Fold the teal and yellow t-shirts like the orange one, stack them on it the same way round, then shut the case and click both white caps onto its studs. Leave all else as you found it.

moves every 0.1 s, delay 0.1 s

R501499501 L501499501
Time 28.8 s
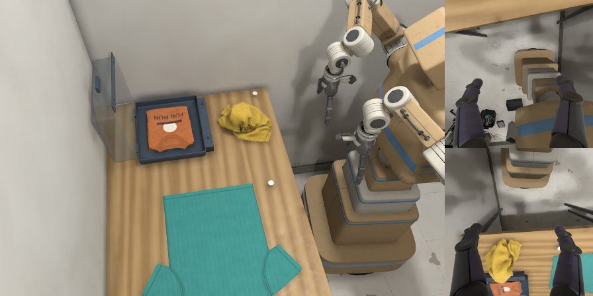C555 R593769488500600500504500400126t500426646i500574647e617691538 L607766425500600500496500600126t500575646i500426647e634689377

B502502500
B506506501
B512512503
B519518505
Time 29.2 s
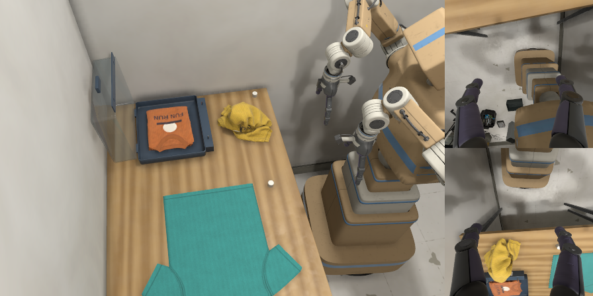C555 R590769485500600500505500400126t500426646i500574647e614691535 L605766423500600500495500600126t500575646i500426647e632689374

B525524506
B530529507
B534533507
B538537508
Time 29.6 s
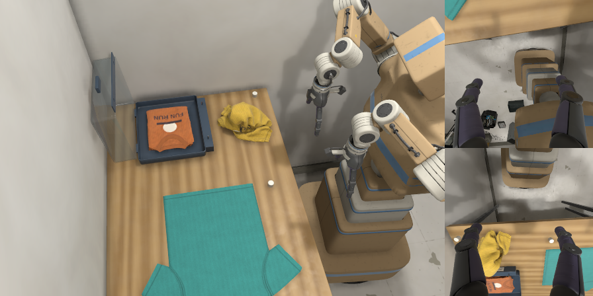C555 R578769471500600500507500400126t500426646i500574647e601691521 L594766409500600500493500600126t500575646i500426647e622689360

B541541510
B544543511
B546544510
L502498501 B548547510
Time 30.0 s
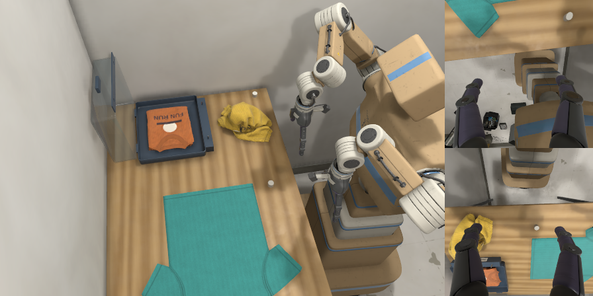C555 R561769449500600500510500400126t500426646i500574647e582691500 L579766387500600500490500600126t500575646i500426647e608689340

B546546511
B545545511
B544543510
B542541509
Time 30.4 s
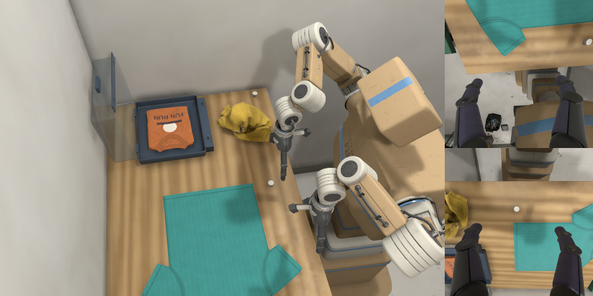C555 R543769424500600500513500401126t500426646i500574647e563691477 L563766363500600500487500599126t500575646i500426647e594689317

B537536509
B534533508
B529528507
B523522505
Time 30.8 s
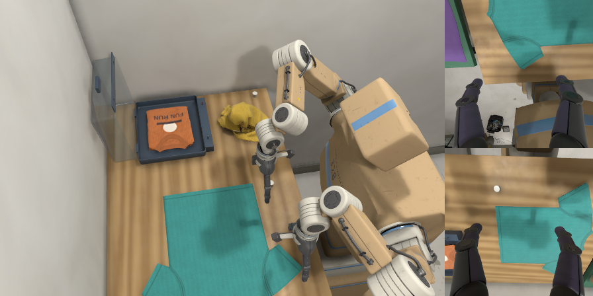C555 R530769406500600500515500401126t500426646i500574647e549691459 L551766345500600500485500599126t500575646i500426647e584689300

B518517504
B512512503
hold
hold
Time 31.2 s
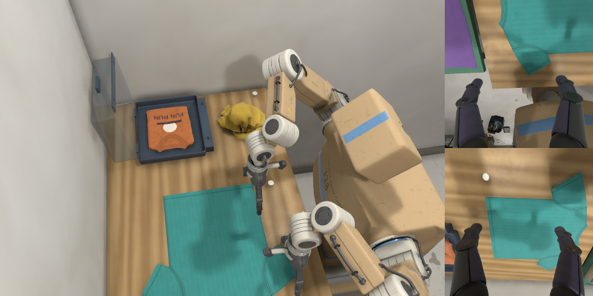C555 R525769399500600500516500401126t500426646i500574647e544691453 L547767339500600500484500599126t500575646i500426647e580688294

hold
hold
hold
hold
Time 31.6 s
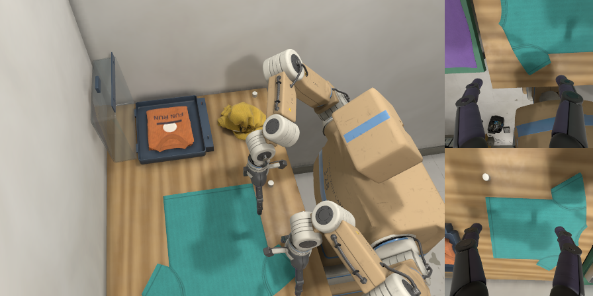C555 R526769400500600500516500401126t500426646i500574647e544691452 L547766339500600500484500599126t500575646i500426647e580689294

hold
hold
R501501503500497500500t500509500i500491500 L502501502500497500500t500491500i500510500
R500504505500494500500t500512500i500488500 L502504503500494500500t500488500i500512500
R500506506500492500500t500511500i500489500 L502506504500492500500t500489500i500511500
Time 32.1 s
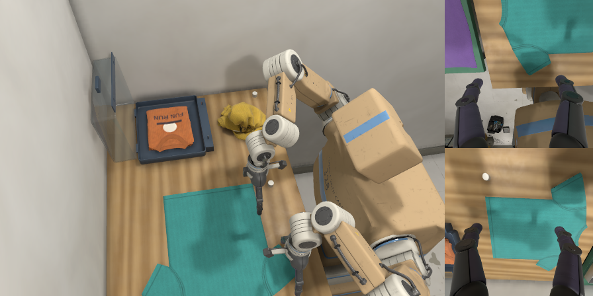C555 R526770400500600500519500402121t500431647i500568647e544691453 L548767339500600500481500598120t500569647i500432647e580689294

R500506507500491500500t500508499i500490499 L503507504500491500500t500492500i500511500
R501507507500490500500t500506500i500489500 L503508504500490500500t500494500i500511500
R501507507500489500500t500505500i500489500 L503508504500489500500t500495500i500511500
R500508508500489500500t500506500i500488500 L504508504500489500500t500494500i500511500
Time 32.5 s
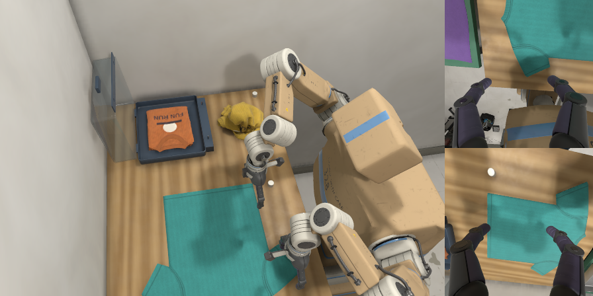C555 R525773402500600500532500405095t500442646i500554647e542692455 L548771341501600500468500595095t500558646i500446647e577691294

R500509509499488500500t500507500i500489500 L504509505500488500500t500493500i500511500
R500509509499487500500t500508500i500489500 L504510505500488500500t500492500i500511500
R500509509500487500500t500508500i500488500 L503510505500487501500t500492500i500511500
R500510509500487500500t500508500i500488500 L504511505500486501500t500492500i500512500
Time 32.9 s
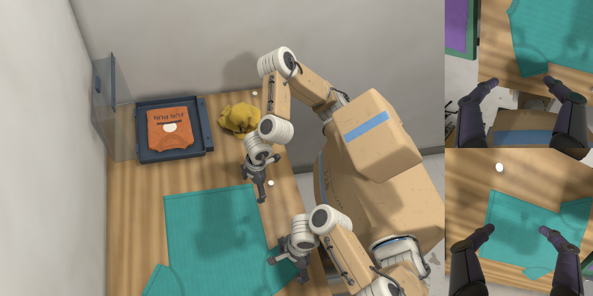C555 R525777406500600500549499413073t500451646i500541647e540694459 L550775342501600500451500587073t500549646i500459647e574693294

R500511509500486501500t500508500i500488500 L504511505500486500500t500492500i500512500
R500511510500485501500t500508500i500495500 L504511505500485500500t500492500i500506500
R500511511500485500500t500511500i500495500 L504511505500485500500t500489500i500506500
R501511511500485500500t500512500 L504512506500485500500t500488500
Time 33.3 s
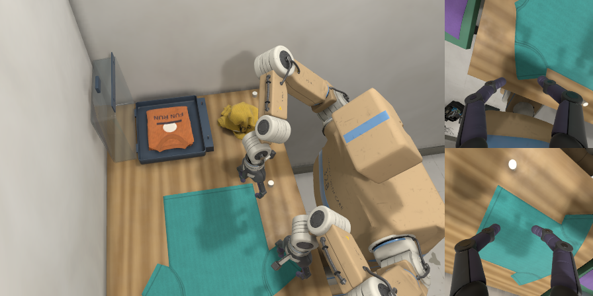C555 R524783410500600500567500425052t500461646i500530647e538695462 L551781344500600500433500575052t500539647i500470647e571695295

R500511510500485500500t500502500i500495499e498502505 L504512506500485500500t500498499i500506499e492504505
R500511510500485500500t500508498i500484496 L505512505500485500500t500491498i500515496e493504505
R500511510500484500500t500504499i500496499 L505512505500485500500t500495499i500505499
R500511510500484500500t500510498i500491497 L504512505500484500500t500490498i500509497
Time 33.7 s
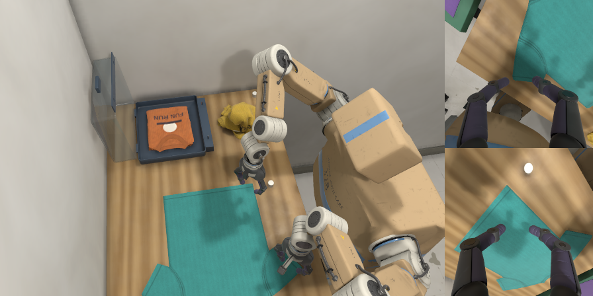C555 R524788414500600500582500442032t500471645i500520645e537696465 L552786346500600500419500558031t500528645i500481645e567697297

R500511510500485500500t500500501i500508502 L504512505500485500500t500500501i500492502
R500511510500485500500 L504512506500485500500
R500511510500485500500t500497501 L504512506500485500500
R500511510500485500500 L504512505500485501500
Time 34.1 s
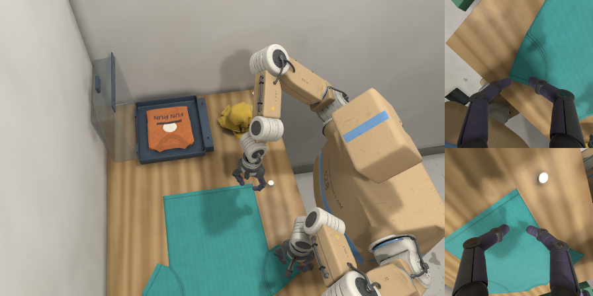C555 R524793418501600500593500463035t500473646i500524646e536699467 L553792349500600500407500538033t500526646i500476646e563700300

R500510509500486501500 L504511505500486501500
R500510509500487501500 L504511505500486500500
R500509509500487500500 L504511504500487500500
R500509508500487500500 L503510504500487500500
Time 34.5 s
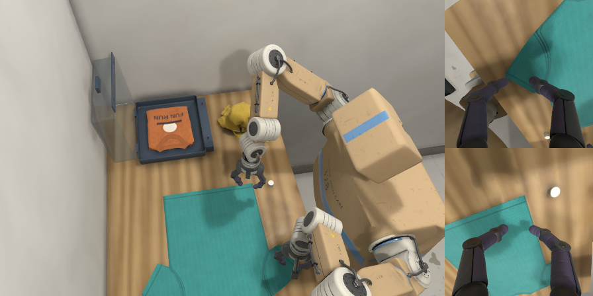C555 R523798422500600500598500482037t500473646i500526647e534701470 L555797351500600500402500518036t500527646i500474647e559703303

R500509508500487500500e498503502 L504509504500487500500
R500508507500489500500 L504509504500488500500
R501508507500489500500 L504509503500489500500e495504505
R501507507500490500500 L503507503500490500500
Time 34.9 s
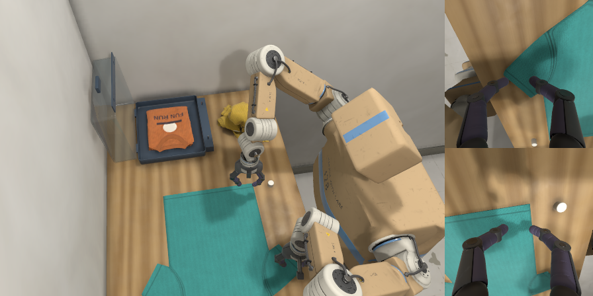C555 R523802425500600500600500500037t500473646i500526647e533702471 L556802352500600500400500499036t500527646i500474647e557706305

R500506506500491501500 L503506503500491501500
R500505505500492501500 L503506503501492501500
R501504504500493500500 L502505502501493500500
R501502503 L502503501500496500500
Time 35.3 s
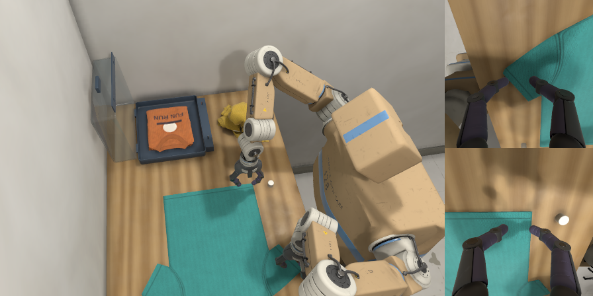C555 R522805428500600500599500514037t500473646i500526647e533703472 L557805353500600500401500486036t500527646i500474647e555708307

R501500501500499500500 L501500501
hold
hold
hold
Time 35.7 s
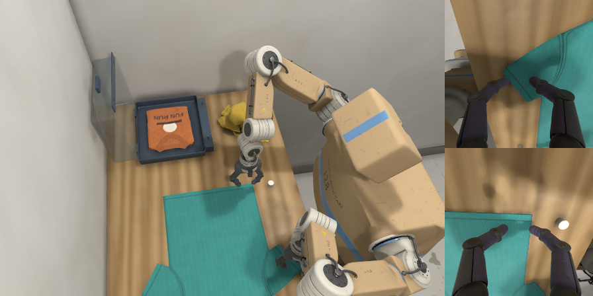C555 R522806428500600500599500516037t500473646i500526647e532704473 L557806354500600500401500484036t500527646i500474647e555708308

R501499500
L502498500
R502498500
hold
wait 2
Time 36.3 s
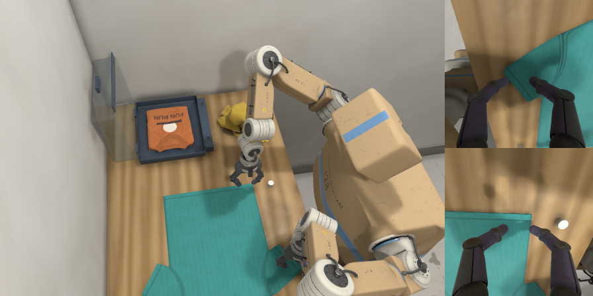C555 R523806428500600500599500516037t500473646i500526647e533704473 L557806354500600500401500484036t500527646i500474647e555708308

R501501500t500502500i500496499 L501501499
R501504500t500509498i500486496 L501504499
R501506500t500503499i500495499 L500506500
R502506500t500510497i500487496 L500507501
R502507500t500498501i500505502 L501507500
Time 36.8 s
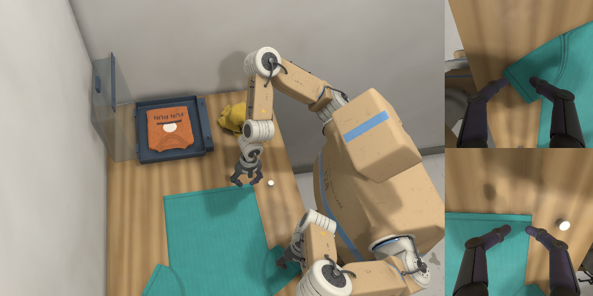C555 R523808428500600500599500516023t500478645i500518645e531705472 L556808354500600500401500484036t500527646i500474647e553710308

R502508500 L501507499
R502508500 L500508499
R502507500 L500508500
R502506500e494510501 L500506500
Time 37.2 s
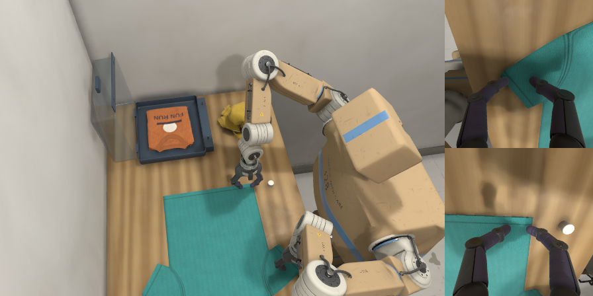C555 R523812428500600500599500516028t500477646i500522646e530708471 L556812353500600500401500484036t500527646i500474647e552713309

R502504500e494511503 L501504500
R501502500 L501502500
hold
Rt500500501 Li500499500
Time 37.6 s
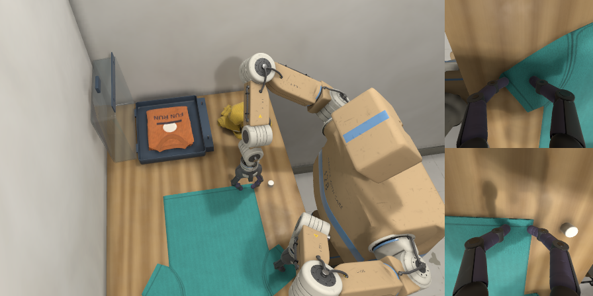C555 R523813428500600500599500516029t500477645i500522646e528710472 L556813353500600500401500484036t500527646i500474647e551714309

Lt500501500
hold
Lt500499500i500501500
Rt500505499i500492498 L500500500t500494499i500508499
R500500500t500511497i500484495 L499500500t500488496i500517495
R499500500t500518493i500475490 L498500500t500481493i500527489
R499500500t500520491i500473487 L498499500t500479492i500529487
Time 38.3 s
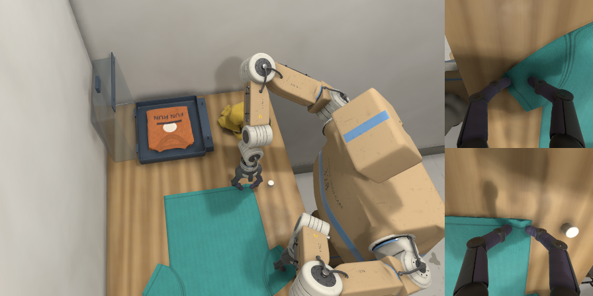C555 R523814428500600500599500516011t500485644i500512643e528711472 L555814353500600500401500484016t500518644i500485643e551714309

R499499500t500513495i500482492 L499499499i500519492
R499498499t500510497i500487495 L499499499t500489497i500513496
R499498499 L498499500
R499499499t500513495i500483492 L498499500t500487495i500516493
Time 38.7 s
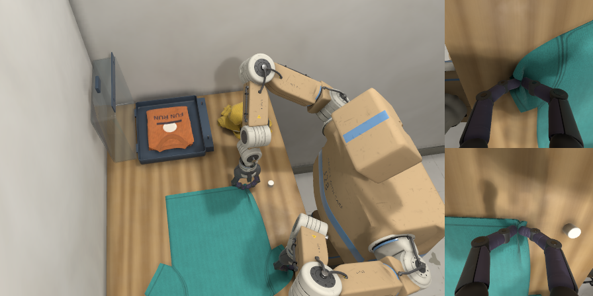C555 R522814428500600500599500516000t500490643i500507642e528711472 L554814353500600500401500484000t500511643i500495641e551714308

R499499500 L498499500t500486494
R499499500t500515493i500479490 L499499499t500484493i500519490
R498499500t500517491i500477487 L499499499t500482492i500521489
Rt500518491i500476487 L498499499t500482491i500522487
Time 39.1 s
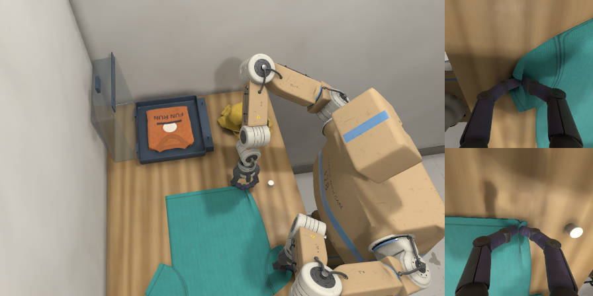C555 R521814428500600500599500516000t500490644i500507643e528711472 L553814353500600500401500484000t500510644i500494642e551714308

R499500500i500475486 L498499500t500482491i500523487
R499500499t500519490 L498499500i500524487
hold
Lt500481490
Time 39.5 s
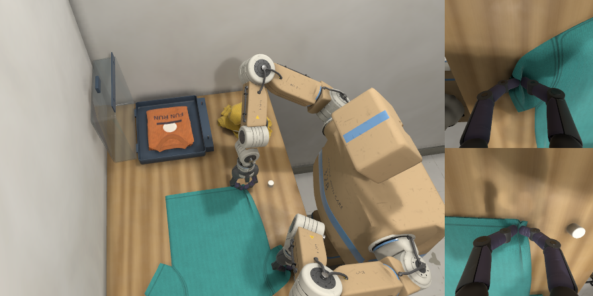C555 R520814428500600500599500516000t500491644i500507643e528711471 L552814353500600500401500484000t500510644i500494643e551715308

Li500524486
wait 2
R500497500500500499500 L500492500
R500493500500500498500 L498485499
R499491500500500497500 L497480499
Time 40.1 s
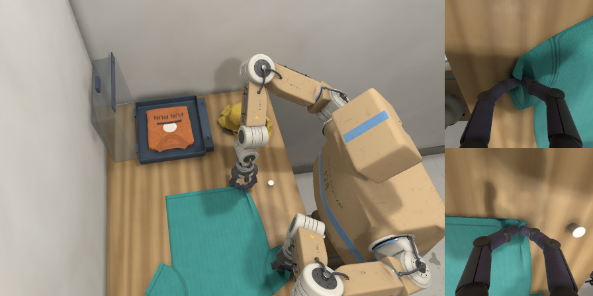C555 R520813428502600500599499516000t500491644i500507643e528711472 L551811353500600500401500484000t500510644i500494643e552713307

R499490500501500497500i500474485 L495478499
R498490500501500497500 L492476499e511484495
R497491500501500496500 L489476498e511485496
R495491500501500496500 L485476497e509488496
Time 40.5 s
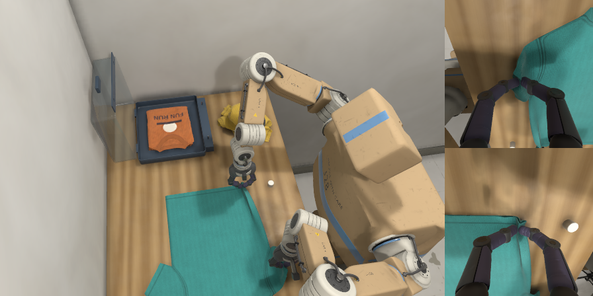C555 R519809428507600501599493516000t500490644i500506643e529709472 L548801352500600500401500484000t500510644i500494643e557706305

R494492499501500496500 L482477497e507490497
R493493499501500496500 L479480497e505493500
R493494500500500496500 L477484496e503495502
R492495500500500496500 L476487495
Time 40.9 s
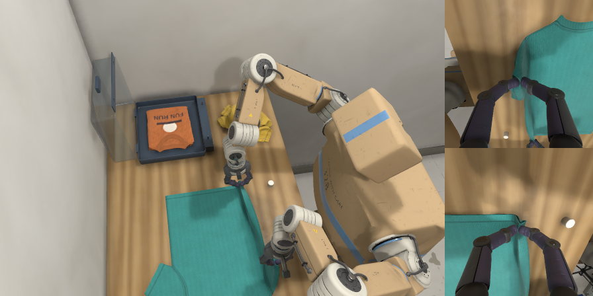C555 R516807427513599502598487516000t500491644i500506643e529709470 L538793351500600500401500484000t500510644i500494643e559702304

R492496499501500496500 L476490496
R493497498501500497500 L478493496
R494497498500500497500 L479495496
R494498499500500497500e496508493 L481496497
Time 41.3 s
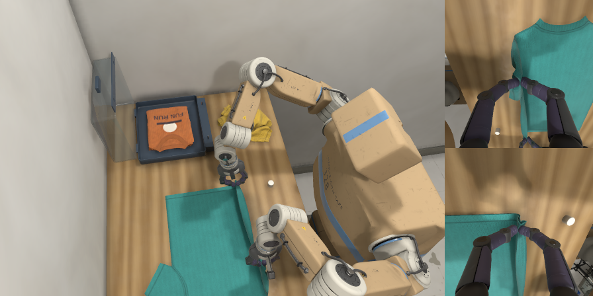C555 R512805427519598503597481516000t500491644i500506643e528710466 L528790349500600500401500484000t500510644i500494643e559702306

R495499499e495510494 L485498498
R498499500501500499500 L491498499
hold
L501499500
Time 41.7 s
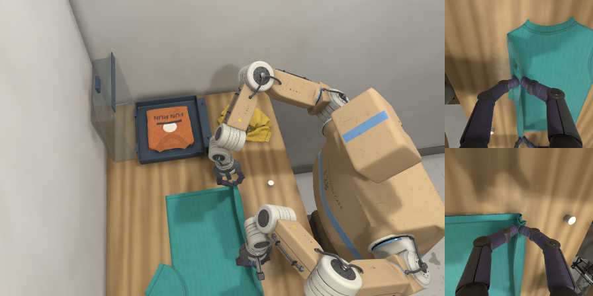C555 R510806427521598503597479516000t500491644i500506644e527712465 L523790348500600500401500484000t500510644i500494643e558703308

L501499500
hold
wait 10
R499499500500500499500 L495499499
R497499499 L489500498
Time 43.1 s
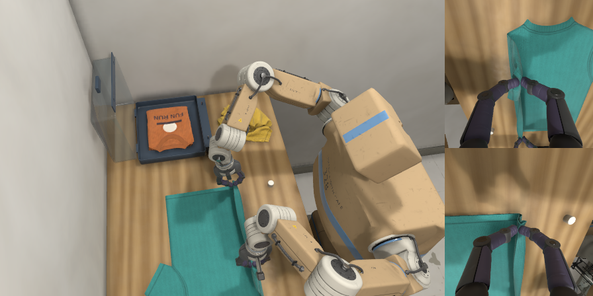C555 R511805427521598503597479516000t500491644i500506644e527712465 L523790348500600500401500484000t500510644i500494643e558703308

R496499499500500498500 L484501497
R495500499500500497500 L482503496
R495500499501500497500 L480505497
R495501499501500497500 L479506496
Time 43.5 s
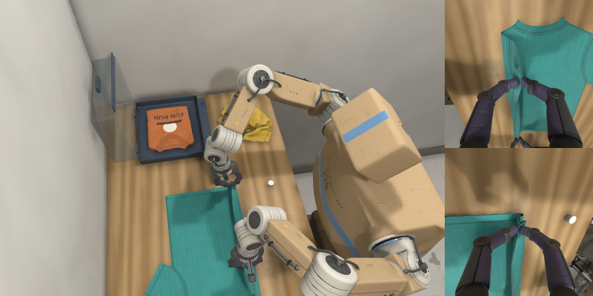C555 R508806426524597504596475515000t500491644i500506644e527713461 L516791347500600500401500484000t500510644i500494643e555705312

R495501499501500497500e496511487 L479508496
R495501499500500497500e496512486 L480510497
R495502499500500497500e497511485 L480513497
R496502500501500497500 L482516497
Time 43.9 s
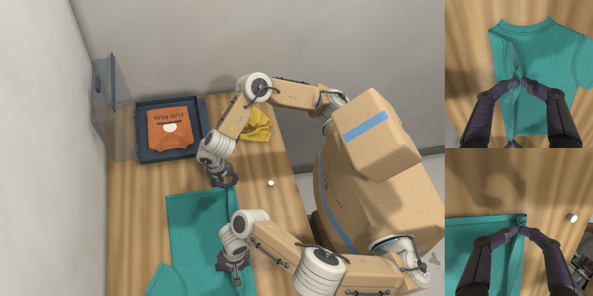C555 R505807426529596504594471515000t500491644i500506644e525717457 L506795345500600500401500484000t500510644i500494643e551710317

R496502499501500496500 L484518497
R496503499 L487518497
R497504499500500497500 L490518497
R498505500501500497500 L492517499
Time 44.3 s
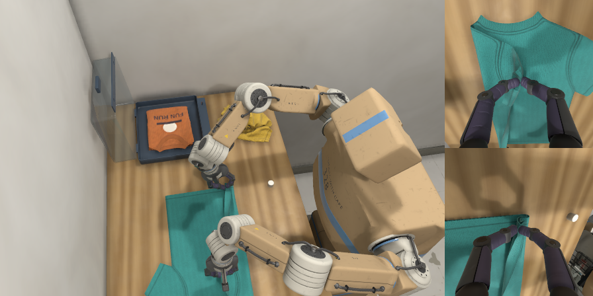C555 R503808425533594505593466515000t500491644i500506644e525720451 L499804344500600500401500484000t500510644i500494643e548717321

R498505500 L494516499
R499504500500499499500 L496512499
R500502500 L499506499
L501501500
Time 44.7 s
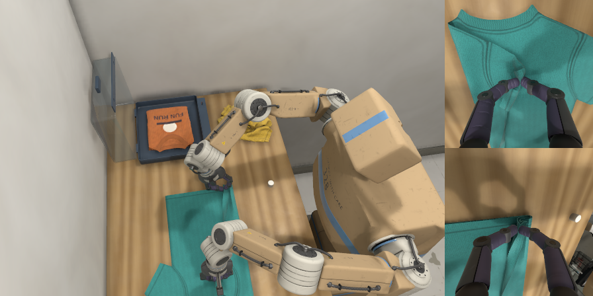C555 R502811425537593506592463516000t500491644i500506644e525723447 L496810344500600500401500484000t500510644i500494643e546721322

hold
hold
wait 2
R503499501
R504499501
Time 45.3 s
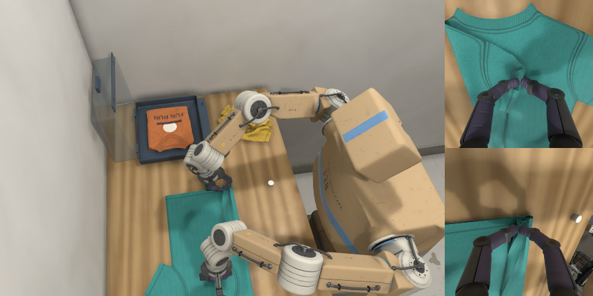C555 R502811425537593506592463516000t500491644i500506644e525723447 L496810344500600500401500484000t500510644i500494643e546721322

hold
R502499501500501500500
L502499500
hold
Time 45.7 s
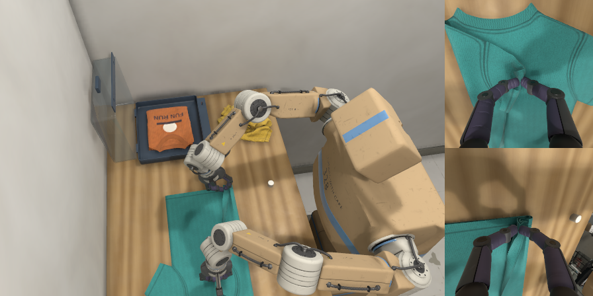C555 R502811425537593506592463515000t500491644i500506644e525723447 L496810344500600500401500484000t500510644i500494643e546721322

R501498501500500501500t500517491i500477487 L501499500t500483491i500522488
R499498500500500503500t500509496i500488494 L499499499t500491496i500511496
R498499500499500505500t500496501i500505502 L498499499500500501500t500504501i500494502
R498499500499500506500t500492502i500511503 L497499499t500508502i500488504
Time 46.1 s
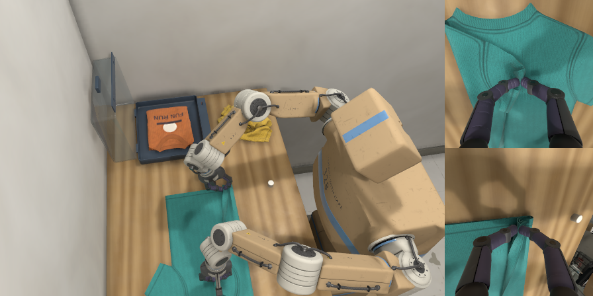C555 R501811425534594506593465515000t500490644i500507644e525722449 L496810344500600500401500484000t500510645i500494643e546721323

R498498500499500506500t500487502i500516503 L497499499500500502500t500512502i500483504
R497498499499500506500t500491501i500512502 L497500499t500509501i500488502
R497499499499500506500t500494500i500508501 L497499499t500506500i500492500
R497499499499500506500i500503500 L497499500499500501500i500497500
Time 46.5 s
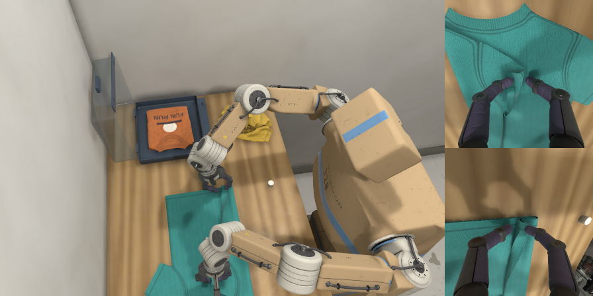C555 R499811425526597504595474515026t500478646i500521647e524720454 L494811343498600500401498484026t500522646i500480647e545722323

R497499500499500507500t500499500 L493499499499500503500t500501500e497510506
R495499500499500507500 L486499497499500505500e496514507
R493499499498500508500 L482498496499500506500e496514508
R491499498498500510500 L482496496499502507500e498509508
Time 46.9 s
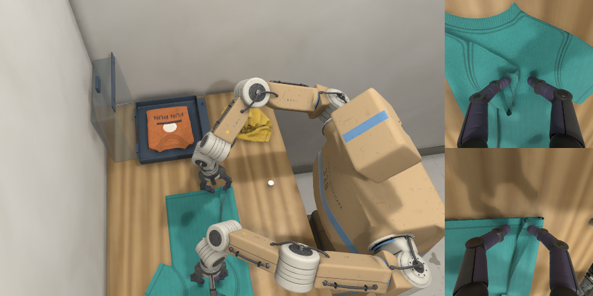C555 R496811424516599503597484516029t500477646i500522647e524719458 L488811342493600499402493484029t500523646i500477647e544726326

R488499498498499512500 L484494497498504508500e500500504
R485497497498497512500 L487489498498506509500e501496499
R482493496498495511500 L490486499497508508500
R481487495499491509500 L492485498497509507500
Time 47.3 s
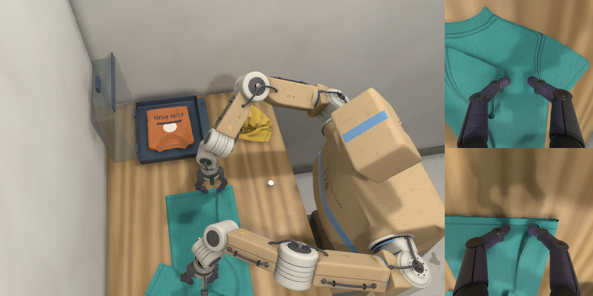C555 R490811423500600500598500519029t500477646i500523647e525717461 L481808341482598497402482491029t500523646i500477647e545724325

R481483496500488508500e501499496 L493485499496510507500
R484482496500488507500e501499497 L494486499496510506500
R488482497500488506500e502495495 L495486500497510505500
R490481498501489505500e503493495 L497486500497509504500
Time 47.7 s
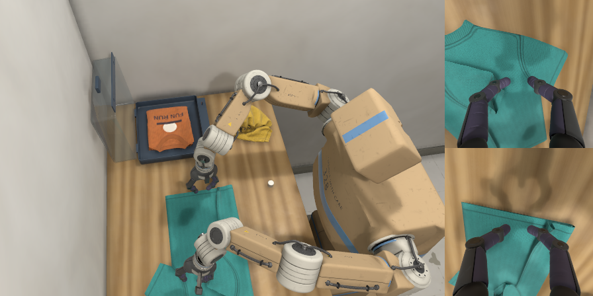C555 R481804421489599498593511535029t500477646i500523647e526715460 L477802341473596495404473507029t500523646i500477647e546720323

R494483498501490504500e503494497 L499487499497508504500
R497485498500491504500e503493498 L500489500497507504500
R498488499500494503500 L501491500498505503500e500501496
L502495500e499503498
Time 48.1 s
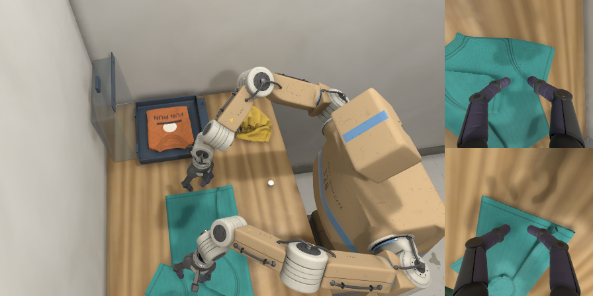C555 R478798421483599497586516548029t500477646i500523647e528711461 L475797341466594494407468519029t500523646i500477647e548717321

hold
hold
hold
R500498500501497501500 L501499500499503501500
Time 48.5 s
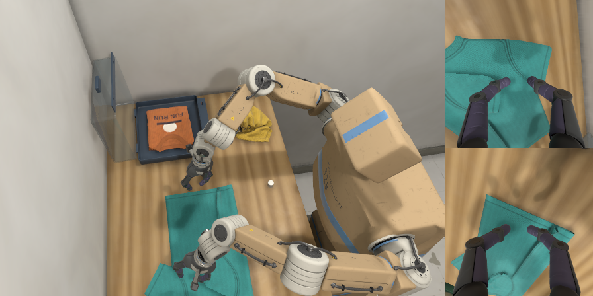C555 R478797421483599497586516548029t500477646i500523647e528711461 L475797341466594494407468520029t500523646i500477647e548717321

R499498499502494501500 L500499499497506502500
R498498498502493501500 L499499499496508502500
R497499498502492501500e498506494 L499499500496509502500
R496499498502491502500 L498499500496511503500
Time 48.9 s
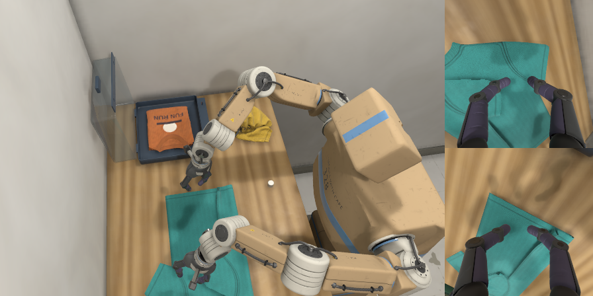C555 R476797420482598498580516557029t500477646i500523647e528711459 L474797341463593493411467531029t500523646i500477647e548716321

R496499499502491502500 L497499499495511503500e499505497
R496499498502491502500 L497498499494512503500
R496499498502490502500 L496499499494512503500
R495499498503489502500e497508494 L495499499494513504500
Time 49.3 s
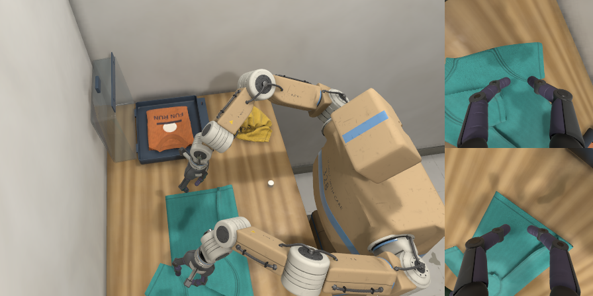C555 R474797419480598498571516569029t500477646i500523647e528712457 L472797341458590493420466549029t500523646i500477647e548716320

R495499498503488502500e496510494 L495499499494514504500
R494500498503488502500 L494499498494514504500e498505496
R494500497503488503500 L494500499494514504500e497508495
R494500497503487503500 L493500499493515504500e498508495
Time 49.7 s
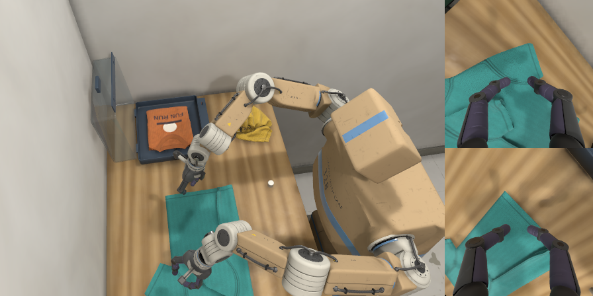C555 R471798418477597499557515581029t500477646i500523647e527714455 L469797340452587494434468567029t500523646i500477647e548717318

R494500498503487503500e497508494 L493501499493516504500e498508495
R493499498503487502500e497509495 L492500498493516505500e498508494
R493500498503487502500e497509494 L491500499493516505500e498508495
R493501498503487503500e497509494 L491501499493515504500e497509495
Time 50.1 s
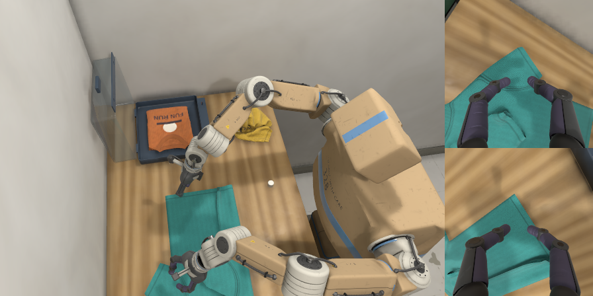C555 R467798417474597498540512591029t500477646i500523647e526716453 L465798340445584497454472584029t500523646i500477647e548719315

R493501499503487503500e497508495 L491501498493515504500e497511495
R494502498503487502500e498509494 L490501499493515505500e498510495
R493502498503487503500e497510494 L491502499493515504500e498511495
R493501498503487503500 L490501498493516504500e497512495
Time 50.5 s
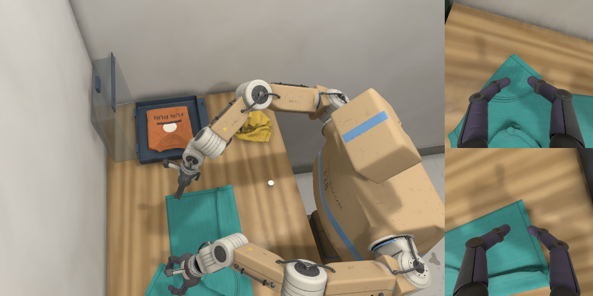C555 R463799416471596498521509597029t500477646i500523647e525719452 L460799339440580501475480595029t500523646i500477647e547722312

R493502499503488502500 L490501498494515504500
R494502499503488502500 L491503499494514504500
R494502499503488503500e497510496 L491502499494514504500e497513498
R494502500503489503500 L491502500494514504500e497516496
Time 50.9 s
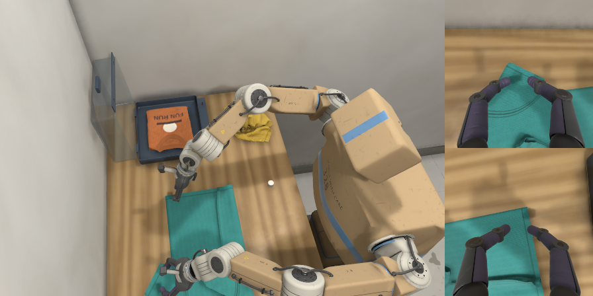C555 R460801415468595496502504600029t500477646i500523647e525721451 L455800339437577508498489599029t500523646i500477647e546726310

R494503500502489502500 L491502499494513504500e497515498
R495502499502490502500 L492502499494512504500e497512501
R495503500502491502500e498511495 L492503499495511504500e496512502
R495506499501493501500e497514493 L492505499496509503500e496514506
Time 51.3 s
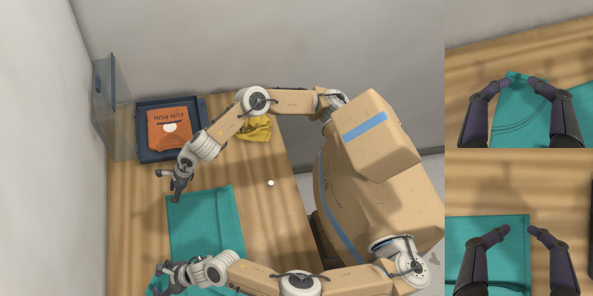C555 R456802415466594495487501599029t500477646i500523647e524723450 L450802339435575513516497599029t500523646i500477647e546730309

R496512500e497517492 L493509500497507502500
R497516500500499501500 L494515500
R498518500 L495521501
R499513500 L497516501
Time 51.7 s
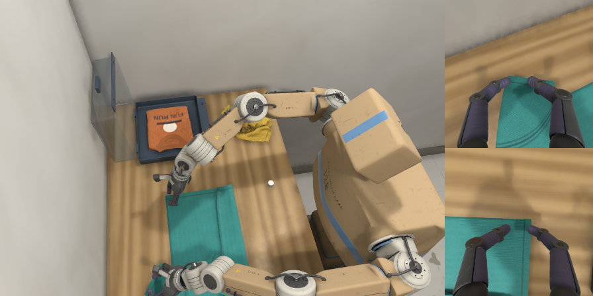C555 R454809414466594494484500599029t500477646i500523647e523729449 L447809339435574515522500597029t500523646i500477647e544737312

R501508501e499515495 L500509500
R502505501e499512496 L502504500
R503505502 L502505500500500500500
R503505501 L502505500
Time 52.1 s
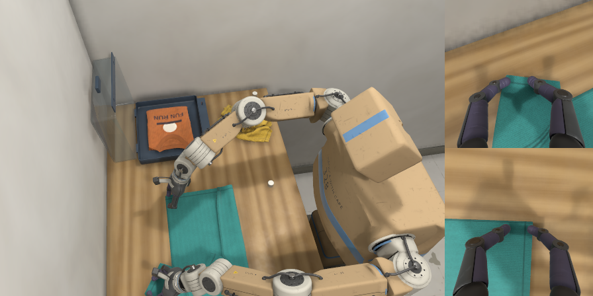C555 R454813414466594494484500599029t500477646i500523647e522732449 L446813339435574515522500597029t500523646i500477647e543740313

R502503501 L502502500
L503501501
hold
L502499500
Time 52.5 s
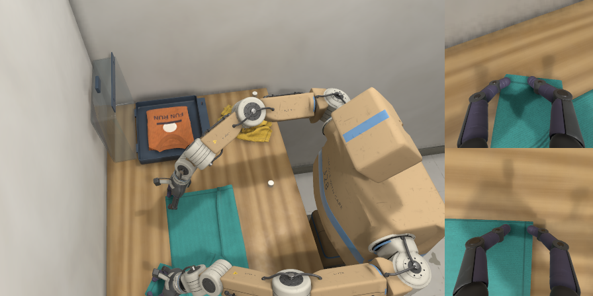C555 R454813414466594494484500599029t500477646i500522646e522733449 L446814339435574515522500598029t500523646i500477647e543740313

hold
hold
hold
hold
hold
hold
Ri500501501
hold
hold
hold
hold
hold
hold
hold
hold
Lt500500499
hold
hold
Ri500502501
Lt500500501
hold
hold
Li500500499
hold
hold
Ri500502500
Li500500501
hold
hold
hold
hold
Ri500501501
Li500499500
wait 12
Lt500500499
hold
Ri500502501
hold
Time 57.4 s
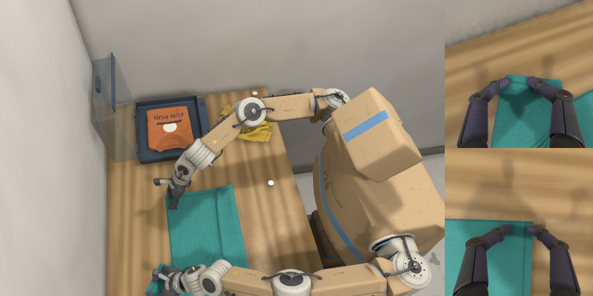C555 R454813414466594494484500599029t500477646i500523647e522733448 L446814339435574515522500598029t500523646i500478646e543741313

Lt500500501
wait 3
L502500500
Rt500501500i500500501
R502500500t500506498i500492498 L502501500t500495498i500507498
R503500499t500512496i500483494 Lt500489496i500516495
R503501498t500518493i500473489 Lt500482493i500526489
R503500498t500519492i500473487 Lt500480491i500528486
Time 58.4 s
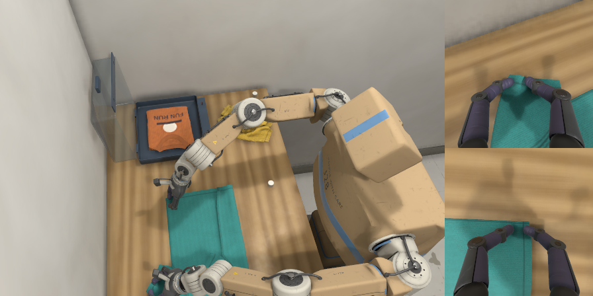C555 R454814414466594494484500599001t500489642i500507641e522733448 L446814339435574515522500597004t500512642i500492642e543741313

R503498498t500514494i500481490 Lt500484494i500521490
R503498498t500509497i500489496
Rt500495505i500510507 Lt500485494i500520490
R502499499t500496503i500504504 Lt500484493i500522488
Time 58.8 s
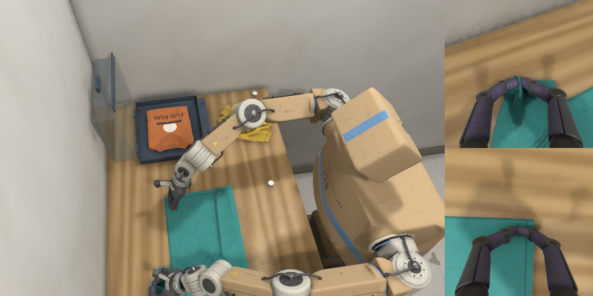C555 R454814413466594494484500599000t500491643i500505642e523733447 L447814339435574515522500598000t500510643i500493642e543741313

R502499498t500498503i500506504 Lt500483492i500523487
R503499498t500502500i500496499
R503499499t500511495i500484492 Li500524487
R503500499t500518490i500472484
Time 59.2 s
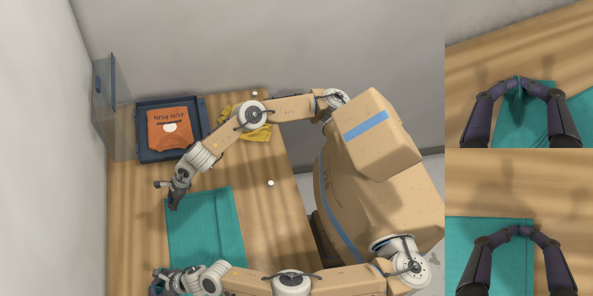C555 R454814412466594494484500599000t500492644i500505644e523734446 L447814339435574515522500598000t500509643i500493643e543741313

Rt500518490i500473484 Lt500483491
Lt500482491
Rt500518490i500475484 Li500524486
hold
Li500525486
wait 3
R502497500t500516491i500478486
R501496500t500506497i500491495
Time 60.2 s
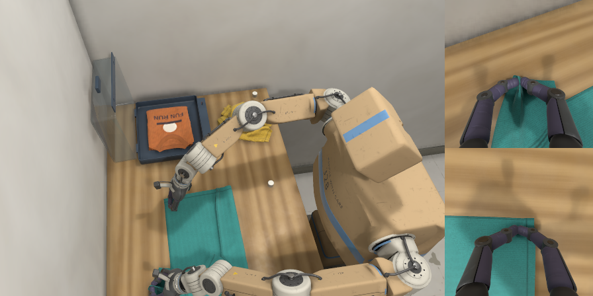C555 R454814411466594494484500599000t500493644i500503644e523734446 L447814339435574515522500598000t500510644i500493643e543741313

R501496500t500489502i500512502
R502496500t500491502i500513503
R502495500t500484502i500520503
R501495500
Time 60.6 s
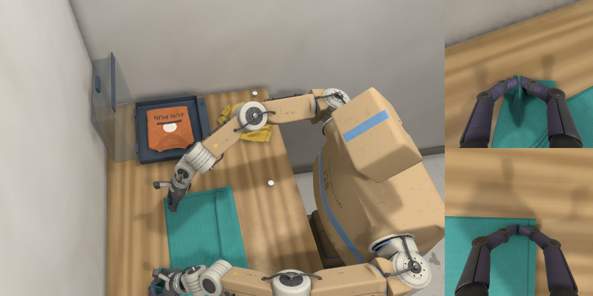C555 R454813411466594494484500599012t500484646i500513646e523733445 L447814339435574515522500598000t500510644i500493643e543741313

R500497500
R499498499
Rt500499500
R502499500
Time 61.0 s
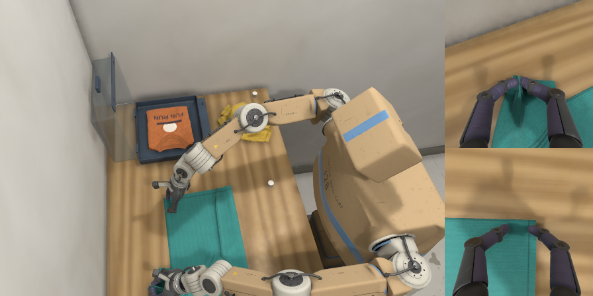C555 R453812410466594494484500599033t500475646i500525647e524734443 L447814339435574515522500598000t500510644i500493643e543741313

R502501501
R502502501
R502502502
R502502502
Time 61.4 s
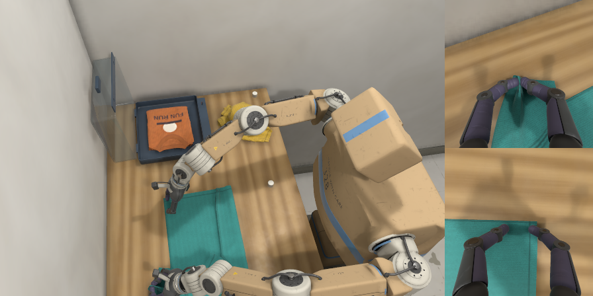C555 R453813410466594494484500599034t500474646i500525647e524735442 L447814339435574515522500598000t500510644i500493643e543741313

R502502502
R502502501
Ri500501500
hold
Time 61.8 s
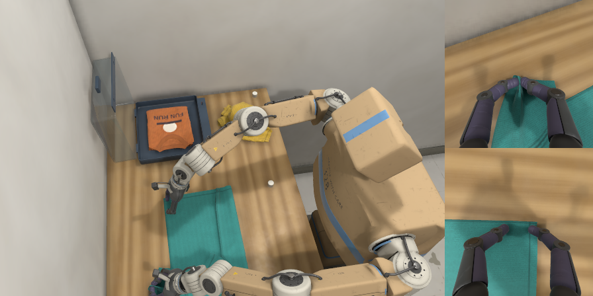C555 R453814410466594494484500599033t500474646i500524646e524735442 L447814339435574515522500598000t500510644i500493643e543741314

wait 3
Rt500506499i500493499
R503502501t500511497i500485496
Rt500515495i500479493
R503501501t500511497i500486496
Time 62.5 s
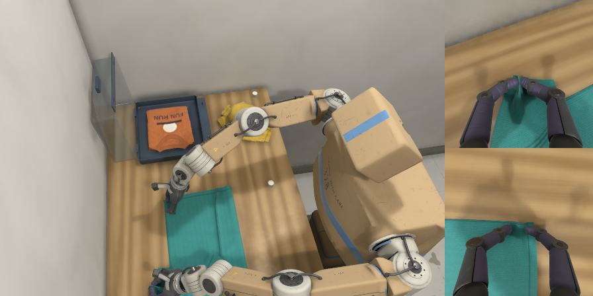C555 R453814410466594494484500599011t500484643i500512643e524736442 L447814339435574515522500598000t500510644i500493643e543741313

Rt500504500i500496500
Rt500499502i500504503
hold
Rt500497501i500505502
R502500501t500494502i500507503
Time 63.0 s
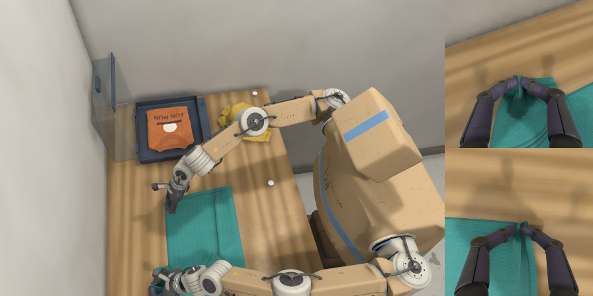C555 R453814410466594494484501599007t500487644i500511644e524736442 L447814339435574515522500598000t500510644i500493643e543741313

Rt500492502i500509503
Rt500493502i500509502
Rt500494502i500509502
Rt500497501i500504501
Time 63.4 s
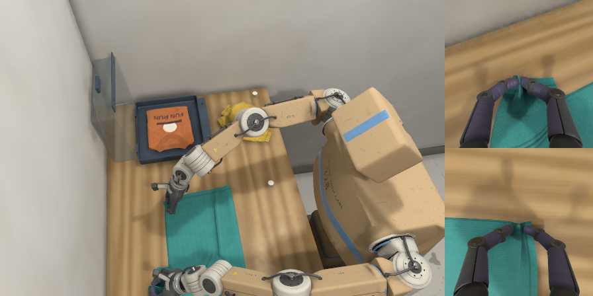C555 R452814410466594494484500599020t500481645i500517645e524736441 L447814339435574515522500598000t500510644i500493643e543741314

R504501500t500502500i500496500
Rt500507498i500488497
Rt500512496i500482494
Rt500512495i500482492
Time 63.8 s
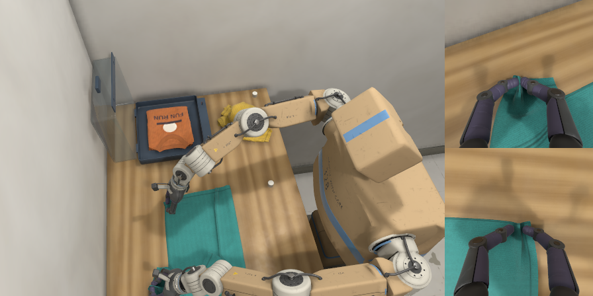C555 R453814410466594494484500599004t500487644i500508643e524736441 L447814339435574515522500598000t500510644i500493643e543741313

R503500501t500510497i500487495
R503500500t500510497i500487495
Rt500511496i500485493
hold
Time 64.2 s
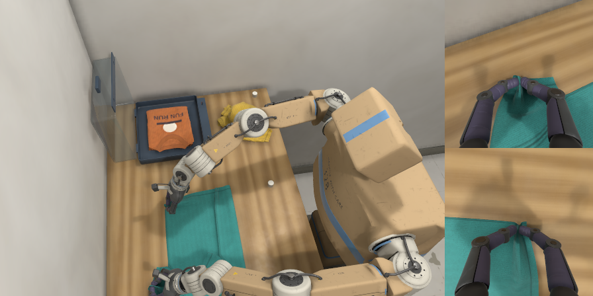C555 R453814409466594494484500599001t500489644i500507643e524736441 L447814339435574515522500598000t500510644i500493643e543741313

Rt500513494i500482491
R503501500t500516493i500478488
Rt500517491i500476486
R503501500t500518491i500474485
hold
R503501500
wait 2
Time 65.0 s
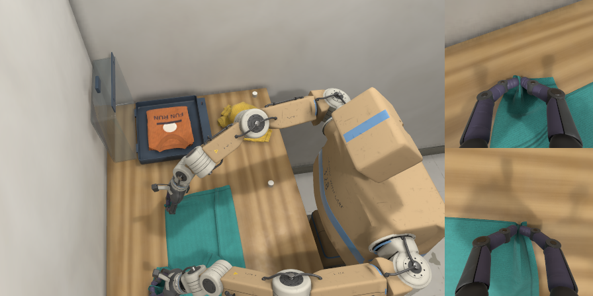C555 R453814409466594494484500599001t500490644i500507643e524736440 L447814339435574515522500598000t500510644i500493643e543741314

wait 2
R504498501 L503492501
R504494501 L506484501500499500500
R505490503500500501500 L508478501t500481490
R506488503500500502500t500513494i500481491 L511476501500499500500
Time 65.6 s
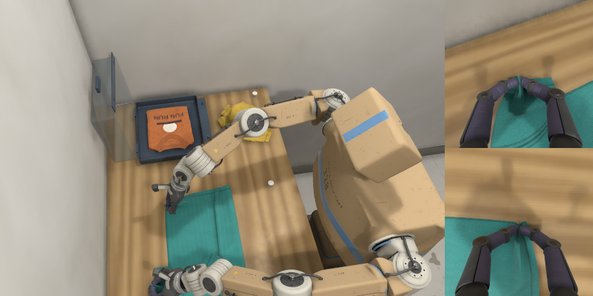C555 R453813409466594494484500599001t500490644i500507644e524734442 L448811339434574514521500598000t500510644i500493643e544736311

R507487504500500502500t500507497i500489496 L513475501500498500500
R508488503500500502500i500490496 L514475502500498500500
R509488503 L517474502500498500500
R510488503499500502500t500508497 L520475502500498500500
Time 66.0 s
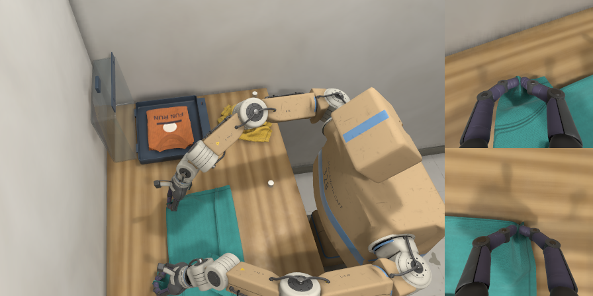C555 R455808410463593494484500599001t500489645i500507644e523729448 L453801339434574513519500598000t500509644i500493643e547727306

R513489503499500503500 L523475504500497500500
R515489504499500503500 L526476505500497501500
R515491504499500503500i500489496 L530481505500497501500
R516493504500500503500 L532486505500496501500
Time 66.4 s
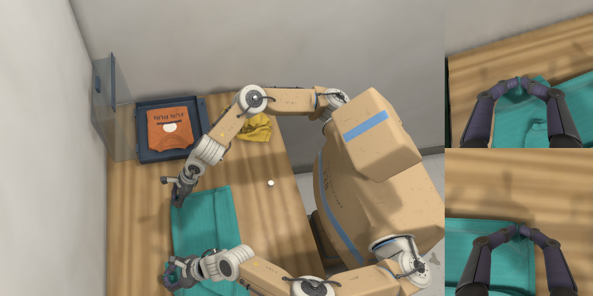C555 R460804411459591493484500599001t500489645i500507644e523724457 L463791341432573510515500599000t500509644i500493643e552718301

R517495504500500503500 L534489505500496501500
R517496505499500503500t500509496i500489495 L536492505500496500500
R517497505499500503500 L537496506500496501500
R517499504500500503500 L536500507500496501500
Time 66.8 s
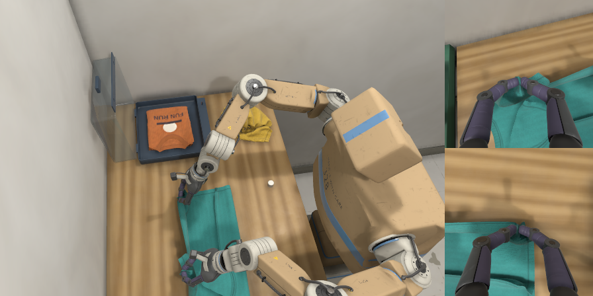C555 R467802412455589492484500599001t500489645i500507645e523721463 L477787343431572506509500600000t500509644i500493643e556712298

R517501504500500503500 L535506507500497501500
R517502504499500503500 L535510506500497502500
R517504503499500503500 L533513506500497502500e496499514
R516504503500500503500 L531514506500497501500
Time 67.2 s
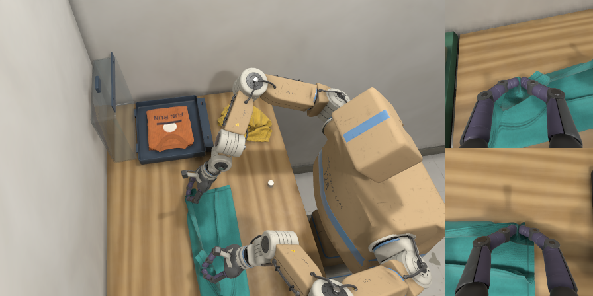C555 R473803414450586491484500599001t500489645i500507645e523721467 L492790345428569503504500600000t500509644i500493643e555711301

R514505503500500502500 L528517505500497501500
R513506503500500502500 L525519504500497501500
R512508503500500502500 L522521504
R511507502500500502500 L520520504499498500500
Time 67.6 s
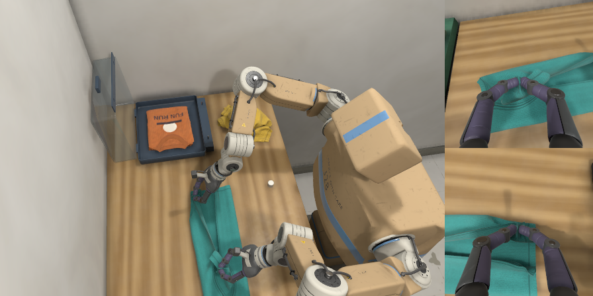C555 R479806415447585491484500599001t500489645i500507645e523722468 L503798347427568501501500600000t500509644i500493643e552713309

R509507502500500502500 L517519503499498501500
R508507502499500502500 L514518502
R507507502499500502500 L512517502500499501500
R505506501500500502500 L510514502
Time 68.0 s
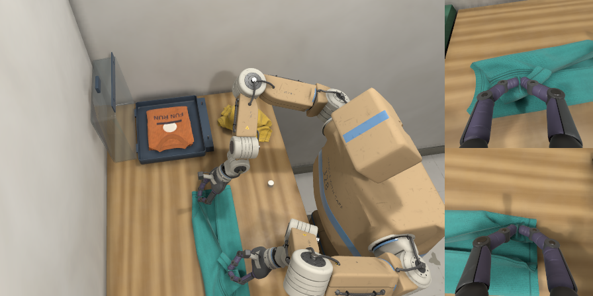C555 R482810416445583490484501599001t500489645i500507645e523724468 L509807348426567499499500600000t500509644i500493643e547718320

R503503500 L506508501500499500500
L504502501500499500500
L502499500
hold
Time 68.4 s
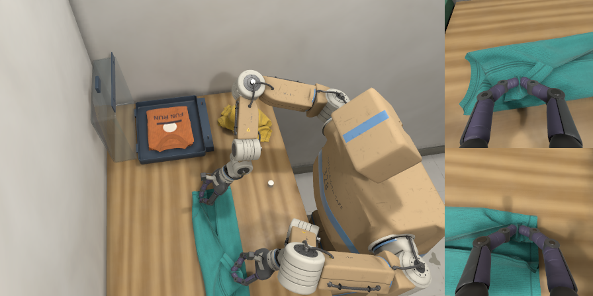C555 R483811416444582491484500599001t500489645i500507645e522725468 L511810348426567498498500600000t500509644i500493643e546720323

hold
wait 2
R500499500
hold
hold
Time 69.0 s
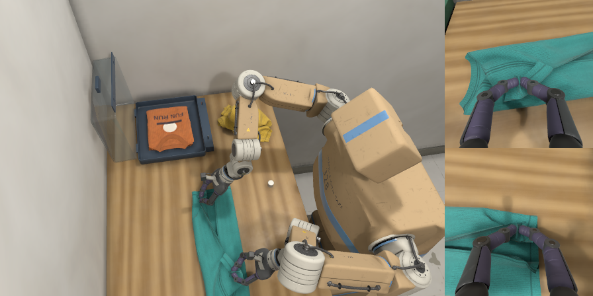C555 R483811416444582491484500599001t500489645i500507645e522725468 L511810348426567498498500600000t500509644i500493643e546720323

hold
R498495499 L498492499
R495491498 L494485499
R493489498 L491480498500501500500
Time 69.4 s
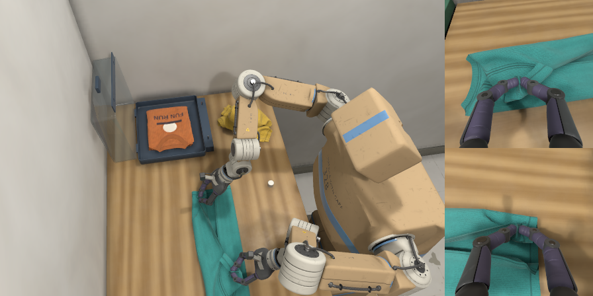C555 R481810416444582491483500599001t500489645i500507645e523724468 L509807348426567498498500600000t500509644i500493643e547718320

R491489498 L489479498e509486476
R489488497 L485477497e510487474
R488488497 L482476497501501501500e511489474
R487489497 L480476497501502501500
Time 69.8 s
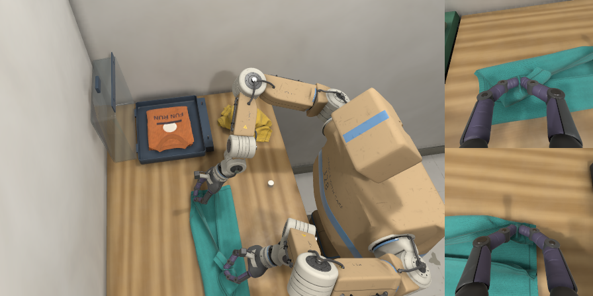C555 R476805415444582491484500599001t500489645i500507645e523722468 L502798347426567499499500600000t500509644i500493643e551712311

R485490498 L478476496500502500500
R484491498 L475478495
R484492497 L474481496500501500500
R484494497 L473486496
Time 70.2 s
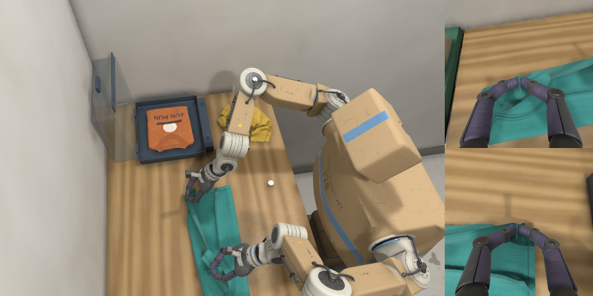C555 R469802413444582491483500599001t500489645i500507645e523722467 L491790345426567500501500600000t500509644i500493643e555710303

R485496498 L474492495500501501500
R486499498 L475496495500502501500
R487500498 L477497496
R489501499500500501500 L479497496
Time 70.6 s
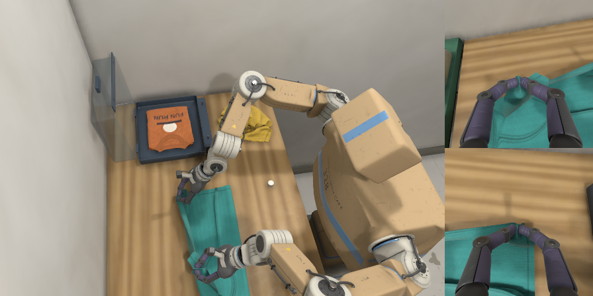C555 R462802412444582491484500599001t500489645i500507645e523723464 L480788343426567502502500600000t500509644i500493643e555713300

R492501499 L484498498
R497500500499500503500 L497499500500500502500
R503499501499500505500 L510499502500499504500
R507499502499500507500 L517500503500499505500
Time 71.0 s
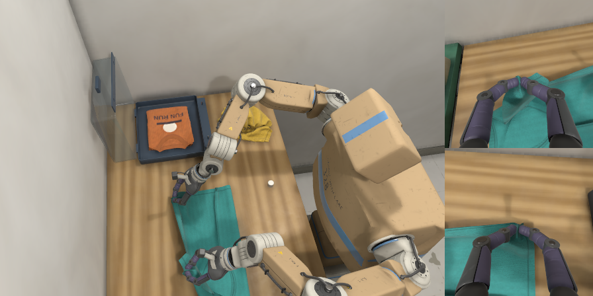C555 R460803412441580490483500599001t500489645i500507645e522724464 L477788343424565501502500600000t500509644i500493643e554714300

R508499502499500507500 L519502504500499506500
R508499502499500508500 L520504503500498506500
R508499502498500509500 L521506503500498505500e496499511
R509500502498500509500 L520509504500498505500e494501514
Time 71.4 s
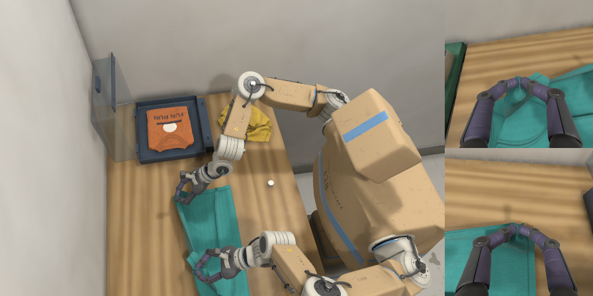C555 R463802413432572489483500599001t500489645i500507645e522725467 L485790344419559500500500600000t500509644i500493643e553714302

R510501502498500509500 L520512504500498504500e491507515
R510502502499500509500 L520515503500499504500
R509503502499501510500 L519517503500499504500
R508504502499501510500 L516516503500499503500
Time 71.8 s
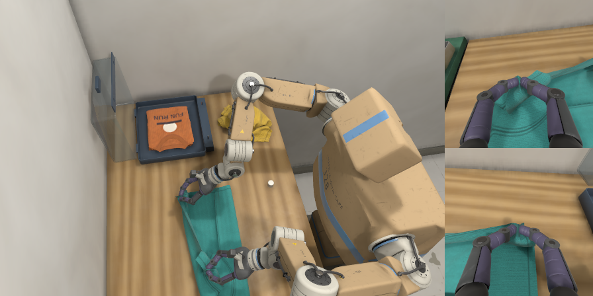C555 R466803413423562487484500599001t500489645i500507645e522727467 L493796345415553499498500600000t500509644i500493643e549717310

R509504502499500509500 L514516503499499502500
R509504502499500508500 L512516502499499502500
R508504502499500508500 L510516502500500502500e493512524
R507504501499500507500 L508514501500500502500e495509523
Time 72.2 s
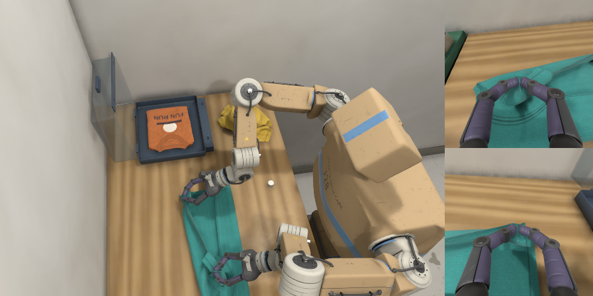C555 R469806414416552486484500599001t500489645i500507645e521731464 L497803346414551498498500600000t500509644i500493643e546723320

R506503501499500506500 L507511501e497507520
R505502500e498505493 L505506501
hold
hold
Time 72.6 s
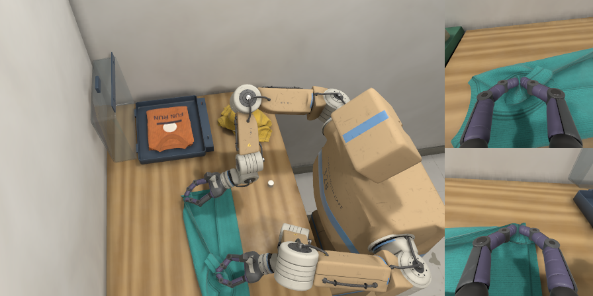C555 R471807414413547486484500599001t500489645i500507645e520734462 L499807346413550498498500600000t500509644i500493643e545725326

hold
hold
R504499501 L503500500
R506500501 L504501499
R508501502 L504502499
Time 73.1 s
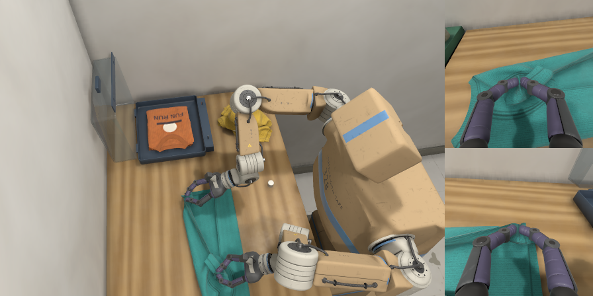C555 R471807415413547486484500599001t500489645i500507645e520734462 L499807346414550498498500600000t500509644i500493643e545725326

R509502502 L505502499e500500506
R508502502 L505502499e501497511
R507501501 L504501500e501497508
L503500500
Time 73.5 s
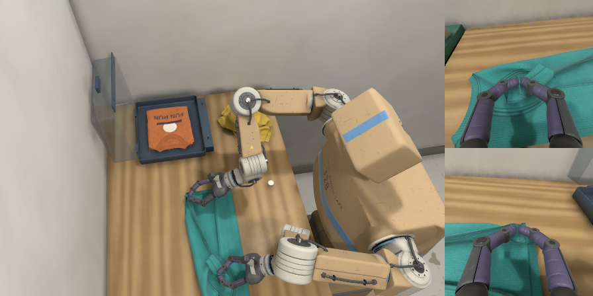C555 R474809416413547486484500599001t500489645i500507645e520736461 L500808346413550498498500600000t500509644i500493643e545725330

R503499500
hold
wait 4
R503498500
hold
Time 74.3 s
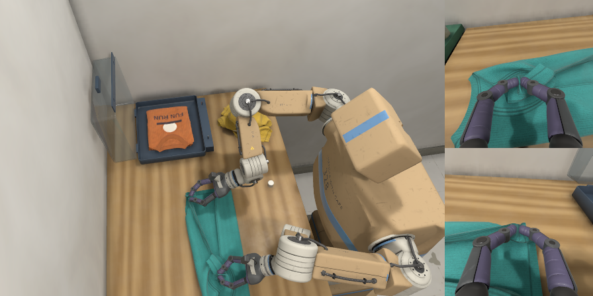C555 R474809416413547486484500599001t500489645i500507645e520736461 L500808346414550498498500600000t500509644i500493643e545725330

hold
hold
R503498500t500508497i500490496 L503499500t500483492i500523488
R504499500t500502499i500498499 L504499501t500493497i500510495
R505499501t500496500i500507501 L505499501t500504501i500495502
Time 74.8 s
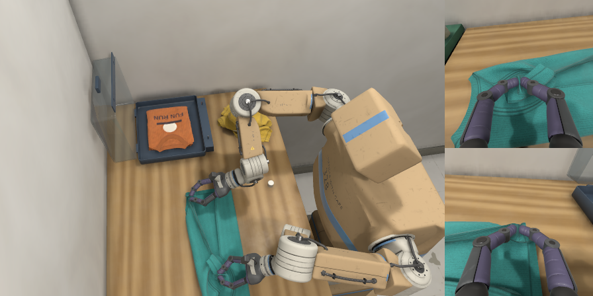C555 R475809416413547486484500599002t500489645i500507645e520737461 L500809346414550498498500600000t500510644i500493644e545725330

Rt500493501i500511502 L506499501t500510502i500488503
R504498501t500489501i500515502 Lt500513502i500484503
R504498501t500494501i500509501 L505498500t500508501i500489502
R505499500t500493500i500509500 L505498500t500508500i500491500e501499507
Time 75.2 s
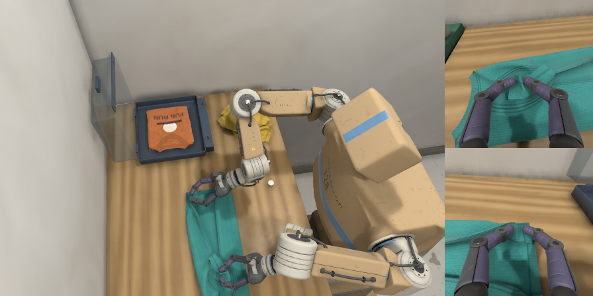C555 R476809416413547486484500599022t500480646i500519647e520737460 L501809346414550498498500600023t500521646i500481646e545726332

R505498500 L505498500t500504500i500495500e502496509
R506493501500500498500e501490498 L506494500500500498500e502489496
R508487501501500496500e504477498 L508489500500500495500
R511483500501499494500e505469499 L507484499500500493500
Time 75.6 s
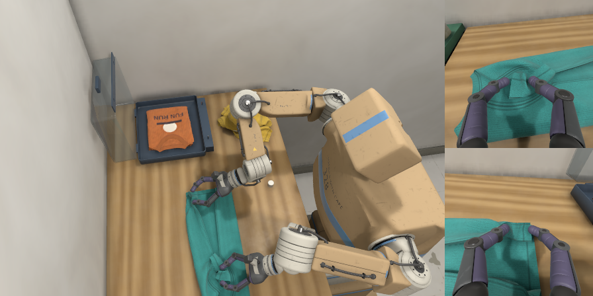C555 R477807417414549486484500599033t500475646i500525646e521733459 L503807346415552498498500600033t500525646i500475647e546721332

R513482500501499494500e507468500 L505484499500501492500
R515481498502498494500e509467501 L503482498500503491500e512480447
R516480495502497493500e511467502 L502481497500503490500e514484444
R518480491502496493500e511471503 L501481495500504490500e518486449
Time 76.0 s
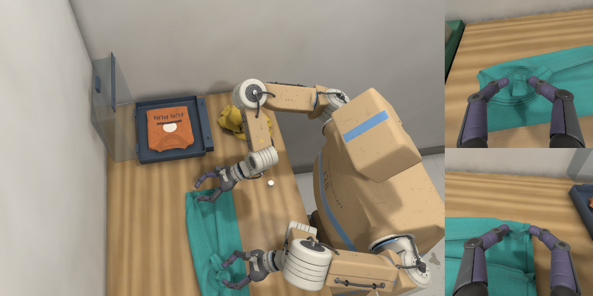C555 R482800416419557484481500598034t500475646i500525646e525719459 L504801345421562499500501600034t500525646i500475647e551711314

R519480488501496494500 L500482494500504490500
R520481485501496494500 L499483492500504490500
R520482482502497494500e512477493 L498484491500504490500
R519484480502497494500e515476488 L497486491499503490500
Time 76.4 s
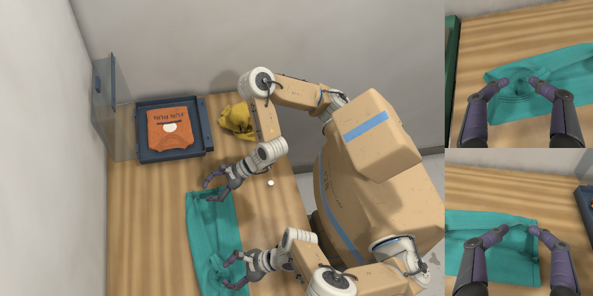C555 R490793411426564481475500597034t500475646i500525646e529708457 L504794342431573503505501600034t500525646i500475647e559706298

R519485479501497494500e514481489 L496488490499503491500
R517488482501497495500 L496490491500503493500
R514491485501498496500 L497492493500502494500
R509494491 L498495496
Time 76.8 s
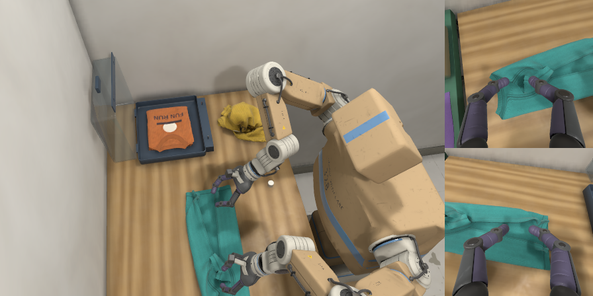C555 R498788402432570480471500596034t500475646i500525646e535702453 L502790338441581505510500600034t500525646i500475647e564705292

hold
L501499501
R501499501
hold
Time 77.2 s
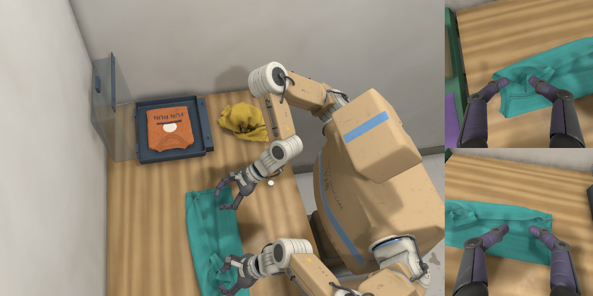C555 R499787401432571480471500596034t500475646i500525646e535701452 L502789337443582506510500600034t500525646i500475647e564705292

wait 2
R500499501 L500499502
hold
L501498501
hold
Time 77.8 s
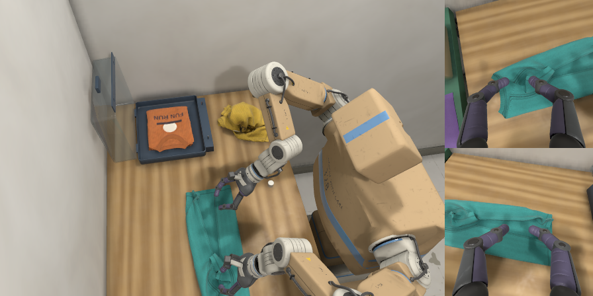C555 R499787401432571480471500596034t500475646i500525646e535702452 L501790338443582505510500600034t500525646i500475647e564705292

hold
L501499501 B500496500
B501485500
B502470500
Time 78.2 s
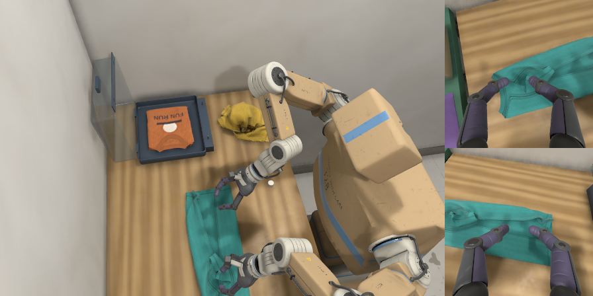C555 R499787401432571480471500596034t500475646i500525646e534702455 L501790338443582506510500600034t500525646i500475647e563705295

R500499505499499500500 B502456500
B503448500
B503444499
B503448499
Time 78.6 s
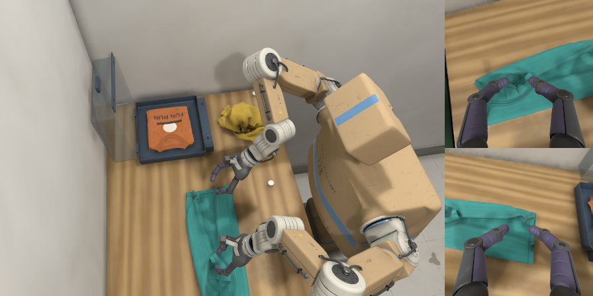C555 R494787421433571479470500595034t500475646i500525646e529702476 L497789358443582505510500599034t500525646i500475647e558705315

B502456500
B502469500
B501484500
hold
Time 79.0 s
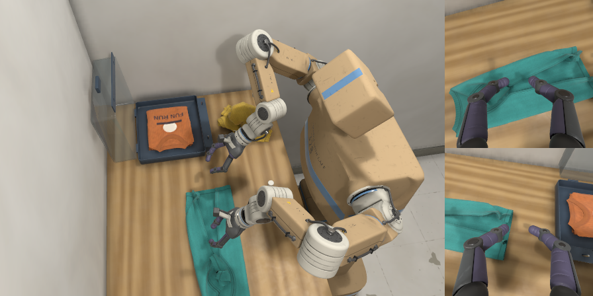C555 R491787438433571478470501595034t500475646i500525646e527702489 L493789375443582505510501600034t500525646i500475647e556705328

hold
hold
hold
hold
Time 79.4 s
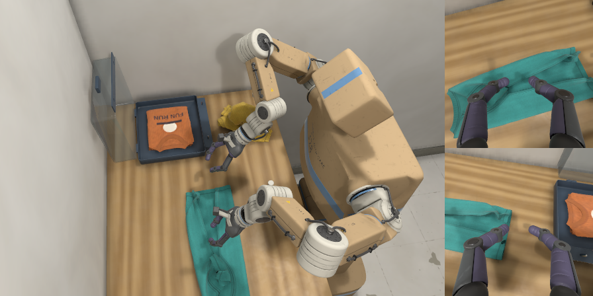C555 R491787437433571479470500595034t500475646i500525646e527702489 L493790374443582506510500600034t500525646i500475647e556705329

hold
hold
R505500498500500499500t500497500i500503500 L494499508500500499500t500503500i500497500
R509502495501500498500 L487499515500501498500
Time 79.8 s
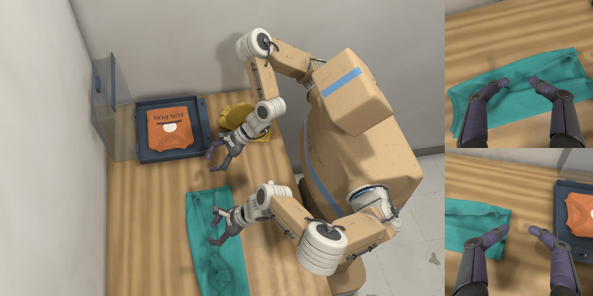C555 R491787437433571479470500595034t500475646i500525646e527702489 L493790374443582505510500600034t500525646i500475647e555705330

R511504493501500497500i500502500 L482499520500501498500
R512505493501500497500 L481500522500501498500
R513505492501500497500 L479501525499501497500
R513506491501500496500 L479501525499501497500
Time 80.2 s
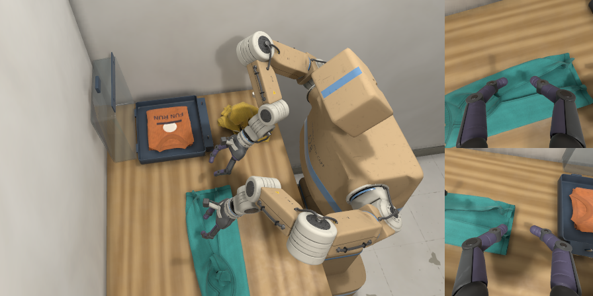C555 R495789434436574480470500595039t500472646i500528646e528702484 L485790383446584506511500599039t500528646i500472647e548707340

R512508491501500495500 L479503526500501497500
R512509490501500495500 L480504526500501497500
R512510490502500495500 L481506527500501497500
R511511491502500495500 L483507526500501497500
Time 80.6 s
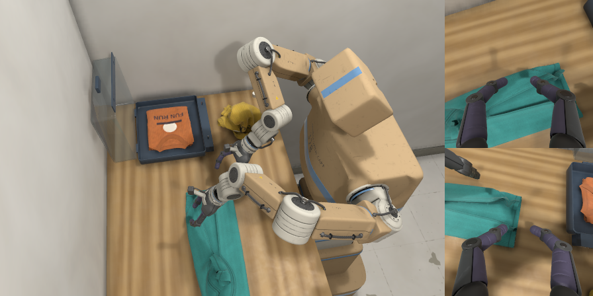C555 R500794429441579481470500595039t500472646i500528646e528704479 L476792394451587506513500599039t500528646i500472647e543711353

R508512491501500496500 L486508525499501497500
R507512491501500496500 L489509524499501497500
R505512492501500496500 L492510523500501497500
R504512492501500497500 L494511523500501497500
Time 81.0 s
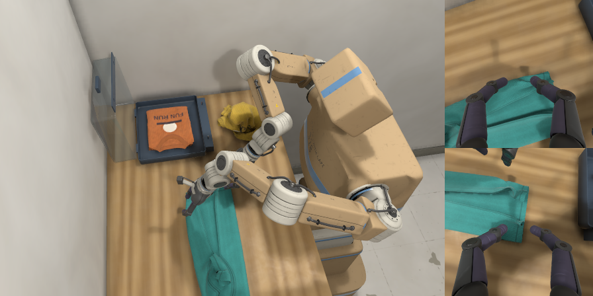C555 R503799425446583483470500596039t500472646i500528646e527708475 L470797404456590506514500599039t500528646i500472647e539717367

R503513493 L496517521
R502513494 L498521520
R502513494 L501521514
R502512495 L504519508e496518504
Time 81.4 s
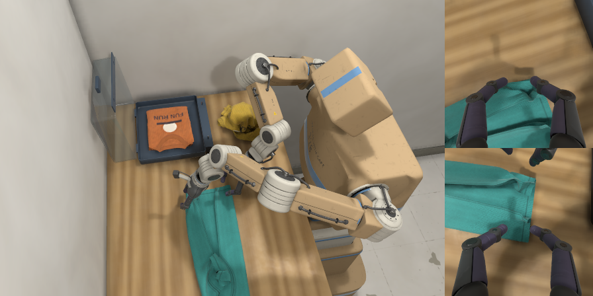C555 R504805422448584484471500596039t500472646i500528646e526713470 L468805413459591506515500599039t500528646i500472647e538725376

R502511496 L510514504
R501509497 L514510501
R502507499 L512507501
R502505500 L507505501
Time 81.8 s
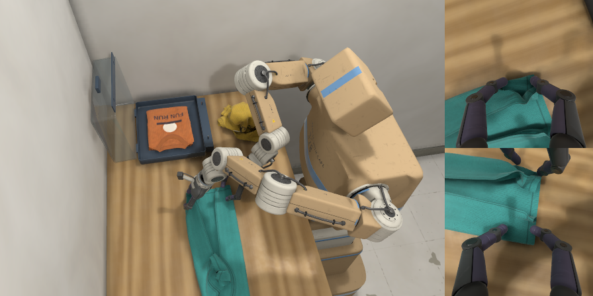C555 R504810421448584484470500596039t500472646i500528646e526716468 L472811415458591506515500599039t500528646i500472647e537727374

R501505500 L504504501
R501506500 L504505501
R501506500 L504504500
R501504500 L504504500
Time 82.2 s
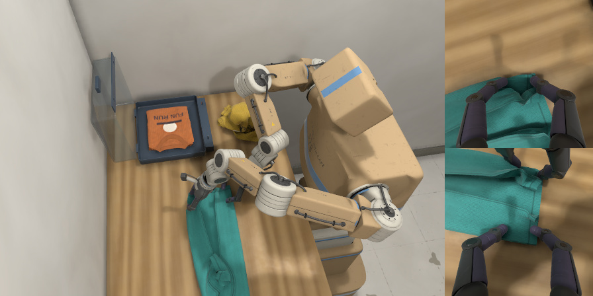C555 R504813421448584484470500596039t500472646i500528646e525718467 L473813415458591506515500599039t500528646i500472646e537728373

R501503500
hold
Lt500501500
Ri500500501
hold
Lt500501501
hold
Rt500506499i500491498 L502503499t500495499i500509498
Rt500513497i500482495 Lt500488497i500518495
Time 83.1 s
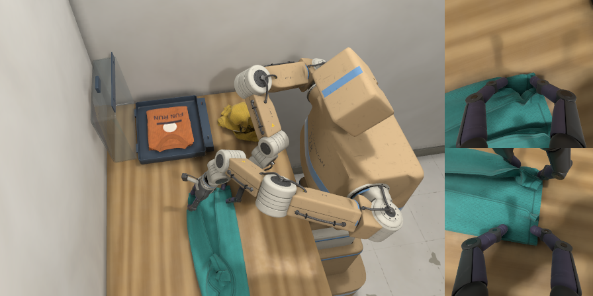C555 R504813421447583484471500596039t500472646i500528646e525719467 L473813415458590506515500599038t500528646i500473646e537729373

Rt500517495i500476492 Lt500484496i500523493
Rt500515495i500479493 Lt500484495i500521492
Rt500509498i500489497 Lt500491498i500511497
Rt500504500i500498501 Lt500497500i500503501
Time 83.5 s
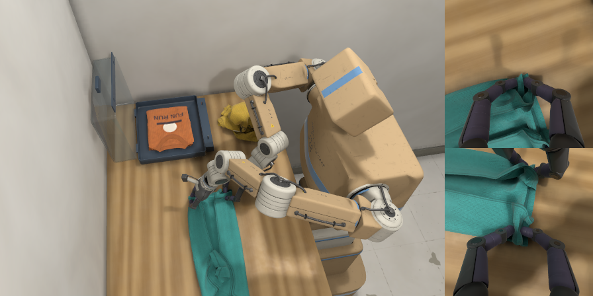C555 R504814421448584484470500596005t500486642i500508640e525719467 L473814415458591507515500599003t500513642i500493640e537729373

R502500500t500502501i500501502 L502500498t500499502i500499503
Ri500500502 Li500499502
R501501500
Rt500501501i500499501 Lt500500501i500498502
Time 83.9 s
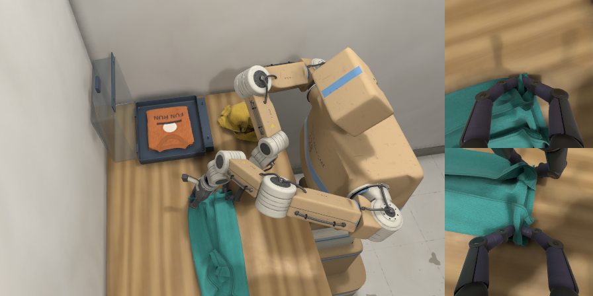C555 R505814420448584484470500596006t500487644i500510643e525719467 L474814415458590507515500599006t500513644i500491644e537729373

Rt500505499i500494498 L501502498t500497500i500503500
R501502499t500508498i500490497
Rt500514495i500482492 Lt500492498i500510496
Rt500516493i500479490 Lt500489496i500515494
Rt500518491i500476487 L501502498t500483492i500523487
R501502500t500518491i500475486 Lt500482491i500525486
L502502498t500481491i500525485
R501502500t500518491 L502502497i500525485
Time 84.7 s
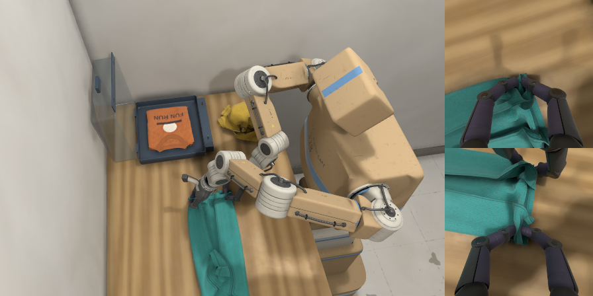C555 R505814420448584484470500596003t500489644i500509643e525719467 L474814415458590507515500599001t500511644i500493644e536729372

hold
L501502498t500481490
hold
R501502500
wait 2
R501497500 L501497499501500500500
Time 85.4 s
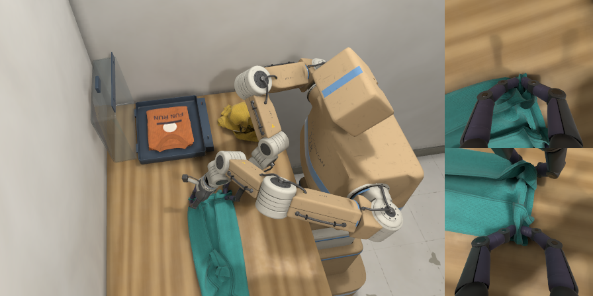C555 R505814420448584484470500596003t500489644i500509643e525719467 L474814415458590507515500599001t500511644i500493644e536728372

R501492500 L501492499502500500500
R501487501500501500500 L500487500503499500500
R502483502i500475486 L501483502504499500500
R502481503 L502481503504499500500
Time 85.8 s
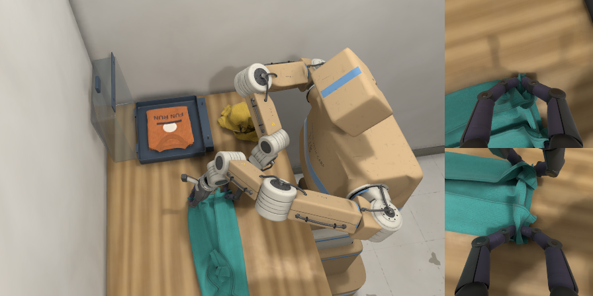C555 R505809420448584484471500596003t500489644i500509643e526716468 L474809415458590510514495599001t500511644i500493644e537726369

R500480503501501500500 L501479503505499500500
R500479503501502500500 L501479503506499499500
R500478504501502500500e507484506 L500478504507499499500
R501477506501502501500e507484507 L500477505507499500500
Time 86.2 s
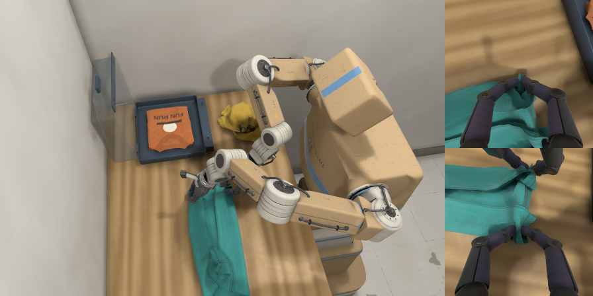C555 R504801422447584486473499596003t500489644i500509643e528709471 L473801417459589517512487598001t500511644i500493644e538722365

R501477506501502501500e505486508 L501477505507499500500
R500477507502502500500 L501477506508499500500
R500478508502502500500 L500479507508499500500
R499479508e507484510 L500479508507499500500
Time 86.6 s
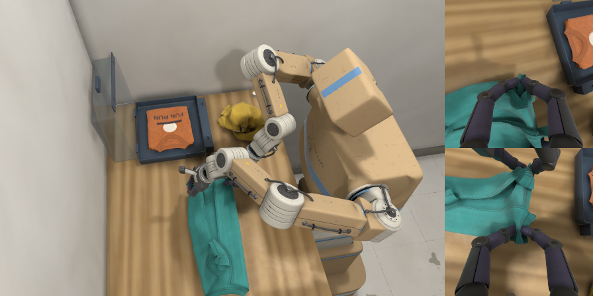C555 R504791424446584489476497597003t500489644i500509643e531703474 L473792419458587527511476596001t500511644i500493643e539719361

R499480509501501500500e510481510 L500480509507500500500
R499481510e508484512 L500481510506500500500
R500482510500501500500e505489513 L500482509505500501500
R500484510500501500500 L500484510505500501500
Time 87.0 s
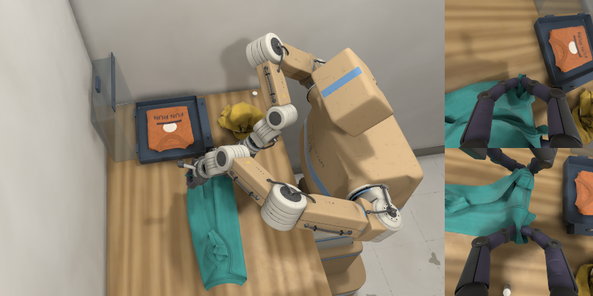C555 R503784428446584490477497597003t500489644i500509643e535696479 L473784423458584534511468594001t500511644i500493643e540717360

R500486510 L500486509505500500500
R499487509501501500500 L500487508504500500500
R499490508 L500489507504500501500
R500493505 L501493505
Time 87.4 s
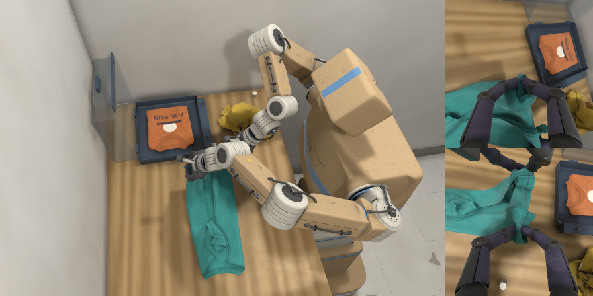C555 R503779432446584491478496597003t500489644i500509643e536693484 L472779427457582539511462592001t500511644i500493643e540716359

hold
L501499500
hold
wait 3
R500498506 L501497506502500500500
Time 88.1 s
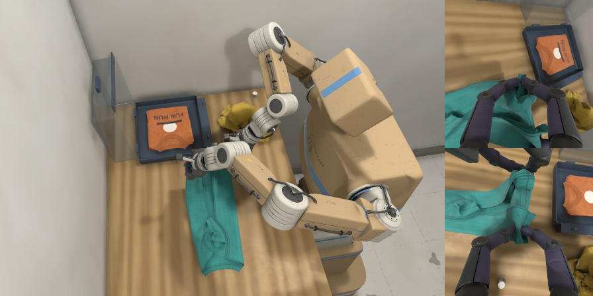C555 R502778433446584492478496597003t500489644i500509643e536693484 L472778428457581540511461591001t500511644i500493643e540716359

R499496512501501500500 L500496512504500500500
R498494517502502501500 L498495517506500501500
R498494519502502501500e505492510 L498495519507500501500
R498494521502502501500e509489512 L498494520508501501500i500525485
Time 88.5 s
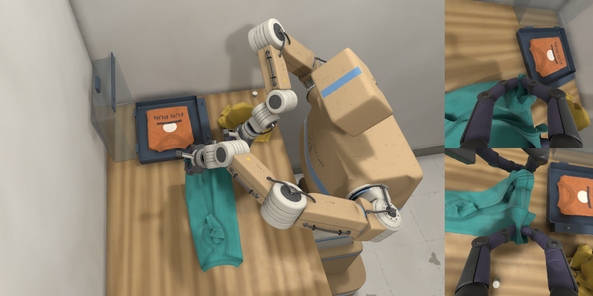C555 R501777439446584494480494598003t500489644i500509643e537691489 L471777434457578546511454588001t500511644i500493643e539718361

R498493522503502500500e507492513 L498494521508501501500
R498493522503502500500t500518491e503496514 L498494521509500501500
R498494521503502500500i500474486e501497513 L498494521508500502500
R498495517502502501500 L499495517507501502500
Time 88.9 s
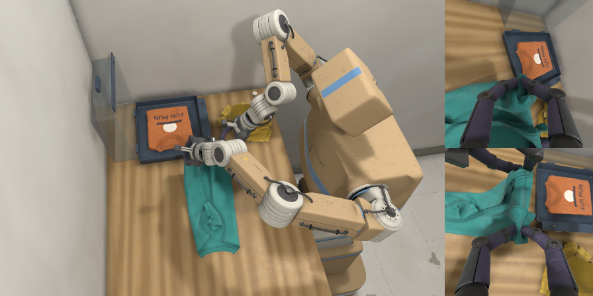C555 R500775448445584499482490598003t500489644i500509643e539688494 L469775443456571555512444582001t500511644i500493643e538721363

R499495514502502501500 L499495514506501501500
R500496507 L500496507
R501498502t500519490 L501498502
hold
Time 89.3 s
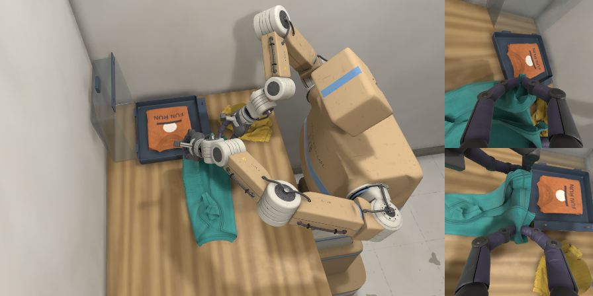C555 R499774452445583501484488598003t500489644i500509644e540687497 L469773447456568559514440579001t500511644i500493643e537723365

hold
hold
hold
L502499499
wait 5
Re490508503
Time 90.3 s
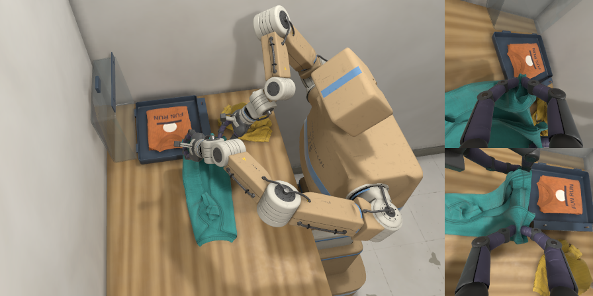C555 R499774452445583501484488598003t500489644i500509644e540687497 L469774447456568559514440579001t500511644i500493643e537723364

Re484513504
R501499496e484514501 L502499495
R502500489499500499500e489511494 L503500488498499500500
R504501482e494507488 L504500482497499499500
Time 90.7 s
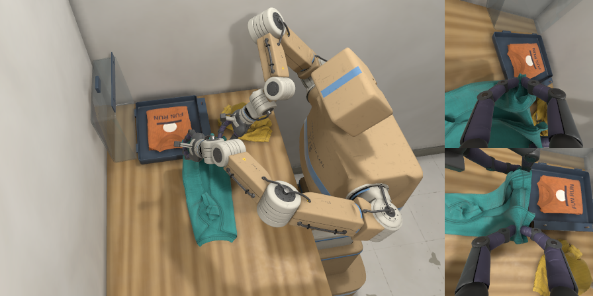C555 R499774451445584501484489598003t500489644i500509644e534692497 L469774446456568558513441579001t500511644i500493643e537722362

R505501479499499499500e497504485 L505500479496499499500
R505502476498499498500 L505501476495499499500
R505503474498499498500 L505503475495498498500
R505504473498499498500 L505504474495498498500
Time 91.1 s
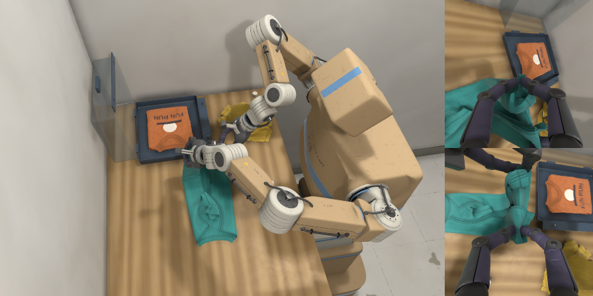C555 R501775442447585498483491598003t500489644i500509644e534693489 L471775437456572553511446583001t500511644i500493643e538720357

R505505472497499498500 L506505472494498498500
R506506471496499497500 L506505471494498498500
R507506470495499497500 L506506470495498498500
R507508469494499497500 L506508469496498497500
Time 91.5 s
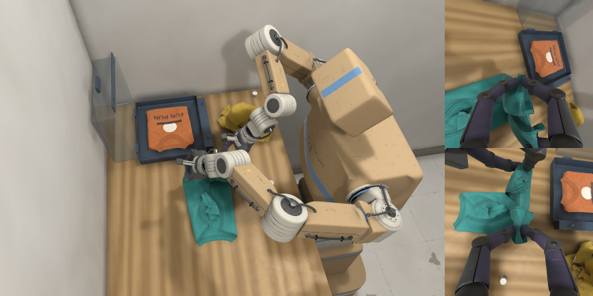C555 R503778430451587494482496598003t500489644i500509644e533696481 L472778425456577546507452587001t500511644i500493643e540718350

R506510469494499497500i500474485 L506510468495498497500
R505511470494499497500 L506511470495497497500
R505513471494499497500 L506513471495497497500
R506515472493499497500 L506515473496497497500
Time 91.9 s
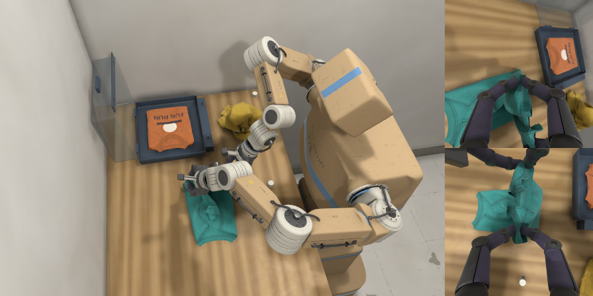C555 R505783416455588487481505598003t500489644i500509644e532702474 L475783411458582539502457590001t500511644i500493643e542718343

R505517475494499497500 L505516475497498497500
R505519478494499497500 L505518477497498497500
R505522479494499497500e488528489 L504521478496498497500
R504522483495500498500e487530491 L503522482497498498500
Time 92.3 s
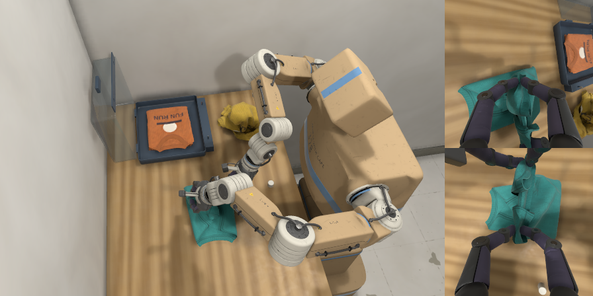C555 R507791405459589479480514597003t500489644i500508643e529710468 L476791400460585534497462592001t500511644i500493643e543721337

R503522486496500499500e489528493 L503522485498498498500
R503520489496499499500e491525495 L503520488499498499500
R503520492e492525496 L503520491500498499500
R502519494498499500500e493523497 L503518494500498499500
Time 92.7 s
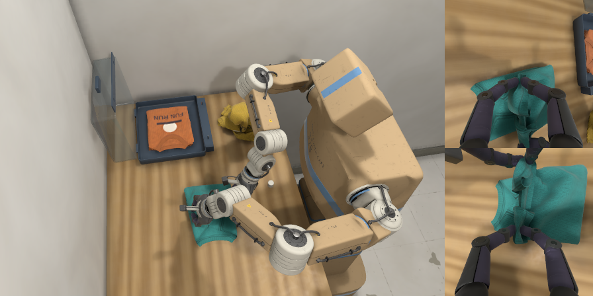C555 R508801399462589474480519596003t500489644i500508643e525721465 L477801393461587531494464593001t500511644i500493643e542726334

R502517496498500500500e494521498 L502516495500498500500
R502511498498500500500e496513500 L502510497
hold
R501499501 L501499501
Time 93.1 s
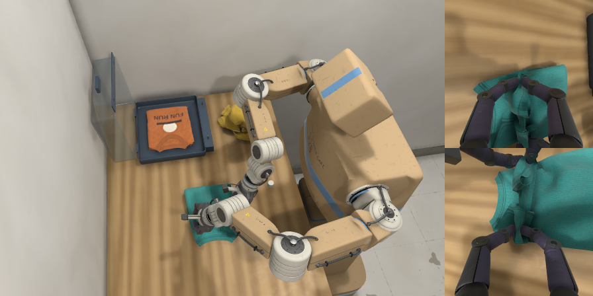C555 R508807397462588472479522595003t500489644i500508643e524726464 L478807391461587531492464593001t500511644i500493643e542729332

hold
hold
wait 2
R501498502 L501498502
L501498503
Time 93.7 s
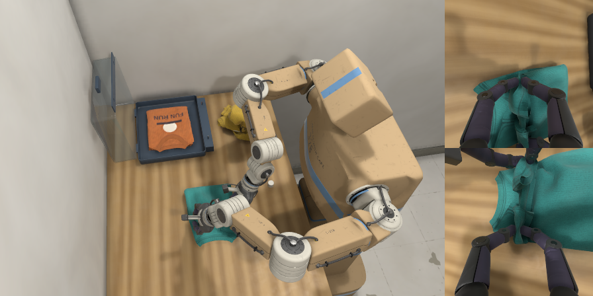C555 R508807397462588472479522595003t500489644i500508643e524726465 L478807391461587531492464593001t500511644i500493643e542729333

hold
hold
R501499501 L501499500
R501499499499500499500t500515493i500480490 L501499498498499499500t500483492i500522488
R502499496498500499500t500513495i500483493 L502499497495499499500t500494497i500508496
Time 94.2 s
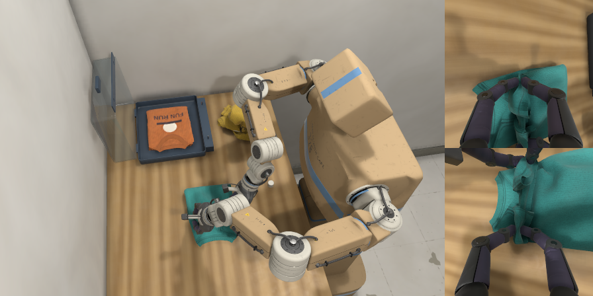C555 R508807397462588472479522595003t500489644i500508643e524726465 L478807391461587530492464593001t500511644i500493643e542729333

R502499495497499499500t500508497i500489496 L502499496493499499500t500504501i500494502
R502499495497499499500t500498500i500502501 L502500495492498499500t500509502i500487503
R502499495497499499500t500491501i500512503 L502499495493498499500t500512502i500484503
R502499495497499499500 L502499496493499499500
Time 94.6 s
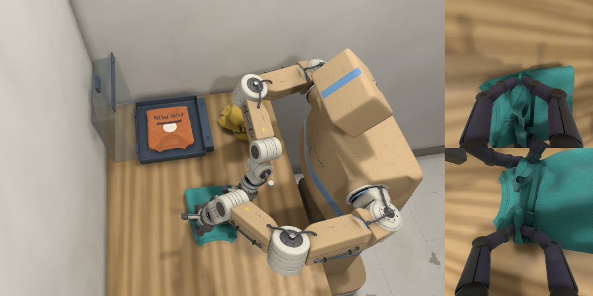C555 R508807394464588468479526594007t500486645i500510644e523728465 L478807389462590521489473596015t500517645i500485646e541727337

R502499495497500499500t500489501i500515502 L502499495493499498500t500506500i500493500
R502499495497500499500t500494500i500508500 L502499495493499498500i500497500
R502499493496499499500t500497500 L502499493493499499500t500501500i500499500
R502499491495499500500i500502500 L503500491494499499500
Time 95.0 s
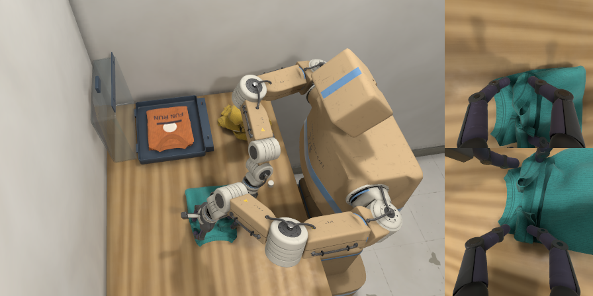C555 R509807391466587464479530593032t500475646i500523646e523729466 L478808386464593511487483598032t500525646i500476647e540725342

R503499488495499499500 L503500488494499498500
R504499487494498499500 L503500485493499497500
R504499487493498499500 L504499483492498497500
R503498488493498498500 L505498481492498497500
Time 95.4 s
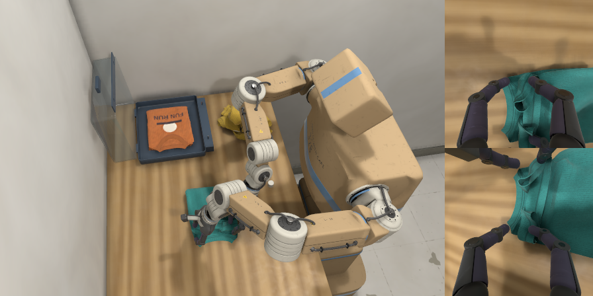C555 R510808385468584457477538590033t500475646i500525646e522731466 L479808380467594502485493599032t500525646i500476647e540723344

R502495488493498498500i500499500 L506495477494499498500
R501490489494499499500 L507491475
R500483492497500499500 L509486475
R499477497501500499500 L509483477501500501500
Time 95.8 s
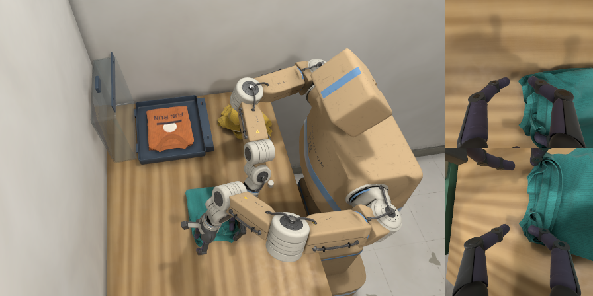C555 R510805380470581449476546586032t500475646i500524646e522731466 L482806369469595495484500599032t500525646i500476647e543720338

R498475502503500499500 L511481479502500501500
R497477506505500499500 L512481481503501501500e516488477
R495479511505501499500 L513480483503501501500e517489478
R495481514505501499500 L514479486502500502500
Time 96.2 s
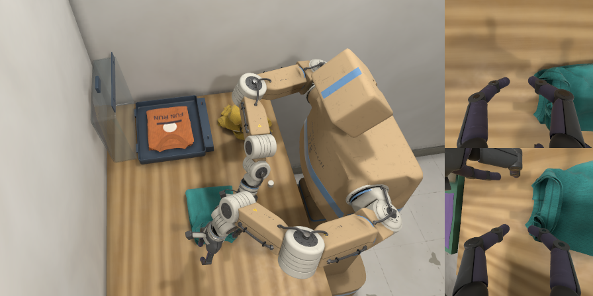C555 R509795381472584453477541588032t500475646i500524646e524724466 L486798360467595499485496599032t500525646i500476647e550715327

R494484517505500499500 L514480488502500501500
R494484519505500500500 L513479490502500501500
R495486519504501500500 L512481493502500501500
R495489517503501499500 L511484495
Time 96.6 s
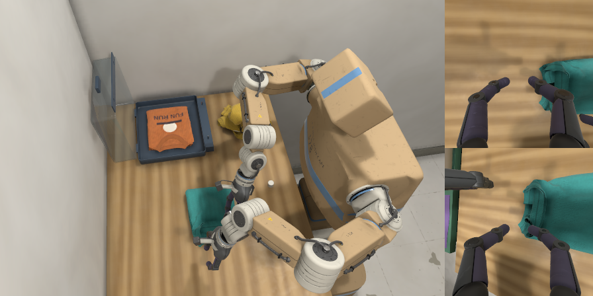C555 R506789388472587459478535591032t500475646i500524646e524719470 L491790355465594502485492599032t500525646i500476647e557712320

R497494511 L507490498
R499497505501500500500
hold
hold
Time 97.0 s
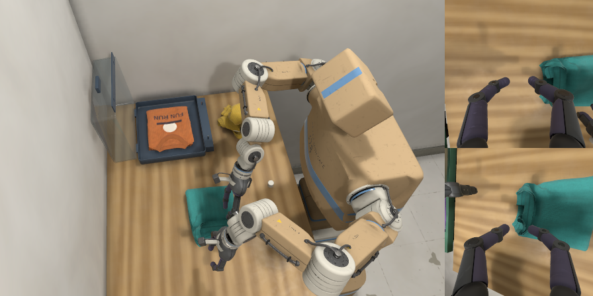C555 R505787391472588461479534592032t500475646i500524646e524718471 L493787354465594503485492599032t500525646i500476647e559711319

R499499506501500499500t500495500i500505500 L501498504502497499500
R496499512502500498500 L501498506504494498500
R494499516503500498500 L501499508506492498500
R494500518503500498500 L502499508506491498500
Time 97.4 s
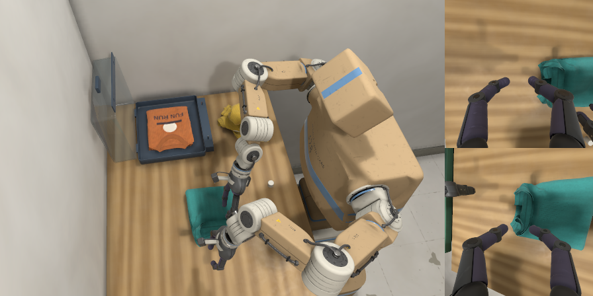C555 R504787394474589463479532592040t500471646i500528646e523717473 L493787355466594504479488597032t500525646i500476647e558712319

R493501519503500497500 L502499509507490497500
R492502520504500496500 L502499511508489496500
R491503520504500496500 L501499511508488496500
R492503520504500497500 L502499511509487496500
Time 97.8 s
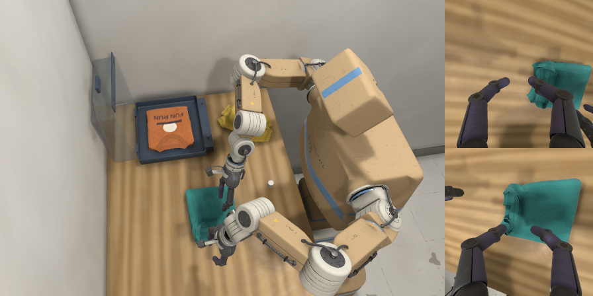C555 R500788402478592468481528594042t500470646i500529646e521718478 L494787359470595510464479591032t500525646i500476647e557713320

R492504520505500497500 L502499513509487496500
R492505520505500496500 L502499513509486496500
R492506520505500496500 L501499514510485496500
R492507519505500496500 L501500514510485496500
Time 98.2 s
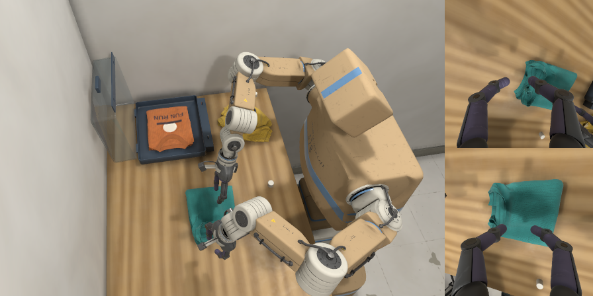C555 R496791410483595474482523596042t500470646i500529646e520718481 L494788364473595517445471578032t500525646i500476647e556715320

R493508517505500496500e500501500 L501500515510485496500
R494508516504500496500e501498498 L501500515510485496500
R494509515504500496500e501500498 L500499516511485495500
R494510514504499496500 L500500516511485495500
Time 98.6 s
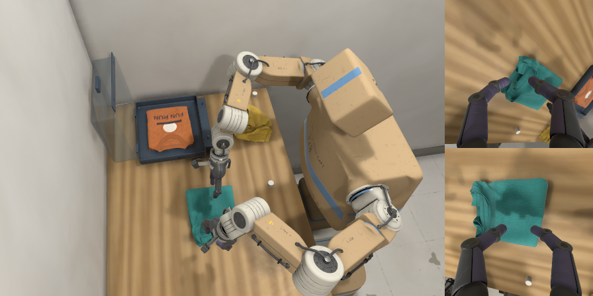C555 R493795417489598481483517597042t500470646i500529646e520718481 L494788370474593525427464558032t500525646i500476647e554719319

R495513512503500497500 L500501516510485494500
R496514511503500497500 L499501515509485493500
R496515510503500497500 L499502516509486492500
R497514508503500497500 L499504516509487492500
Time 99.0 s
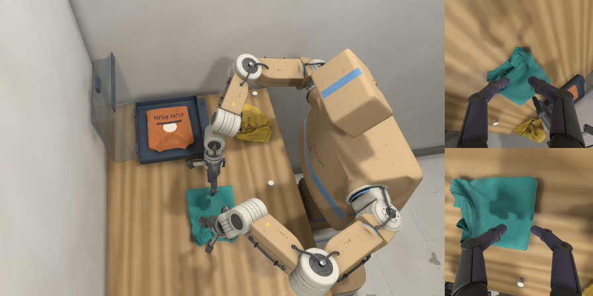C555 R490801422495599486484513598042t500470646i500529646e519721480 L493789377477591533413465535032t500525646i500476647e552722320

R498513507502500498500 L499505516509487492500
R499511506502500498500 L499505516508487492500
R500508504 L499505516508487492500
R501506502 L499506515508488492500e494507505
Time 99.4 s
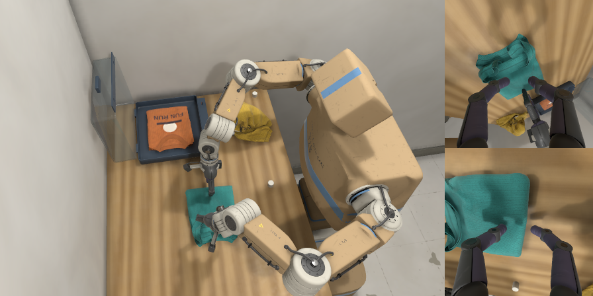C555 R489807425498599489484510598042t500470646i500529646e519724478 L492792384481590540404474513032t500525646i500476647e549727322

R501507501 L499507515507488493500e494508505
R501508501 L499506514507489494500
R501509502 L500506513506490494500
R502508502 L499504512506491495500
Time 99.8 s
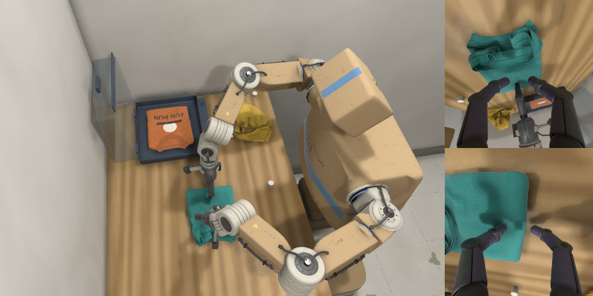C555 R489811425498599489484510598042t500470646i500529646e518727477 L492795390483587547402484494032t500525646i500476647e547730323

R502507501 L500505511505492495500
R501506501 L500504509504493496500
L500501506503496498500
hold
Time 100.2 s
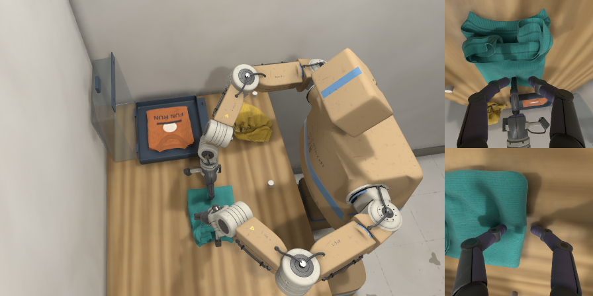C555 R489813425498599489484511598042t500470646i500528646e518728478 L491797394483585550402491482032t500525646i500476647e546734324

Ri500501501
hold
hold
hold
Rt500501501i500502501
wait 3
Ri500502501
hold
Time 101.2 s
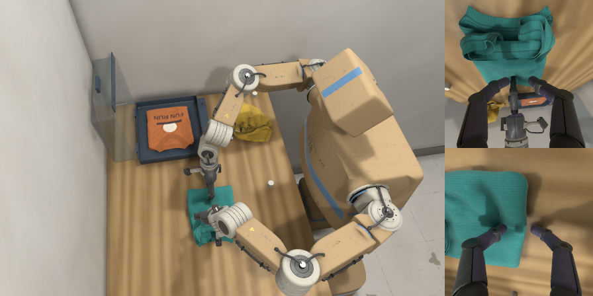C555 R489813425498599489484511598042t500470646i500529646e518728478 L491797394483584551402492482032t500525646i500476647e546734324

hold
hold
hold
Rt500500499i500503501
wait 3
Rt500501501
hold
hold
Ri500504502
L501501503
L501505508
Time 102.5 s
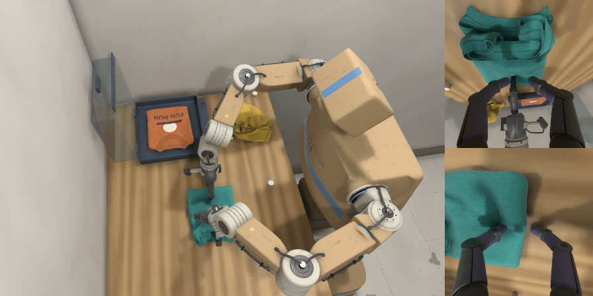C555 R489813425498599489484511598042t500471646i500529647e518728478 L491797394483584551402492482032t500525646i500476647e546734324

L501510512
L502514512
L503516510
L503516506
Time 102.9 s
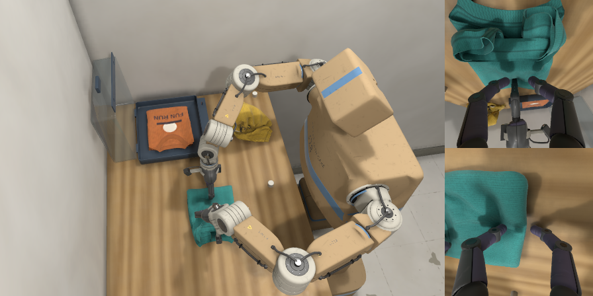C555 R489813425498599489484511598041t500470646i500528647e518728477 L492804398483584551402492482032t500525646i500476647e544738326

L503515501
Ri500505501 L503513497
L504510493499500500500
L504505488498500500500
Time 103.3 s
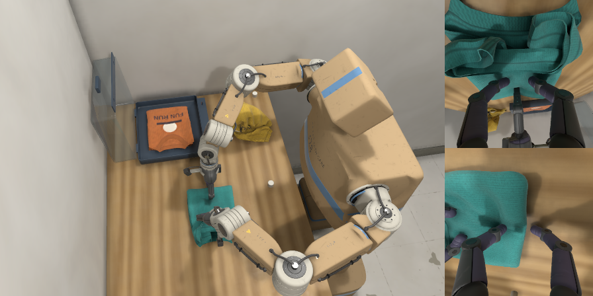C555 R489813425498599489484511598042t500470646i500529647e518728477 L493810397483584551402492482032t500525646i500476647e545741325

L504501484497500499500
L504499482496500499500
L503499483496500500500
Ri500505501 L504499483496500500500
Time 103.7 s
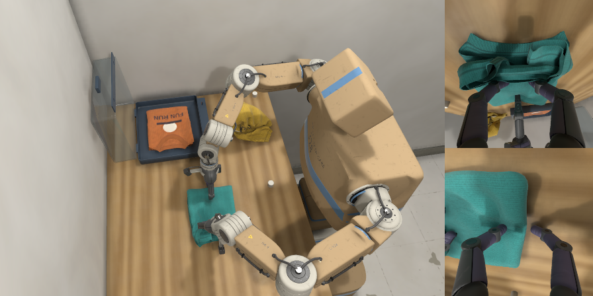C555 R489813424498599489484511598042t500471646i500529647e518728477 L494810390484587547402491482032t500525646i500476647e547740322

Rt500499500 L504499482496500499500
L504499483496500499500
L503499483496499499500
L504499484495499499500
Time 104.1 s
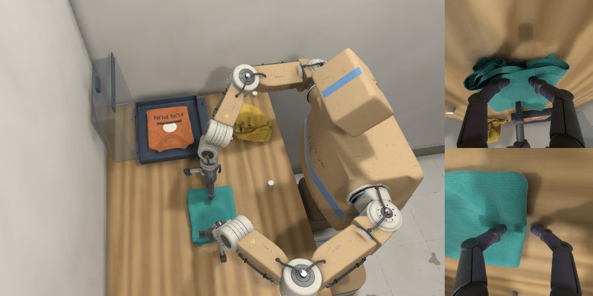C555 R489813425498599489484511598042t500470646i500529646e518728477 L495811382484589542402491482032t500525646i500476647e549738319

L504499483495500499500
L504499483495500499500
L504499483495500499500
Ri500506501 L503499483496500500500
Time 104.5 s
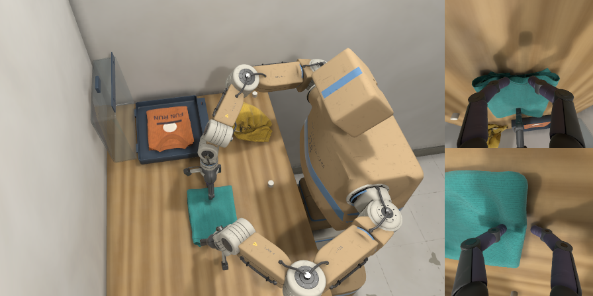C555 R489813425498599489484511598042t500470646i500529646e518728477 L497811374486592535402492482032t500525646i500476647e550736318

L503497484496500500500
Rt500500501 L504490484496500499500
L505483484496500499500
L507477482496500500500
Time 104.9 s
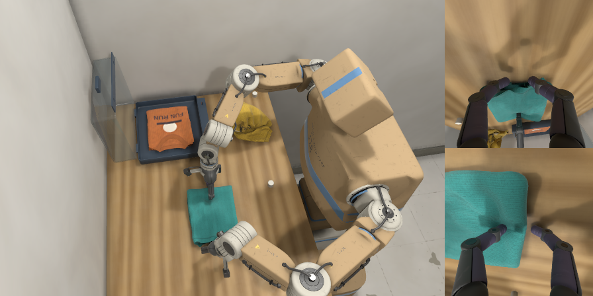C555 R489813424498599489484511598042t500471646i500529646e518728478 L498807366486594530402491483032t500525646i500476647e552733316

L509473481495500500500e510478495
L510470480494499501500e511474497
Ri500505502 L511469481493499501500e513471498
L512469483493499501500e514469500
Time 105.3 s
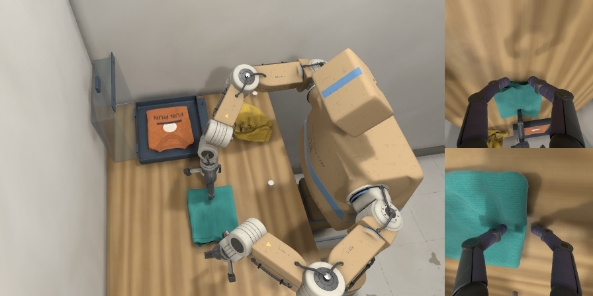C555 R489813424498599489484511598042t500471646i500529646e518728478 L502796357484596523402488482032t500525646i500476647e558723313

Rt500499500 L512471486494500500500e514470502
L512474489495500500500e512475503
L509481492496500500500e509484502
L505489497
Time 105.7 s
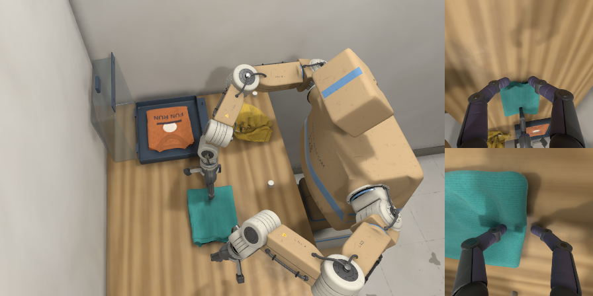C555 R489813425498599489484511598042t500470646i500529647e518728478 L506785351483597515402486483032t500525646i500476647e564712313

L502496500
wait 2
Ri500506501
Ri500502501
Rt500504499i500495499
Rt500508498i500488497
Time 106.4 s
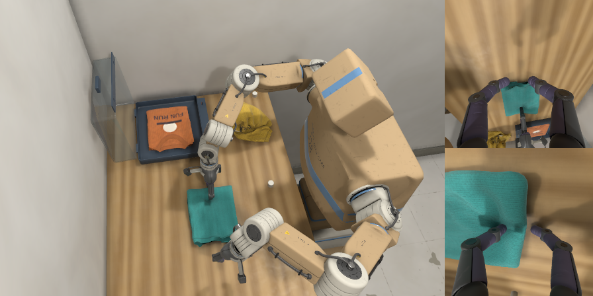C555 R489813425498599489484510598041t500471646i500528646e518728478 L506785351484598515402486483032t500525646i500476647e565712313

Rt500513497i500481495
hold
Rt500497502i500508503
Rt500492503
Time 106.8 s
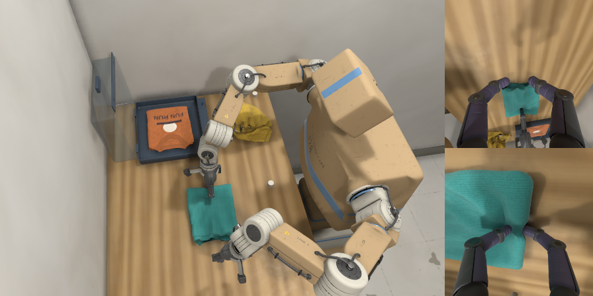C555 R489813424498599489484511598018t500479644i500514643e517728478 L506785351484598515402486483032t500525646i500476647e565712313

R502501502t500493503i500510503
Ri500504501
Rt500499501i500498500
Rt500504499i500492498
Rt500508498i500486496
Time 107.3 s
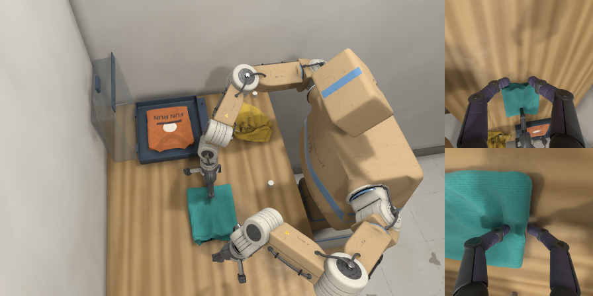C555 R489813425498599489484511598026t500477645i500520646e517728478 L506785351484597515402486483032t500525646i500476647e565712313

Rt500510497i500485495
Rt500510498i500487496
Rt500510497i500489496
Rt500508498i500493498
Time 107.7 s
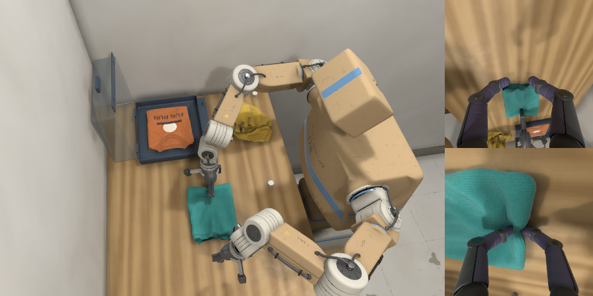C555 R489814424498599489484511598004t500486643i500506641e517728478 L506785351484597515402486483032t500525646i500476647e565712313

Rt500506499i500496499
Rt500506499i500495499
Rt500508498i500491497
R501502502t500511496i500487495
Rt500515494i500483491
Ri500484492
Rt500518492i500479488
Rt500519491i500478487
Ri500477487
hold
Rt500519491
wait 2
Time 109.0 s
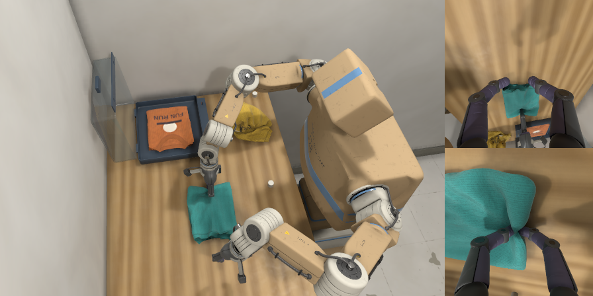C555 R489813424498599488484511598001t500488644i500505643e517728478 L506785351484597515402486483032t500525646i500476647e564712313

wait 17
R502498502500500500500
R502493501499500500500
R502488499498500500500
R502484497497500500500t500520491i500476486
R502482496497500499500
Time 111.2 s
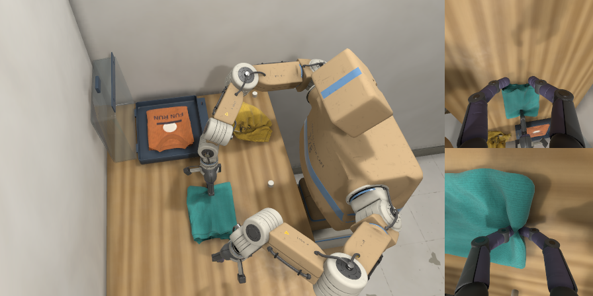C555 R489810424498599486484513598000t500488644i500505643e517726479 L506785351484598515402486483032t500525646i500476647e565712313

R502481496496500499500t500520490
R502481495496500499500i500475485
R503481495496500499500
R503481494496500499500
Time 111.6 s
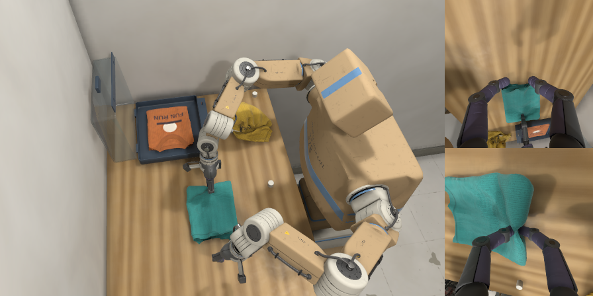C555 R490803421500598481484519597000t500489645i500505643e518722481 L506785351484597515402486483032t500525646i500476647e565712313

R503481494496500500500
R503483493496500499500
R502485494496500499500
R502487495496500500500
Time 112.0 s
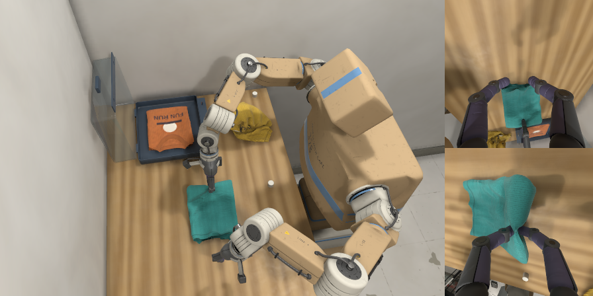C555 R490796417501597476484524596000t500489645i500505643e519720482 L506785351484597515402486483032t500525646i500476647e565712313

R502489496497500500500
R502493498
hold
hold
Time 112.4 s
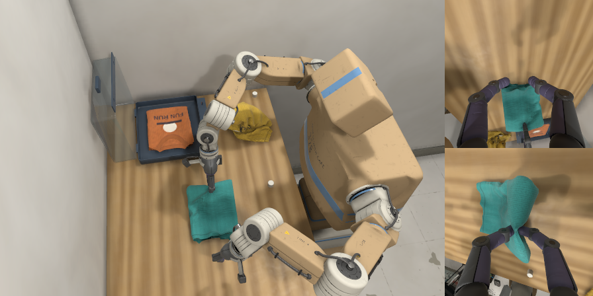C555 R491792415501596473484527595000t500489645i500505643e519719482 L506785351484598515402486483032t500525646i500476647e565712313

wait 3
R502499502
hold
R501499502
hold
hold
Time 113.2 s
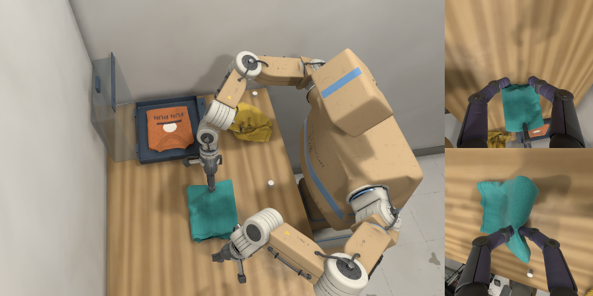C555 R491792416501596473484527595000t500489645i500505643e519719482 L506785351484597515402486483032t500525646i500476647e565712313

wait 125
L501497502
R502493501e501495498 L501492502e495502500
R502485502e502487498 L501485501e494500498
R501477502e503480497 L501478501e494495499
R501472501e504476496 L502473501e494491501
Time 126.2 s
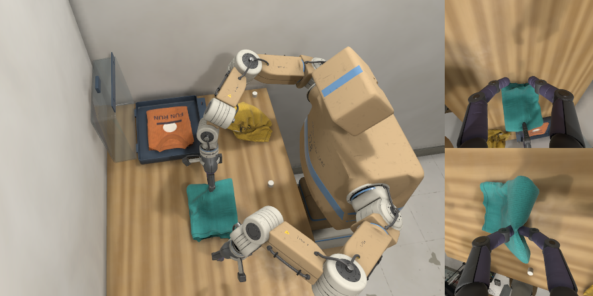C555 R491788416501596473484527595000t500489645i500505643e520713482 L506780351484597515402486483032t500525646i500476647e563710312

R501473501e504477496 L502474501e494489502
R501477501e503479497 L501477501e496486502
R502481502e502482497 L501480501e497484502
R502479502e502481497 L501479502e498482502
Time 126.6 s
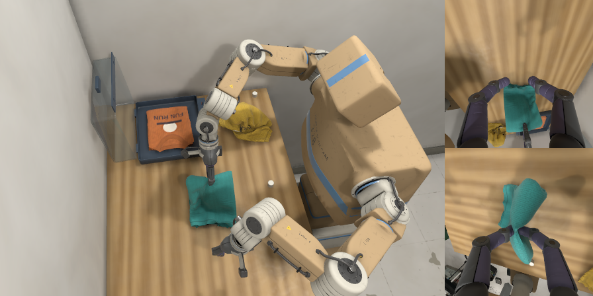C555 R491778416501596472484527595000t500489645i500505643e521703481 L506770351484597515402486483032t500525646i500476647e562704312

R502480501e502481497 L501480502e498482502
R501479501e502479497 L501478502e498480502
R501481501e501480497 L501480501e498480502
R501486502e500485498 L501486501e498484501
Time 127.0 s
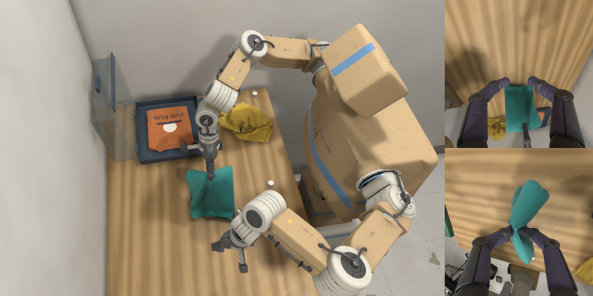C555 R491769416501596472484527595000t500489645i500505643e522694481 L506762351484597515402486483032t500525646i500476647e562696313

hold
hold
hold
hold
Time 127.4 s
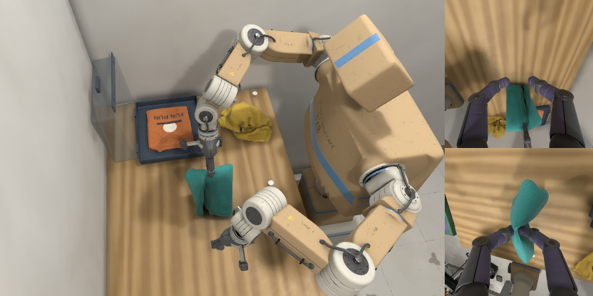C555 R490768416501596473484527595000t500489645i500505643e522693481 L506760351484598515402486483032t500525646i500476647e562694312

hold
hold
hold
hold
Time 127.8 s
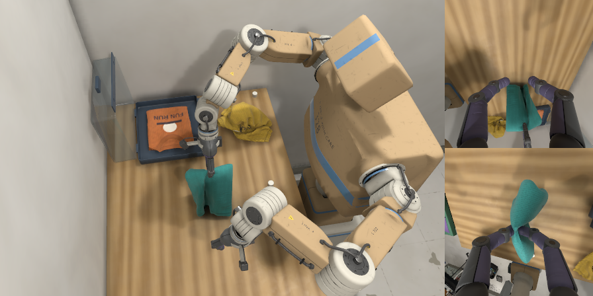C555 R491767416501596472484527595000t500489645i500505643e522692481 L506760351484597515402486483032t500525646i500476647e562694312

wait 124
R502499501
Re505491498
Re508485498
Re508485497
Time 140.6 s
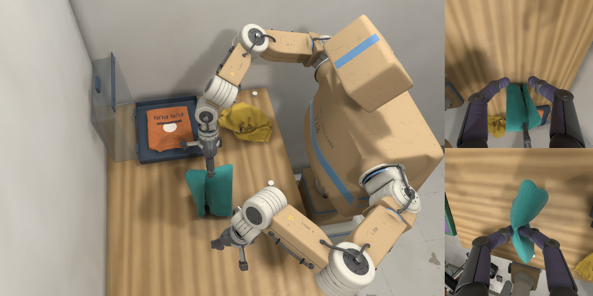C555 R491767415501596473484527595000t500489645i500505643e524689481 L506760351484598515402486483032t500525646i500476647e562694312

Re508487496
R500495502e509487496
R496478502498505499500e508487499
R491461502497510497500e507488501
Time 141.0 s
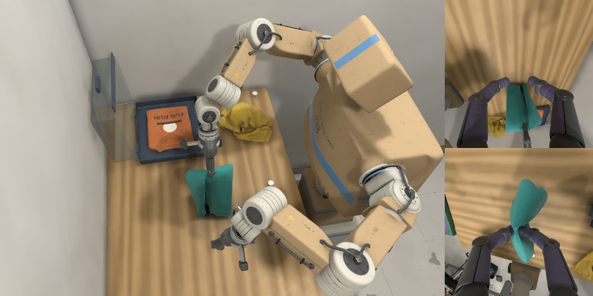C555 R490766416501596473485527595000t500489645i500505643e527682480 L506760351484598515402486483032t500525646i500476647e562694313

R491466502497513497500
R492480502497514497500
R493491502498515498500
R494495502499515498500
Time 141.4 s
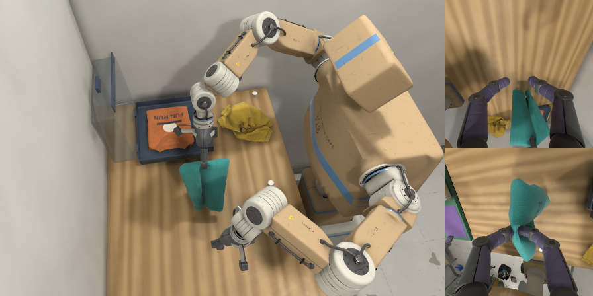C555 R486754416499595468505532595000t500489645i500505643e528680482 L506760351484597515402486483032t500525646i500476647e562694313

R494496502500516498500
R495497501500517498500
R496497501500517498500
R496497502499518498500
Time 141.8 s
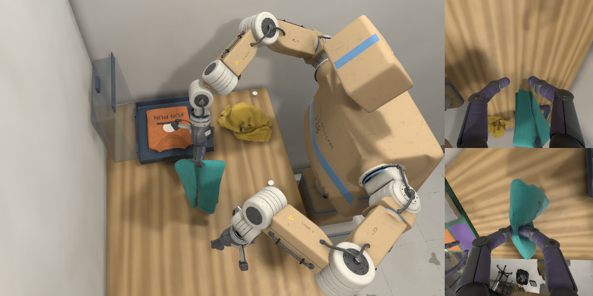C555 R483753416495595469528531591000t500489645i500505643e528681481 L506760351484597515402486483032t500525646i500476647e562694312

R496497502499518498500
R496497502500518499500
R497498502500518498500
R497498501499518498500
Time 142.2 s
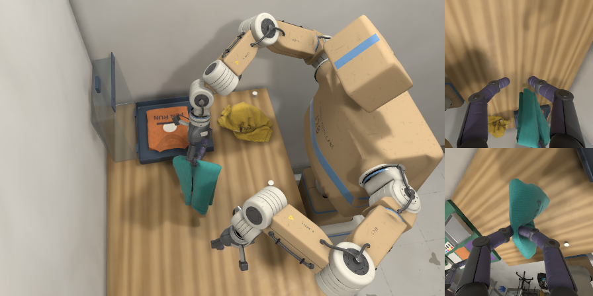C555 R480753416489595471552531580000t500489645i500505643e528681480 L506760351484598515402486483032t500525646i500476647e562694312

R497498502499518498500
R496498502500518498500
R497498502500519498500
R497498501500519498500
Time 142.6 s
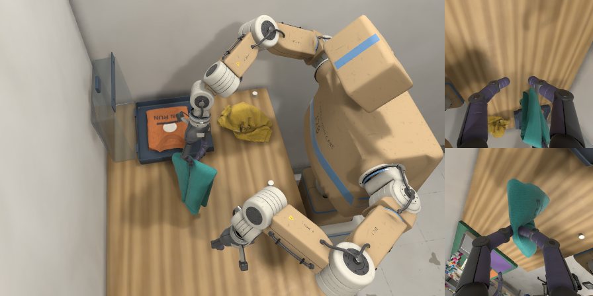C555 R478752416485595473573529562000t500489645i500505643e528682477 L506760351484598515402486483032t500525646i500476647e562694313

R497498502499519498500
R497498502499519498500
R497498502499519498500
R497499502500520498500
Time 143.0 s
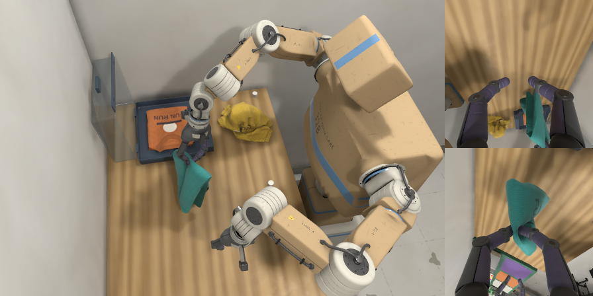C555 R476752416481595477588527539000t500489645i500505643e529684474 L506760351484598515402486483032t500525646i500476647e562694313

R497499502500519498500
R497498502499519497500
R496499503496519496500e502507490
R496500503494518495500e499505497
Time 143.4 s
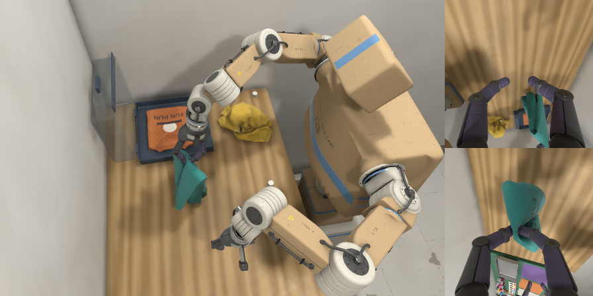C555 R474752416479596482597523511000t500489645i500505643e530687468 L506760351484597515402486483032t500525646i500476647e562694313

R496499504494517494500e498506497
R496499504494517494500e498507497
R497500503494517494500e497508498
R497500503493517494500
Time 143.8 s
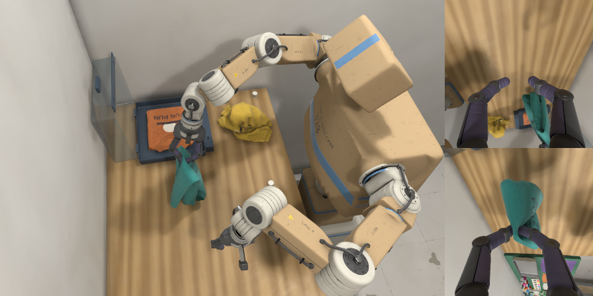C555 R471752417483596478598514484000t500489645i500505643e529688468 L506760351484598515402486483032t500525646i500476647e562694313

R497499503493517494500
R497500504494517494500
R497500504494517494500
R497501503494516494500
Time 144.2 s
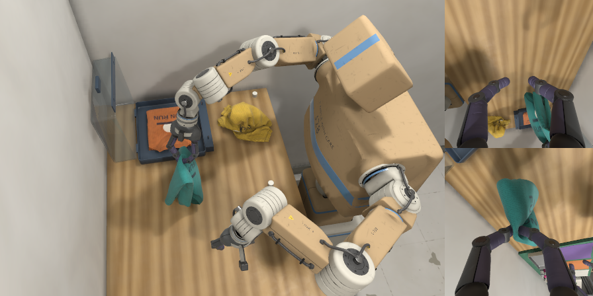C555 R469752417485595473591503459000t500489645i500505643e528691468 L506760351484597515402486483032t500525646i500476647e562694313

R497501504494517494500e496508501
R498500504494517494500i500475485e495504505
R498501504494516494500
R497501504494516495500
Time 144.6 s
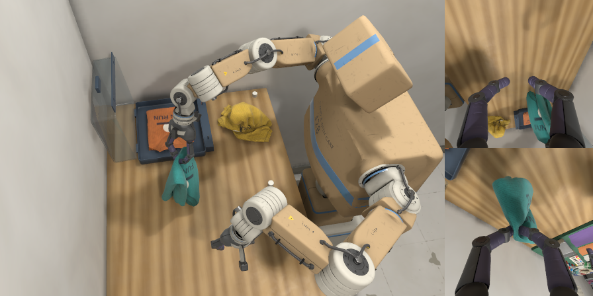C555 R467753418487594468578490438000t500489645i500505643e526693469 L506760351484597515402486483032t500525646i500476647e562694312

R498501504494516495500
R499501504494516494500
R499501504494515494500e495506505
R498501504494515495500e496503509
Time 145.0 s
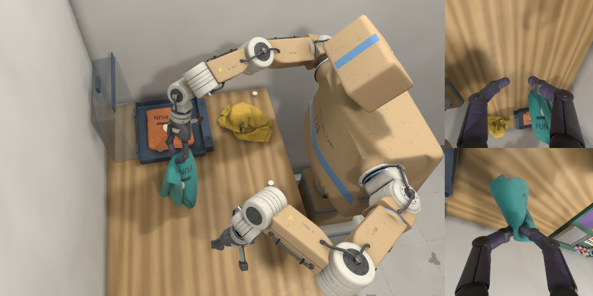C555 R465754418487592464560478423000t500489645i500505643e524695471 L506760351484597515402486483032t500525646i500476647e562694312

R499501504495515495500e495504507
R499501504495515495500e496505505
R499501503495514495500
R500502504495513495500
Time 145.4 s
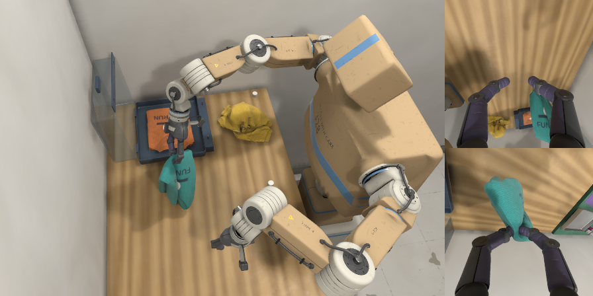C555 R463755419485590460540468414000t500489645i500505643e523696475 L506760351484597515402486483032t500525646i500476647e562694312

R500502504495513495500
R500501504495513496500e494504513
R501500503497508498500e496502510
hold
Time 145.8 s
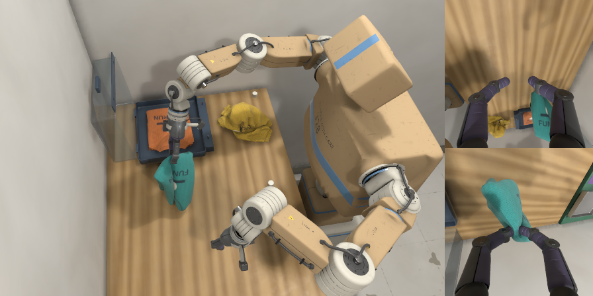C555 R461756420483588457521460411000t500489645i500505643e520698480 L506760351484597515402486483032t500525646i500476647e562694312

hold
hold
hold
hold
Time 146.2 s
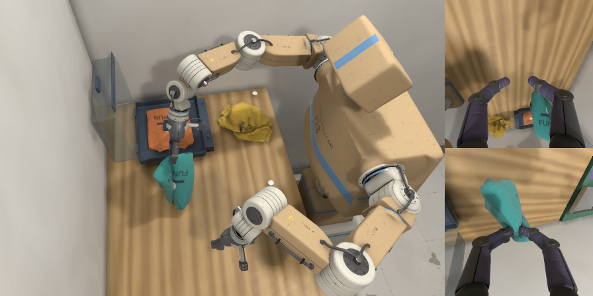C555 R462756419483588456520460411000t500489645i500505643e520698480 L506760351484597515402486483032t500525646i500476647e563694312

R504499503
hold
hold
hold
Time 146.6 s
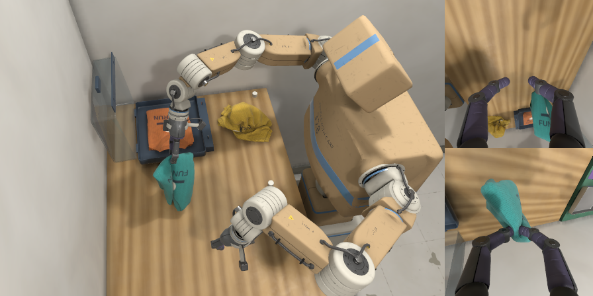C555 R462756420483588456520460411000t500489645i500505643e520697481 L506760351484597515402486483032t500525646i500476647e562694312

hold
hold
hold
hold
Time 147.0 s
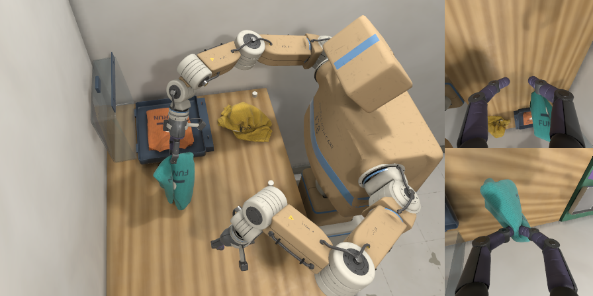C555 R462756420483588456521460411000t500489645i500505643e520698481 L506760351484597515402486483032t500525646i500476647e562694312

hold
hold
hold
hold
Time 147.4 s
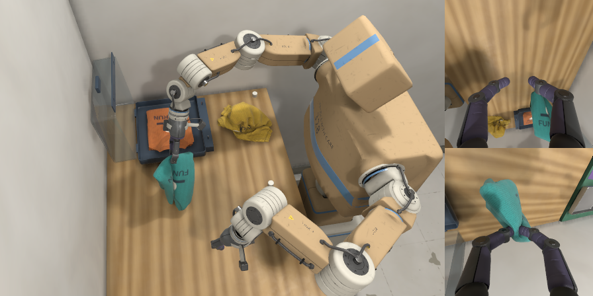C555 R462756420483588456521460411000t500489645i500505643e520698481 L506760351484597515402486483032t500525646i500476647e562694312

hold
hold
hold
hold
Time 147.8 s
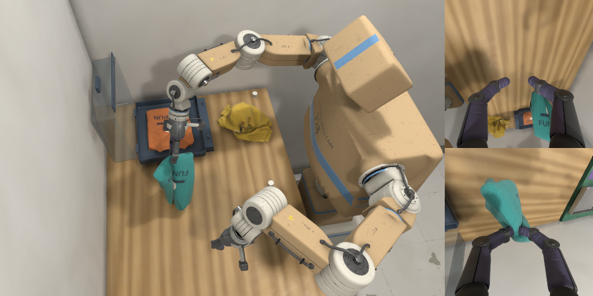C555 R462756420483588456521460411000t500489645i500505643e520698481 L506760351484597515402486483032t500525646i500476647e562694312

hold
hold
hold
hold
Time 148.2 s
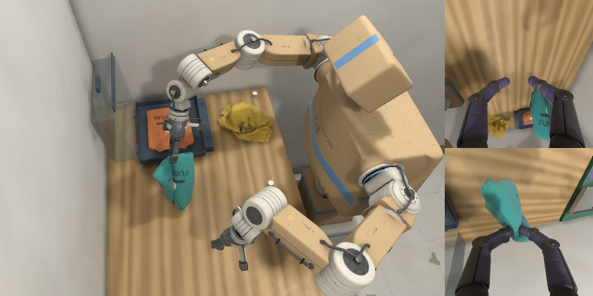C555 R462756420483588456521460411000t500489645i500505643e520698481 L506760351484597515402486483032t500525646i500476647e562694312

hold
R508498497498500499500
R512497491497500497500
R515497487497499497500
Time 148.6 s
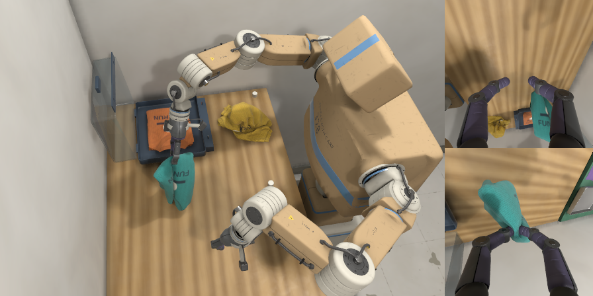C555 R464755417485588454520458412000t500489645i500505643e520698481 L506760351484598515402486483032t500525646i500476647e562694312

R517497484496499497500
R519498483495499496500
R520498482495498495500
R522498480495498495500
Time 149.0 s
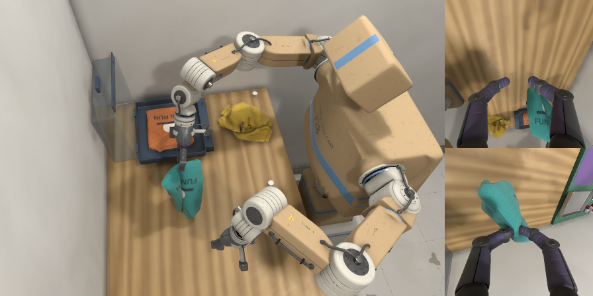C555 R471755409491586449519451415000t500489645i500505643e520699480 L506760351484598515402486483032t500525646i500476647e562694312

R522499479494498495500
R522500480494499496500
R522501480493499496500
R521503481493498496500
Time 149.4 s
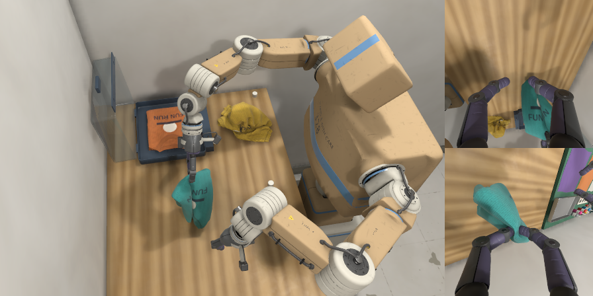C555 R479755399497581442517443419000t500489645i500505643e519702480 L506760351484597515402486483032t500525646i500476647e562694313

R520505482494498496500
R518506483494499496500
R517507484494499497500
R515507487495499497500
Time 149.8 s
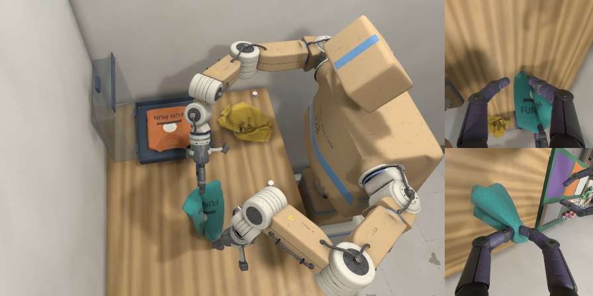C555 R487758391503576435516436425000t500489645i500505643e518708480 L506760351484597515402486483032t500525646i500476647e562694312

R512506491496499498500
R507507499
R503510508499500499500
R501512513
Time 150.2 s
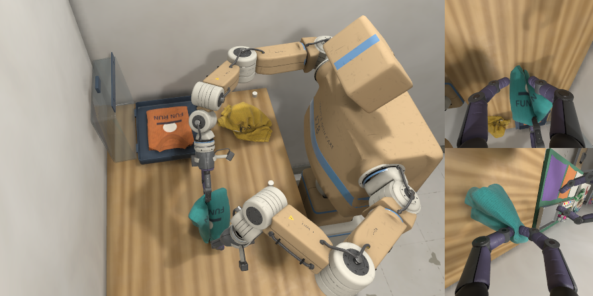C555 R490762389505574433515433427000t500489645i500505643e516713482 L506760351484597515402486483032t500525646i500476647e562694313

R500514515
R501515515
R501516516500499499500
R500517518e498509514
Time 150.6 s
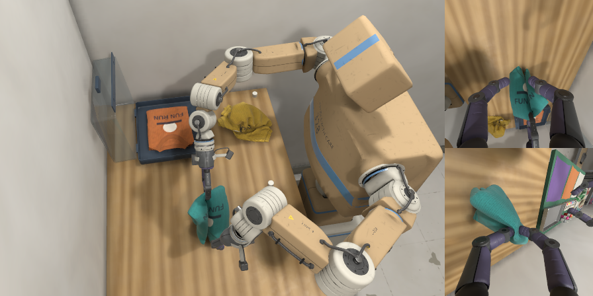C555 R489769395506574433514433427000t500489645i500505643e515719488 L506760351484597515402486483032t500525646i500476647e562694312

R500519519
R500520520501500500500
R499521521
R499521522502500500500
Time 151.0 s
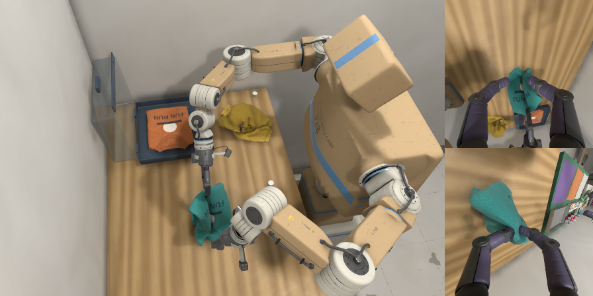C555 R488778403506574433514433427000t500489645i500505643e514724496 L506760351484597515402486483032t500525646i500476647e562694312

R499521522503500500500
R499521523503500500500
R499521523503500500500
R499521524503500501500
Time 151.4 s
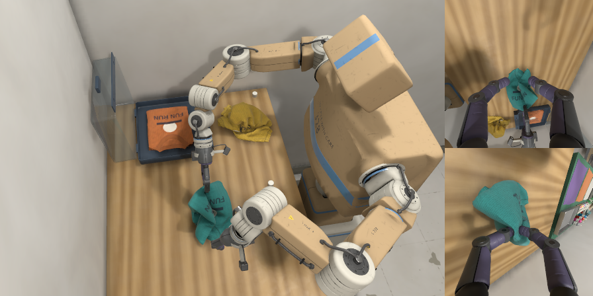C555 R487788412506577436514436424000t500489645i500505643e514728502 L506760351484597515402486483032t500525646i500476647e562694312

R499520524503500501500
R499519524503500501500
R498518524505500501500
R498518524506500501500
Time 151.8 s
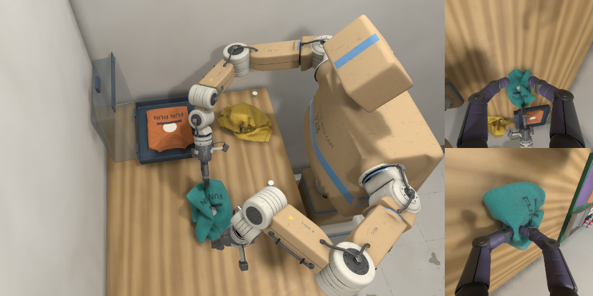C555 R486796422505580441515441421000t500489645i500505643e515731508 L506760351484597515402486483032t500525646i500476647e562694312

R498517524507500501500
R498515523506500501500
R498513523506501501500
R499511522507501501500
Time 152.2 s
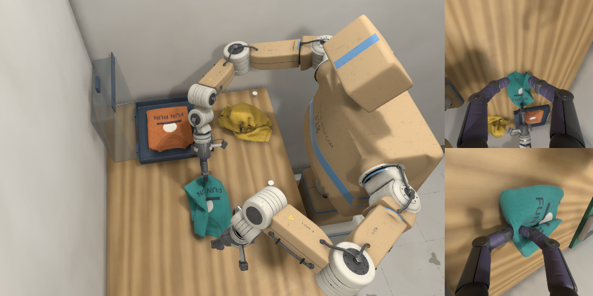C555 R485804432503585448516448416000t500489645i500505643e516732511 L506760351484598515402486483032t500525646i500476647e562694312

R498509521507500501500
R498507520507500501500
R499506520507500501500
R499505517507500501500
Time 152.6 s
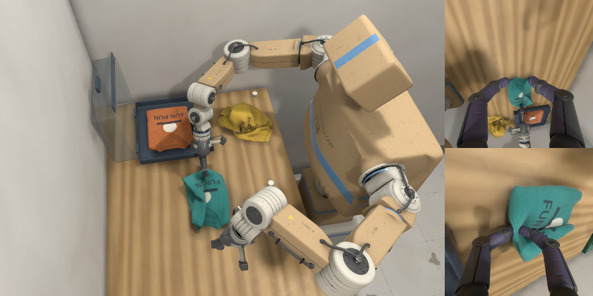C555 R484808441502590457516457411000t500489645i500505643e516731512 L506760351484598515402486483032t500525646i500476647e562694312

R499504515506500501500
R500501509
hold
hold
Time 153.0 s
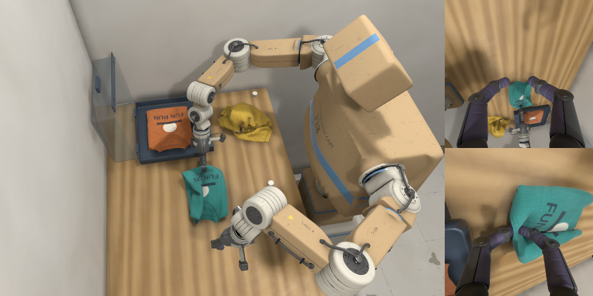C555 R483809445501592462516462409000t500489645i500505643e516731512 L506760351484598515402486483032t500525646i500476647e562694312

hold
hold
hold
R500498499
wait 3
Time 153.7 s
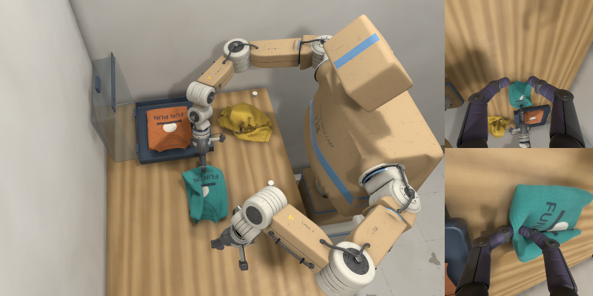C555 R483809444501592462516462409000t500489645i500505643e515730512 L506760351484598515402486483032t500525646i500476647e562694312

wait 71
L500502506t500507500i500493500
L498505510t500519500i500481500e493498508
Re499496497 L497508513500500499500t500529500i500470500e492496510
L496508516501500499500t500526500i500473500e491495512
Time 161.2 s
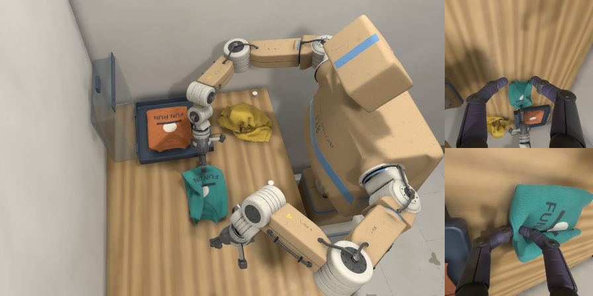C555 R483809444501592462516462409000t500489645i500505643e515730512 L505762353484598515402487483056t500537646i500465647e561693315

L496510517501500499500e489497513
L496510517501500499500e489498514
L495511519501500499500t500501500e488497516
L495512520501500499500
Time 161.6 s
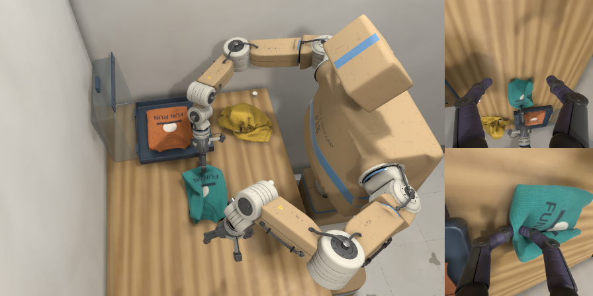C555 R483809444501592462516462409000t500489645i500505643e515730512 L503767360486598516402489483098t500558646i500443647e557692320

L494513521501500499500
L494514522501500498500
L494514522
L494514522501500499500
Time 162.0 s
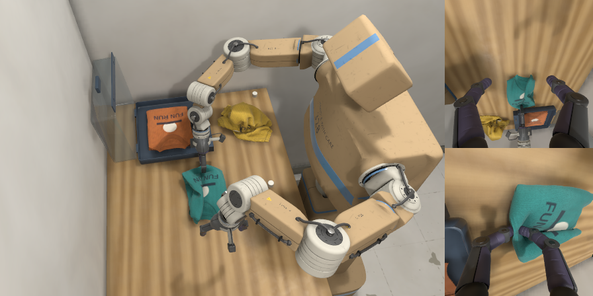C555 R483809444501592462516462409000t500489645i500505643e515729512 L500773369489598517402492483098t500558646i500443647e550695327

L494514522501500499500
L494514523501500498500
L494514522
L494514522501500499500
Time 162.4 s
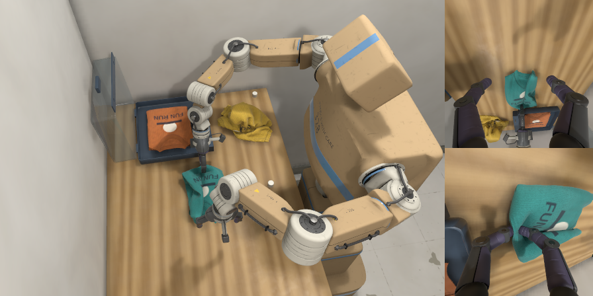C555 R483809444501592462516462409000t500489645i500505643e515729512 L497779379492598518402495483098t500558646i500443647e545699335

L495513521501500499500
L495512520501500499500
L495512518500500499500
L495512518500500499500
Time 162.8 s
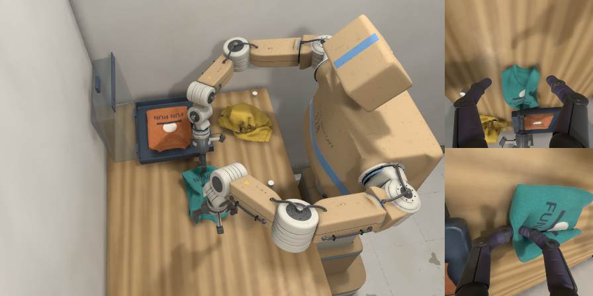C555 R483809444501592462516462409000t500489645i500505643e515729512 L494786388494598519402497483098t500558646i500443647e540703343

L496510516501500499500
L497509514
L497508513
L498506511500500500500
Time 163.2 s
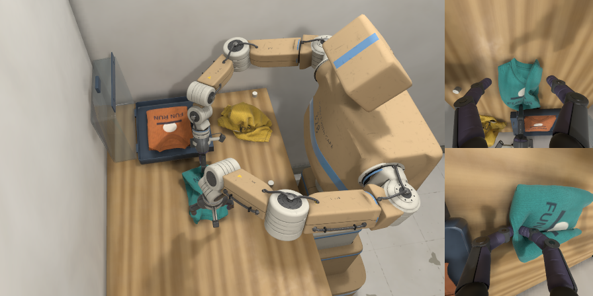C555 R483809445501592462516462409000t500489645i500505643e515729512 L492791394496598520401499483098t500558646i500443647e538707351

L500503506
hold
hold
hold
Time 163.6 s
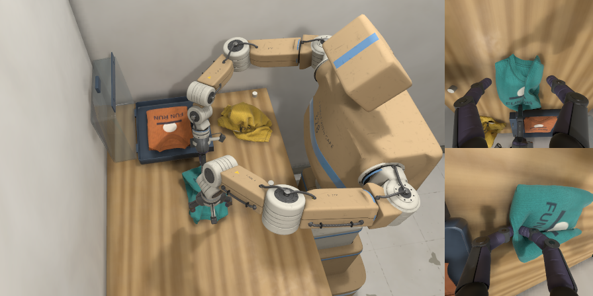C555 R483809445501592462516462409000t500489645i500505643e515729512 L491792397496598520401499483098t500558646i500443647e538708353

hold
L502499499
L502499498
hold
hold
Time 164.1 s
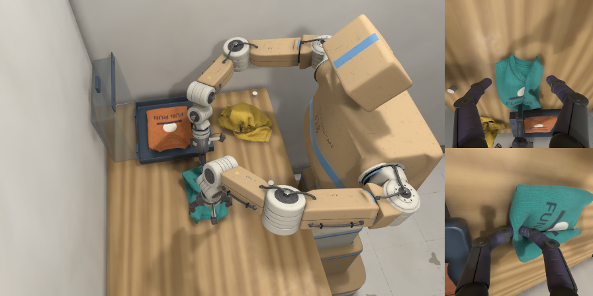C555 R483809445501592462516462409000t500489645i500505643e515729512 L491792397496598520401499483098t500558646i500443647e538708352

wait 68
R501498500502500501500 Lt500494500i500504500
R501497501503500501500t500515493i500482491
R501496501503500501500t500500498i500501499 L501499501i500504500
R501497501503500501500t500494501i500512503 Li500504500
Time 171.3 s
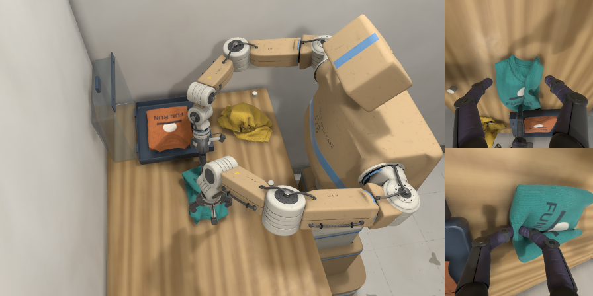C555 R483809445501593464517464408000t500488645i500505643e515728511 L491792396496598520401499483090t500553646i500446647e538708353

R501497501503500500500t500480501i500527503 L501499501i500504500
R502495500503500500500t500489502i500518504 L501499501t500499500
R502484499503495502500t500485500i500518501 L501500502t500497500i500508500
R502473498502490503500t500481500i500521500 Lt500499500i500501500
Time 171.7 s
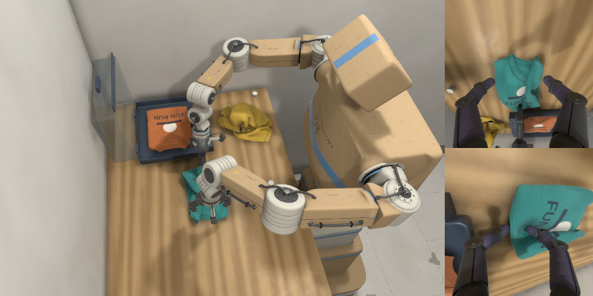C555 R483807445500595468518468407036t500474646i500526647e514726509 L491792397496598520401499483085t500551646i500450647e537708354

R502468496501488503500t500477500i500523500 L501499502t500495500i500507500
R503470496501487503500 L501499502t500501500i500497500
R502478496501486504500 L501500502
R502487495500486504500 L501500501
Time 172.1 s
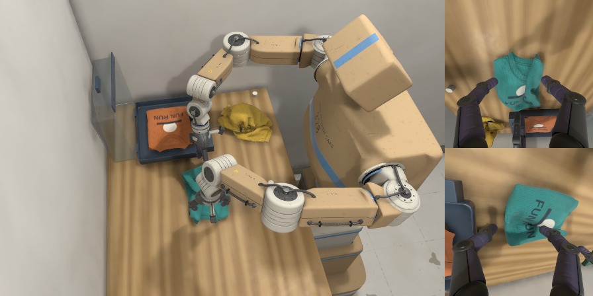C555 R483795444501595470536471411081t500451646i500548647e514718507 L490793398496598520401499483080t500549646i500453647e537708355

R502494495500486504500 L501499501
R502497495500485504500 L501499502
R503499495500485504500 L501500502
R503499495500485504500 L501500502
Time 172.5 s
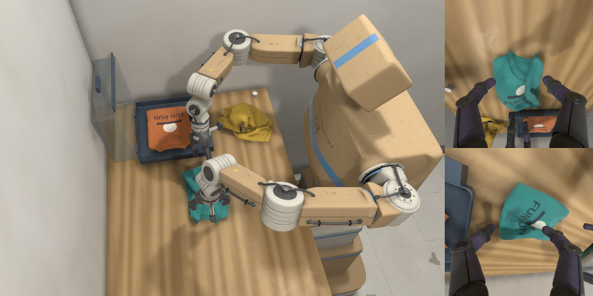C555 R483793442502595470556474421084t500449646i500550647e514716505 L490793399496598520401499483084t500551646i500450647e537709356

R502498495500485504500 L500499502
R502498495500484504500 L500499502
R503499495500484505500 L501500502
R503499494500484505500 L501500502
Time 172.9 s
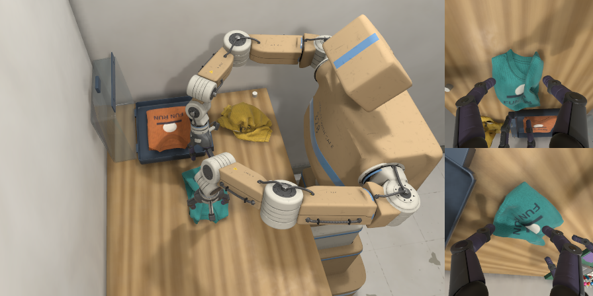C555 R483793440503596471574478436084t500449646i500550647e514715502 L489793400496598520401499483084t500551646i500450647e537709357

R502499494500485504500 L501500502
R502498494500485504500 L501499502
R503498494500484505500 L501499503
R503498495500484505500
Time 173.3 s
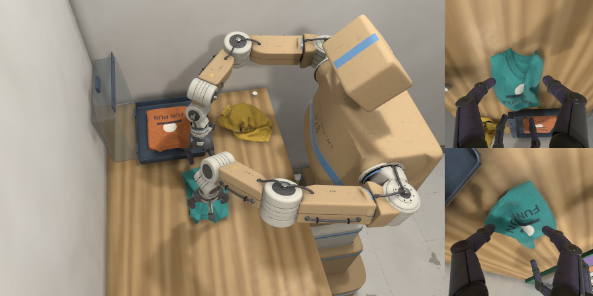C555 R484793437504596471588483455084t500449646i500550647e514713499 L489794401496598520401499483084t500551646i500450647e537709359

R503499494500484504500 L501500502
R503499494500485504500 L501500502
R502498494500485504500
R502498494500485504500 L501499502
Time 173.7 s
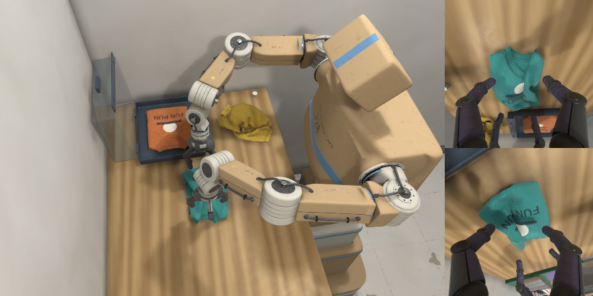C555 R484793435504596472597489477084t500449646i500550647e514712495 L488794402496598520401499483084t500551646i500450647e537710360

R503499494500486504500
R503499494500486504500 L501500502
R503499494500486504500
R502498494500487504500 L502499501
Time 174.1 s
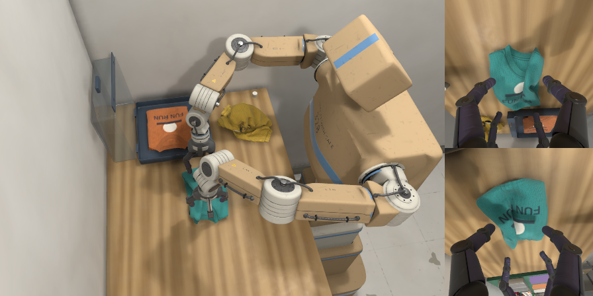C555 R485793432505596473600495498084t500449646i500550647e515711492 L488795403496598520401499483084t500551646i500450647e537710361

R503498494500487504500 L502499501
R503499495500488504500 L501499501
R502503498500493502500 L501503500
R502508500 L502507500
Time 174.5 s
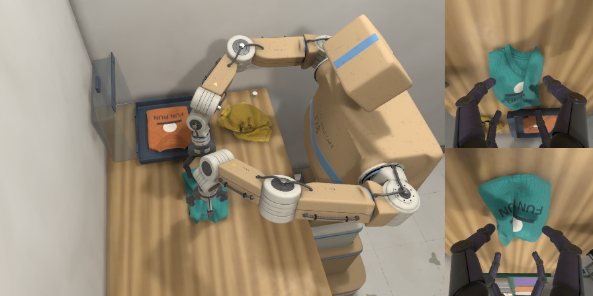C555 R485793430504597474599500516084t500449646i500550647e515710490 L488795403496598520401499483084t500551646i500450647e537711362

R502512500 L502511500
R501513500 L502512499
R501515500 L502514499
R502516500 L502515500
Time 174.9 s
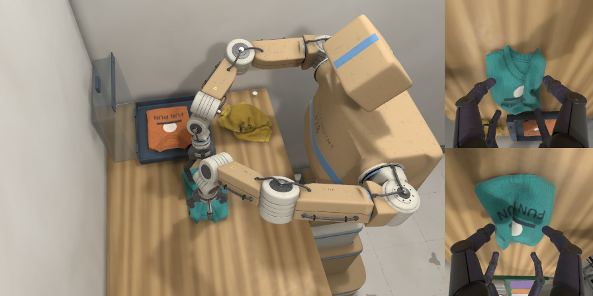C555 R485799430505597474599500516084t500449646i500550647e515714489 L488800403496598520401499483084t500551646i500450647e536714362

R502516500 L502516500
R501516501 L502515500500500500500
R502516501 L502514500
R502514500 L502513500
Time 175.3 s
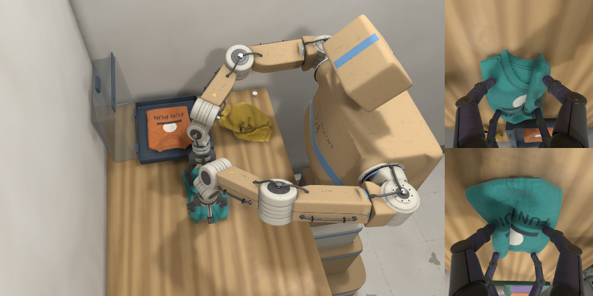C555 R485807430505597474599500516084t500449646i500550647e515719488 L488807404496598520401500483084t500551646i500450647e536719364

R502512500 L502511499
R502510500 L502509499
hold
L502501500
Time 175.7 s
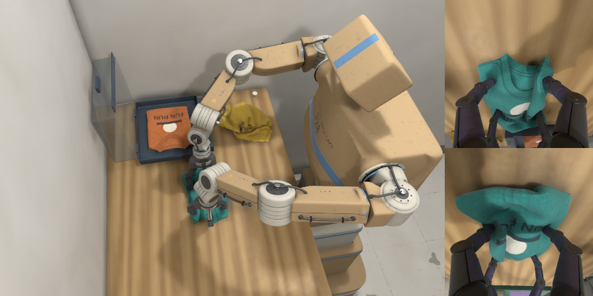C555 R485812429505596474599500516084t500449646i500550647e515722487 L488812403496598520401499483084t500551646i500450647e536722364

R501500501i500501500
Lt500499500
hold
hold
R502500501
hold
Li500500499
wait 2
Rt500499500
hold
Li500500501
Lt500501500
Rt500497500i500503500 Lt500503500i500498501
L503500499
Rt500495500i500506500 L503501499t500506499i500495500
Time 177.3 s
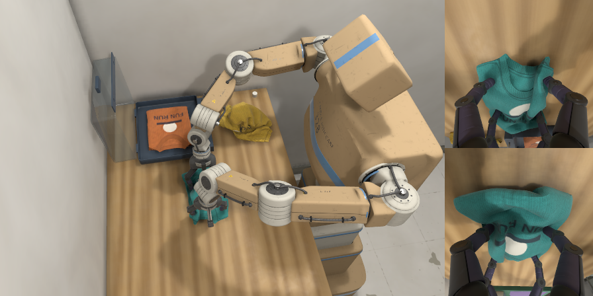C555 R485812430505596474599500516088t500447646i500551646e515722487 L488812403496598520401499483088t500552646i500448647e536722364

Rt500495500i500506500 Li500495500
Lt500505500i500495500
Ri500504500
Rt500496499i500505500 Lt500503500i500495499
Ri500505500 Lt500502500
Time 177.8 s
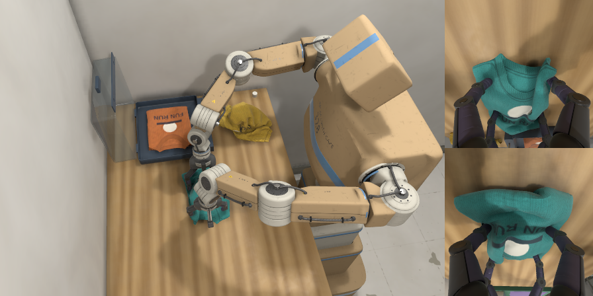C555 R485812430505596474599500516097t500442646i500556646e515722487 L488813403496598520401499483098t500559646i500444647e536722364

hold
Rt500499500 L502499500
Rt500498500i500504500 Lt500502500i500496500
Li500496500
hold
Rt500500501i500501500
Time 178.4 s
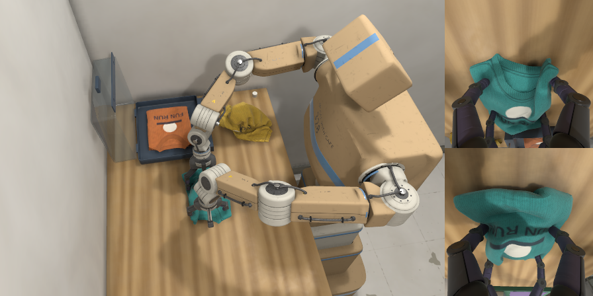C555 R485812430505597474599500516108t500438645i500563647e515722487 L488813403496598520401499483108t500562645i500438646e536722365

Rt500505501i500496501 Lt500499501
Rt500509502i500489502 Lt500498501
Rt500510501i500487502 Lt500501500i500497500
Rt500504501i500493501
Rt500494500i500504500 Lt500504500i500495501
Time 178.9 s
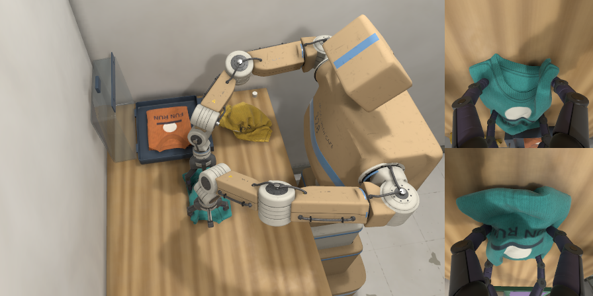C555 R485812430505596474599500516091t500447647i500554648e515722487 L488813403496598520401499483109t500562646i500437646e536722365

Rt500489499i500510499
Rt500489498i500510498 Li500498500
Rt500492498i500508498
Rt500496499i500506498 Lt500495501i500503501
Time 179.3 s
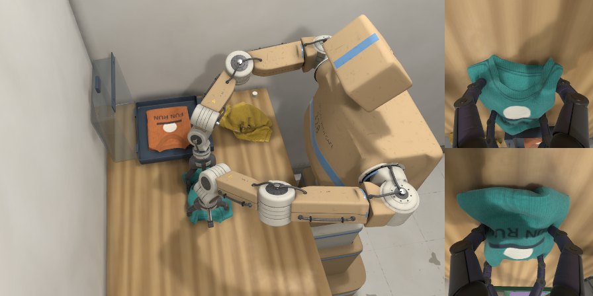C555 R485812430504597474599500516111t500436646i500563647e515722487 L488813403496598520401500483116t500566646i500433647e536722365

Rt500500501i500504499 Lt500491501i500509502
Rt500501501 Lt500490501i500511503
Ri500499501 Lt500493501i500511502
Rt500499500i500500501
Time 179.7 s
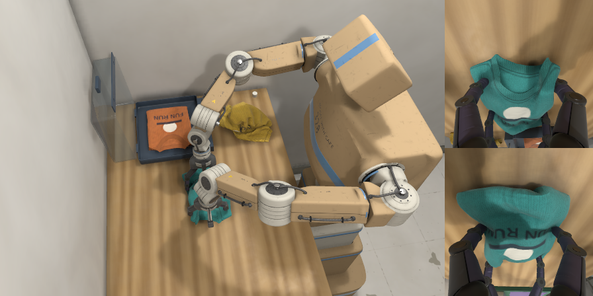C555 R485812430504597474599500516117t500434646i500567646e515722487 L488813403496598520401500483100t500556647i500440649e536722365

Lt500502500i500503500
Rt500499500 Lt500508499i500495499
Lt500512498i500491498
Li500491498
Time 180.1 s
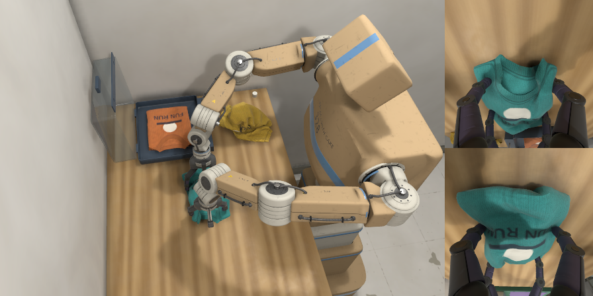C555 R485812430504597474599500516118t500433646i500567647e515722487 L488813403496598520401500483103t500560647i500440648e536722365

Li500493498
Ri500499500 Li500495498
hold
hold
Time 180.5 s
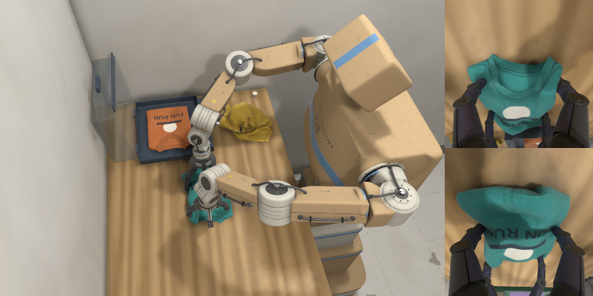C555 R485812430504597474599500516118t500433646i500567647e515722487 L488813403496598520401500483119t500567646i500432646e536722365

Li500499500
Rt500498500i500503500 Lt500502500i500498500
Li500499501
Rt500498500 Li500500501
hold
Rt500497500i500502500 Lt500503501i500498501
hold
Lt500502500i500498500
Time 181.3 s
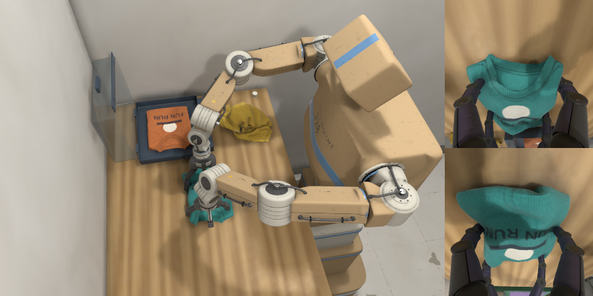C555 R485812430504597474599500516126t500429646i500571646e515722487 L488813403496598520401499483126t500571646i500429647e536722365

hold
Rt500498500i500503500 Lt500502500i500497500
Li500497499
Li500497499
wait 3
R502494500 L502494499
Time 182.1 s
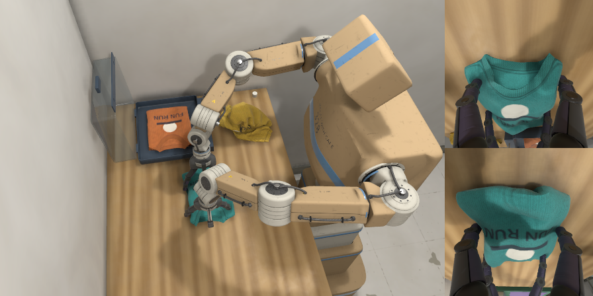C555 R485812430504597474599500516126t500425646i500575646e515722487 L488813403496598520401499483126t500574646i500425646e536722365

R502488501 L502489499
R501484501 L503484499i500501501
R501482501e500487499 L503482498
R502481502 L502480497
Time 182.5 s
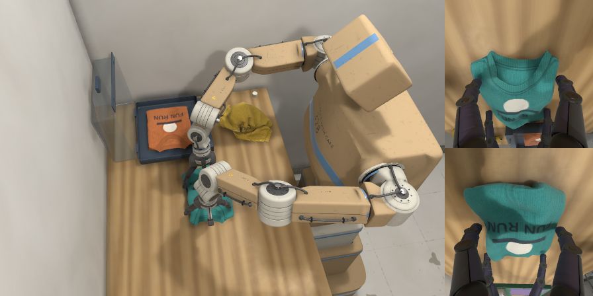C555 R485807430504596474599500516126t500426646i500575646e515718488 L488807403496598520401499483126t500574646i500425647e536718363

R502480503t500503500i500497500 L503480497t500498500i500503500
R502479503t500506502i500491503 L503479497t500495502i500509503
R502479505t500504500i500495500 L504479496t500496500i500504500
R503480506t500502500i500499500 L505479496t500497499i500502499
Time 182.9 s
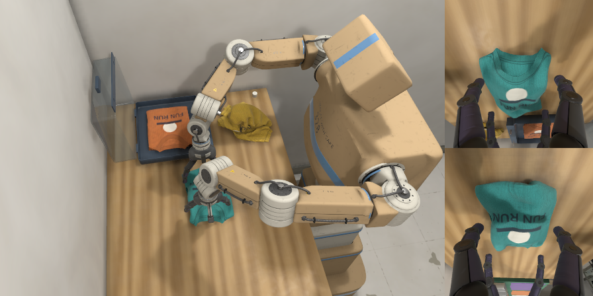C555 R485798431504597474599500516121t500430647i500568648e515712491 L488799402496598520401499483122t500570647i500431648e536713360

R503480507t500506501i500490502 L507480496i500500498
R503481508t500502499i500497499 L508481496t500497499i500502499
R503484508t500502499 L507483496t500496500i500503500
R503486508t500502499i500500498 L507485496t500496500i500504500
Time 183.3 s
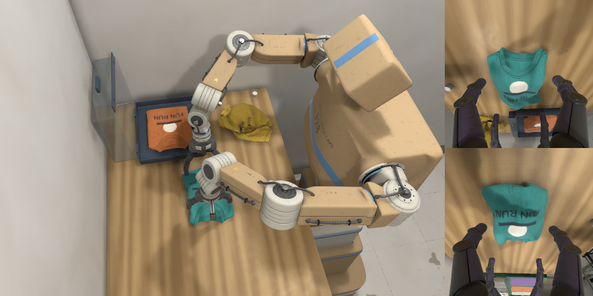C555 R486791434504596474599500516113t500434646i500564647e515707495 L491791400496598520401499483116t500567646i500433647e537708355

R503488507t500503500i500497499 L506488497t500497500i500504500
Rt500504500 L505493497t500497500i500504500
R502497501t500505501i500492501 L503497499
Rt500510501i500484502 Lt500498501i500505501
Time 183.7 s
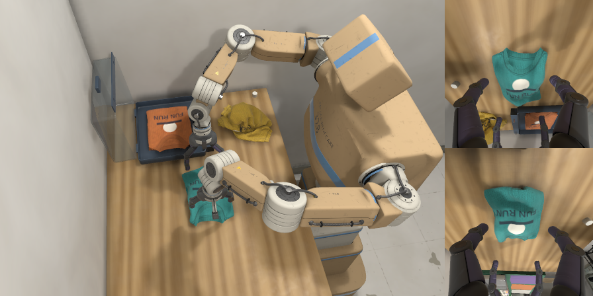C555 R486788436504596474599500516104t500439646i500560647e515705497 L492788399496598520401499483108t500562646i500438647e538706353

Rt500499500i500497500 Lt500491502i500515502
Rt500497499i500506499 Lt500498500i500504500
Lt500493500i500511500
R503499500500498501500t500510499i500490499 L501499500500502500500t500494498i500504498
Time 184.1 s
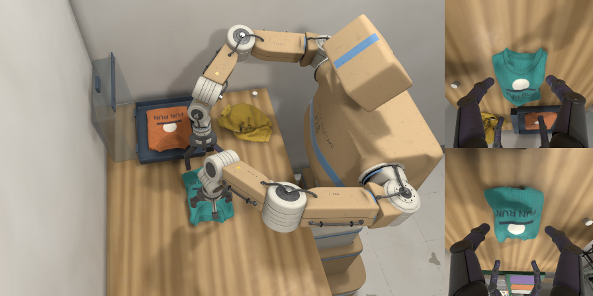C555 R486788436504596474599500516103t500439646i500558647e515705497 L492788399496598520401499483093t500557647i500447648e538706354

R505499498500495503500t500515500i500489500 L500500499499504501500t500492499i500508499
R506498496501493505500t500514500i500489500 L500500499498506501500t500492499i500509499
R507498495501491505500t500507500i500488500 L500500499498508502500t500492500i500511500
R508499494501490505500i500488500 L499500499498509502500t500493500i500512500
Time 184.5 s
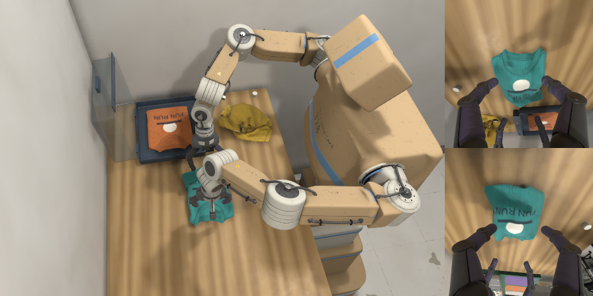C555 R488788435501597475596505526074t500455646i500545647e515704497 L491789399496598518400498492071t500546646i500459647e538705355

R508499494501490506500t500502500i500488500 L498501499498509502500t500493500i500512500
R508499494502489507500t500506500i500488500 L498501499498510502500t500493500i500512500
R508499494502488507500t500508500i500488500 L498501499497510502500t500489500i500512500
R509499493501488507500t500511500i500489500 L499501499497511502500t500488500i500506500
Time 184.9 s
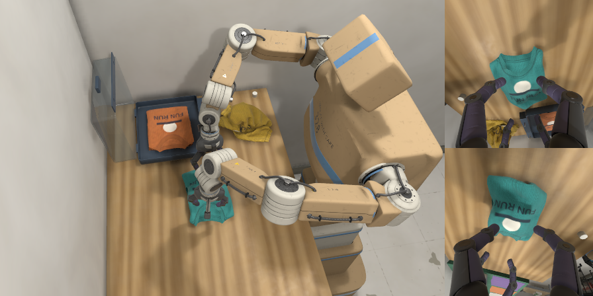C555 R490788432496597477590513541053t500460646i500530647e516703495 L490790398496599515400495506047t500536646i500473647e538705359

R510499492501487507500t500512500i500494500 L498502499497511503500t500488500i500505500
R510499491502486508500t500512500i500496500 L498502499497512503500t500498499i500506498
R509499491502486508500t500502500i500495499 L498501499497513503500t500492498i500517495
R509499491502486508500t500508497i500484495 L497501498496513503500t500497500i500504499
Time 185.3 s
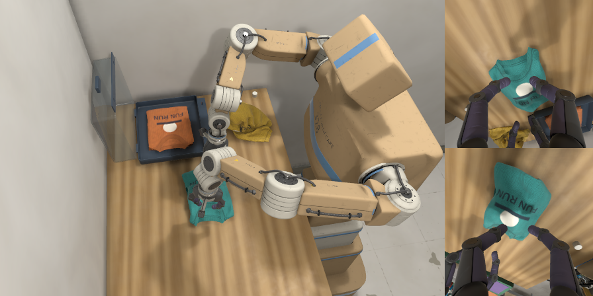C555 R494789428490597478578522559034t500473646i500523647e517701492 L488791398495599512403492524028t500526645i500482645e537705362

R509499491502485509500t500504499i500496499 L497502498496513503500t500491498i500508497
R509499492502485509500t500510498i500491497 L497502499497513503500t500500501i500491502
R509499491501485509500t500500501i500508502 L498501499497513503500i500492502
R508499490502484509500e504494490 L498501498496514503500
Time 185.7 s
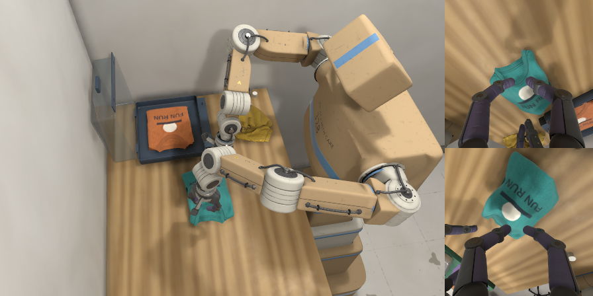C555 R497789425482596478560529575018t500480645i500514644e518699489 L486792397493599508410490543025t500522645i500481645e538704365

R507500490502484509500 L497502499496514503500
R507500490502484509500t500499501 L497502498496514503500
R507499490503484509500 L497502498496514503500
R507500489504484508500 L497502499496514503500
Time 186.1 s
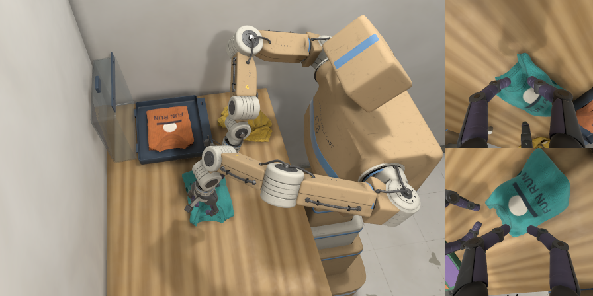C555 R499789420475594476536532588029t500477646i500522646e519696484 L484794396490599504422490562028t500523646i500478646e538704368

R506502489505485508500 L497502498496514503500e499506505
R506502490505485509500 L497502498497514503500
R506503490505484509500 L498502498497514503500e499509503
R506504490504484508500 L498502499496514503500
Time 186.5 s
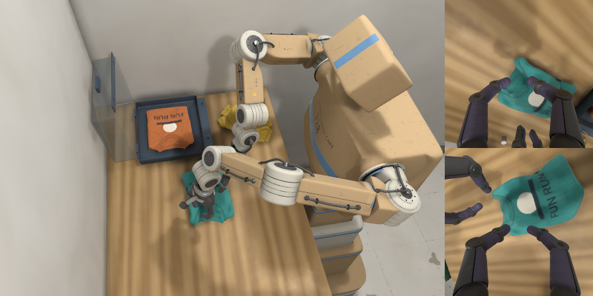C555 R501790415469592476510528595029t500477646i500522646e522696477 L482795396487599501437491577028t500523646i500478646e538706369

R505504490504485508500 L497502499496514503500
R505504490504486508500 L498502499497513503500e499506500
R505505490505486508500 L498501499497513503500
R505506490505486508500e502509489 L498502498497512503500
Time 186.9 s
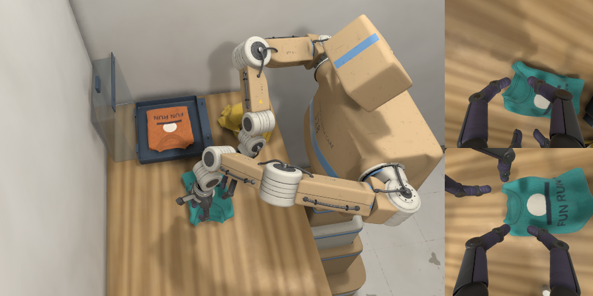C555 R503793411463590475486521597029t500477646i500522646e524696471 L480797395483598499454493589028t500523646i500478646e537707369

R505505491504486508500e499514493 L497501498496512503500e498506501
R504506492504487507500e498516494 L498501499497512503500
R504506492504488506500e499513495 L498501499497511502500
R504506491503488506500e500511494 L498501499497511502500
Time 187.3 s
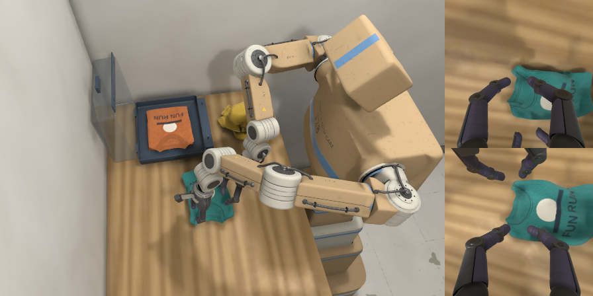C555 R504796407460587473466513593029t500477646i500522646e524702468 L478798394479598498471496596028t500523646i500478646e537708369

R504504492503489507500e499512496 L498501500497510502500e499506500
R504505493503489506500e498515497 L499501499498509502500
R503505494503490505500e497515500 L499501499498508502500
R502504495503491505500e497515500 L499500499498508502500
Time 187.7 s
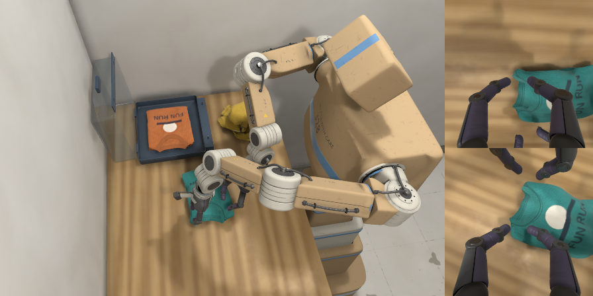C555 R505799404457585470450505587029t500477646i500522646e524707466 L477799394476597498484498599028t500523646i500478646e537709368

R502503495502492505500e498513498 L500500500498507502500
R502504496501494504500e498512499 L500502500498505501500
R502507498e498512501 L500506500499503501500e498511500
R501509500e498511500 L501509501
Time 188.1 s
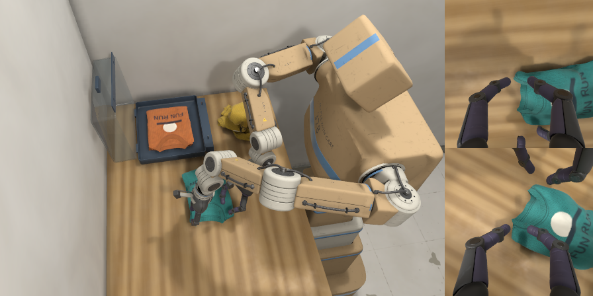C555 R505801402455584469443500582029t500477646i500522646e523712466 L476800394474596498492500600028t500523646i500478646e537710368

R501511500500500500500e499513501 L502512500
R502513500e500514500 L502514501
R501514500e498518502 L501515501
R501514500e499522503 L501515501
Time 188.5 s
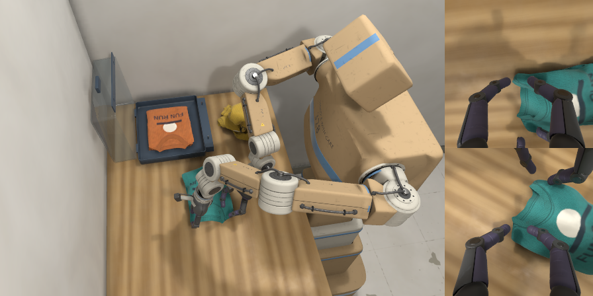C555 R505807401455584469443500582029t500477646i500522646e523718466 L476807394474596498492500600028t500523646i500478646e536715369

R501514500e499517502 L501514501
R501513500e501514500 L502513501
R502511500e500512501 L502510501e501516503
R501506500e500510502 L502507501
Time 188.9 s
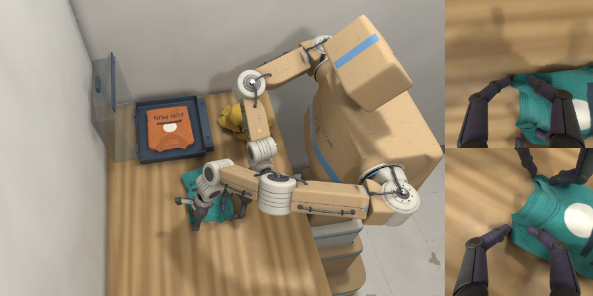C555 R505813401455584469443500582029t500477646i500522646e523724466 L476812395473596498492500600027t500522645i500478646e536720370

R501502500 Lt500501501
Ri500501501
Lt500503502
Lt500504502
hold
Lt500505502
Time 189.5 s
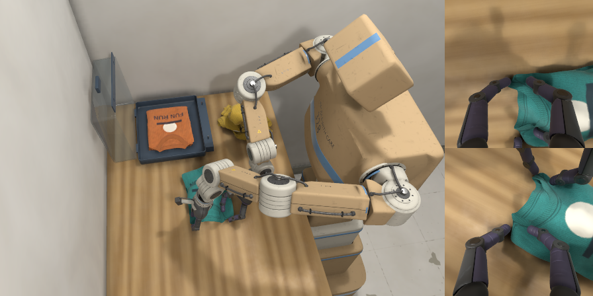C555 R505813401454583469443500582029t500477646i500522646e523725467 L476813395473596499493499600026t500521645i500478646e536721370

hold
Ri500501502 Lt500505503
Lt500506503
hold
hold
L502504499t500506502
hold
Lt500507502
hold
hold
Lt500507502
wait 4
Ri500502500
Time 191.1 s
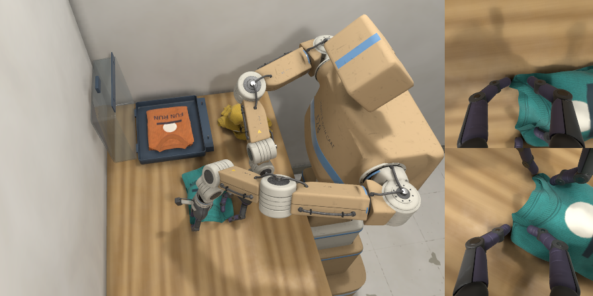C555 R505813401454583469443500582029t500477646i500523646e523725466 L476812395473596499492499600028t500523646i500478646e536721369

hold
hold
R501501501 Lt500507502
hold
hold
Ri500502501
hold
hold
Ri500502502
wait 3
L502504500499500499500
Lt500506502
hold
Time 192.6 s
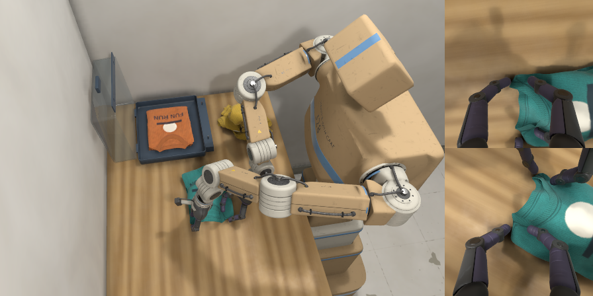C555 R505813401454583469443500582029t500477646i500522647e523725467 L475813394473596499492499600029t500524646i500478646e536721370

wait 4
Ri500503501
Lt500505501
hold
hold
Lt500504502
hold
hold
Lt500504502
hold
hold
Lt500504501
hold
hold
Lt500503501
hold
hold
Rt500502500i500501501 L504503500t500502502
Rt500503499i500496499 Lt500499500i500503499
Rt500507498i500490497 Lt500493498i500511497
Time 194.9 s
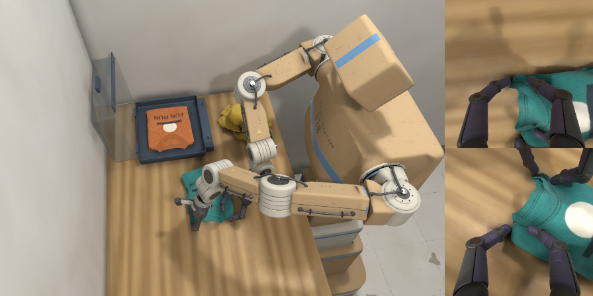C555 R505813401454583469443500582027t500478646i500522646e523725467 L475813395473596499492499600027t500522646i500478646e536721370

Rt500503499i500496499 L503503499t500497499i500504499
Rt500504499i500493498 Lt500493498i500509497
Rt500505499i500492498 Lt500490497i500512496
Rt500504499i500494499 Lt500492498i500510497
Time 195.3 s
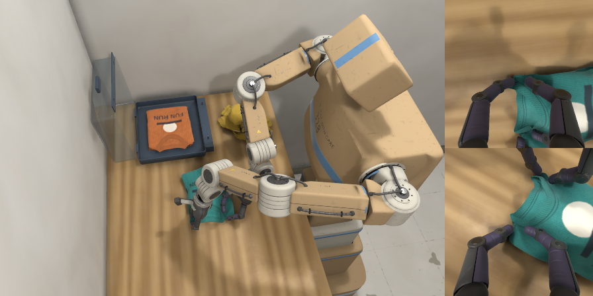C555 R505814401455584469443500582014t500484644i500514644e523725467 L475813395474596498492500600010t500515643i500489643e536722370

Rt500507498i500490497 Lt500490497i500513495
Rt500506498 Lt500493499i500509497
Rt500509497i500487495 Lt500491497i500512495
Ri500491497 Lt500494499i500507498
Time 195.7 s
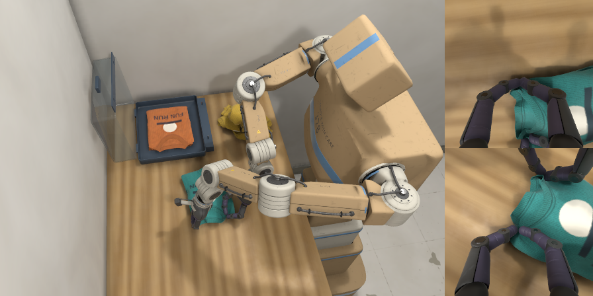C555 R505814401455584469443500582000t500491643i500506642e523725467 L476814394474597498492500600000t500508642i500496641e536722370

Rt500508497i500490496
Rt500509497i500488495
Rt500512495i500483492 Lt500492497i500511495
Rt500516492i500478488 Lt500490496i500514494
R501500500t500517492i500477487 Lt500487494i500518490
Rt500517491i500477486 Lt500484492i500522487
Ri500476486 Lt500483491i500523486
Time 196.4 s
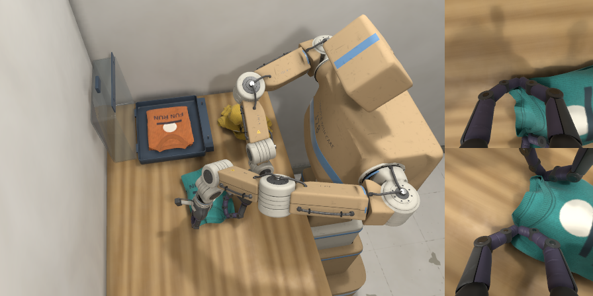C555 R505814401455584469443500582000t500493644i500505643e523726467 L476814395474597498492500600000t500506644i500496643e536722370

Rt500517491 Li500524486
hold
Lt500483491
Ri500475485
Rt500518490
Li500525485
Lt500482490
hold
R501499501 L502498500
R501496501 L502495500
R501492500 L502492500
R501489500 L502489501
R501487501 L501487501
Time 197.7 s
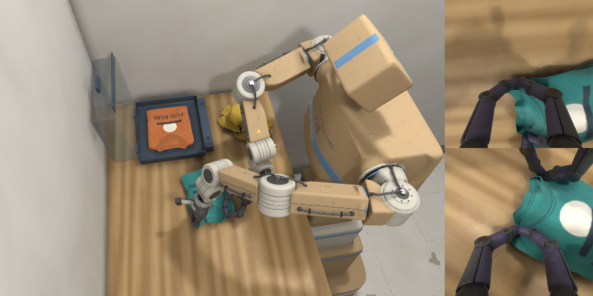C555 R505812401455584469443500582000t500493644i500505643e523724467 L476812395474597498492500600000t500506644i500496643e536720370

R501486501 L502486501
R501486501 L502486500
R501486501 L501486500
R501487501 L502488501t500501502i500499503
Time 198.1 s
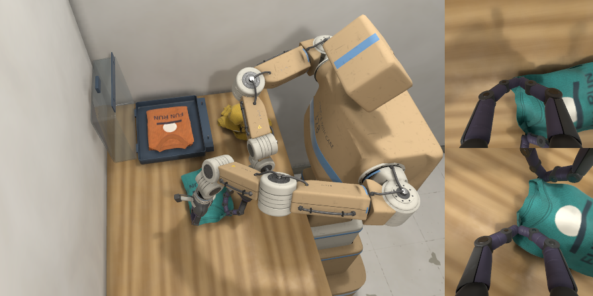C555 R505807401455584469443500582000t500493644i500505643e522720467 L476806395474596498492500600000t500506644i500496643e536716369

R501489501 L502489501
R501491501 L502491500t500499502
L501494500t500496501i500504501
Lt500495498i500508497
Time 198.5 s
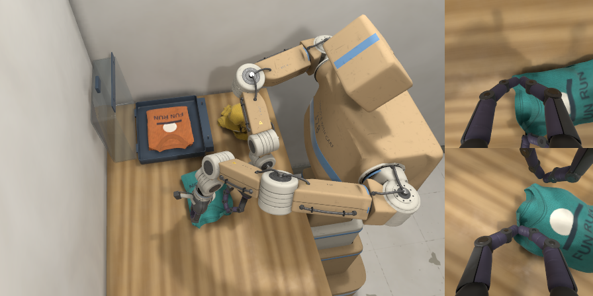C555 R505803401455584469443500582000t500493644i500505643e522718468 L476803395474597498492500600000t500508647i500493647e536714368

Lt500492496i500511495
Lt500496498i500505498
Lt500495498i500506498
Lt500497498i500504498
L503499501501500500500t500499499i500502499
L504500501t500510500i500489500
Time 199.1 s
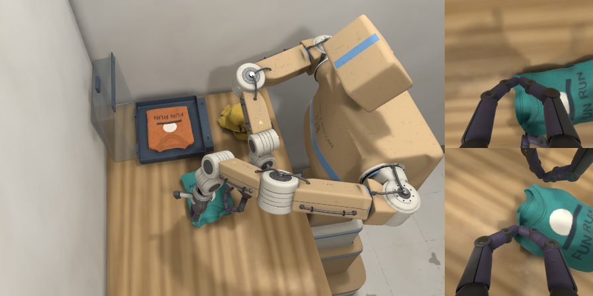C555 R505803401455584469443500582000t500493644i500505643e522718468 L476803395474597498492500600000t500508646i500494647e536714368

L504501501502500501500i500490500
L504501501502500501500t500511500i500488500
L505501501502500500500
L505501502502501500500t500508500i500490500
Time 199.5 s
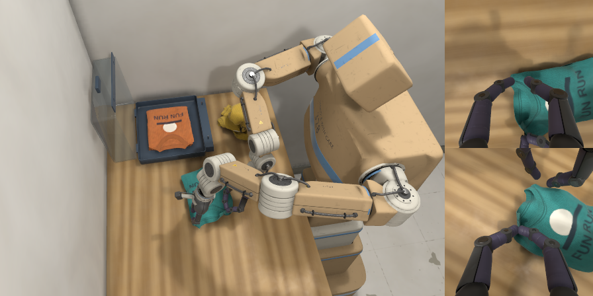C555 R505803401455584469443500582000t500493644i500505643e522718468 L477804396473596501492497600020t500519646i500483647e536714365

L505501502502501500500i500493500
L504501502502500500500
L504501502502500500500
L503502501
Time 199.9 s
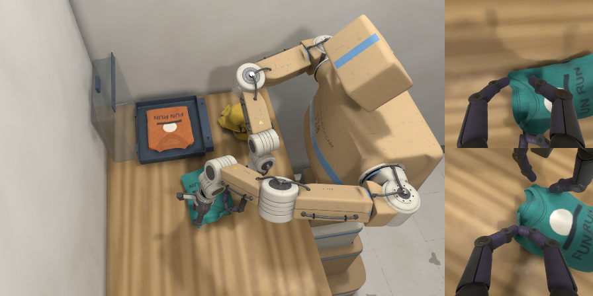C555 R505803401455584469443500582000t500493644i500505643e522718468 L478805397473596504493494600032t500525646i500476647e536715363

L502505500
L502509500
L502511500
L501511500
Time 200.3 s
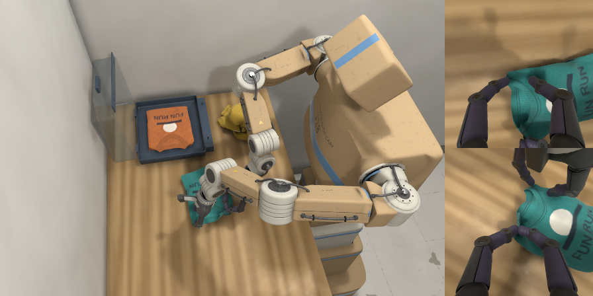C555 R505803401455584469443500582000t500493644i500505643e522718468 L479809396474596504493494600033t500525646i500476647e536717363

L501511500
L502511500
L502509500
L502506500
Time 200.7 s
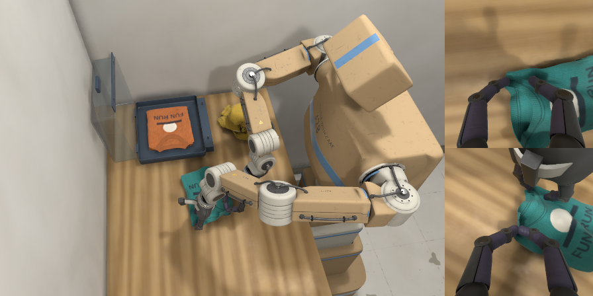C555 R505803401455584469443500582000t500493644i500505643e522718468 L478813397473596504493494600032t500524646i500476647e536720364

Lt500501500
L502505499
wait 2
Lt500501501
Li500501500
L502504500499500500500t500498500i500505499
Lt500492498i500515496
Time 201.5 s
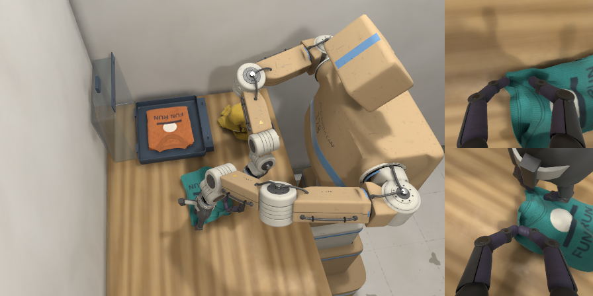C555 R505803401455584469443500582000t500493644i500505643e522718468 L478813397473596505493493600032t500525645i500476646e536720363

Lt500485496i500523492
L502504499t500485496i500521492
Lt500484495i500519492
Lt500489497i500510497
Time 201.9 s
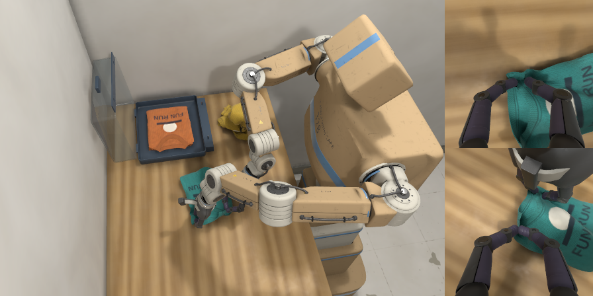C555 R505803401455584469443500582000t500493644i500505643e522718468 L478813397473596505494493600004t500515643i500495640e536721364

hold
Lt500495500i500501501
Lt500493499i500504500
hold
Lt500487495i500512495
Lt500487495
Lt500482492i500518490
Lt500482492i500519489
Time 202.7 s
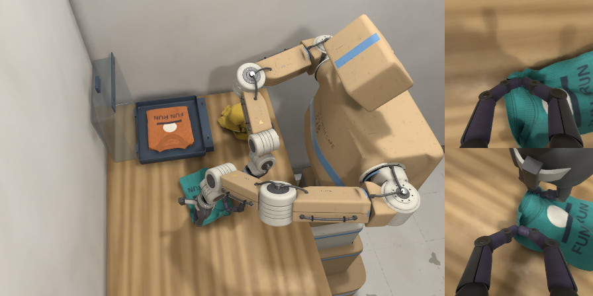C555 R505803401455584469443500582000t500493644i500505643e522718468 L478813397472596505494493600000t500511644i500498642e536721364

L503505497t500481491i500520488
hold
Lt500481491
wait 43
L502504497
L502501497
L502498497i500521488
L502494498
L501490499t500483492i500520488
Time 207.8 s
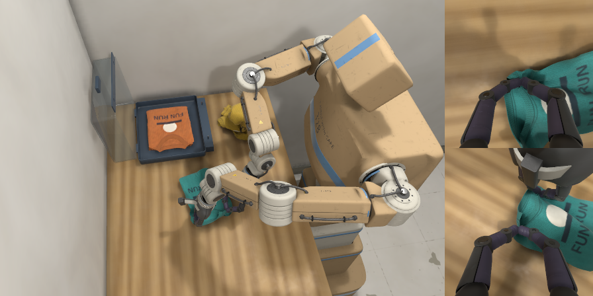C555 R505803401455584469443500582000t500493644i500505643e522718468 L478812397473596505493493600000t500508643i500499641e536720363

L501486500t500483491
L501485500t500482491i500521487
L501485500i500522487
L501487500t500481490
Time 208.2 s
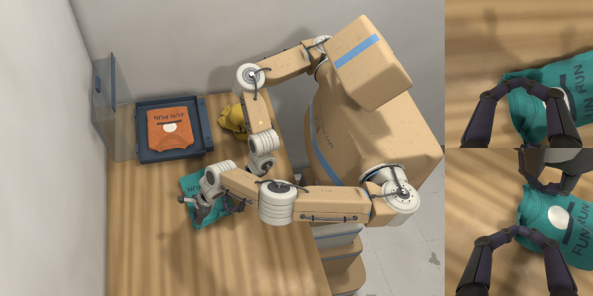C555 R505803401455584469443500582000t500493644i500505643e522718468 L478807396473596504493494600000t500509644i500499642e536716363

L500488500t500500502i500496505
L500490500t500499502
Lt500497501i500498503
Lt500497499i500501500
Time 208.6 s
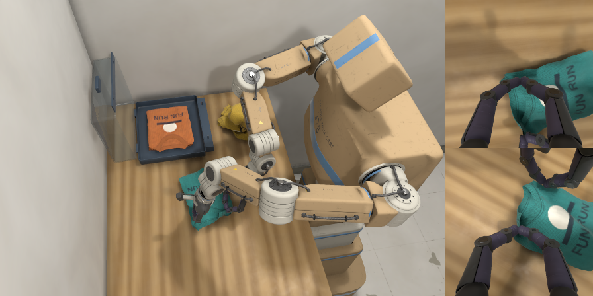C555 R505803401455584469443500582000t500493644i500505643e522718468 L477803396473596504493494600000t500509647i500495646e536714362

Lt500488494i500516492
Lt500492496i500511495
Lt500496498i500505498
L502498500t500497499i500504499
R501497501 L502497496502500500500t500503500i500497500
R501496501 L503495491503500500500t500514500i500484501
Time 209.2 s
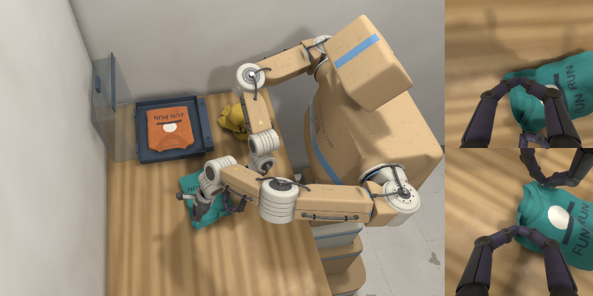C555 R505803401455584469443500582000t500493644i500505643e522718468 L478803396473596504493494600000t500508646i500495646e536714361

R501495501 L504494487505500501500t500522500i500475501
R501495501 L504493486506500501500t500520500i500477500
R501494501 L503494485507501500500t500511500
R500494501 L504495485507501500500
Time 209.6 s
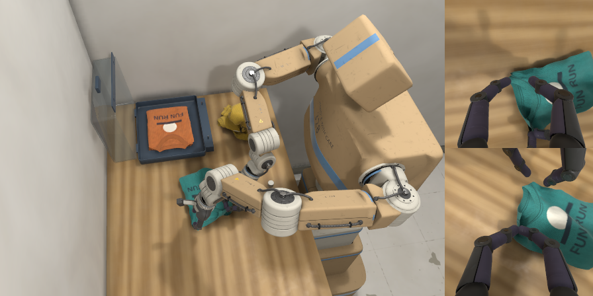C555 R505801401455584469443500582000t500493644i500505643e522717468 L478801391472595512494486599041t500530646i500473647e538712349

R500494502 L504497487507500500500i500498500
R501493502 L503498489508500500500
R501493502 L503499491508501500500
R501493502 L504500493508501501500
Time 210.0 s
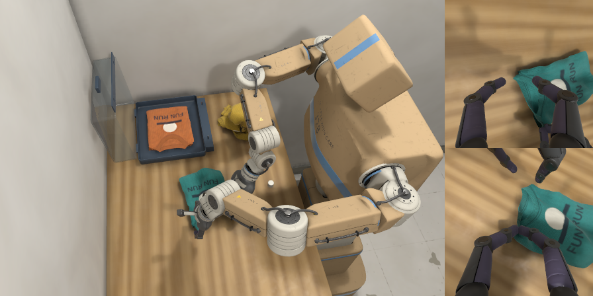C555 R505799402455584469443500582000t500493644i500505643e521715469 L479800385472593522494475597046t500532646i500469647e540713339

R500493502 L505502495509500500500
R500493502 L507503496509501500500
R501493502 L507504497508501500500
R501493502 L508505498507501500500
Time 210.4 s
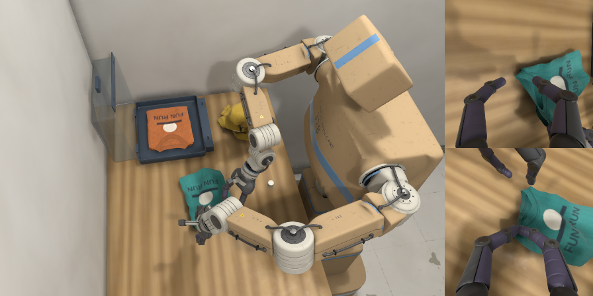C555 R505797402455584469443500582000t500493644i500505643e521713469 L481802383472590534495463593046t500532646i500469647e544717330

R501494502 L508506499507500500500
R500494501 L507505500506500501500
R500494501 L506505500505500501500
R501495502 L505505500505501500500
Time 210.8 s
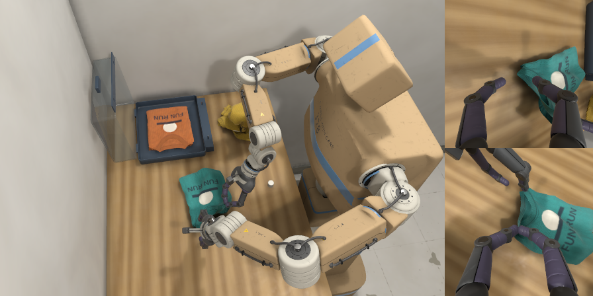C555 R505795402455584469443500582000t500493644i500505643e521712470 L484805382472586542496455589046t500532646i500469647e547721325

L504503501
L502500501501500500500
hold
hold
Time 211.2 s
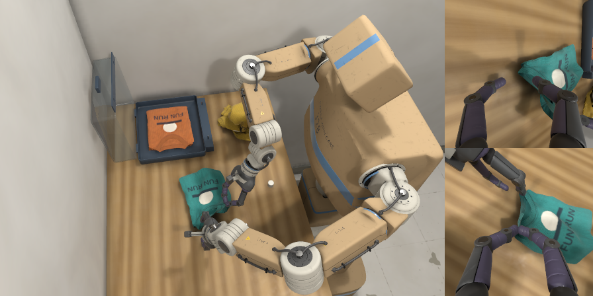C555 R505794402455584469443500582000t500493644i500505643e521712470 L485806383472584546496451587046t500532646i500469647e548722324

hold
hold
hold
L501499502
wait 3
L503499504
L506501506
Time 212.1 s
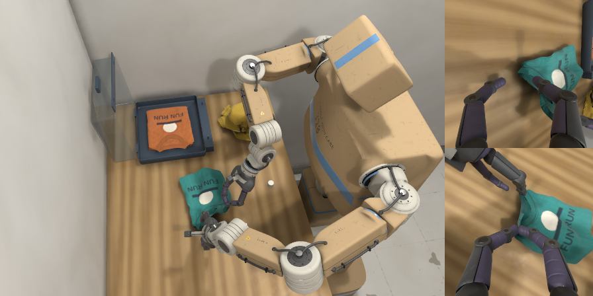C555 R505794402455584469443500582000t500493644i500505643e521712470 L485806383472584546496451587046t500532646i500469647e547722324

L507502507
L508502508
L508502510
L508502510
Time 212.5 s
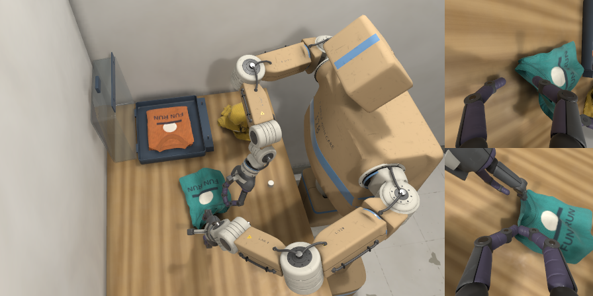C555 R505794402455584469443500582000t500493644i500505643e521712470 L487808386472584546496451587046t500532646i500469647e547723324

L507502511
L506502512
L503502512
L502501513
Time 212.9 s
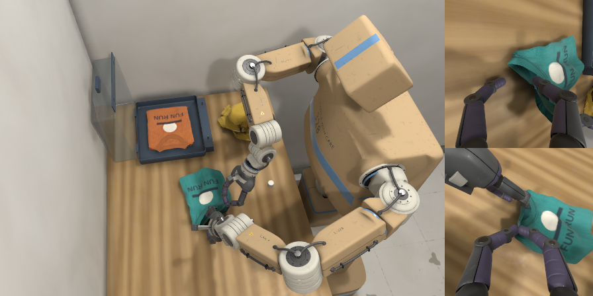C555 R505794402455584469443500582000t500493644i500505643e521712470 L490809390472584546496451587046t500532646i500469647e547725325

L500500514
L499499515
L498499516
L497499516
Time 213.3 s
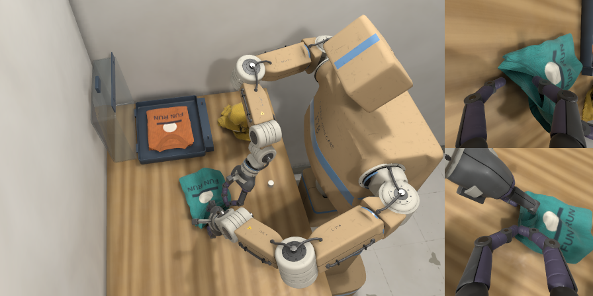C555 R505794402455584469443500582000t500493644i500505643e521712470 L489810396472585546496451587046t500532646i500469647e544726330

L498499515
L497498512
L495498508
L492498506
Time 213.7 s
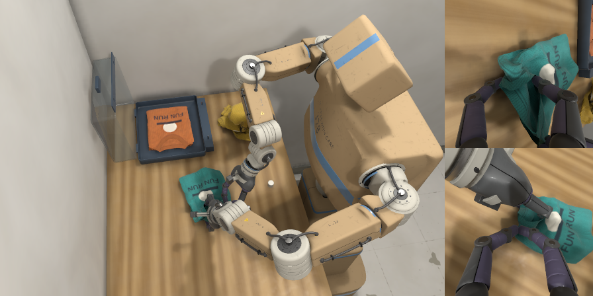C555 R505794402455584469443500582000t500493644i500505643e521712470 L487810401473585546496451587046t500532646i500469647e542726334

L490499503
L489499501
L490498500
L491498499
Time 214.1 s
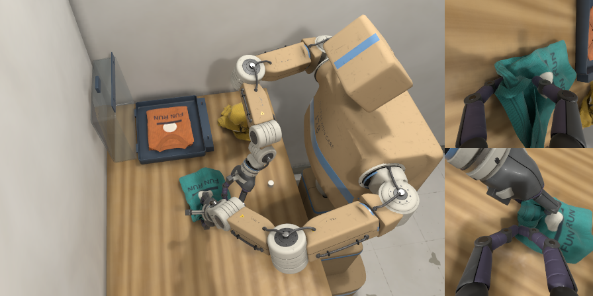C555 R505794402455584469443500582000t500493644i500505643e521712470 L483810402473585546496451587046t500532646i500469647e541726338

L493498499
L494499500
hold
hold
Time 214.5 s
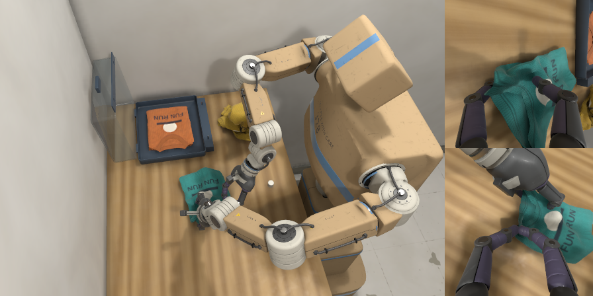C555 R505794402455584469443500582000t500493644i500505643e521712470 L479810402473585546496451587046t500532646i500469647e540727340

hold
L501498500
hold
hold
hold
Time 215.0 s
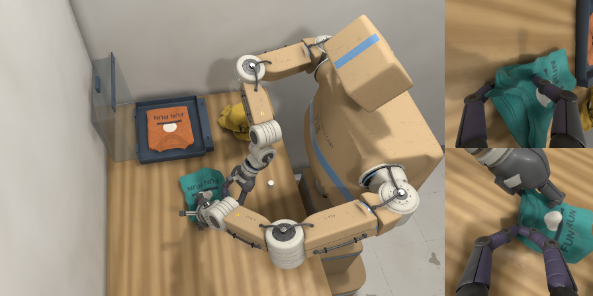C555 R505794402455584469443500582000t500493644i500505643e521712470 L479810401472584546496451587046t500532646i500469647e540727340

hold
Lt500499500i500501500
Lt500495499i500507499
L501498499t500495500i500505500
Lt500495499i500507499
L501498499t500489497i500516496
L502498499t500497499i500503499
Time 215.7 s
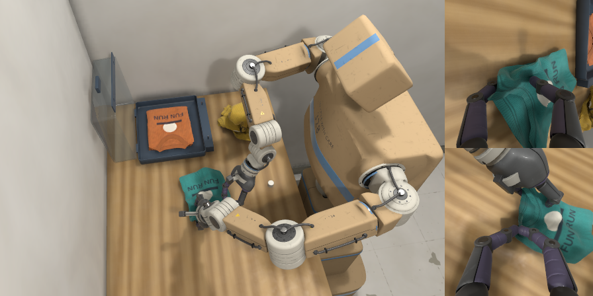C555 R505794402455584469443500582000t500493644i500505643e521712470 L479810401472584546496451587029t500524645i500478645e540726339

L502498498t500493499i500510498
L501498498t500502501i500499501
Lt500495499i500509498
L501497499t500487496i500519493
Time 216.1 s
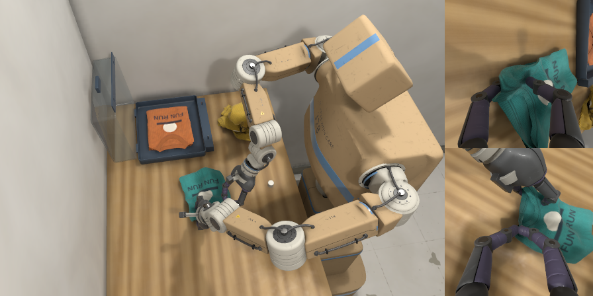C555 R505794402455584469443500582000t500493644i500505643e521712470 L479810400472584546496451587019t500520645i500484644e541726338

L501497498t500480492i500527487
Lt500482493i500524488
L501498499t500483493
L501498499i500521489
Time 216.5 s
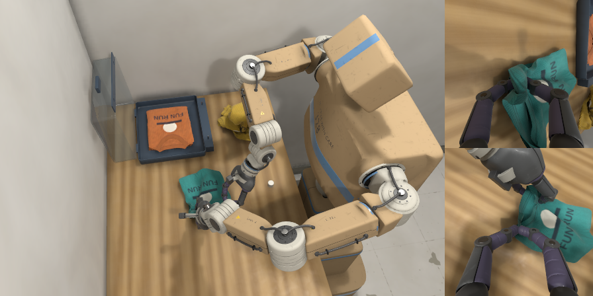C555 R505794402455584469443500582000t500493644i500505643e521712470 L479809399472584546496451587003t500513643i500494642e541726338

L501498498t500482492i500522488
Li500523488
L502498499
L502498499t500482491i500524487
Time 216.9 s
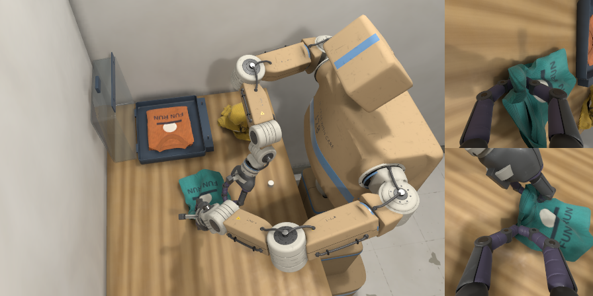C555 R505794402455584469443500582000t500493644i500505643e521712470 L479809398472584546496451587003t500513644i500494643e541726337

L501498499t500481491
L501498499
Li500524486
Li500525486
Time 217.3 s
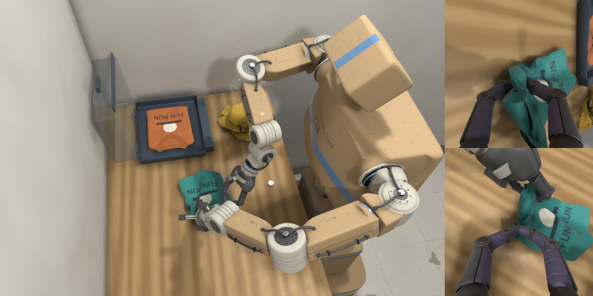C555 R505794402455584469443500582000t500493644i500505643e521712470 L479809397472584546496451587002t500513644i500494643e541726337

Lt500480490
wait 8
R501500500499501500500 L500496501497500500500
R502502499499502499500 L500493500494499500500
R503504499499502499500 L499491499492499500500
R503504499498503499500 L499489498491499499500
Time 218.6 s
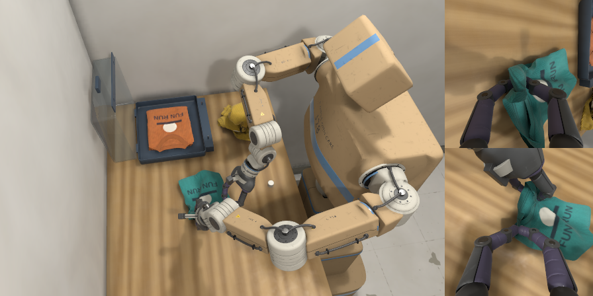C555 R505795402455584469445501583000t500493644i500505643e521713469 L479807397472587541496456590002t500513644i500494643e540723339

R502505499498503499500 L499489498490498499500
R503505499498503499500 L498488499490498500500
R503505499498503499500 L498488499490499499500
R503504499498503499500 L499490499490499499500
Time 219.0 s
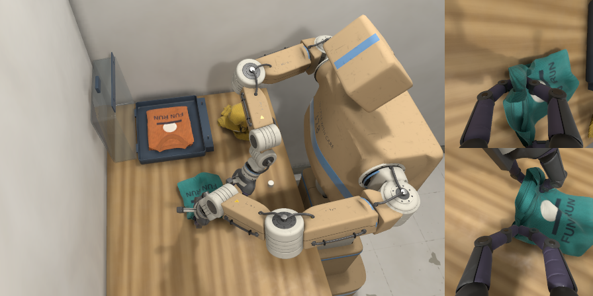C555 R506798401455584469448504586000t500493644i500505643e522715468 L478803395472592528493469595002t500512644i500493643e538717346

R503504499498503499500 L500491499491499499500
R502503499 L500492499493499500500
R502501499499501500500 L500494499496499500500i500526485
hold
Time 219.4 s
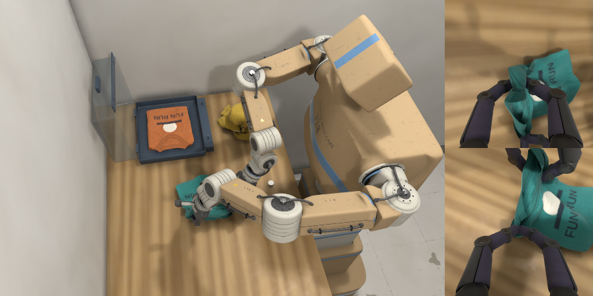C555 R506800400455584468451507587000t500493644i500505643e522717467 L477800395473595517492480598002t500512644i500493643e537713352

R501499501
hold
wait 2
R501501500499500500500 L502501500499500500500
R501505498 L502504498
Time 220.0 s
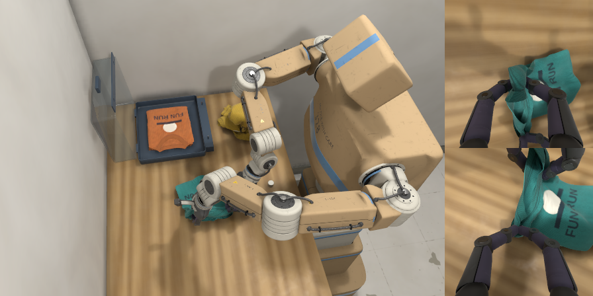C555 R506800400455583468452507587000t500493644i500505643e522718468 L477800394473595516491481598002t500512644i500493644e537713352

R502508497498500500500 L502506497498500500500
R502509496497499500500 L502507496498500500500
R502507497497499500500 L502506496498500500500
R502506497 L502505497
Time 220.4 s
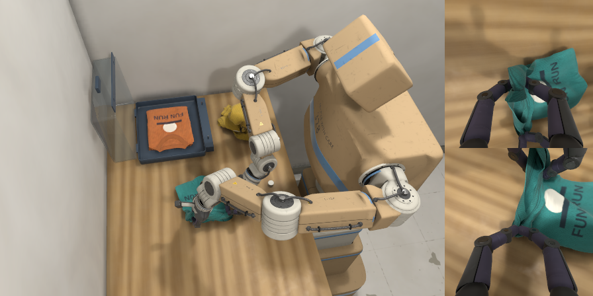C555 R506804398455582465451510587000t500493644i500505643e522721468 L477804393473595514491483598002t500512644i500493644e537715353

R502503498499500499500 L502502499499500500500
R501500500
R501498501499500500500
hold
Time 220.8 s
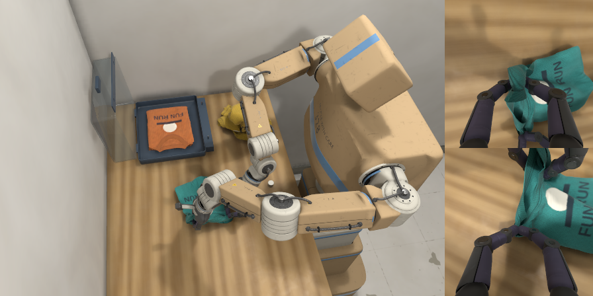C555 R507805397456582464451511587000t500493644i500505643e522722468 L477805392473595513491484598002t500512644i500493644e537716353

R501499501
hold
B500501500
B500509500
B500523500
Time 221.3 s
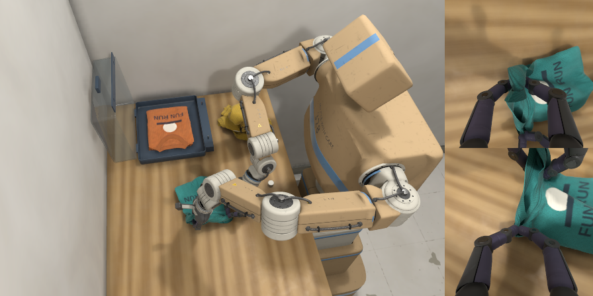C555 R507806397456582464451512586000t500493644i500505643e522722467 L477805392473595513491484598002t500512644i500493644e537716352

B500538500
B500549500
B500553500
B500554500
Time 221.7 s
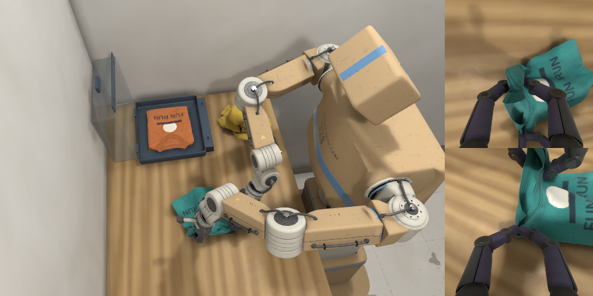C555 R510806380456582464451512586000t500493644i500505643e525722448 L480805375473595513491484598002t500512644i500493644e540716333

B500547500
B500535500
B500519500
hold
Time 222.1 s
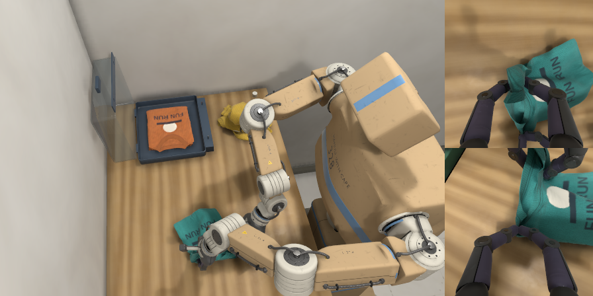C555 R512806362456582464451511587000t500493644i500505643e527722433 L483805357473595513491484598002t500512644i500493644e542716318

hold
hold
hold
hold
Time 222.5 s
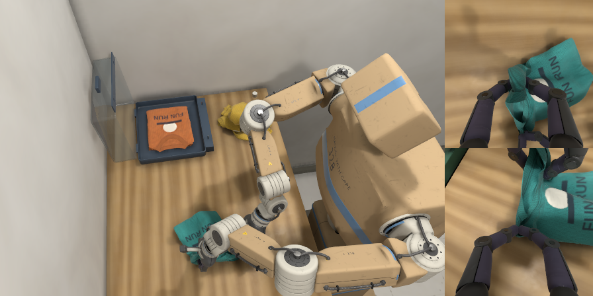C555 R512806363456582464451512586000t500493644i500505643e527722433 L483805358473595513491484598002t500512644i500493644e542716318

hold
hold
R501497501 L501497501
R501492501 L501493502
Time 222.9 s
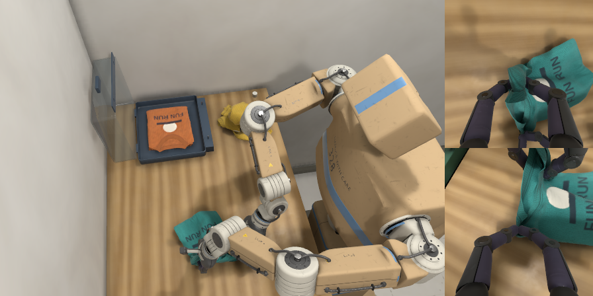C555 R512806363456582464451512586000t500493644i500505643e527722433 L483805357473595513491484598002t500512644i500493644e542715318

R501486502501501500500 L501488504501500500500
R501481504502502500500 L501484507502500500500
R501478504502502500500 L501482508502500500500
R500477506502502500500 L500480509502500501500
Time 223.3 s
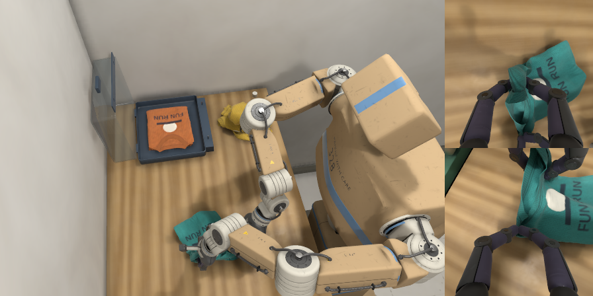C555 R512799363455583466453510587000t500493644i500505643e528717433 L483800359473595515491482598002t500512644i500493644e543712318

R500476508502503500500 L500480511502501501500
R500476509502503500500 L500480512502501500500
R499476510503503500500 L500479514503500500500
R499477512503503499500e502479502 L499479515503500501500
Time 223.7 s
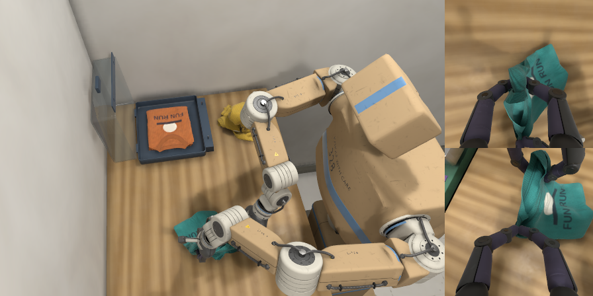C555 R512790366454584470456508589000t500493644i500505643e528710433 L482792364473594518492479597002t500512644i500493644e543708319

R499479513503503500500e503476503 L499481515503500501500
R499480515503503500500e504474504 L499482516503500501500
R498481518503504500500e505472506 L499483518503501501500
R498483520503504500500e505474508 L498484518503501501500
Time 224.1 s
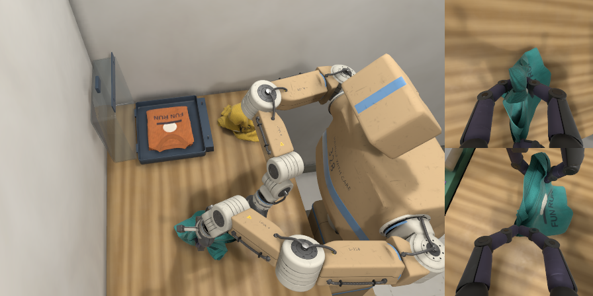C555 R511782372453585475460504591000t500493644i500505643e530698435 L481784370471593522493475596002t500512644i500493644e543705322

R498484520502504500500e504477510 L498485518504500501500
R498487520502503500500e502483511 L499488518504500501500
R498488520502503500500e502484511 L499489517503500501500
R499491518502503499500e503485509 L499491515502500501500
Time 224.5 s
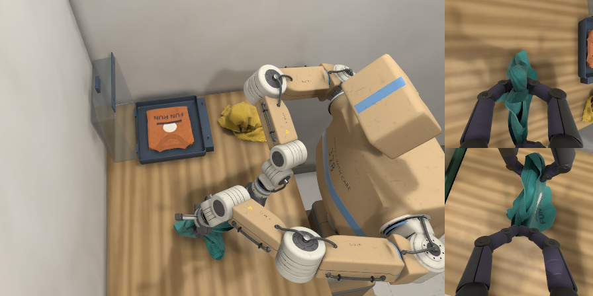C555 R510776381452586480465501593000t500493644i500505643e531689439 L480779378470592527494470595002t500512644i500493643e543704326

R499492515502502499500e503489507 L500492512502501501500
R499495508 L501495507
R500497503501501500500
hold
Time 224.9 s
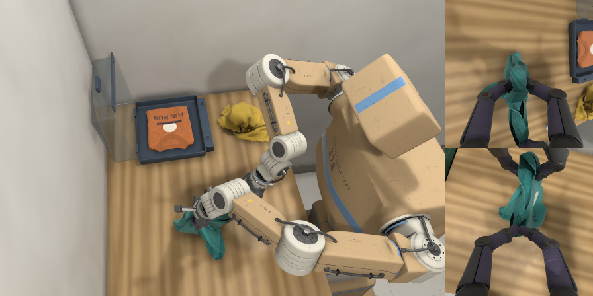C555 R509773386452586483467500594000t500493644i500505643e532686442 L479777382470591529495468595002t500512644i500493643e543703328

hold
R502499500
hold
hold
L502499499
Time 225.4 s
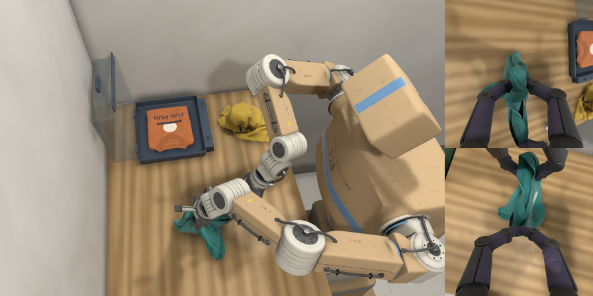C555 R509773386452586484468499595000t500493644i500505643e532686441 L479777382470591529495468594002t500512644i500493643e543703328

hold
hold
hold
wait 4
B500496500
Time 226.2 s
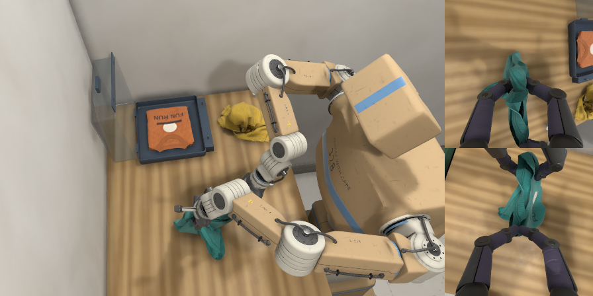C555 R509773386452586484467499595000t500493644i500505643e532686441 L479777382470591529495468594002t500512644i500493643e543703328

B500485500
B500469501
B500455501
L501498505 B500446500
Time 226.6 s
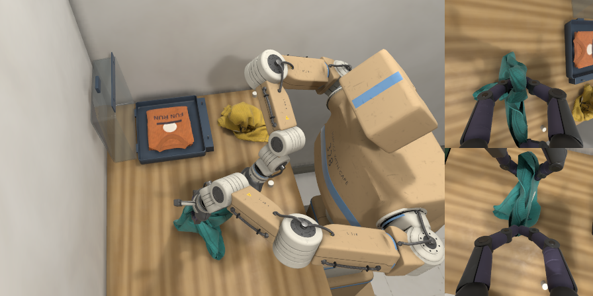C555 R507773397452586484467499594000t500493644i500505643e530686454 L478777393470591530494467594002t500512644i500493643e542704340

B500446500
B500450501
B500460500
B500474500
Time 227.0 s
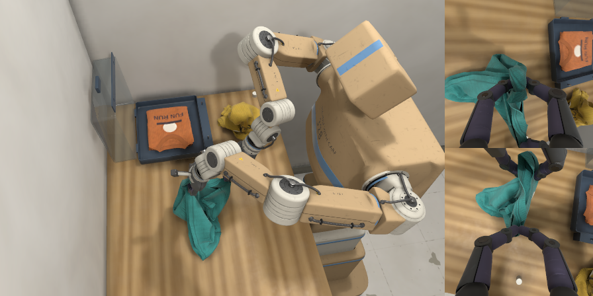C555 R503773419452586484467500594000t500493644i500505643e527686473 L474777414470591529494468595002t500512644i500493643e538703360

hold
hold
hold
hold
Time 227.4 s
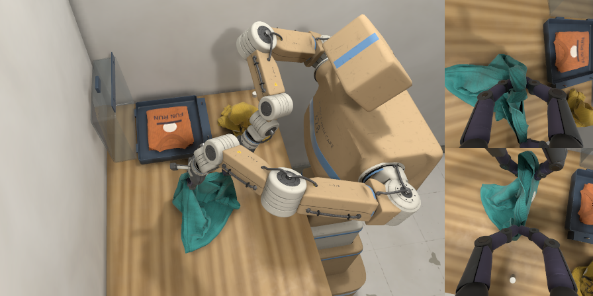C555 R503773420452586484467499594000t500493644i500505643e527686475 L474777415470591529494467594002t500512644i500493643e538703362

hold
hold
hold
hold
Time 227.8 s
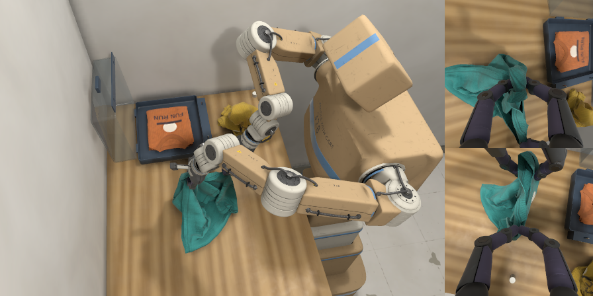C555 R503773421452586484467500594000t500493644i500505643e527686476 L474777416470591529494468594002t500512644i500493643e538703362

hold
hold
hold
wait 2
R500503507500501500500 L500503504501500501500
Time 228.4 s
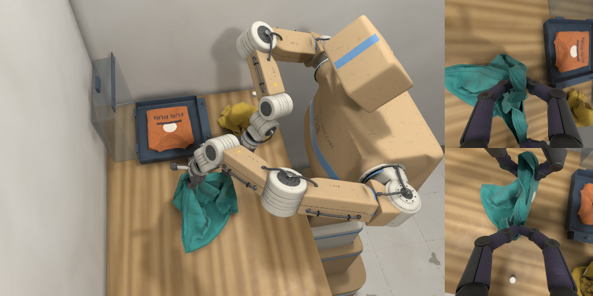C555 R503773420452586484467499594000t500493644i500505643e527686476 L474777416470591529494468594002t500512644i500493643e538703362

R499507514 L499507509503500501500
R499511519501502499500 L499510513504501501500
R499513521501502499500 L498512514505501501500
R498515522501502499500 L497515515506500502500
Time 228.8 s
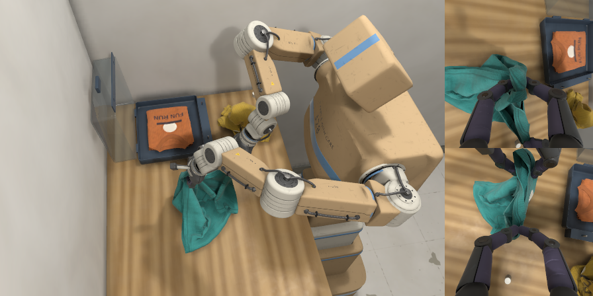C555 R502778427453587486469499595000t500494643i500504643e524688480 L472781421469589534496463593002t500512644i500494643e537708363

R498518523501503498500 L497517516506500502500
R498519523501503498500t500517491 L498517516506501502500
R498521522501503499500t500499503i500502504 L498518515507501503500
R499523521500502498500 L498520514507501503500
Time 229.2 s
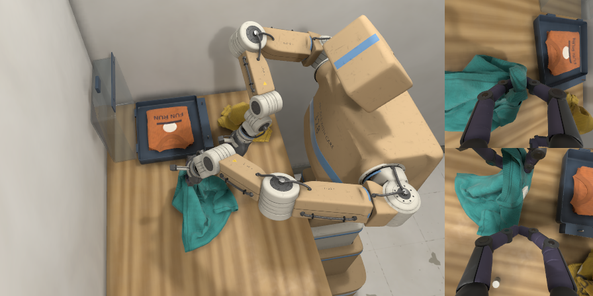C555 R501787437454588489473499596000t500493645i500505644e520694485 L471789428467584542498454589002t500513645i500494643e536716365

R499524519499501498500t500501502i500500503 L498520514507500502500
R499524519498501498500t500506498i500493497 L498520514506500502500
R499520515498501498500t500515492i500479488 L499517510505501501500t500479490
R500511508t500518491i500476486 L501509505
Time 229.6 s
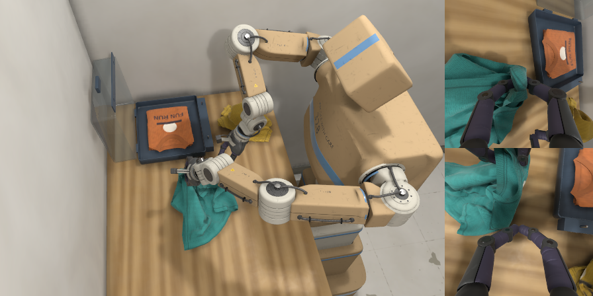C555 R500797445457589487475502597000t500494646i500505646e516701493 L469798434466580550499447585002t500513645i500494643e537725367

Rt500510495i500486493
Rt500502499i500496499 Lt500479489i500526485
Ri500497499
R501499500
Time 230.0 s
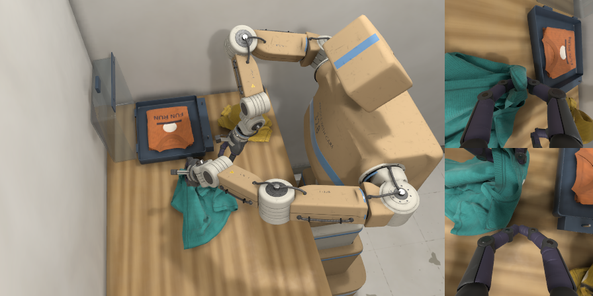C555 R500798445457589487475502597000t500493646i500506647e516702494 L469799434466579550500446584002t500512645i500494643e537725367

R502498500t500502498 L501499500
R505493497499503498500t500499499i500500499 L501502501501500500500
R509487493498505497500t500496500i500504500 L501505503
R513483491497507495500t500485500i500517500 L500507504502500501500
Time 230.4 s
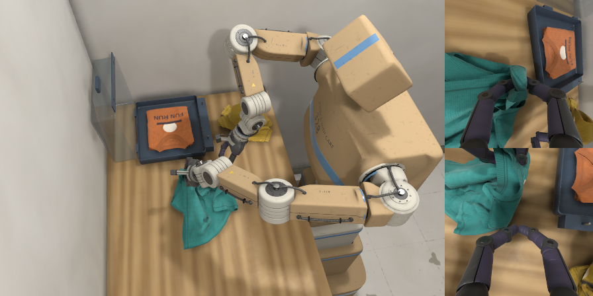C555 R501796444459590487479504598000t500491646i500507646e516701493 L469800435466579551499445584002t500512645i500494643e537727368

R515481489496509494500t500493500i500509500 L499508505503500501500
R515480488496510494500t500485500i500516500 L498510506503500501500
R515480489496509494500t500489500i500512500 L498510506503500501500
R513482490496508495500 L499508505
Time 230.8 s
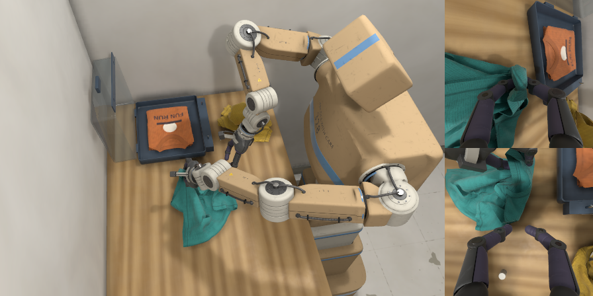C555 R507788440465593487492511599032t500475646i500524646e518695491 L467805438465576554500442581002t500512645i500494643e538732372

R511484492497507496500 L500506503502500501500
R509486493497506497500 L501502502t500484493i500519491
R508486495497506498500 Lt500497498i500501499
R508484495496508498500t500501500 Lt500505501i500489503
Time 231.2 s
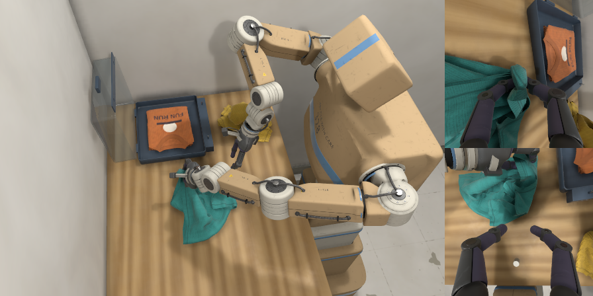C555 R511783437468594486503516599041t500471646i500528646e520692491 L467807439465575556501441580003t500513645i500493644e539734374

R510481494495509498500 Lt500507501i500487503
R511480493495510498500 Lt500513501i500481503
R511480493495510498500 Lt500506500i500489501
R511480493495510498500 L502499499t500509500i500484500
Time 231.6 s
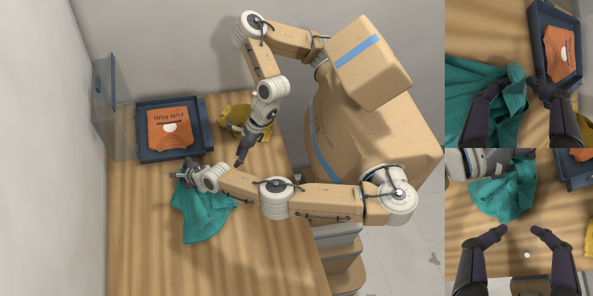C555 R515775434468593483517523596040t500472646i500528646e522687491 L467807439465575556501441580030t500524646i500477647e539734374

R510480493495509498500e510483499 Lt500504500
R509483494496508498500 Lt500508500i500486499
R508486495497507499500 L503496499t500505500i500490499
R505492497498504499500 L502489499
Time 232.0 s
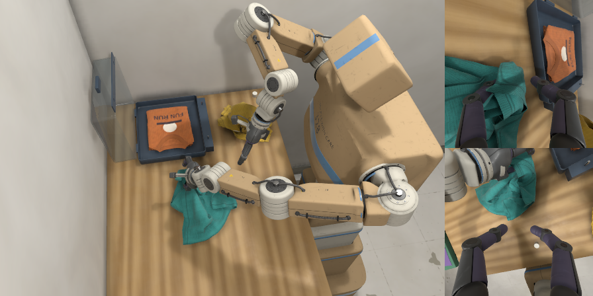C555 R518768432468593481530529591040t500472646i500528646e526681490 L467806439465575556501441580051t500531646i500464646e539734374

L501480498
L501474498i500500501
R501498500 L502471497i500506501
L502470496499500500500i500507501
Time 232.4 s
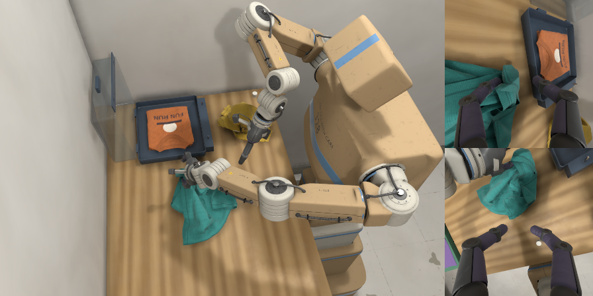C555 R519767431469593481531529591040t500472646i500528646e526680490 L466797439465575556501441580053t500532646i500462646e537727370

L502472494496500500500i500506500
L504473492493499501500
L506473489491498501500
L507472483490497501500
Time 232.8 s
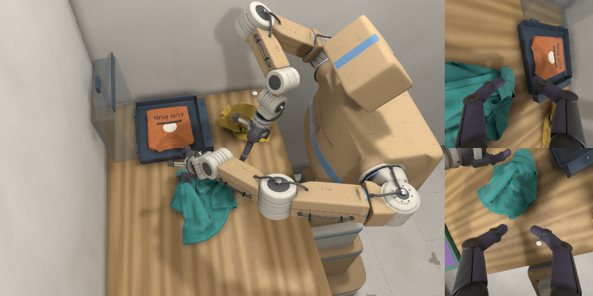C555 R519767431469593481531529591040t500472646i500528646e526680490 L467786435463579548500448585048t500532646i500468646e536717367

L507473478490497501500
L509475474490498501500
L510476470489498501500
L512479467489498501500
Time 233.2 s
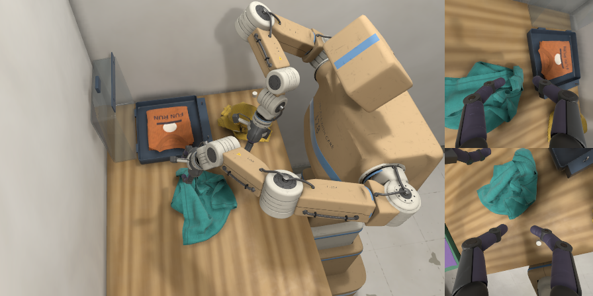C555 R519767431469593481531529591040t500472646i500528646e526680490 L470776424459585535498461592048t500532646i500468646e538705362

L513482464490498501500
L513484461490497500500
L513487461491497500500
L513490463492498501500
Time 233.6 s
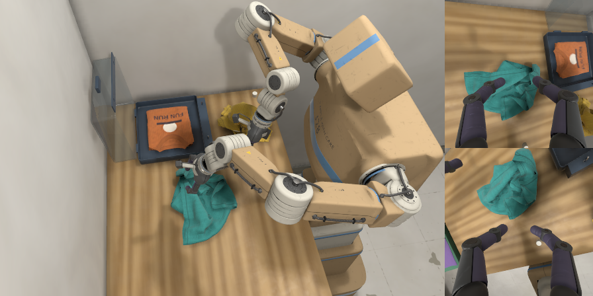C555 R519767431469593481531529591040t500472646i500528646e526680490 L475769408457588521494474596048t500532646i500468646e540697353

L513493464492499501500
L512494467493499500500
L510496472494498500500
L507498484496499500500
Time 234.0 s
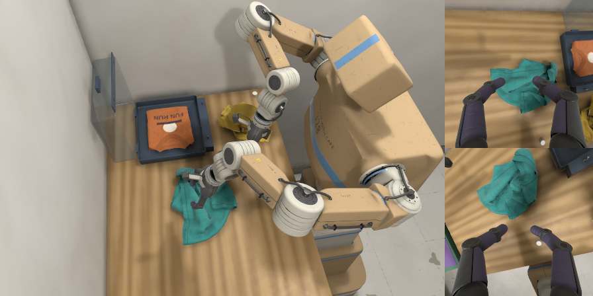C555 R519767431469593481531529591040t500472646i500528646e526680490 L479767393455589511493484598048t500532646i500468646e544693345

L503499494
hold
L501499501
hold
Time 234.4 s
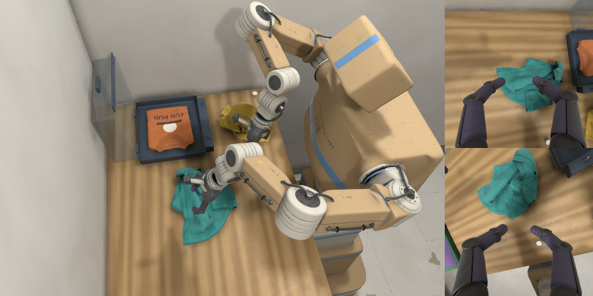C555 R519767431469593481531529591040t500472646i500528646e526680490 L480767392456589510493485599048t500532646i500468646e544693344

hold
L500506498499500499500t500495500i500505500
L498515496498500498500
L496522494498500497500i500505500
L495526493497500497500t500495499i500507499
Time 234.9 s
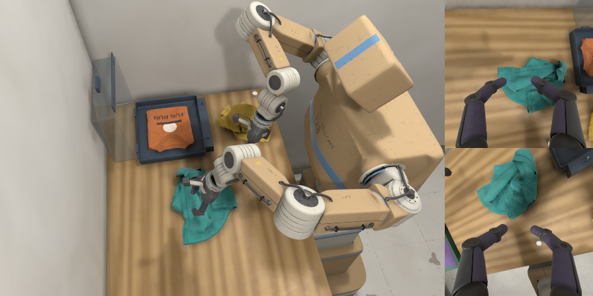C555 R519767431469593481531529591040t500472646i500528646e526680490 L479772390458590508492487599040t500528646i500472646e542696345

L494529491496500497500t500499500i500501500
L494530491496500497500
L494531491496501496500
L494531491496501496500
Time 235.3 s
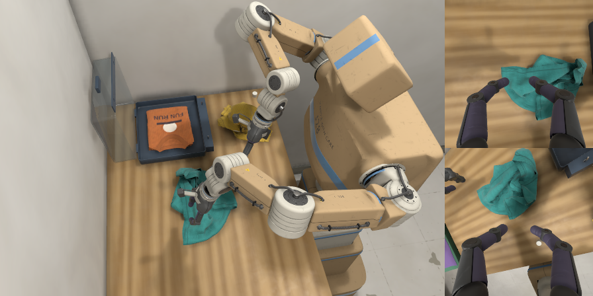C555 R519767431469593481531529591040t500472646i500528646e526680490 L476785386463593504492493599036t500526646i500474646e539703350

L495530491497500497500
L495527492497500497500
L496522493497500498500
L497518495498500498500
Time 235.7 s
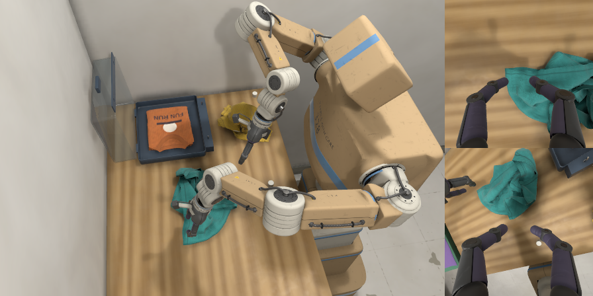C555 R519767431469593481531529591040t500472646i500528646e526680490 L473798383468595499492498600036t500527646i500474646e537711355

L499515497499500499500
L501513499
L501512500
L502515500
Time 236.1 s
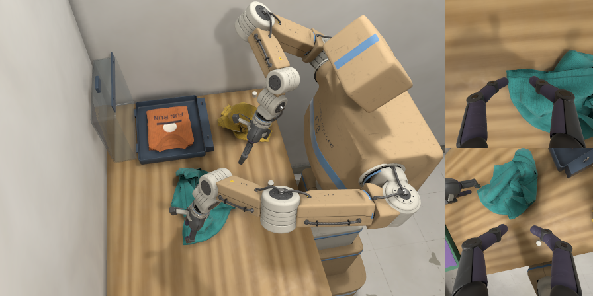C555 R519767431469593481531529591040t500472646i500528646e526680490 L472805381469595498492500600036t500527646i500474646e537716357

L502516500
L501515500
L501512500
L502510500
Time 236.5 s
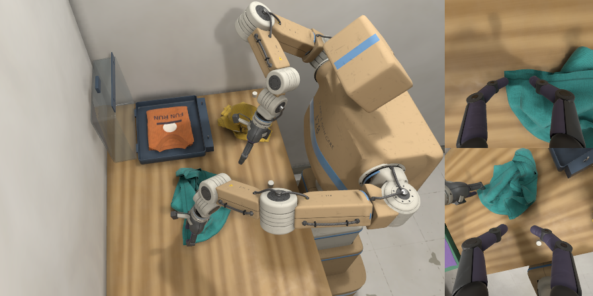C555 R519767431469593481531529591040t500472646i500528646e526680490 L472812381470595498492500600036t500527646i500474646e536721359

L502505500
L502502500
L502502500t500501500
hold
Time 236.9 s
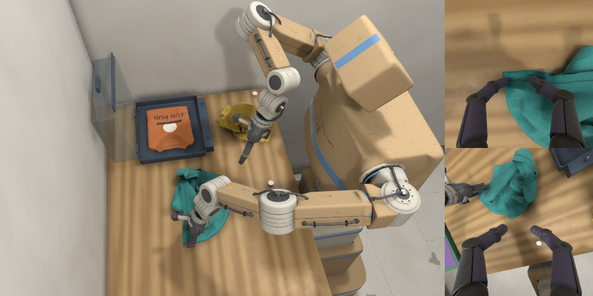C555 R519767431469593481531529591040t500472646i500528646e526680490 L472814382469595498492500600036t500526646i500474646e536722359

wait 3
Lt500494499i500509498
Lt500487496i500519494
Lt500482494i500526490
Lt500487496i500518494
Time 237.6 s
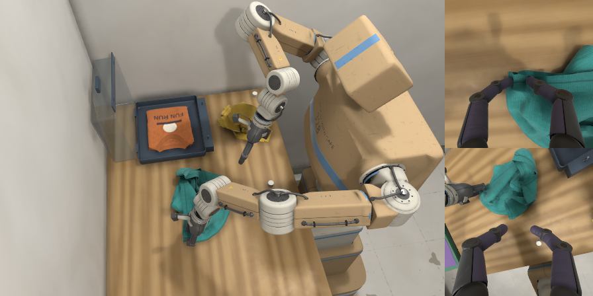C555 R519767431469593481531529591040t500472646i500528646e526680490 L472814382469595498492499600008t500515642i500490641e536722359

R502499500 Lt500495500i500505500
Lt500499502i500499503
Lt500502502i500496503
Lt500506503i500491504
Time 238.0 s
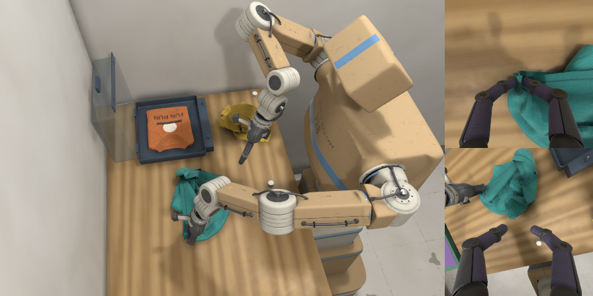C555 R519767431469593481531529591040t500472646i500528646e526680490 L472814382469595498492500600004t500512643i500492643e536722359

Lt500510503i500488504
Lt500510503i500489503
Lt500510503i500490503
Lt500504502i500497502
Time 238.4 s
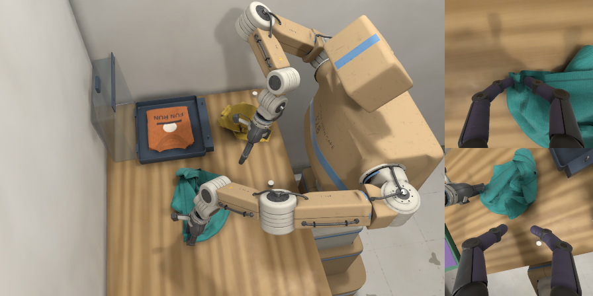C555 R519767431469593481531529591040t500472646i500528646e526680490 L472814382469595498492500600020t500519645i500482646e536722359

Lt500498500i500505499
L502502500t500493498i500511497
Lt500492497i500513495
Lt500495499i500507498
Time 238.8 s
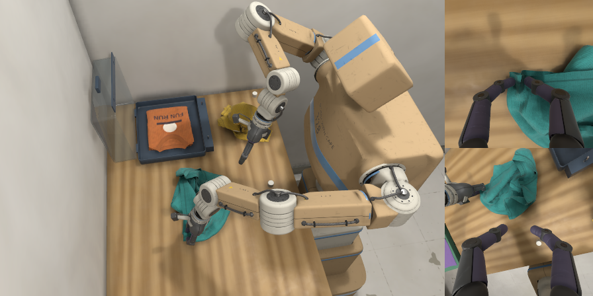C555 R519767431469593481531529591040t500472646i500528646e526680490 L472814382469595498492499600007t500514643i500491643e536722359

Lt500499501i500501501
Lt500498500i500502500
Lt500498500
Lt500493498i500509496
Lt500492497i500511495
Lt500486494i500519490
Lt500483492i500524486
Lt500483492i500525486
L502501499t500483492
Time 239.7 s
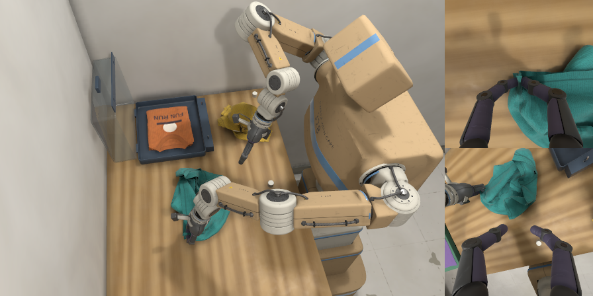C555 R519767431469593481531529591040t500472646i500528646e526680490 L472814382469595498492499600001t500510643i500493644e536722359

hold
Lt500482491i500526485
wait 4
R499499501499500500500t500490500i500509500 L503493497500500501500
R496499502498499500500 L505485494500500503500
R495499503496498500500i500508500 L505478493501500504500
R495498504496498500500 L505474493502501504500
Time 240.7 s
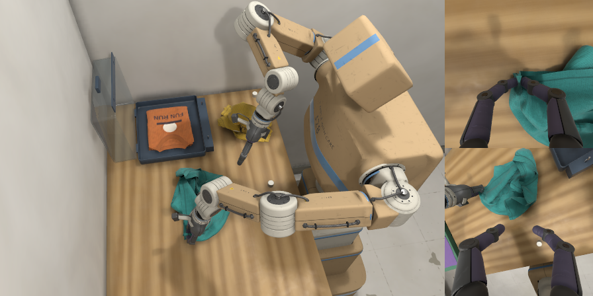C555 R517767432469593479530531590055t500464646i500535646e524682494 L473811380466594499492499600001t500510644i500493644e537718353

R494498504495498499500 L506471492502501504500
R493499504495498499500 L506469492502500504500
R492500505494497499500 L507467492502500504500
R492499505494497499500 L507466492502500505500
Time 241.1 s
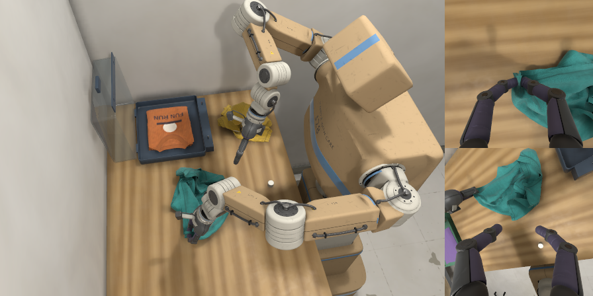C555 R514767433471591471527537589059t500462646i500538646e522685503 L474799377461592501493496600001t500510644i500493644e540709342

R491499505494497499500 L507464493502501505500
R491499505494497500500 L508463494502501505500
R490499505493497499500 L508462495502501506500
R490499505493497499500 L508462497502501508500
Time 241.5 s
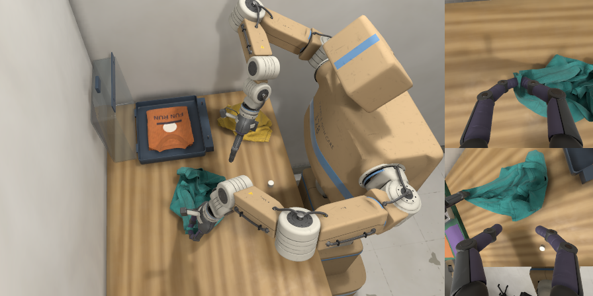C555 R510767435474589462524544586059t500462646i500538646e521690514 L477783374453588505495492600001t500510644i500493644e545700333

R490499505493497499500 L509460498502501510500
R490499505493497499500 L510460498501501510500
R490499505493497499500 L510461499501501510500
R489499506493497500500 L510460500501501511500
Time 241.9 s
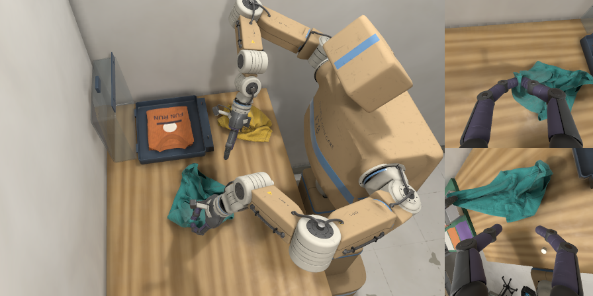C555 R505767437477585452521553582059t500462646i500538646e521697524 L480767373441580507498489599001t500510644i500493644e553693325

R490499506493497500500 L511461500501501511500
R490499505493497499500 L512461499501501511500e517484490
R490499505493497499500 L511462499501502511500e517485491
R491499505493497499500 L511463500500502510500
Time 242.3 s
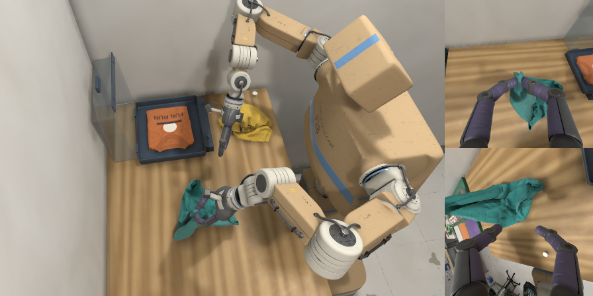C555 R500767439481579442518561578059t500462646i500538646e523703533 L484750373429569510501487599001t500510644i500493644e560686320

R491499504494497499500 L511465501501501510500
R491499504494497499500 L511466501501501510500
R492499504494497499500 L511467500501501509500
R492499505494498500500 L511469501500501508500
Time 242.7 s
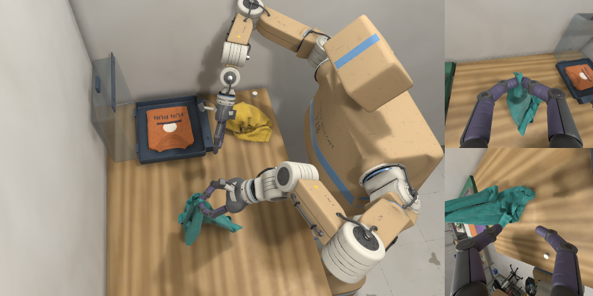C555 R496767440485574435516567573059t500462646i500538646e525708538 L488735373419558512506487599001t500510644i500493644e567681317

R493499504495498500500 L510472501500501508500
R494499503496498500500 L509474501501501507500
R495499503496498499500 L509476501501500506500
R496499502496499499500 L508481501500500505500
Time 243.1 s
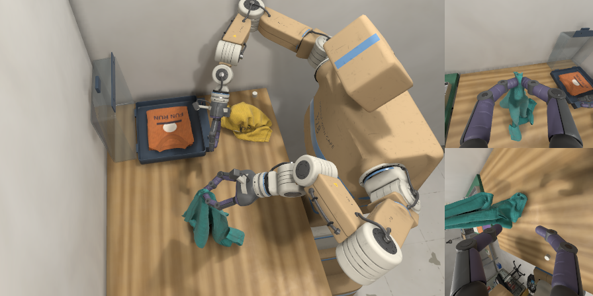C555 R493767442487570429514572568059t500462646i500538646e526711541 L492724373414549514508486599001t500510644i500493644e572678315

R497499502 L505488501500501504500
hold
L501499500500500500500
hold
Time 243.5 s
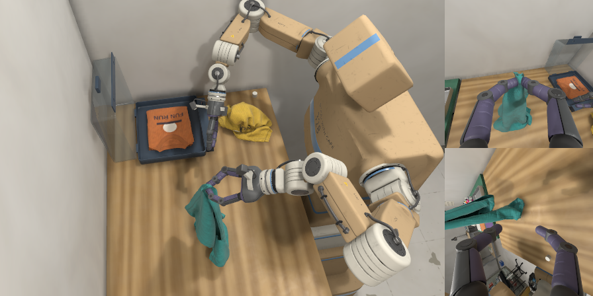C555 R491767442488568427514574566059t500462646i500538646e527712542 L493720374412545514510487599001t500510644i500493644e573677315

hold
hold
R502498499
hold
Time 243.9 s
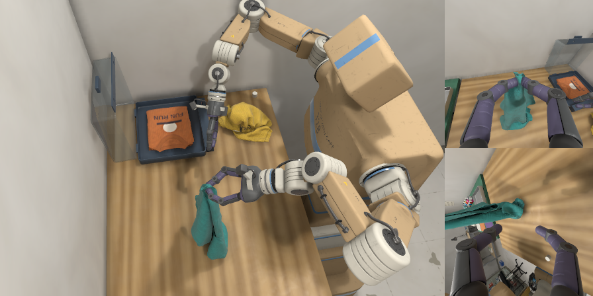C555 R491767442488568427514574566059t500462646i500538646e527712542 L493720374412545514509487599001t500510644i500493644e573677315

hold
R501499499
L502498500
hold
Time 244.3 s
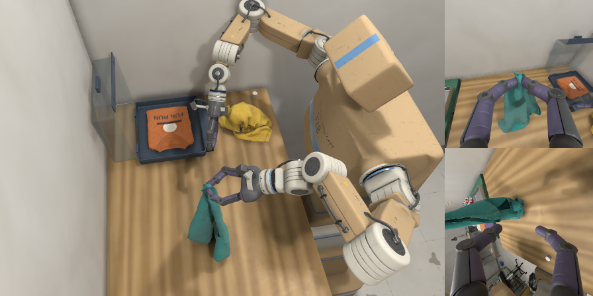C555 R492767442488568427514574566059t500462646i500538646e526712542 L493720374412545514509487599001t500510644i500493644e573677315

hold
hold
hold
hold
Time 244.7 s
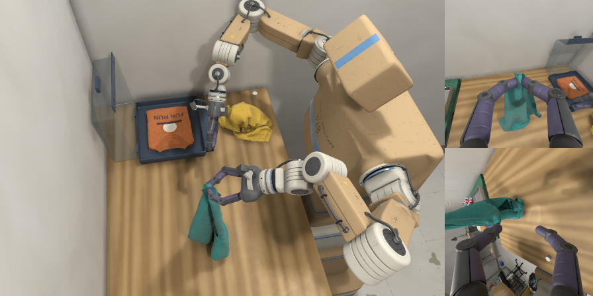C555 R492767442488568427514574566059t500462646i500538646e526712542 L493720374412545514509487599001t500510644i500493644e573677315

hold
hold
hold
hold
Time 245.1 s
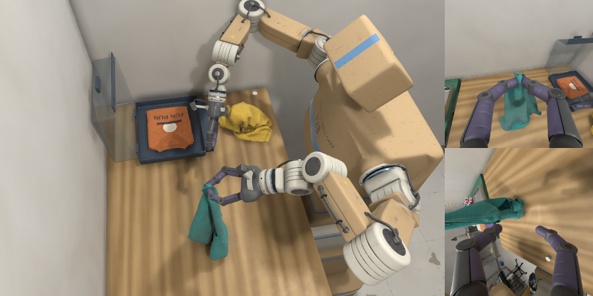C555 R491767442488568427514574566059t500462646i500538646e526712542 L493720374412545514509487599001t500510644i500493644e573677315

hold
hold
hold
hold
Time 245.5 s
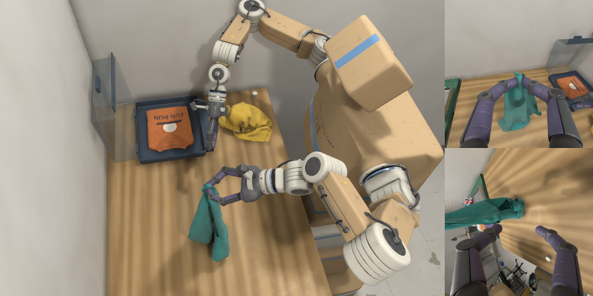C555 R491767442488568427514574566059t500462646i500538646e526712542 L493720374412545514509487599001t500510644i500493644e573677315

hold
hold
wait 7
R502499498501498503500
R503499495501496507500
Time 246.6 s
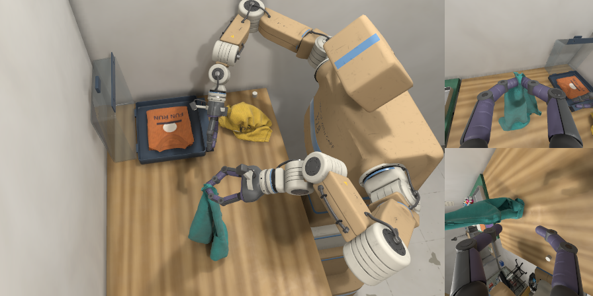C555 R491767442488568427513574566059t500462646i500538646e526711541 L493720374412545514509487599001t500510644i500493644e573677315

R504499493501495509500
R504500492501495510500
R504500492502495510500
R504500491502494511500
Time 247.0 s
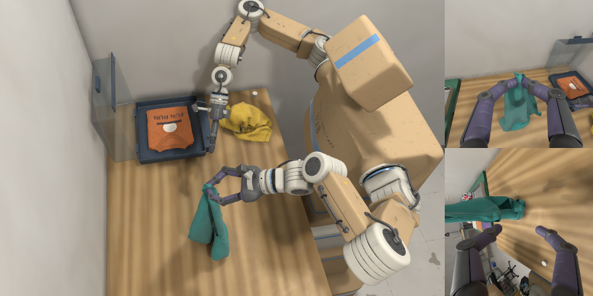C555 R493768439484567428499573568059t500462646i500538646e525711540 L493720374412545514509487599001t500510644i500493644e573677315

R505500490502493512500e496496493
R505500490501493513500
R505500490502493514500
R505500489502493514500
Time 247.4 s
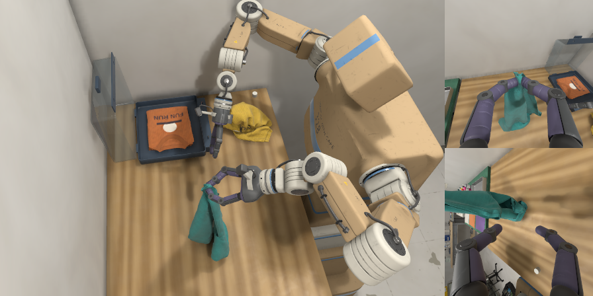C555 R494768435479566428479569569059t500462646i500538646e524711537 L493720374412545514509487599001t500510644i500493644e573677315

R505500488502492514500
R505500488502492515500
R505501488502492515500
R505501488502492515500
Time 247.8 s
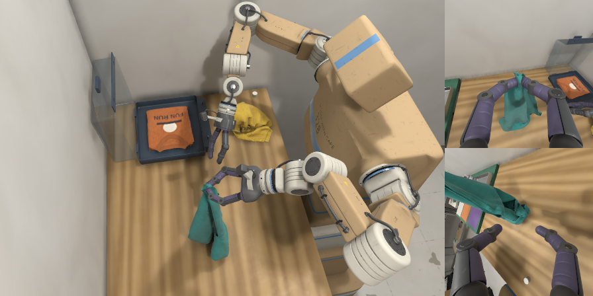C555 R495769430474563427457560567059t500462646i500538646e522711534 L493720374412545514509487599001t500510644i500493644e573677315

R506500488502491516500
R506500488502492516500
R505501488502492515500
R505501488502492515500
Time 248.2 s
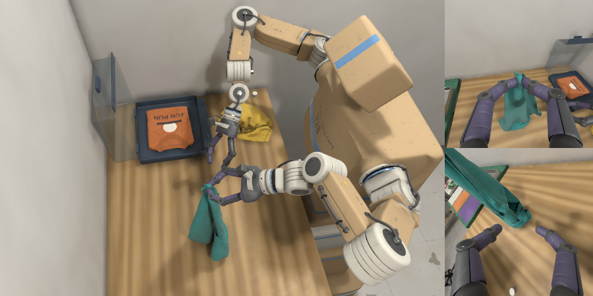C555 R497769424469559426437545563059t500462646i500538646e520714530 L493720374412545514509487599001t500510644i500493644e573677315

R505500489502492515500
R505500490502492514500
R504500490502493513500
R504500490501493513500
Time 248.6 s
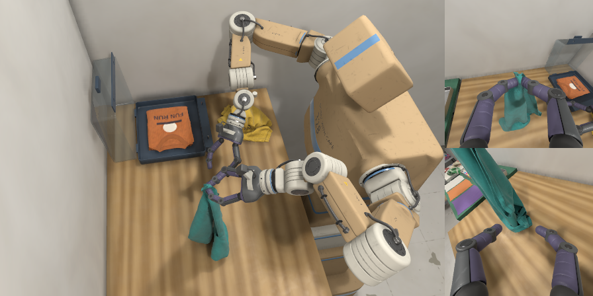C555 R498770419466555424422528555059t500462646i500538646e518716527 L493720373412545514509487599001t500510644i500493644e573677315

R504500490501493513500e497504493
R504500491501494512500e497505494
R504500492501495511500
R504500493501495510500
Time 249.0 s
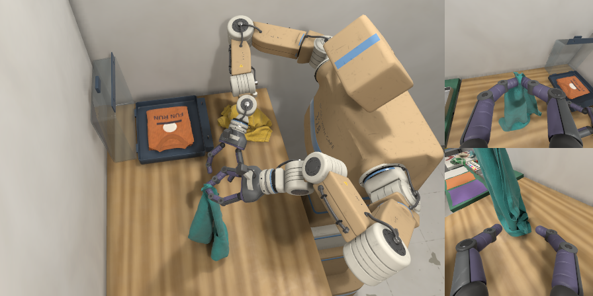C555 R500771415464550422413512548059t500462646i500538646e517719524 L493720373412545514509487599001t500510644i500493644e573677315

R503500494501495509500
R503500495501496507500
R503500497501497504500
R502499499
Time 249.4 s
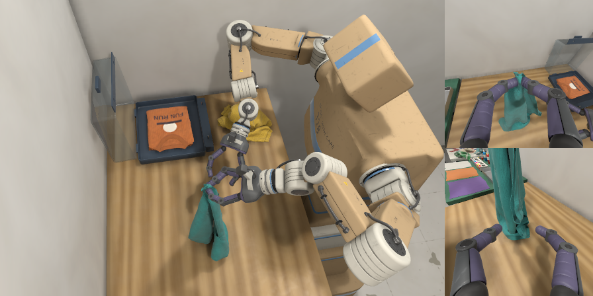C555 R500771412463547420409500542059t500462646i500538646e517721523 L493720373412545514509487599001t500510644i500493644e573677315

hold
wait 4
R500498501
hold
R501499501
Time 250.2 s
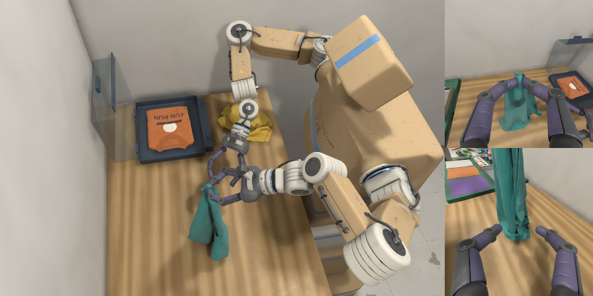C555 R500771412463547420409500542059t500462646i500538646e517720523 L493720373412545514509487599001t500510644i500493644e573677315

hold
R501499500
R500500496500501500500
R499501491500502500500
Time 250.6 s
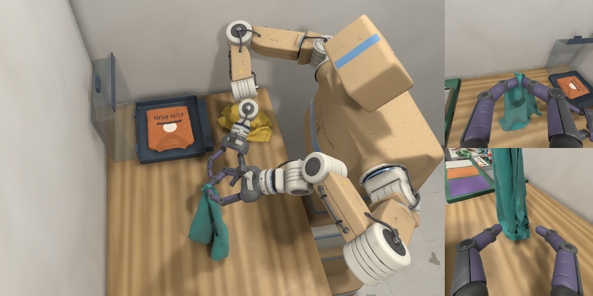C555 R500771412463547420409500542059t500462646i500538646e517721522 L493720373412545514509487599001t500510644i500493644e573677315

R497502487499503500500
R496502485499504499500
R496502484499504499500
R496503483500504499500
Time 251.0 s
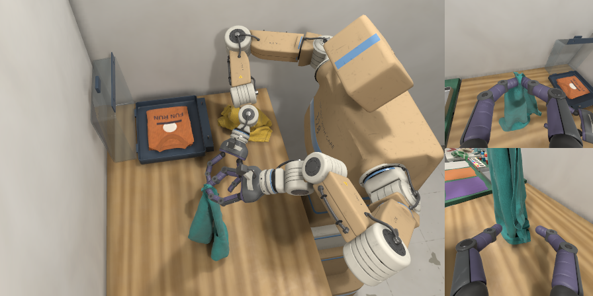C555 R498773406460547421411501546059t500462646i500538646e515722515 L493720373412545514509487599001t500510644i500493644e573677315

R496503484500504500500
R496503484499504500500
R497502487499504500500
R498502490500503499500
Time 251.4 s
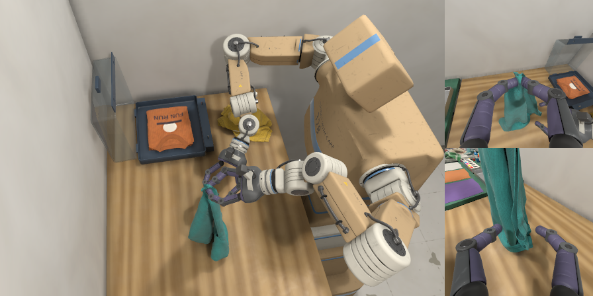C555 R496775399456547423414503551059t500462646i500538646e514725506 L493720373412545514509487599001t500510644i500493644e573677315

R499500494
hold
hold
hold
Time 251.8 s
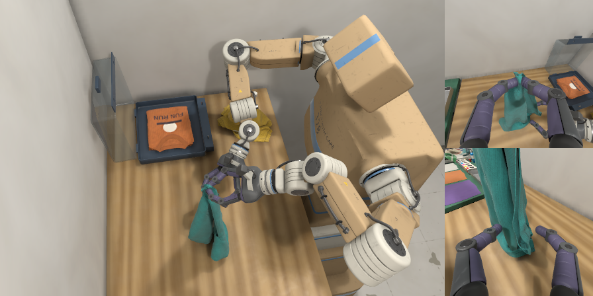C555 R495775397455547424415503552059t500462646i500538646e514725504 L493720373412545514509487599001t500510644i500493644e573677315

hold
Rt500504500i500496500
Rt500506499i500491499
Rt500503500i500496500
Rt500508499i500489498
Rt500503501i500497501
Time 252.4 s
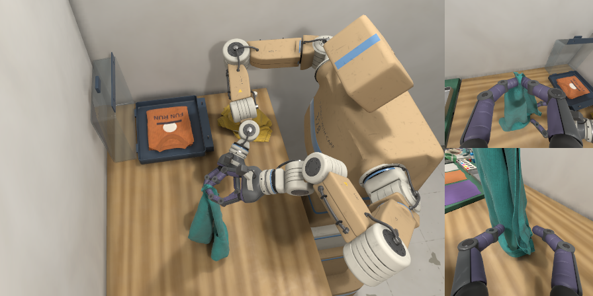C555 R495775397455547424415503552046t500468645i500531646e514725504 L493720373412545514509487599001t500510644i500493644e573677315

Rt500502500i500497500
Rt500508499i500488498
Rt500504500i500496500
Rt500504501
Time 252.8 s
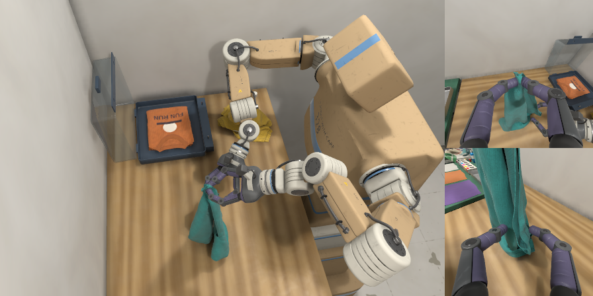C555 R495775397455547424415503552029t500475645i500521645e514725504 L493720373412545514509487599001t500510644i500493644e573677315

Rt500505499i500494499
Rt500503500i500497501
Rt500501500i500501501
Rt500507499i500492498
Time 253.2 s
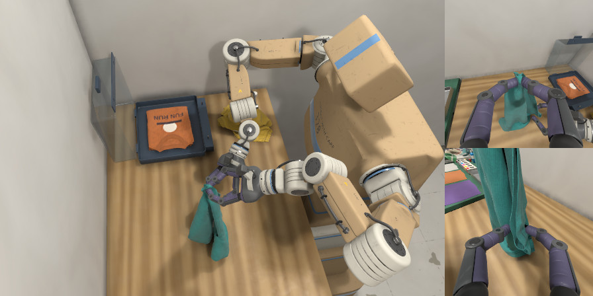C555 R495775397455547424415503552025t500478645i500520646e514725504 L493720373412545514509487599001t500510644i500493644e573677315

Rt500502501i500499501
Rt500505499i500491498
Rt500498501i500503501
Rt500503501i500499501
Rt500503499i500496499
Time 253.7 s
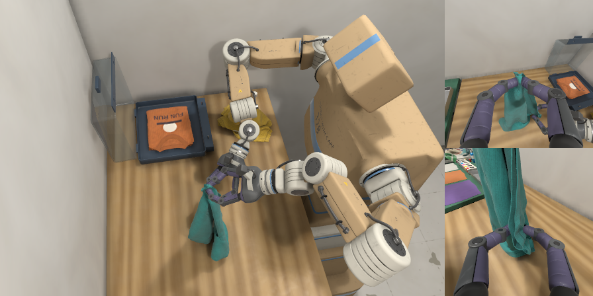C555 R495775397455547424415503552017t500482646i500516646e514725504 L493720373412545514509487599001t500510644i500493644e573677315

Rt500503500i500498501
Rt500506498i500491497
Rt500503501i500498501
Rt500503501i500498501
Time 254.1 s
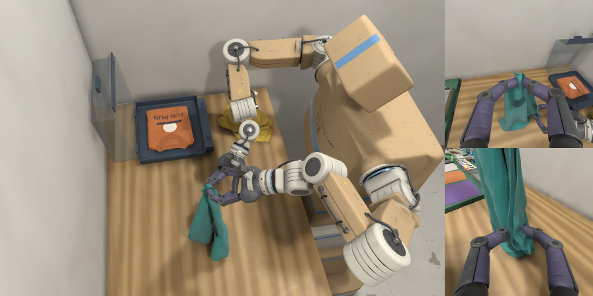C555 R495775397455547424415503552006t500487645i500510645e514725504 L493720373412545514509487599001t500510644i500493644e573677315

Rt500504499i500493498
Rt500514494i500479490
Rt500520489i500471483
Rt500520489i500471482
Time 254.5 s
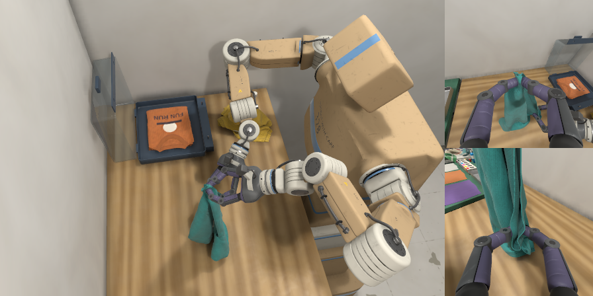C555 R495775397455547424415503552000t500491645i500507645e514725504 L493720373412545514509487599001t500510644i500493644e573677315

Rt500520489
hold
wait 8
R506493504499500498500 L499497501
R510487506498501496500 L497495501
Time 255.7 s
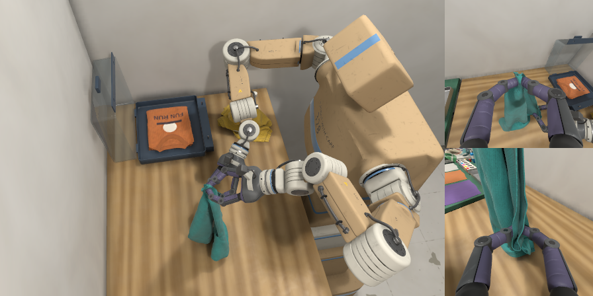C555 R496774397456548424415504552000t500491645i500507645e514724505 L493720373412545514509487599001t500510644i500493644e573677315

R512482507497501494500 L497494501500499500500
R513481507497501493500 L496493501
R515479508497501492500 L495492502e499497504
R515478508497501492500 L495493502500499501500
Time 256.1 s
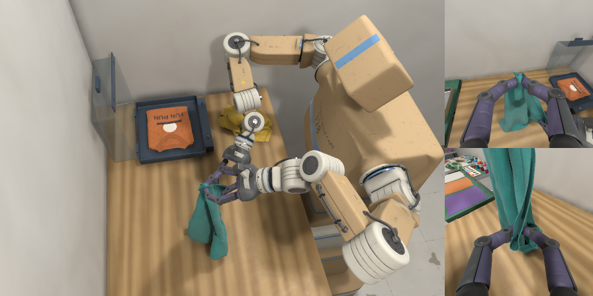C555 R502767400459548423417515553000t500491645i500507645e514719508 L490717373412545514508487599001t500510644i500493644e573676316

R516476507497502492500 L494492501
R517475506497502491500e502475502 L494492501
R517475505497501490500 L494491501500499500500
R516474506496501490500 L493491502
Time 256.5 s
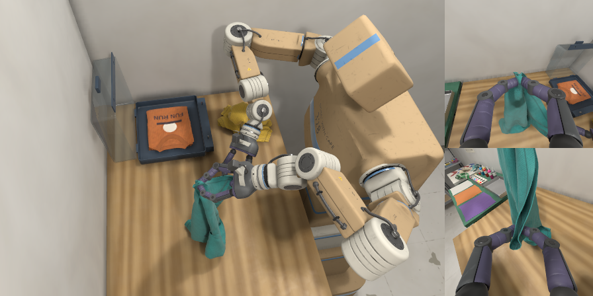C555 R509757402464550421421529554000t500491645i500507645e515709510 L487715373411545512507487599001t500510644i500493644e572675317

R515473505496502490500 L493491503500499501500
R514473504496502489500 L493491503
R514472503497501488500 L493490502
R513472502497500488500 L493491502501499500500
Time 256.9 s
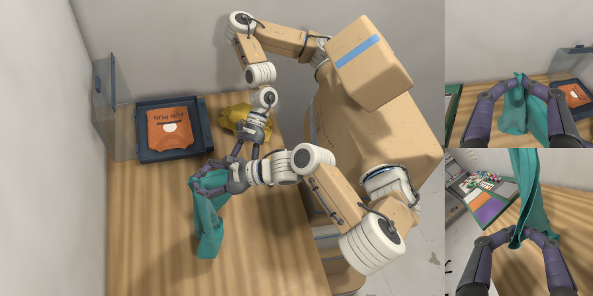C555 R514746404470550419428544554000t500491645i500507645e517701512 L483711374411544511506487599001t500510644i500493644e571674319

R513472500497500488500 L492491503
R512472498497500488500 L492490504
R511473496497500488500 L492490504
R511474496497500488500 L493490504501500501500
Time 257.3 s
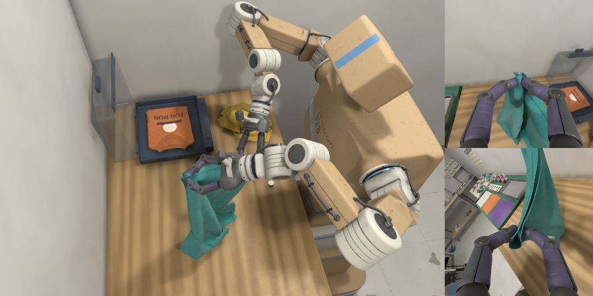C555 R519734403479551417437558552000t500491645i500507645e519694514 L479708375411544511505486599001t500510644i500493644e569674322

R511474495497499488500 L493491504
R510473494497499488500 L493491504501499501500
R510473493497499488500 L492491505
R509475493497500488500e503492498 L493491505
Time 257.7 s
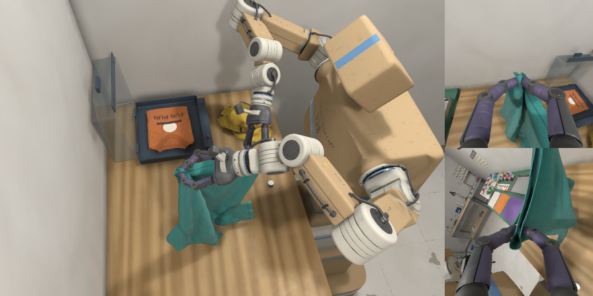C555 R524724400489551415448571549000t500491645i500507645e520691514 L476705377411543511504484599001t500510644i500493644e568673324

R509475493497500489500 L493491505
R508474493497500489500 L493490505501500500500
R507474494497500489500 L494491506
R507475494498500490500 L494492506501499501500
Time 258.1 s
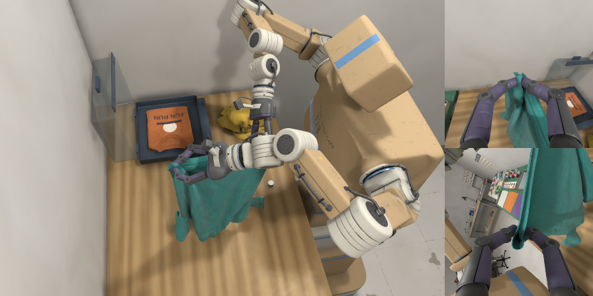C555 R527713397497549413461580546000t500491645i500507645e522688512 L472701379411544511504484599001t500510644i500493644e566672327

R507476494499500491500 L495493505
R506477495499500491500 L495493505
R506477495499500492500 L495493504
R505479495499500493500 L496494504
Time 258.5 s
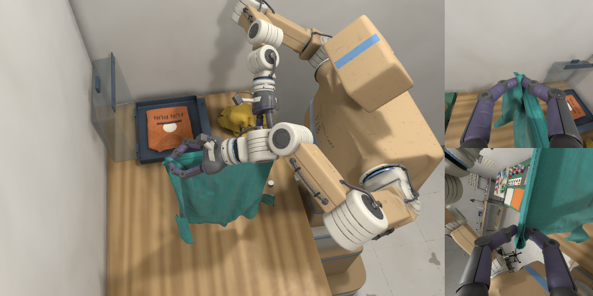C555 R529704395503547412472585545000t500491645i500507645e523684509 L469699381410543511504483598001t500510644i500493644e565671330

R504481495499500493500 L496494504
R504484496500500494500 L497495504
R503490498500500496500
R503496500 L500498501
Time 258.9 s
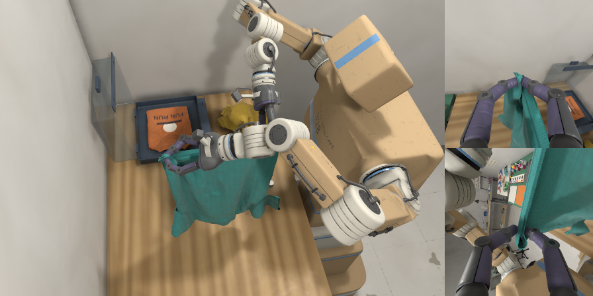C555 R530697393507547412480587545000t500491645i500507645e524682507 L468697382410543511504483598001t500510644i500493644e564671332

hold
L500499501501500500500
R502499501 L501499500
L501499500
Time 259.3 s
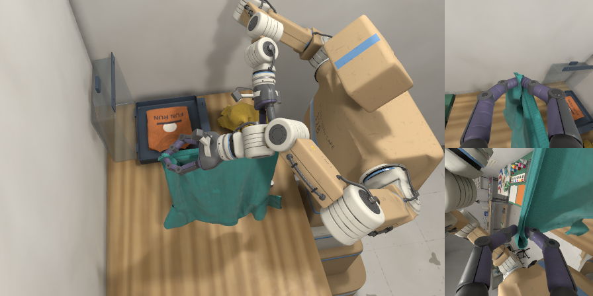C555 R530697393507547412480587545000t500491645i500507645e524683507 L468697382410543511504482598001t500510644i500493644e564671332

hold
hold
hold
hold
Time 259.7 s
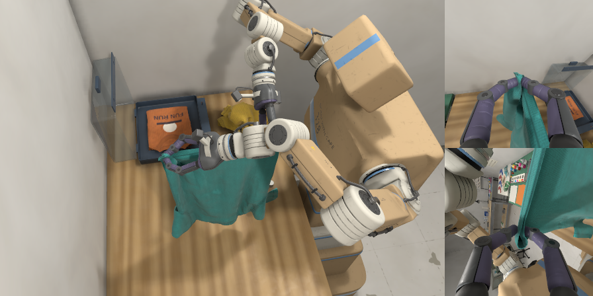C555 R530697393507547412480587545000t500491645i500507645e524683507 L468697382410543511504482598001t500510644i500493644e564671332

hold
hold
hold
hold
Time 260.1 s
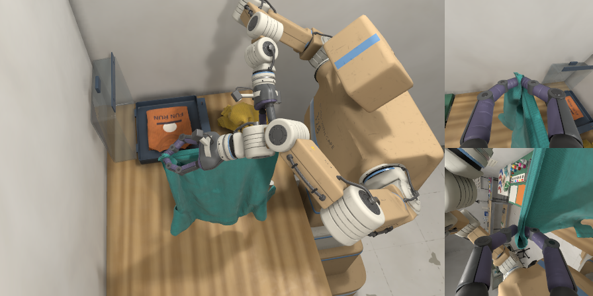C555 R530697393507547412480587545000t500491645i500507645e524683507 L468697382410543511504482598001t500510644i500493644e564671332

hold
hold
hold
hold
hold
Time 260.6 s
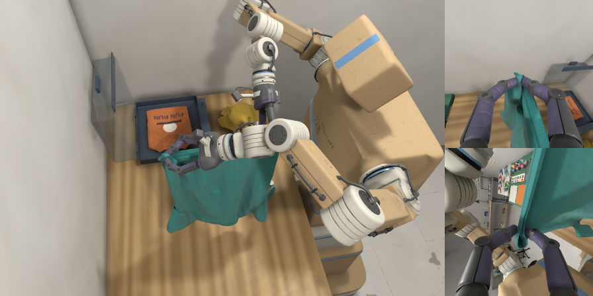C555 R530697393507547412480587545000t500491645i500507645e524683507 L468697382410543511504482598001t500510644i500493644e564671332

hold
hold
hold
hold
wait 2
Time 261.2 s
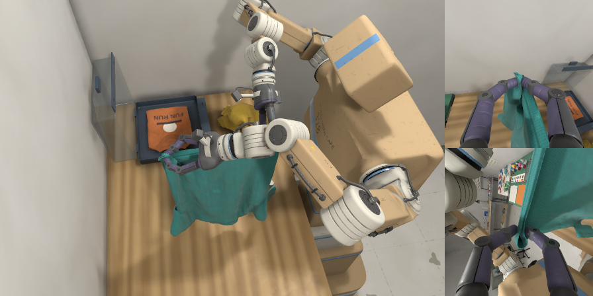C555 R530697393507547412480587545000t500491645i500507645e524683507 L468697382410543511504482598001t500510644i500493644e564671332

hold
hold
hold
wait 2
B500506500
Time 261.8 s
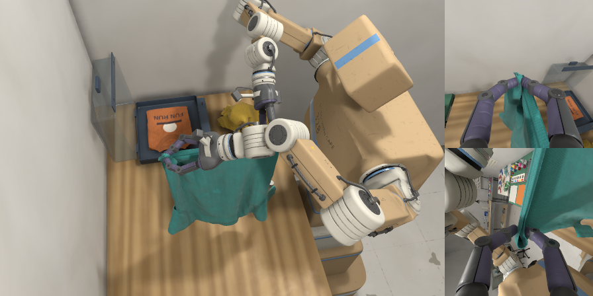C555 R530697393507547412480587545000t500491645i500507645e524683507 L468697382410543511504482598001t500510644i500493644e564671332

B500519500
B500535500
B500547500
B500554500
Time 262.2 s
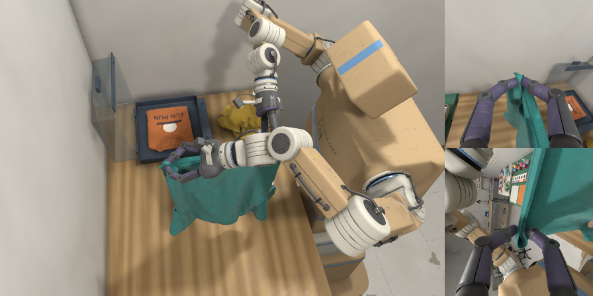C555 R532697380507546412480587544000t500491645i500507645e526682493 L470697370410543511504482598001t500510644i500493644e566671318

B500557500
B500554500
B500546500
B500535500
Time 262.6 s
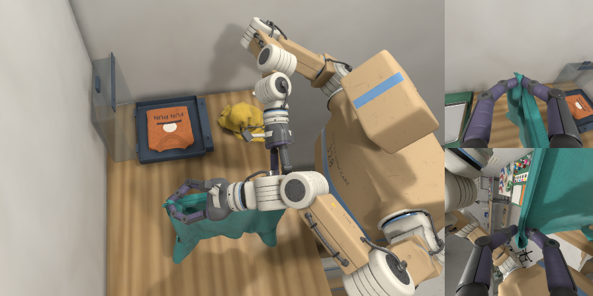C555 R536697357507547412480587545000t500491645i500507645e529683472 L474697346410543512504482598001t500510644i500493644e569671297

B500518500
hold
hold
hold
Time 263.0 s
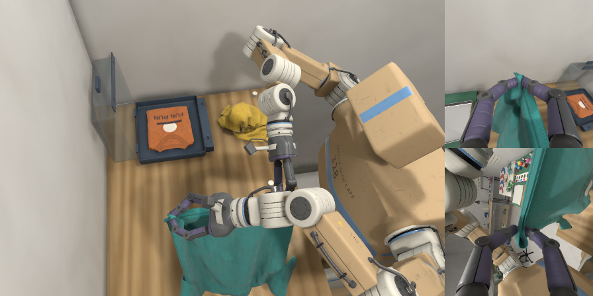C555 R536697354507546412480587544000t500491645i500507645e530683468 L474697344411543511504482598001t500510644i500493644e570671293

hold
R502499497500500500500 L502499497
hold
hold
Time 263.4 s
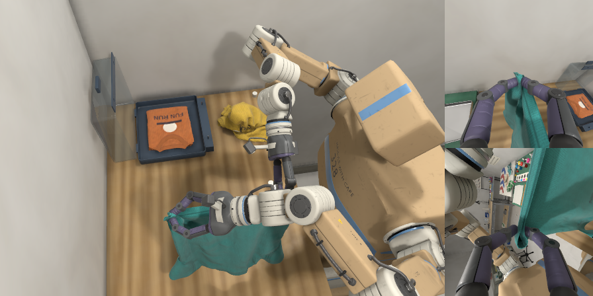C555 R536697353507546412481587544000t500491645i500507645e530683468 L474697343410543512504482598001t500510644i500493644e570671293

hold
hold
hold
hold
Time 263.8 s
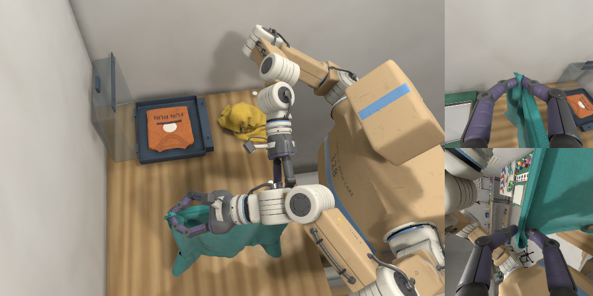C555 R536697353507546412481588544000t500491645i500507645e530683468 L474697343410543511504482598001t500510644i500493644e570671293

hold
L501499500
hold
hold
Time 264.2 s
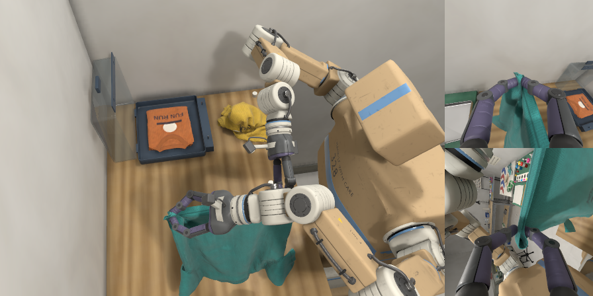C555 R536697353507546412481588544000t500491645i500507645e530683468 L474697343410543511504482598001t500510644i500493644e570671293

hold
hold
R503500494498500500500 L502499493499499500500
R504501486495500500500 L503500486497497499500
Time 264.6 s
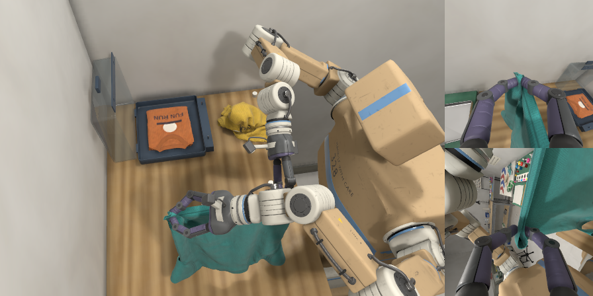C555 R536697353507545411481588543000t500491645i500507645e530683467 L475697342410543511504483598001t500510644i500493644e570671292

R506501480494499500500 L504500480496496499500
R506501478493499499500 L504500477496495499500
R507502475491500499500 L504501474495495498500
R507503473491500499500 L505501473494495498500
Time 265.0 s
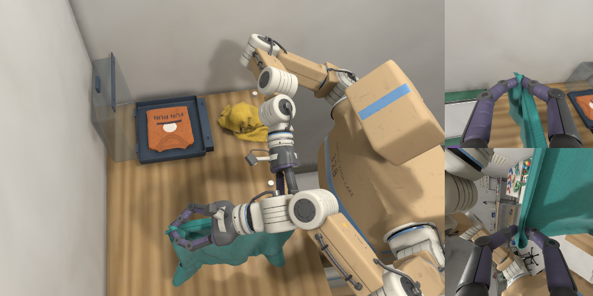C555 R538698343508536407482592534000t500491645i500507645e527688461 L476698332411545503497489599001t500510644i500493644e573670290

R507502472490500500500i500471482 L505501471494494498500
R507502471490500499500 L505501471494493498500
R507503471490499499500 L505501471494493498500
R508502473490499499500 L505501472494494498500
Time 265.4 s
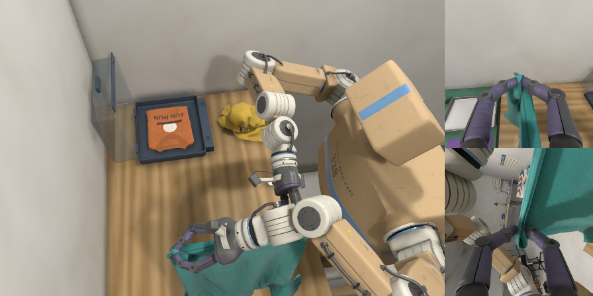C555 R540699330510524403483596522000t500491645i500507645e525695451 L478699320413548491489497599001t500510644i500493644e575670288

R507502474490500499500 L505500473494494498500
R507502477491500500500 L504500477495495498500
R506502481493500500500 L504500480496496498500
R505502485494500500500 L503501484496496498500
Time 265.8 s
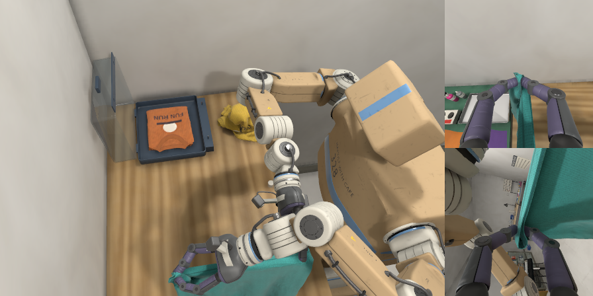C555 R542700319510512401484598510000t500491645i500507645e525702443 L479699309415549482482504598001t500510644i500493644e577670286

R504505494498500500500 L501505494498498499500
R502510505502500500500 L500510505500500499500t500482491
R501513511505500500500 L499514511501501499500
R500515513506500501500 L498516513501502499500
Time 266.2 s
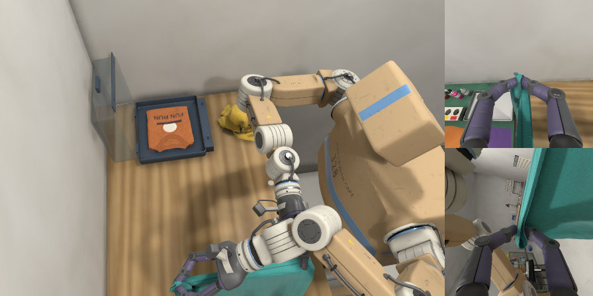C555 R542704319510513401485598512000t500491645i500507645e524704443 L479703309416551481481506598001t500510644i500493644e576671286

R501517514507500501500 L498517513502502498500
R501519516508500501500 L499519515502502498500e492505503
R500520518509501501500 L498520517502503498500e491505504
R500521519509500501500 L498521518502503498500
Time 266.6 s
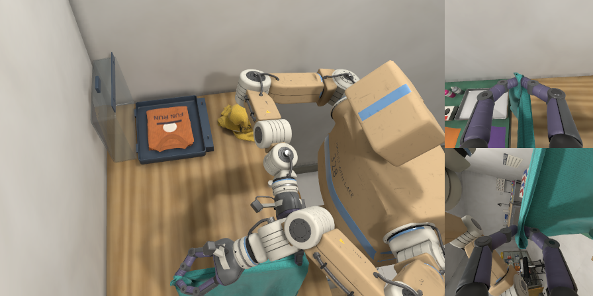C555 R541712325509524403484596522000t500491645i500507645e523703447 L478712314417554485485504599001t500510644i500493644e573672287

R499521520509500501500 L497521520502503498500
R499521520509500501500 L497521520502503497500
R499521521509500501500 L497522521502503497500
R499520521509500501500 L497521521502503498500
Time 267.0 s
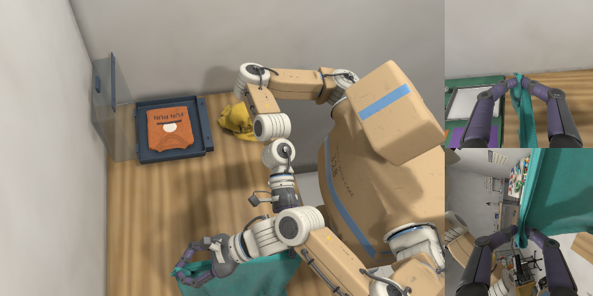C555 R540721333508536407483592534000t500491645i500507645e523702452 L477721322419557490489501599001t500510644i500493644e568675289

R499520522509501501500 L497520521501503498500
R499519522509501501500 L498519521501504497500
R499518521508500501500 L498518520501503497500
R499517520508500501500e501494511 L497517520501503498500
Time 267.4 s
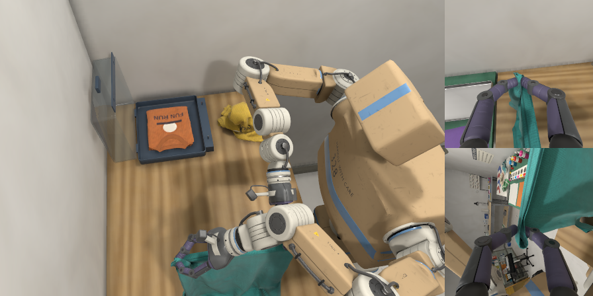C555 R538730341507547412483588545000t500491645i500507645e523701457 L476730331421561495494500600001t500510644i500493644e563678292

R500515519507500501500 L497515519501503498500
R500513518507500501500 L498514517501503498500
R500512515506500501500 L499511515501502499500
R500510513505500501500 L499509512501501499500
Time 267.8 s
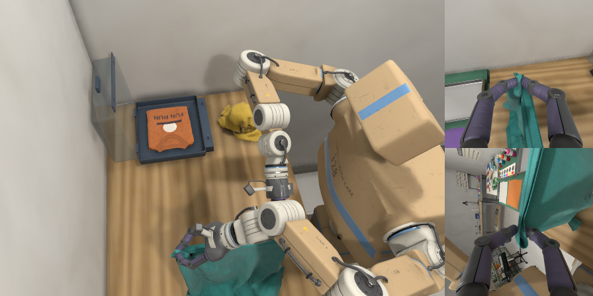C555 R537736348506555417482583553000t500491645i500507645e523699461 L474736338422563499498499600001t500510644i500493644e560681296

R501505508 L499505508
R502501504
R502500502
hold
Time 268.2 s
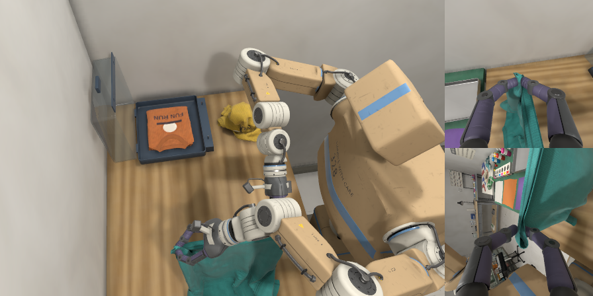C555 R537737350506557418482582555000t500491645i500507645e523698462 L474737340423563499498498600001t500510644i500493644e559681297

hold
hold
hold
hold
hold
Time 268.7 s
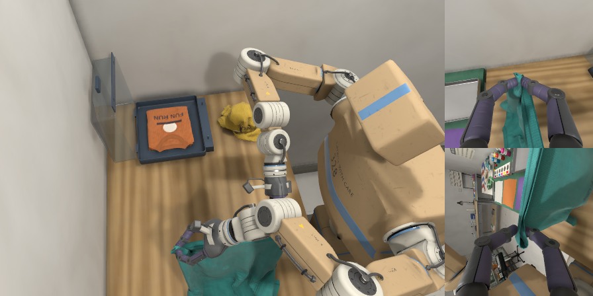C555 R537737350506557418482582555000t500491645i500507645e523698462 L474737340423563499498498600001t500510644i500493644e559682297

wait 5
B500499500
B500492500
B500478500
B500463500
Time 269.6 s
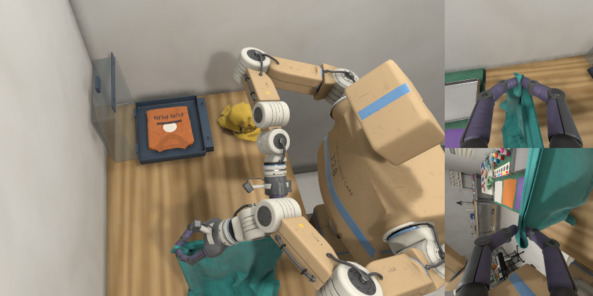C555 R536737353506557418482581555000t500491645i500507645e522698466 L474737342423563500498498600001t500510644i500493644e558682301

B500451500
B500445500
L501499499500500500500 B500442500
B500445499
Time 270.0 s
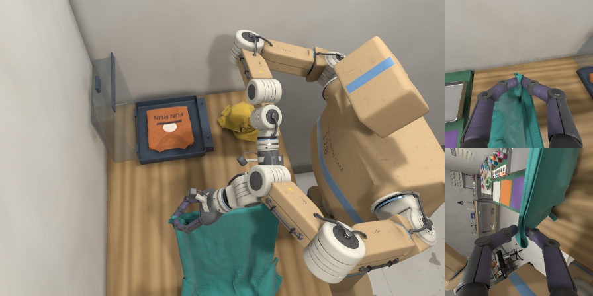C555 R533737377506557418482582555000t500491645i500507645e519698489 L470737366423563500498498600001t500510644i500493644e554681324

B500454499
B500466500
B500482500
hold
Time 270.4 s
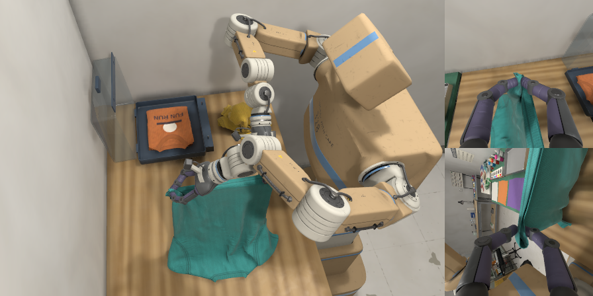C555 R530737392506556418482582555000t500491645i500507645e516698503 L467737382423563499498499600001t500510644i500493644e552682338

R503500496
hold
hold
R501499503 L501498503
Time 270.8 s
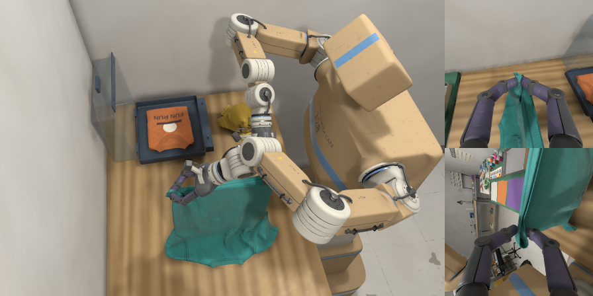C555 R530737391506557418482582555000t500491645i500507645e516698503 L467737381423563500498498600001t500510644i500493644e552682338

hold
R502499500
hold
Li500527484
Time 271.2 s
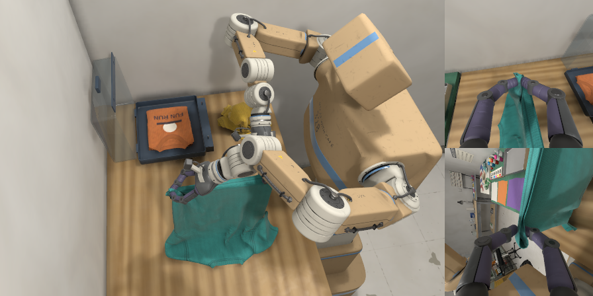C555 R530737391506557418482582555000t500491645i500507645e517698503 L467737381423563500498498600001t500510644i500493644e552681338

hold
hold
hold
L501499500
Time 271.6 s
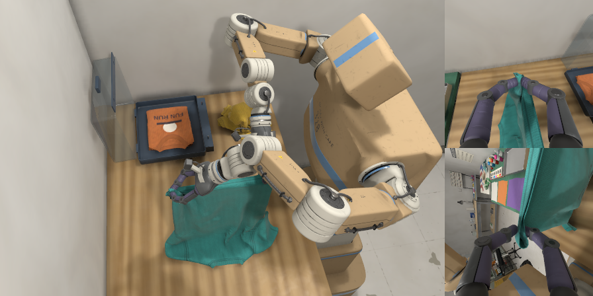C555 R530737391506557418482582555000t500491645i500507645e516698503 L467737381423563500498498600001t500510644i500493644e552681338

hold
hold
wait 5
R501505506501500500500 L500504505500501500500
R500510512503500501500 L499510511500503500500
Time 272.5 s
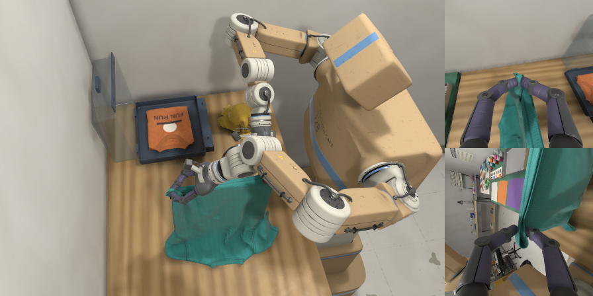C555 R530738392506557418482581556000t500491645i500507645e516699503 L467738381423564500499498600001t500510644i500493644e552682338

R500513515504500501500 L498514515500504500500
R500515517505500501500 L498515516500504499500
R500517518505500501500 L498517517500504499500
R498518519506500501500 L498518518500505500500
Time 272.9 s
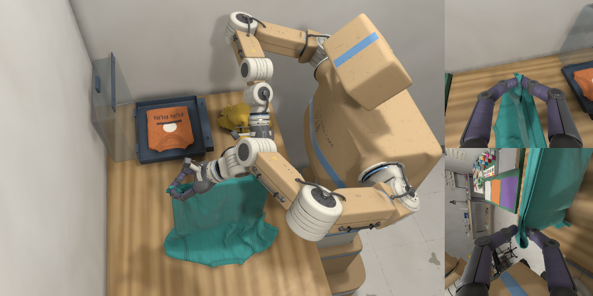C555 R529745398505562422482577561000t500491645i500507645e516700507 L466745388424565505505498600001t500510644i500493644e548686341

R499520520506500501500 L498520519500506500500
R499521521506501501500 L498521520500505499500
R499523522507501501500 L497523521500506499500
R498524523508500501500 L497524522501506499500
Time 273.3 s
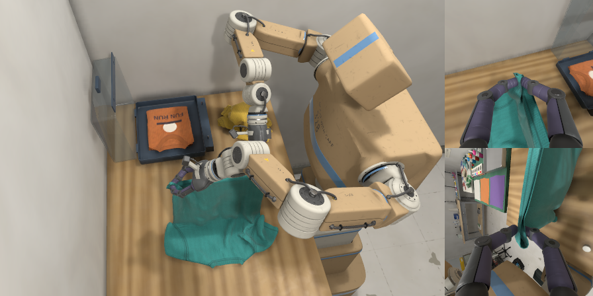C555 R528754407503569428481572567000t500491645i500507645e516702511 L465754397425566511513498599001t500510644i500493644e544691345

R498525522508500501500 L497524522501506499500
R498526523508501501500 L497525522500507499500
R498526523508500501500 L497526522500507499500
R498528523508500501500 L497527523501507499500
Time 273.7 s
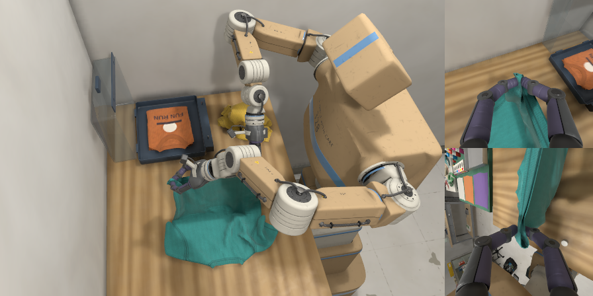C555 R526765417502577436481563575000t500491645i500507645e516704515 L463766406428567518522498597000t500510644i500493644e540699349

R498528523508501501500 L497528523501507500500
R498528523507501501500e500508509 L497528522501507501500
R498529523506500501500e500511511 L498528521501506501500
R498529522505500500500e501514510 L498528520501506501500
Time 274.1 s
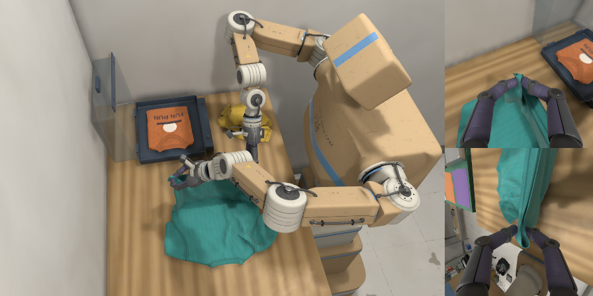C555 R524778427501582443481556581000t500491645i500507645e516708519 L461778416430567526532496595000t500510644i500493644e537708355

R498529521504501500500 L498529520501506501500
R498529519504501501500 L498529519502506502500
R499526518504501501500 L497526518502505502500
R499526518504500500500 L498527518502505501500
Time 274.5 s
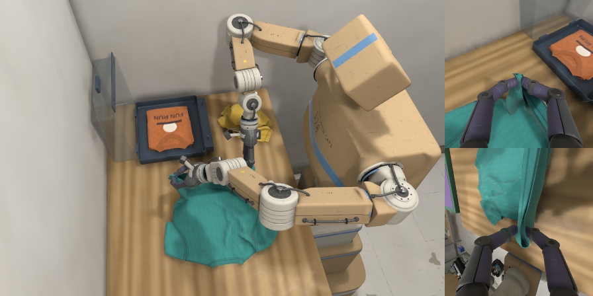C555 R523791435500585448482551584000t500491645i500507645e517715523 L460791425432565533539495592000t500510644i500493644e536719360

R498525519503500500500 L498525518502505502500
R498524518503501501500 L498523517501505502500
R499522518504501501500 L498522517501505501500
R499520517504501500500 L498520516502504501500t500481490
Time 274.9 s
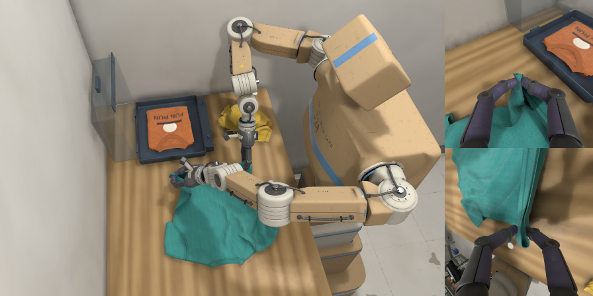C555 R522802443499588452482547586000t500491645i500507645e518722528 L459802433434564539546494589000t500510644i500493644e536728368

R498518517503501500500 L499517515502503501500
R499516516503501500500 L499516514502503501500
R499513514 L499514513502503500500
R499511511502501501500e503503504 L499511511501502500500
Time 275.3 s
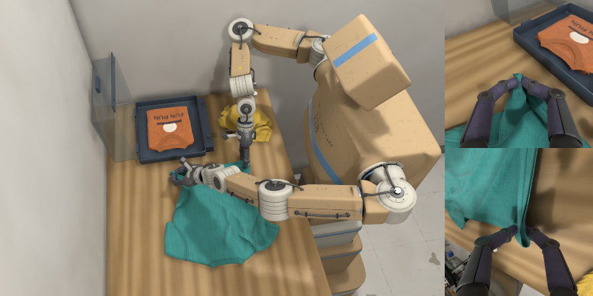C555 R521809450499589455483544588000t500491645i500507645e520725532 L457810440435563544550492586000t500510644i500493644e539737375

R500506507 L500506506501501501500
R501501502501500500500
hold
L501497499500500500500
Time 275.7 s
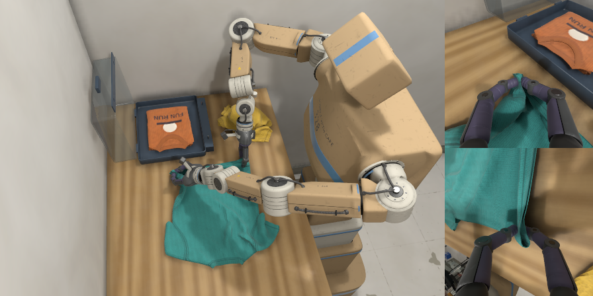C555 R520811452499590456483543589000t500491645i500507645e520725533 L457812442435562545551492585000t500510644i500493644e541740379

hold
hold
R501499501503500501500 Lt500481491i500526485
R501499502506500501500t500513493i500479488 Lt500488494i500518490
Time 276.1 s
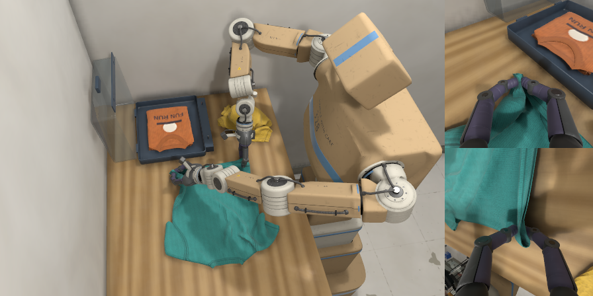C555 R520811453498591458483541589000t500491645i500507645e520725532 L457812442436562545551492585000t500510644i500493644e541739379

R501499502507500500500t500501498i500496497 L502499498t500500499i500501499
R501499503507501500500t500492501i500508501 Lt500508502i500489503
R501500503507501501500t500487502i500515502 Lt500515502i500482503
R501500503507500501500t500489502 L502498499t500511502i500485502
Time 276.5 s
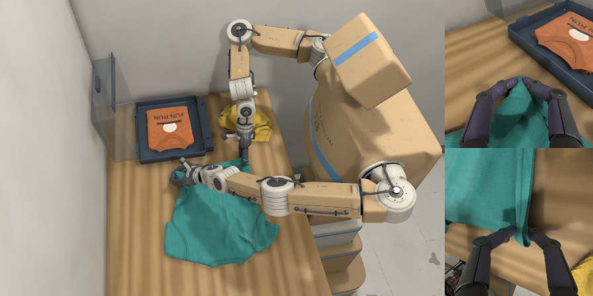C555 R520812454498594467484532593012t500484645i500513645e518722526 L457812442435562545551492586017t500518646i500485646e541740379

R501499502506500501500t500492501i500510501 L502498499t500510501i500488501
R500499503507500501500t500495500i500506500 L501497498t500504500i500494500
R499500509507500500500t500497500 L501489498
R499500513507500500500t500499500 L501480498501499499500
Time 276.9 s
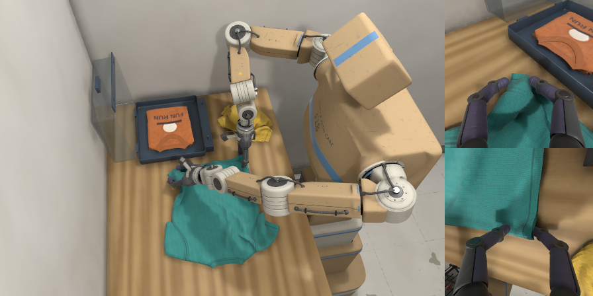C555 R520812457497597476483523596031t500476646i500523646e516720521 L457810441435562545551492585036t500527646i500474647e540739378

R498500516508500501500 L501475497
R498499515508501501500 L501474496501499499500
R499496509507502500500 L502476495502497498500
R500491504506504500500 L502479494502495496500
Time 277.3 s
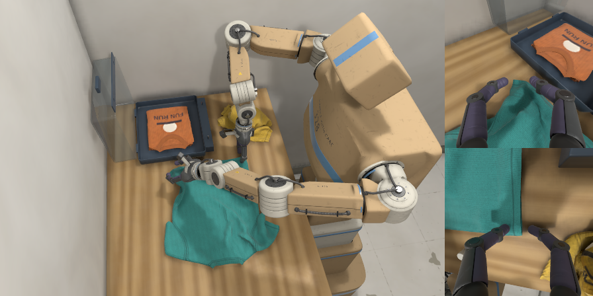C555 R518812463497599486485513598032t500475646i500524646e516718519 L457801440436562544549489587037t500527646i500473647e537730373

R499480501504507500500 L503481492501493494500
R498470499502510499500 L504481490501492493500
R498470498500511498500 L506480488501491492500
R498474496499512498500 L507481485501490492500
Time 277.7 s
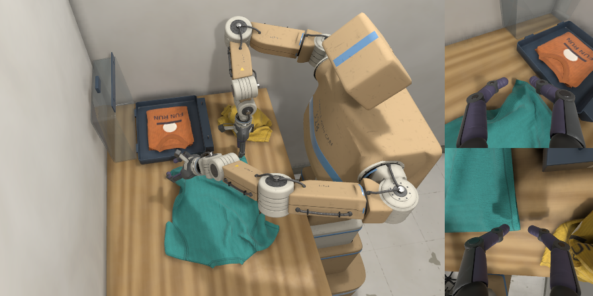C555 R517802463496599490498510599032t500475646i500524646e516711518 L458793436437568538537483591037t500527646i500473647e536723371

R499478495499513498500 L507482482501490492500
R499479493499513498500e502485497 L508482480501490492500
R499479491499513498500 L510483476501490491500
R500480489499513498500 L512484474502490491500
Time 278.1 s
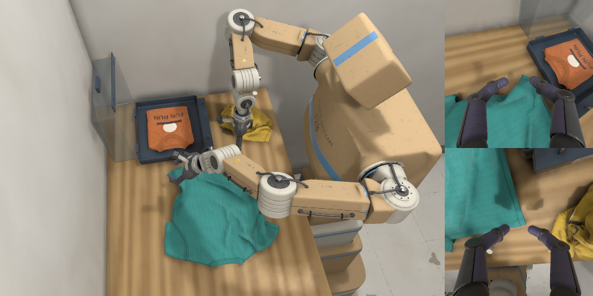C555 R516793461497599489517512598032t500475646i500524646e517705518 L461786428441575530521478595037t500527646i500473647e536716366

R500481487499513498500 L513485471502490491500
R499482486499513498500 L514486469501490492500
R500484485499513498500 L515488467501490492500
R501486484499512498500e501489486 L516489466501490492500
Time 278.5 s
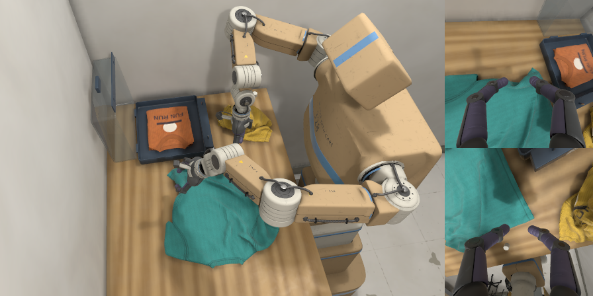C555 R516786455498599487536512592032t500475646i500524646e517701514 L466781415446581524504474597037t500527646i500473647e537710356

R501488483499512498500e502486484 L517491465501491491500
R501490482499512498500e501490485 L517492464501491492500
R501492482499511498500 L517494465501491493500
R502493483499510499500 L516494466501492493500
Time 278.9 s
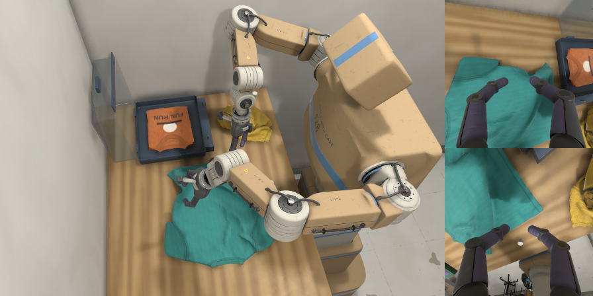C555 R516783448499599487552512585032t500475646i500524646e517696508 L473778400452586518487473595037t500527646i500473647e539706345

R502494484499509499500 L516496468500493493500
R502496484499508499500 L516497469500493494500
R502497486499508499500 L515497472500494494500
R501498488499507499500 L513498476501495495500
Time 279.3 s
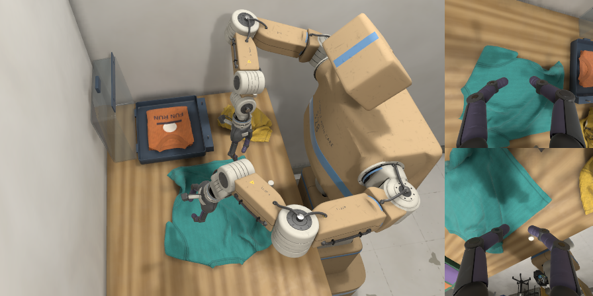C555 R516781441499599486563512577032t500475646i500524646e517696502 L479777386458590514475474593037t500527646i500473647e543704336

R501499493 L508499486
R501499498500501500500
hold
hold
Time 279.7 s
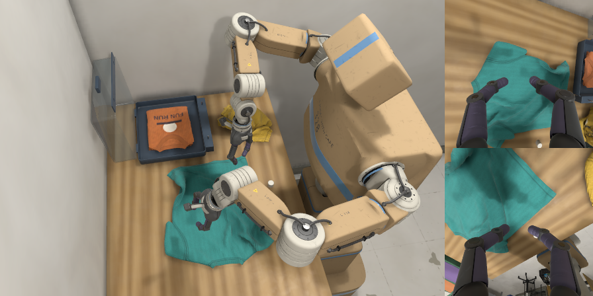C555 R516781439499599486565512575032t500475646i500524646e517697500 L481777382460590514473473592037t500527646i500473647e544704333

L501498501
hold
L501498501
hold
L501498501
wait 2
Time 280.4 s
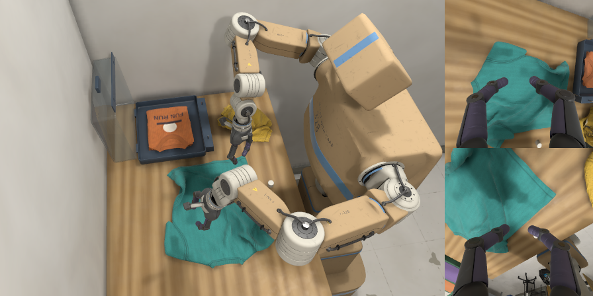C555 R516781439499599486565512575032t500475646i500524646e517697501 L481777383460591514473473592037t500527646i500473647e544704334

R502501502500502500500 L506499500500496498500t500501500i500499500
R502503504501504500500 L511499499501493497500
R501504506501505500500 L515500498502491496500t500501500
R501504506501505500500 L517501497502489495500
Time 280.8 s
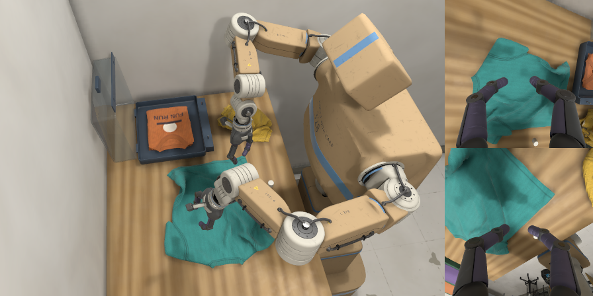C555 R516782440498599487569511572032t500475646i500524646e517697501 L484777382462592512464473589039t500528646i500473647e544704333

R502505506501506499500 L519501497503488495500
R502506507501507499500 L520501498503487495500e502494499
R502507507501508500500 L522502497503486494500e502492500
R502507507502508500500 L523503498503486493500e501495501
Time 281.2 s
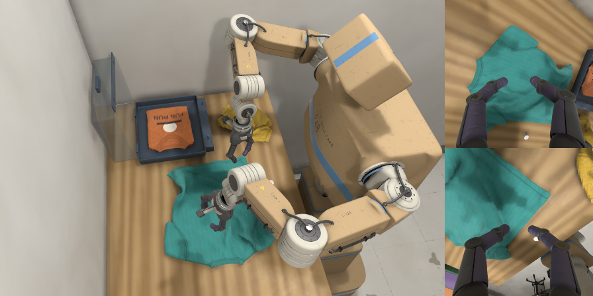C555 R516785443498599488576509565032t500475646i500524646e516699502 L493779381467594509446473579039t500528646i500472647e546702332

R502507508502508499500 L524504498503485492500e501496500
R502507508501508499500 L525505499503484492500e502494499
R501508509501508499500 L526505500503484493500e502493500
R502508509502508499500 L527506501503484492500e502495499
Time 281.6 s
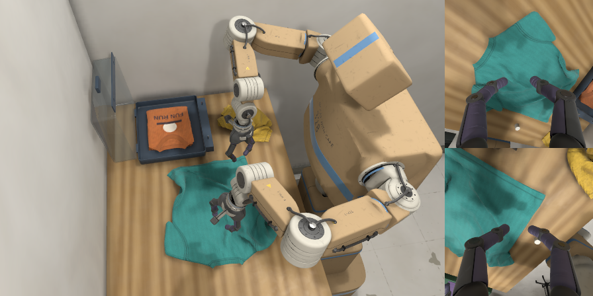C555 R516789446498600491583507555032t500475646i500524646e516702503 L503781380475597507426476563039t500528646i500472647e547700331

R502508509502509500500e500502500 L527507502504484492500e501499499
R502508508502509500500 L527507503504483492500e500502499
R502508508502509499500e500500500 L527507504502483493500e499498502
R502508509502509499500 L528508505501483494500e498497506
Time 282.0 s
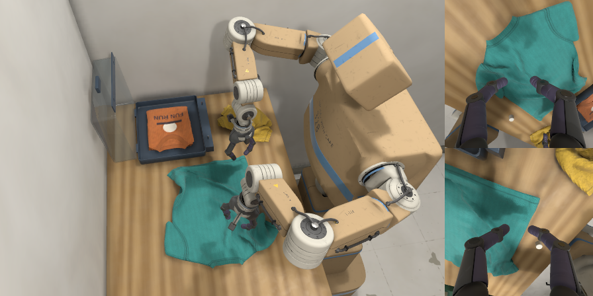C555 R517793450498600494590504544032t500475646i500524646e515702503 L515785381484599507411483541039t500528646i500472647e547699331

R502508509502508500500 L528509505500483495500
R502508508501508500500 L528510505499482495500
R501507508501508499500 L526510505499483494500e495501509
R501507508502508499500 L526511506499484495500e495498511
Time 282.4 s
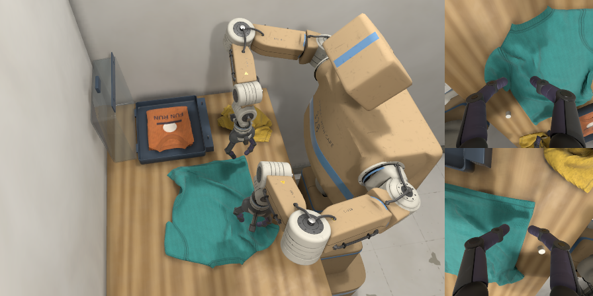C555 R517797453499600496594502533032t500475646i500524646e515705504 L526790383490599503402490517039t500528646i500472647e546699334

R502507508502508499500 L525511506499485495500e495500509
R502506507501507500500 L524511505499486495500
R501505506501506500500 L522511504500487496500
R501505505501506500500 L520510504500488497500
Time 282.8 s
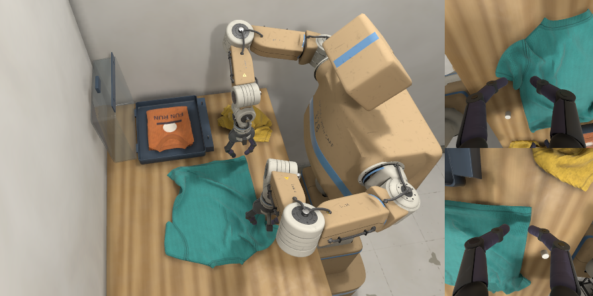C555 R517800457499600498597501523032t500475646i500524646e515707505 L536795385496600501400496497039t500528646i500472647e544701337

R501504505501505500500 L519509504500489497500
R502503504501504499500 L516507503499491497500
R502502503 L509503502
R501500501500501500500
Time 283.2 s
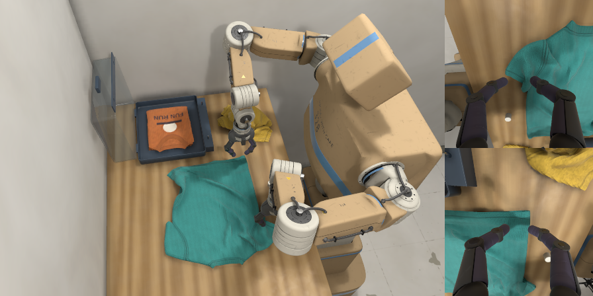C555 R518802458500600500599500517032t500475646i500524646e514709506 L542798386500600500401500484039t500528646i500472647e542703340

L502499500500500500500
L501499500
L501499500500499500500t500499500i500501500
R501500500 L501501500500495500500t500494499i500508498
R501502500 L502503499500491500500t500497500i500504500
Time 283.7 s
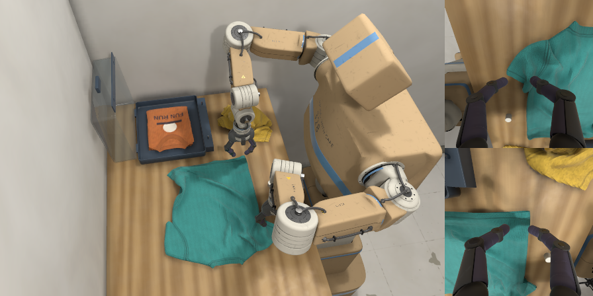C555 R518802458500600500599500516032t500475646i500524646e514709506 L542798386500600500402500483038t500527646i500473647e542704340

R501503500 L502505498500488500500t500493498i500510497
R501503500 L502507497500485500500t500499500i500500501
R501503500 L502508497501483500500t500501501i500498501
R501504500e500501497 L502508498501482500500t500503501
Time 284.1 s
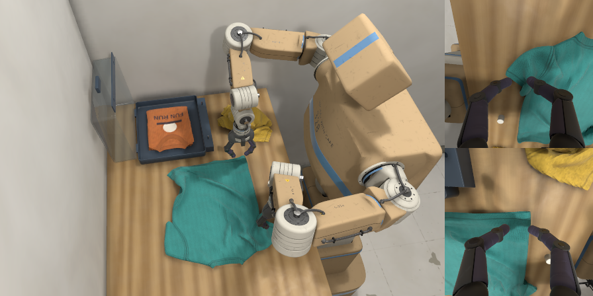C555 R517804458500600500599500516032t500475646i500524646e514710505 L543801385500600500407500464026t500522645i500479646e542707338

R501505500 L503508498500482500500
R501504500 L503508497500482500500
R501504500 L502507497500483500500
R501503500 L502507498500484500500
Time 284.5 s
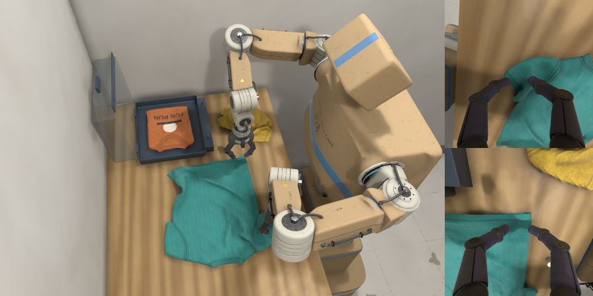C555 R517806458500600500599500516032t500475646i500524646e514711504 L543805384501600500420501441031t500525646i500477647e542711337

R501503501 L502506498500486501500
R501503501 L502505499500489500500e500503501
R501504500 L502505500500494500500
R501506500 L501507500
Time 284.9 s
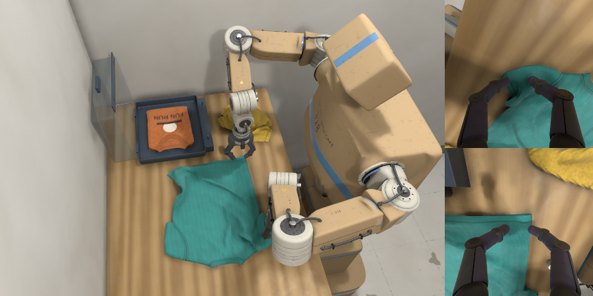C555 R517808458500600500599500516032t500475646i500524646e514712504 L544808383500600500432500427031t500525646i500477647e541713337

R501509500 L501509500
R501510500 L501510500
R501509500 L501509500
R501507501 L501507500
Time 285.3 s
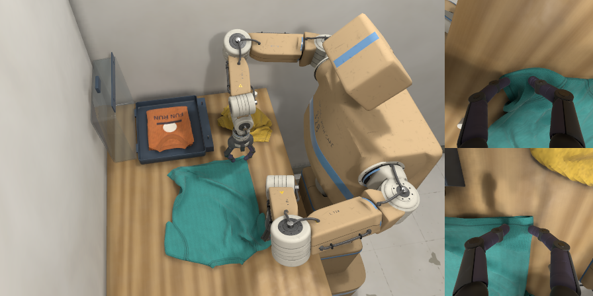C555 R517813458500600500599500516032t500475646i500524646e514716504 L544813383500600500433501426031t500525646i500477647e541717337

R501503501
L501503500
R501502501501500500500 L501503500
Ri500500501 Li500499501
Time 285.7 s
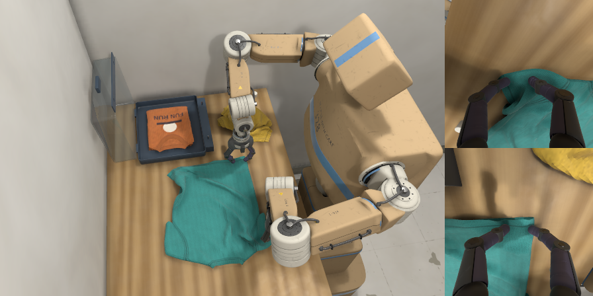C555 R517813458499600499599501516032t500476646i500524646e514716503 L544814383500600500432500426031t500525646i500477646e541717337

hold
Lt500500501
hold
Lt500497501i500502501
Rt500506499i500491498 Lt500494499i500510498
Rt500512496i500482494 Lt500486495i500520493
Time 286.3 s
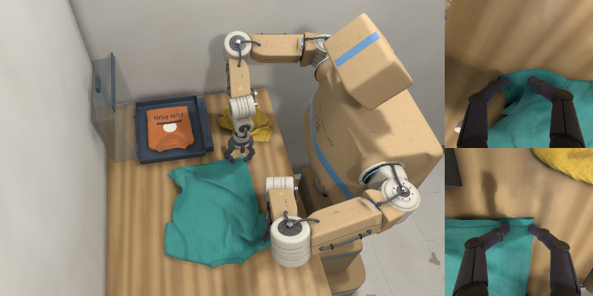C555 R517813458500600500599500516031t500476646i500524646e514716503 L544813383500600500432500426030t500523646i500477646e541717337

Rt500516494i500477491 Lt500484494i500523491
Rt500511497i500485495 Lt500491497i500512496
Rt500503500i500497500 Lt500499501i500501501
Rt500501501i500501502 Lt500501502i500499502
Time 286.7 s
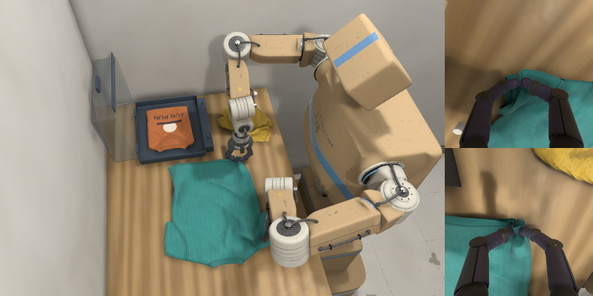C555 R517814458500600500599500516002t500488642i500507641e514716503 L543814383500600500432500426001t500511642i500494641e541718337

Rt500499501i500503502 Lt500502502i500496503
Rt500494503i500508504 Lt500506503i500492504
Rt500497502i500502502 Lt500503502i500497502
Rt500502500i500494499 Lt500499500i500504499
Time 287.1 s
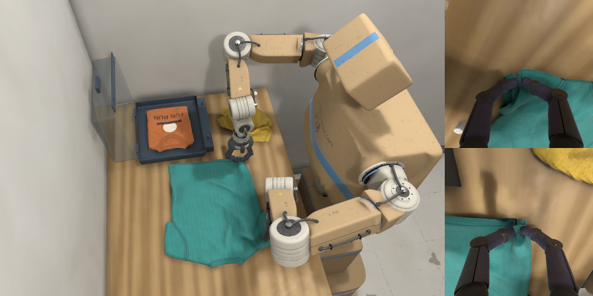C555 R517814458500600500599500516007t500487644i500511644e514716503 L544814383500600500432500426005t500512643i500490644e541717337

R501501500t500509497i500484494 Lt500493498i500513495
Rt500515493i500477487 Lt500487495i500521490
Rt500517492i500476486 Lt500484493i500524487
Rt500517492i500475486 Lt500483492i500525486
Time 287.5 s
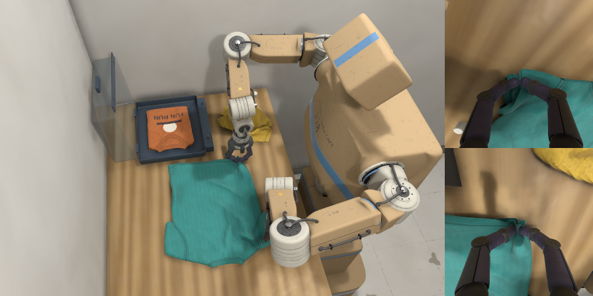C555 R517814458499600500599501516000t500490643i500507644e514716503 L544814383500600500432500426000t500510643i500494644e541717337

Ri500475485 Lt500483492i500525485
Rt500517492
Ri500474485 Li500526485
hold
Ri500474484 Lt500483491
Rt500518491 Lt500482491i500526484
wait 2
R503500500 L505501499500503500500
R504500500 L508500498500506500500
R504499500 L511499497500508500500
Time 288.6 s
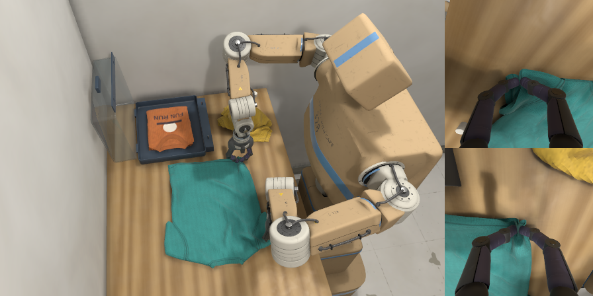C555 R518814458499600500599501516000t500490643i500507644e514716503 L545814383500600500429500429000t500510643i500494644e541717337

R505499499 L512498496500509500500
R506498499 L514497495500510500500
R506497499 L514497495500511500500
R505497499 L514497496500511500500
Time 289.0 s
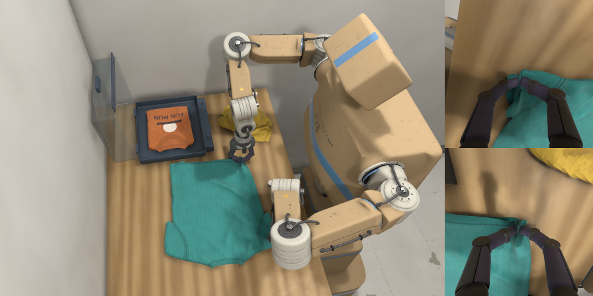C555 R519814458500600500599500516000t500490643i500507644e514716502 L550813381500600501420500440000t500510643i500494644e542717335

R505497498 L514496496500511500500
R505497498 L514496495500511500500
R505497499 L514496495499511500500
R504497499 L513497496499510499500
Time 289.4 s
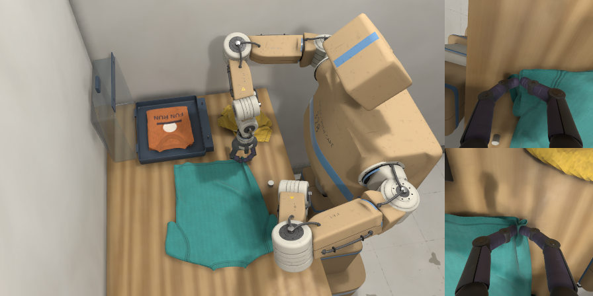C555 R521813457500600500599500516000t500490643i500507644e514716501 L555812378499600500411500454000t500510644i500494644e542717334

R504497500 L512497497500510499500
R504498500 L511497497500509500500
R503498500 L509497497500507500500
R502498500 L505498499
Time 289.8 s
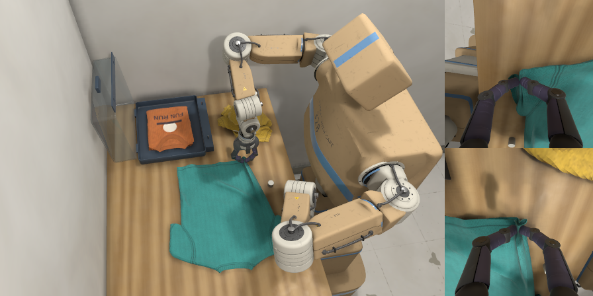C555 R522812456500600500599500516000t500490643i500507644e514716501 L559811377500600500406500466000t500510644i500494644e542717334

L503499500500501500500
hold
hold
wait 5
R504499502
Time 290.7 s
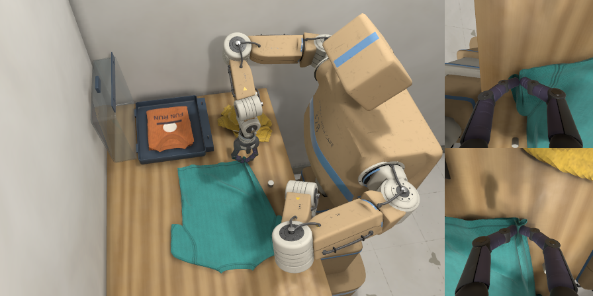C555 R522812456500600500599500516000t500490643i500507644e514715501 L560811377500600501406500467000t500510644i500494644e542717334

R506499503
R507499504 L501497500
R507498504 L501495500
R507498504 L500494500
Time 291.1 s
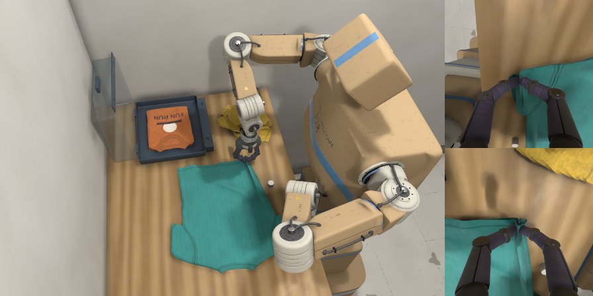C555 R525812458500600500599500516000t500490643i500507644e514716502 L560811377500600501406500466000t500510644i500494644e543716334

R505498503 L500493500
R504498502 L499491499500501500500
R502497502 L498488499500502500500
R500496501 L494483499500502500500e505482496
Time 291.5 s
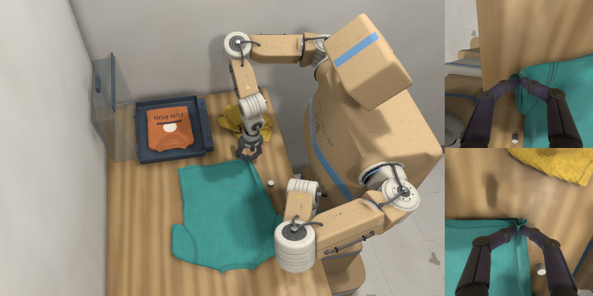C555 R526812458500600500599500516000t500490643i500507644e514715502 L559807376500600501405500468000t500510644i500494644e543713333

R499495501 L490478499500502500500e507476494
R499494501 L487477498500503500500
R499494500 L484478498500503500500
R497494499 L480479497500503500500
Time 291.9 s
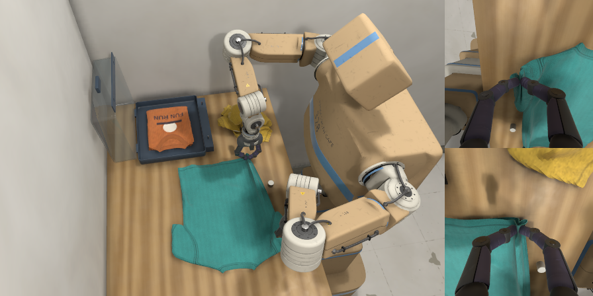C555 R525810459500600500599500516000t500490643i500507644e514714503 L553799376500600501404500471000t500510644i500494644e546703330

R495494499 L476481497500503500500
R494494500 L475485496499504500500
R494495500 L472489496499504500500
R493496499 L472493496500504501500
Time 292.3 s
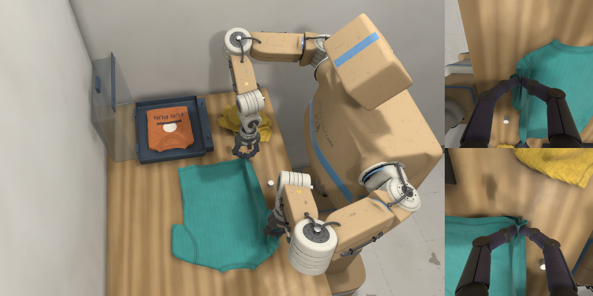C555 R522808458500600500599500516000t500490643i500507644e514712503 L542792374501600500403501477000t500510644i500494644e549699327

R492497499 L472497496500504501500
R492498498 L472499495500504501500
R492498498 L472500496500504500500
R492499498 L472502495500504500500
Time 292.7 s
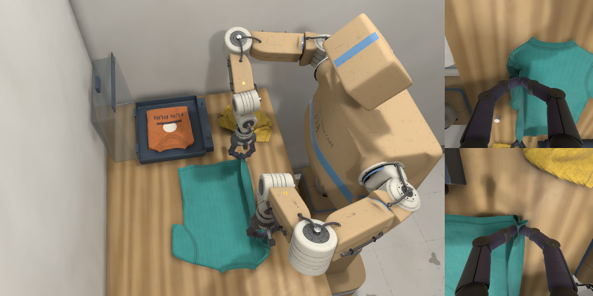C555 R519807457500600500599500516000t500490643i500507644e514712503 L529792372501600501402501482000t500510644i500494644e549700327

R491500499 L471505495500504501500e494503509
R492501499 L472510496500504501500
R492502499 L473514496499504501500
R493502499 L477517496500503501500
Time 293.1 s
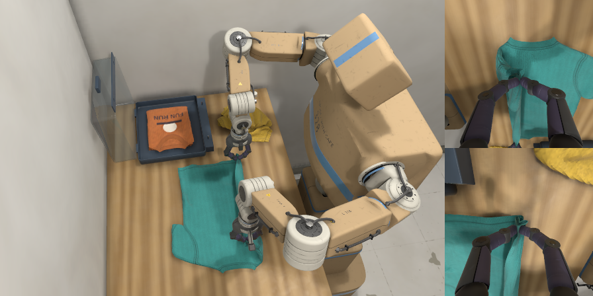C555 R514808456500600500599500516000t500490643i500507644e514712503 L517797370501600500401501489000t500510644i500494644e546702332

R495502499 L481516497500503501500
R496502499 L484516497
R497502500 L487515498500502501500
R497501500 L490514499
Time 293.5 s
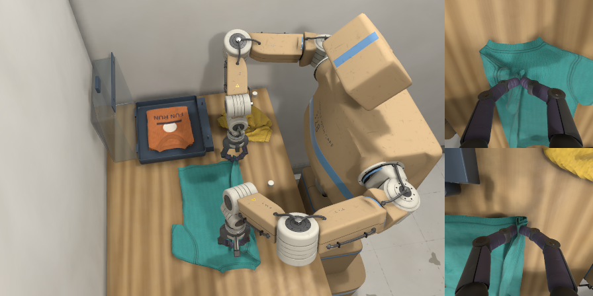C555 R512810456500600500599500516000t500490643i500507644e514713502 L509804368501600501400501492000t500510644i500494644e543708335

R498501500 L492513499500501501500
R499502500 L494513499500501501500
R499501500 L496511499
R500500501 L499506500
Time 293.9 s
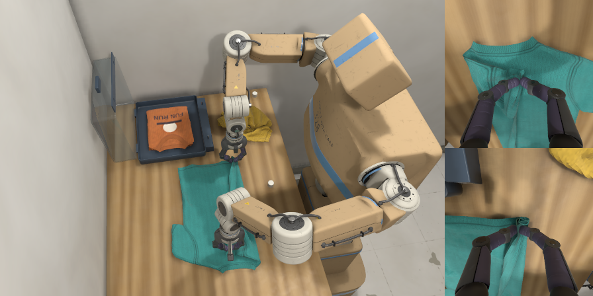C555 R511811456500600500599500516000t500490643i500507644e514714502 L506810368501600501400501494000t500510644i500494644e541712337

hold
L501499500
hold
hold
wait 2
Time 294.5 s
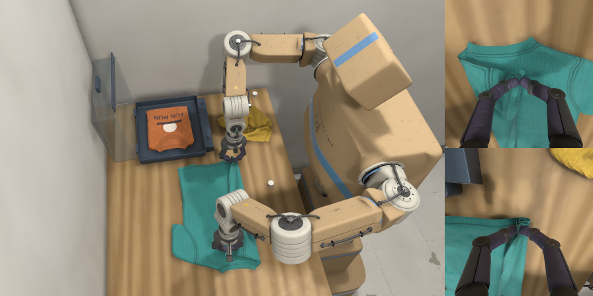C555 R511811456500600500599500516000t500490643i500507644e514714502 L506811368500600501400500494000t500510644i500494644e541712337

R497500499i500474485 L498499500i500525485
R493500499t500515493i500477487 L493500499t500485493i500522488
R491500499t500513495i500481490 L491500499t500488495i500518491
R491499499t500511495i500482491 L492499500t500489496i500516492
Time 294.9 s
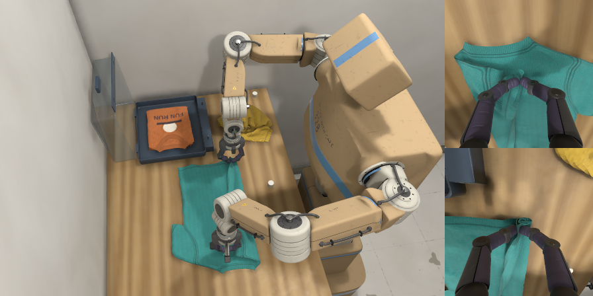C555 R508811455500600500599500516000t500490644i500507644e514714501 L503811368500600501400500494000t500510644i500494644e541713339

R492499498t500508497i500488494 L492499500t500493497i500511495
R492499498t500499500i500499499 L492498499t500501500i500500499
R492499498t500495502i500507502 L491498499t500505502i500492502
R492498499t500492502i500511502 L491498499t500508502i500489502
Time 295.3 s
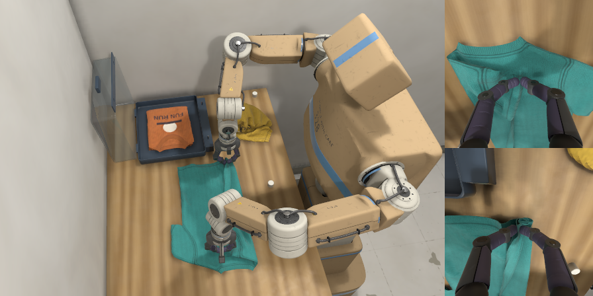C555 R504811454500600500599500516004t500488645i500508645e514715500 L499811367500600501400500493003t500511645i500492644e540714342

R492498499t500492501i500511502 L492499499i500489502
R491498498 L492499500t500505500
R491499498 L492499500
R492499499t500497500i500503500 L492498499t500503500i500497500
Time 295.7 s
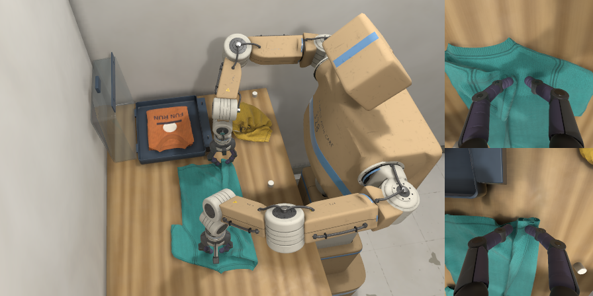C555 R500811454500600500599500516022t500481646i500519647e514715498 L495811367500600501400500493021t500519646i500482646e538715345

R492499499i500502500 L492498499
R492498498t500497500i500503500 L492499499t500504500i500496500
R492499498 L492499499
R492498499t500497500i500503500 L492498499t500503500i500497500
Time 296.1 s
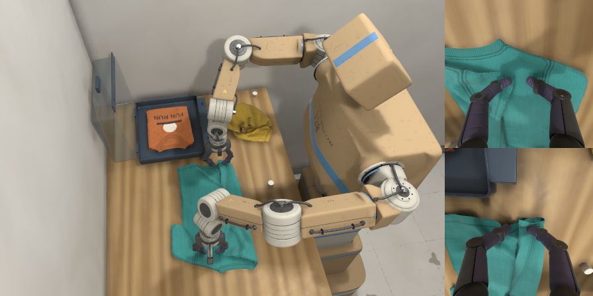C555 R496811453500600500599500516028t500478646i500522647e514715496 L490811366500600501400501493028t500523646i500478646e537716349

R491494498 L493494500
R491489497t500497500i500503500 L494489501499499500500t500502500i500497500
R491486496i500502500 L493486501499498500500i500498500
R490486496 L494487501500497501500
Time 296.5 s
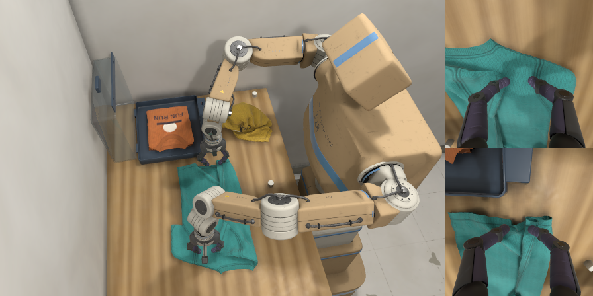C555 R492808451500600500599500516034t500474646i500525647e514713494 L487808366501600500400501492033t500525646i500475646e537716354

R489486496 L494487501500497501500
R490487497 L495487501500497500500
R491487497 L494487501500498500500
R492487497 L495488501500498500500
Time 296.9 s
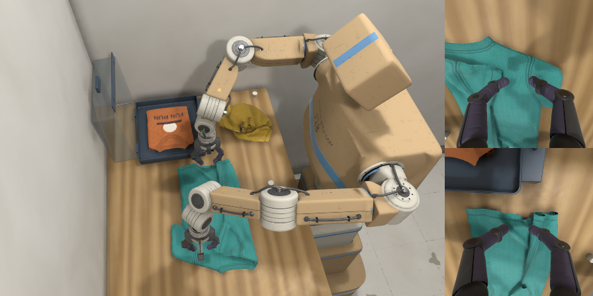C555 R487803450500600500599500516035t500474646i500525647e515710491 L483803367500600500401500488034t500525646i500475646e536715359

R495491498 L498492501e499507515
Re501497495 Le499506509
hold
hold
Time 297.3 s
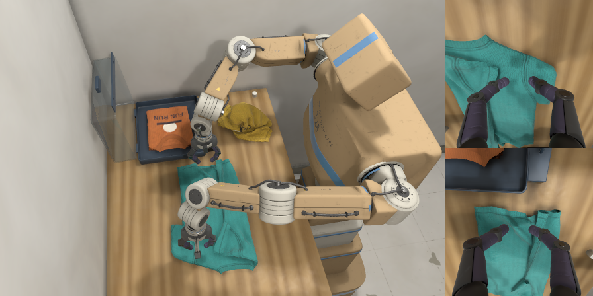C555 R485801449500600500599500516035t500474646i500525647e515709489 L481801367500600500401500487034t500525646i500475646e536716362

hold
hold
L505499500
L506498500
R502499500
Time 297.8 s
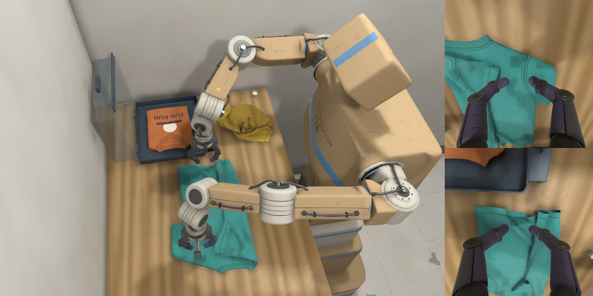C555 R485801449500600500599500516035t500474646i500525647e515709489 L482801367500600500401500487034t500525646i500475646e536715361

hold
hold
R506499502500500501500t500503500i500497500 L513500500
R512499502499500502500t500503499i500493498 L524500501500499500500
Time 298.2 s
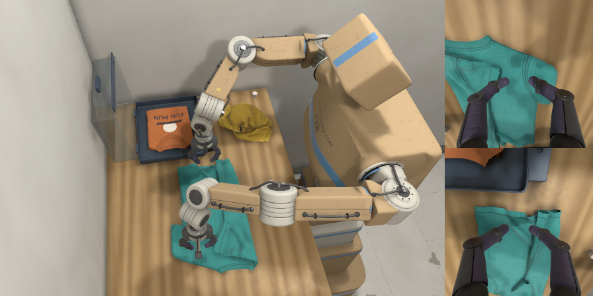C555 R485801449500600500599500516035t500474646i500525647e515709490 L483801367500600500401500487034t500525646i500475646e536714358

R516499502499500503500t500504500i500496500 L529498501
R517499503499500503500t500505499i500492498 L531498502
R518500503499500503500t500511496i500483494 L533499503
R518501503500500503500t500503501i500497501 L533499503500499500500
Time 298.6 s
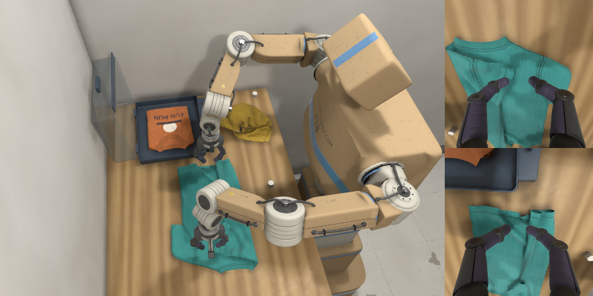C555 R491801450495600499599505516021t500480645i500518645e515708496 L494801368500600500401500486034t500525646i500475646e540710342

R517502503500500504500t500500502 L532499502
R516502503499500504500t500498502i500501502 L531500502
R515503503499500504500t500508497i500487495 L529501502500499499500
R513504503500500504500t500502499i500497499 L526501502
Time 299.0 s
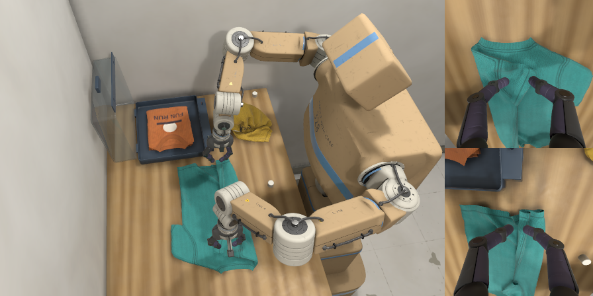C555 R498802451489599498598511516014t500483646i500513646e514708499 L507802368499600500401499485034t500525646i500475646e543710333

R510505502500500503500t500507498i500491497 L522501502
R508505502499500502500t500498501i500503502 L518501502e503498494
R507507502t500505499i500493498 L514503501501499499500
R506510501500500501500t500498502i500503502 L511506501
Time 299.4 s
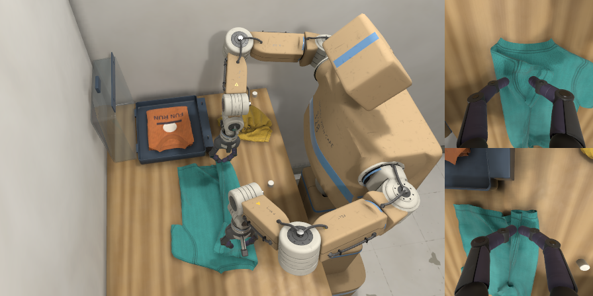C555 R501805452485599497598515516003t500488644i500507644e514711500 L516803369499600500401499484034t500525646i500475646e545710330

R504512501t500503499i500496498 L509513502
R503512501t500498502i500508503 L508519501
R502511501 L505520500
R503509501t500496502i500508503 L503517500
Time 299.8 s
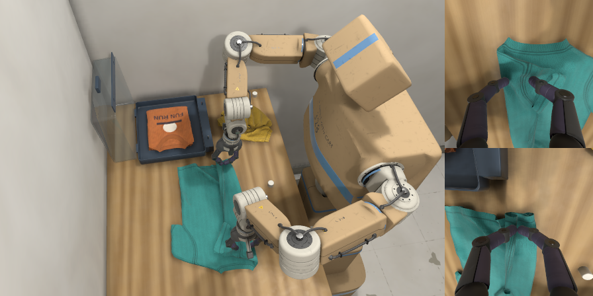C555 R503810452485599498597516516003t500488645i500508645e514714499 L519810369500600501401500484034t500525646i500475646e545715329

R503505501500500499500 L503510501
R503501501500500498500t500496500i500505500 L504502501
R504499501500500498500t500496500i500506501 L505501501
R505499501500500498500t500494500i500509501 L506501501i500499501
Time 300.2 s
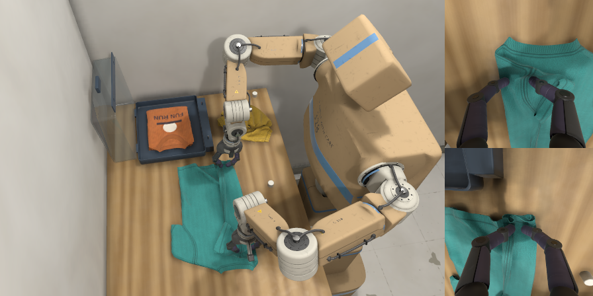C555 R504813452486599498598514516012t500484646i500513646e514715499 L520813369500600501401500484033t500526646i500476646e545717329

R505499502501500498500t500494500i500509501 L507501501i500498501
R506499502501500498500t500495500i500511501 L507501501
R506499502500500498500i500511501 L508501501i500497501
R507499502500500498500t500496500i500513500e500498500 L508501501i500496501
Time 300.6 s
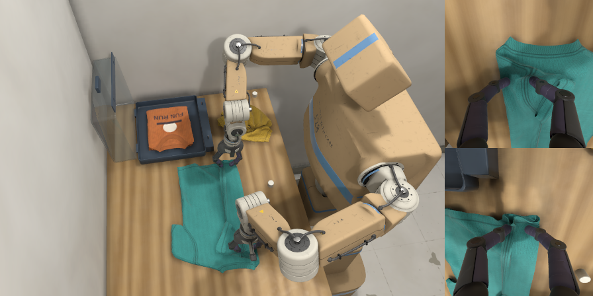C555 R506812452489599499598511516026t500478646i500520646e514715499 L521813370500600501401500484033t500526646i500477646e545717329

R507500502500500498500i500511500 L508501501i500496502
R507500501t500495500i500513500 L509501501i500495502
R507500502500500499500t500496500 L509501501
R507499502501500499500t500494500i500511501 L508501501
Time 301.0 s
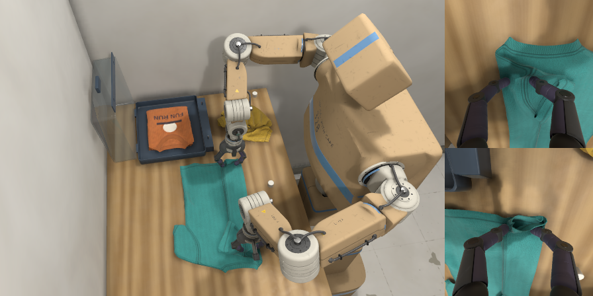C555 R508813453492600498598508516040t500473646i500530645e514715500 L524813370500600501401500484033t500526646i500476646e545717328

R507499502501500499500t500496500i500509501 L508501501t500499501i500495502
R507499501500500499500t500495500i500510501 L508501500
R507500502i500508501 L508501500i500494501
R506500502t500495500i500508501 L508502501t500498500
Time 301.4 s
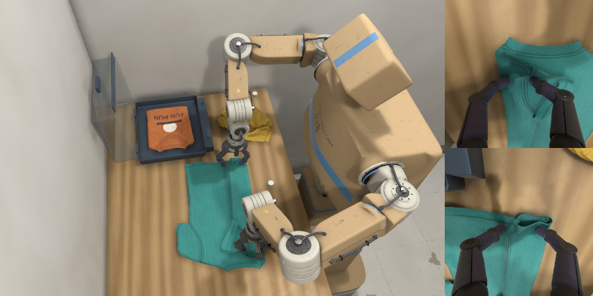C555 R511812454494600499598506516054t500467646i500538646e514715500 L526813370500600501401500484034t500526647i500476647e546717327

R505499502500500500500t500497500 L508502501
R505500502t500496500i500507501 L507502501
R505500501500500500500 L506502500
R504498501500500499500i500504501 L505500500t500499499
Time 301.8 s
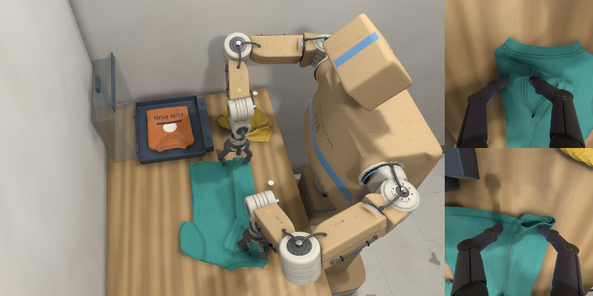C555 R512812454494600499599506516061t500463646i500541646e514715500 L528813371499600501401500484035t500526647i500474647e546717327

R501491500501500498500 L503490500
R498483500501500497500t500502500i500498500 L499481499
R495480499500500497500 L493478499i500500501
R491482499500500498500t500505500i500490500 L488481499t500501500i500503499
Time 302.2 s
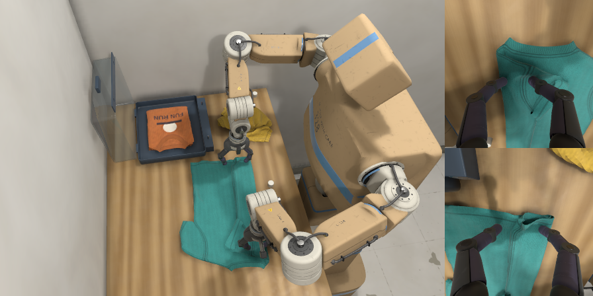C555 R512808454498600500599502516063t500463646i500542647e514712501 L528808370500600501401500484037t500525646i500471647e547714326

R486484498i500495499 L482485500i500504499
R483486497t500511498i500486498 L477487499
R480489496t500503500i500495500 L472489499
R477491495t500503500i500496500 L468491499
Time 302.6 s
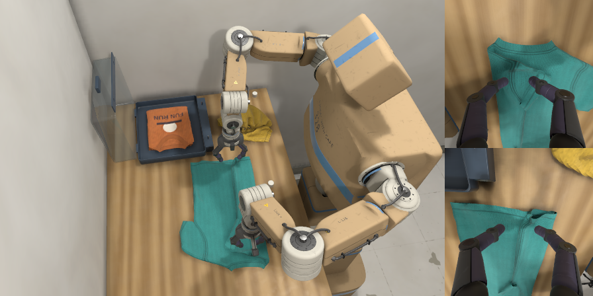C555 R506802453500600500599500516044t500471645i500531646e514708500 L519802370501600501401501484035t500526646i500474647e545710330

R476494496t500501500i500498500 L466494499
R477495496500500500500t500507499i500490498 L467496499
R486497497t500502500i500497500 L479497500
Rt500506499i500491499
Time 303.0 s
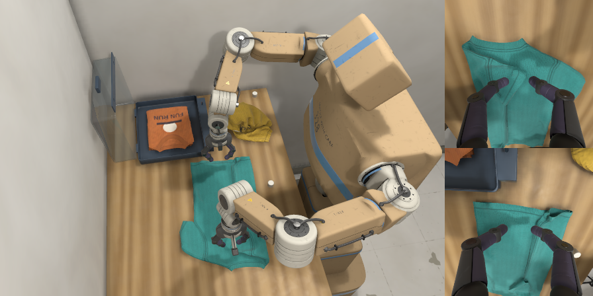C555 R495800451500600500599500516034t500475645i500525645e515708496 L505801369501600501401501484035t500526646i500474647e542710337

R501499501t500497501i500503501
Rt500496501
Ri500505501
hold
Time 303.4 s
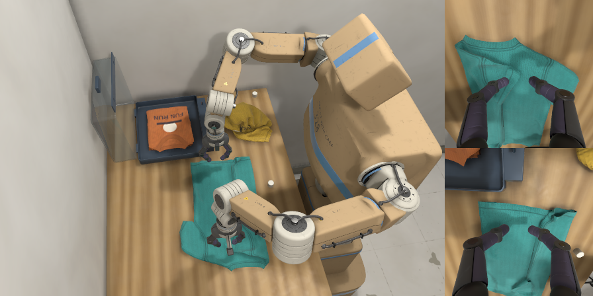C555 R495800451500600500599500516037t500473646i500526646e515708496 L504800369500600501401500484035t500526646i500474647e542710337

L500499500
R502500501 L499499501
L500499501
hold
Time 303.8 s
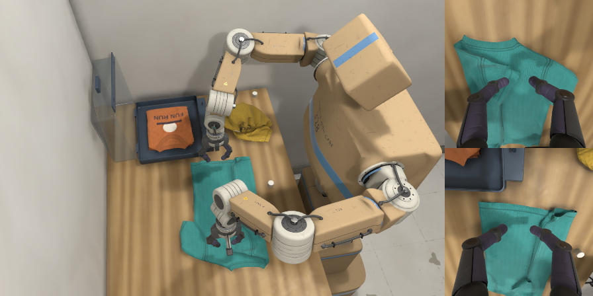C555 R495800451500600500599500516039t500472646i500527646e515708496 L503801369500600501401500484035t500526646i500474647e542710337

hold
R495498501t500502500i500498500 L492499501501500501500t500499500i500503499
R488499501t500505499i500493499 L482499502502501502500t500496499i500508498
R485500501500501500500t500503499i500497499 L478500502503501502500t500499500i500503500
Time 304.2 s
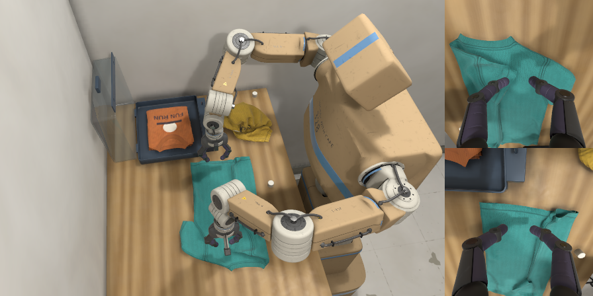C555 R492800451500600500599500516035t500474646i500525646e515708495 L499801370499600502401500484030t500524646i500477646e541710339

R485501502t500506498i500491498 L478500503504501502500i500499501
R486501502500501500500t500500501i500501501 L478500503504501502500
R487502502500501501500t500498501 L479500503504501502500
R488503501500502501500t500498501i500503501 L481501504505501502500
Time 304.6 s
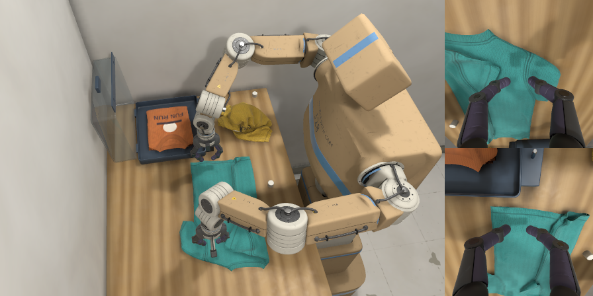C555 R486802451500600500599500515030t500476646i500522646e515709492 L489801371497600508401499486031t500524646i500477647e539713345

R489504502 L482502504505501503500i500499500
R491505501t500501500 L483503504504501503500
R493505501500501500500 L485504504504501502500
R495505501 L488504504504501502500
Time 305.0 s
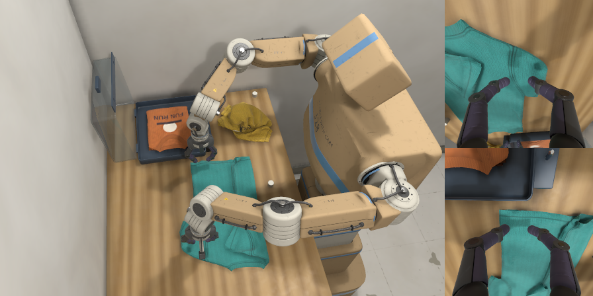C555 R481804452500600500599500513031t500476646i500523646e515712489 L481803373495599515401497487032t500524646i500476647e537716351

R497506501500501501500 L490504505504501503500
R498508501 L493506505503501502500
R499510501 L494508505502500501500
R499511501 L496511505501500501500
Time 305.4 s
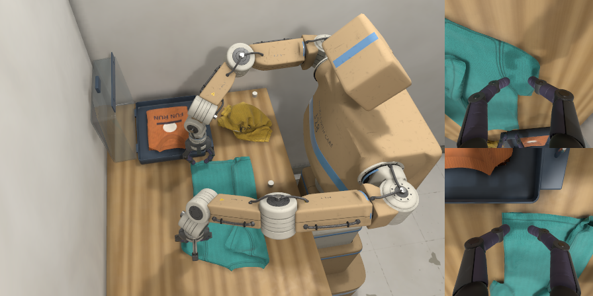C555 R479808452500600500599500512031t500476646i500523646e515715487 L477806375493598520401496488032t500524646i500476647e536721357

R500512501 L497515505
R501512500 L499517505
R502511501 L500515505
R502507501 L501509503
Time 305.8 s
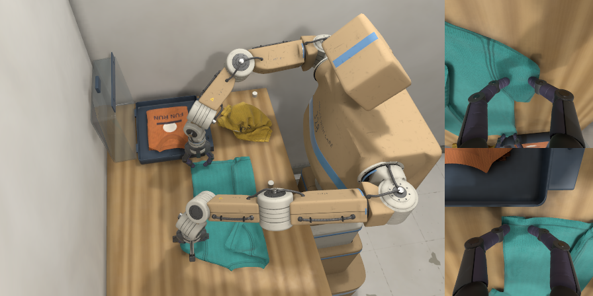C555 R479814452500600500599500512030t500476646i500523646e515719486 L475813377493598520401495488031t500524646i500476646e537728364

hold
Ri500501501
hold
Rt500502500i500498501 Lt500501501i500498502
Rt500505499i500493499
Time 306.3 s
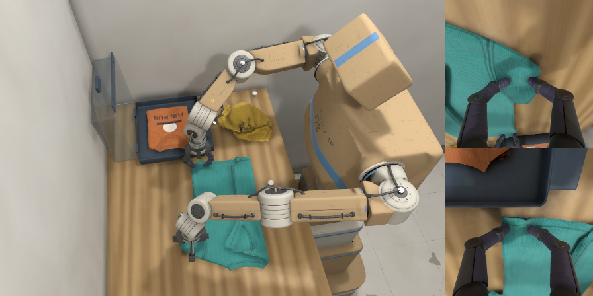C555 R479814452500600500599500512030t500476646i500523646e516719485 L475813377493598520401495488031t500524646i500477645e537729365

R501503501t500505499 L503504500
Rt500506498i500492498 Lt500499500
Rt500507498i500492498 Lt500494498i500507499
R503502501t500504499i500495499 Lt500488496i500515496
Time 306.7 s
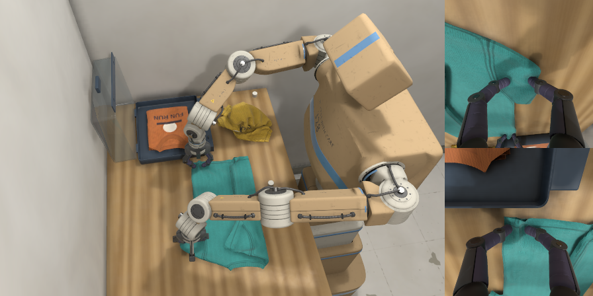C555 R479814452499600500599501512016t500482644i500515644e516720485 L475813377493598520401495488030t500524646i500477645e537729365

Rt500501501i500499501 Lt500486495i500519494
Rt500499502i500502502 Lt500490497i500513496
Rt500498502i500503502 L504501500t500497500i500504500
Lt500500502i500498502
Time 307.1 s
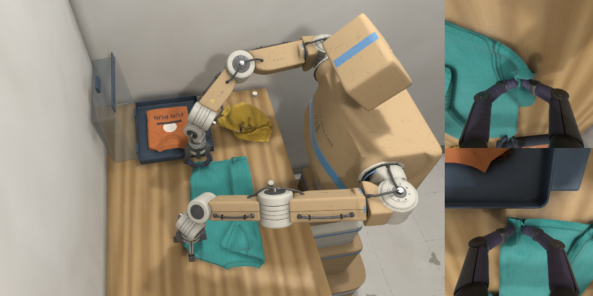C555 R478814452499600500599501512011t500486644i500513644e515719486 L474814377492598520401495488002t500511642i500492641e537730365

Ri500503502 Lt500502503i500496503
hold
Rt500497502i500504502 L506501500t500504502i500495502
Rt500496502i500505502 Lt500507502i500493503
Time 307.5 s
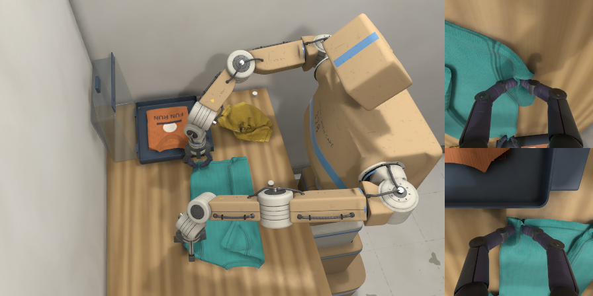C555 R479814452499600500599501512011t500485644i500513644e515719486 L474814377492598520401494488004t500511643i500490643e537729365

R504502501t500495502i500506502 Lt500508502i500491503
Ri500506503 L505502501t500508502i500491503
Rt500495502i500507503 Lt500508502i500490503
R502502501500500499500t500497501i500504502 Lt500505502i500494503
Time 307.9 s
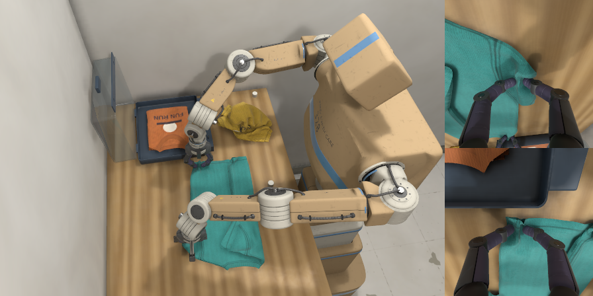C555 R479814452499600500599501512014t500484645i500514645e515719486 L474814377492598520401494488013t500516644i500487644e537729365

Rt500501500i500498500 L505503500t500499501i500501501
R503502501t500505499i500493498 Lt500494499i500507499
Ri500493498 Lt500490497i500512496
R503502501t500506498i500492497 L506503500t500489496i500513495
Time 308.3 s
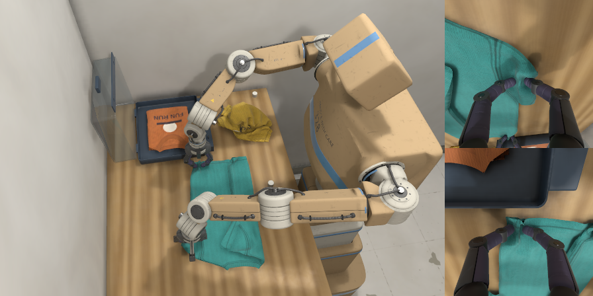C555 R479814452499600500599501512008t500486644i500511644e515719486 L474814377492598520401494488008t500515644i500490644e537729365

Rt500508497i500489495 Lt500491497i500511495
R504501501t500506498i500491497 L507501500t500494498i500507497
Rt500504499i500494498 Lt500495499i500505498
R504501501t500509497i500487495 Lt500491497i500512495
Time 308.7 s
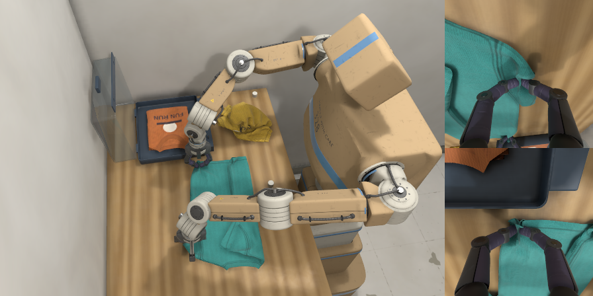C555 R479814452499600500599501512001t500489643i500507643e515719486 L475814377492598520401494488001t500512643i500494643e537729364

R504501501t500511496i500485493 Lt500489496i500515493
R504501501t500517493i500478488 L507502500t500484493i500522488
R504501501t500518491i500476486 Lt500482491i500523486
L507502500i500524486
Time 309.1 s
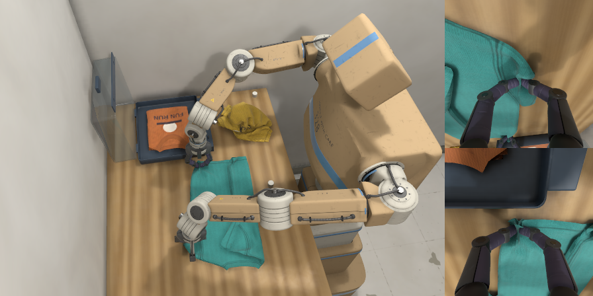C555 R479814452499600500599501512001t500490644i500507643e515719487 L475814377492598520401494488000t500511643i500494643e537728363

Lt500482491
hold
R504501501t500518491i500475485 L507502500
hold
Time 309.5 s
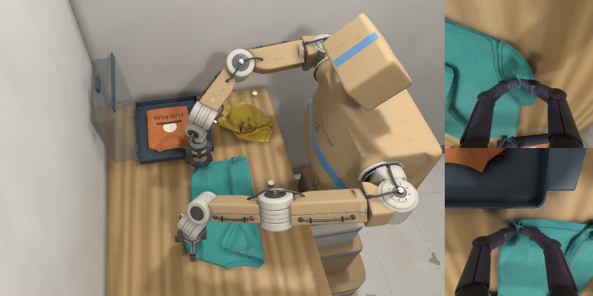C555 R479814452499600500599501512000t500490644i500507643e515719487 L475814377492598520401494488000t500511643i500494643e536728363

hold
hold
hold
L507501500
R504499501 L507499500
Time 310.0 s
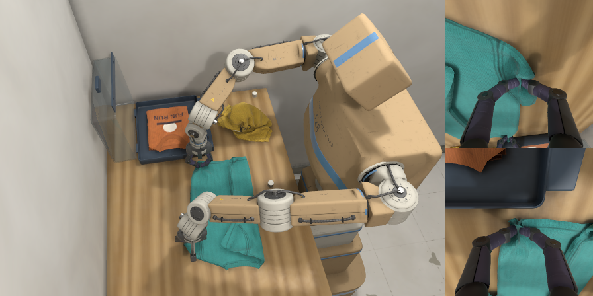C555 R480814452499600500599501512000t500490644i500507643e515719487 L475814377492598520401494488000t500511643i500494643e536728362

R504497501 L506497500t500481491
R503495501 L506494501
R503493500i500474485 L506491501
R504492500 L506491500i500525485
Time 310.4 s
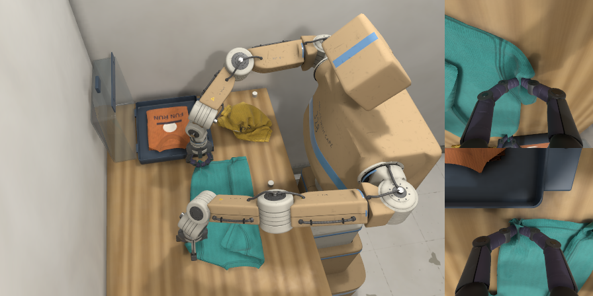C555 R480813452500600500599500512000t500490644i500507644e515718488 L476813377492598520401495488000t500511644i500494643e536726361

R503493501 L505492499
Rt500519491 L504495500
R502498501 L504497500
Rt500519490
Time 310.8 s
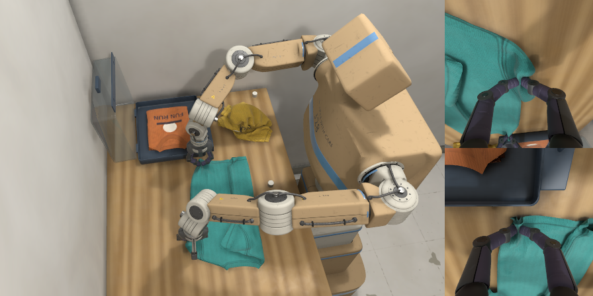C555 R481811452500600500599500512000t500491644i500508644e515717488 L476811377493598520401495488000t500511644i500494643e536724360

Ri500473484
Rt500519490
hold
L505498500
L506498500
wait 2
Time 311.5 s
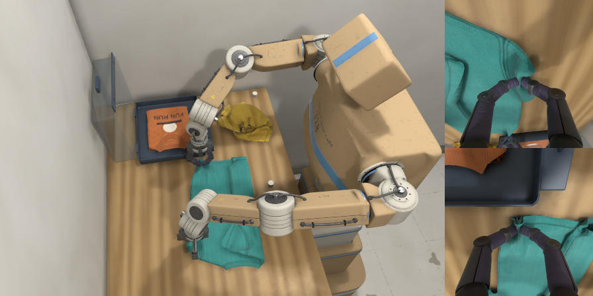C555 R481811452500600500599500512000t500491644i500508644e515717488 L477811377493598520401495488000t500511644i500494643e536724358

R502498501 L504498501
R503497501 L505496501
L506493500
R503497500 L507492500
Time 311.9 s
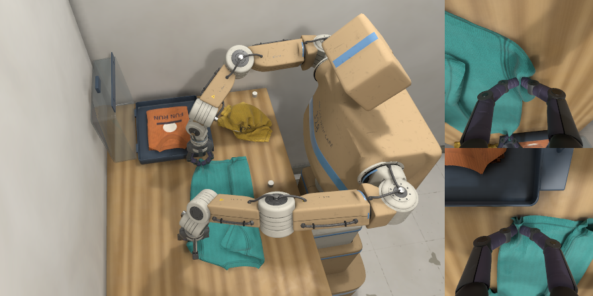C555 R481811452500600500599500512000t500491644i500508644e515717489 L477810377493598520401495488000t500511644i500494643e536723356

R503496500 L509491500
R504495501 L510490501
R504496501 L511489502
R505496501 L513488502
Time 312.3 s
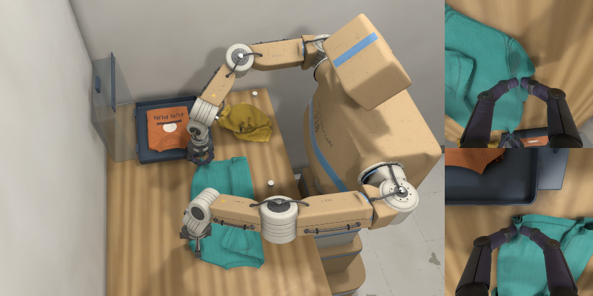C555 R482810452500600500599500512000t500491644i500508644e515716489 L480806378492598520401495488000t500511644i500494643e537719350

R505495501 L515487502
R506495501 L518488502
R507497501 L519489502
R507498502 L519493502498500498500
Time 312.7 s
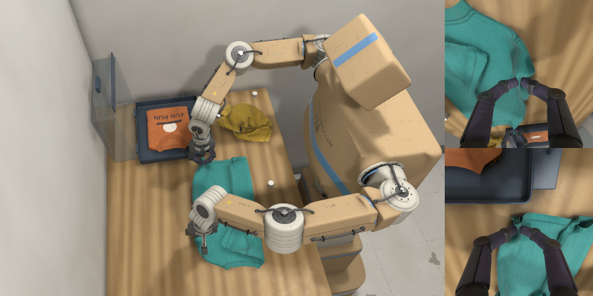C555 R483808452500600500599500512000t500491644i500508644e515715491 L486802378492598520401494488000t500511644i500494643e539715342

R507498502 L518496503495500496500
R507498502 L517497504494500495500
R507498502e500498501 L518498504494500496500
R507499501e500496499 L518501503496500497500
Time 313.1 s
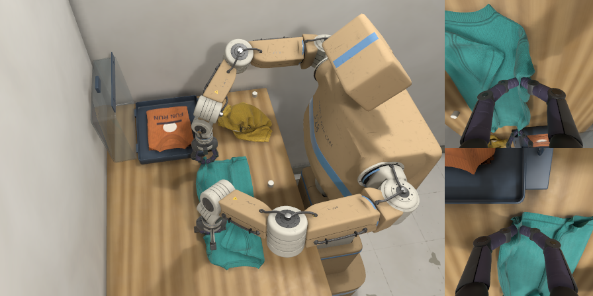C555 R486808453500600500599500512000t500491644i500508644e514714493 L493801379497599513401499488000t500510644i500494643e539714343

R507500501e499500500 L517504502
R506501500e500502499 L516507501
R506501501e500503500 L514509502
R506501501 L512509502
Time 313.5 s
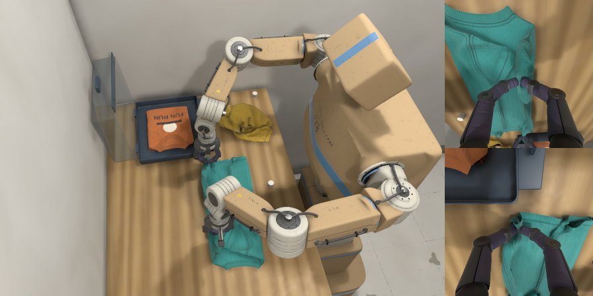C555 R488809453500600500599500512000t500491644i500508644e514713494 L499803380499599511401500488000t500510644i500494643e540715340

R505501501 L510508501
R504501501 L508508501
R504501501 L507508501
R503501501 L506507501
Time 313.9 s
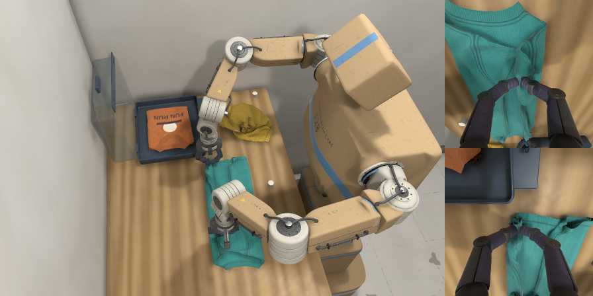C555 R489810453500600500599500512000t500491644i500508644e514714494 L503807381499599511401500488000t500510644i500494643e540718339

R503501500 L505506501
hold
L502500500
R501499501
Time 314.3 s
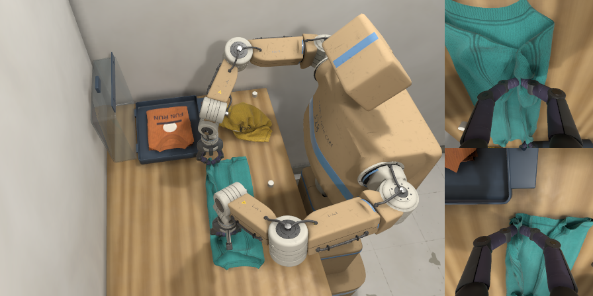C555 R490811453500600500599500512000t500491644i500508644e514714494 L504810381499599511401500488000t500510644i500494643e541719338

hold
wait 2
L500498500
L499498500
L499499500
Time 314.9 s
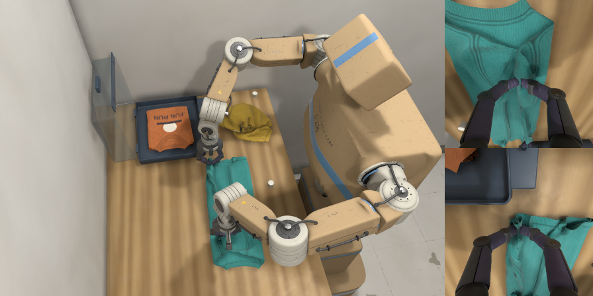C555 R490811453500600500599500512000t500491644i500508644e514714495 L504810381499599511401500488000t500510644i500494643e541719338

hold
hold
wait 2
R504498501t500517491i500475486 L505499501t500482491i500524486
R507498501t500515493i500478489 L509499501t500484492i500522488
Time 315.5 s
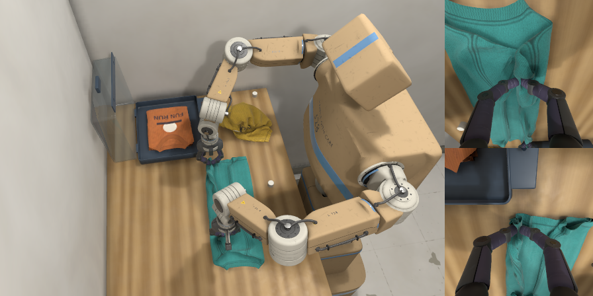C555 R490811453500600500599500512000t500490644i500508644e514714495 L504810381499599511401500488000t500510644i500494643e541719338

R508498500t500512494i500482491 L511499501t500486494i500518491
R507498500t500511495i500484492 L511499501t500488495i500517492
R508498501t500508497i500489495 L511499501t500491497i500512495
R507499501t500501500i500499500 L510499502t500499500i500501500
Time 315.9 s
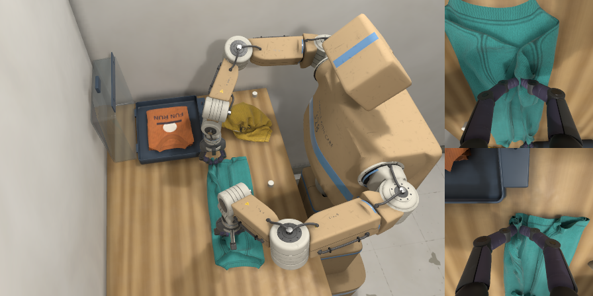C555 R493810453500600500599500512001t500490645i500507644e514714496 L508810381499599511401500488001t500511645i500494644e542720336

R507499501t500496501i500506502 L511499502t500504501i500492502
R508499501t500493501i500509502 L511499501t500507501i500489502
R508499501t500493501i500510502 L511498501t500508501i500489502
R507499500t500495501i500507501 L510498501t500506501
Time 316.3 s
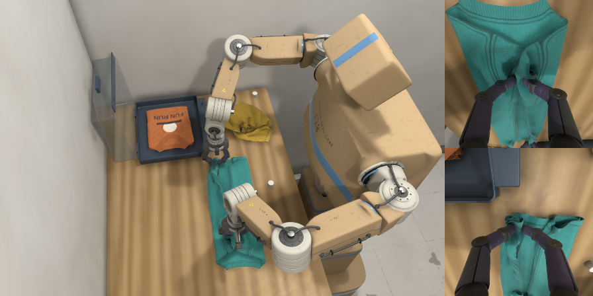C555 R496810453500600500599500512015t500484646i500515646e514714497 L512810381499599511401500488017t500517646i500484646e542720334

R507498500t500498500i500503500 L510499501
R507498501t500498500i500503500 L510499501t500504500i500497500
R507499501i500502500 L511499502
R508499501t500497500i500503500 L511499502t500504499i500497500
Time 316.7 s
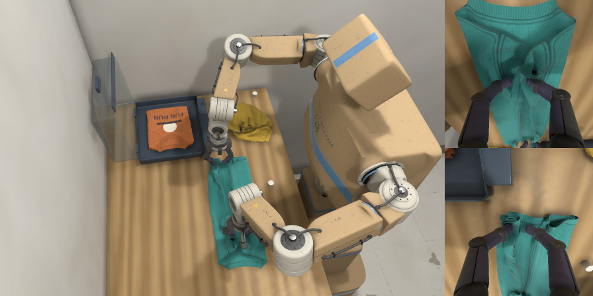C555 R498810453500600500599500512022t500481646i500519647e514714498 L516810382499599511401500488026t500523646i500480647e543720332

R508499501 L511499502
R507498500 L510498501t500503500i500497500
R504494499 L507494498
R502489497 L505490494t500502500i500497500
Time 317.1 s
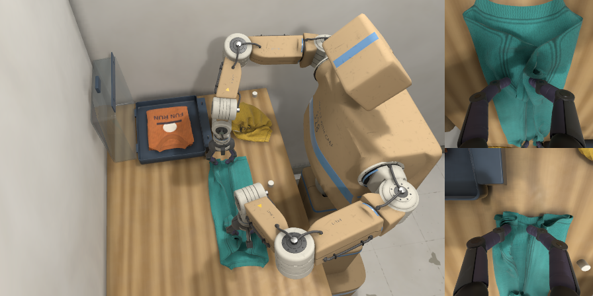C555 R500810453500600500599500512026t500478646i500521647e514714498 L520809382499599511401500488033t500526646i500477647e544720331

R501486496 L504487493t500501500
R500485496 L504486493t500499500
R500484496 L504485493
R500484496 L505486493e504488494
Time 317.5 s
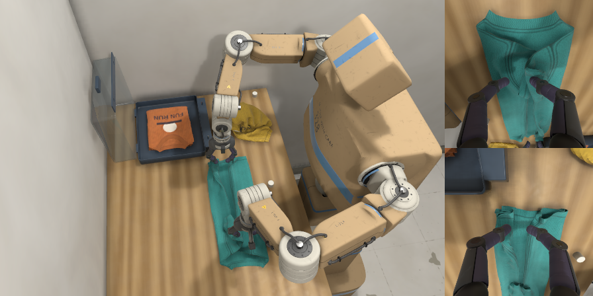C555 R500804451500600500599500512026t500478646i500521647e514710498 L521804379499599511401500488035t500526646i500475647e546717327

R501486496 L504486493e504486495
R501488497 L503488494e503488495
R501492499 L503492497
R501496500
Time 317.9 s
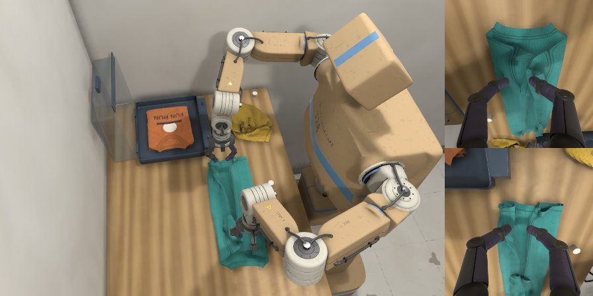C555 R500799450500600500599500512026t500478646i500521647e515707496 L522800376499599511401500488034t500526646i500475647e548712325

hold
hold
hold
L491499502500500498500i500501500
L482499503500499496500t500496499i500507498
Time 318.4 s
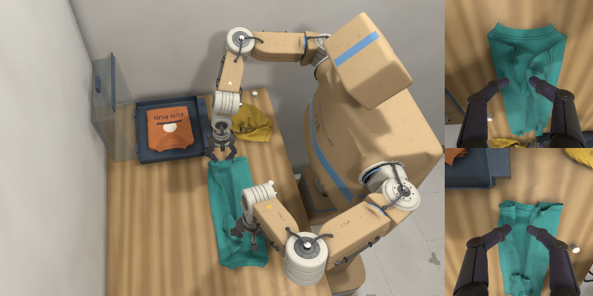C555 R500799450500600500599500512026t500478646i500521647e515707496 L521800376500599511401501488034t500526646i500475647e547712326

L478499504501499494500t500496500i500503500
L478500504501499493500t500494499i500508498
L479501504501499493500t500497501i500501501e487497528
L481501504501499494500t500496499i500507498e489495532
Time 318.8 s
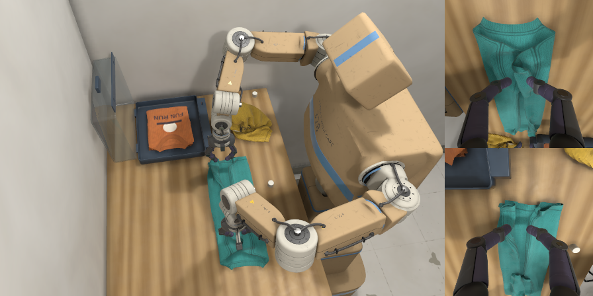C555 R500799450500600500599500512026t500478646i500521647e515707496 L511800378510599513402512487022t500520646i500482646e542712336

L482500503500499494500t500498501i500501501
L485501503500499493500t500495498i500506498
L488503503501498492500t500498500i500501501
L490503505501498493500t500495498i500507498
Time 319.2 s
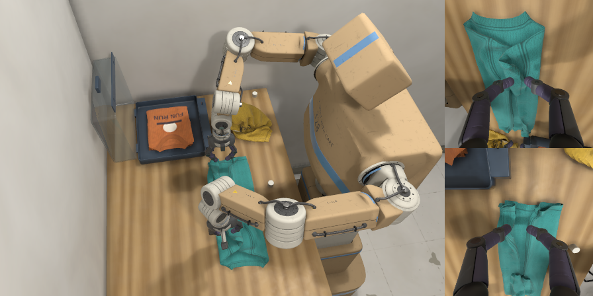C555 R500799450500600500599500512026t500478646i500521647e515707496 L504801379521597514404523485014t500516645i500486645e537713351

L493504505501499496500t500500501i500499501
L495505505500499498500t500496499i500506498
L497511503500500499500t500503501i500497501
L499516503t500502501i500497501
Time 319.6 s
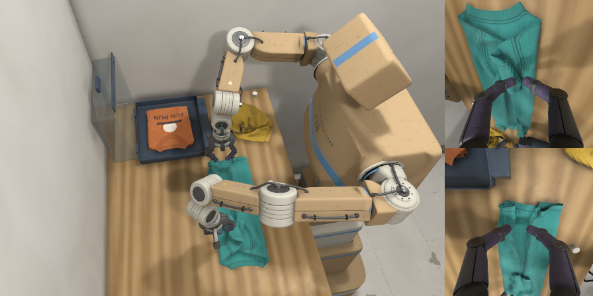C555 R500799450500600500599500512026t500478646i500521647e515707496 L501805381526595515405528484009t500514645i500489645e536718363

L501520503i500496502
L502519502t500503501i500495501
L505513501499499502500
L506504500499500505500t500506500i500493500
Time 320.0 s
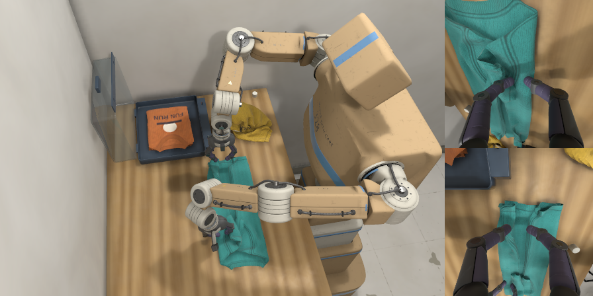C555 R500799450500600500599500512026t500478646i500521647e515707497 L501812382525596515405527484016t500516645i500483646e536723365

L508500500499501506500t500509501
L508500500499501506500t500510501i500494500
L509499500499501505500t500515501i500493500
L508499500499501505500t500514501
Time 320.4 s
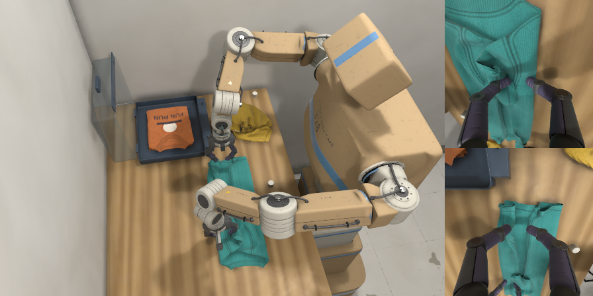C555 R500799450500600500599500512026t500478646i500521647e515707497 L503812382517598513403519485030t500523645i500477646e537721353

L508499500499501504500t500519501i500488501
L508499500500501504500t500516501i500489501
L509499500500501503500t500520500i500482500
L509499500500501503500i500485499
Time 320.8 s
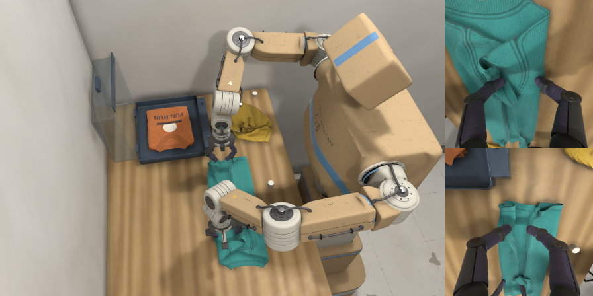C555 R500799450500600500599500512026t500478646i500521647e515707496 L505812383512599512402513487059t500540645i500465647e538720346

L508499500500501503500t500519498i500480498
L508499500500502502500t500515498i500483498
L508499500500502502500t500505500i500482498
L508498501t500498502i500484498
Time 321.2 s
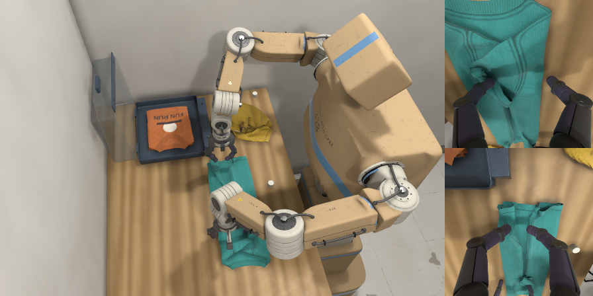C555 R500799450500600500599500512026t500478646i500521647e515707496 L508812383508599512401510489098t500559644i500444645e539720342

L507498501500501501500t500498502i500486498
L507498500500501501500t500501501i500490499
L506499500500501501500t500505500i500497501
L506499501500501501500t500507500i500503502
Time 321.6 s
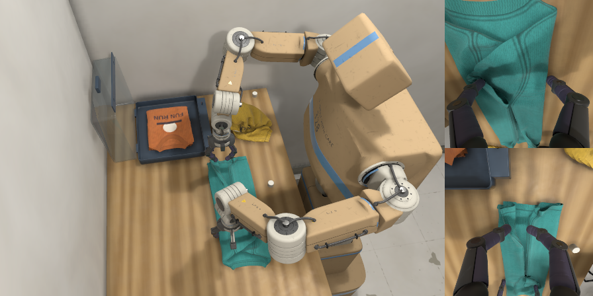C555 R500799450500600500599500512026t500478646i500521647e515707497 L511812383507599512401508490111t500559646i500430644e540720340

L506499501i500506503
L505497500500501501500t500499500i500506502
L506490498499500503500t500492501i500511503
L507483496499499505500t500485502i500520503
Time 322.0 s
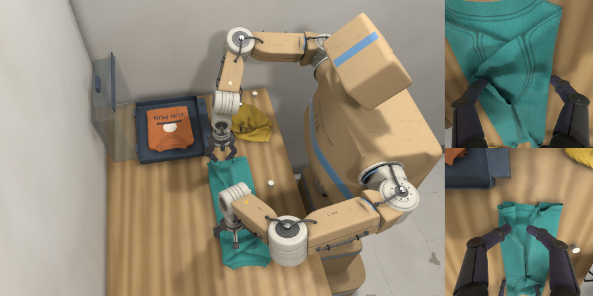C555 R500799450500600500599500512026t500478646i500521647e515707497 L512811382505599511401506491105t500560646i500438647e541719337

L508479493499499506500t500479501i500532501
L508480492499500505500t500476499i500536497
L508481491499502505500t500479497i500531494
L508482491499505505500t500483496i500520493
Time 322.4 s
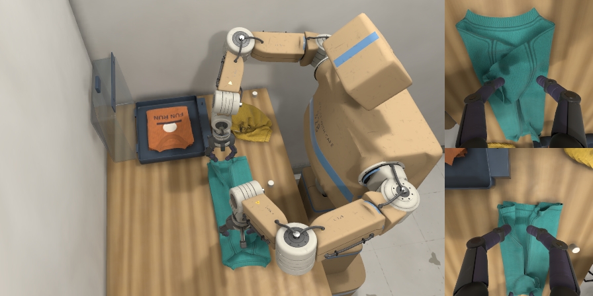C555 R500799450500600500599500512026t500478646i500521647e515707497 L515803379496599510400497491039t500533646i500477646e544714330

L507483490499507505500t500496498i500502498
L508485489499507505500t500503501i500491502
L508486488498507505500t500519502i500473504
L508488488498506505500t500506502i500486503
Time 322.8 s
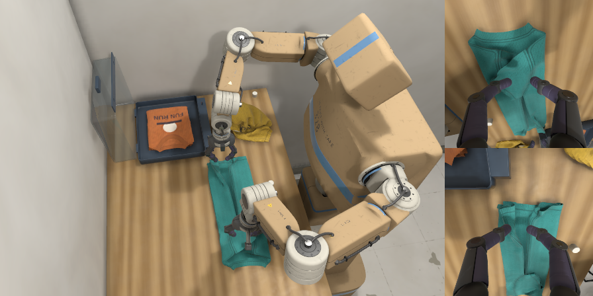C555 R500799450500600500599500512026t500478646i500521647e515707497 L518797374489599509401489502044t500533646i500473645e549709324

L507490488499506504500t500509500i500486501
L507492489499505503500t500503500
L504495493499503502500
L502498498
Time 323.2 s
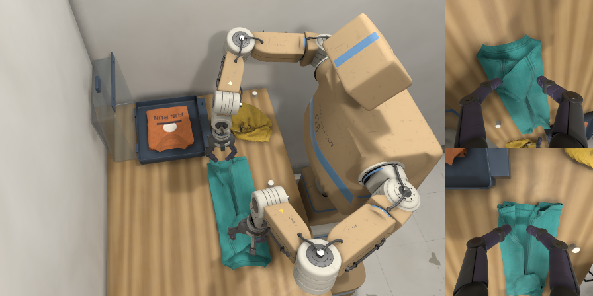C555 R500799450500600500599500512026t500478646i500521647e515707496 L520794369485598508402484509064t500541646i500460646e553708319

hold
hold
hold
R498497499500497501500t500499500i500501500 L501498503501497500500t500499500i500502500
R494495498500493502500 L501498506501494501500i500501500
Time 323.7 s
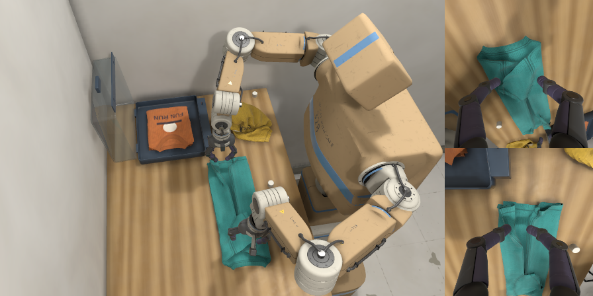C555 R499799450499600500599501513027t500478646i500521647e515707496 L520794370485598509402484507065t500541646i500459646e553708319

R493494497500491502500 L500498507501492501500t500495500i500506500
R492494497500489502500t500499500i500501500 L500498508502491501500t500499500i500501500
R491494496500488503500 L499497509502490501500t500496500i500506500
R491494496500488503500t500499500i500501500 L499497510502489501500t500501500i500499500
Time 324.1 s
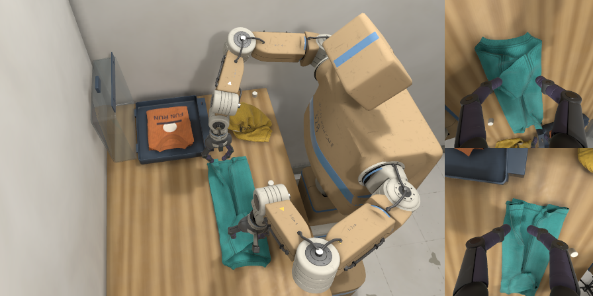C555 R496797448496600500596504529029t500477646i500522647e515705494 L519793373482598509402483494059t500538646i500463646e551708321

R491494496500487503500 L500498511502488501500t500501500i500499500
R491494495500486503500t500499500i500501500 L500498512503487501500t500501500i500499500
R490494494500485503500 L499498512503487501500t500499500
R490495494500485503500t500499500i500501500 L498498513503486501500t500499500i500501500
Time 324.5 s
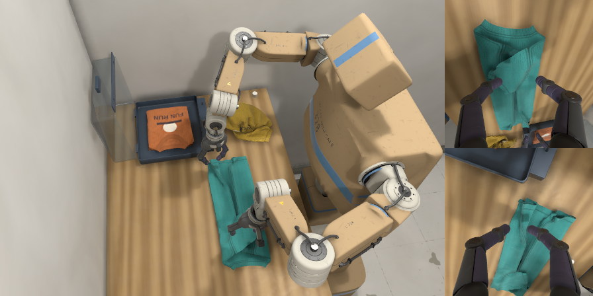C555 R491795445492600499588507548031t500476646i500523647e516703491 L518793377479597509405482475059t500538646i500463646e549708324

R490495493499484504500 L498498514503485501500t500496499i500506499e492498514
R490495493499483504500t500499500i500501500 L498498515503485501500t500499500i500501500e492493516
R490495493500483504500 L498498516503485502500t500496500i500505500e492494517
R491496492500483504500t500499500i500501500 L498498516503485502500t500500501i500499501e492498516
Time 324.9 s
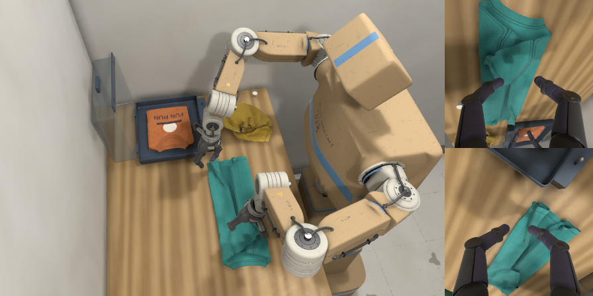C555 R486794442488599497573511567033t500475646i500524647e517701489 L517793383476597508413482454053t500535646i500466646e546706330

R491497491500482504500 L498499516503484501500e492500515
R492498492500482504500t500499500i500501500 L497499517504484501500t500501500i500499500
R493498492500483504500 L498499517504484502500e493497518
R493498492501483505500i500501500 L498498517503484502500t500498500i500502500e493493521
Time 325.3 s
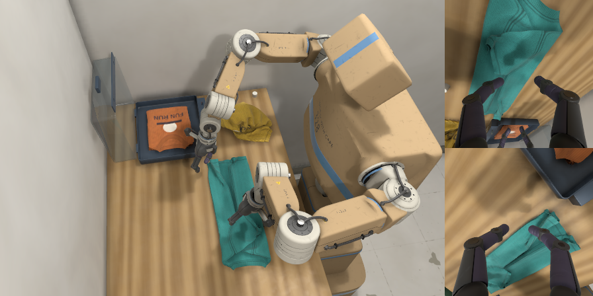C555 R482793438484598493553514584034t500474646i500525647e518701486 L515793390472596507427483434053t500535646i500466647e542706337

R494499491502483505500 L497499518504484502500t500499500i500501500e493496522
R495500490503483505500t500499500i500501500 L496500518505485502500i500501500
R495500489504483506500 L496501518505485502500t500499500
R495501489503483506500t500499500i500501500 L496501517504485502500i500502500
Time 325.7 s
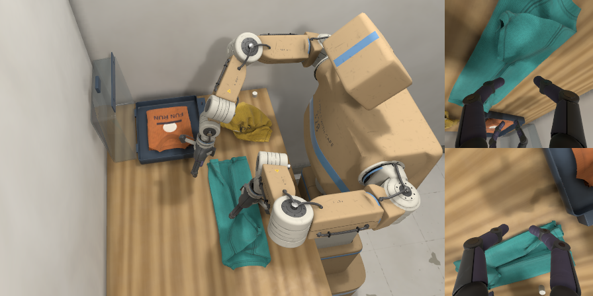C555 R479793433478597493528513595036t500473646i500526647e519700481 L513793398468595506445486418051t500534646i500467647e539705346

R496501490503484506500 L495502518504485502500i500501500
R497502490503484505500t500499500i500501500 L495503518505485503500t500499500i500501500e496502521
R496502490503485505500e502507491 L495503517505486503500t500499500
R497503489503485505500i500501500e500512492 L494503517504487502500i500501500
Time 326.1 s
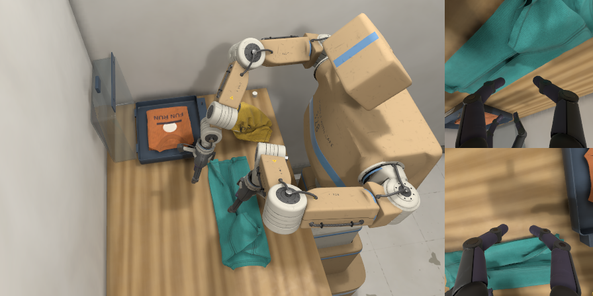C555 R476795429473596491504510599038t500472646i500527647e520701477 L510795405464593504465491407049t500533646i500468647e538706355

R498503489503486505500 L494503517504487502500t500495499i500507499
R498503490502487505500t500499500i500501500 L495504516504488502500t500499500i500501500
R499503491502487505500e500510494 L495503516504488502500t500496499i500505499e499501520
R500504491502488504500t500499500i500501500e499513496 L495503515503489502500t500500501i500499500e500498522
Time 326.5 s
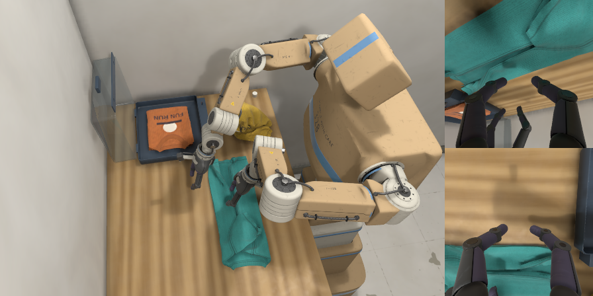C555 R475797424468594489483505598039t500472646i500528647e521704475 L507797412461592503483496402043t500530646i500471646e537708364

R500504492502489504500e500511495 L495503513503490502500t500500501e500501519
R500503492502489504500t500499500i500501500e500509496 L496503513503491502500t500501500i500499500
R500503492502490503500 L496503511503492502500
R501502494502493502500 L497502509502493502500
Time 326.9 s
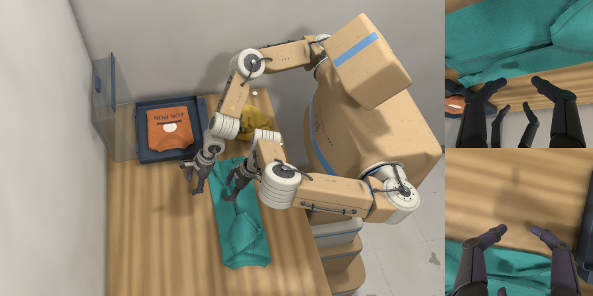C555 R474799420466593487467501595041t500471646i500528647e521708473 L505799417458591501497499400043t500530646i500471646e537709371

R501500497501496502500 L499500506501496501500t500499500
R501499499
hold
L501499499
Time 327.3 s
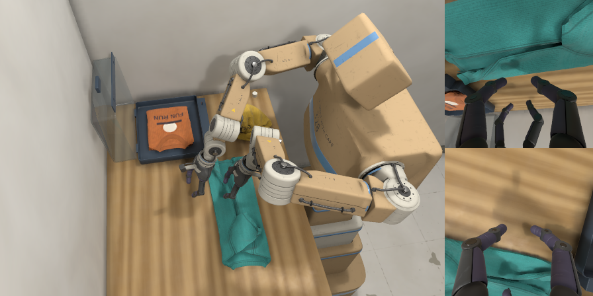C555 R474799419465593487464500593042t500470646i500529647e521708472 L504799419458591500500500400042t500529646i500471646e537710373

hold
B497506500
B493516501
B488527503
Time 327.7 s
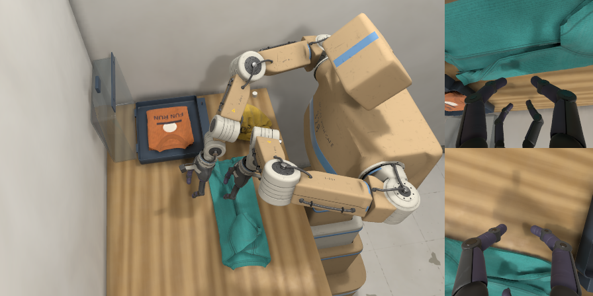C555 R475799418465593486464500593042t500471646i500529647e523708469 L506800417458591500500500400042t500529646i500471646e539710370

B484536504
B481544504
B478551504
B476554505
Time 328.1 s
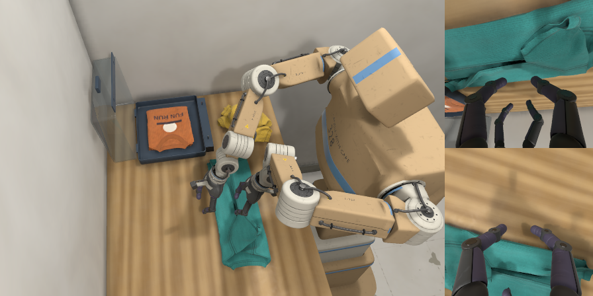C555 R487799398465593486463500593042t500470646i500529647e533708452 L517799398458591499502500400042t500529646i500471646e550710353

B475555505
B477553505
B478550505
B481543504
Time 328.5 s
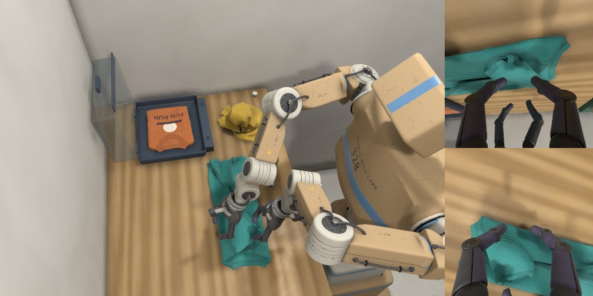C555 R501799376465593486462499592042t500470646i500529647e546708430 L531799376458591499503500400042t500529646i500471646e565710331

B485535503
B489524502
L500499503 B494513502
hold
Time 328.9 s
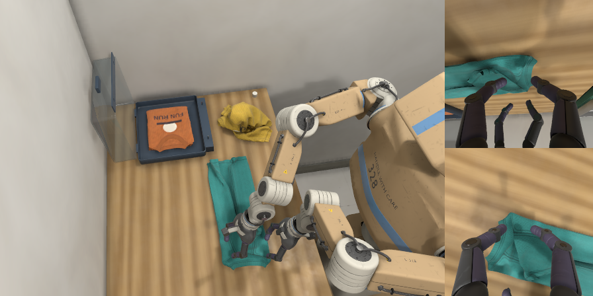C555 R508799365465593486461499592042t500470646i500529647e553708419 L538799365458591499504500400042t500529646i500471646e573710321

hold
hold
hold
hold
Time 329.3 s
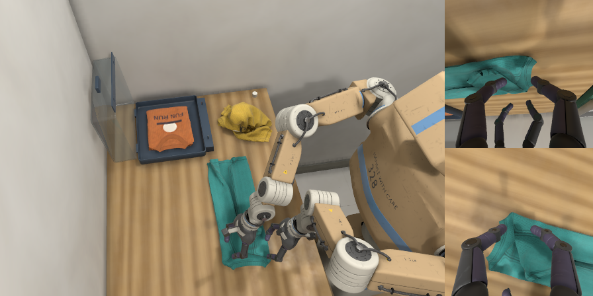C555 R508799365465593485461500592042t500470646i500529647e553708419 L538799365458591499504500400042t500529646i500471646e573710321

hold
hold
R501502500 L499502501
R501506500 L497505502
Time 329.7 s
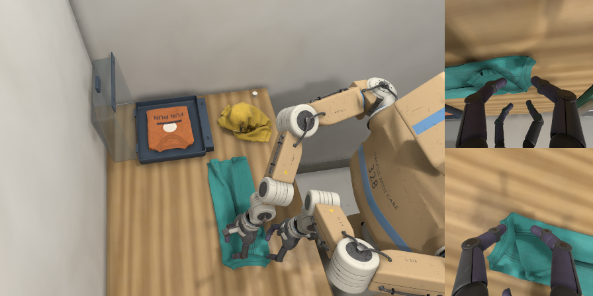C555 R508800365465593486461500592042t500470646i500529647e553708419 L538800365458591499504500400042t500529646i500471646e573710321

R500508500501500500500e499514498 L497507502501500500500
R500509500 L497508502
R501509500501500500500 L497509501
R501509499 L497509502501500501500
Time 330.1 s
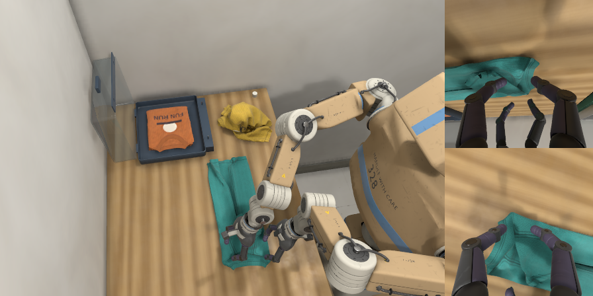C555 R508804365465593487461499592042t500470646i500529647e553713418 L536804366458591499504501400042t500529646i500471646e572714322

R501509500 L498509502
R501510500501500500500 L498510501501500500500
R501509500e502515497 L499510501
R502509500e500517498 L499509500
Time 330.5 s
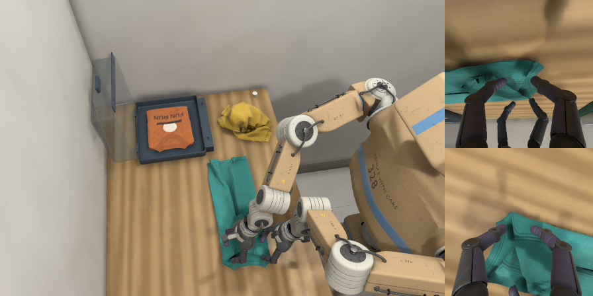C555 R508809364466593488461498592042t500470646i500529647e554717416 L535809367458591500504502400042t500529646i500471646e572717322

R501509501 L500509501
R501509501 L500509501
R502509501 L501509500
R501507501e501513500 L501507500
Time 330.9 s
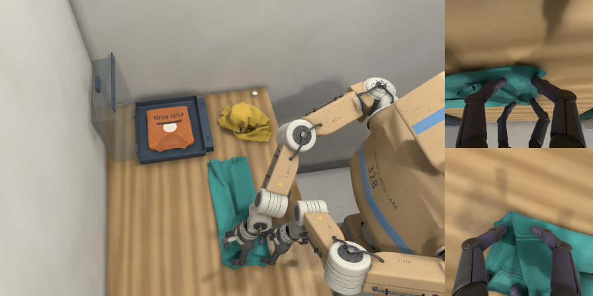C555 R507813364465593488461498592041t500470646i500528647e554722416 L534813367458591500504502400042t500529646i500471646e572720323

Re501509501 L501504500
R501503501i500501500 Li500500501
Lt500501500
hold
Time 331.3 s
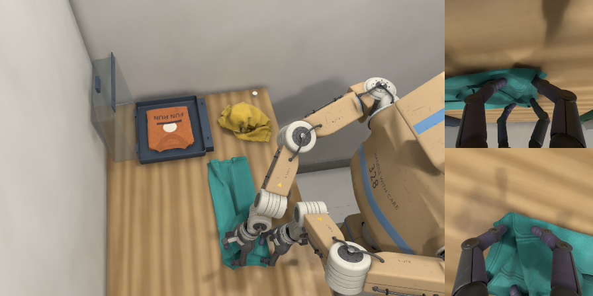C555 R507813364465593488461498592042t500471646i500529646e554723416 L534813367457590500504502400041t500530646i500472646e572721323

Li500499501
hold
L501503500i500499501
Rt500506499i500492499 Lt500494499i500509498
Rt500512497i500484496 Lt500487497i500519495
R502503501t500516495i500478493 Lt500482495i500526492
Rt500516495i500479493 Lt500483495i500524492
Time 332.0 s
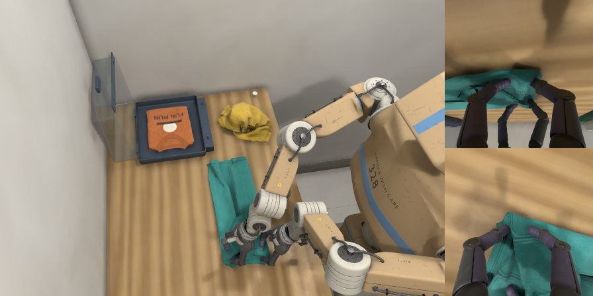C555 R507814364465593488461498592018t500481643i500516643e554724416 L534814367457590500504502400016t500519643i500486642e572721323

Rt500509498i500488497 Lt500489497i500514496
Rt500503501i500498502 Lt500496501i500503501
Rt500499502i500503503 L502499501t500499502i500498503
Rt500499502i500504503 Lt500500502i500497503
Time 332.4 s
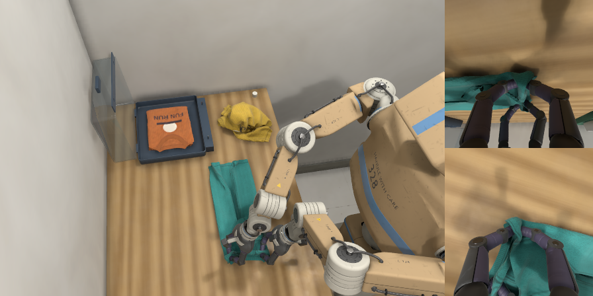C555 R507814364465593488461498592004t500488643i500508642e554724416 L534814367457590500504502400002t500513643i500494642e572721323

Rt500498502 Lt500501501i500496502
Rt500495502i500507503 Lt500504502i500492503
R501501502t500492503i500510504 Lt500508502i500488504
Rt500491503i500511504 Lt500509502i500487504
Rt500491502i500511503 Lt500509503i500487504
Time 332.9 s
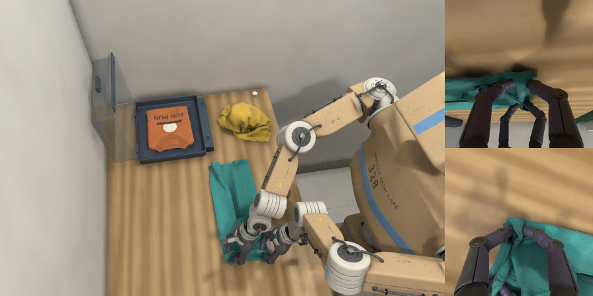C555 R507814365465593488461498592011t500485644i500513644e554723417 L534814367457590500504502400010t500515644i500488644e572721323

Rt500491502i500511503 Lt500508503i500487504
Rt500492502i500511503 Lt500508503i500487504
Rt500493502i500511503 Lt500508502i500487503
Rt500500501i500500501 Lt500501500i500498501
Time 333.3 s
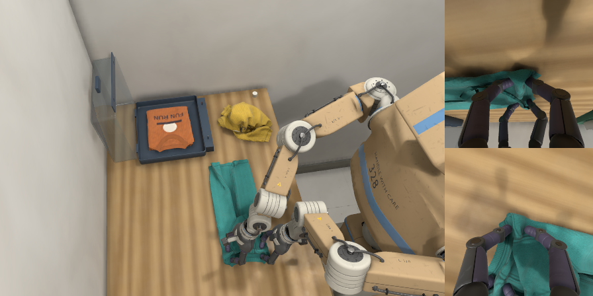C555 R507814365465593487461498592023t500479645i500519645e554723417 L534814367457590500504502400020t500519645i500483645e572721323

Rt500508498i500489497 L501503500t500496499i500506499
Rt500515495i500479492 Lt500491497i500513496
Rt500517493i500477490 Lt500487495i500519493
Rt500515494i500479491 Lt500484493i500523489
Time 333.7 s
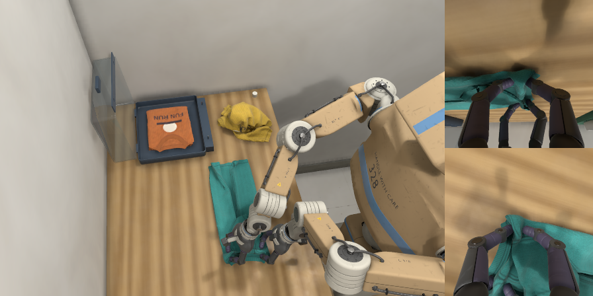C555 R507814365465593488461498592002t500488643i500507641e554724417 L534814367457590500504502400009t500514643i500489643e572721323

Rt500510496i500485494 Lt500488495i500518492
Rt500509498i500488496 L502500500t500491497i500513495
Rt500507498i500491497 Lt500493498i500510496
Rt500511496i500486494 Lt500488496i500517493
R501501502 Lt500488495i500517492
Rt500516492i500478488 Lt500484493i500522488
Rt500518492i500476487 L501501501t500483492i500524487
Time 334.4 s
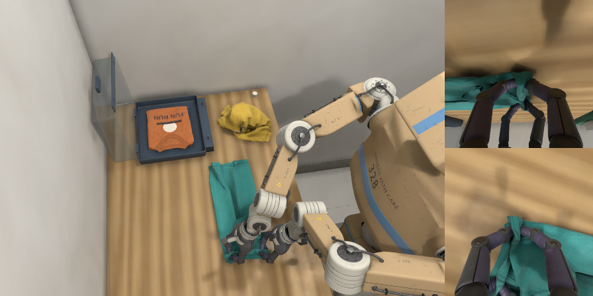C555 R507814365465593487461498592001t500489644i500507643e553723417 L534814367457590500504502400001t500510643i500493643e572721323

Rt500518491
Ri500476486 Lt500483491i500525486
R501501502t500518491i500475486 Lt500482491
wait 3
Rt500519491
hold
hold
R501497502 L502496501
R501492502500500500500 L502491501
R501487502499500500500t500519490i500474485 L501486502499500500500
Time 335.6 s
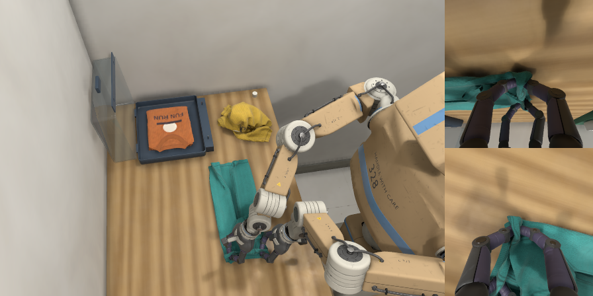C555 R507813365465593488461498592001t500489644i500507643e553722418 L534813368458591500504502400001t500510644i500493643e572720323

R501483502 L501483502
R501481503499500500500 L501480502499500500500
R501481502498500500500 L501480502
R500480503498501500500 L501479503502499500500
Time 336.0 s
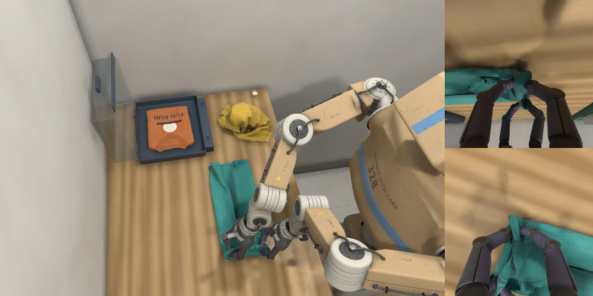C555 R507807366465593486461499592001t500489644i500507644e551717421 L534806368458591499504501400001t500510644i500492643e572715324

R500480503498503500500 L501480503505498501500
R500479504498504500500 L500479503506497501500e500488490
R501480504498504500500 L500481504507498501500e500488490
R501480505498504500500 L501481505507498501500i500526485e500491489
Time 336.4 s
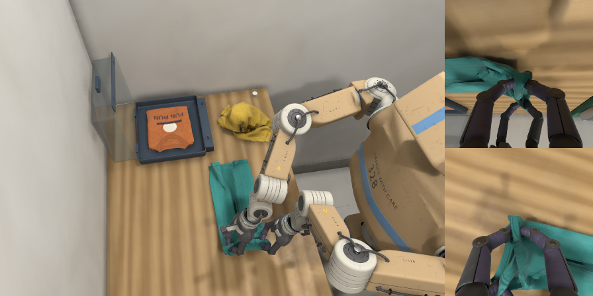C555 R507799367465592484465502593001t500489644i500507644e550712425 L533798370457590504507508401001t500510644i500492643e572710320

R501482506499504500500 L501482505506498501500
R500483506499504500500 L500483504506498500500
R500484505499504500500 L501485504506498500500
R500486505499503500500 L500487504505498501500
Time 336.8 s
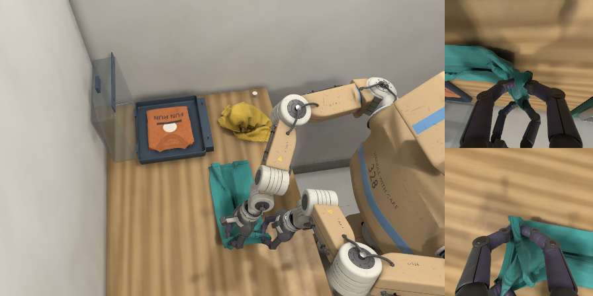C555 R506791369464592484470505595001t500489644i500507644e549707428 L533791372456589511510517402000t500510644i500493643e573707316

R501488504499502500500 L501490504504499501500
R501493503 L501493503
R501497501
hold
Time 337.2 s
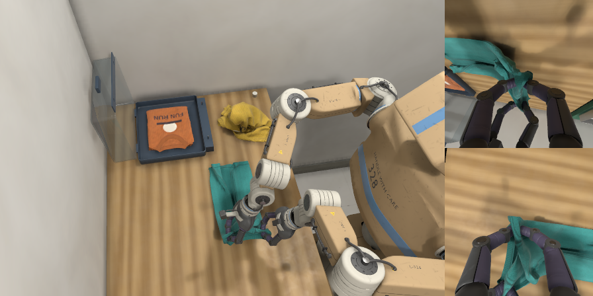C555 R506788371463592484473506596001t500489644i500507644e549706430 L533788374455588515511522403000t500510644i500493643e573707314

hold
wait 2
L502499499
R501499499
hold
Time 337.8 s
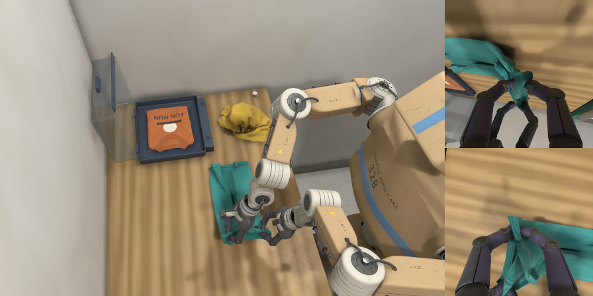C555 R506788370463592484473506596001t500489644i500507644e549706429 L533788374455588515511522403000t500510644i500493643e573707314

hold
hold
B500497500
B499487500
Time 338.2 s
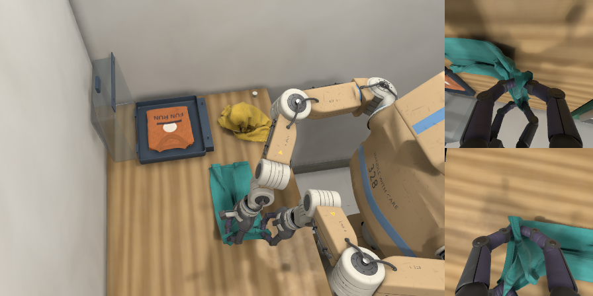C555 R506788370463592484473505596001t500489644i500507644e549706430 L533788374455588515511522403000t500510644i500493643e573707315

L501499501 B499473500
B499460501
B498449501
B498441500
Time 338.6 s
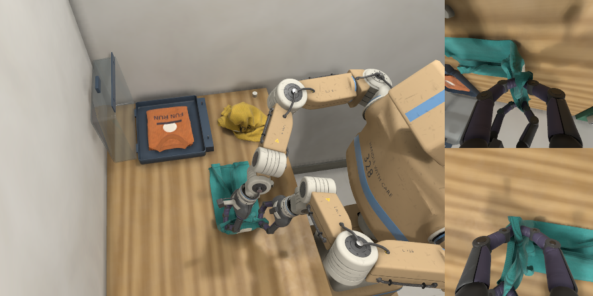C555 R503788386463592484472505596001t500489644i500507644e546706445 L531788389455588515511522403000t500510644i500493643e570707331

B498438500
B498439500
B498443500
B498451500
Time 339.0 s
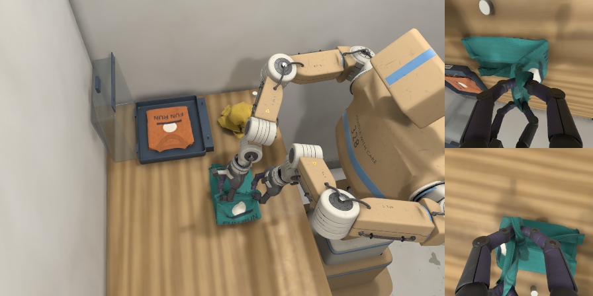C555 R499788412463592484472506596001t500489644i500507644e542706470 L526788415455588515511522403000t500510644i500493643e566707355

B498462500
B499475500
hold
hold
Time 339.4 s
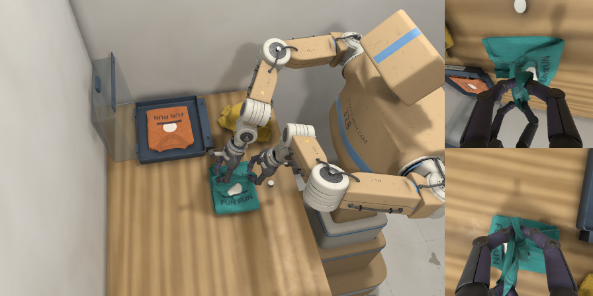C555 R497788423463592484472506596001t500489644i500507644e541706481 L524788426455588515511522403000t500510644i500493643e564707366

hold
hold
hold
hold
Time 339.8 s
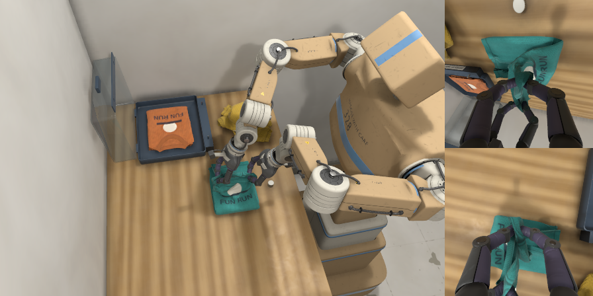C555 R497788422463592484472506596001t500489644i500507644e541706481 L525788426455588515511522403000t500510644i500493643e564707367

hold
hold
hold
hold
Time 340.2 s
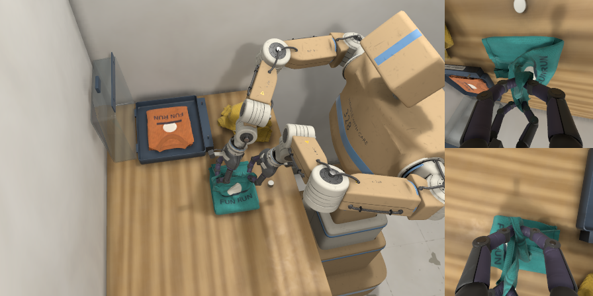C555 R497788422463592484472506596001t500489644i500507644e541706481 L525788426455588515511522403000t500510644i500493643e564707366

R501500503501500500500 L501500503501500500500
R501502506502501500500 L501501506502500500500
R501504508502501501500 L500503507503499501500
R501504509502501501500 L500504508504499501500
R501505510503501500500 L500505509505500501500
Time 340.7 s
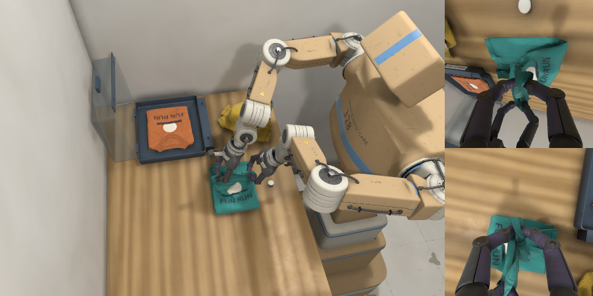C555 R497789425463592487473503596001t500489644i500507644e540706482 L524789428454587517512525404000t500510644i500493643e564709367

R500507510504502500500 L500505509505500501500
R501508510504502501500 L501506510506499501500
R501508509504502501500 L501507510506499501500
R501508509503501501500 L500508510506499501500t500482491
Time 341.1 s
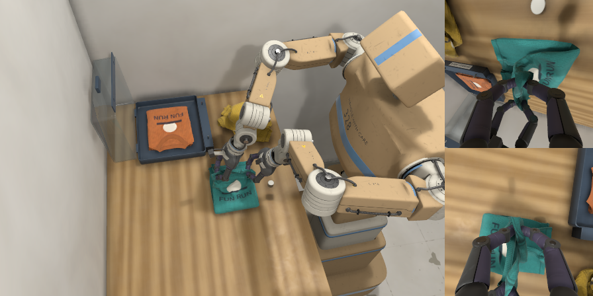C555 R497793429462592492476498597001t500489644i500507644e540708481 L524792432453585524512533406000t500510644i500493644e564713366

R501510509503501501500 L500510511506499501500
R501511509504502501500 L501511511506499501500
R501511508504502501500 L501511510505499500500
R501511507503501501500 L501512508505499500500
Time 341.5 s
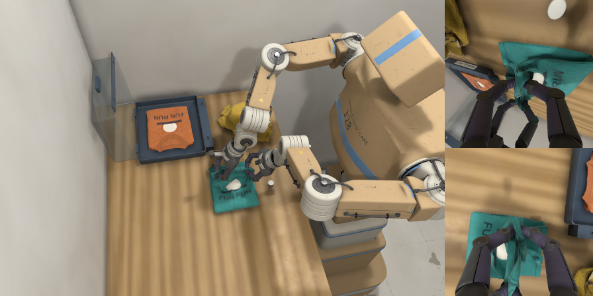C555 R497798433461592498478493597001t500490644i500507644e540711480 L523797437452582530513540409000t500509644i500492644e563719366

R501511507503501501500 L501513508506499501500
R501511505503501500500 L500512507505499501500
R501510504503501500500 L501512506504500500500
R501510503503501501500 L501511505503500500500
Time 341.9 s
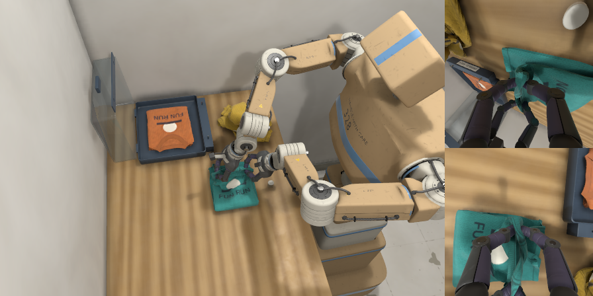C555 R496803435460592502479489597001t500490644i500507644e541714478 L523803441451580535514547413000t500509644i500492644e564726365

R501509503502501501500 L500509503502500501500
R501508502502501501500 L501509503502500501500e501507502
R502506501t500519490 L501507502
R502504501 L501504501
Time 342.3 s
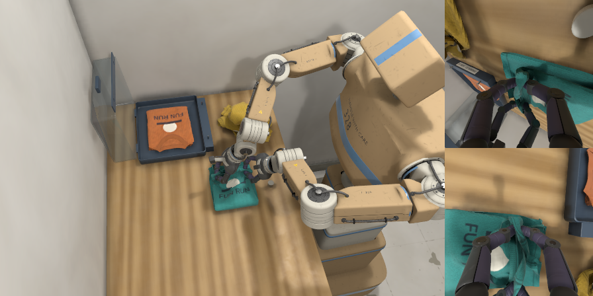C555 R496807436459591506480485597001t500490644i500507644e541717476 L523807442451579537514550414000t500509644i500492644e564729366

hold
hold
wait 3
L501498501
hold
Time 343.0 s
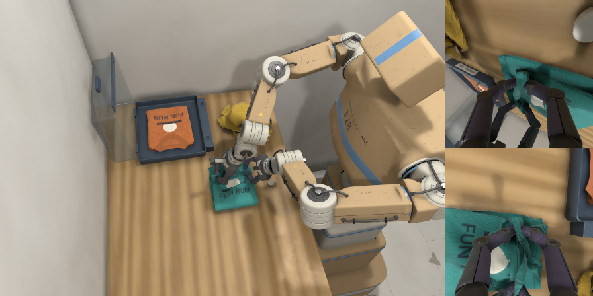C555 R496808437459591506481485597001t500490644i500507644e541718476 L523808442451579537514550414000t500509644i500492644e564729366

hold
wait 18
R500498505t500518491i500476486 L501498504502500500500t500483491i500525486
R499498509501500500500t500515493i500480489 L501498509503500500500t500485493i500522488
R498499511t500511495i500484493 L500498511503500500500t500488495i500519491
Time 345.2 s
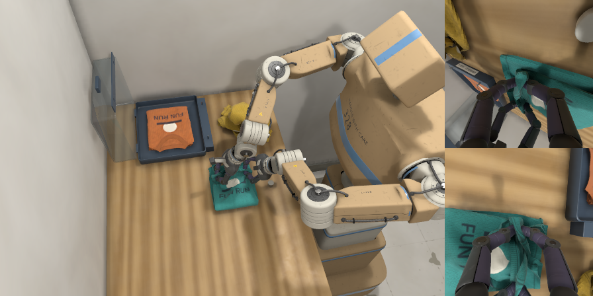C555 R496808438459591506481485597001t500490644i500507644e541717477 L523808444451578539514551415000t500509644i500492644e564730366

R499499512501500500500t500510496i500487494 L500497511502500501500t500489495i500517492
R499498512t500507497i500491496 L500497510502500501500t500493497i500512495
R499498511501500501500t500499500i500502500 L500497510503500501500t500501500i500501500
R499499511t500494501i500509502 L500498510503500501500t500506502i500493502
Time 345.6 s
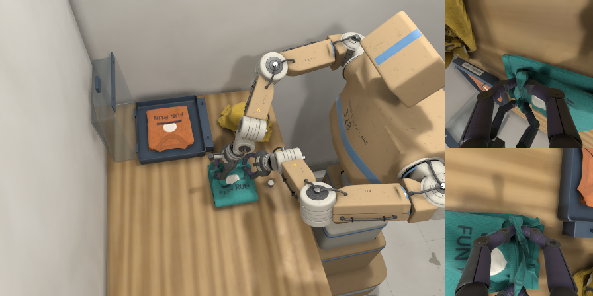C555 R495808443459591507481484597002t500489645i500507644e540716481 L522807448450576541514554417001t500510644i500492644e564731369

R499499511502500500500t500491501i500512502 L500498509503500500500t500509501i500489502
R499498511t500492501i500511502 L499497509503500500500t500508501i500489502
R500498511t500493501i500506501 L499497509503500501500t500507501i500494501
R500498511t500495501 L500497509503500501500
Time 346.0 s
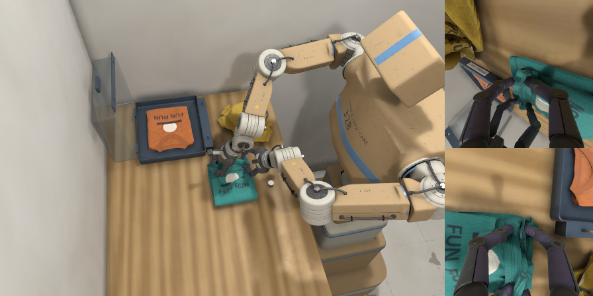C555 R494808447459591509481482596022t500480646i500519646e539716484 L521807452450574544514557419020t500519646i500482647e565733370

R500499510501500500500 L500498509503500501500
R499499510 L500499508
R499499509501500501500t500501500i500499500 L500499508503500500500
R499498509501501501500t500506498i500494498 L500498508503500500500
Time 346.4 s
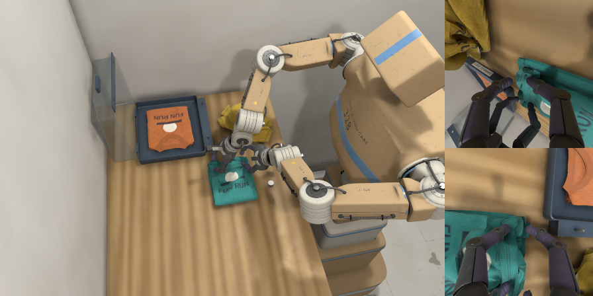C555 R494808452459591509480481596027t500476647i500520647e538715487 L521807456449572547513560421024t500522647i500481647e565734372

R500497507t500507498i500491498 L500497506502500501500t500502500i500497500
R501493503t500504499i500495499 L501490500e498491499
R502487497499500500500t500499500i500503500 L503482493499500500500i500498500e497486495
R502484494498500499500t500496501i500508502 L504478489497500499500t500499500e497484493
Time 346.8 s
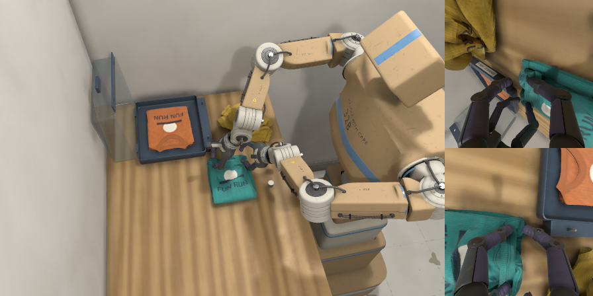C555 R493806454459590510481481596015t500482645i500513645e538713489 L521804458449571549513562423028t500523647i500479647e565731371

R502483493498500499500 L505479487496500499500e497483492
R502483491497500499500 L506480486495501500500
R503483490497500499500 L506482484494501500500
R502483490497500499500 L507483482493500499500
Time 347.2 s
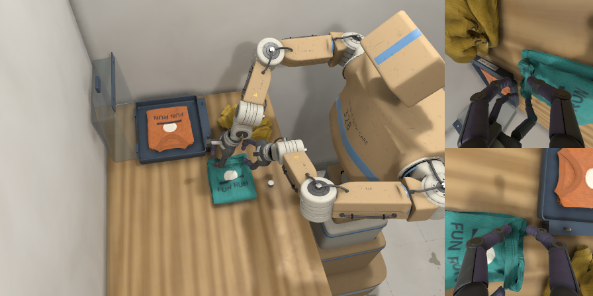C555 R493800450460591507481485597026t500478646i500521647e538709489 L522796452450574545512557419027t500522647i500479647e564724368

R503485489497500499500 L508484481493500499500
R502485489496500498500 L508484480493501499500
R502485487496500498500 L509485479492501499500
R502485487497500498500 L510487478492500499500
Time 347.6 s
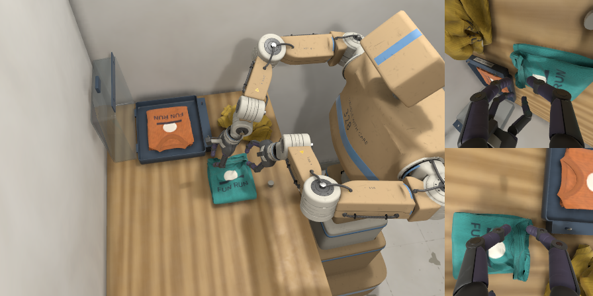C555 R494794446462593502481490598026t500478646i500521647e538706489 L525790444451579537512549414027t500522647i500479647e563717365

R503486486497500498500 L510489477493500499500e500482494
R503487486496500498500 L510490476493500499500
R504488486497500498500 L511492476493501499500
R503489486497500499500 L510494476494501499500
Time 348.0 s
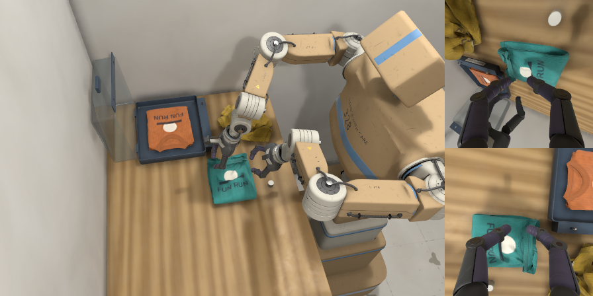C555 R495789440465594497481495598026t500478646i500521647e539704487 L529786434452583529512539409027t500522647i500479647e564710362

R503491486497500499500 L509496477494500499500
R502494492 L506498486496500499500
L503498496
hold
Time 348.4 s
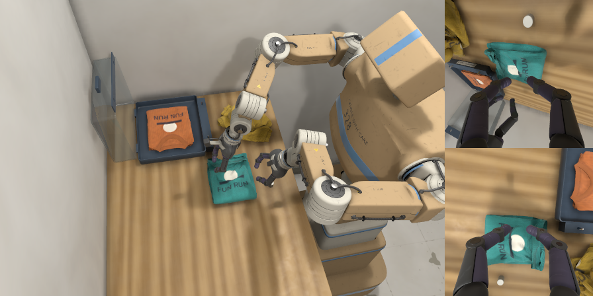C555 R495786435466594495481499598026t500478646i500521647e540703485 L532785426453585524512533406027t500522647i500479647e565708359

hold
L502499500
hold
R503500497500499500500t500499500i500502500 L501501498499500500500t500501500i500499500
R504502491500498501500 L499504496497500500500
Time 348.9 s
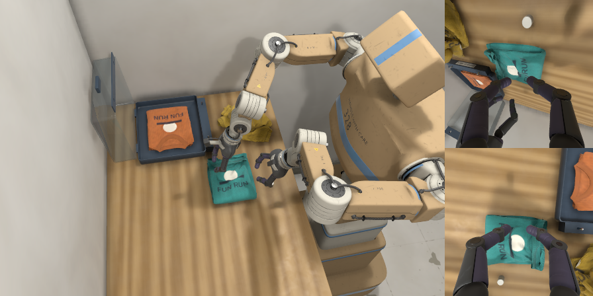C555 R495786435466594495480499598026t500478646i500521647e540703485 L532785426453585524512533406027t500522647i500479647e565708359

R505504486501497502500t500497500i500503500 L498507494496501500500t500503500i500497500
R506505484501496503500 L497508494496501501500
R506506484501496503500t500497500i500503500 L497509493496500501500t500503500i500496500
R506507485501496503500t500498500 L498509494495500500500
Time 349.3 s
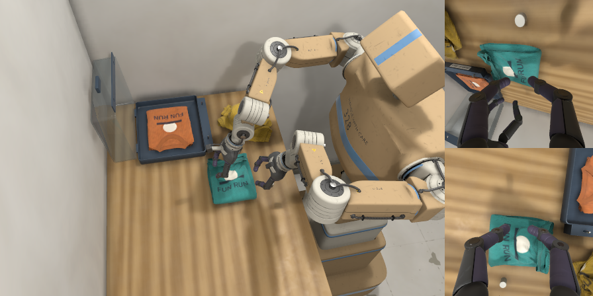C555 R497788429464593494476497597032t500475646i500524647e541705479 L531788423453586520511528405032t500525647i500476647e564709361

R506508486501496503500t500497500i500504500 L498510494495500500500t500503500i500496500
R506508486501495503500 L498510495495501501500
R505509487501495503500t500498500 L498511495495501501500
R504510488501495503500 L498511496495500500500
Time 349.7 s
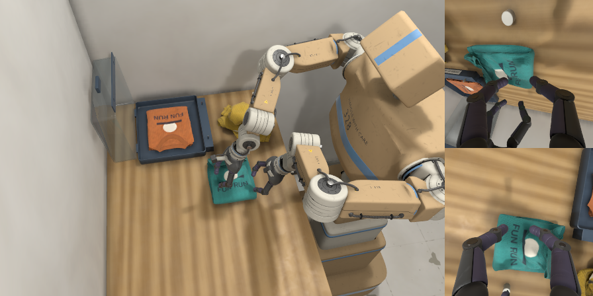C555 R498792423460592493469494595039t500472646i500528647e543708474 L529793421453587514510521403039t500528647i500472647e564711363

R504510489501496503500 L499512496495500500500
R504511490501495503500 L499512498495501501500
R504512493501495502500 L499512498495501501500
R503511494501496502500 L499512499496500500500
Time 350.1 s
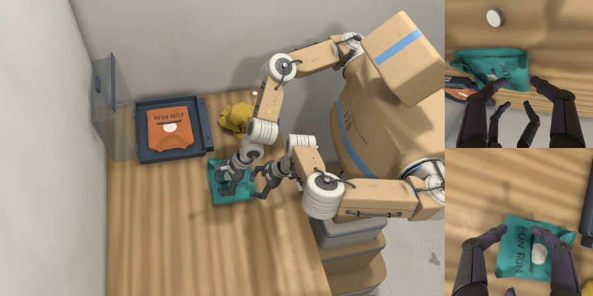C555 R500798418458590492463491593040t500472646i500528647e545712470 L528799419452588508509513401040t500528647i500472647e563715367

R502511496501498502500 L500512500498500500500
R502513496 L500512500e500506503
R502513496 L500512500
R502514497e502519497 L499512500
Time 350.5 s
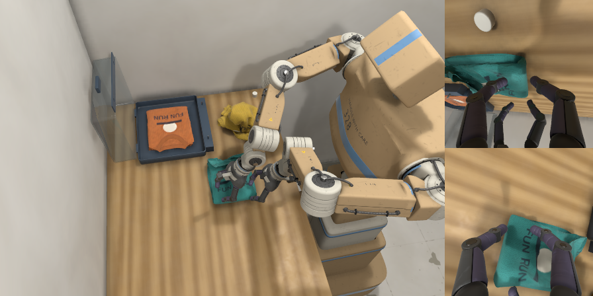C555 R500803416456590492461489591040t500472646i500528647e546717467 L527805419452588505509511401040t500528647i500472647e563717369

R502514497e503517497 L500512500
R502515499e503517496 L501513500
R502514499e503517497 L500512500
R502514499e503517499 L501511500
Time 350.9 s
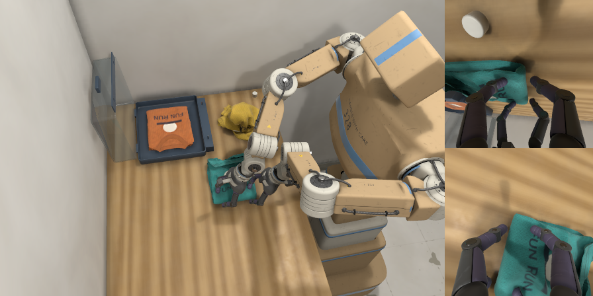C555 R500810414456590492461489591040t500472646i500528647e547724466 L527811419452588505509511401040t500528647i500472647e563722369

R501510500e503511498 L501508500
hold
Ri500499500 Lt500501500i500501500
hold
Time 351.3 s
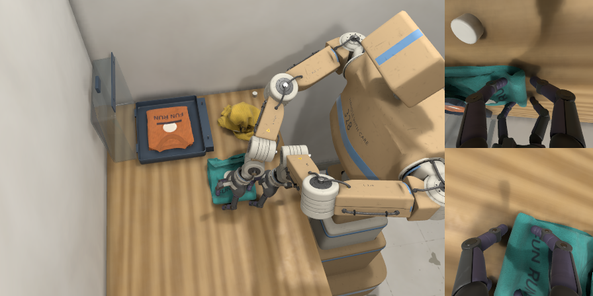C555 R500813414456589492461489591040t500472646i500529647e547726465 L527813418452588505509511401039t500528646i500472647e564723370

Ri500498500
Rt500499501
R502503501
Rt500501500i500496499 Lt500498500i500504500
Rt500507498i500488497 Lt500494499i500510498
Rt500512497i500481495 Lt500488497i500517495
Rt500515496i500478493 Lt500487496i500519494
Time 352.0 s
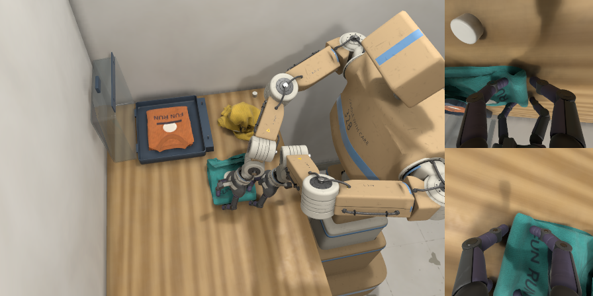C555 R500813414456589492461489592026t500478644i500521644e547726465 L527813419452588505509511401027t500522645i500478645e564723370

Rt500495502i500505503 Lt500504502i500496502
Rt500489504i500512505 Lt500510503i500489504
Rt500487504i500516506 Lt500511503i500487504
Rt500490503i500515505 Lt500509503i500488504
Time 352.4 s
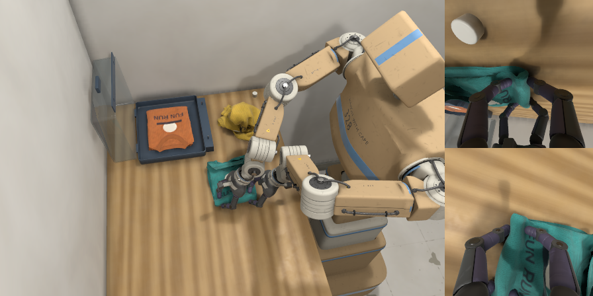C555 R500813414456589492461489591027t500477645i500521645e547726465 L527813419452588505509511401029t500523645i500478645e564723369

Rt500490502i500513503 Lt500508502i500490503
R501503501 Lt500508502
Rt500498501i500501501 Lt500500501i500502499
Rt500499501 Lt500495499i500510498
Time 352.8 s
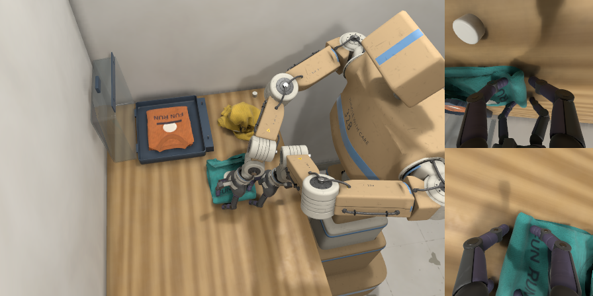C555 R500813414456589492461489591037t500474646i500528647e547726465 L527813419452588505509511401035t500525646i500473647e564723370

Ri500498501 Lt500490497i500516495
Rt500499501i500497501 Lt500489497i500518495
Rt500502500i500496499 Lt500490497i500517495
Rt500509498i500486496 Lt500495499i500510498
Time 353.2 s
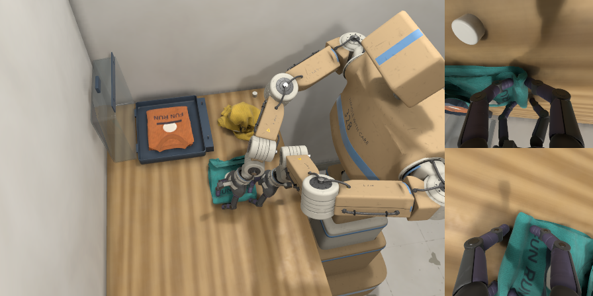C555 R500813414456589492461489591035t500475646i500527647e547726465 L527813419452588506509511401010t500514643i500487643e564723369

Rt500516495i500476492 Lt500498500i500504500
Rt500518493i500473490 Lt500501501i500501501
Rt500508497i500487496 Lt500502502i500499502
Rt500502501i500496501 Li500498502
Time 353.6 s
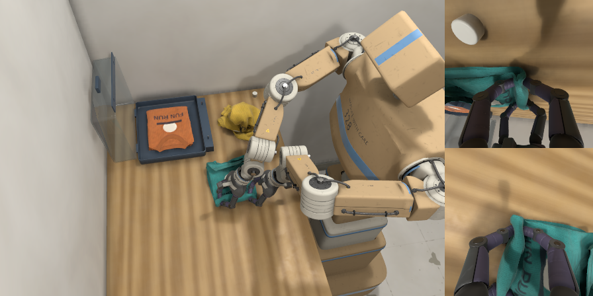C555 R500814414456589492461489592007t500487643i500511642e547726465 L527813419452588506509511401011t500515644i500488644e564723369

Rt500500502i500499502 Lt500502501i500497502
Rt500500501i500500502 Li500497502
Rt500502500i500498501 Lt500502501i500495503
Ri500499501 L501502500t500498500i500500501
Rt500501500i500500501 Lt500495498i500505499
Ri500501501 Lt500494498i500507498
Rt500502500i500499501 Lt500493498i500508498
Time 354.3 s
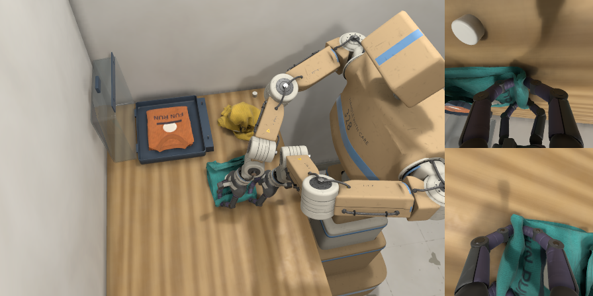C555 R500813414456589492461489591009t500486645i500512644e548726465 L527813419452588506509511401009t500514644i500488643e564723370

Rt500505498i500494499 Lt500489496i500515495
Rt500510496i500487496 Lt500485494i500520491
Rt500517492i500477490 Lt500482491i500526487
R502502500t500518491i500475487 Lt500482491i500526487
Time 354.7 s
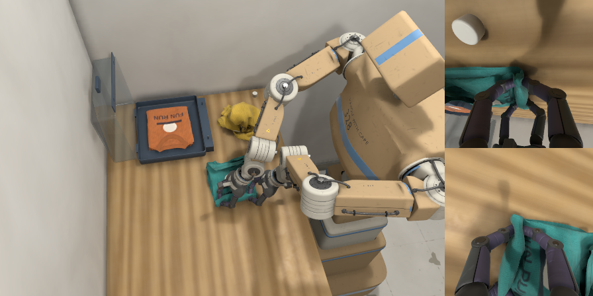C555 R500813414456589492461489592004t500489644i500510643e547726465 L527813419452588506509511401004t500511644i500491643e564723370

Rt500519490i500474486 Lt500481490i500526486
Rt500519490i500474486
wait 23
R502499500499500499500 L502498499
R502495499498500499500 L502495498500500500500
R502491499498501499500 L501491499501499500500
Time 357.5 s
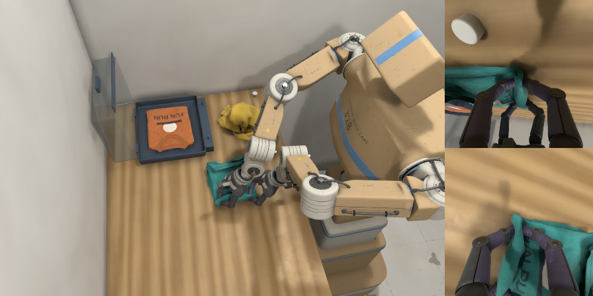C555 R500813414456589491461490592003t500489644i500509643e547725466 L527813418452588506509511401003t500511644i500491643e563722369

R502487500497501499500 L501487499502499500500
R502485500497501499500t500514494i500481492 L501485499t500486494i500518492
R501485500497501499500t500507497i500490497 L501485499501500500500t500492497i500510497
R501485500498502499500i500491497 L502485499502499500500t500493497i500509497
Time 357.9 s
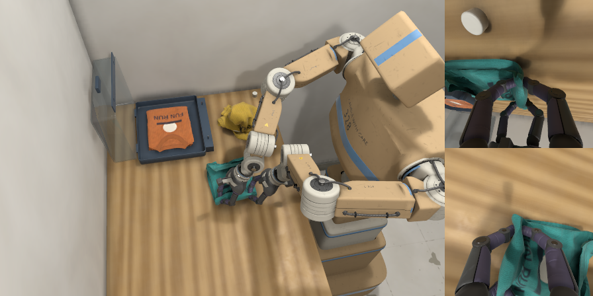C555 R500808414457590488463495593004t500489645i500509644e545722469 L527807418452588507510513401004t500511645i500491644e563719367

R501485500498501499500t500508497i500490496 L501486499502499501500t500492497i500510496
R501486499497501499500 L501486499
R501487500497501499500 L501487500501500500500
R501488500498501499500t500509496 L501488500502500500500
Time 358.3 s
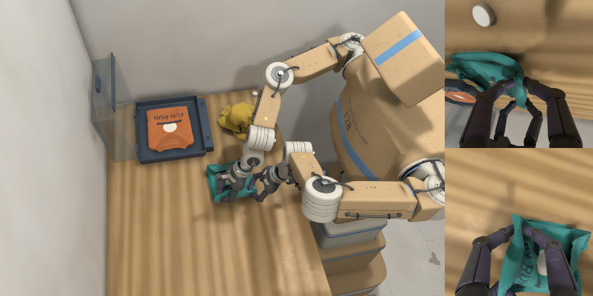C555 R500802413458590485464499593005t500488645i500509644e544718471 L527802418452587509510516402004t500512645i500491644e563716364

R501490500499501499500i500489496 L501490499i500511496
hold
R501497501
Lt500491496
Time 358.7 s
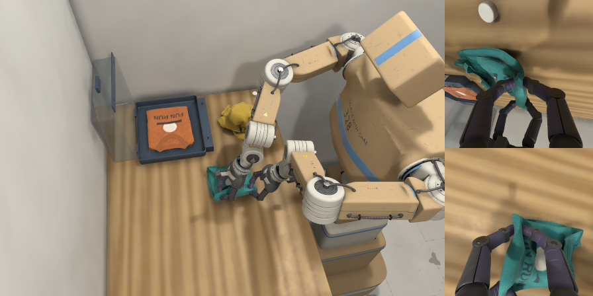C555 R500800413459590485465500594004t500488645i500509644e543717471 L527800417452587510510517402004t500512645i500491644e564715363

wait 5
R501498502
hold
R501499501
hold
hold
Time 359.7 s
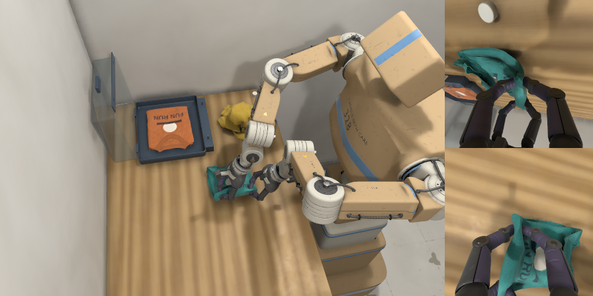C555 R500800413459590485465500594004t500488645i500509644e543717472 L527800417452587510510517402004t500512645i500491644e564715363

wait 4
R501498501 L501498501
R501497501e500503500 L501497501e500500500
Re499504501 Le500501499
Re499506501 Le500503499
R502498500e499507501 Le500506498
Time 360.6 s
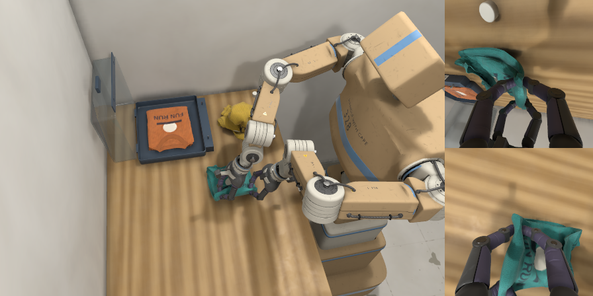C555 R500800413459590485465500594004t500488645i500509644e543718472 L527800418452587510510517402004t500512645i500491644e564715363

Re499507500 Le501506497
Re499507500 Le501507497
Re499509501 Le501507498
Re500508501 L501498500e501507498
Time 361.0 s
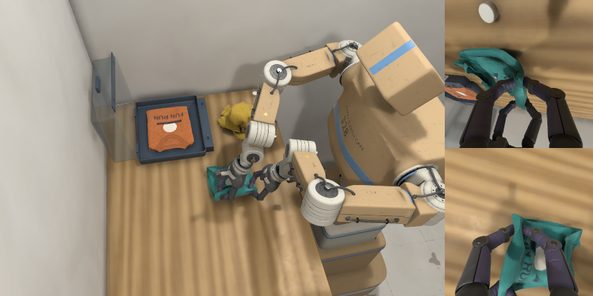C555 R500799413459590485465500594004t500488645i500509644e542721473 L527800418451587510510517402004t500512645i500491644e564718362

R501499501e500507500 Le501507498
Re500507500 L501499500e500507499
Re500505499 Le500504499
Re500504499 Le500503499
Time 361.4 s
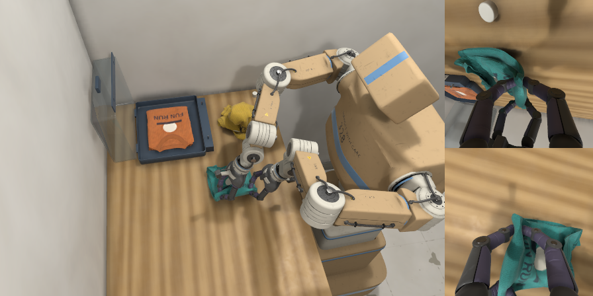C555 R500800413459590485465500594004t500488645i500509644e542723473 L527799417451587510510517402004t500512645i500491644e564720362

hold
hold
hold
hold
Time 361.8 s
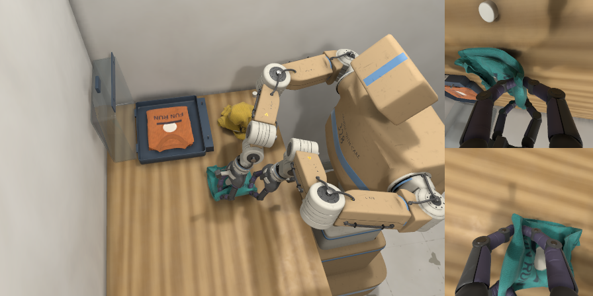C555 R500800413459590485465500594004t500488645i500509644e542724473 L527800417451587510510517402004t500512645i500491644e564720362

hold
R501492500499502500500 L501492501501499500500e503490499
R501485500498504500500 L501485501e505482499
R501481500497504501500 L502481501501500501500e505483498
R501481500497504501500 L501481500502500501500
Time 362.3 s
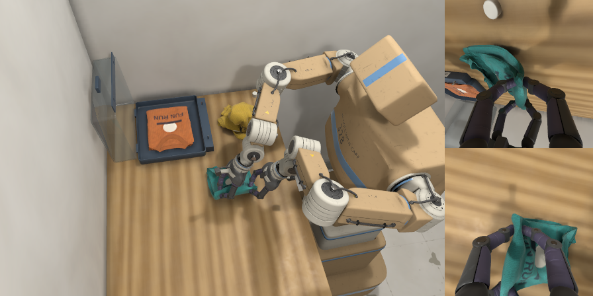C555 R500795413458589484469502595004t500488645i500509644e543722474 L527795418451586511511518402004t500512645i500491644e566714362

R501480501498505500500 L500480500502499500500
R501480500498505500500e505486498 L500480500501499500500
R501479500498504500500e506483498 L501479500501499500500
R500478501498504501500e505486499 L501479500501500501500
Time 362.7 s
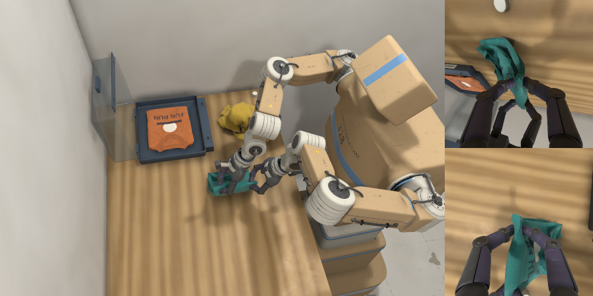C555 R500787413457589484475505597004t500488645i500509644e544715474 L526787417451586512512521403004t500512645i500491644e568709360

R500478501497505501500e505486500 L500478500501500501500e507484496
R500478500497504500500e506484500 L500477500501500501500e510479497
R500475501496503499500e507482502 L500475500501501502500e510481496
R500472501496503499500e507482504 L500473500500503503500
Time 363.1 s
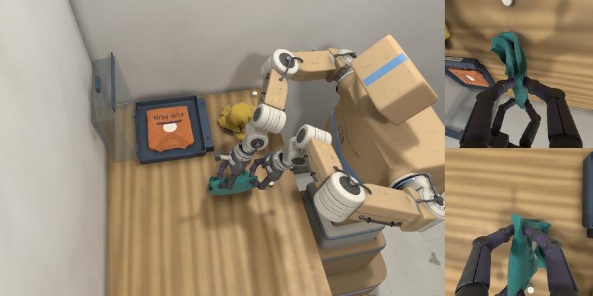C555 R499777413456588483481510598004t500488645i500509644e547708475 L526777417449585514511523403004t500512645i500491644e571701358

R499471502496503499500e506484505 L500471499500503504500
R498470502495503500500e506484505 L499470498500503504500
R498470503495503500500e507483506 L499470497499504504500
R498472503495503499500 L499472497499504504500
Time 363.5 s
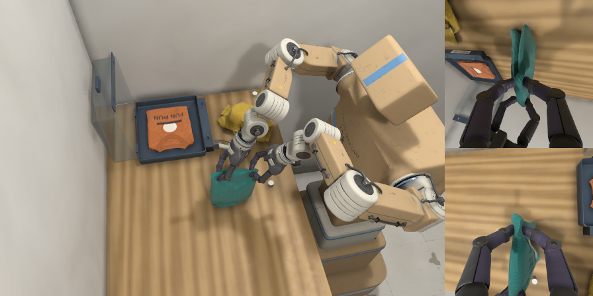C555 R498765413455587479486516598004t500488645i500509644e550700478 L525765417445582516505523403004t500512645i500491645e576695355

R497475503495503499500 L498476497500503504500
R498481503495503499500 L498482497499504504500
R497486503494505497500 L497486496497506505500
R497490503493508495500 L497490495494508506500
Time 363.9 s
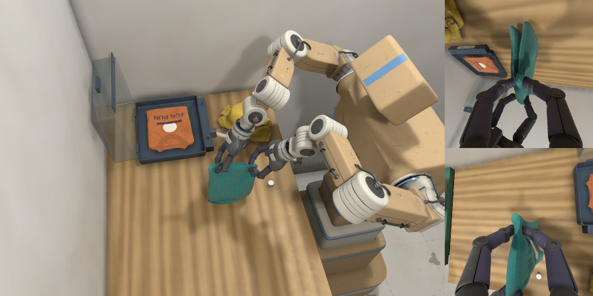C555 R496757414456586475492524597004t500488645i500509644e550697481 L523757415441579519497521402004t500512645i500491645e579692352

R496492504492510494500 L497492493493509506500
R496493505492510494500 L497493492493509506500
R498495504495506496500 L498495495496506504500
hold
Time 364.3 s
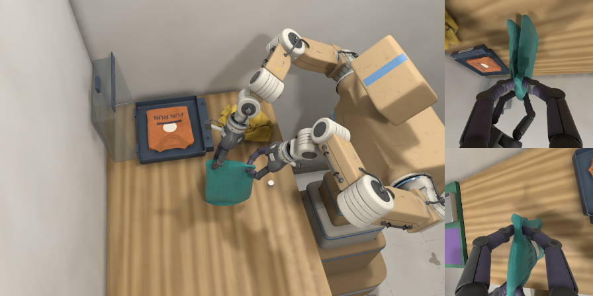C555 R495754416460587471506534594004t500488645i500509644e549698483 L522755412438576519484511402004t500512645i500491645e580692349

hold
hold
hold
hold
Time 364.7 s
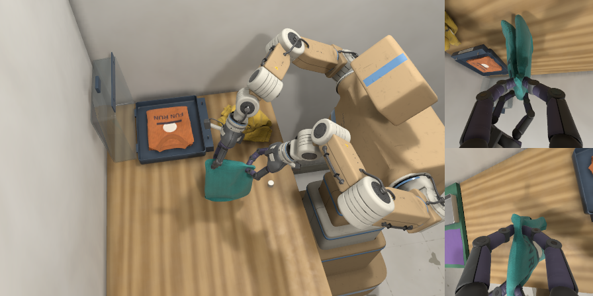C555 R495754416460587471506534594004t500488645i500509644e549698483 L522755412438576519484512402004t500512645i500491645e580692349

hold
hold
hold
hold
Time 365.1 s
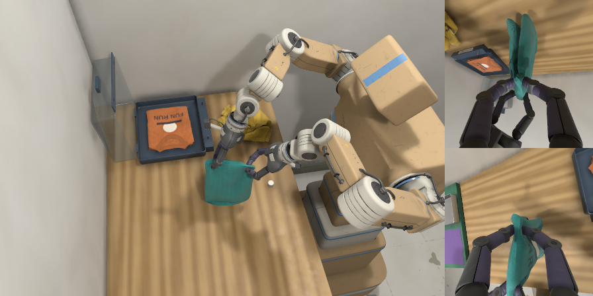C555 R495754416460587471506534594004t500488645i500509644e549698483 L522755412438576519484512402004t500512645i500491645e580692349

hold
hold
hold
hold
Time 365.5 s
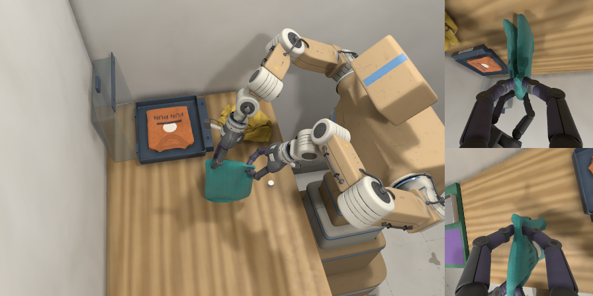C555 R495754416460587471506534594004t500488645i500509644e549698483 L522755412438576519484512402004t500512645i500491645e580692349

hold
hold
hold
hold
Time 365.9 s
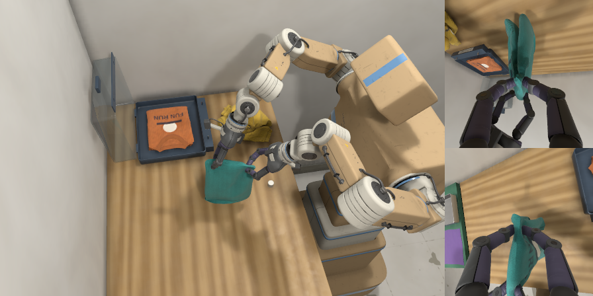C555 R495754416460587471506534594004t500488645i500509644e549698483 L522755412438576519484512402004t500512645i500491645e580692349

hold
hold
hold
hold
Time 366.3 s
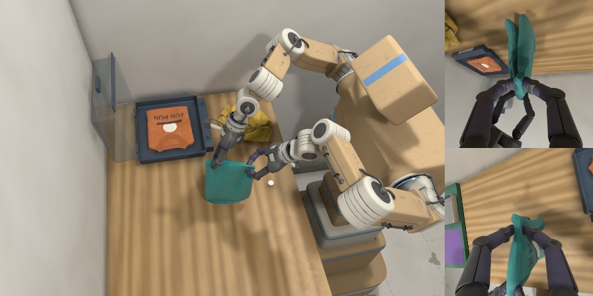C555 R495754416460587471506534594004t500488645i500509644e549698483 L522755412438576519484512402004t500512645i500491645e580692349

hold
hold
hold
hold
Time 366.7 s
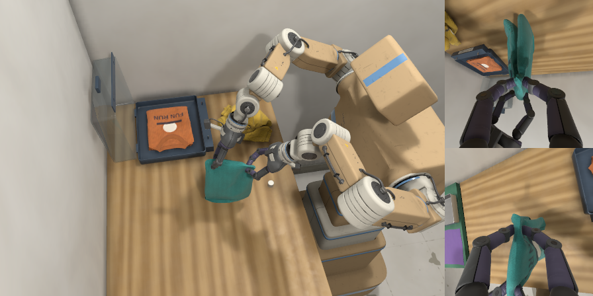C555 R495754416460587471506534594004t500488645i500509644e549698483 L522755412438576519484512402004t500512645i500491645e580692349

R500497502496505497500 L499497496496504502500
R498495504492509494500 L496495491493509505500
R497495504491510493500 L495495489493510506500
R497496503491511494500 L495496489493510506500
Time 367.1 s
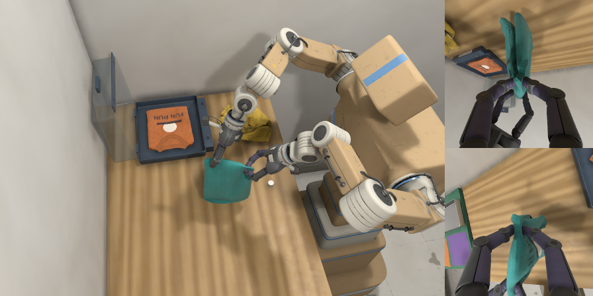C555 R493753416463587468518541589004t500488645i500509644e548698485 L520754409435574520474503404004t500511645i500491645e581692346

R499497502492511494500 L495497489492510506500
R501498502493511494500 L494497489491510505500
R501498502493512495500 L494498489490510503500
R501498501493512495500 L494498490490510502500
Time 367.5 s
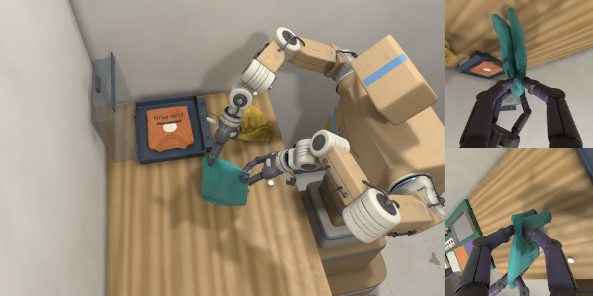C555 R493753417464586464536548580004t500488645i500509645e546700487 L517753404434572520460489409004t500511645i500491645e582693341

R501498501494512495500e500499500 L494498490490511503500
R501498501494512495500 L494498490490511503500
R502498500494512495500 L494498489490510503500
R501499501494512495500 L493498490491509502500
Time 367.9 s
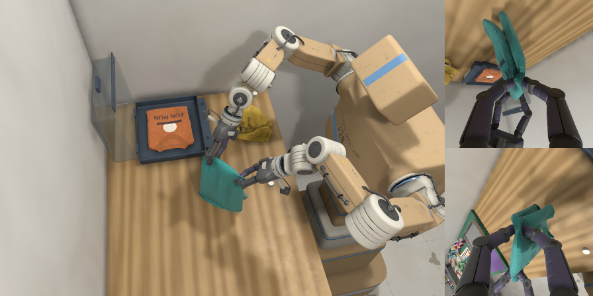C555 R493752417464586463553552567004t500488645i500510645e546700488 L514753400434572520447474419004t500511645i500491645e583693338

R501499501493512495500 L492498489491510502500
R501498501493512496500 L492499489490510502500e502500496
R502498500494512496500e500500502 L493499490490511502500
R503498500494512497500 L493498490490511501500
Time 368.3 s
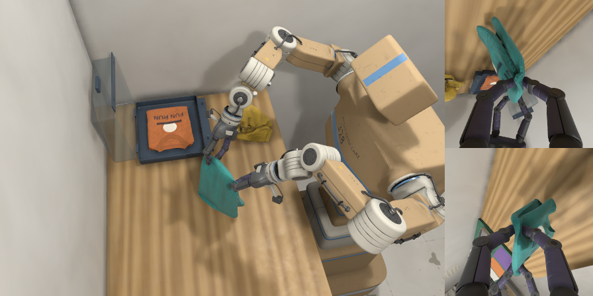C555 R493752416463584461568553551005t500489645i500510645e545701490 L510753395435574520436462433004t500511645i500491645e584693336

R503499498494512497500 L492498489490511500500
R503499497494513497500 L491498489490511499500
R504499496494512498500 L490498489490511499500
R504499495495512498500 L491498490490510500500
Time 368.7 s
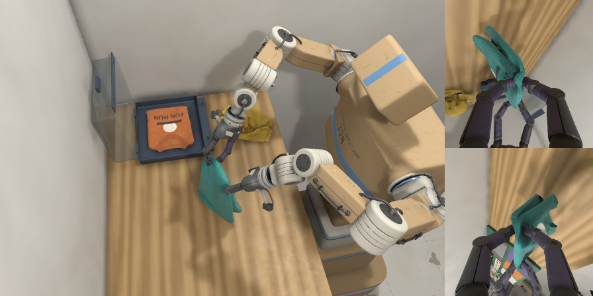C555 R493752415459582461577554533005t500489645i500510645e545702490 L506753390439577519426455450004t500511645i500491645e584694336

R504499494494513497500 L490498490490511500500
R504499494494512497500e503498494 L491499490491511500500
R503499494494512497500e504496495 L490499490491511500500
R503498494493511497500e502499495 L490498490491510500500
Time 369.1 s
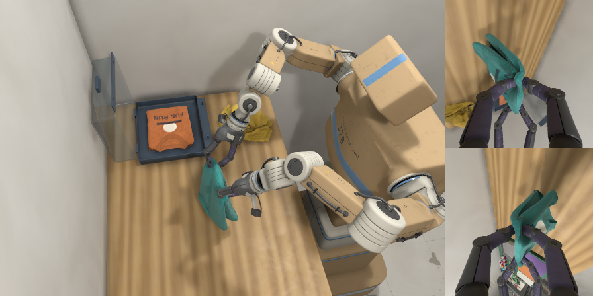C555 R494753412456581462584552514005t500489645i500510645e546701488 L501753385443580518419449470004t500511645i500491645e583693338

R503498494491511497500 L490498491491511500500
R502499494489510497500 L490498492491511500500
R502499493488510496500 L489498491491511501500
R503499493489509496500 L489498492492511501500
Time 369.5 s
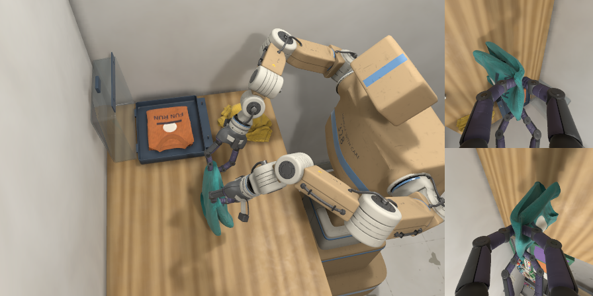C555 R494752409453577457587548492005t500489645i500510645e544703489 L496753381446582517416447490004t500511645i500491645e582693341

R503499492489509497500 L489499491492511500500
R503499491489509497500 L490499492492511500500
R503499491488509496500 L490498492492511500500
R503499491489509496500 L490498492492511500500
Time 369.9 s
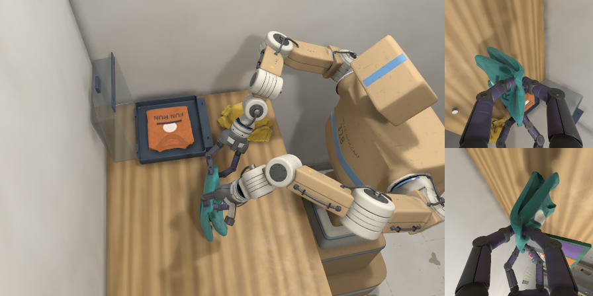C555 R495752404451573452587541473004t500489645i500510645e542706490 L491753377449584516416447510004t500511645i500491645e580693345

R503499490489509496500 L491498492492511500500
R503499490489509496500 L492499492492511501500i500512495
R504499489489509494500 L493499492491510504500
R504498489490509491500 L494499493490508507500
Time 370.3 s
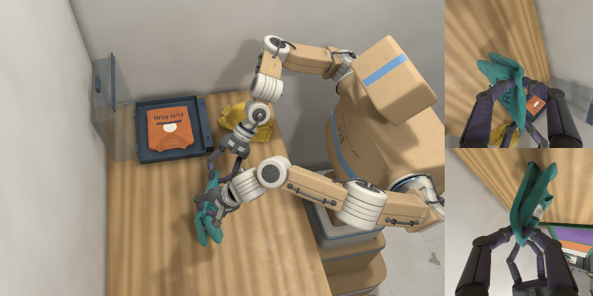C555 R496752399449568447585529456004t500489645i500510645e541710489 L487753374450585514420448531004t500511645i500491645e578694350

R504498489490509489500 L496498493489507508500
R504498488490509489500 L496499493488508509500t500491497
R504499489490509489500 L496499494489508509500
R504499488490509489500 L496499493490507509500e499502494
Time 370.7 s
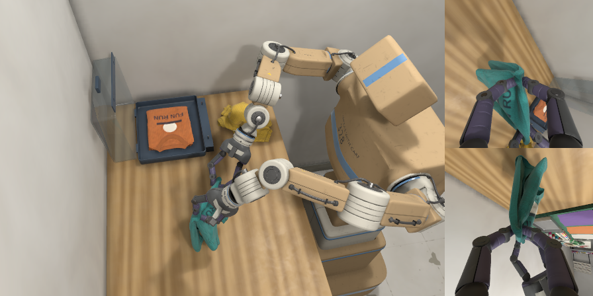C555 R497752394453568444581508442004t500489645i500510645e541712485 L484753370441580506431445548003t500511645i500491645e580693348

R505499487491508489500 L496499493490507508500t500491496e498506492
R505498487491508490500 L497500494490507508500i500513495e498507491
R505499488491508490500 L497500494490507508500e499505492
R505498488491508490500 L497499494490507508500
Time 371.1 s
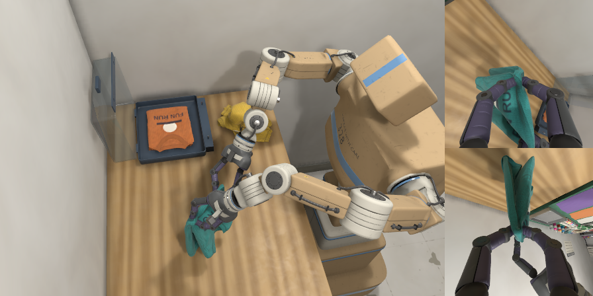C555 R499752388457568440573487433004t500489645i500510645e542715481 L482753367432573502444446562003t500511645i500491645e580694343

R505498488491508490500 L498499494490507508500t500490496
R505499488492507491500 L499499495491506507500
R504499493495504495500 L500499497494504504500e498505495
L500498500i500513494
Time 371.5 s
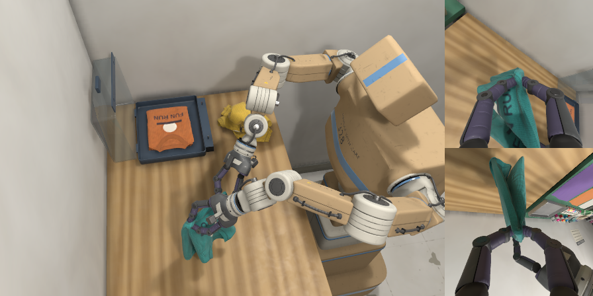C555 R500753383459566437563471428004t500489645i500510645e542717478 L480753364426567499454450573003t500510645i500491645e581694340

hold
hold
hold
hold
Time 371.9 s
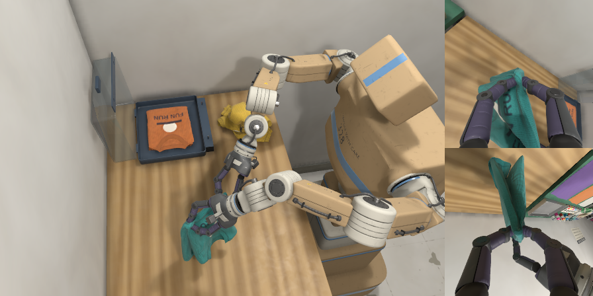C555 R500752383459566437563471428004t500489645i500510645e542717478 L480753364426567499454450574003t500510645i500491645e581694340

R502498502
hold
hold
hold
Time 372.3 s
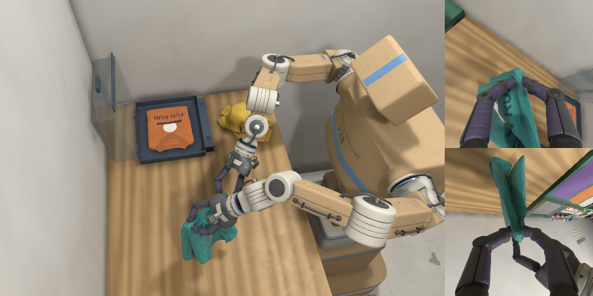C555 R500752383459566437563471428004t500489645i500510645e542717478 L480753364426567499454450574003t500510645i500491645e581694340

hold
hold
hold
hold
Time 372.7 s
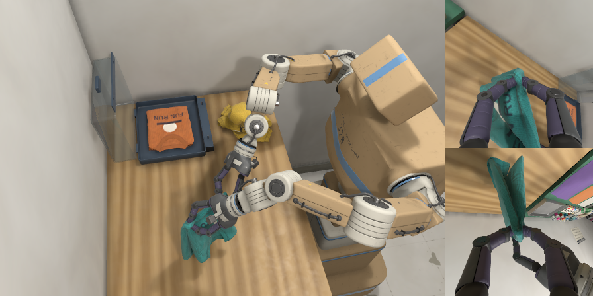C555 R500752383459566437563471428004t500489645i500510645e542717478 L480753364426567499454450574003t500510645i500491645e581694340

hold
hold
hold
hold
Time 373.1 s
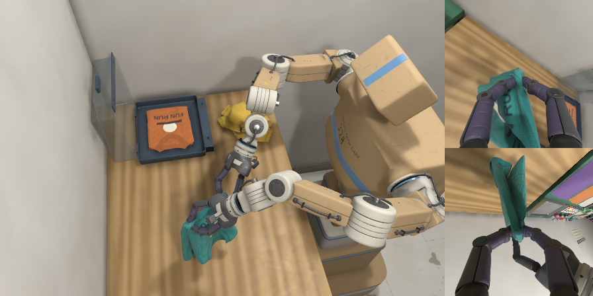C555 R500752383459566437563471428004t500489645i500510645e542717478 L480753364426567499454450574003t500510645i500491645e581694340

hold
hold
hold
B501500497
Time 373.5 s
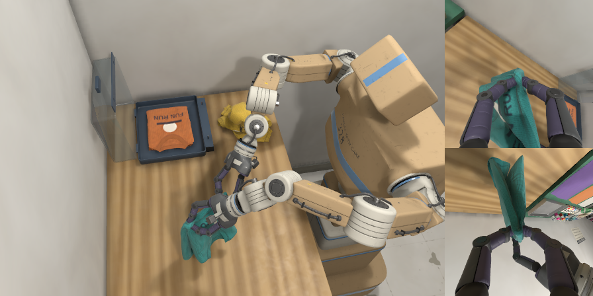C555 R500752383459566437563471428004t500489645i500510645e542717478 L480753364426567499454450574003t500510645i500491645e581694340

B504499487
B509498473
B513497459
B517497448
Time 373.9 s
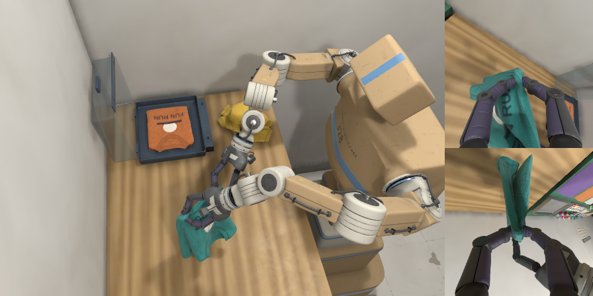C555 R493752393455566440558471424004t500489645i500510645e542717485 L472753376426567505460450577003t500510645i500491645e570695344

B520496438
B522495430
B523494427
B524494426
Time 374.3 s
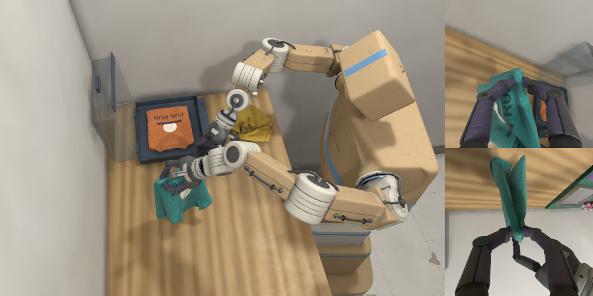C555 R478752421444566450542471414004t500489645i500510645e544717501 L454753408428567519476450583003t500510645i500491645e544694358

L502498501500500501500 B524494426
B522495432
R503498500500501500500 B520495438
B516496450
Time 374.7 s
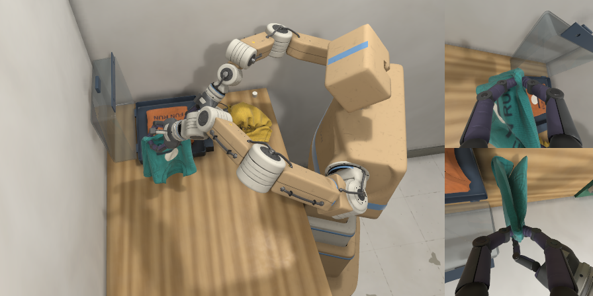C555 R468753453435566463523471407004t500489645i500510645e549717518 L442753446433567533493450586003t500510646i500491645e521694377

B512497461
B508499475
hold
hold
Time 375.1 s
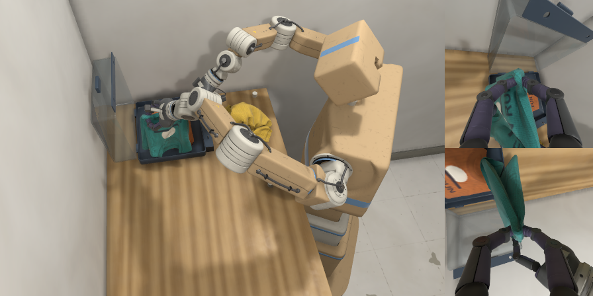C555 R466752466432566468515471406004t500489645i500510645e552717524 L439753461436566539500450587003t500510646i500491645e512694386

R502499500
hold
hold
hold
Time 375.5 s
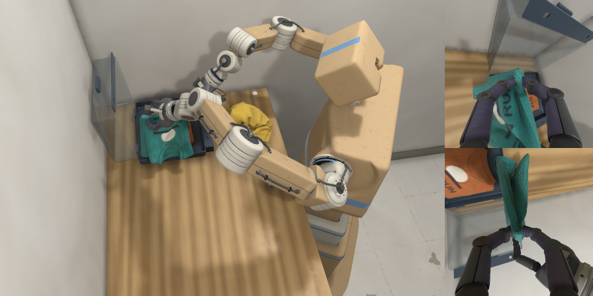C555 R466752466432566468515471406004t500489645i500510645e552717524 L439753460436566539500450586003t500511646i500491645e512695386

hold
hold
hold
hold
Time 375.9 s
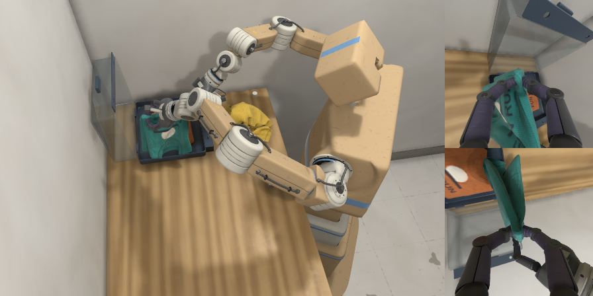C555 R466752465432566468515471406004t500489645i500510645e552717524 L439753460436566539500450586003t500510646i500491645e512694386

hold
hold
hold
hold
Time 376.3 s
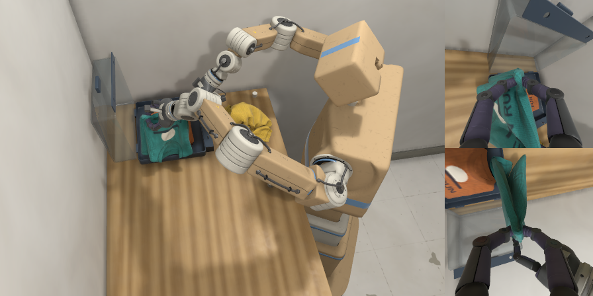C555 R466752465432566468515471406004t500489645i500510645e552717524 L439753460436566539500450586003t500510646i500491645e512694386

hold
hold
hold
hold
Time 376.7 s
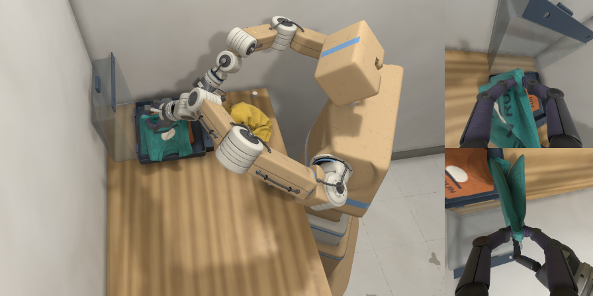C555 R466752465432566468515471406004t500489645i500510645e552717524 L439753460436566539500450586003t500511646i500491645e512694386

hold
hold
hold
hold
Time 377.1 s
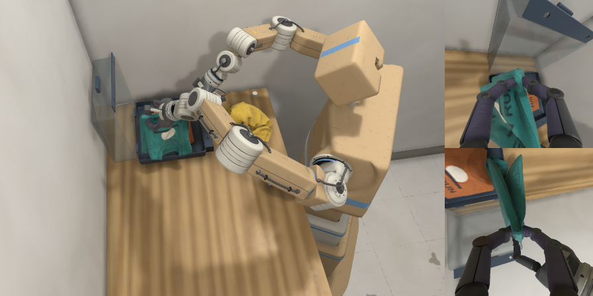C555 R466752465432566468515471406004t500489645i500510645e552717524 L439753460436566539500450586003t500510646i500491645e512694386

hold
hold
hold
hold
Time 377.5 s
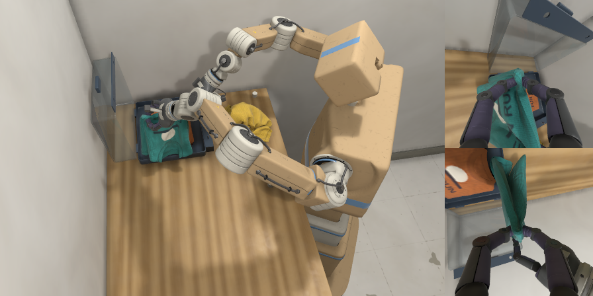C555 R466752465432566468515471406004t500489645i500510645e552717524 L439753460436566539500450586003t500511646i500491645e512694386

hold
hold
hold
hold
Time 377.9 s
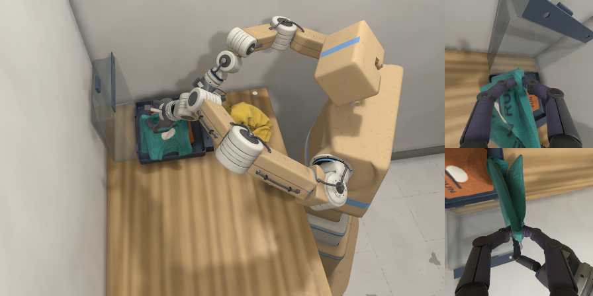C555 R466752465432566468515471406004t500489645i500510645e552717524 L439753460436566539500450586003t500510646i500491645e512694386

hold
hold
R502501503501500500500 L501501503
R501503505502500500500 L501503505e495508506
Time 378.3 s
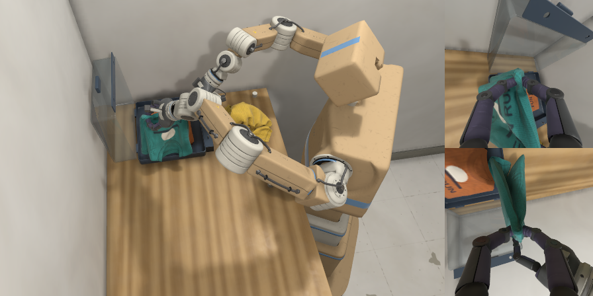C555 R466753466432567469515471405004t500489645i500510645e552717524 L439753460436566539500450586003t500511646i500491645e512695386

R501505506502500499500 L501504507e494510506
R501505507503500499500 L501504507e495510507
R502506508503500499500 L501505508
R502507508503499499500 L501507508
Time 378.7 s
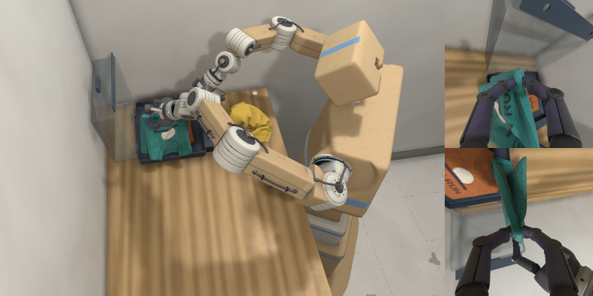C555 R466756469433569471515475404004t500489645i500510645e552717524 L439756463436566539500450586003t500510646i500491645e511698389

R501508509504499499500 L501507509
R501508509504500499500 L501507510
R501508509504500500500 L501508511500501501500
R501508510505500499500 L501509511
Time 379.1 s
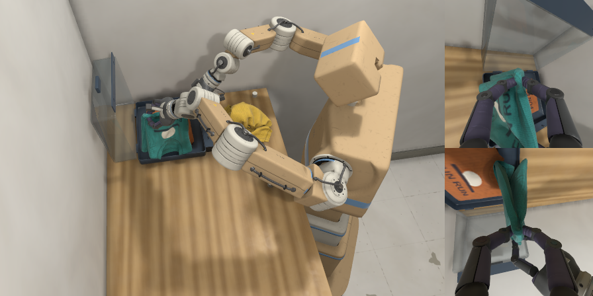C555 R466760472434571475516480403004t500489645i500510645e552718525 L439760468436566539501450586003t500510646i500491645e510700393

R500508510505500499500 L500508510
R500508510504500499500 L500508510
R500509511504500498500 L500508511500500500500
R500509511504500498500 L500509511
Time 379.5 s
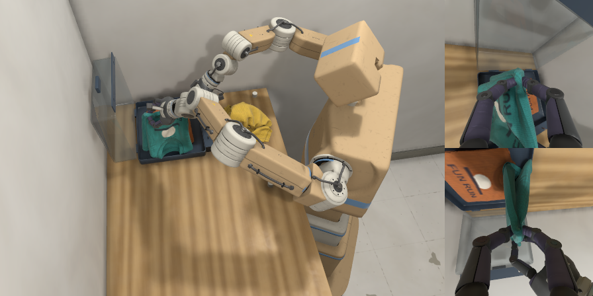C555 R465764477436574479515486402004t500489645i500510645e551719524 L438764472436566539501450587003t500510646i500491645e509704397

R500508510505500498500 L500509510
R501508510505500499500 L500508510
R501508509504500499500 L501508510
R501508510504500498500 L501508509
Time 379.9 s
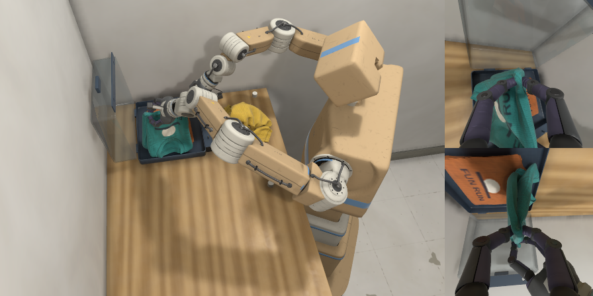C555 R464769481438577484516492402004t500489645i500510645e551719524 L438768477436566539501450587003t500510646i500491645e509707402

R500507509504500498500 L500508508
R500506508504500499500 L500507508
R501506507503500499500 L500506508
R501506507503500499500 L501505507
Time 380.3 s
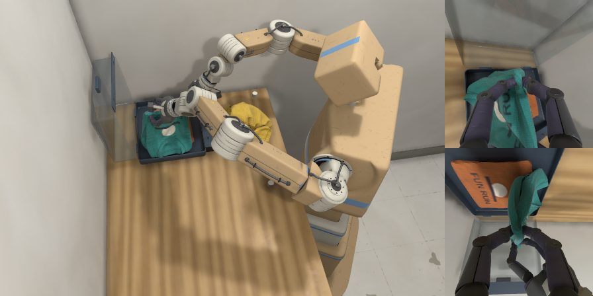C555 R464772485440579488516497401004t500489645i500510645e551720522 L437772480436566539501450587003t500510646i500491645e509711406

R501505506503500499500 L501505506
R501504505 L501504505
R501501503501500500500 L501502502
hold
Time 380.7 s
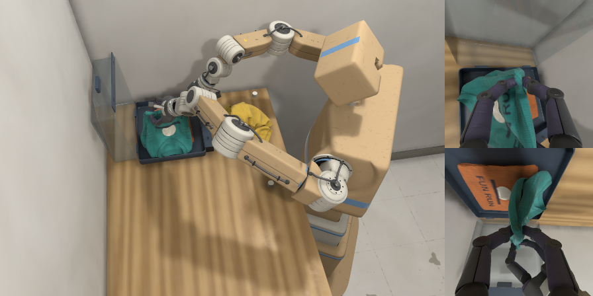C555 R463774487441580490516500401004t500489645i500510645e551721522 L437774483436566539501450587003t500510646i500491645e509713409

hold
hold
hold
hold
hold
L501498499
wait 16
R503500501501500499500 L502500500
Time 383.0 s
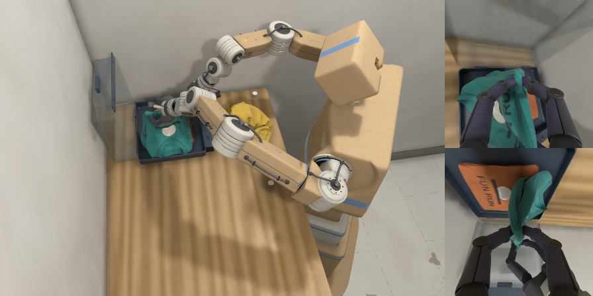C555 R463774487440580490516500401004t500489645i500510645e551720522 L436774482436566539501450586003t500510646i500491645e509713409

R503501502502500499500 L503501500
R503502502503500499500 L503502501
R503502502504500498500 L503502502501500500500
R504502501504500498500 L503503502
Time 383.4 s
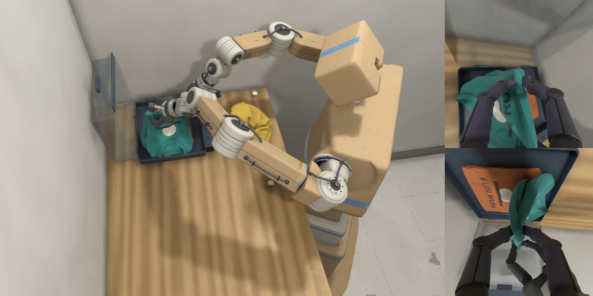C555 R463776488442581494516504401004t500489645i500510645e550720519 L437775483436566539501449586003t500510646i500491645e509713409

R504502502504500498500 L503503501
R503502502504500498500 L503502501
R503502501503500498500 L502501501
L502500501
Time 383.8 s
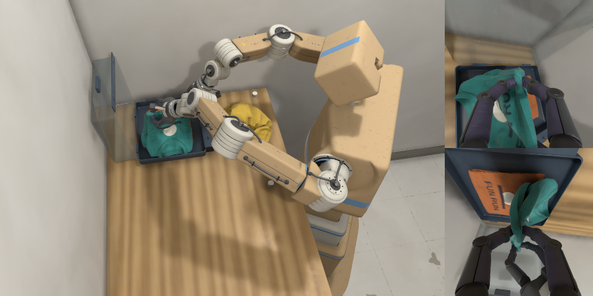C555 R464777488445583498516508402004t500489645i500510645e550720515 L437777484436566540501449586003t500510646i500491645e509714409

hold
R503499501
hold
hold
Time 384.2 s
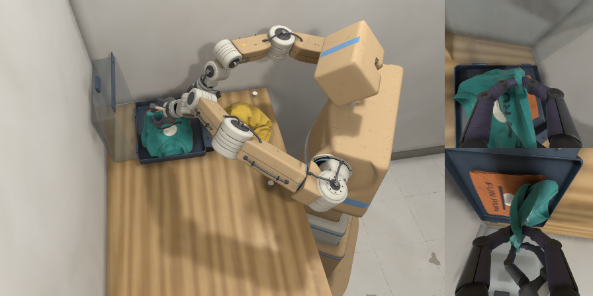C555 R464777489445584498516508402004t500489645i500510645e550720515 L437777484436566540501449586003t500510646i500491645e509715410

hold
B501499500
B505491500
B511479500
L502500503500500500500 B517468500
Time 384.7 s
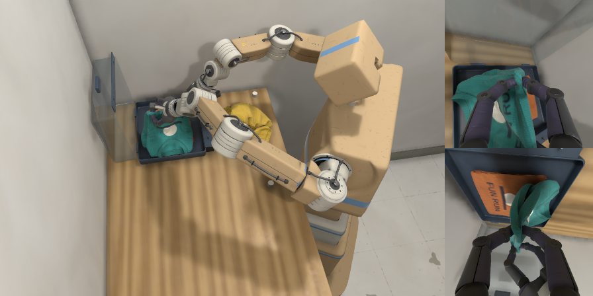C555 R463777492445584499516509402004t500489645i500510645e549720519 L437777487436566540501449586003t500510646i500491645e508715415

L502500505 B518467500
B514473500
B506488500
hold
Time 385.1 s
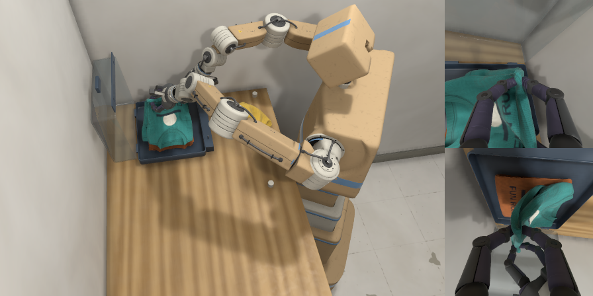C555 R462778507445584498516508402004t500489645i500510645e548720531 L435778502436566540501449586003t500511646i500491645e507714426

hold
hold
hold
hold
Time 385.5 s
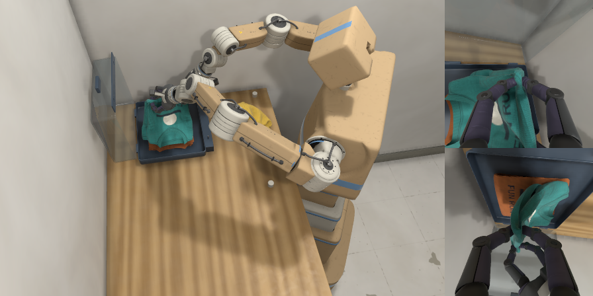C555 R462777505445584498516508402004t500489645i500510645e548720531 L435777500436566540501449586003t500511646i500491645e507715426

hold
hold
hold
hold
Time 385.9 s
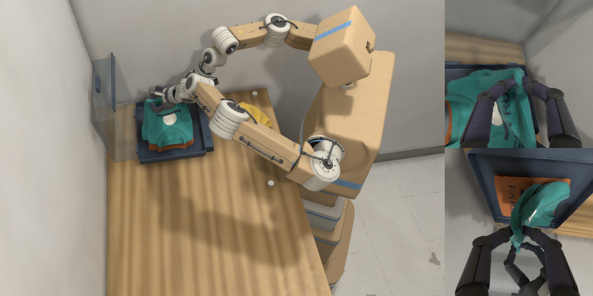C555 R462777505445584498516508402004t500489645i500510645e548720531 L435777500436566540501449586003t500511646i500491645e507715426

hold
Re501497498
Re502492497
Re502490496
R502498500e503491497
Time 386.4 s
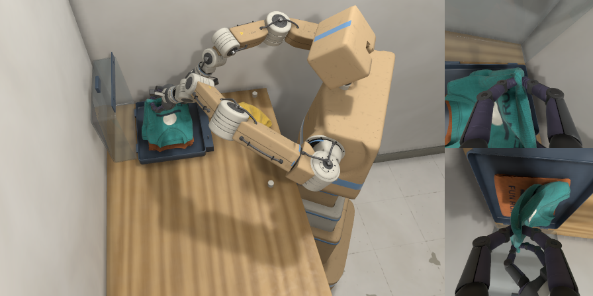C555 R462777505445584498516508402004t500489645i500510645e549716531 L435777500436566540501449586003t500511646i500491645e507715426

R502497500499500500500e501493495 L502497499
R502494499497500497500e501495489 L502494497
R502490496495500495500 L502490495
R503487494495500497500 L502488494
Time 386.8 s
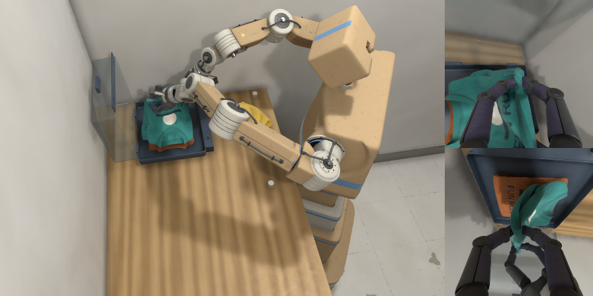C555 R462775504448586495516504401004t500489645i500510645e550713527 L435775499436566540501449586003t500511646i500491645e507713425

R504487494495500499500 L502487493
R503488495496500500500 L502487493
R503488494496500500500 L503488493
R504487492495500500500 L502487491
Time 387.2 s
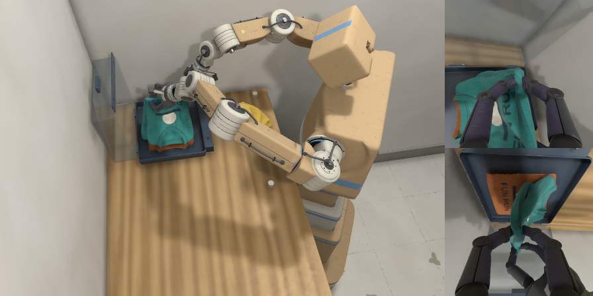C555 R462771501449586489516497401004t500489645i500510645e550712526 L436771496436566540501449586003t500510646i500491645e507710421

R504487491494500500500 L503486490
R504487491494500500500 L503486490
R504487491494500500500 L503486490
R505486490493500500500 L503486488
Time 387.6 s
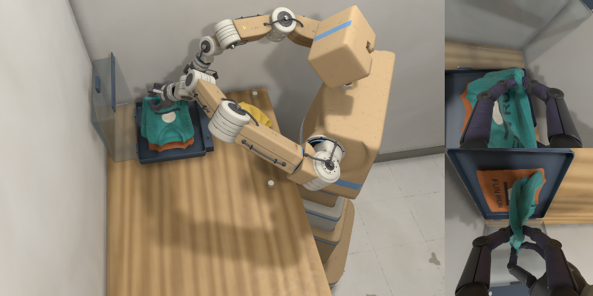C555 R463765497450584482516489402004t500489645i500510645e551710527 L436765492436566540501449586003t500510646i500491645e507706417

R505486489492500500500 L503485487
R505485488491500500500 L504485487
R505485487491500500500 L504485486
R505486486490501500500 L504485485
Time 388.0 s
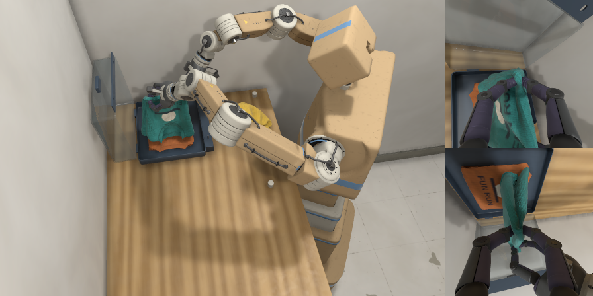C555 R464759491450582472516477404004t500489645i500510645e551708529 L437760487436566540501449586003t500510646i500491645e507701410

R505488485490500499500 L504486485
R505491487490500499500 L504490485
R505493487490500499500 L504493485
R505496487491500498500t500509497 L504495486
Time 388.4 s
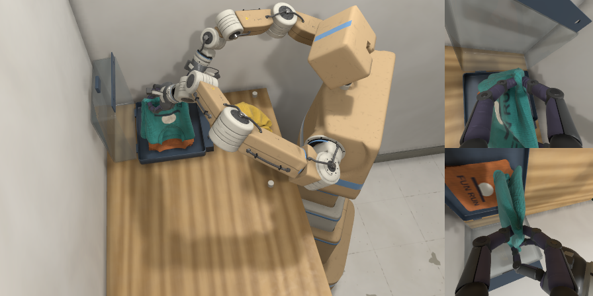C555 R465755485450578461515463408004t500489645i500510645e551709531 L438756480436566540501449586003t500510646i500491645e508698404

R505498487491500498500 L504496486
R505498487491499498500i500488495 L504497486
R505498488491499498500t500509496 L504498487
R505499488491500498500i500487494 L504498488
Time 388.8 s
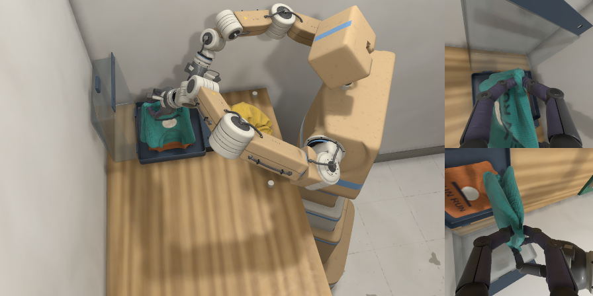C555 R466755479453574451514451414004t500490645i500510645e550711532 L439755474436566540501449586003t500510646i500491645e508697397

R505499490492500499500 L503498488
R505499490492499499500t500509496 L503498488
R504499491492499498500 L504498489
R504499495
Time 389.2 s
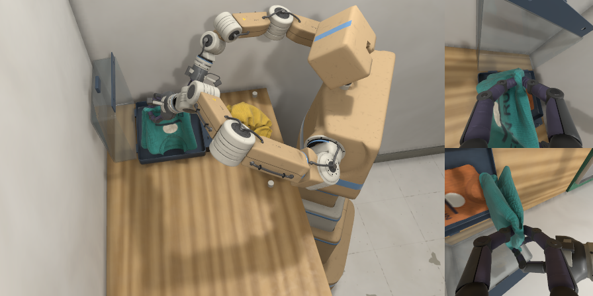C555 R466755474455568442513441420004t500490645i500510645e549715534 L440755469436566540501449586003t500510646i500491645e508697392

L502499499
hold
hold
hold
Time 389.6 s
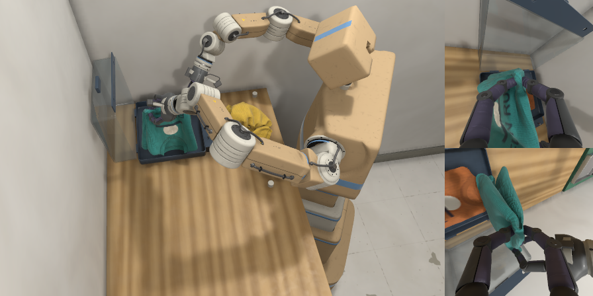C555 R467755473456568442513440421004t500490645i500510645e549715535 L440755468436566540501449586003t500510646i500491645e508697392

hold
L501498501
hold
hold
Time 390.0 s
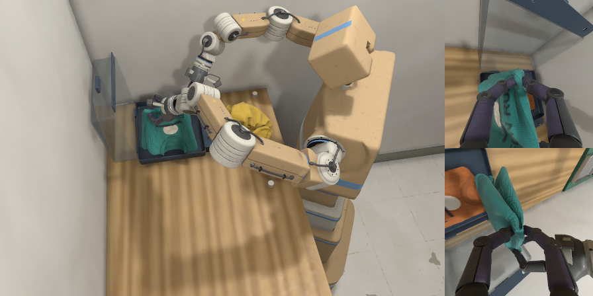C555 R467755473456568442513440421004t500490645i500510645e549715535 L440755468436566540501449586003t500510646i500491645e508697392

L502498501
hold
hold
hold
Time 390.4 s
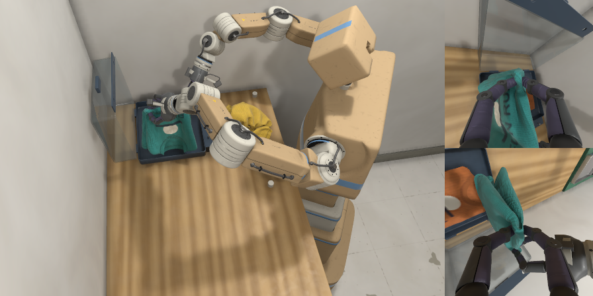C555 R467755473456568442513440421004t500490645i500510645e549715535 L440755469436566540501449586003t500510646i500491645e508697392

hold
hold
hold
R502499500
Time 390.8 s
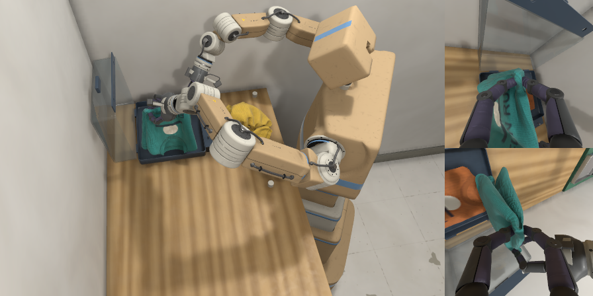C555 R467755473456568442513440421004t500490645i500510645e549715535 L440755469436566540501449586003t500510646i500491645e508697392

R502502500 L502502500
R503506501500500499500 L502506500
R503509501 L502509501
R503509501 L502509501
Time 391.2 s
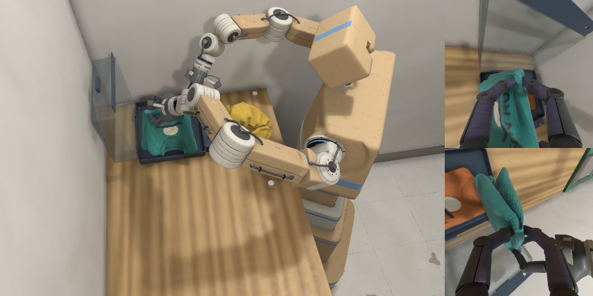C555 R467758473457569442513440421004t500490645i500510645e549716535 L440758469436566540501449586003t500510646i500491645e508698392

R502508501500499500500 L502508500
R502508501 L502508500
R503509501 L502508500
R503509501501500499500 L501508501
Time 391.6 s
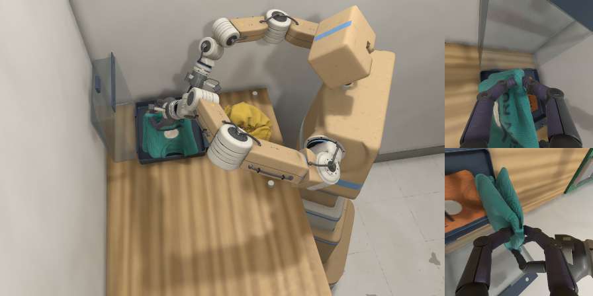C555 R467762473457569441513441421004t500490645i500510645e548719535 L440762468436566540501449586003t500510646i500491645e507700392

R503508501 L501507501
R503507501 L502507501
R502508503502500500500 L502508503e498504507
R502507506504500501500 L501508506
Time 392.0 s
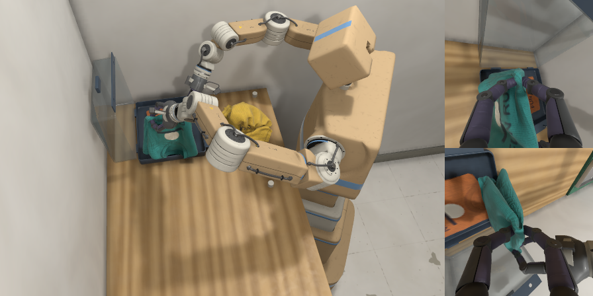C555 R466766474458570443513442420004t500490645i500510645e548721535 L440766469436566540501449586003t500510646i500491645e506702393

R502507507505500501500 L500507507
R501507508505500501500 L500507508
R501508509505500501500 L500508509
R501508509506500501500 L501508509
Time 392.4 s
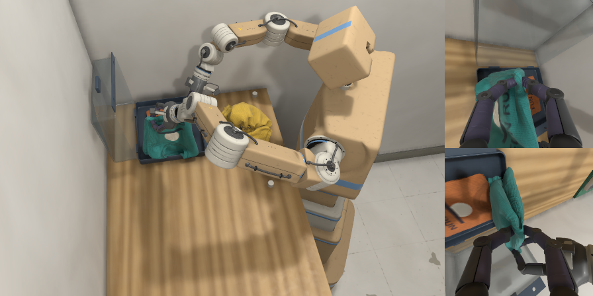C555 R466770477457574448514448416004t500490645i500510645e548721535 L440770472436566540501449586003t500510646i500491645e505704396

R502509510507500501500 L500507510
R502508509507500501500 L500508510
R501509510507500501500 L500509511
R500508510506500501500 L500508511
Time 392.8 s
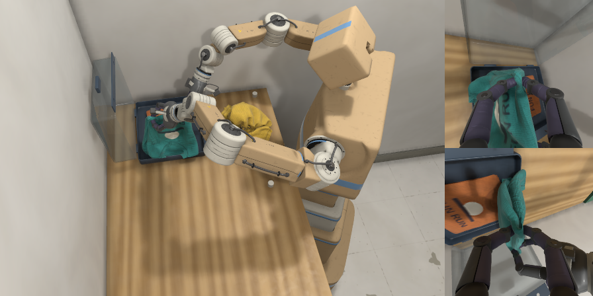C555 R465774481456578455515457411004t500490645i500510645e548721533 L439774477436566540501449586003t500510646i500491645e503707401

R501504508504500500500 L501505507
hold
hold
hold
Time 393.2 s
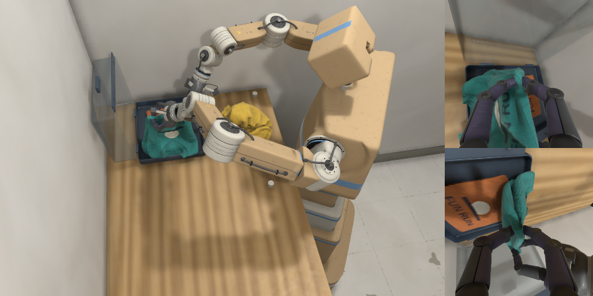C555 R465775483456580458515460409004t500490645i500510645e548720532 L439776478436566540501449586003t500510646i500491645e503708402

hold
hold
R503500500
R504500500
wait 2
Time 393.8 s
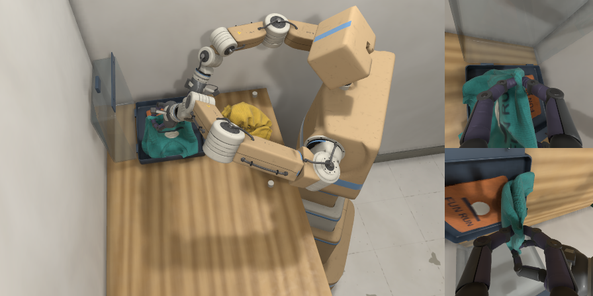C555 R465776483456580458515460409004t500490645i500510645e548721533 L439776478436566540501449586003t500510646i500491645e503708402

hold
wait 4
R502503505503500501500 L501503505
R501508510505500501500 L500507510
R501510512506500501500 L499510512
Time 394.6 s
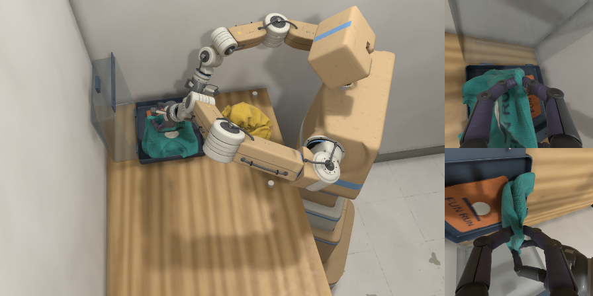C555 R465777484456580460515463408004t500490645i500510645e548721533 L439777479436566540501449586003t500510646i500491645e503709405

R501510512507500501500 L499510512501500500500
R501511511508500501500 L500511512
R501511511507500501500 L500510511501500501500
R501511512507500502500 L500511512
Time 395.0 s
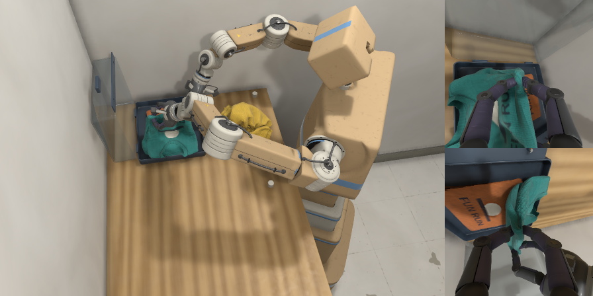C555 R464782489455583469515473405004t500489645i500510645e547722531 L438782485437566541501448585003t500511646i500491645e502713409

R501510512507500502500 L499510512
R501510512507500501500 L500510512
R501510512507500501500 L500509512501500500500
R500510512507500501500 L500510512
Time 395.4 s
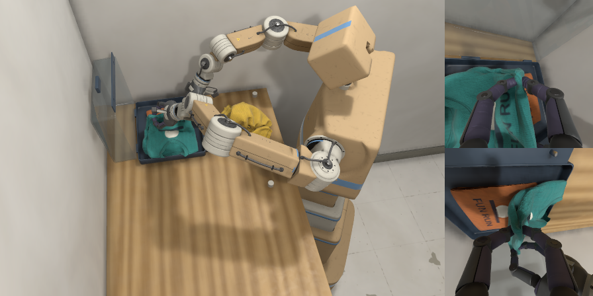C555 R463787494453585477516483403004t500489645i500510645e547723531 L437787490436565541501448585003t500511646i500491645e502718415

R500510512507500501500 L499510512501501501500
R501510512507501502500 L500510512501501501500
R501510512508500502500 L500509512
R501509513508500502500 L500508512502500500500
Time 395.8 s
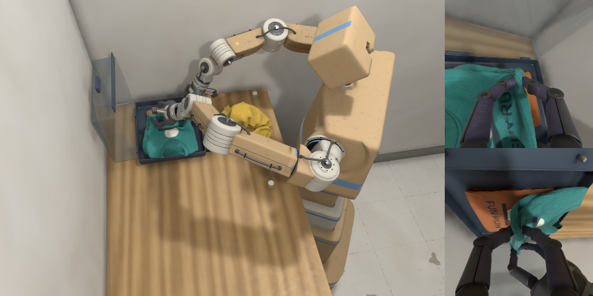C555 R462792499451586486516493402004t500489645i500510645e547725531 L436792495436564542502446584003t500511646i500491645e502723420

R501508512507500502500 L499509512
R501508512506500501500i500487495 L499508512501501501500
R501508512505500501500 L500508512501501501500
R501507511505500501500 L500506511
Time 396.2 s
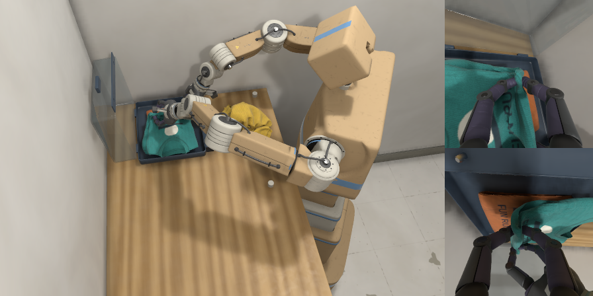C555 R462796505450586494516503401004t500489645i500510645e547727531 L435796500437564544502445583003t500511646i500491645e503728424

R501507511505500501500 L500506510501501500500
R500505510505500502500 L500505509e503517509
R500505509504501502500e500502498 L500505509e505517511
R501505509504500501500 L500505509501500500500
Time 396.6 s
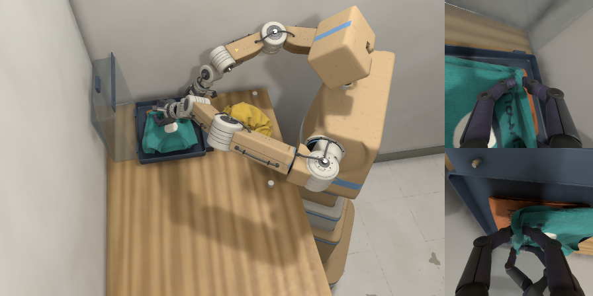C555 R461800509448585500516510402004t500489645i500510645e546728531 L434800505437563545503444583003t500511646i500491645e504733428

R501503509504500501500 L500503509
R501505509504500501500 L501505508
R501504509504500501500 L500503508501501501500
R501503508504500501500 L500503508
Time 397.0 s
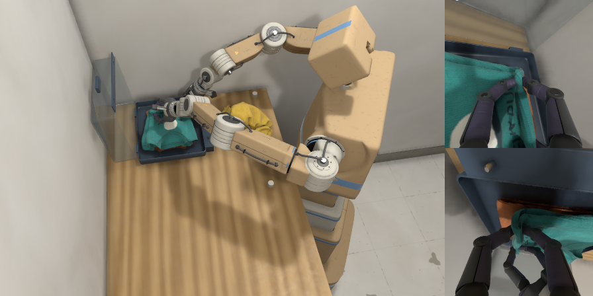C555 R460802513447585505516516403004t500489645i500510645e546729531 L434802509437563546503443582003t500511646i500491645e507737433

R502502507503500501500 L500502506
R502501504502500501500
hold
L502498499
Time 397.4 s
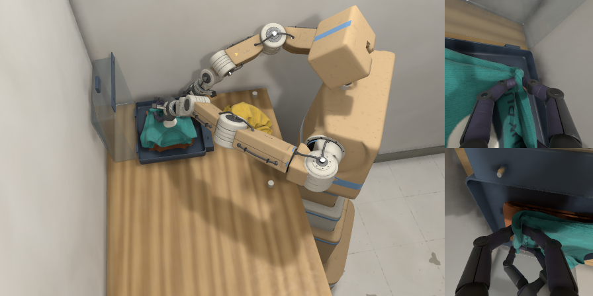C555 R460804516446584508516520403004t500489645i500510645e546729531 L433803511437562547504443582003t500511646i500491645e509740435

hold
hold
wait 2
L503498498
R502498500
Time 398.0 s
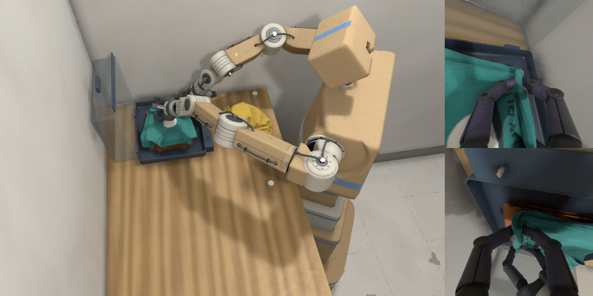C555 R460804515446584508516520403004t500489645i500510645e546729531 L433803511437562547504443582003t500511646i500491645e508740435

hold
hold
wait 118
R502500502501500500500 L502499500
R502501504503500500500 L501501502501500500500
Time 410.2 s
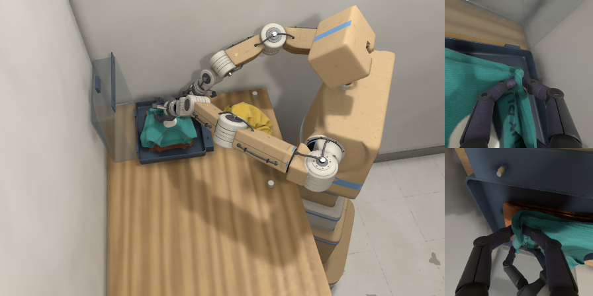C555 R460804516446584509516520403004t500489645i500510645e546729531 L433803511437562547504443582003t500511646i500491645e508740435

R502503506504500501500 L501502503502500500500
R501503507504500501500 L501502503502500501500
R501503506504500500500 L502502503502499501500
R502502505503500500500 L502502503
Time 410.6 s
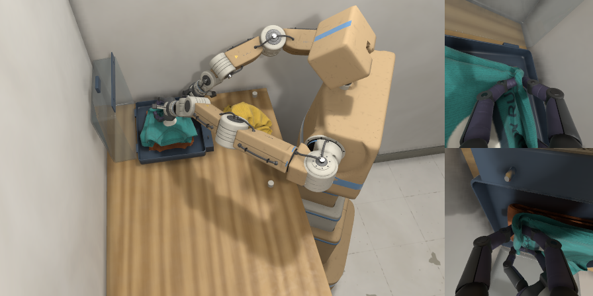C555 R459805518445583513516526405004t500489645i500510645e546731529 L433805513437561548504440580003t500511646i500491645e510743437

R502501505502501500500t500507497i500491497 L502500503t500493497i500509497
R502500506t500500499i500500499 L502499502t500500499i500499500
R502500505t500495500i500505501 L502498501t500505500i500494501
R501499505t500493501i500509502 Lt500507500i500491501
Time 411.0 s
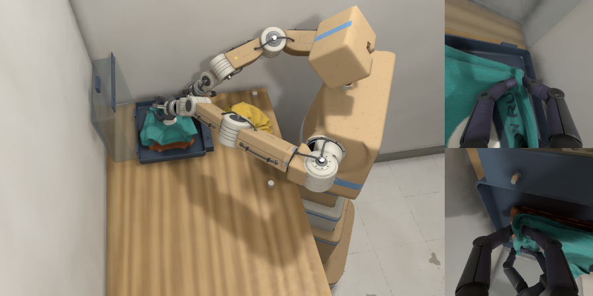C555 R459805520445582515515527405009t500486646i500512645e546731529 L433805514437561548504440580007t500513646i500490645e511744439

R501499505t500491500i500511502 L502497500t500509500i500488502
R502499504t500492500i500512502 L502497500i500487502
R502499503t500494500i500514502 L502497499t500506500i500483502
R502498503t500496500i500514501 L502496498t500505500i500483501
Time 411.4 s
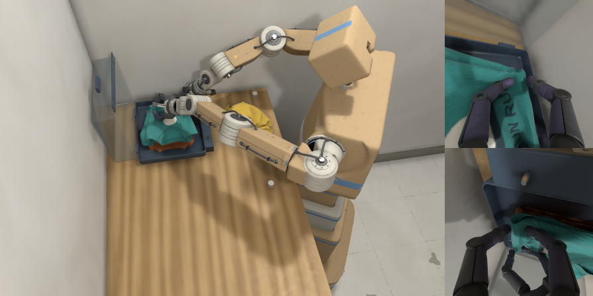C555 R459805522445582515515527405027t500476646i500520646e546731530 L433804515437560548504440580024t500523646i500482646e512744440

R502493501i500514501 L502490497t500505500i500482501
R502487500i500512501 L503485496t500503500i500484501
R503483499502499502500i500509501 L504481495
R503482499503499503500i500502501 L504479495
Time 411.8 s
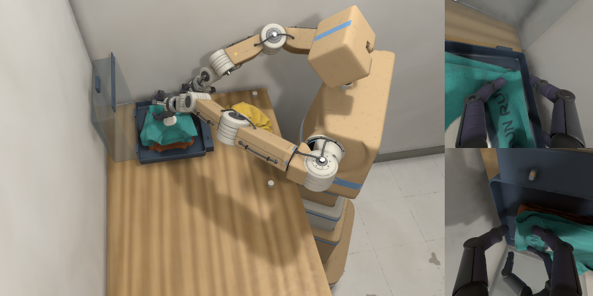C555 R459801522445582516515529405042t500474646i500533647e546728531 L433799515437560548504440580046t500527646i500465647e510739437

R503482499i500494500 L504480494499500500500i500505500
R503483499500500500500i500492500 L505481493498500499500i500509500
R503484498499500498500 L506482491497500499500i500509500
R504484497497501498500 L506482489496500499500
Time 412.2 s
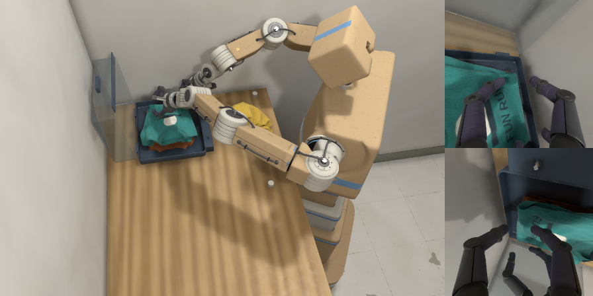C555 R459794522444582516516529406036t500474646i500527647e547723531 L434791512437562547503442582040t500527646i500471647e507731434

R505484493496501498500 L506483487497500499500
R505485491495500498500 L506483486497500499500
R505485488493500498500 L506484483497500499500
R506486487492500497500 L507485482496500499500
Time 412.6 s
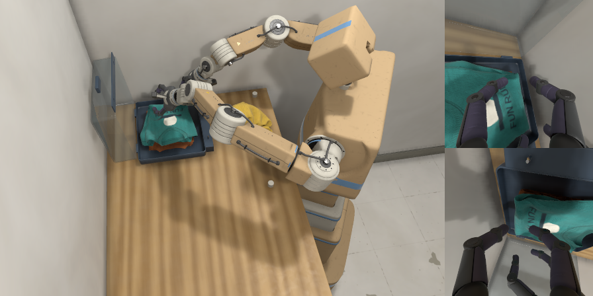C555 R461788518447584510516522404035t500474646i500526647e548720531 L436785506438565544503446584038t500527646i500473647e506723428

R507488486491500497500 L507486481496500499500
R507488484491500498500 L507487480497500499500
R507489483491500498500 L508489478497500499500
R508491483491500497500 L508490477497499499500
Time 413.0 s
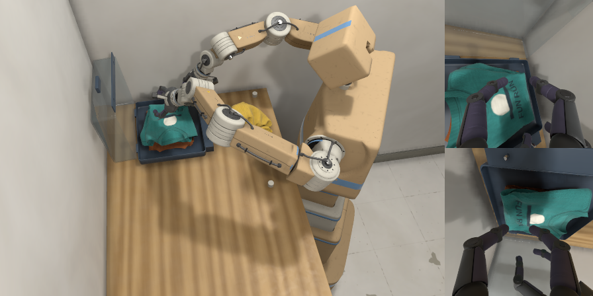C555 R463783510450587499516508402035t500474646i500526647e548718531 L439780497438567541502450587038t500527646i500473647e504716420

R508492483491500497500 L507491478497499499500
R507493484492500497500 L507493480497500499500
R505496490495500498500 L505495487
R504498496
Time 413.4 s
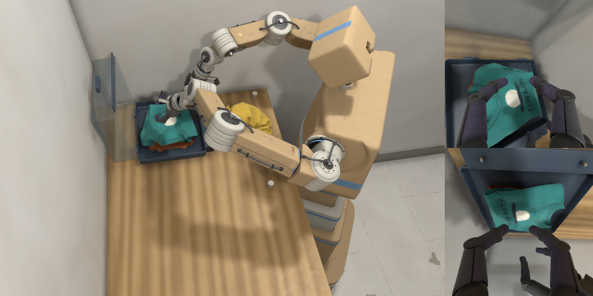C555 R464781504454588490516497401035t500474646i500526647e548717530 L441777489439569538501453588038t500527646i500473647e503712413

R503499500499500500500
hold
hold
hold
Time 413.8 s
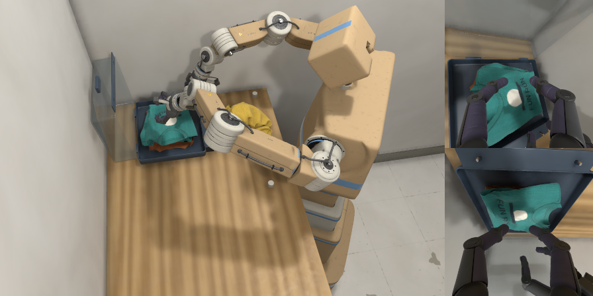C555 R465781504454588489516496401035t500474646i500526647e548717531 L441777489439570538501453588038t500527646i500473647e503712414

hold
L501499501
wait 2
L501498500
hold
R505500498499500499500t500502500i500496499 L499500499t500498500i500504499
R510502493498500497500t500506498i500490497 L495504496501500498500t500493498i500511497
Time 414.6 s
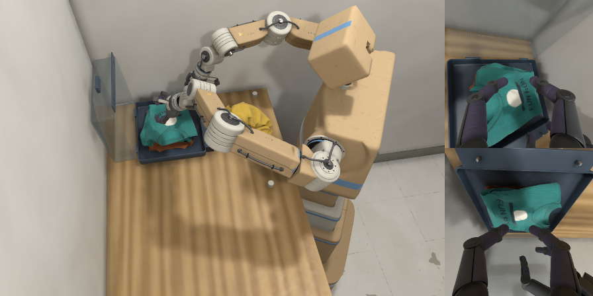C555 R465781504454588489516496401035t500474646i500526647e548717531 L441777490439570538501453588038t500527646i500473647e503712414

R513504490497500495500t500502500i500496499 L491507494502499497500t500499500i500503499
R513504489496499494500t500507498i500490497 L490508494503499497500t500492498i500511497
R513504490495499493500t500500501i500500501 L490508495503499497500t500498501i500501501
R514505490494499494500t500506498i500490497 L490509495502499497500t500501501i500499501
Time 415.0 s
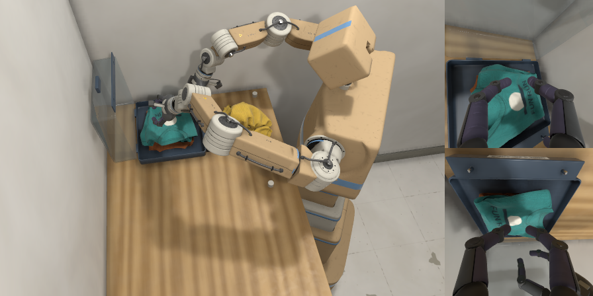C555 R469783499461591484516490402020t500480645i500517644e548718528 L436781488441571539498450587022t500521645i500482644e502716412

R513506491494500494500t500499501i500502502 L491509495502499497500t500496499i500507499
R513507492495500494500t500505499i500493498 L491510496503499496500t500497500i500501501
R512508491495499495500t500501502i500502503 L491510496503499496500i500502501
R511508492495499496500t500499501i500502501 L492510497503500496500t500498501
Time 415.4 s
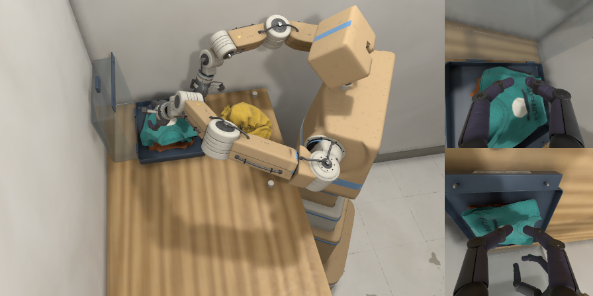C555 R473786495469592477515481403013t500483645i500513644e548720528 L432786486445573541494447585017t500518645i500485646e500721412

R510508493496499496500t500505499i500493498 L493511497502500497500t500497501i500502501
R510509494496499497500t500503500i500499500 L493511497503499497500t500496500
R509510494496499497500t500504500i500498501 L493512498503499496500t500495498i500509497
R507510495497500498500t500499501i500502502 L494512498503499496500t500497500i500504500
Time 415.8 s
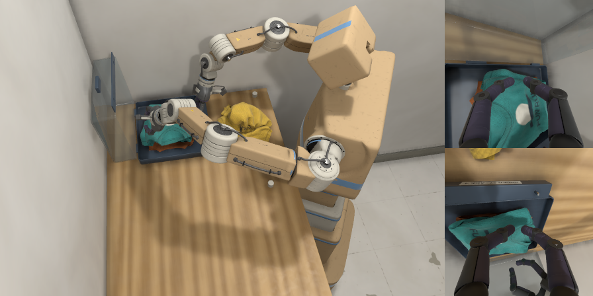C555 R477791491474592471516474405008t500486645i500511645e547723529 L428791484449574544490444582012t500515646i500486647e500726413

R506510495497500499500t500506498i500491497 L495512498502499497500t500497501i500504501
R506511497497500499500t500504500i500497500 L495513499t500498501i500501501
R505512497t500506498i500491496 L495514501t500496499i500507498
R504514498498500500500t500500502i500502502 L496515501t500499500i500501500
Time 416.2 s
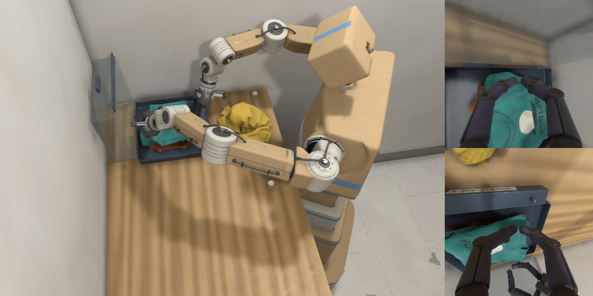C555 R478796489476591467515470406000t500490645i500507645e547727531 L424798484451575545487443581004t500511646i500491647e500732417

R503514498t500503499i500494498 L497514501i500499500
R503514499499500501500t500498501i500503502 L499513500
R503512499499500501500t500499501 L500511501
R503512500499500501500t500499501 L502512500
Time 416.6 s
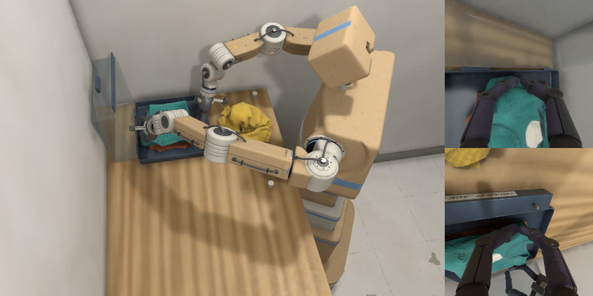C555 R478802488476591465515468406000t500491645i500507645e546731533 L422804485451575545487443581002t500510646i500491646e501737421

R502511499499500501500 L503510500
R501509499499501502500 L503508500
R500506500 L504505500
R498502501499501502500 L506503500i500499501
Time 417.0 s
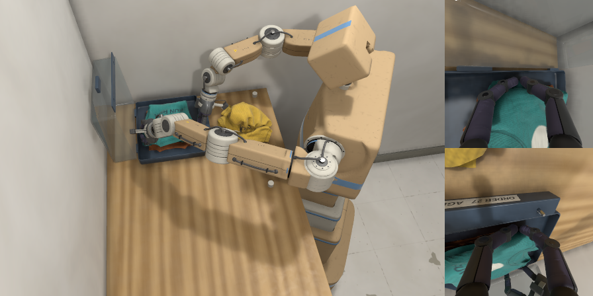C555 R478807487474590464515467407002t500490646i500509646e546735534 L422808485451575545487443581001t500510646i500492646e502740422

R497500500 L508503500i500498501
R497499500499500502500 L510503501501500499500i500497502
R496499499500501502500 L512502502i500495502
R496499500500501502500 L513502502
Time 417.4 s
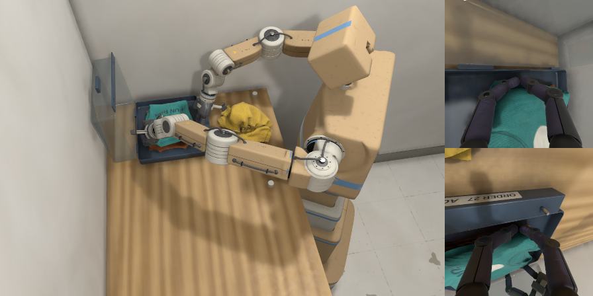C555 R475808487472589463515467407002t500490646i500509646e546735533 L423809485451575545487443581000t500510646i500494646e501739420

R497498499499501502500 L512502502i500494502
R495498499499501503500 L512502503i500493502
R496500500t500498501 L511502503
R496500500499500502500t500497501 L510502502i500492502
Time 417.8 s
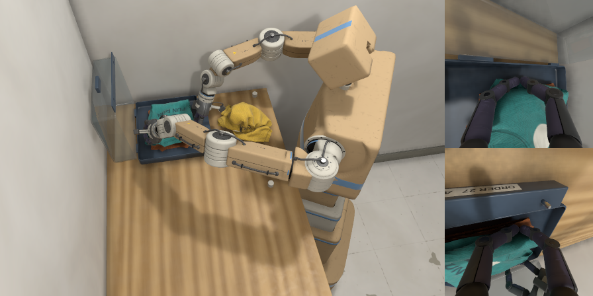C555 R473807487469588463515467407000t500492645i500509646e546736531 L426808485451575545488443581000t500510646i500494646e500737417

R497499500499501502500 L510502502i500491502
R498499500499501502500t500497501 L510501503
R499499500t500497501 Li500490503
R501499500500500501500 L508502502i500490503
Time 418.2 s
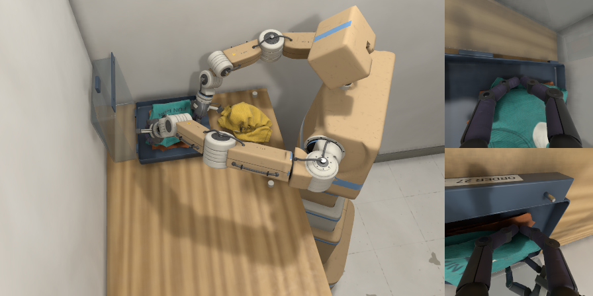C555 R471807486467586463515466407001t500491645i500509646e546737530 L427807485451575545488443581001t500510646i500493646e500736416

Li500490503
Rt500497502 Li500490503
Li500490503
Li500490503
R505498501500500499500 L504499501i500490503
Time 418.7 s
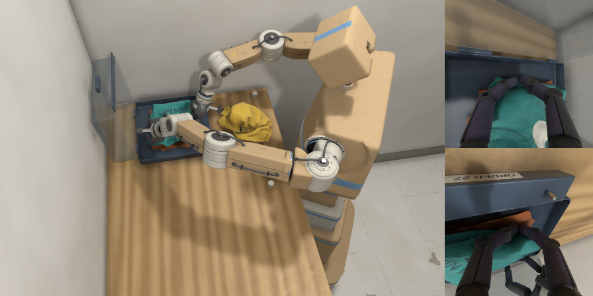C555 R470807486466586463515466407002t500490646i500509646e546737530 L428807486451575545488443581002t500510646i500491646e500736416

R510496502500499497500 L503491501
R513493503500498496500 L502483500
R513491502501498497500t500499500 L501479499
R511489502501499497500t500501499 L501478498499499501500i500503499
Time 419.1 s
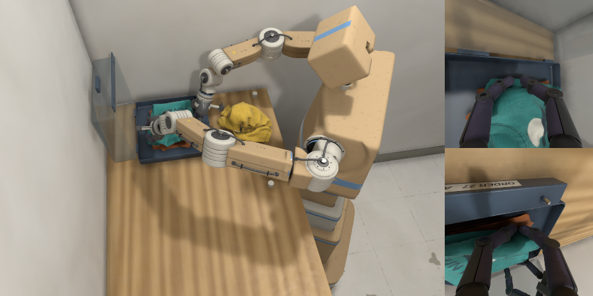C555 R474805487471588463516466407004t500488647i500509646e546734532 L428802486452575545487443581011t500510646i500483649e499733415

R510487502t500502499 L503479496498498502500i500507498
R509485502501500498500 L506479493498498502500i500507498
R507484503502499498500 L508480489497499502500
R506483503 L510481485497499502500
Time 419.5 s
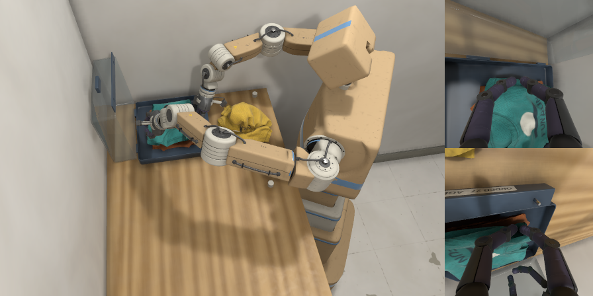C555 R476800488474590464515467407003t500490646i500509646e546730532 L429794483449575542487445582004t500510646i500489647e499726411

R506482503502499499500e501485497 L512481483497498502500
R505482504e502486496 L513482482497498502500i500501499
R504482504502500500500 L513482481497498502500
R503483504502500500500 L513483482497499502500
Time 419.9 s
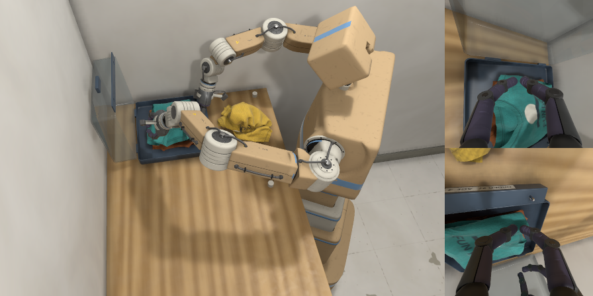C555 R477792489474591466515469406003t500490646i500509646e547724532 L434787475445574538486448584003t500510646i500491646e499719402

R502484505502500500500 L514485484496499501500
R502484506502500500500 L514485485497499500500
R502484506503500501500 L514485486497499500500
R501484506503500501500 L515485486497500500500
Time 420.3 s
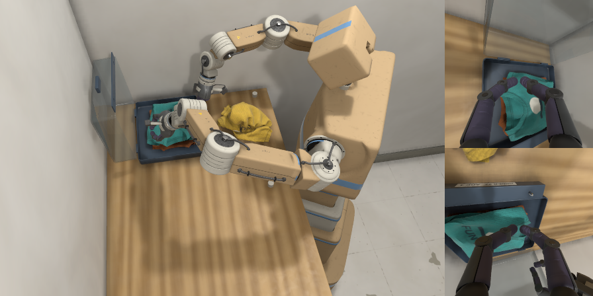C555 R477786491474592469516473405003t500490646i500509646e548720530 L439781468443575534486451586003t500510646i500491646e501713396

R501485506503500502500 L516486487497500499500
R501485506503501502500 L517487488
R500485508503501502500 L517487488498500499500
R500486507504500502500 L517488488497500499500
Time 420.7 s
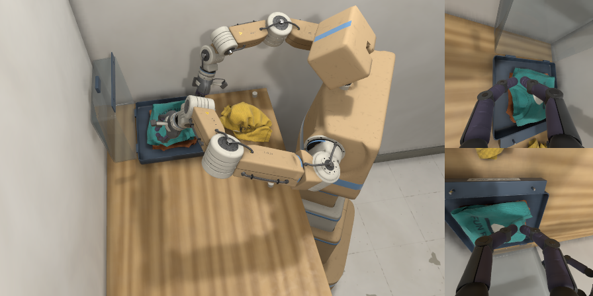C555 R476780494472592474516477404003t500490646i500509646e549716528 L445775462444577531486454588003t500510646i500491646e503708390

R500487507504500503500 L517490489497500499500
R499487507503501503500 L518490490
R498487508503501503500 L517490490498500500500
R499490505503500503500 L514493492
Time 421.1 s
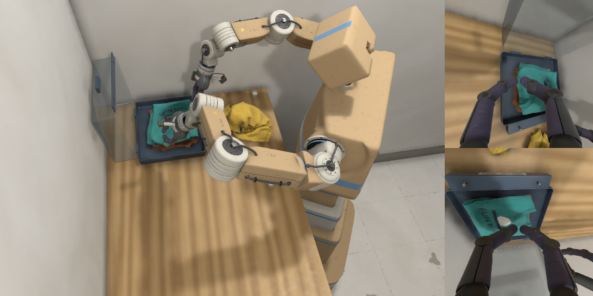C555 R474775497468592479516483403003t500490646i500509646e550713526 L452772457444578529486457589003t500510646i500491646e505705386

R501495503 L508496497
hold
hold
hold
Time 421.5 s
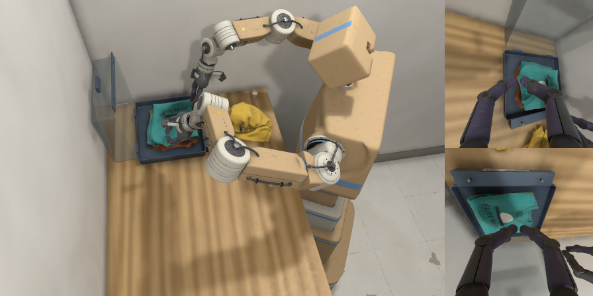C555 R473774497467592480516485402003t500490646i500509646e550712526 L454771456444578528486457589003t500510646i500491646e505704386

hold
hold
R504499501
hold
hold
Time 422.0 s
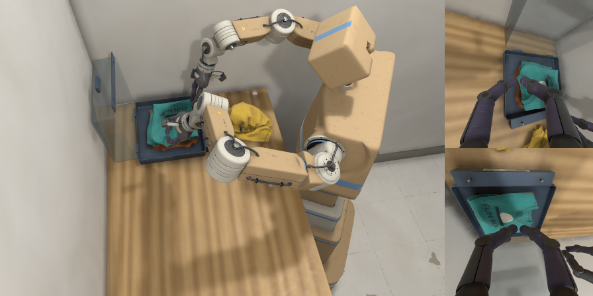C555 R473773497466592480516485402003t500490646i500509646e550712527 L454771456445578528486457589003t500510646i500491646e505704386

R504500501
hold
R503499501 B500500501
B498502508
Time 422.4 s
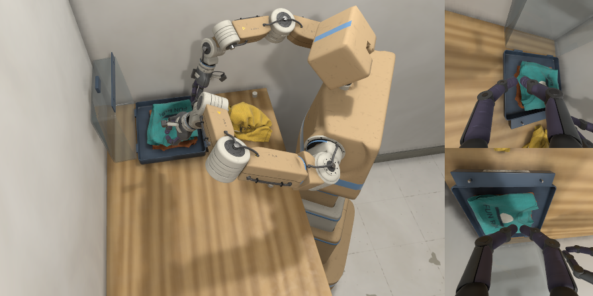C555 R474774497467592480516485402003t500490646i500509646e550712527 L454771456444578528486457589003t500510646i500491646e505704385

B495506520
B491510534
L502498498500500500500 B487513548
B484516559
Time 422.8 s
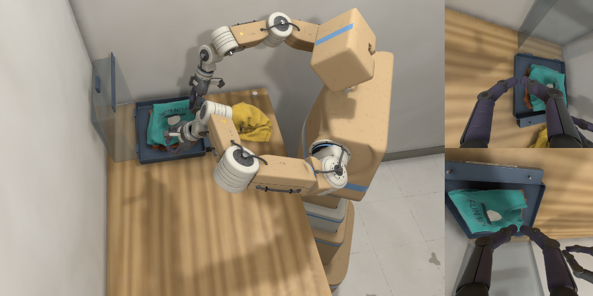C555 R473774481469592477525485404003t500490646i500509646e546712517 L457771438442578523477458588003t500510646i500491646e515704372

B482518568
B481519572
B480520575
B480520574
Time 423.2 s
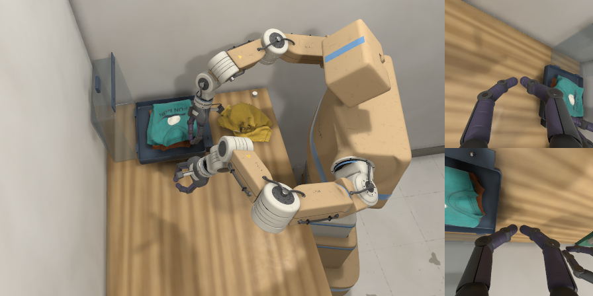C555 R476774443474592471545485412003t500490646i500509646e540712494 L470771398439578510459458581003t500510646i500491646e540704346

B482518568
B484516559
B487513548
B490510537
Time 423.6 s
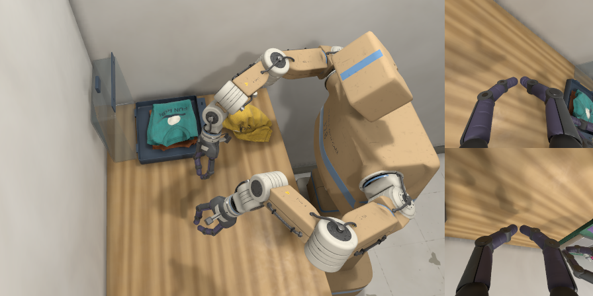C555 R486773412480592467560485421003t500490646i500509646e539712474 L487771366438578499446457572003t500510646i500491646e565704328

B494506523
hold
hold
hold
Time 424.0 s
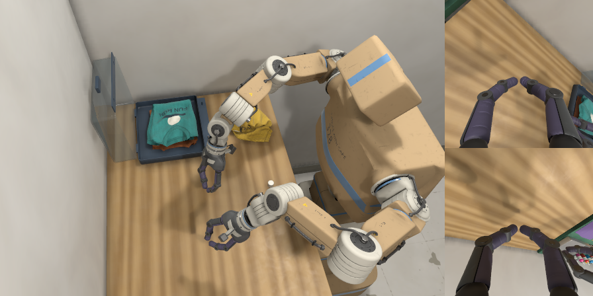C555 R488774406481592466563485424003t500490646i500509646e540712470 L492771360438578497443458570003t500510646i500491646e572704325

hold
hold
R503498502 L502497501
R502493503e501496497 L501492502e497503499
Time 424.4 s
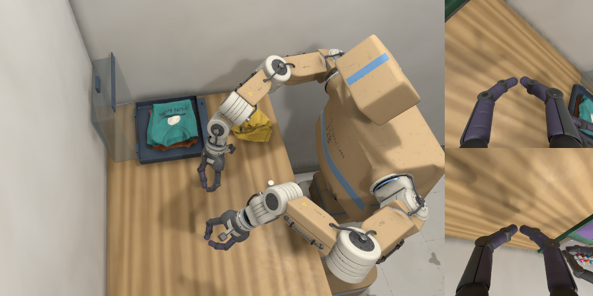C555 R488773406481592466563485424003t500490646i500509646e540712470 L492771360438578497443457570003t500510646i500491646e572704325

R501485503e502489496 L501485502e495501497
R502478502e504482495 L501477501e496495497
R503474502e506480493 L501473501e497491499
R502475502e505481495 L501475501e497490500
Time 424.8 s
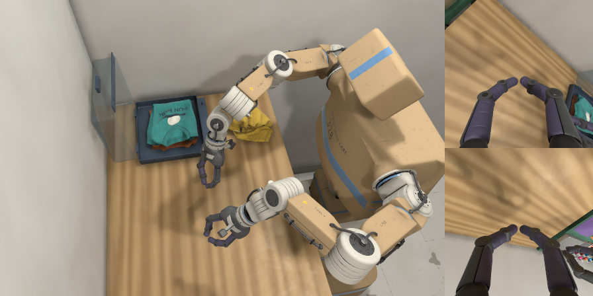C555 R488765406481592466563485424003t500490646i500509646e541704469 L492762360438578497443457570003t500510646i500491646e571702323

R502478502e503481497 L501478501e497490500
R502481502e501482499 L501480501e497490500
R502479502e502482498 L501479502e497488500
R502480503e502483497 L501479501e497488500
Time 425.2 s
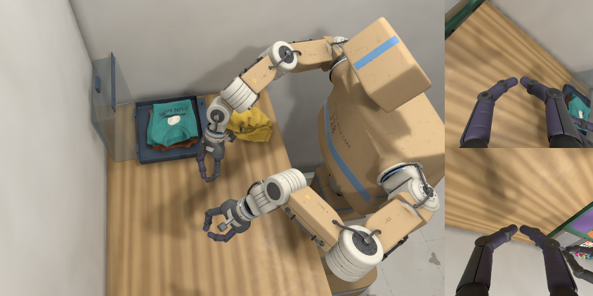C555 R488756406481592466563485424003t500490646i500509646e542695468 L492754360438578497443458570003t500510646i500491646e570696323

R503481503e501484497 L501480501e497489500
R503482502e500482499 L502481501e496491500
R502485502e499482502 L501484502e496493500
Re499491501 Le496500500
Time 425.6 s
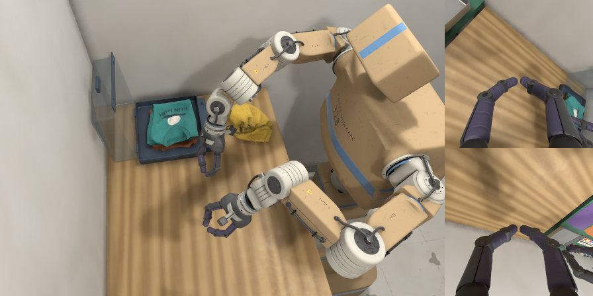C555 R488749406481592466563485424003t500490646i500509646e542686469 L492746360438578497443458570003t500510646i500491646e569692323

hold
hold
hold
hold
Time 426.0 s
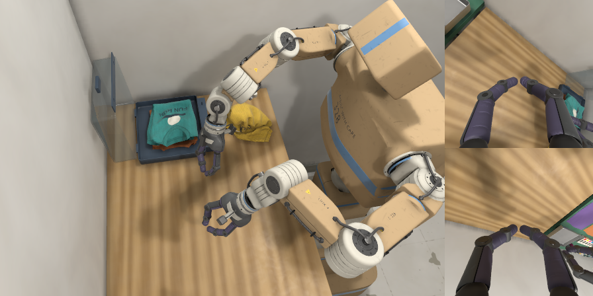C555 R488749406481592466563485424003t500490646i500509646e542686469 L492746360438578497443458570003t500510646i500491646e569692323

R508500511501502499500t500499499i500502500
R513503519502504499500t500498499i500503500
R516504523502505499500t500498500
R516505523503505498500t500497500i500503500
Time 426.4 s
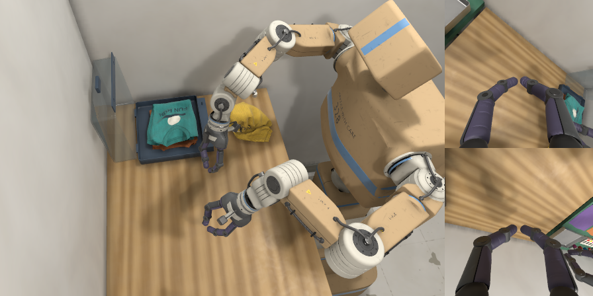C555 R492750411480593469559486420006t500488646i500511646e538684478 L492746360438578497443458570003t500510646i500491646e569692323

R516505523503505498500
R517506523503505498500t500498500i500503500
R516506523503505498500i500502500
R516507524503505498500t500498500i500502500e496498516
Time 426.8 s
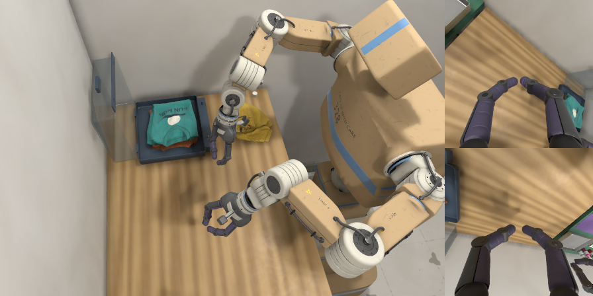C555 R498753421480595474552488416012t500486646i500514646e535683488 L492746360438578497443458570003t500510646i500491646e569692323

R516508525503505497500e499493516
R516508525503506497500t500497500i500502500e500493515
R516509525504506498500i500502500
R515509525504506498500t500498500i500503500
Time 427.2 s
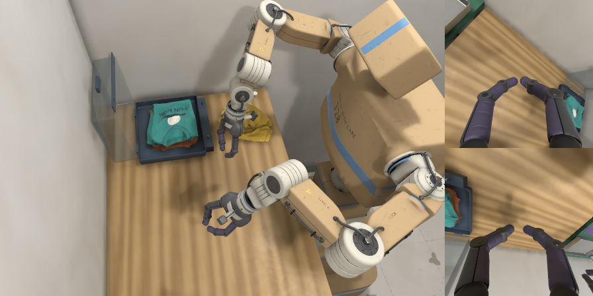C555 R505757431481596480545491411017t500483646i500516646e535681495 L492746360438578497443458570003t500510646i500491646e569692323

R515510525503506497500e499498513
R515510525503506497500t500498500i500503500e501495513
R515510525504506498500i500502500e499500512
R515511525504506498500t500497500i500502500e498504512
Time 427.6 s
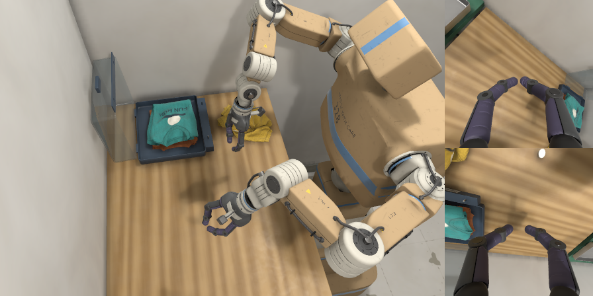C555 R511762441483598487536494407022t500481646i500519646e534680502 L492746360438578497443458570003t500510646i500491646e569692323

R514511524503505498500t500498500e499502511
R514511525504505497500t500498500i500502500e501497509
R514511524504505498500i500502500e501498507
R514512523504504498500t500498500i500503500e499503507
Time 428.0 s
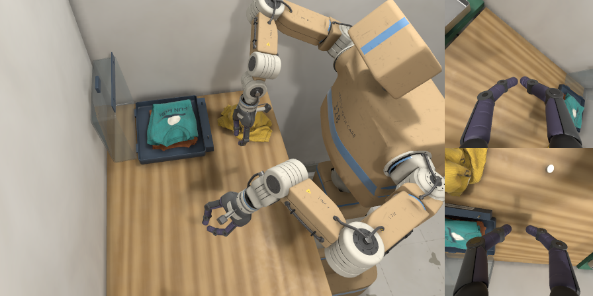C555 R516767452485599493529498404026t500478646i500521646e535680506 L492746360438578497443458570003t500510646i500491646e569692323

R513513523504504498500e498506507
R512514523505504498500t500497500i500503500
R511514523505503498500t500498500
R511514522504503499500t500498500i500502500
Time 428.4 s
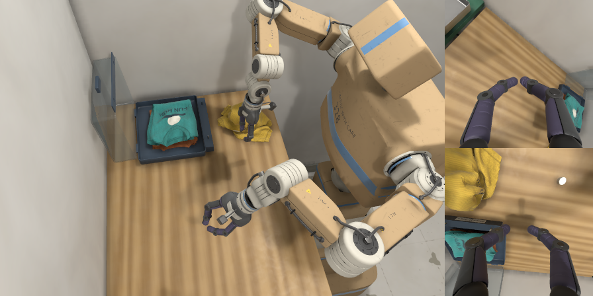C555 R521774461487599500523503403032t500476646i500524647e534682510 L492746360438578497443458570003t500510646i500491646e569692323

R511514520504503499500
R511514520504503498500t500498500i500502500
R510515520504503498500
R510515519503503499500t500497500i500503500
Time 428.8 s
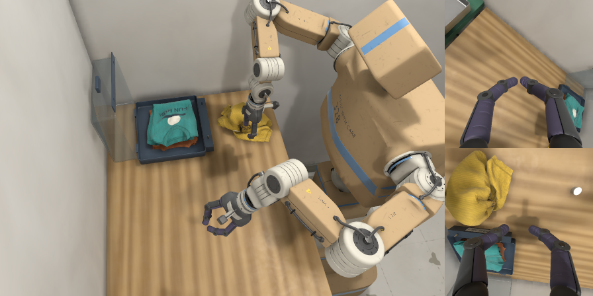C555 R525781470490599506519508402036t500474646i500526647e532686512 L492746360438578497443458570003t500510646i500491646e569692323

R509514518503503499500
R508512517503503499500
R505507510
R503502504501501500500
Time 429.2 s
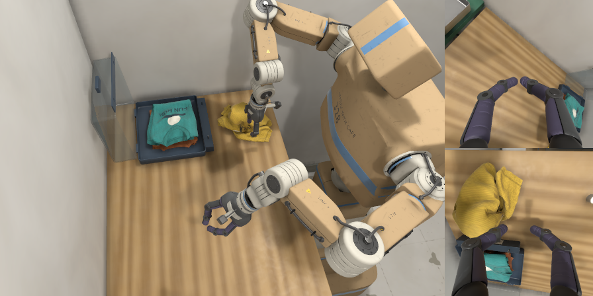C555 R528786476491599510516511402040t500471646i500528647e532689515 L492746360438578497443458570003t500510646i500491646e569692323

hold
hold
hold
hold
R500498499
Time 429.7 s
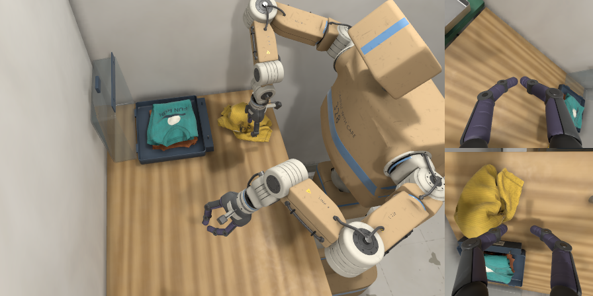C555 R528786477491599511515512402040t500471646i500528647e531689514 L492746360438578497443458570003t500510646i500491646e569692323

R500498498
R500498498
hold
hold
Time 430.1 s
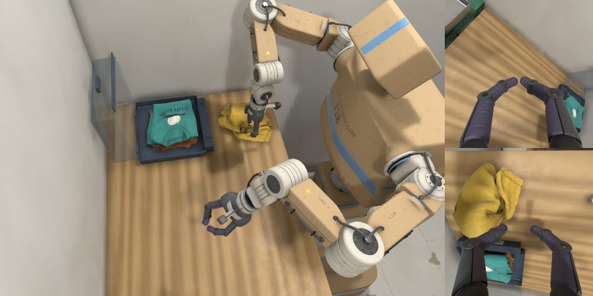C555 R528786476491599511515512402040t500471646i500528647e531689514 L492746360438578497443458570003t500510646i500491646e569692323

R501499501500499500500t500501500i500499500
R501499501501495499500
R500499500501492497500
R500500500502489497500t500504499i500494498
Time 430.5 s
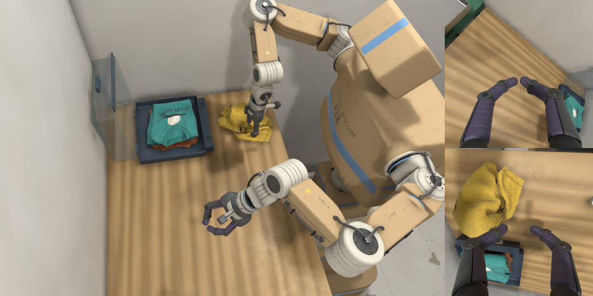C555 R527786476492599511522512403038t500472646i500527647e531689513 L492746360438578497443458570003t500510646i500491646e569692323

R499500501502489497500t500500501i500499500
R500500501502488497500t500503499i500495499e500498495
R500500500502487496500t500499500i500501501
R499501500502487496500t500504499i500496499
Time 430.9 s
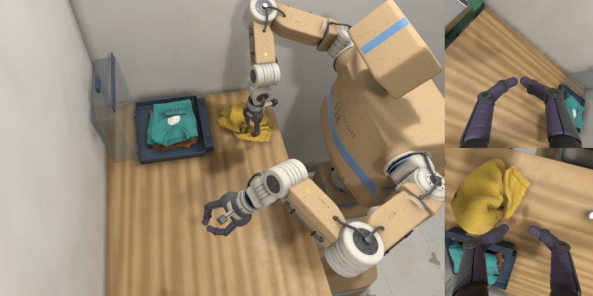C555 R527786476495599513539514409032t500475645i500524646e531689512 L492746360438578497443458570003t500510646i500491646e569692323

R500501501502487496500t500499501i500501501
R500501501502487497500t500503500i500496499
R500502502502487497500t500499501i500501501
R500503502502487496500t500501500
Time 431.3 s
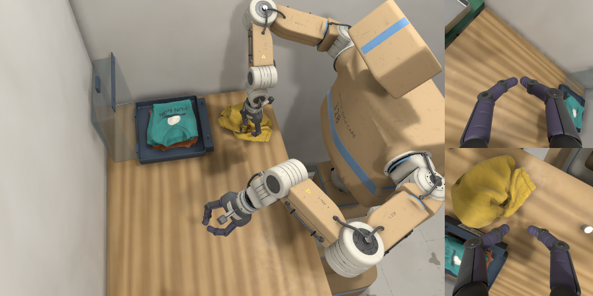C555 R526788476498599515557514419029t500476646i500522646e531689510 L492746360438578497443458570003t500510646i500491646e569692323

R500503502503486496500
R500504501503486496500
R500504501502486496500
R500505502502486496500
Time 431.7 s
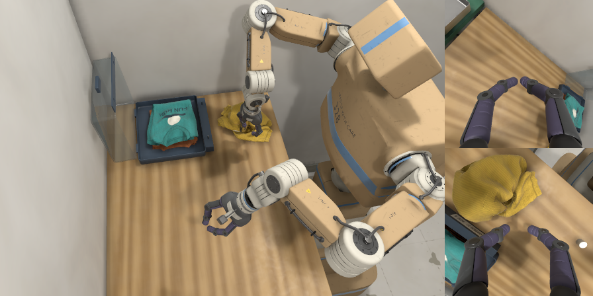C555 R526790477501598519573512433031t500476646i500523647e530691507 L492746360438578497443458570003t500510646i500491646e569692323

R500506503502486496500
R501506503502486496500
R501506502502487497500
R500507502502486497500
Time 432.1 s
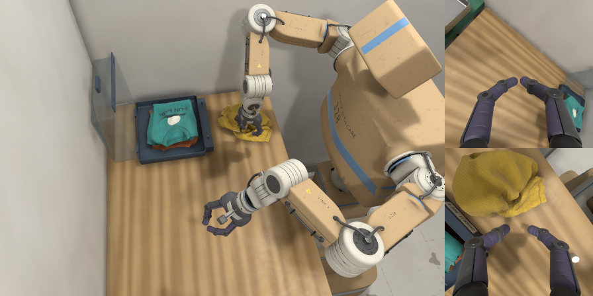C555 R526793478502597522586510450031t500476646i500523647e530692505 L492746360438578497443458570003t500510646i500491646e569692323

R500508503502486496500e500503488
R500508503503486496500e499503490
R500508503502487497500e499506491
R501509504502487497500
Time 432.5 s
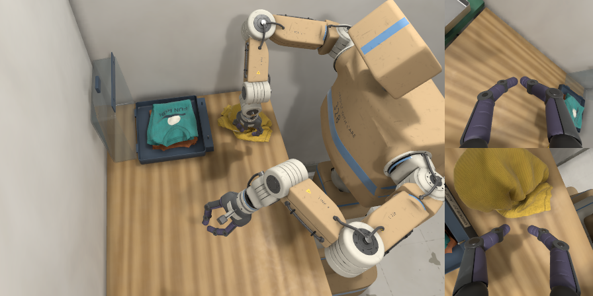C555 R525797479503596526595506468031t500476646i500523647e530694501 L492746360438578497443458570003t500510646i500491646e569692323

R501510504502487496500
R500509504502488497500
R501510504502488497500
R501514505501492498500
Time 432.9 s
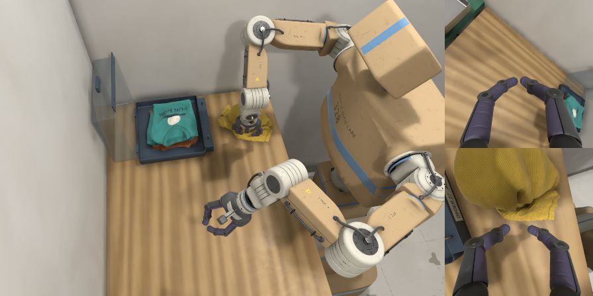C555 R525801480503595530599501487031t500476646i500523647e529697498 L492746360438578497443458570003t500510646i500491646e569692323

R500520508501495499500
R500527510e496527504
R501529511e496529506
R501519508e498519504
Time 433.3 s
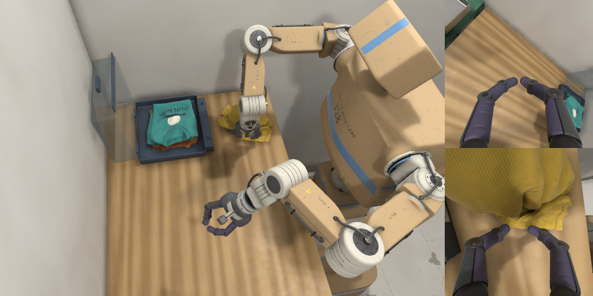C555 R525812484503595531600500491031t500476646i500523647e528707499 L492746360438578497443458570003t500510646i500491646e569692323

hold
R501502501t500499500
hold
hold
Ri500501501
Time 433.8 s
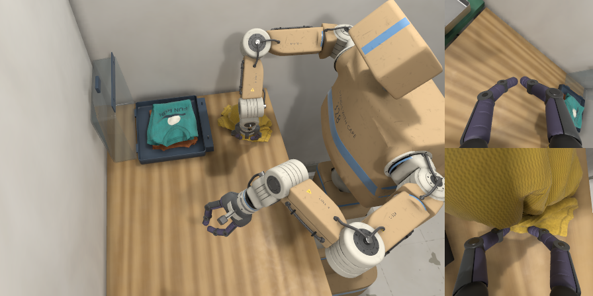C555 R525814484503595531600500491031t500476646i500523646e528708499 L492746360438578497443458570003t500510646i500491646e569692323

hold
R501502502t500505499i500492499
Rt500512497i500483495
Rt500516494i500477491
Rt500512496i500484494
Rt500504500i500495500
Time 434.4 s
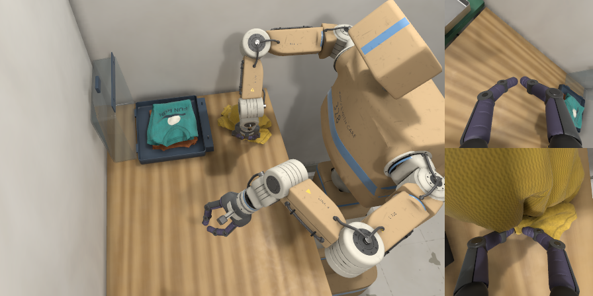C555 R525814485502595531600500491001t500488642i500506640e528708499 L492746360438578497443458570003t500510646i500491646e569692323

R501499500t500498502i500503503
Rt500498502i500504503
Rt500499502i500503502
R501500501t500497502i500504502
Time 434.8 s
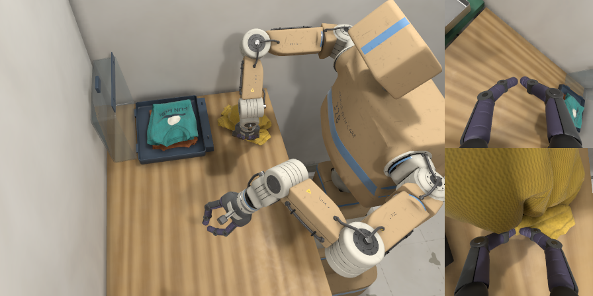C555 R525814485502595531600501491003t500489643i500508643e528708499 L492746360438578497443458570003t500510646i500491646e569692323

Rt500494503i500508503
Rt500491503i500510503
Rt500491503i500510503
Rt500490503i500510503
Rt500493503i500508503
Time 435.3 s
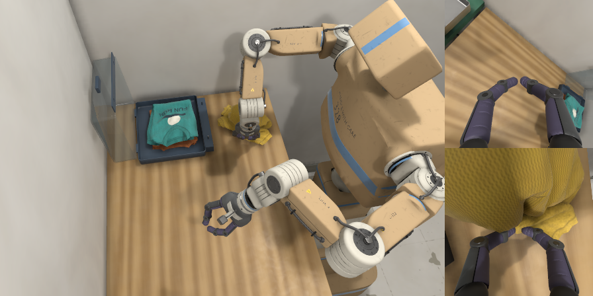C555 R525814485502595531600501491011t500486644i500514644e528708499 L492746360438578497443458570003t500510646i500491646e569692323

Rt500495502i500505502
R501502502t500501500i500498500
Rt500504499i500493498
Rt500507497i500488496
Rt500513495i500482492
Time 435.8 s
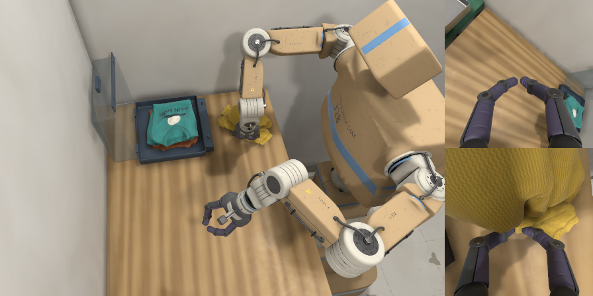C555 R525814485502595531600501491006t500487644i500509643e528708499 L492746360438578497443458570003t500510646i500491646e569692323

R502500502t500513495i500483492 L502498501
Rt500509497i500488495
Rt500513495i500483492
hold
R501500502t500516493i500478488
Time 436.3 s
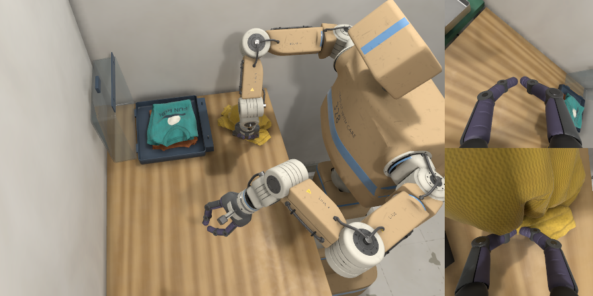C555 R525814485502595531600501491000t500491643i500507643e528708500 L492746360438578497443458570003t500510646i500491646e569692323

Rt500517491i500476486
Rt500518491i500475486
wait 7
R502496501499500500500
R502492499
R501488496498500501500t500516492i500477488
R501485494497500501500t500510496i500486494
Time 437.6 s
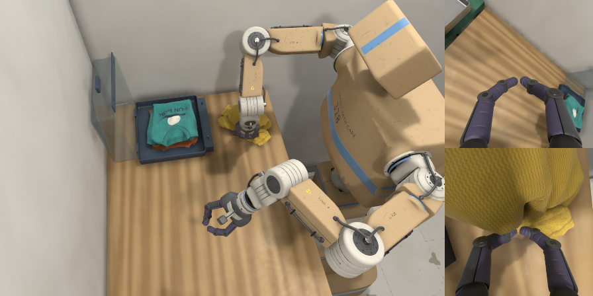C555 R525812485502595530600501492000t500491644i500507643e528706501 L492746360438578497443458570003t500510646i500491646e569692323

R501483494497500501500t500506498i500491497
R501482494497500502500
R501482494497500502500t500508497i500490496
R502482494497500501500
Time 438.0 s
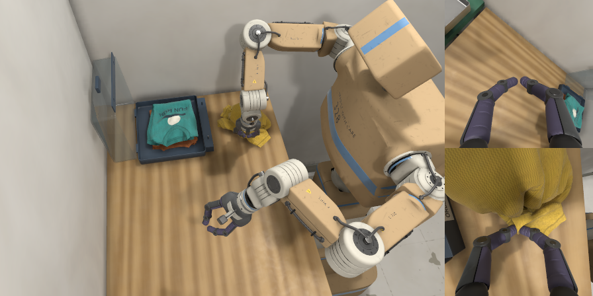C555 R525806482499597525600503492001t500490645i500507644e528701503 L492746360438578497443458570003t500510646i500491646e569692323

R502483494498499501500
R501485494498499501500i500489496
R501487495498500501500
R501489497498500501500i500489495
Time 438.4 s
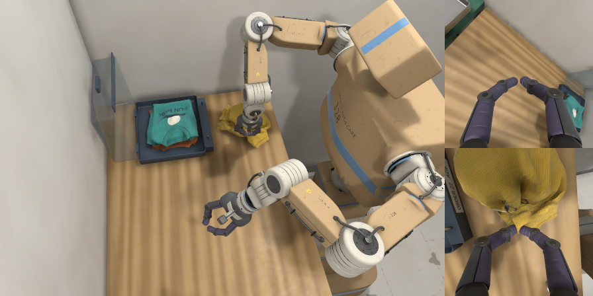C555 R525799479497598522600504492000t500490645i500507644e529696505 L492746360438578497443458570003t500510646i500491646e569692323

R501493498t500509496i500489495
hold
hold
R501499501
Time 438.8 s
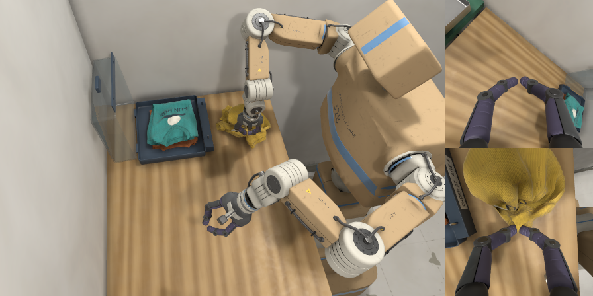C555 R525797478497598520600505492000t500490645i500507645e529695505 L492746360438578497443458570003t500510646i500491646e569692323

hold
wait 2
R500493493498500501500 L501498500501501500500t500501500i500499500
R499488485496500501500 Lt500502500i500498500
R498485481495499500500 L501498499502501500500e504498496
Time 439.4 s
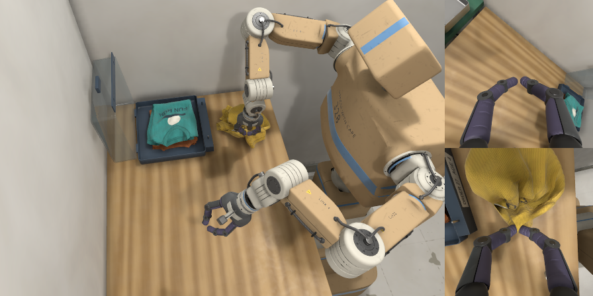C555 R524795475496598518600505492000t500490645i500507645e530694505 L492746360438578498443457570005t500511646i500490646e569692322

R498485481494499500500 L501498499502502501500t500502500i500497500e506495495
R498485481494499500500 L501497499502502501500e505499495
R497484482494499501500 L501497499503502500500t500502500i500497500
R496483482495499501500e503489497 L501497499503503500500t500502500
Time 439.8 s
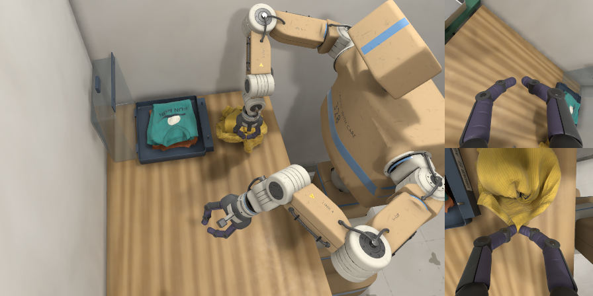C555 R523789466495599509600505494000t500490645i500507645e531690505 L491746359438578502445454570010t500513646i500487646e572692320

R497482483495499500500 L501497499503503500500t500503500i500498500
R496481483494499500500 L501497499503502500500t500502500
R495481484493499501500 L501498499503502500500t500502500i500498500
R494480486494499501500 L501498499503503501500
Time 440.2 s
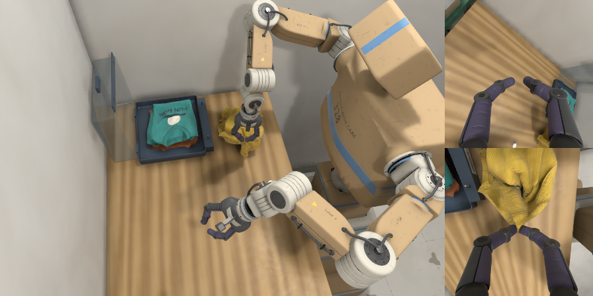C555 R520781458495600501600505495000t500490645i500507645e532686505 L491745359438578508448451570014t500516646i500485646e574693317

R495480487494498502500 L501497498503503501500t500502500i500497500
R494478487494498503500 L501497498504503500500
R493477487494498503500 L500497499504503500500t500502500i500497500
R492477488494499503500 L500497499504503501500
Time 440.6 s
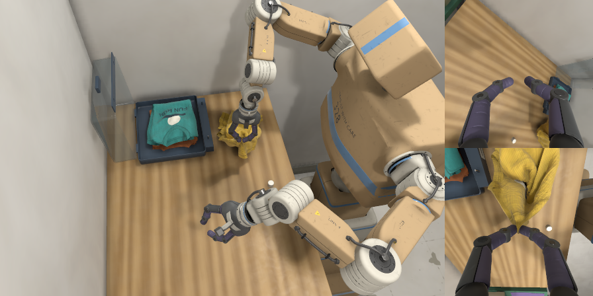C555 R517773452491599493600508497000t500490645i500507645e534682506 L491745358438577515451447569019t500518646i500482646e576694314

R491476488494498503500 L501497498504503501500t500502500i500498500
R492476488495498503500 L501497498504503500500
R491475488494498503500 L501497498504504500500t500502500i500498500
R491475489494498503500 L501497498504504501500t500502500
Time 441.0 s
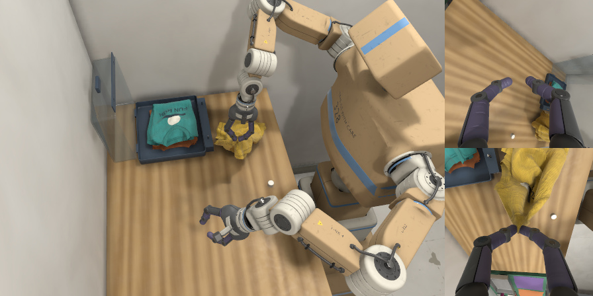C555 R513763446487598484599512499000t500490645i500507645e535678508 L491744357439576523455443569024t500520646i500480646e578696311

R490473490494498503500 L500497499504503501500t500503500i500497500
R490473490494499503500e506489501 L500497499504503500500t500502500
R490474490494499503500 L501497499504504500500t500502500i500497500
R491473490494498503500t500512495i500486493 L501497498504503501500
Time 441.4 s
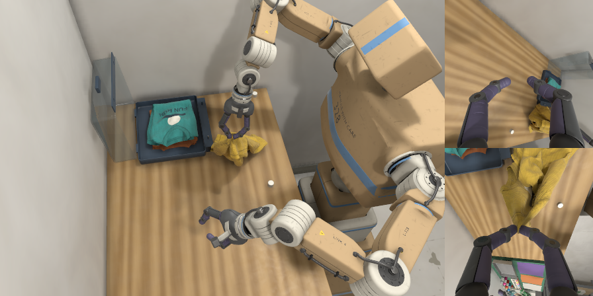C555 R508752441484596476599517500000t500490645i500507645e538674509 L491743356440574530459439567029t500523646i500477646e580698309

R491472490494498503500t500514494i500482491 L500497498504503501500t500502500i500498500
R492473491494498503500t500516492i500479489 L500497498504504500500
R491473491494498504500t500518490i500476486 L500497498504503500500t500502500i500498500
R492474491494498503500t500520489i500473484 L501497499504503500500t500502500
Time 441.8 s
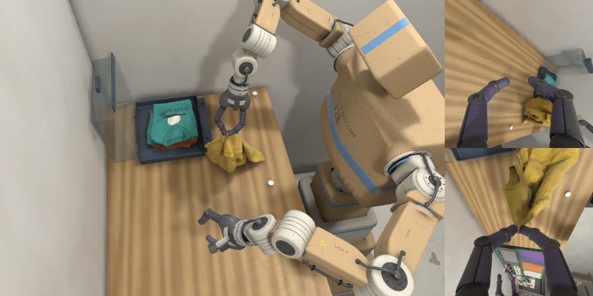C555 R504740436480592467598521501000t500491645i500507645e540671510 L490743355441571537462434565033t500525646i500475646e582699308

R493473491494498503500t500521488i500472482 L501497499504503501500t500503500i500497500
R493473491494499504500i500472483 L500497499504503501500t500502500i500498500
R494473491493499504500 L500497498504504500500t500502500i500498500
R494474491493498504500 L501497499504504500500
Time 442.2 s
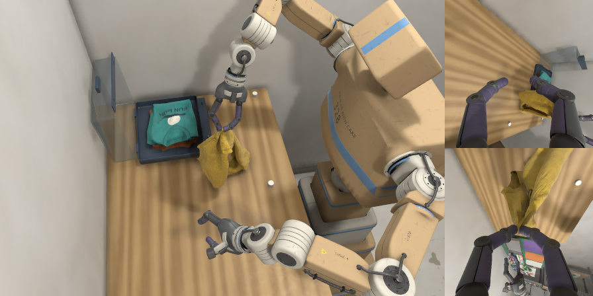C555 R500729431477588458597526501000t500491645i500507644e542668511 L490742354443569545466430563038t500528646i500473646e583701307

R494474491494498504500 L501497499504503501500t500502500i500498500
R494474491494498504500 L500497499504503501500i500498500
R495474491494498504500 L500497498504503500500t500502500i500497500
R494474492494498504500 L501497499503503500500
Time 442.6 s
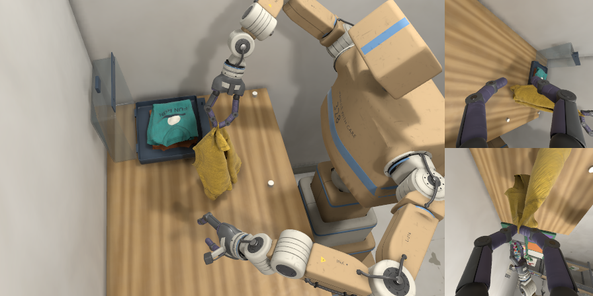C555 R497718427473583450595531501000t500491645i500507644e543666511 L490741353445565551469426560043t500530646i500471647e583702307

R495474493494499504500 L501497499503503500500t500502500i500497500
R495474493494499504500 L501497499503503501500i500498500
R495473492494498504500 L500498500504503501500t500503500i500498500
R496475492494498503500 L500498499503503500500
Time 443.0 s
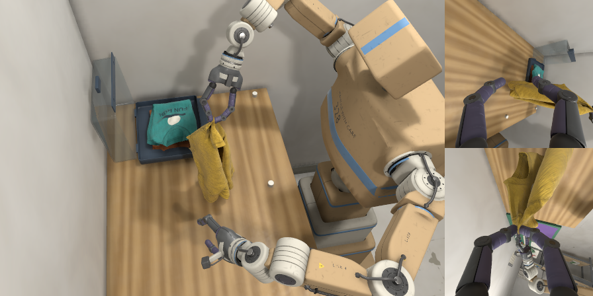C555 R494708423470577443593537501000t500491645i500507644e544665510 L489741352447562557472423558047t500532646i500468647e583702307

R495475493494498503500 L501497499503502500500t500503500i500498500
R496475494494498504500 L501497500503502500500i500498500
R497475494494499504500 L501498500503502500500t500502500i500497500
R496476494495499504500 L501498500503503500500
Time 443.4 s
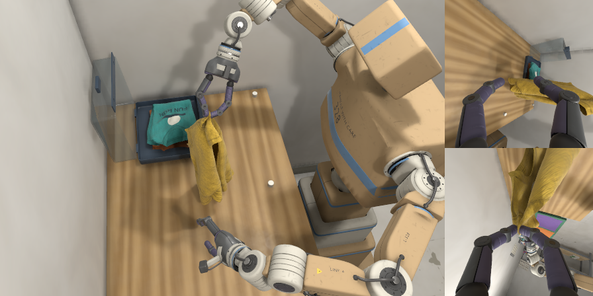C555 R492697419468570436591541500000t500491645i500507644e545663509 L489740351449560561474421555052t500535646i500466646e582703307

R496476493495499503500 L501498500t500502500i500497500
R497477494495499503500 L501498500502502501500i500498500
R497477495494498503500 L501497500502502501500t500502500i500498500
R498478495495498504500 L501498500502502500500t500502500i500498500
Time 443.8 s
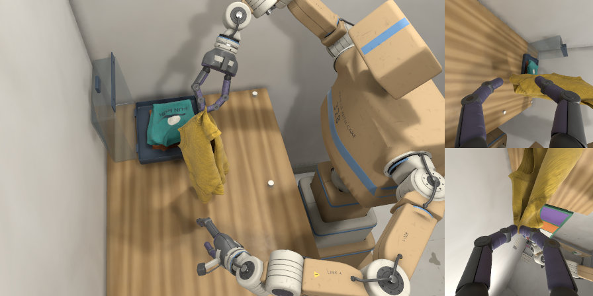C555 R490687416467564430589545499000t500491645i500507644e546662507 L489740351450557565476419553056t500537646i500464646e581703308

R498479496495499503500 L501498501502501500500
R499486498
hold
hold
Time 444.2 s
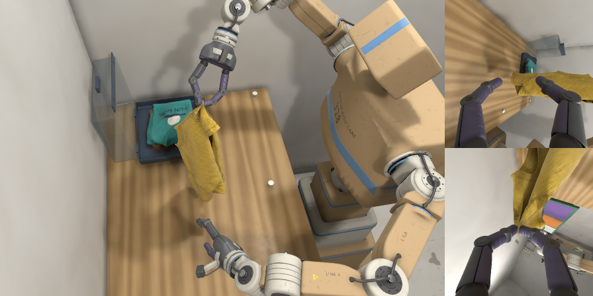C555 R489682414466560428588547498000t500491645i500507644e547661505 L489740350451556567477418552059t500538646i500462646e581703308

hold
hold
R502499502
R502499503
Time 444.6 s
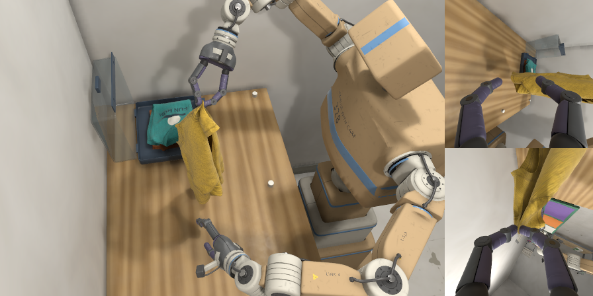C555 R489682414466560428588547498000t500491645i500507644e547661505 L489740350451556567477418552059t500538646i500462646e581703308

R502499503
hold
R502499502
hold
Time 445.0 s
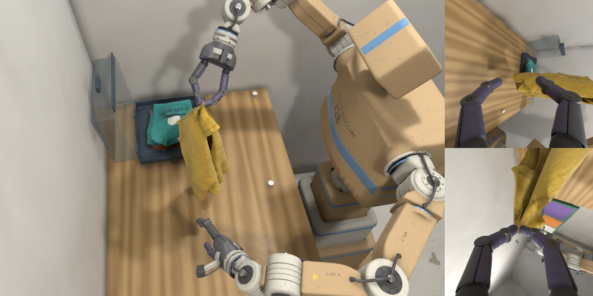C555 R489682414466560428588547498000t500491645i500507644e547661506 L489740350451556567477418552059t500538646i500462646e581703308

hold
hold
hold
hold
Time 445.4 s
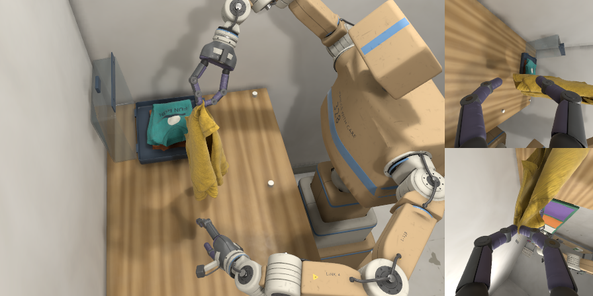C555 R489682414466560428588547498000t500491645i500507644e547661506 L489740350451556567477418552059t500538646i500462646e581703308

hold
hold
hold
hold
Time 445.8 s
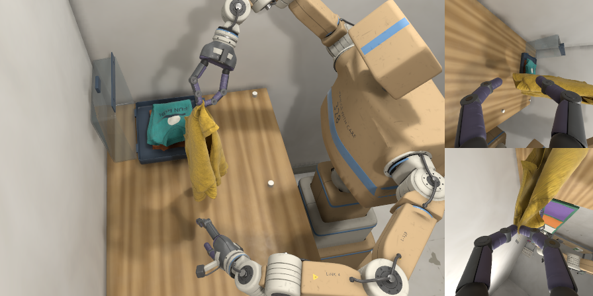C555 R489682414466560428588547498000t500491645i500507644e547661506 L489740350451556567477418552059t500538646i500462646e581703308

hold
hold
hold
hold
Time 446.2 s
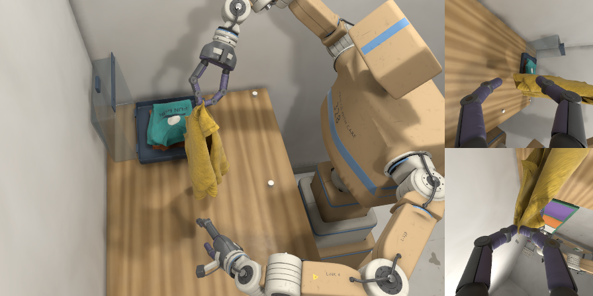C555 R489682414466560428588547498000t500491645i500507644e547661506 L489740350451556567477418552059t500538646i500462646e581703308

hold
hold
hold
hold
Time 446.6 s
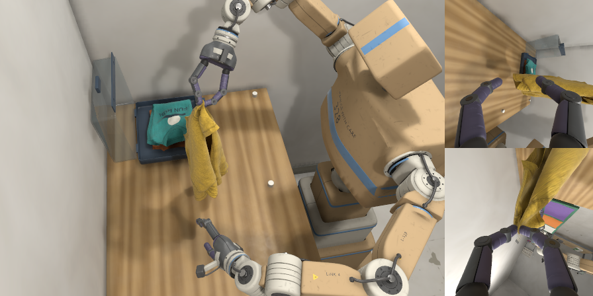C555 R489682414466560428588547498000t500491645i500507644e547661506 L489740350451556567477418552059t500538646i500462646e581703308

hold
hold
hold
hold
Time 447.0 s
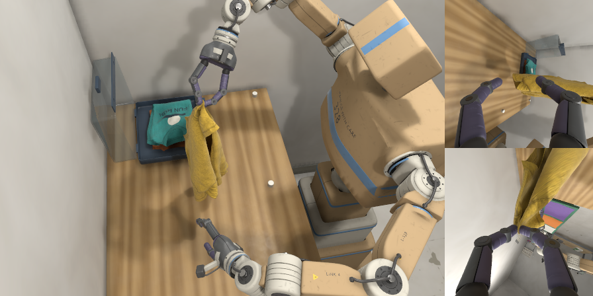C555 R489682414466560428588547498000t500491645i500507644e547661506 L489740350451556567477418552059t500538646i500462646e581703308

hold
hold
hold
hold
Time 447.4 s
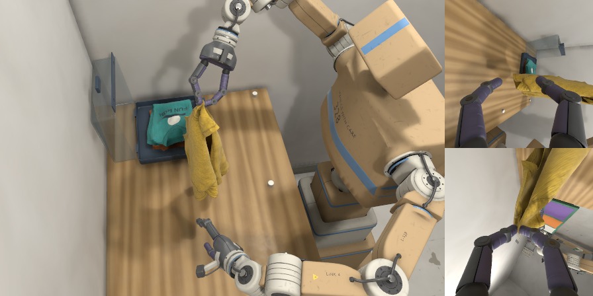C555 R489682414466560428588547498000t500491645i500507644e547661506 L489740350451556567477418552059t500538646i500462646e581703308

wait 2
R502499502500498502500 L503498503501500498500t500501500i500499500
R503499502501495503500 L504498504502499496500
R504499503501494504500 L504498505502499494500
R505499503501494504500 L504498505502499494500
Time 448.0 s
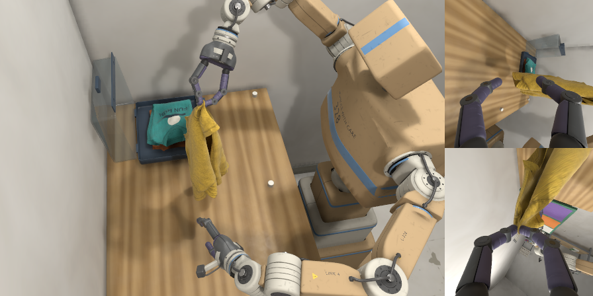C555 R489682414468560426586550503000t500491645i500507644e547661507 L490740351453557568472418550060t500539646i500462646e580702309

R505499503501493504500 L504499505502498493500
R505499502502492504500 L505498505503498493500t500501500i500499500
R505499502502492505500 L505498505503498493500
R505499502502492505500 L505498505503498492500
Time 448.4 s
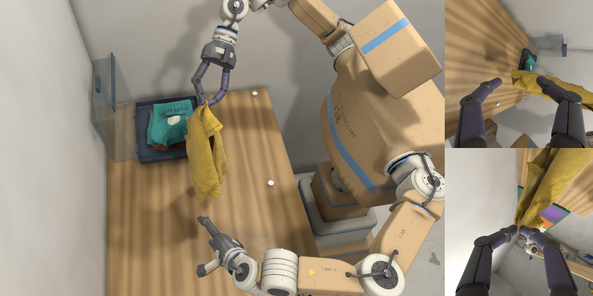C555 R491682415472560425582556514000t500491645i500507644e547662508 L491740353457559569462419545061t500539646i500461646e579701310

R505499503502492505500 L506498506503498491500i500499500
R505499503502491505500 L506498506503498491500t500501500
R506499503502490506500 L506499506503498491500
R506499502502490506500 L506499506503497491500
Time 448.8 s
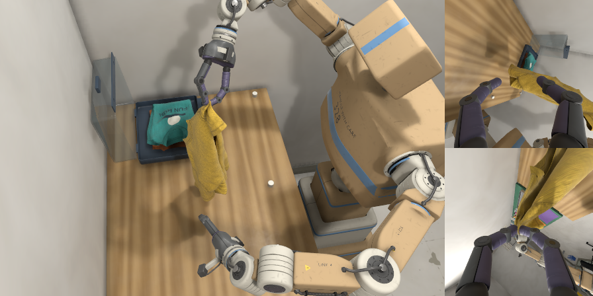C555 R493682415478560423575561526000t500491645i500507644e547662508 L493740354463561570450423540063t500540646i500461646e576700313

R506499502502490506500 L506498507503497490500
R506499502502490506500t500516492i500479488 L506498507504498490500t500501500i500499500
R506499503502490506500t500510496i500487494 L506498507504498490500
R506499503503489507500t500509496i500488495 L507499507504497489500i500498500
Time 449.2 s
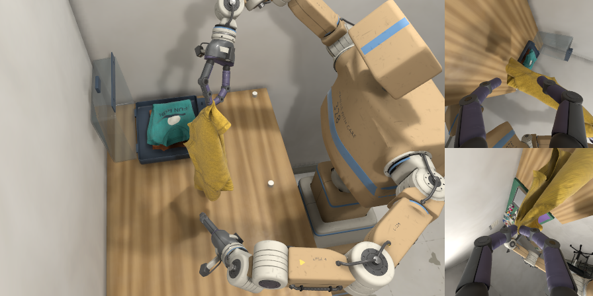C555 R495682415484561422564566539000t500491645i500507645e547661508 L495740356469562572438429534064t500541646i500460646e573698316

R506499503503489507500 L507499507504497489500
R507499502502489507500 L507499507504497489500
R507499502502489506500 L507499507504497489500
R507499503503489506500 L507499508504497489500e492495511
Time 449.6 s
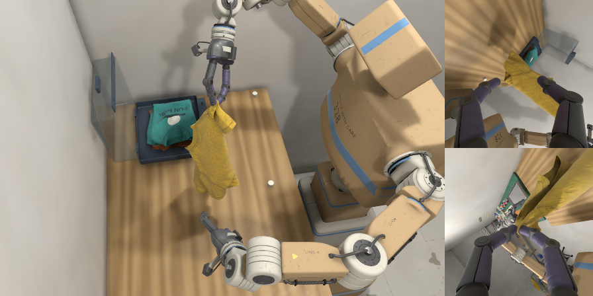C555 R497683416490563423550570551000t500490645i500507645e548660507 L497740358476562575426439527065t500541646i500459646e570696319

R506499503503489507500 L507499508504498489500e494494508
R506500502502489507500 L508499507504498489500t500501500i500499500e493495510
R507499502502489507500 L508499507504497489500e491498512
R507499502503489506500 L507498508504497490500t500501500
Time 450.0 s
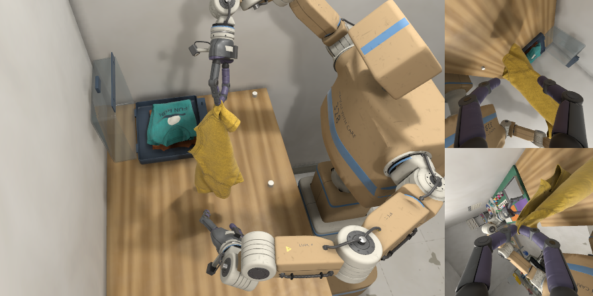C555 R499683416496565424534572560000t500490645i500507645e548660505 L500740361483560578416450520066t500542646i500459646e568694322

R507499503503489507500 L507499508504497490500t500501500
R506499502502489507500t500511495i500486493 L507499507504497489500t500501500i500499500e495499507
R506499502502489506500t500513494i500483492 L508499507504498489500
R506499502502490506500t500515493i500480490 L507499507504498490500
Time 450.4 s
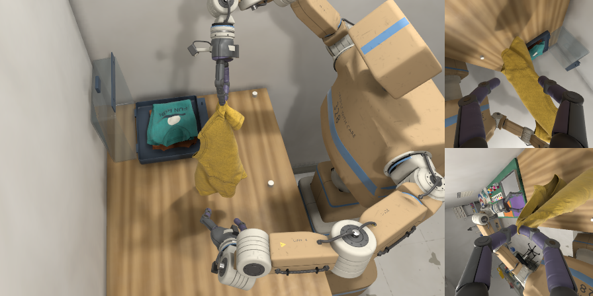C555 R502683416502568427516572567000t500491645i500507645e549659502 L502740363489558581408463514068t500543646i500458646e567694325

R506499503502490506500t500517491i500477487 L506499507504497491500
R507499503503490506500t500519490i500474485 L507500507503497490500t500501500i500499500
R507499502503490506500t500521488i500471482 L507499506503498491500
R506499502502491505500 L507499506504498491500
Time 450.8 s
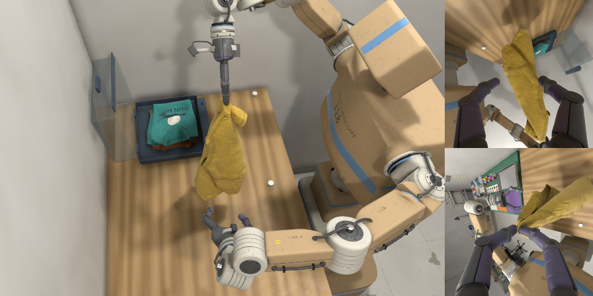C555 R504683417507571430500570572000t500491645i500507645e550658499 L504740365494555583403476509069t500543646i500458646e565694327

R505499502502491505500 L507499506504498491500
R505500502502492505500 L506499506503498492500t500501500i500499500
R505499502501492505500 L506499506503498493500
R506499502501492505500 L506499506503498493500
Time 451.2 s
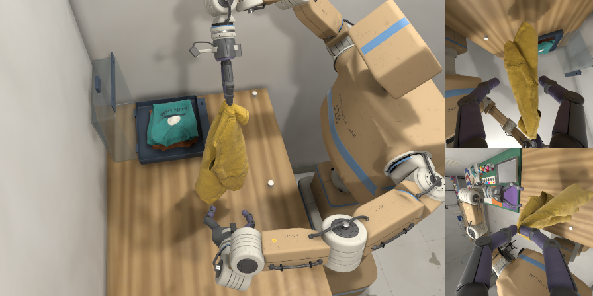C555 R505683417510574433485567572000t500491645i500507645e551658497 L505740367498551586401488505070t500544646i500457646e564695328

R505499502502493504500 L506499505502498493500
R505499502502494504500 L505499505502498494500t500501500i500499500
R504499502501494503500 L505499505502499494500
R504499502501495503500 L505499505502499495500
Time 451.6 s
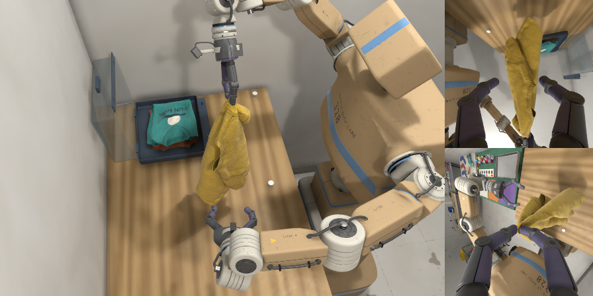C555 R507683417512576436474564572000t500491645i500507645e551658495 L507740368500548588400498502072t500545646i500456646e563696329

hold
R503499502500499501500
L503498502500500500500
hold
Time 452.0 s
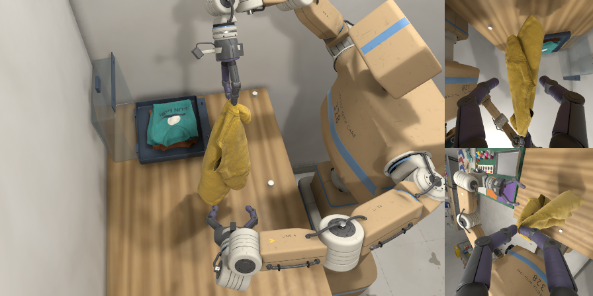C555 R507683417512577437471563572000t500491645i500507645e552657494 L507740368501547588400500501072t500545646i500456646e563696329

L502499502
hold
hold
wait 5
L501499507499502500500t500499500
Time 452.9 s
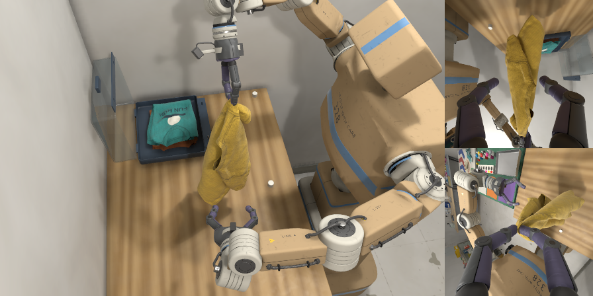C555 R507683417512577437471563572000t500491645i500507645e552658494 L507740368501547588400500501072t500545646i500456646e563696329

L500500512499504500500t500499500i500501500
L499500515499505500500t500496500i500507500
L499501515498505501500t500496500i500504500
L499502515498506501500t500493500i500510500
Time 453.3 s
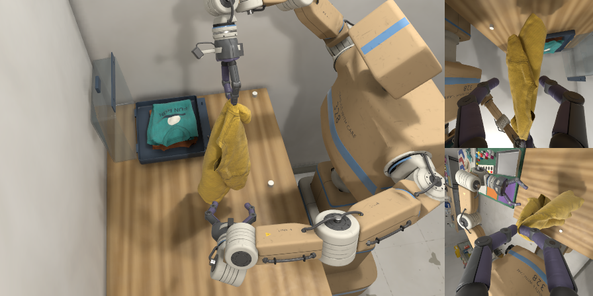C555 R507683417512577437471564572000t500491645i500507645e552658494 L506740373506548587400500507066t500542646i500459646e561696333

R502499502 L499502515498506501500t500497500i500502500
L499503516498506500500t500496500i500507500
L499503516498506500500t500500499i500498500
L499504517499506501500t500501500
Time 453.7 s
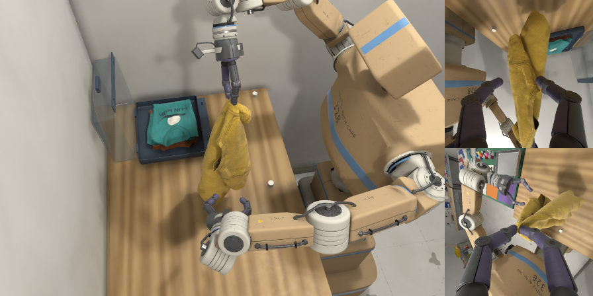C555 R507683417512577437471563572000t500491645i500507645e552657494 L505742378514551585401500517055t500537646i500465646e557697340

L500504516499506501500t500501500
L500505516498506500500e493510515
L500505516498506500500e494511514
L499505516498506501500e494513515
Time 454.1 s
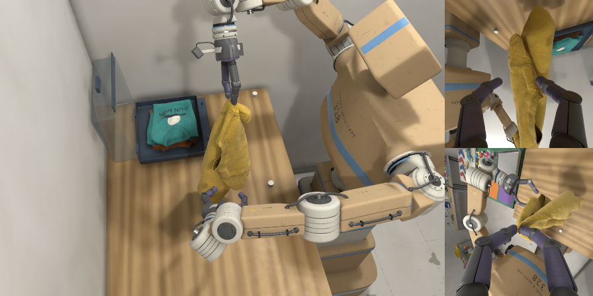C555 R507683417512577437471564572000t500491645i500507645e552658494 L504745385522553582403500526059t500538646i500463646e555700346

L499506516498506501500e493517519
L499506515499506501500e493523521
L501506516499506501500e494526524
Re497503499 L502507515499504500500e496523519
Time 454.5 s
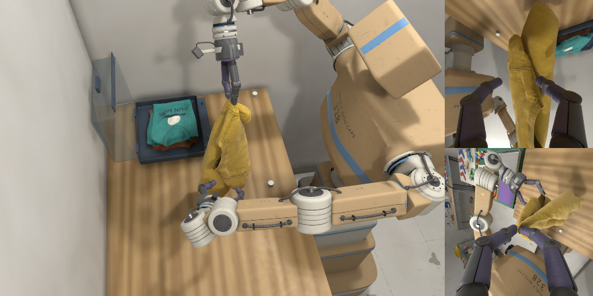C555 R507683417512577437471564572000t500491645i500507645e552658494 L503748391529555578406500535059t500538646i500462646e552707355

L503507515499502500500e498513509
L506507515e501499497
Re497504496 L509508515e502493489
L510508513e502491488
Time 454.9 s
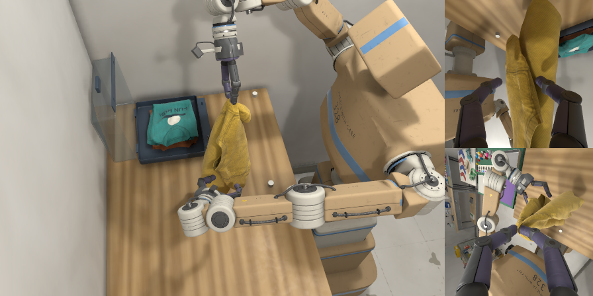C555 R507683418512577437471564572000t500491645i500507645e552658494 L503752397532556576408500539059t500538646i500462646e552708354

L511508513
L511509513
L510507512
L507504507
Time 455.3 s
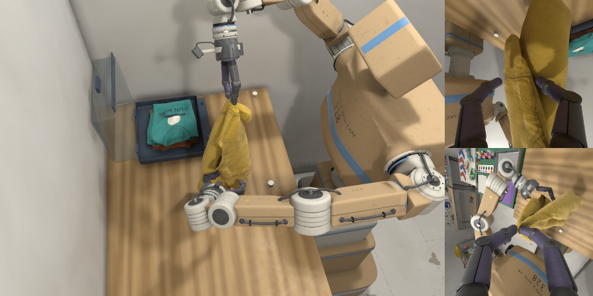C555 R507683417512577437471564572000t500491645i500507645e551657495 L506756403532556576408500538059t500538646i500462646e553704350

hold
hold
hold
hold
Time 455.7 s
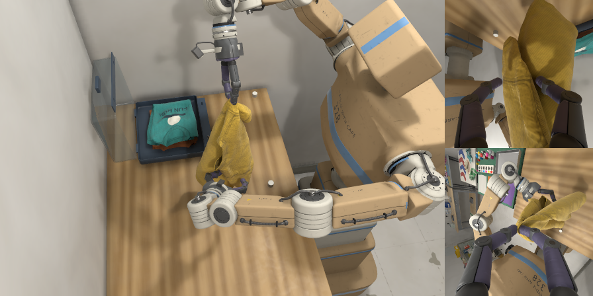C555 R507683417512577437471564572000t500491645i500507645e551657495 L507757404532556576408500538059t500538646i500462646e553704349

hold
L503498500
hold
hold
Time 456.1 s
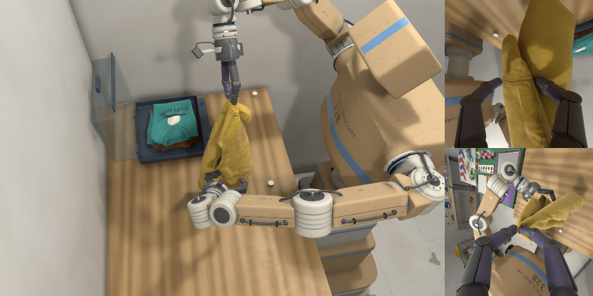C555 R507683417512577437471564572000t500491645i500507645e551657495 L507757404532556576408500538059t500538646i500462646e553704349

hold
hold
hold
hold
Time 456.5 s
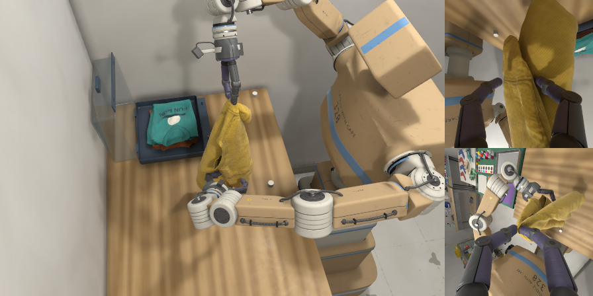C555 R507683417512577437471564572000t500491645i500507645e551657495 L507757404532556576408500538059t500538646i500462646e553704349

hold
hold
hold
L502499500
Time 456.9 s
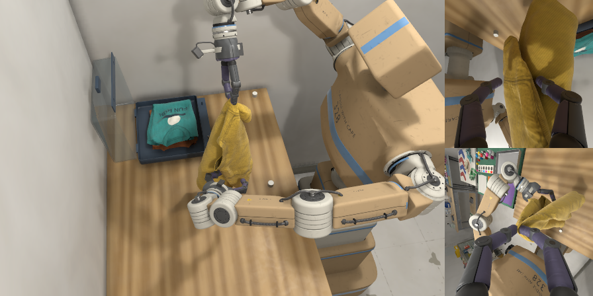C555 R507683417512577437471564572000t500491645i500507645e551657495 L507757404532556576408500538059t500538646i500462646e553704349

hold
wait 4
Lt500496500i500504500
L502498500t500495500i500507500
Li500504500
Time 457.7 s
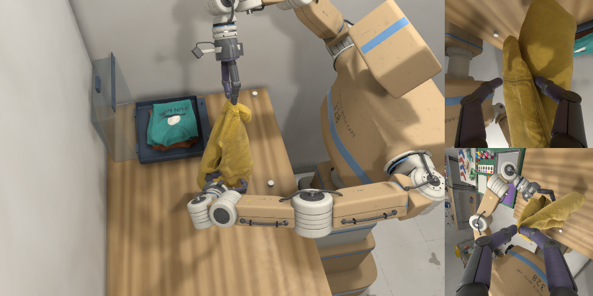C555 R507683417512577437471564572000t500491645i500507645e551657495 L507757403532556576408500538053t500535646i500465646e553704349

L502498500t500495500i500505500
L502497500t500495500i500505500
L502497500t500495500
L502498500t500495500i500505500
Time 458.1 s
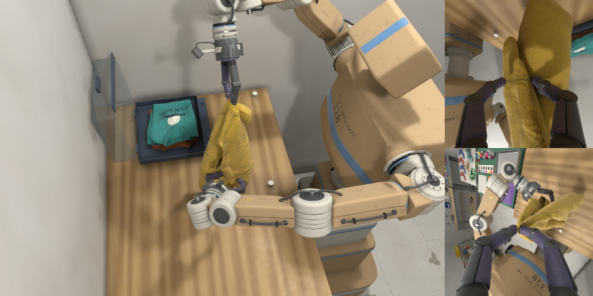C555 R507683417512577437471564572000t500491645i500507645e551657495 L507756403532556576408500538042t500529646i500471646e553704349

Lt500495499i500508499
Lt500489497i500516496
Lt500497499i500504499
Lt500491498i500511497
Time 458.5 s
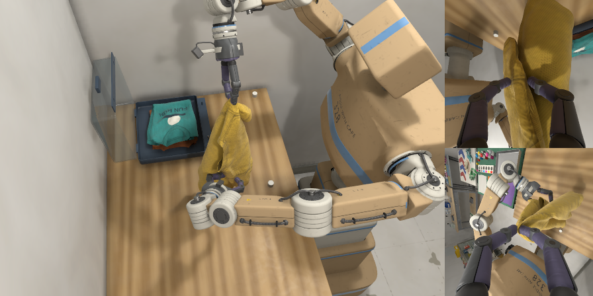C555 R507683417512577437471564572000t500491645i500507645e551657495 L507756403532556576408500538022t500521644i500482644e553704350

Lt500500501i500501501
L502498501t500491498i500514496
Lt500483493i500524489
L502499501t500482493i500524488
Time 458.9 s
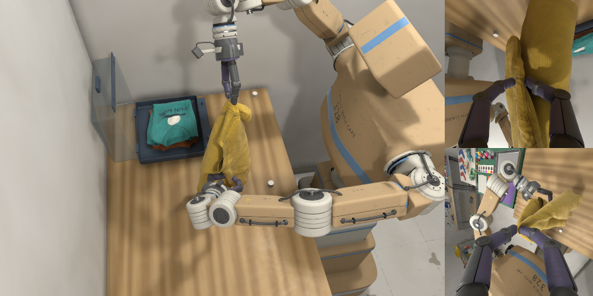C555 R507683417512577437471564572000t500491645i500507645e551657495 L506756403532556576408500538000t500511642i500495641e553704350

Lt500491497i500512495
Lt500489497i500515494
hold
Lt500485493i500521489
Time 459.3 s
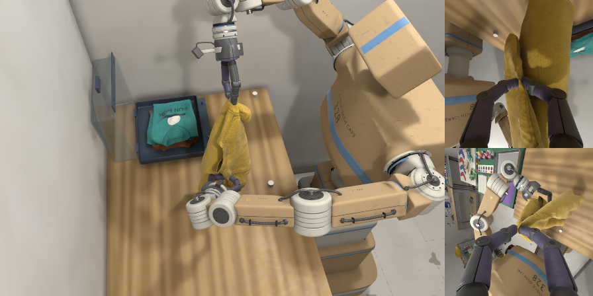C555 R507683417512577437471564572000t500491645i500507645e551657495 L506756403532556576408500538000t500510643i500494642e553704350

L502498501t500483492i500523487
Lt500483491i500524486
L502499501t500482491
hold
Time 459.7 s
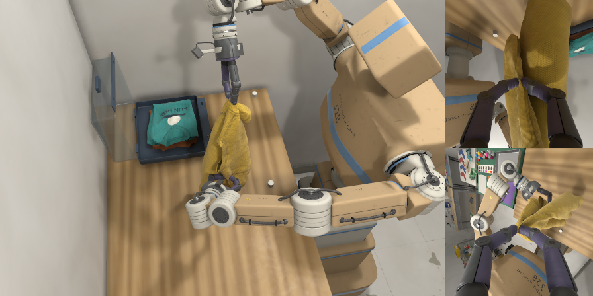C555 R507683417512577437471564572000t500491645i500507645e551657495 L506756403532556576408500538000t500510644i500494643e553705351

hold
Li500525486
hold
hold
Li500525485
Lt500481490
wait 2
R503499501500503498500 L500497497500500505500
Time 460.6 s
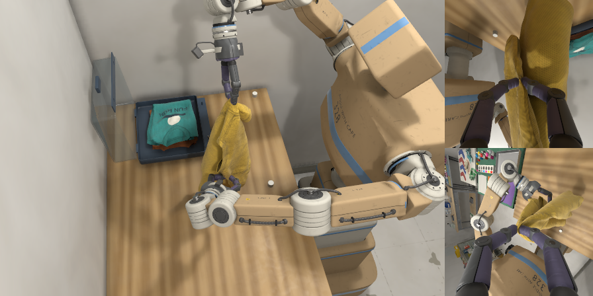C555 R507683417512577437471564572000t500491645i500507645e551657495 L506756403532556576408500538000t500510644i500495643e553705351

R503499501500505496500 L497496494500500511500
R504499500500506496500 L496495492499499513500
R504499500500507495500 L495494491499498514500
R504499500500507495500 L495493491499498514500
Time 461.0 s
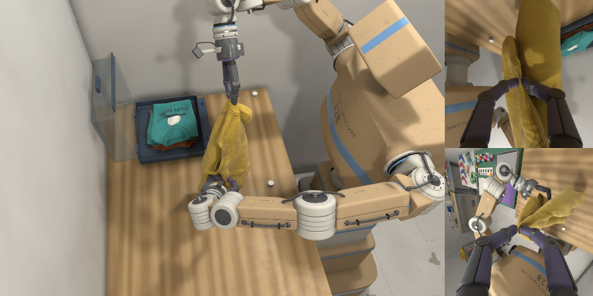C555 R508683417512576436480565574000t500491645i500507645e552657496 L503755401522561576408486538000t500510644i500495643e556699343

R505499500500507495500 L495493492500499514500
R505499500500507495500 L494493492499499514500
R505499500500507495500 L494493493499499514500
R506499500500507495500 L494492492499498515500
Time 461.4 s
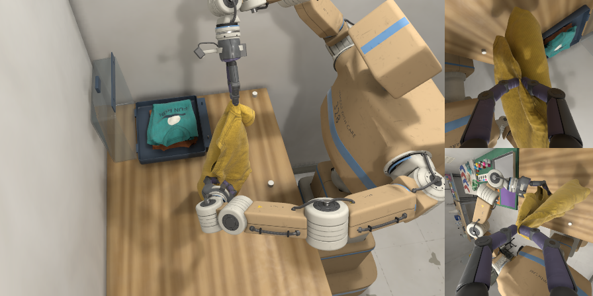C555 R509683417511575435493566575000t500491645i500507645e552656498 L500753397508565576412468536000t500510644i500495643e559694337

R507499500501507495500 L493491492499498516500
R507499499501508495500 L493490493499499516500
R507499498500508494500 L493490493499499516500
R507499499500508494500 L493490493500498516500
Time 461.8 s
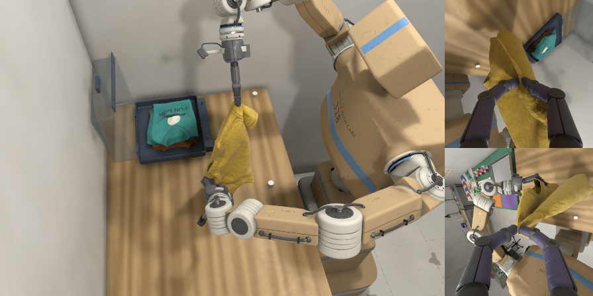C555 R511683416510575435507565576000t500491645i500507645e553655499 L496750393491565575421449535000t500510644i500495643e564689331

R507499499500508494500 L493490493499498516500e509499487
R508499498500508494500 L493489493498499515500e507500490
R508499498499508494500 L492488494496500515500e506498493
R509499498498509493500 L491487494493500515500e505494497
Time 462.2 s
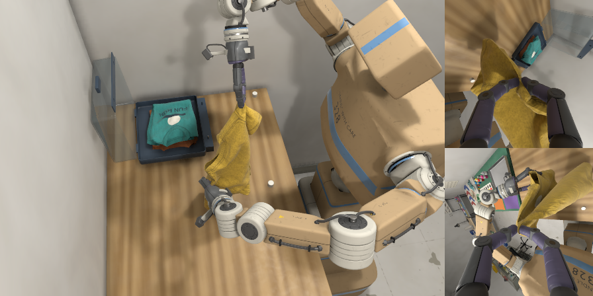C555 R513683414509574433522564574000t500491645i500507645e553655501 L492746390475563574434433535000t500510644i500495643e568687325

R510500498498509491500 L491486495490500515500
R511501496498509491500 L490484495489501515500
R512502495497509491500 L490483496489501514500e502490504
R513502494497509491500 L489482495489500514500
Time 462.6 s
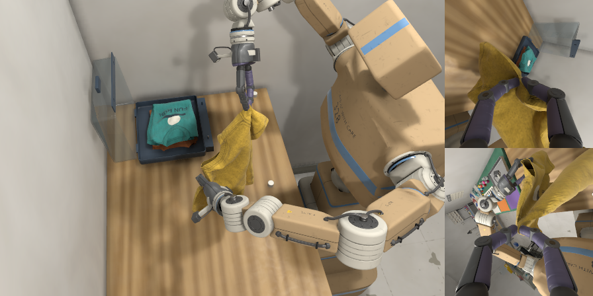C555 R517684412508571430539562568000t500491645i500507645e552657505 L487740387462566565450426545000t500510644i500495643e571682326

R513502494497510491500 L489480495489500514500
R514503493497509491500 L491481496489500514500e502491504
R515503493497509491500 L491480496489500514500e502493503
R515504492497509491500 L491479496489501514500e502491505
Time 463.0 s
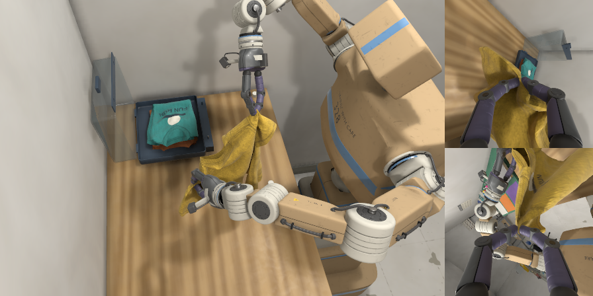C555 R522686409508567426556558558000t500491645i500507645e549659509 L481733384448566554466426558000t500510644i500495643e573678327

R514504492497509491500 L492481496489501514500
R514504492498510491500 L493481496489500515500
R514504492498509491500 L495482497489500514500e503495501
R513504493497508492500 L497483497489500512500e501495503
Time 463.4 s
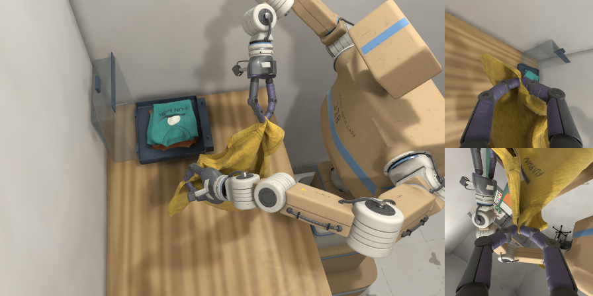C555 R528688405505563423571552547000t500491645i500507645e547662510 L477725382435561545482430569000t500510644i500495643e575673327

R511504493497507492500 L497483497488500510500e501491507
R510504494497506492500 L498484498487500507500
R511505493496505492500 L498484498487499506500
R511506493496505493500 L498484498488498506500
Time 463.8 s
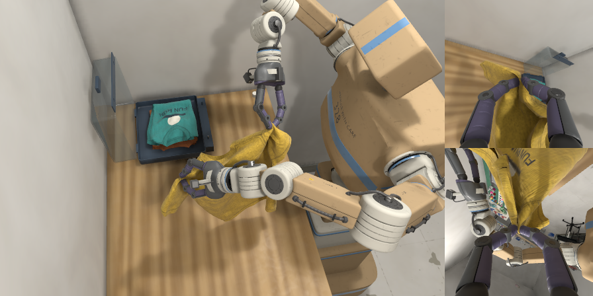C555 R532690401505559420581544537000t500491645i500507645e544666511 L475719380427560534491442581000t500510644i500495643e577668331

R511506493497505493500 L498484498488499506500
R511506493497505493500 L498485497488499505500
R510507493497504493500 L499486497488499505500e498495511
R509507493497504493500 L499486498487499506500e498496510
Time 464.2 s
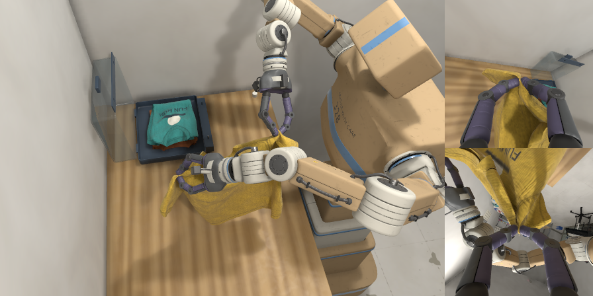C555 R536693398505555416588537529000t500491645i500507645e541669511 L474713378422558522493456590000t500510644i500495643e577664336

R509507493497505493500 L500487498488498506500e498495511
R509506493497505494500 L500486499489498505500e498495511
R510507493497504494500 L501486499489499505500e497497509
R509507493497504494500 L501488499489499505500e498497509
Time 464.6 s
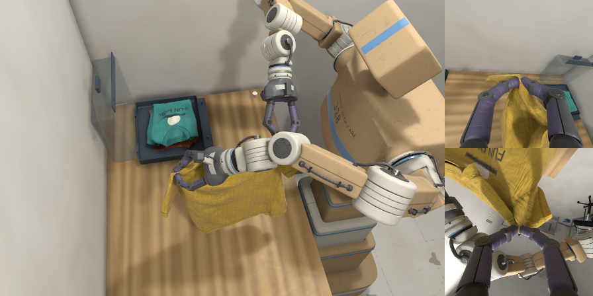C555 R539696394504551414593529521000t500491645i500507645e539672509 L473707377417555511494472596000t500510644i500495643e578662339

R508507493497504493500 L501489499489499505500
R507506494497504494500 L501489499490499504500
R507506495497504495500 L501489499491499504500
R506503497 L501492499494499503500
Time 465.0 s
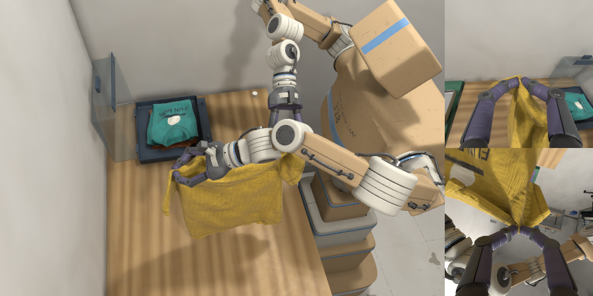C555 R542699391503547412597521515000t500491645i500507645e537676508 L473703376414550502495487599000t500510644i500495643e578659343

R504501499500501499500
L502499501
hold
hold
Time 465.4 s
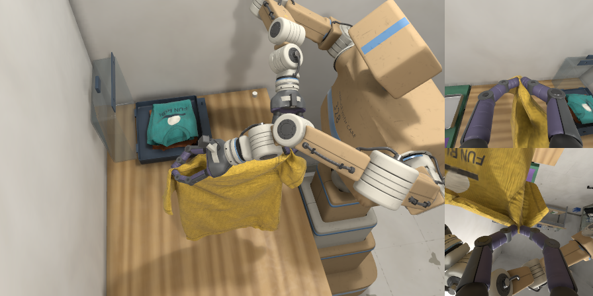C555 R543700390503546411597519513000t500491645i500507645e537676507 L473702376413549500494490599000t500510644i500495643e578658344

hold
R501498501
L500499501
hold
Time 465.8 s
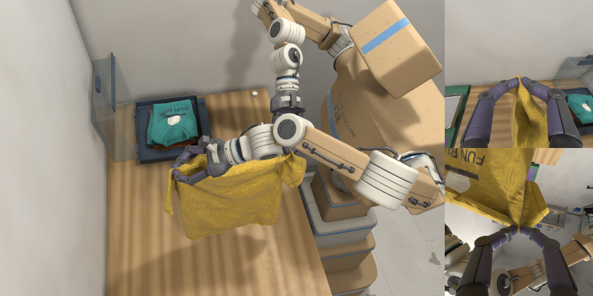C555 R543700390503546411597519513000t500491645i500507645e537676507 L473702376413549500494490599000t500510644i500495643e578658344

hold
L502498501
hold
hold
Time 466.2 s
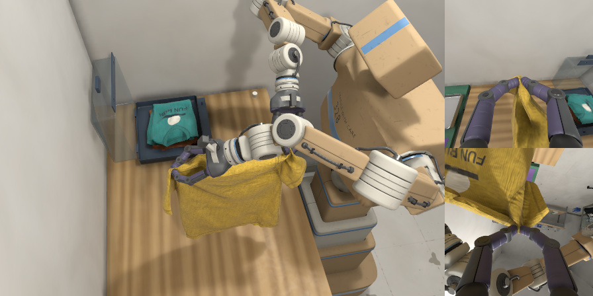C555 R543700390503546411597519513000t500491645i500507645e537676507 L473702376413549500494490599000t500510644i500495643e578658344

hold
hold
hold
hold
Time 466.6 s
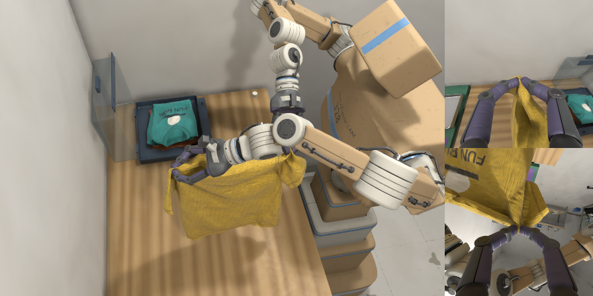C555 R543700390503546411597519513000t500491645i500507645e537676507 L473702376413549500494490599000t500510644i500495643e578658344

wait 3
B500504500
B502514500
B504529500
B505542500
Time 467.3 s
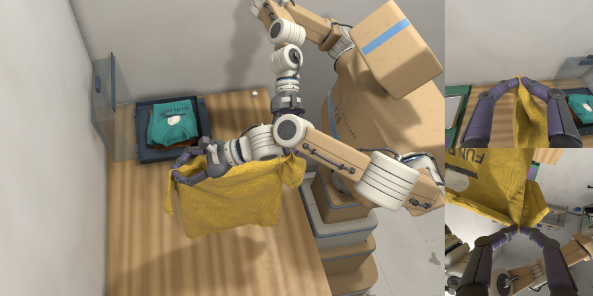C555 R543700386503546411597519513000t500491645i500507645e537676501 L473701372413549499494491599000t500510644i500495643e579659338

B506552499
B507557499
R501498502 L502498502500501500500 B507558499
B506552499
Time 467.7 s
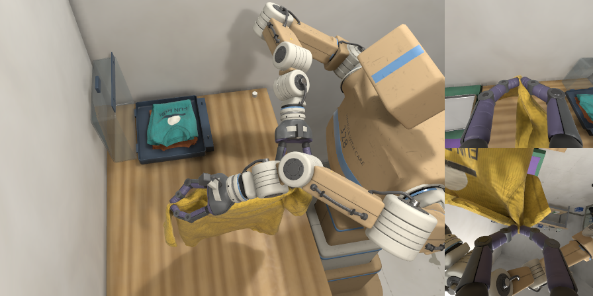C555 R544700360502546412597519513000t500491645i500507645e538676478 L474702346413549500495490599000t500510644i500495643e580659315

B505544499
L501498503 B504530500
B502516500
hold
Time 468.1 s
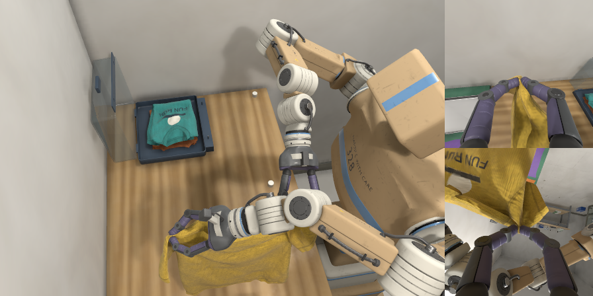C555 R545700346502546411597519513000t500491645i500507645e539676465 L474702332413549501496490599000t500510644i500495643e580658301

hold
hold
hold
hold
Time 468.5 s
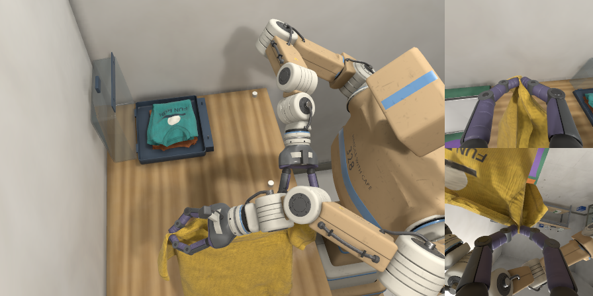C555 R545700347502546411597519513000t500491645i500507645e539676464 L474702333413549501495490599000t500510644i500495643e580659300

hold
hold
hold
hold
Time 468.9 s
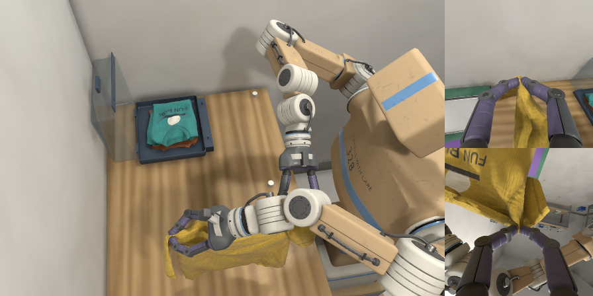C555 R545700347502546411597519513000t500491645i500507645e539676464 L474702333413549501495490599000t500510644i500495643e580659300

hold
hold
hold
hold
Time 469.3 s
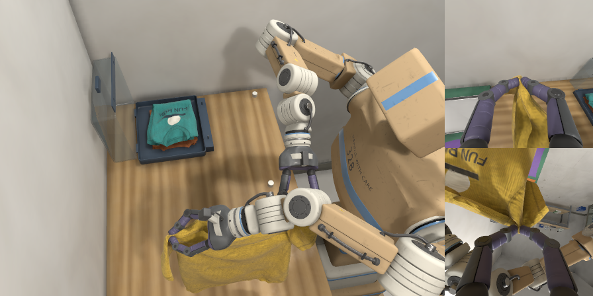C555 R545700347502546411597519513000t500491645i500507645e539676464 L474702333413549501495490599000t500510644i500495643e580659300

hold
hold
hold
hold
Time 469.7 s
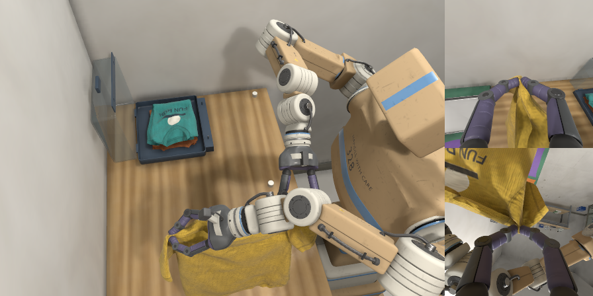C555 R545700347502546411597519513000t500491645i500507645e539676464 L474702333413549501495490599000t500510644i500495643e580659300

hold
R502500497499500500500 L502500497499499500500
R503502493497500500500 L503502493498498499500
R503503489496500499500 L503504491497497499500
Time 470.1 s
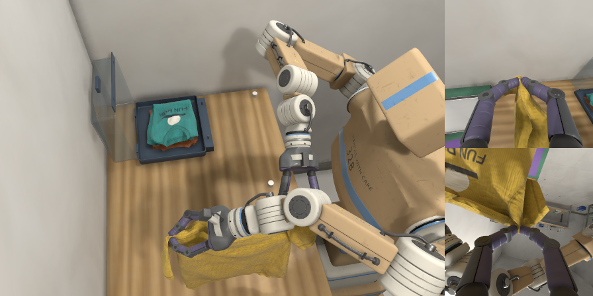C555 R545701346502545411597519512000t500491645i500507645e538677463 L475702332413549499494491599000t500510644i500495643e580659300

R504504488495500499500 L503505490496497499500
R505504487495499499500 L504505488495496499500e496503501
R505505486495499500500 L504505487495496498500e494506499
R504505484494500500500 L504506487495495498500e494506500
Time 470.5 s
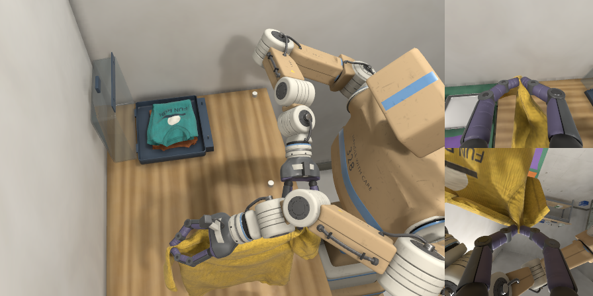C555 R546703340504538408597519512000t500491645i500507645e536681459 L476705326414551491489498599000t500510644i500495643e579659300

R505505484493500499500 L504506487495495498500e495503503
R505505485494499499500 L504506487495496499500e496501504
R505505486494499499500 L504506487495496499500
R504505486494500499500 L504505488495496498500
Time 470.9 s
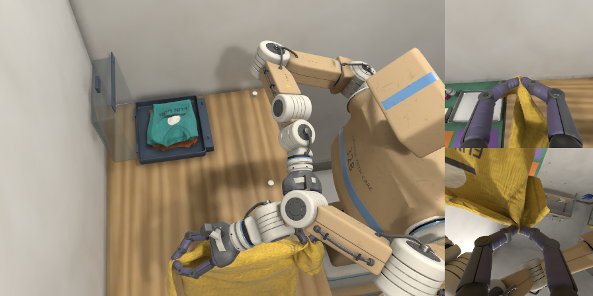C555 R548706332505530405598519511000t500491645i500507645e534688454 L477709320416552482482505598000t500510644i500495643e578660301

R504504488495500499500 L503504490495496498500
R504503490496500500500 L503504491496497499500
R503504493497500500500 L503504493497497499500
R502508498499500500500 L502509498499499499500
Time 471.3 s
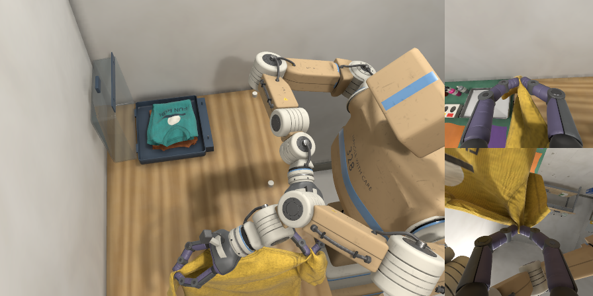C555 R549707327505524403598519510000t500491645i500507645e533693450 L478711315418552475478511597000t500510644i500495643e578660302

R501514504502500500500 L501514504501501499500
R500517508504500500500 L500517507502502499500
R500517510505500500500 L500516508503502498500
R500518511506501500500 L500517509503503498500
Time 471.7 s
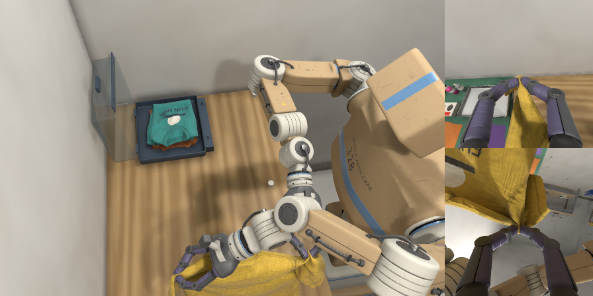C555 R548715330505529404598518511000t500491645i500507645e532695451 L477718317419555478480509598000t500510644i500495643e575663301

R499518511506501500500 L500517509502503499500
R500517512506500500500 L500517509502503499500
R499517513506500500500e499500508 L500517511503503498500
R499517515506501500500e500497508 L500517513503502498500
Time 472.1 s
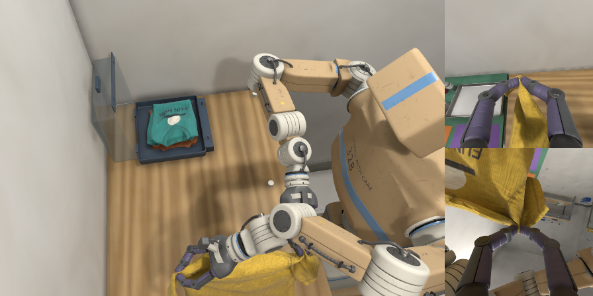C555 R548723334505537407598517512000t500491645i500507645e532695454 L477726321420557484485506599000t500510644i500495643e573666300

R499517516507501500500 L499517514502502499500
R499516517508500500500 L498516516502503500500
R498515518508500500500 L499515516503503499500
R498515518508500500500 L499515517503503499500
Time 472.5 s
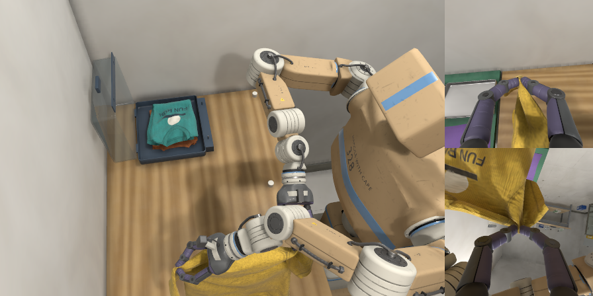C555 R546731341504547412598516513000t500491645i500507645e532694457 L475734327420559489488502599000t500510644i500495643e569670301

R498515519508501500500 L498515517502502499500
R498514519508501500500 L498515517502502499500
R499515518508500501500 L499514518503503499500
R498515518507500501500 L499514517
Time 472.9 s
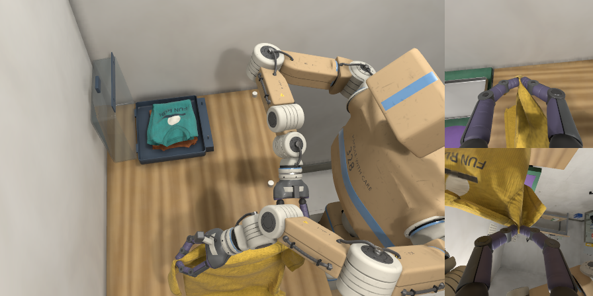C555 R545738349503557418598514514000t500491645i500507645e532692461 L474741335421561494492499600000t500510644i500495643e566674304

R498514517506500500500 L499514515502502500500
R499513517506500500500 L499513516502503499500
R499513517506501500500 L499513516502503499500
R499513516506501500500 L499512515502502499500
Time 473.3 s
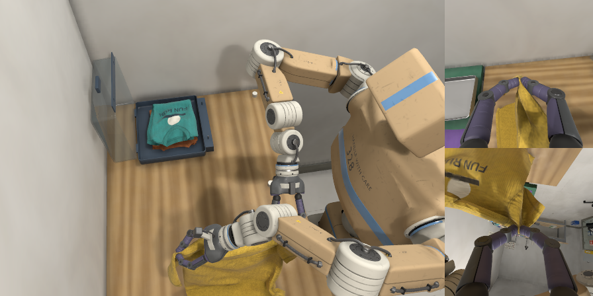C555 R544745356502563423598513514000t500491645i500507645e532692464 L473747341421562498495496600000t500510644i500495643e562678307

R499512516506500500500 L499512515503502499500
R498511516506500500500 L499511514
R499510514505500500500e501497506 L499510513502502499500
R500506508503500500500 L500505509
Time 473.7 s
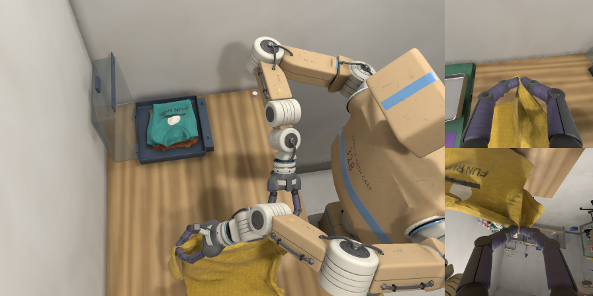C555 R543750363502569428598512515000t500491645i500507645e533692467 L472753348422563502497493600000t500510644i500495643e560682310

R501501503
L502499499
hold
hold
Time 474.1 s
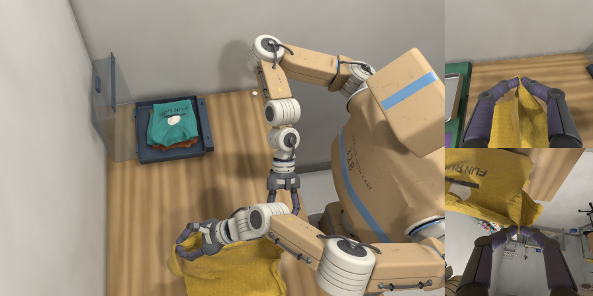C555 R543751364502570429598512515000t500491645i500507645e533691467 L472754348423563503498493600000t500510644i500495643e560683310

hold
R501498499
L501498499
hold
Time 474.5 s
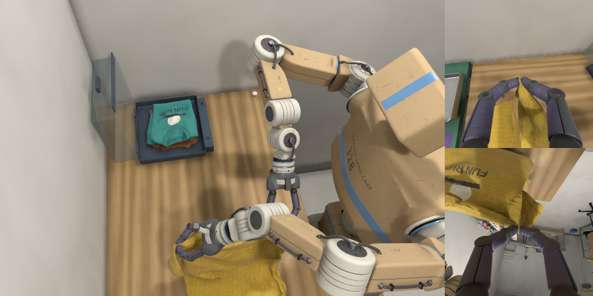C555 R543751364502570429598512515000t500491645i500507645e533691467 L472754348423563503498493600000t500510644i500495643e560683310

R501499500
hold
hold
hold
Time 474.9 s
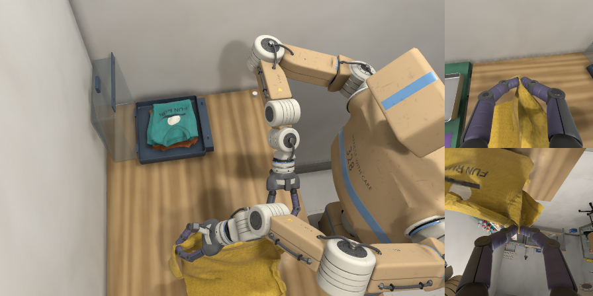C555 R543751364502570429598512515000t500491645i500507645e533691467 L472754348423563503498493600000t500510644i500495643e560683310

hold
hold
hold
hold
hold
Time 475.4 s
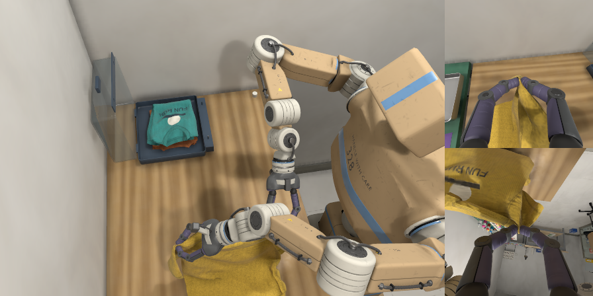C555 R543751364502570429598512515000t500491645i500507645e533691467 L472754348423563503498493600000t500510644i500495643e560683310

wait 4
B501496500
B503484500
B506469499
B508461499
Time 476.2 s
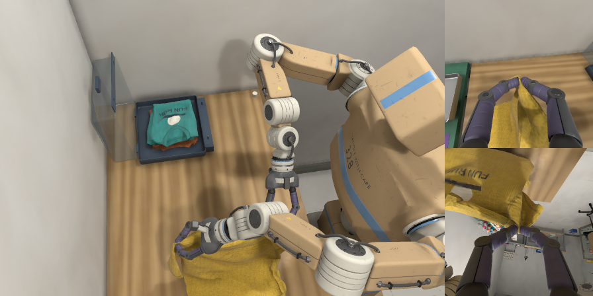C555 R541751369502571429598512515000t500491645i500507645e531691474 L470754353422563503498492600000t500510644i500495643e557683316

B508464499
B506476499
hold
hold
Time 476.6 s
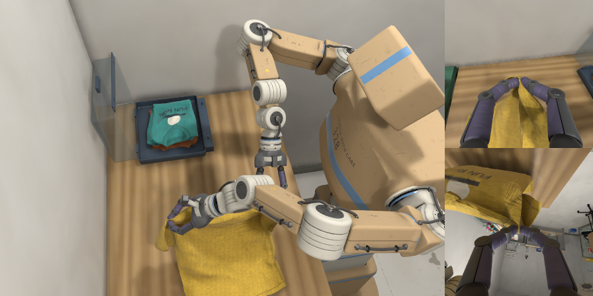C555 R536751381502570428598512515000t500491645i500507645e526691483 L465754366423563503498493600000t500510644i500495643e553682326

hold
hold
hold
hold
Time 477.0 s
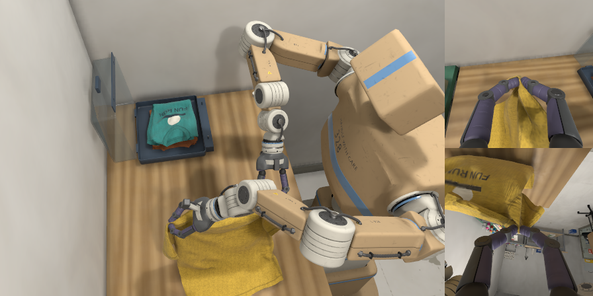C555 R536751380502570429598512515000t500491645i500507645e527691484 L465754365423563503498493600000t500510644i500495643e553683326

hold
hold
hold
hold
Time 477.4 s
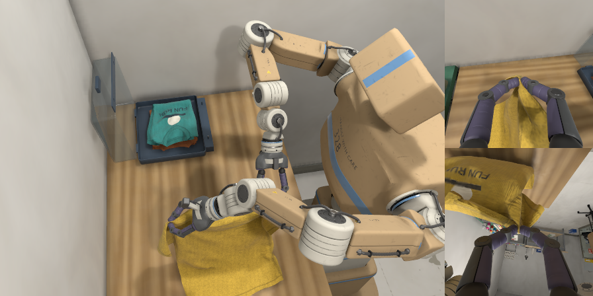C555 R536751380502570429598512515000t500491645i500507645e527691484 L465754365423563503498493600000t500510644i500495643e553683326

hold
hold
hold
hold
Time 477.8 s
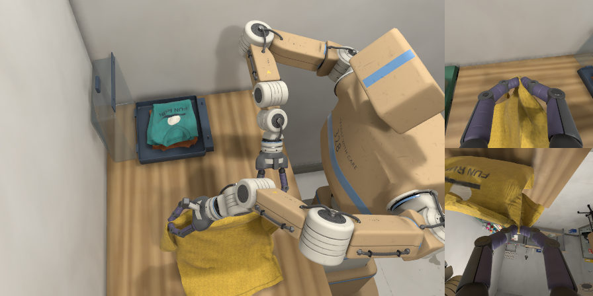C555 R536751380502570429598512515000t500491645i500507645e527691483 L465754365423563503498493600000t500510644i500495643e553683326

hold
hold
hold
R501500500 L501500500
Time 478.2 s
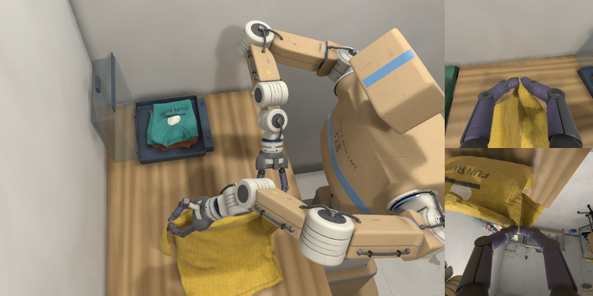C555 R536751380502570429598512515000t500491645i500507645e527691483 L465754365423563503498493600000t500510644i500495643e553683326

R501504500e497517501 L501504500e498511498
R501512500e495533500 L502512500e497522495
R501520500e494543500 L502520500e496530494
R501524500e495544499 L501525500e495532496
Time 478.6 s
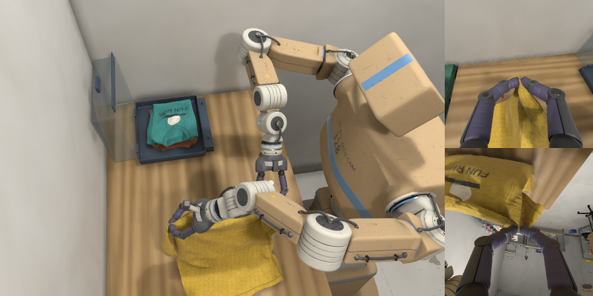C555 R536756380502570429598512515000t500491645i500507645e525703483 L466759365423563503498493600000t500510644i500495643e552690324

R502524500e496541499 L501524500e496531497
R502523500e497537499 L501522500e497530497
R502521500e497534499 L502520500e497529497
R501521500e497534498 L502521500e497529497
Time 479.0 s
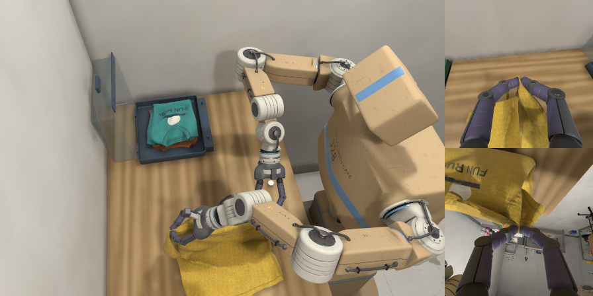C555 R536767380502570429598512515000t500491645i500507645e523719483 L466770365423563503498493600000t500510644i500495643e551702322

R501519500e498532498 L501519500e497527498
R502519500e498533498 L501518501e497528497
R502515500e498530497 L501514500e498526497
R502508500e498523497 L501507500e498519497
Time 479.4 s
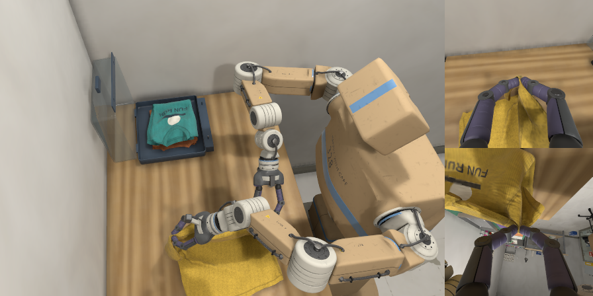C555 R536775380502570429598512515000t500491645i500507645e522732482 L465778365423563503498493600000t500510644i500495643e550713321

Re499512498 Le499509499
hold
R501499501
hold
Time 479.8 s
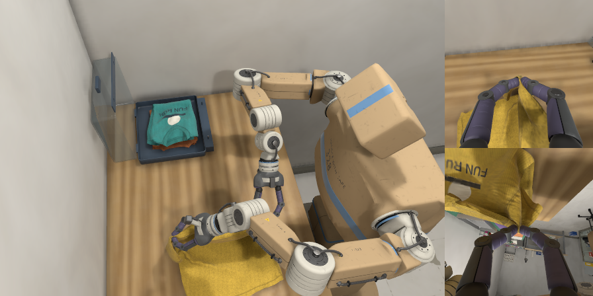C555 R536776380502570429598512515000t500491645i500507645e522735481 L465778365423563503498493600000t500510644i500495643e550715320

hold
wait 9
R501500504501500500500 L501499503501500499500
R500502508502500500500 L501500506503501499500
R500503512503500500500 L500502509504501499500
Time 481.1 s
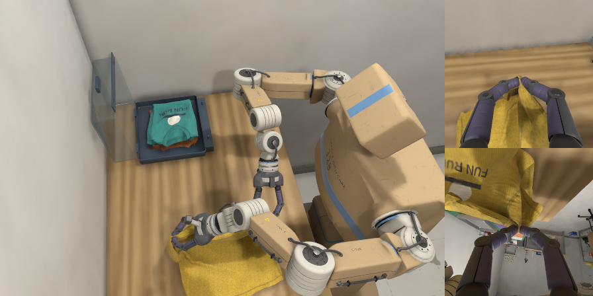C555 R536776381502571429598512515000t500491645i500507645e522735482 L465779365423564504498492600000t500510644i500495643e550715320

R499504513504501500500 L500502510505501498500
R499504514504501499500 L500503511506501498500
R499505515504500499500 L500503511506501498500
R499506516505500500500 L499504512506501497500
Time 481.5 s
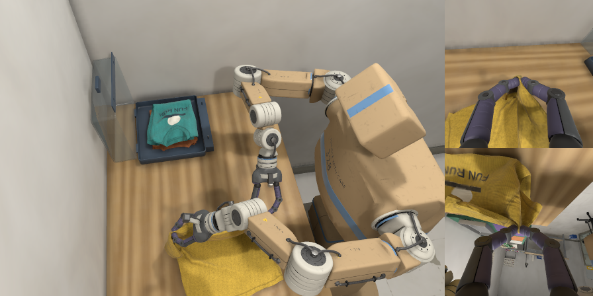C555 R535779387502574433598510514000t500491645i500507645e523734485 L465781370425565510499484599000t500510644i500495643e549718321

R499506516505501500500 L499505513506502497500
R499507517506501500500 L499506514507502497500
R499508518506500499500 L500506515507501497500
R499508519506500499500 L499506516508501497500
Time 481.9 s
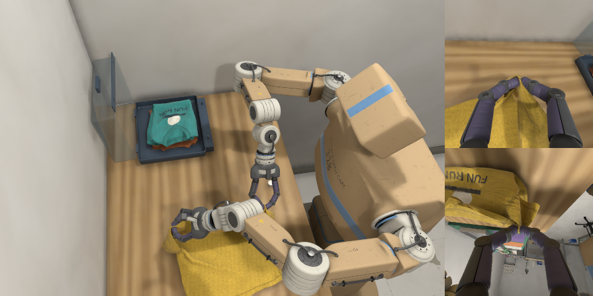C555 R534782394502579439599509514000t500491645i500507645e523733489 L464783376428567518500475597000t500510644i500495643e548721323

R499508519506501500500 L499507517508502498500
R499508518506501500500 L499507517507502498500
R499509518506500499500 L499508516507502497500
R499509518506500499500e502494509 L499508517507502497500
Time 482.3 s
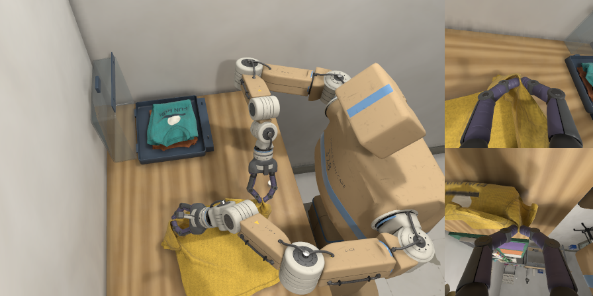C555 R533786403502584446599507514000t500491645i500507645e524733492 L463787384432568527501464593000t500510644i500495643e547725325

R499509518506501500500e502489509 L500509517507502497500
R499508517506501500500e501493507 L499508517506503498500
R499508516506501500500e501498505 L499507517506503498500
R500511516506501499500e501500504 L500512517505504497500
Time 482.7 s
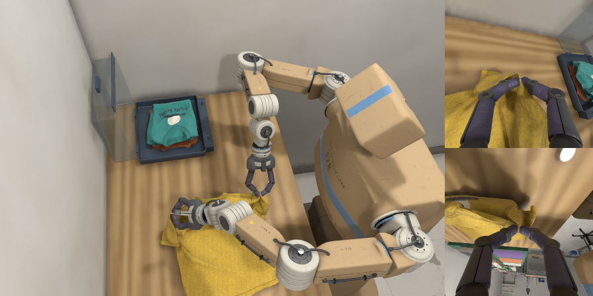C555 R532791410502588453599505514000t500491645i500507645e525730496 L462791391436568535503456590000t500510644i500495643e545731328

R500509516505501500500e502496506 L499510516505503498500
R500508514505500500500e501493505 L499507516505503499500
R500510514505500500500e502497503 L500511515505503498500
R499507512505501500500e500498503 L500509514504503498500
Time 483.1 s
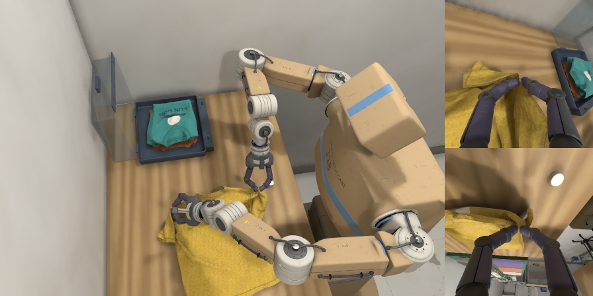C555 R532795417502592460599503513000t500491645i500507645e526728498 L461796399440567543505449586000t500510644i500495643e545735333

R501506511504501500500 L500508513503502499500
R501506509504501500500 L500507512503502499500
R500505507503500500500 L500504509503501499500
R501502504 L502502505
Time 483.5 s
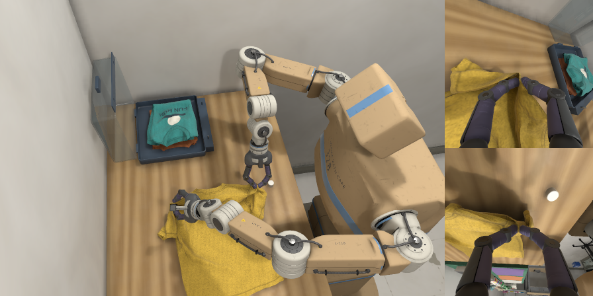C555 R531799422502594465599503512000t500491645i500507645e526728499 L461800404443567548507445583000t500510644i500495643e545739338

R501500502501500500500 L502500501501500500500
hold
hold
hold
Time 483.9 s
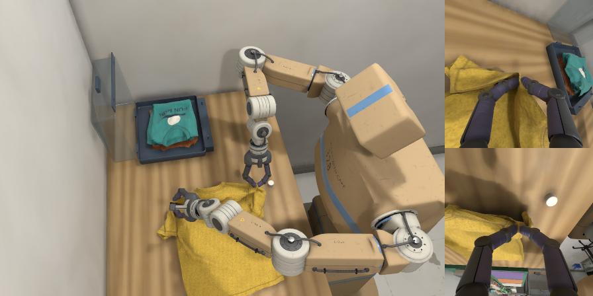C555 R531799423502594466599502512000t500491645i500507645e526728499 L460801405444566549506444583000t500510644i500495643e545739339

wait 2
R502503500501500500500 L502502500
R502508501502500500500 L501507501
R501512502503500500500 L501510502501501499500
R501513503503500501500 L501511502
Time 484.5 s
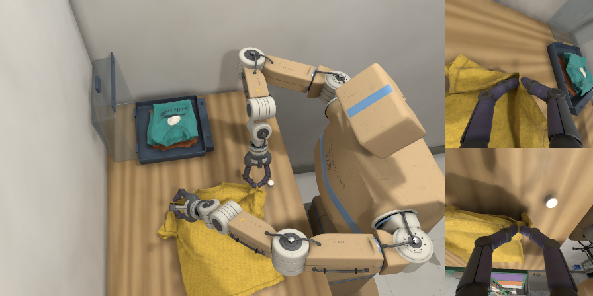C555 R531802423502595468599502513000t500491645i500507645e525730498 L460803406444566550507444582000t500510644i500495643e545741340

R502515504503500501500 L501513502
R502515504503500501500 L501512503
R501513503503500501500e498503494 L501510502501500500500
R501509502503500501500e498499493 L501507501i500524486
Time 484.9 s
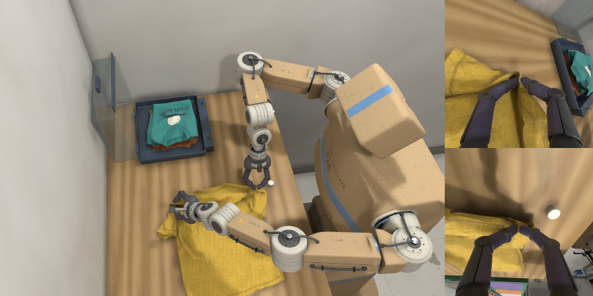C555 R531809425501596472599502513000t500491645i500507645e525733496 L460809407445566550507443582000t500510644i500495643e545746344

R502504501t500515492i500479488e498499495 L502503501t500486494i500518491
R502501500t500502498i500496497 L502499501500500500500t500498499i500501500
Rt500492501i500508502 L502495500t500506501i500489503
Rt500492501i500510502 L502495500t500509502i500486504
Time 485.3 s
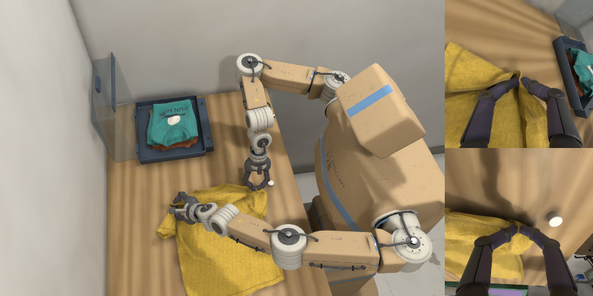C555 R531811426501597474599503513001t500490645i500507644e524732495 L460810408445566551507443582000t500511645i500494644e545746345

R502499499t500487501i500516502 L502495500t500512502i500483503
Rt500493500i500509501 L502495501t500507501i500491501
R502498499t500493500i500508500 L502496501t500506500i500493500
Rt500496500i500505500 L502495500t500504500i500496500
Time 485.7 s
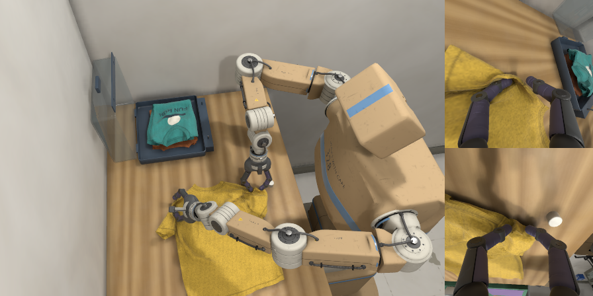C555 R532811426501597474599503513026t500478646i500521646e524732495 L460809409445566551507443582027t500522646i500479647e545746346

R502495500 L503486497
R501492500 L505477495i500498500
R501490500 L507473493
R501490500 L507474492
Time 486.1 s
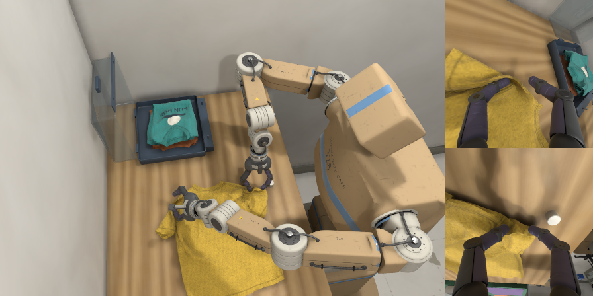C555 R532809426501596474599503513034t500475646i500525646e525731495 L460802408445566551507443582034t500526646i500475647e545740340

R501490500 L508479492500499498500
R501490500e501489501 L508484491500497496500
R501489500e502485500 L509486489500494495500
R501489500e502486501 L511487489500493494500
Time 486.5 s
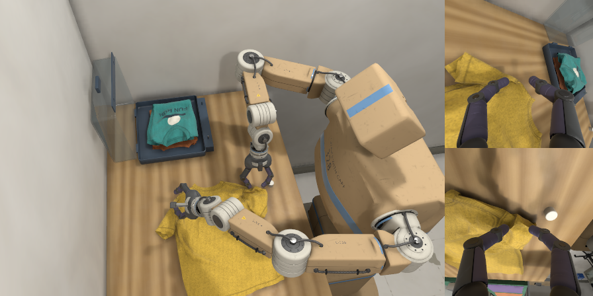C555 R532806426501597474599503513034t500474646i500525646e525726496 L463795404446568549502443582034t500526646i500475647e545734335

R501489500 L512488487500493493500
R501489499 L512488487500493492500
R501489499 L513489485499492492500
R501489499 L515489484499492493500
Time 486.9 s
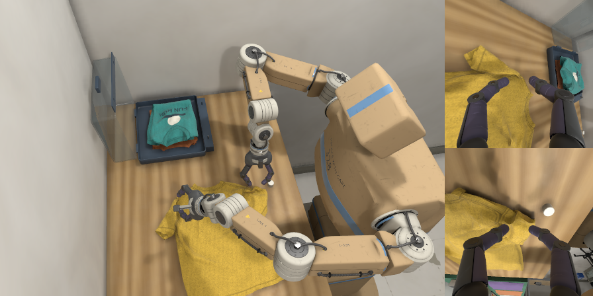C555 R531801426501596474599503513034t500474646i500525646e526722496 L467790399448574543487443581034t500526646i500475647e545729331

R501489499 L516489483500493493500
R501488499499500500500 L517490482500493492500
R502488499 L518491480500492492500
R502489498499499500500 L519491480499492492500
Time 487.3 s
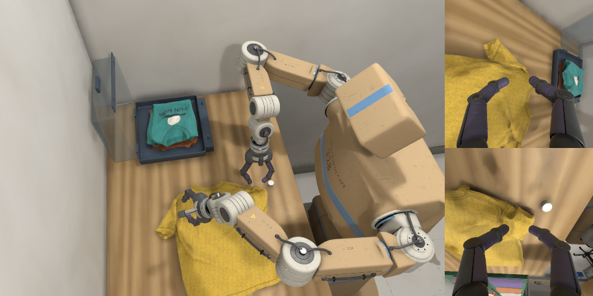C555 R531797426501596473599503513034t500474646i500525646e527720497 L474787391451579537472446579034t500526646i500475647e547725326

R502489497499499501500 L520491479499492492500
R501489497 L520493479500493493500
R502489497499500500500 L521493477500493493500
R502489497499499500500 L522494476499493492500
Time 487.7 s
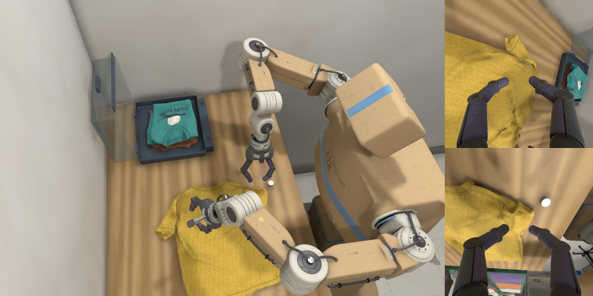C555 R532793425500596472599504514034t500474646i500525646e527717497 L482784382456584531458450575034t500526646i500475647e549721319

R502489497 L523494476499493492500
R502490497 L523495476500493493500
R502490496499500500500 L523496476500493493500
R502490496 L523496475500493493500e510489484
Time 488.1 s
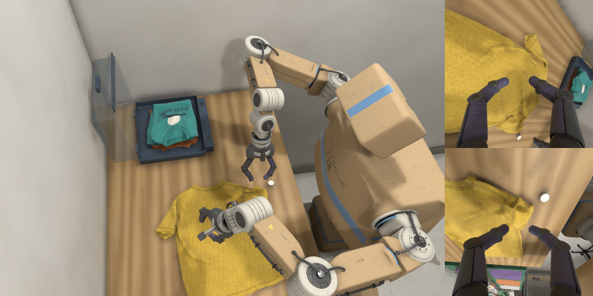C555 R532789424500596471599504514034t500474646i500525646e528715497 L491782372462588527445455570034t500526646i500475647e552719311

R502491496499499501500 L523497475499493493500e512485484
R503491496499499501500 L523497475499494494500e513486484
R503491496 L524498475500494494500e513491483
R502492497499500500500 L522498478500494494500e512493485
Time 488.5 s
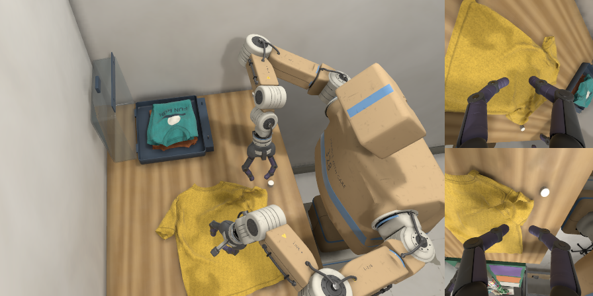C555 R533785422500595469599505515034t500474646i500525646e528713496 L501781361467592523434461564034t500526646i500475647e558713303

R501495498 L514498486e507495492
hold
L501499500
hold
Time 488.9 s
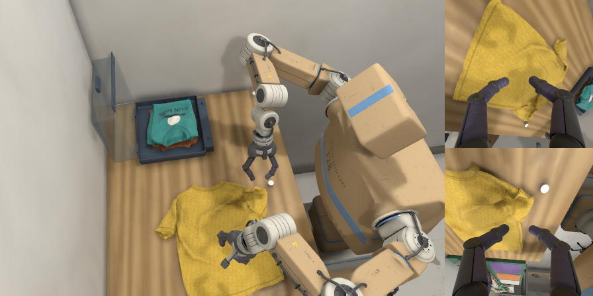C555 R533784421500595469599505515034t500474646i500525646e529713496 L506781356470593521430463561034t500526646i500475647e561712300

hold
R502498500
hold
L501499501
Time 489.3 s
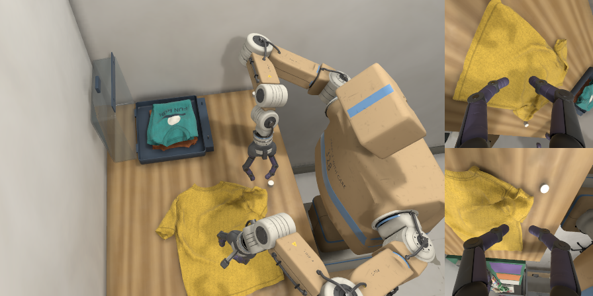C555 R533784421500595469599505515034t500474646i500525646e529713496 L506781356470593521430464561034t500526646i500475647e561712300

hold
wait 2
R497503500502501500500i500499500 L503499500500499499500t500499500i500501500
R492508500504503500500 L505499500500497498500
R490510500504504500500e499497489 L506500499500496498500
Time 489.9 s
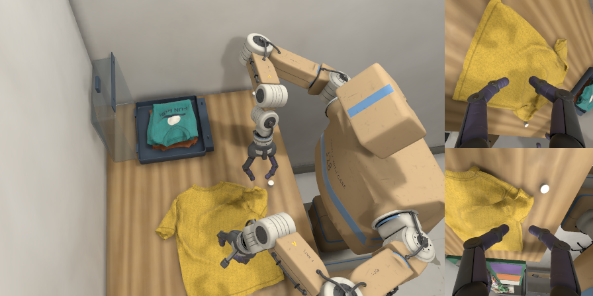C555 R532785421500596470599505514034t500474646i500525646e528713494 L506781356471593521429464560034t500525646i500475647e560712300

R490510500504504500500e500493490 L507500499500497498500i500501500e501496501
R489511500505504500500e499496488 L508499499500497498500e502493501
R489512500505504500500 L508500498500496498500e502494501
R489512500505504500500 L507501498500495498500
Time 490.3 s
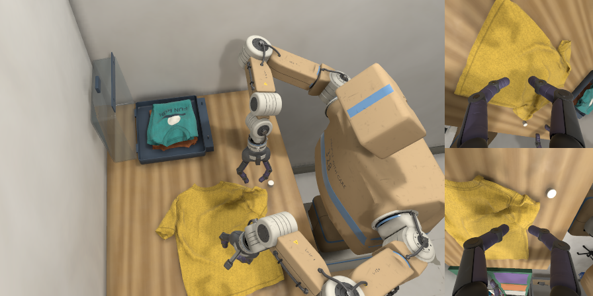C555 R527790421499597477600503509033t500474646i500524646e527711489 L509782355473594519425467557032t500525646i500476647e561710300

R489512500505504500500 L508500498500495498500
R490513501505505500500 L509501498500495498500
R490514501505505500500 L508501498500495498500
R490513500505504500500 L509501499499495497500
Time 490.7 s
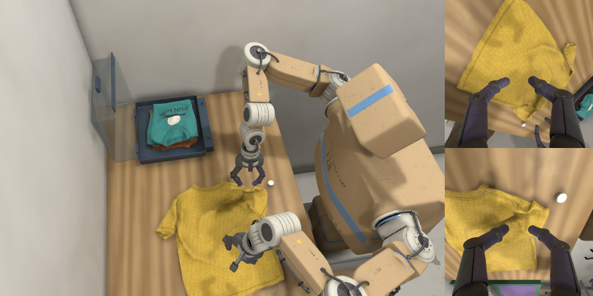C555 R521796421499599485600502502033t500474646i500524646e526714483 L512783354474595517420469550032t500525646i500476647e562710300

R490514500505504500500e499502482 L509501499499495497500e500496503
R490514500505505500500e500499481 L509502498500494497500e502494502
R489513499505505499500e499502482 L510502498500494497500e502495501
R490513499504505499500e498507484 L510502498500494497500
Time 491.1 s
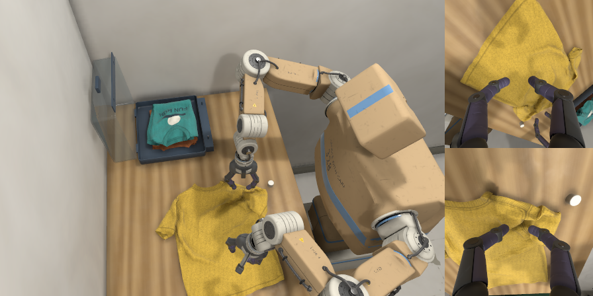C555 R516803421499600493600501495033t500474646i500524646e525715475 L515784353477596515414473544032t500525646i500476647e563707300

R491513500504504500500 L510502498500494497500
R493514501504504500500 L510502499500494496500
R497514502504504500500 L510503499500494496500
R499513503 L510503498500493497500
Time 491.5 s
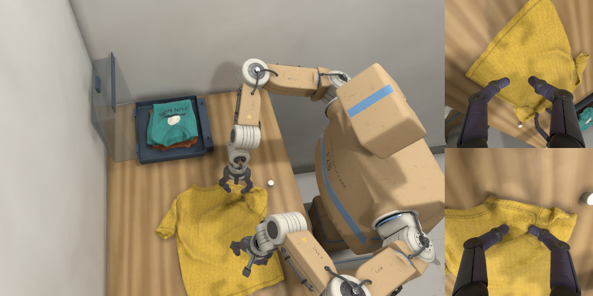C555 R513809421500600499599500489033t500474646i500524646e525718470 L519786352480597513410477536032t500525646i500476647e563708300

R500512505 L511503498500493497500e501497501
R501508505 L511503499500494497500e501495503
R501502505 L510503499499494496500e500496503
R501500506 L510503499499493496500
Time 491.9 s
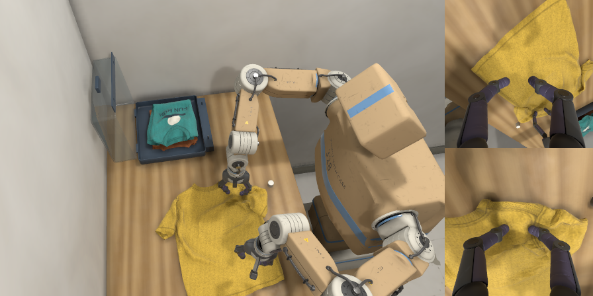C555 R512813423500600500599500488033t500475646i500524646e524721470 L523788351484598511406481527032t500525646i500476647e564706300

R501500506i500501501 L510503499500493497500
R501500507t500500501 L510503499500493497500
R501500507 L510504498499493497500
R501500506 L510504499499493498500
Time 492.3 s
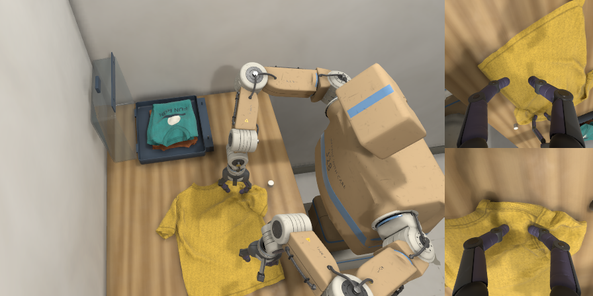C555 R512813425500600500599500488032t500475646i500524646e524720473 L527789350487599509402486517032t500525646i500476647e563707300

R501500505 L510504500499494498500
Ri500502501 L506502500
L503500500499499499500
R501501502
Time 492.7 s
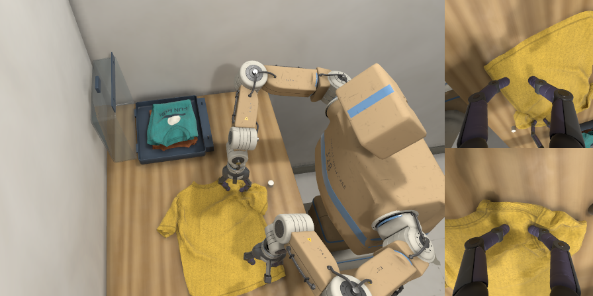C555 R512813426500600500599500488032t500475646i500524647e524720474 L530791349489599507401488510032t500525646i500476647e563707300

L501498501
Rt500499500
hold
L500499502
hold
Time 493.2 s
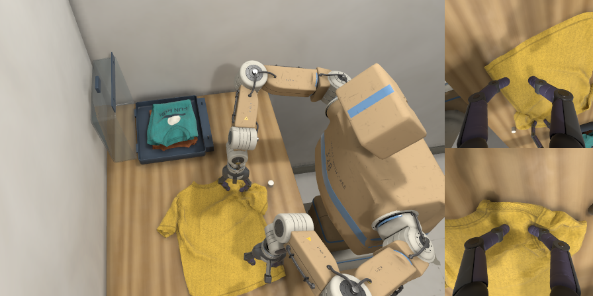C555 R512813426500600500599500488032t500475646i500524647e524720474 L530791349489599507401489510032t500525646i500476647e563707300

hold
Rt500499500 L501498501
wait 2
R503493501500498500500t500501500 L505501500500497499500
R504485501500496500500i500501500 L508504500499494499500
R505481499500494500500 L510505500499493498500e499499502
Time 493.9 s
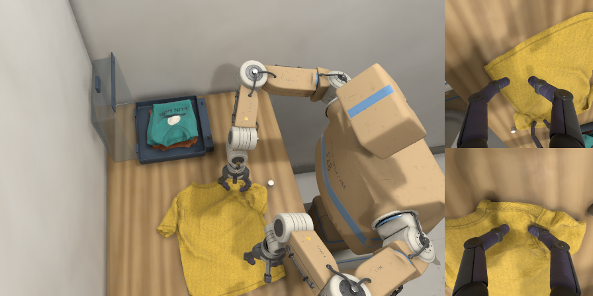C555 R513812426500600500599500490033t500475646i500525647e524719474 L531792349490599506401490507032t500525646i500476647e563708300

R506482499500494500500i500499499 L510504499499494498500e499498503
R507485498500494500500i500499500 L509504499499494498500e499497503
R508488497500494500500 L509505499499494498500e499498503
R509491496500494500500 L508505499499494498500e498500503
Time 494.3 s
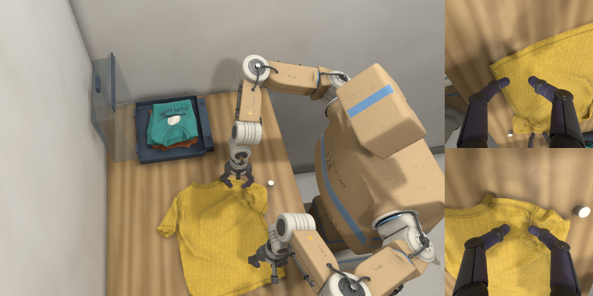C555 R515805425500600500600500499032t500476646i500524647e526714474 L535795349492600504400493498032t500525646i500476647e563706301

R511493496500494500500 L508505499499494498500
R513493495500494500500 L509505500499494498500
R515494495500494500500 L509505500499494498500
R517495494500495500500 L507504499500495498500
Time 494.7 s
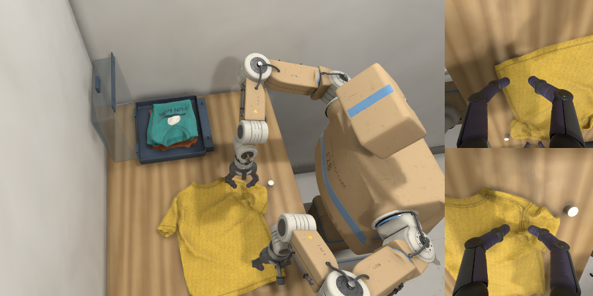C555 R519802423500600500600500508032t500476646i500524647e526712472 L538797348495600502401495489032t500525646i500476647e562707302

R518495494500495500500 L507504499500495498500
R519496493500494500500 L507504500499495498500
R520496493500494499500 L507504500499495498500
R521497492500495499500 L506504500499496499500
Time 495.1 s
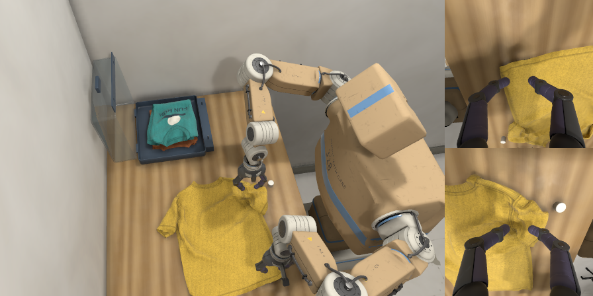C555 R527801420500600500599500516032t500476646i500524647e527711469 L540800348498600501402498482032t500525646i500476647e561709302

R521497492500495500500 L506503500499496499500
R521498492500495500500 L506503500499497499500
R520498492500495500500 L505502500500497499500
R513499496e503497492
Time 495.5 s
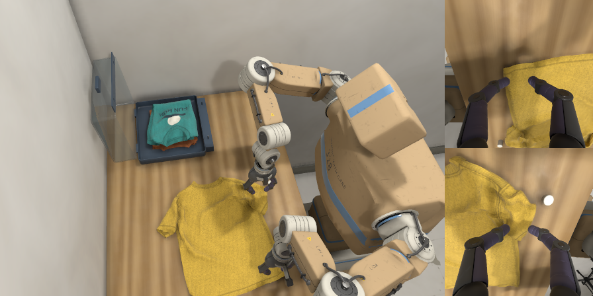C555 R535800416500600500597500523032t500476646i500524647e528710465 L543802347500600500403500476032t500525646i500476647e560710302

hold
R501499501 L501499501
hold
hold
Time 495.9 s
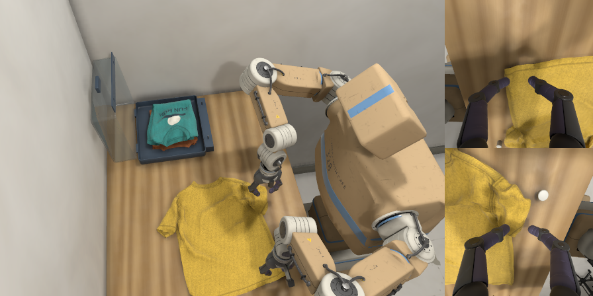C555 R537800416500600500597500525032t500476646i500524647e529710464 L543802347500600500403500475032t500525646i500476647e560710302

hold
hold
R501499502
hold
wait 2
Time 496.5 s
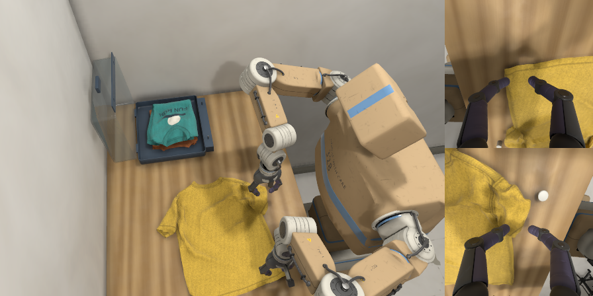C555 R537800416500600500597500525032t500476646i500524647e528710464 L543802347500600500403500475032t500525646i500476647e560710302

R502502503 L501502502
R503505505 L501505504500499500500
R503507506 L501506505
R503508506 L501506505500499500500
R504508505 L501507505500499500500
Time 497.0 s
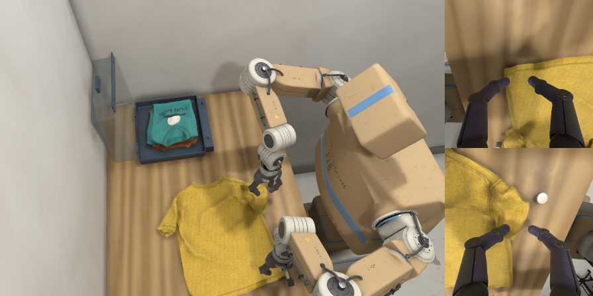C555 R538803417500600500597500525032t500476646i500524647e527712465 L543804349500600500403500474032t500525646i500476647e559712303

R504508505 L501508504500498500500
R502509504 L501508503
R501509504 L501508503500499500500
R501509503 L501508503
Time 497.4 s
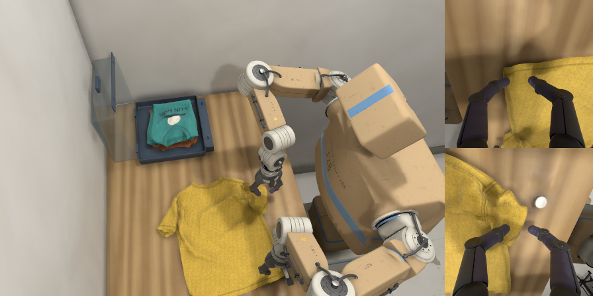C555 R539807419500600500597500525032t500476646i500524647e526715465 L543808350500600500404500472032t500525646i500476647e557715304

R501509502 L501507503
R501509501 L501507502
R501509501 L500507501
R501508501 L500507501
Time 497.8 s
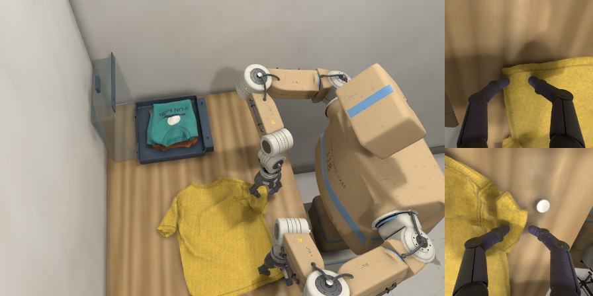C555 R539812420500600500597500525032t500476646i500524647e526718465 L543812351500600500404501472032t500525646i500476647e556718305

R501508501 L501507501
hold
R502503501t500499501
Rt500499501
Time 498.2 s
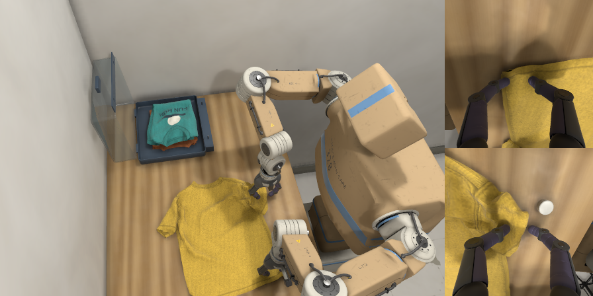C555 R539814420499600500597501524031t500477645i500524647e525719464 L543814351500600500404500472032t500525646i500476646e555718305

Rt500498501 Lt500499500
hold
R502504501 L501504501
Ri500499500 Li500499501
Rt500503500i500493499 Lt500494498i500508498
R501504501t500508498i500487496 Lt500488496i500517495
Rt500512496i500480493 L501504500t500484495i500523492
Rt500514496i500481493 Lt500485495i500521491
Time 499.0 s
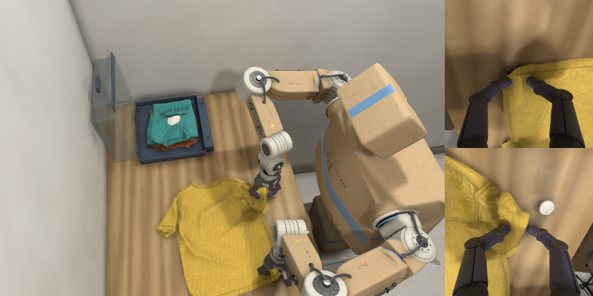C555 R538814419499600500597501524018t500481644i500515644e525719464 L542814351500600500404500472012t500516643i500487643e555719305

Lt500490497i500514494
Rt500504501i500496500 L502500501t500496500i500506499
Rt500501501i500500501 Lt500499501i500501501
Rt500501501i500500501 Lt500499501
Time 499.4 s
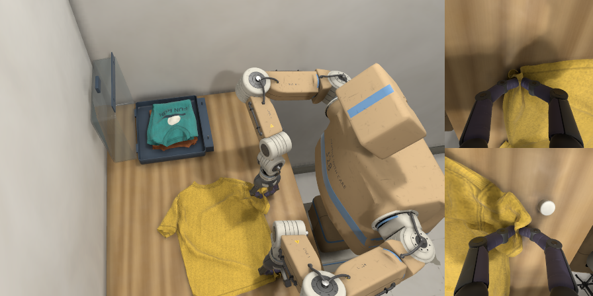C555 R539814419499600500597501524003t500488643i500507642e525719464 L542814351500600500404500472000t500510642i500493641e555719305

R502502501t500498502i500504502 L501501500t500500501i500500501
Rt500496502i500503502 Lt500497500i500505499
R501502501t500499501i500498500 L501501500t500496500i500507498
Rt500500501i500495499 Lt500494498i500510496
Rt500505499i500488495 L500501500t500489496i500517492
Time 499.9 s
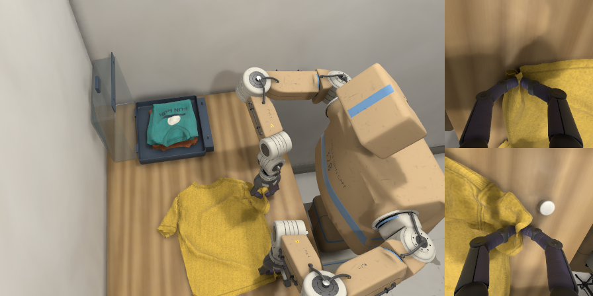C555 R538814419499600500597501525005t500488643i500509644e525719464 L542814351500600500404500472000t500509643i500492643e555719305

Rt500509497i500483492 Lt500486494i500521489
Rt500513495i500478489 Lt500485493i500524487
Rt500515494i500477487 L500501500t500484492
Rt500516493i500475485 Li500525486
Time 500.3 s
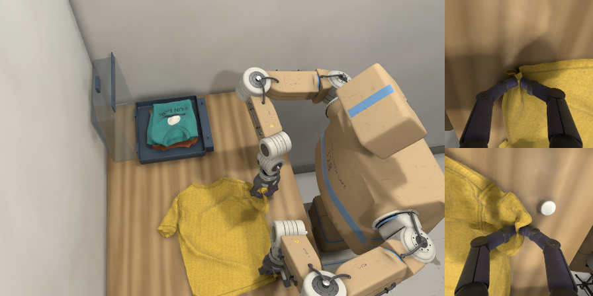C555 R538814419499600500597501524001t500489643i500507644e525719464 L542814351500600501404500472000t500508643i500492643e555719305

R501502501t500517492i500474484
hold
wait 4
R500497501 L500499500
R498491500 L500497500
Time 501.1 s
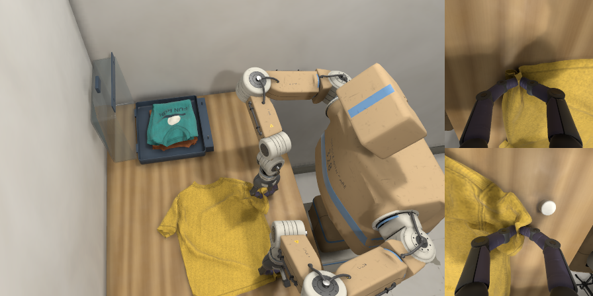C555 R538814419500600500597500525001t500490643i500507644e525719465 L542814350500600501404500472000t500508643i500492643e555719305

R496487500i500473484 L499494500
R496484499t500517492 L500492501t500484492
R494483499 L500491501i500526486
R492483499 L499492500e501493503
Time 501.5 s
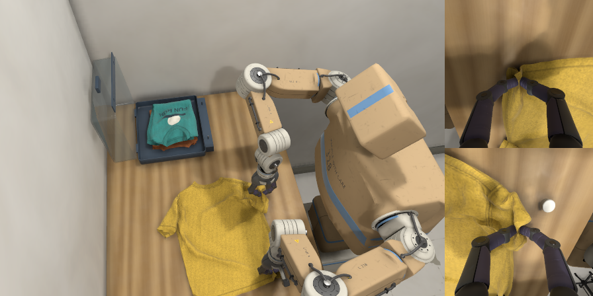C555 R536808419500600500597500525001t500490643i500507644e526715466 L541812350500600500404500472000t500509643i500492643e556717305

R490483498 L497492500t500483491i500526485
R488483497t500517491i500472483 L497492500t500482491
R485483497 L496492499
R483485497 L495493499
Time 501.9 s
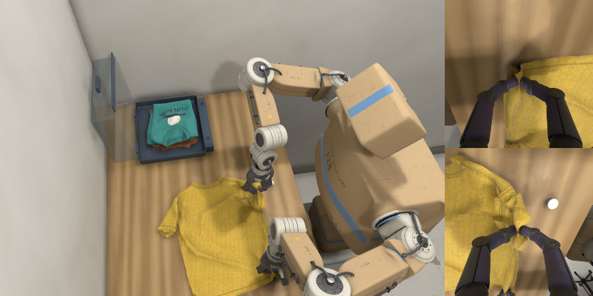C555 R530801418500600500597500525001t500490643i500507644e527711467 L539809350500600500404500472000t500509644i500493644e556715305

R481490497 L494494499i500527484
R480494496 L494496499
R479497496 L493497498
R478498496 L493498498
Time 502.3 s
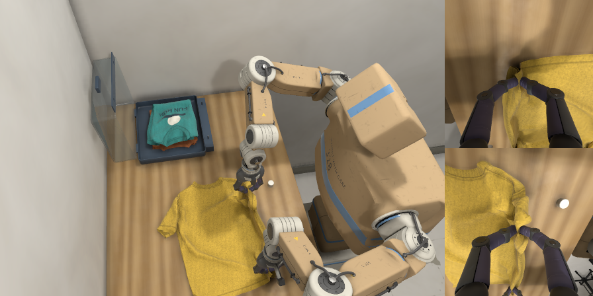C555 R521798416500600500597500525001t500490643i500507644e528710466 L536807349500600500404500472000t500509644i500493644e557714305

R480499496 L494498498
R480501496 L494499498
R481505496 L494500499
R482508497 L494501499
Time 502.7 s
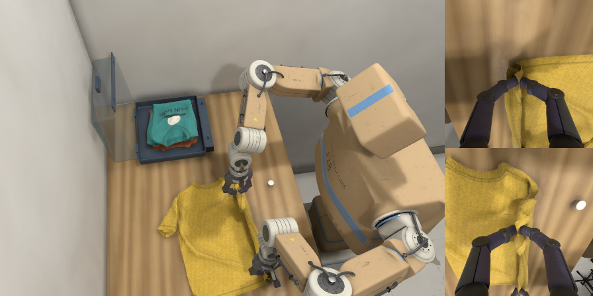C555 R512799414500600500597499525001t500490643i500507644e528711462 L533807348501600500404501472000t500509644i500493644e556714306

R484511497 L495502499
R487511498 L496502500
R490510498 L496502500
R492509498 L496502500
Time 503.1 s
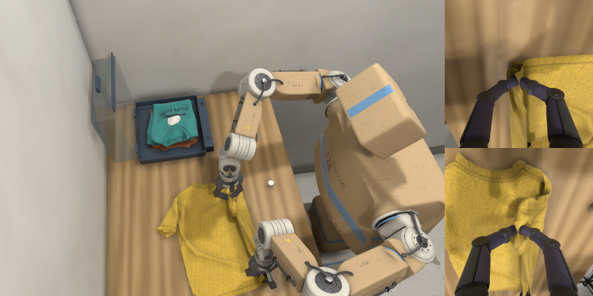C555 R505804412500600500597500525001t500490643i500507644e528715458 L531809348500600500404501472000t500509644i500493644e556715306

R493509498 L497502500
R494509499 L498502499
R496508500 L498502499
R498506500 L499501500
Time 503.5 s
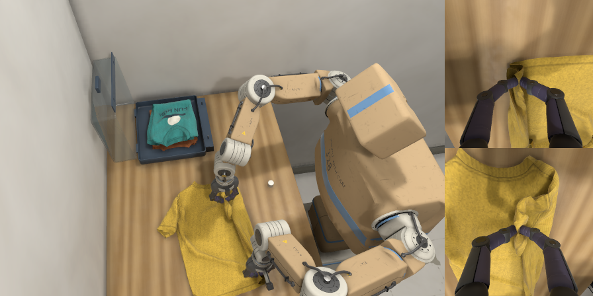C555 R502809411500600500597500525001t500490643i500507644e528719456 L529810347500600501404501472000t500509644i500493644e555716307

R499503500 L500500501
hold
hold
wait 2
R497500501498500500500t500517492i500473484 L498499500t500483492i500525486
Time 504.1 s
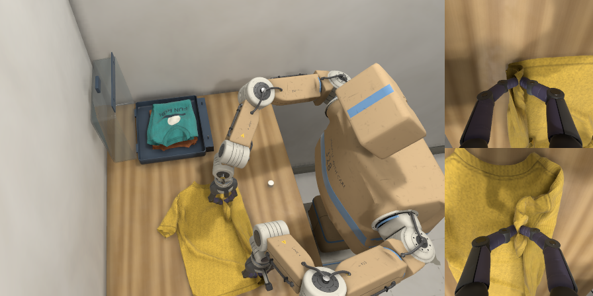C555 R502810411500600500597500525001t500490643i500507644e528719455 L529811347500600500404500472000t500509644i500493644e555716307

R493501501496500499500t500515493i500476486 L495500499t500486494i500521489
R491501501495500499500t500512495i500479489 L493500499t500489495i500517492
R491500500495500499500t500511495i500480490 L493499499t500490496i500515493
R491499500495500500500t500508497i500486493 L494498499t500494497i500511495
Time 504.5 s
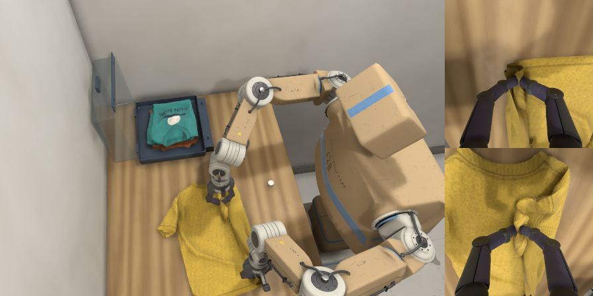C555 R498810411501600495597500525001t500490644i500507645e527721458 L526811346501600501404501472000t500509644i500492645e554717307

R491498499495500500500t500501500i500498499 L494499498t500501500i500501500
R491498500495500499500t500495502i500507502 L494499498t500506502i500494502
R491499500495500499500t500493502i500510502 L494499499t500509502i500490502
R491499500495500500500t500492502i500511502 L494498499t500508501i500490502
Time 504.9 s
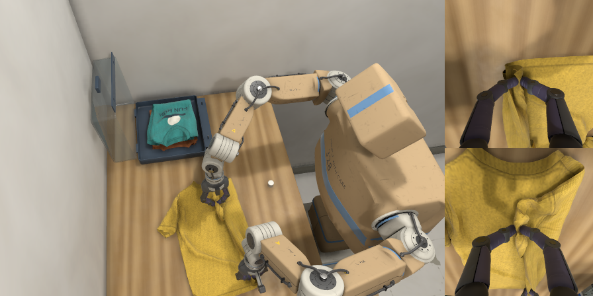C555 R494810410502599488597501525007t500487645i500510646e526722460 L523811345500600501404501472006t500512646i500489646e554717308

R491499500495500500500 L494498499t500506500
R491499499495500499500i500503500 L494499499t500502500i500497500
R492499500496500499500t500497500i500503500 L493499498t500503500i500497500
R492499500497500500500 L494499498t500502500
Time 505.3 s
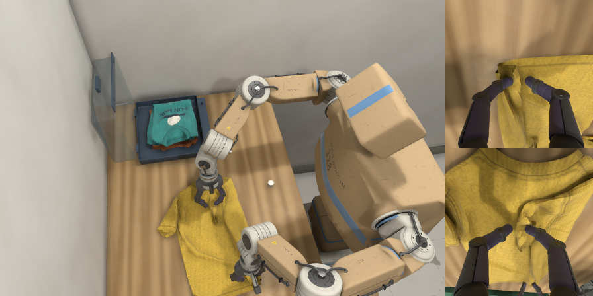C555 R490810409504598481597501525022t500480647i500519647e525724461 L520811345500600500404501472021t500519646i500481647e553718309

R491499499t500497500i500503500 L494499499t500503500i500496500
R492499499 L494499499
R493497499 L494497499t500503500i500497500
R497493500 L493493499
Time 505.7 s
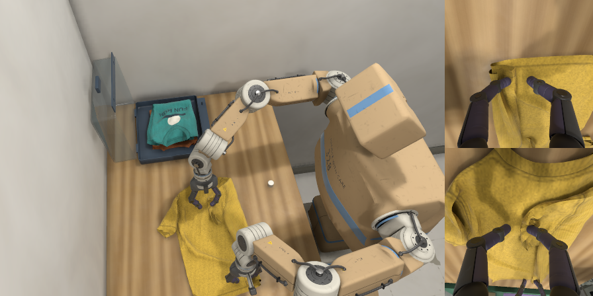C555 R485811409504598479597502525028t500477647i500522647e526726457 L517811344501600500404501472028t500523646i500478647e553718311

R503489501 L493489499
R506486502 L492487499
R506486502 L491486499
R506485502 L491485499
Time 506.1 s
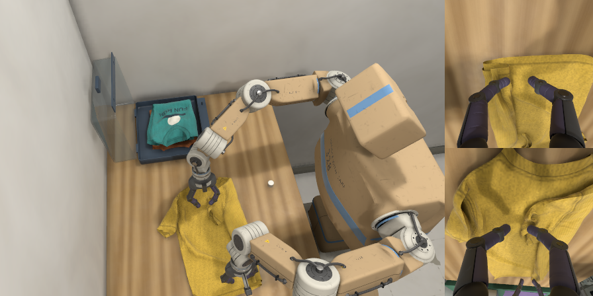C555 R486806409503598479597502524029t500477647i500522647e526722458 L513807343500600500404501472031t500524646i500476647e553715313

R506485502 L491485499
R506486502 L492486499
R505488502 L493487499
R504492501 L496492500
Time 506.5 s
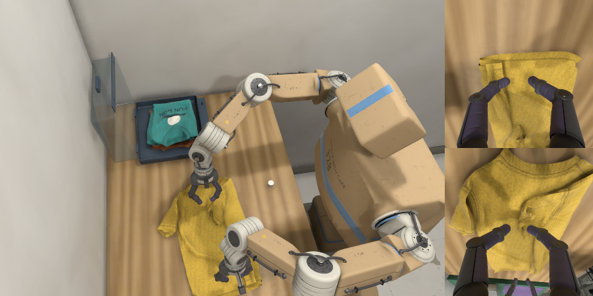C555 R487801409503598479597502524029t500477647i500522647e526718461 L509801343500600500404500472031t500524646i500476647e552713315

hold
hold
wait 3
R502499502
hold
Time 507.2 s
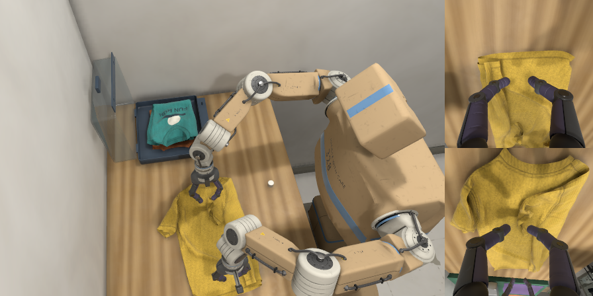C555 R488799409503598479597502525029t500477647i500522647e526718461 L508800342500600500404500472031t500524646i500476647e552713316

hold
hold
R507499502500500501500t500502500i500498500 L509499503499500502500t500497499i500504499
R511500502500500503500t500502499 L517499506499501503500t500493498i500511497
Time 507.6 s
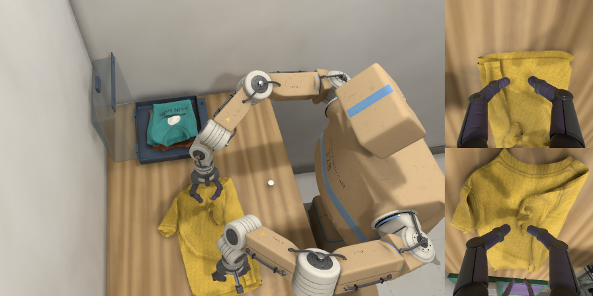C555 R488800409503598479597502524028t500477647i500522647e526718462 L509801343499600500404499472030t500524646i500477647e553712315

R513500503500501505500t500506498i500493498 L520499507499501504500t500497499i500505498e506495490
R512500502500501505500t500505500i500495500 L520499507499501504500t500491498i500513496
R512500502500500505500t500506498i500491497 L520500507499501504500t500498502i500500502
R511501502500500505500t500502501i500497501e500496509 L518501506499501504500t500498501i500500502
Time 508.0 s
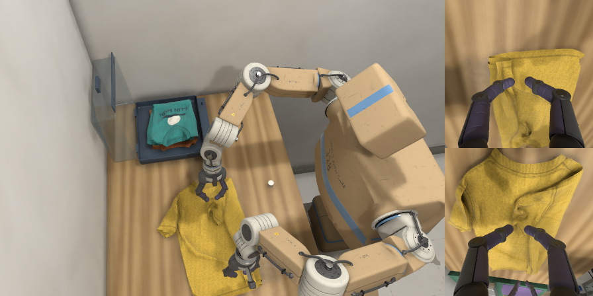C555 R493800410495598480597510524015t500484645i500515646e525717469 L517801346493600498404493474011t500516645i500488644e556710310

R510502502500501505500t500503499i500495498 L517501506499501504500t500499501i500499502
R510503502500501505500t500508498i500489496 L516502506499501504500t500496498i500506498
R509503502500500505500t500501500i500499500 L515502505499501504500t500496500i500503500
R507504501500500505500t500506498i500491497 L513503505499501504500t500495498i500508497
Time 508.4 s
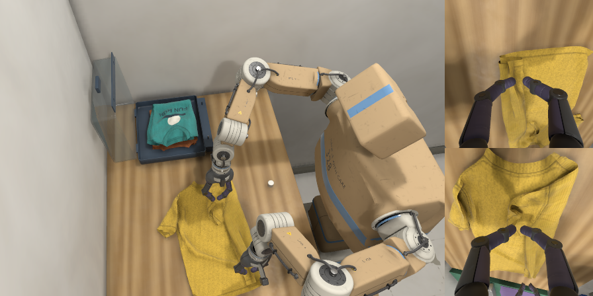C555 R496802410488597480596517523001t500489644i500507644e525715472 L523802348487599497404486475008t500513645i500489645e557710308

R506504501500501504500t500498502i500504503 L510503504499502504500t500488495i500518492
R505505501500500504500t500503499i500496499 L508504503499502504500t500499500i500501500
R504507501t500496502i500505503 L507505502t500495499i500507498
R503509501500500501500t500498501i500504502 L506508502t500504502i500495503
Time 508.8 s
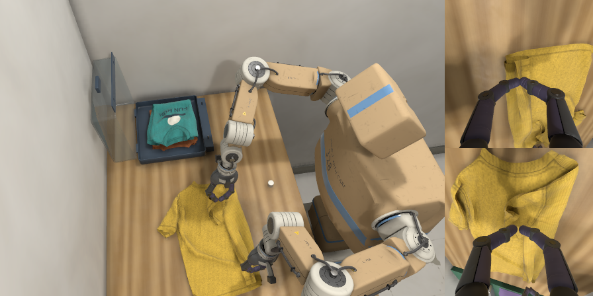C555 R498805411483596480595522523001t500490645i500507645e525717473 L526804349481598496404481478000t500509644i500495644e556711308

R502511501 L504511502t500499500i500502500
R502513501 L503514501t500503502i500494503
R501514500 L502515501i500495502
R501513500t500498500i500503500 L502514500t500504501i500493502
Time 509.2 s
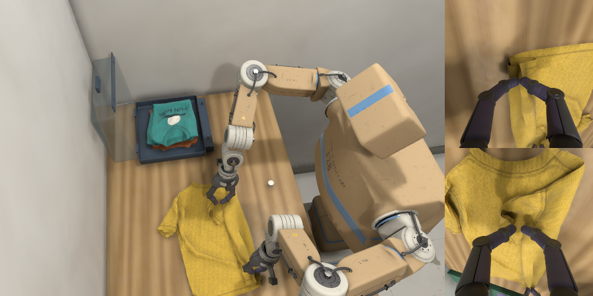C555 R498810411482596480595522522007t500487646i500511647e524720472 L527811349482598496404481478004t500511646i500491646e555715308

R500507500500500498500 L501507500500500499500
R498501501501500496500t500496500i500505500 L499501500501500497500t500504500i500494500
R497499500501500495500i500506500 L498499500501500496500t500504500
R497499499501500496500t500495500i500509500 L497500499501500496500t500505500i500491500
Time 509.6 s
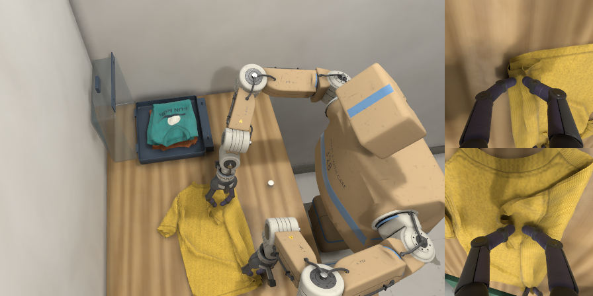C555 R497812410487597481596517523014t500484646i500514646e524722471 L527813349485599497404485477012t500516646i500487646e554717308

R498499499501500497500i500508501 L498499500500500497500t500505500i500491501
R498499500501500497500t500494500i500511501 L498499500500500498500t500507500i500489501
R498499500500500497500i500509501 L497499500501500498500i500490501
R498499500500500497500t500494501i500512501 L498499499501500498500t500505500i500488501
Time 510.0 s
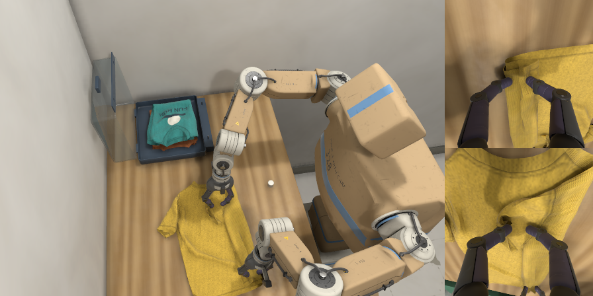C555 R496812410492598482597512523027t500478646i500522646e524723468 L525813349489599498403489477027t500523646i500479645e554717309

R497499500501500498500i500511501 L498499499500500498500t500502500
R497499500501500498500t500494500i500512501 L498499499500500498500t500504500i500488501
R497500500i500510501 L498500500
R498500500500500499500t500494500i500511501 L498500500500500499500t500505500i500489501
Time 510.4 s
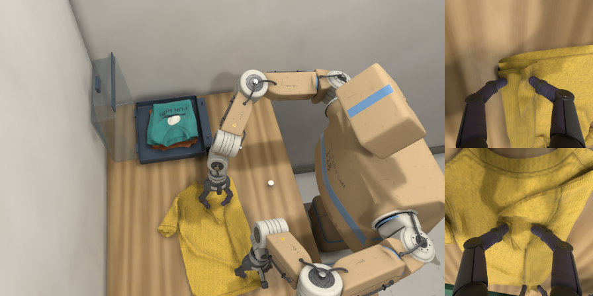C555 R494812410495598483597509523042t500472646i500531646e524723466 L524813348492600498403492477040t500527646i500470646e554718309

R498500500500500499500i500510500 L498500500500500499500
R498500500501500499500t500494500i500512500 L498500500500500499500t500505500i500490501
R497500500501500499500 L498500500
R498500499500500499500t500494500i500511500 L498500500500500499500t500506500i500490501
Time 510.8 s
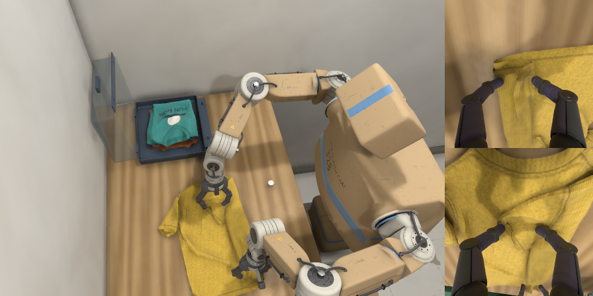C555 R493812409498599484597506523057t500466646i500539646e525724463 L522813348494600498403494477052t500532646i500464646e553718310

R498499500 L498500500
R498499500500500499500t500494500i500509500 L498500500t500506500i500490500
R497500500 L498500500500500500500i500492500
R498500499t500494500i500507500 L498500500t500505500i500491500
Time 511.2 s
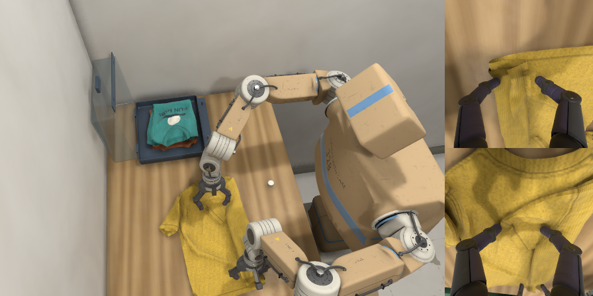C555 R491813409499599484597505523071t500459646i500547646e525724461 L521813348496600499403495477065t500538646i500457646e553718310

R498499500 L498500500
R498499500500500500500t500494500i500506500 L498500500500500500500t500505500i500492500
R498499500t500496500 L498500499
R498500500500500500500t500495500i500505500 L498500499t500505500i500493500
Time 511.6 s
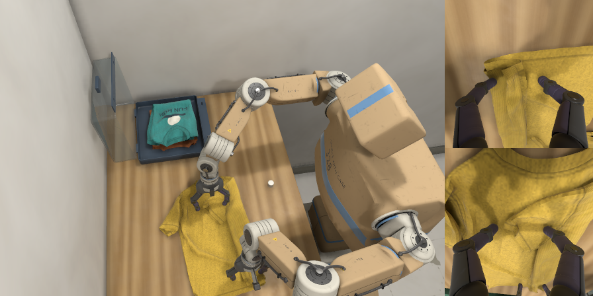C555 R490813409500599484597504523083t500453646i500553646e525725459 L520813347496600499403496477076t500544646i500451646e553718311

R498499500i500503501 L499500500500500500500
R498499500500500500500t500495500i500504501 L499500500t500504500i500495500
R498499500i500502501 L498500500
R499499500500500500500 Li500498501
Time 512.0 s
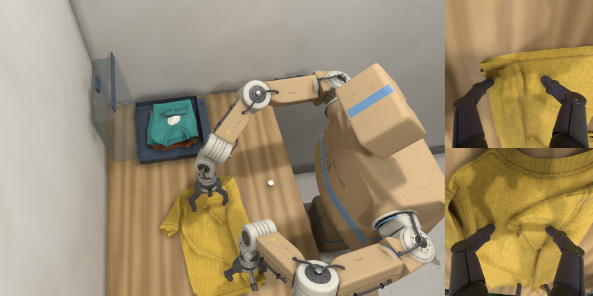C555 R488813408500599484597503523093t500448646i500557647e526725457 L518813347497600499403497477085t500548646i500446646e552719311

Ri500498500 L500499500i500500501
Ri500496500 Li500502501
Ri500496500 Li500503501
Ri500495500 Li500504501
hold
Ri500496500 Li500505500
Ri500496501 Li500505500
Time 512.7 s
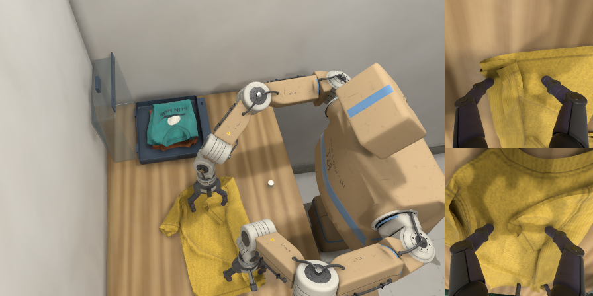C555 R488813408501599484597503523089t500447646i500553646e526725457 L518813347497600499403497477083t500549646i500449647e552719311

Li500506500
R501499501
Ri500497500 Li500505500
Ri500497500
R501501501500500499500 L500500501500500499500
R501503501501500496500 L500502501501500497500
R502503501501501496500 L501502501501500496500
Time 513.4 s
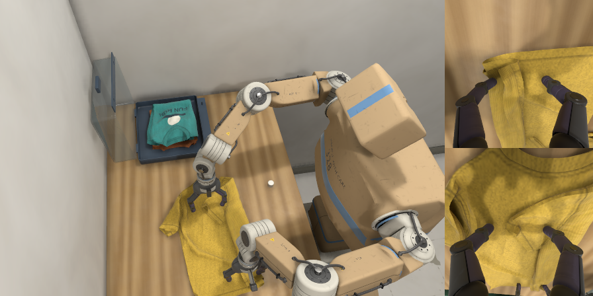C555 R488813408502599484597501523088t500447646i500551647e527727454 L518813347498600499403498477079t500549646i500453646e552719312

R504501501 L503501500i500501501
R508501502 L506501501
R510501502i500500501 L507500501i500500501
R511501503500501500500t500501500 L509500502500501500500i500498501
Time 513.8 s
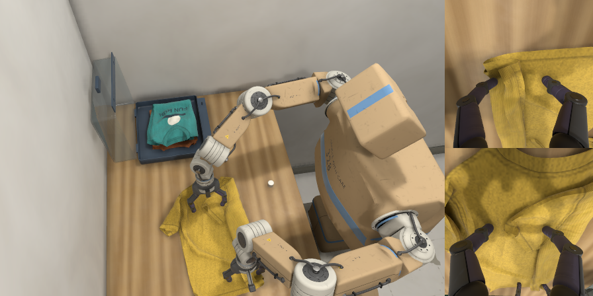C555 R489813408505599485597499523086t500447646i500549646e526726455 L519813347502600500403502477077t500549646i500456647e552719312

R512501503i500503501 L509501502i500496500
R513501504500501500500i500504500 L510501502500502501500i500495500
R513501503500501501500t500501500i500505500 L510500501i500494500
R513501503500501501500i500505500 L510500501e501498499
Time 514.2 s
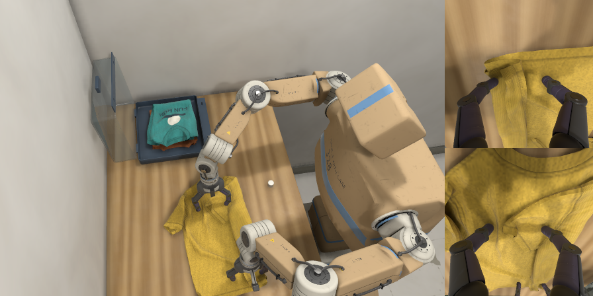C555 R493813410505599485598498521086t500447646i500549647e525725460 L522813348501600501402501479078t500549646i500455646e553719310

R514501503500501500500i500505500 L510500502500501500500i500495500
R513501504500501500500t500501500i500505500 L510500502i500495500
R513501504500501500500 L511500502500501500500
R513501504 L510500502i500497501
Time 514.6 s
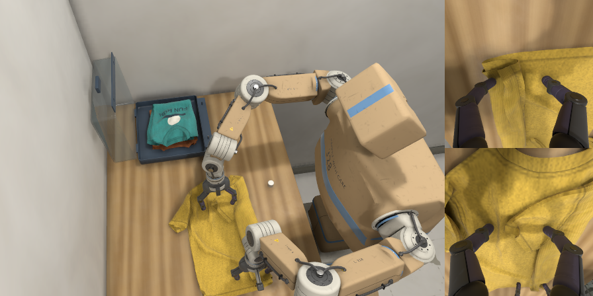C555 R498813410505599485598498520088t500447646i500552647e524725464 L526813348502600501402502480082t500549646i500451646e553718309

R513500503500501501500i500503500 L510500502499502501500
R512500503 L509500502
R511500503500501500500i500502500 L509500501500501500500
R510501503500501500500 L508501501t500497500i500503500
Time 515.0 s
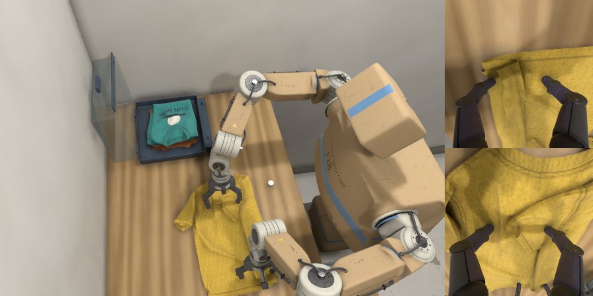C555 R502813411504599485598499518089t500448646i500554646e524724467 L529813349501600500402501482082t500549646i500450647e554718309

R509501502500501500500i500501500 L507501501t500494500i500509500
R507500502 L506500501t500492500i500511500
L503500501500501501500i500508500
Ri500500501 Li500505500
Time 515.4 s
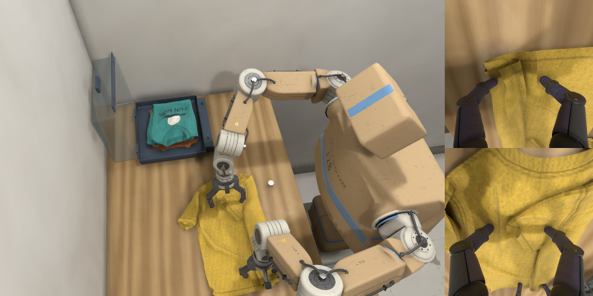C555 R505813412504599485599498517089t500447646i500554646e524724469 L531813349502600500402502483070t500543646i500457647e554718308

Lt500497500i500504500
hold
Li500503500
Rt500503500i500496500
Rt500507500i500490500 Li500502500
Rt500508500i500488500
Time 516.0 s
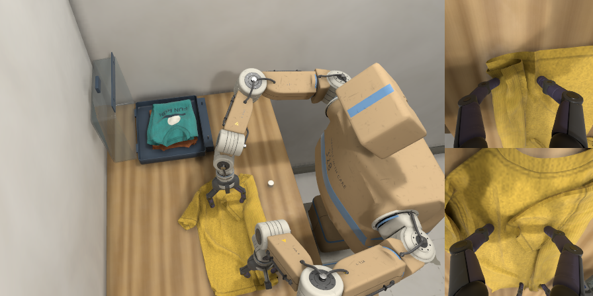C555 R505813412505599485599498517087t500449646i500552647e524724469 L531813349501600500401502483065t500540646i500458646e554718308

Ri500490500
Ri500494500
Ri500497500
Ri500498500
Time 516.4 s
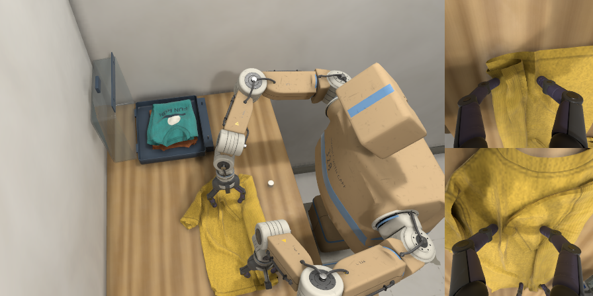C555 R505813412505599485599498517074t500455646i500546646e524724469 L531813349501600500401501483065t500540646i500458646e554718308

hold
Rt500502500
R501496500500498502500 L501498501i500501500
R501489500499493504500 L501493500
R500483500499489505500 L501489500
R500483500500487505500t500494500i500504500 L501487501
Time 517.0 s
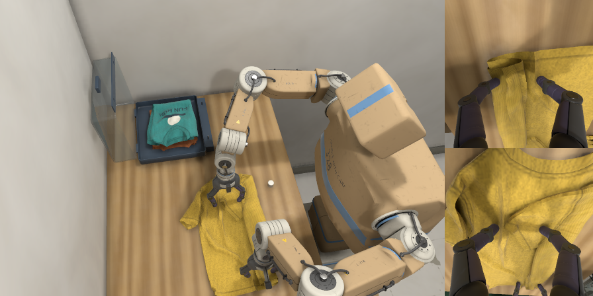C555 R504810412501599485597503526071t500457646i500544646e524721470 L531811349501600500401501483064t500539646i500459646e555717307

R499485500500486505500t500491500i500508500 L500487501t500506500i500496500
R497488500500486506500t500492500 L499489500t500510500i500493500
R495489499500486506500t500498500i500503500 L498490500t500507500i500495500
R493490498500486506500 L497491500
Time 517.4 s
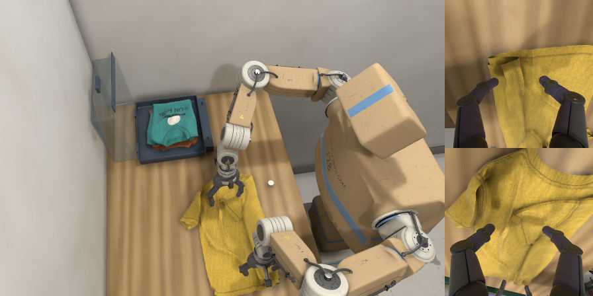C555 R503805411496599484589510545086t500448646i500551647e525717470 L530807349501600500401501483077t500547646i500454646e555714307

R491491498500486506500t500505500i500496500 L496492499t500498500i500501500
R490491497500485506500t500509500i500490500 L494493498
R489490496500485506500t500503500i500496500 L492493497t500497500i500504500
R488491496501485506500t500508500i500488500 L490493496t500492500i500512500
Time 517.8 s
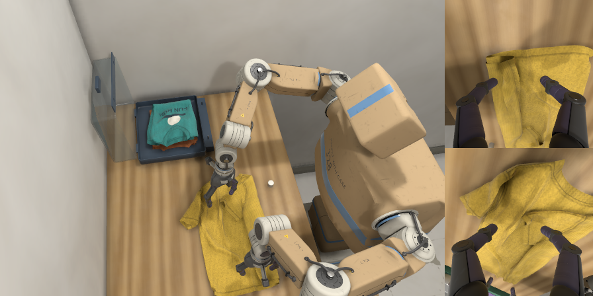C555 R498801410492598483575517563073t500455646i500544647e526714469 L527804348501600501401501483074t500545646i500455646e556712308

R487492496501485507500t500499500i500499500 L489493496500499501500t500497500i500505500
R486493496500485507500t500497500i500499500 L488494496t500489499i500515499
R486494496500484507500t500499500 L487494495t500499500i500499500
R486495495500484507500t500502500 L487494495
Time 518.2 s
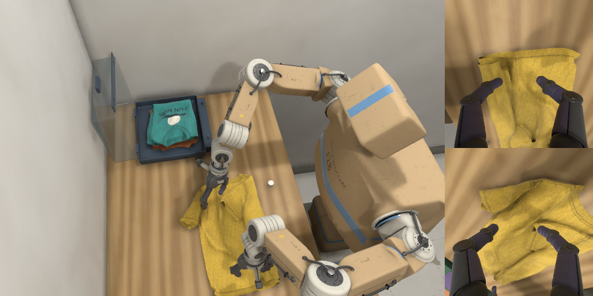C555 R491798408486597482557523579071t500455646i500542647e527712466 L521802346501600501402501483053t500537645i500466646e556712309

R486496496500484507500t500502500i500497500 L487495495t500501501i500496501
R487497496500484507500t500507500i500487499 L486496495
R488497496501484507500t500502500i500498500 L486497495t500498500i500504500
R489498496502485507500t500510499i500488498 L487497496t500493499i500511499
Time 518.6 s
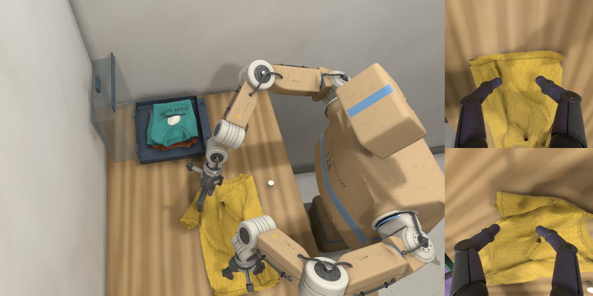C555 R485798406481596479534527590058t500460646i500535646e528711464 L515801344501600501402501482058t500538646i500463647e555711311

R489499497504485507500t500503500i500501500 L489498496499500501500t500497499i500504499
R490499497504485507500t500503500i500496500 L489499496t500490499i500512498
R490499496504485508500t500501500i500502501 L489499496t500499500i500502500
R490499497504486508500 L489498497t500496500i500506500
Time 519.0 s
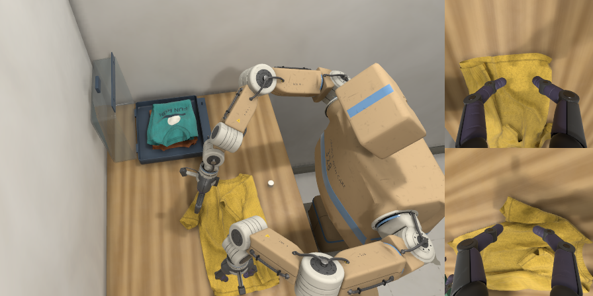C555 R480798404476595480510523597051t500464646i500532646e529711460 L510801342500600500402500482040t500530645i500473645e553712314

R491499497505486507500t500502500i500497500 L489498497t500501501i500497501
R491499497505486507500t500505499i500491498e500508491 L489499496
R491499496504486507500t500502500i500496500 L489499496t500499501i500498501
R491500497504486507500t500509499i500488498 L490499497t500498500
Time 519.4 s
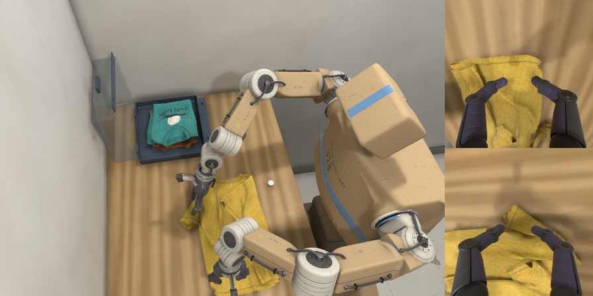C555 R475798402471594481488517598042t500468645i500527646e529712457 L505801340500600500402500482042t500530646i500471646e552713317

R492500498504486507500t500500501i500500501e499508494 L490499497t500497499i500503499
R492500497504487507500t500506500i500492499e498511496 L491500497t500492498i500512497
R492501498504487506500t500502501i500503501e498511495 L491500497t500497499i500504499
R493501497504487506500t500503500i500497500e499509494 L491500497t500491498i500512497
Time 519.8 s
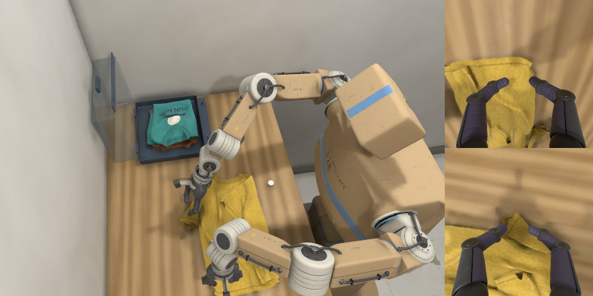C555 R471798400466592480467508594032t500474646i500522646e529715456 L500801338500600500402500483029t500524645i500478645e550715321

R494501498503488506500t500502500i500502501e498509496 L491500497t500500501i500500501
R494501498503489506500t500503499i500496499e498510497 L492500498t500494499i500508498
R495501499503491505500t500501500i500501501e499508497 L494499498t500500501i500500501
Re499507497 L498499499t500502501i500496502
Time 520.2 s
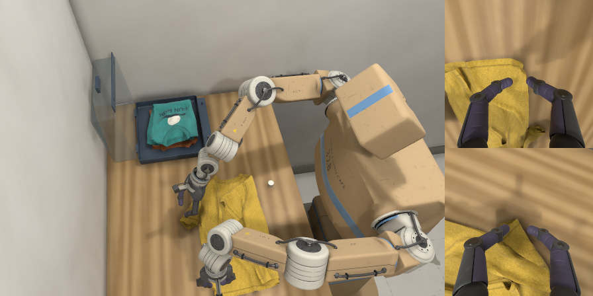C555 R468800399462590479452500587029t500476645i500521646e528718455 L496801337500600500402500482019t500519645i500484644e549717325

L501499500
Ri500501500
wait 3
L503498501
hold
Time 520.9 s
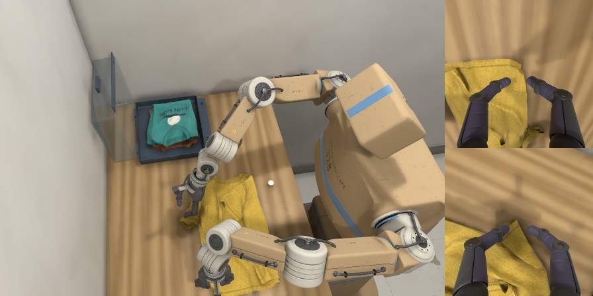C555 R468800399462590479451500587031t500476646i500523647e528718455 L495802337500600500402500482028t500523646i500478646e548717325

L503499500
hold
hold
R501502501i500499500 L502502501
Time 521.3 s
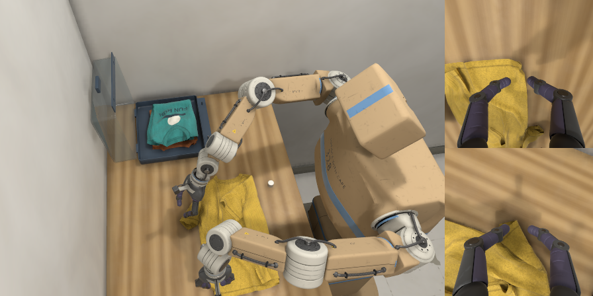C555 R468800399462590479451500587031t500476646i500523647e528718455 L496802337500600500402500482028t500523646i500478646e549716325

R501506501t500504499i500494498 L501505501
R501509500t500500501i500499500 L500507501500500499500
R502509500t500503499i500495499 L500507501
R502509501t500499500i500502501 L501508502
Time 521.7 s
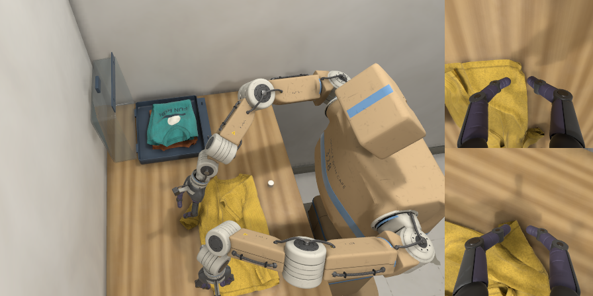C555 R467803399462590479451500587027t500477646i500521646e528720454 L495804337501600500402501482028t500523646i500478646e548719327

R502509501 L502508501
R501510501t500499501 L502508501500499500500
R501509500 L502508501
R501510501 L502508502
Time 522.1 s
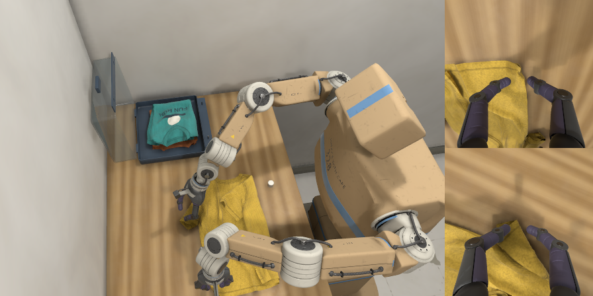C555 R467807399462590479451500587028t500477646i500522647e527723454 L495808337501600500402501482028t500523646i500478646e547722327

R502510501 L501507501
R502509501 L502507501
R502508501 L502508501
R502508501 L502507501
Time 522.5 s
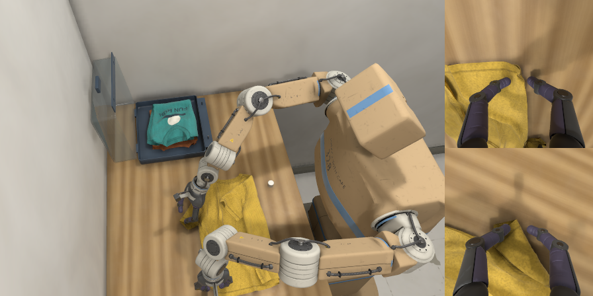C555 R468812399462590479451500587028t500477646i500522647e527726453 L495812338501600500402501482028t500523646i500478646e546724327

R501507501 L502506500
R501505501
L502503500
Li500498501
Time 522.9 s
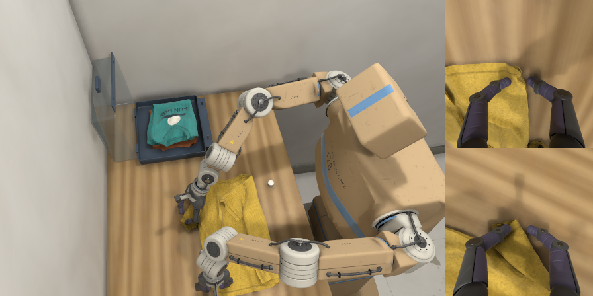C555 R468813399462590478451500587027t500478646i500522647e527728453 L495814338501600500402501482027t500523646i500479646e546725328

Rt500498501
Li500498502
R501505502
Rt500499501i500499500 L501503500
Rt500503499i500494498 Lt500496499i500504499
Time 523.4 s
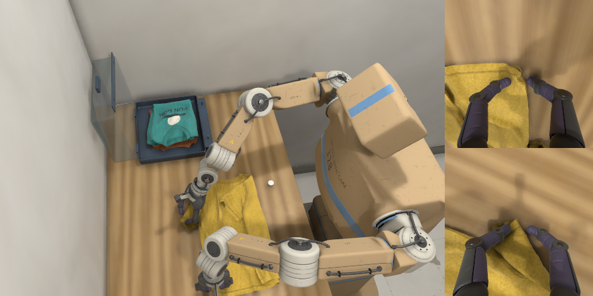C555 R468813399462590478451501587028t500478646i500522647e527728454 L495814338501600500402501482027t500523646i500479646e546726328

Rt500501501i500499500 L502503500500501500500t500491498i500511497
Rt500503500i500495499 Lt500487496i500518494
Rt500506499i500491497 L502503501500500500500t500492498i500511497
Rt500498501i500500501 Li500504500
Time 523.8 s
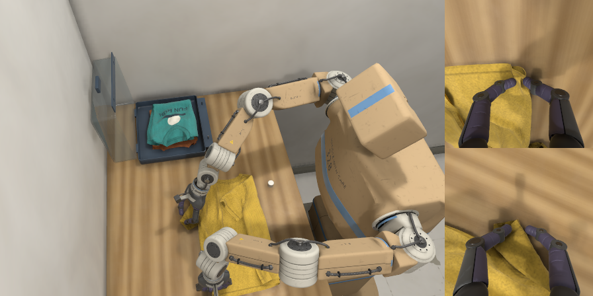C555 R468814398462590477451501587019t500480645i500516645e527728454 L495815337501600500402501482003t500512642i500492642e546726328

Rt500498502i500505502 Lt500501501i500498502
Lt500502502i500496503
Li500495503
Ri500499500 Lt500503502i500495503
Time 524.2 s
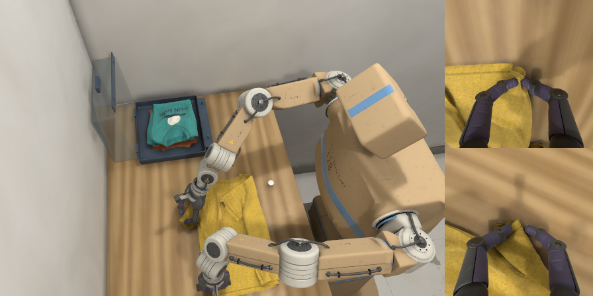C555 R467813399462590478451501587023t500480645i500520647e527728454 L495814337501600500402501482004t500512643i500491643e546726328

Rt500502500i500494498 L503501502t500504502i500494503
Rt500506498i500488496 Li500493503
Rt500512496i500481493 L503501501t500504502i500493503
Rt500517493i500476488 Lt500504502i500494503
Rt500516493i500478488 L504502501t500500501i500501501
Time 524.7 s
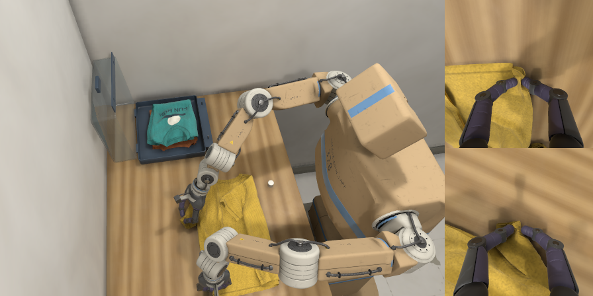C555 R467814398462590478451501587001t500488642i500505642e527728453 L495814337501600500402501482006t500513644i500490644e546725327

Rt500513495i500483491 Lt500495499i500508498
Rt500511497i500485493 Lt500492497i500512495
Rt500513495i500482491 Lt500490496i500513494
Rt500514494i500479489 Lt500490496i500512494
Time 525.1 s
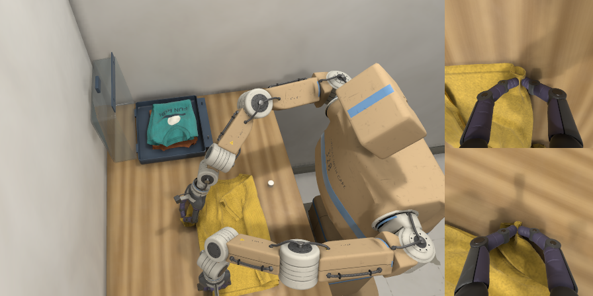C555 R468814398462590478451500587000t500490643i500506642e527728453 L495814338501600500402501482001t500511644i500494643e546725327

Rt500515493i500478488 L504501501t500488495i500516492
Rt500516493i500477487 Lt500483492i500523487
L504501501t500482491i500524486
Rt500517492i500476486
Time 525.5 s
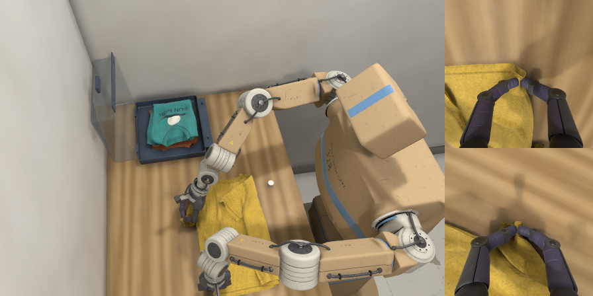C555 R468814398462590478451500587000t500490643i500506643e527728453 L496814338501600500402501482000t500510644i500494643e546725326

Li500525485
L504501501t500482491
hold
hold
hold
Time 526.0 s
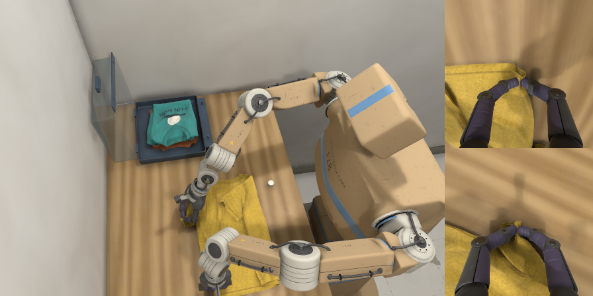C555 R468814398462590478451500587000t500490643i500506643e527728453 L496814338501600500402501482000t500510644i500494643e547725326

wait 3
R500501503 L503500501
R498499503 L503499502
R497496503 L503498502
R497493503 L503496501
R497490504 L503495501
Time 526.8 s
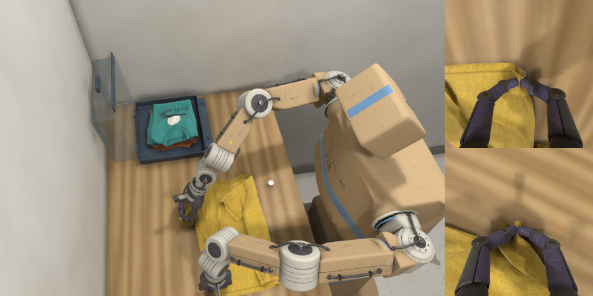C555 R466813399462590479451500587000t500490643i500506643e527727453 L496814338501600500402501482000t500510644i500494643e547724326

R498488505 L503495501
R499487506500501500500 L503495501
R500486506500502499500 L503494500
R501485507499503499500 L503494500
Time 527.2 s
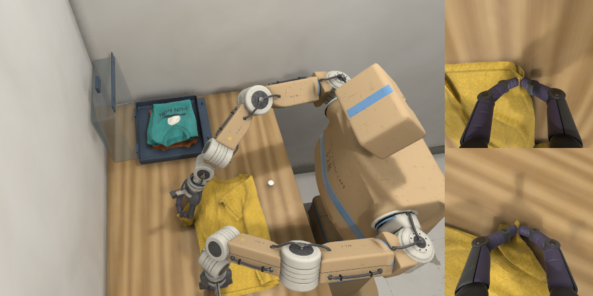C555 R465808401462590479452500588000t500490643i500506643e527724454 L496812338501600500402501482000t500510644i500494643e547723325

R500484508499503499500 L503495501
R500484509500504498500 L504496501
R500483509500504498500 L504495501
R500483509500504498500 L504495501
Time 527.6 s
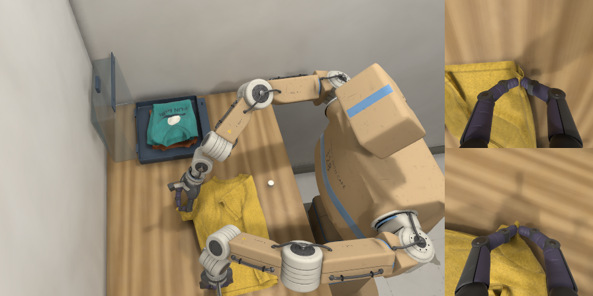C555 R464801404463591481457502590000t500490643i500506643e527720457 L497811338501600500402501482000t500510644i500494643e547722324

R500485509500503498500 L504496501
R501489507 L503497501
hold
hold
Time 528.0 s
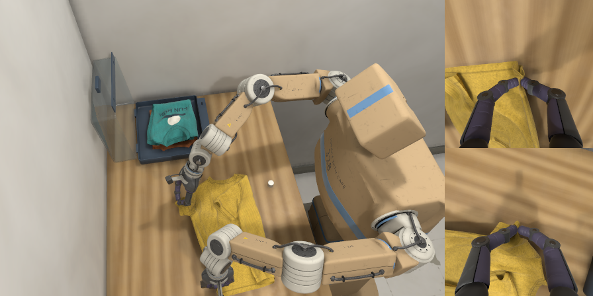C555 R464797407464592481460503591000t500490643i500506643e527717458 L498810338501600500402501482000t500510644i500494643e548721324

hold
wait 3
R506494502500501500500 L503498500
R511490503 L504497500
R514488503 L504496500
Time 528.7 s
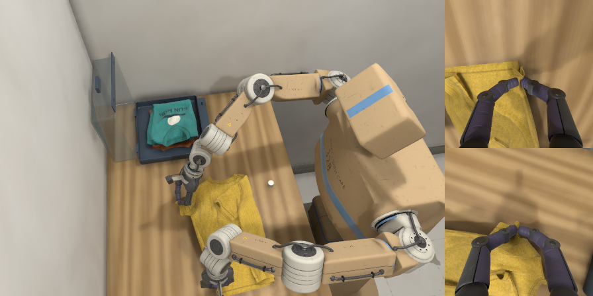C555 R465796407464592482460503592000t500490643i500506643e528715459 L498810338501600500402502482000t500510644i500494643e548721323

R515488504500501499500 L504496501
R516489503 L504497501
R517490504500501499500 L505498501
R518491504500501498500 L505498500
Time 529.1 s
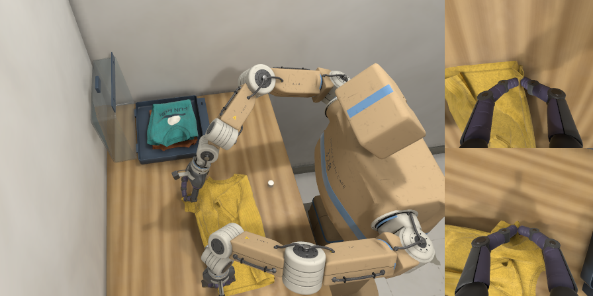C555 R471792408464592482461503592000t500490643i500506643e528710464 L499809338501600500402501482000t500510644i500494643e548720322

R519492504501501498500 L505497501
R520492504501501498500 L505497501
R521493504501500498500 L505498501
R521495504501500498500 L505498501
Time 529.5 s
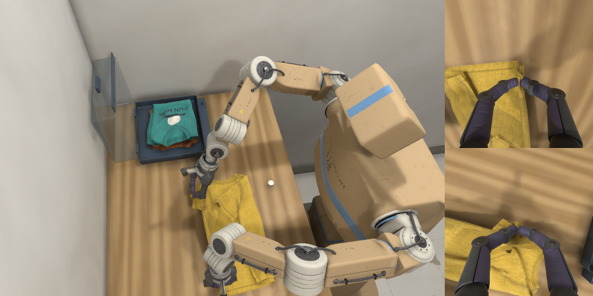C555 R479789409466593483463503593000t500490643i500506643e529707467 L500808339501600500402501482000t500510644i500494643e549719321

R522497504501501498500 L506498501
R523499504501501498500 L506499501
R523502503501501498500 L506499501
R523504504501501498500 L506499501
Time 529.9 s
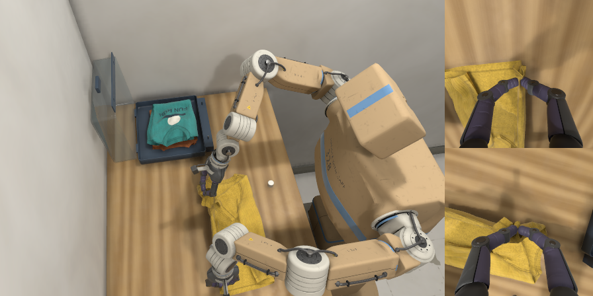C555 R488788411468594485464503593000t500490643i500506643e530705469 L502808339501600500402501482000t500510644i500494643e549719319

R524506504501501498500 L505500501
R523507504501501498500 L505500501
R523509504501501498500 L505500501
R522512504501501498500 L505500501
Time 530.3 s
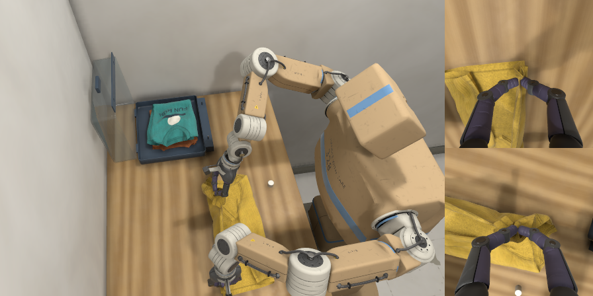C555 R498792412470595486465502594000t500490643i500506643e530705470 L504809339501600500402501482000t500510644i500494643e550719318

R522514504501501498500 L505501501
R520515503501501498500 L505501501
R517515503 L504500501
R514515503500500498500 L504501501
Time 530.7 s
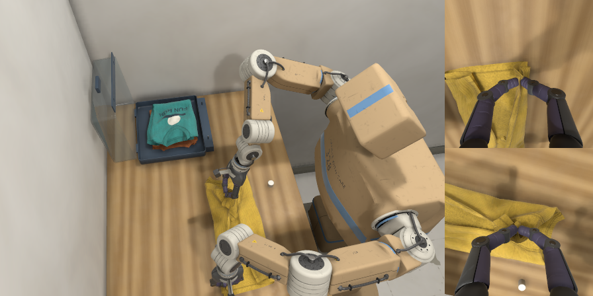C555 R506798413473595488466502594000t500490643i500506643e528708470 L505809339501600500402501482000t500510644i500494643e550719317

R512514503500500498500 L504501501
R511514502 L503501500
R510513502 L503501500
R508513501501500499500 L503501500
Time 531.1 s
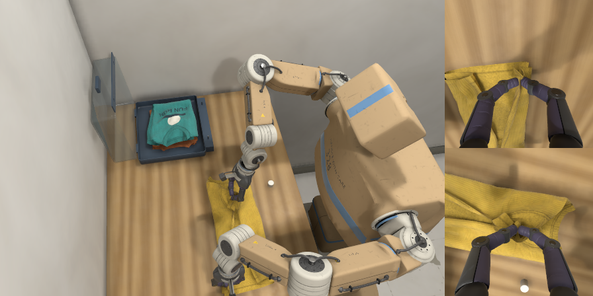C555 R511805414474596488467503594000t500490643i500506643e527712469 L506810339501600500402501482000t500510644i500494643e550719316

R506512501 L503500501
R504507501
hold
R501499501
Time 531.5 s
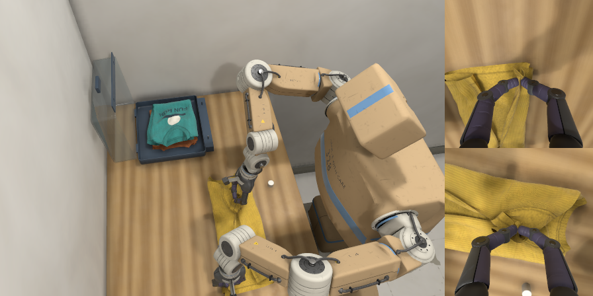C555 R513809414475596489467502594000t500490643i500506643e526714468 L506811340501600500402501482000t500510644i500494643e550720316

hold
hold
hold
R500498501
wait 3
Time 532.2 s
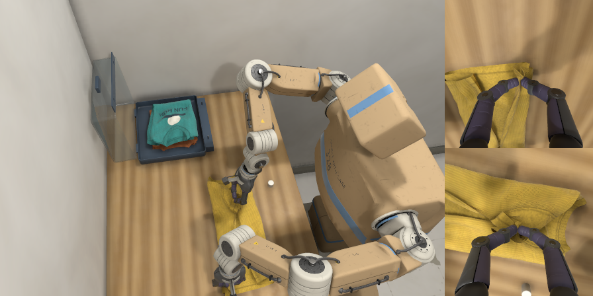C555 R512809414475596489467502594000t500490643i500506643e526714468 L506811340501600500402501482000t500510644i500494643e550720316

R502501500 L504501501i500525485
R503502501i500476486 L507502501t500484492i500523487
R504502501t500515493i500478488 L509501501t500486493i500520489
R504500501t500513494i500481490 L509499502t500488495i500517492
R505499501t500511495i500484492 L509498502t500492497i500512495
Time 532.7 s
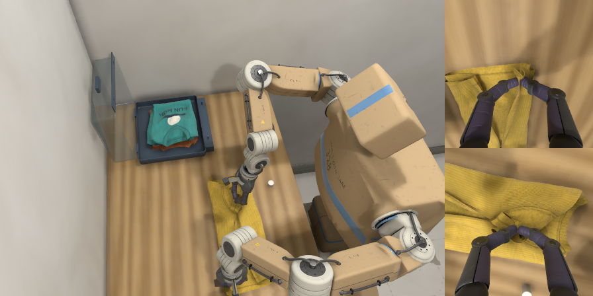C555 R513810414475596489467502594000t500490643i500506643e526715467 L509812340501600500402501482000t500510644i500494643e551720314

R505499501t500510496i500486493 L509498502t500493498i500510496
R504499501t500507498i500491496 L508499501t500495498i500506497
R504499501t500500501i500501501 L508499501t500502500i500497500
R504498502t500495502i500509503 L508499502t500506501i500491502
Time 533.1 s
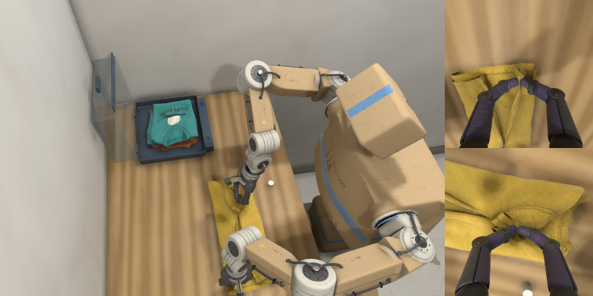C555 R515810415475596489467502594000t500489644i500506644e526715467 L512812340501600500402501482001t500511645i500493644e552719311

R505498502t500493502i500512503 L508498502t500508502i500488503
R505499501t500493501 L508498502
R504499501t500493501i500507501 L508498502t500505501i500494501
R504499501i500503500 L509499502t500502500
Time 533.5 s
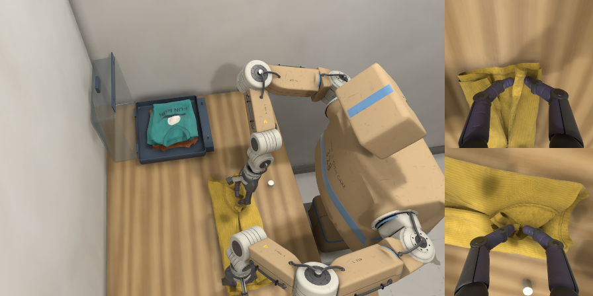C555 R516810415475596489467502594018t500482646i500516647e526714467 L515812341501600500402501482019t500518646i500482647e553719310

R504499501t500495500i500503500 L509499502t500503500i500497500
R504499501 L509499502
R504498501t500496500i500503500 L507498501
R502494500i500502500 L505494502
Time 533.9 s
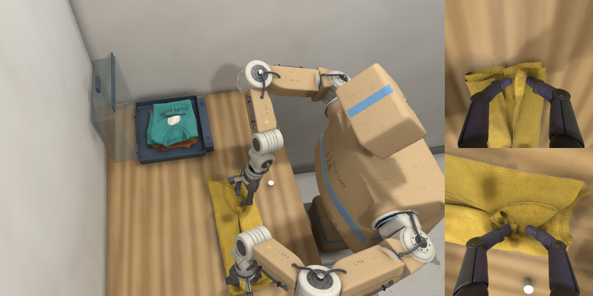C555 R517810415475596489467502594026t500477646i500520647e526714467 L518812342501600500402501482025t500521646i500479647e554719308

R500490500499501501500 L503489503
R498488501t500501500 L502487503
R498487501500501501500i500498500 L502486503
R498486500500501501500t500505499i500493498 L501486504
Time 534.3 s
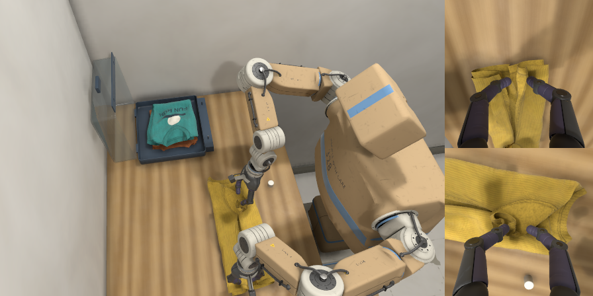C555 R517806415474596488468503595029t500476646i500521647e527711468 L519808342501600500402501482026t500522646i500479647e554716308

R498486500t500502500i500501500 L501486504500500501500
R498486500500501501500i500502500 L502486503e502489504
R499486500500501502500 L502486503e502487506
R499487500 L501487503
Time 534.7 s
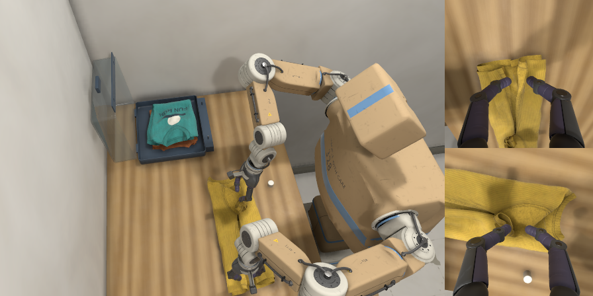C555 R516801415472595489469502595025t500478646i500520646e529708469 L519802344500600500402500482026t500522646i500479647e556712309

R499489500500501501500 L501488503
R499493500 L501492502
hold
hold
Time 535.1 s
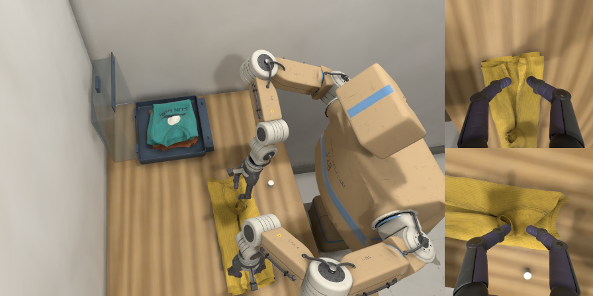C555 R515797415471595489470502595026t500478646i500521646e529706469 L519799344500600500402500482026t500522646i500479647e556710309

hold
hold
hold
L500499501
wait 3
R503498501498507499500 L499497504499503501500
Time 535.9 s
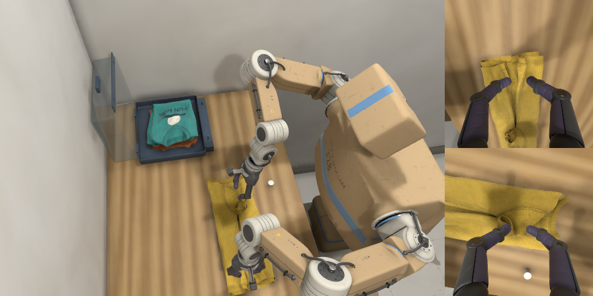C555 R515798415471595489470502595026t500478646i500521646e529706469 L519799344501600500402501482026t500522646i500479647e556710310

R505497501496514498500 L496497507499507502500
R506497502495516497500 L494497508499508503500
R506497502495517497500i500501500 L494497508499509503500
R506497501495517497500 L494496509499509502500
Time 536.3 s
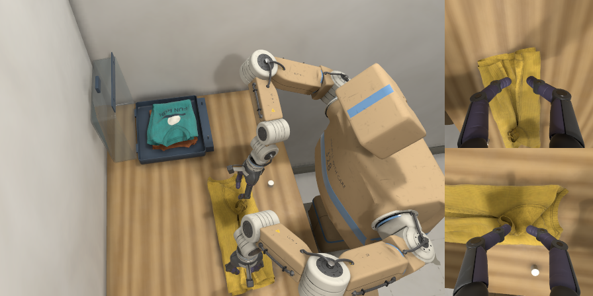C555 R516797415472595489489508599026t500478646i500521646e529706470 L516798347497600499400497491026t500522646i500479647e555709313

R505497500496517498500 L494497509499509502500
R505497500496517498500 L493497509499509503500
R505497500496517497500t500499500 L494497508499509503500t500501500i500499500
R505498500495516497500 L494497508499509503500
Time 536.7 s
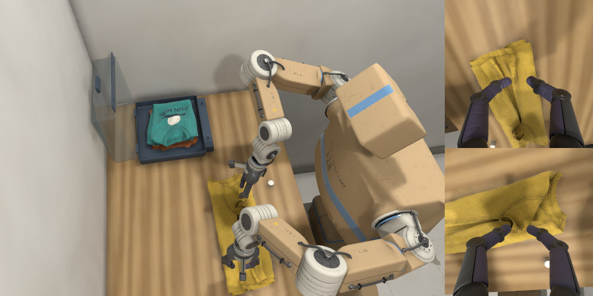C555 R518796415473596490514514598027t500478646i500522646e529707469 L513797350494600498400494505026t500522646i500479647e554708317

R505498499495517498500 L493497509499510503500
R505498500496517498500e502495498 L493497509500510503500
R505498499496517497500i500501500e504491497 L494498509499510503500i500499500
R504498499495516497500e503494499 L494498509499510503500
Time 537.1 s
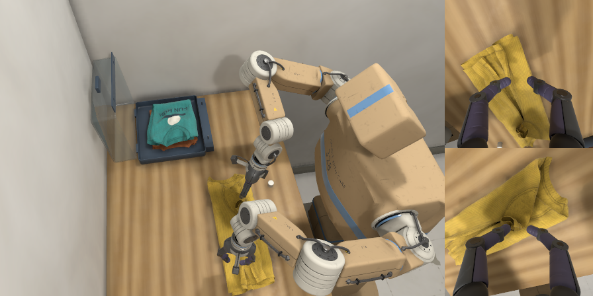C555 R520796415474596490539520590028t500477646i500522646e530705468 L510797354490599498402490519028t500523646i500478647e553707320

R504498499495517497500 L494498510499510503500
R503498500495517498500 L494497510499510503500
R503498499496517498500t500499500 L494497510499510503500t500501500
R504499498496516497500 L495498510499510503500
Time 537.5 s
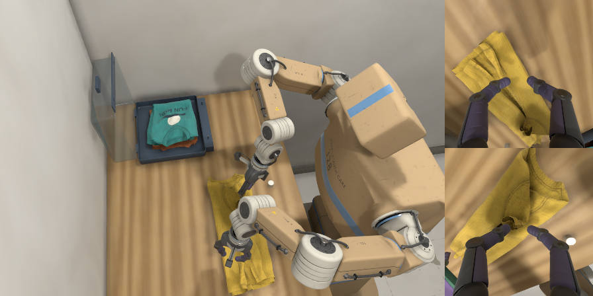C555 R521796414475596489560524576029t500477646i500522646e530705468 L507796358486599498407487534029t500523646i500477647e552707323

R504499498495516497500 L495499510499511503500
R503498499495517498500 L494498509499511503500
R502498499495517498500i500501500 L494498509499511503500i500499500
R502499498496517497500 L495498510499511503500
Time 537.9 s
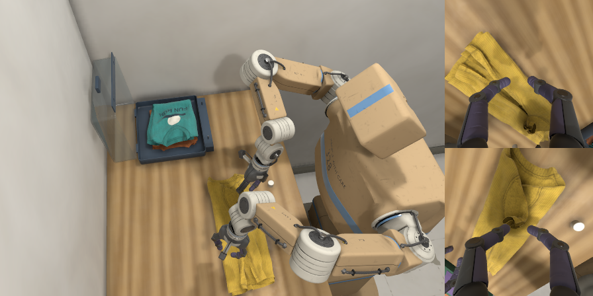C555 R522795413476596489578526557030t500476646i500523646e529706468 L503796362481598499414484549030t500524646i500477647e552707326

R502499498496516497500 L496499510499510503500
R503499497495517498500 L496499510499510503500
R502499498495516498500t500499500i500501500 L496499510498510503500t500501500
R502499498495517498500 L496499509497511503500
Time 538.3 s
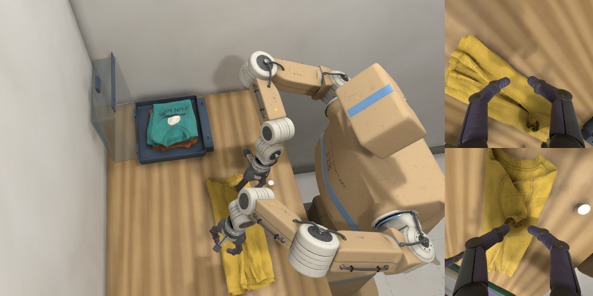C555 R523795412477597488591526534031t500476646i500523646e529708468 L501796366478597501423482562031t500524646i500476647e551707330

R501499498495517499500e502496498 L496499509497510503500
R502499497495517499500e505491496 L496499510497510503500
R502499496495516499500 L497499510496510503500i500499500
R502499496495516499500 L497499510496510503500
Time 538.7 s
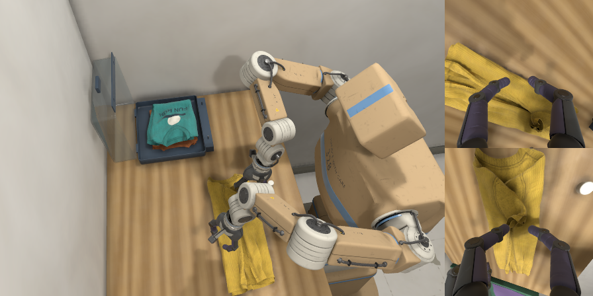C555 R523796411476596486596525508032t500475646i500524646e530706467 L499796371474596500435482573031t500524646i500476647e551706334

R501500496495516499500 L496499510496510503500
R501500495495517499500 L496500509496510503500
R501500494495517500500t500499500i500501500 L497500509497510503500t500501500
R501500494495517500500 L497500509497510503500
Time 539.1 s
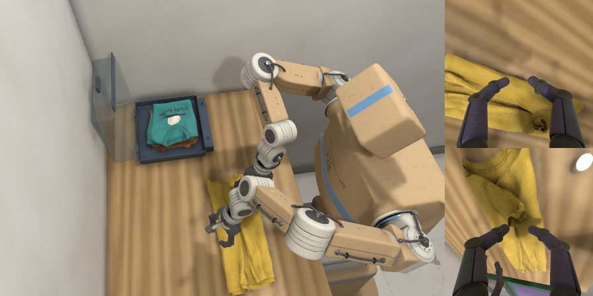C555 R523796409474595486596523482032t500475646i500524646e529707465 L497797375470595498447485583032t500525646i500476647e551706339

R501500494495517499500 L497500509496510503500
R501500494495517499500 L497500510496510503500
R501501494495516499500 L497500510497509503500i500499500
R501501493495516500500e501501492 L497501509497509503500
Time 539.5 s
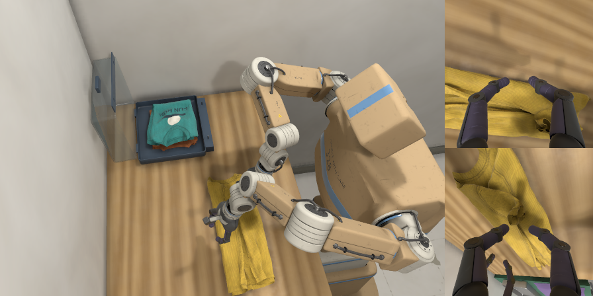C555 R522797406472595485588520458034t500474646i500525647e529709462 L495797379466594498460487591033t500525646i500475647e551707343

R501501493495517500500e504497489 L498501508497510503500
R500501493495517500500e505494490 L498501508497510503500
R500501492495516499500t500499500i500501500e504498490 L498501508496509503500t500501500
R500501492495517499500 L498501509496509503500
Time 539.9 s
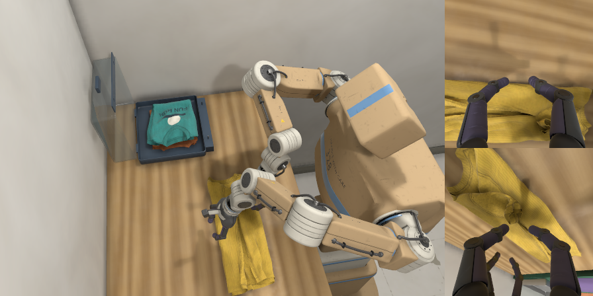C555 R522798403469594486575516436034t500474646i500525647e531707457 L493798382462592499474491596034t500525646i500475647e551707347

R500501492495517499500 L498501509497508502500e498507505
R499502491495517499500 L498501508497508502500e497509503
R499502492495515500500 L499501507497508502500e497509502
R501500495497509500500 L500500504498505502500e495512496
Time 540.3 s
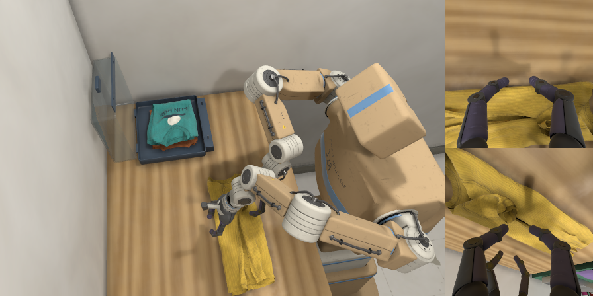C555 R521799399467594487557509418036t500474646i500526647e532709453 L492799386459591499486495599035t500526646i500475647e550710348

Le492519491
L501499500e492521489
R501499500500500500500 Le493522491
R500499499499503500500 L501499501500501500500i500499500e495518494
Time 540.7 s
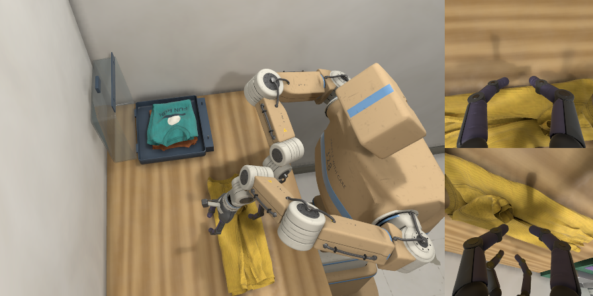C555 R521799399466593487552508415036t500474646i500526647e532709452 L491799387458591499490496599035t500526646i500475647e547717344

R500501495497509500500 L500500504498504501500e498511499
R499502492496514500500 L499501507497507502500
R499502491495517499500 L500501508497508503500
R499501492495515499500e504502490 L500501506498507502500
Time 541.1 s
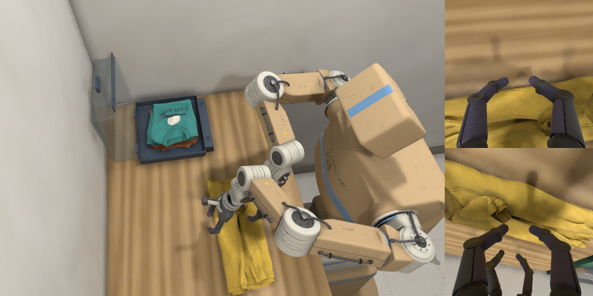C555 R521800396465593489539504408036t500474646i500526647e533711449 L491800389456590500497499600036t500526646i500474647e546720345

R500500496497508500500 L500500503499504501500
R501499499 L501499501
hold
hold
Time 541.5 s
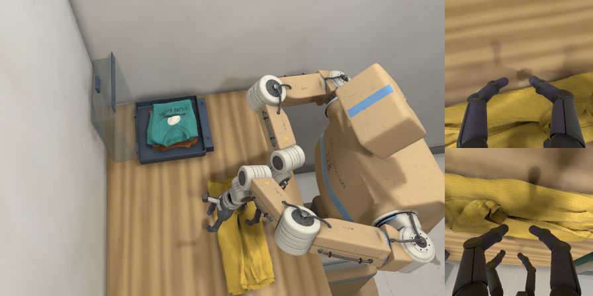C555 R520800394464593489529500404036t500474646i500526647e534711447 L490801390455589501502500600036t500526646i500474647e547720345

B500498500
B498489500
B494475501
B492461501
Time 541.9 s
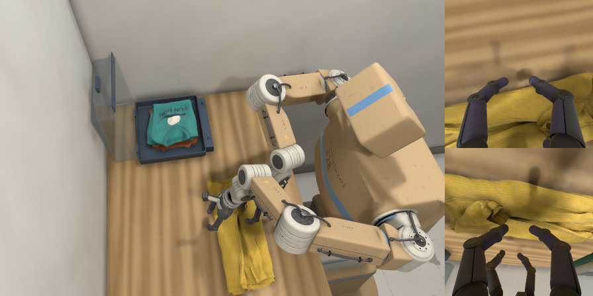C555 R521801399464593489530500405036t500474646i500526647e534711452 L491801394455589501501499600036t500526646i500474647e547720351

B490451501
B488445502
B488444502
B489447501
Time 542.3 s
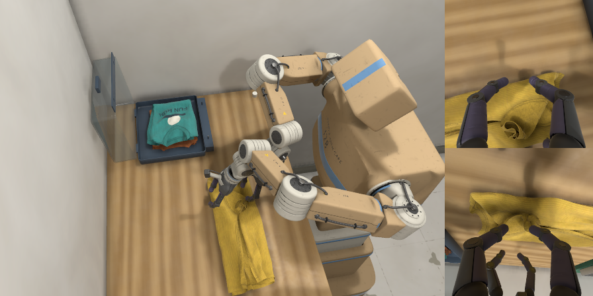C555 R522800422464593488530500405036t500474646i500526647e535711475 L492800417455589500501500600036t500526646i500474647e548720373

B491455501
B493467501
B496481500
hold
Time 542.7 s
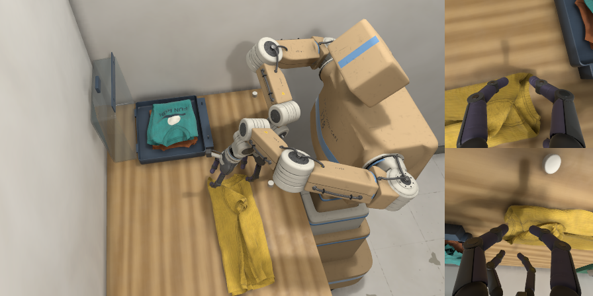C555 R522800437464593488530499405036t500474646i500526647e535711489 L492801432455589500501500600036t500526646i500474647e549720388

hold
hold
hold
hold
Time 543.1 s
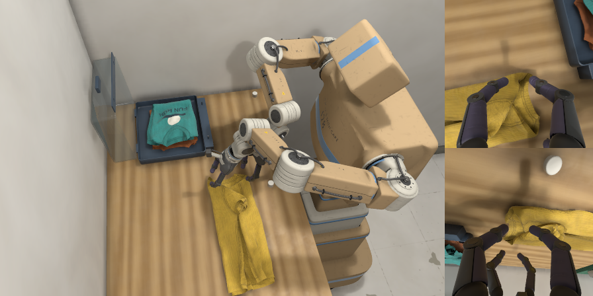C555 R522801437464593489530500405036t500474646i500526647e535711490 L492801432455589501501500600036t500526646i500474647e549720388

hold
hold
R501502500t500497500i500503500 L502502500t500503500i500497500
R501506501499500500500 L502505501499500500500
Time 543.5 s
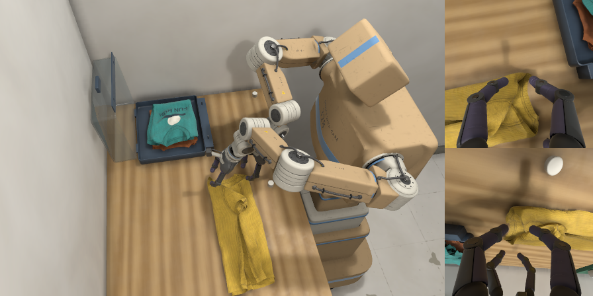C555 R522801437464593489530500405037t500473646i500526647e535711489 L493801432455589500501500600037t500527646i500473647e549720388

R500508501498500500500 L503507501
R500507501 L503508501499500500500
R501508501498500500500 L503508501499500500500
R501508500 L502508501498500500500
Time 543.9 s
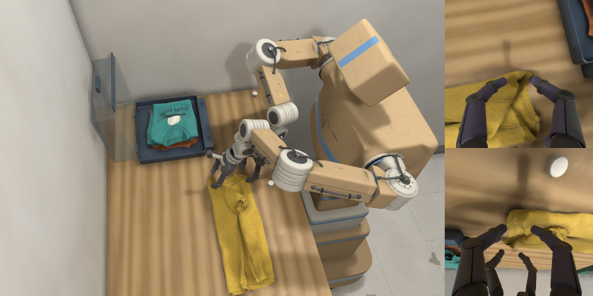C555 R522805437465593486530497405041t500471646i500529647e534714490 L493805432455589499501502600042t500529646i500471647e548723390

R500508501499501500500 L501508501
R501509501499501500500 L502509500
R501509500 L502509500
R501508500 L501509500
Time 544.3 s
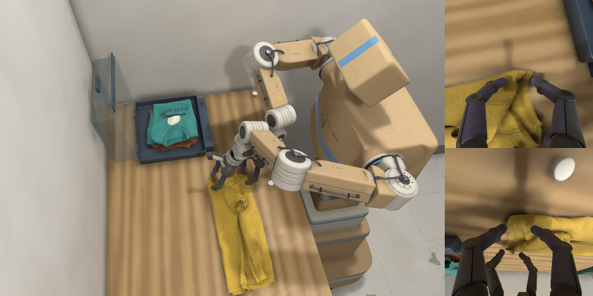C555 R522809437465592485529496404042t500471646i500529647e533717490 L493809432455589498501503600042t500529646i500471647e548725391

R501508500 L501508500
R501508500 L501507500
R501507500 L501507500
R501506500 L501506500
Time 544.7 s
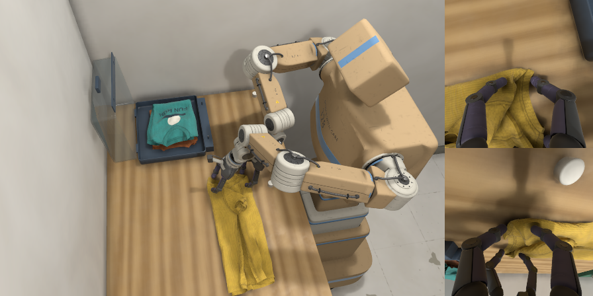C555 R522813437465592485529496404042t500471646i500529647e532720489 L493813432455589498501503600042t500529646i500471647e548728392

R501504501 L502504500
hold
Lt500501500
Rt500499500
hold
Lt500501500
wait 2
Rt500499501i500500501 Lt500501500
hold
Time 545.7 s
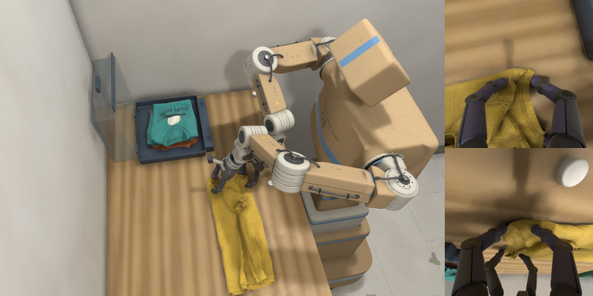C555 R522813437464592485529496405042t500471646i500529647e532721489 L493813432455589497501503600042t500530646i500471646e548728392

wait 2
R501504500t500501500i500497500 L502503500t500499500i500502500
Rt500507499i500489498 Lt500493499i500511498
Rt500512497i500482495 Lt500487497i500519495
Rt500514497i500481495 L502503499t500485496i500521494
R502503499t500514497i500483495 Lt500487496i500518494
Rt500508499i500492499 Lt500493499i500508499
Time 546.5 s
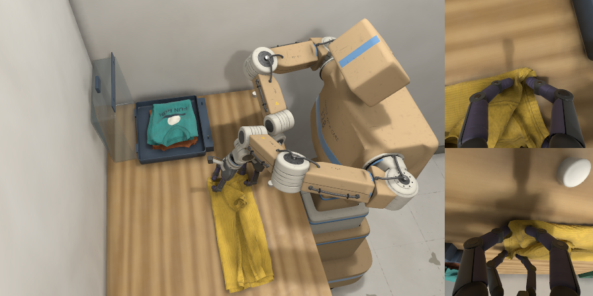C555 R522814437464592486529497404015t500482643i500513642e532721489 L493814432455589498501503600012t500517643i500488642e548729391

R502501499t500503500i500499501 L502500499t500499501i500500502
R502500499t500501501i500502502 L502499499499500500500t500501502i500497503
Rt500499501i500503502 Lt500502502i500495503
R502501498t500496502i500508503 L502500498t500506503i500491504
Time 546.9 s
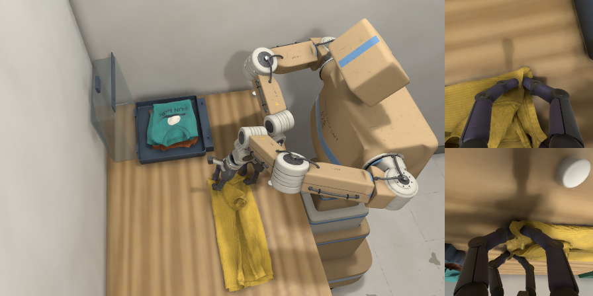C555 R522814437464592486529496404007t500485643i500509642e532721489 L493814432455589497501503600005t500514643i500492642e548728392

Rt500493503i500512504 Lt500508503i500487504
Rt500492503i500512504 L501501499t500509503i500487504
Rt500492502i500512503 Lt500509502i500488503
Rt500492502i500511503 Lt500509502i500489503
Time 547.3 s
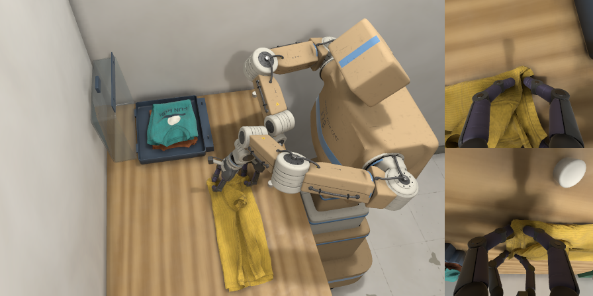C555 R522814436464592485529496404017t500483645i500516645e532721489 L493814432455589497501504600018t500518645i500483645e548728391

Rt500491502i500510503 Lt500508502i500490503
Rt500495502i500505503 Lt500504502i500495503
Rt500501500i500497500 Lt500498500i500503500
Rt500507498i500489497 L502503499t500492498i500511497
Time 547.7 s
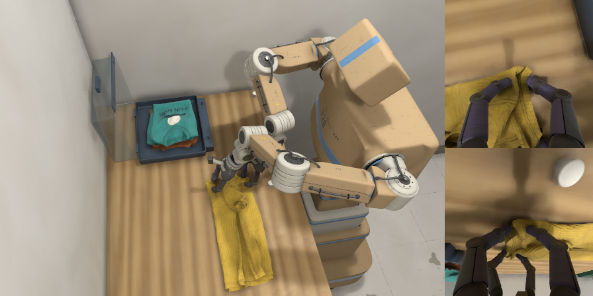C555 R522814436464592485529496404023t500480645i500519646e532721489 L493813432455589497501504600024t500521646i500480646e548728391

Rt500512496i500482494 Lt500488496i500517494
Rt500512496i500483494 Li500515495
R501501500t500512496i500484493 Lt500491497i500513495
R502500499i500487495 L502500499t500493498i500509497
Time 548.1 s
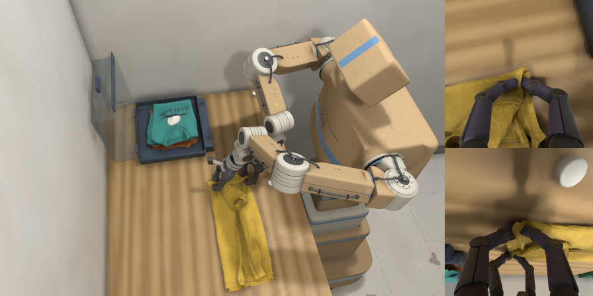C555 R522814436465592485529496404003t500489642i500508642e532721489 L493814432455589497501504600002t500511643i500493642e548728391

Lt500493498i500509497
Rt500509497 L502500498
Rt500510497i500487495 Lt500493498i500510497
R502501499t500515494i500480490 Lt500488495i500516493
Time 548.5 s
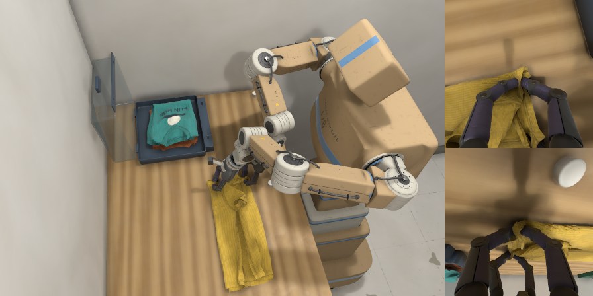C555 R522814436464592485529496404002t500489643i500508643e533721488 L494814431455589497501504600001t500511644i500493643e548728391

Rt500516492i500478488 L501501498t500486494i500518491
R501501498t500518492i500476487 Lt500482491i500523487
hold
L502501498t500482491i500524486
R502501499t500518491i500475486
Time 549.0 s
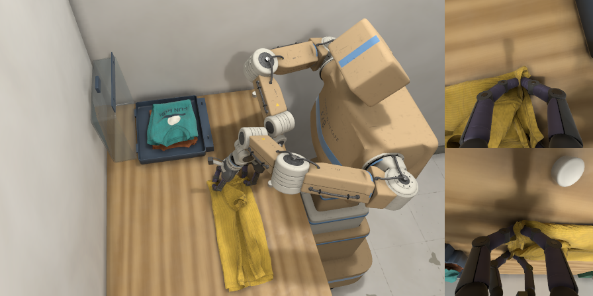C555 R522814436464592485529496404001t500490644i500508643e533721488 L494814431455589497501503600000t500510644i500493643e548728390

hold
R502501498 L501501497
hold
hold
hold
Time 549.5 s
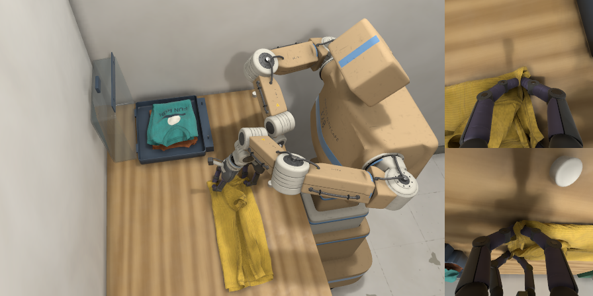C555 R522814435464592485529496404001t500490644i500508643e533721488 L494814431455589497501503600000t500510644i500493643e548728390

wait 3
R502494498 L502495498500500500500
R502487496501499500500 L502490496501500500500
R502483495502500500500t500516492i500477488 L501485496t500482491
R502481495502500500500t500510496i500485494 L501483495502500501500t500487494i500517491
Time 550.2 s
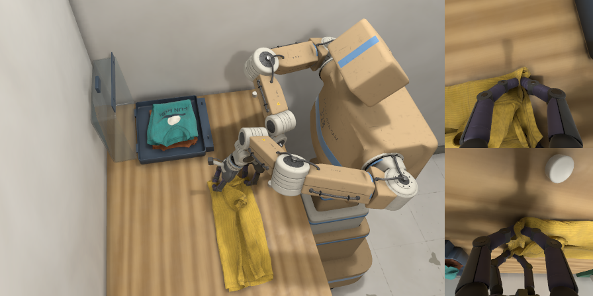C555 R522810434465593487530497405001t500490644i500508643e534719487 L494811430455589498501502600000t500510644i500493643e548726388

R502481495t500506498i500491497 L502484496t500493498i500509497
R502482495 L502483495501500500500i500508497
R502483495498501499500t500508497i500490496e503488502 L502483495501499500500
R502483495495502498500e500490507 L502483494t500492497i500510496
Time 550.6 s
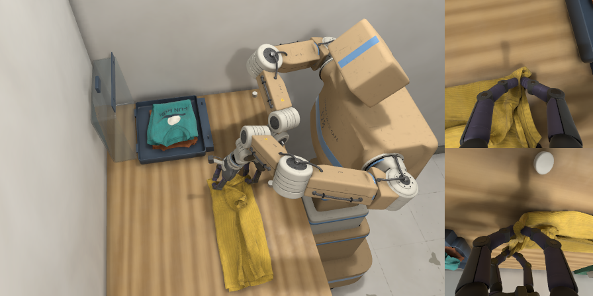C555 R523803432465593486529497404002t500490645i500508644e536714486 L494804427454589500501500600001t500510645i500493644e548721383

R503484494494502498500i500489496 L502484494500498500500
R503484494493502498500 L502484493500497500500
R502485494494502498500 L502484492500497500500
R502486493494502498500 L503485492500497499500
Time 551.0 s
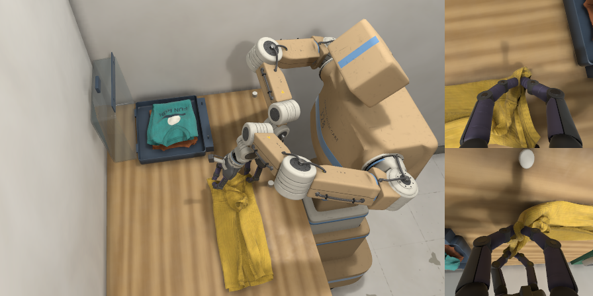C555 R524796429468592479526487404002t500490645i500508645e535711490 L494798424454589499497500600001t500510645i500493644e549717381

R503488493494502498500 L503486492
R503488493494501498500t500509497 L502486491500498500500
R503490493494501498500i500488495 L502487492500498500500
R503491494495501498500 L503488492499498500500
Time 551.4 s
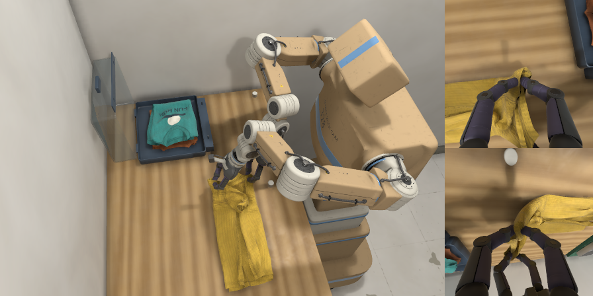C555 R524792425470591472523478405002t500490645i500509645e534710493 L495792421455589498494500600001t500510645i500493644e550714378

R502495497497501499500t500509496 L502493495
L501497499500499500500
hold
hold
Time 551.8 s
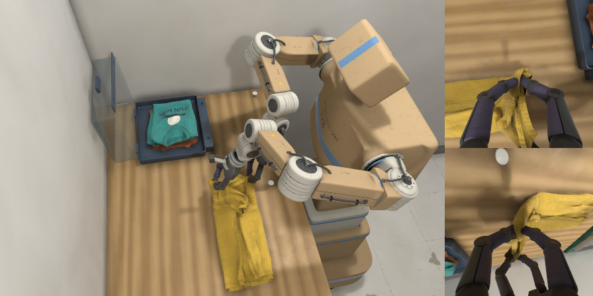C555 R524791424470591470522476406002t500490645i500509645e534710494 L495791419455589497492500600001t500510645i500493644e551713377

hold
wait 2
B500503500
B500513500
B500526500
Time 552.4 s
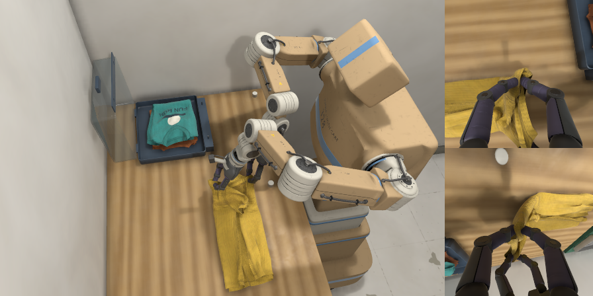C555 R525791423470590469522475406002t500490645i500509645e534710492 L495791418455589496492500600001t500510645i500493644e551713375

B500539499
B499551499
B499558499
B500561500
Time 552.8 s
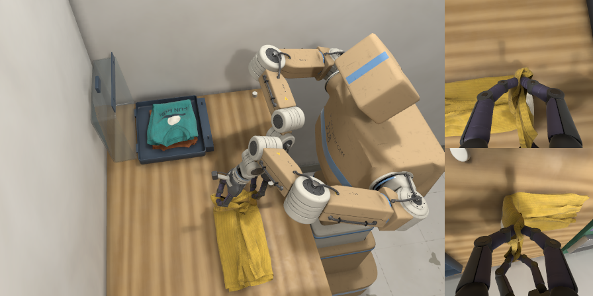C555 R528791402470591470522476406002t500490645i500509645e538710472 L499791398455589497493500600001t500510645i500493644e555713355

B500562500
B500559500
B499551500
B499541500
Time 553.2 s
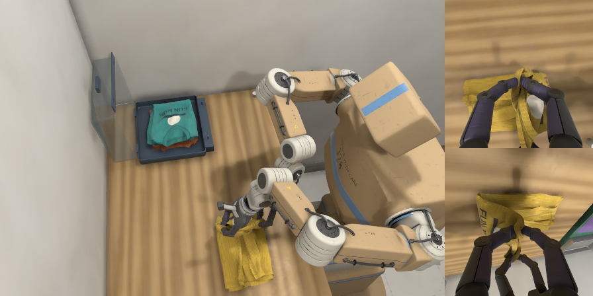C555 R532791378470591470522476405002t500490645i500509645e542710448 L503791373455589497493500600001t500510645i500493644e559713332

R501498503 B500529500
B500515500
hold
hold
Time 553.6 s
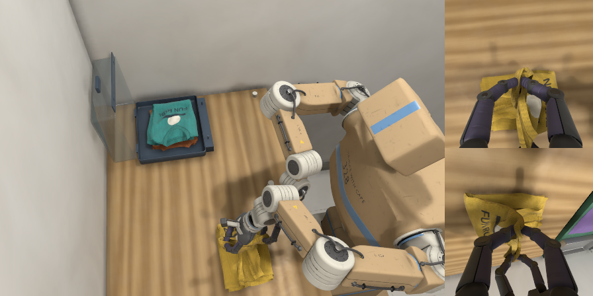C555 R534791371470591470522476406002t500490645i500509645e543710441 L504791366455589497493500600001t500510645i500493644e560713325

hold
hold
hold
hold
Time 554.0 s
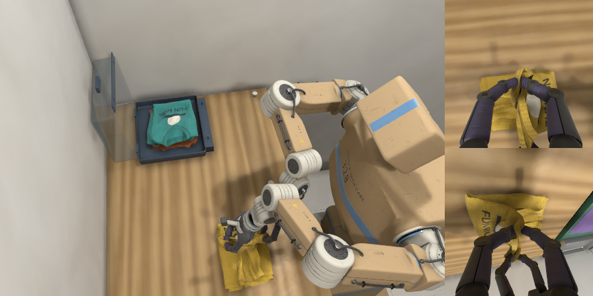C555 R534791371470591470522476406002t500490645i500509645e543710441 L505791366455589497493500600001t500510645i500493644e560713324

hold
R502500498499500500500 L502500498499500500500
R502501495497501500500 L502502494498500500500e501498500
R503503493496501499500 L503504491498499500500e501497500
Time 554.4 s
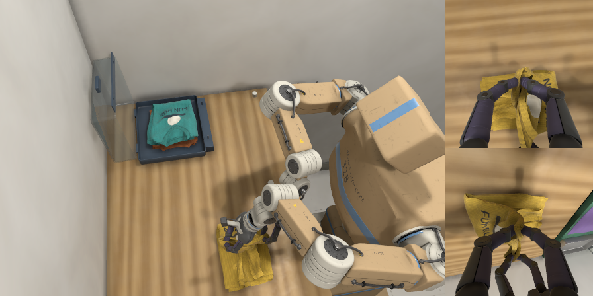C555 R534791370470590468522474406002t500490645i500509645e543711440 L505792365455589495493501600001t500510645i500493644e560713324

R503504492496501499500 L503504491498499500500e501497500
R503505492495501499500 L503505490497499499500
R503506491495501499500 L503506490497500499500
R503507491495501499500 L503508491497500499500
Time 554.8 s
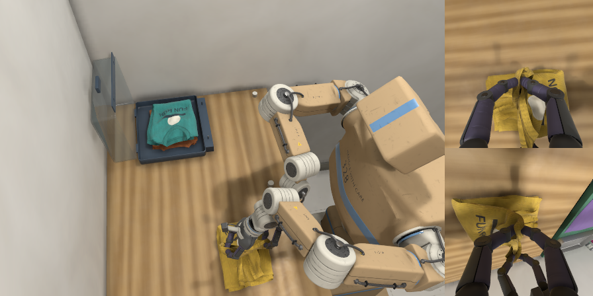C555 R535794366471588463520467407002t500490645i500509645e542714440 L505794360456589492492505600001t500510645i500493644e560712323

R503508491494501499500 L503509490496499500500i500511496
R503509492494501499500i500487494 L503509491496499500500
R503510493494501499500 L503509492497499499500t500491496
R502510493494501499500 L503510493497499499500i500511495
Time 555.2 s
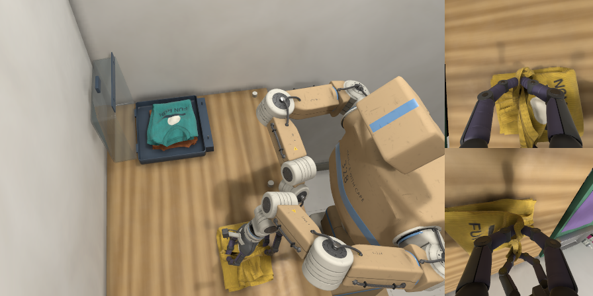C555 R536798362472586456517460410002t500490645i500509645e540719440 L506799356457589487491510599001t500510645i500493645e560714323

R502511494494501499500 L502511493497499500500
R502512495494501500500 L502512494497500500500
R502512495494501500500 L502511494497500500500
R502512495495501499500 L502510495497499500500
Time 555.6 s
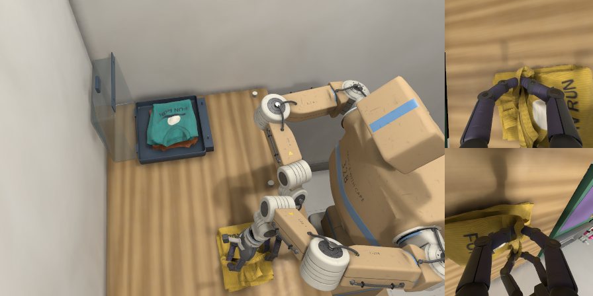C555 R536804359472582450516452414002t500490645i500509645e538726441 L507804353457589483490514598001t500510645i500493645e559717324

R502511496496501499500 L502510497
R502510498496501499500 L502509497498500500500
R501508498 L502507498498500500500
R501504499498500500500
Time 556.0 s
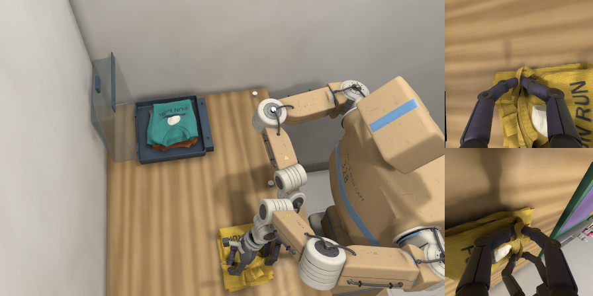C555 R536808357473580446514448416002t500490645i500509645e537732442 L507808352458588480489517598001t500510645i500493645e558720325

L501500500
R502499501
hold
hold
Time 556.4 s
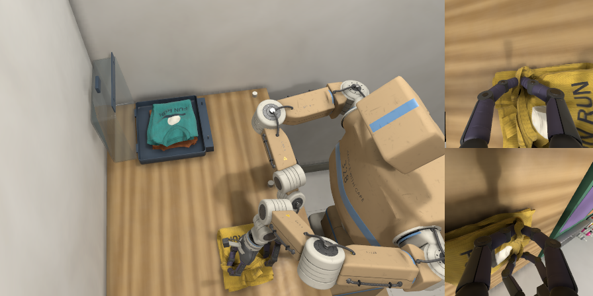C555 R536809357472579445514447416002t500490645i500509645e537732443 L507809352458588480489517598001t500510645i500493645e558720326

hold
R501499500
R501499499
R502499499
Re500497499
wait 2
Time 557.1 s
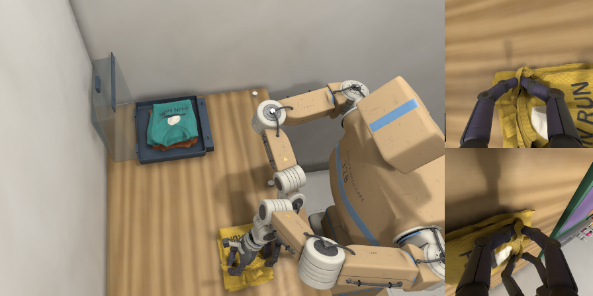C555 R536809357472579445514447416002t500490645i500509645e538731442 L507809352458588480489517598001t500510645i500493645e558720326

hold
hold
hold
R501497497499500500500t500507497i500489496 L502498496499500500500t500493497i500508496
R502497493498500500500t500506497i500491496 L503498492498500500500t500494498i500507497
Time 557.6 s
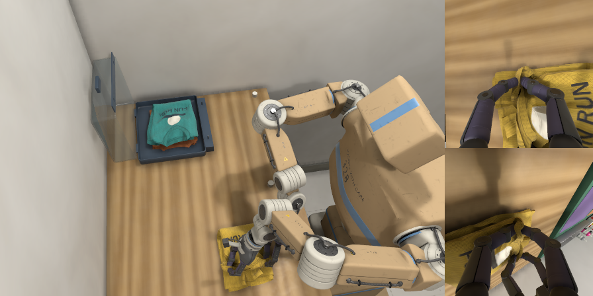C555 R536809357473579445514447417002t500490645i500509645e538731442 L507809351458588479489518598001t500510645i500493645e558720325

R502497490498500499500t500504498i500493497 L503499490498500499500t500496499i500504499
R502497490498500499500t500499500i500500499 L503499489498500499500t500501500i500498501
R502497491497500500500t500496501i500504501 L503498489497500500500t500504501i500494502
R503497491497500500500t500494501i500507501 L503498490497500500500t500507501i500491502
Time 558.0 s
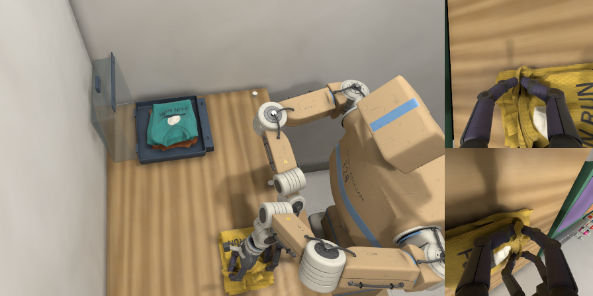C555 R537808352473577442513444418006t500488645i500511646e538733441 L508809346458588476490521597005t500512646i500490646e558719323

R502497492498500500500t500494501i500507502 L503498491498500500500t500507500i500492501
R502497491498500500500t500493500i500506500 L503498490498500500500t500507500i500494500
R502498491497500500500t500496500i500503500 L503498490497500500500t500505500
R502498491497500500500 L503498490497500500500i500497500
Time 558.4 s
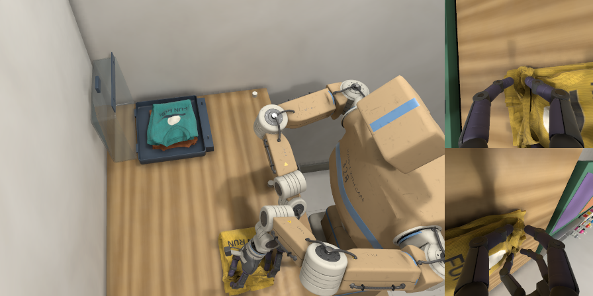C555 R537807348473575440513441420021t500480646i500518646e539734439 L509808342459587473490525596022t500521646i500482646e558719322

R502498492497500500500t500501500 L503498491497499500500t500501500
R502497492t500501500 L503498491t500499500
R502498493498500499500 L503498492498500500500
R502499493497500499500 L503498492497500499500
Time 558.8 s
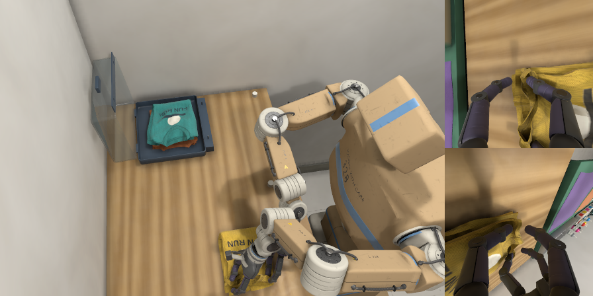C555 R538807344474574437513438422020t500481646i500518646e539736437 L510808338459586470489528595024t500521646i500481647e559718320

R502499494497500500500 L503498493497500499500
R502497495498500500500t500497500i500503500 L502497494498500500500t500501500i500498500
R502489498 L501489497e503490500
R501481501501500500500e500485500 L500482501501500500500e505483503
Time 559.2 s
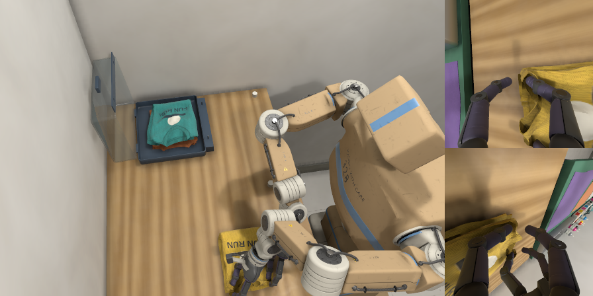C555 R538805342474572435512436424024t500479646i500520647e540736437 L510806335459586468489530595025t500521646i500479647e559716320

R500477505e500481501 L500478504e506481502
R501478507502500501500 L500478506502500500500
R500482508503500501500 L499481508502500500500
R500484509505500501500 L499484509503500501500
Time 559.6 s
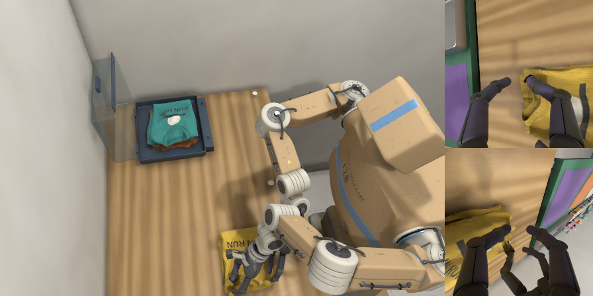C555 R538797344474574438513439422026t500478646i500521647e540728438 L510798337459586471490528596026t500522646i500479647e562709320

R499486511507499501500 L499485511504501501500
R499487512508499501500 L499486513505501500500
R499489515508499501500 L498488515505501500500
R498490517508499502500 L498489518505501501500
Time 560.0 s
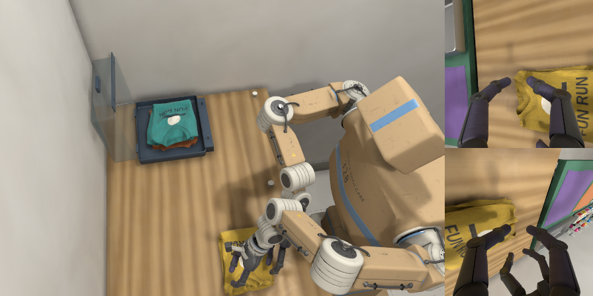C555 R537792349473579445515447416026t500478646i500521647e541721437 L508793343458588477491521597026t500522646i500479647e563707320

R498491519508499502500 L498489521505501501500
R498491520508498501500 L498490523505501500500
R497492521508498501500 L497492524505501500500
R497495521507499502500 L497494525504501501500
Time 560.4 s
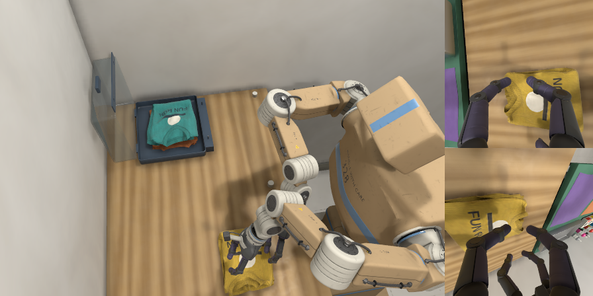C555 R536789358473585454518458411026t500478646i500521647e541716440 L507789352458589484492514599026t500522646i500479647e563706323

R498497521507499502500e501489506 L498496524504500501500
R498497520507499501500 L498497523504500501500
R499498513 L499498515
L500499505501501500500
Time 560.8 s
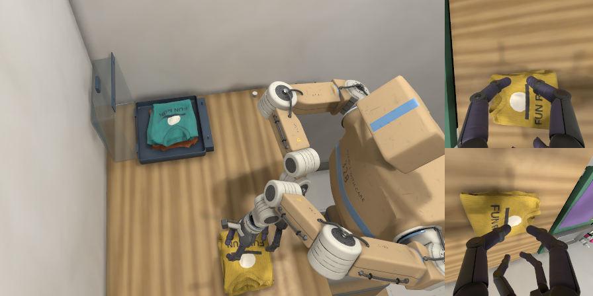C555 R535789366472588461520466408026t500478646i500521647e542712442 L506788361457589488492509599026t500522646i500479647e562706328

hold
hold
R501498500
hold
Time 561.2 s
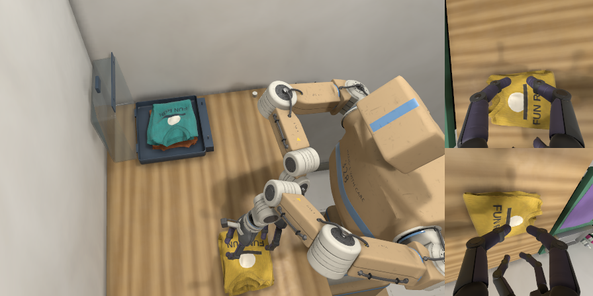C555 R535789366472588461520466408026t500478646i500521647e542712442 L506789361457590489493509599026t500522646i500479647e562706327

hold
hold
R501498501
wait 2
R501499500
R501500503501500501500t500499500i500502500 L501499504t500502500i500499500
R500501509502500502500 L501501510
R500502514503500502500t500497500i500503500 L502502515500501500500t500503500i500497500
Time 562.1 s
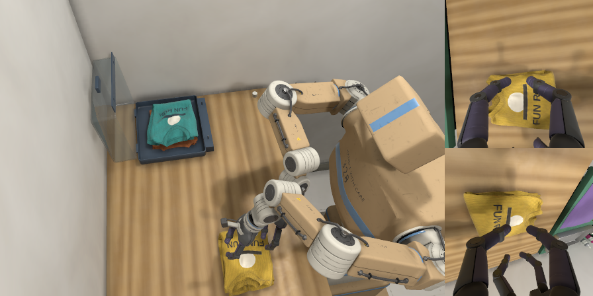C555 R534789367471588462520467408028t500478646i500522647e542712443 L505789362457590489493509599028t500523646i500478647e562707329

R499503516503500502500 L502503517
R500504515504499502500t500497500i500503500 L502504517t500503500i500497500
R500505515504499502500 L501504516499501500500
R500504512503500502500 L501503512i500498500e497511511
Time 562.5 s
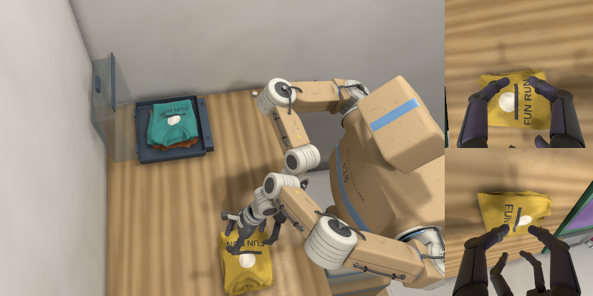C555 R534791373469589466522472407034t500474646i500525647e541711445 L506791369457590489494509599034t500526646i500475647e562709335

R500502506502500501500 L501501506e494517502
L501500501e493520494
Le493522493
R502499500t500498500i500502500 L502499499500500500500t500502500i500498500e494520495
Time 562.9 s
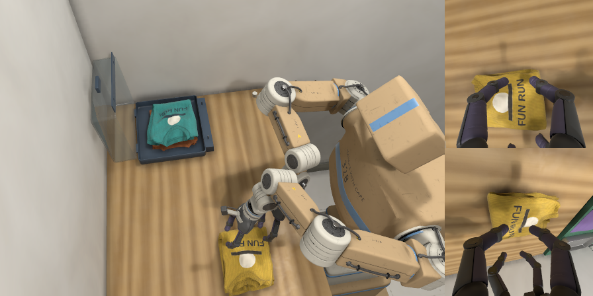C555 R533792375468589468523474406035t500474646i500526647e541712445 L506792371457590489495510599036t500527646i500474647e559716335

R501501505501500501500 L502501504e497512503
R501504510503500502500 L501504510e501501511
R500507512504499503500 L501507514500501500500e502498516
R500508512504499503500 L501508513
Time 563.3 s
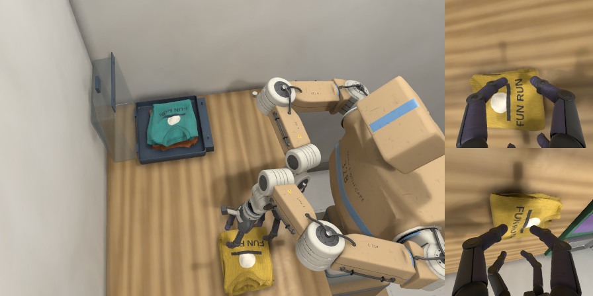C555 R533793378466589470523477405039t500472646i500527647e541712445 L506793374457590489495510599040t500528646i500472647e559718338

R500508511504500503500 L502508511500501500500
R500508509504500503500 L502508510499501500500
R501509507505499503500e503500492 L501508508499501500500
R501510506505499503500e505497490 L501509507500501500500
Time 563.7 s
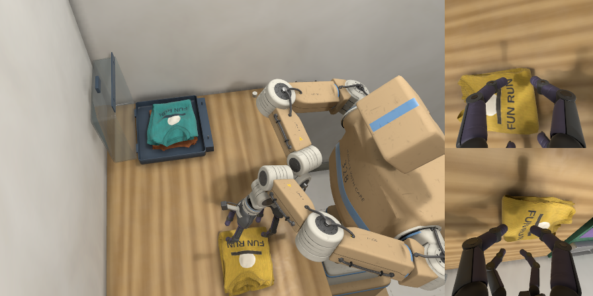C555 R533798382463589475525484405039t500472646i500528647e541712443 L506797379458590489496511599040t500528646i500472647e559720343

R501509504504500502500 L501510504500501500500
R501509502502500501500 L501510503
R501511502501500501500 L501511502500501500500e498513501
R501512502 L501511502e498514499
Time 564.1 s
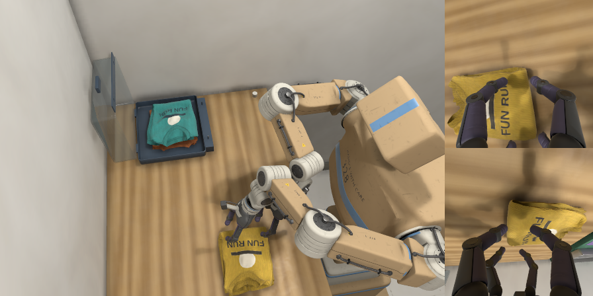C555 R532802384460589479526489404039t500472646i500528647e542713440 L506802381458590489498511599040t500528646i500472647e559724344

R501512501 L501512501e498515500
R501511501 L501512501e498515502
R501512501 L501512501e498513501
R501513501e498506500 L502513500e499513501
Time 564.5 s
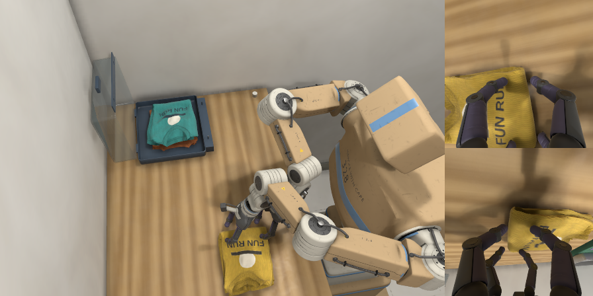C555 R532808385460589479526490404039t500472646i500528647e541717439 L506808381458590489498511599040t500528646i500472647e558730345

R501513501e498510499 L501513500e500514501
R501511500e497512499 L501512500e499511501
R501508500 L502508500
hold
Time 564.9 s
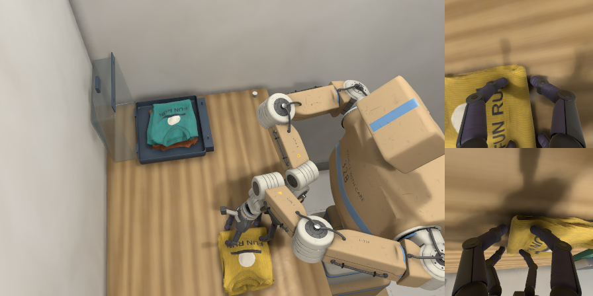C555 R532813385460589479526489404039t500472646i500528647e541720438 L505813382457590489498511599040t500528646i500472646e558734345

hold
Li500501500
Rt500499500
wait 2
Rt500498501
hold
Li500501501
Rt500501501i500497500 Lt500499501i500503501
Rt500502500i500495499 Lt500497499i500505499
Rt500508498i500487497 L501503499t500491498i500513497
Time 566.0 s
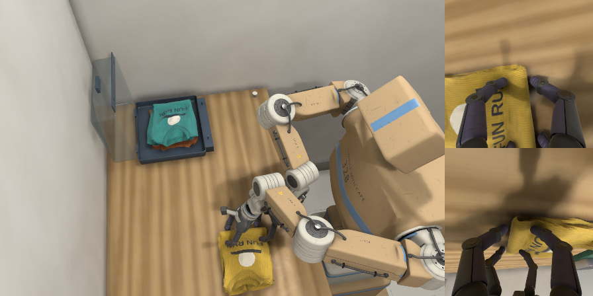C555 R532813385460589479526490404038t500473646i500528646e541721438 L505813382457590490498511599039t500528646i500472647e558734345

Rt500513496i500480494 Lt500486496i500520494
Ri500483495 Lt500488496i500520494
Rt500510498i500484496 Lt500486495i500523492
Rt500505500i500493500 Lt500492498i500514496
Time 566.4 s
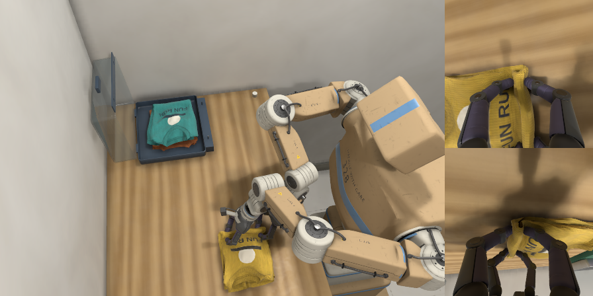C555 R532814385460589479526489404011t500485642i500512642e541721438 L505813381457590489498511599010t500514642i500488642e558734345

Rt500503501i500496501 L502501501t500496500i500507499
Rt500501501i500499501 Lt500499501i500502501
Ri500499501 Li500503501
Rt500500501i500501502 Lt500498500i500502501
Rt500503499i500497500 Lt500494499i500507499
Rt500506498i500493499 Lt500490497i500512496
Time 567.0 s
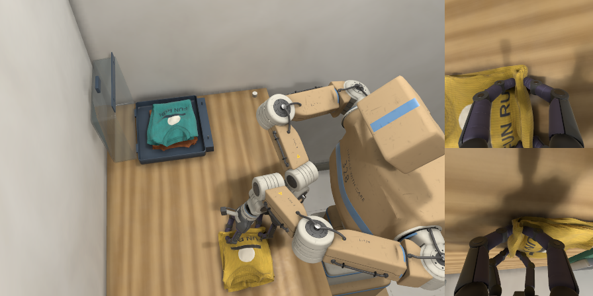C555 R532813385460589479526489404010t500485645i500512643e541721438 L505813381457590489498511599009t500514644i500488643e558734345

Rt500509496i500488496 Lt500486494i500519492
Rt500513495i500482493 Lt500485494i500521491
Rt500517492i500476488 Lt500483492i500525488
Rt500517492i500475487 Lt500483492
Rt500518491i500474486 Lt500483491i500526487
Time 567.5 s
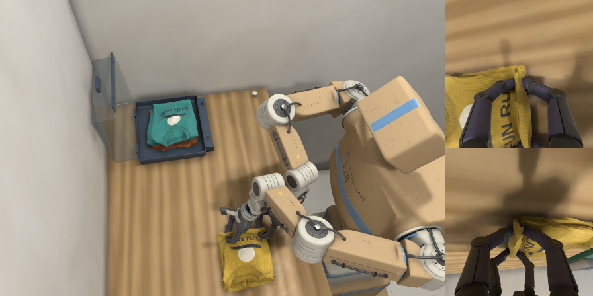C555 R532813385460589479526489404004t500489644i500509643e541721438 L505813381457590489498511599004t500511644i500490643e558734345

hold
hold
Lt500482491
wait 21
R501497500 L501498499501500500500
R501493498500500500500 L501494497502500500500
R501489497499500500500 L501490495503500500500i500526486e498489489
R502487496 L502487494503500501500e498486489
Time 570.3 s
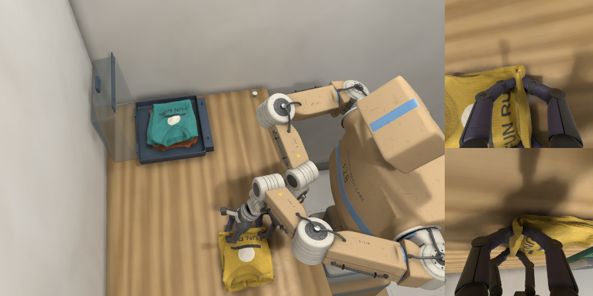C555 R532811384460589479526489404004t500489644i500509643e541719438 L505811381457590491498508600003t500511644i500491643e558732342

R503486496499500500500 L502486494503500501500e499486488
R502486496498500501500 L502486494502500501500e499490490
R501486497 L501486495502500501500e500490490
R502487497499500500500t500518491 L501487495503500501500e500489489
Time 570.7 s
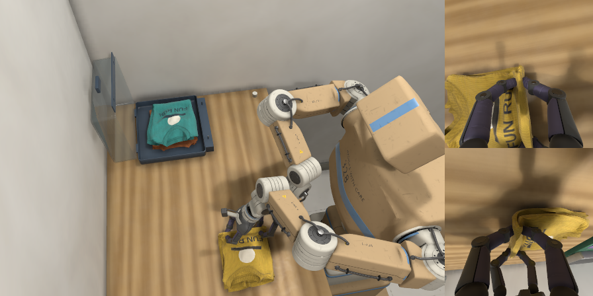C555 R533806382460588477526487404003t500489644i500509643e542716439 L505806379456590495498505600003t500511644i500491643e557726337

R502486496499500500500 L501486495503500501500
R502487496498500500500 L501487495
R502488497 L501488495502500500500
R501489497499500500500 L501489496502500501500
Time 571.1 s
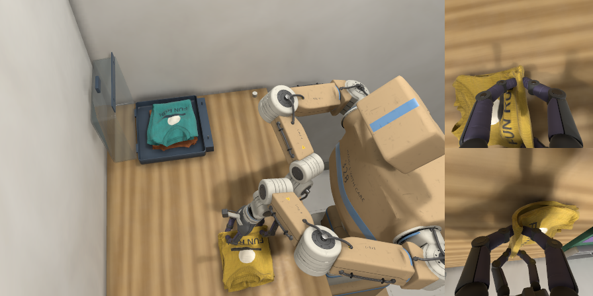C555 R533801381460588475526485405003t500489644i500509643e542713440 L505801376455589498498501600003t500511644i500492643e558722332

R501493498
L501497499t500481490
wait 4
R502499500 L501499499
hold
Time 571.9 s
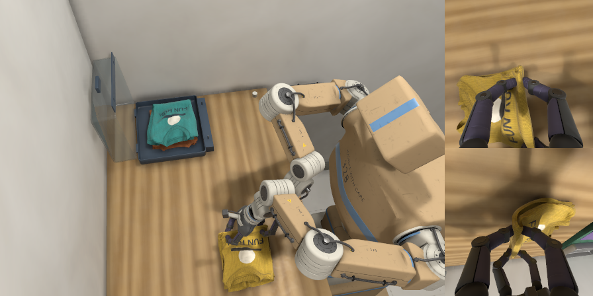C555 R533799380460588475526484405003t500489644i500509643e543712440 L505799376454589499498501600003t500511644i500492643e558721331

hold
R501499500
hold
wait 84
R502493498 L502493498501499500500e501494499
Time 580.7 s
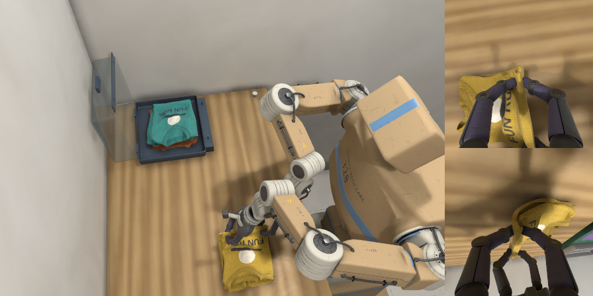C555 R533799380460588475526484405003t500489644i500509643e543712440 L505799376454589499498501600003t500511644i500492643e558721331

R502487496499499500500 L502487496e503486498
R502484494 L502484494500499501500e504485496
R501484494499499500500 L501484494500499501500
R501484494499499500500 L501483493
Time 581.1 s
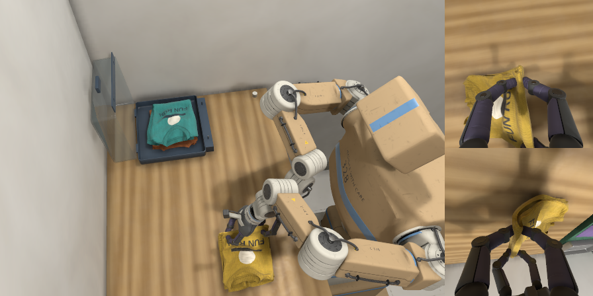C555 R533794378460588473527483405003t500489644i500509643e544709440 L506794373453589498496500600003t500511644i500492643e559715329

R501483493499499500500 L501483493501498500500e504487495
R501483493499499500500 L501484493500498501500e506483497
R501483493498499500500 L501483492500499501500
R500482493 L501482492500499501500
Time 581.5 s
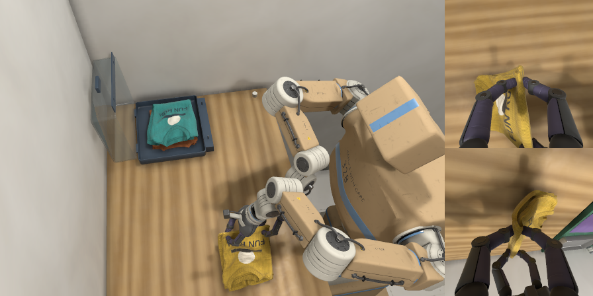C555 R533787375461587471528481406003t500489644i500509643e545706441 L506787370453588498494499600003t500511644i500492643e561709327

R500483492499499499500 L500482491500498501500
R500483492499498499500 L500483491e506488493
R500482492498498500500 L501483490501498501500e507485495
R500482492498498500500 L500482490501497501500e507487494
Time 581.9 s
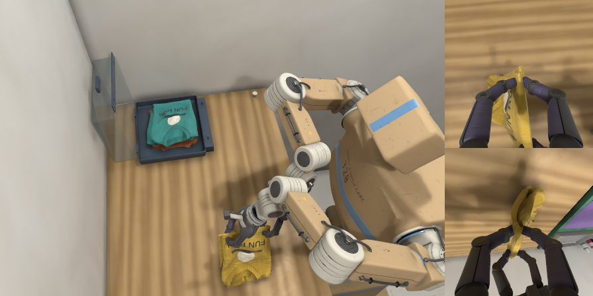C555 R532780371462587469530480407003t500489644i500509643e546703441 L505780366452587497492498600003t500511644i500492643e564703324

R499481491497498500500 L500481489501497502500e506490494
R497481490497498499500i500474486 L499481488500497502500e507488494
R497481490497497499500 L498482487500496502500e509486495
R497481490497497500500 L497481486501496502500e508488494
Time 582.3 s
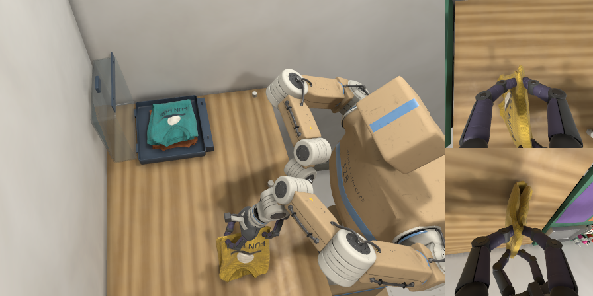C555 R531773367465586464533476409003t500489644i500509644e547700443 L504773361449586496487497599003t500511644i500492643e567698321

R496482490497497500500t500519490i500474485 L498481485501496502500
R496482489497497499500 L497482485501496502500
R495482489497497499500 L496483485500496502500
R494483489497497500500 L495483485500496502500
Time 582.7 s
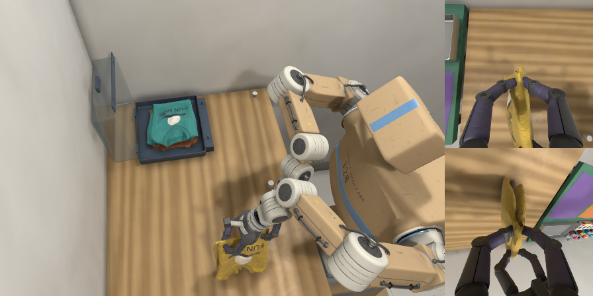C555 R529765362467585459537472411003t500489644i500509644e548698443 L502766354447585494481496598003t500511644i500492643e571694317

R494485490497497500500 L496484486501496502500
R494486491496497499500 L496485486501496502500
R493486492496497499500 L495486486501496502500
R493487492496497499500 L494487487501495503500
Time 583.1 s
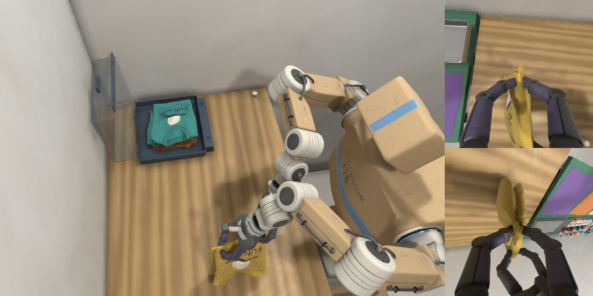C555 R526760357470583454540467415003t500489644i500509644e548698443 L500760348445583492476493597003t500511644i500492643e573692314

R492488492496496500500 L494488487500495503500
R491488492496496500500 L494488487500495503500
R490488493495496499500 L493488487501495503500
R491489493495496499500t500519491 L493489488501495503500
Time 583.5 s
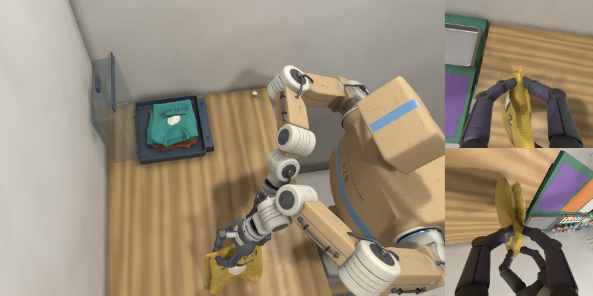C555 R522755353474581447545462419003t500489644i500509644e548699444 L497755342443581489469491595003t500511644i500492643e574691312

R490489493496497499500 L492489488501495503500
R489490493496497499500i500473485 L492490488501495503500
R489491493496496499500 L492491488501495503500
R488491494496496500500t500519490i500472484 L492491488501495503500
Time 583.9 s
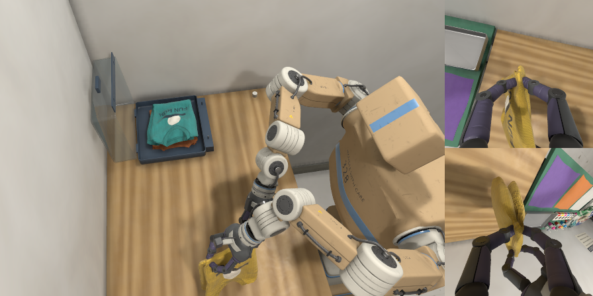C555 R517751349478578442548456424003t500490644i500509644e547700443 L493751336441579486463488592003t500511644i500491643e574691311

R488491494496497500500 L492491488501495503500
R489492494496497499500 L491492489501495503500
R489493494496497499500 L491493490500496502500
R488493495496497500500 L491493490500496502500
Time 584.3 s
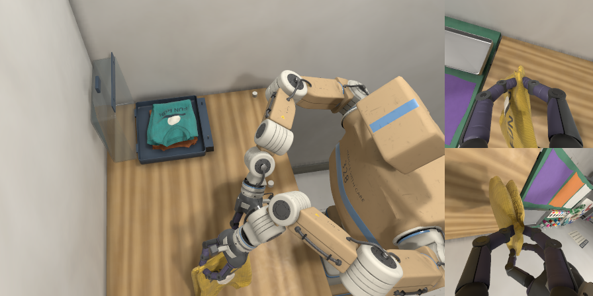C555 R511748346482575436551452429003t500490644i500509645e547702441 L488748331439577483457486589003t500511644i500491643e574691311

R488493495496497500500 L491493490501496503500
R488494495497497499500 L491494490501496503500
R489495496497497499500 L493495491501496502500
R494497498 L496496495
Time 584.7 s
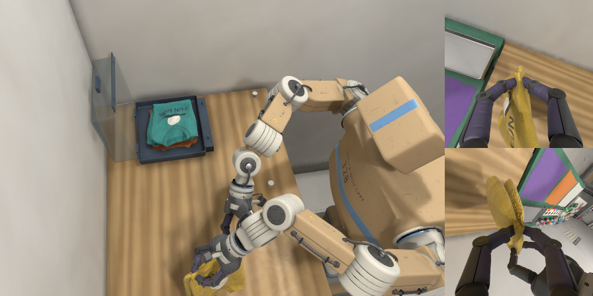C555 R505746343486572433554448433003t500490644i500510645e548704437 L484746326438576481452483586003t500511644i500492643e573692311

R499498501 L499498499500499501500
hold
hold
hold
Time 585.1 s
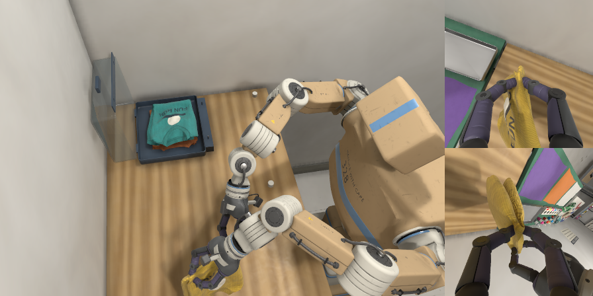C555 R505746343486572432554448434003t500490644i500510645e548704437 L484746326437575480452482586003t500511644i500492643e573692311

hold
L501498502
R502499503
L502498502
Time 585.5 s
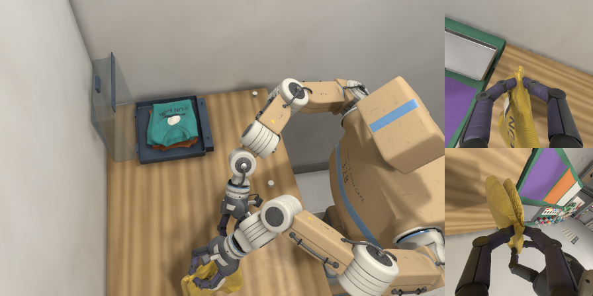C555 R505746343486572432554448434003t500490644i500510645e547704437 L483746326437575480452482586003t500511644i500492643e573692312

hold
hold
hold
hold
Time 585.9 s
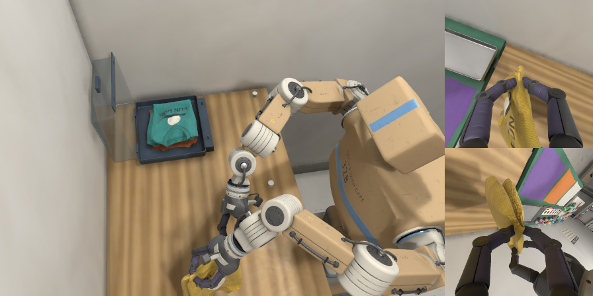C555 R505746344486572432554448434003t500490644i500510645e547704437 L484746326437575480452482586003t500511644i500492643e573692312

hold
hold
hold
hold
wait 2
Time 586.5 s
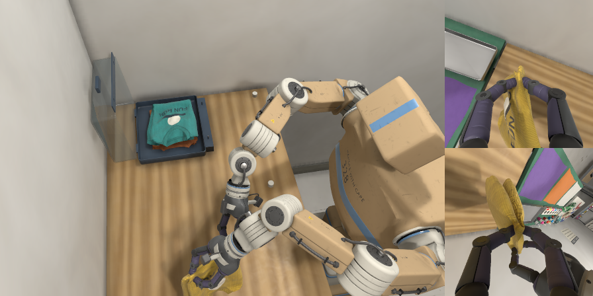C555 R505746344486572432554448434003t500490644i500510645e547704437 L484746326437575480452482586003t500511644i500492643e573692312

hold
B501498497
B505490487
B511478473
B516467459
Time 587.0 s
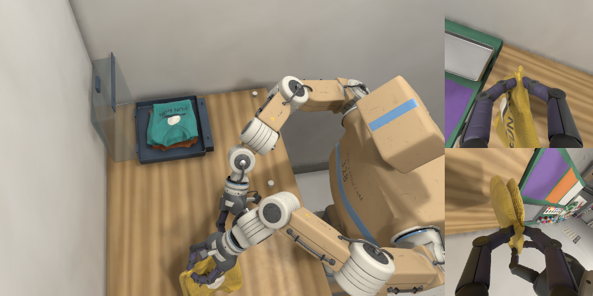C555 R500746351483572433551448432003t500490644i500510645e546704445 L479746334436575483455482588003t500511644i500492643e567692318

B520458447
B523449437
B525444431
B526441426
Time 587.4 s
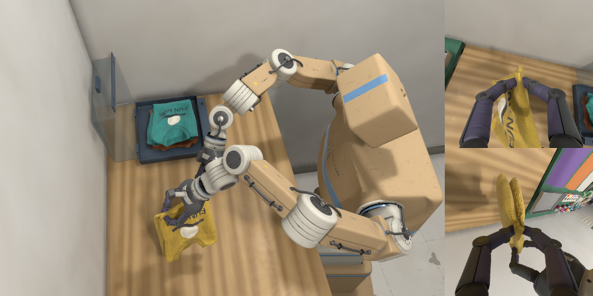C555 R481746395472572437538448424003t500490644i500509645e543704478 L457746382435575494471482594003t500511644i500492643e541692349

Rt500519490 B526441426
B525443429
B523448435
B521455443
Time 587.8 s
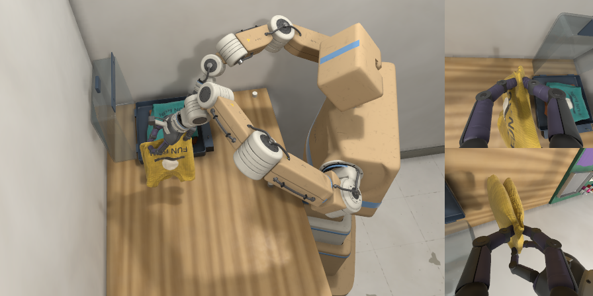C555 R470746448459572444522448418003t500490644i500509645e548704515 L444746440435575508492483598003t500511644i500492643e519692390

B517464455
B512474468
R502499497 B507486482
hold
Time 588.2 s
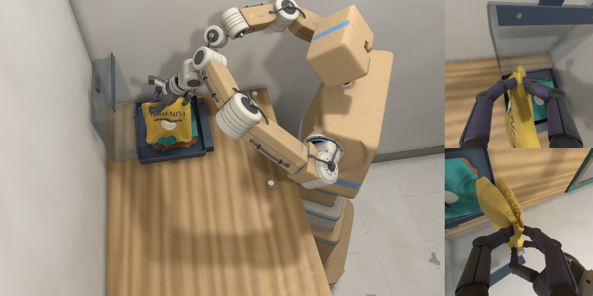C555 R469746474454572448513447416003t500490644i500509645e553704533 L442746470436575514502483599003t500511644i500492643e512692411

hold
hold
hold
hold
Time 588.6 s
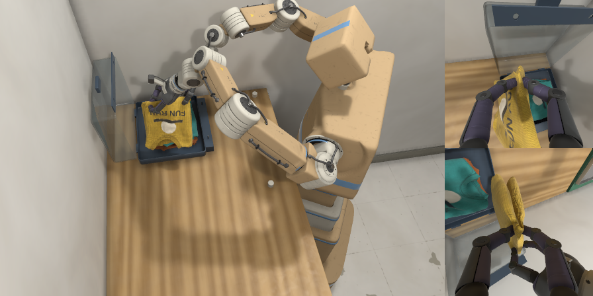C555 R469746473454572448513448416003t500490644i500509644e553704533 L442746469436575515502482598003t500511644i500492643e512692411

hold
hold
hold
hold
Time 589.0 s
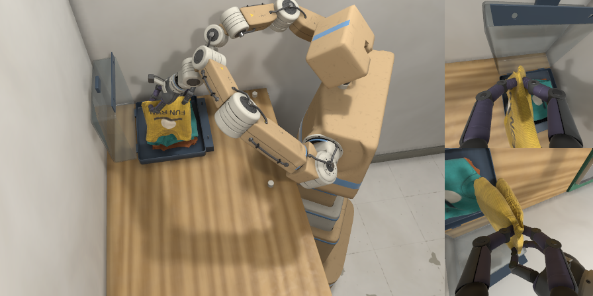C555 R469746473454572448513448416003t500490644i500509645e553704533 L442746469436575515502482598003t500511644i500492643e512692411

hold
hold
hold
hold
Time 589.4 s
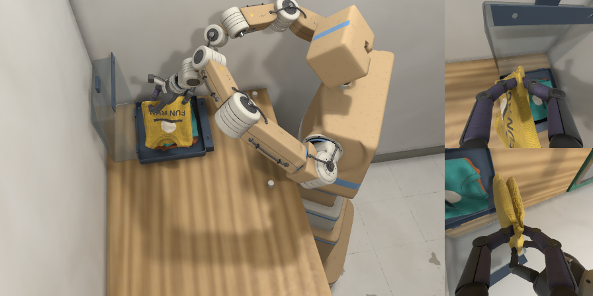C555 R469746473454572448513448416003t500490644i500509644e553704533 L442746469436575515502482598003t500511644i500492643e512692411

hold
hold
hold
hold
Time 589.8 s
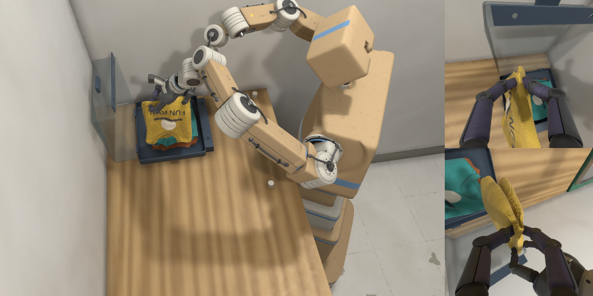C555 R469746473454572448513448416003t500490644i500509644e553704533 L442746469436575515502482598003t500511644i500492643e512692411

hold
hold
hold
hold
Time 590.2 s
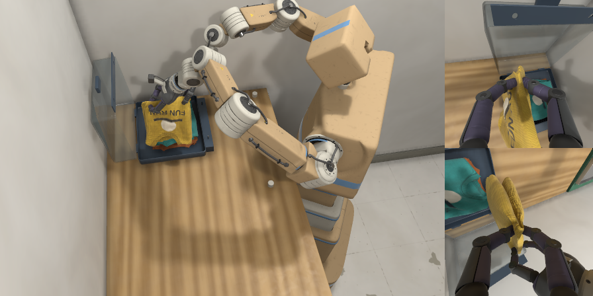C555 R469746473454572448513448416003t500490644i500509644e553704533 L442746469436575515502482598003t500511644i500492643e512692411

hold
hold
hold
hold
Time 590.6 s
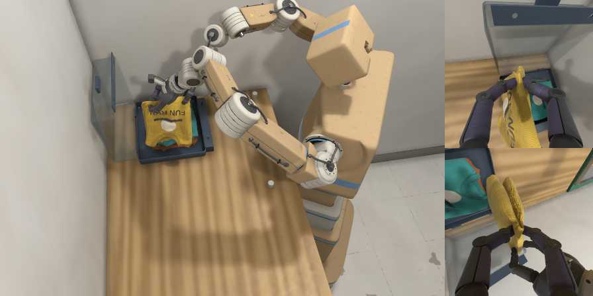C555 R469746473454572448513448416003t500490644i500509644e553704533 L442746469436575515502482598003t500511644i500492643e512692411

hold
hold
hold
hold
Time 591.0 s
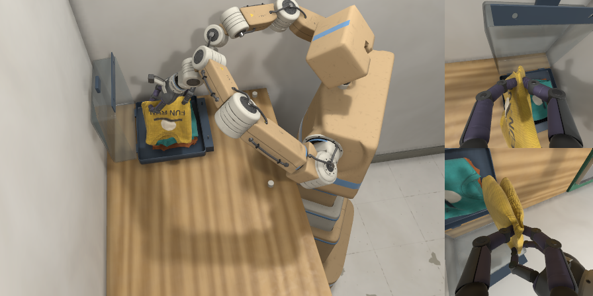C555 R469746473454572448513448416003t500490644i500509644e553704533 L442746469436575515502482598003t500511644i500492643e512692411

hold
hold
hold
R506502504502499500500 L505502504501500500500
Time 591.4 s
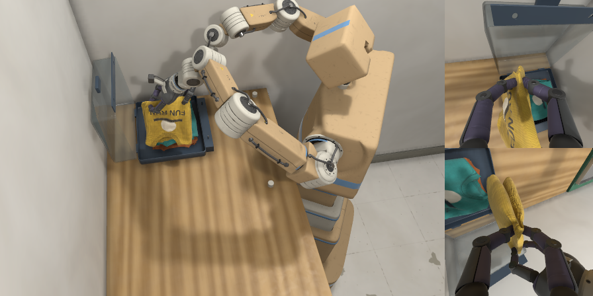C555 R469746473454572448513448416003t500490644i500509644e553704533 L442746469436575515502482598003t500511644i500492643e512692411

R509506508505498499500 L509506507502500500500
R510508509506498498500 L510509509503500500500
R509508508505498497500 L509509508503500500500
R508509507505498497500 L508509506503500500500
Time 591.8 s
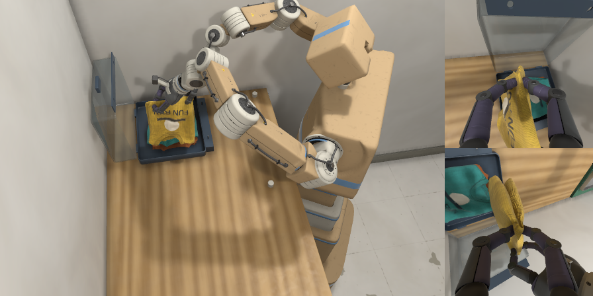C555 R472750477457577452514454413003t500490644i500509644e554703533 L445750472436575517501479598003t500511644i500492643e511694411

R507509506504498497500 L506509505503500500500
R505510505503499498500 L504510504
R503510503502500498500 L503511503501500500500
R502511502 L502511502
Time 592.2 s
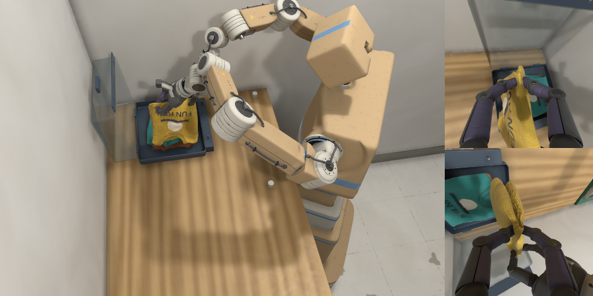C555 R473755478461580455515457411003t500490644i500509644e553704532 L446755474436574519501476597003t500511644i500492643e509696410

R502511501501499499500 L501511500
R502511502501499499500 L501511501501500500500
R502510502501500499500 L501510502
R502510504502500500500 L501509503502500500500
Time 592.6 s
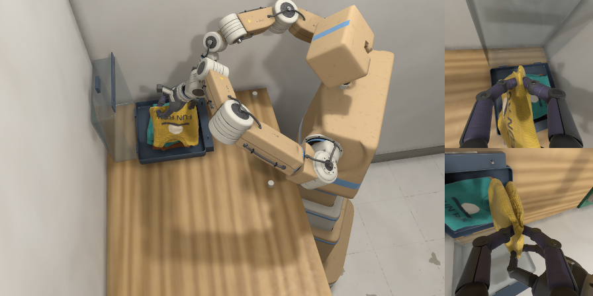C555 R473760479462582456515458410003t500490644i500509644e552706532 L446760474436574520501475597003t500511644i500492643e507698410

R501509506503500500500 L501509505503500500500
R500508507504500500500 L500508507504500500500
R500508508504500501500 L499508508504500500500
R501508509504500501500 L499508508504500500500
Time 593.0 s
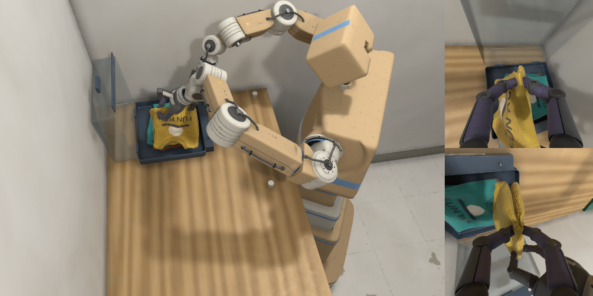C555 R472764482462584460515463408003t500490644i500509644e551708532 L445764477436573524501470595003t500511644i500492643e505701410

R501508510504500500500 L500508509505500500500
R500508510505500500500 L499508510505500501500
R500509510505500501500 L499508510505501501500
R500509510505500501500 L499508510504501500500
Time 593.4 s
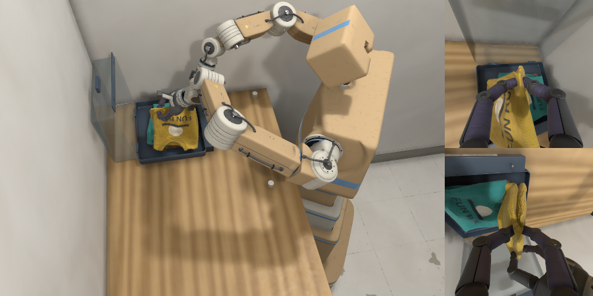C555 R471768486462586466516469406003t500489644i500509644e551708532 L444768481436571529501463593003t500511644i500492643e504705411

R500508510505500501500 L499508510503500500500
R501504506 L500504506502500500500
R502501503i500472484 L501501502
hold
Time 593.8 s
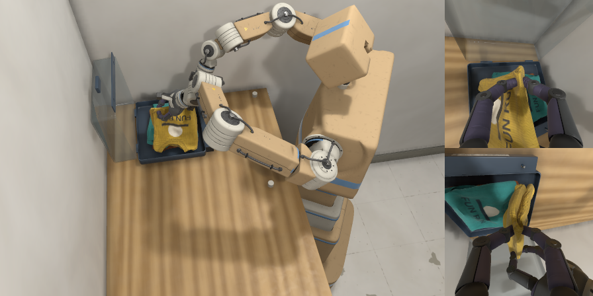C555 R471771489461587470516474405003t500489644i500509644e551709531 L444771484436571531501461592003t500511644i500492643e503707412

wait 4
L502498500
hold
R502501503501500500500 L501501503501500500500
R501506508503500501500 L500506507503500500500
R500509510504500501500 L499509510503500500500
R499510511505500501500 L499510511503500501500
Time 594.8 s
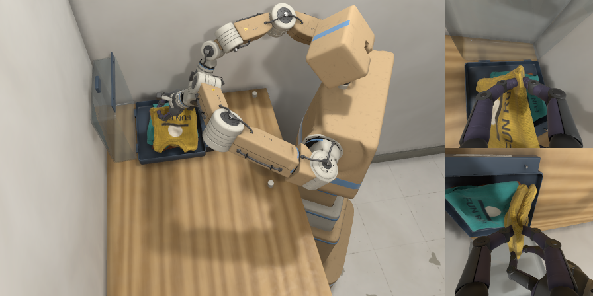C555 R470773491461588472516477404003t500489644i500509644e550710532 L443773486437570533501458591003t500511644i500492643e502710413

R499510511505500501500 L499509511504500501500
R500510511505500501500 L499510510504500500500
R500510511506501501500 L498510511504500500500
R500509511506501501500 L499510511503500500500
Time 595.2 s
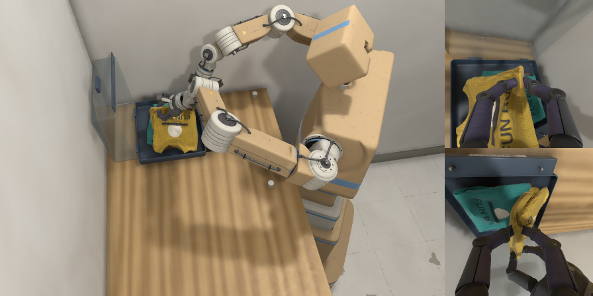C555 R469778495460589478516484403003t500489644i500508644e550711531 L442778491436568536501454589003t500511644i500492643e501714415

R500509511506500501500 L499510511502500500500
R500510511506500501500 L499510511502500501500
R500510510506500501500 L499509510502500501500
R500510510506500501500 L499509510502500500500
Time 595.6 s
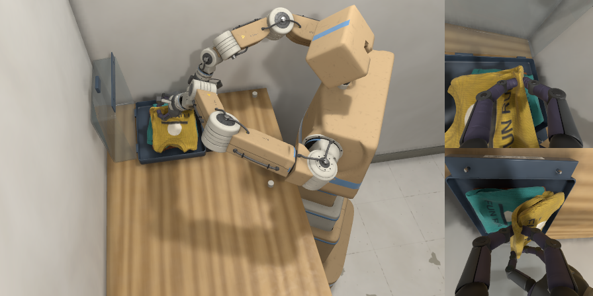C555 R468783500458590487516493402003t500489644i500508644e549713530 L441783496436567538501451587002t500511644i500492643e501719419

R500509511506500501500 L499509511502500500500
R500509511506500501500 L500510511502500500500
R500509510505500502500 L500509510502500501500
R500509510505500502500 L499509510502500501500
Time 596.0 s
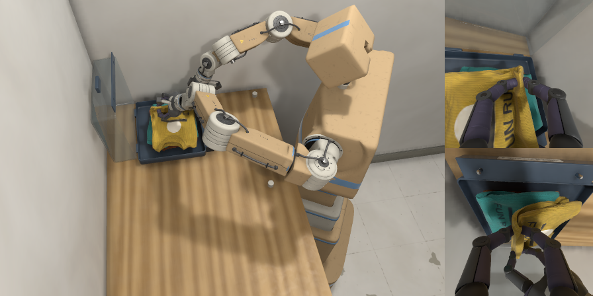C555 R467787505457590494516501401003t500489645i500508644e549715529 L440787500436566540501449586002t500511644i500492643e501723423

R501509511504500501500 L499508510502500500500
R500507510504500501500 L500507509502500500500
R500507510504500501500t500520489 L500506510502500500500
R500506509504500501500 L499506509502500500500
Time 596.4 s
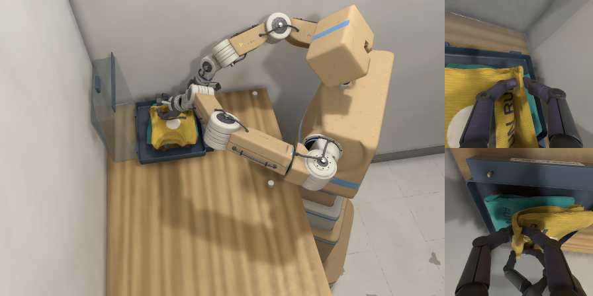C555 R466791509456590500516508402003t500489645i500508644e548717529 L439791505436565542501446584002t500511644i500492643e502727426

R501506509504500501500 L499506508502500500500
R501506509504500501500 L500505509502500501500
R500505509504500502500 L500505508502500501500
R500505508504500502500 L499505508
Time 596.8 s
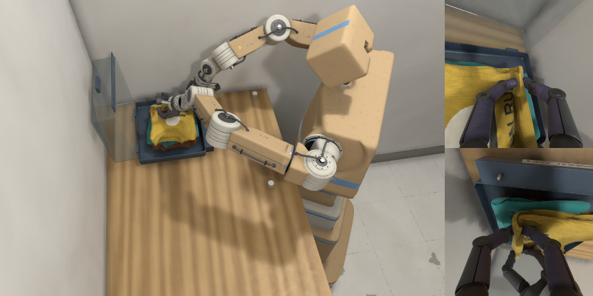C555 R465795513454589505516514402002t500489645i500508644e548719530 L438794508436564543501444583002t500511644i500492643e503731430

R500504508503500501500 L499505507501500500500
R501504507503500501500 L500504507502500500500
R501503505 L501501505
hold
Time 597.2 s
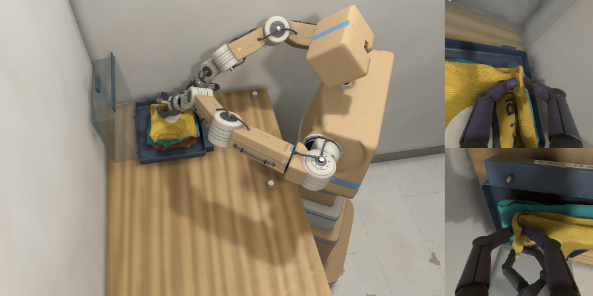C555 R464797516453588509516518403002t500489645i500508644e547720530 L437797512436563545501443582002t500511644i500492643e505734433

R502499501
hold
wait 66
R502500501502500501500 L501501501
R502503503503500502500 L501503502501500500500
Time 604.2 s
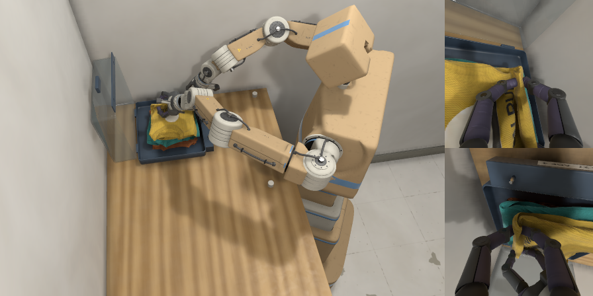C555 R464797517452587510516519403002t500489645i500508644e547720530 L437797512436562545501442582002t500511644i500492643e505734433

R503505504503500502500 L502504503502500501500
R503505505503500503500e498509505 L502503504502500501500
R502505504503500503500e498510504 L501503503502499501500
R502504504503500502500t500518491i500476487e498510501 L501503503t500481491i500523488
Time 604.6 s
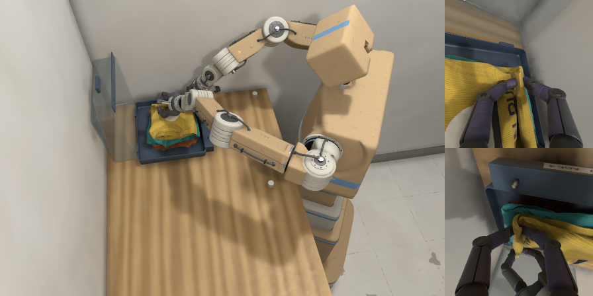C555 R464800519449585513515524404002t500489645i500508644e547722532 L437799514435561546501440580002t500511644i500492643e505736434

R502501504t500515493i500481490e499506501 Lt500483492i500521489
R502499504t500513494i500483492 L502498501i500520490
R501498504t500509496i500488495 L501496500t500488495i500514494
R501498504t500499499i500501500 L501496500t500500499i500499501
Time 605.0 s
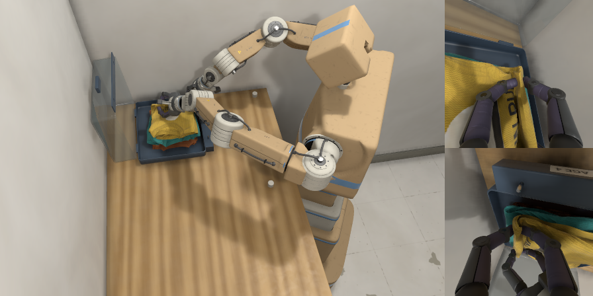C555 R464801520448584515515526405003t500488645i500508644e547723533 L437800515435560546501440580003t500512645i500492643e506737435

R501498504t500492501i500511502 L501496500t500508501i500489503
R502498504i500511502 L501496501t500509501i500487503
R502498504t500488501i500516502 L502496501t500512501i500483503
R501497503t500494500 L502495500t500507501i500486502
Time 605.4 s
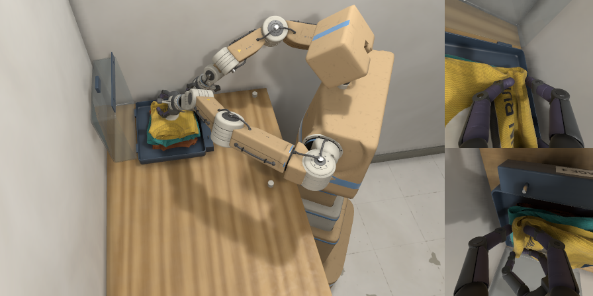C555 R464800522448584515515526405023t500479646i500519646e547723534 L437799515435560546501440580025t500522646i500481646e506737435

R501492501t500495500i500513500 L502490499t500504500i500487501
R502486500i500509500 L502484499
R502483499503500499500 L503480498i500494500
R502483499505500498500i500498500 L504480498i500501500
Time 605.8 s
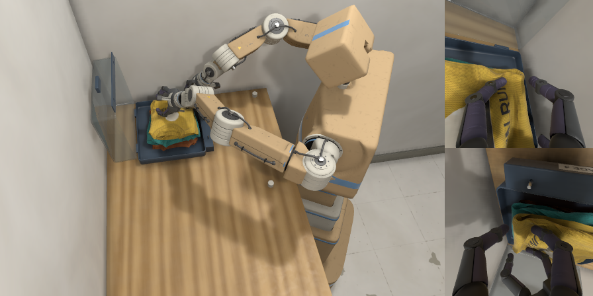C555 R464796522449584516515527405040t500474646i500531647e547720533 L437793515435560546501440580040t500526646i500469647e506733434

R502483499504501498500i500495500 L503482496499500500500i500505500
R503484500501501499500i500495500 L503482496497500500500i500506500
R504485499499500499500 L504483495496500500500
R504484498498500499500i500498500 L505482493496500501500
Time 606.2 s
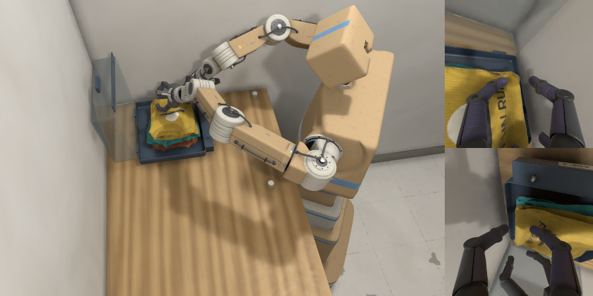C555 R464790522451585518516529406036t500474646i500526647e548717530 L438786514435562544501443582035t500526646i500474647e506727434

R504484496497501498500 L505482490496500500500
R505484494496501498500 L505482488496500500500
R506485492496500498500 L505484486496500500500
R507486491495500498500 L506485484496500500500
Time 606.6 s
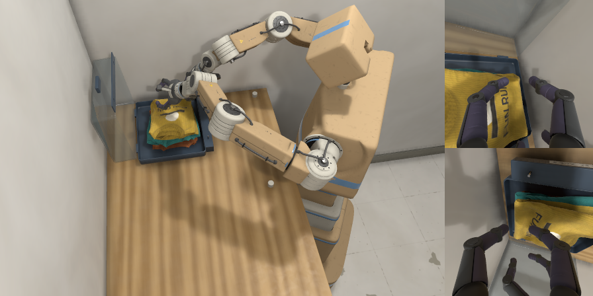C555 R466783519453587514516524404034t500474646i500525647e549714529 L440779509434564541501447585035t500526646i500474647e505721430

R507486489494500498500 L507486482495499500500
R508487488493500497500 L506486480495499501500
R509488488493500497500 L506487480496500501500
R509488486493500497500 L506488478496500500500
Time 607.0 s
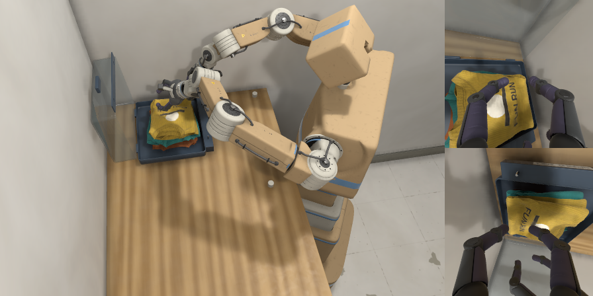C555 R468778514457590506516514402034t500474646i500525647e550711529 L442774501434565536502453588035t500526646i500474647e504715425

R509489485493501497500 L507489477496500500500
R509491485493500497500 L507491478496500500500e500488487
R509492485493500497500 L507492478496500500500
R509492487494500497500 L507493479497499500500
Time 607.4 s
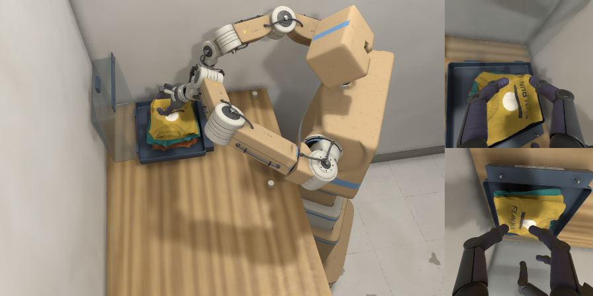C555 R471775507461592497516503401034t500474646i500525647e551709528 L444771491433567533502458591035t500526646i500474647e504709417

R507495492 L504495486
R504498497498500500500 L502498495
R502499501499500500500
hold
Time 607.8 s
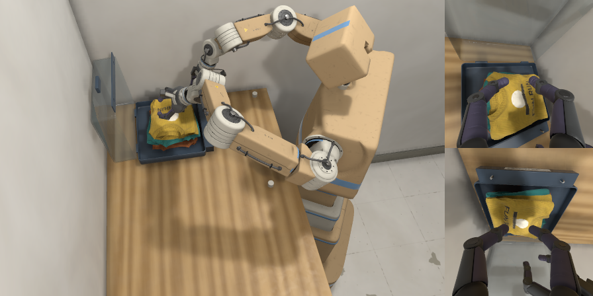C555 R472774505462592493516500401034t500474646i500525647e551709528 L445770488433567531501459591035t500526646i500474647e503708415

hold
R504498500 L502495495503499497500
R504497501 L502493491506497494500
R504496501 L502492488508496492500
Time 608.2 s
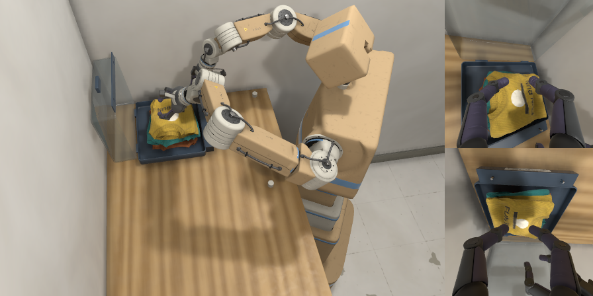C555 R472773505462592494516500401034t500474646i500525647e551709528 L445769486435569533497455589035t500526646i500474647e503708411

R505497501500500499500 L502492488508496492500i500501500
R505497502 L501491488509495492500
R505496502 L500491488509495492500
R505495502500500499500 L501491489509496492500
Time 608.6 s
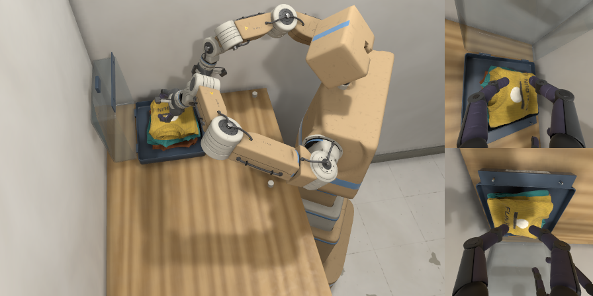C555 R473772505463593494516500401034t500474646i500525647e551708529 L445766481442572538485445582034t500526646i500475647e501708403

R505495501 L500491488509496491500t500499500
R505495501 L500491487509495491500
R506495502500500499500 L500491487510495491500
R506495502 L500491488510495491500
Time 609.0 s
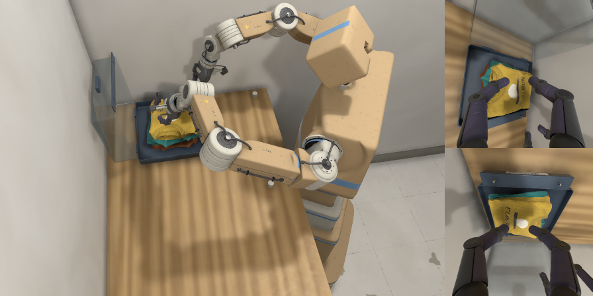C555 R475770506464593494516500401034t500474646i500525647e552707528 L445763475448573544472437572033t500525646i500475647e501709394

R506495502 L499491487510495491500
R506495502500500499500 L499491488510495491500
R506495502 L499491488510495490500
R506495502501500499500 L498490488510495490500
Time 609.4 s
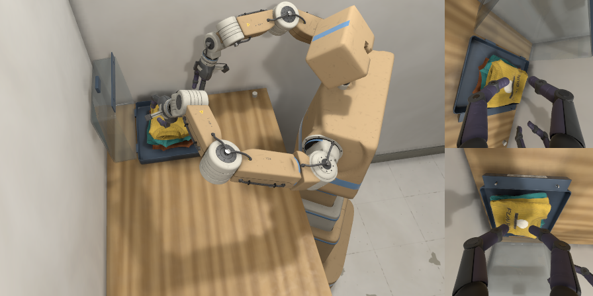C555 R476768506466594494516499401034t500474646i500525647e552705528 L444759470455573551458432560033t500525646i500475647e501711386

R506494503 L498490488510495491500t500499500i500502500
R506494502500500499500 L498490488510495491500i500501500
R507495502 L498490489510495490500
R507495502500500499500e501495496 L498490488510495490500
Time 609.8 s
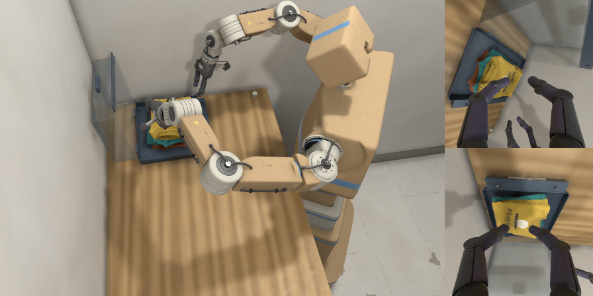C555 R478766507467594494516500401034t500474646i500525647e553704528 L442756465461571559444431545031t500524646i500476647e501713380

R506495502e502494496 L498490488510495491500
R505496501500500499500e502495496 L499493492506497495500
Re502496498 L501497498502499498500
R503498502 L501497499502499498500
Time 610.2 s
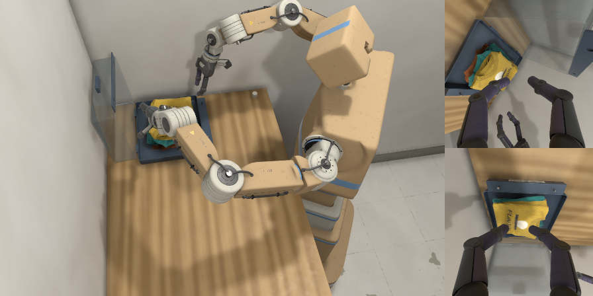C555 R479765507468595495516500401034t500474646i500525647e555701528 L441753462464568564436432536031t500524646i500476647e502715376

R504496502 L499494494506497495500
R506495502500500499500 L496490488509495492500
R507494501 L495489485510495490500
R505495502 L496490488509496492500
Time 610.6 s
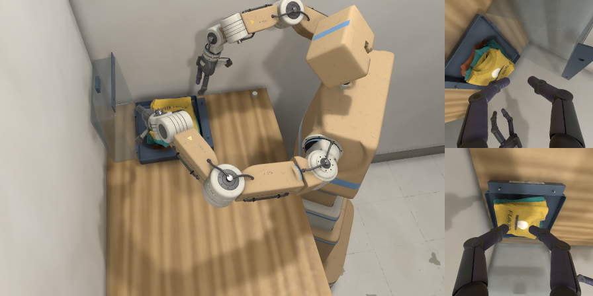C555 R480764507469595495516500401034t500474646i500525647e555699528 L439750457467564569427436525031t500524646i500476647e503717372

R504496502e502496497 L499494494505497496500
Re503495496
R504498501500500499500e502497496 L500496498503499498500i500501500
R505497501e500499496 L497492493507497494500
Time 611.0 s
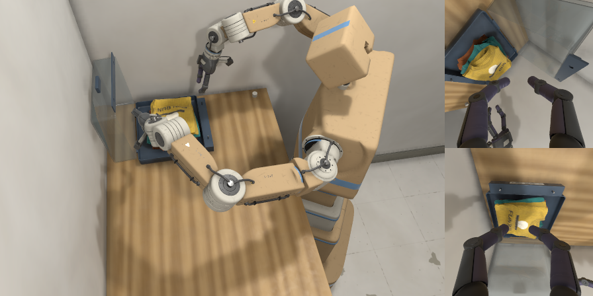C555 R480763508470595495516500401034t500474646i500525647e557697528 L438749455468562572423439519031t500524646i500476647e503718371

R505495502 L494490488509495491500
R506494502500500499500 L494490488510495490500
R506494502 L494490490511495490500t500499500
R506494502500500499500 L493490491510495491500
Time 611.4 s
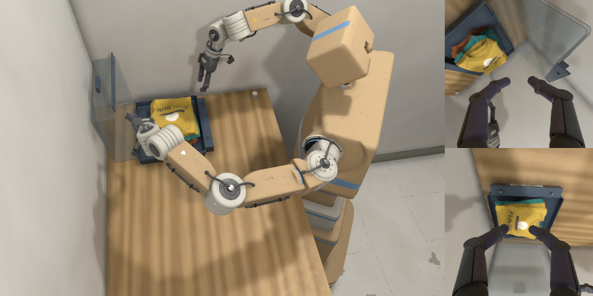C555 R482761508471596495516500401034t500474646i500525647e558696528 L435745450471555578414449504030t500524646i500477647e503719369

R506495502 L493490492510495491500
R506495502500500499500 L493491494510495491500
R506495502 L493492495510494491500
R505494502500500499500 L493493496510494491500
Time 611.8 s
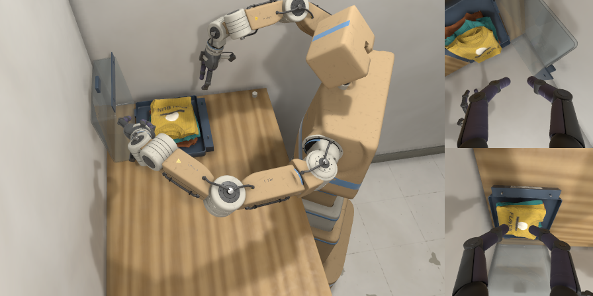C555 R483759509472596495516500401034t500474646i500525647e559695528 L431741447472547584408461491029t500523646i500477647e503721368

R505495502 L492494497510495491500
R506495502500500499500 L492493499510495491500
R506495502 L492494501510495491500t500499500i500501500
R505495502501500499500 L492494501510495492500
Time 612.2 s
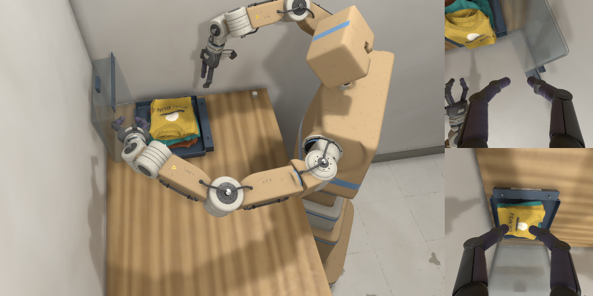C555 R485757509473596495516500401034t500474646i500525647e559693528 L427739447471538588405477479029t500523646i500477647e502724370

R505496502 L491495501509495492500
R505496501500500499500 L491495501509495492500
R505496502 L492495503509496492500
R505497502 L491495503509496492500
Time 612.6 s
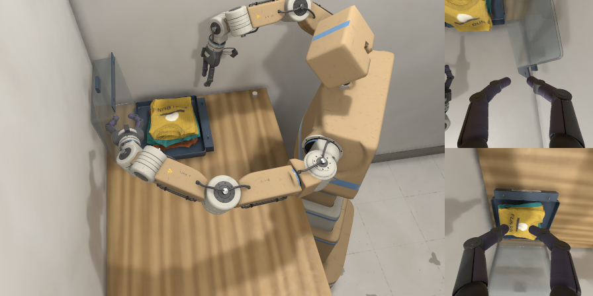C555 R486756510475597496516500401034t500474646i500525647e560693527 L422737447469530590405492470027t500522646i500478647e500726373

R505497501500500499500 L491496504508495492500
R505497501 L492497504508495493500
R504497501 L495497503506496495500
R503498501 L499497502503498498500
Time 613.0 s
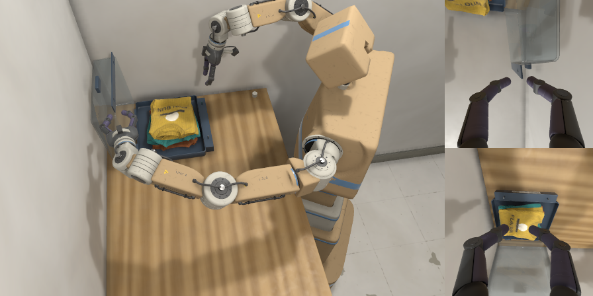C555 R487755510476597496516500401034t500474646i500525647e560692527 L418736448467523591407505464027t500522646i500478647e499728377

hold
hold
L503499500500500500500
hold
L503498501
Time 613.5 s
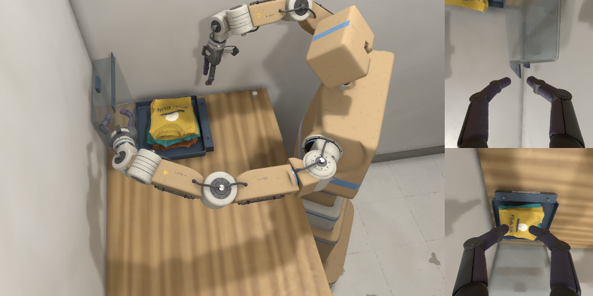C555 R487755510476597496516500401034t500474646i500525647e560692527 L417736448466523591407506464027t500522646i500478647e499728377

hold
hold
hold
L504498502
R503500501 L505498502
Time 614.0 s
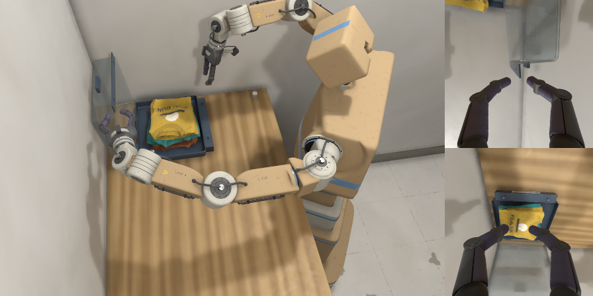C555 R487755510476597496516500401034t500474646i500525647e560692527 L417736449466523591407506464027t500522646i500478647e499728377

hold
hold
hold
L501500504
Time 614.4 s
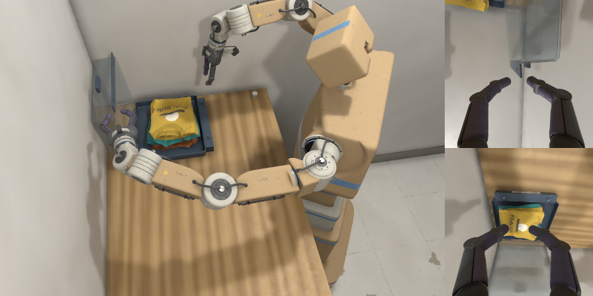C555 R487755510476597496516500401034t500474646i500525647e560692527 L418736449466523591407506464027t500522646i500478647e499728376

L500500507
L500500509
L500500510i500501500
L500501510t500496499i500506498
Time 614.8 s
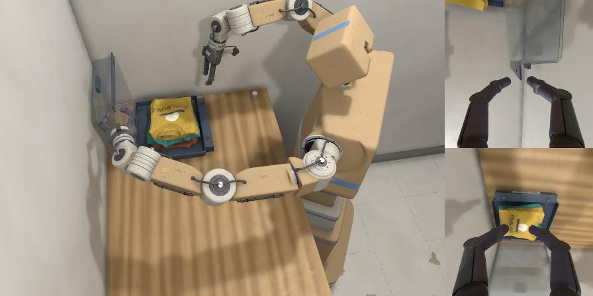C555 R487755510476597496516500401034t500474646i500525647e560692527 L416737452466523591407506464027t500522646i500478647e498728380

L500501510t500496500i500504500
L500501510t500494498i500509497
L500500509t500497501i500503501
L500501510t500501500i500499500
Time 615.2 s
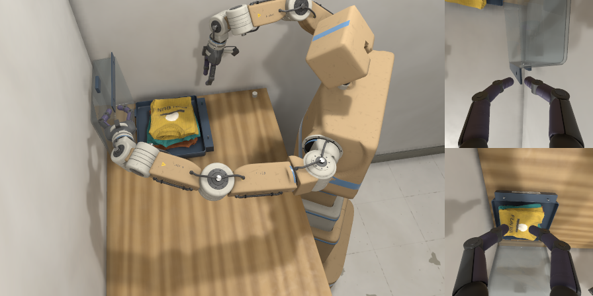C555 R487755510476597496516500401034t500474646i500525647e560692527 L415738456466523591407506464014t500516645i500486645e497727384

L500501510t500495499i500507498
L500500509t500496501i500503501
L500500507t500497501
L502500505t500500501i500500501
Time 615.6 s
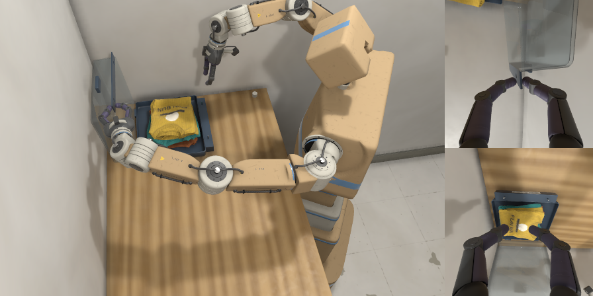C555 R487755510476597496516500401034t500474646i500525647e560692527 L413739459466523591407506464009t500513646i500488646e497726389

Lt500490496i500514494
Lt500499499i500502499
Lt500496498i500505498
Lt500494497i500508497
Lt500491496i500511495
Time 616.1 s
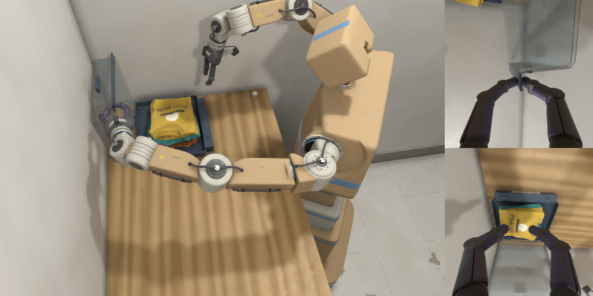C555 R487755510476597496516500401034t500474646i500525647e560692527 L413739460466523591407506464000t500510644i500493644e496726389

Li500511495
Lt500492497
Li500510496
Li500509496
Lt500493497
Lt500494498i500508497
Lt500495498i500507497
Li500506498
Lt500496498i500505498
Li500504498
Lt500497499
Li500503499
Lt500496499i500504499
Li500505498
L505499501i500505498
L507499501500500501500i500504499
L510499502500501502500t500497499i500503500
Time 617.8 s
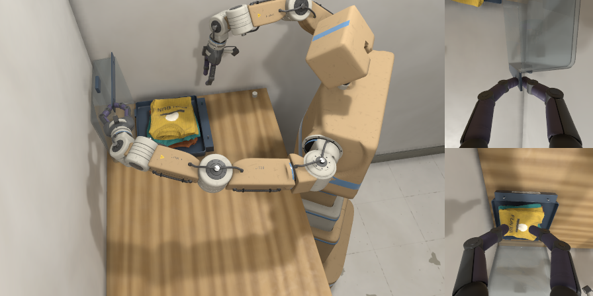C555 R487755510476597496516500401034t500474646i500525647e560692527 L414739460466522591407506464001t500510646i500493645e497727388

L513499502500501503500i500502500
L516498503499502504500t500498499i500501499
L518498504499502506500t500499500i500500499
L520499504499502507500i500499500
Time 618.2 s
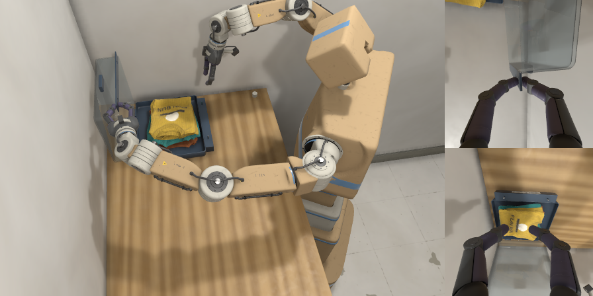C555 R487755510476597496516500401034t500474646i500525647e560692527 L418738460467522592406501466001t500510646i500492645e498732380

L521499503499502507500
L522499504499503508500t500498499
L522499504499503508500i500501500
L521500504499503507500
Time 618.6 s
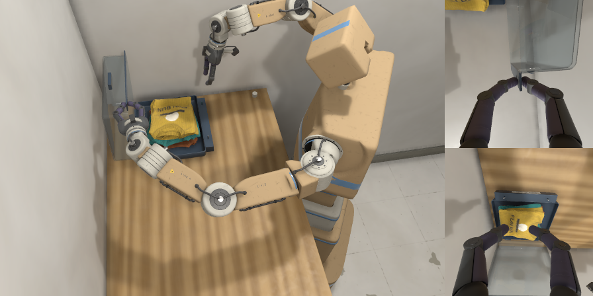C555 R487755510476597496516500401034t500474646i500525647e560692527 L426739462467519592406490469002t500510646i500491646e500738372

L522500504498503508500t500499500i500501500
L517500503499502506500
L509499502500501503500
Li500500501
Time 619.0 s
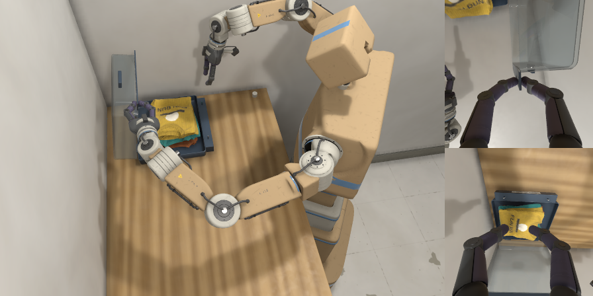C555 R487755510476597496516500401034t500474646i500525647e560692527 L433739463468518593406481472002t500510646i500491646e502741367

R502499501 Lt500500499
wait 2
R503499501 Lt500499500i500500499
L500498500
hold
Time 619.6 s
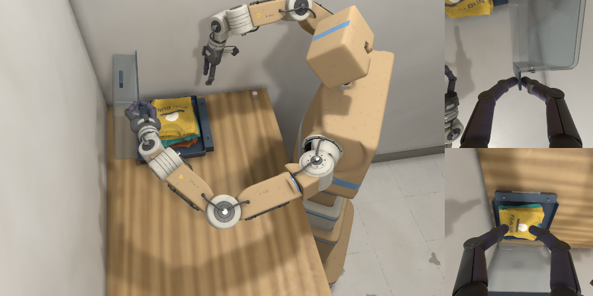C555 R487755510476597496516500401034t500474646i500525647e560692527 L433739463468518593406480472003t500511646i500491646e502741367

hold
Li500501500
Lt500499500i500502500
hold
L507500502499502502500
L513501503498503504500
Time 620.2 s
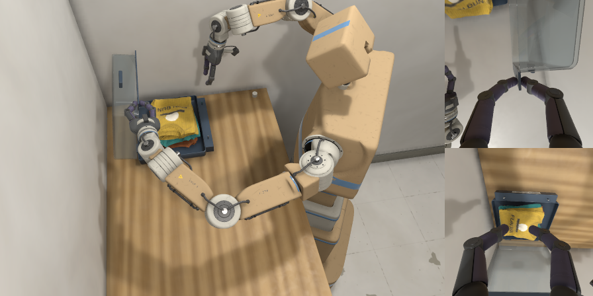C555 R487755510476597496516500401034t500474646i500525647e560692527 L433739463469518593406480472002t500510646i500491646e502741367

L517502503498503506500
L518502503498503506500i500500499
L518503503498503506500
L518503504498502507500
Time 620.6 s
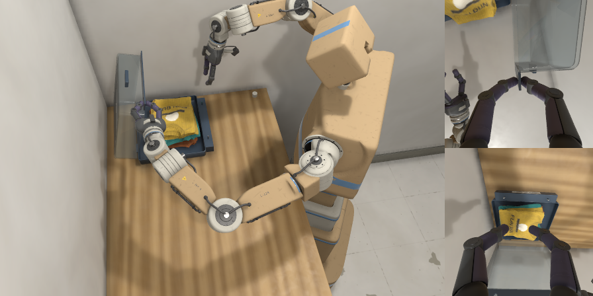C555 R487755510476597496516500401034t500474646i500525647e560692527 L439741464471518594407472477002t500510646i500491646e504742364

L519504504499502507500
L519505503498503507500i500500501
L518505503498503507500
L518506503498503507500i500501500
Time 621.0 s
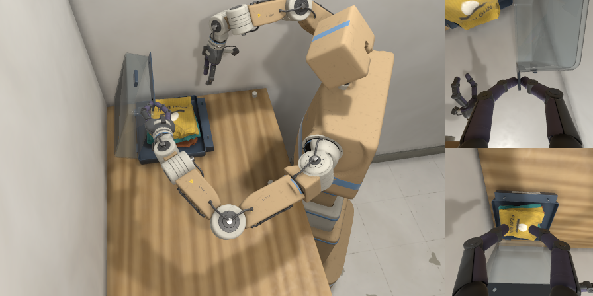C555 R487755510476597496516500401034t500474646i500525647e560692527 L447743465473518595410461481003t500510646i500490646e506744360

L519506504498503507500
L518507503497502507500
L518508503497502507500
L519508504497503507500
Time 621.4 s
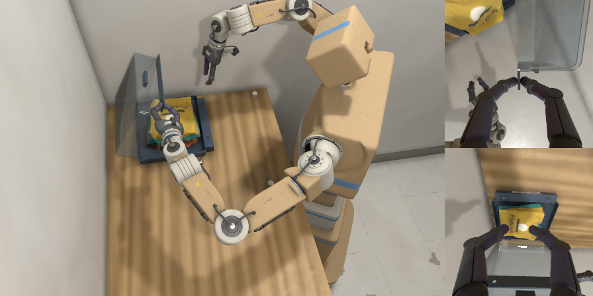C555 R487755510476597496516500401034t500474646i500525647e560692527 L454747466474518595414452486003t500510646i500491646e508746357

L518509503498503507500
L518510503498503508500
L518510503497503508500
L518511504496502508500
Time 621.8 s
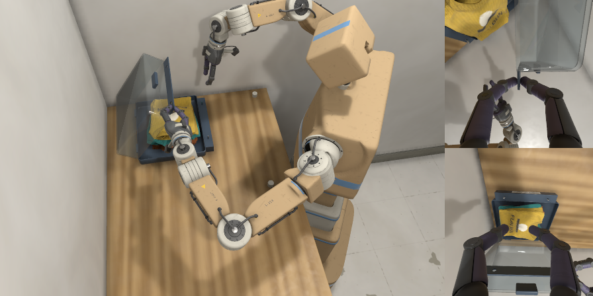C555 R487755510476597496516500401034t500474646i500525647e560692527 L461751467476519595419442491003t500510646i500491646e510748355

L517511504497502507500
L517512503497503507500
L517512503497503508500e502501498
L516513503496502508500
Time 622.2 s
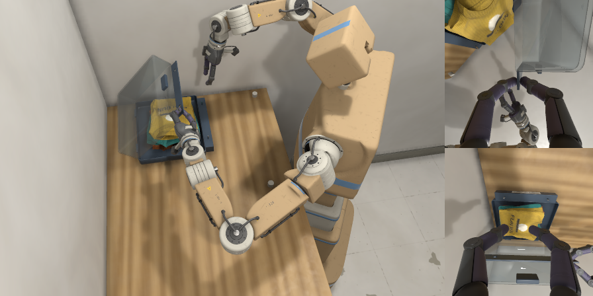C555 R487755510476597496516500401034t500474646i500525647e560692527 L468757469477521595426433497003t500510646i500491646e512749353

L515513503496502508500
L515514503497502507500
L515514503497502507500
L514514503496502508500
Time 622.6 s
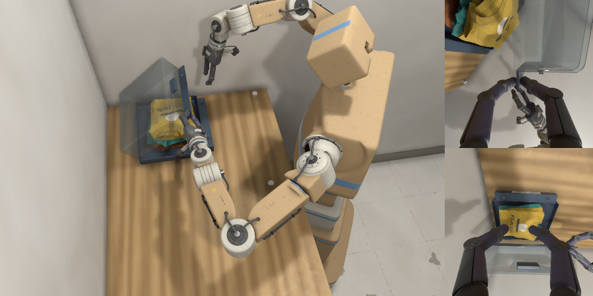C555 R487755510476597496516500401034t500474646i500525647e560692527 L474764470477523595434425502003t500510646i500491646e513750352

L514514502496502508500
L513515502497502507500
L512516502497501507500
L512516503496501508500
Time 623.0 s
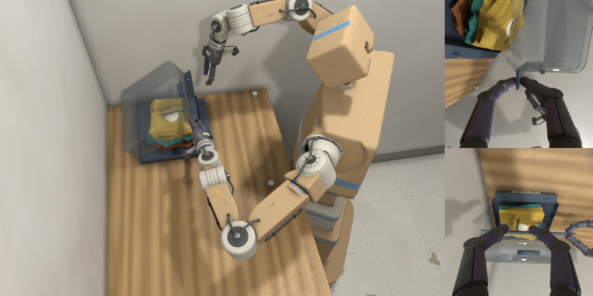C555 R487755510476597496516500401034t500474646i500525647e560692527 L479771470477525594443418508003t500510646i500490646e514753351

L511515503496501507500i500501500
L511516502496502507500
L510516502496502507500
L509517502496501507500
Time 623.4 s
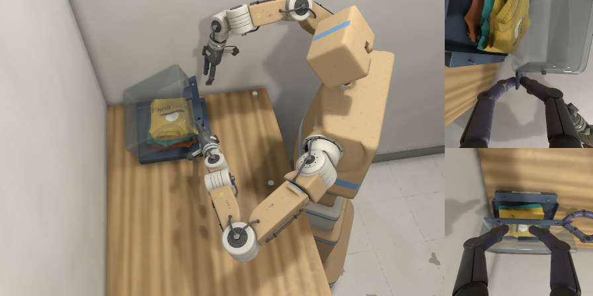C555 R487755510476597496516500401034t500474646i500525647e560692527 L483778471476528593452413514003t500510646i500490647e515756352

L508516502496501507500
L508516502496501507500
L508516502496501507500
L507515501497500507500
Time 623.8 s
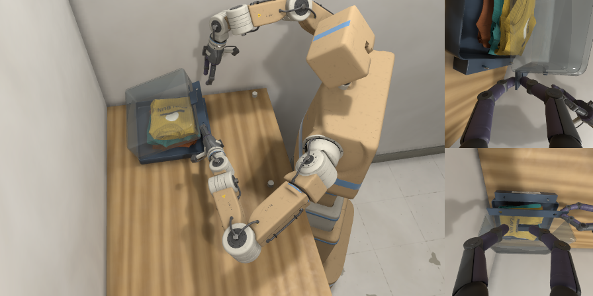C555 R487755510476597496516500401034t500474646i500525647e560692527 L486786472474531591461410520003t500510646i500490647e516759352

L506515501497500507500
L506516501497501506500
L505515501496501506500
L504514501496500506500
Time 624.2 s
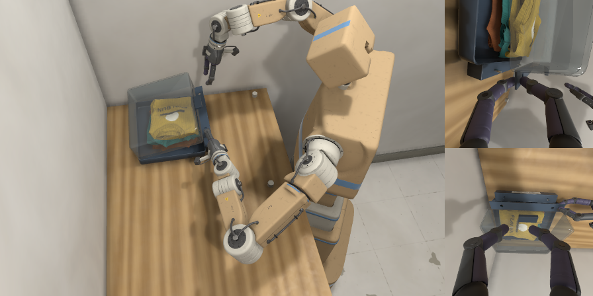C555 R487755510476597496516500401034t500474646i500525647e560692527 L488793472472533590470408524003t500510646i500490647e517763353

L504515501497500506500
L504514501497500506500e500506504
L503509501498500504500
hold
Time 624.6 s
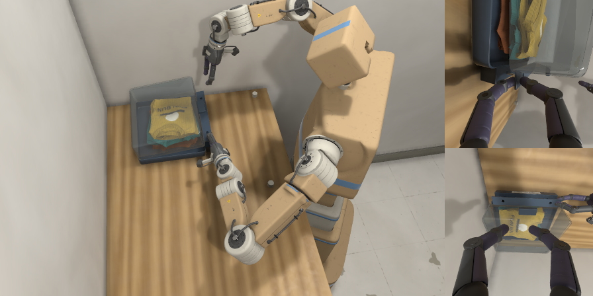C555 R487755510476597496516500401034t500474646i500525647e560692527 L489800472469534589478407529003t500509646i500490647e517766354

hold
hold
L501499500t500501500i500501499
L502500500t500502500i500500499
L502501499t500504500i500498499
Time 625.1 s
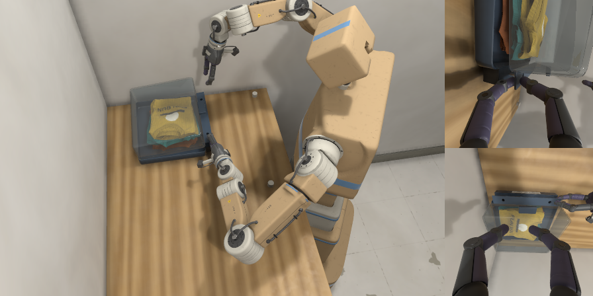C555 R487755510476597496516500401034t500474646i500525647e560692527 L489800472469534589478407529004t500510646i500489647e517766354

L502501499i500498500
L502502498
L502503497
L502503496
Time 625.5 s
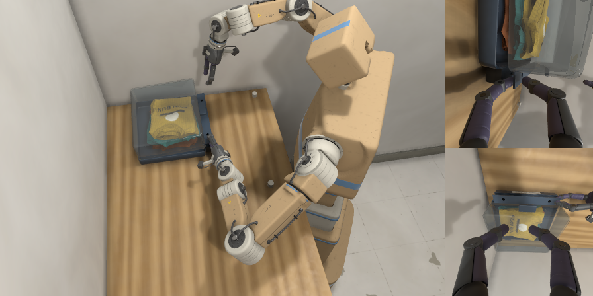C555 R487755510476597496516500401034t500474646i500525647e560692527 L490802471469534589478407529011t500513646i500486647e518766354

L502502496i500501499
L502501496
L503501497
L503500497
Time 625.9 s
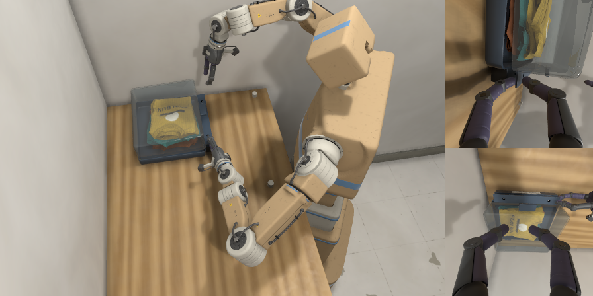C555 R487755510476597496516500401034t500474646i500525647e560692527 L490803469469534589478407529010t500514646i500487647e519766352

L502500497
L502500496
L502500496t500502500i500499500
L503498495
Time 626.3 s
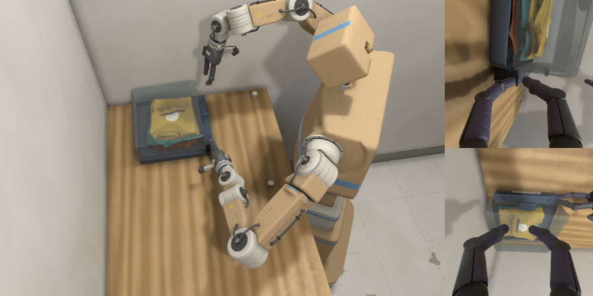C555 R487755510476597496516500401034t500474646i500525647e560692527 L491804468469534589478407529010t500514646i500487646e520766351

L504497494t500503500i500497500
L504495493
L504494492t500503500i500496500
L504493493
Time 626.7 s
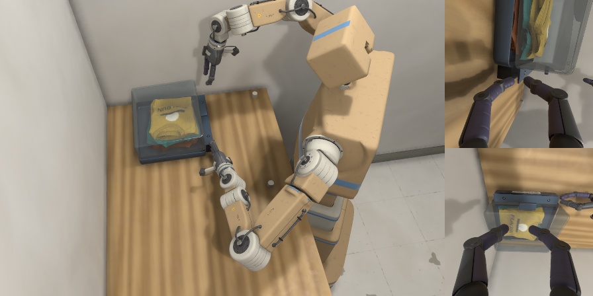C555 R487755510476597496516500401034t500474646i500525647e560692527 L492803465469534589478407529016t500517646i500484646e522764348

L504492492t500503500i500497500
L505492492
L505492492t500503500i500497500
L504493493
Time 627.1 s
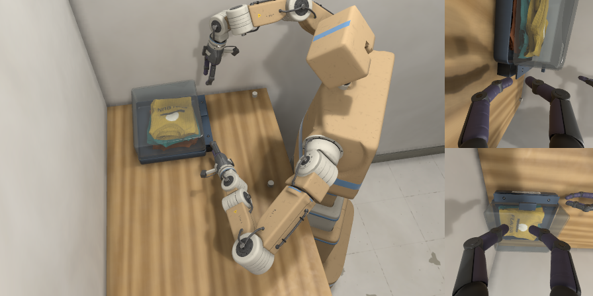C555 R487755510476597496516500401034t500474646i500525647e560692527 L493800461469534589478407529023t500520646i500481646e524760345

L504494493
L503496496
hold
L501498501
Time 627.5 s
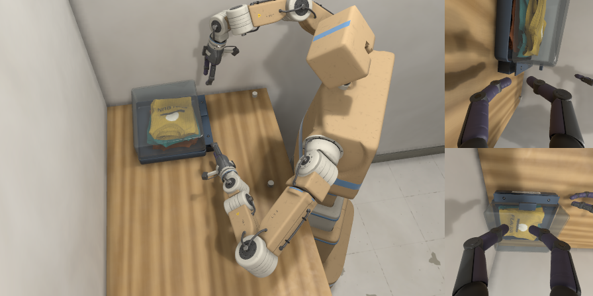C555 R487755510476597496516500401034t500474646i500525647e560692527 L494798459469534589478407529026t500522646i500479646e525758343

hold
L501498501499500500500
L501495503497501499500t500496499i500507498
L501492504494501498500t500496500i500504500
L500491505491500498500t500494498i500509497
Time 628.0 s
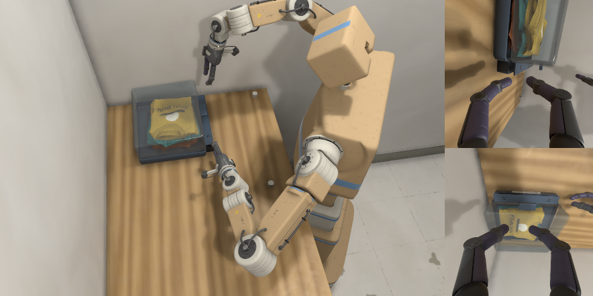C555 R487755510476597496516500401034t500474646i500525647e560692527 L494797460471538587477408533020t500519645i500483646e523757344

L500492507490500498500t500497501i500502501
L500494508490501497500t500497499i500504499
L499495509490501497500t500492497i500512496
L498495510490501497500t500499500i500502500
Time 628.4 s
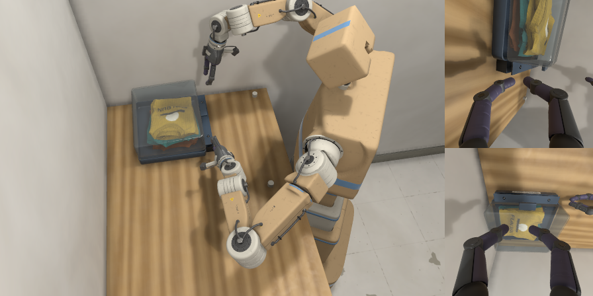C555 R487755510476597496516500401034t500474646i500525647e560692527 L493795463473552581474415545008t500513644i500489644e516754350

L498496511490501497500t500495499i500507498
L498498512489501497500t500503502i500496502
L498500514489501498500t500496499i500507498
L497502514490500498500t500500502i500498503
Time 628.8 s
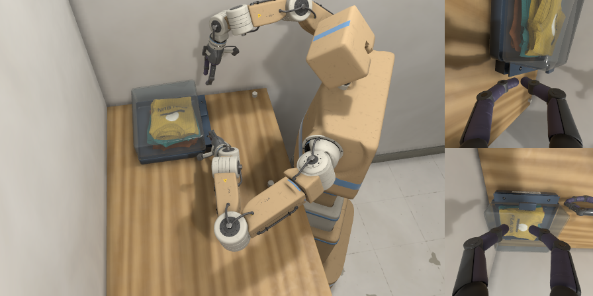C555 R487755510476597496516500401034t500474646i500525647e560692527 L492795467476564573472423558003t500512645i500492644e507751361

L496504515490500498500t500498500i500502500
L496505516490501497500t500491497i500512495
L497505515492501498500t500497501i500502502
L499505509495500499500
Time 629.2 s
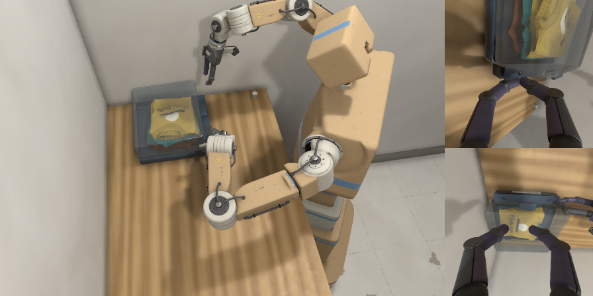C555 R487755510476597496516500401034t500474646i500525647e560692527 L490798473479574564470433567000t500508645i500495645e500748375

L501504503t500497501i500501502
L502503501t500495498i500507497
L502503500t500486493i500520489
L501503501t500491496i500513494
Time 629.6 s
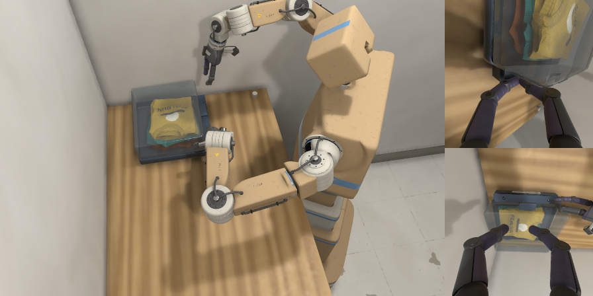C555 R487755510476597496516500401034t500474646i500525647e560692527 L490800474479575563469434569000t500507646i500495646e499748377

L501504501t500496499i500506498
L501504501t500497499i500505498
L501504501t500497498i500504498
L501505501
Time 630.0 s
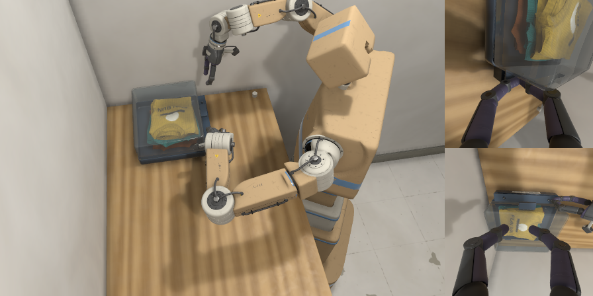C555 R487755510476597496516500401034t500474646i500525647e560692527 L490802474479575563469434569000t500508647i500496646e500749377

L501506501
L501507501t500496498
L501506502t500496498
Lt500497498i500502498
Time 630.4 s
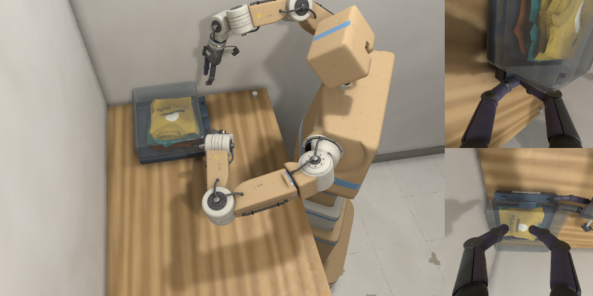C555 R487755510476597496516500401034t500474646i500525647e560692527 L490804474480575563469434569000t500509646i500496646e500751377

Li500502499
L501501501
hold
L501499501t500497499
L503487498
L505474495i500502499
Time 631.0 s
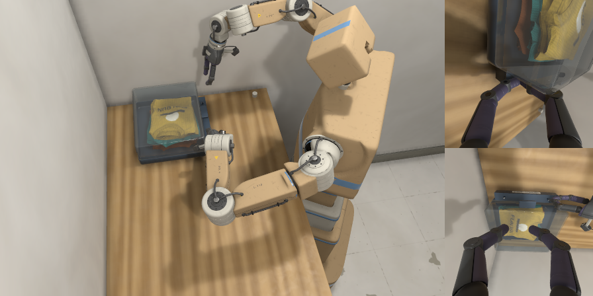C555 R487755510476597496516500401034t500474646i500525647e560692527 L490802474479575563469434569000t500509646i500495646e500750376

L506471493499497498500
L505475493497494497500t500498499
L504479492496492495500e496475508
L503481491495491494500
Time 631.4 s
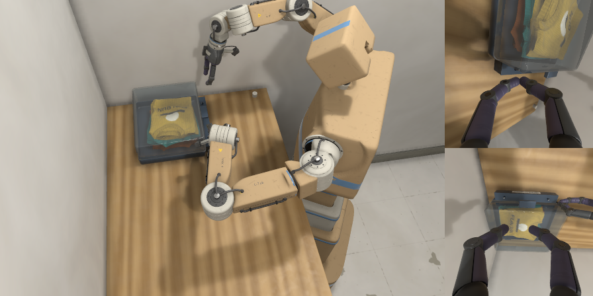C555 R487755510476597496516500401034t500474646i500525647e560692527 L491792470478578559462438568000t500509645i500495646e498740377

L502482490494489494500t500499499i500500499e497471511
Re498503498 L502483490494489494500t500503500i500495500e498469510
L502484490494489494500t500506500i500491501e501468508
L502485490494489494500t500506501i500491501e502470508
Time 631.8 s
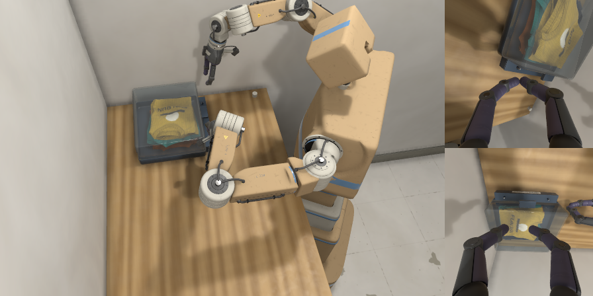C555 R487755510476597496516500401034t500474646i500525647e560693526 L491786465477584549446447565004t500512645i500491646e498727380

L502487490494489494500i500494501e503472507
L501487489494488493500t500502500i500496500e504474506
L502488489494488493500i500498500e505476507
L502488490494489493500t500502500i500498500e506476507
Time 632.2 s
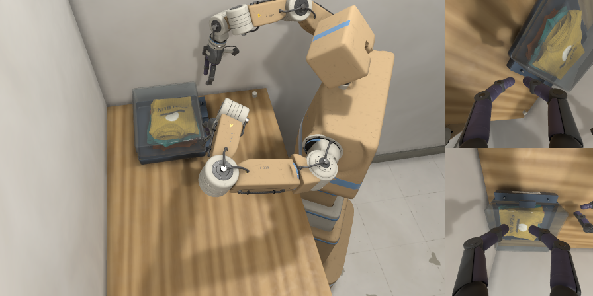C555 R487755510476597496516500401034t500474646i500525647e560692527 L492781460478590538430458558014t500516646i500485647e500716383

L501489490494489494500e507476506
L500489489494488494500t500503500i500498500e508477506
L500489489494489494500t500502500e507481506
L500490490494489493500t500502500i500498500e507482507
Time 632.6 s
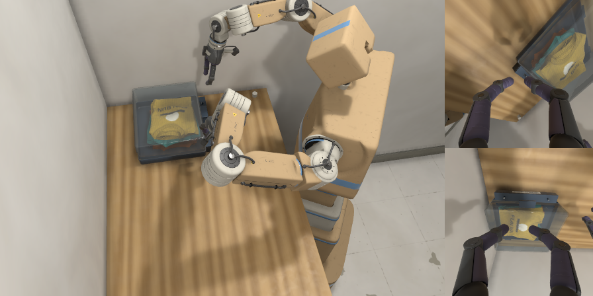C555 R487755510476597496516500401034t500474646i500525647e560693526 L491777455481595526418470548019t500518646i500483647e503706385

L500490490494488493500e508481507
L499491489494489494500t500502500i500497500e508483507
L498491489494489494500e508484507
L498492489494489494500t500503500i500497500e508485508
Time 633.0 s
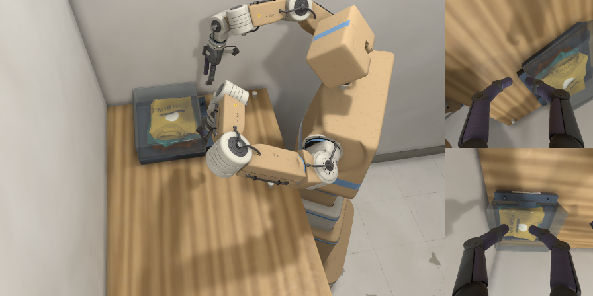C555 R487755510476597496516500401034t500474646i500525647e560692527 L490773450487598515408482535024t500520646i500480647e507698387

L498492490495490494500e508486508
L498493490495490494500t500503500i500497500e508487509
L497493490495490495500e507488510
L497494490495490495500t500503500i500497500e506489511
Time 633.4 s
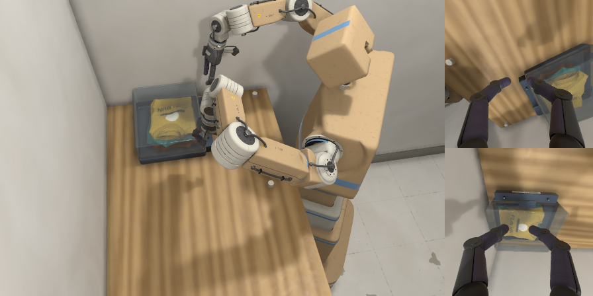C555 R487755510476597496516500401034t500474646i500525647e560692526 L489771445494600507403493522030t500523646i500477647e510692390

L497495490495490495500e506490512
L498496492495492496500e506492512
L499497495497495497500e504495509
Le501499505
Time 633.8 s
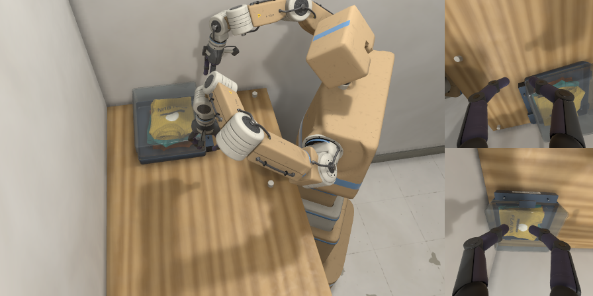C555 R487755510476597496516500401034t500474646i500525647e560692527 L488770442500600500401500511034t500526646i500475647e513689393

hold
hold
B499500501
B495503509
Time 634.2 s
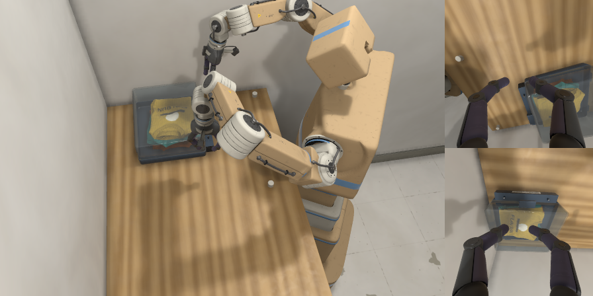C555 R487755510476597496517500401034t500474646i500525647e560693526 L488770441500600500401500510034t500526646i500475647e513689393

B487507524
B478511541
B471514555
B466516564
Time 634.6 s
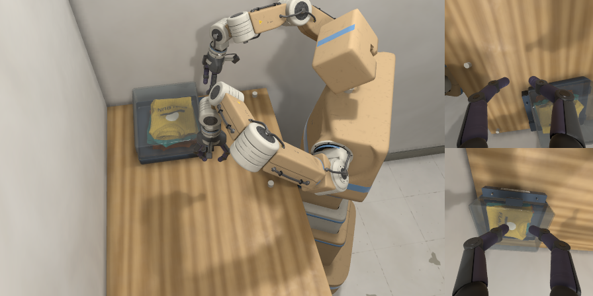C555 R488755490476597493527500404034t500474646i500525647e560692515 L497770422500600500400500499034t500526646i500475647e528689376

B464517567
B465517566
B469515559
B474513548
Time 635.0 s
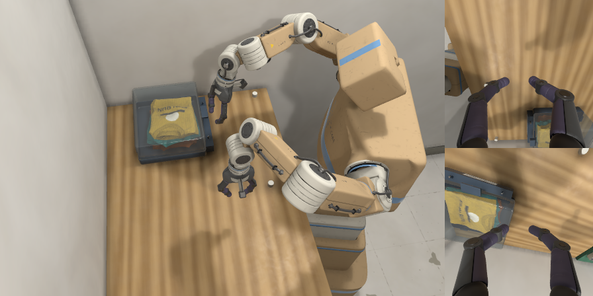C555 R496755457478597489545500411034t500474646i500525647e561693495 L517770392500600501402500481034t500526646i500475647e556689354

B483509531
B493504513
hold
hold
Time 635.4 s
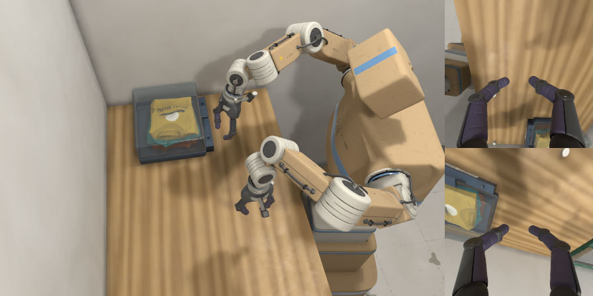C555 R500755448479597488550500413034t500474646i500525647e562693489 L524770384500600500403500475034t500526646i500475647e565689348

hold
hold
hold
hold
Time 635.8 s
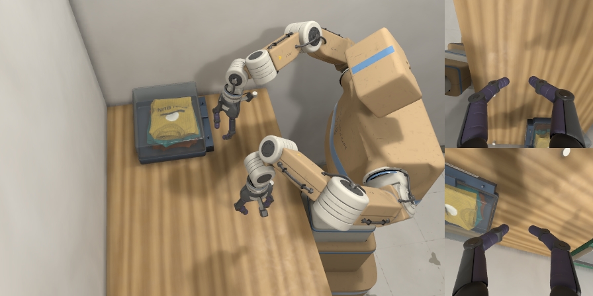C555 R500755448479597488550500413034t500474646i500525647e563692489 L525770383500600500403500475034t500526646i500475647e566689347

hold
R507504501i500501500
R513509500499499501500
R516511500
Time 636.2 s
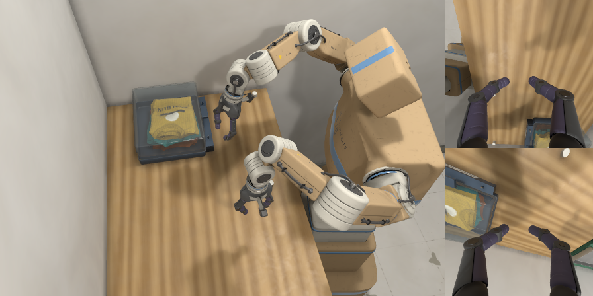C555 R502757447478597487550500414035t500474646i500526647e562692492 L524770384500600500403500475034t500526646i500475647e565689347

R517511499499499501500
R517512498499499501500
R517513498499498501500
R516513499499498501500
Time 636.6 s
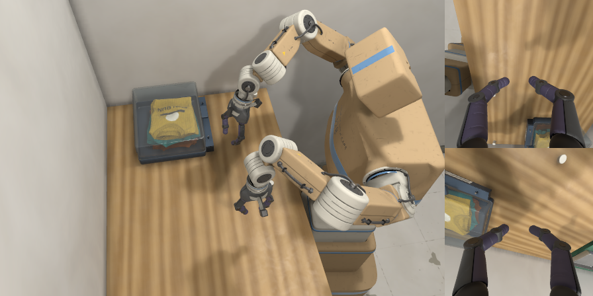C555 R509762446477596486552500415035t500474646i500526647e560692500 L524770384500600500403500475034t500526646i500475647e565689347

R517513499
R517513498499499501500
R517513497
R517513498499499501500
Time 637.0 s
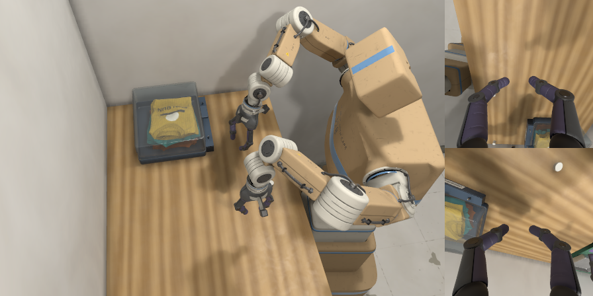C555 R515769445475596484553500415035t500474646i500526647e558694504 L524770384500600500403500475034t500526646i500475647e565689347

R518514497499498501500
R518515497
R518515497499499501500
R518515496499498501500
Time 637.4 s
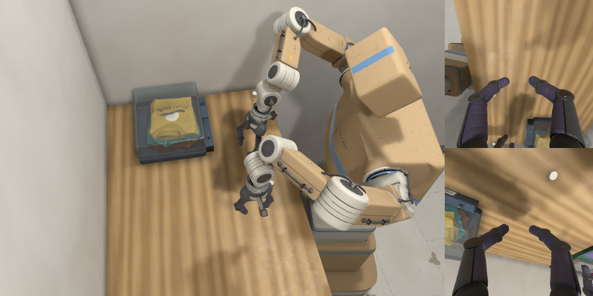C555 R522775443474595483555500416035t500474646i500526647e556696506 L524770384500600500403500475034t500526646i500475647e565689347

R518514497499498501500
R517514497499499501500
R517515496499499501500e498504495
R517515496500499501500e498504494
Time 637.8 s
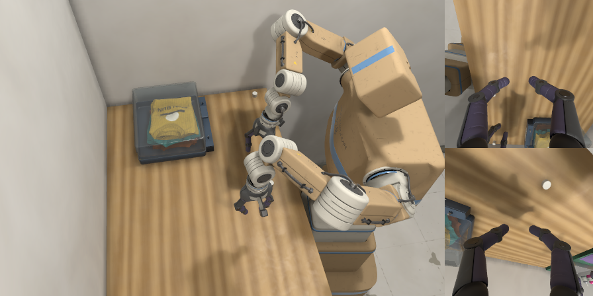C555 R529782441473594481557499418035t500474646i500526647e555698505 L524770384500600500403500475034t500526646i500475647e565689347

R517514496499499501500
R517514496499499501500
R516514496499499501500
R516514495500499501500
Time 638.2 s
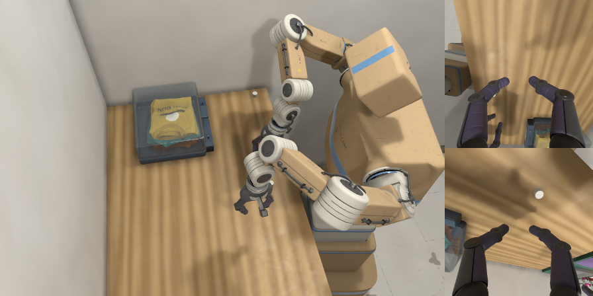C555 R536789439472594479558500418035t500474646i500526647e554701502 L524770384500600500403500475034t500526646i500475647e565689347

R516514495500498501500
R515513495
R515513496499499501500
R514512496
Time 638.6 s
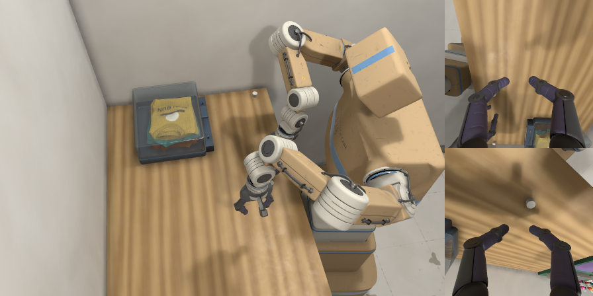C555 R542795437471593479559500420035t500474646i500526647e553704498 L524770384500600500403500475034t500526646i500475647e565689347

R514512495499499501500
R513512495
R512510496499499500500
R508506498
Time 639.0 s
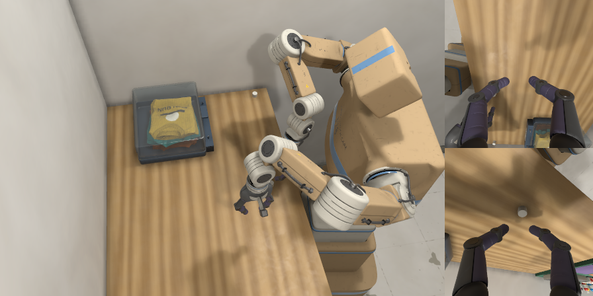C555 R547800434470593477560500420035t500474646i500526647e552707493 L524770384500600500403500475034t500526646i500475647e565689347

hold
hold
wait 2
R501498501500500501500
R500498500
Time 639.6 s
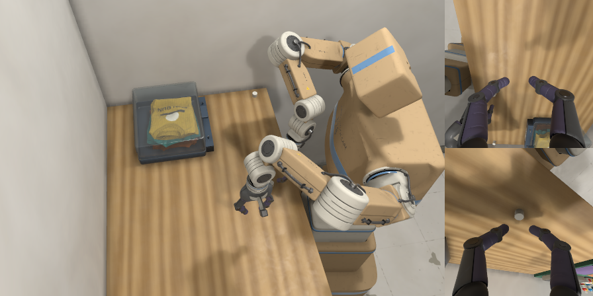C555 R548801434471593477560499420035t500474646i500526647e552708492 L524770384500600500403500475034t500526646i500475647e565689347

hold
hold
hold
R500501500
R500504499
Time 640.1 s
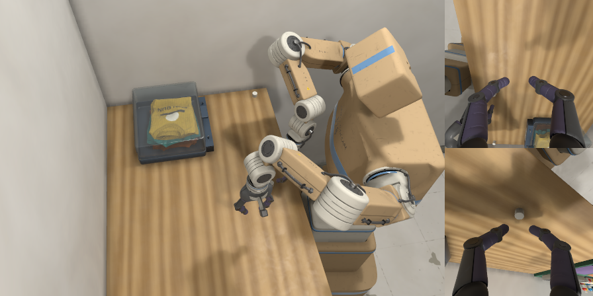C555 R547801434470593477561500420035t500474646i500526647e552708492 L524770384500600500403500475034t500526646i500475647e565689347

R499505499
R500506500
R500506499
R500506499
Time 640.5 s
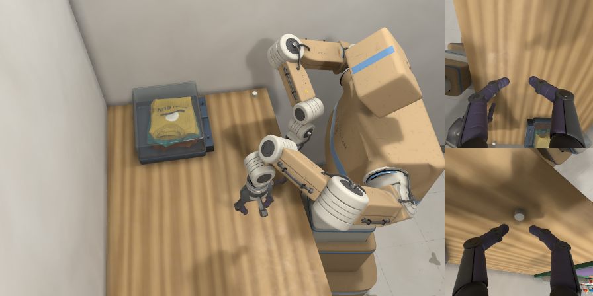C555 R547804433470593477561500420035t500474646i500526647e552710491 L524770384500600500403500475034t500526646i500475647e565689347

R500506499
R500507500
R500507500e499504498
R501507500
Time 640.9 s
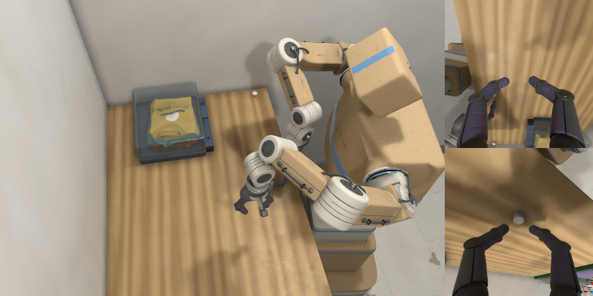C555 R546807432470593477560500420035t500474646i500526647e551713490 L524770384500600500403500475034t500526646i500475647e565689347

R501506501
R501506501
R501506501
R501506501
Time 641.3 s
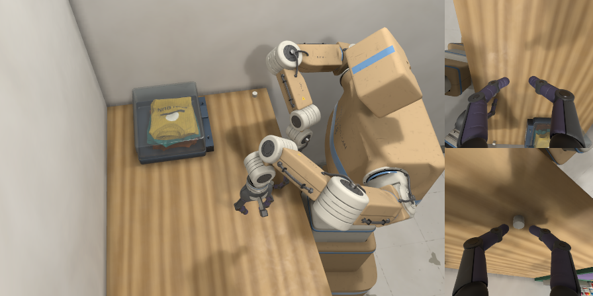C555 R546810432470593477561500420035t500474646i500526647e551715489 L524770384500600500403500475034t500526646i500475647e565689347

R501506501
R502505501
R502503501
R501500501
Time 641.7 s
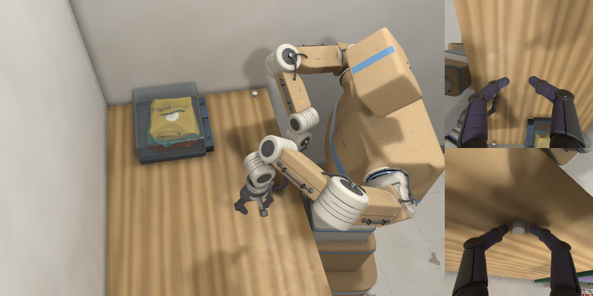C555 R546813432470593477561500420035t500474646i500526647e550717488 L524770384500600500403500475034t500526646i500475647e565689347

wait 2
Rt500502499i500497499
Rt500507498i500491497
Rt500502500i500497500
Rt500506499i500491498
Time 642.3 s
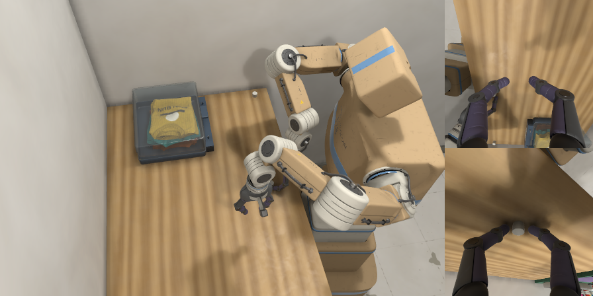C555 R546813432470593477560500420026t500478645i500521645e550717488 L524770384500600500403500475034t500526646i500475647e565689347

Rt500500501i500500501
Rt500507498i500490497
Rt500500501i500500501
Rt500503499i500495499
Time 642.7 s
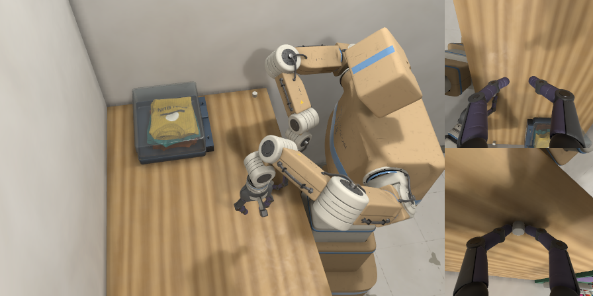C555 R546813432470593477560500420019t500481645i500517645e550717488 L524770384500600500403500475034t500526646i500475647e565689347

Rt500508498i500489497
Rt500513495i500482493
Rt500518492i500475488
hold
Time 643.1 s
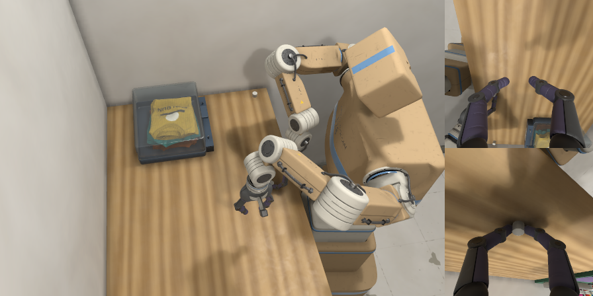C555 R546813432470593477560500420016t500482645i500515645e550717488 L524770384500600500403500475034t500526646i500475647e565689347

Rt500519491i500473486
hold
Rt500520491i500470485
hold
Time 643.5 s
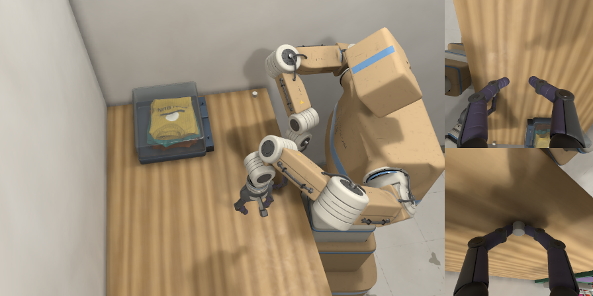C555 R546813432470593477560500420015t500483644i500515645e550717488 L524770384500600500403500475034t500526646i500475647e565689347

hold
hold
R501490501
R501482501
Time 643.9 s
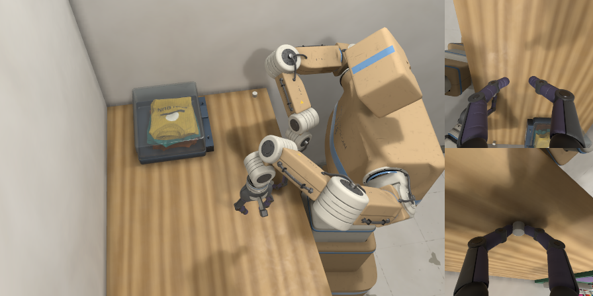C555 R546813432470593477561500420015t500483644i500515645e550716488 L524770384500600500403500475034t500526646i500475647e565689347

R501478502
R500479502
R499482502
R499484502
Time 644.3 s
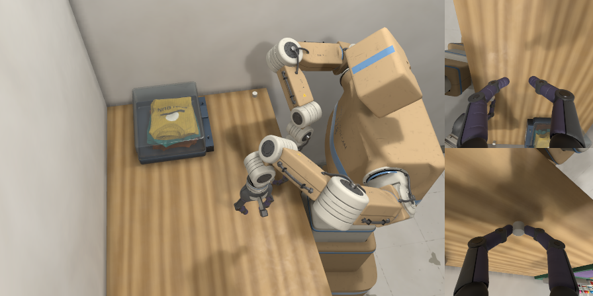C555 R546805433470593477560500420015t500483644i500515645e552710491 L524770384500600500403500475034t500526646i500475647e565689347

R498487503500501500500
R497489504500503500500
R494490507500504500500
R491491509500503500500
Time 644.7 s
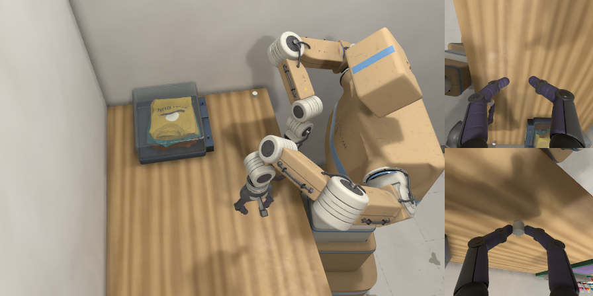C555 R544800434469593478558500419015t500483644i500515645e552707494 L524770384500600500403500475034t500526646i500475647e565689347

R490491512500503500500
R487491514500503500500e500494514
R486492515500503500500
R484492517500504500500
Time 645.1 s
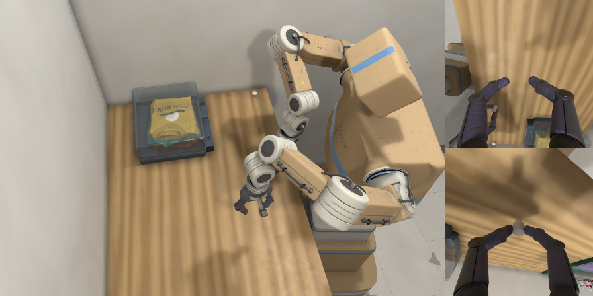C555 R539797439469593479555500416015t500483644i500515645e552705500 L524770384500600500403500475034t500526646i500475647e565689347

R482492518500504500500
R481493519500504500500
R481494520500504500500
R480495520500503501500
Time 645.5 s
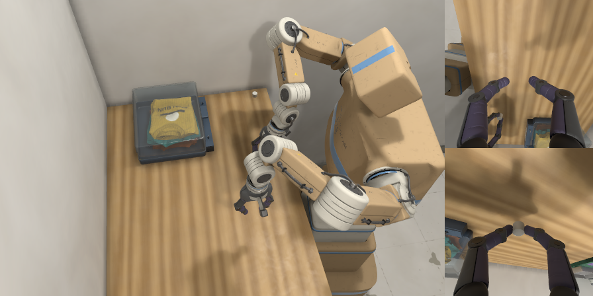C555 R531794446468593481550500413015t500483644i500515645e551704508 L524770384500600500403500475034t500526646i500475647e565689347

R480495519500503501500
R481496519500504500500
R482497518500504500500
R482497517500504500500
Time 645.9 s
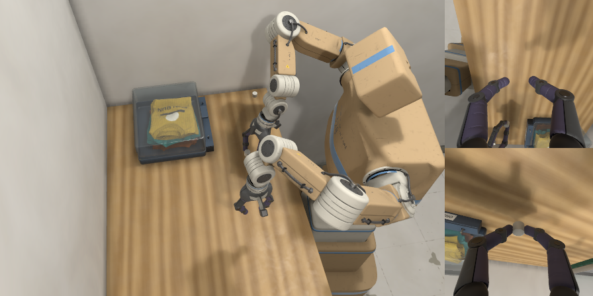C555 R522793454467593483545500411015t500483644i500515645e551705516 L524770384500600500403500475034t500526646i500475647e565689347

R482498516500504501500
R483498515500504501500e501501508
R484499516500505500500e501501507
R484498517500505500500
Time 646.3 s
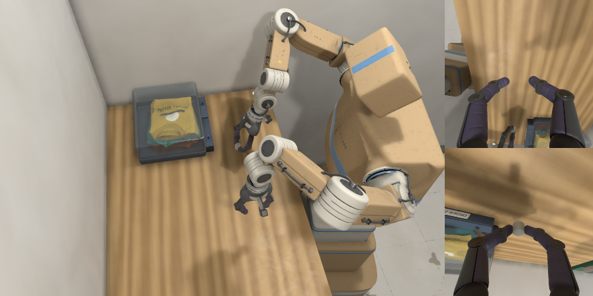C555 R514792461465593485540500408015t500483644i500515645e551705520 L524770384500600500403500475034t500526646i500475647e565689347

R483499517500505500500
R483499517500505501500
R483499517500505501500
R484499516501504500500
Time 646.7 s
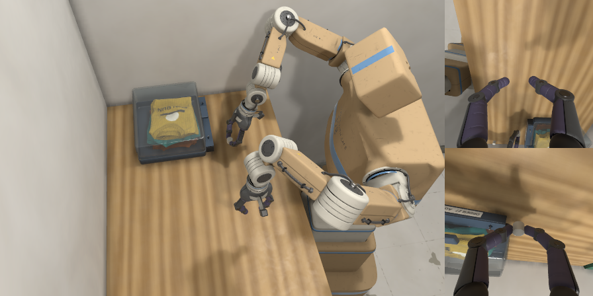C555 R506792468464593487533500406015t500483644i500515645e551707524 L524770384500600500403500475034t500526646i500475647e565689347

R484499514501504500500
R484499514500505500500
R485499513500505501500
R486499512500504501500
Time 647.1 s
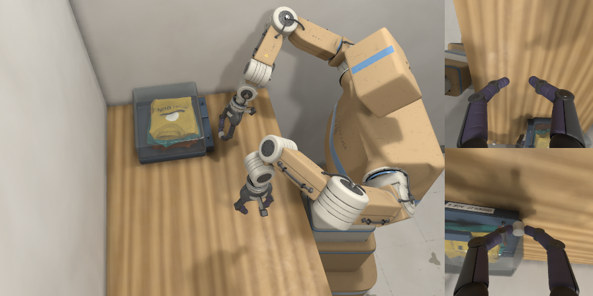C555 R499793475464593490527500404015t500483644i500515645e551708525 L524770384500600500403500475034t500526646i500475647e565689347

R486499510500504500500
R487499508500504500500
R488500506500504501500
R489502505500504501500t500520492i500470484
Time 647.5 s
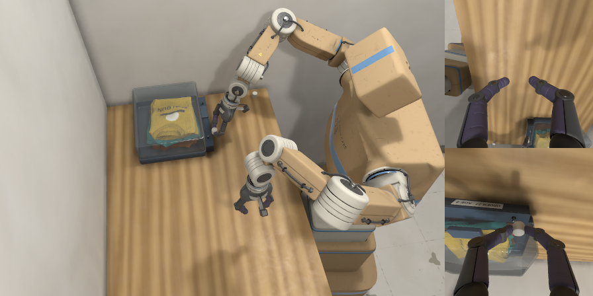C555 R492793479463593492521500402015t500483644i500515645e550710524 L524770384500600500403500475034t500526646i500475647e565689347

R489507504500503500500
R490510503500503500500
R494508501
hold
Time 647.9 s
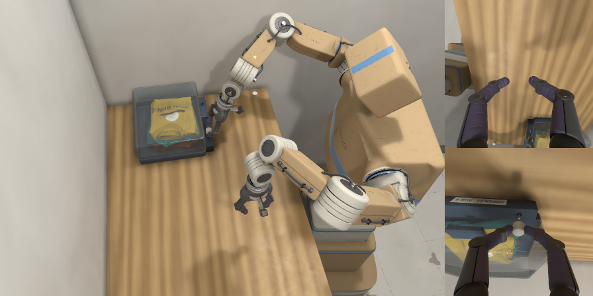C555 R488796480463593494516500401015t500483645i500515645e549713522 L524770384500600500403500475034t500526646i500475647e565689347

hold
R502498501
hold
R502500500
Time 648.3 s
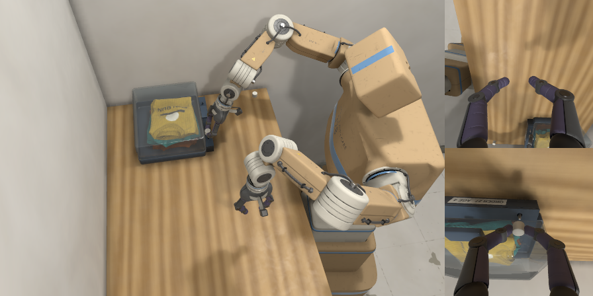C555 R487797480463593494516500401015t500483645i500515645e549713522 L524770384500600500403500475034t500526646i500475647e566689347

R502501499
R502502499
R502503500
R502503500
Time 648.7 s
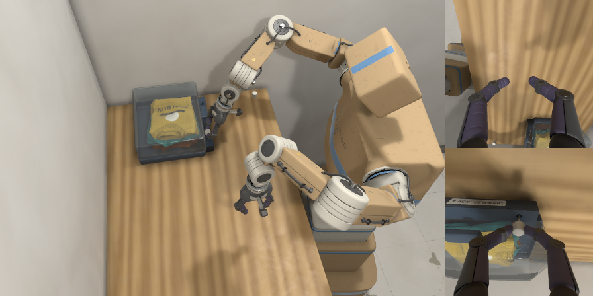C555 R488798480463593494516500401015t500483645i500515645e548714522 L524770384500600500403500475034t500526646i500475647e565689347

R501503501
R501502501
R501502500e500499497
Re499501497
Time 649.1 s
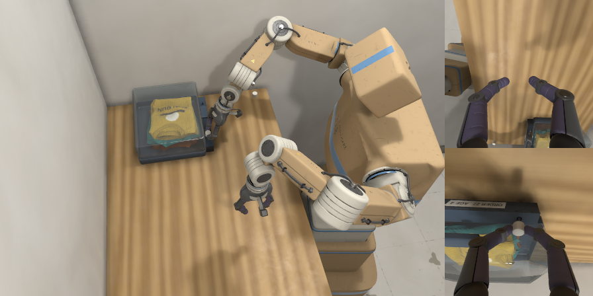C555 R488800480463593494516500401015t500483645i500515645e548714522 L524770384500600500403500475034t500526646i500475647e565689347

hold
R502499501
hold
hold
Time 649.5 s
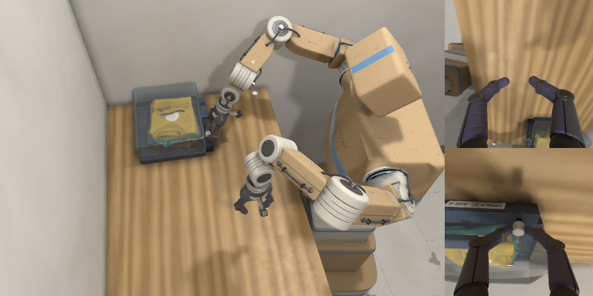C555 R488800480463593494516500401015t500483645i500515645e548715522 L524770384500600500403500475034t500526646i500475647e565689347

R501500500
hold
R501501500
R501501501
R501501501
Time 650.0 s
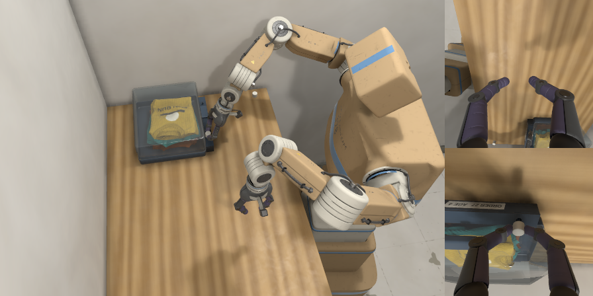C555 R488801480463593494516500401015t500483645i500515645e548715522 L524770384500600500403500475034t500526646i500475647e565689347

R502501501
R502501500
R501501500
R501501500
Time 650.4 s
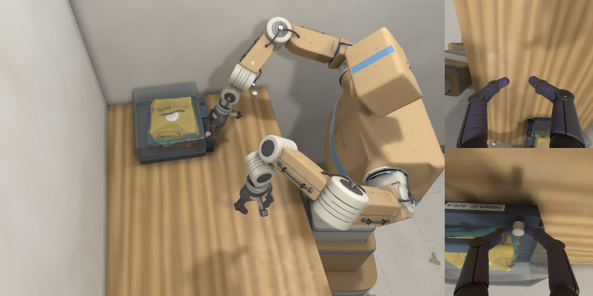C555 R488802480463593494516500401015t500483645i500515645e548716522 L524770384500600500403500475034t500526646i500475647e565689347

R501501501
R502501501
R502501500
R501500500
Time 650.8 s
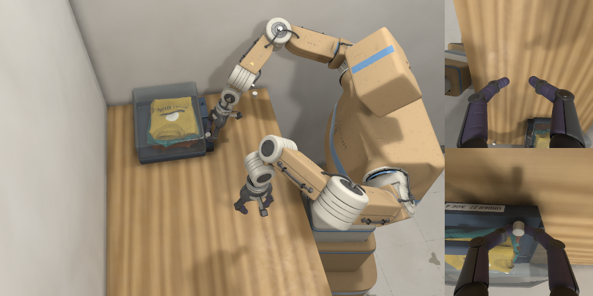C555 R488803480463593494516500401015t500483645i500515645e547717522 L524770384500600500403500475034t500526646i500475647e565689347

hold
hold
hold
hold
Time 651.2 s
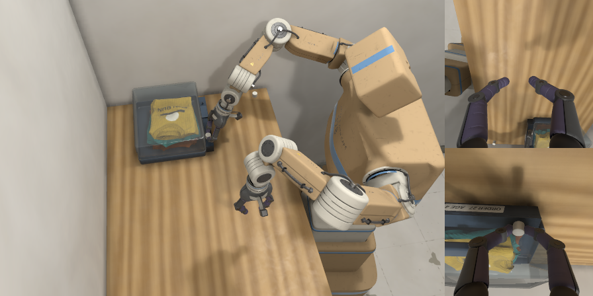C555 R488803480463593494516500401015t500483645i500515645e547717522 L524770384500600500403500475034t500526646i500475647e565689347

R501500501
hold
R502501500
R502501500
R501502500
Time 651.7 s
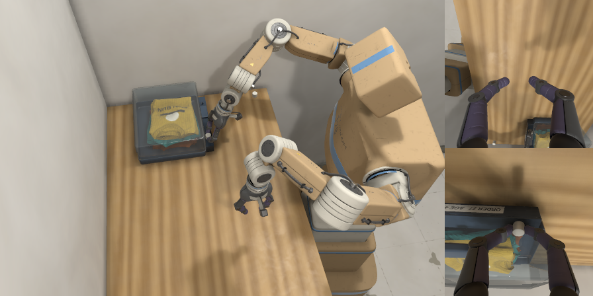C555 R488803480463593494516500401015t500483645i500515645e547717522 L524770384500600500403500475034t500526646i500475647e565689347

R501502501
R502503501
R502504501
R502505501
hold
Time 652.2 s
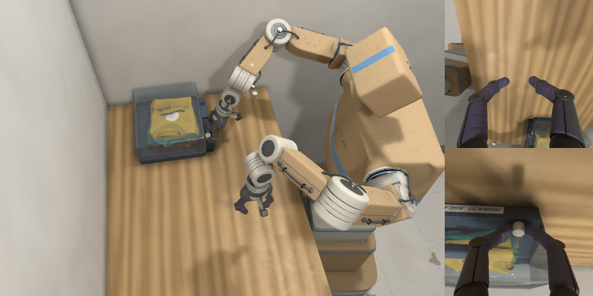C555 R488804480462592494516500401015t500483645i500515644e547717522 L525770384500600500403500475034t500526646i500475647e565689347

R502506501
hold
hold
R502507501
hold
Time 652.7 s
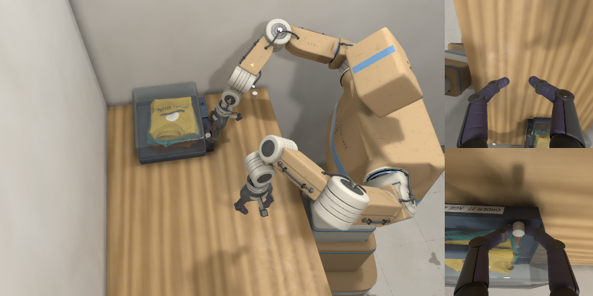C555 R488804480462592494516500401014t500484645i500515644e547718522 L525770384500600500403500475034t500526646i500475647e565689347

R502508501t500520490i500471485
R502509501
R502510500
hold
R502510501
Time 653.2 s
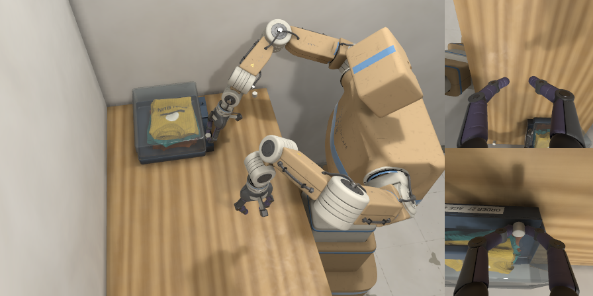C555 R488804480462592494516500401014t500484644i500515644e547718521 L525770384500600500403500475034t500526646i500475647e565689348

hold
hold
R502507500
R502505500
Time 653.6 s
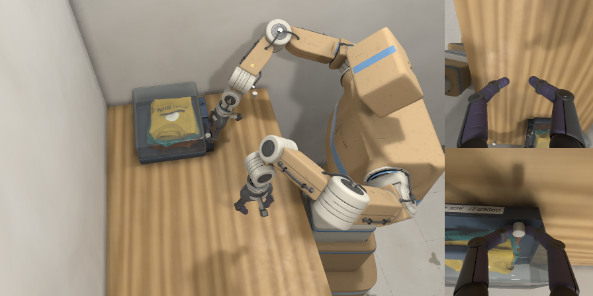C555 R487804480462592494516500401014t500484644i500515644e547718521 L525770384500600500403500475034t500526646i500475647e565689348

R502503501
R502501501
R502500501
R502499501
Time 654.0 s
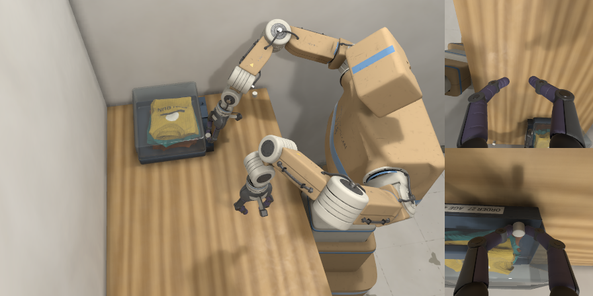C555 R488804480463593494516500401014t500484644i500515644e547718522 L524770384500600500403500475034t500526646i500475647e565689347

R502498500
R502497500
hold
R502497501
hold
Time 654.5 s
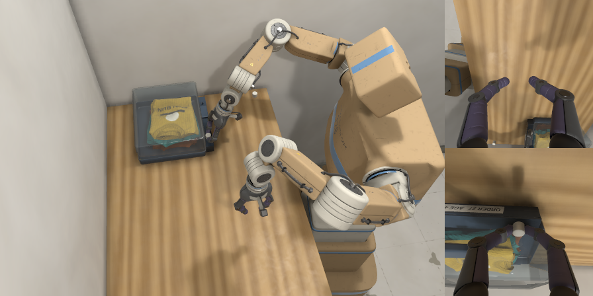C555 R488803480463593494516500401014t500484644i500515645e547717522 L524770384500600500403500475034t500526646i500475647e565689347

hold
R501498500
hold
hold
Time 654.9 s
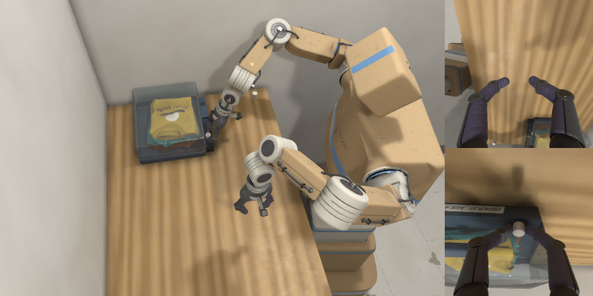C555 R488803480463593494516500401014t500484644i500515645e547717522 L524770384500600500403500475034t500526646i500475647e565689347

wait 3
R502499500
hold
hold
R501500500t500519492i500472486
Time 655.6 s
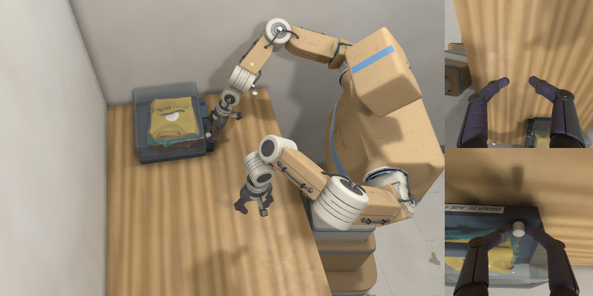C555 R488803480463593494516500401014t500484644i500515645e547717522 L524770384500600500403500475034t500526646i500475647e565689347

Rt500514495i500479491
Rt500505498i500492497
Rt500499500i500501500
Rt500498500i500502500
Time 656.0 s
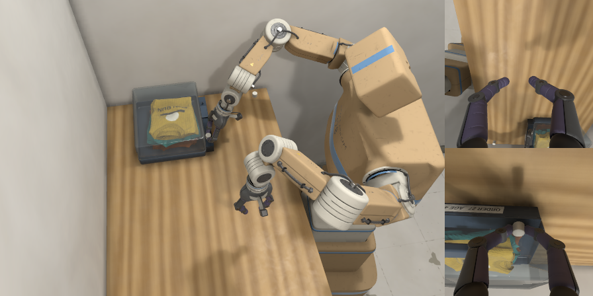C555 R488803479463593494516500401016t500483645i500516645e547717522 L524770384500600500403500475034t500526646i500475647e565689347

hold
Rt500500499
Rt500498499i500502499
Ri500501500
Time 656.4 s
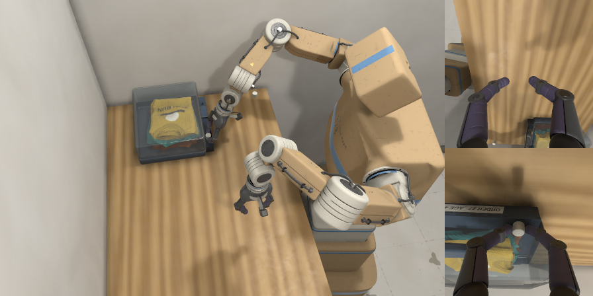C555 R488803479463593494516500401020t500481644i500518645e547717522 L524770384500600500403500475034t500526646i500475647e565689347

Ri500501500
R502499501t500499501i500503501
Rt500498502i500504501
R502497501t500498502i500504501
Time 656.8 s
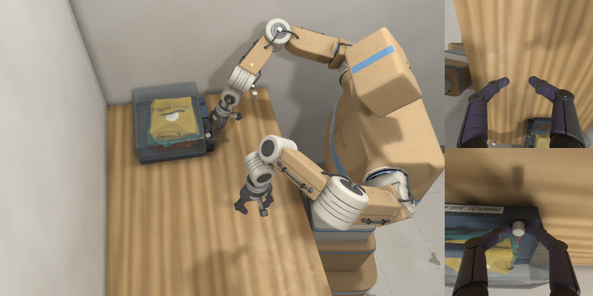C555 R488804480463593494516500401025t500479644i500520645e547717522 L524770384500600500403500475034t500526646i500475647e565689347

R501494500t500498501i500503501
R501491500e501495497
R502490500t500501500i500499500e502493498
R502490501t500501500i500499500
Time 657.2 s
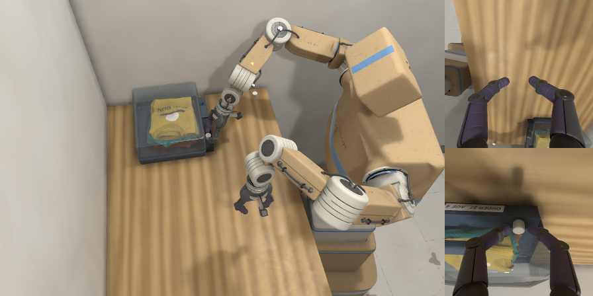C555 R488801480463593494516500401030t500476646i500523646e548715522 L524770384500600500403500475034t500526646i500475647e565689347

R501490501t500504500i500496500
R501493500t500505499i500492498
R501495500t500503500i500497500
Rt500506498i500491497
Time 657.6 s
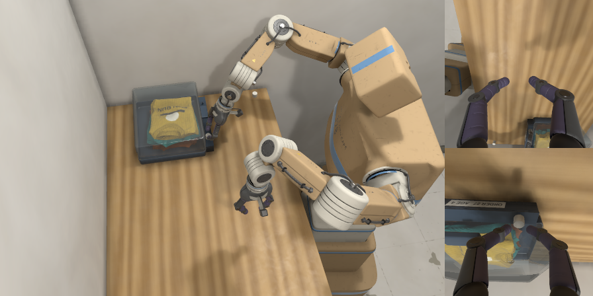C555 R488798480463593494516500401020t500481645i500518646e548713522 L524770384500600500403500475034t500526646i500475647e565689347

Rt500499501i500502501
Rt500504499i500494498
Rt500501501i500500502
Rt500506498i500492498
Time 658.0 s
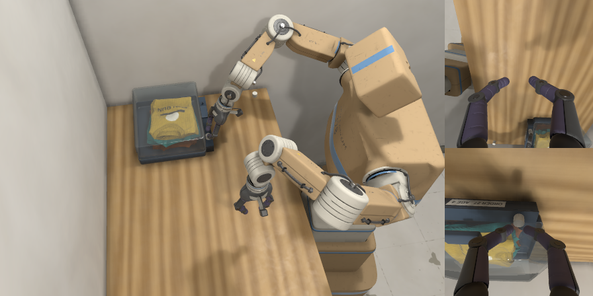C555 R488798480463593494516500401014t500484645i500514645e549713522 L524770384500600500403500475034t500526646i500475647e565689347

Rt500500501i500501502
Rt500504499i500494498
Rt500501502i500499502
Rt500501500i500497500
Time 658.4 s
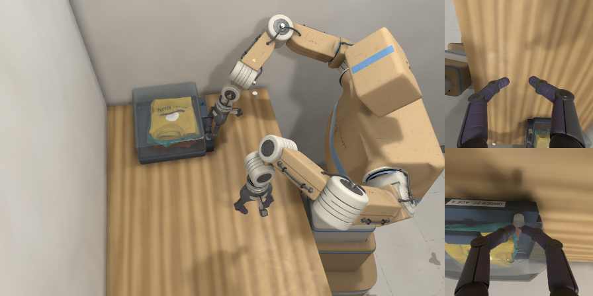C555 R488798480463593494516500401006t500487645i500510645e549713522 L524770384500600500403500475034t500526646i500475647e565689347

Rt500509496i500486494
Rt500502499i500497499
Rt500507498i500491496
Rt500500502i500501503
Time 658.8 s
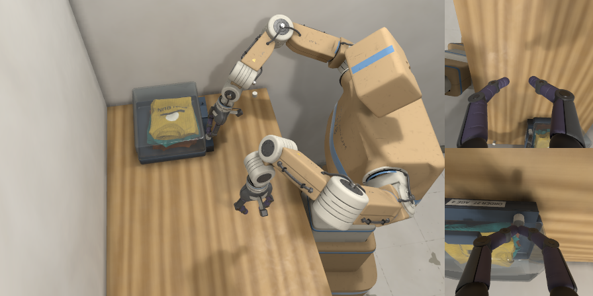C555 R488798480463593494516500401000t500491645i500506646e549713522 L524770384500600500403500475034t500526646i500475647e565689347

Rt500501502
Rt500502501i500499502
Rt500504500
Rt500508496i500488494
Rt500511495i500483492
Rt500504498i500493497
Rt500503499i500494498
Rt500502499i500495498
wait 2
R502501500i500495498
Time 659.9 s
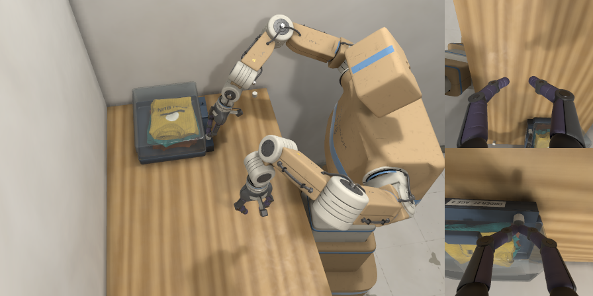C555 R488798480463593494516500401000t500492646i500505647e549713522 L524770384500600500403500475034t500526646i500475647e565689347

R502502500
R502502500
R501502500
R501504500t500511494i500484491
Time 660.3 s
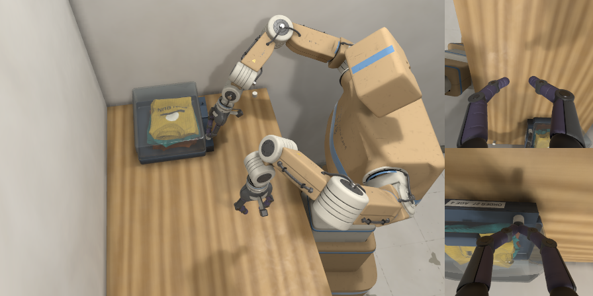C555 R488799479463593494516500401000t500492646i500505647e548714522 L525770384500600500403500475034t500526646i500475647e565689347

R502505500t500519489i500473482
R502506501t500522487i500468478
R502507501i500469479
R502508501
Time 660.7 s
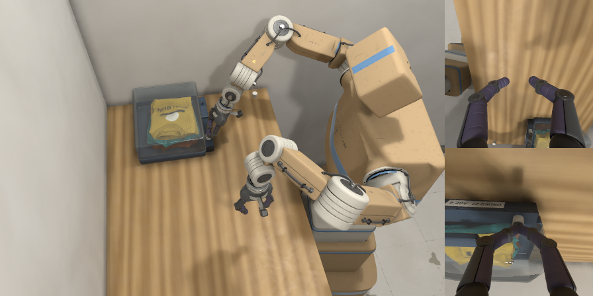C555 R488799479462592494516500401000t500494644i500504645e548714522 L525770384500600500403500475034t500526646i500475647e565689347

R502509501t500521488i500468479
R502511501
R502512502
R502513501
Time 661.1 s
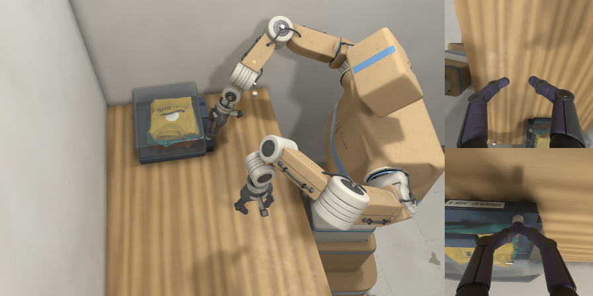C555 R488799479462592494516500401000t500494644i500504645e548715522 L525770384500600500403500475034t500526646i500475647e565689348

R502514501
R502515501
R502517501
hold
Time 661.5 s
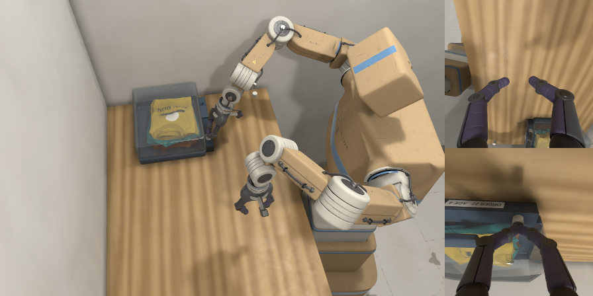C555 R488800479461592494516500401000t500494644i500504645e548715521 L525770384500600500403500475034t500526646i500475647e565689348

R502518501i500469480
hold
R500499501500500500500 L500499501
hold
hold
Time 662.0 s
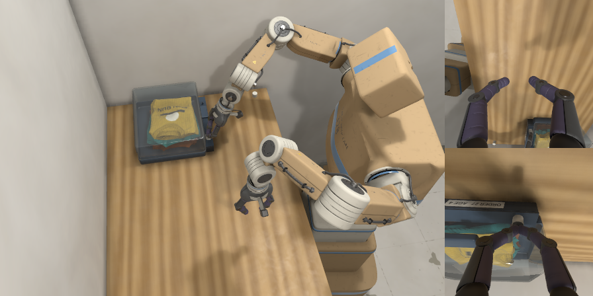C555 R487799479461592494516501401000t500494644i500504645e548715521 L524770384501600500403501475034t500526646i500475647e565689348

hold
hold
R504499501t500521489
R504497501500500499500t500515493i500477487
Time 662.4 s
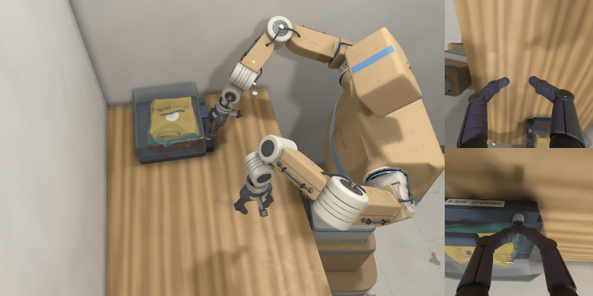C555 R487799479461592494516500401000t500494644i500504645e548715522 L524770384500600500403500475034t500526646i500475647e565689347

R505497501500500498500t500500499i500497497
R504497501t500494501i500507501
Rt500485501i500517501
R502498501
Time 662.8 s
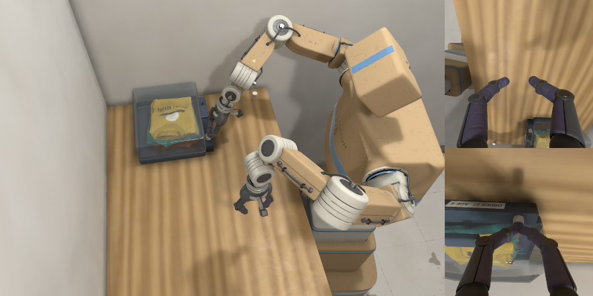C555 R489799480463593494516500401001t500490645i500507646e548714522 L524770384500600500403500475034t500526646i500475647e565689347

hold
hold
hold
Rt500497500i500503500
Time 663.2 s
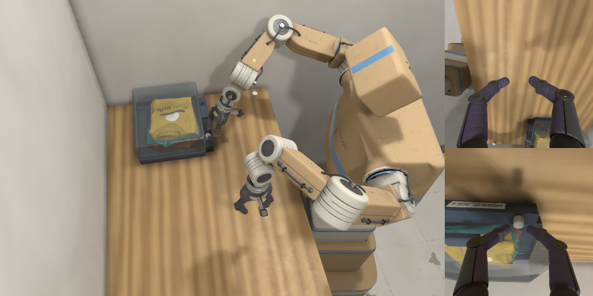C555 R489799480463593494516500401027t500478646i500521647e548714522 L524770384500600500403500475034t500526646i500475647e565689347

R501500500
R501502500t500498500
R501505500
R501506501
R501507501
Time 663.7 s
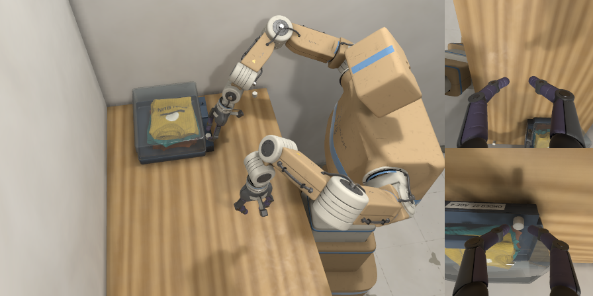C555 R489801480463593494516500401031t500476646i500524647e548715522 L524770384500600500403500475034t500526646i500475647e565689347

R502507500
R502506500
R502504500
R501501501
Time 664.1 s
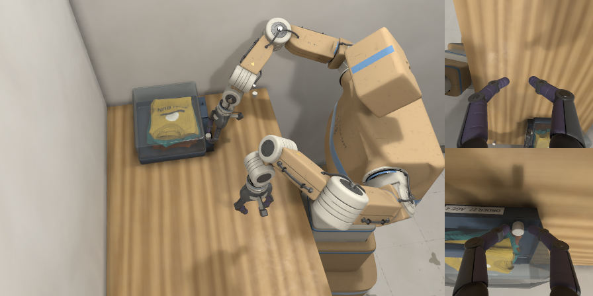C555 R489804480463593494516500401031t500476646i500524647e547717522 L524770384500600500403500475034t500526646i500475647e565689347

hold
hold
Rt500502499i500497499
Rt500505499i500493498
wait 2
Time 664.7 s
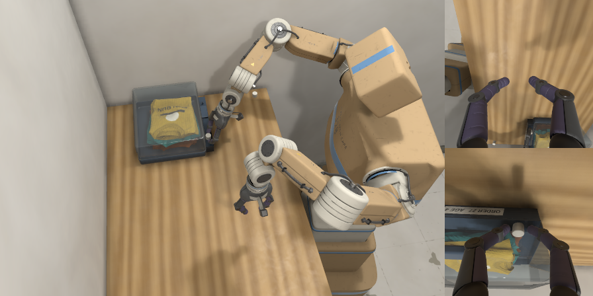C555 R489804480463593494516500401025t500478645i500520645e547717522 L524770384500600500403500475034t500526646i500475647e565689347

Rt500503500i500497500
Ri500497500
Rt500503500i500497500
Ri500496499
Rt500503499
Rt500503499i500496499
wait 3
Rt500502500i500498500
R501498500
hold
R501498500i500496499
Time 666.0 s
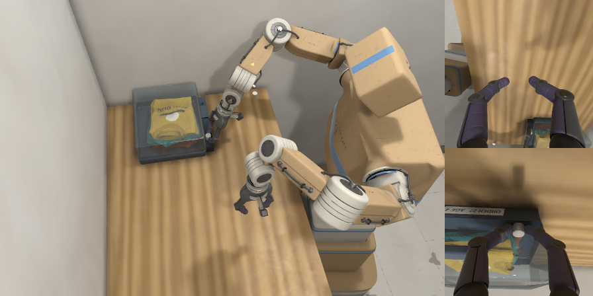C555 R489804480463593494516500401018t500482646i500516646e547717522 L524770384500600500403500475034t500526646i500475647e565689347

R501497500
Rt500503499
R501497500
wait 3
R501499500i500496499
R501500500
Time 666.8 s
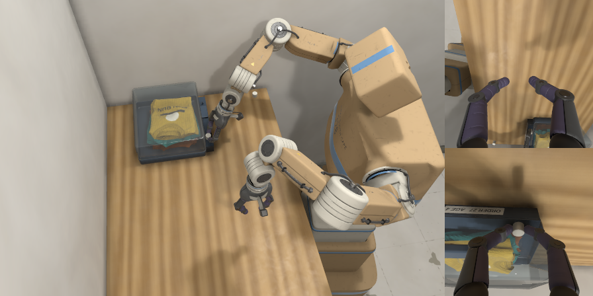C555 R489803480463593494516500401018t500482646i500516646e547717522 L524770384500600500403500475034t500526646i500475647e565689347

Rt500501500i500499500
Rt500499500i500501500
Rt500497500i500503500
Ri500503500
hold
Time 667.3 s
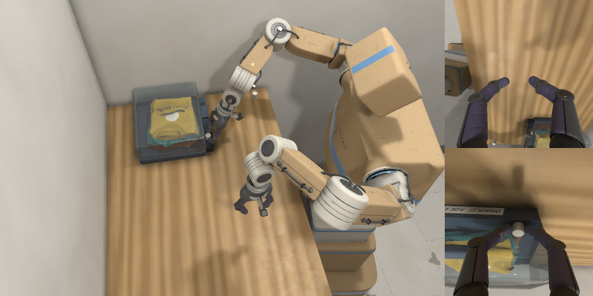C555 R489804480463593494516500401022t500479646i500518646e547717522 L524770384500600500403500475034t500526646i500475647e565689347

R502499501t500497500i500505500
Ri500504500
Rt500497500
hold
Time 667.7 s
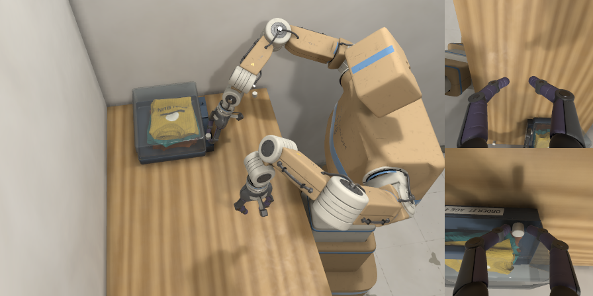C555 R489804480463593494516500401030t500476646i500522646e547717522 L524770384500600500403500475034t500526646i500475647e565689347

R501497501
R503491501
R505484501
R507481501i500501500
R508480501
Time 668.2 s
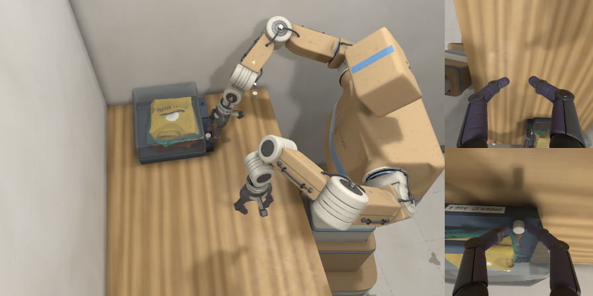C555 R490799480463593494516500401030t500476646i500523646e549714524 L524770384500600500403500475034t500526646i500475647e565689347

R509481501500499498500
R509481501500499497500
R511481500501499496500e505486496
R513480499501499496500
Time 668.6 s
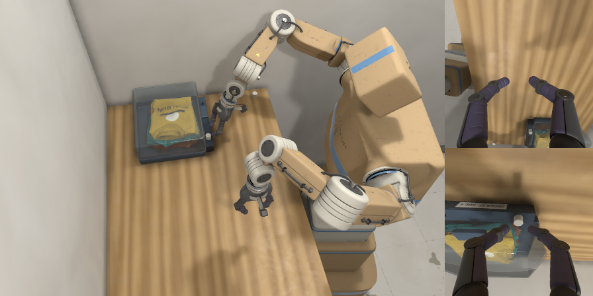C555 R493792480465594494517500401031t500475646i500523646e551708524 L524770384500600500403500475034t500526646i500475647e565689347

R515480498501499495500
R517481497501499495500
R518482496501499495500
R519481495501499495500
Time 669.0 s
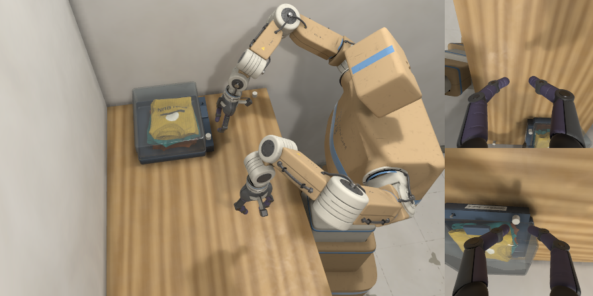C555 R499784479472596495519500402031t500475646i500523646e553703523 L524770384500600500403500475034t500526646i500475647e565689347

R520483495501499495500
R520484495501499496500
R521486495501499496500
R520487496501499495500e506488493
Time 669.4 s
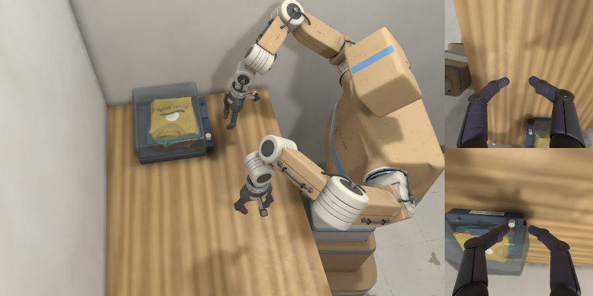C555 R507777477477597496520500402031t500475646i500523646e556698523 L524770384500600500403500475034t500526646i500475647e565689347

R521489496501499495500e508485492
R521490496501499495500e507488494
R521491496501499496500
R521491496501499496500
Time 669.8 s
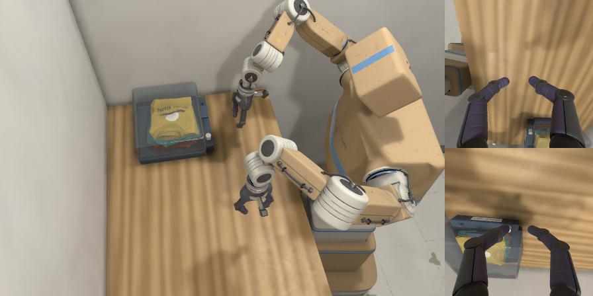C555 R516773475484599497521500402031t500475646i500523646e559693521 L524770384500600500403500475034t500526646i500475647e565689347

R521492496501499496500e506492496
R522492496501499496500e508489495
R522492495501499496500e507490496
R522493495500499495500e504494497
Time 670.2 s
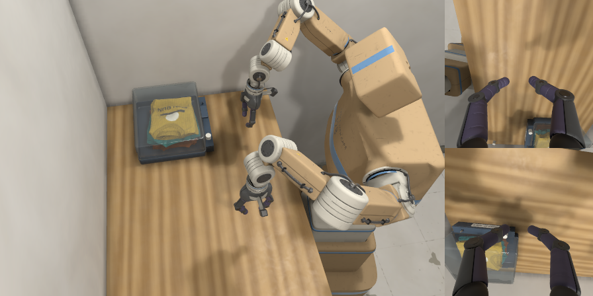C555 R525770473489599498523501403031t500475646i500523646e562689520 L524770384500600500403500475034t500526646i500475647e565689347

R522494496500499495500
R522495496501499496500
R521496496501500497500
R521496495501499497500
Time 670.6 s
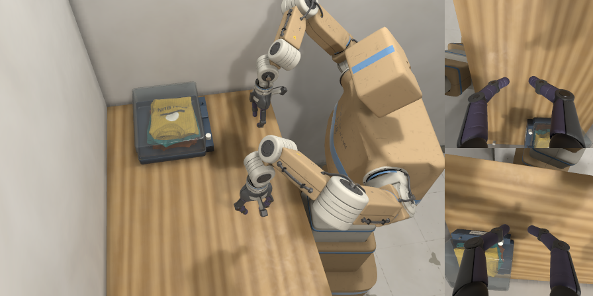C555 R534768471495600499524500403031t500475646i500523646e564687519 L524770384500600500403500475034t500526646i500475647e565689347

R521497496500499496500
R519498496500499496500
R512499498
R506499500
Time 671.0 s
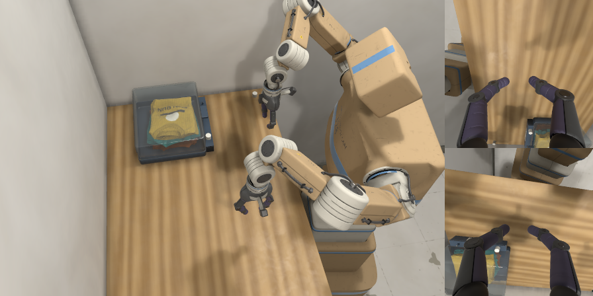C555 R542767469500600500525500403031t500475646i500523646e564686519 L524770384500600500403500475034t500526646i500475647e565689347

hold
hold
hold
B501500495
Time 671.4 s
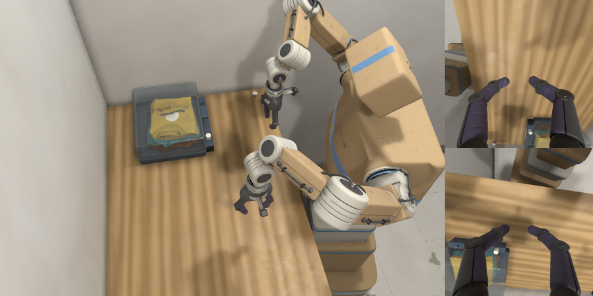C555 R542767469500600500525500403031t500475646i500523646e564686519 L524770384500600500403500475034t500526646i500475647e565689347

B502501486
B503501476
B504501467
B505501458
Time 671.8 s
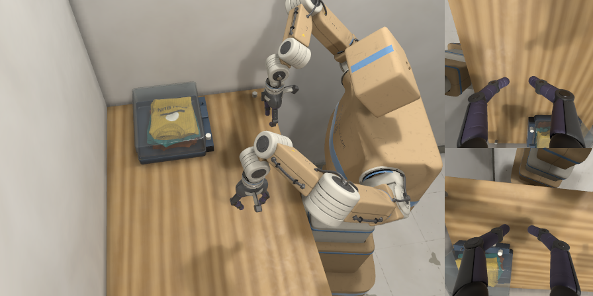C555 R543767474500600500519500402031t500475646i500523646e568687523 L520770390500600500402500481034t500526646i500475647e558689351

B507502448
B508502441
B508502435
B509502430
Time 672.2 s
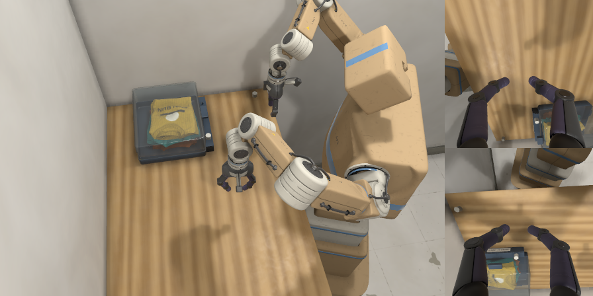C555 R547768486500600500502500400031t500475646i500523646e580687530 L509770408500600500400500498034t500526646i500475647e541689363

B510503424
B510503421
B510502420
B511502418
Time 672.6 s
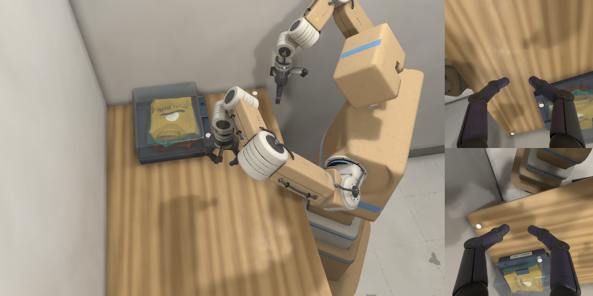C555 R555767502500600500479500402031t500475646i500523646e597687537 L501770434500600500402500522034t500526646i500475647e521689383

B511502419
R501499500 B510503419
B509503424
B509502428
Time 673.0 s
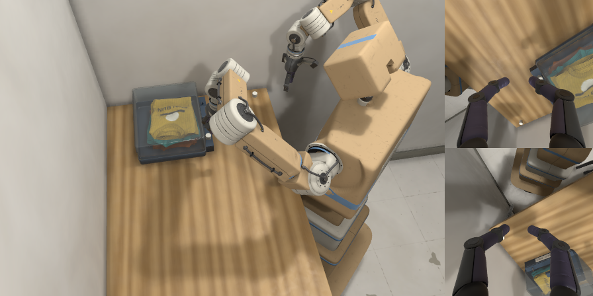C555 R567768516500600500456500410031t500475646i500523646e617687540 L498770463500600500410500544034t500526646i500475647e505689409

B509502434
B508502439
B507502446
B506501456
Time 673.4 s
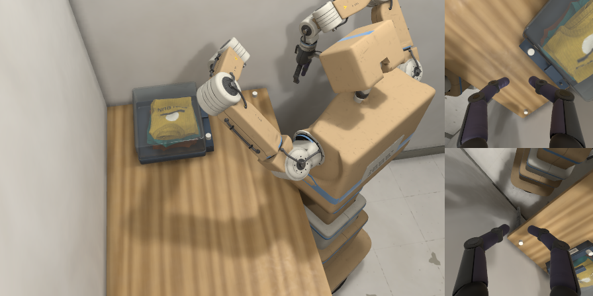C555 R578768525500600500441499420031t500475646i500523646e631687539 L501770485500600500420500560034t500526646i500475647e498689430

B505501463
B503501473
B502501484
B501500493
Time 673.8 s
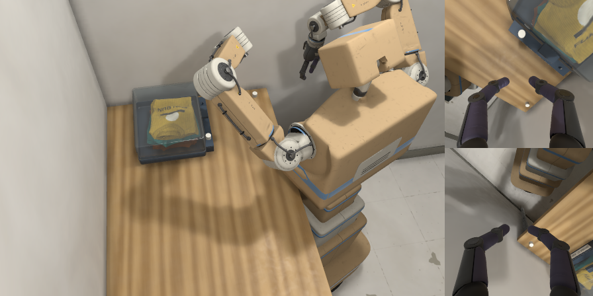C555 R584768528500600500434499425031t500475646i500523646e638686538 L504770495500600500425500566034t500526646i500475647e496689440

hold
hold
hold
L504500503501498500500t500501500i500499499
L506501506502495499500
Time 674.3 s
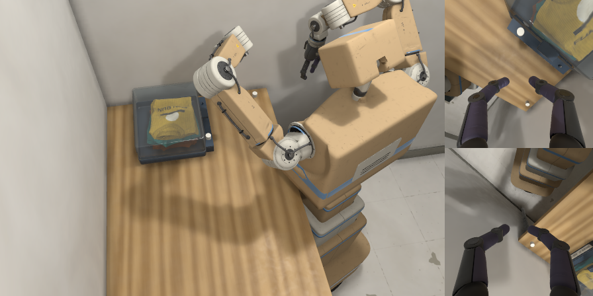C555 R584767528500600500434500425031t500475646i500523646e638686538 L504770495500600500425500566034t500526646i500475647e496689441

L508501507503494499500i500499500
L509501508504493499500
L509502509504493499500
L509503509503493499500
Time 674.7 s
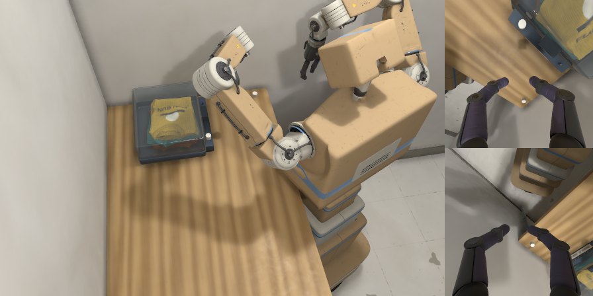C555 R584767528500600500434500425031t500475646i500523646e638686538 L507771499501600505419498559036t500526646i500474647e495691442

L509503510503493499500
L509503511504493499500
L510504511504493499500
L510505510504493499500
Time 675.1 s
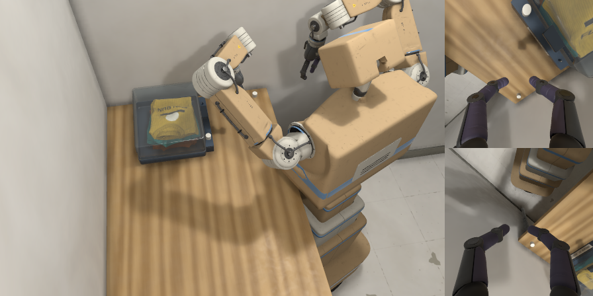C555 R584768528500600500434500425031t500475646i500523646e638686538 L510773504502600510413497550036t500527646i500474647e495693445

L510506511504493499500
L511506512504492498500
L511506512504492498500
L511506513504492499500
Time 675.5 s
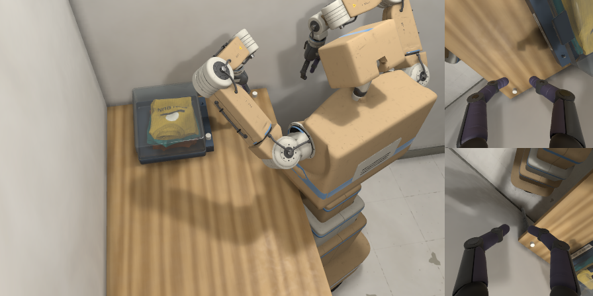C555 R584767528500600500434500425031t500475646i500523646e638686538 L515776509503599515408497540036t500527646i500474647e495695448

L511507513504492499500
L511507513504492499500
L511507513504493499500
L512508514504493499500
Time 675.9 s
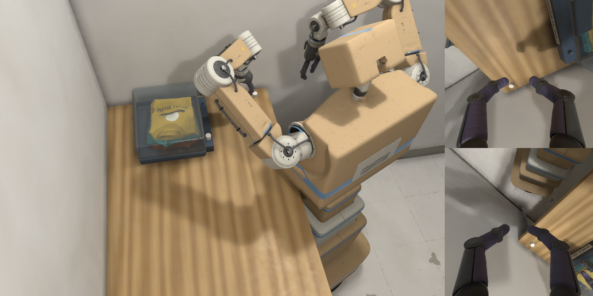C555 R584767528500600500434500425031t500475646i500523646e638686538 L519779515502598521404496529036t500527646i500474647e496698452

L512508514504493499500
L512509514503493499500
L512509514503493499500
L512510514504494499500e508507513
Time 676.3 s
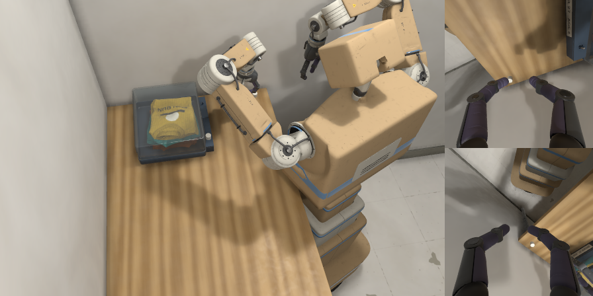C555 R584767528500600500434500425031t500475646i500523646e638686538 L524784522501597525402497518036t500527646i500474647e499702458

L512511515504494499500
L511512515503494499500
L511512515503494499500
L511512515504494499500
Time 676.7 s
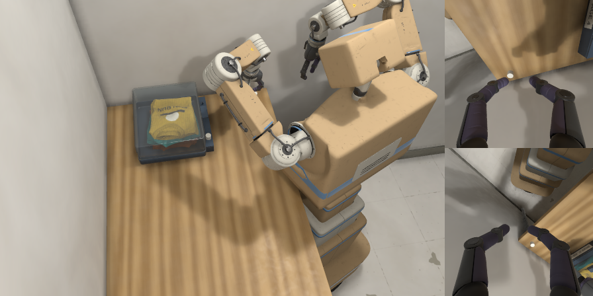C555 R584768528500600500434500425031t500475646i500523646e638686538 L528789529500596530400498509036t500527646i500474647e503705464

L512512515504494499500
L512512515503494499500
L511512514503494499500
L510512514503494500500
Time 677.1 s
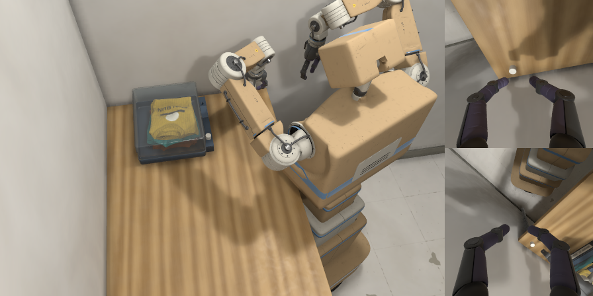C555 R585768528500600500434500425031t500475646i500523646e638686538 L533795536499594534400499500036t500527646i500474647e507711470

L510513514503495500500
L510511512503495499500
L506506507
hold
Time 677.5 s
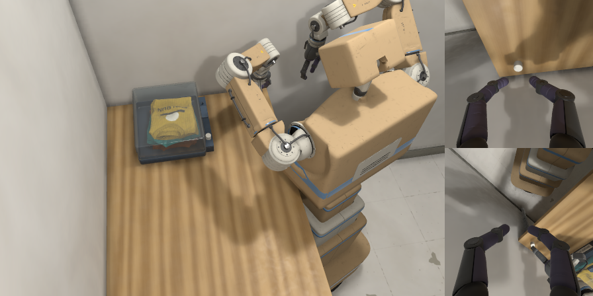C555 R585768528500600500434500425031t500475646i500523646e638686538 L537800542497593537400500492036t500527646i500474647e511715474

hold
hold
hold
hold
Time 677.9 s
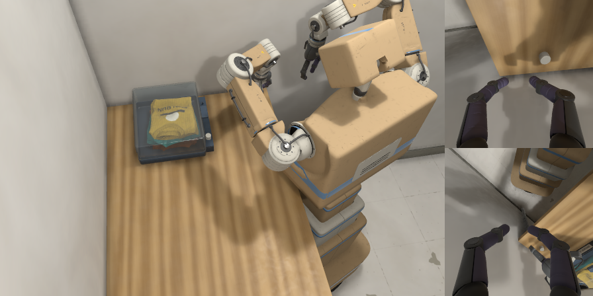C555 R585768528500600500434500425031t500475646i500523646e638686538 L537800542497593537400500492036t500527646i500474647e511715474

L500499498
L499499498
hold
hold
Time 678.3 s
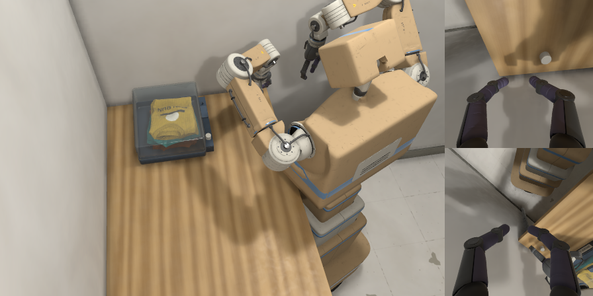C555 R585768528500600500434500425031t500475646i500523646e638686538 L537800542497593537400500492036t500527646i500474647e511715474

hold
L496499498500499500500
L491499496500498500500
L487500495500498500500
L487500495500498500500
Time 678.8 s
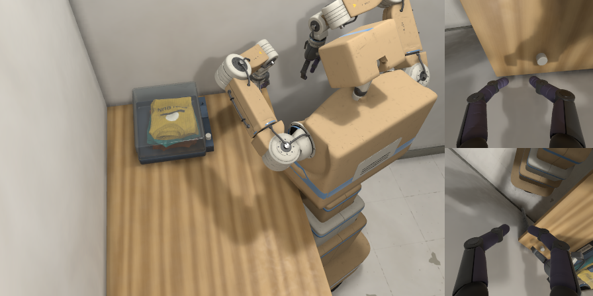C555 R585768528500600500434500425031t500475646i500523646e638686538 L533801541497593537400500490036t500527646i500474647e508715473

L488501495500497500500
L488501495500497500500
L489502495500497500500e496501498
L490503496500497501500e497500498
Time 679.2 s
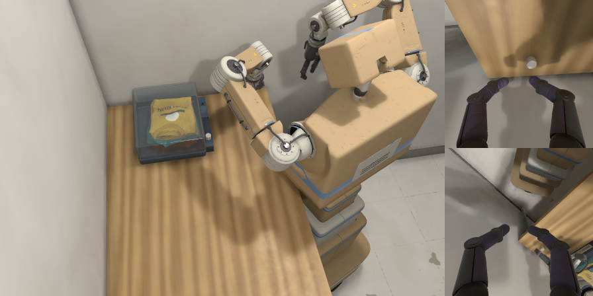C555 R584768528500600500434500425031t500475646i500523646e638686538 L528802539495593537401500486036t500527646i500474647e505716471

L491503496500497501500
L492503496500497500500
L494504497500497500500
L495505498
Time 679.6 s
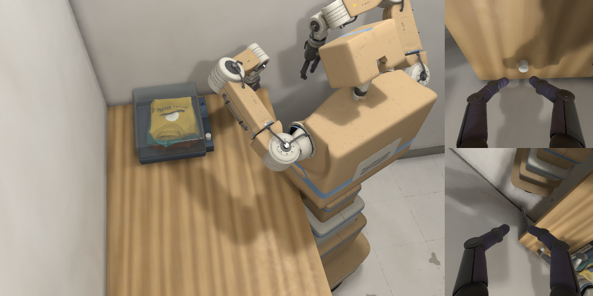C555 R584768528500600500434500425031t500475646i500523646e638686538 L524804538493593537402500482036t500527646i500474647e504716470

L497505498500498500500
L498506498
L498507499
L498508499
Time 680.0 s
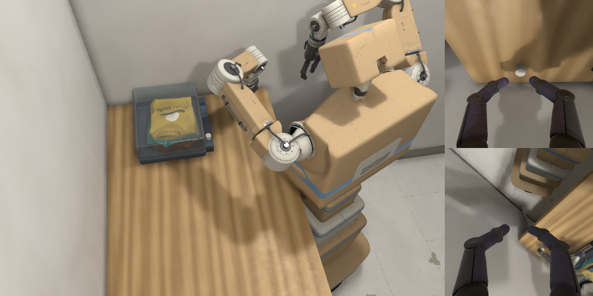C555 R585768528500600500434500425031t500475646i500523646e638686538 L523807538493593536402500480036t500527646i500474647e503719470

L498509499
L499510499
L500510500
L500509500
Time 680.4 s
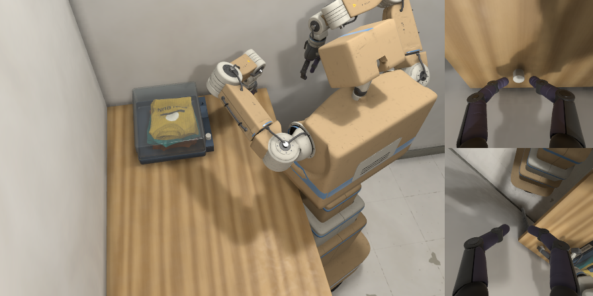C555 R584768528500600500434500425031t500475646i500523646e638686538 L522812538493593536402500480036t500527646i500474647e503722471

L500505499
hold
L501499499
hold
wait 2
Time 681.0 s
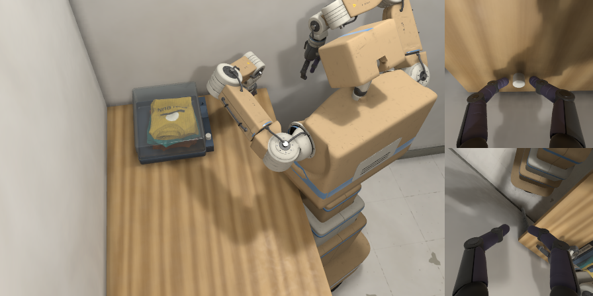C555 R584768528500600500434500425031t500475646i500523646e638686538 L522814538493593536402500480036t500526646i500474647e503723471

Lt500498499i500503499
L500498499t500493498i500510497
Lt500488497i500518495
Lt500487496i500520493
L501498499t500504502i500495502
Lt500501501i500498501
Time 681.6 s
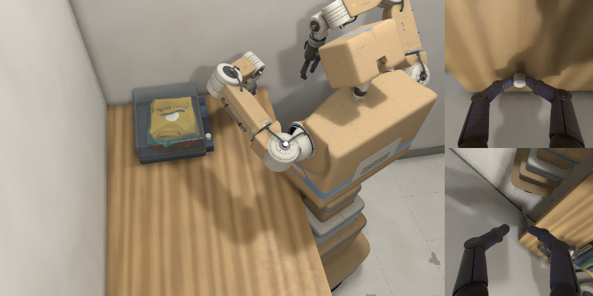C555 R584768528500600500434500425031t500475646i500523646e638686538 L522813538493593536402500480017t500519644i500485644e503723471

Lt500497499i500504499
Lt500493498i500510497
Lt500491497i500513496
Lt500485494i500521491
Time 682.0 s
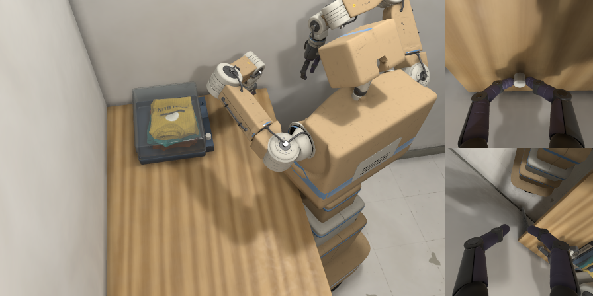C555 R584768528500600500434500425031t500475646i500523646e638686538 L522813538493593536402500480018t500519645i500485644e503723471

Lt500482493i500525488
Lt500481492i500526487
Lt500479491i500528486
hold
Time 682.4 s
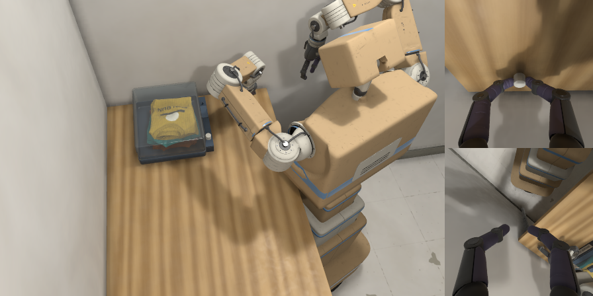C555 R584768528500600500434500425031t500475646i500523646e638686538 L522813538493593536402500480015t500518644i500486644e503723471

hold
Li500529485
hold
hold
L500487498501498500500
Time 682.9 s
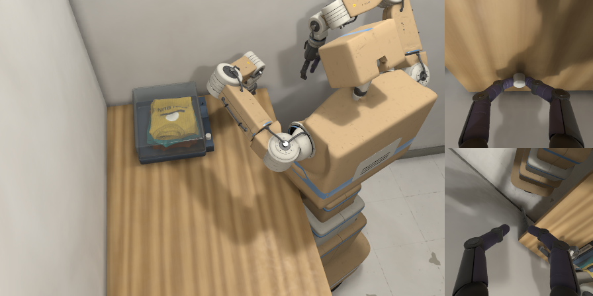C555 R584768528500600500434500425031t500475646i500523646e638686538 L522813538493593536402500480015t500517644i500485645e503723471

L500475497501496500500
L499472496500495500500
L499477496499495500500
L499483496499493500500e505490500
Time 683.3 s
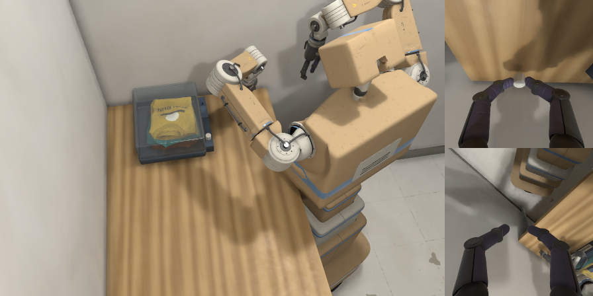C555 R585767528500600500434500425031t500475646i500523646e638686538 L522804537490593536404500474015t500517644i500485645e503717469

L498488496500491500500e506491501
L496491495500490500500
L495491495500490500500
L494492494500490500500
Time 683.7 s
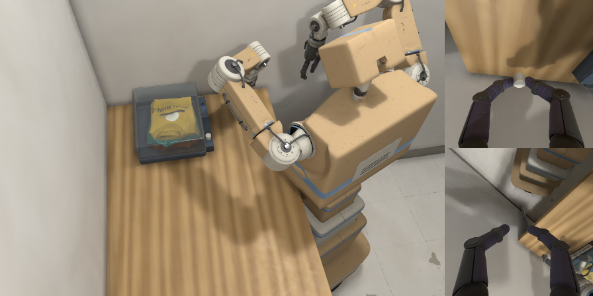C555 R585767528500600500434500425031t500475646i500523646e638686538 L520800536486593534408500461015t500517644i500485645e504714469

L493492494500490501500
L492492494500490501500
L492493494500490500500
L491494493500489500500
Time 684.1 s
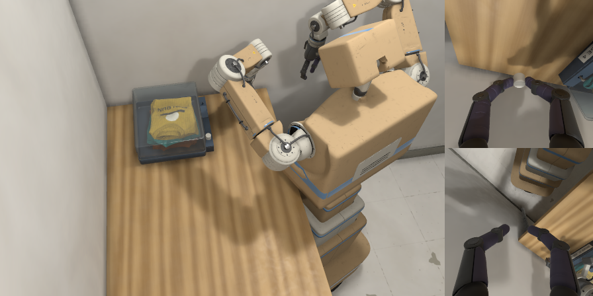C555 R585768528500600500434500425031t500475646i500523646e638686538 L516797534480593532415500447015t500517644i500485645e504712469

L489494493500489500500
L489494493500489500500
L488494493500489500500
L488495494500489500500e503495500
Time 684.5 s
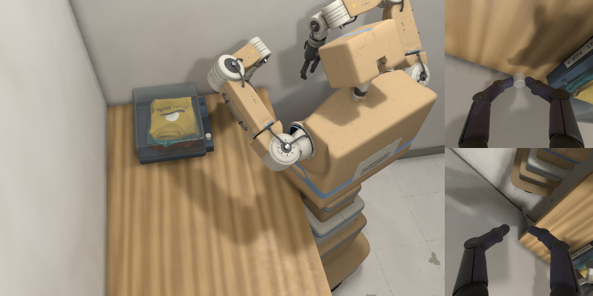C555 R584768528500600500434500425031t500475646i500523646e638686538 L511795531475593528425500434015t500517644i500485645e504712468

L488496494500489500500e505492500
L489496494500489500500e505495501
L489496495500488500500
L489497496500489501500
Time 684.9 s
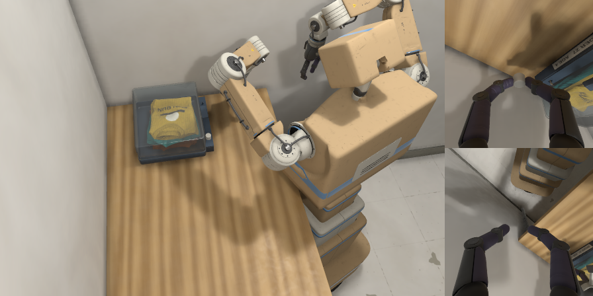C555 R585768528500600500434500425031t500475646i500523646e638687538 L506794529471593524437500422015t500517644i500485645e505709468

L489498496500489501500e504500503
L489499496500489500500e506497503
L490498497500489500500e506498503
L491498497500489500500e505502504
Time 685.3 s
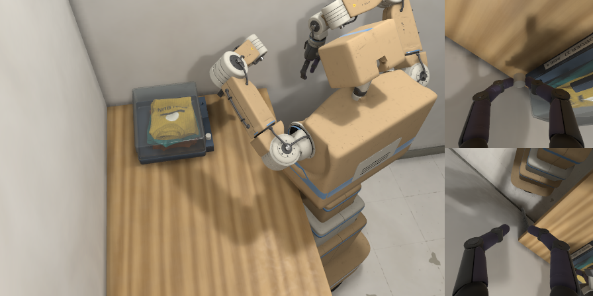C555 R584767528500600500434500425031t500475646i500523646e638686538 L501794528467593519451500413015t500517644i500485645e507708468

L490498497500489500500e504503504
L491498497500489500500
L491498498500489500500
L491499497500489500500e508500505
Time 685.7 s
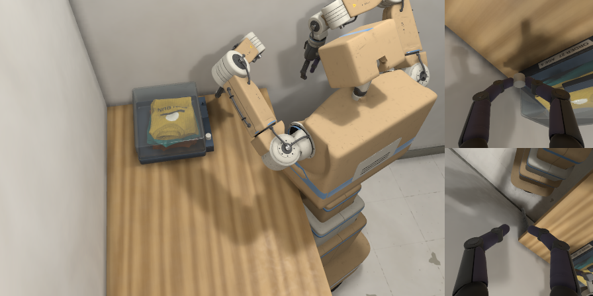C555 R584768528500600500434500425031t500475646i500523646e638686538 L497793527465593513465500406015t500517644i500485645e508709470

L491499497500489500500
L491498497500490501500
L490498497500490501500
L490498497500490500500
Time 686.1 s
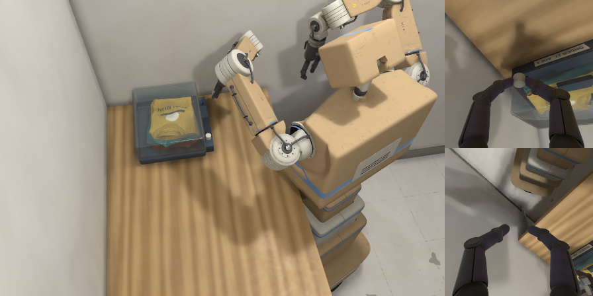C555 R585768528500600500434500425031t500475646i500523646e638686538 L492793526463593507480500402015t500517644i500485645e511709471

L490499497500490500500
L489499497500490500500
L489498498501491500500
L488499497500491500500
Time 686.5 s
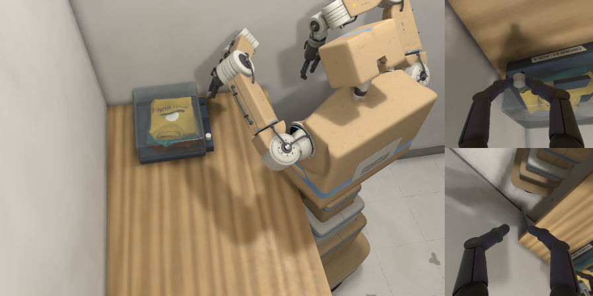C555 R584768528500600500434500425031t500475646i500523646e638686538 L487793526463593502495500400015t500517644i500485645e512712473

L487500496500491501500
L487505496500491501500
L487510496500492500500
L491508497
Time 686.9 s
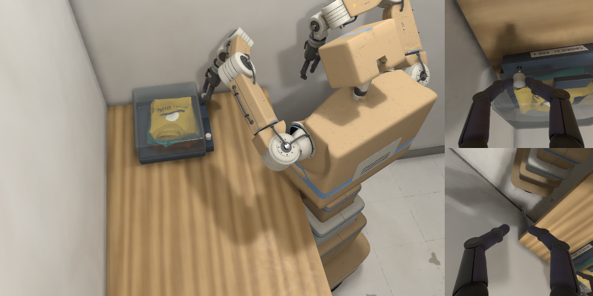C555 R585768528500600500434500425031t500475646i500523646e638686538 L481796524463593497508500400015t500517644i500485645e513716475

L497502498
L500499498501500501500
hold
hold
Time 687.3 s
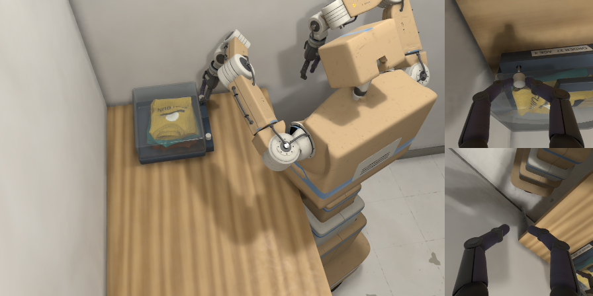C555 R585767528500600500434500425031t500475646i500523646e638686538 L480797524462593497509500400015t500517644i500485645e512717475

L501500499
L501502499
L501503499
L501504498
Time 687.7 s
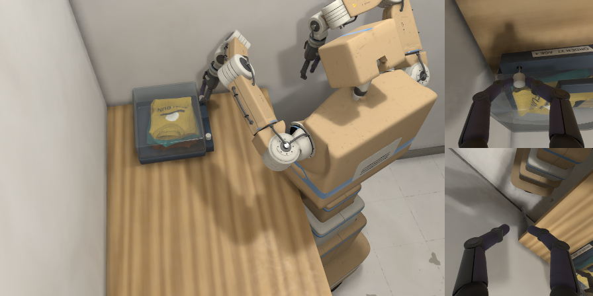C555 R584768528500600500434500425031t500475646i500523646e638686538 L480798525462593497509500400015t500517644i500485645e512718475

L501504498
L501504498
L501503498
L501502498
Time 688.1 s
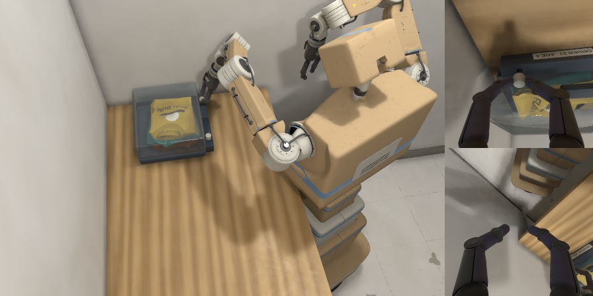C555 R584768528500600500434500425031t500475646i500523646e638686538 L481800525462593497509500400015t500517644i500485645e512719476

L501502498
L500501498
L500501498
L501501498
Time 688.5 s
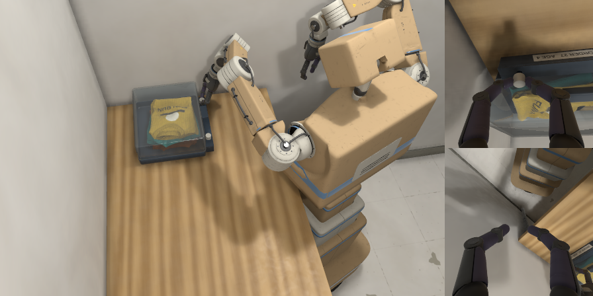C555 R584767528500600500434500425031t500475646i500523646e638686538 L480801524462593497509500400015t500517644i500485645e512720476

L501502498
L501502499
L501501499
L501501498
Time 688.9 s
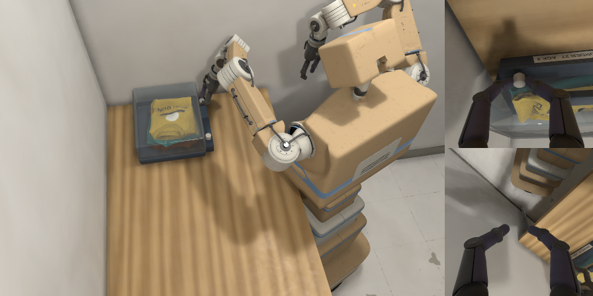C555 R584768528500600500434500425031t500475646i500523646e638686538 L481802525462592497509500400015t500517644i500486645e512721476

L501501498500500499500
hold
hold
hold
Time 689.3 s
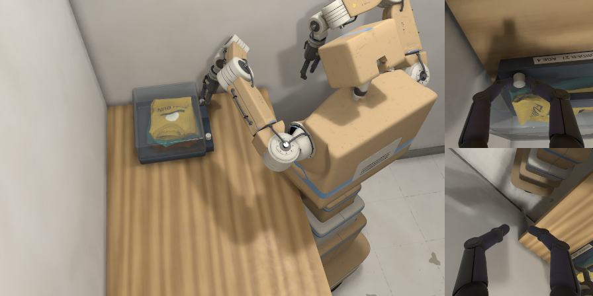C555 R584768528500600500434500425031t500475646i500523646e638686538 L481803524463593497509500400015t500517644i500486645e512721476

hold
L500499498
L500501498
L500502498
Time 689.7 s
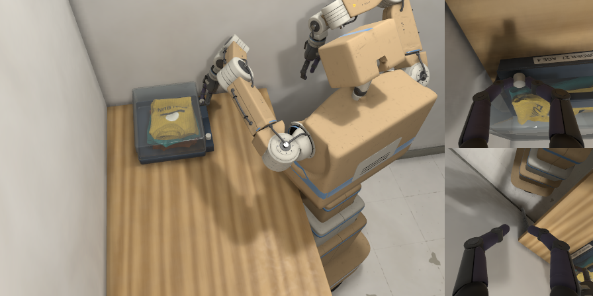C555 R584767528500600500434500425031t500475646i500523646e638686538 L480803524463593497509500400015t500517644i500486645e512721476

L501502498
L501503498
L501505499
L501506499
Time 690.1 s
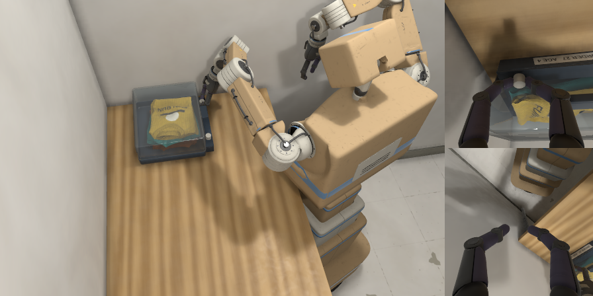C555 R585767528500600500434500425031t500475646i500523646e638686538 L480804524463593497509500400015t500517644i500486644e512722476

L502507498500500500500
L502508498
L502509499
L502510499
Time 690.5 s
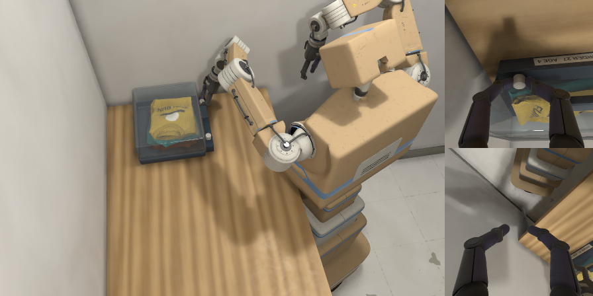C555 R585767528500600500434500425031t500475646i500523646e638686538 L481804524462592497510500400014t500517644i500486644e512722476

L502511499
L502512499
hold
L502513499
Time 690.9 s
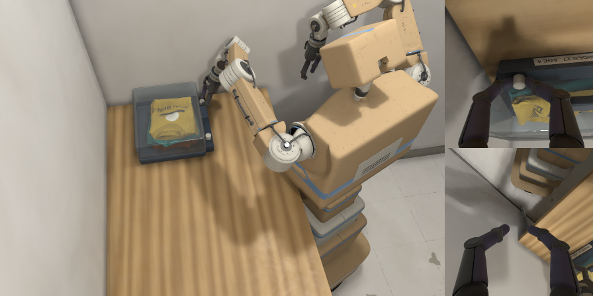C555 R585768528500600500434499425031t500475646i500523646e638687538 L481804524462592496510500400014t500516643i500486644e513723477

L502514499
hold
hold
L499499499500500500500
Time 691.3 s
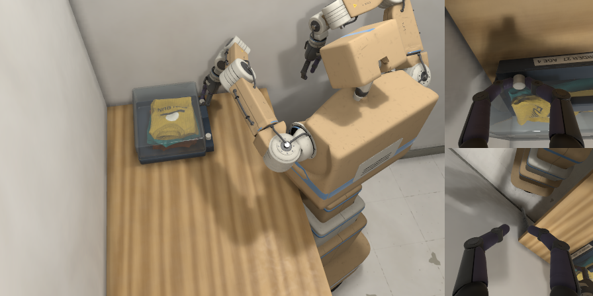C555 R585768528500600500434499425031t500475646i500523646e638687538 L480804524461592496510500400014t500516643i500486644e513723477

hold
hold
hold
hold
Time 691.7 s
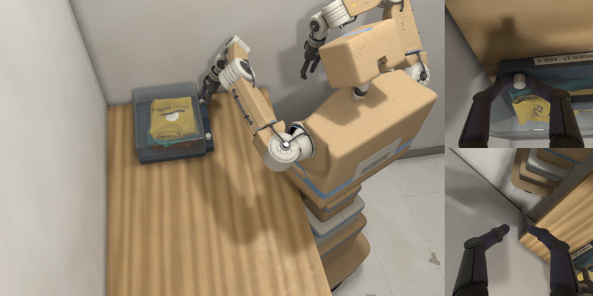C555 R585768528500600500434500425031t500475646i500523646e638686538 L480804525461592496510500400014t500517644i500486644e513722477

hold
L500500498t500485494i500522490
L500499498t500488496i500517493
L500498498t500490497i500514495
L500498498t500492497i500511496
L500498498t500493498i500509497
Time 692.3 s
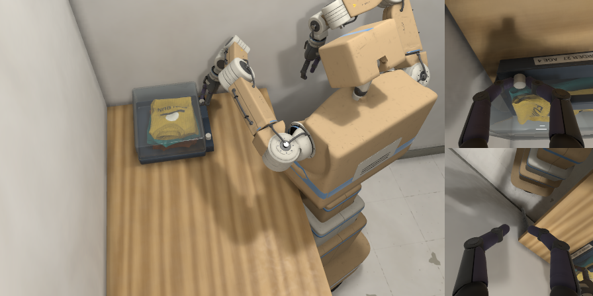C555 R585767528500600500434500425031t500475646i500523646e638686538 L480804525461592496510500400015t500518645i500486645e513722477

L500497498i500508497
Lt500494498
Lt500494498i500507498
Li500506498
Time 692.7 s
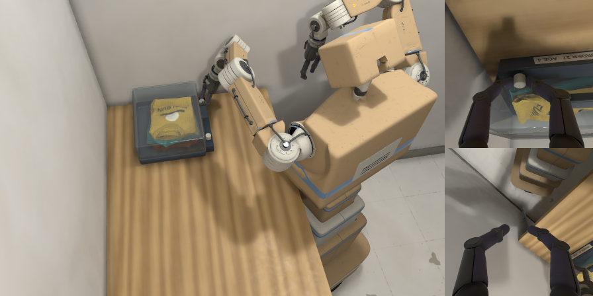C555 R585767528500600500434500425031t500475646i500523646e638686538 L480803525461592496510500400016t500518645i500485645e513722476

Lt500495498
hold
hold
L500500498501500499500t500489496i500514494
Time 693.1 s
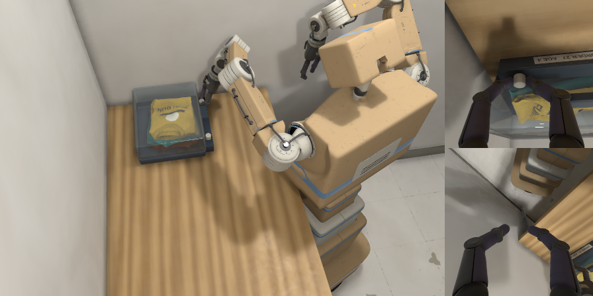C555 R585767528500600500434500425031t500475646i500523646e638686538 L480803525461592496510500400017t500518645i500485645e513722476

L500501498t500482492i500524488
L500501498t500484494i500521491
Lt500489496i500515494
Lt500497499i500505498
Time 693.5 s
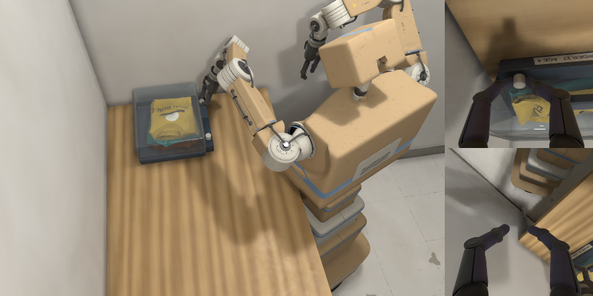C555 R585767528500600500434500425031t500475646i500523646e638686538 L480804525462593497510501400015t500517644i500486645e512722476

Lt500502500i500499500
Li500498500
Li500499500
Lt500502500i500498500
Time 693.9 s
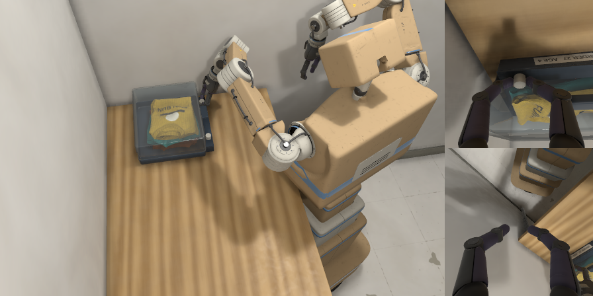C555 R584768528500600500434500425031t500475646i500523646e638686538 L480804525462593497510500400019t500520645i500484645e512722476

Lt500503500i500497500
Lt500503500i500498500
hold
L502497498t500502500
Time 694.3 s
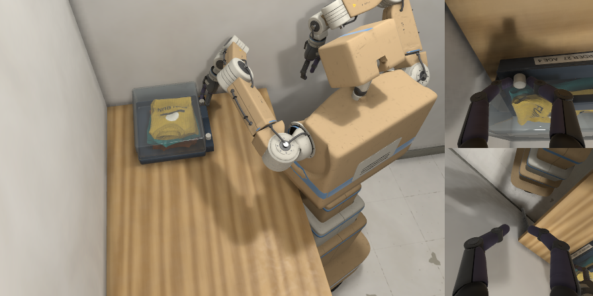C555 R584768528500600500434500425031t500475646i500523646e638686538 L480804525462593497510500400024t500522644i500481645e512722476

L502494498
L502491497
L502490497t500503502i500497502
L502490497t500500501i500502500
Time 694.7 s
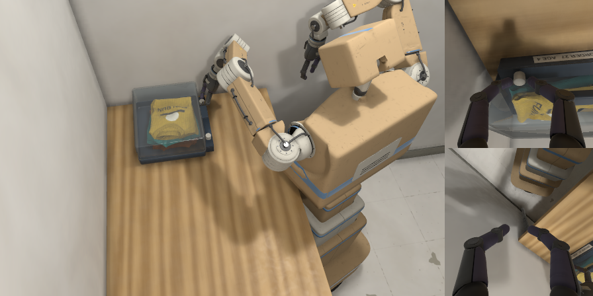C555 R585767528500600500434500425031t500475646i500523646e638686538 L481801524462593497510501400027t500524645i500481646e512720476

L502490498t500494499i500509498
L501492499t500496500i500501500
L501495499t500497501i500498501
L501497498t500498500i500503500
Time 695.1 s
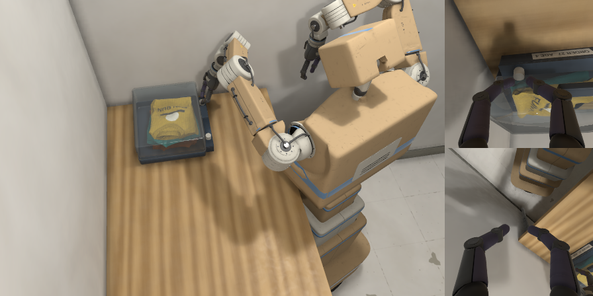C555 R584767528500600500434500425031t500475646i500523646e638686538 L481798524462593497510501400021t500520646i500483646e512718475

Lt500491497i500514495
Lt500496500i500502501
hold
Lt500500501i500500501
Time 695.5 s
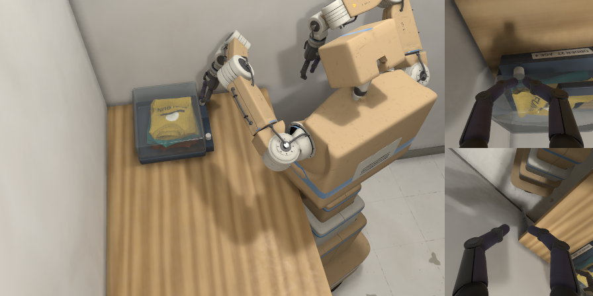C555 R584768528500600500434500425031t500475646i500523646e638686538 L481798524462593497510501400011t500515645i500488646e512718475

Lt500494498i500510496
Lt500496501i500502501
Lt500498501
Lt500499500i500501500
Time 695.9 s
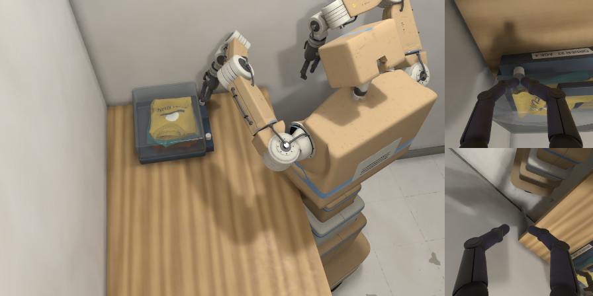C555 R584768528500600500434500425031t500475646i500523646e638686538 L481798524462593497510501400004t500511646i500491646e512718475

Lt500500501i500498500
Lt500496500i500504500
Li500502501
Lt500495500i500503501
Lt500498499i500502499
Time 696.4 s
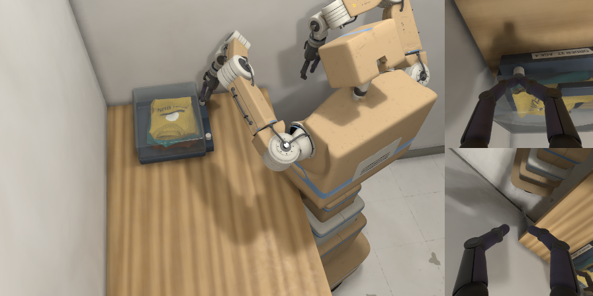C555 R584768528500600500434500425031t500475646i500523646e638686538 L481798524462593497510501400000t500507646i500493647e512718475

Lt500491496i500514494
L500499498t500483491i500525486
Lt500488495i500517492
L501500498t500496498i500507497
Lt500499499i500503499
Lt500499499
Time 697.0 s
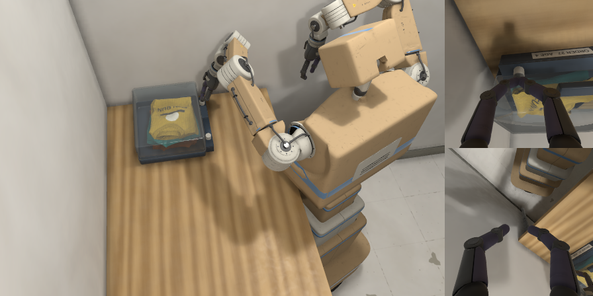C555 R584768528500600500434500425031t500475646i500523646e638686538 L481799524462593497510500400000t500507646i500494646e512718475

hold
Li500503498
hold
L501498497t500498499
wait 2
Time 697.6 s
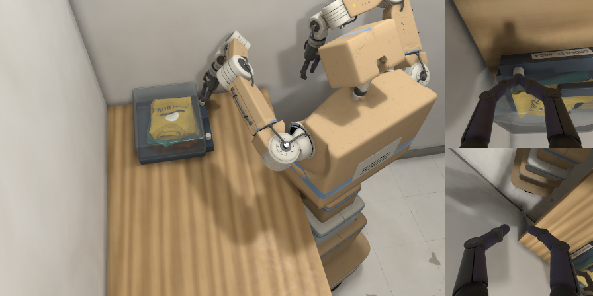C555 R584768528500600500434500425031t500475646i500523646e638686538 L481798524462593497510501400000t500507645i500494646e511718475

Li500503499
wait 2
L501500499500501499500
L501501499
L500502499
L501502499
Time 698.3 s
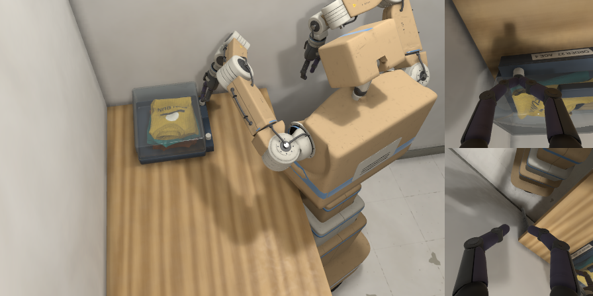C555 R585767528500600500434500425031t500475646i500523646e638686538 L481799524463593497509500400000t500508645i500494646e511719475

L501503498t500495498i500507497
L500504498499500500500
L500506499
L500507499
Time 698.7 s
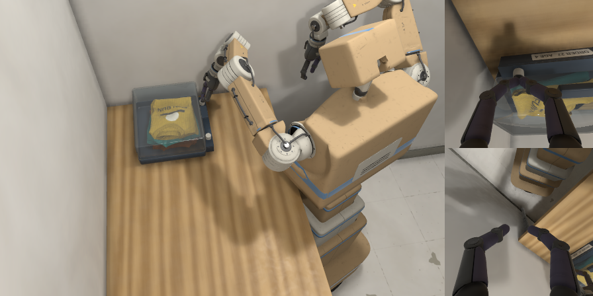C555 R585767528500600500434500425031t500475646i500523646e638686538 L481799524463593496509500400000t500508645i500495645e513719476

L500508498t500494498
L500509498i500507498
L499510499t500493498
L499511499
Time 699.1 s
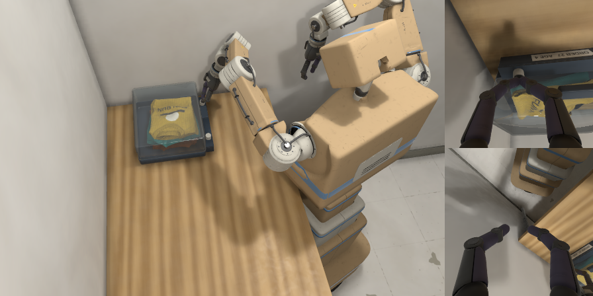C555 R585767528500600500434499425031t500475646i500523646e638686538 L481800524463593496509500400000t500508646i500495645e513720476

L500513499
L500514499
L499515499
L499516499
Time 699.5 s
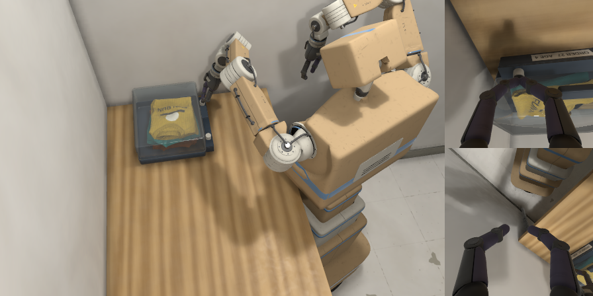C555 R585768528500600500434499425031t500475646i500523646e638687538 L481800524462592496509500400000t500508646i500495645e513720476

L499517499
L499518499
hold
L499500500500500500500
hold
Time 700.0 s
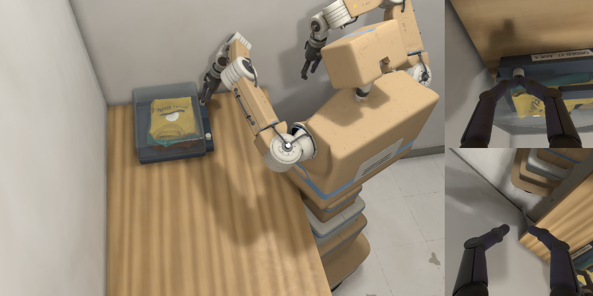C555 R585768528500600500434500425031t500475646i500523646e638687538 L481799524462592495510499400000t500508646i500495645e514721477

hold
hold
R501499498
L499500498
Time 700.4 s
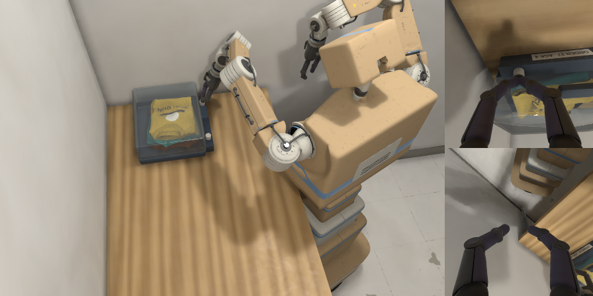C555 R585768528500600500434500425031t500475646i500523646e638686538 L481799524462592495510499400000t500508646i500496646e514720477

L500500498
L500499498
L500498499501500500500t500496498i500503498
L499497499502500499500t500502499i500497500
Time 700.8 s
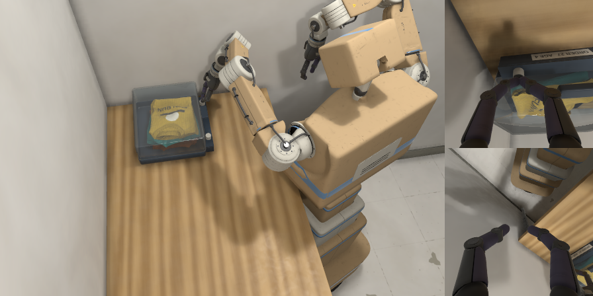C555 R585768528500600500434500425031t500475646i500523646e638686538 L481799524462592496510499400000t500508646i500495646e513720476

L499496499t500509500i500489501
L499496498t500506501i500493501
Lt500511501i500487501
Li500491500
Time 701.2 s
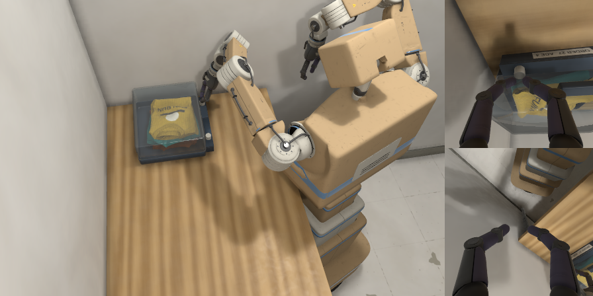C555 R584768528500600500434500425031t500475646i500523646e638686538 L480798525463593497510501400014t500516646i500486647e512719475

hold
hold
hold
Lt500503500i500497500
L501500498
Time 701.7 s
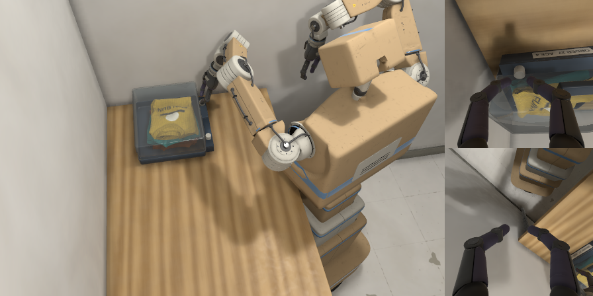C555 R584768528500600500434500425031t500475646i500523646e638686538 L480798525463593497510501400027t500522647i500479647e512719475

L501502498
L501505498
L501506498
L501507498
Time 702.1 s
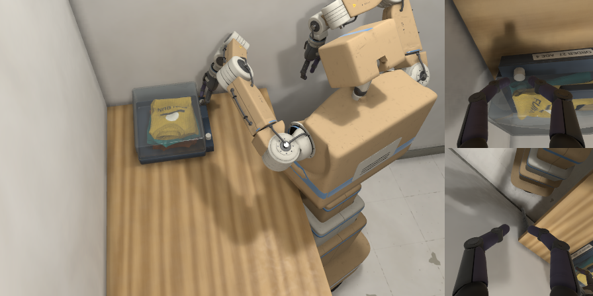C555 R584768528500600500434500425031t500475646i500523646e638686538 L481800524463593497510501400031t500524647i500477647e511720475

L501507498
L501506498
L501503499
L501501499
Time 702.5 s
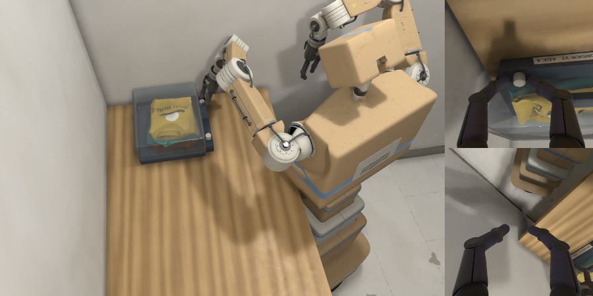C555 R584768528500600500434500425031t500475646i500523646e638686538 L481803525463593497510501400031t500524647i500477647e511722476

hold
hold
L500499497t500498500i500501500
Lt500495498i500506498
Lt500494498i500507498
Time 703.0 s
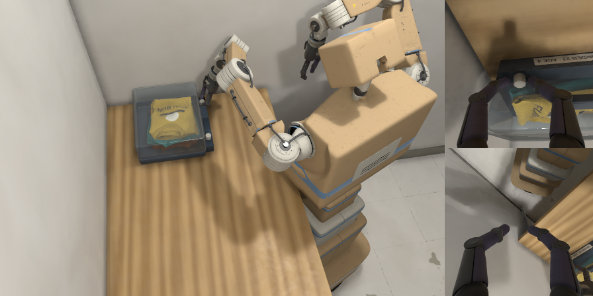C555 R585768528500600500434500425031t500475646i500523646e638686538 L481803524463593497510501400030t500523646i500477647e511722476

L501499498i500506499
hold
Lt500498500i500503500
Lt500497500i500503499
Li500503499
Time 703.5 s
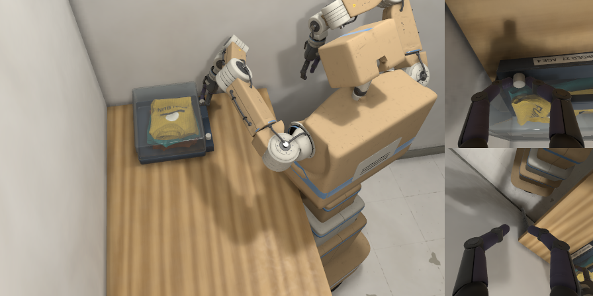C555 R584768528500600500434500425031t500475646i500523646e638686538 L481804524463593497510501400018t500518645i500483645e511722476

Lt500497499i500504499
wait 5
L501498498
L501497498
hold
L501497498
hold
L501496498
hold
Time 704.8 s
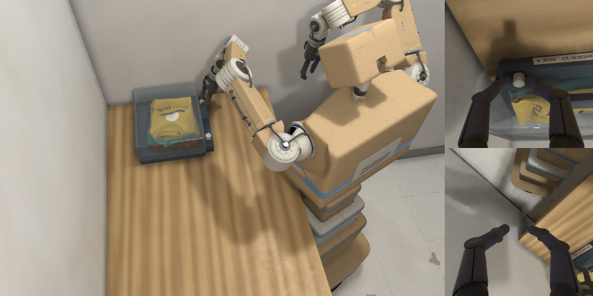C555 R584768528500600500434500425031t500475646i500523646e638686538 L481803524463593497510501400019t500518645i500483646e511721475

hold
hold
Lt500494499i500509497
Lt500491497i500514495
Lt500491497
L501497498t500490496i500515494
hold
L501497498
L501496498t500490497
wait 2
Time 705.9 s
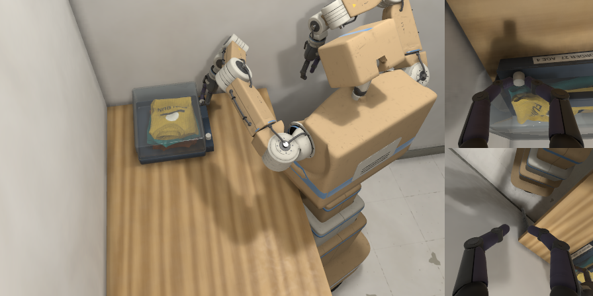C555 R584768528500600500434500425031t500475646i500523646e638686538 L481802524463593497510501400017t500517646i500484646e511721475

hold
L501498499t500493497i500511496
Lt500497499i500504499
L501499498t500501500i500499500
L501499498t500503500i500497500
hold
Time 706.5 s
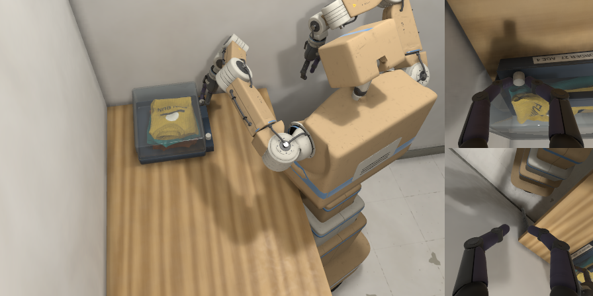C555 R585768528500600500434500425031t500475646i500523646e638686538 L481803524463593497510501400021t500519646i500482646e511721475

hold
Lt500501500i500499500
Lt500504500i500496500
hold
hold
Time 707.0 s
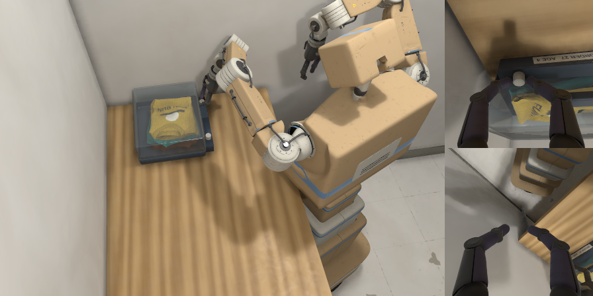C555 R584768528500600500434500425031t500475646i500523646e638686538 L481803524463593497510501400028t500523646i500478646e511721475

hold
L501497498t500501500
L502492498
L504487498t500501500
L505485498
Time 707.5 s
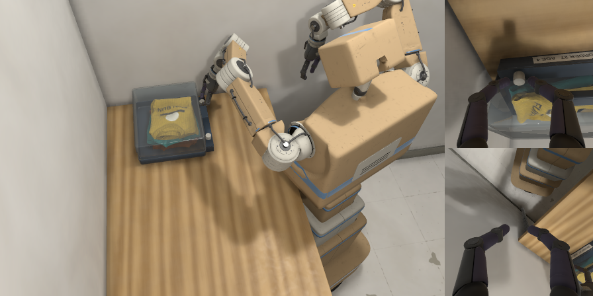C555 R584768528500600500434500425031t500475646i500523646e638686538 L481801524463593497510501400031t500524646i500477646e511720475

L505484499500501500500
L506484499e507489500
L507484498500502499500e506486499
L507484498500503498500
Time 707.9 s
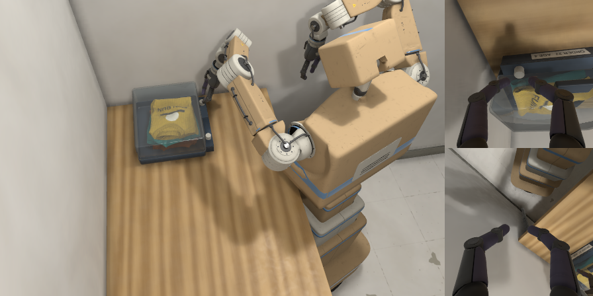C555 R584768528500600500434500425031t500475646i500523646e638686538 L483795525463593498508501400031t500525646i500477646e513714474

L507484497500504498500
L508485497500505498500
L509484496499505498500e504486496
L510484495499505498500e504485495
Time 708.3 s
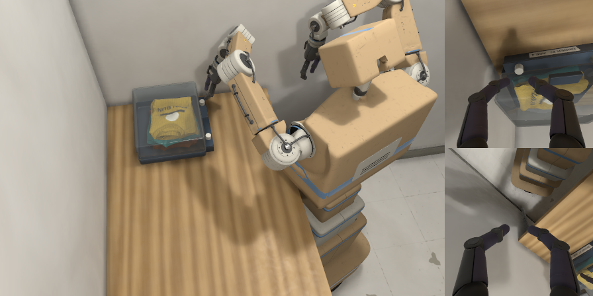C555 R584768528500600500434500425031t500475646i500523646e638686538 L486789524466594500502501400031t500525646i500477646e512708472

L511484495500505497500e501487494
L510485495500504497500
L511485495500505497500
L512485494499505498500e502488494
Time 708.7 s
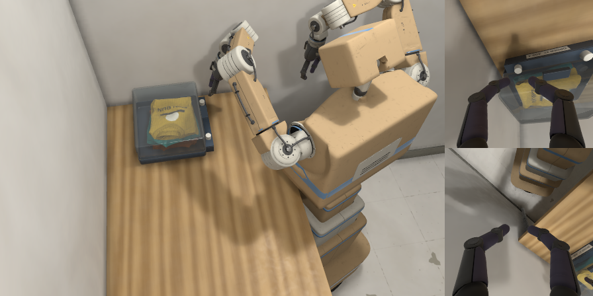C555 R584768528500600500434500425031t500475646i500523646e638686538 L490782523469595502495500400031t500525646i500477646e512702468

L512485493499505498500e504485493
L513486493500505497500e503487493
L512487493500505497500
L513487493500505497500
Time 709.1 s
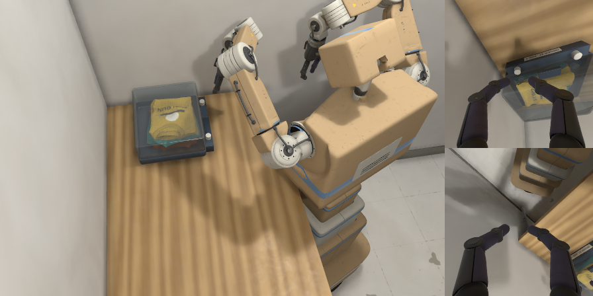C555 R585768528500600500434500425031t500475646i500523646e638687538 L496777521473596504487500401031t500525646i500477646e512696464

L513487493500504498500
L514488492499504498500
L515489492499505498500e503490494
L515490492500505498500e504488492
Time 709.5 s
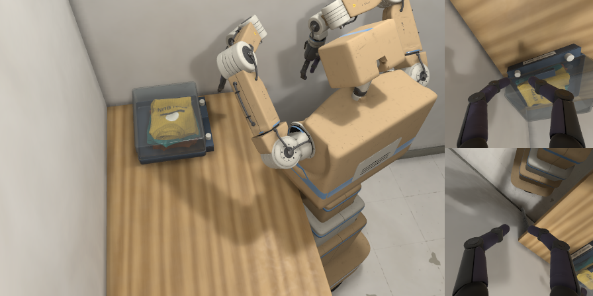C555 R584768528500600500434500425031t500475646i500523646e638686538 L501772518476597505480500402031t500525646i500477646e512691461

L513490492500504498500e503490492
L514491491499504497500
L513491492500504497500
L508494495500502499500
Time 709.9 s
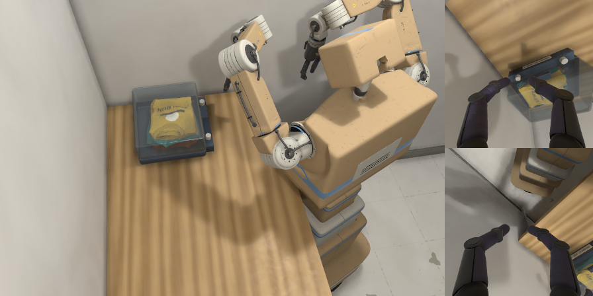C555 R585768528500600500434500425031t500475646i500523646e638686538 L507768515479598506474500404031t500525646i500477646e512687457

hold
hold
hold
hold
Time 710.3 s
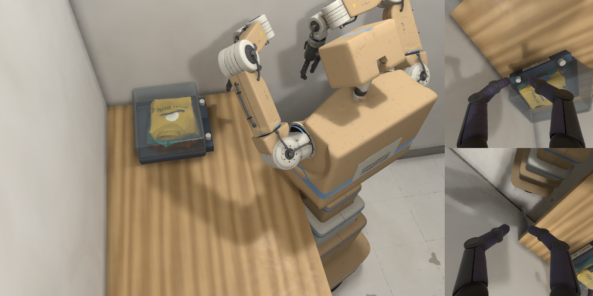C555 R584768528500600500434500425031t500475646i500523646e638686538 L508767514480598506473500404031t500525646i500477646e513687457

hold
hold
hold
hold
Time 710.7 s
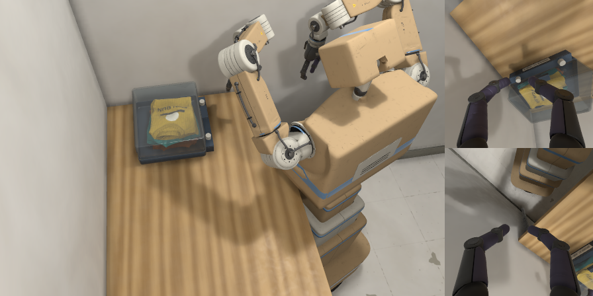C555 R584768528500600500434500425031t500475646i500523646e638686538 L508767514480598506473500404031t500525646i500477646e513687457

hold
hold
hold
hold
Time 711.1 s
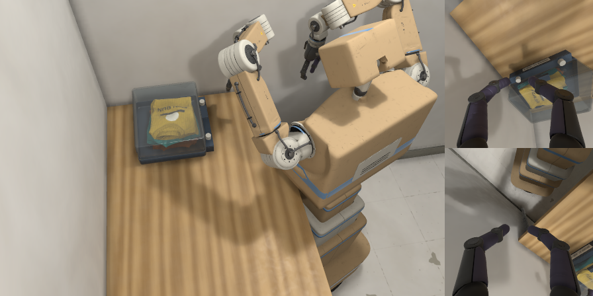C555 R584768528500600500434500425031t500475646i500523646e638686538 L508767514480598506473500404031t500525646i500477646e513687457

done
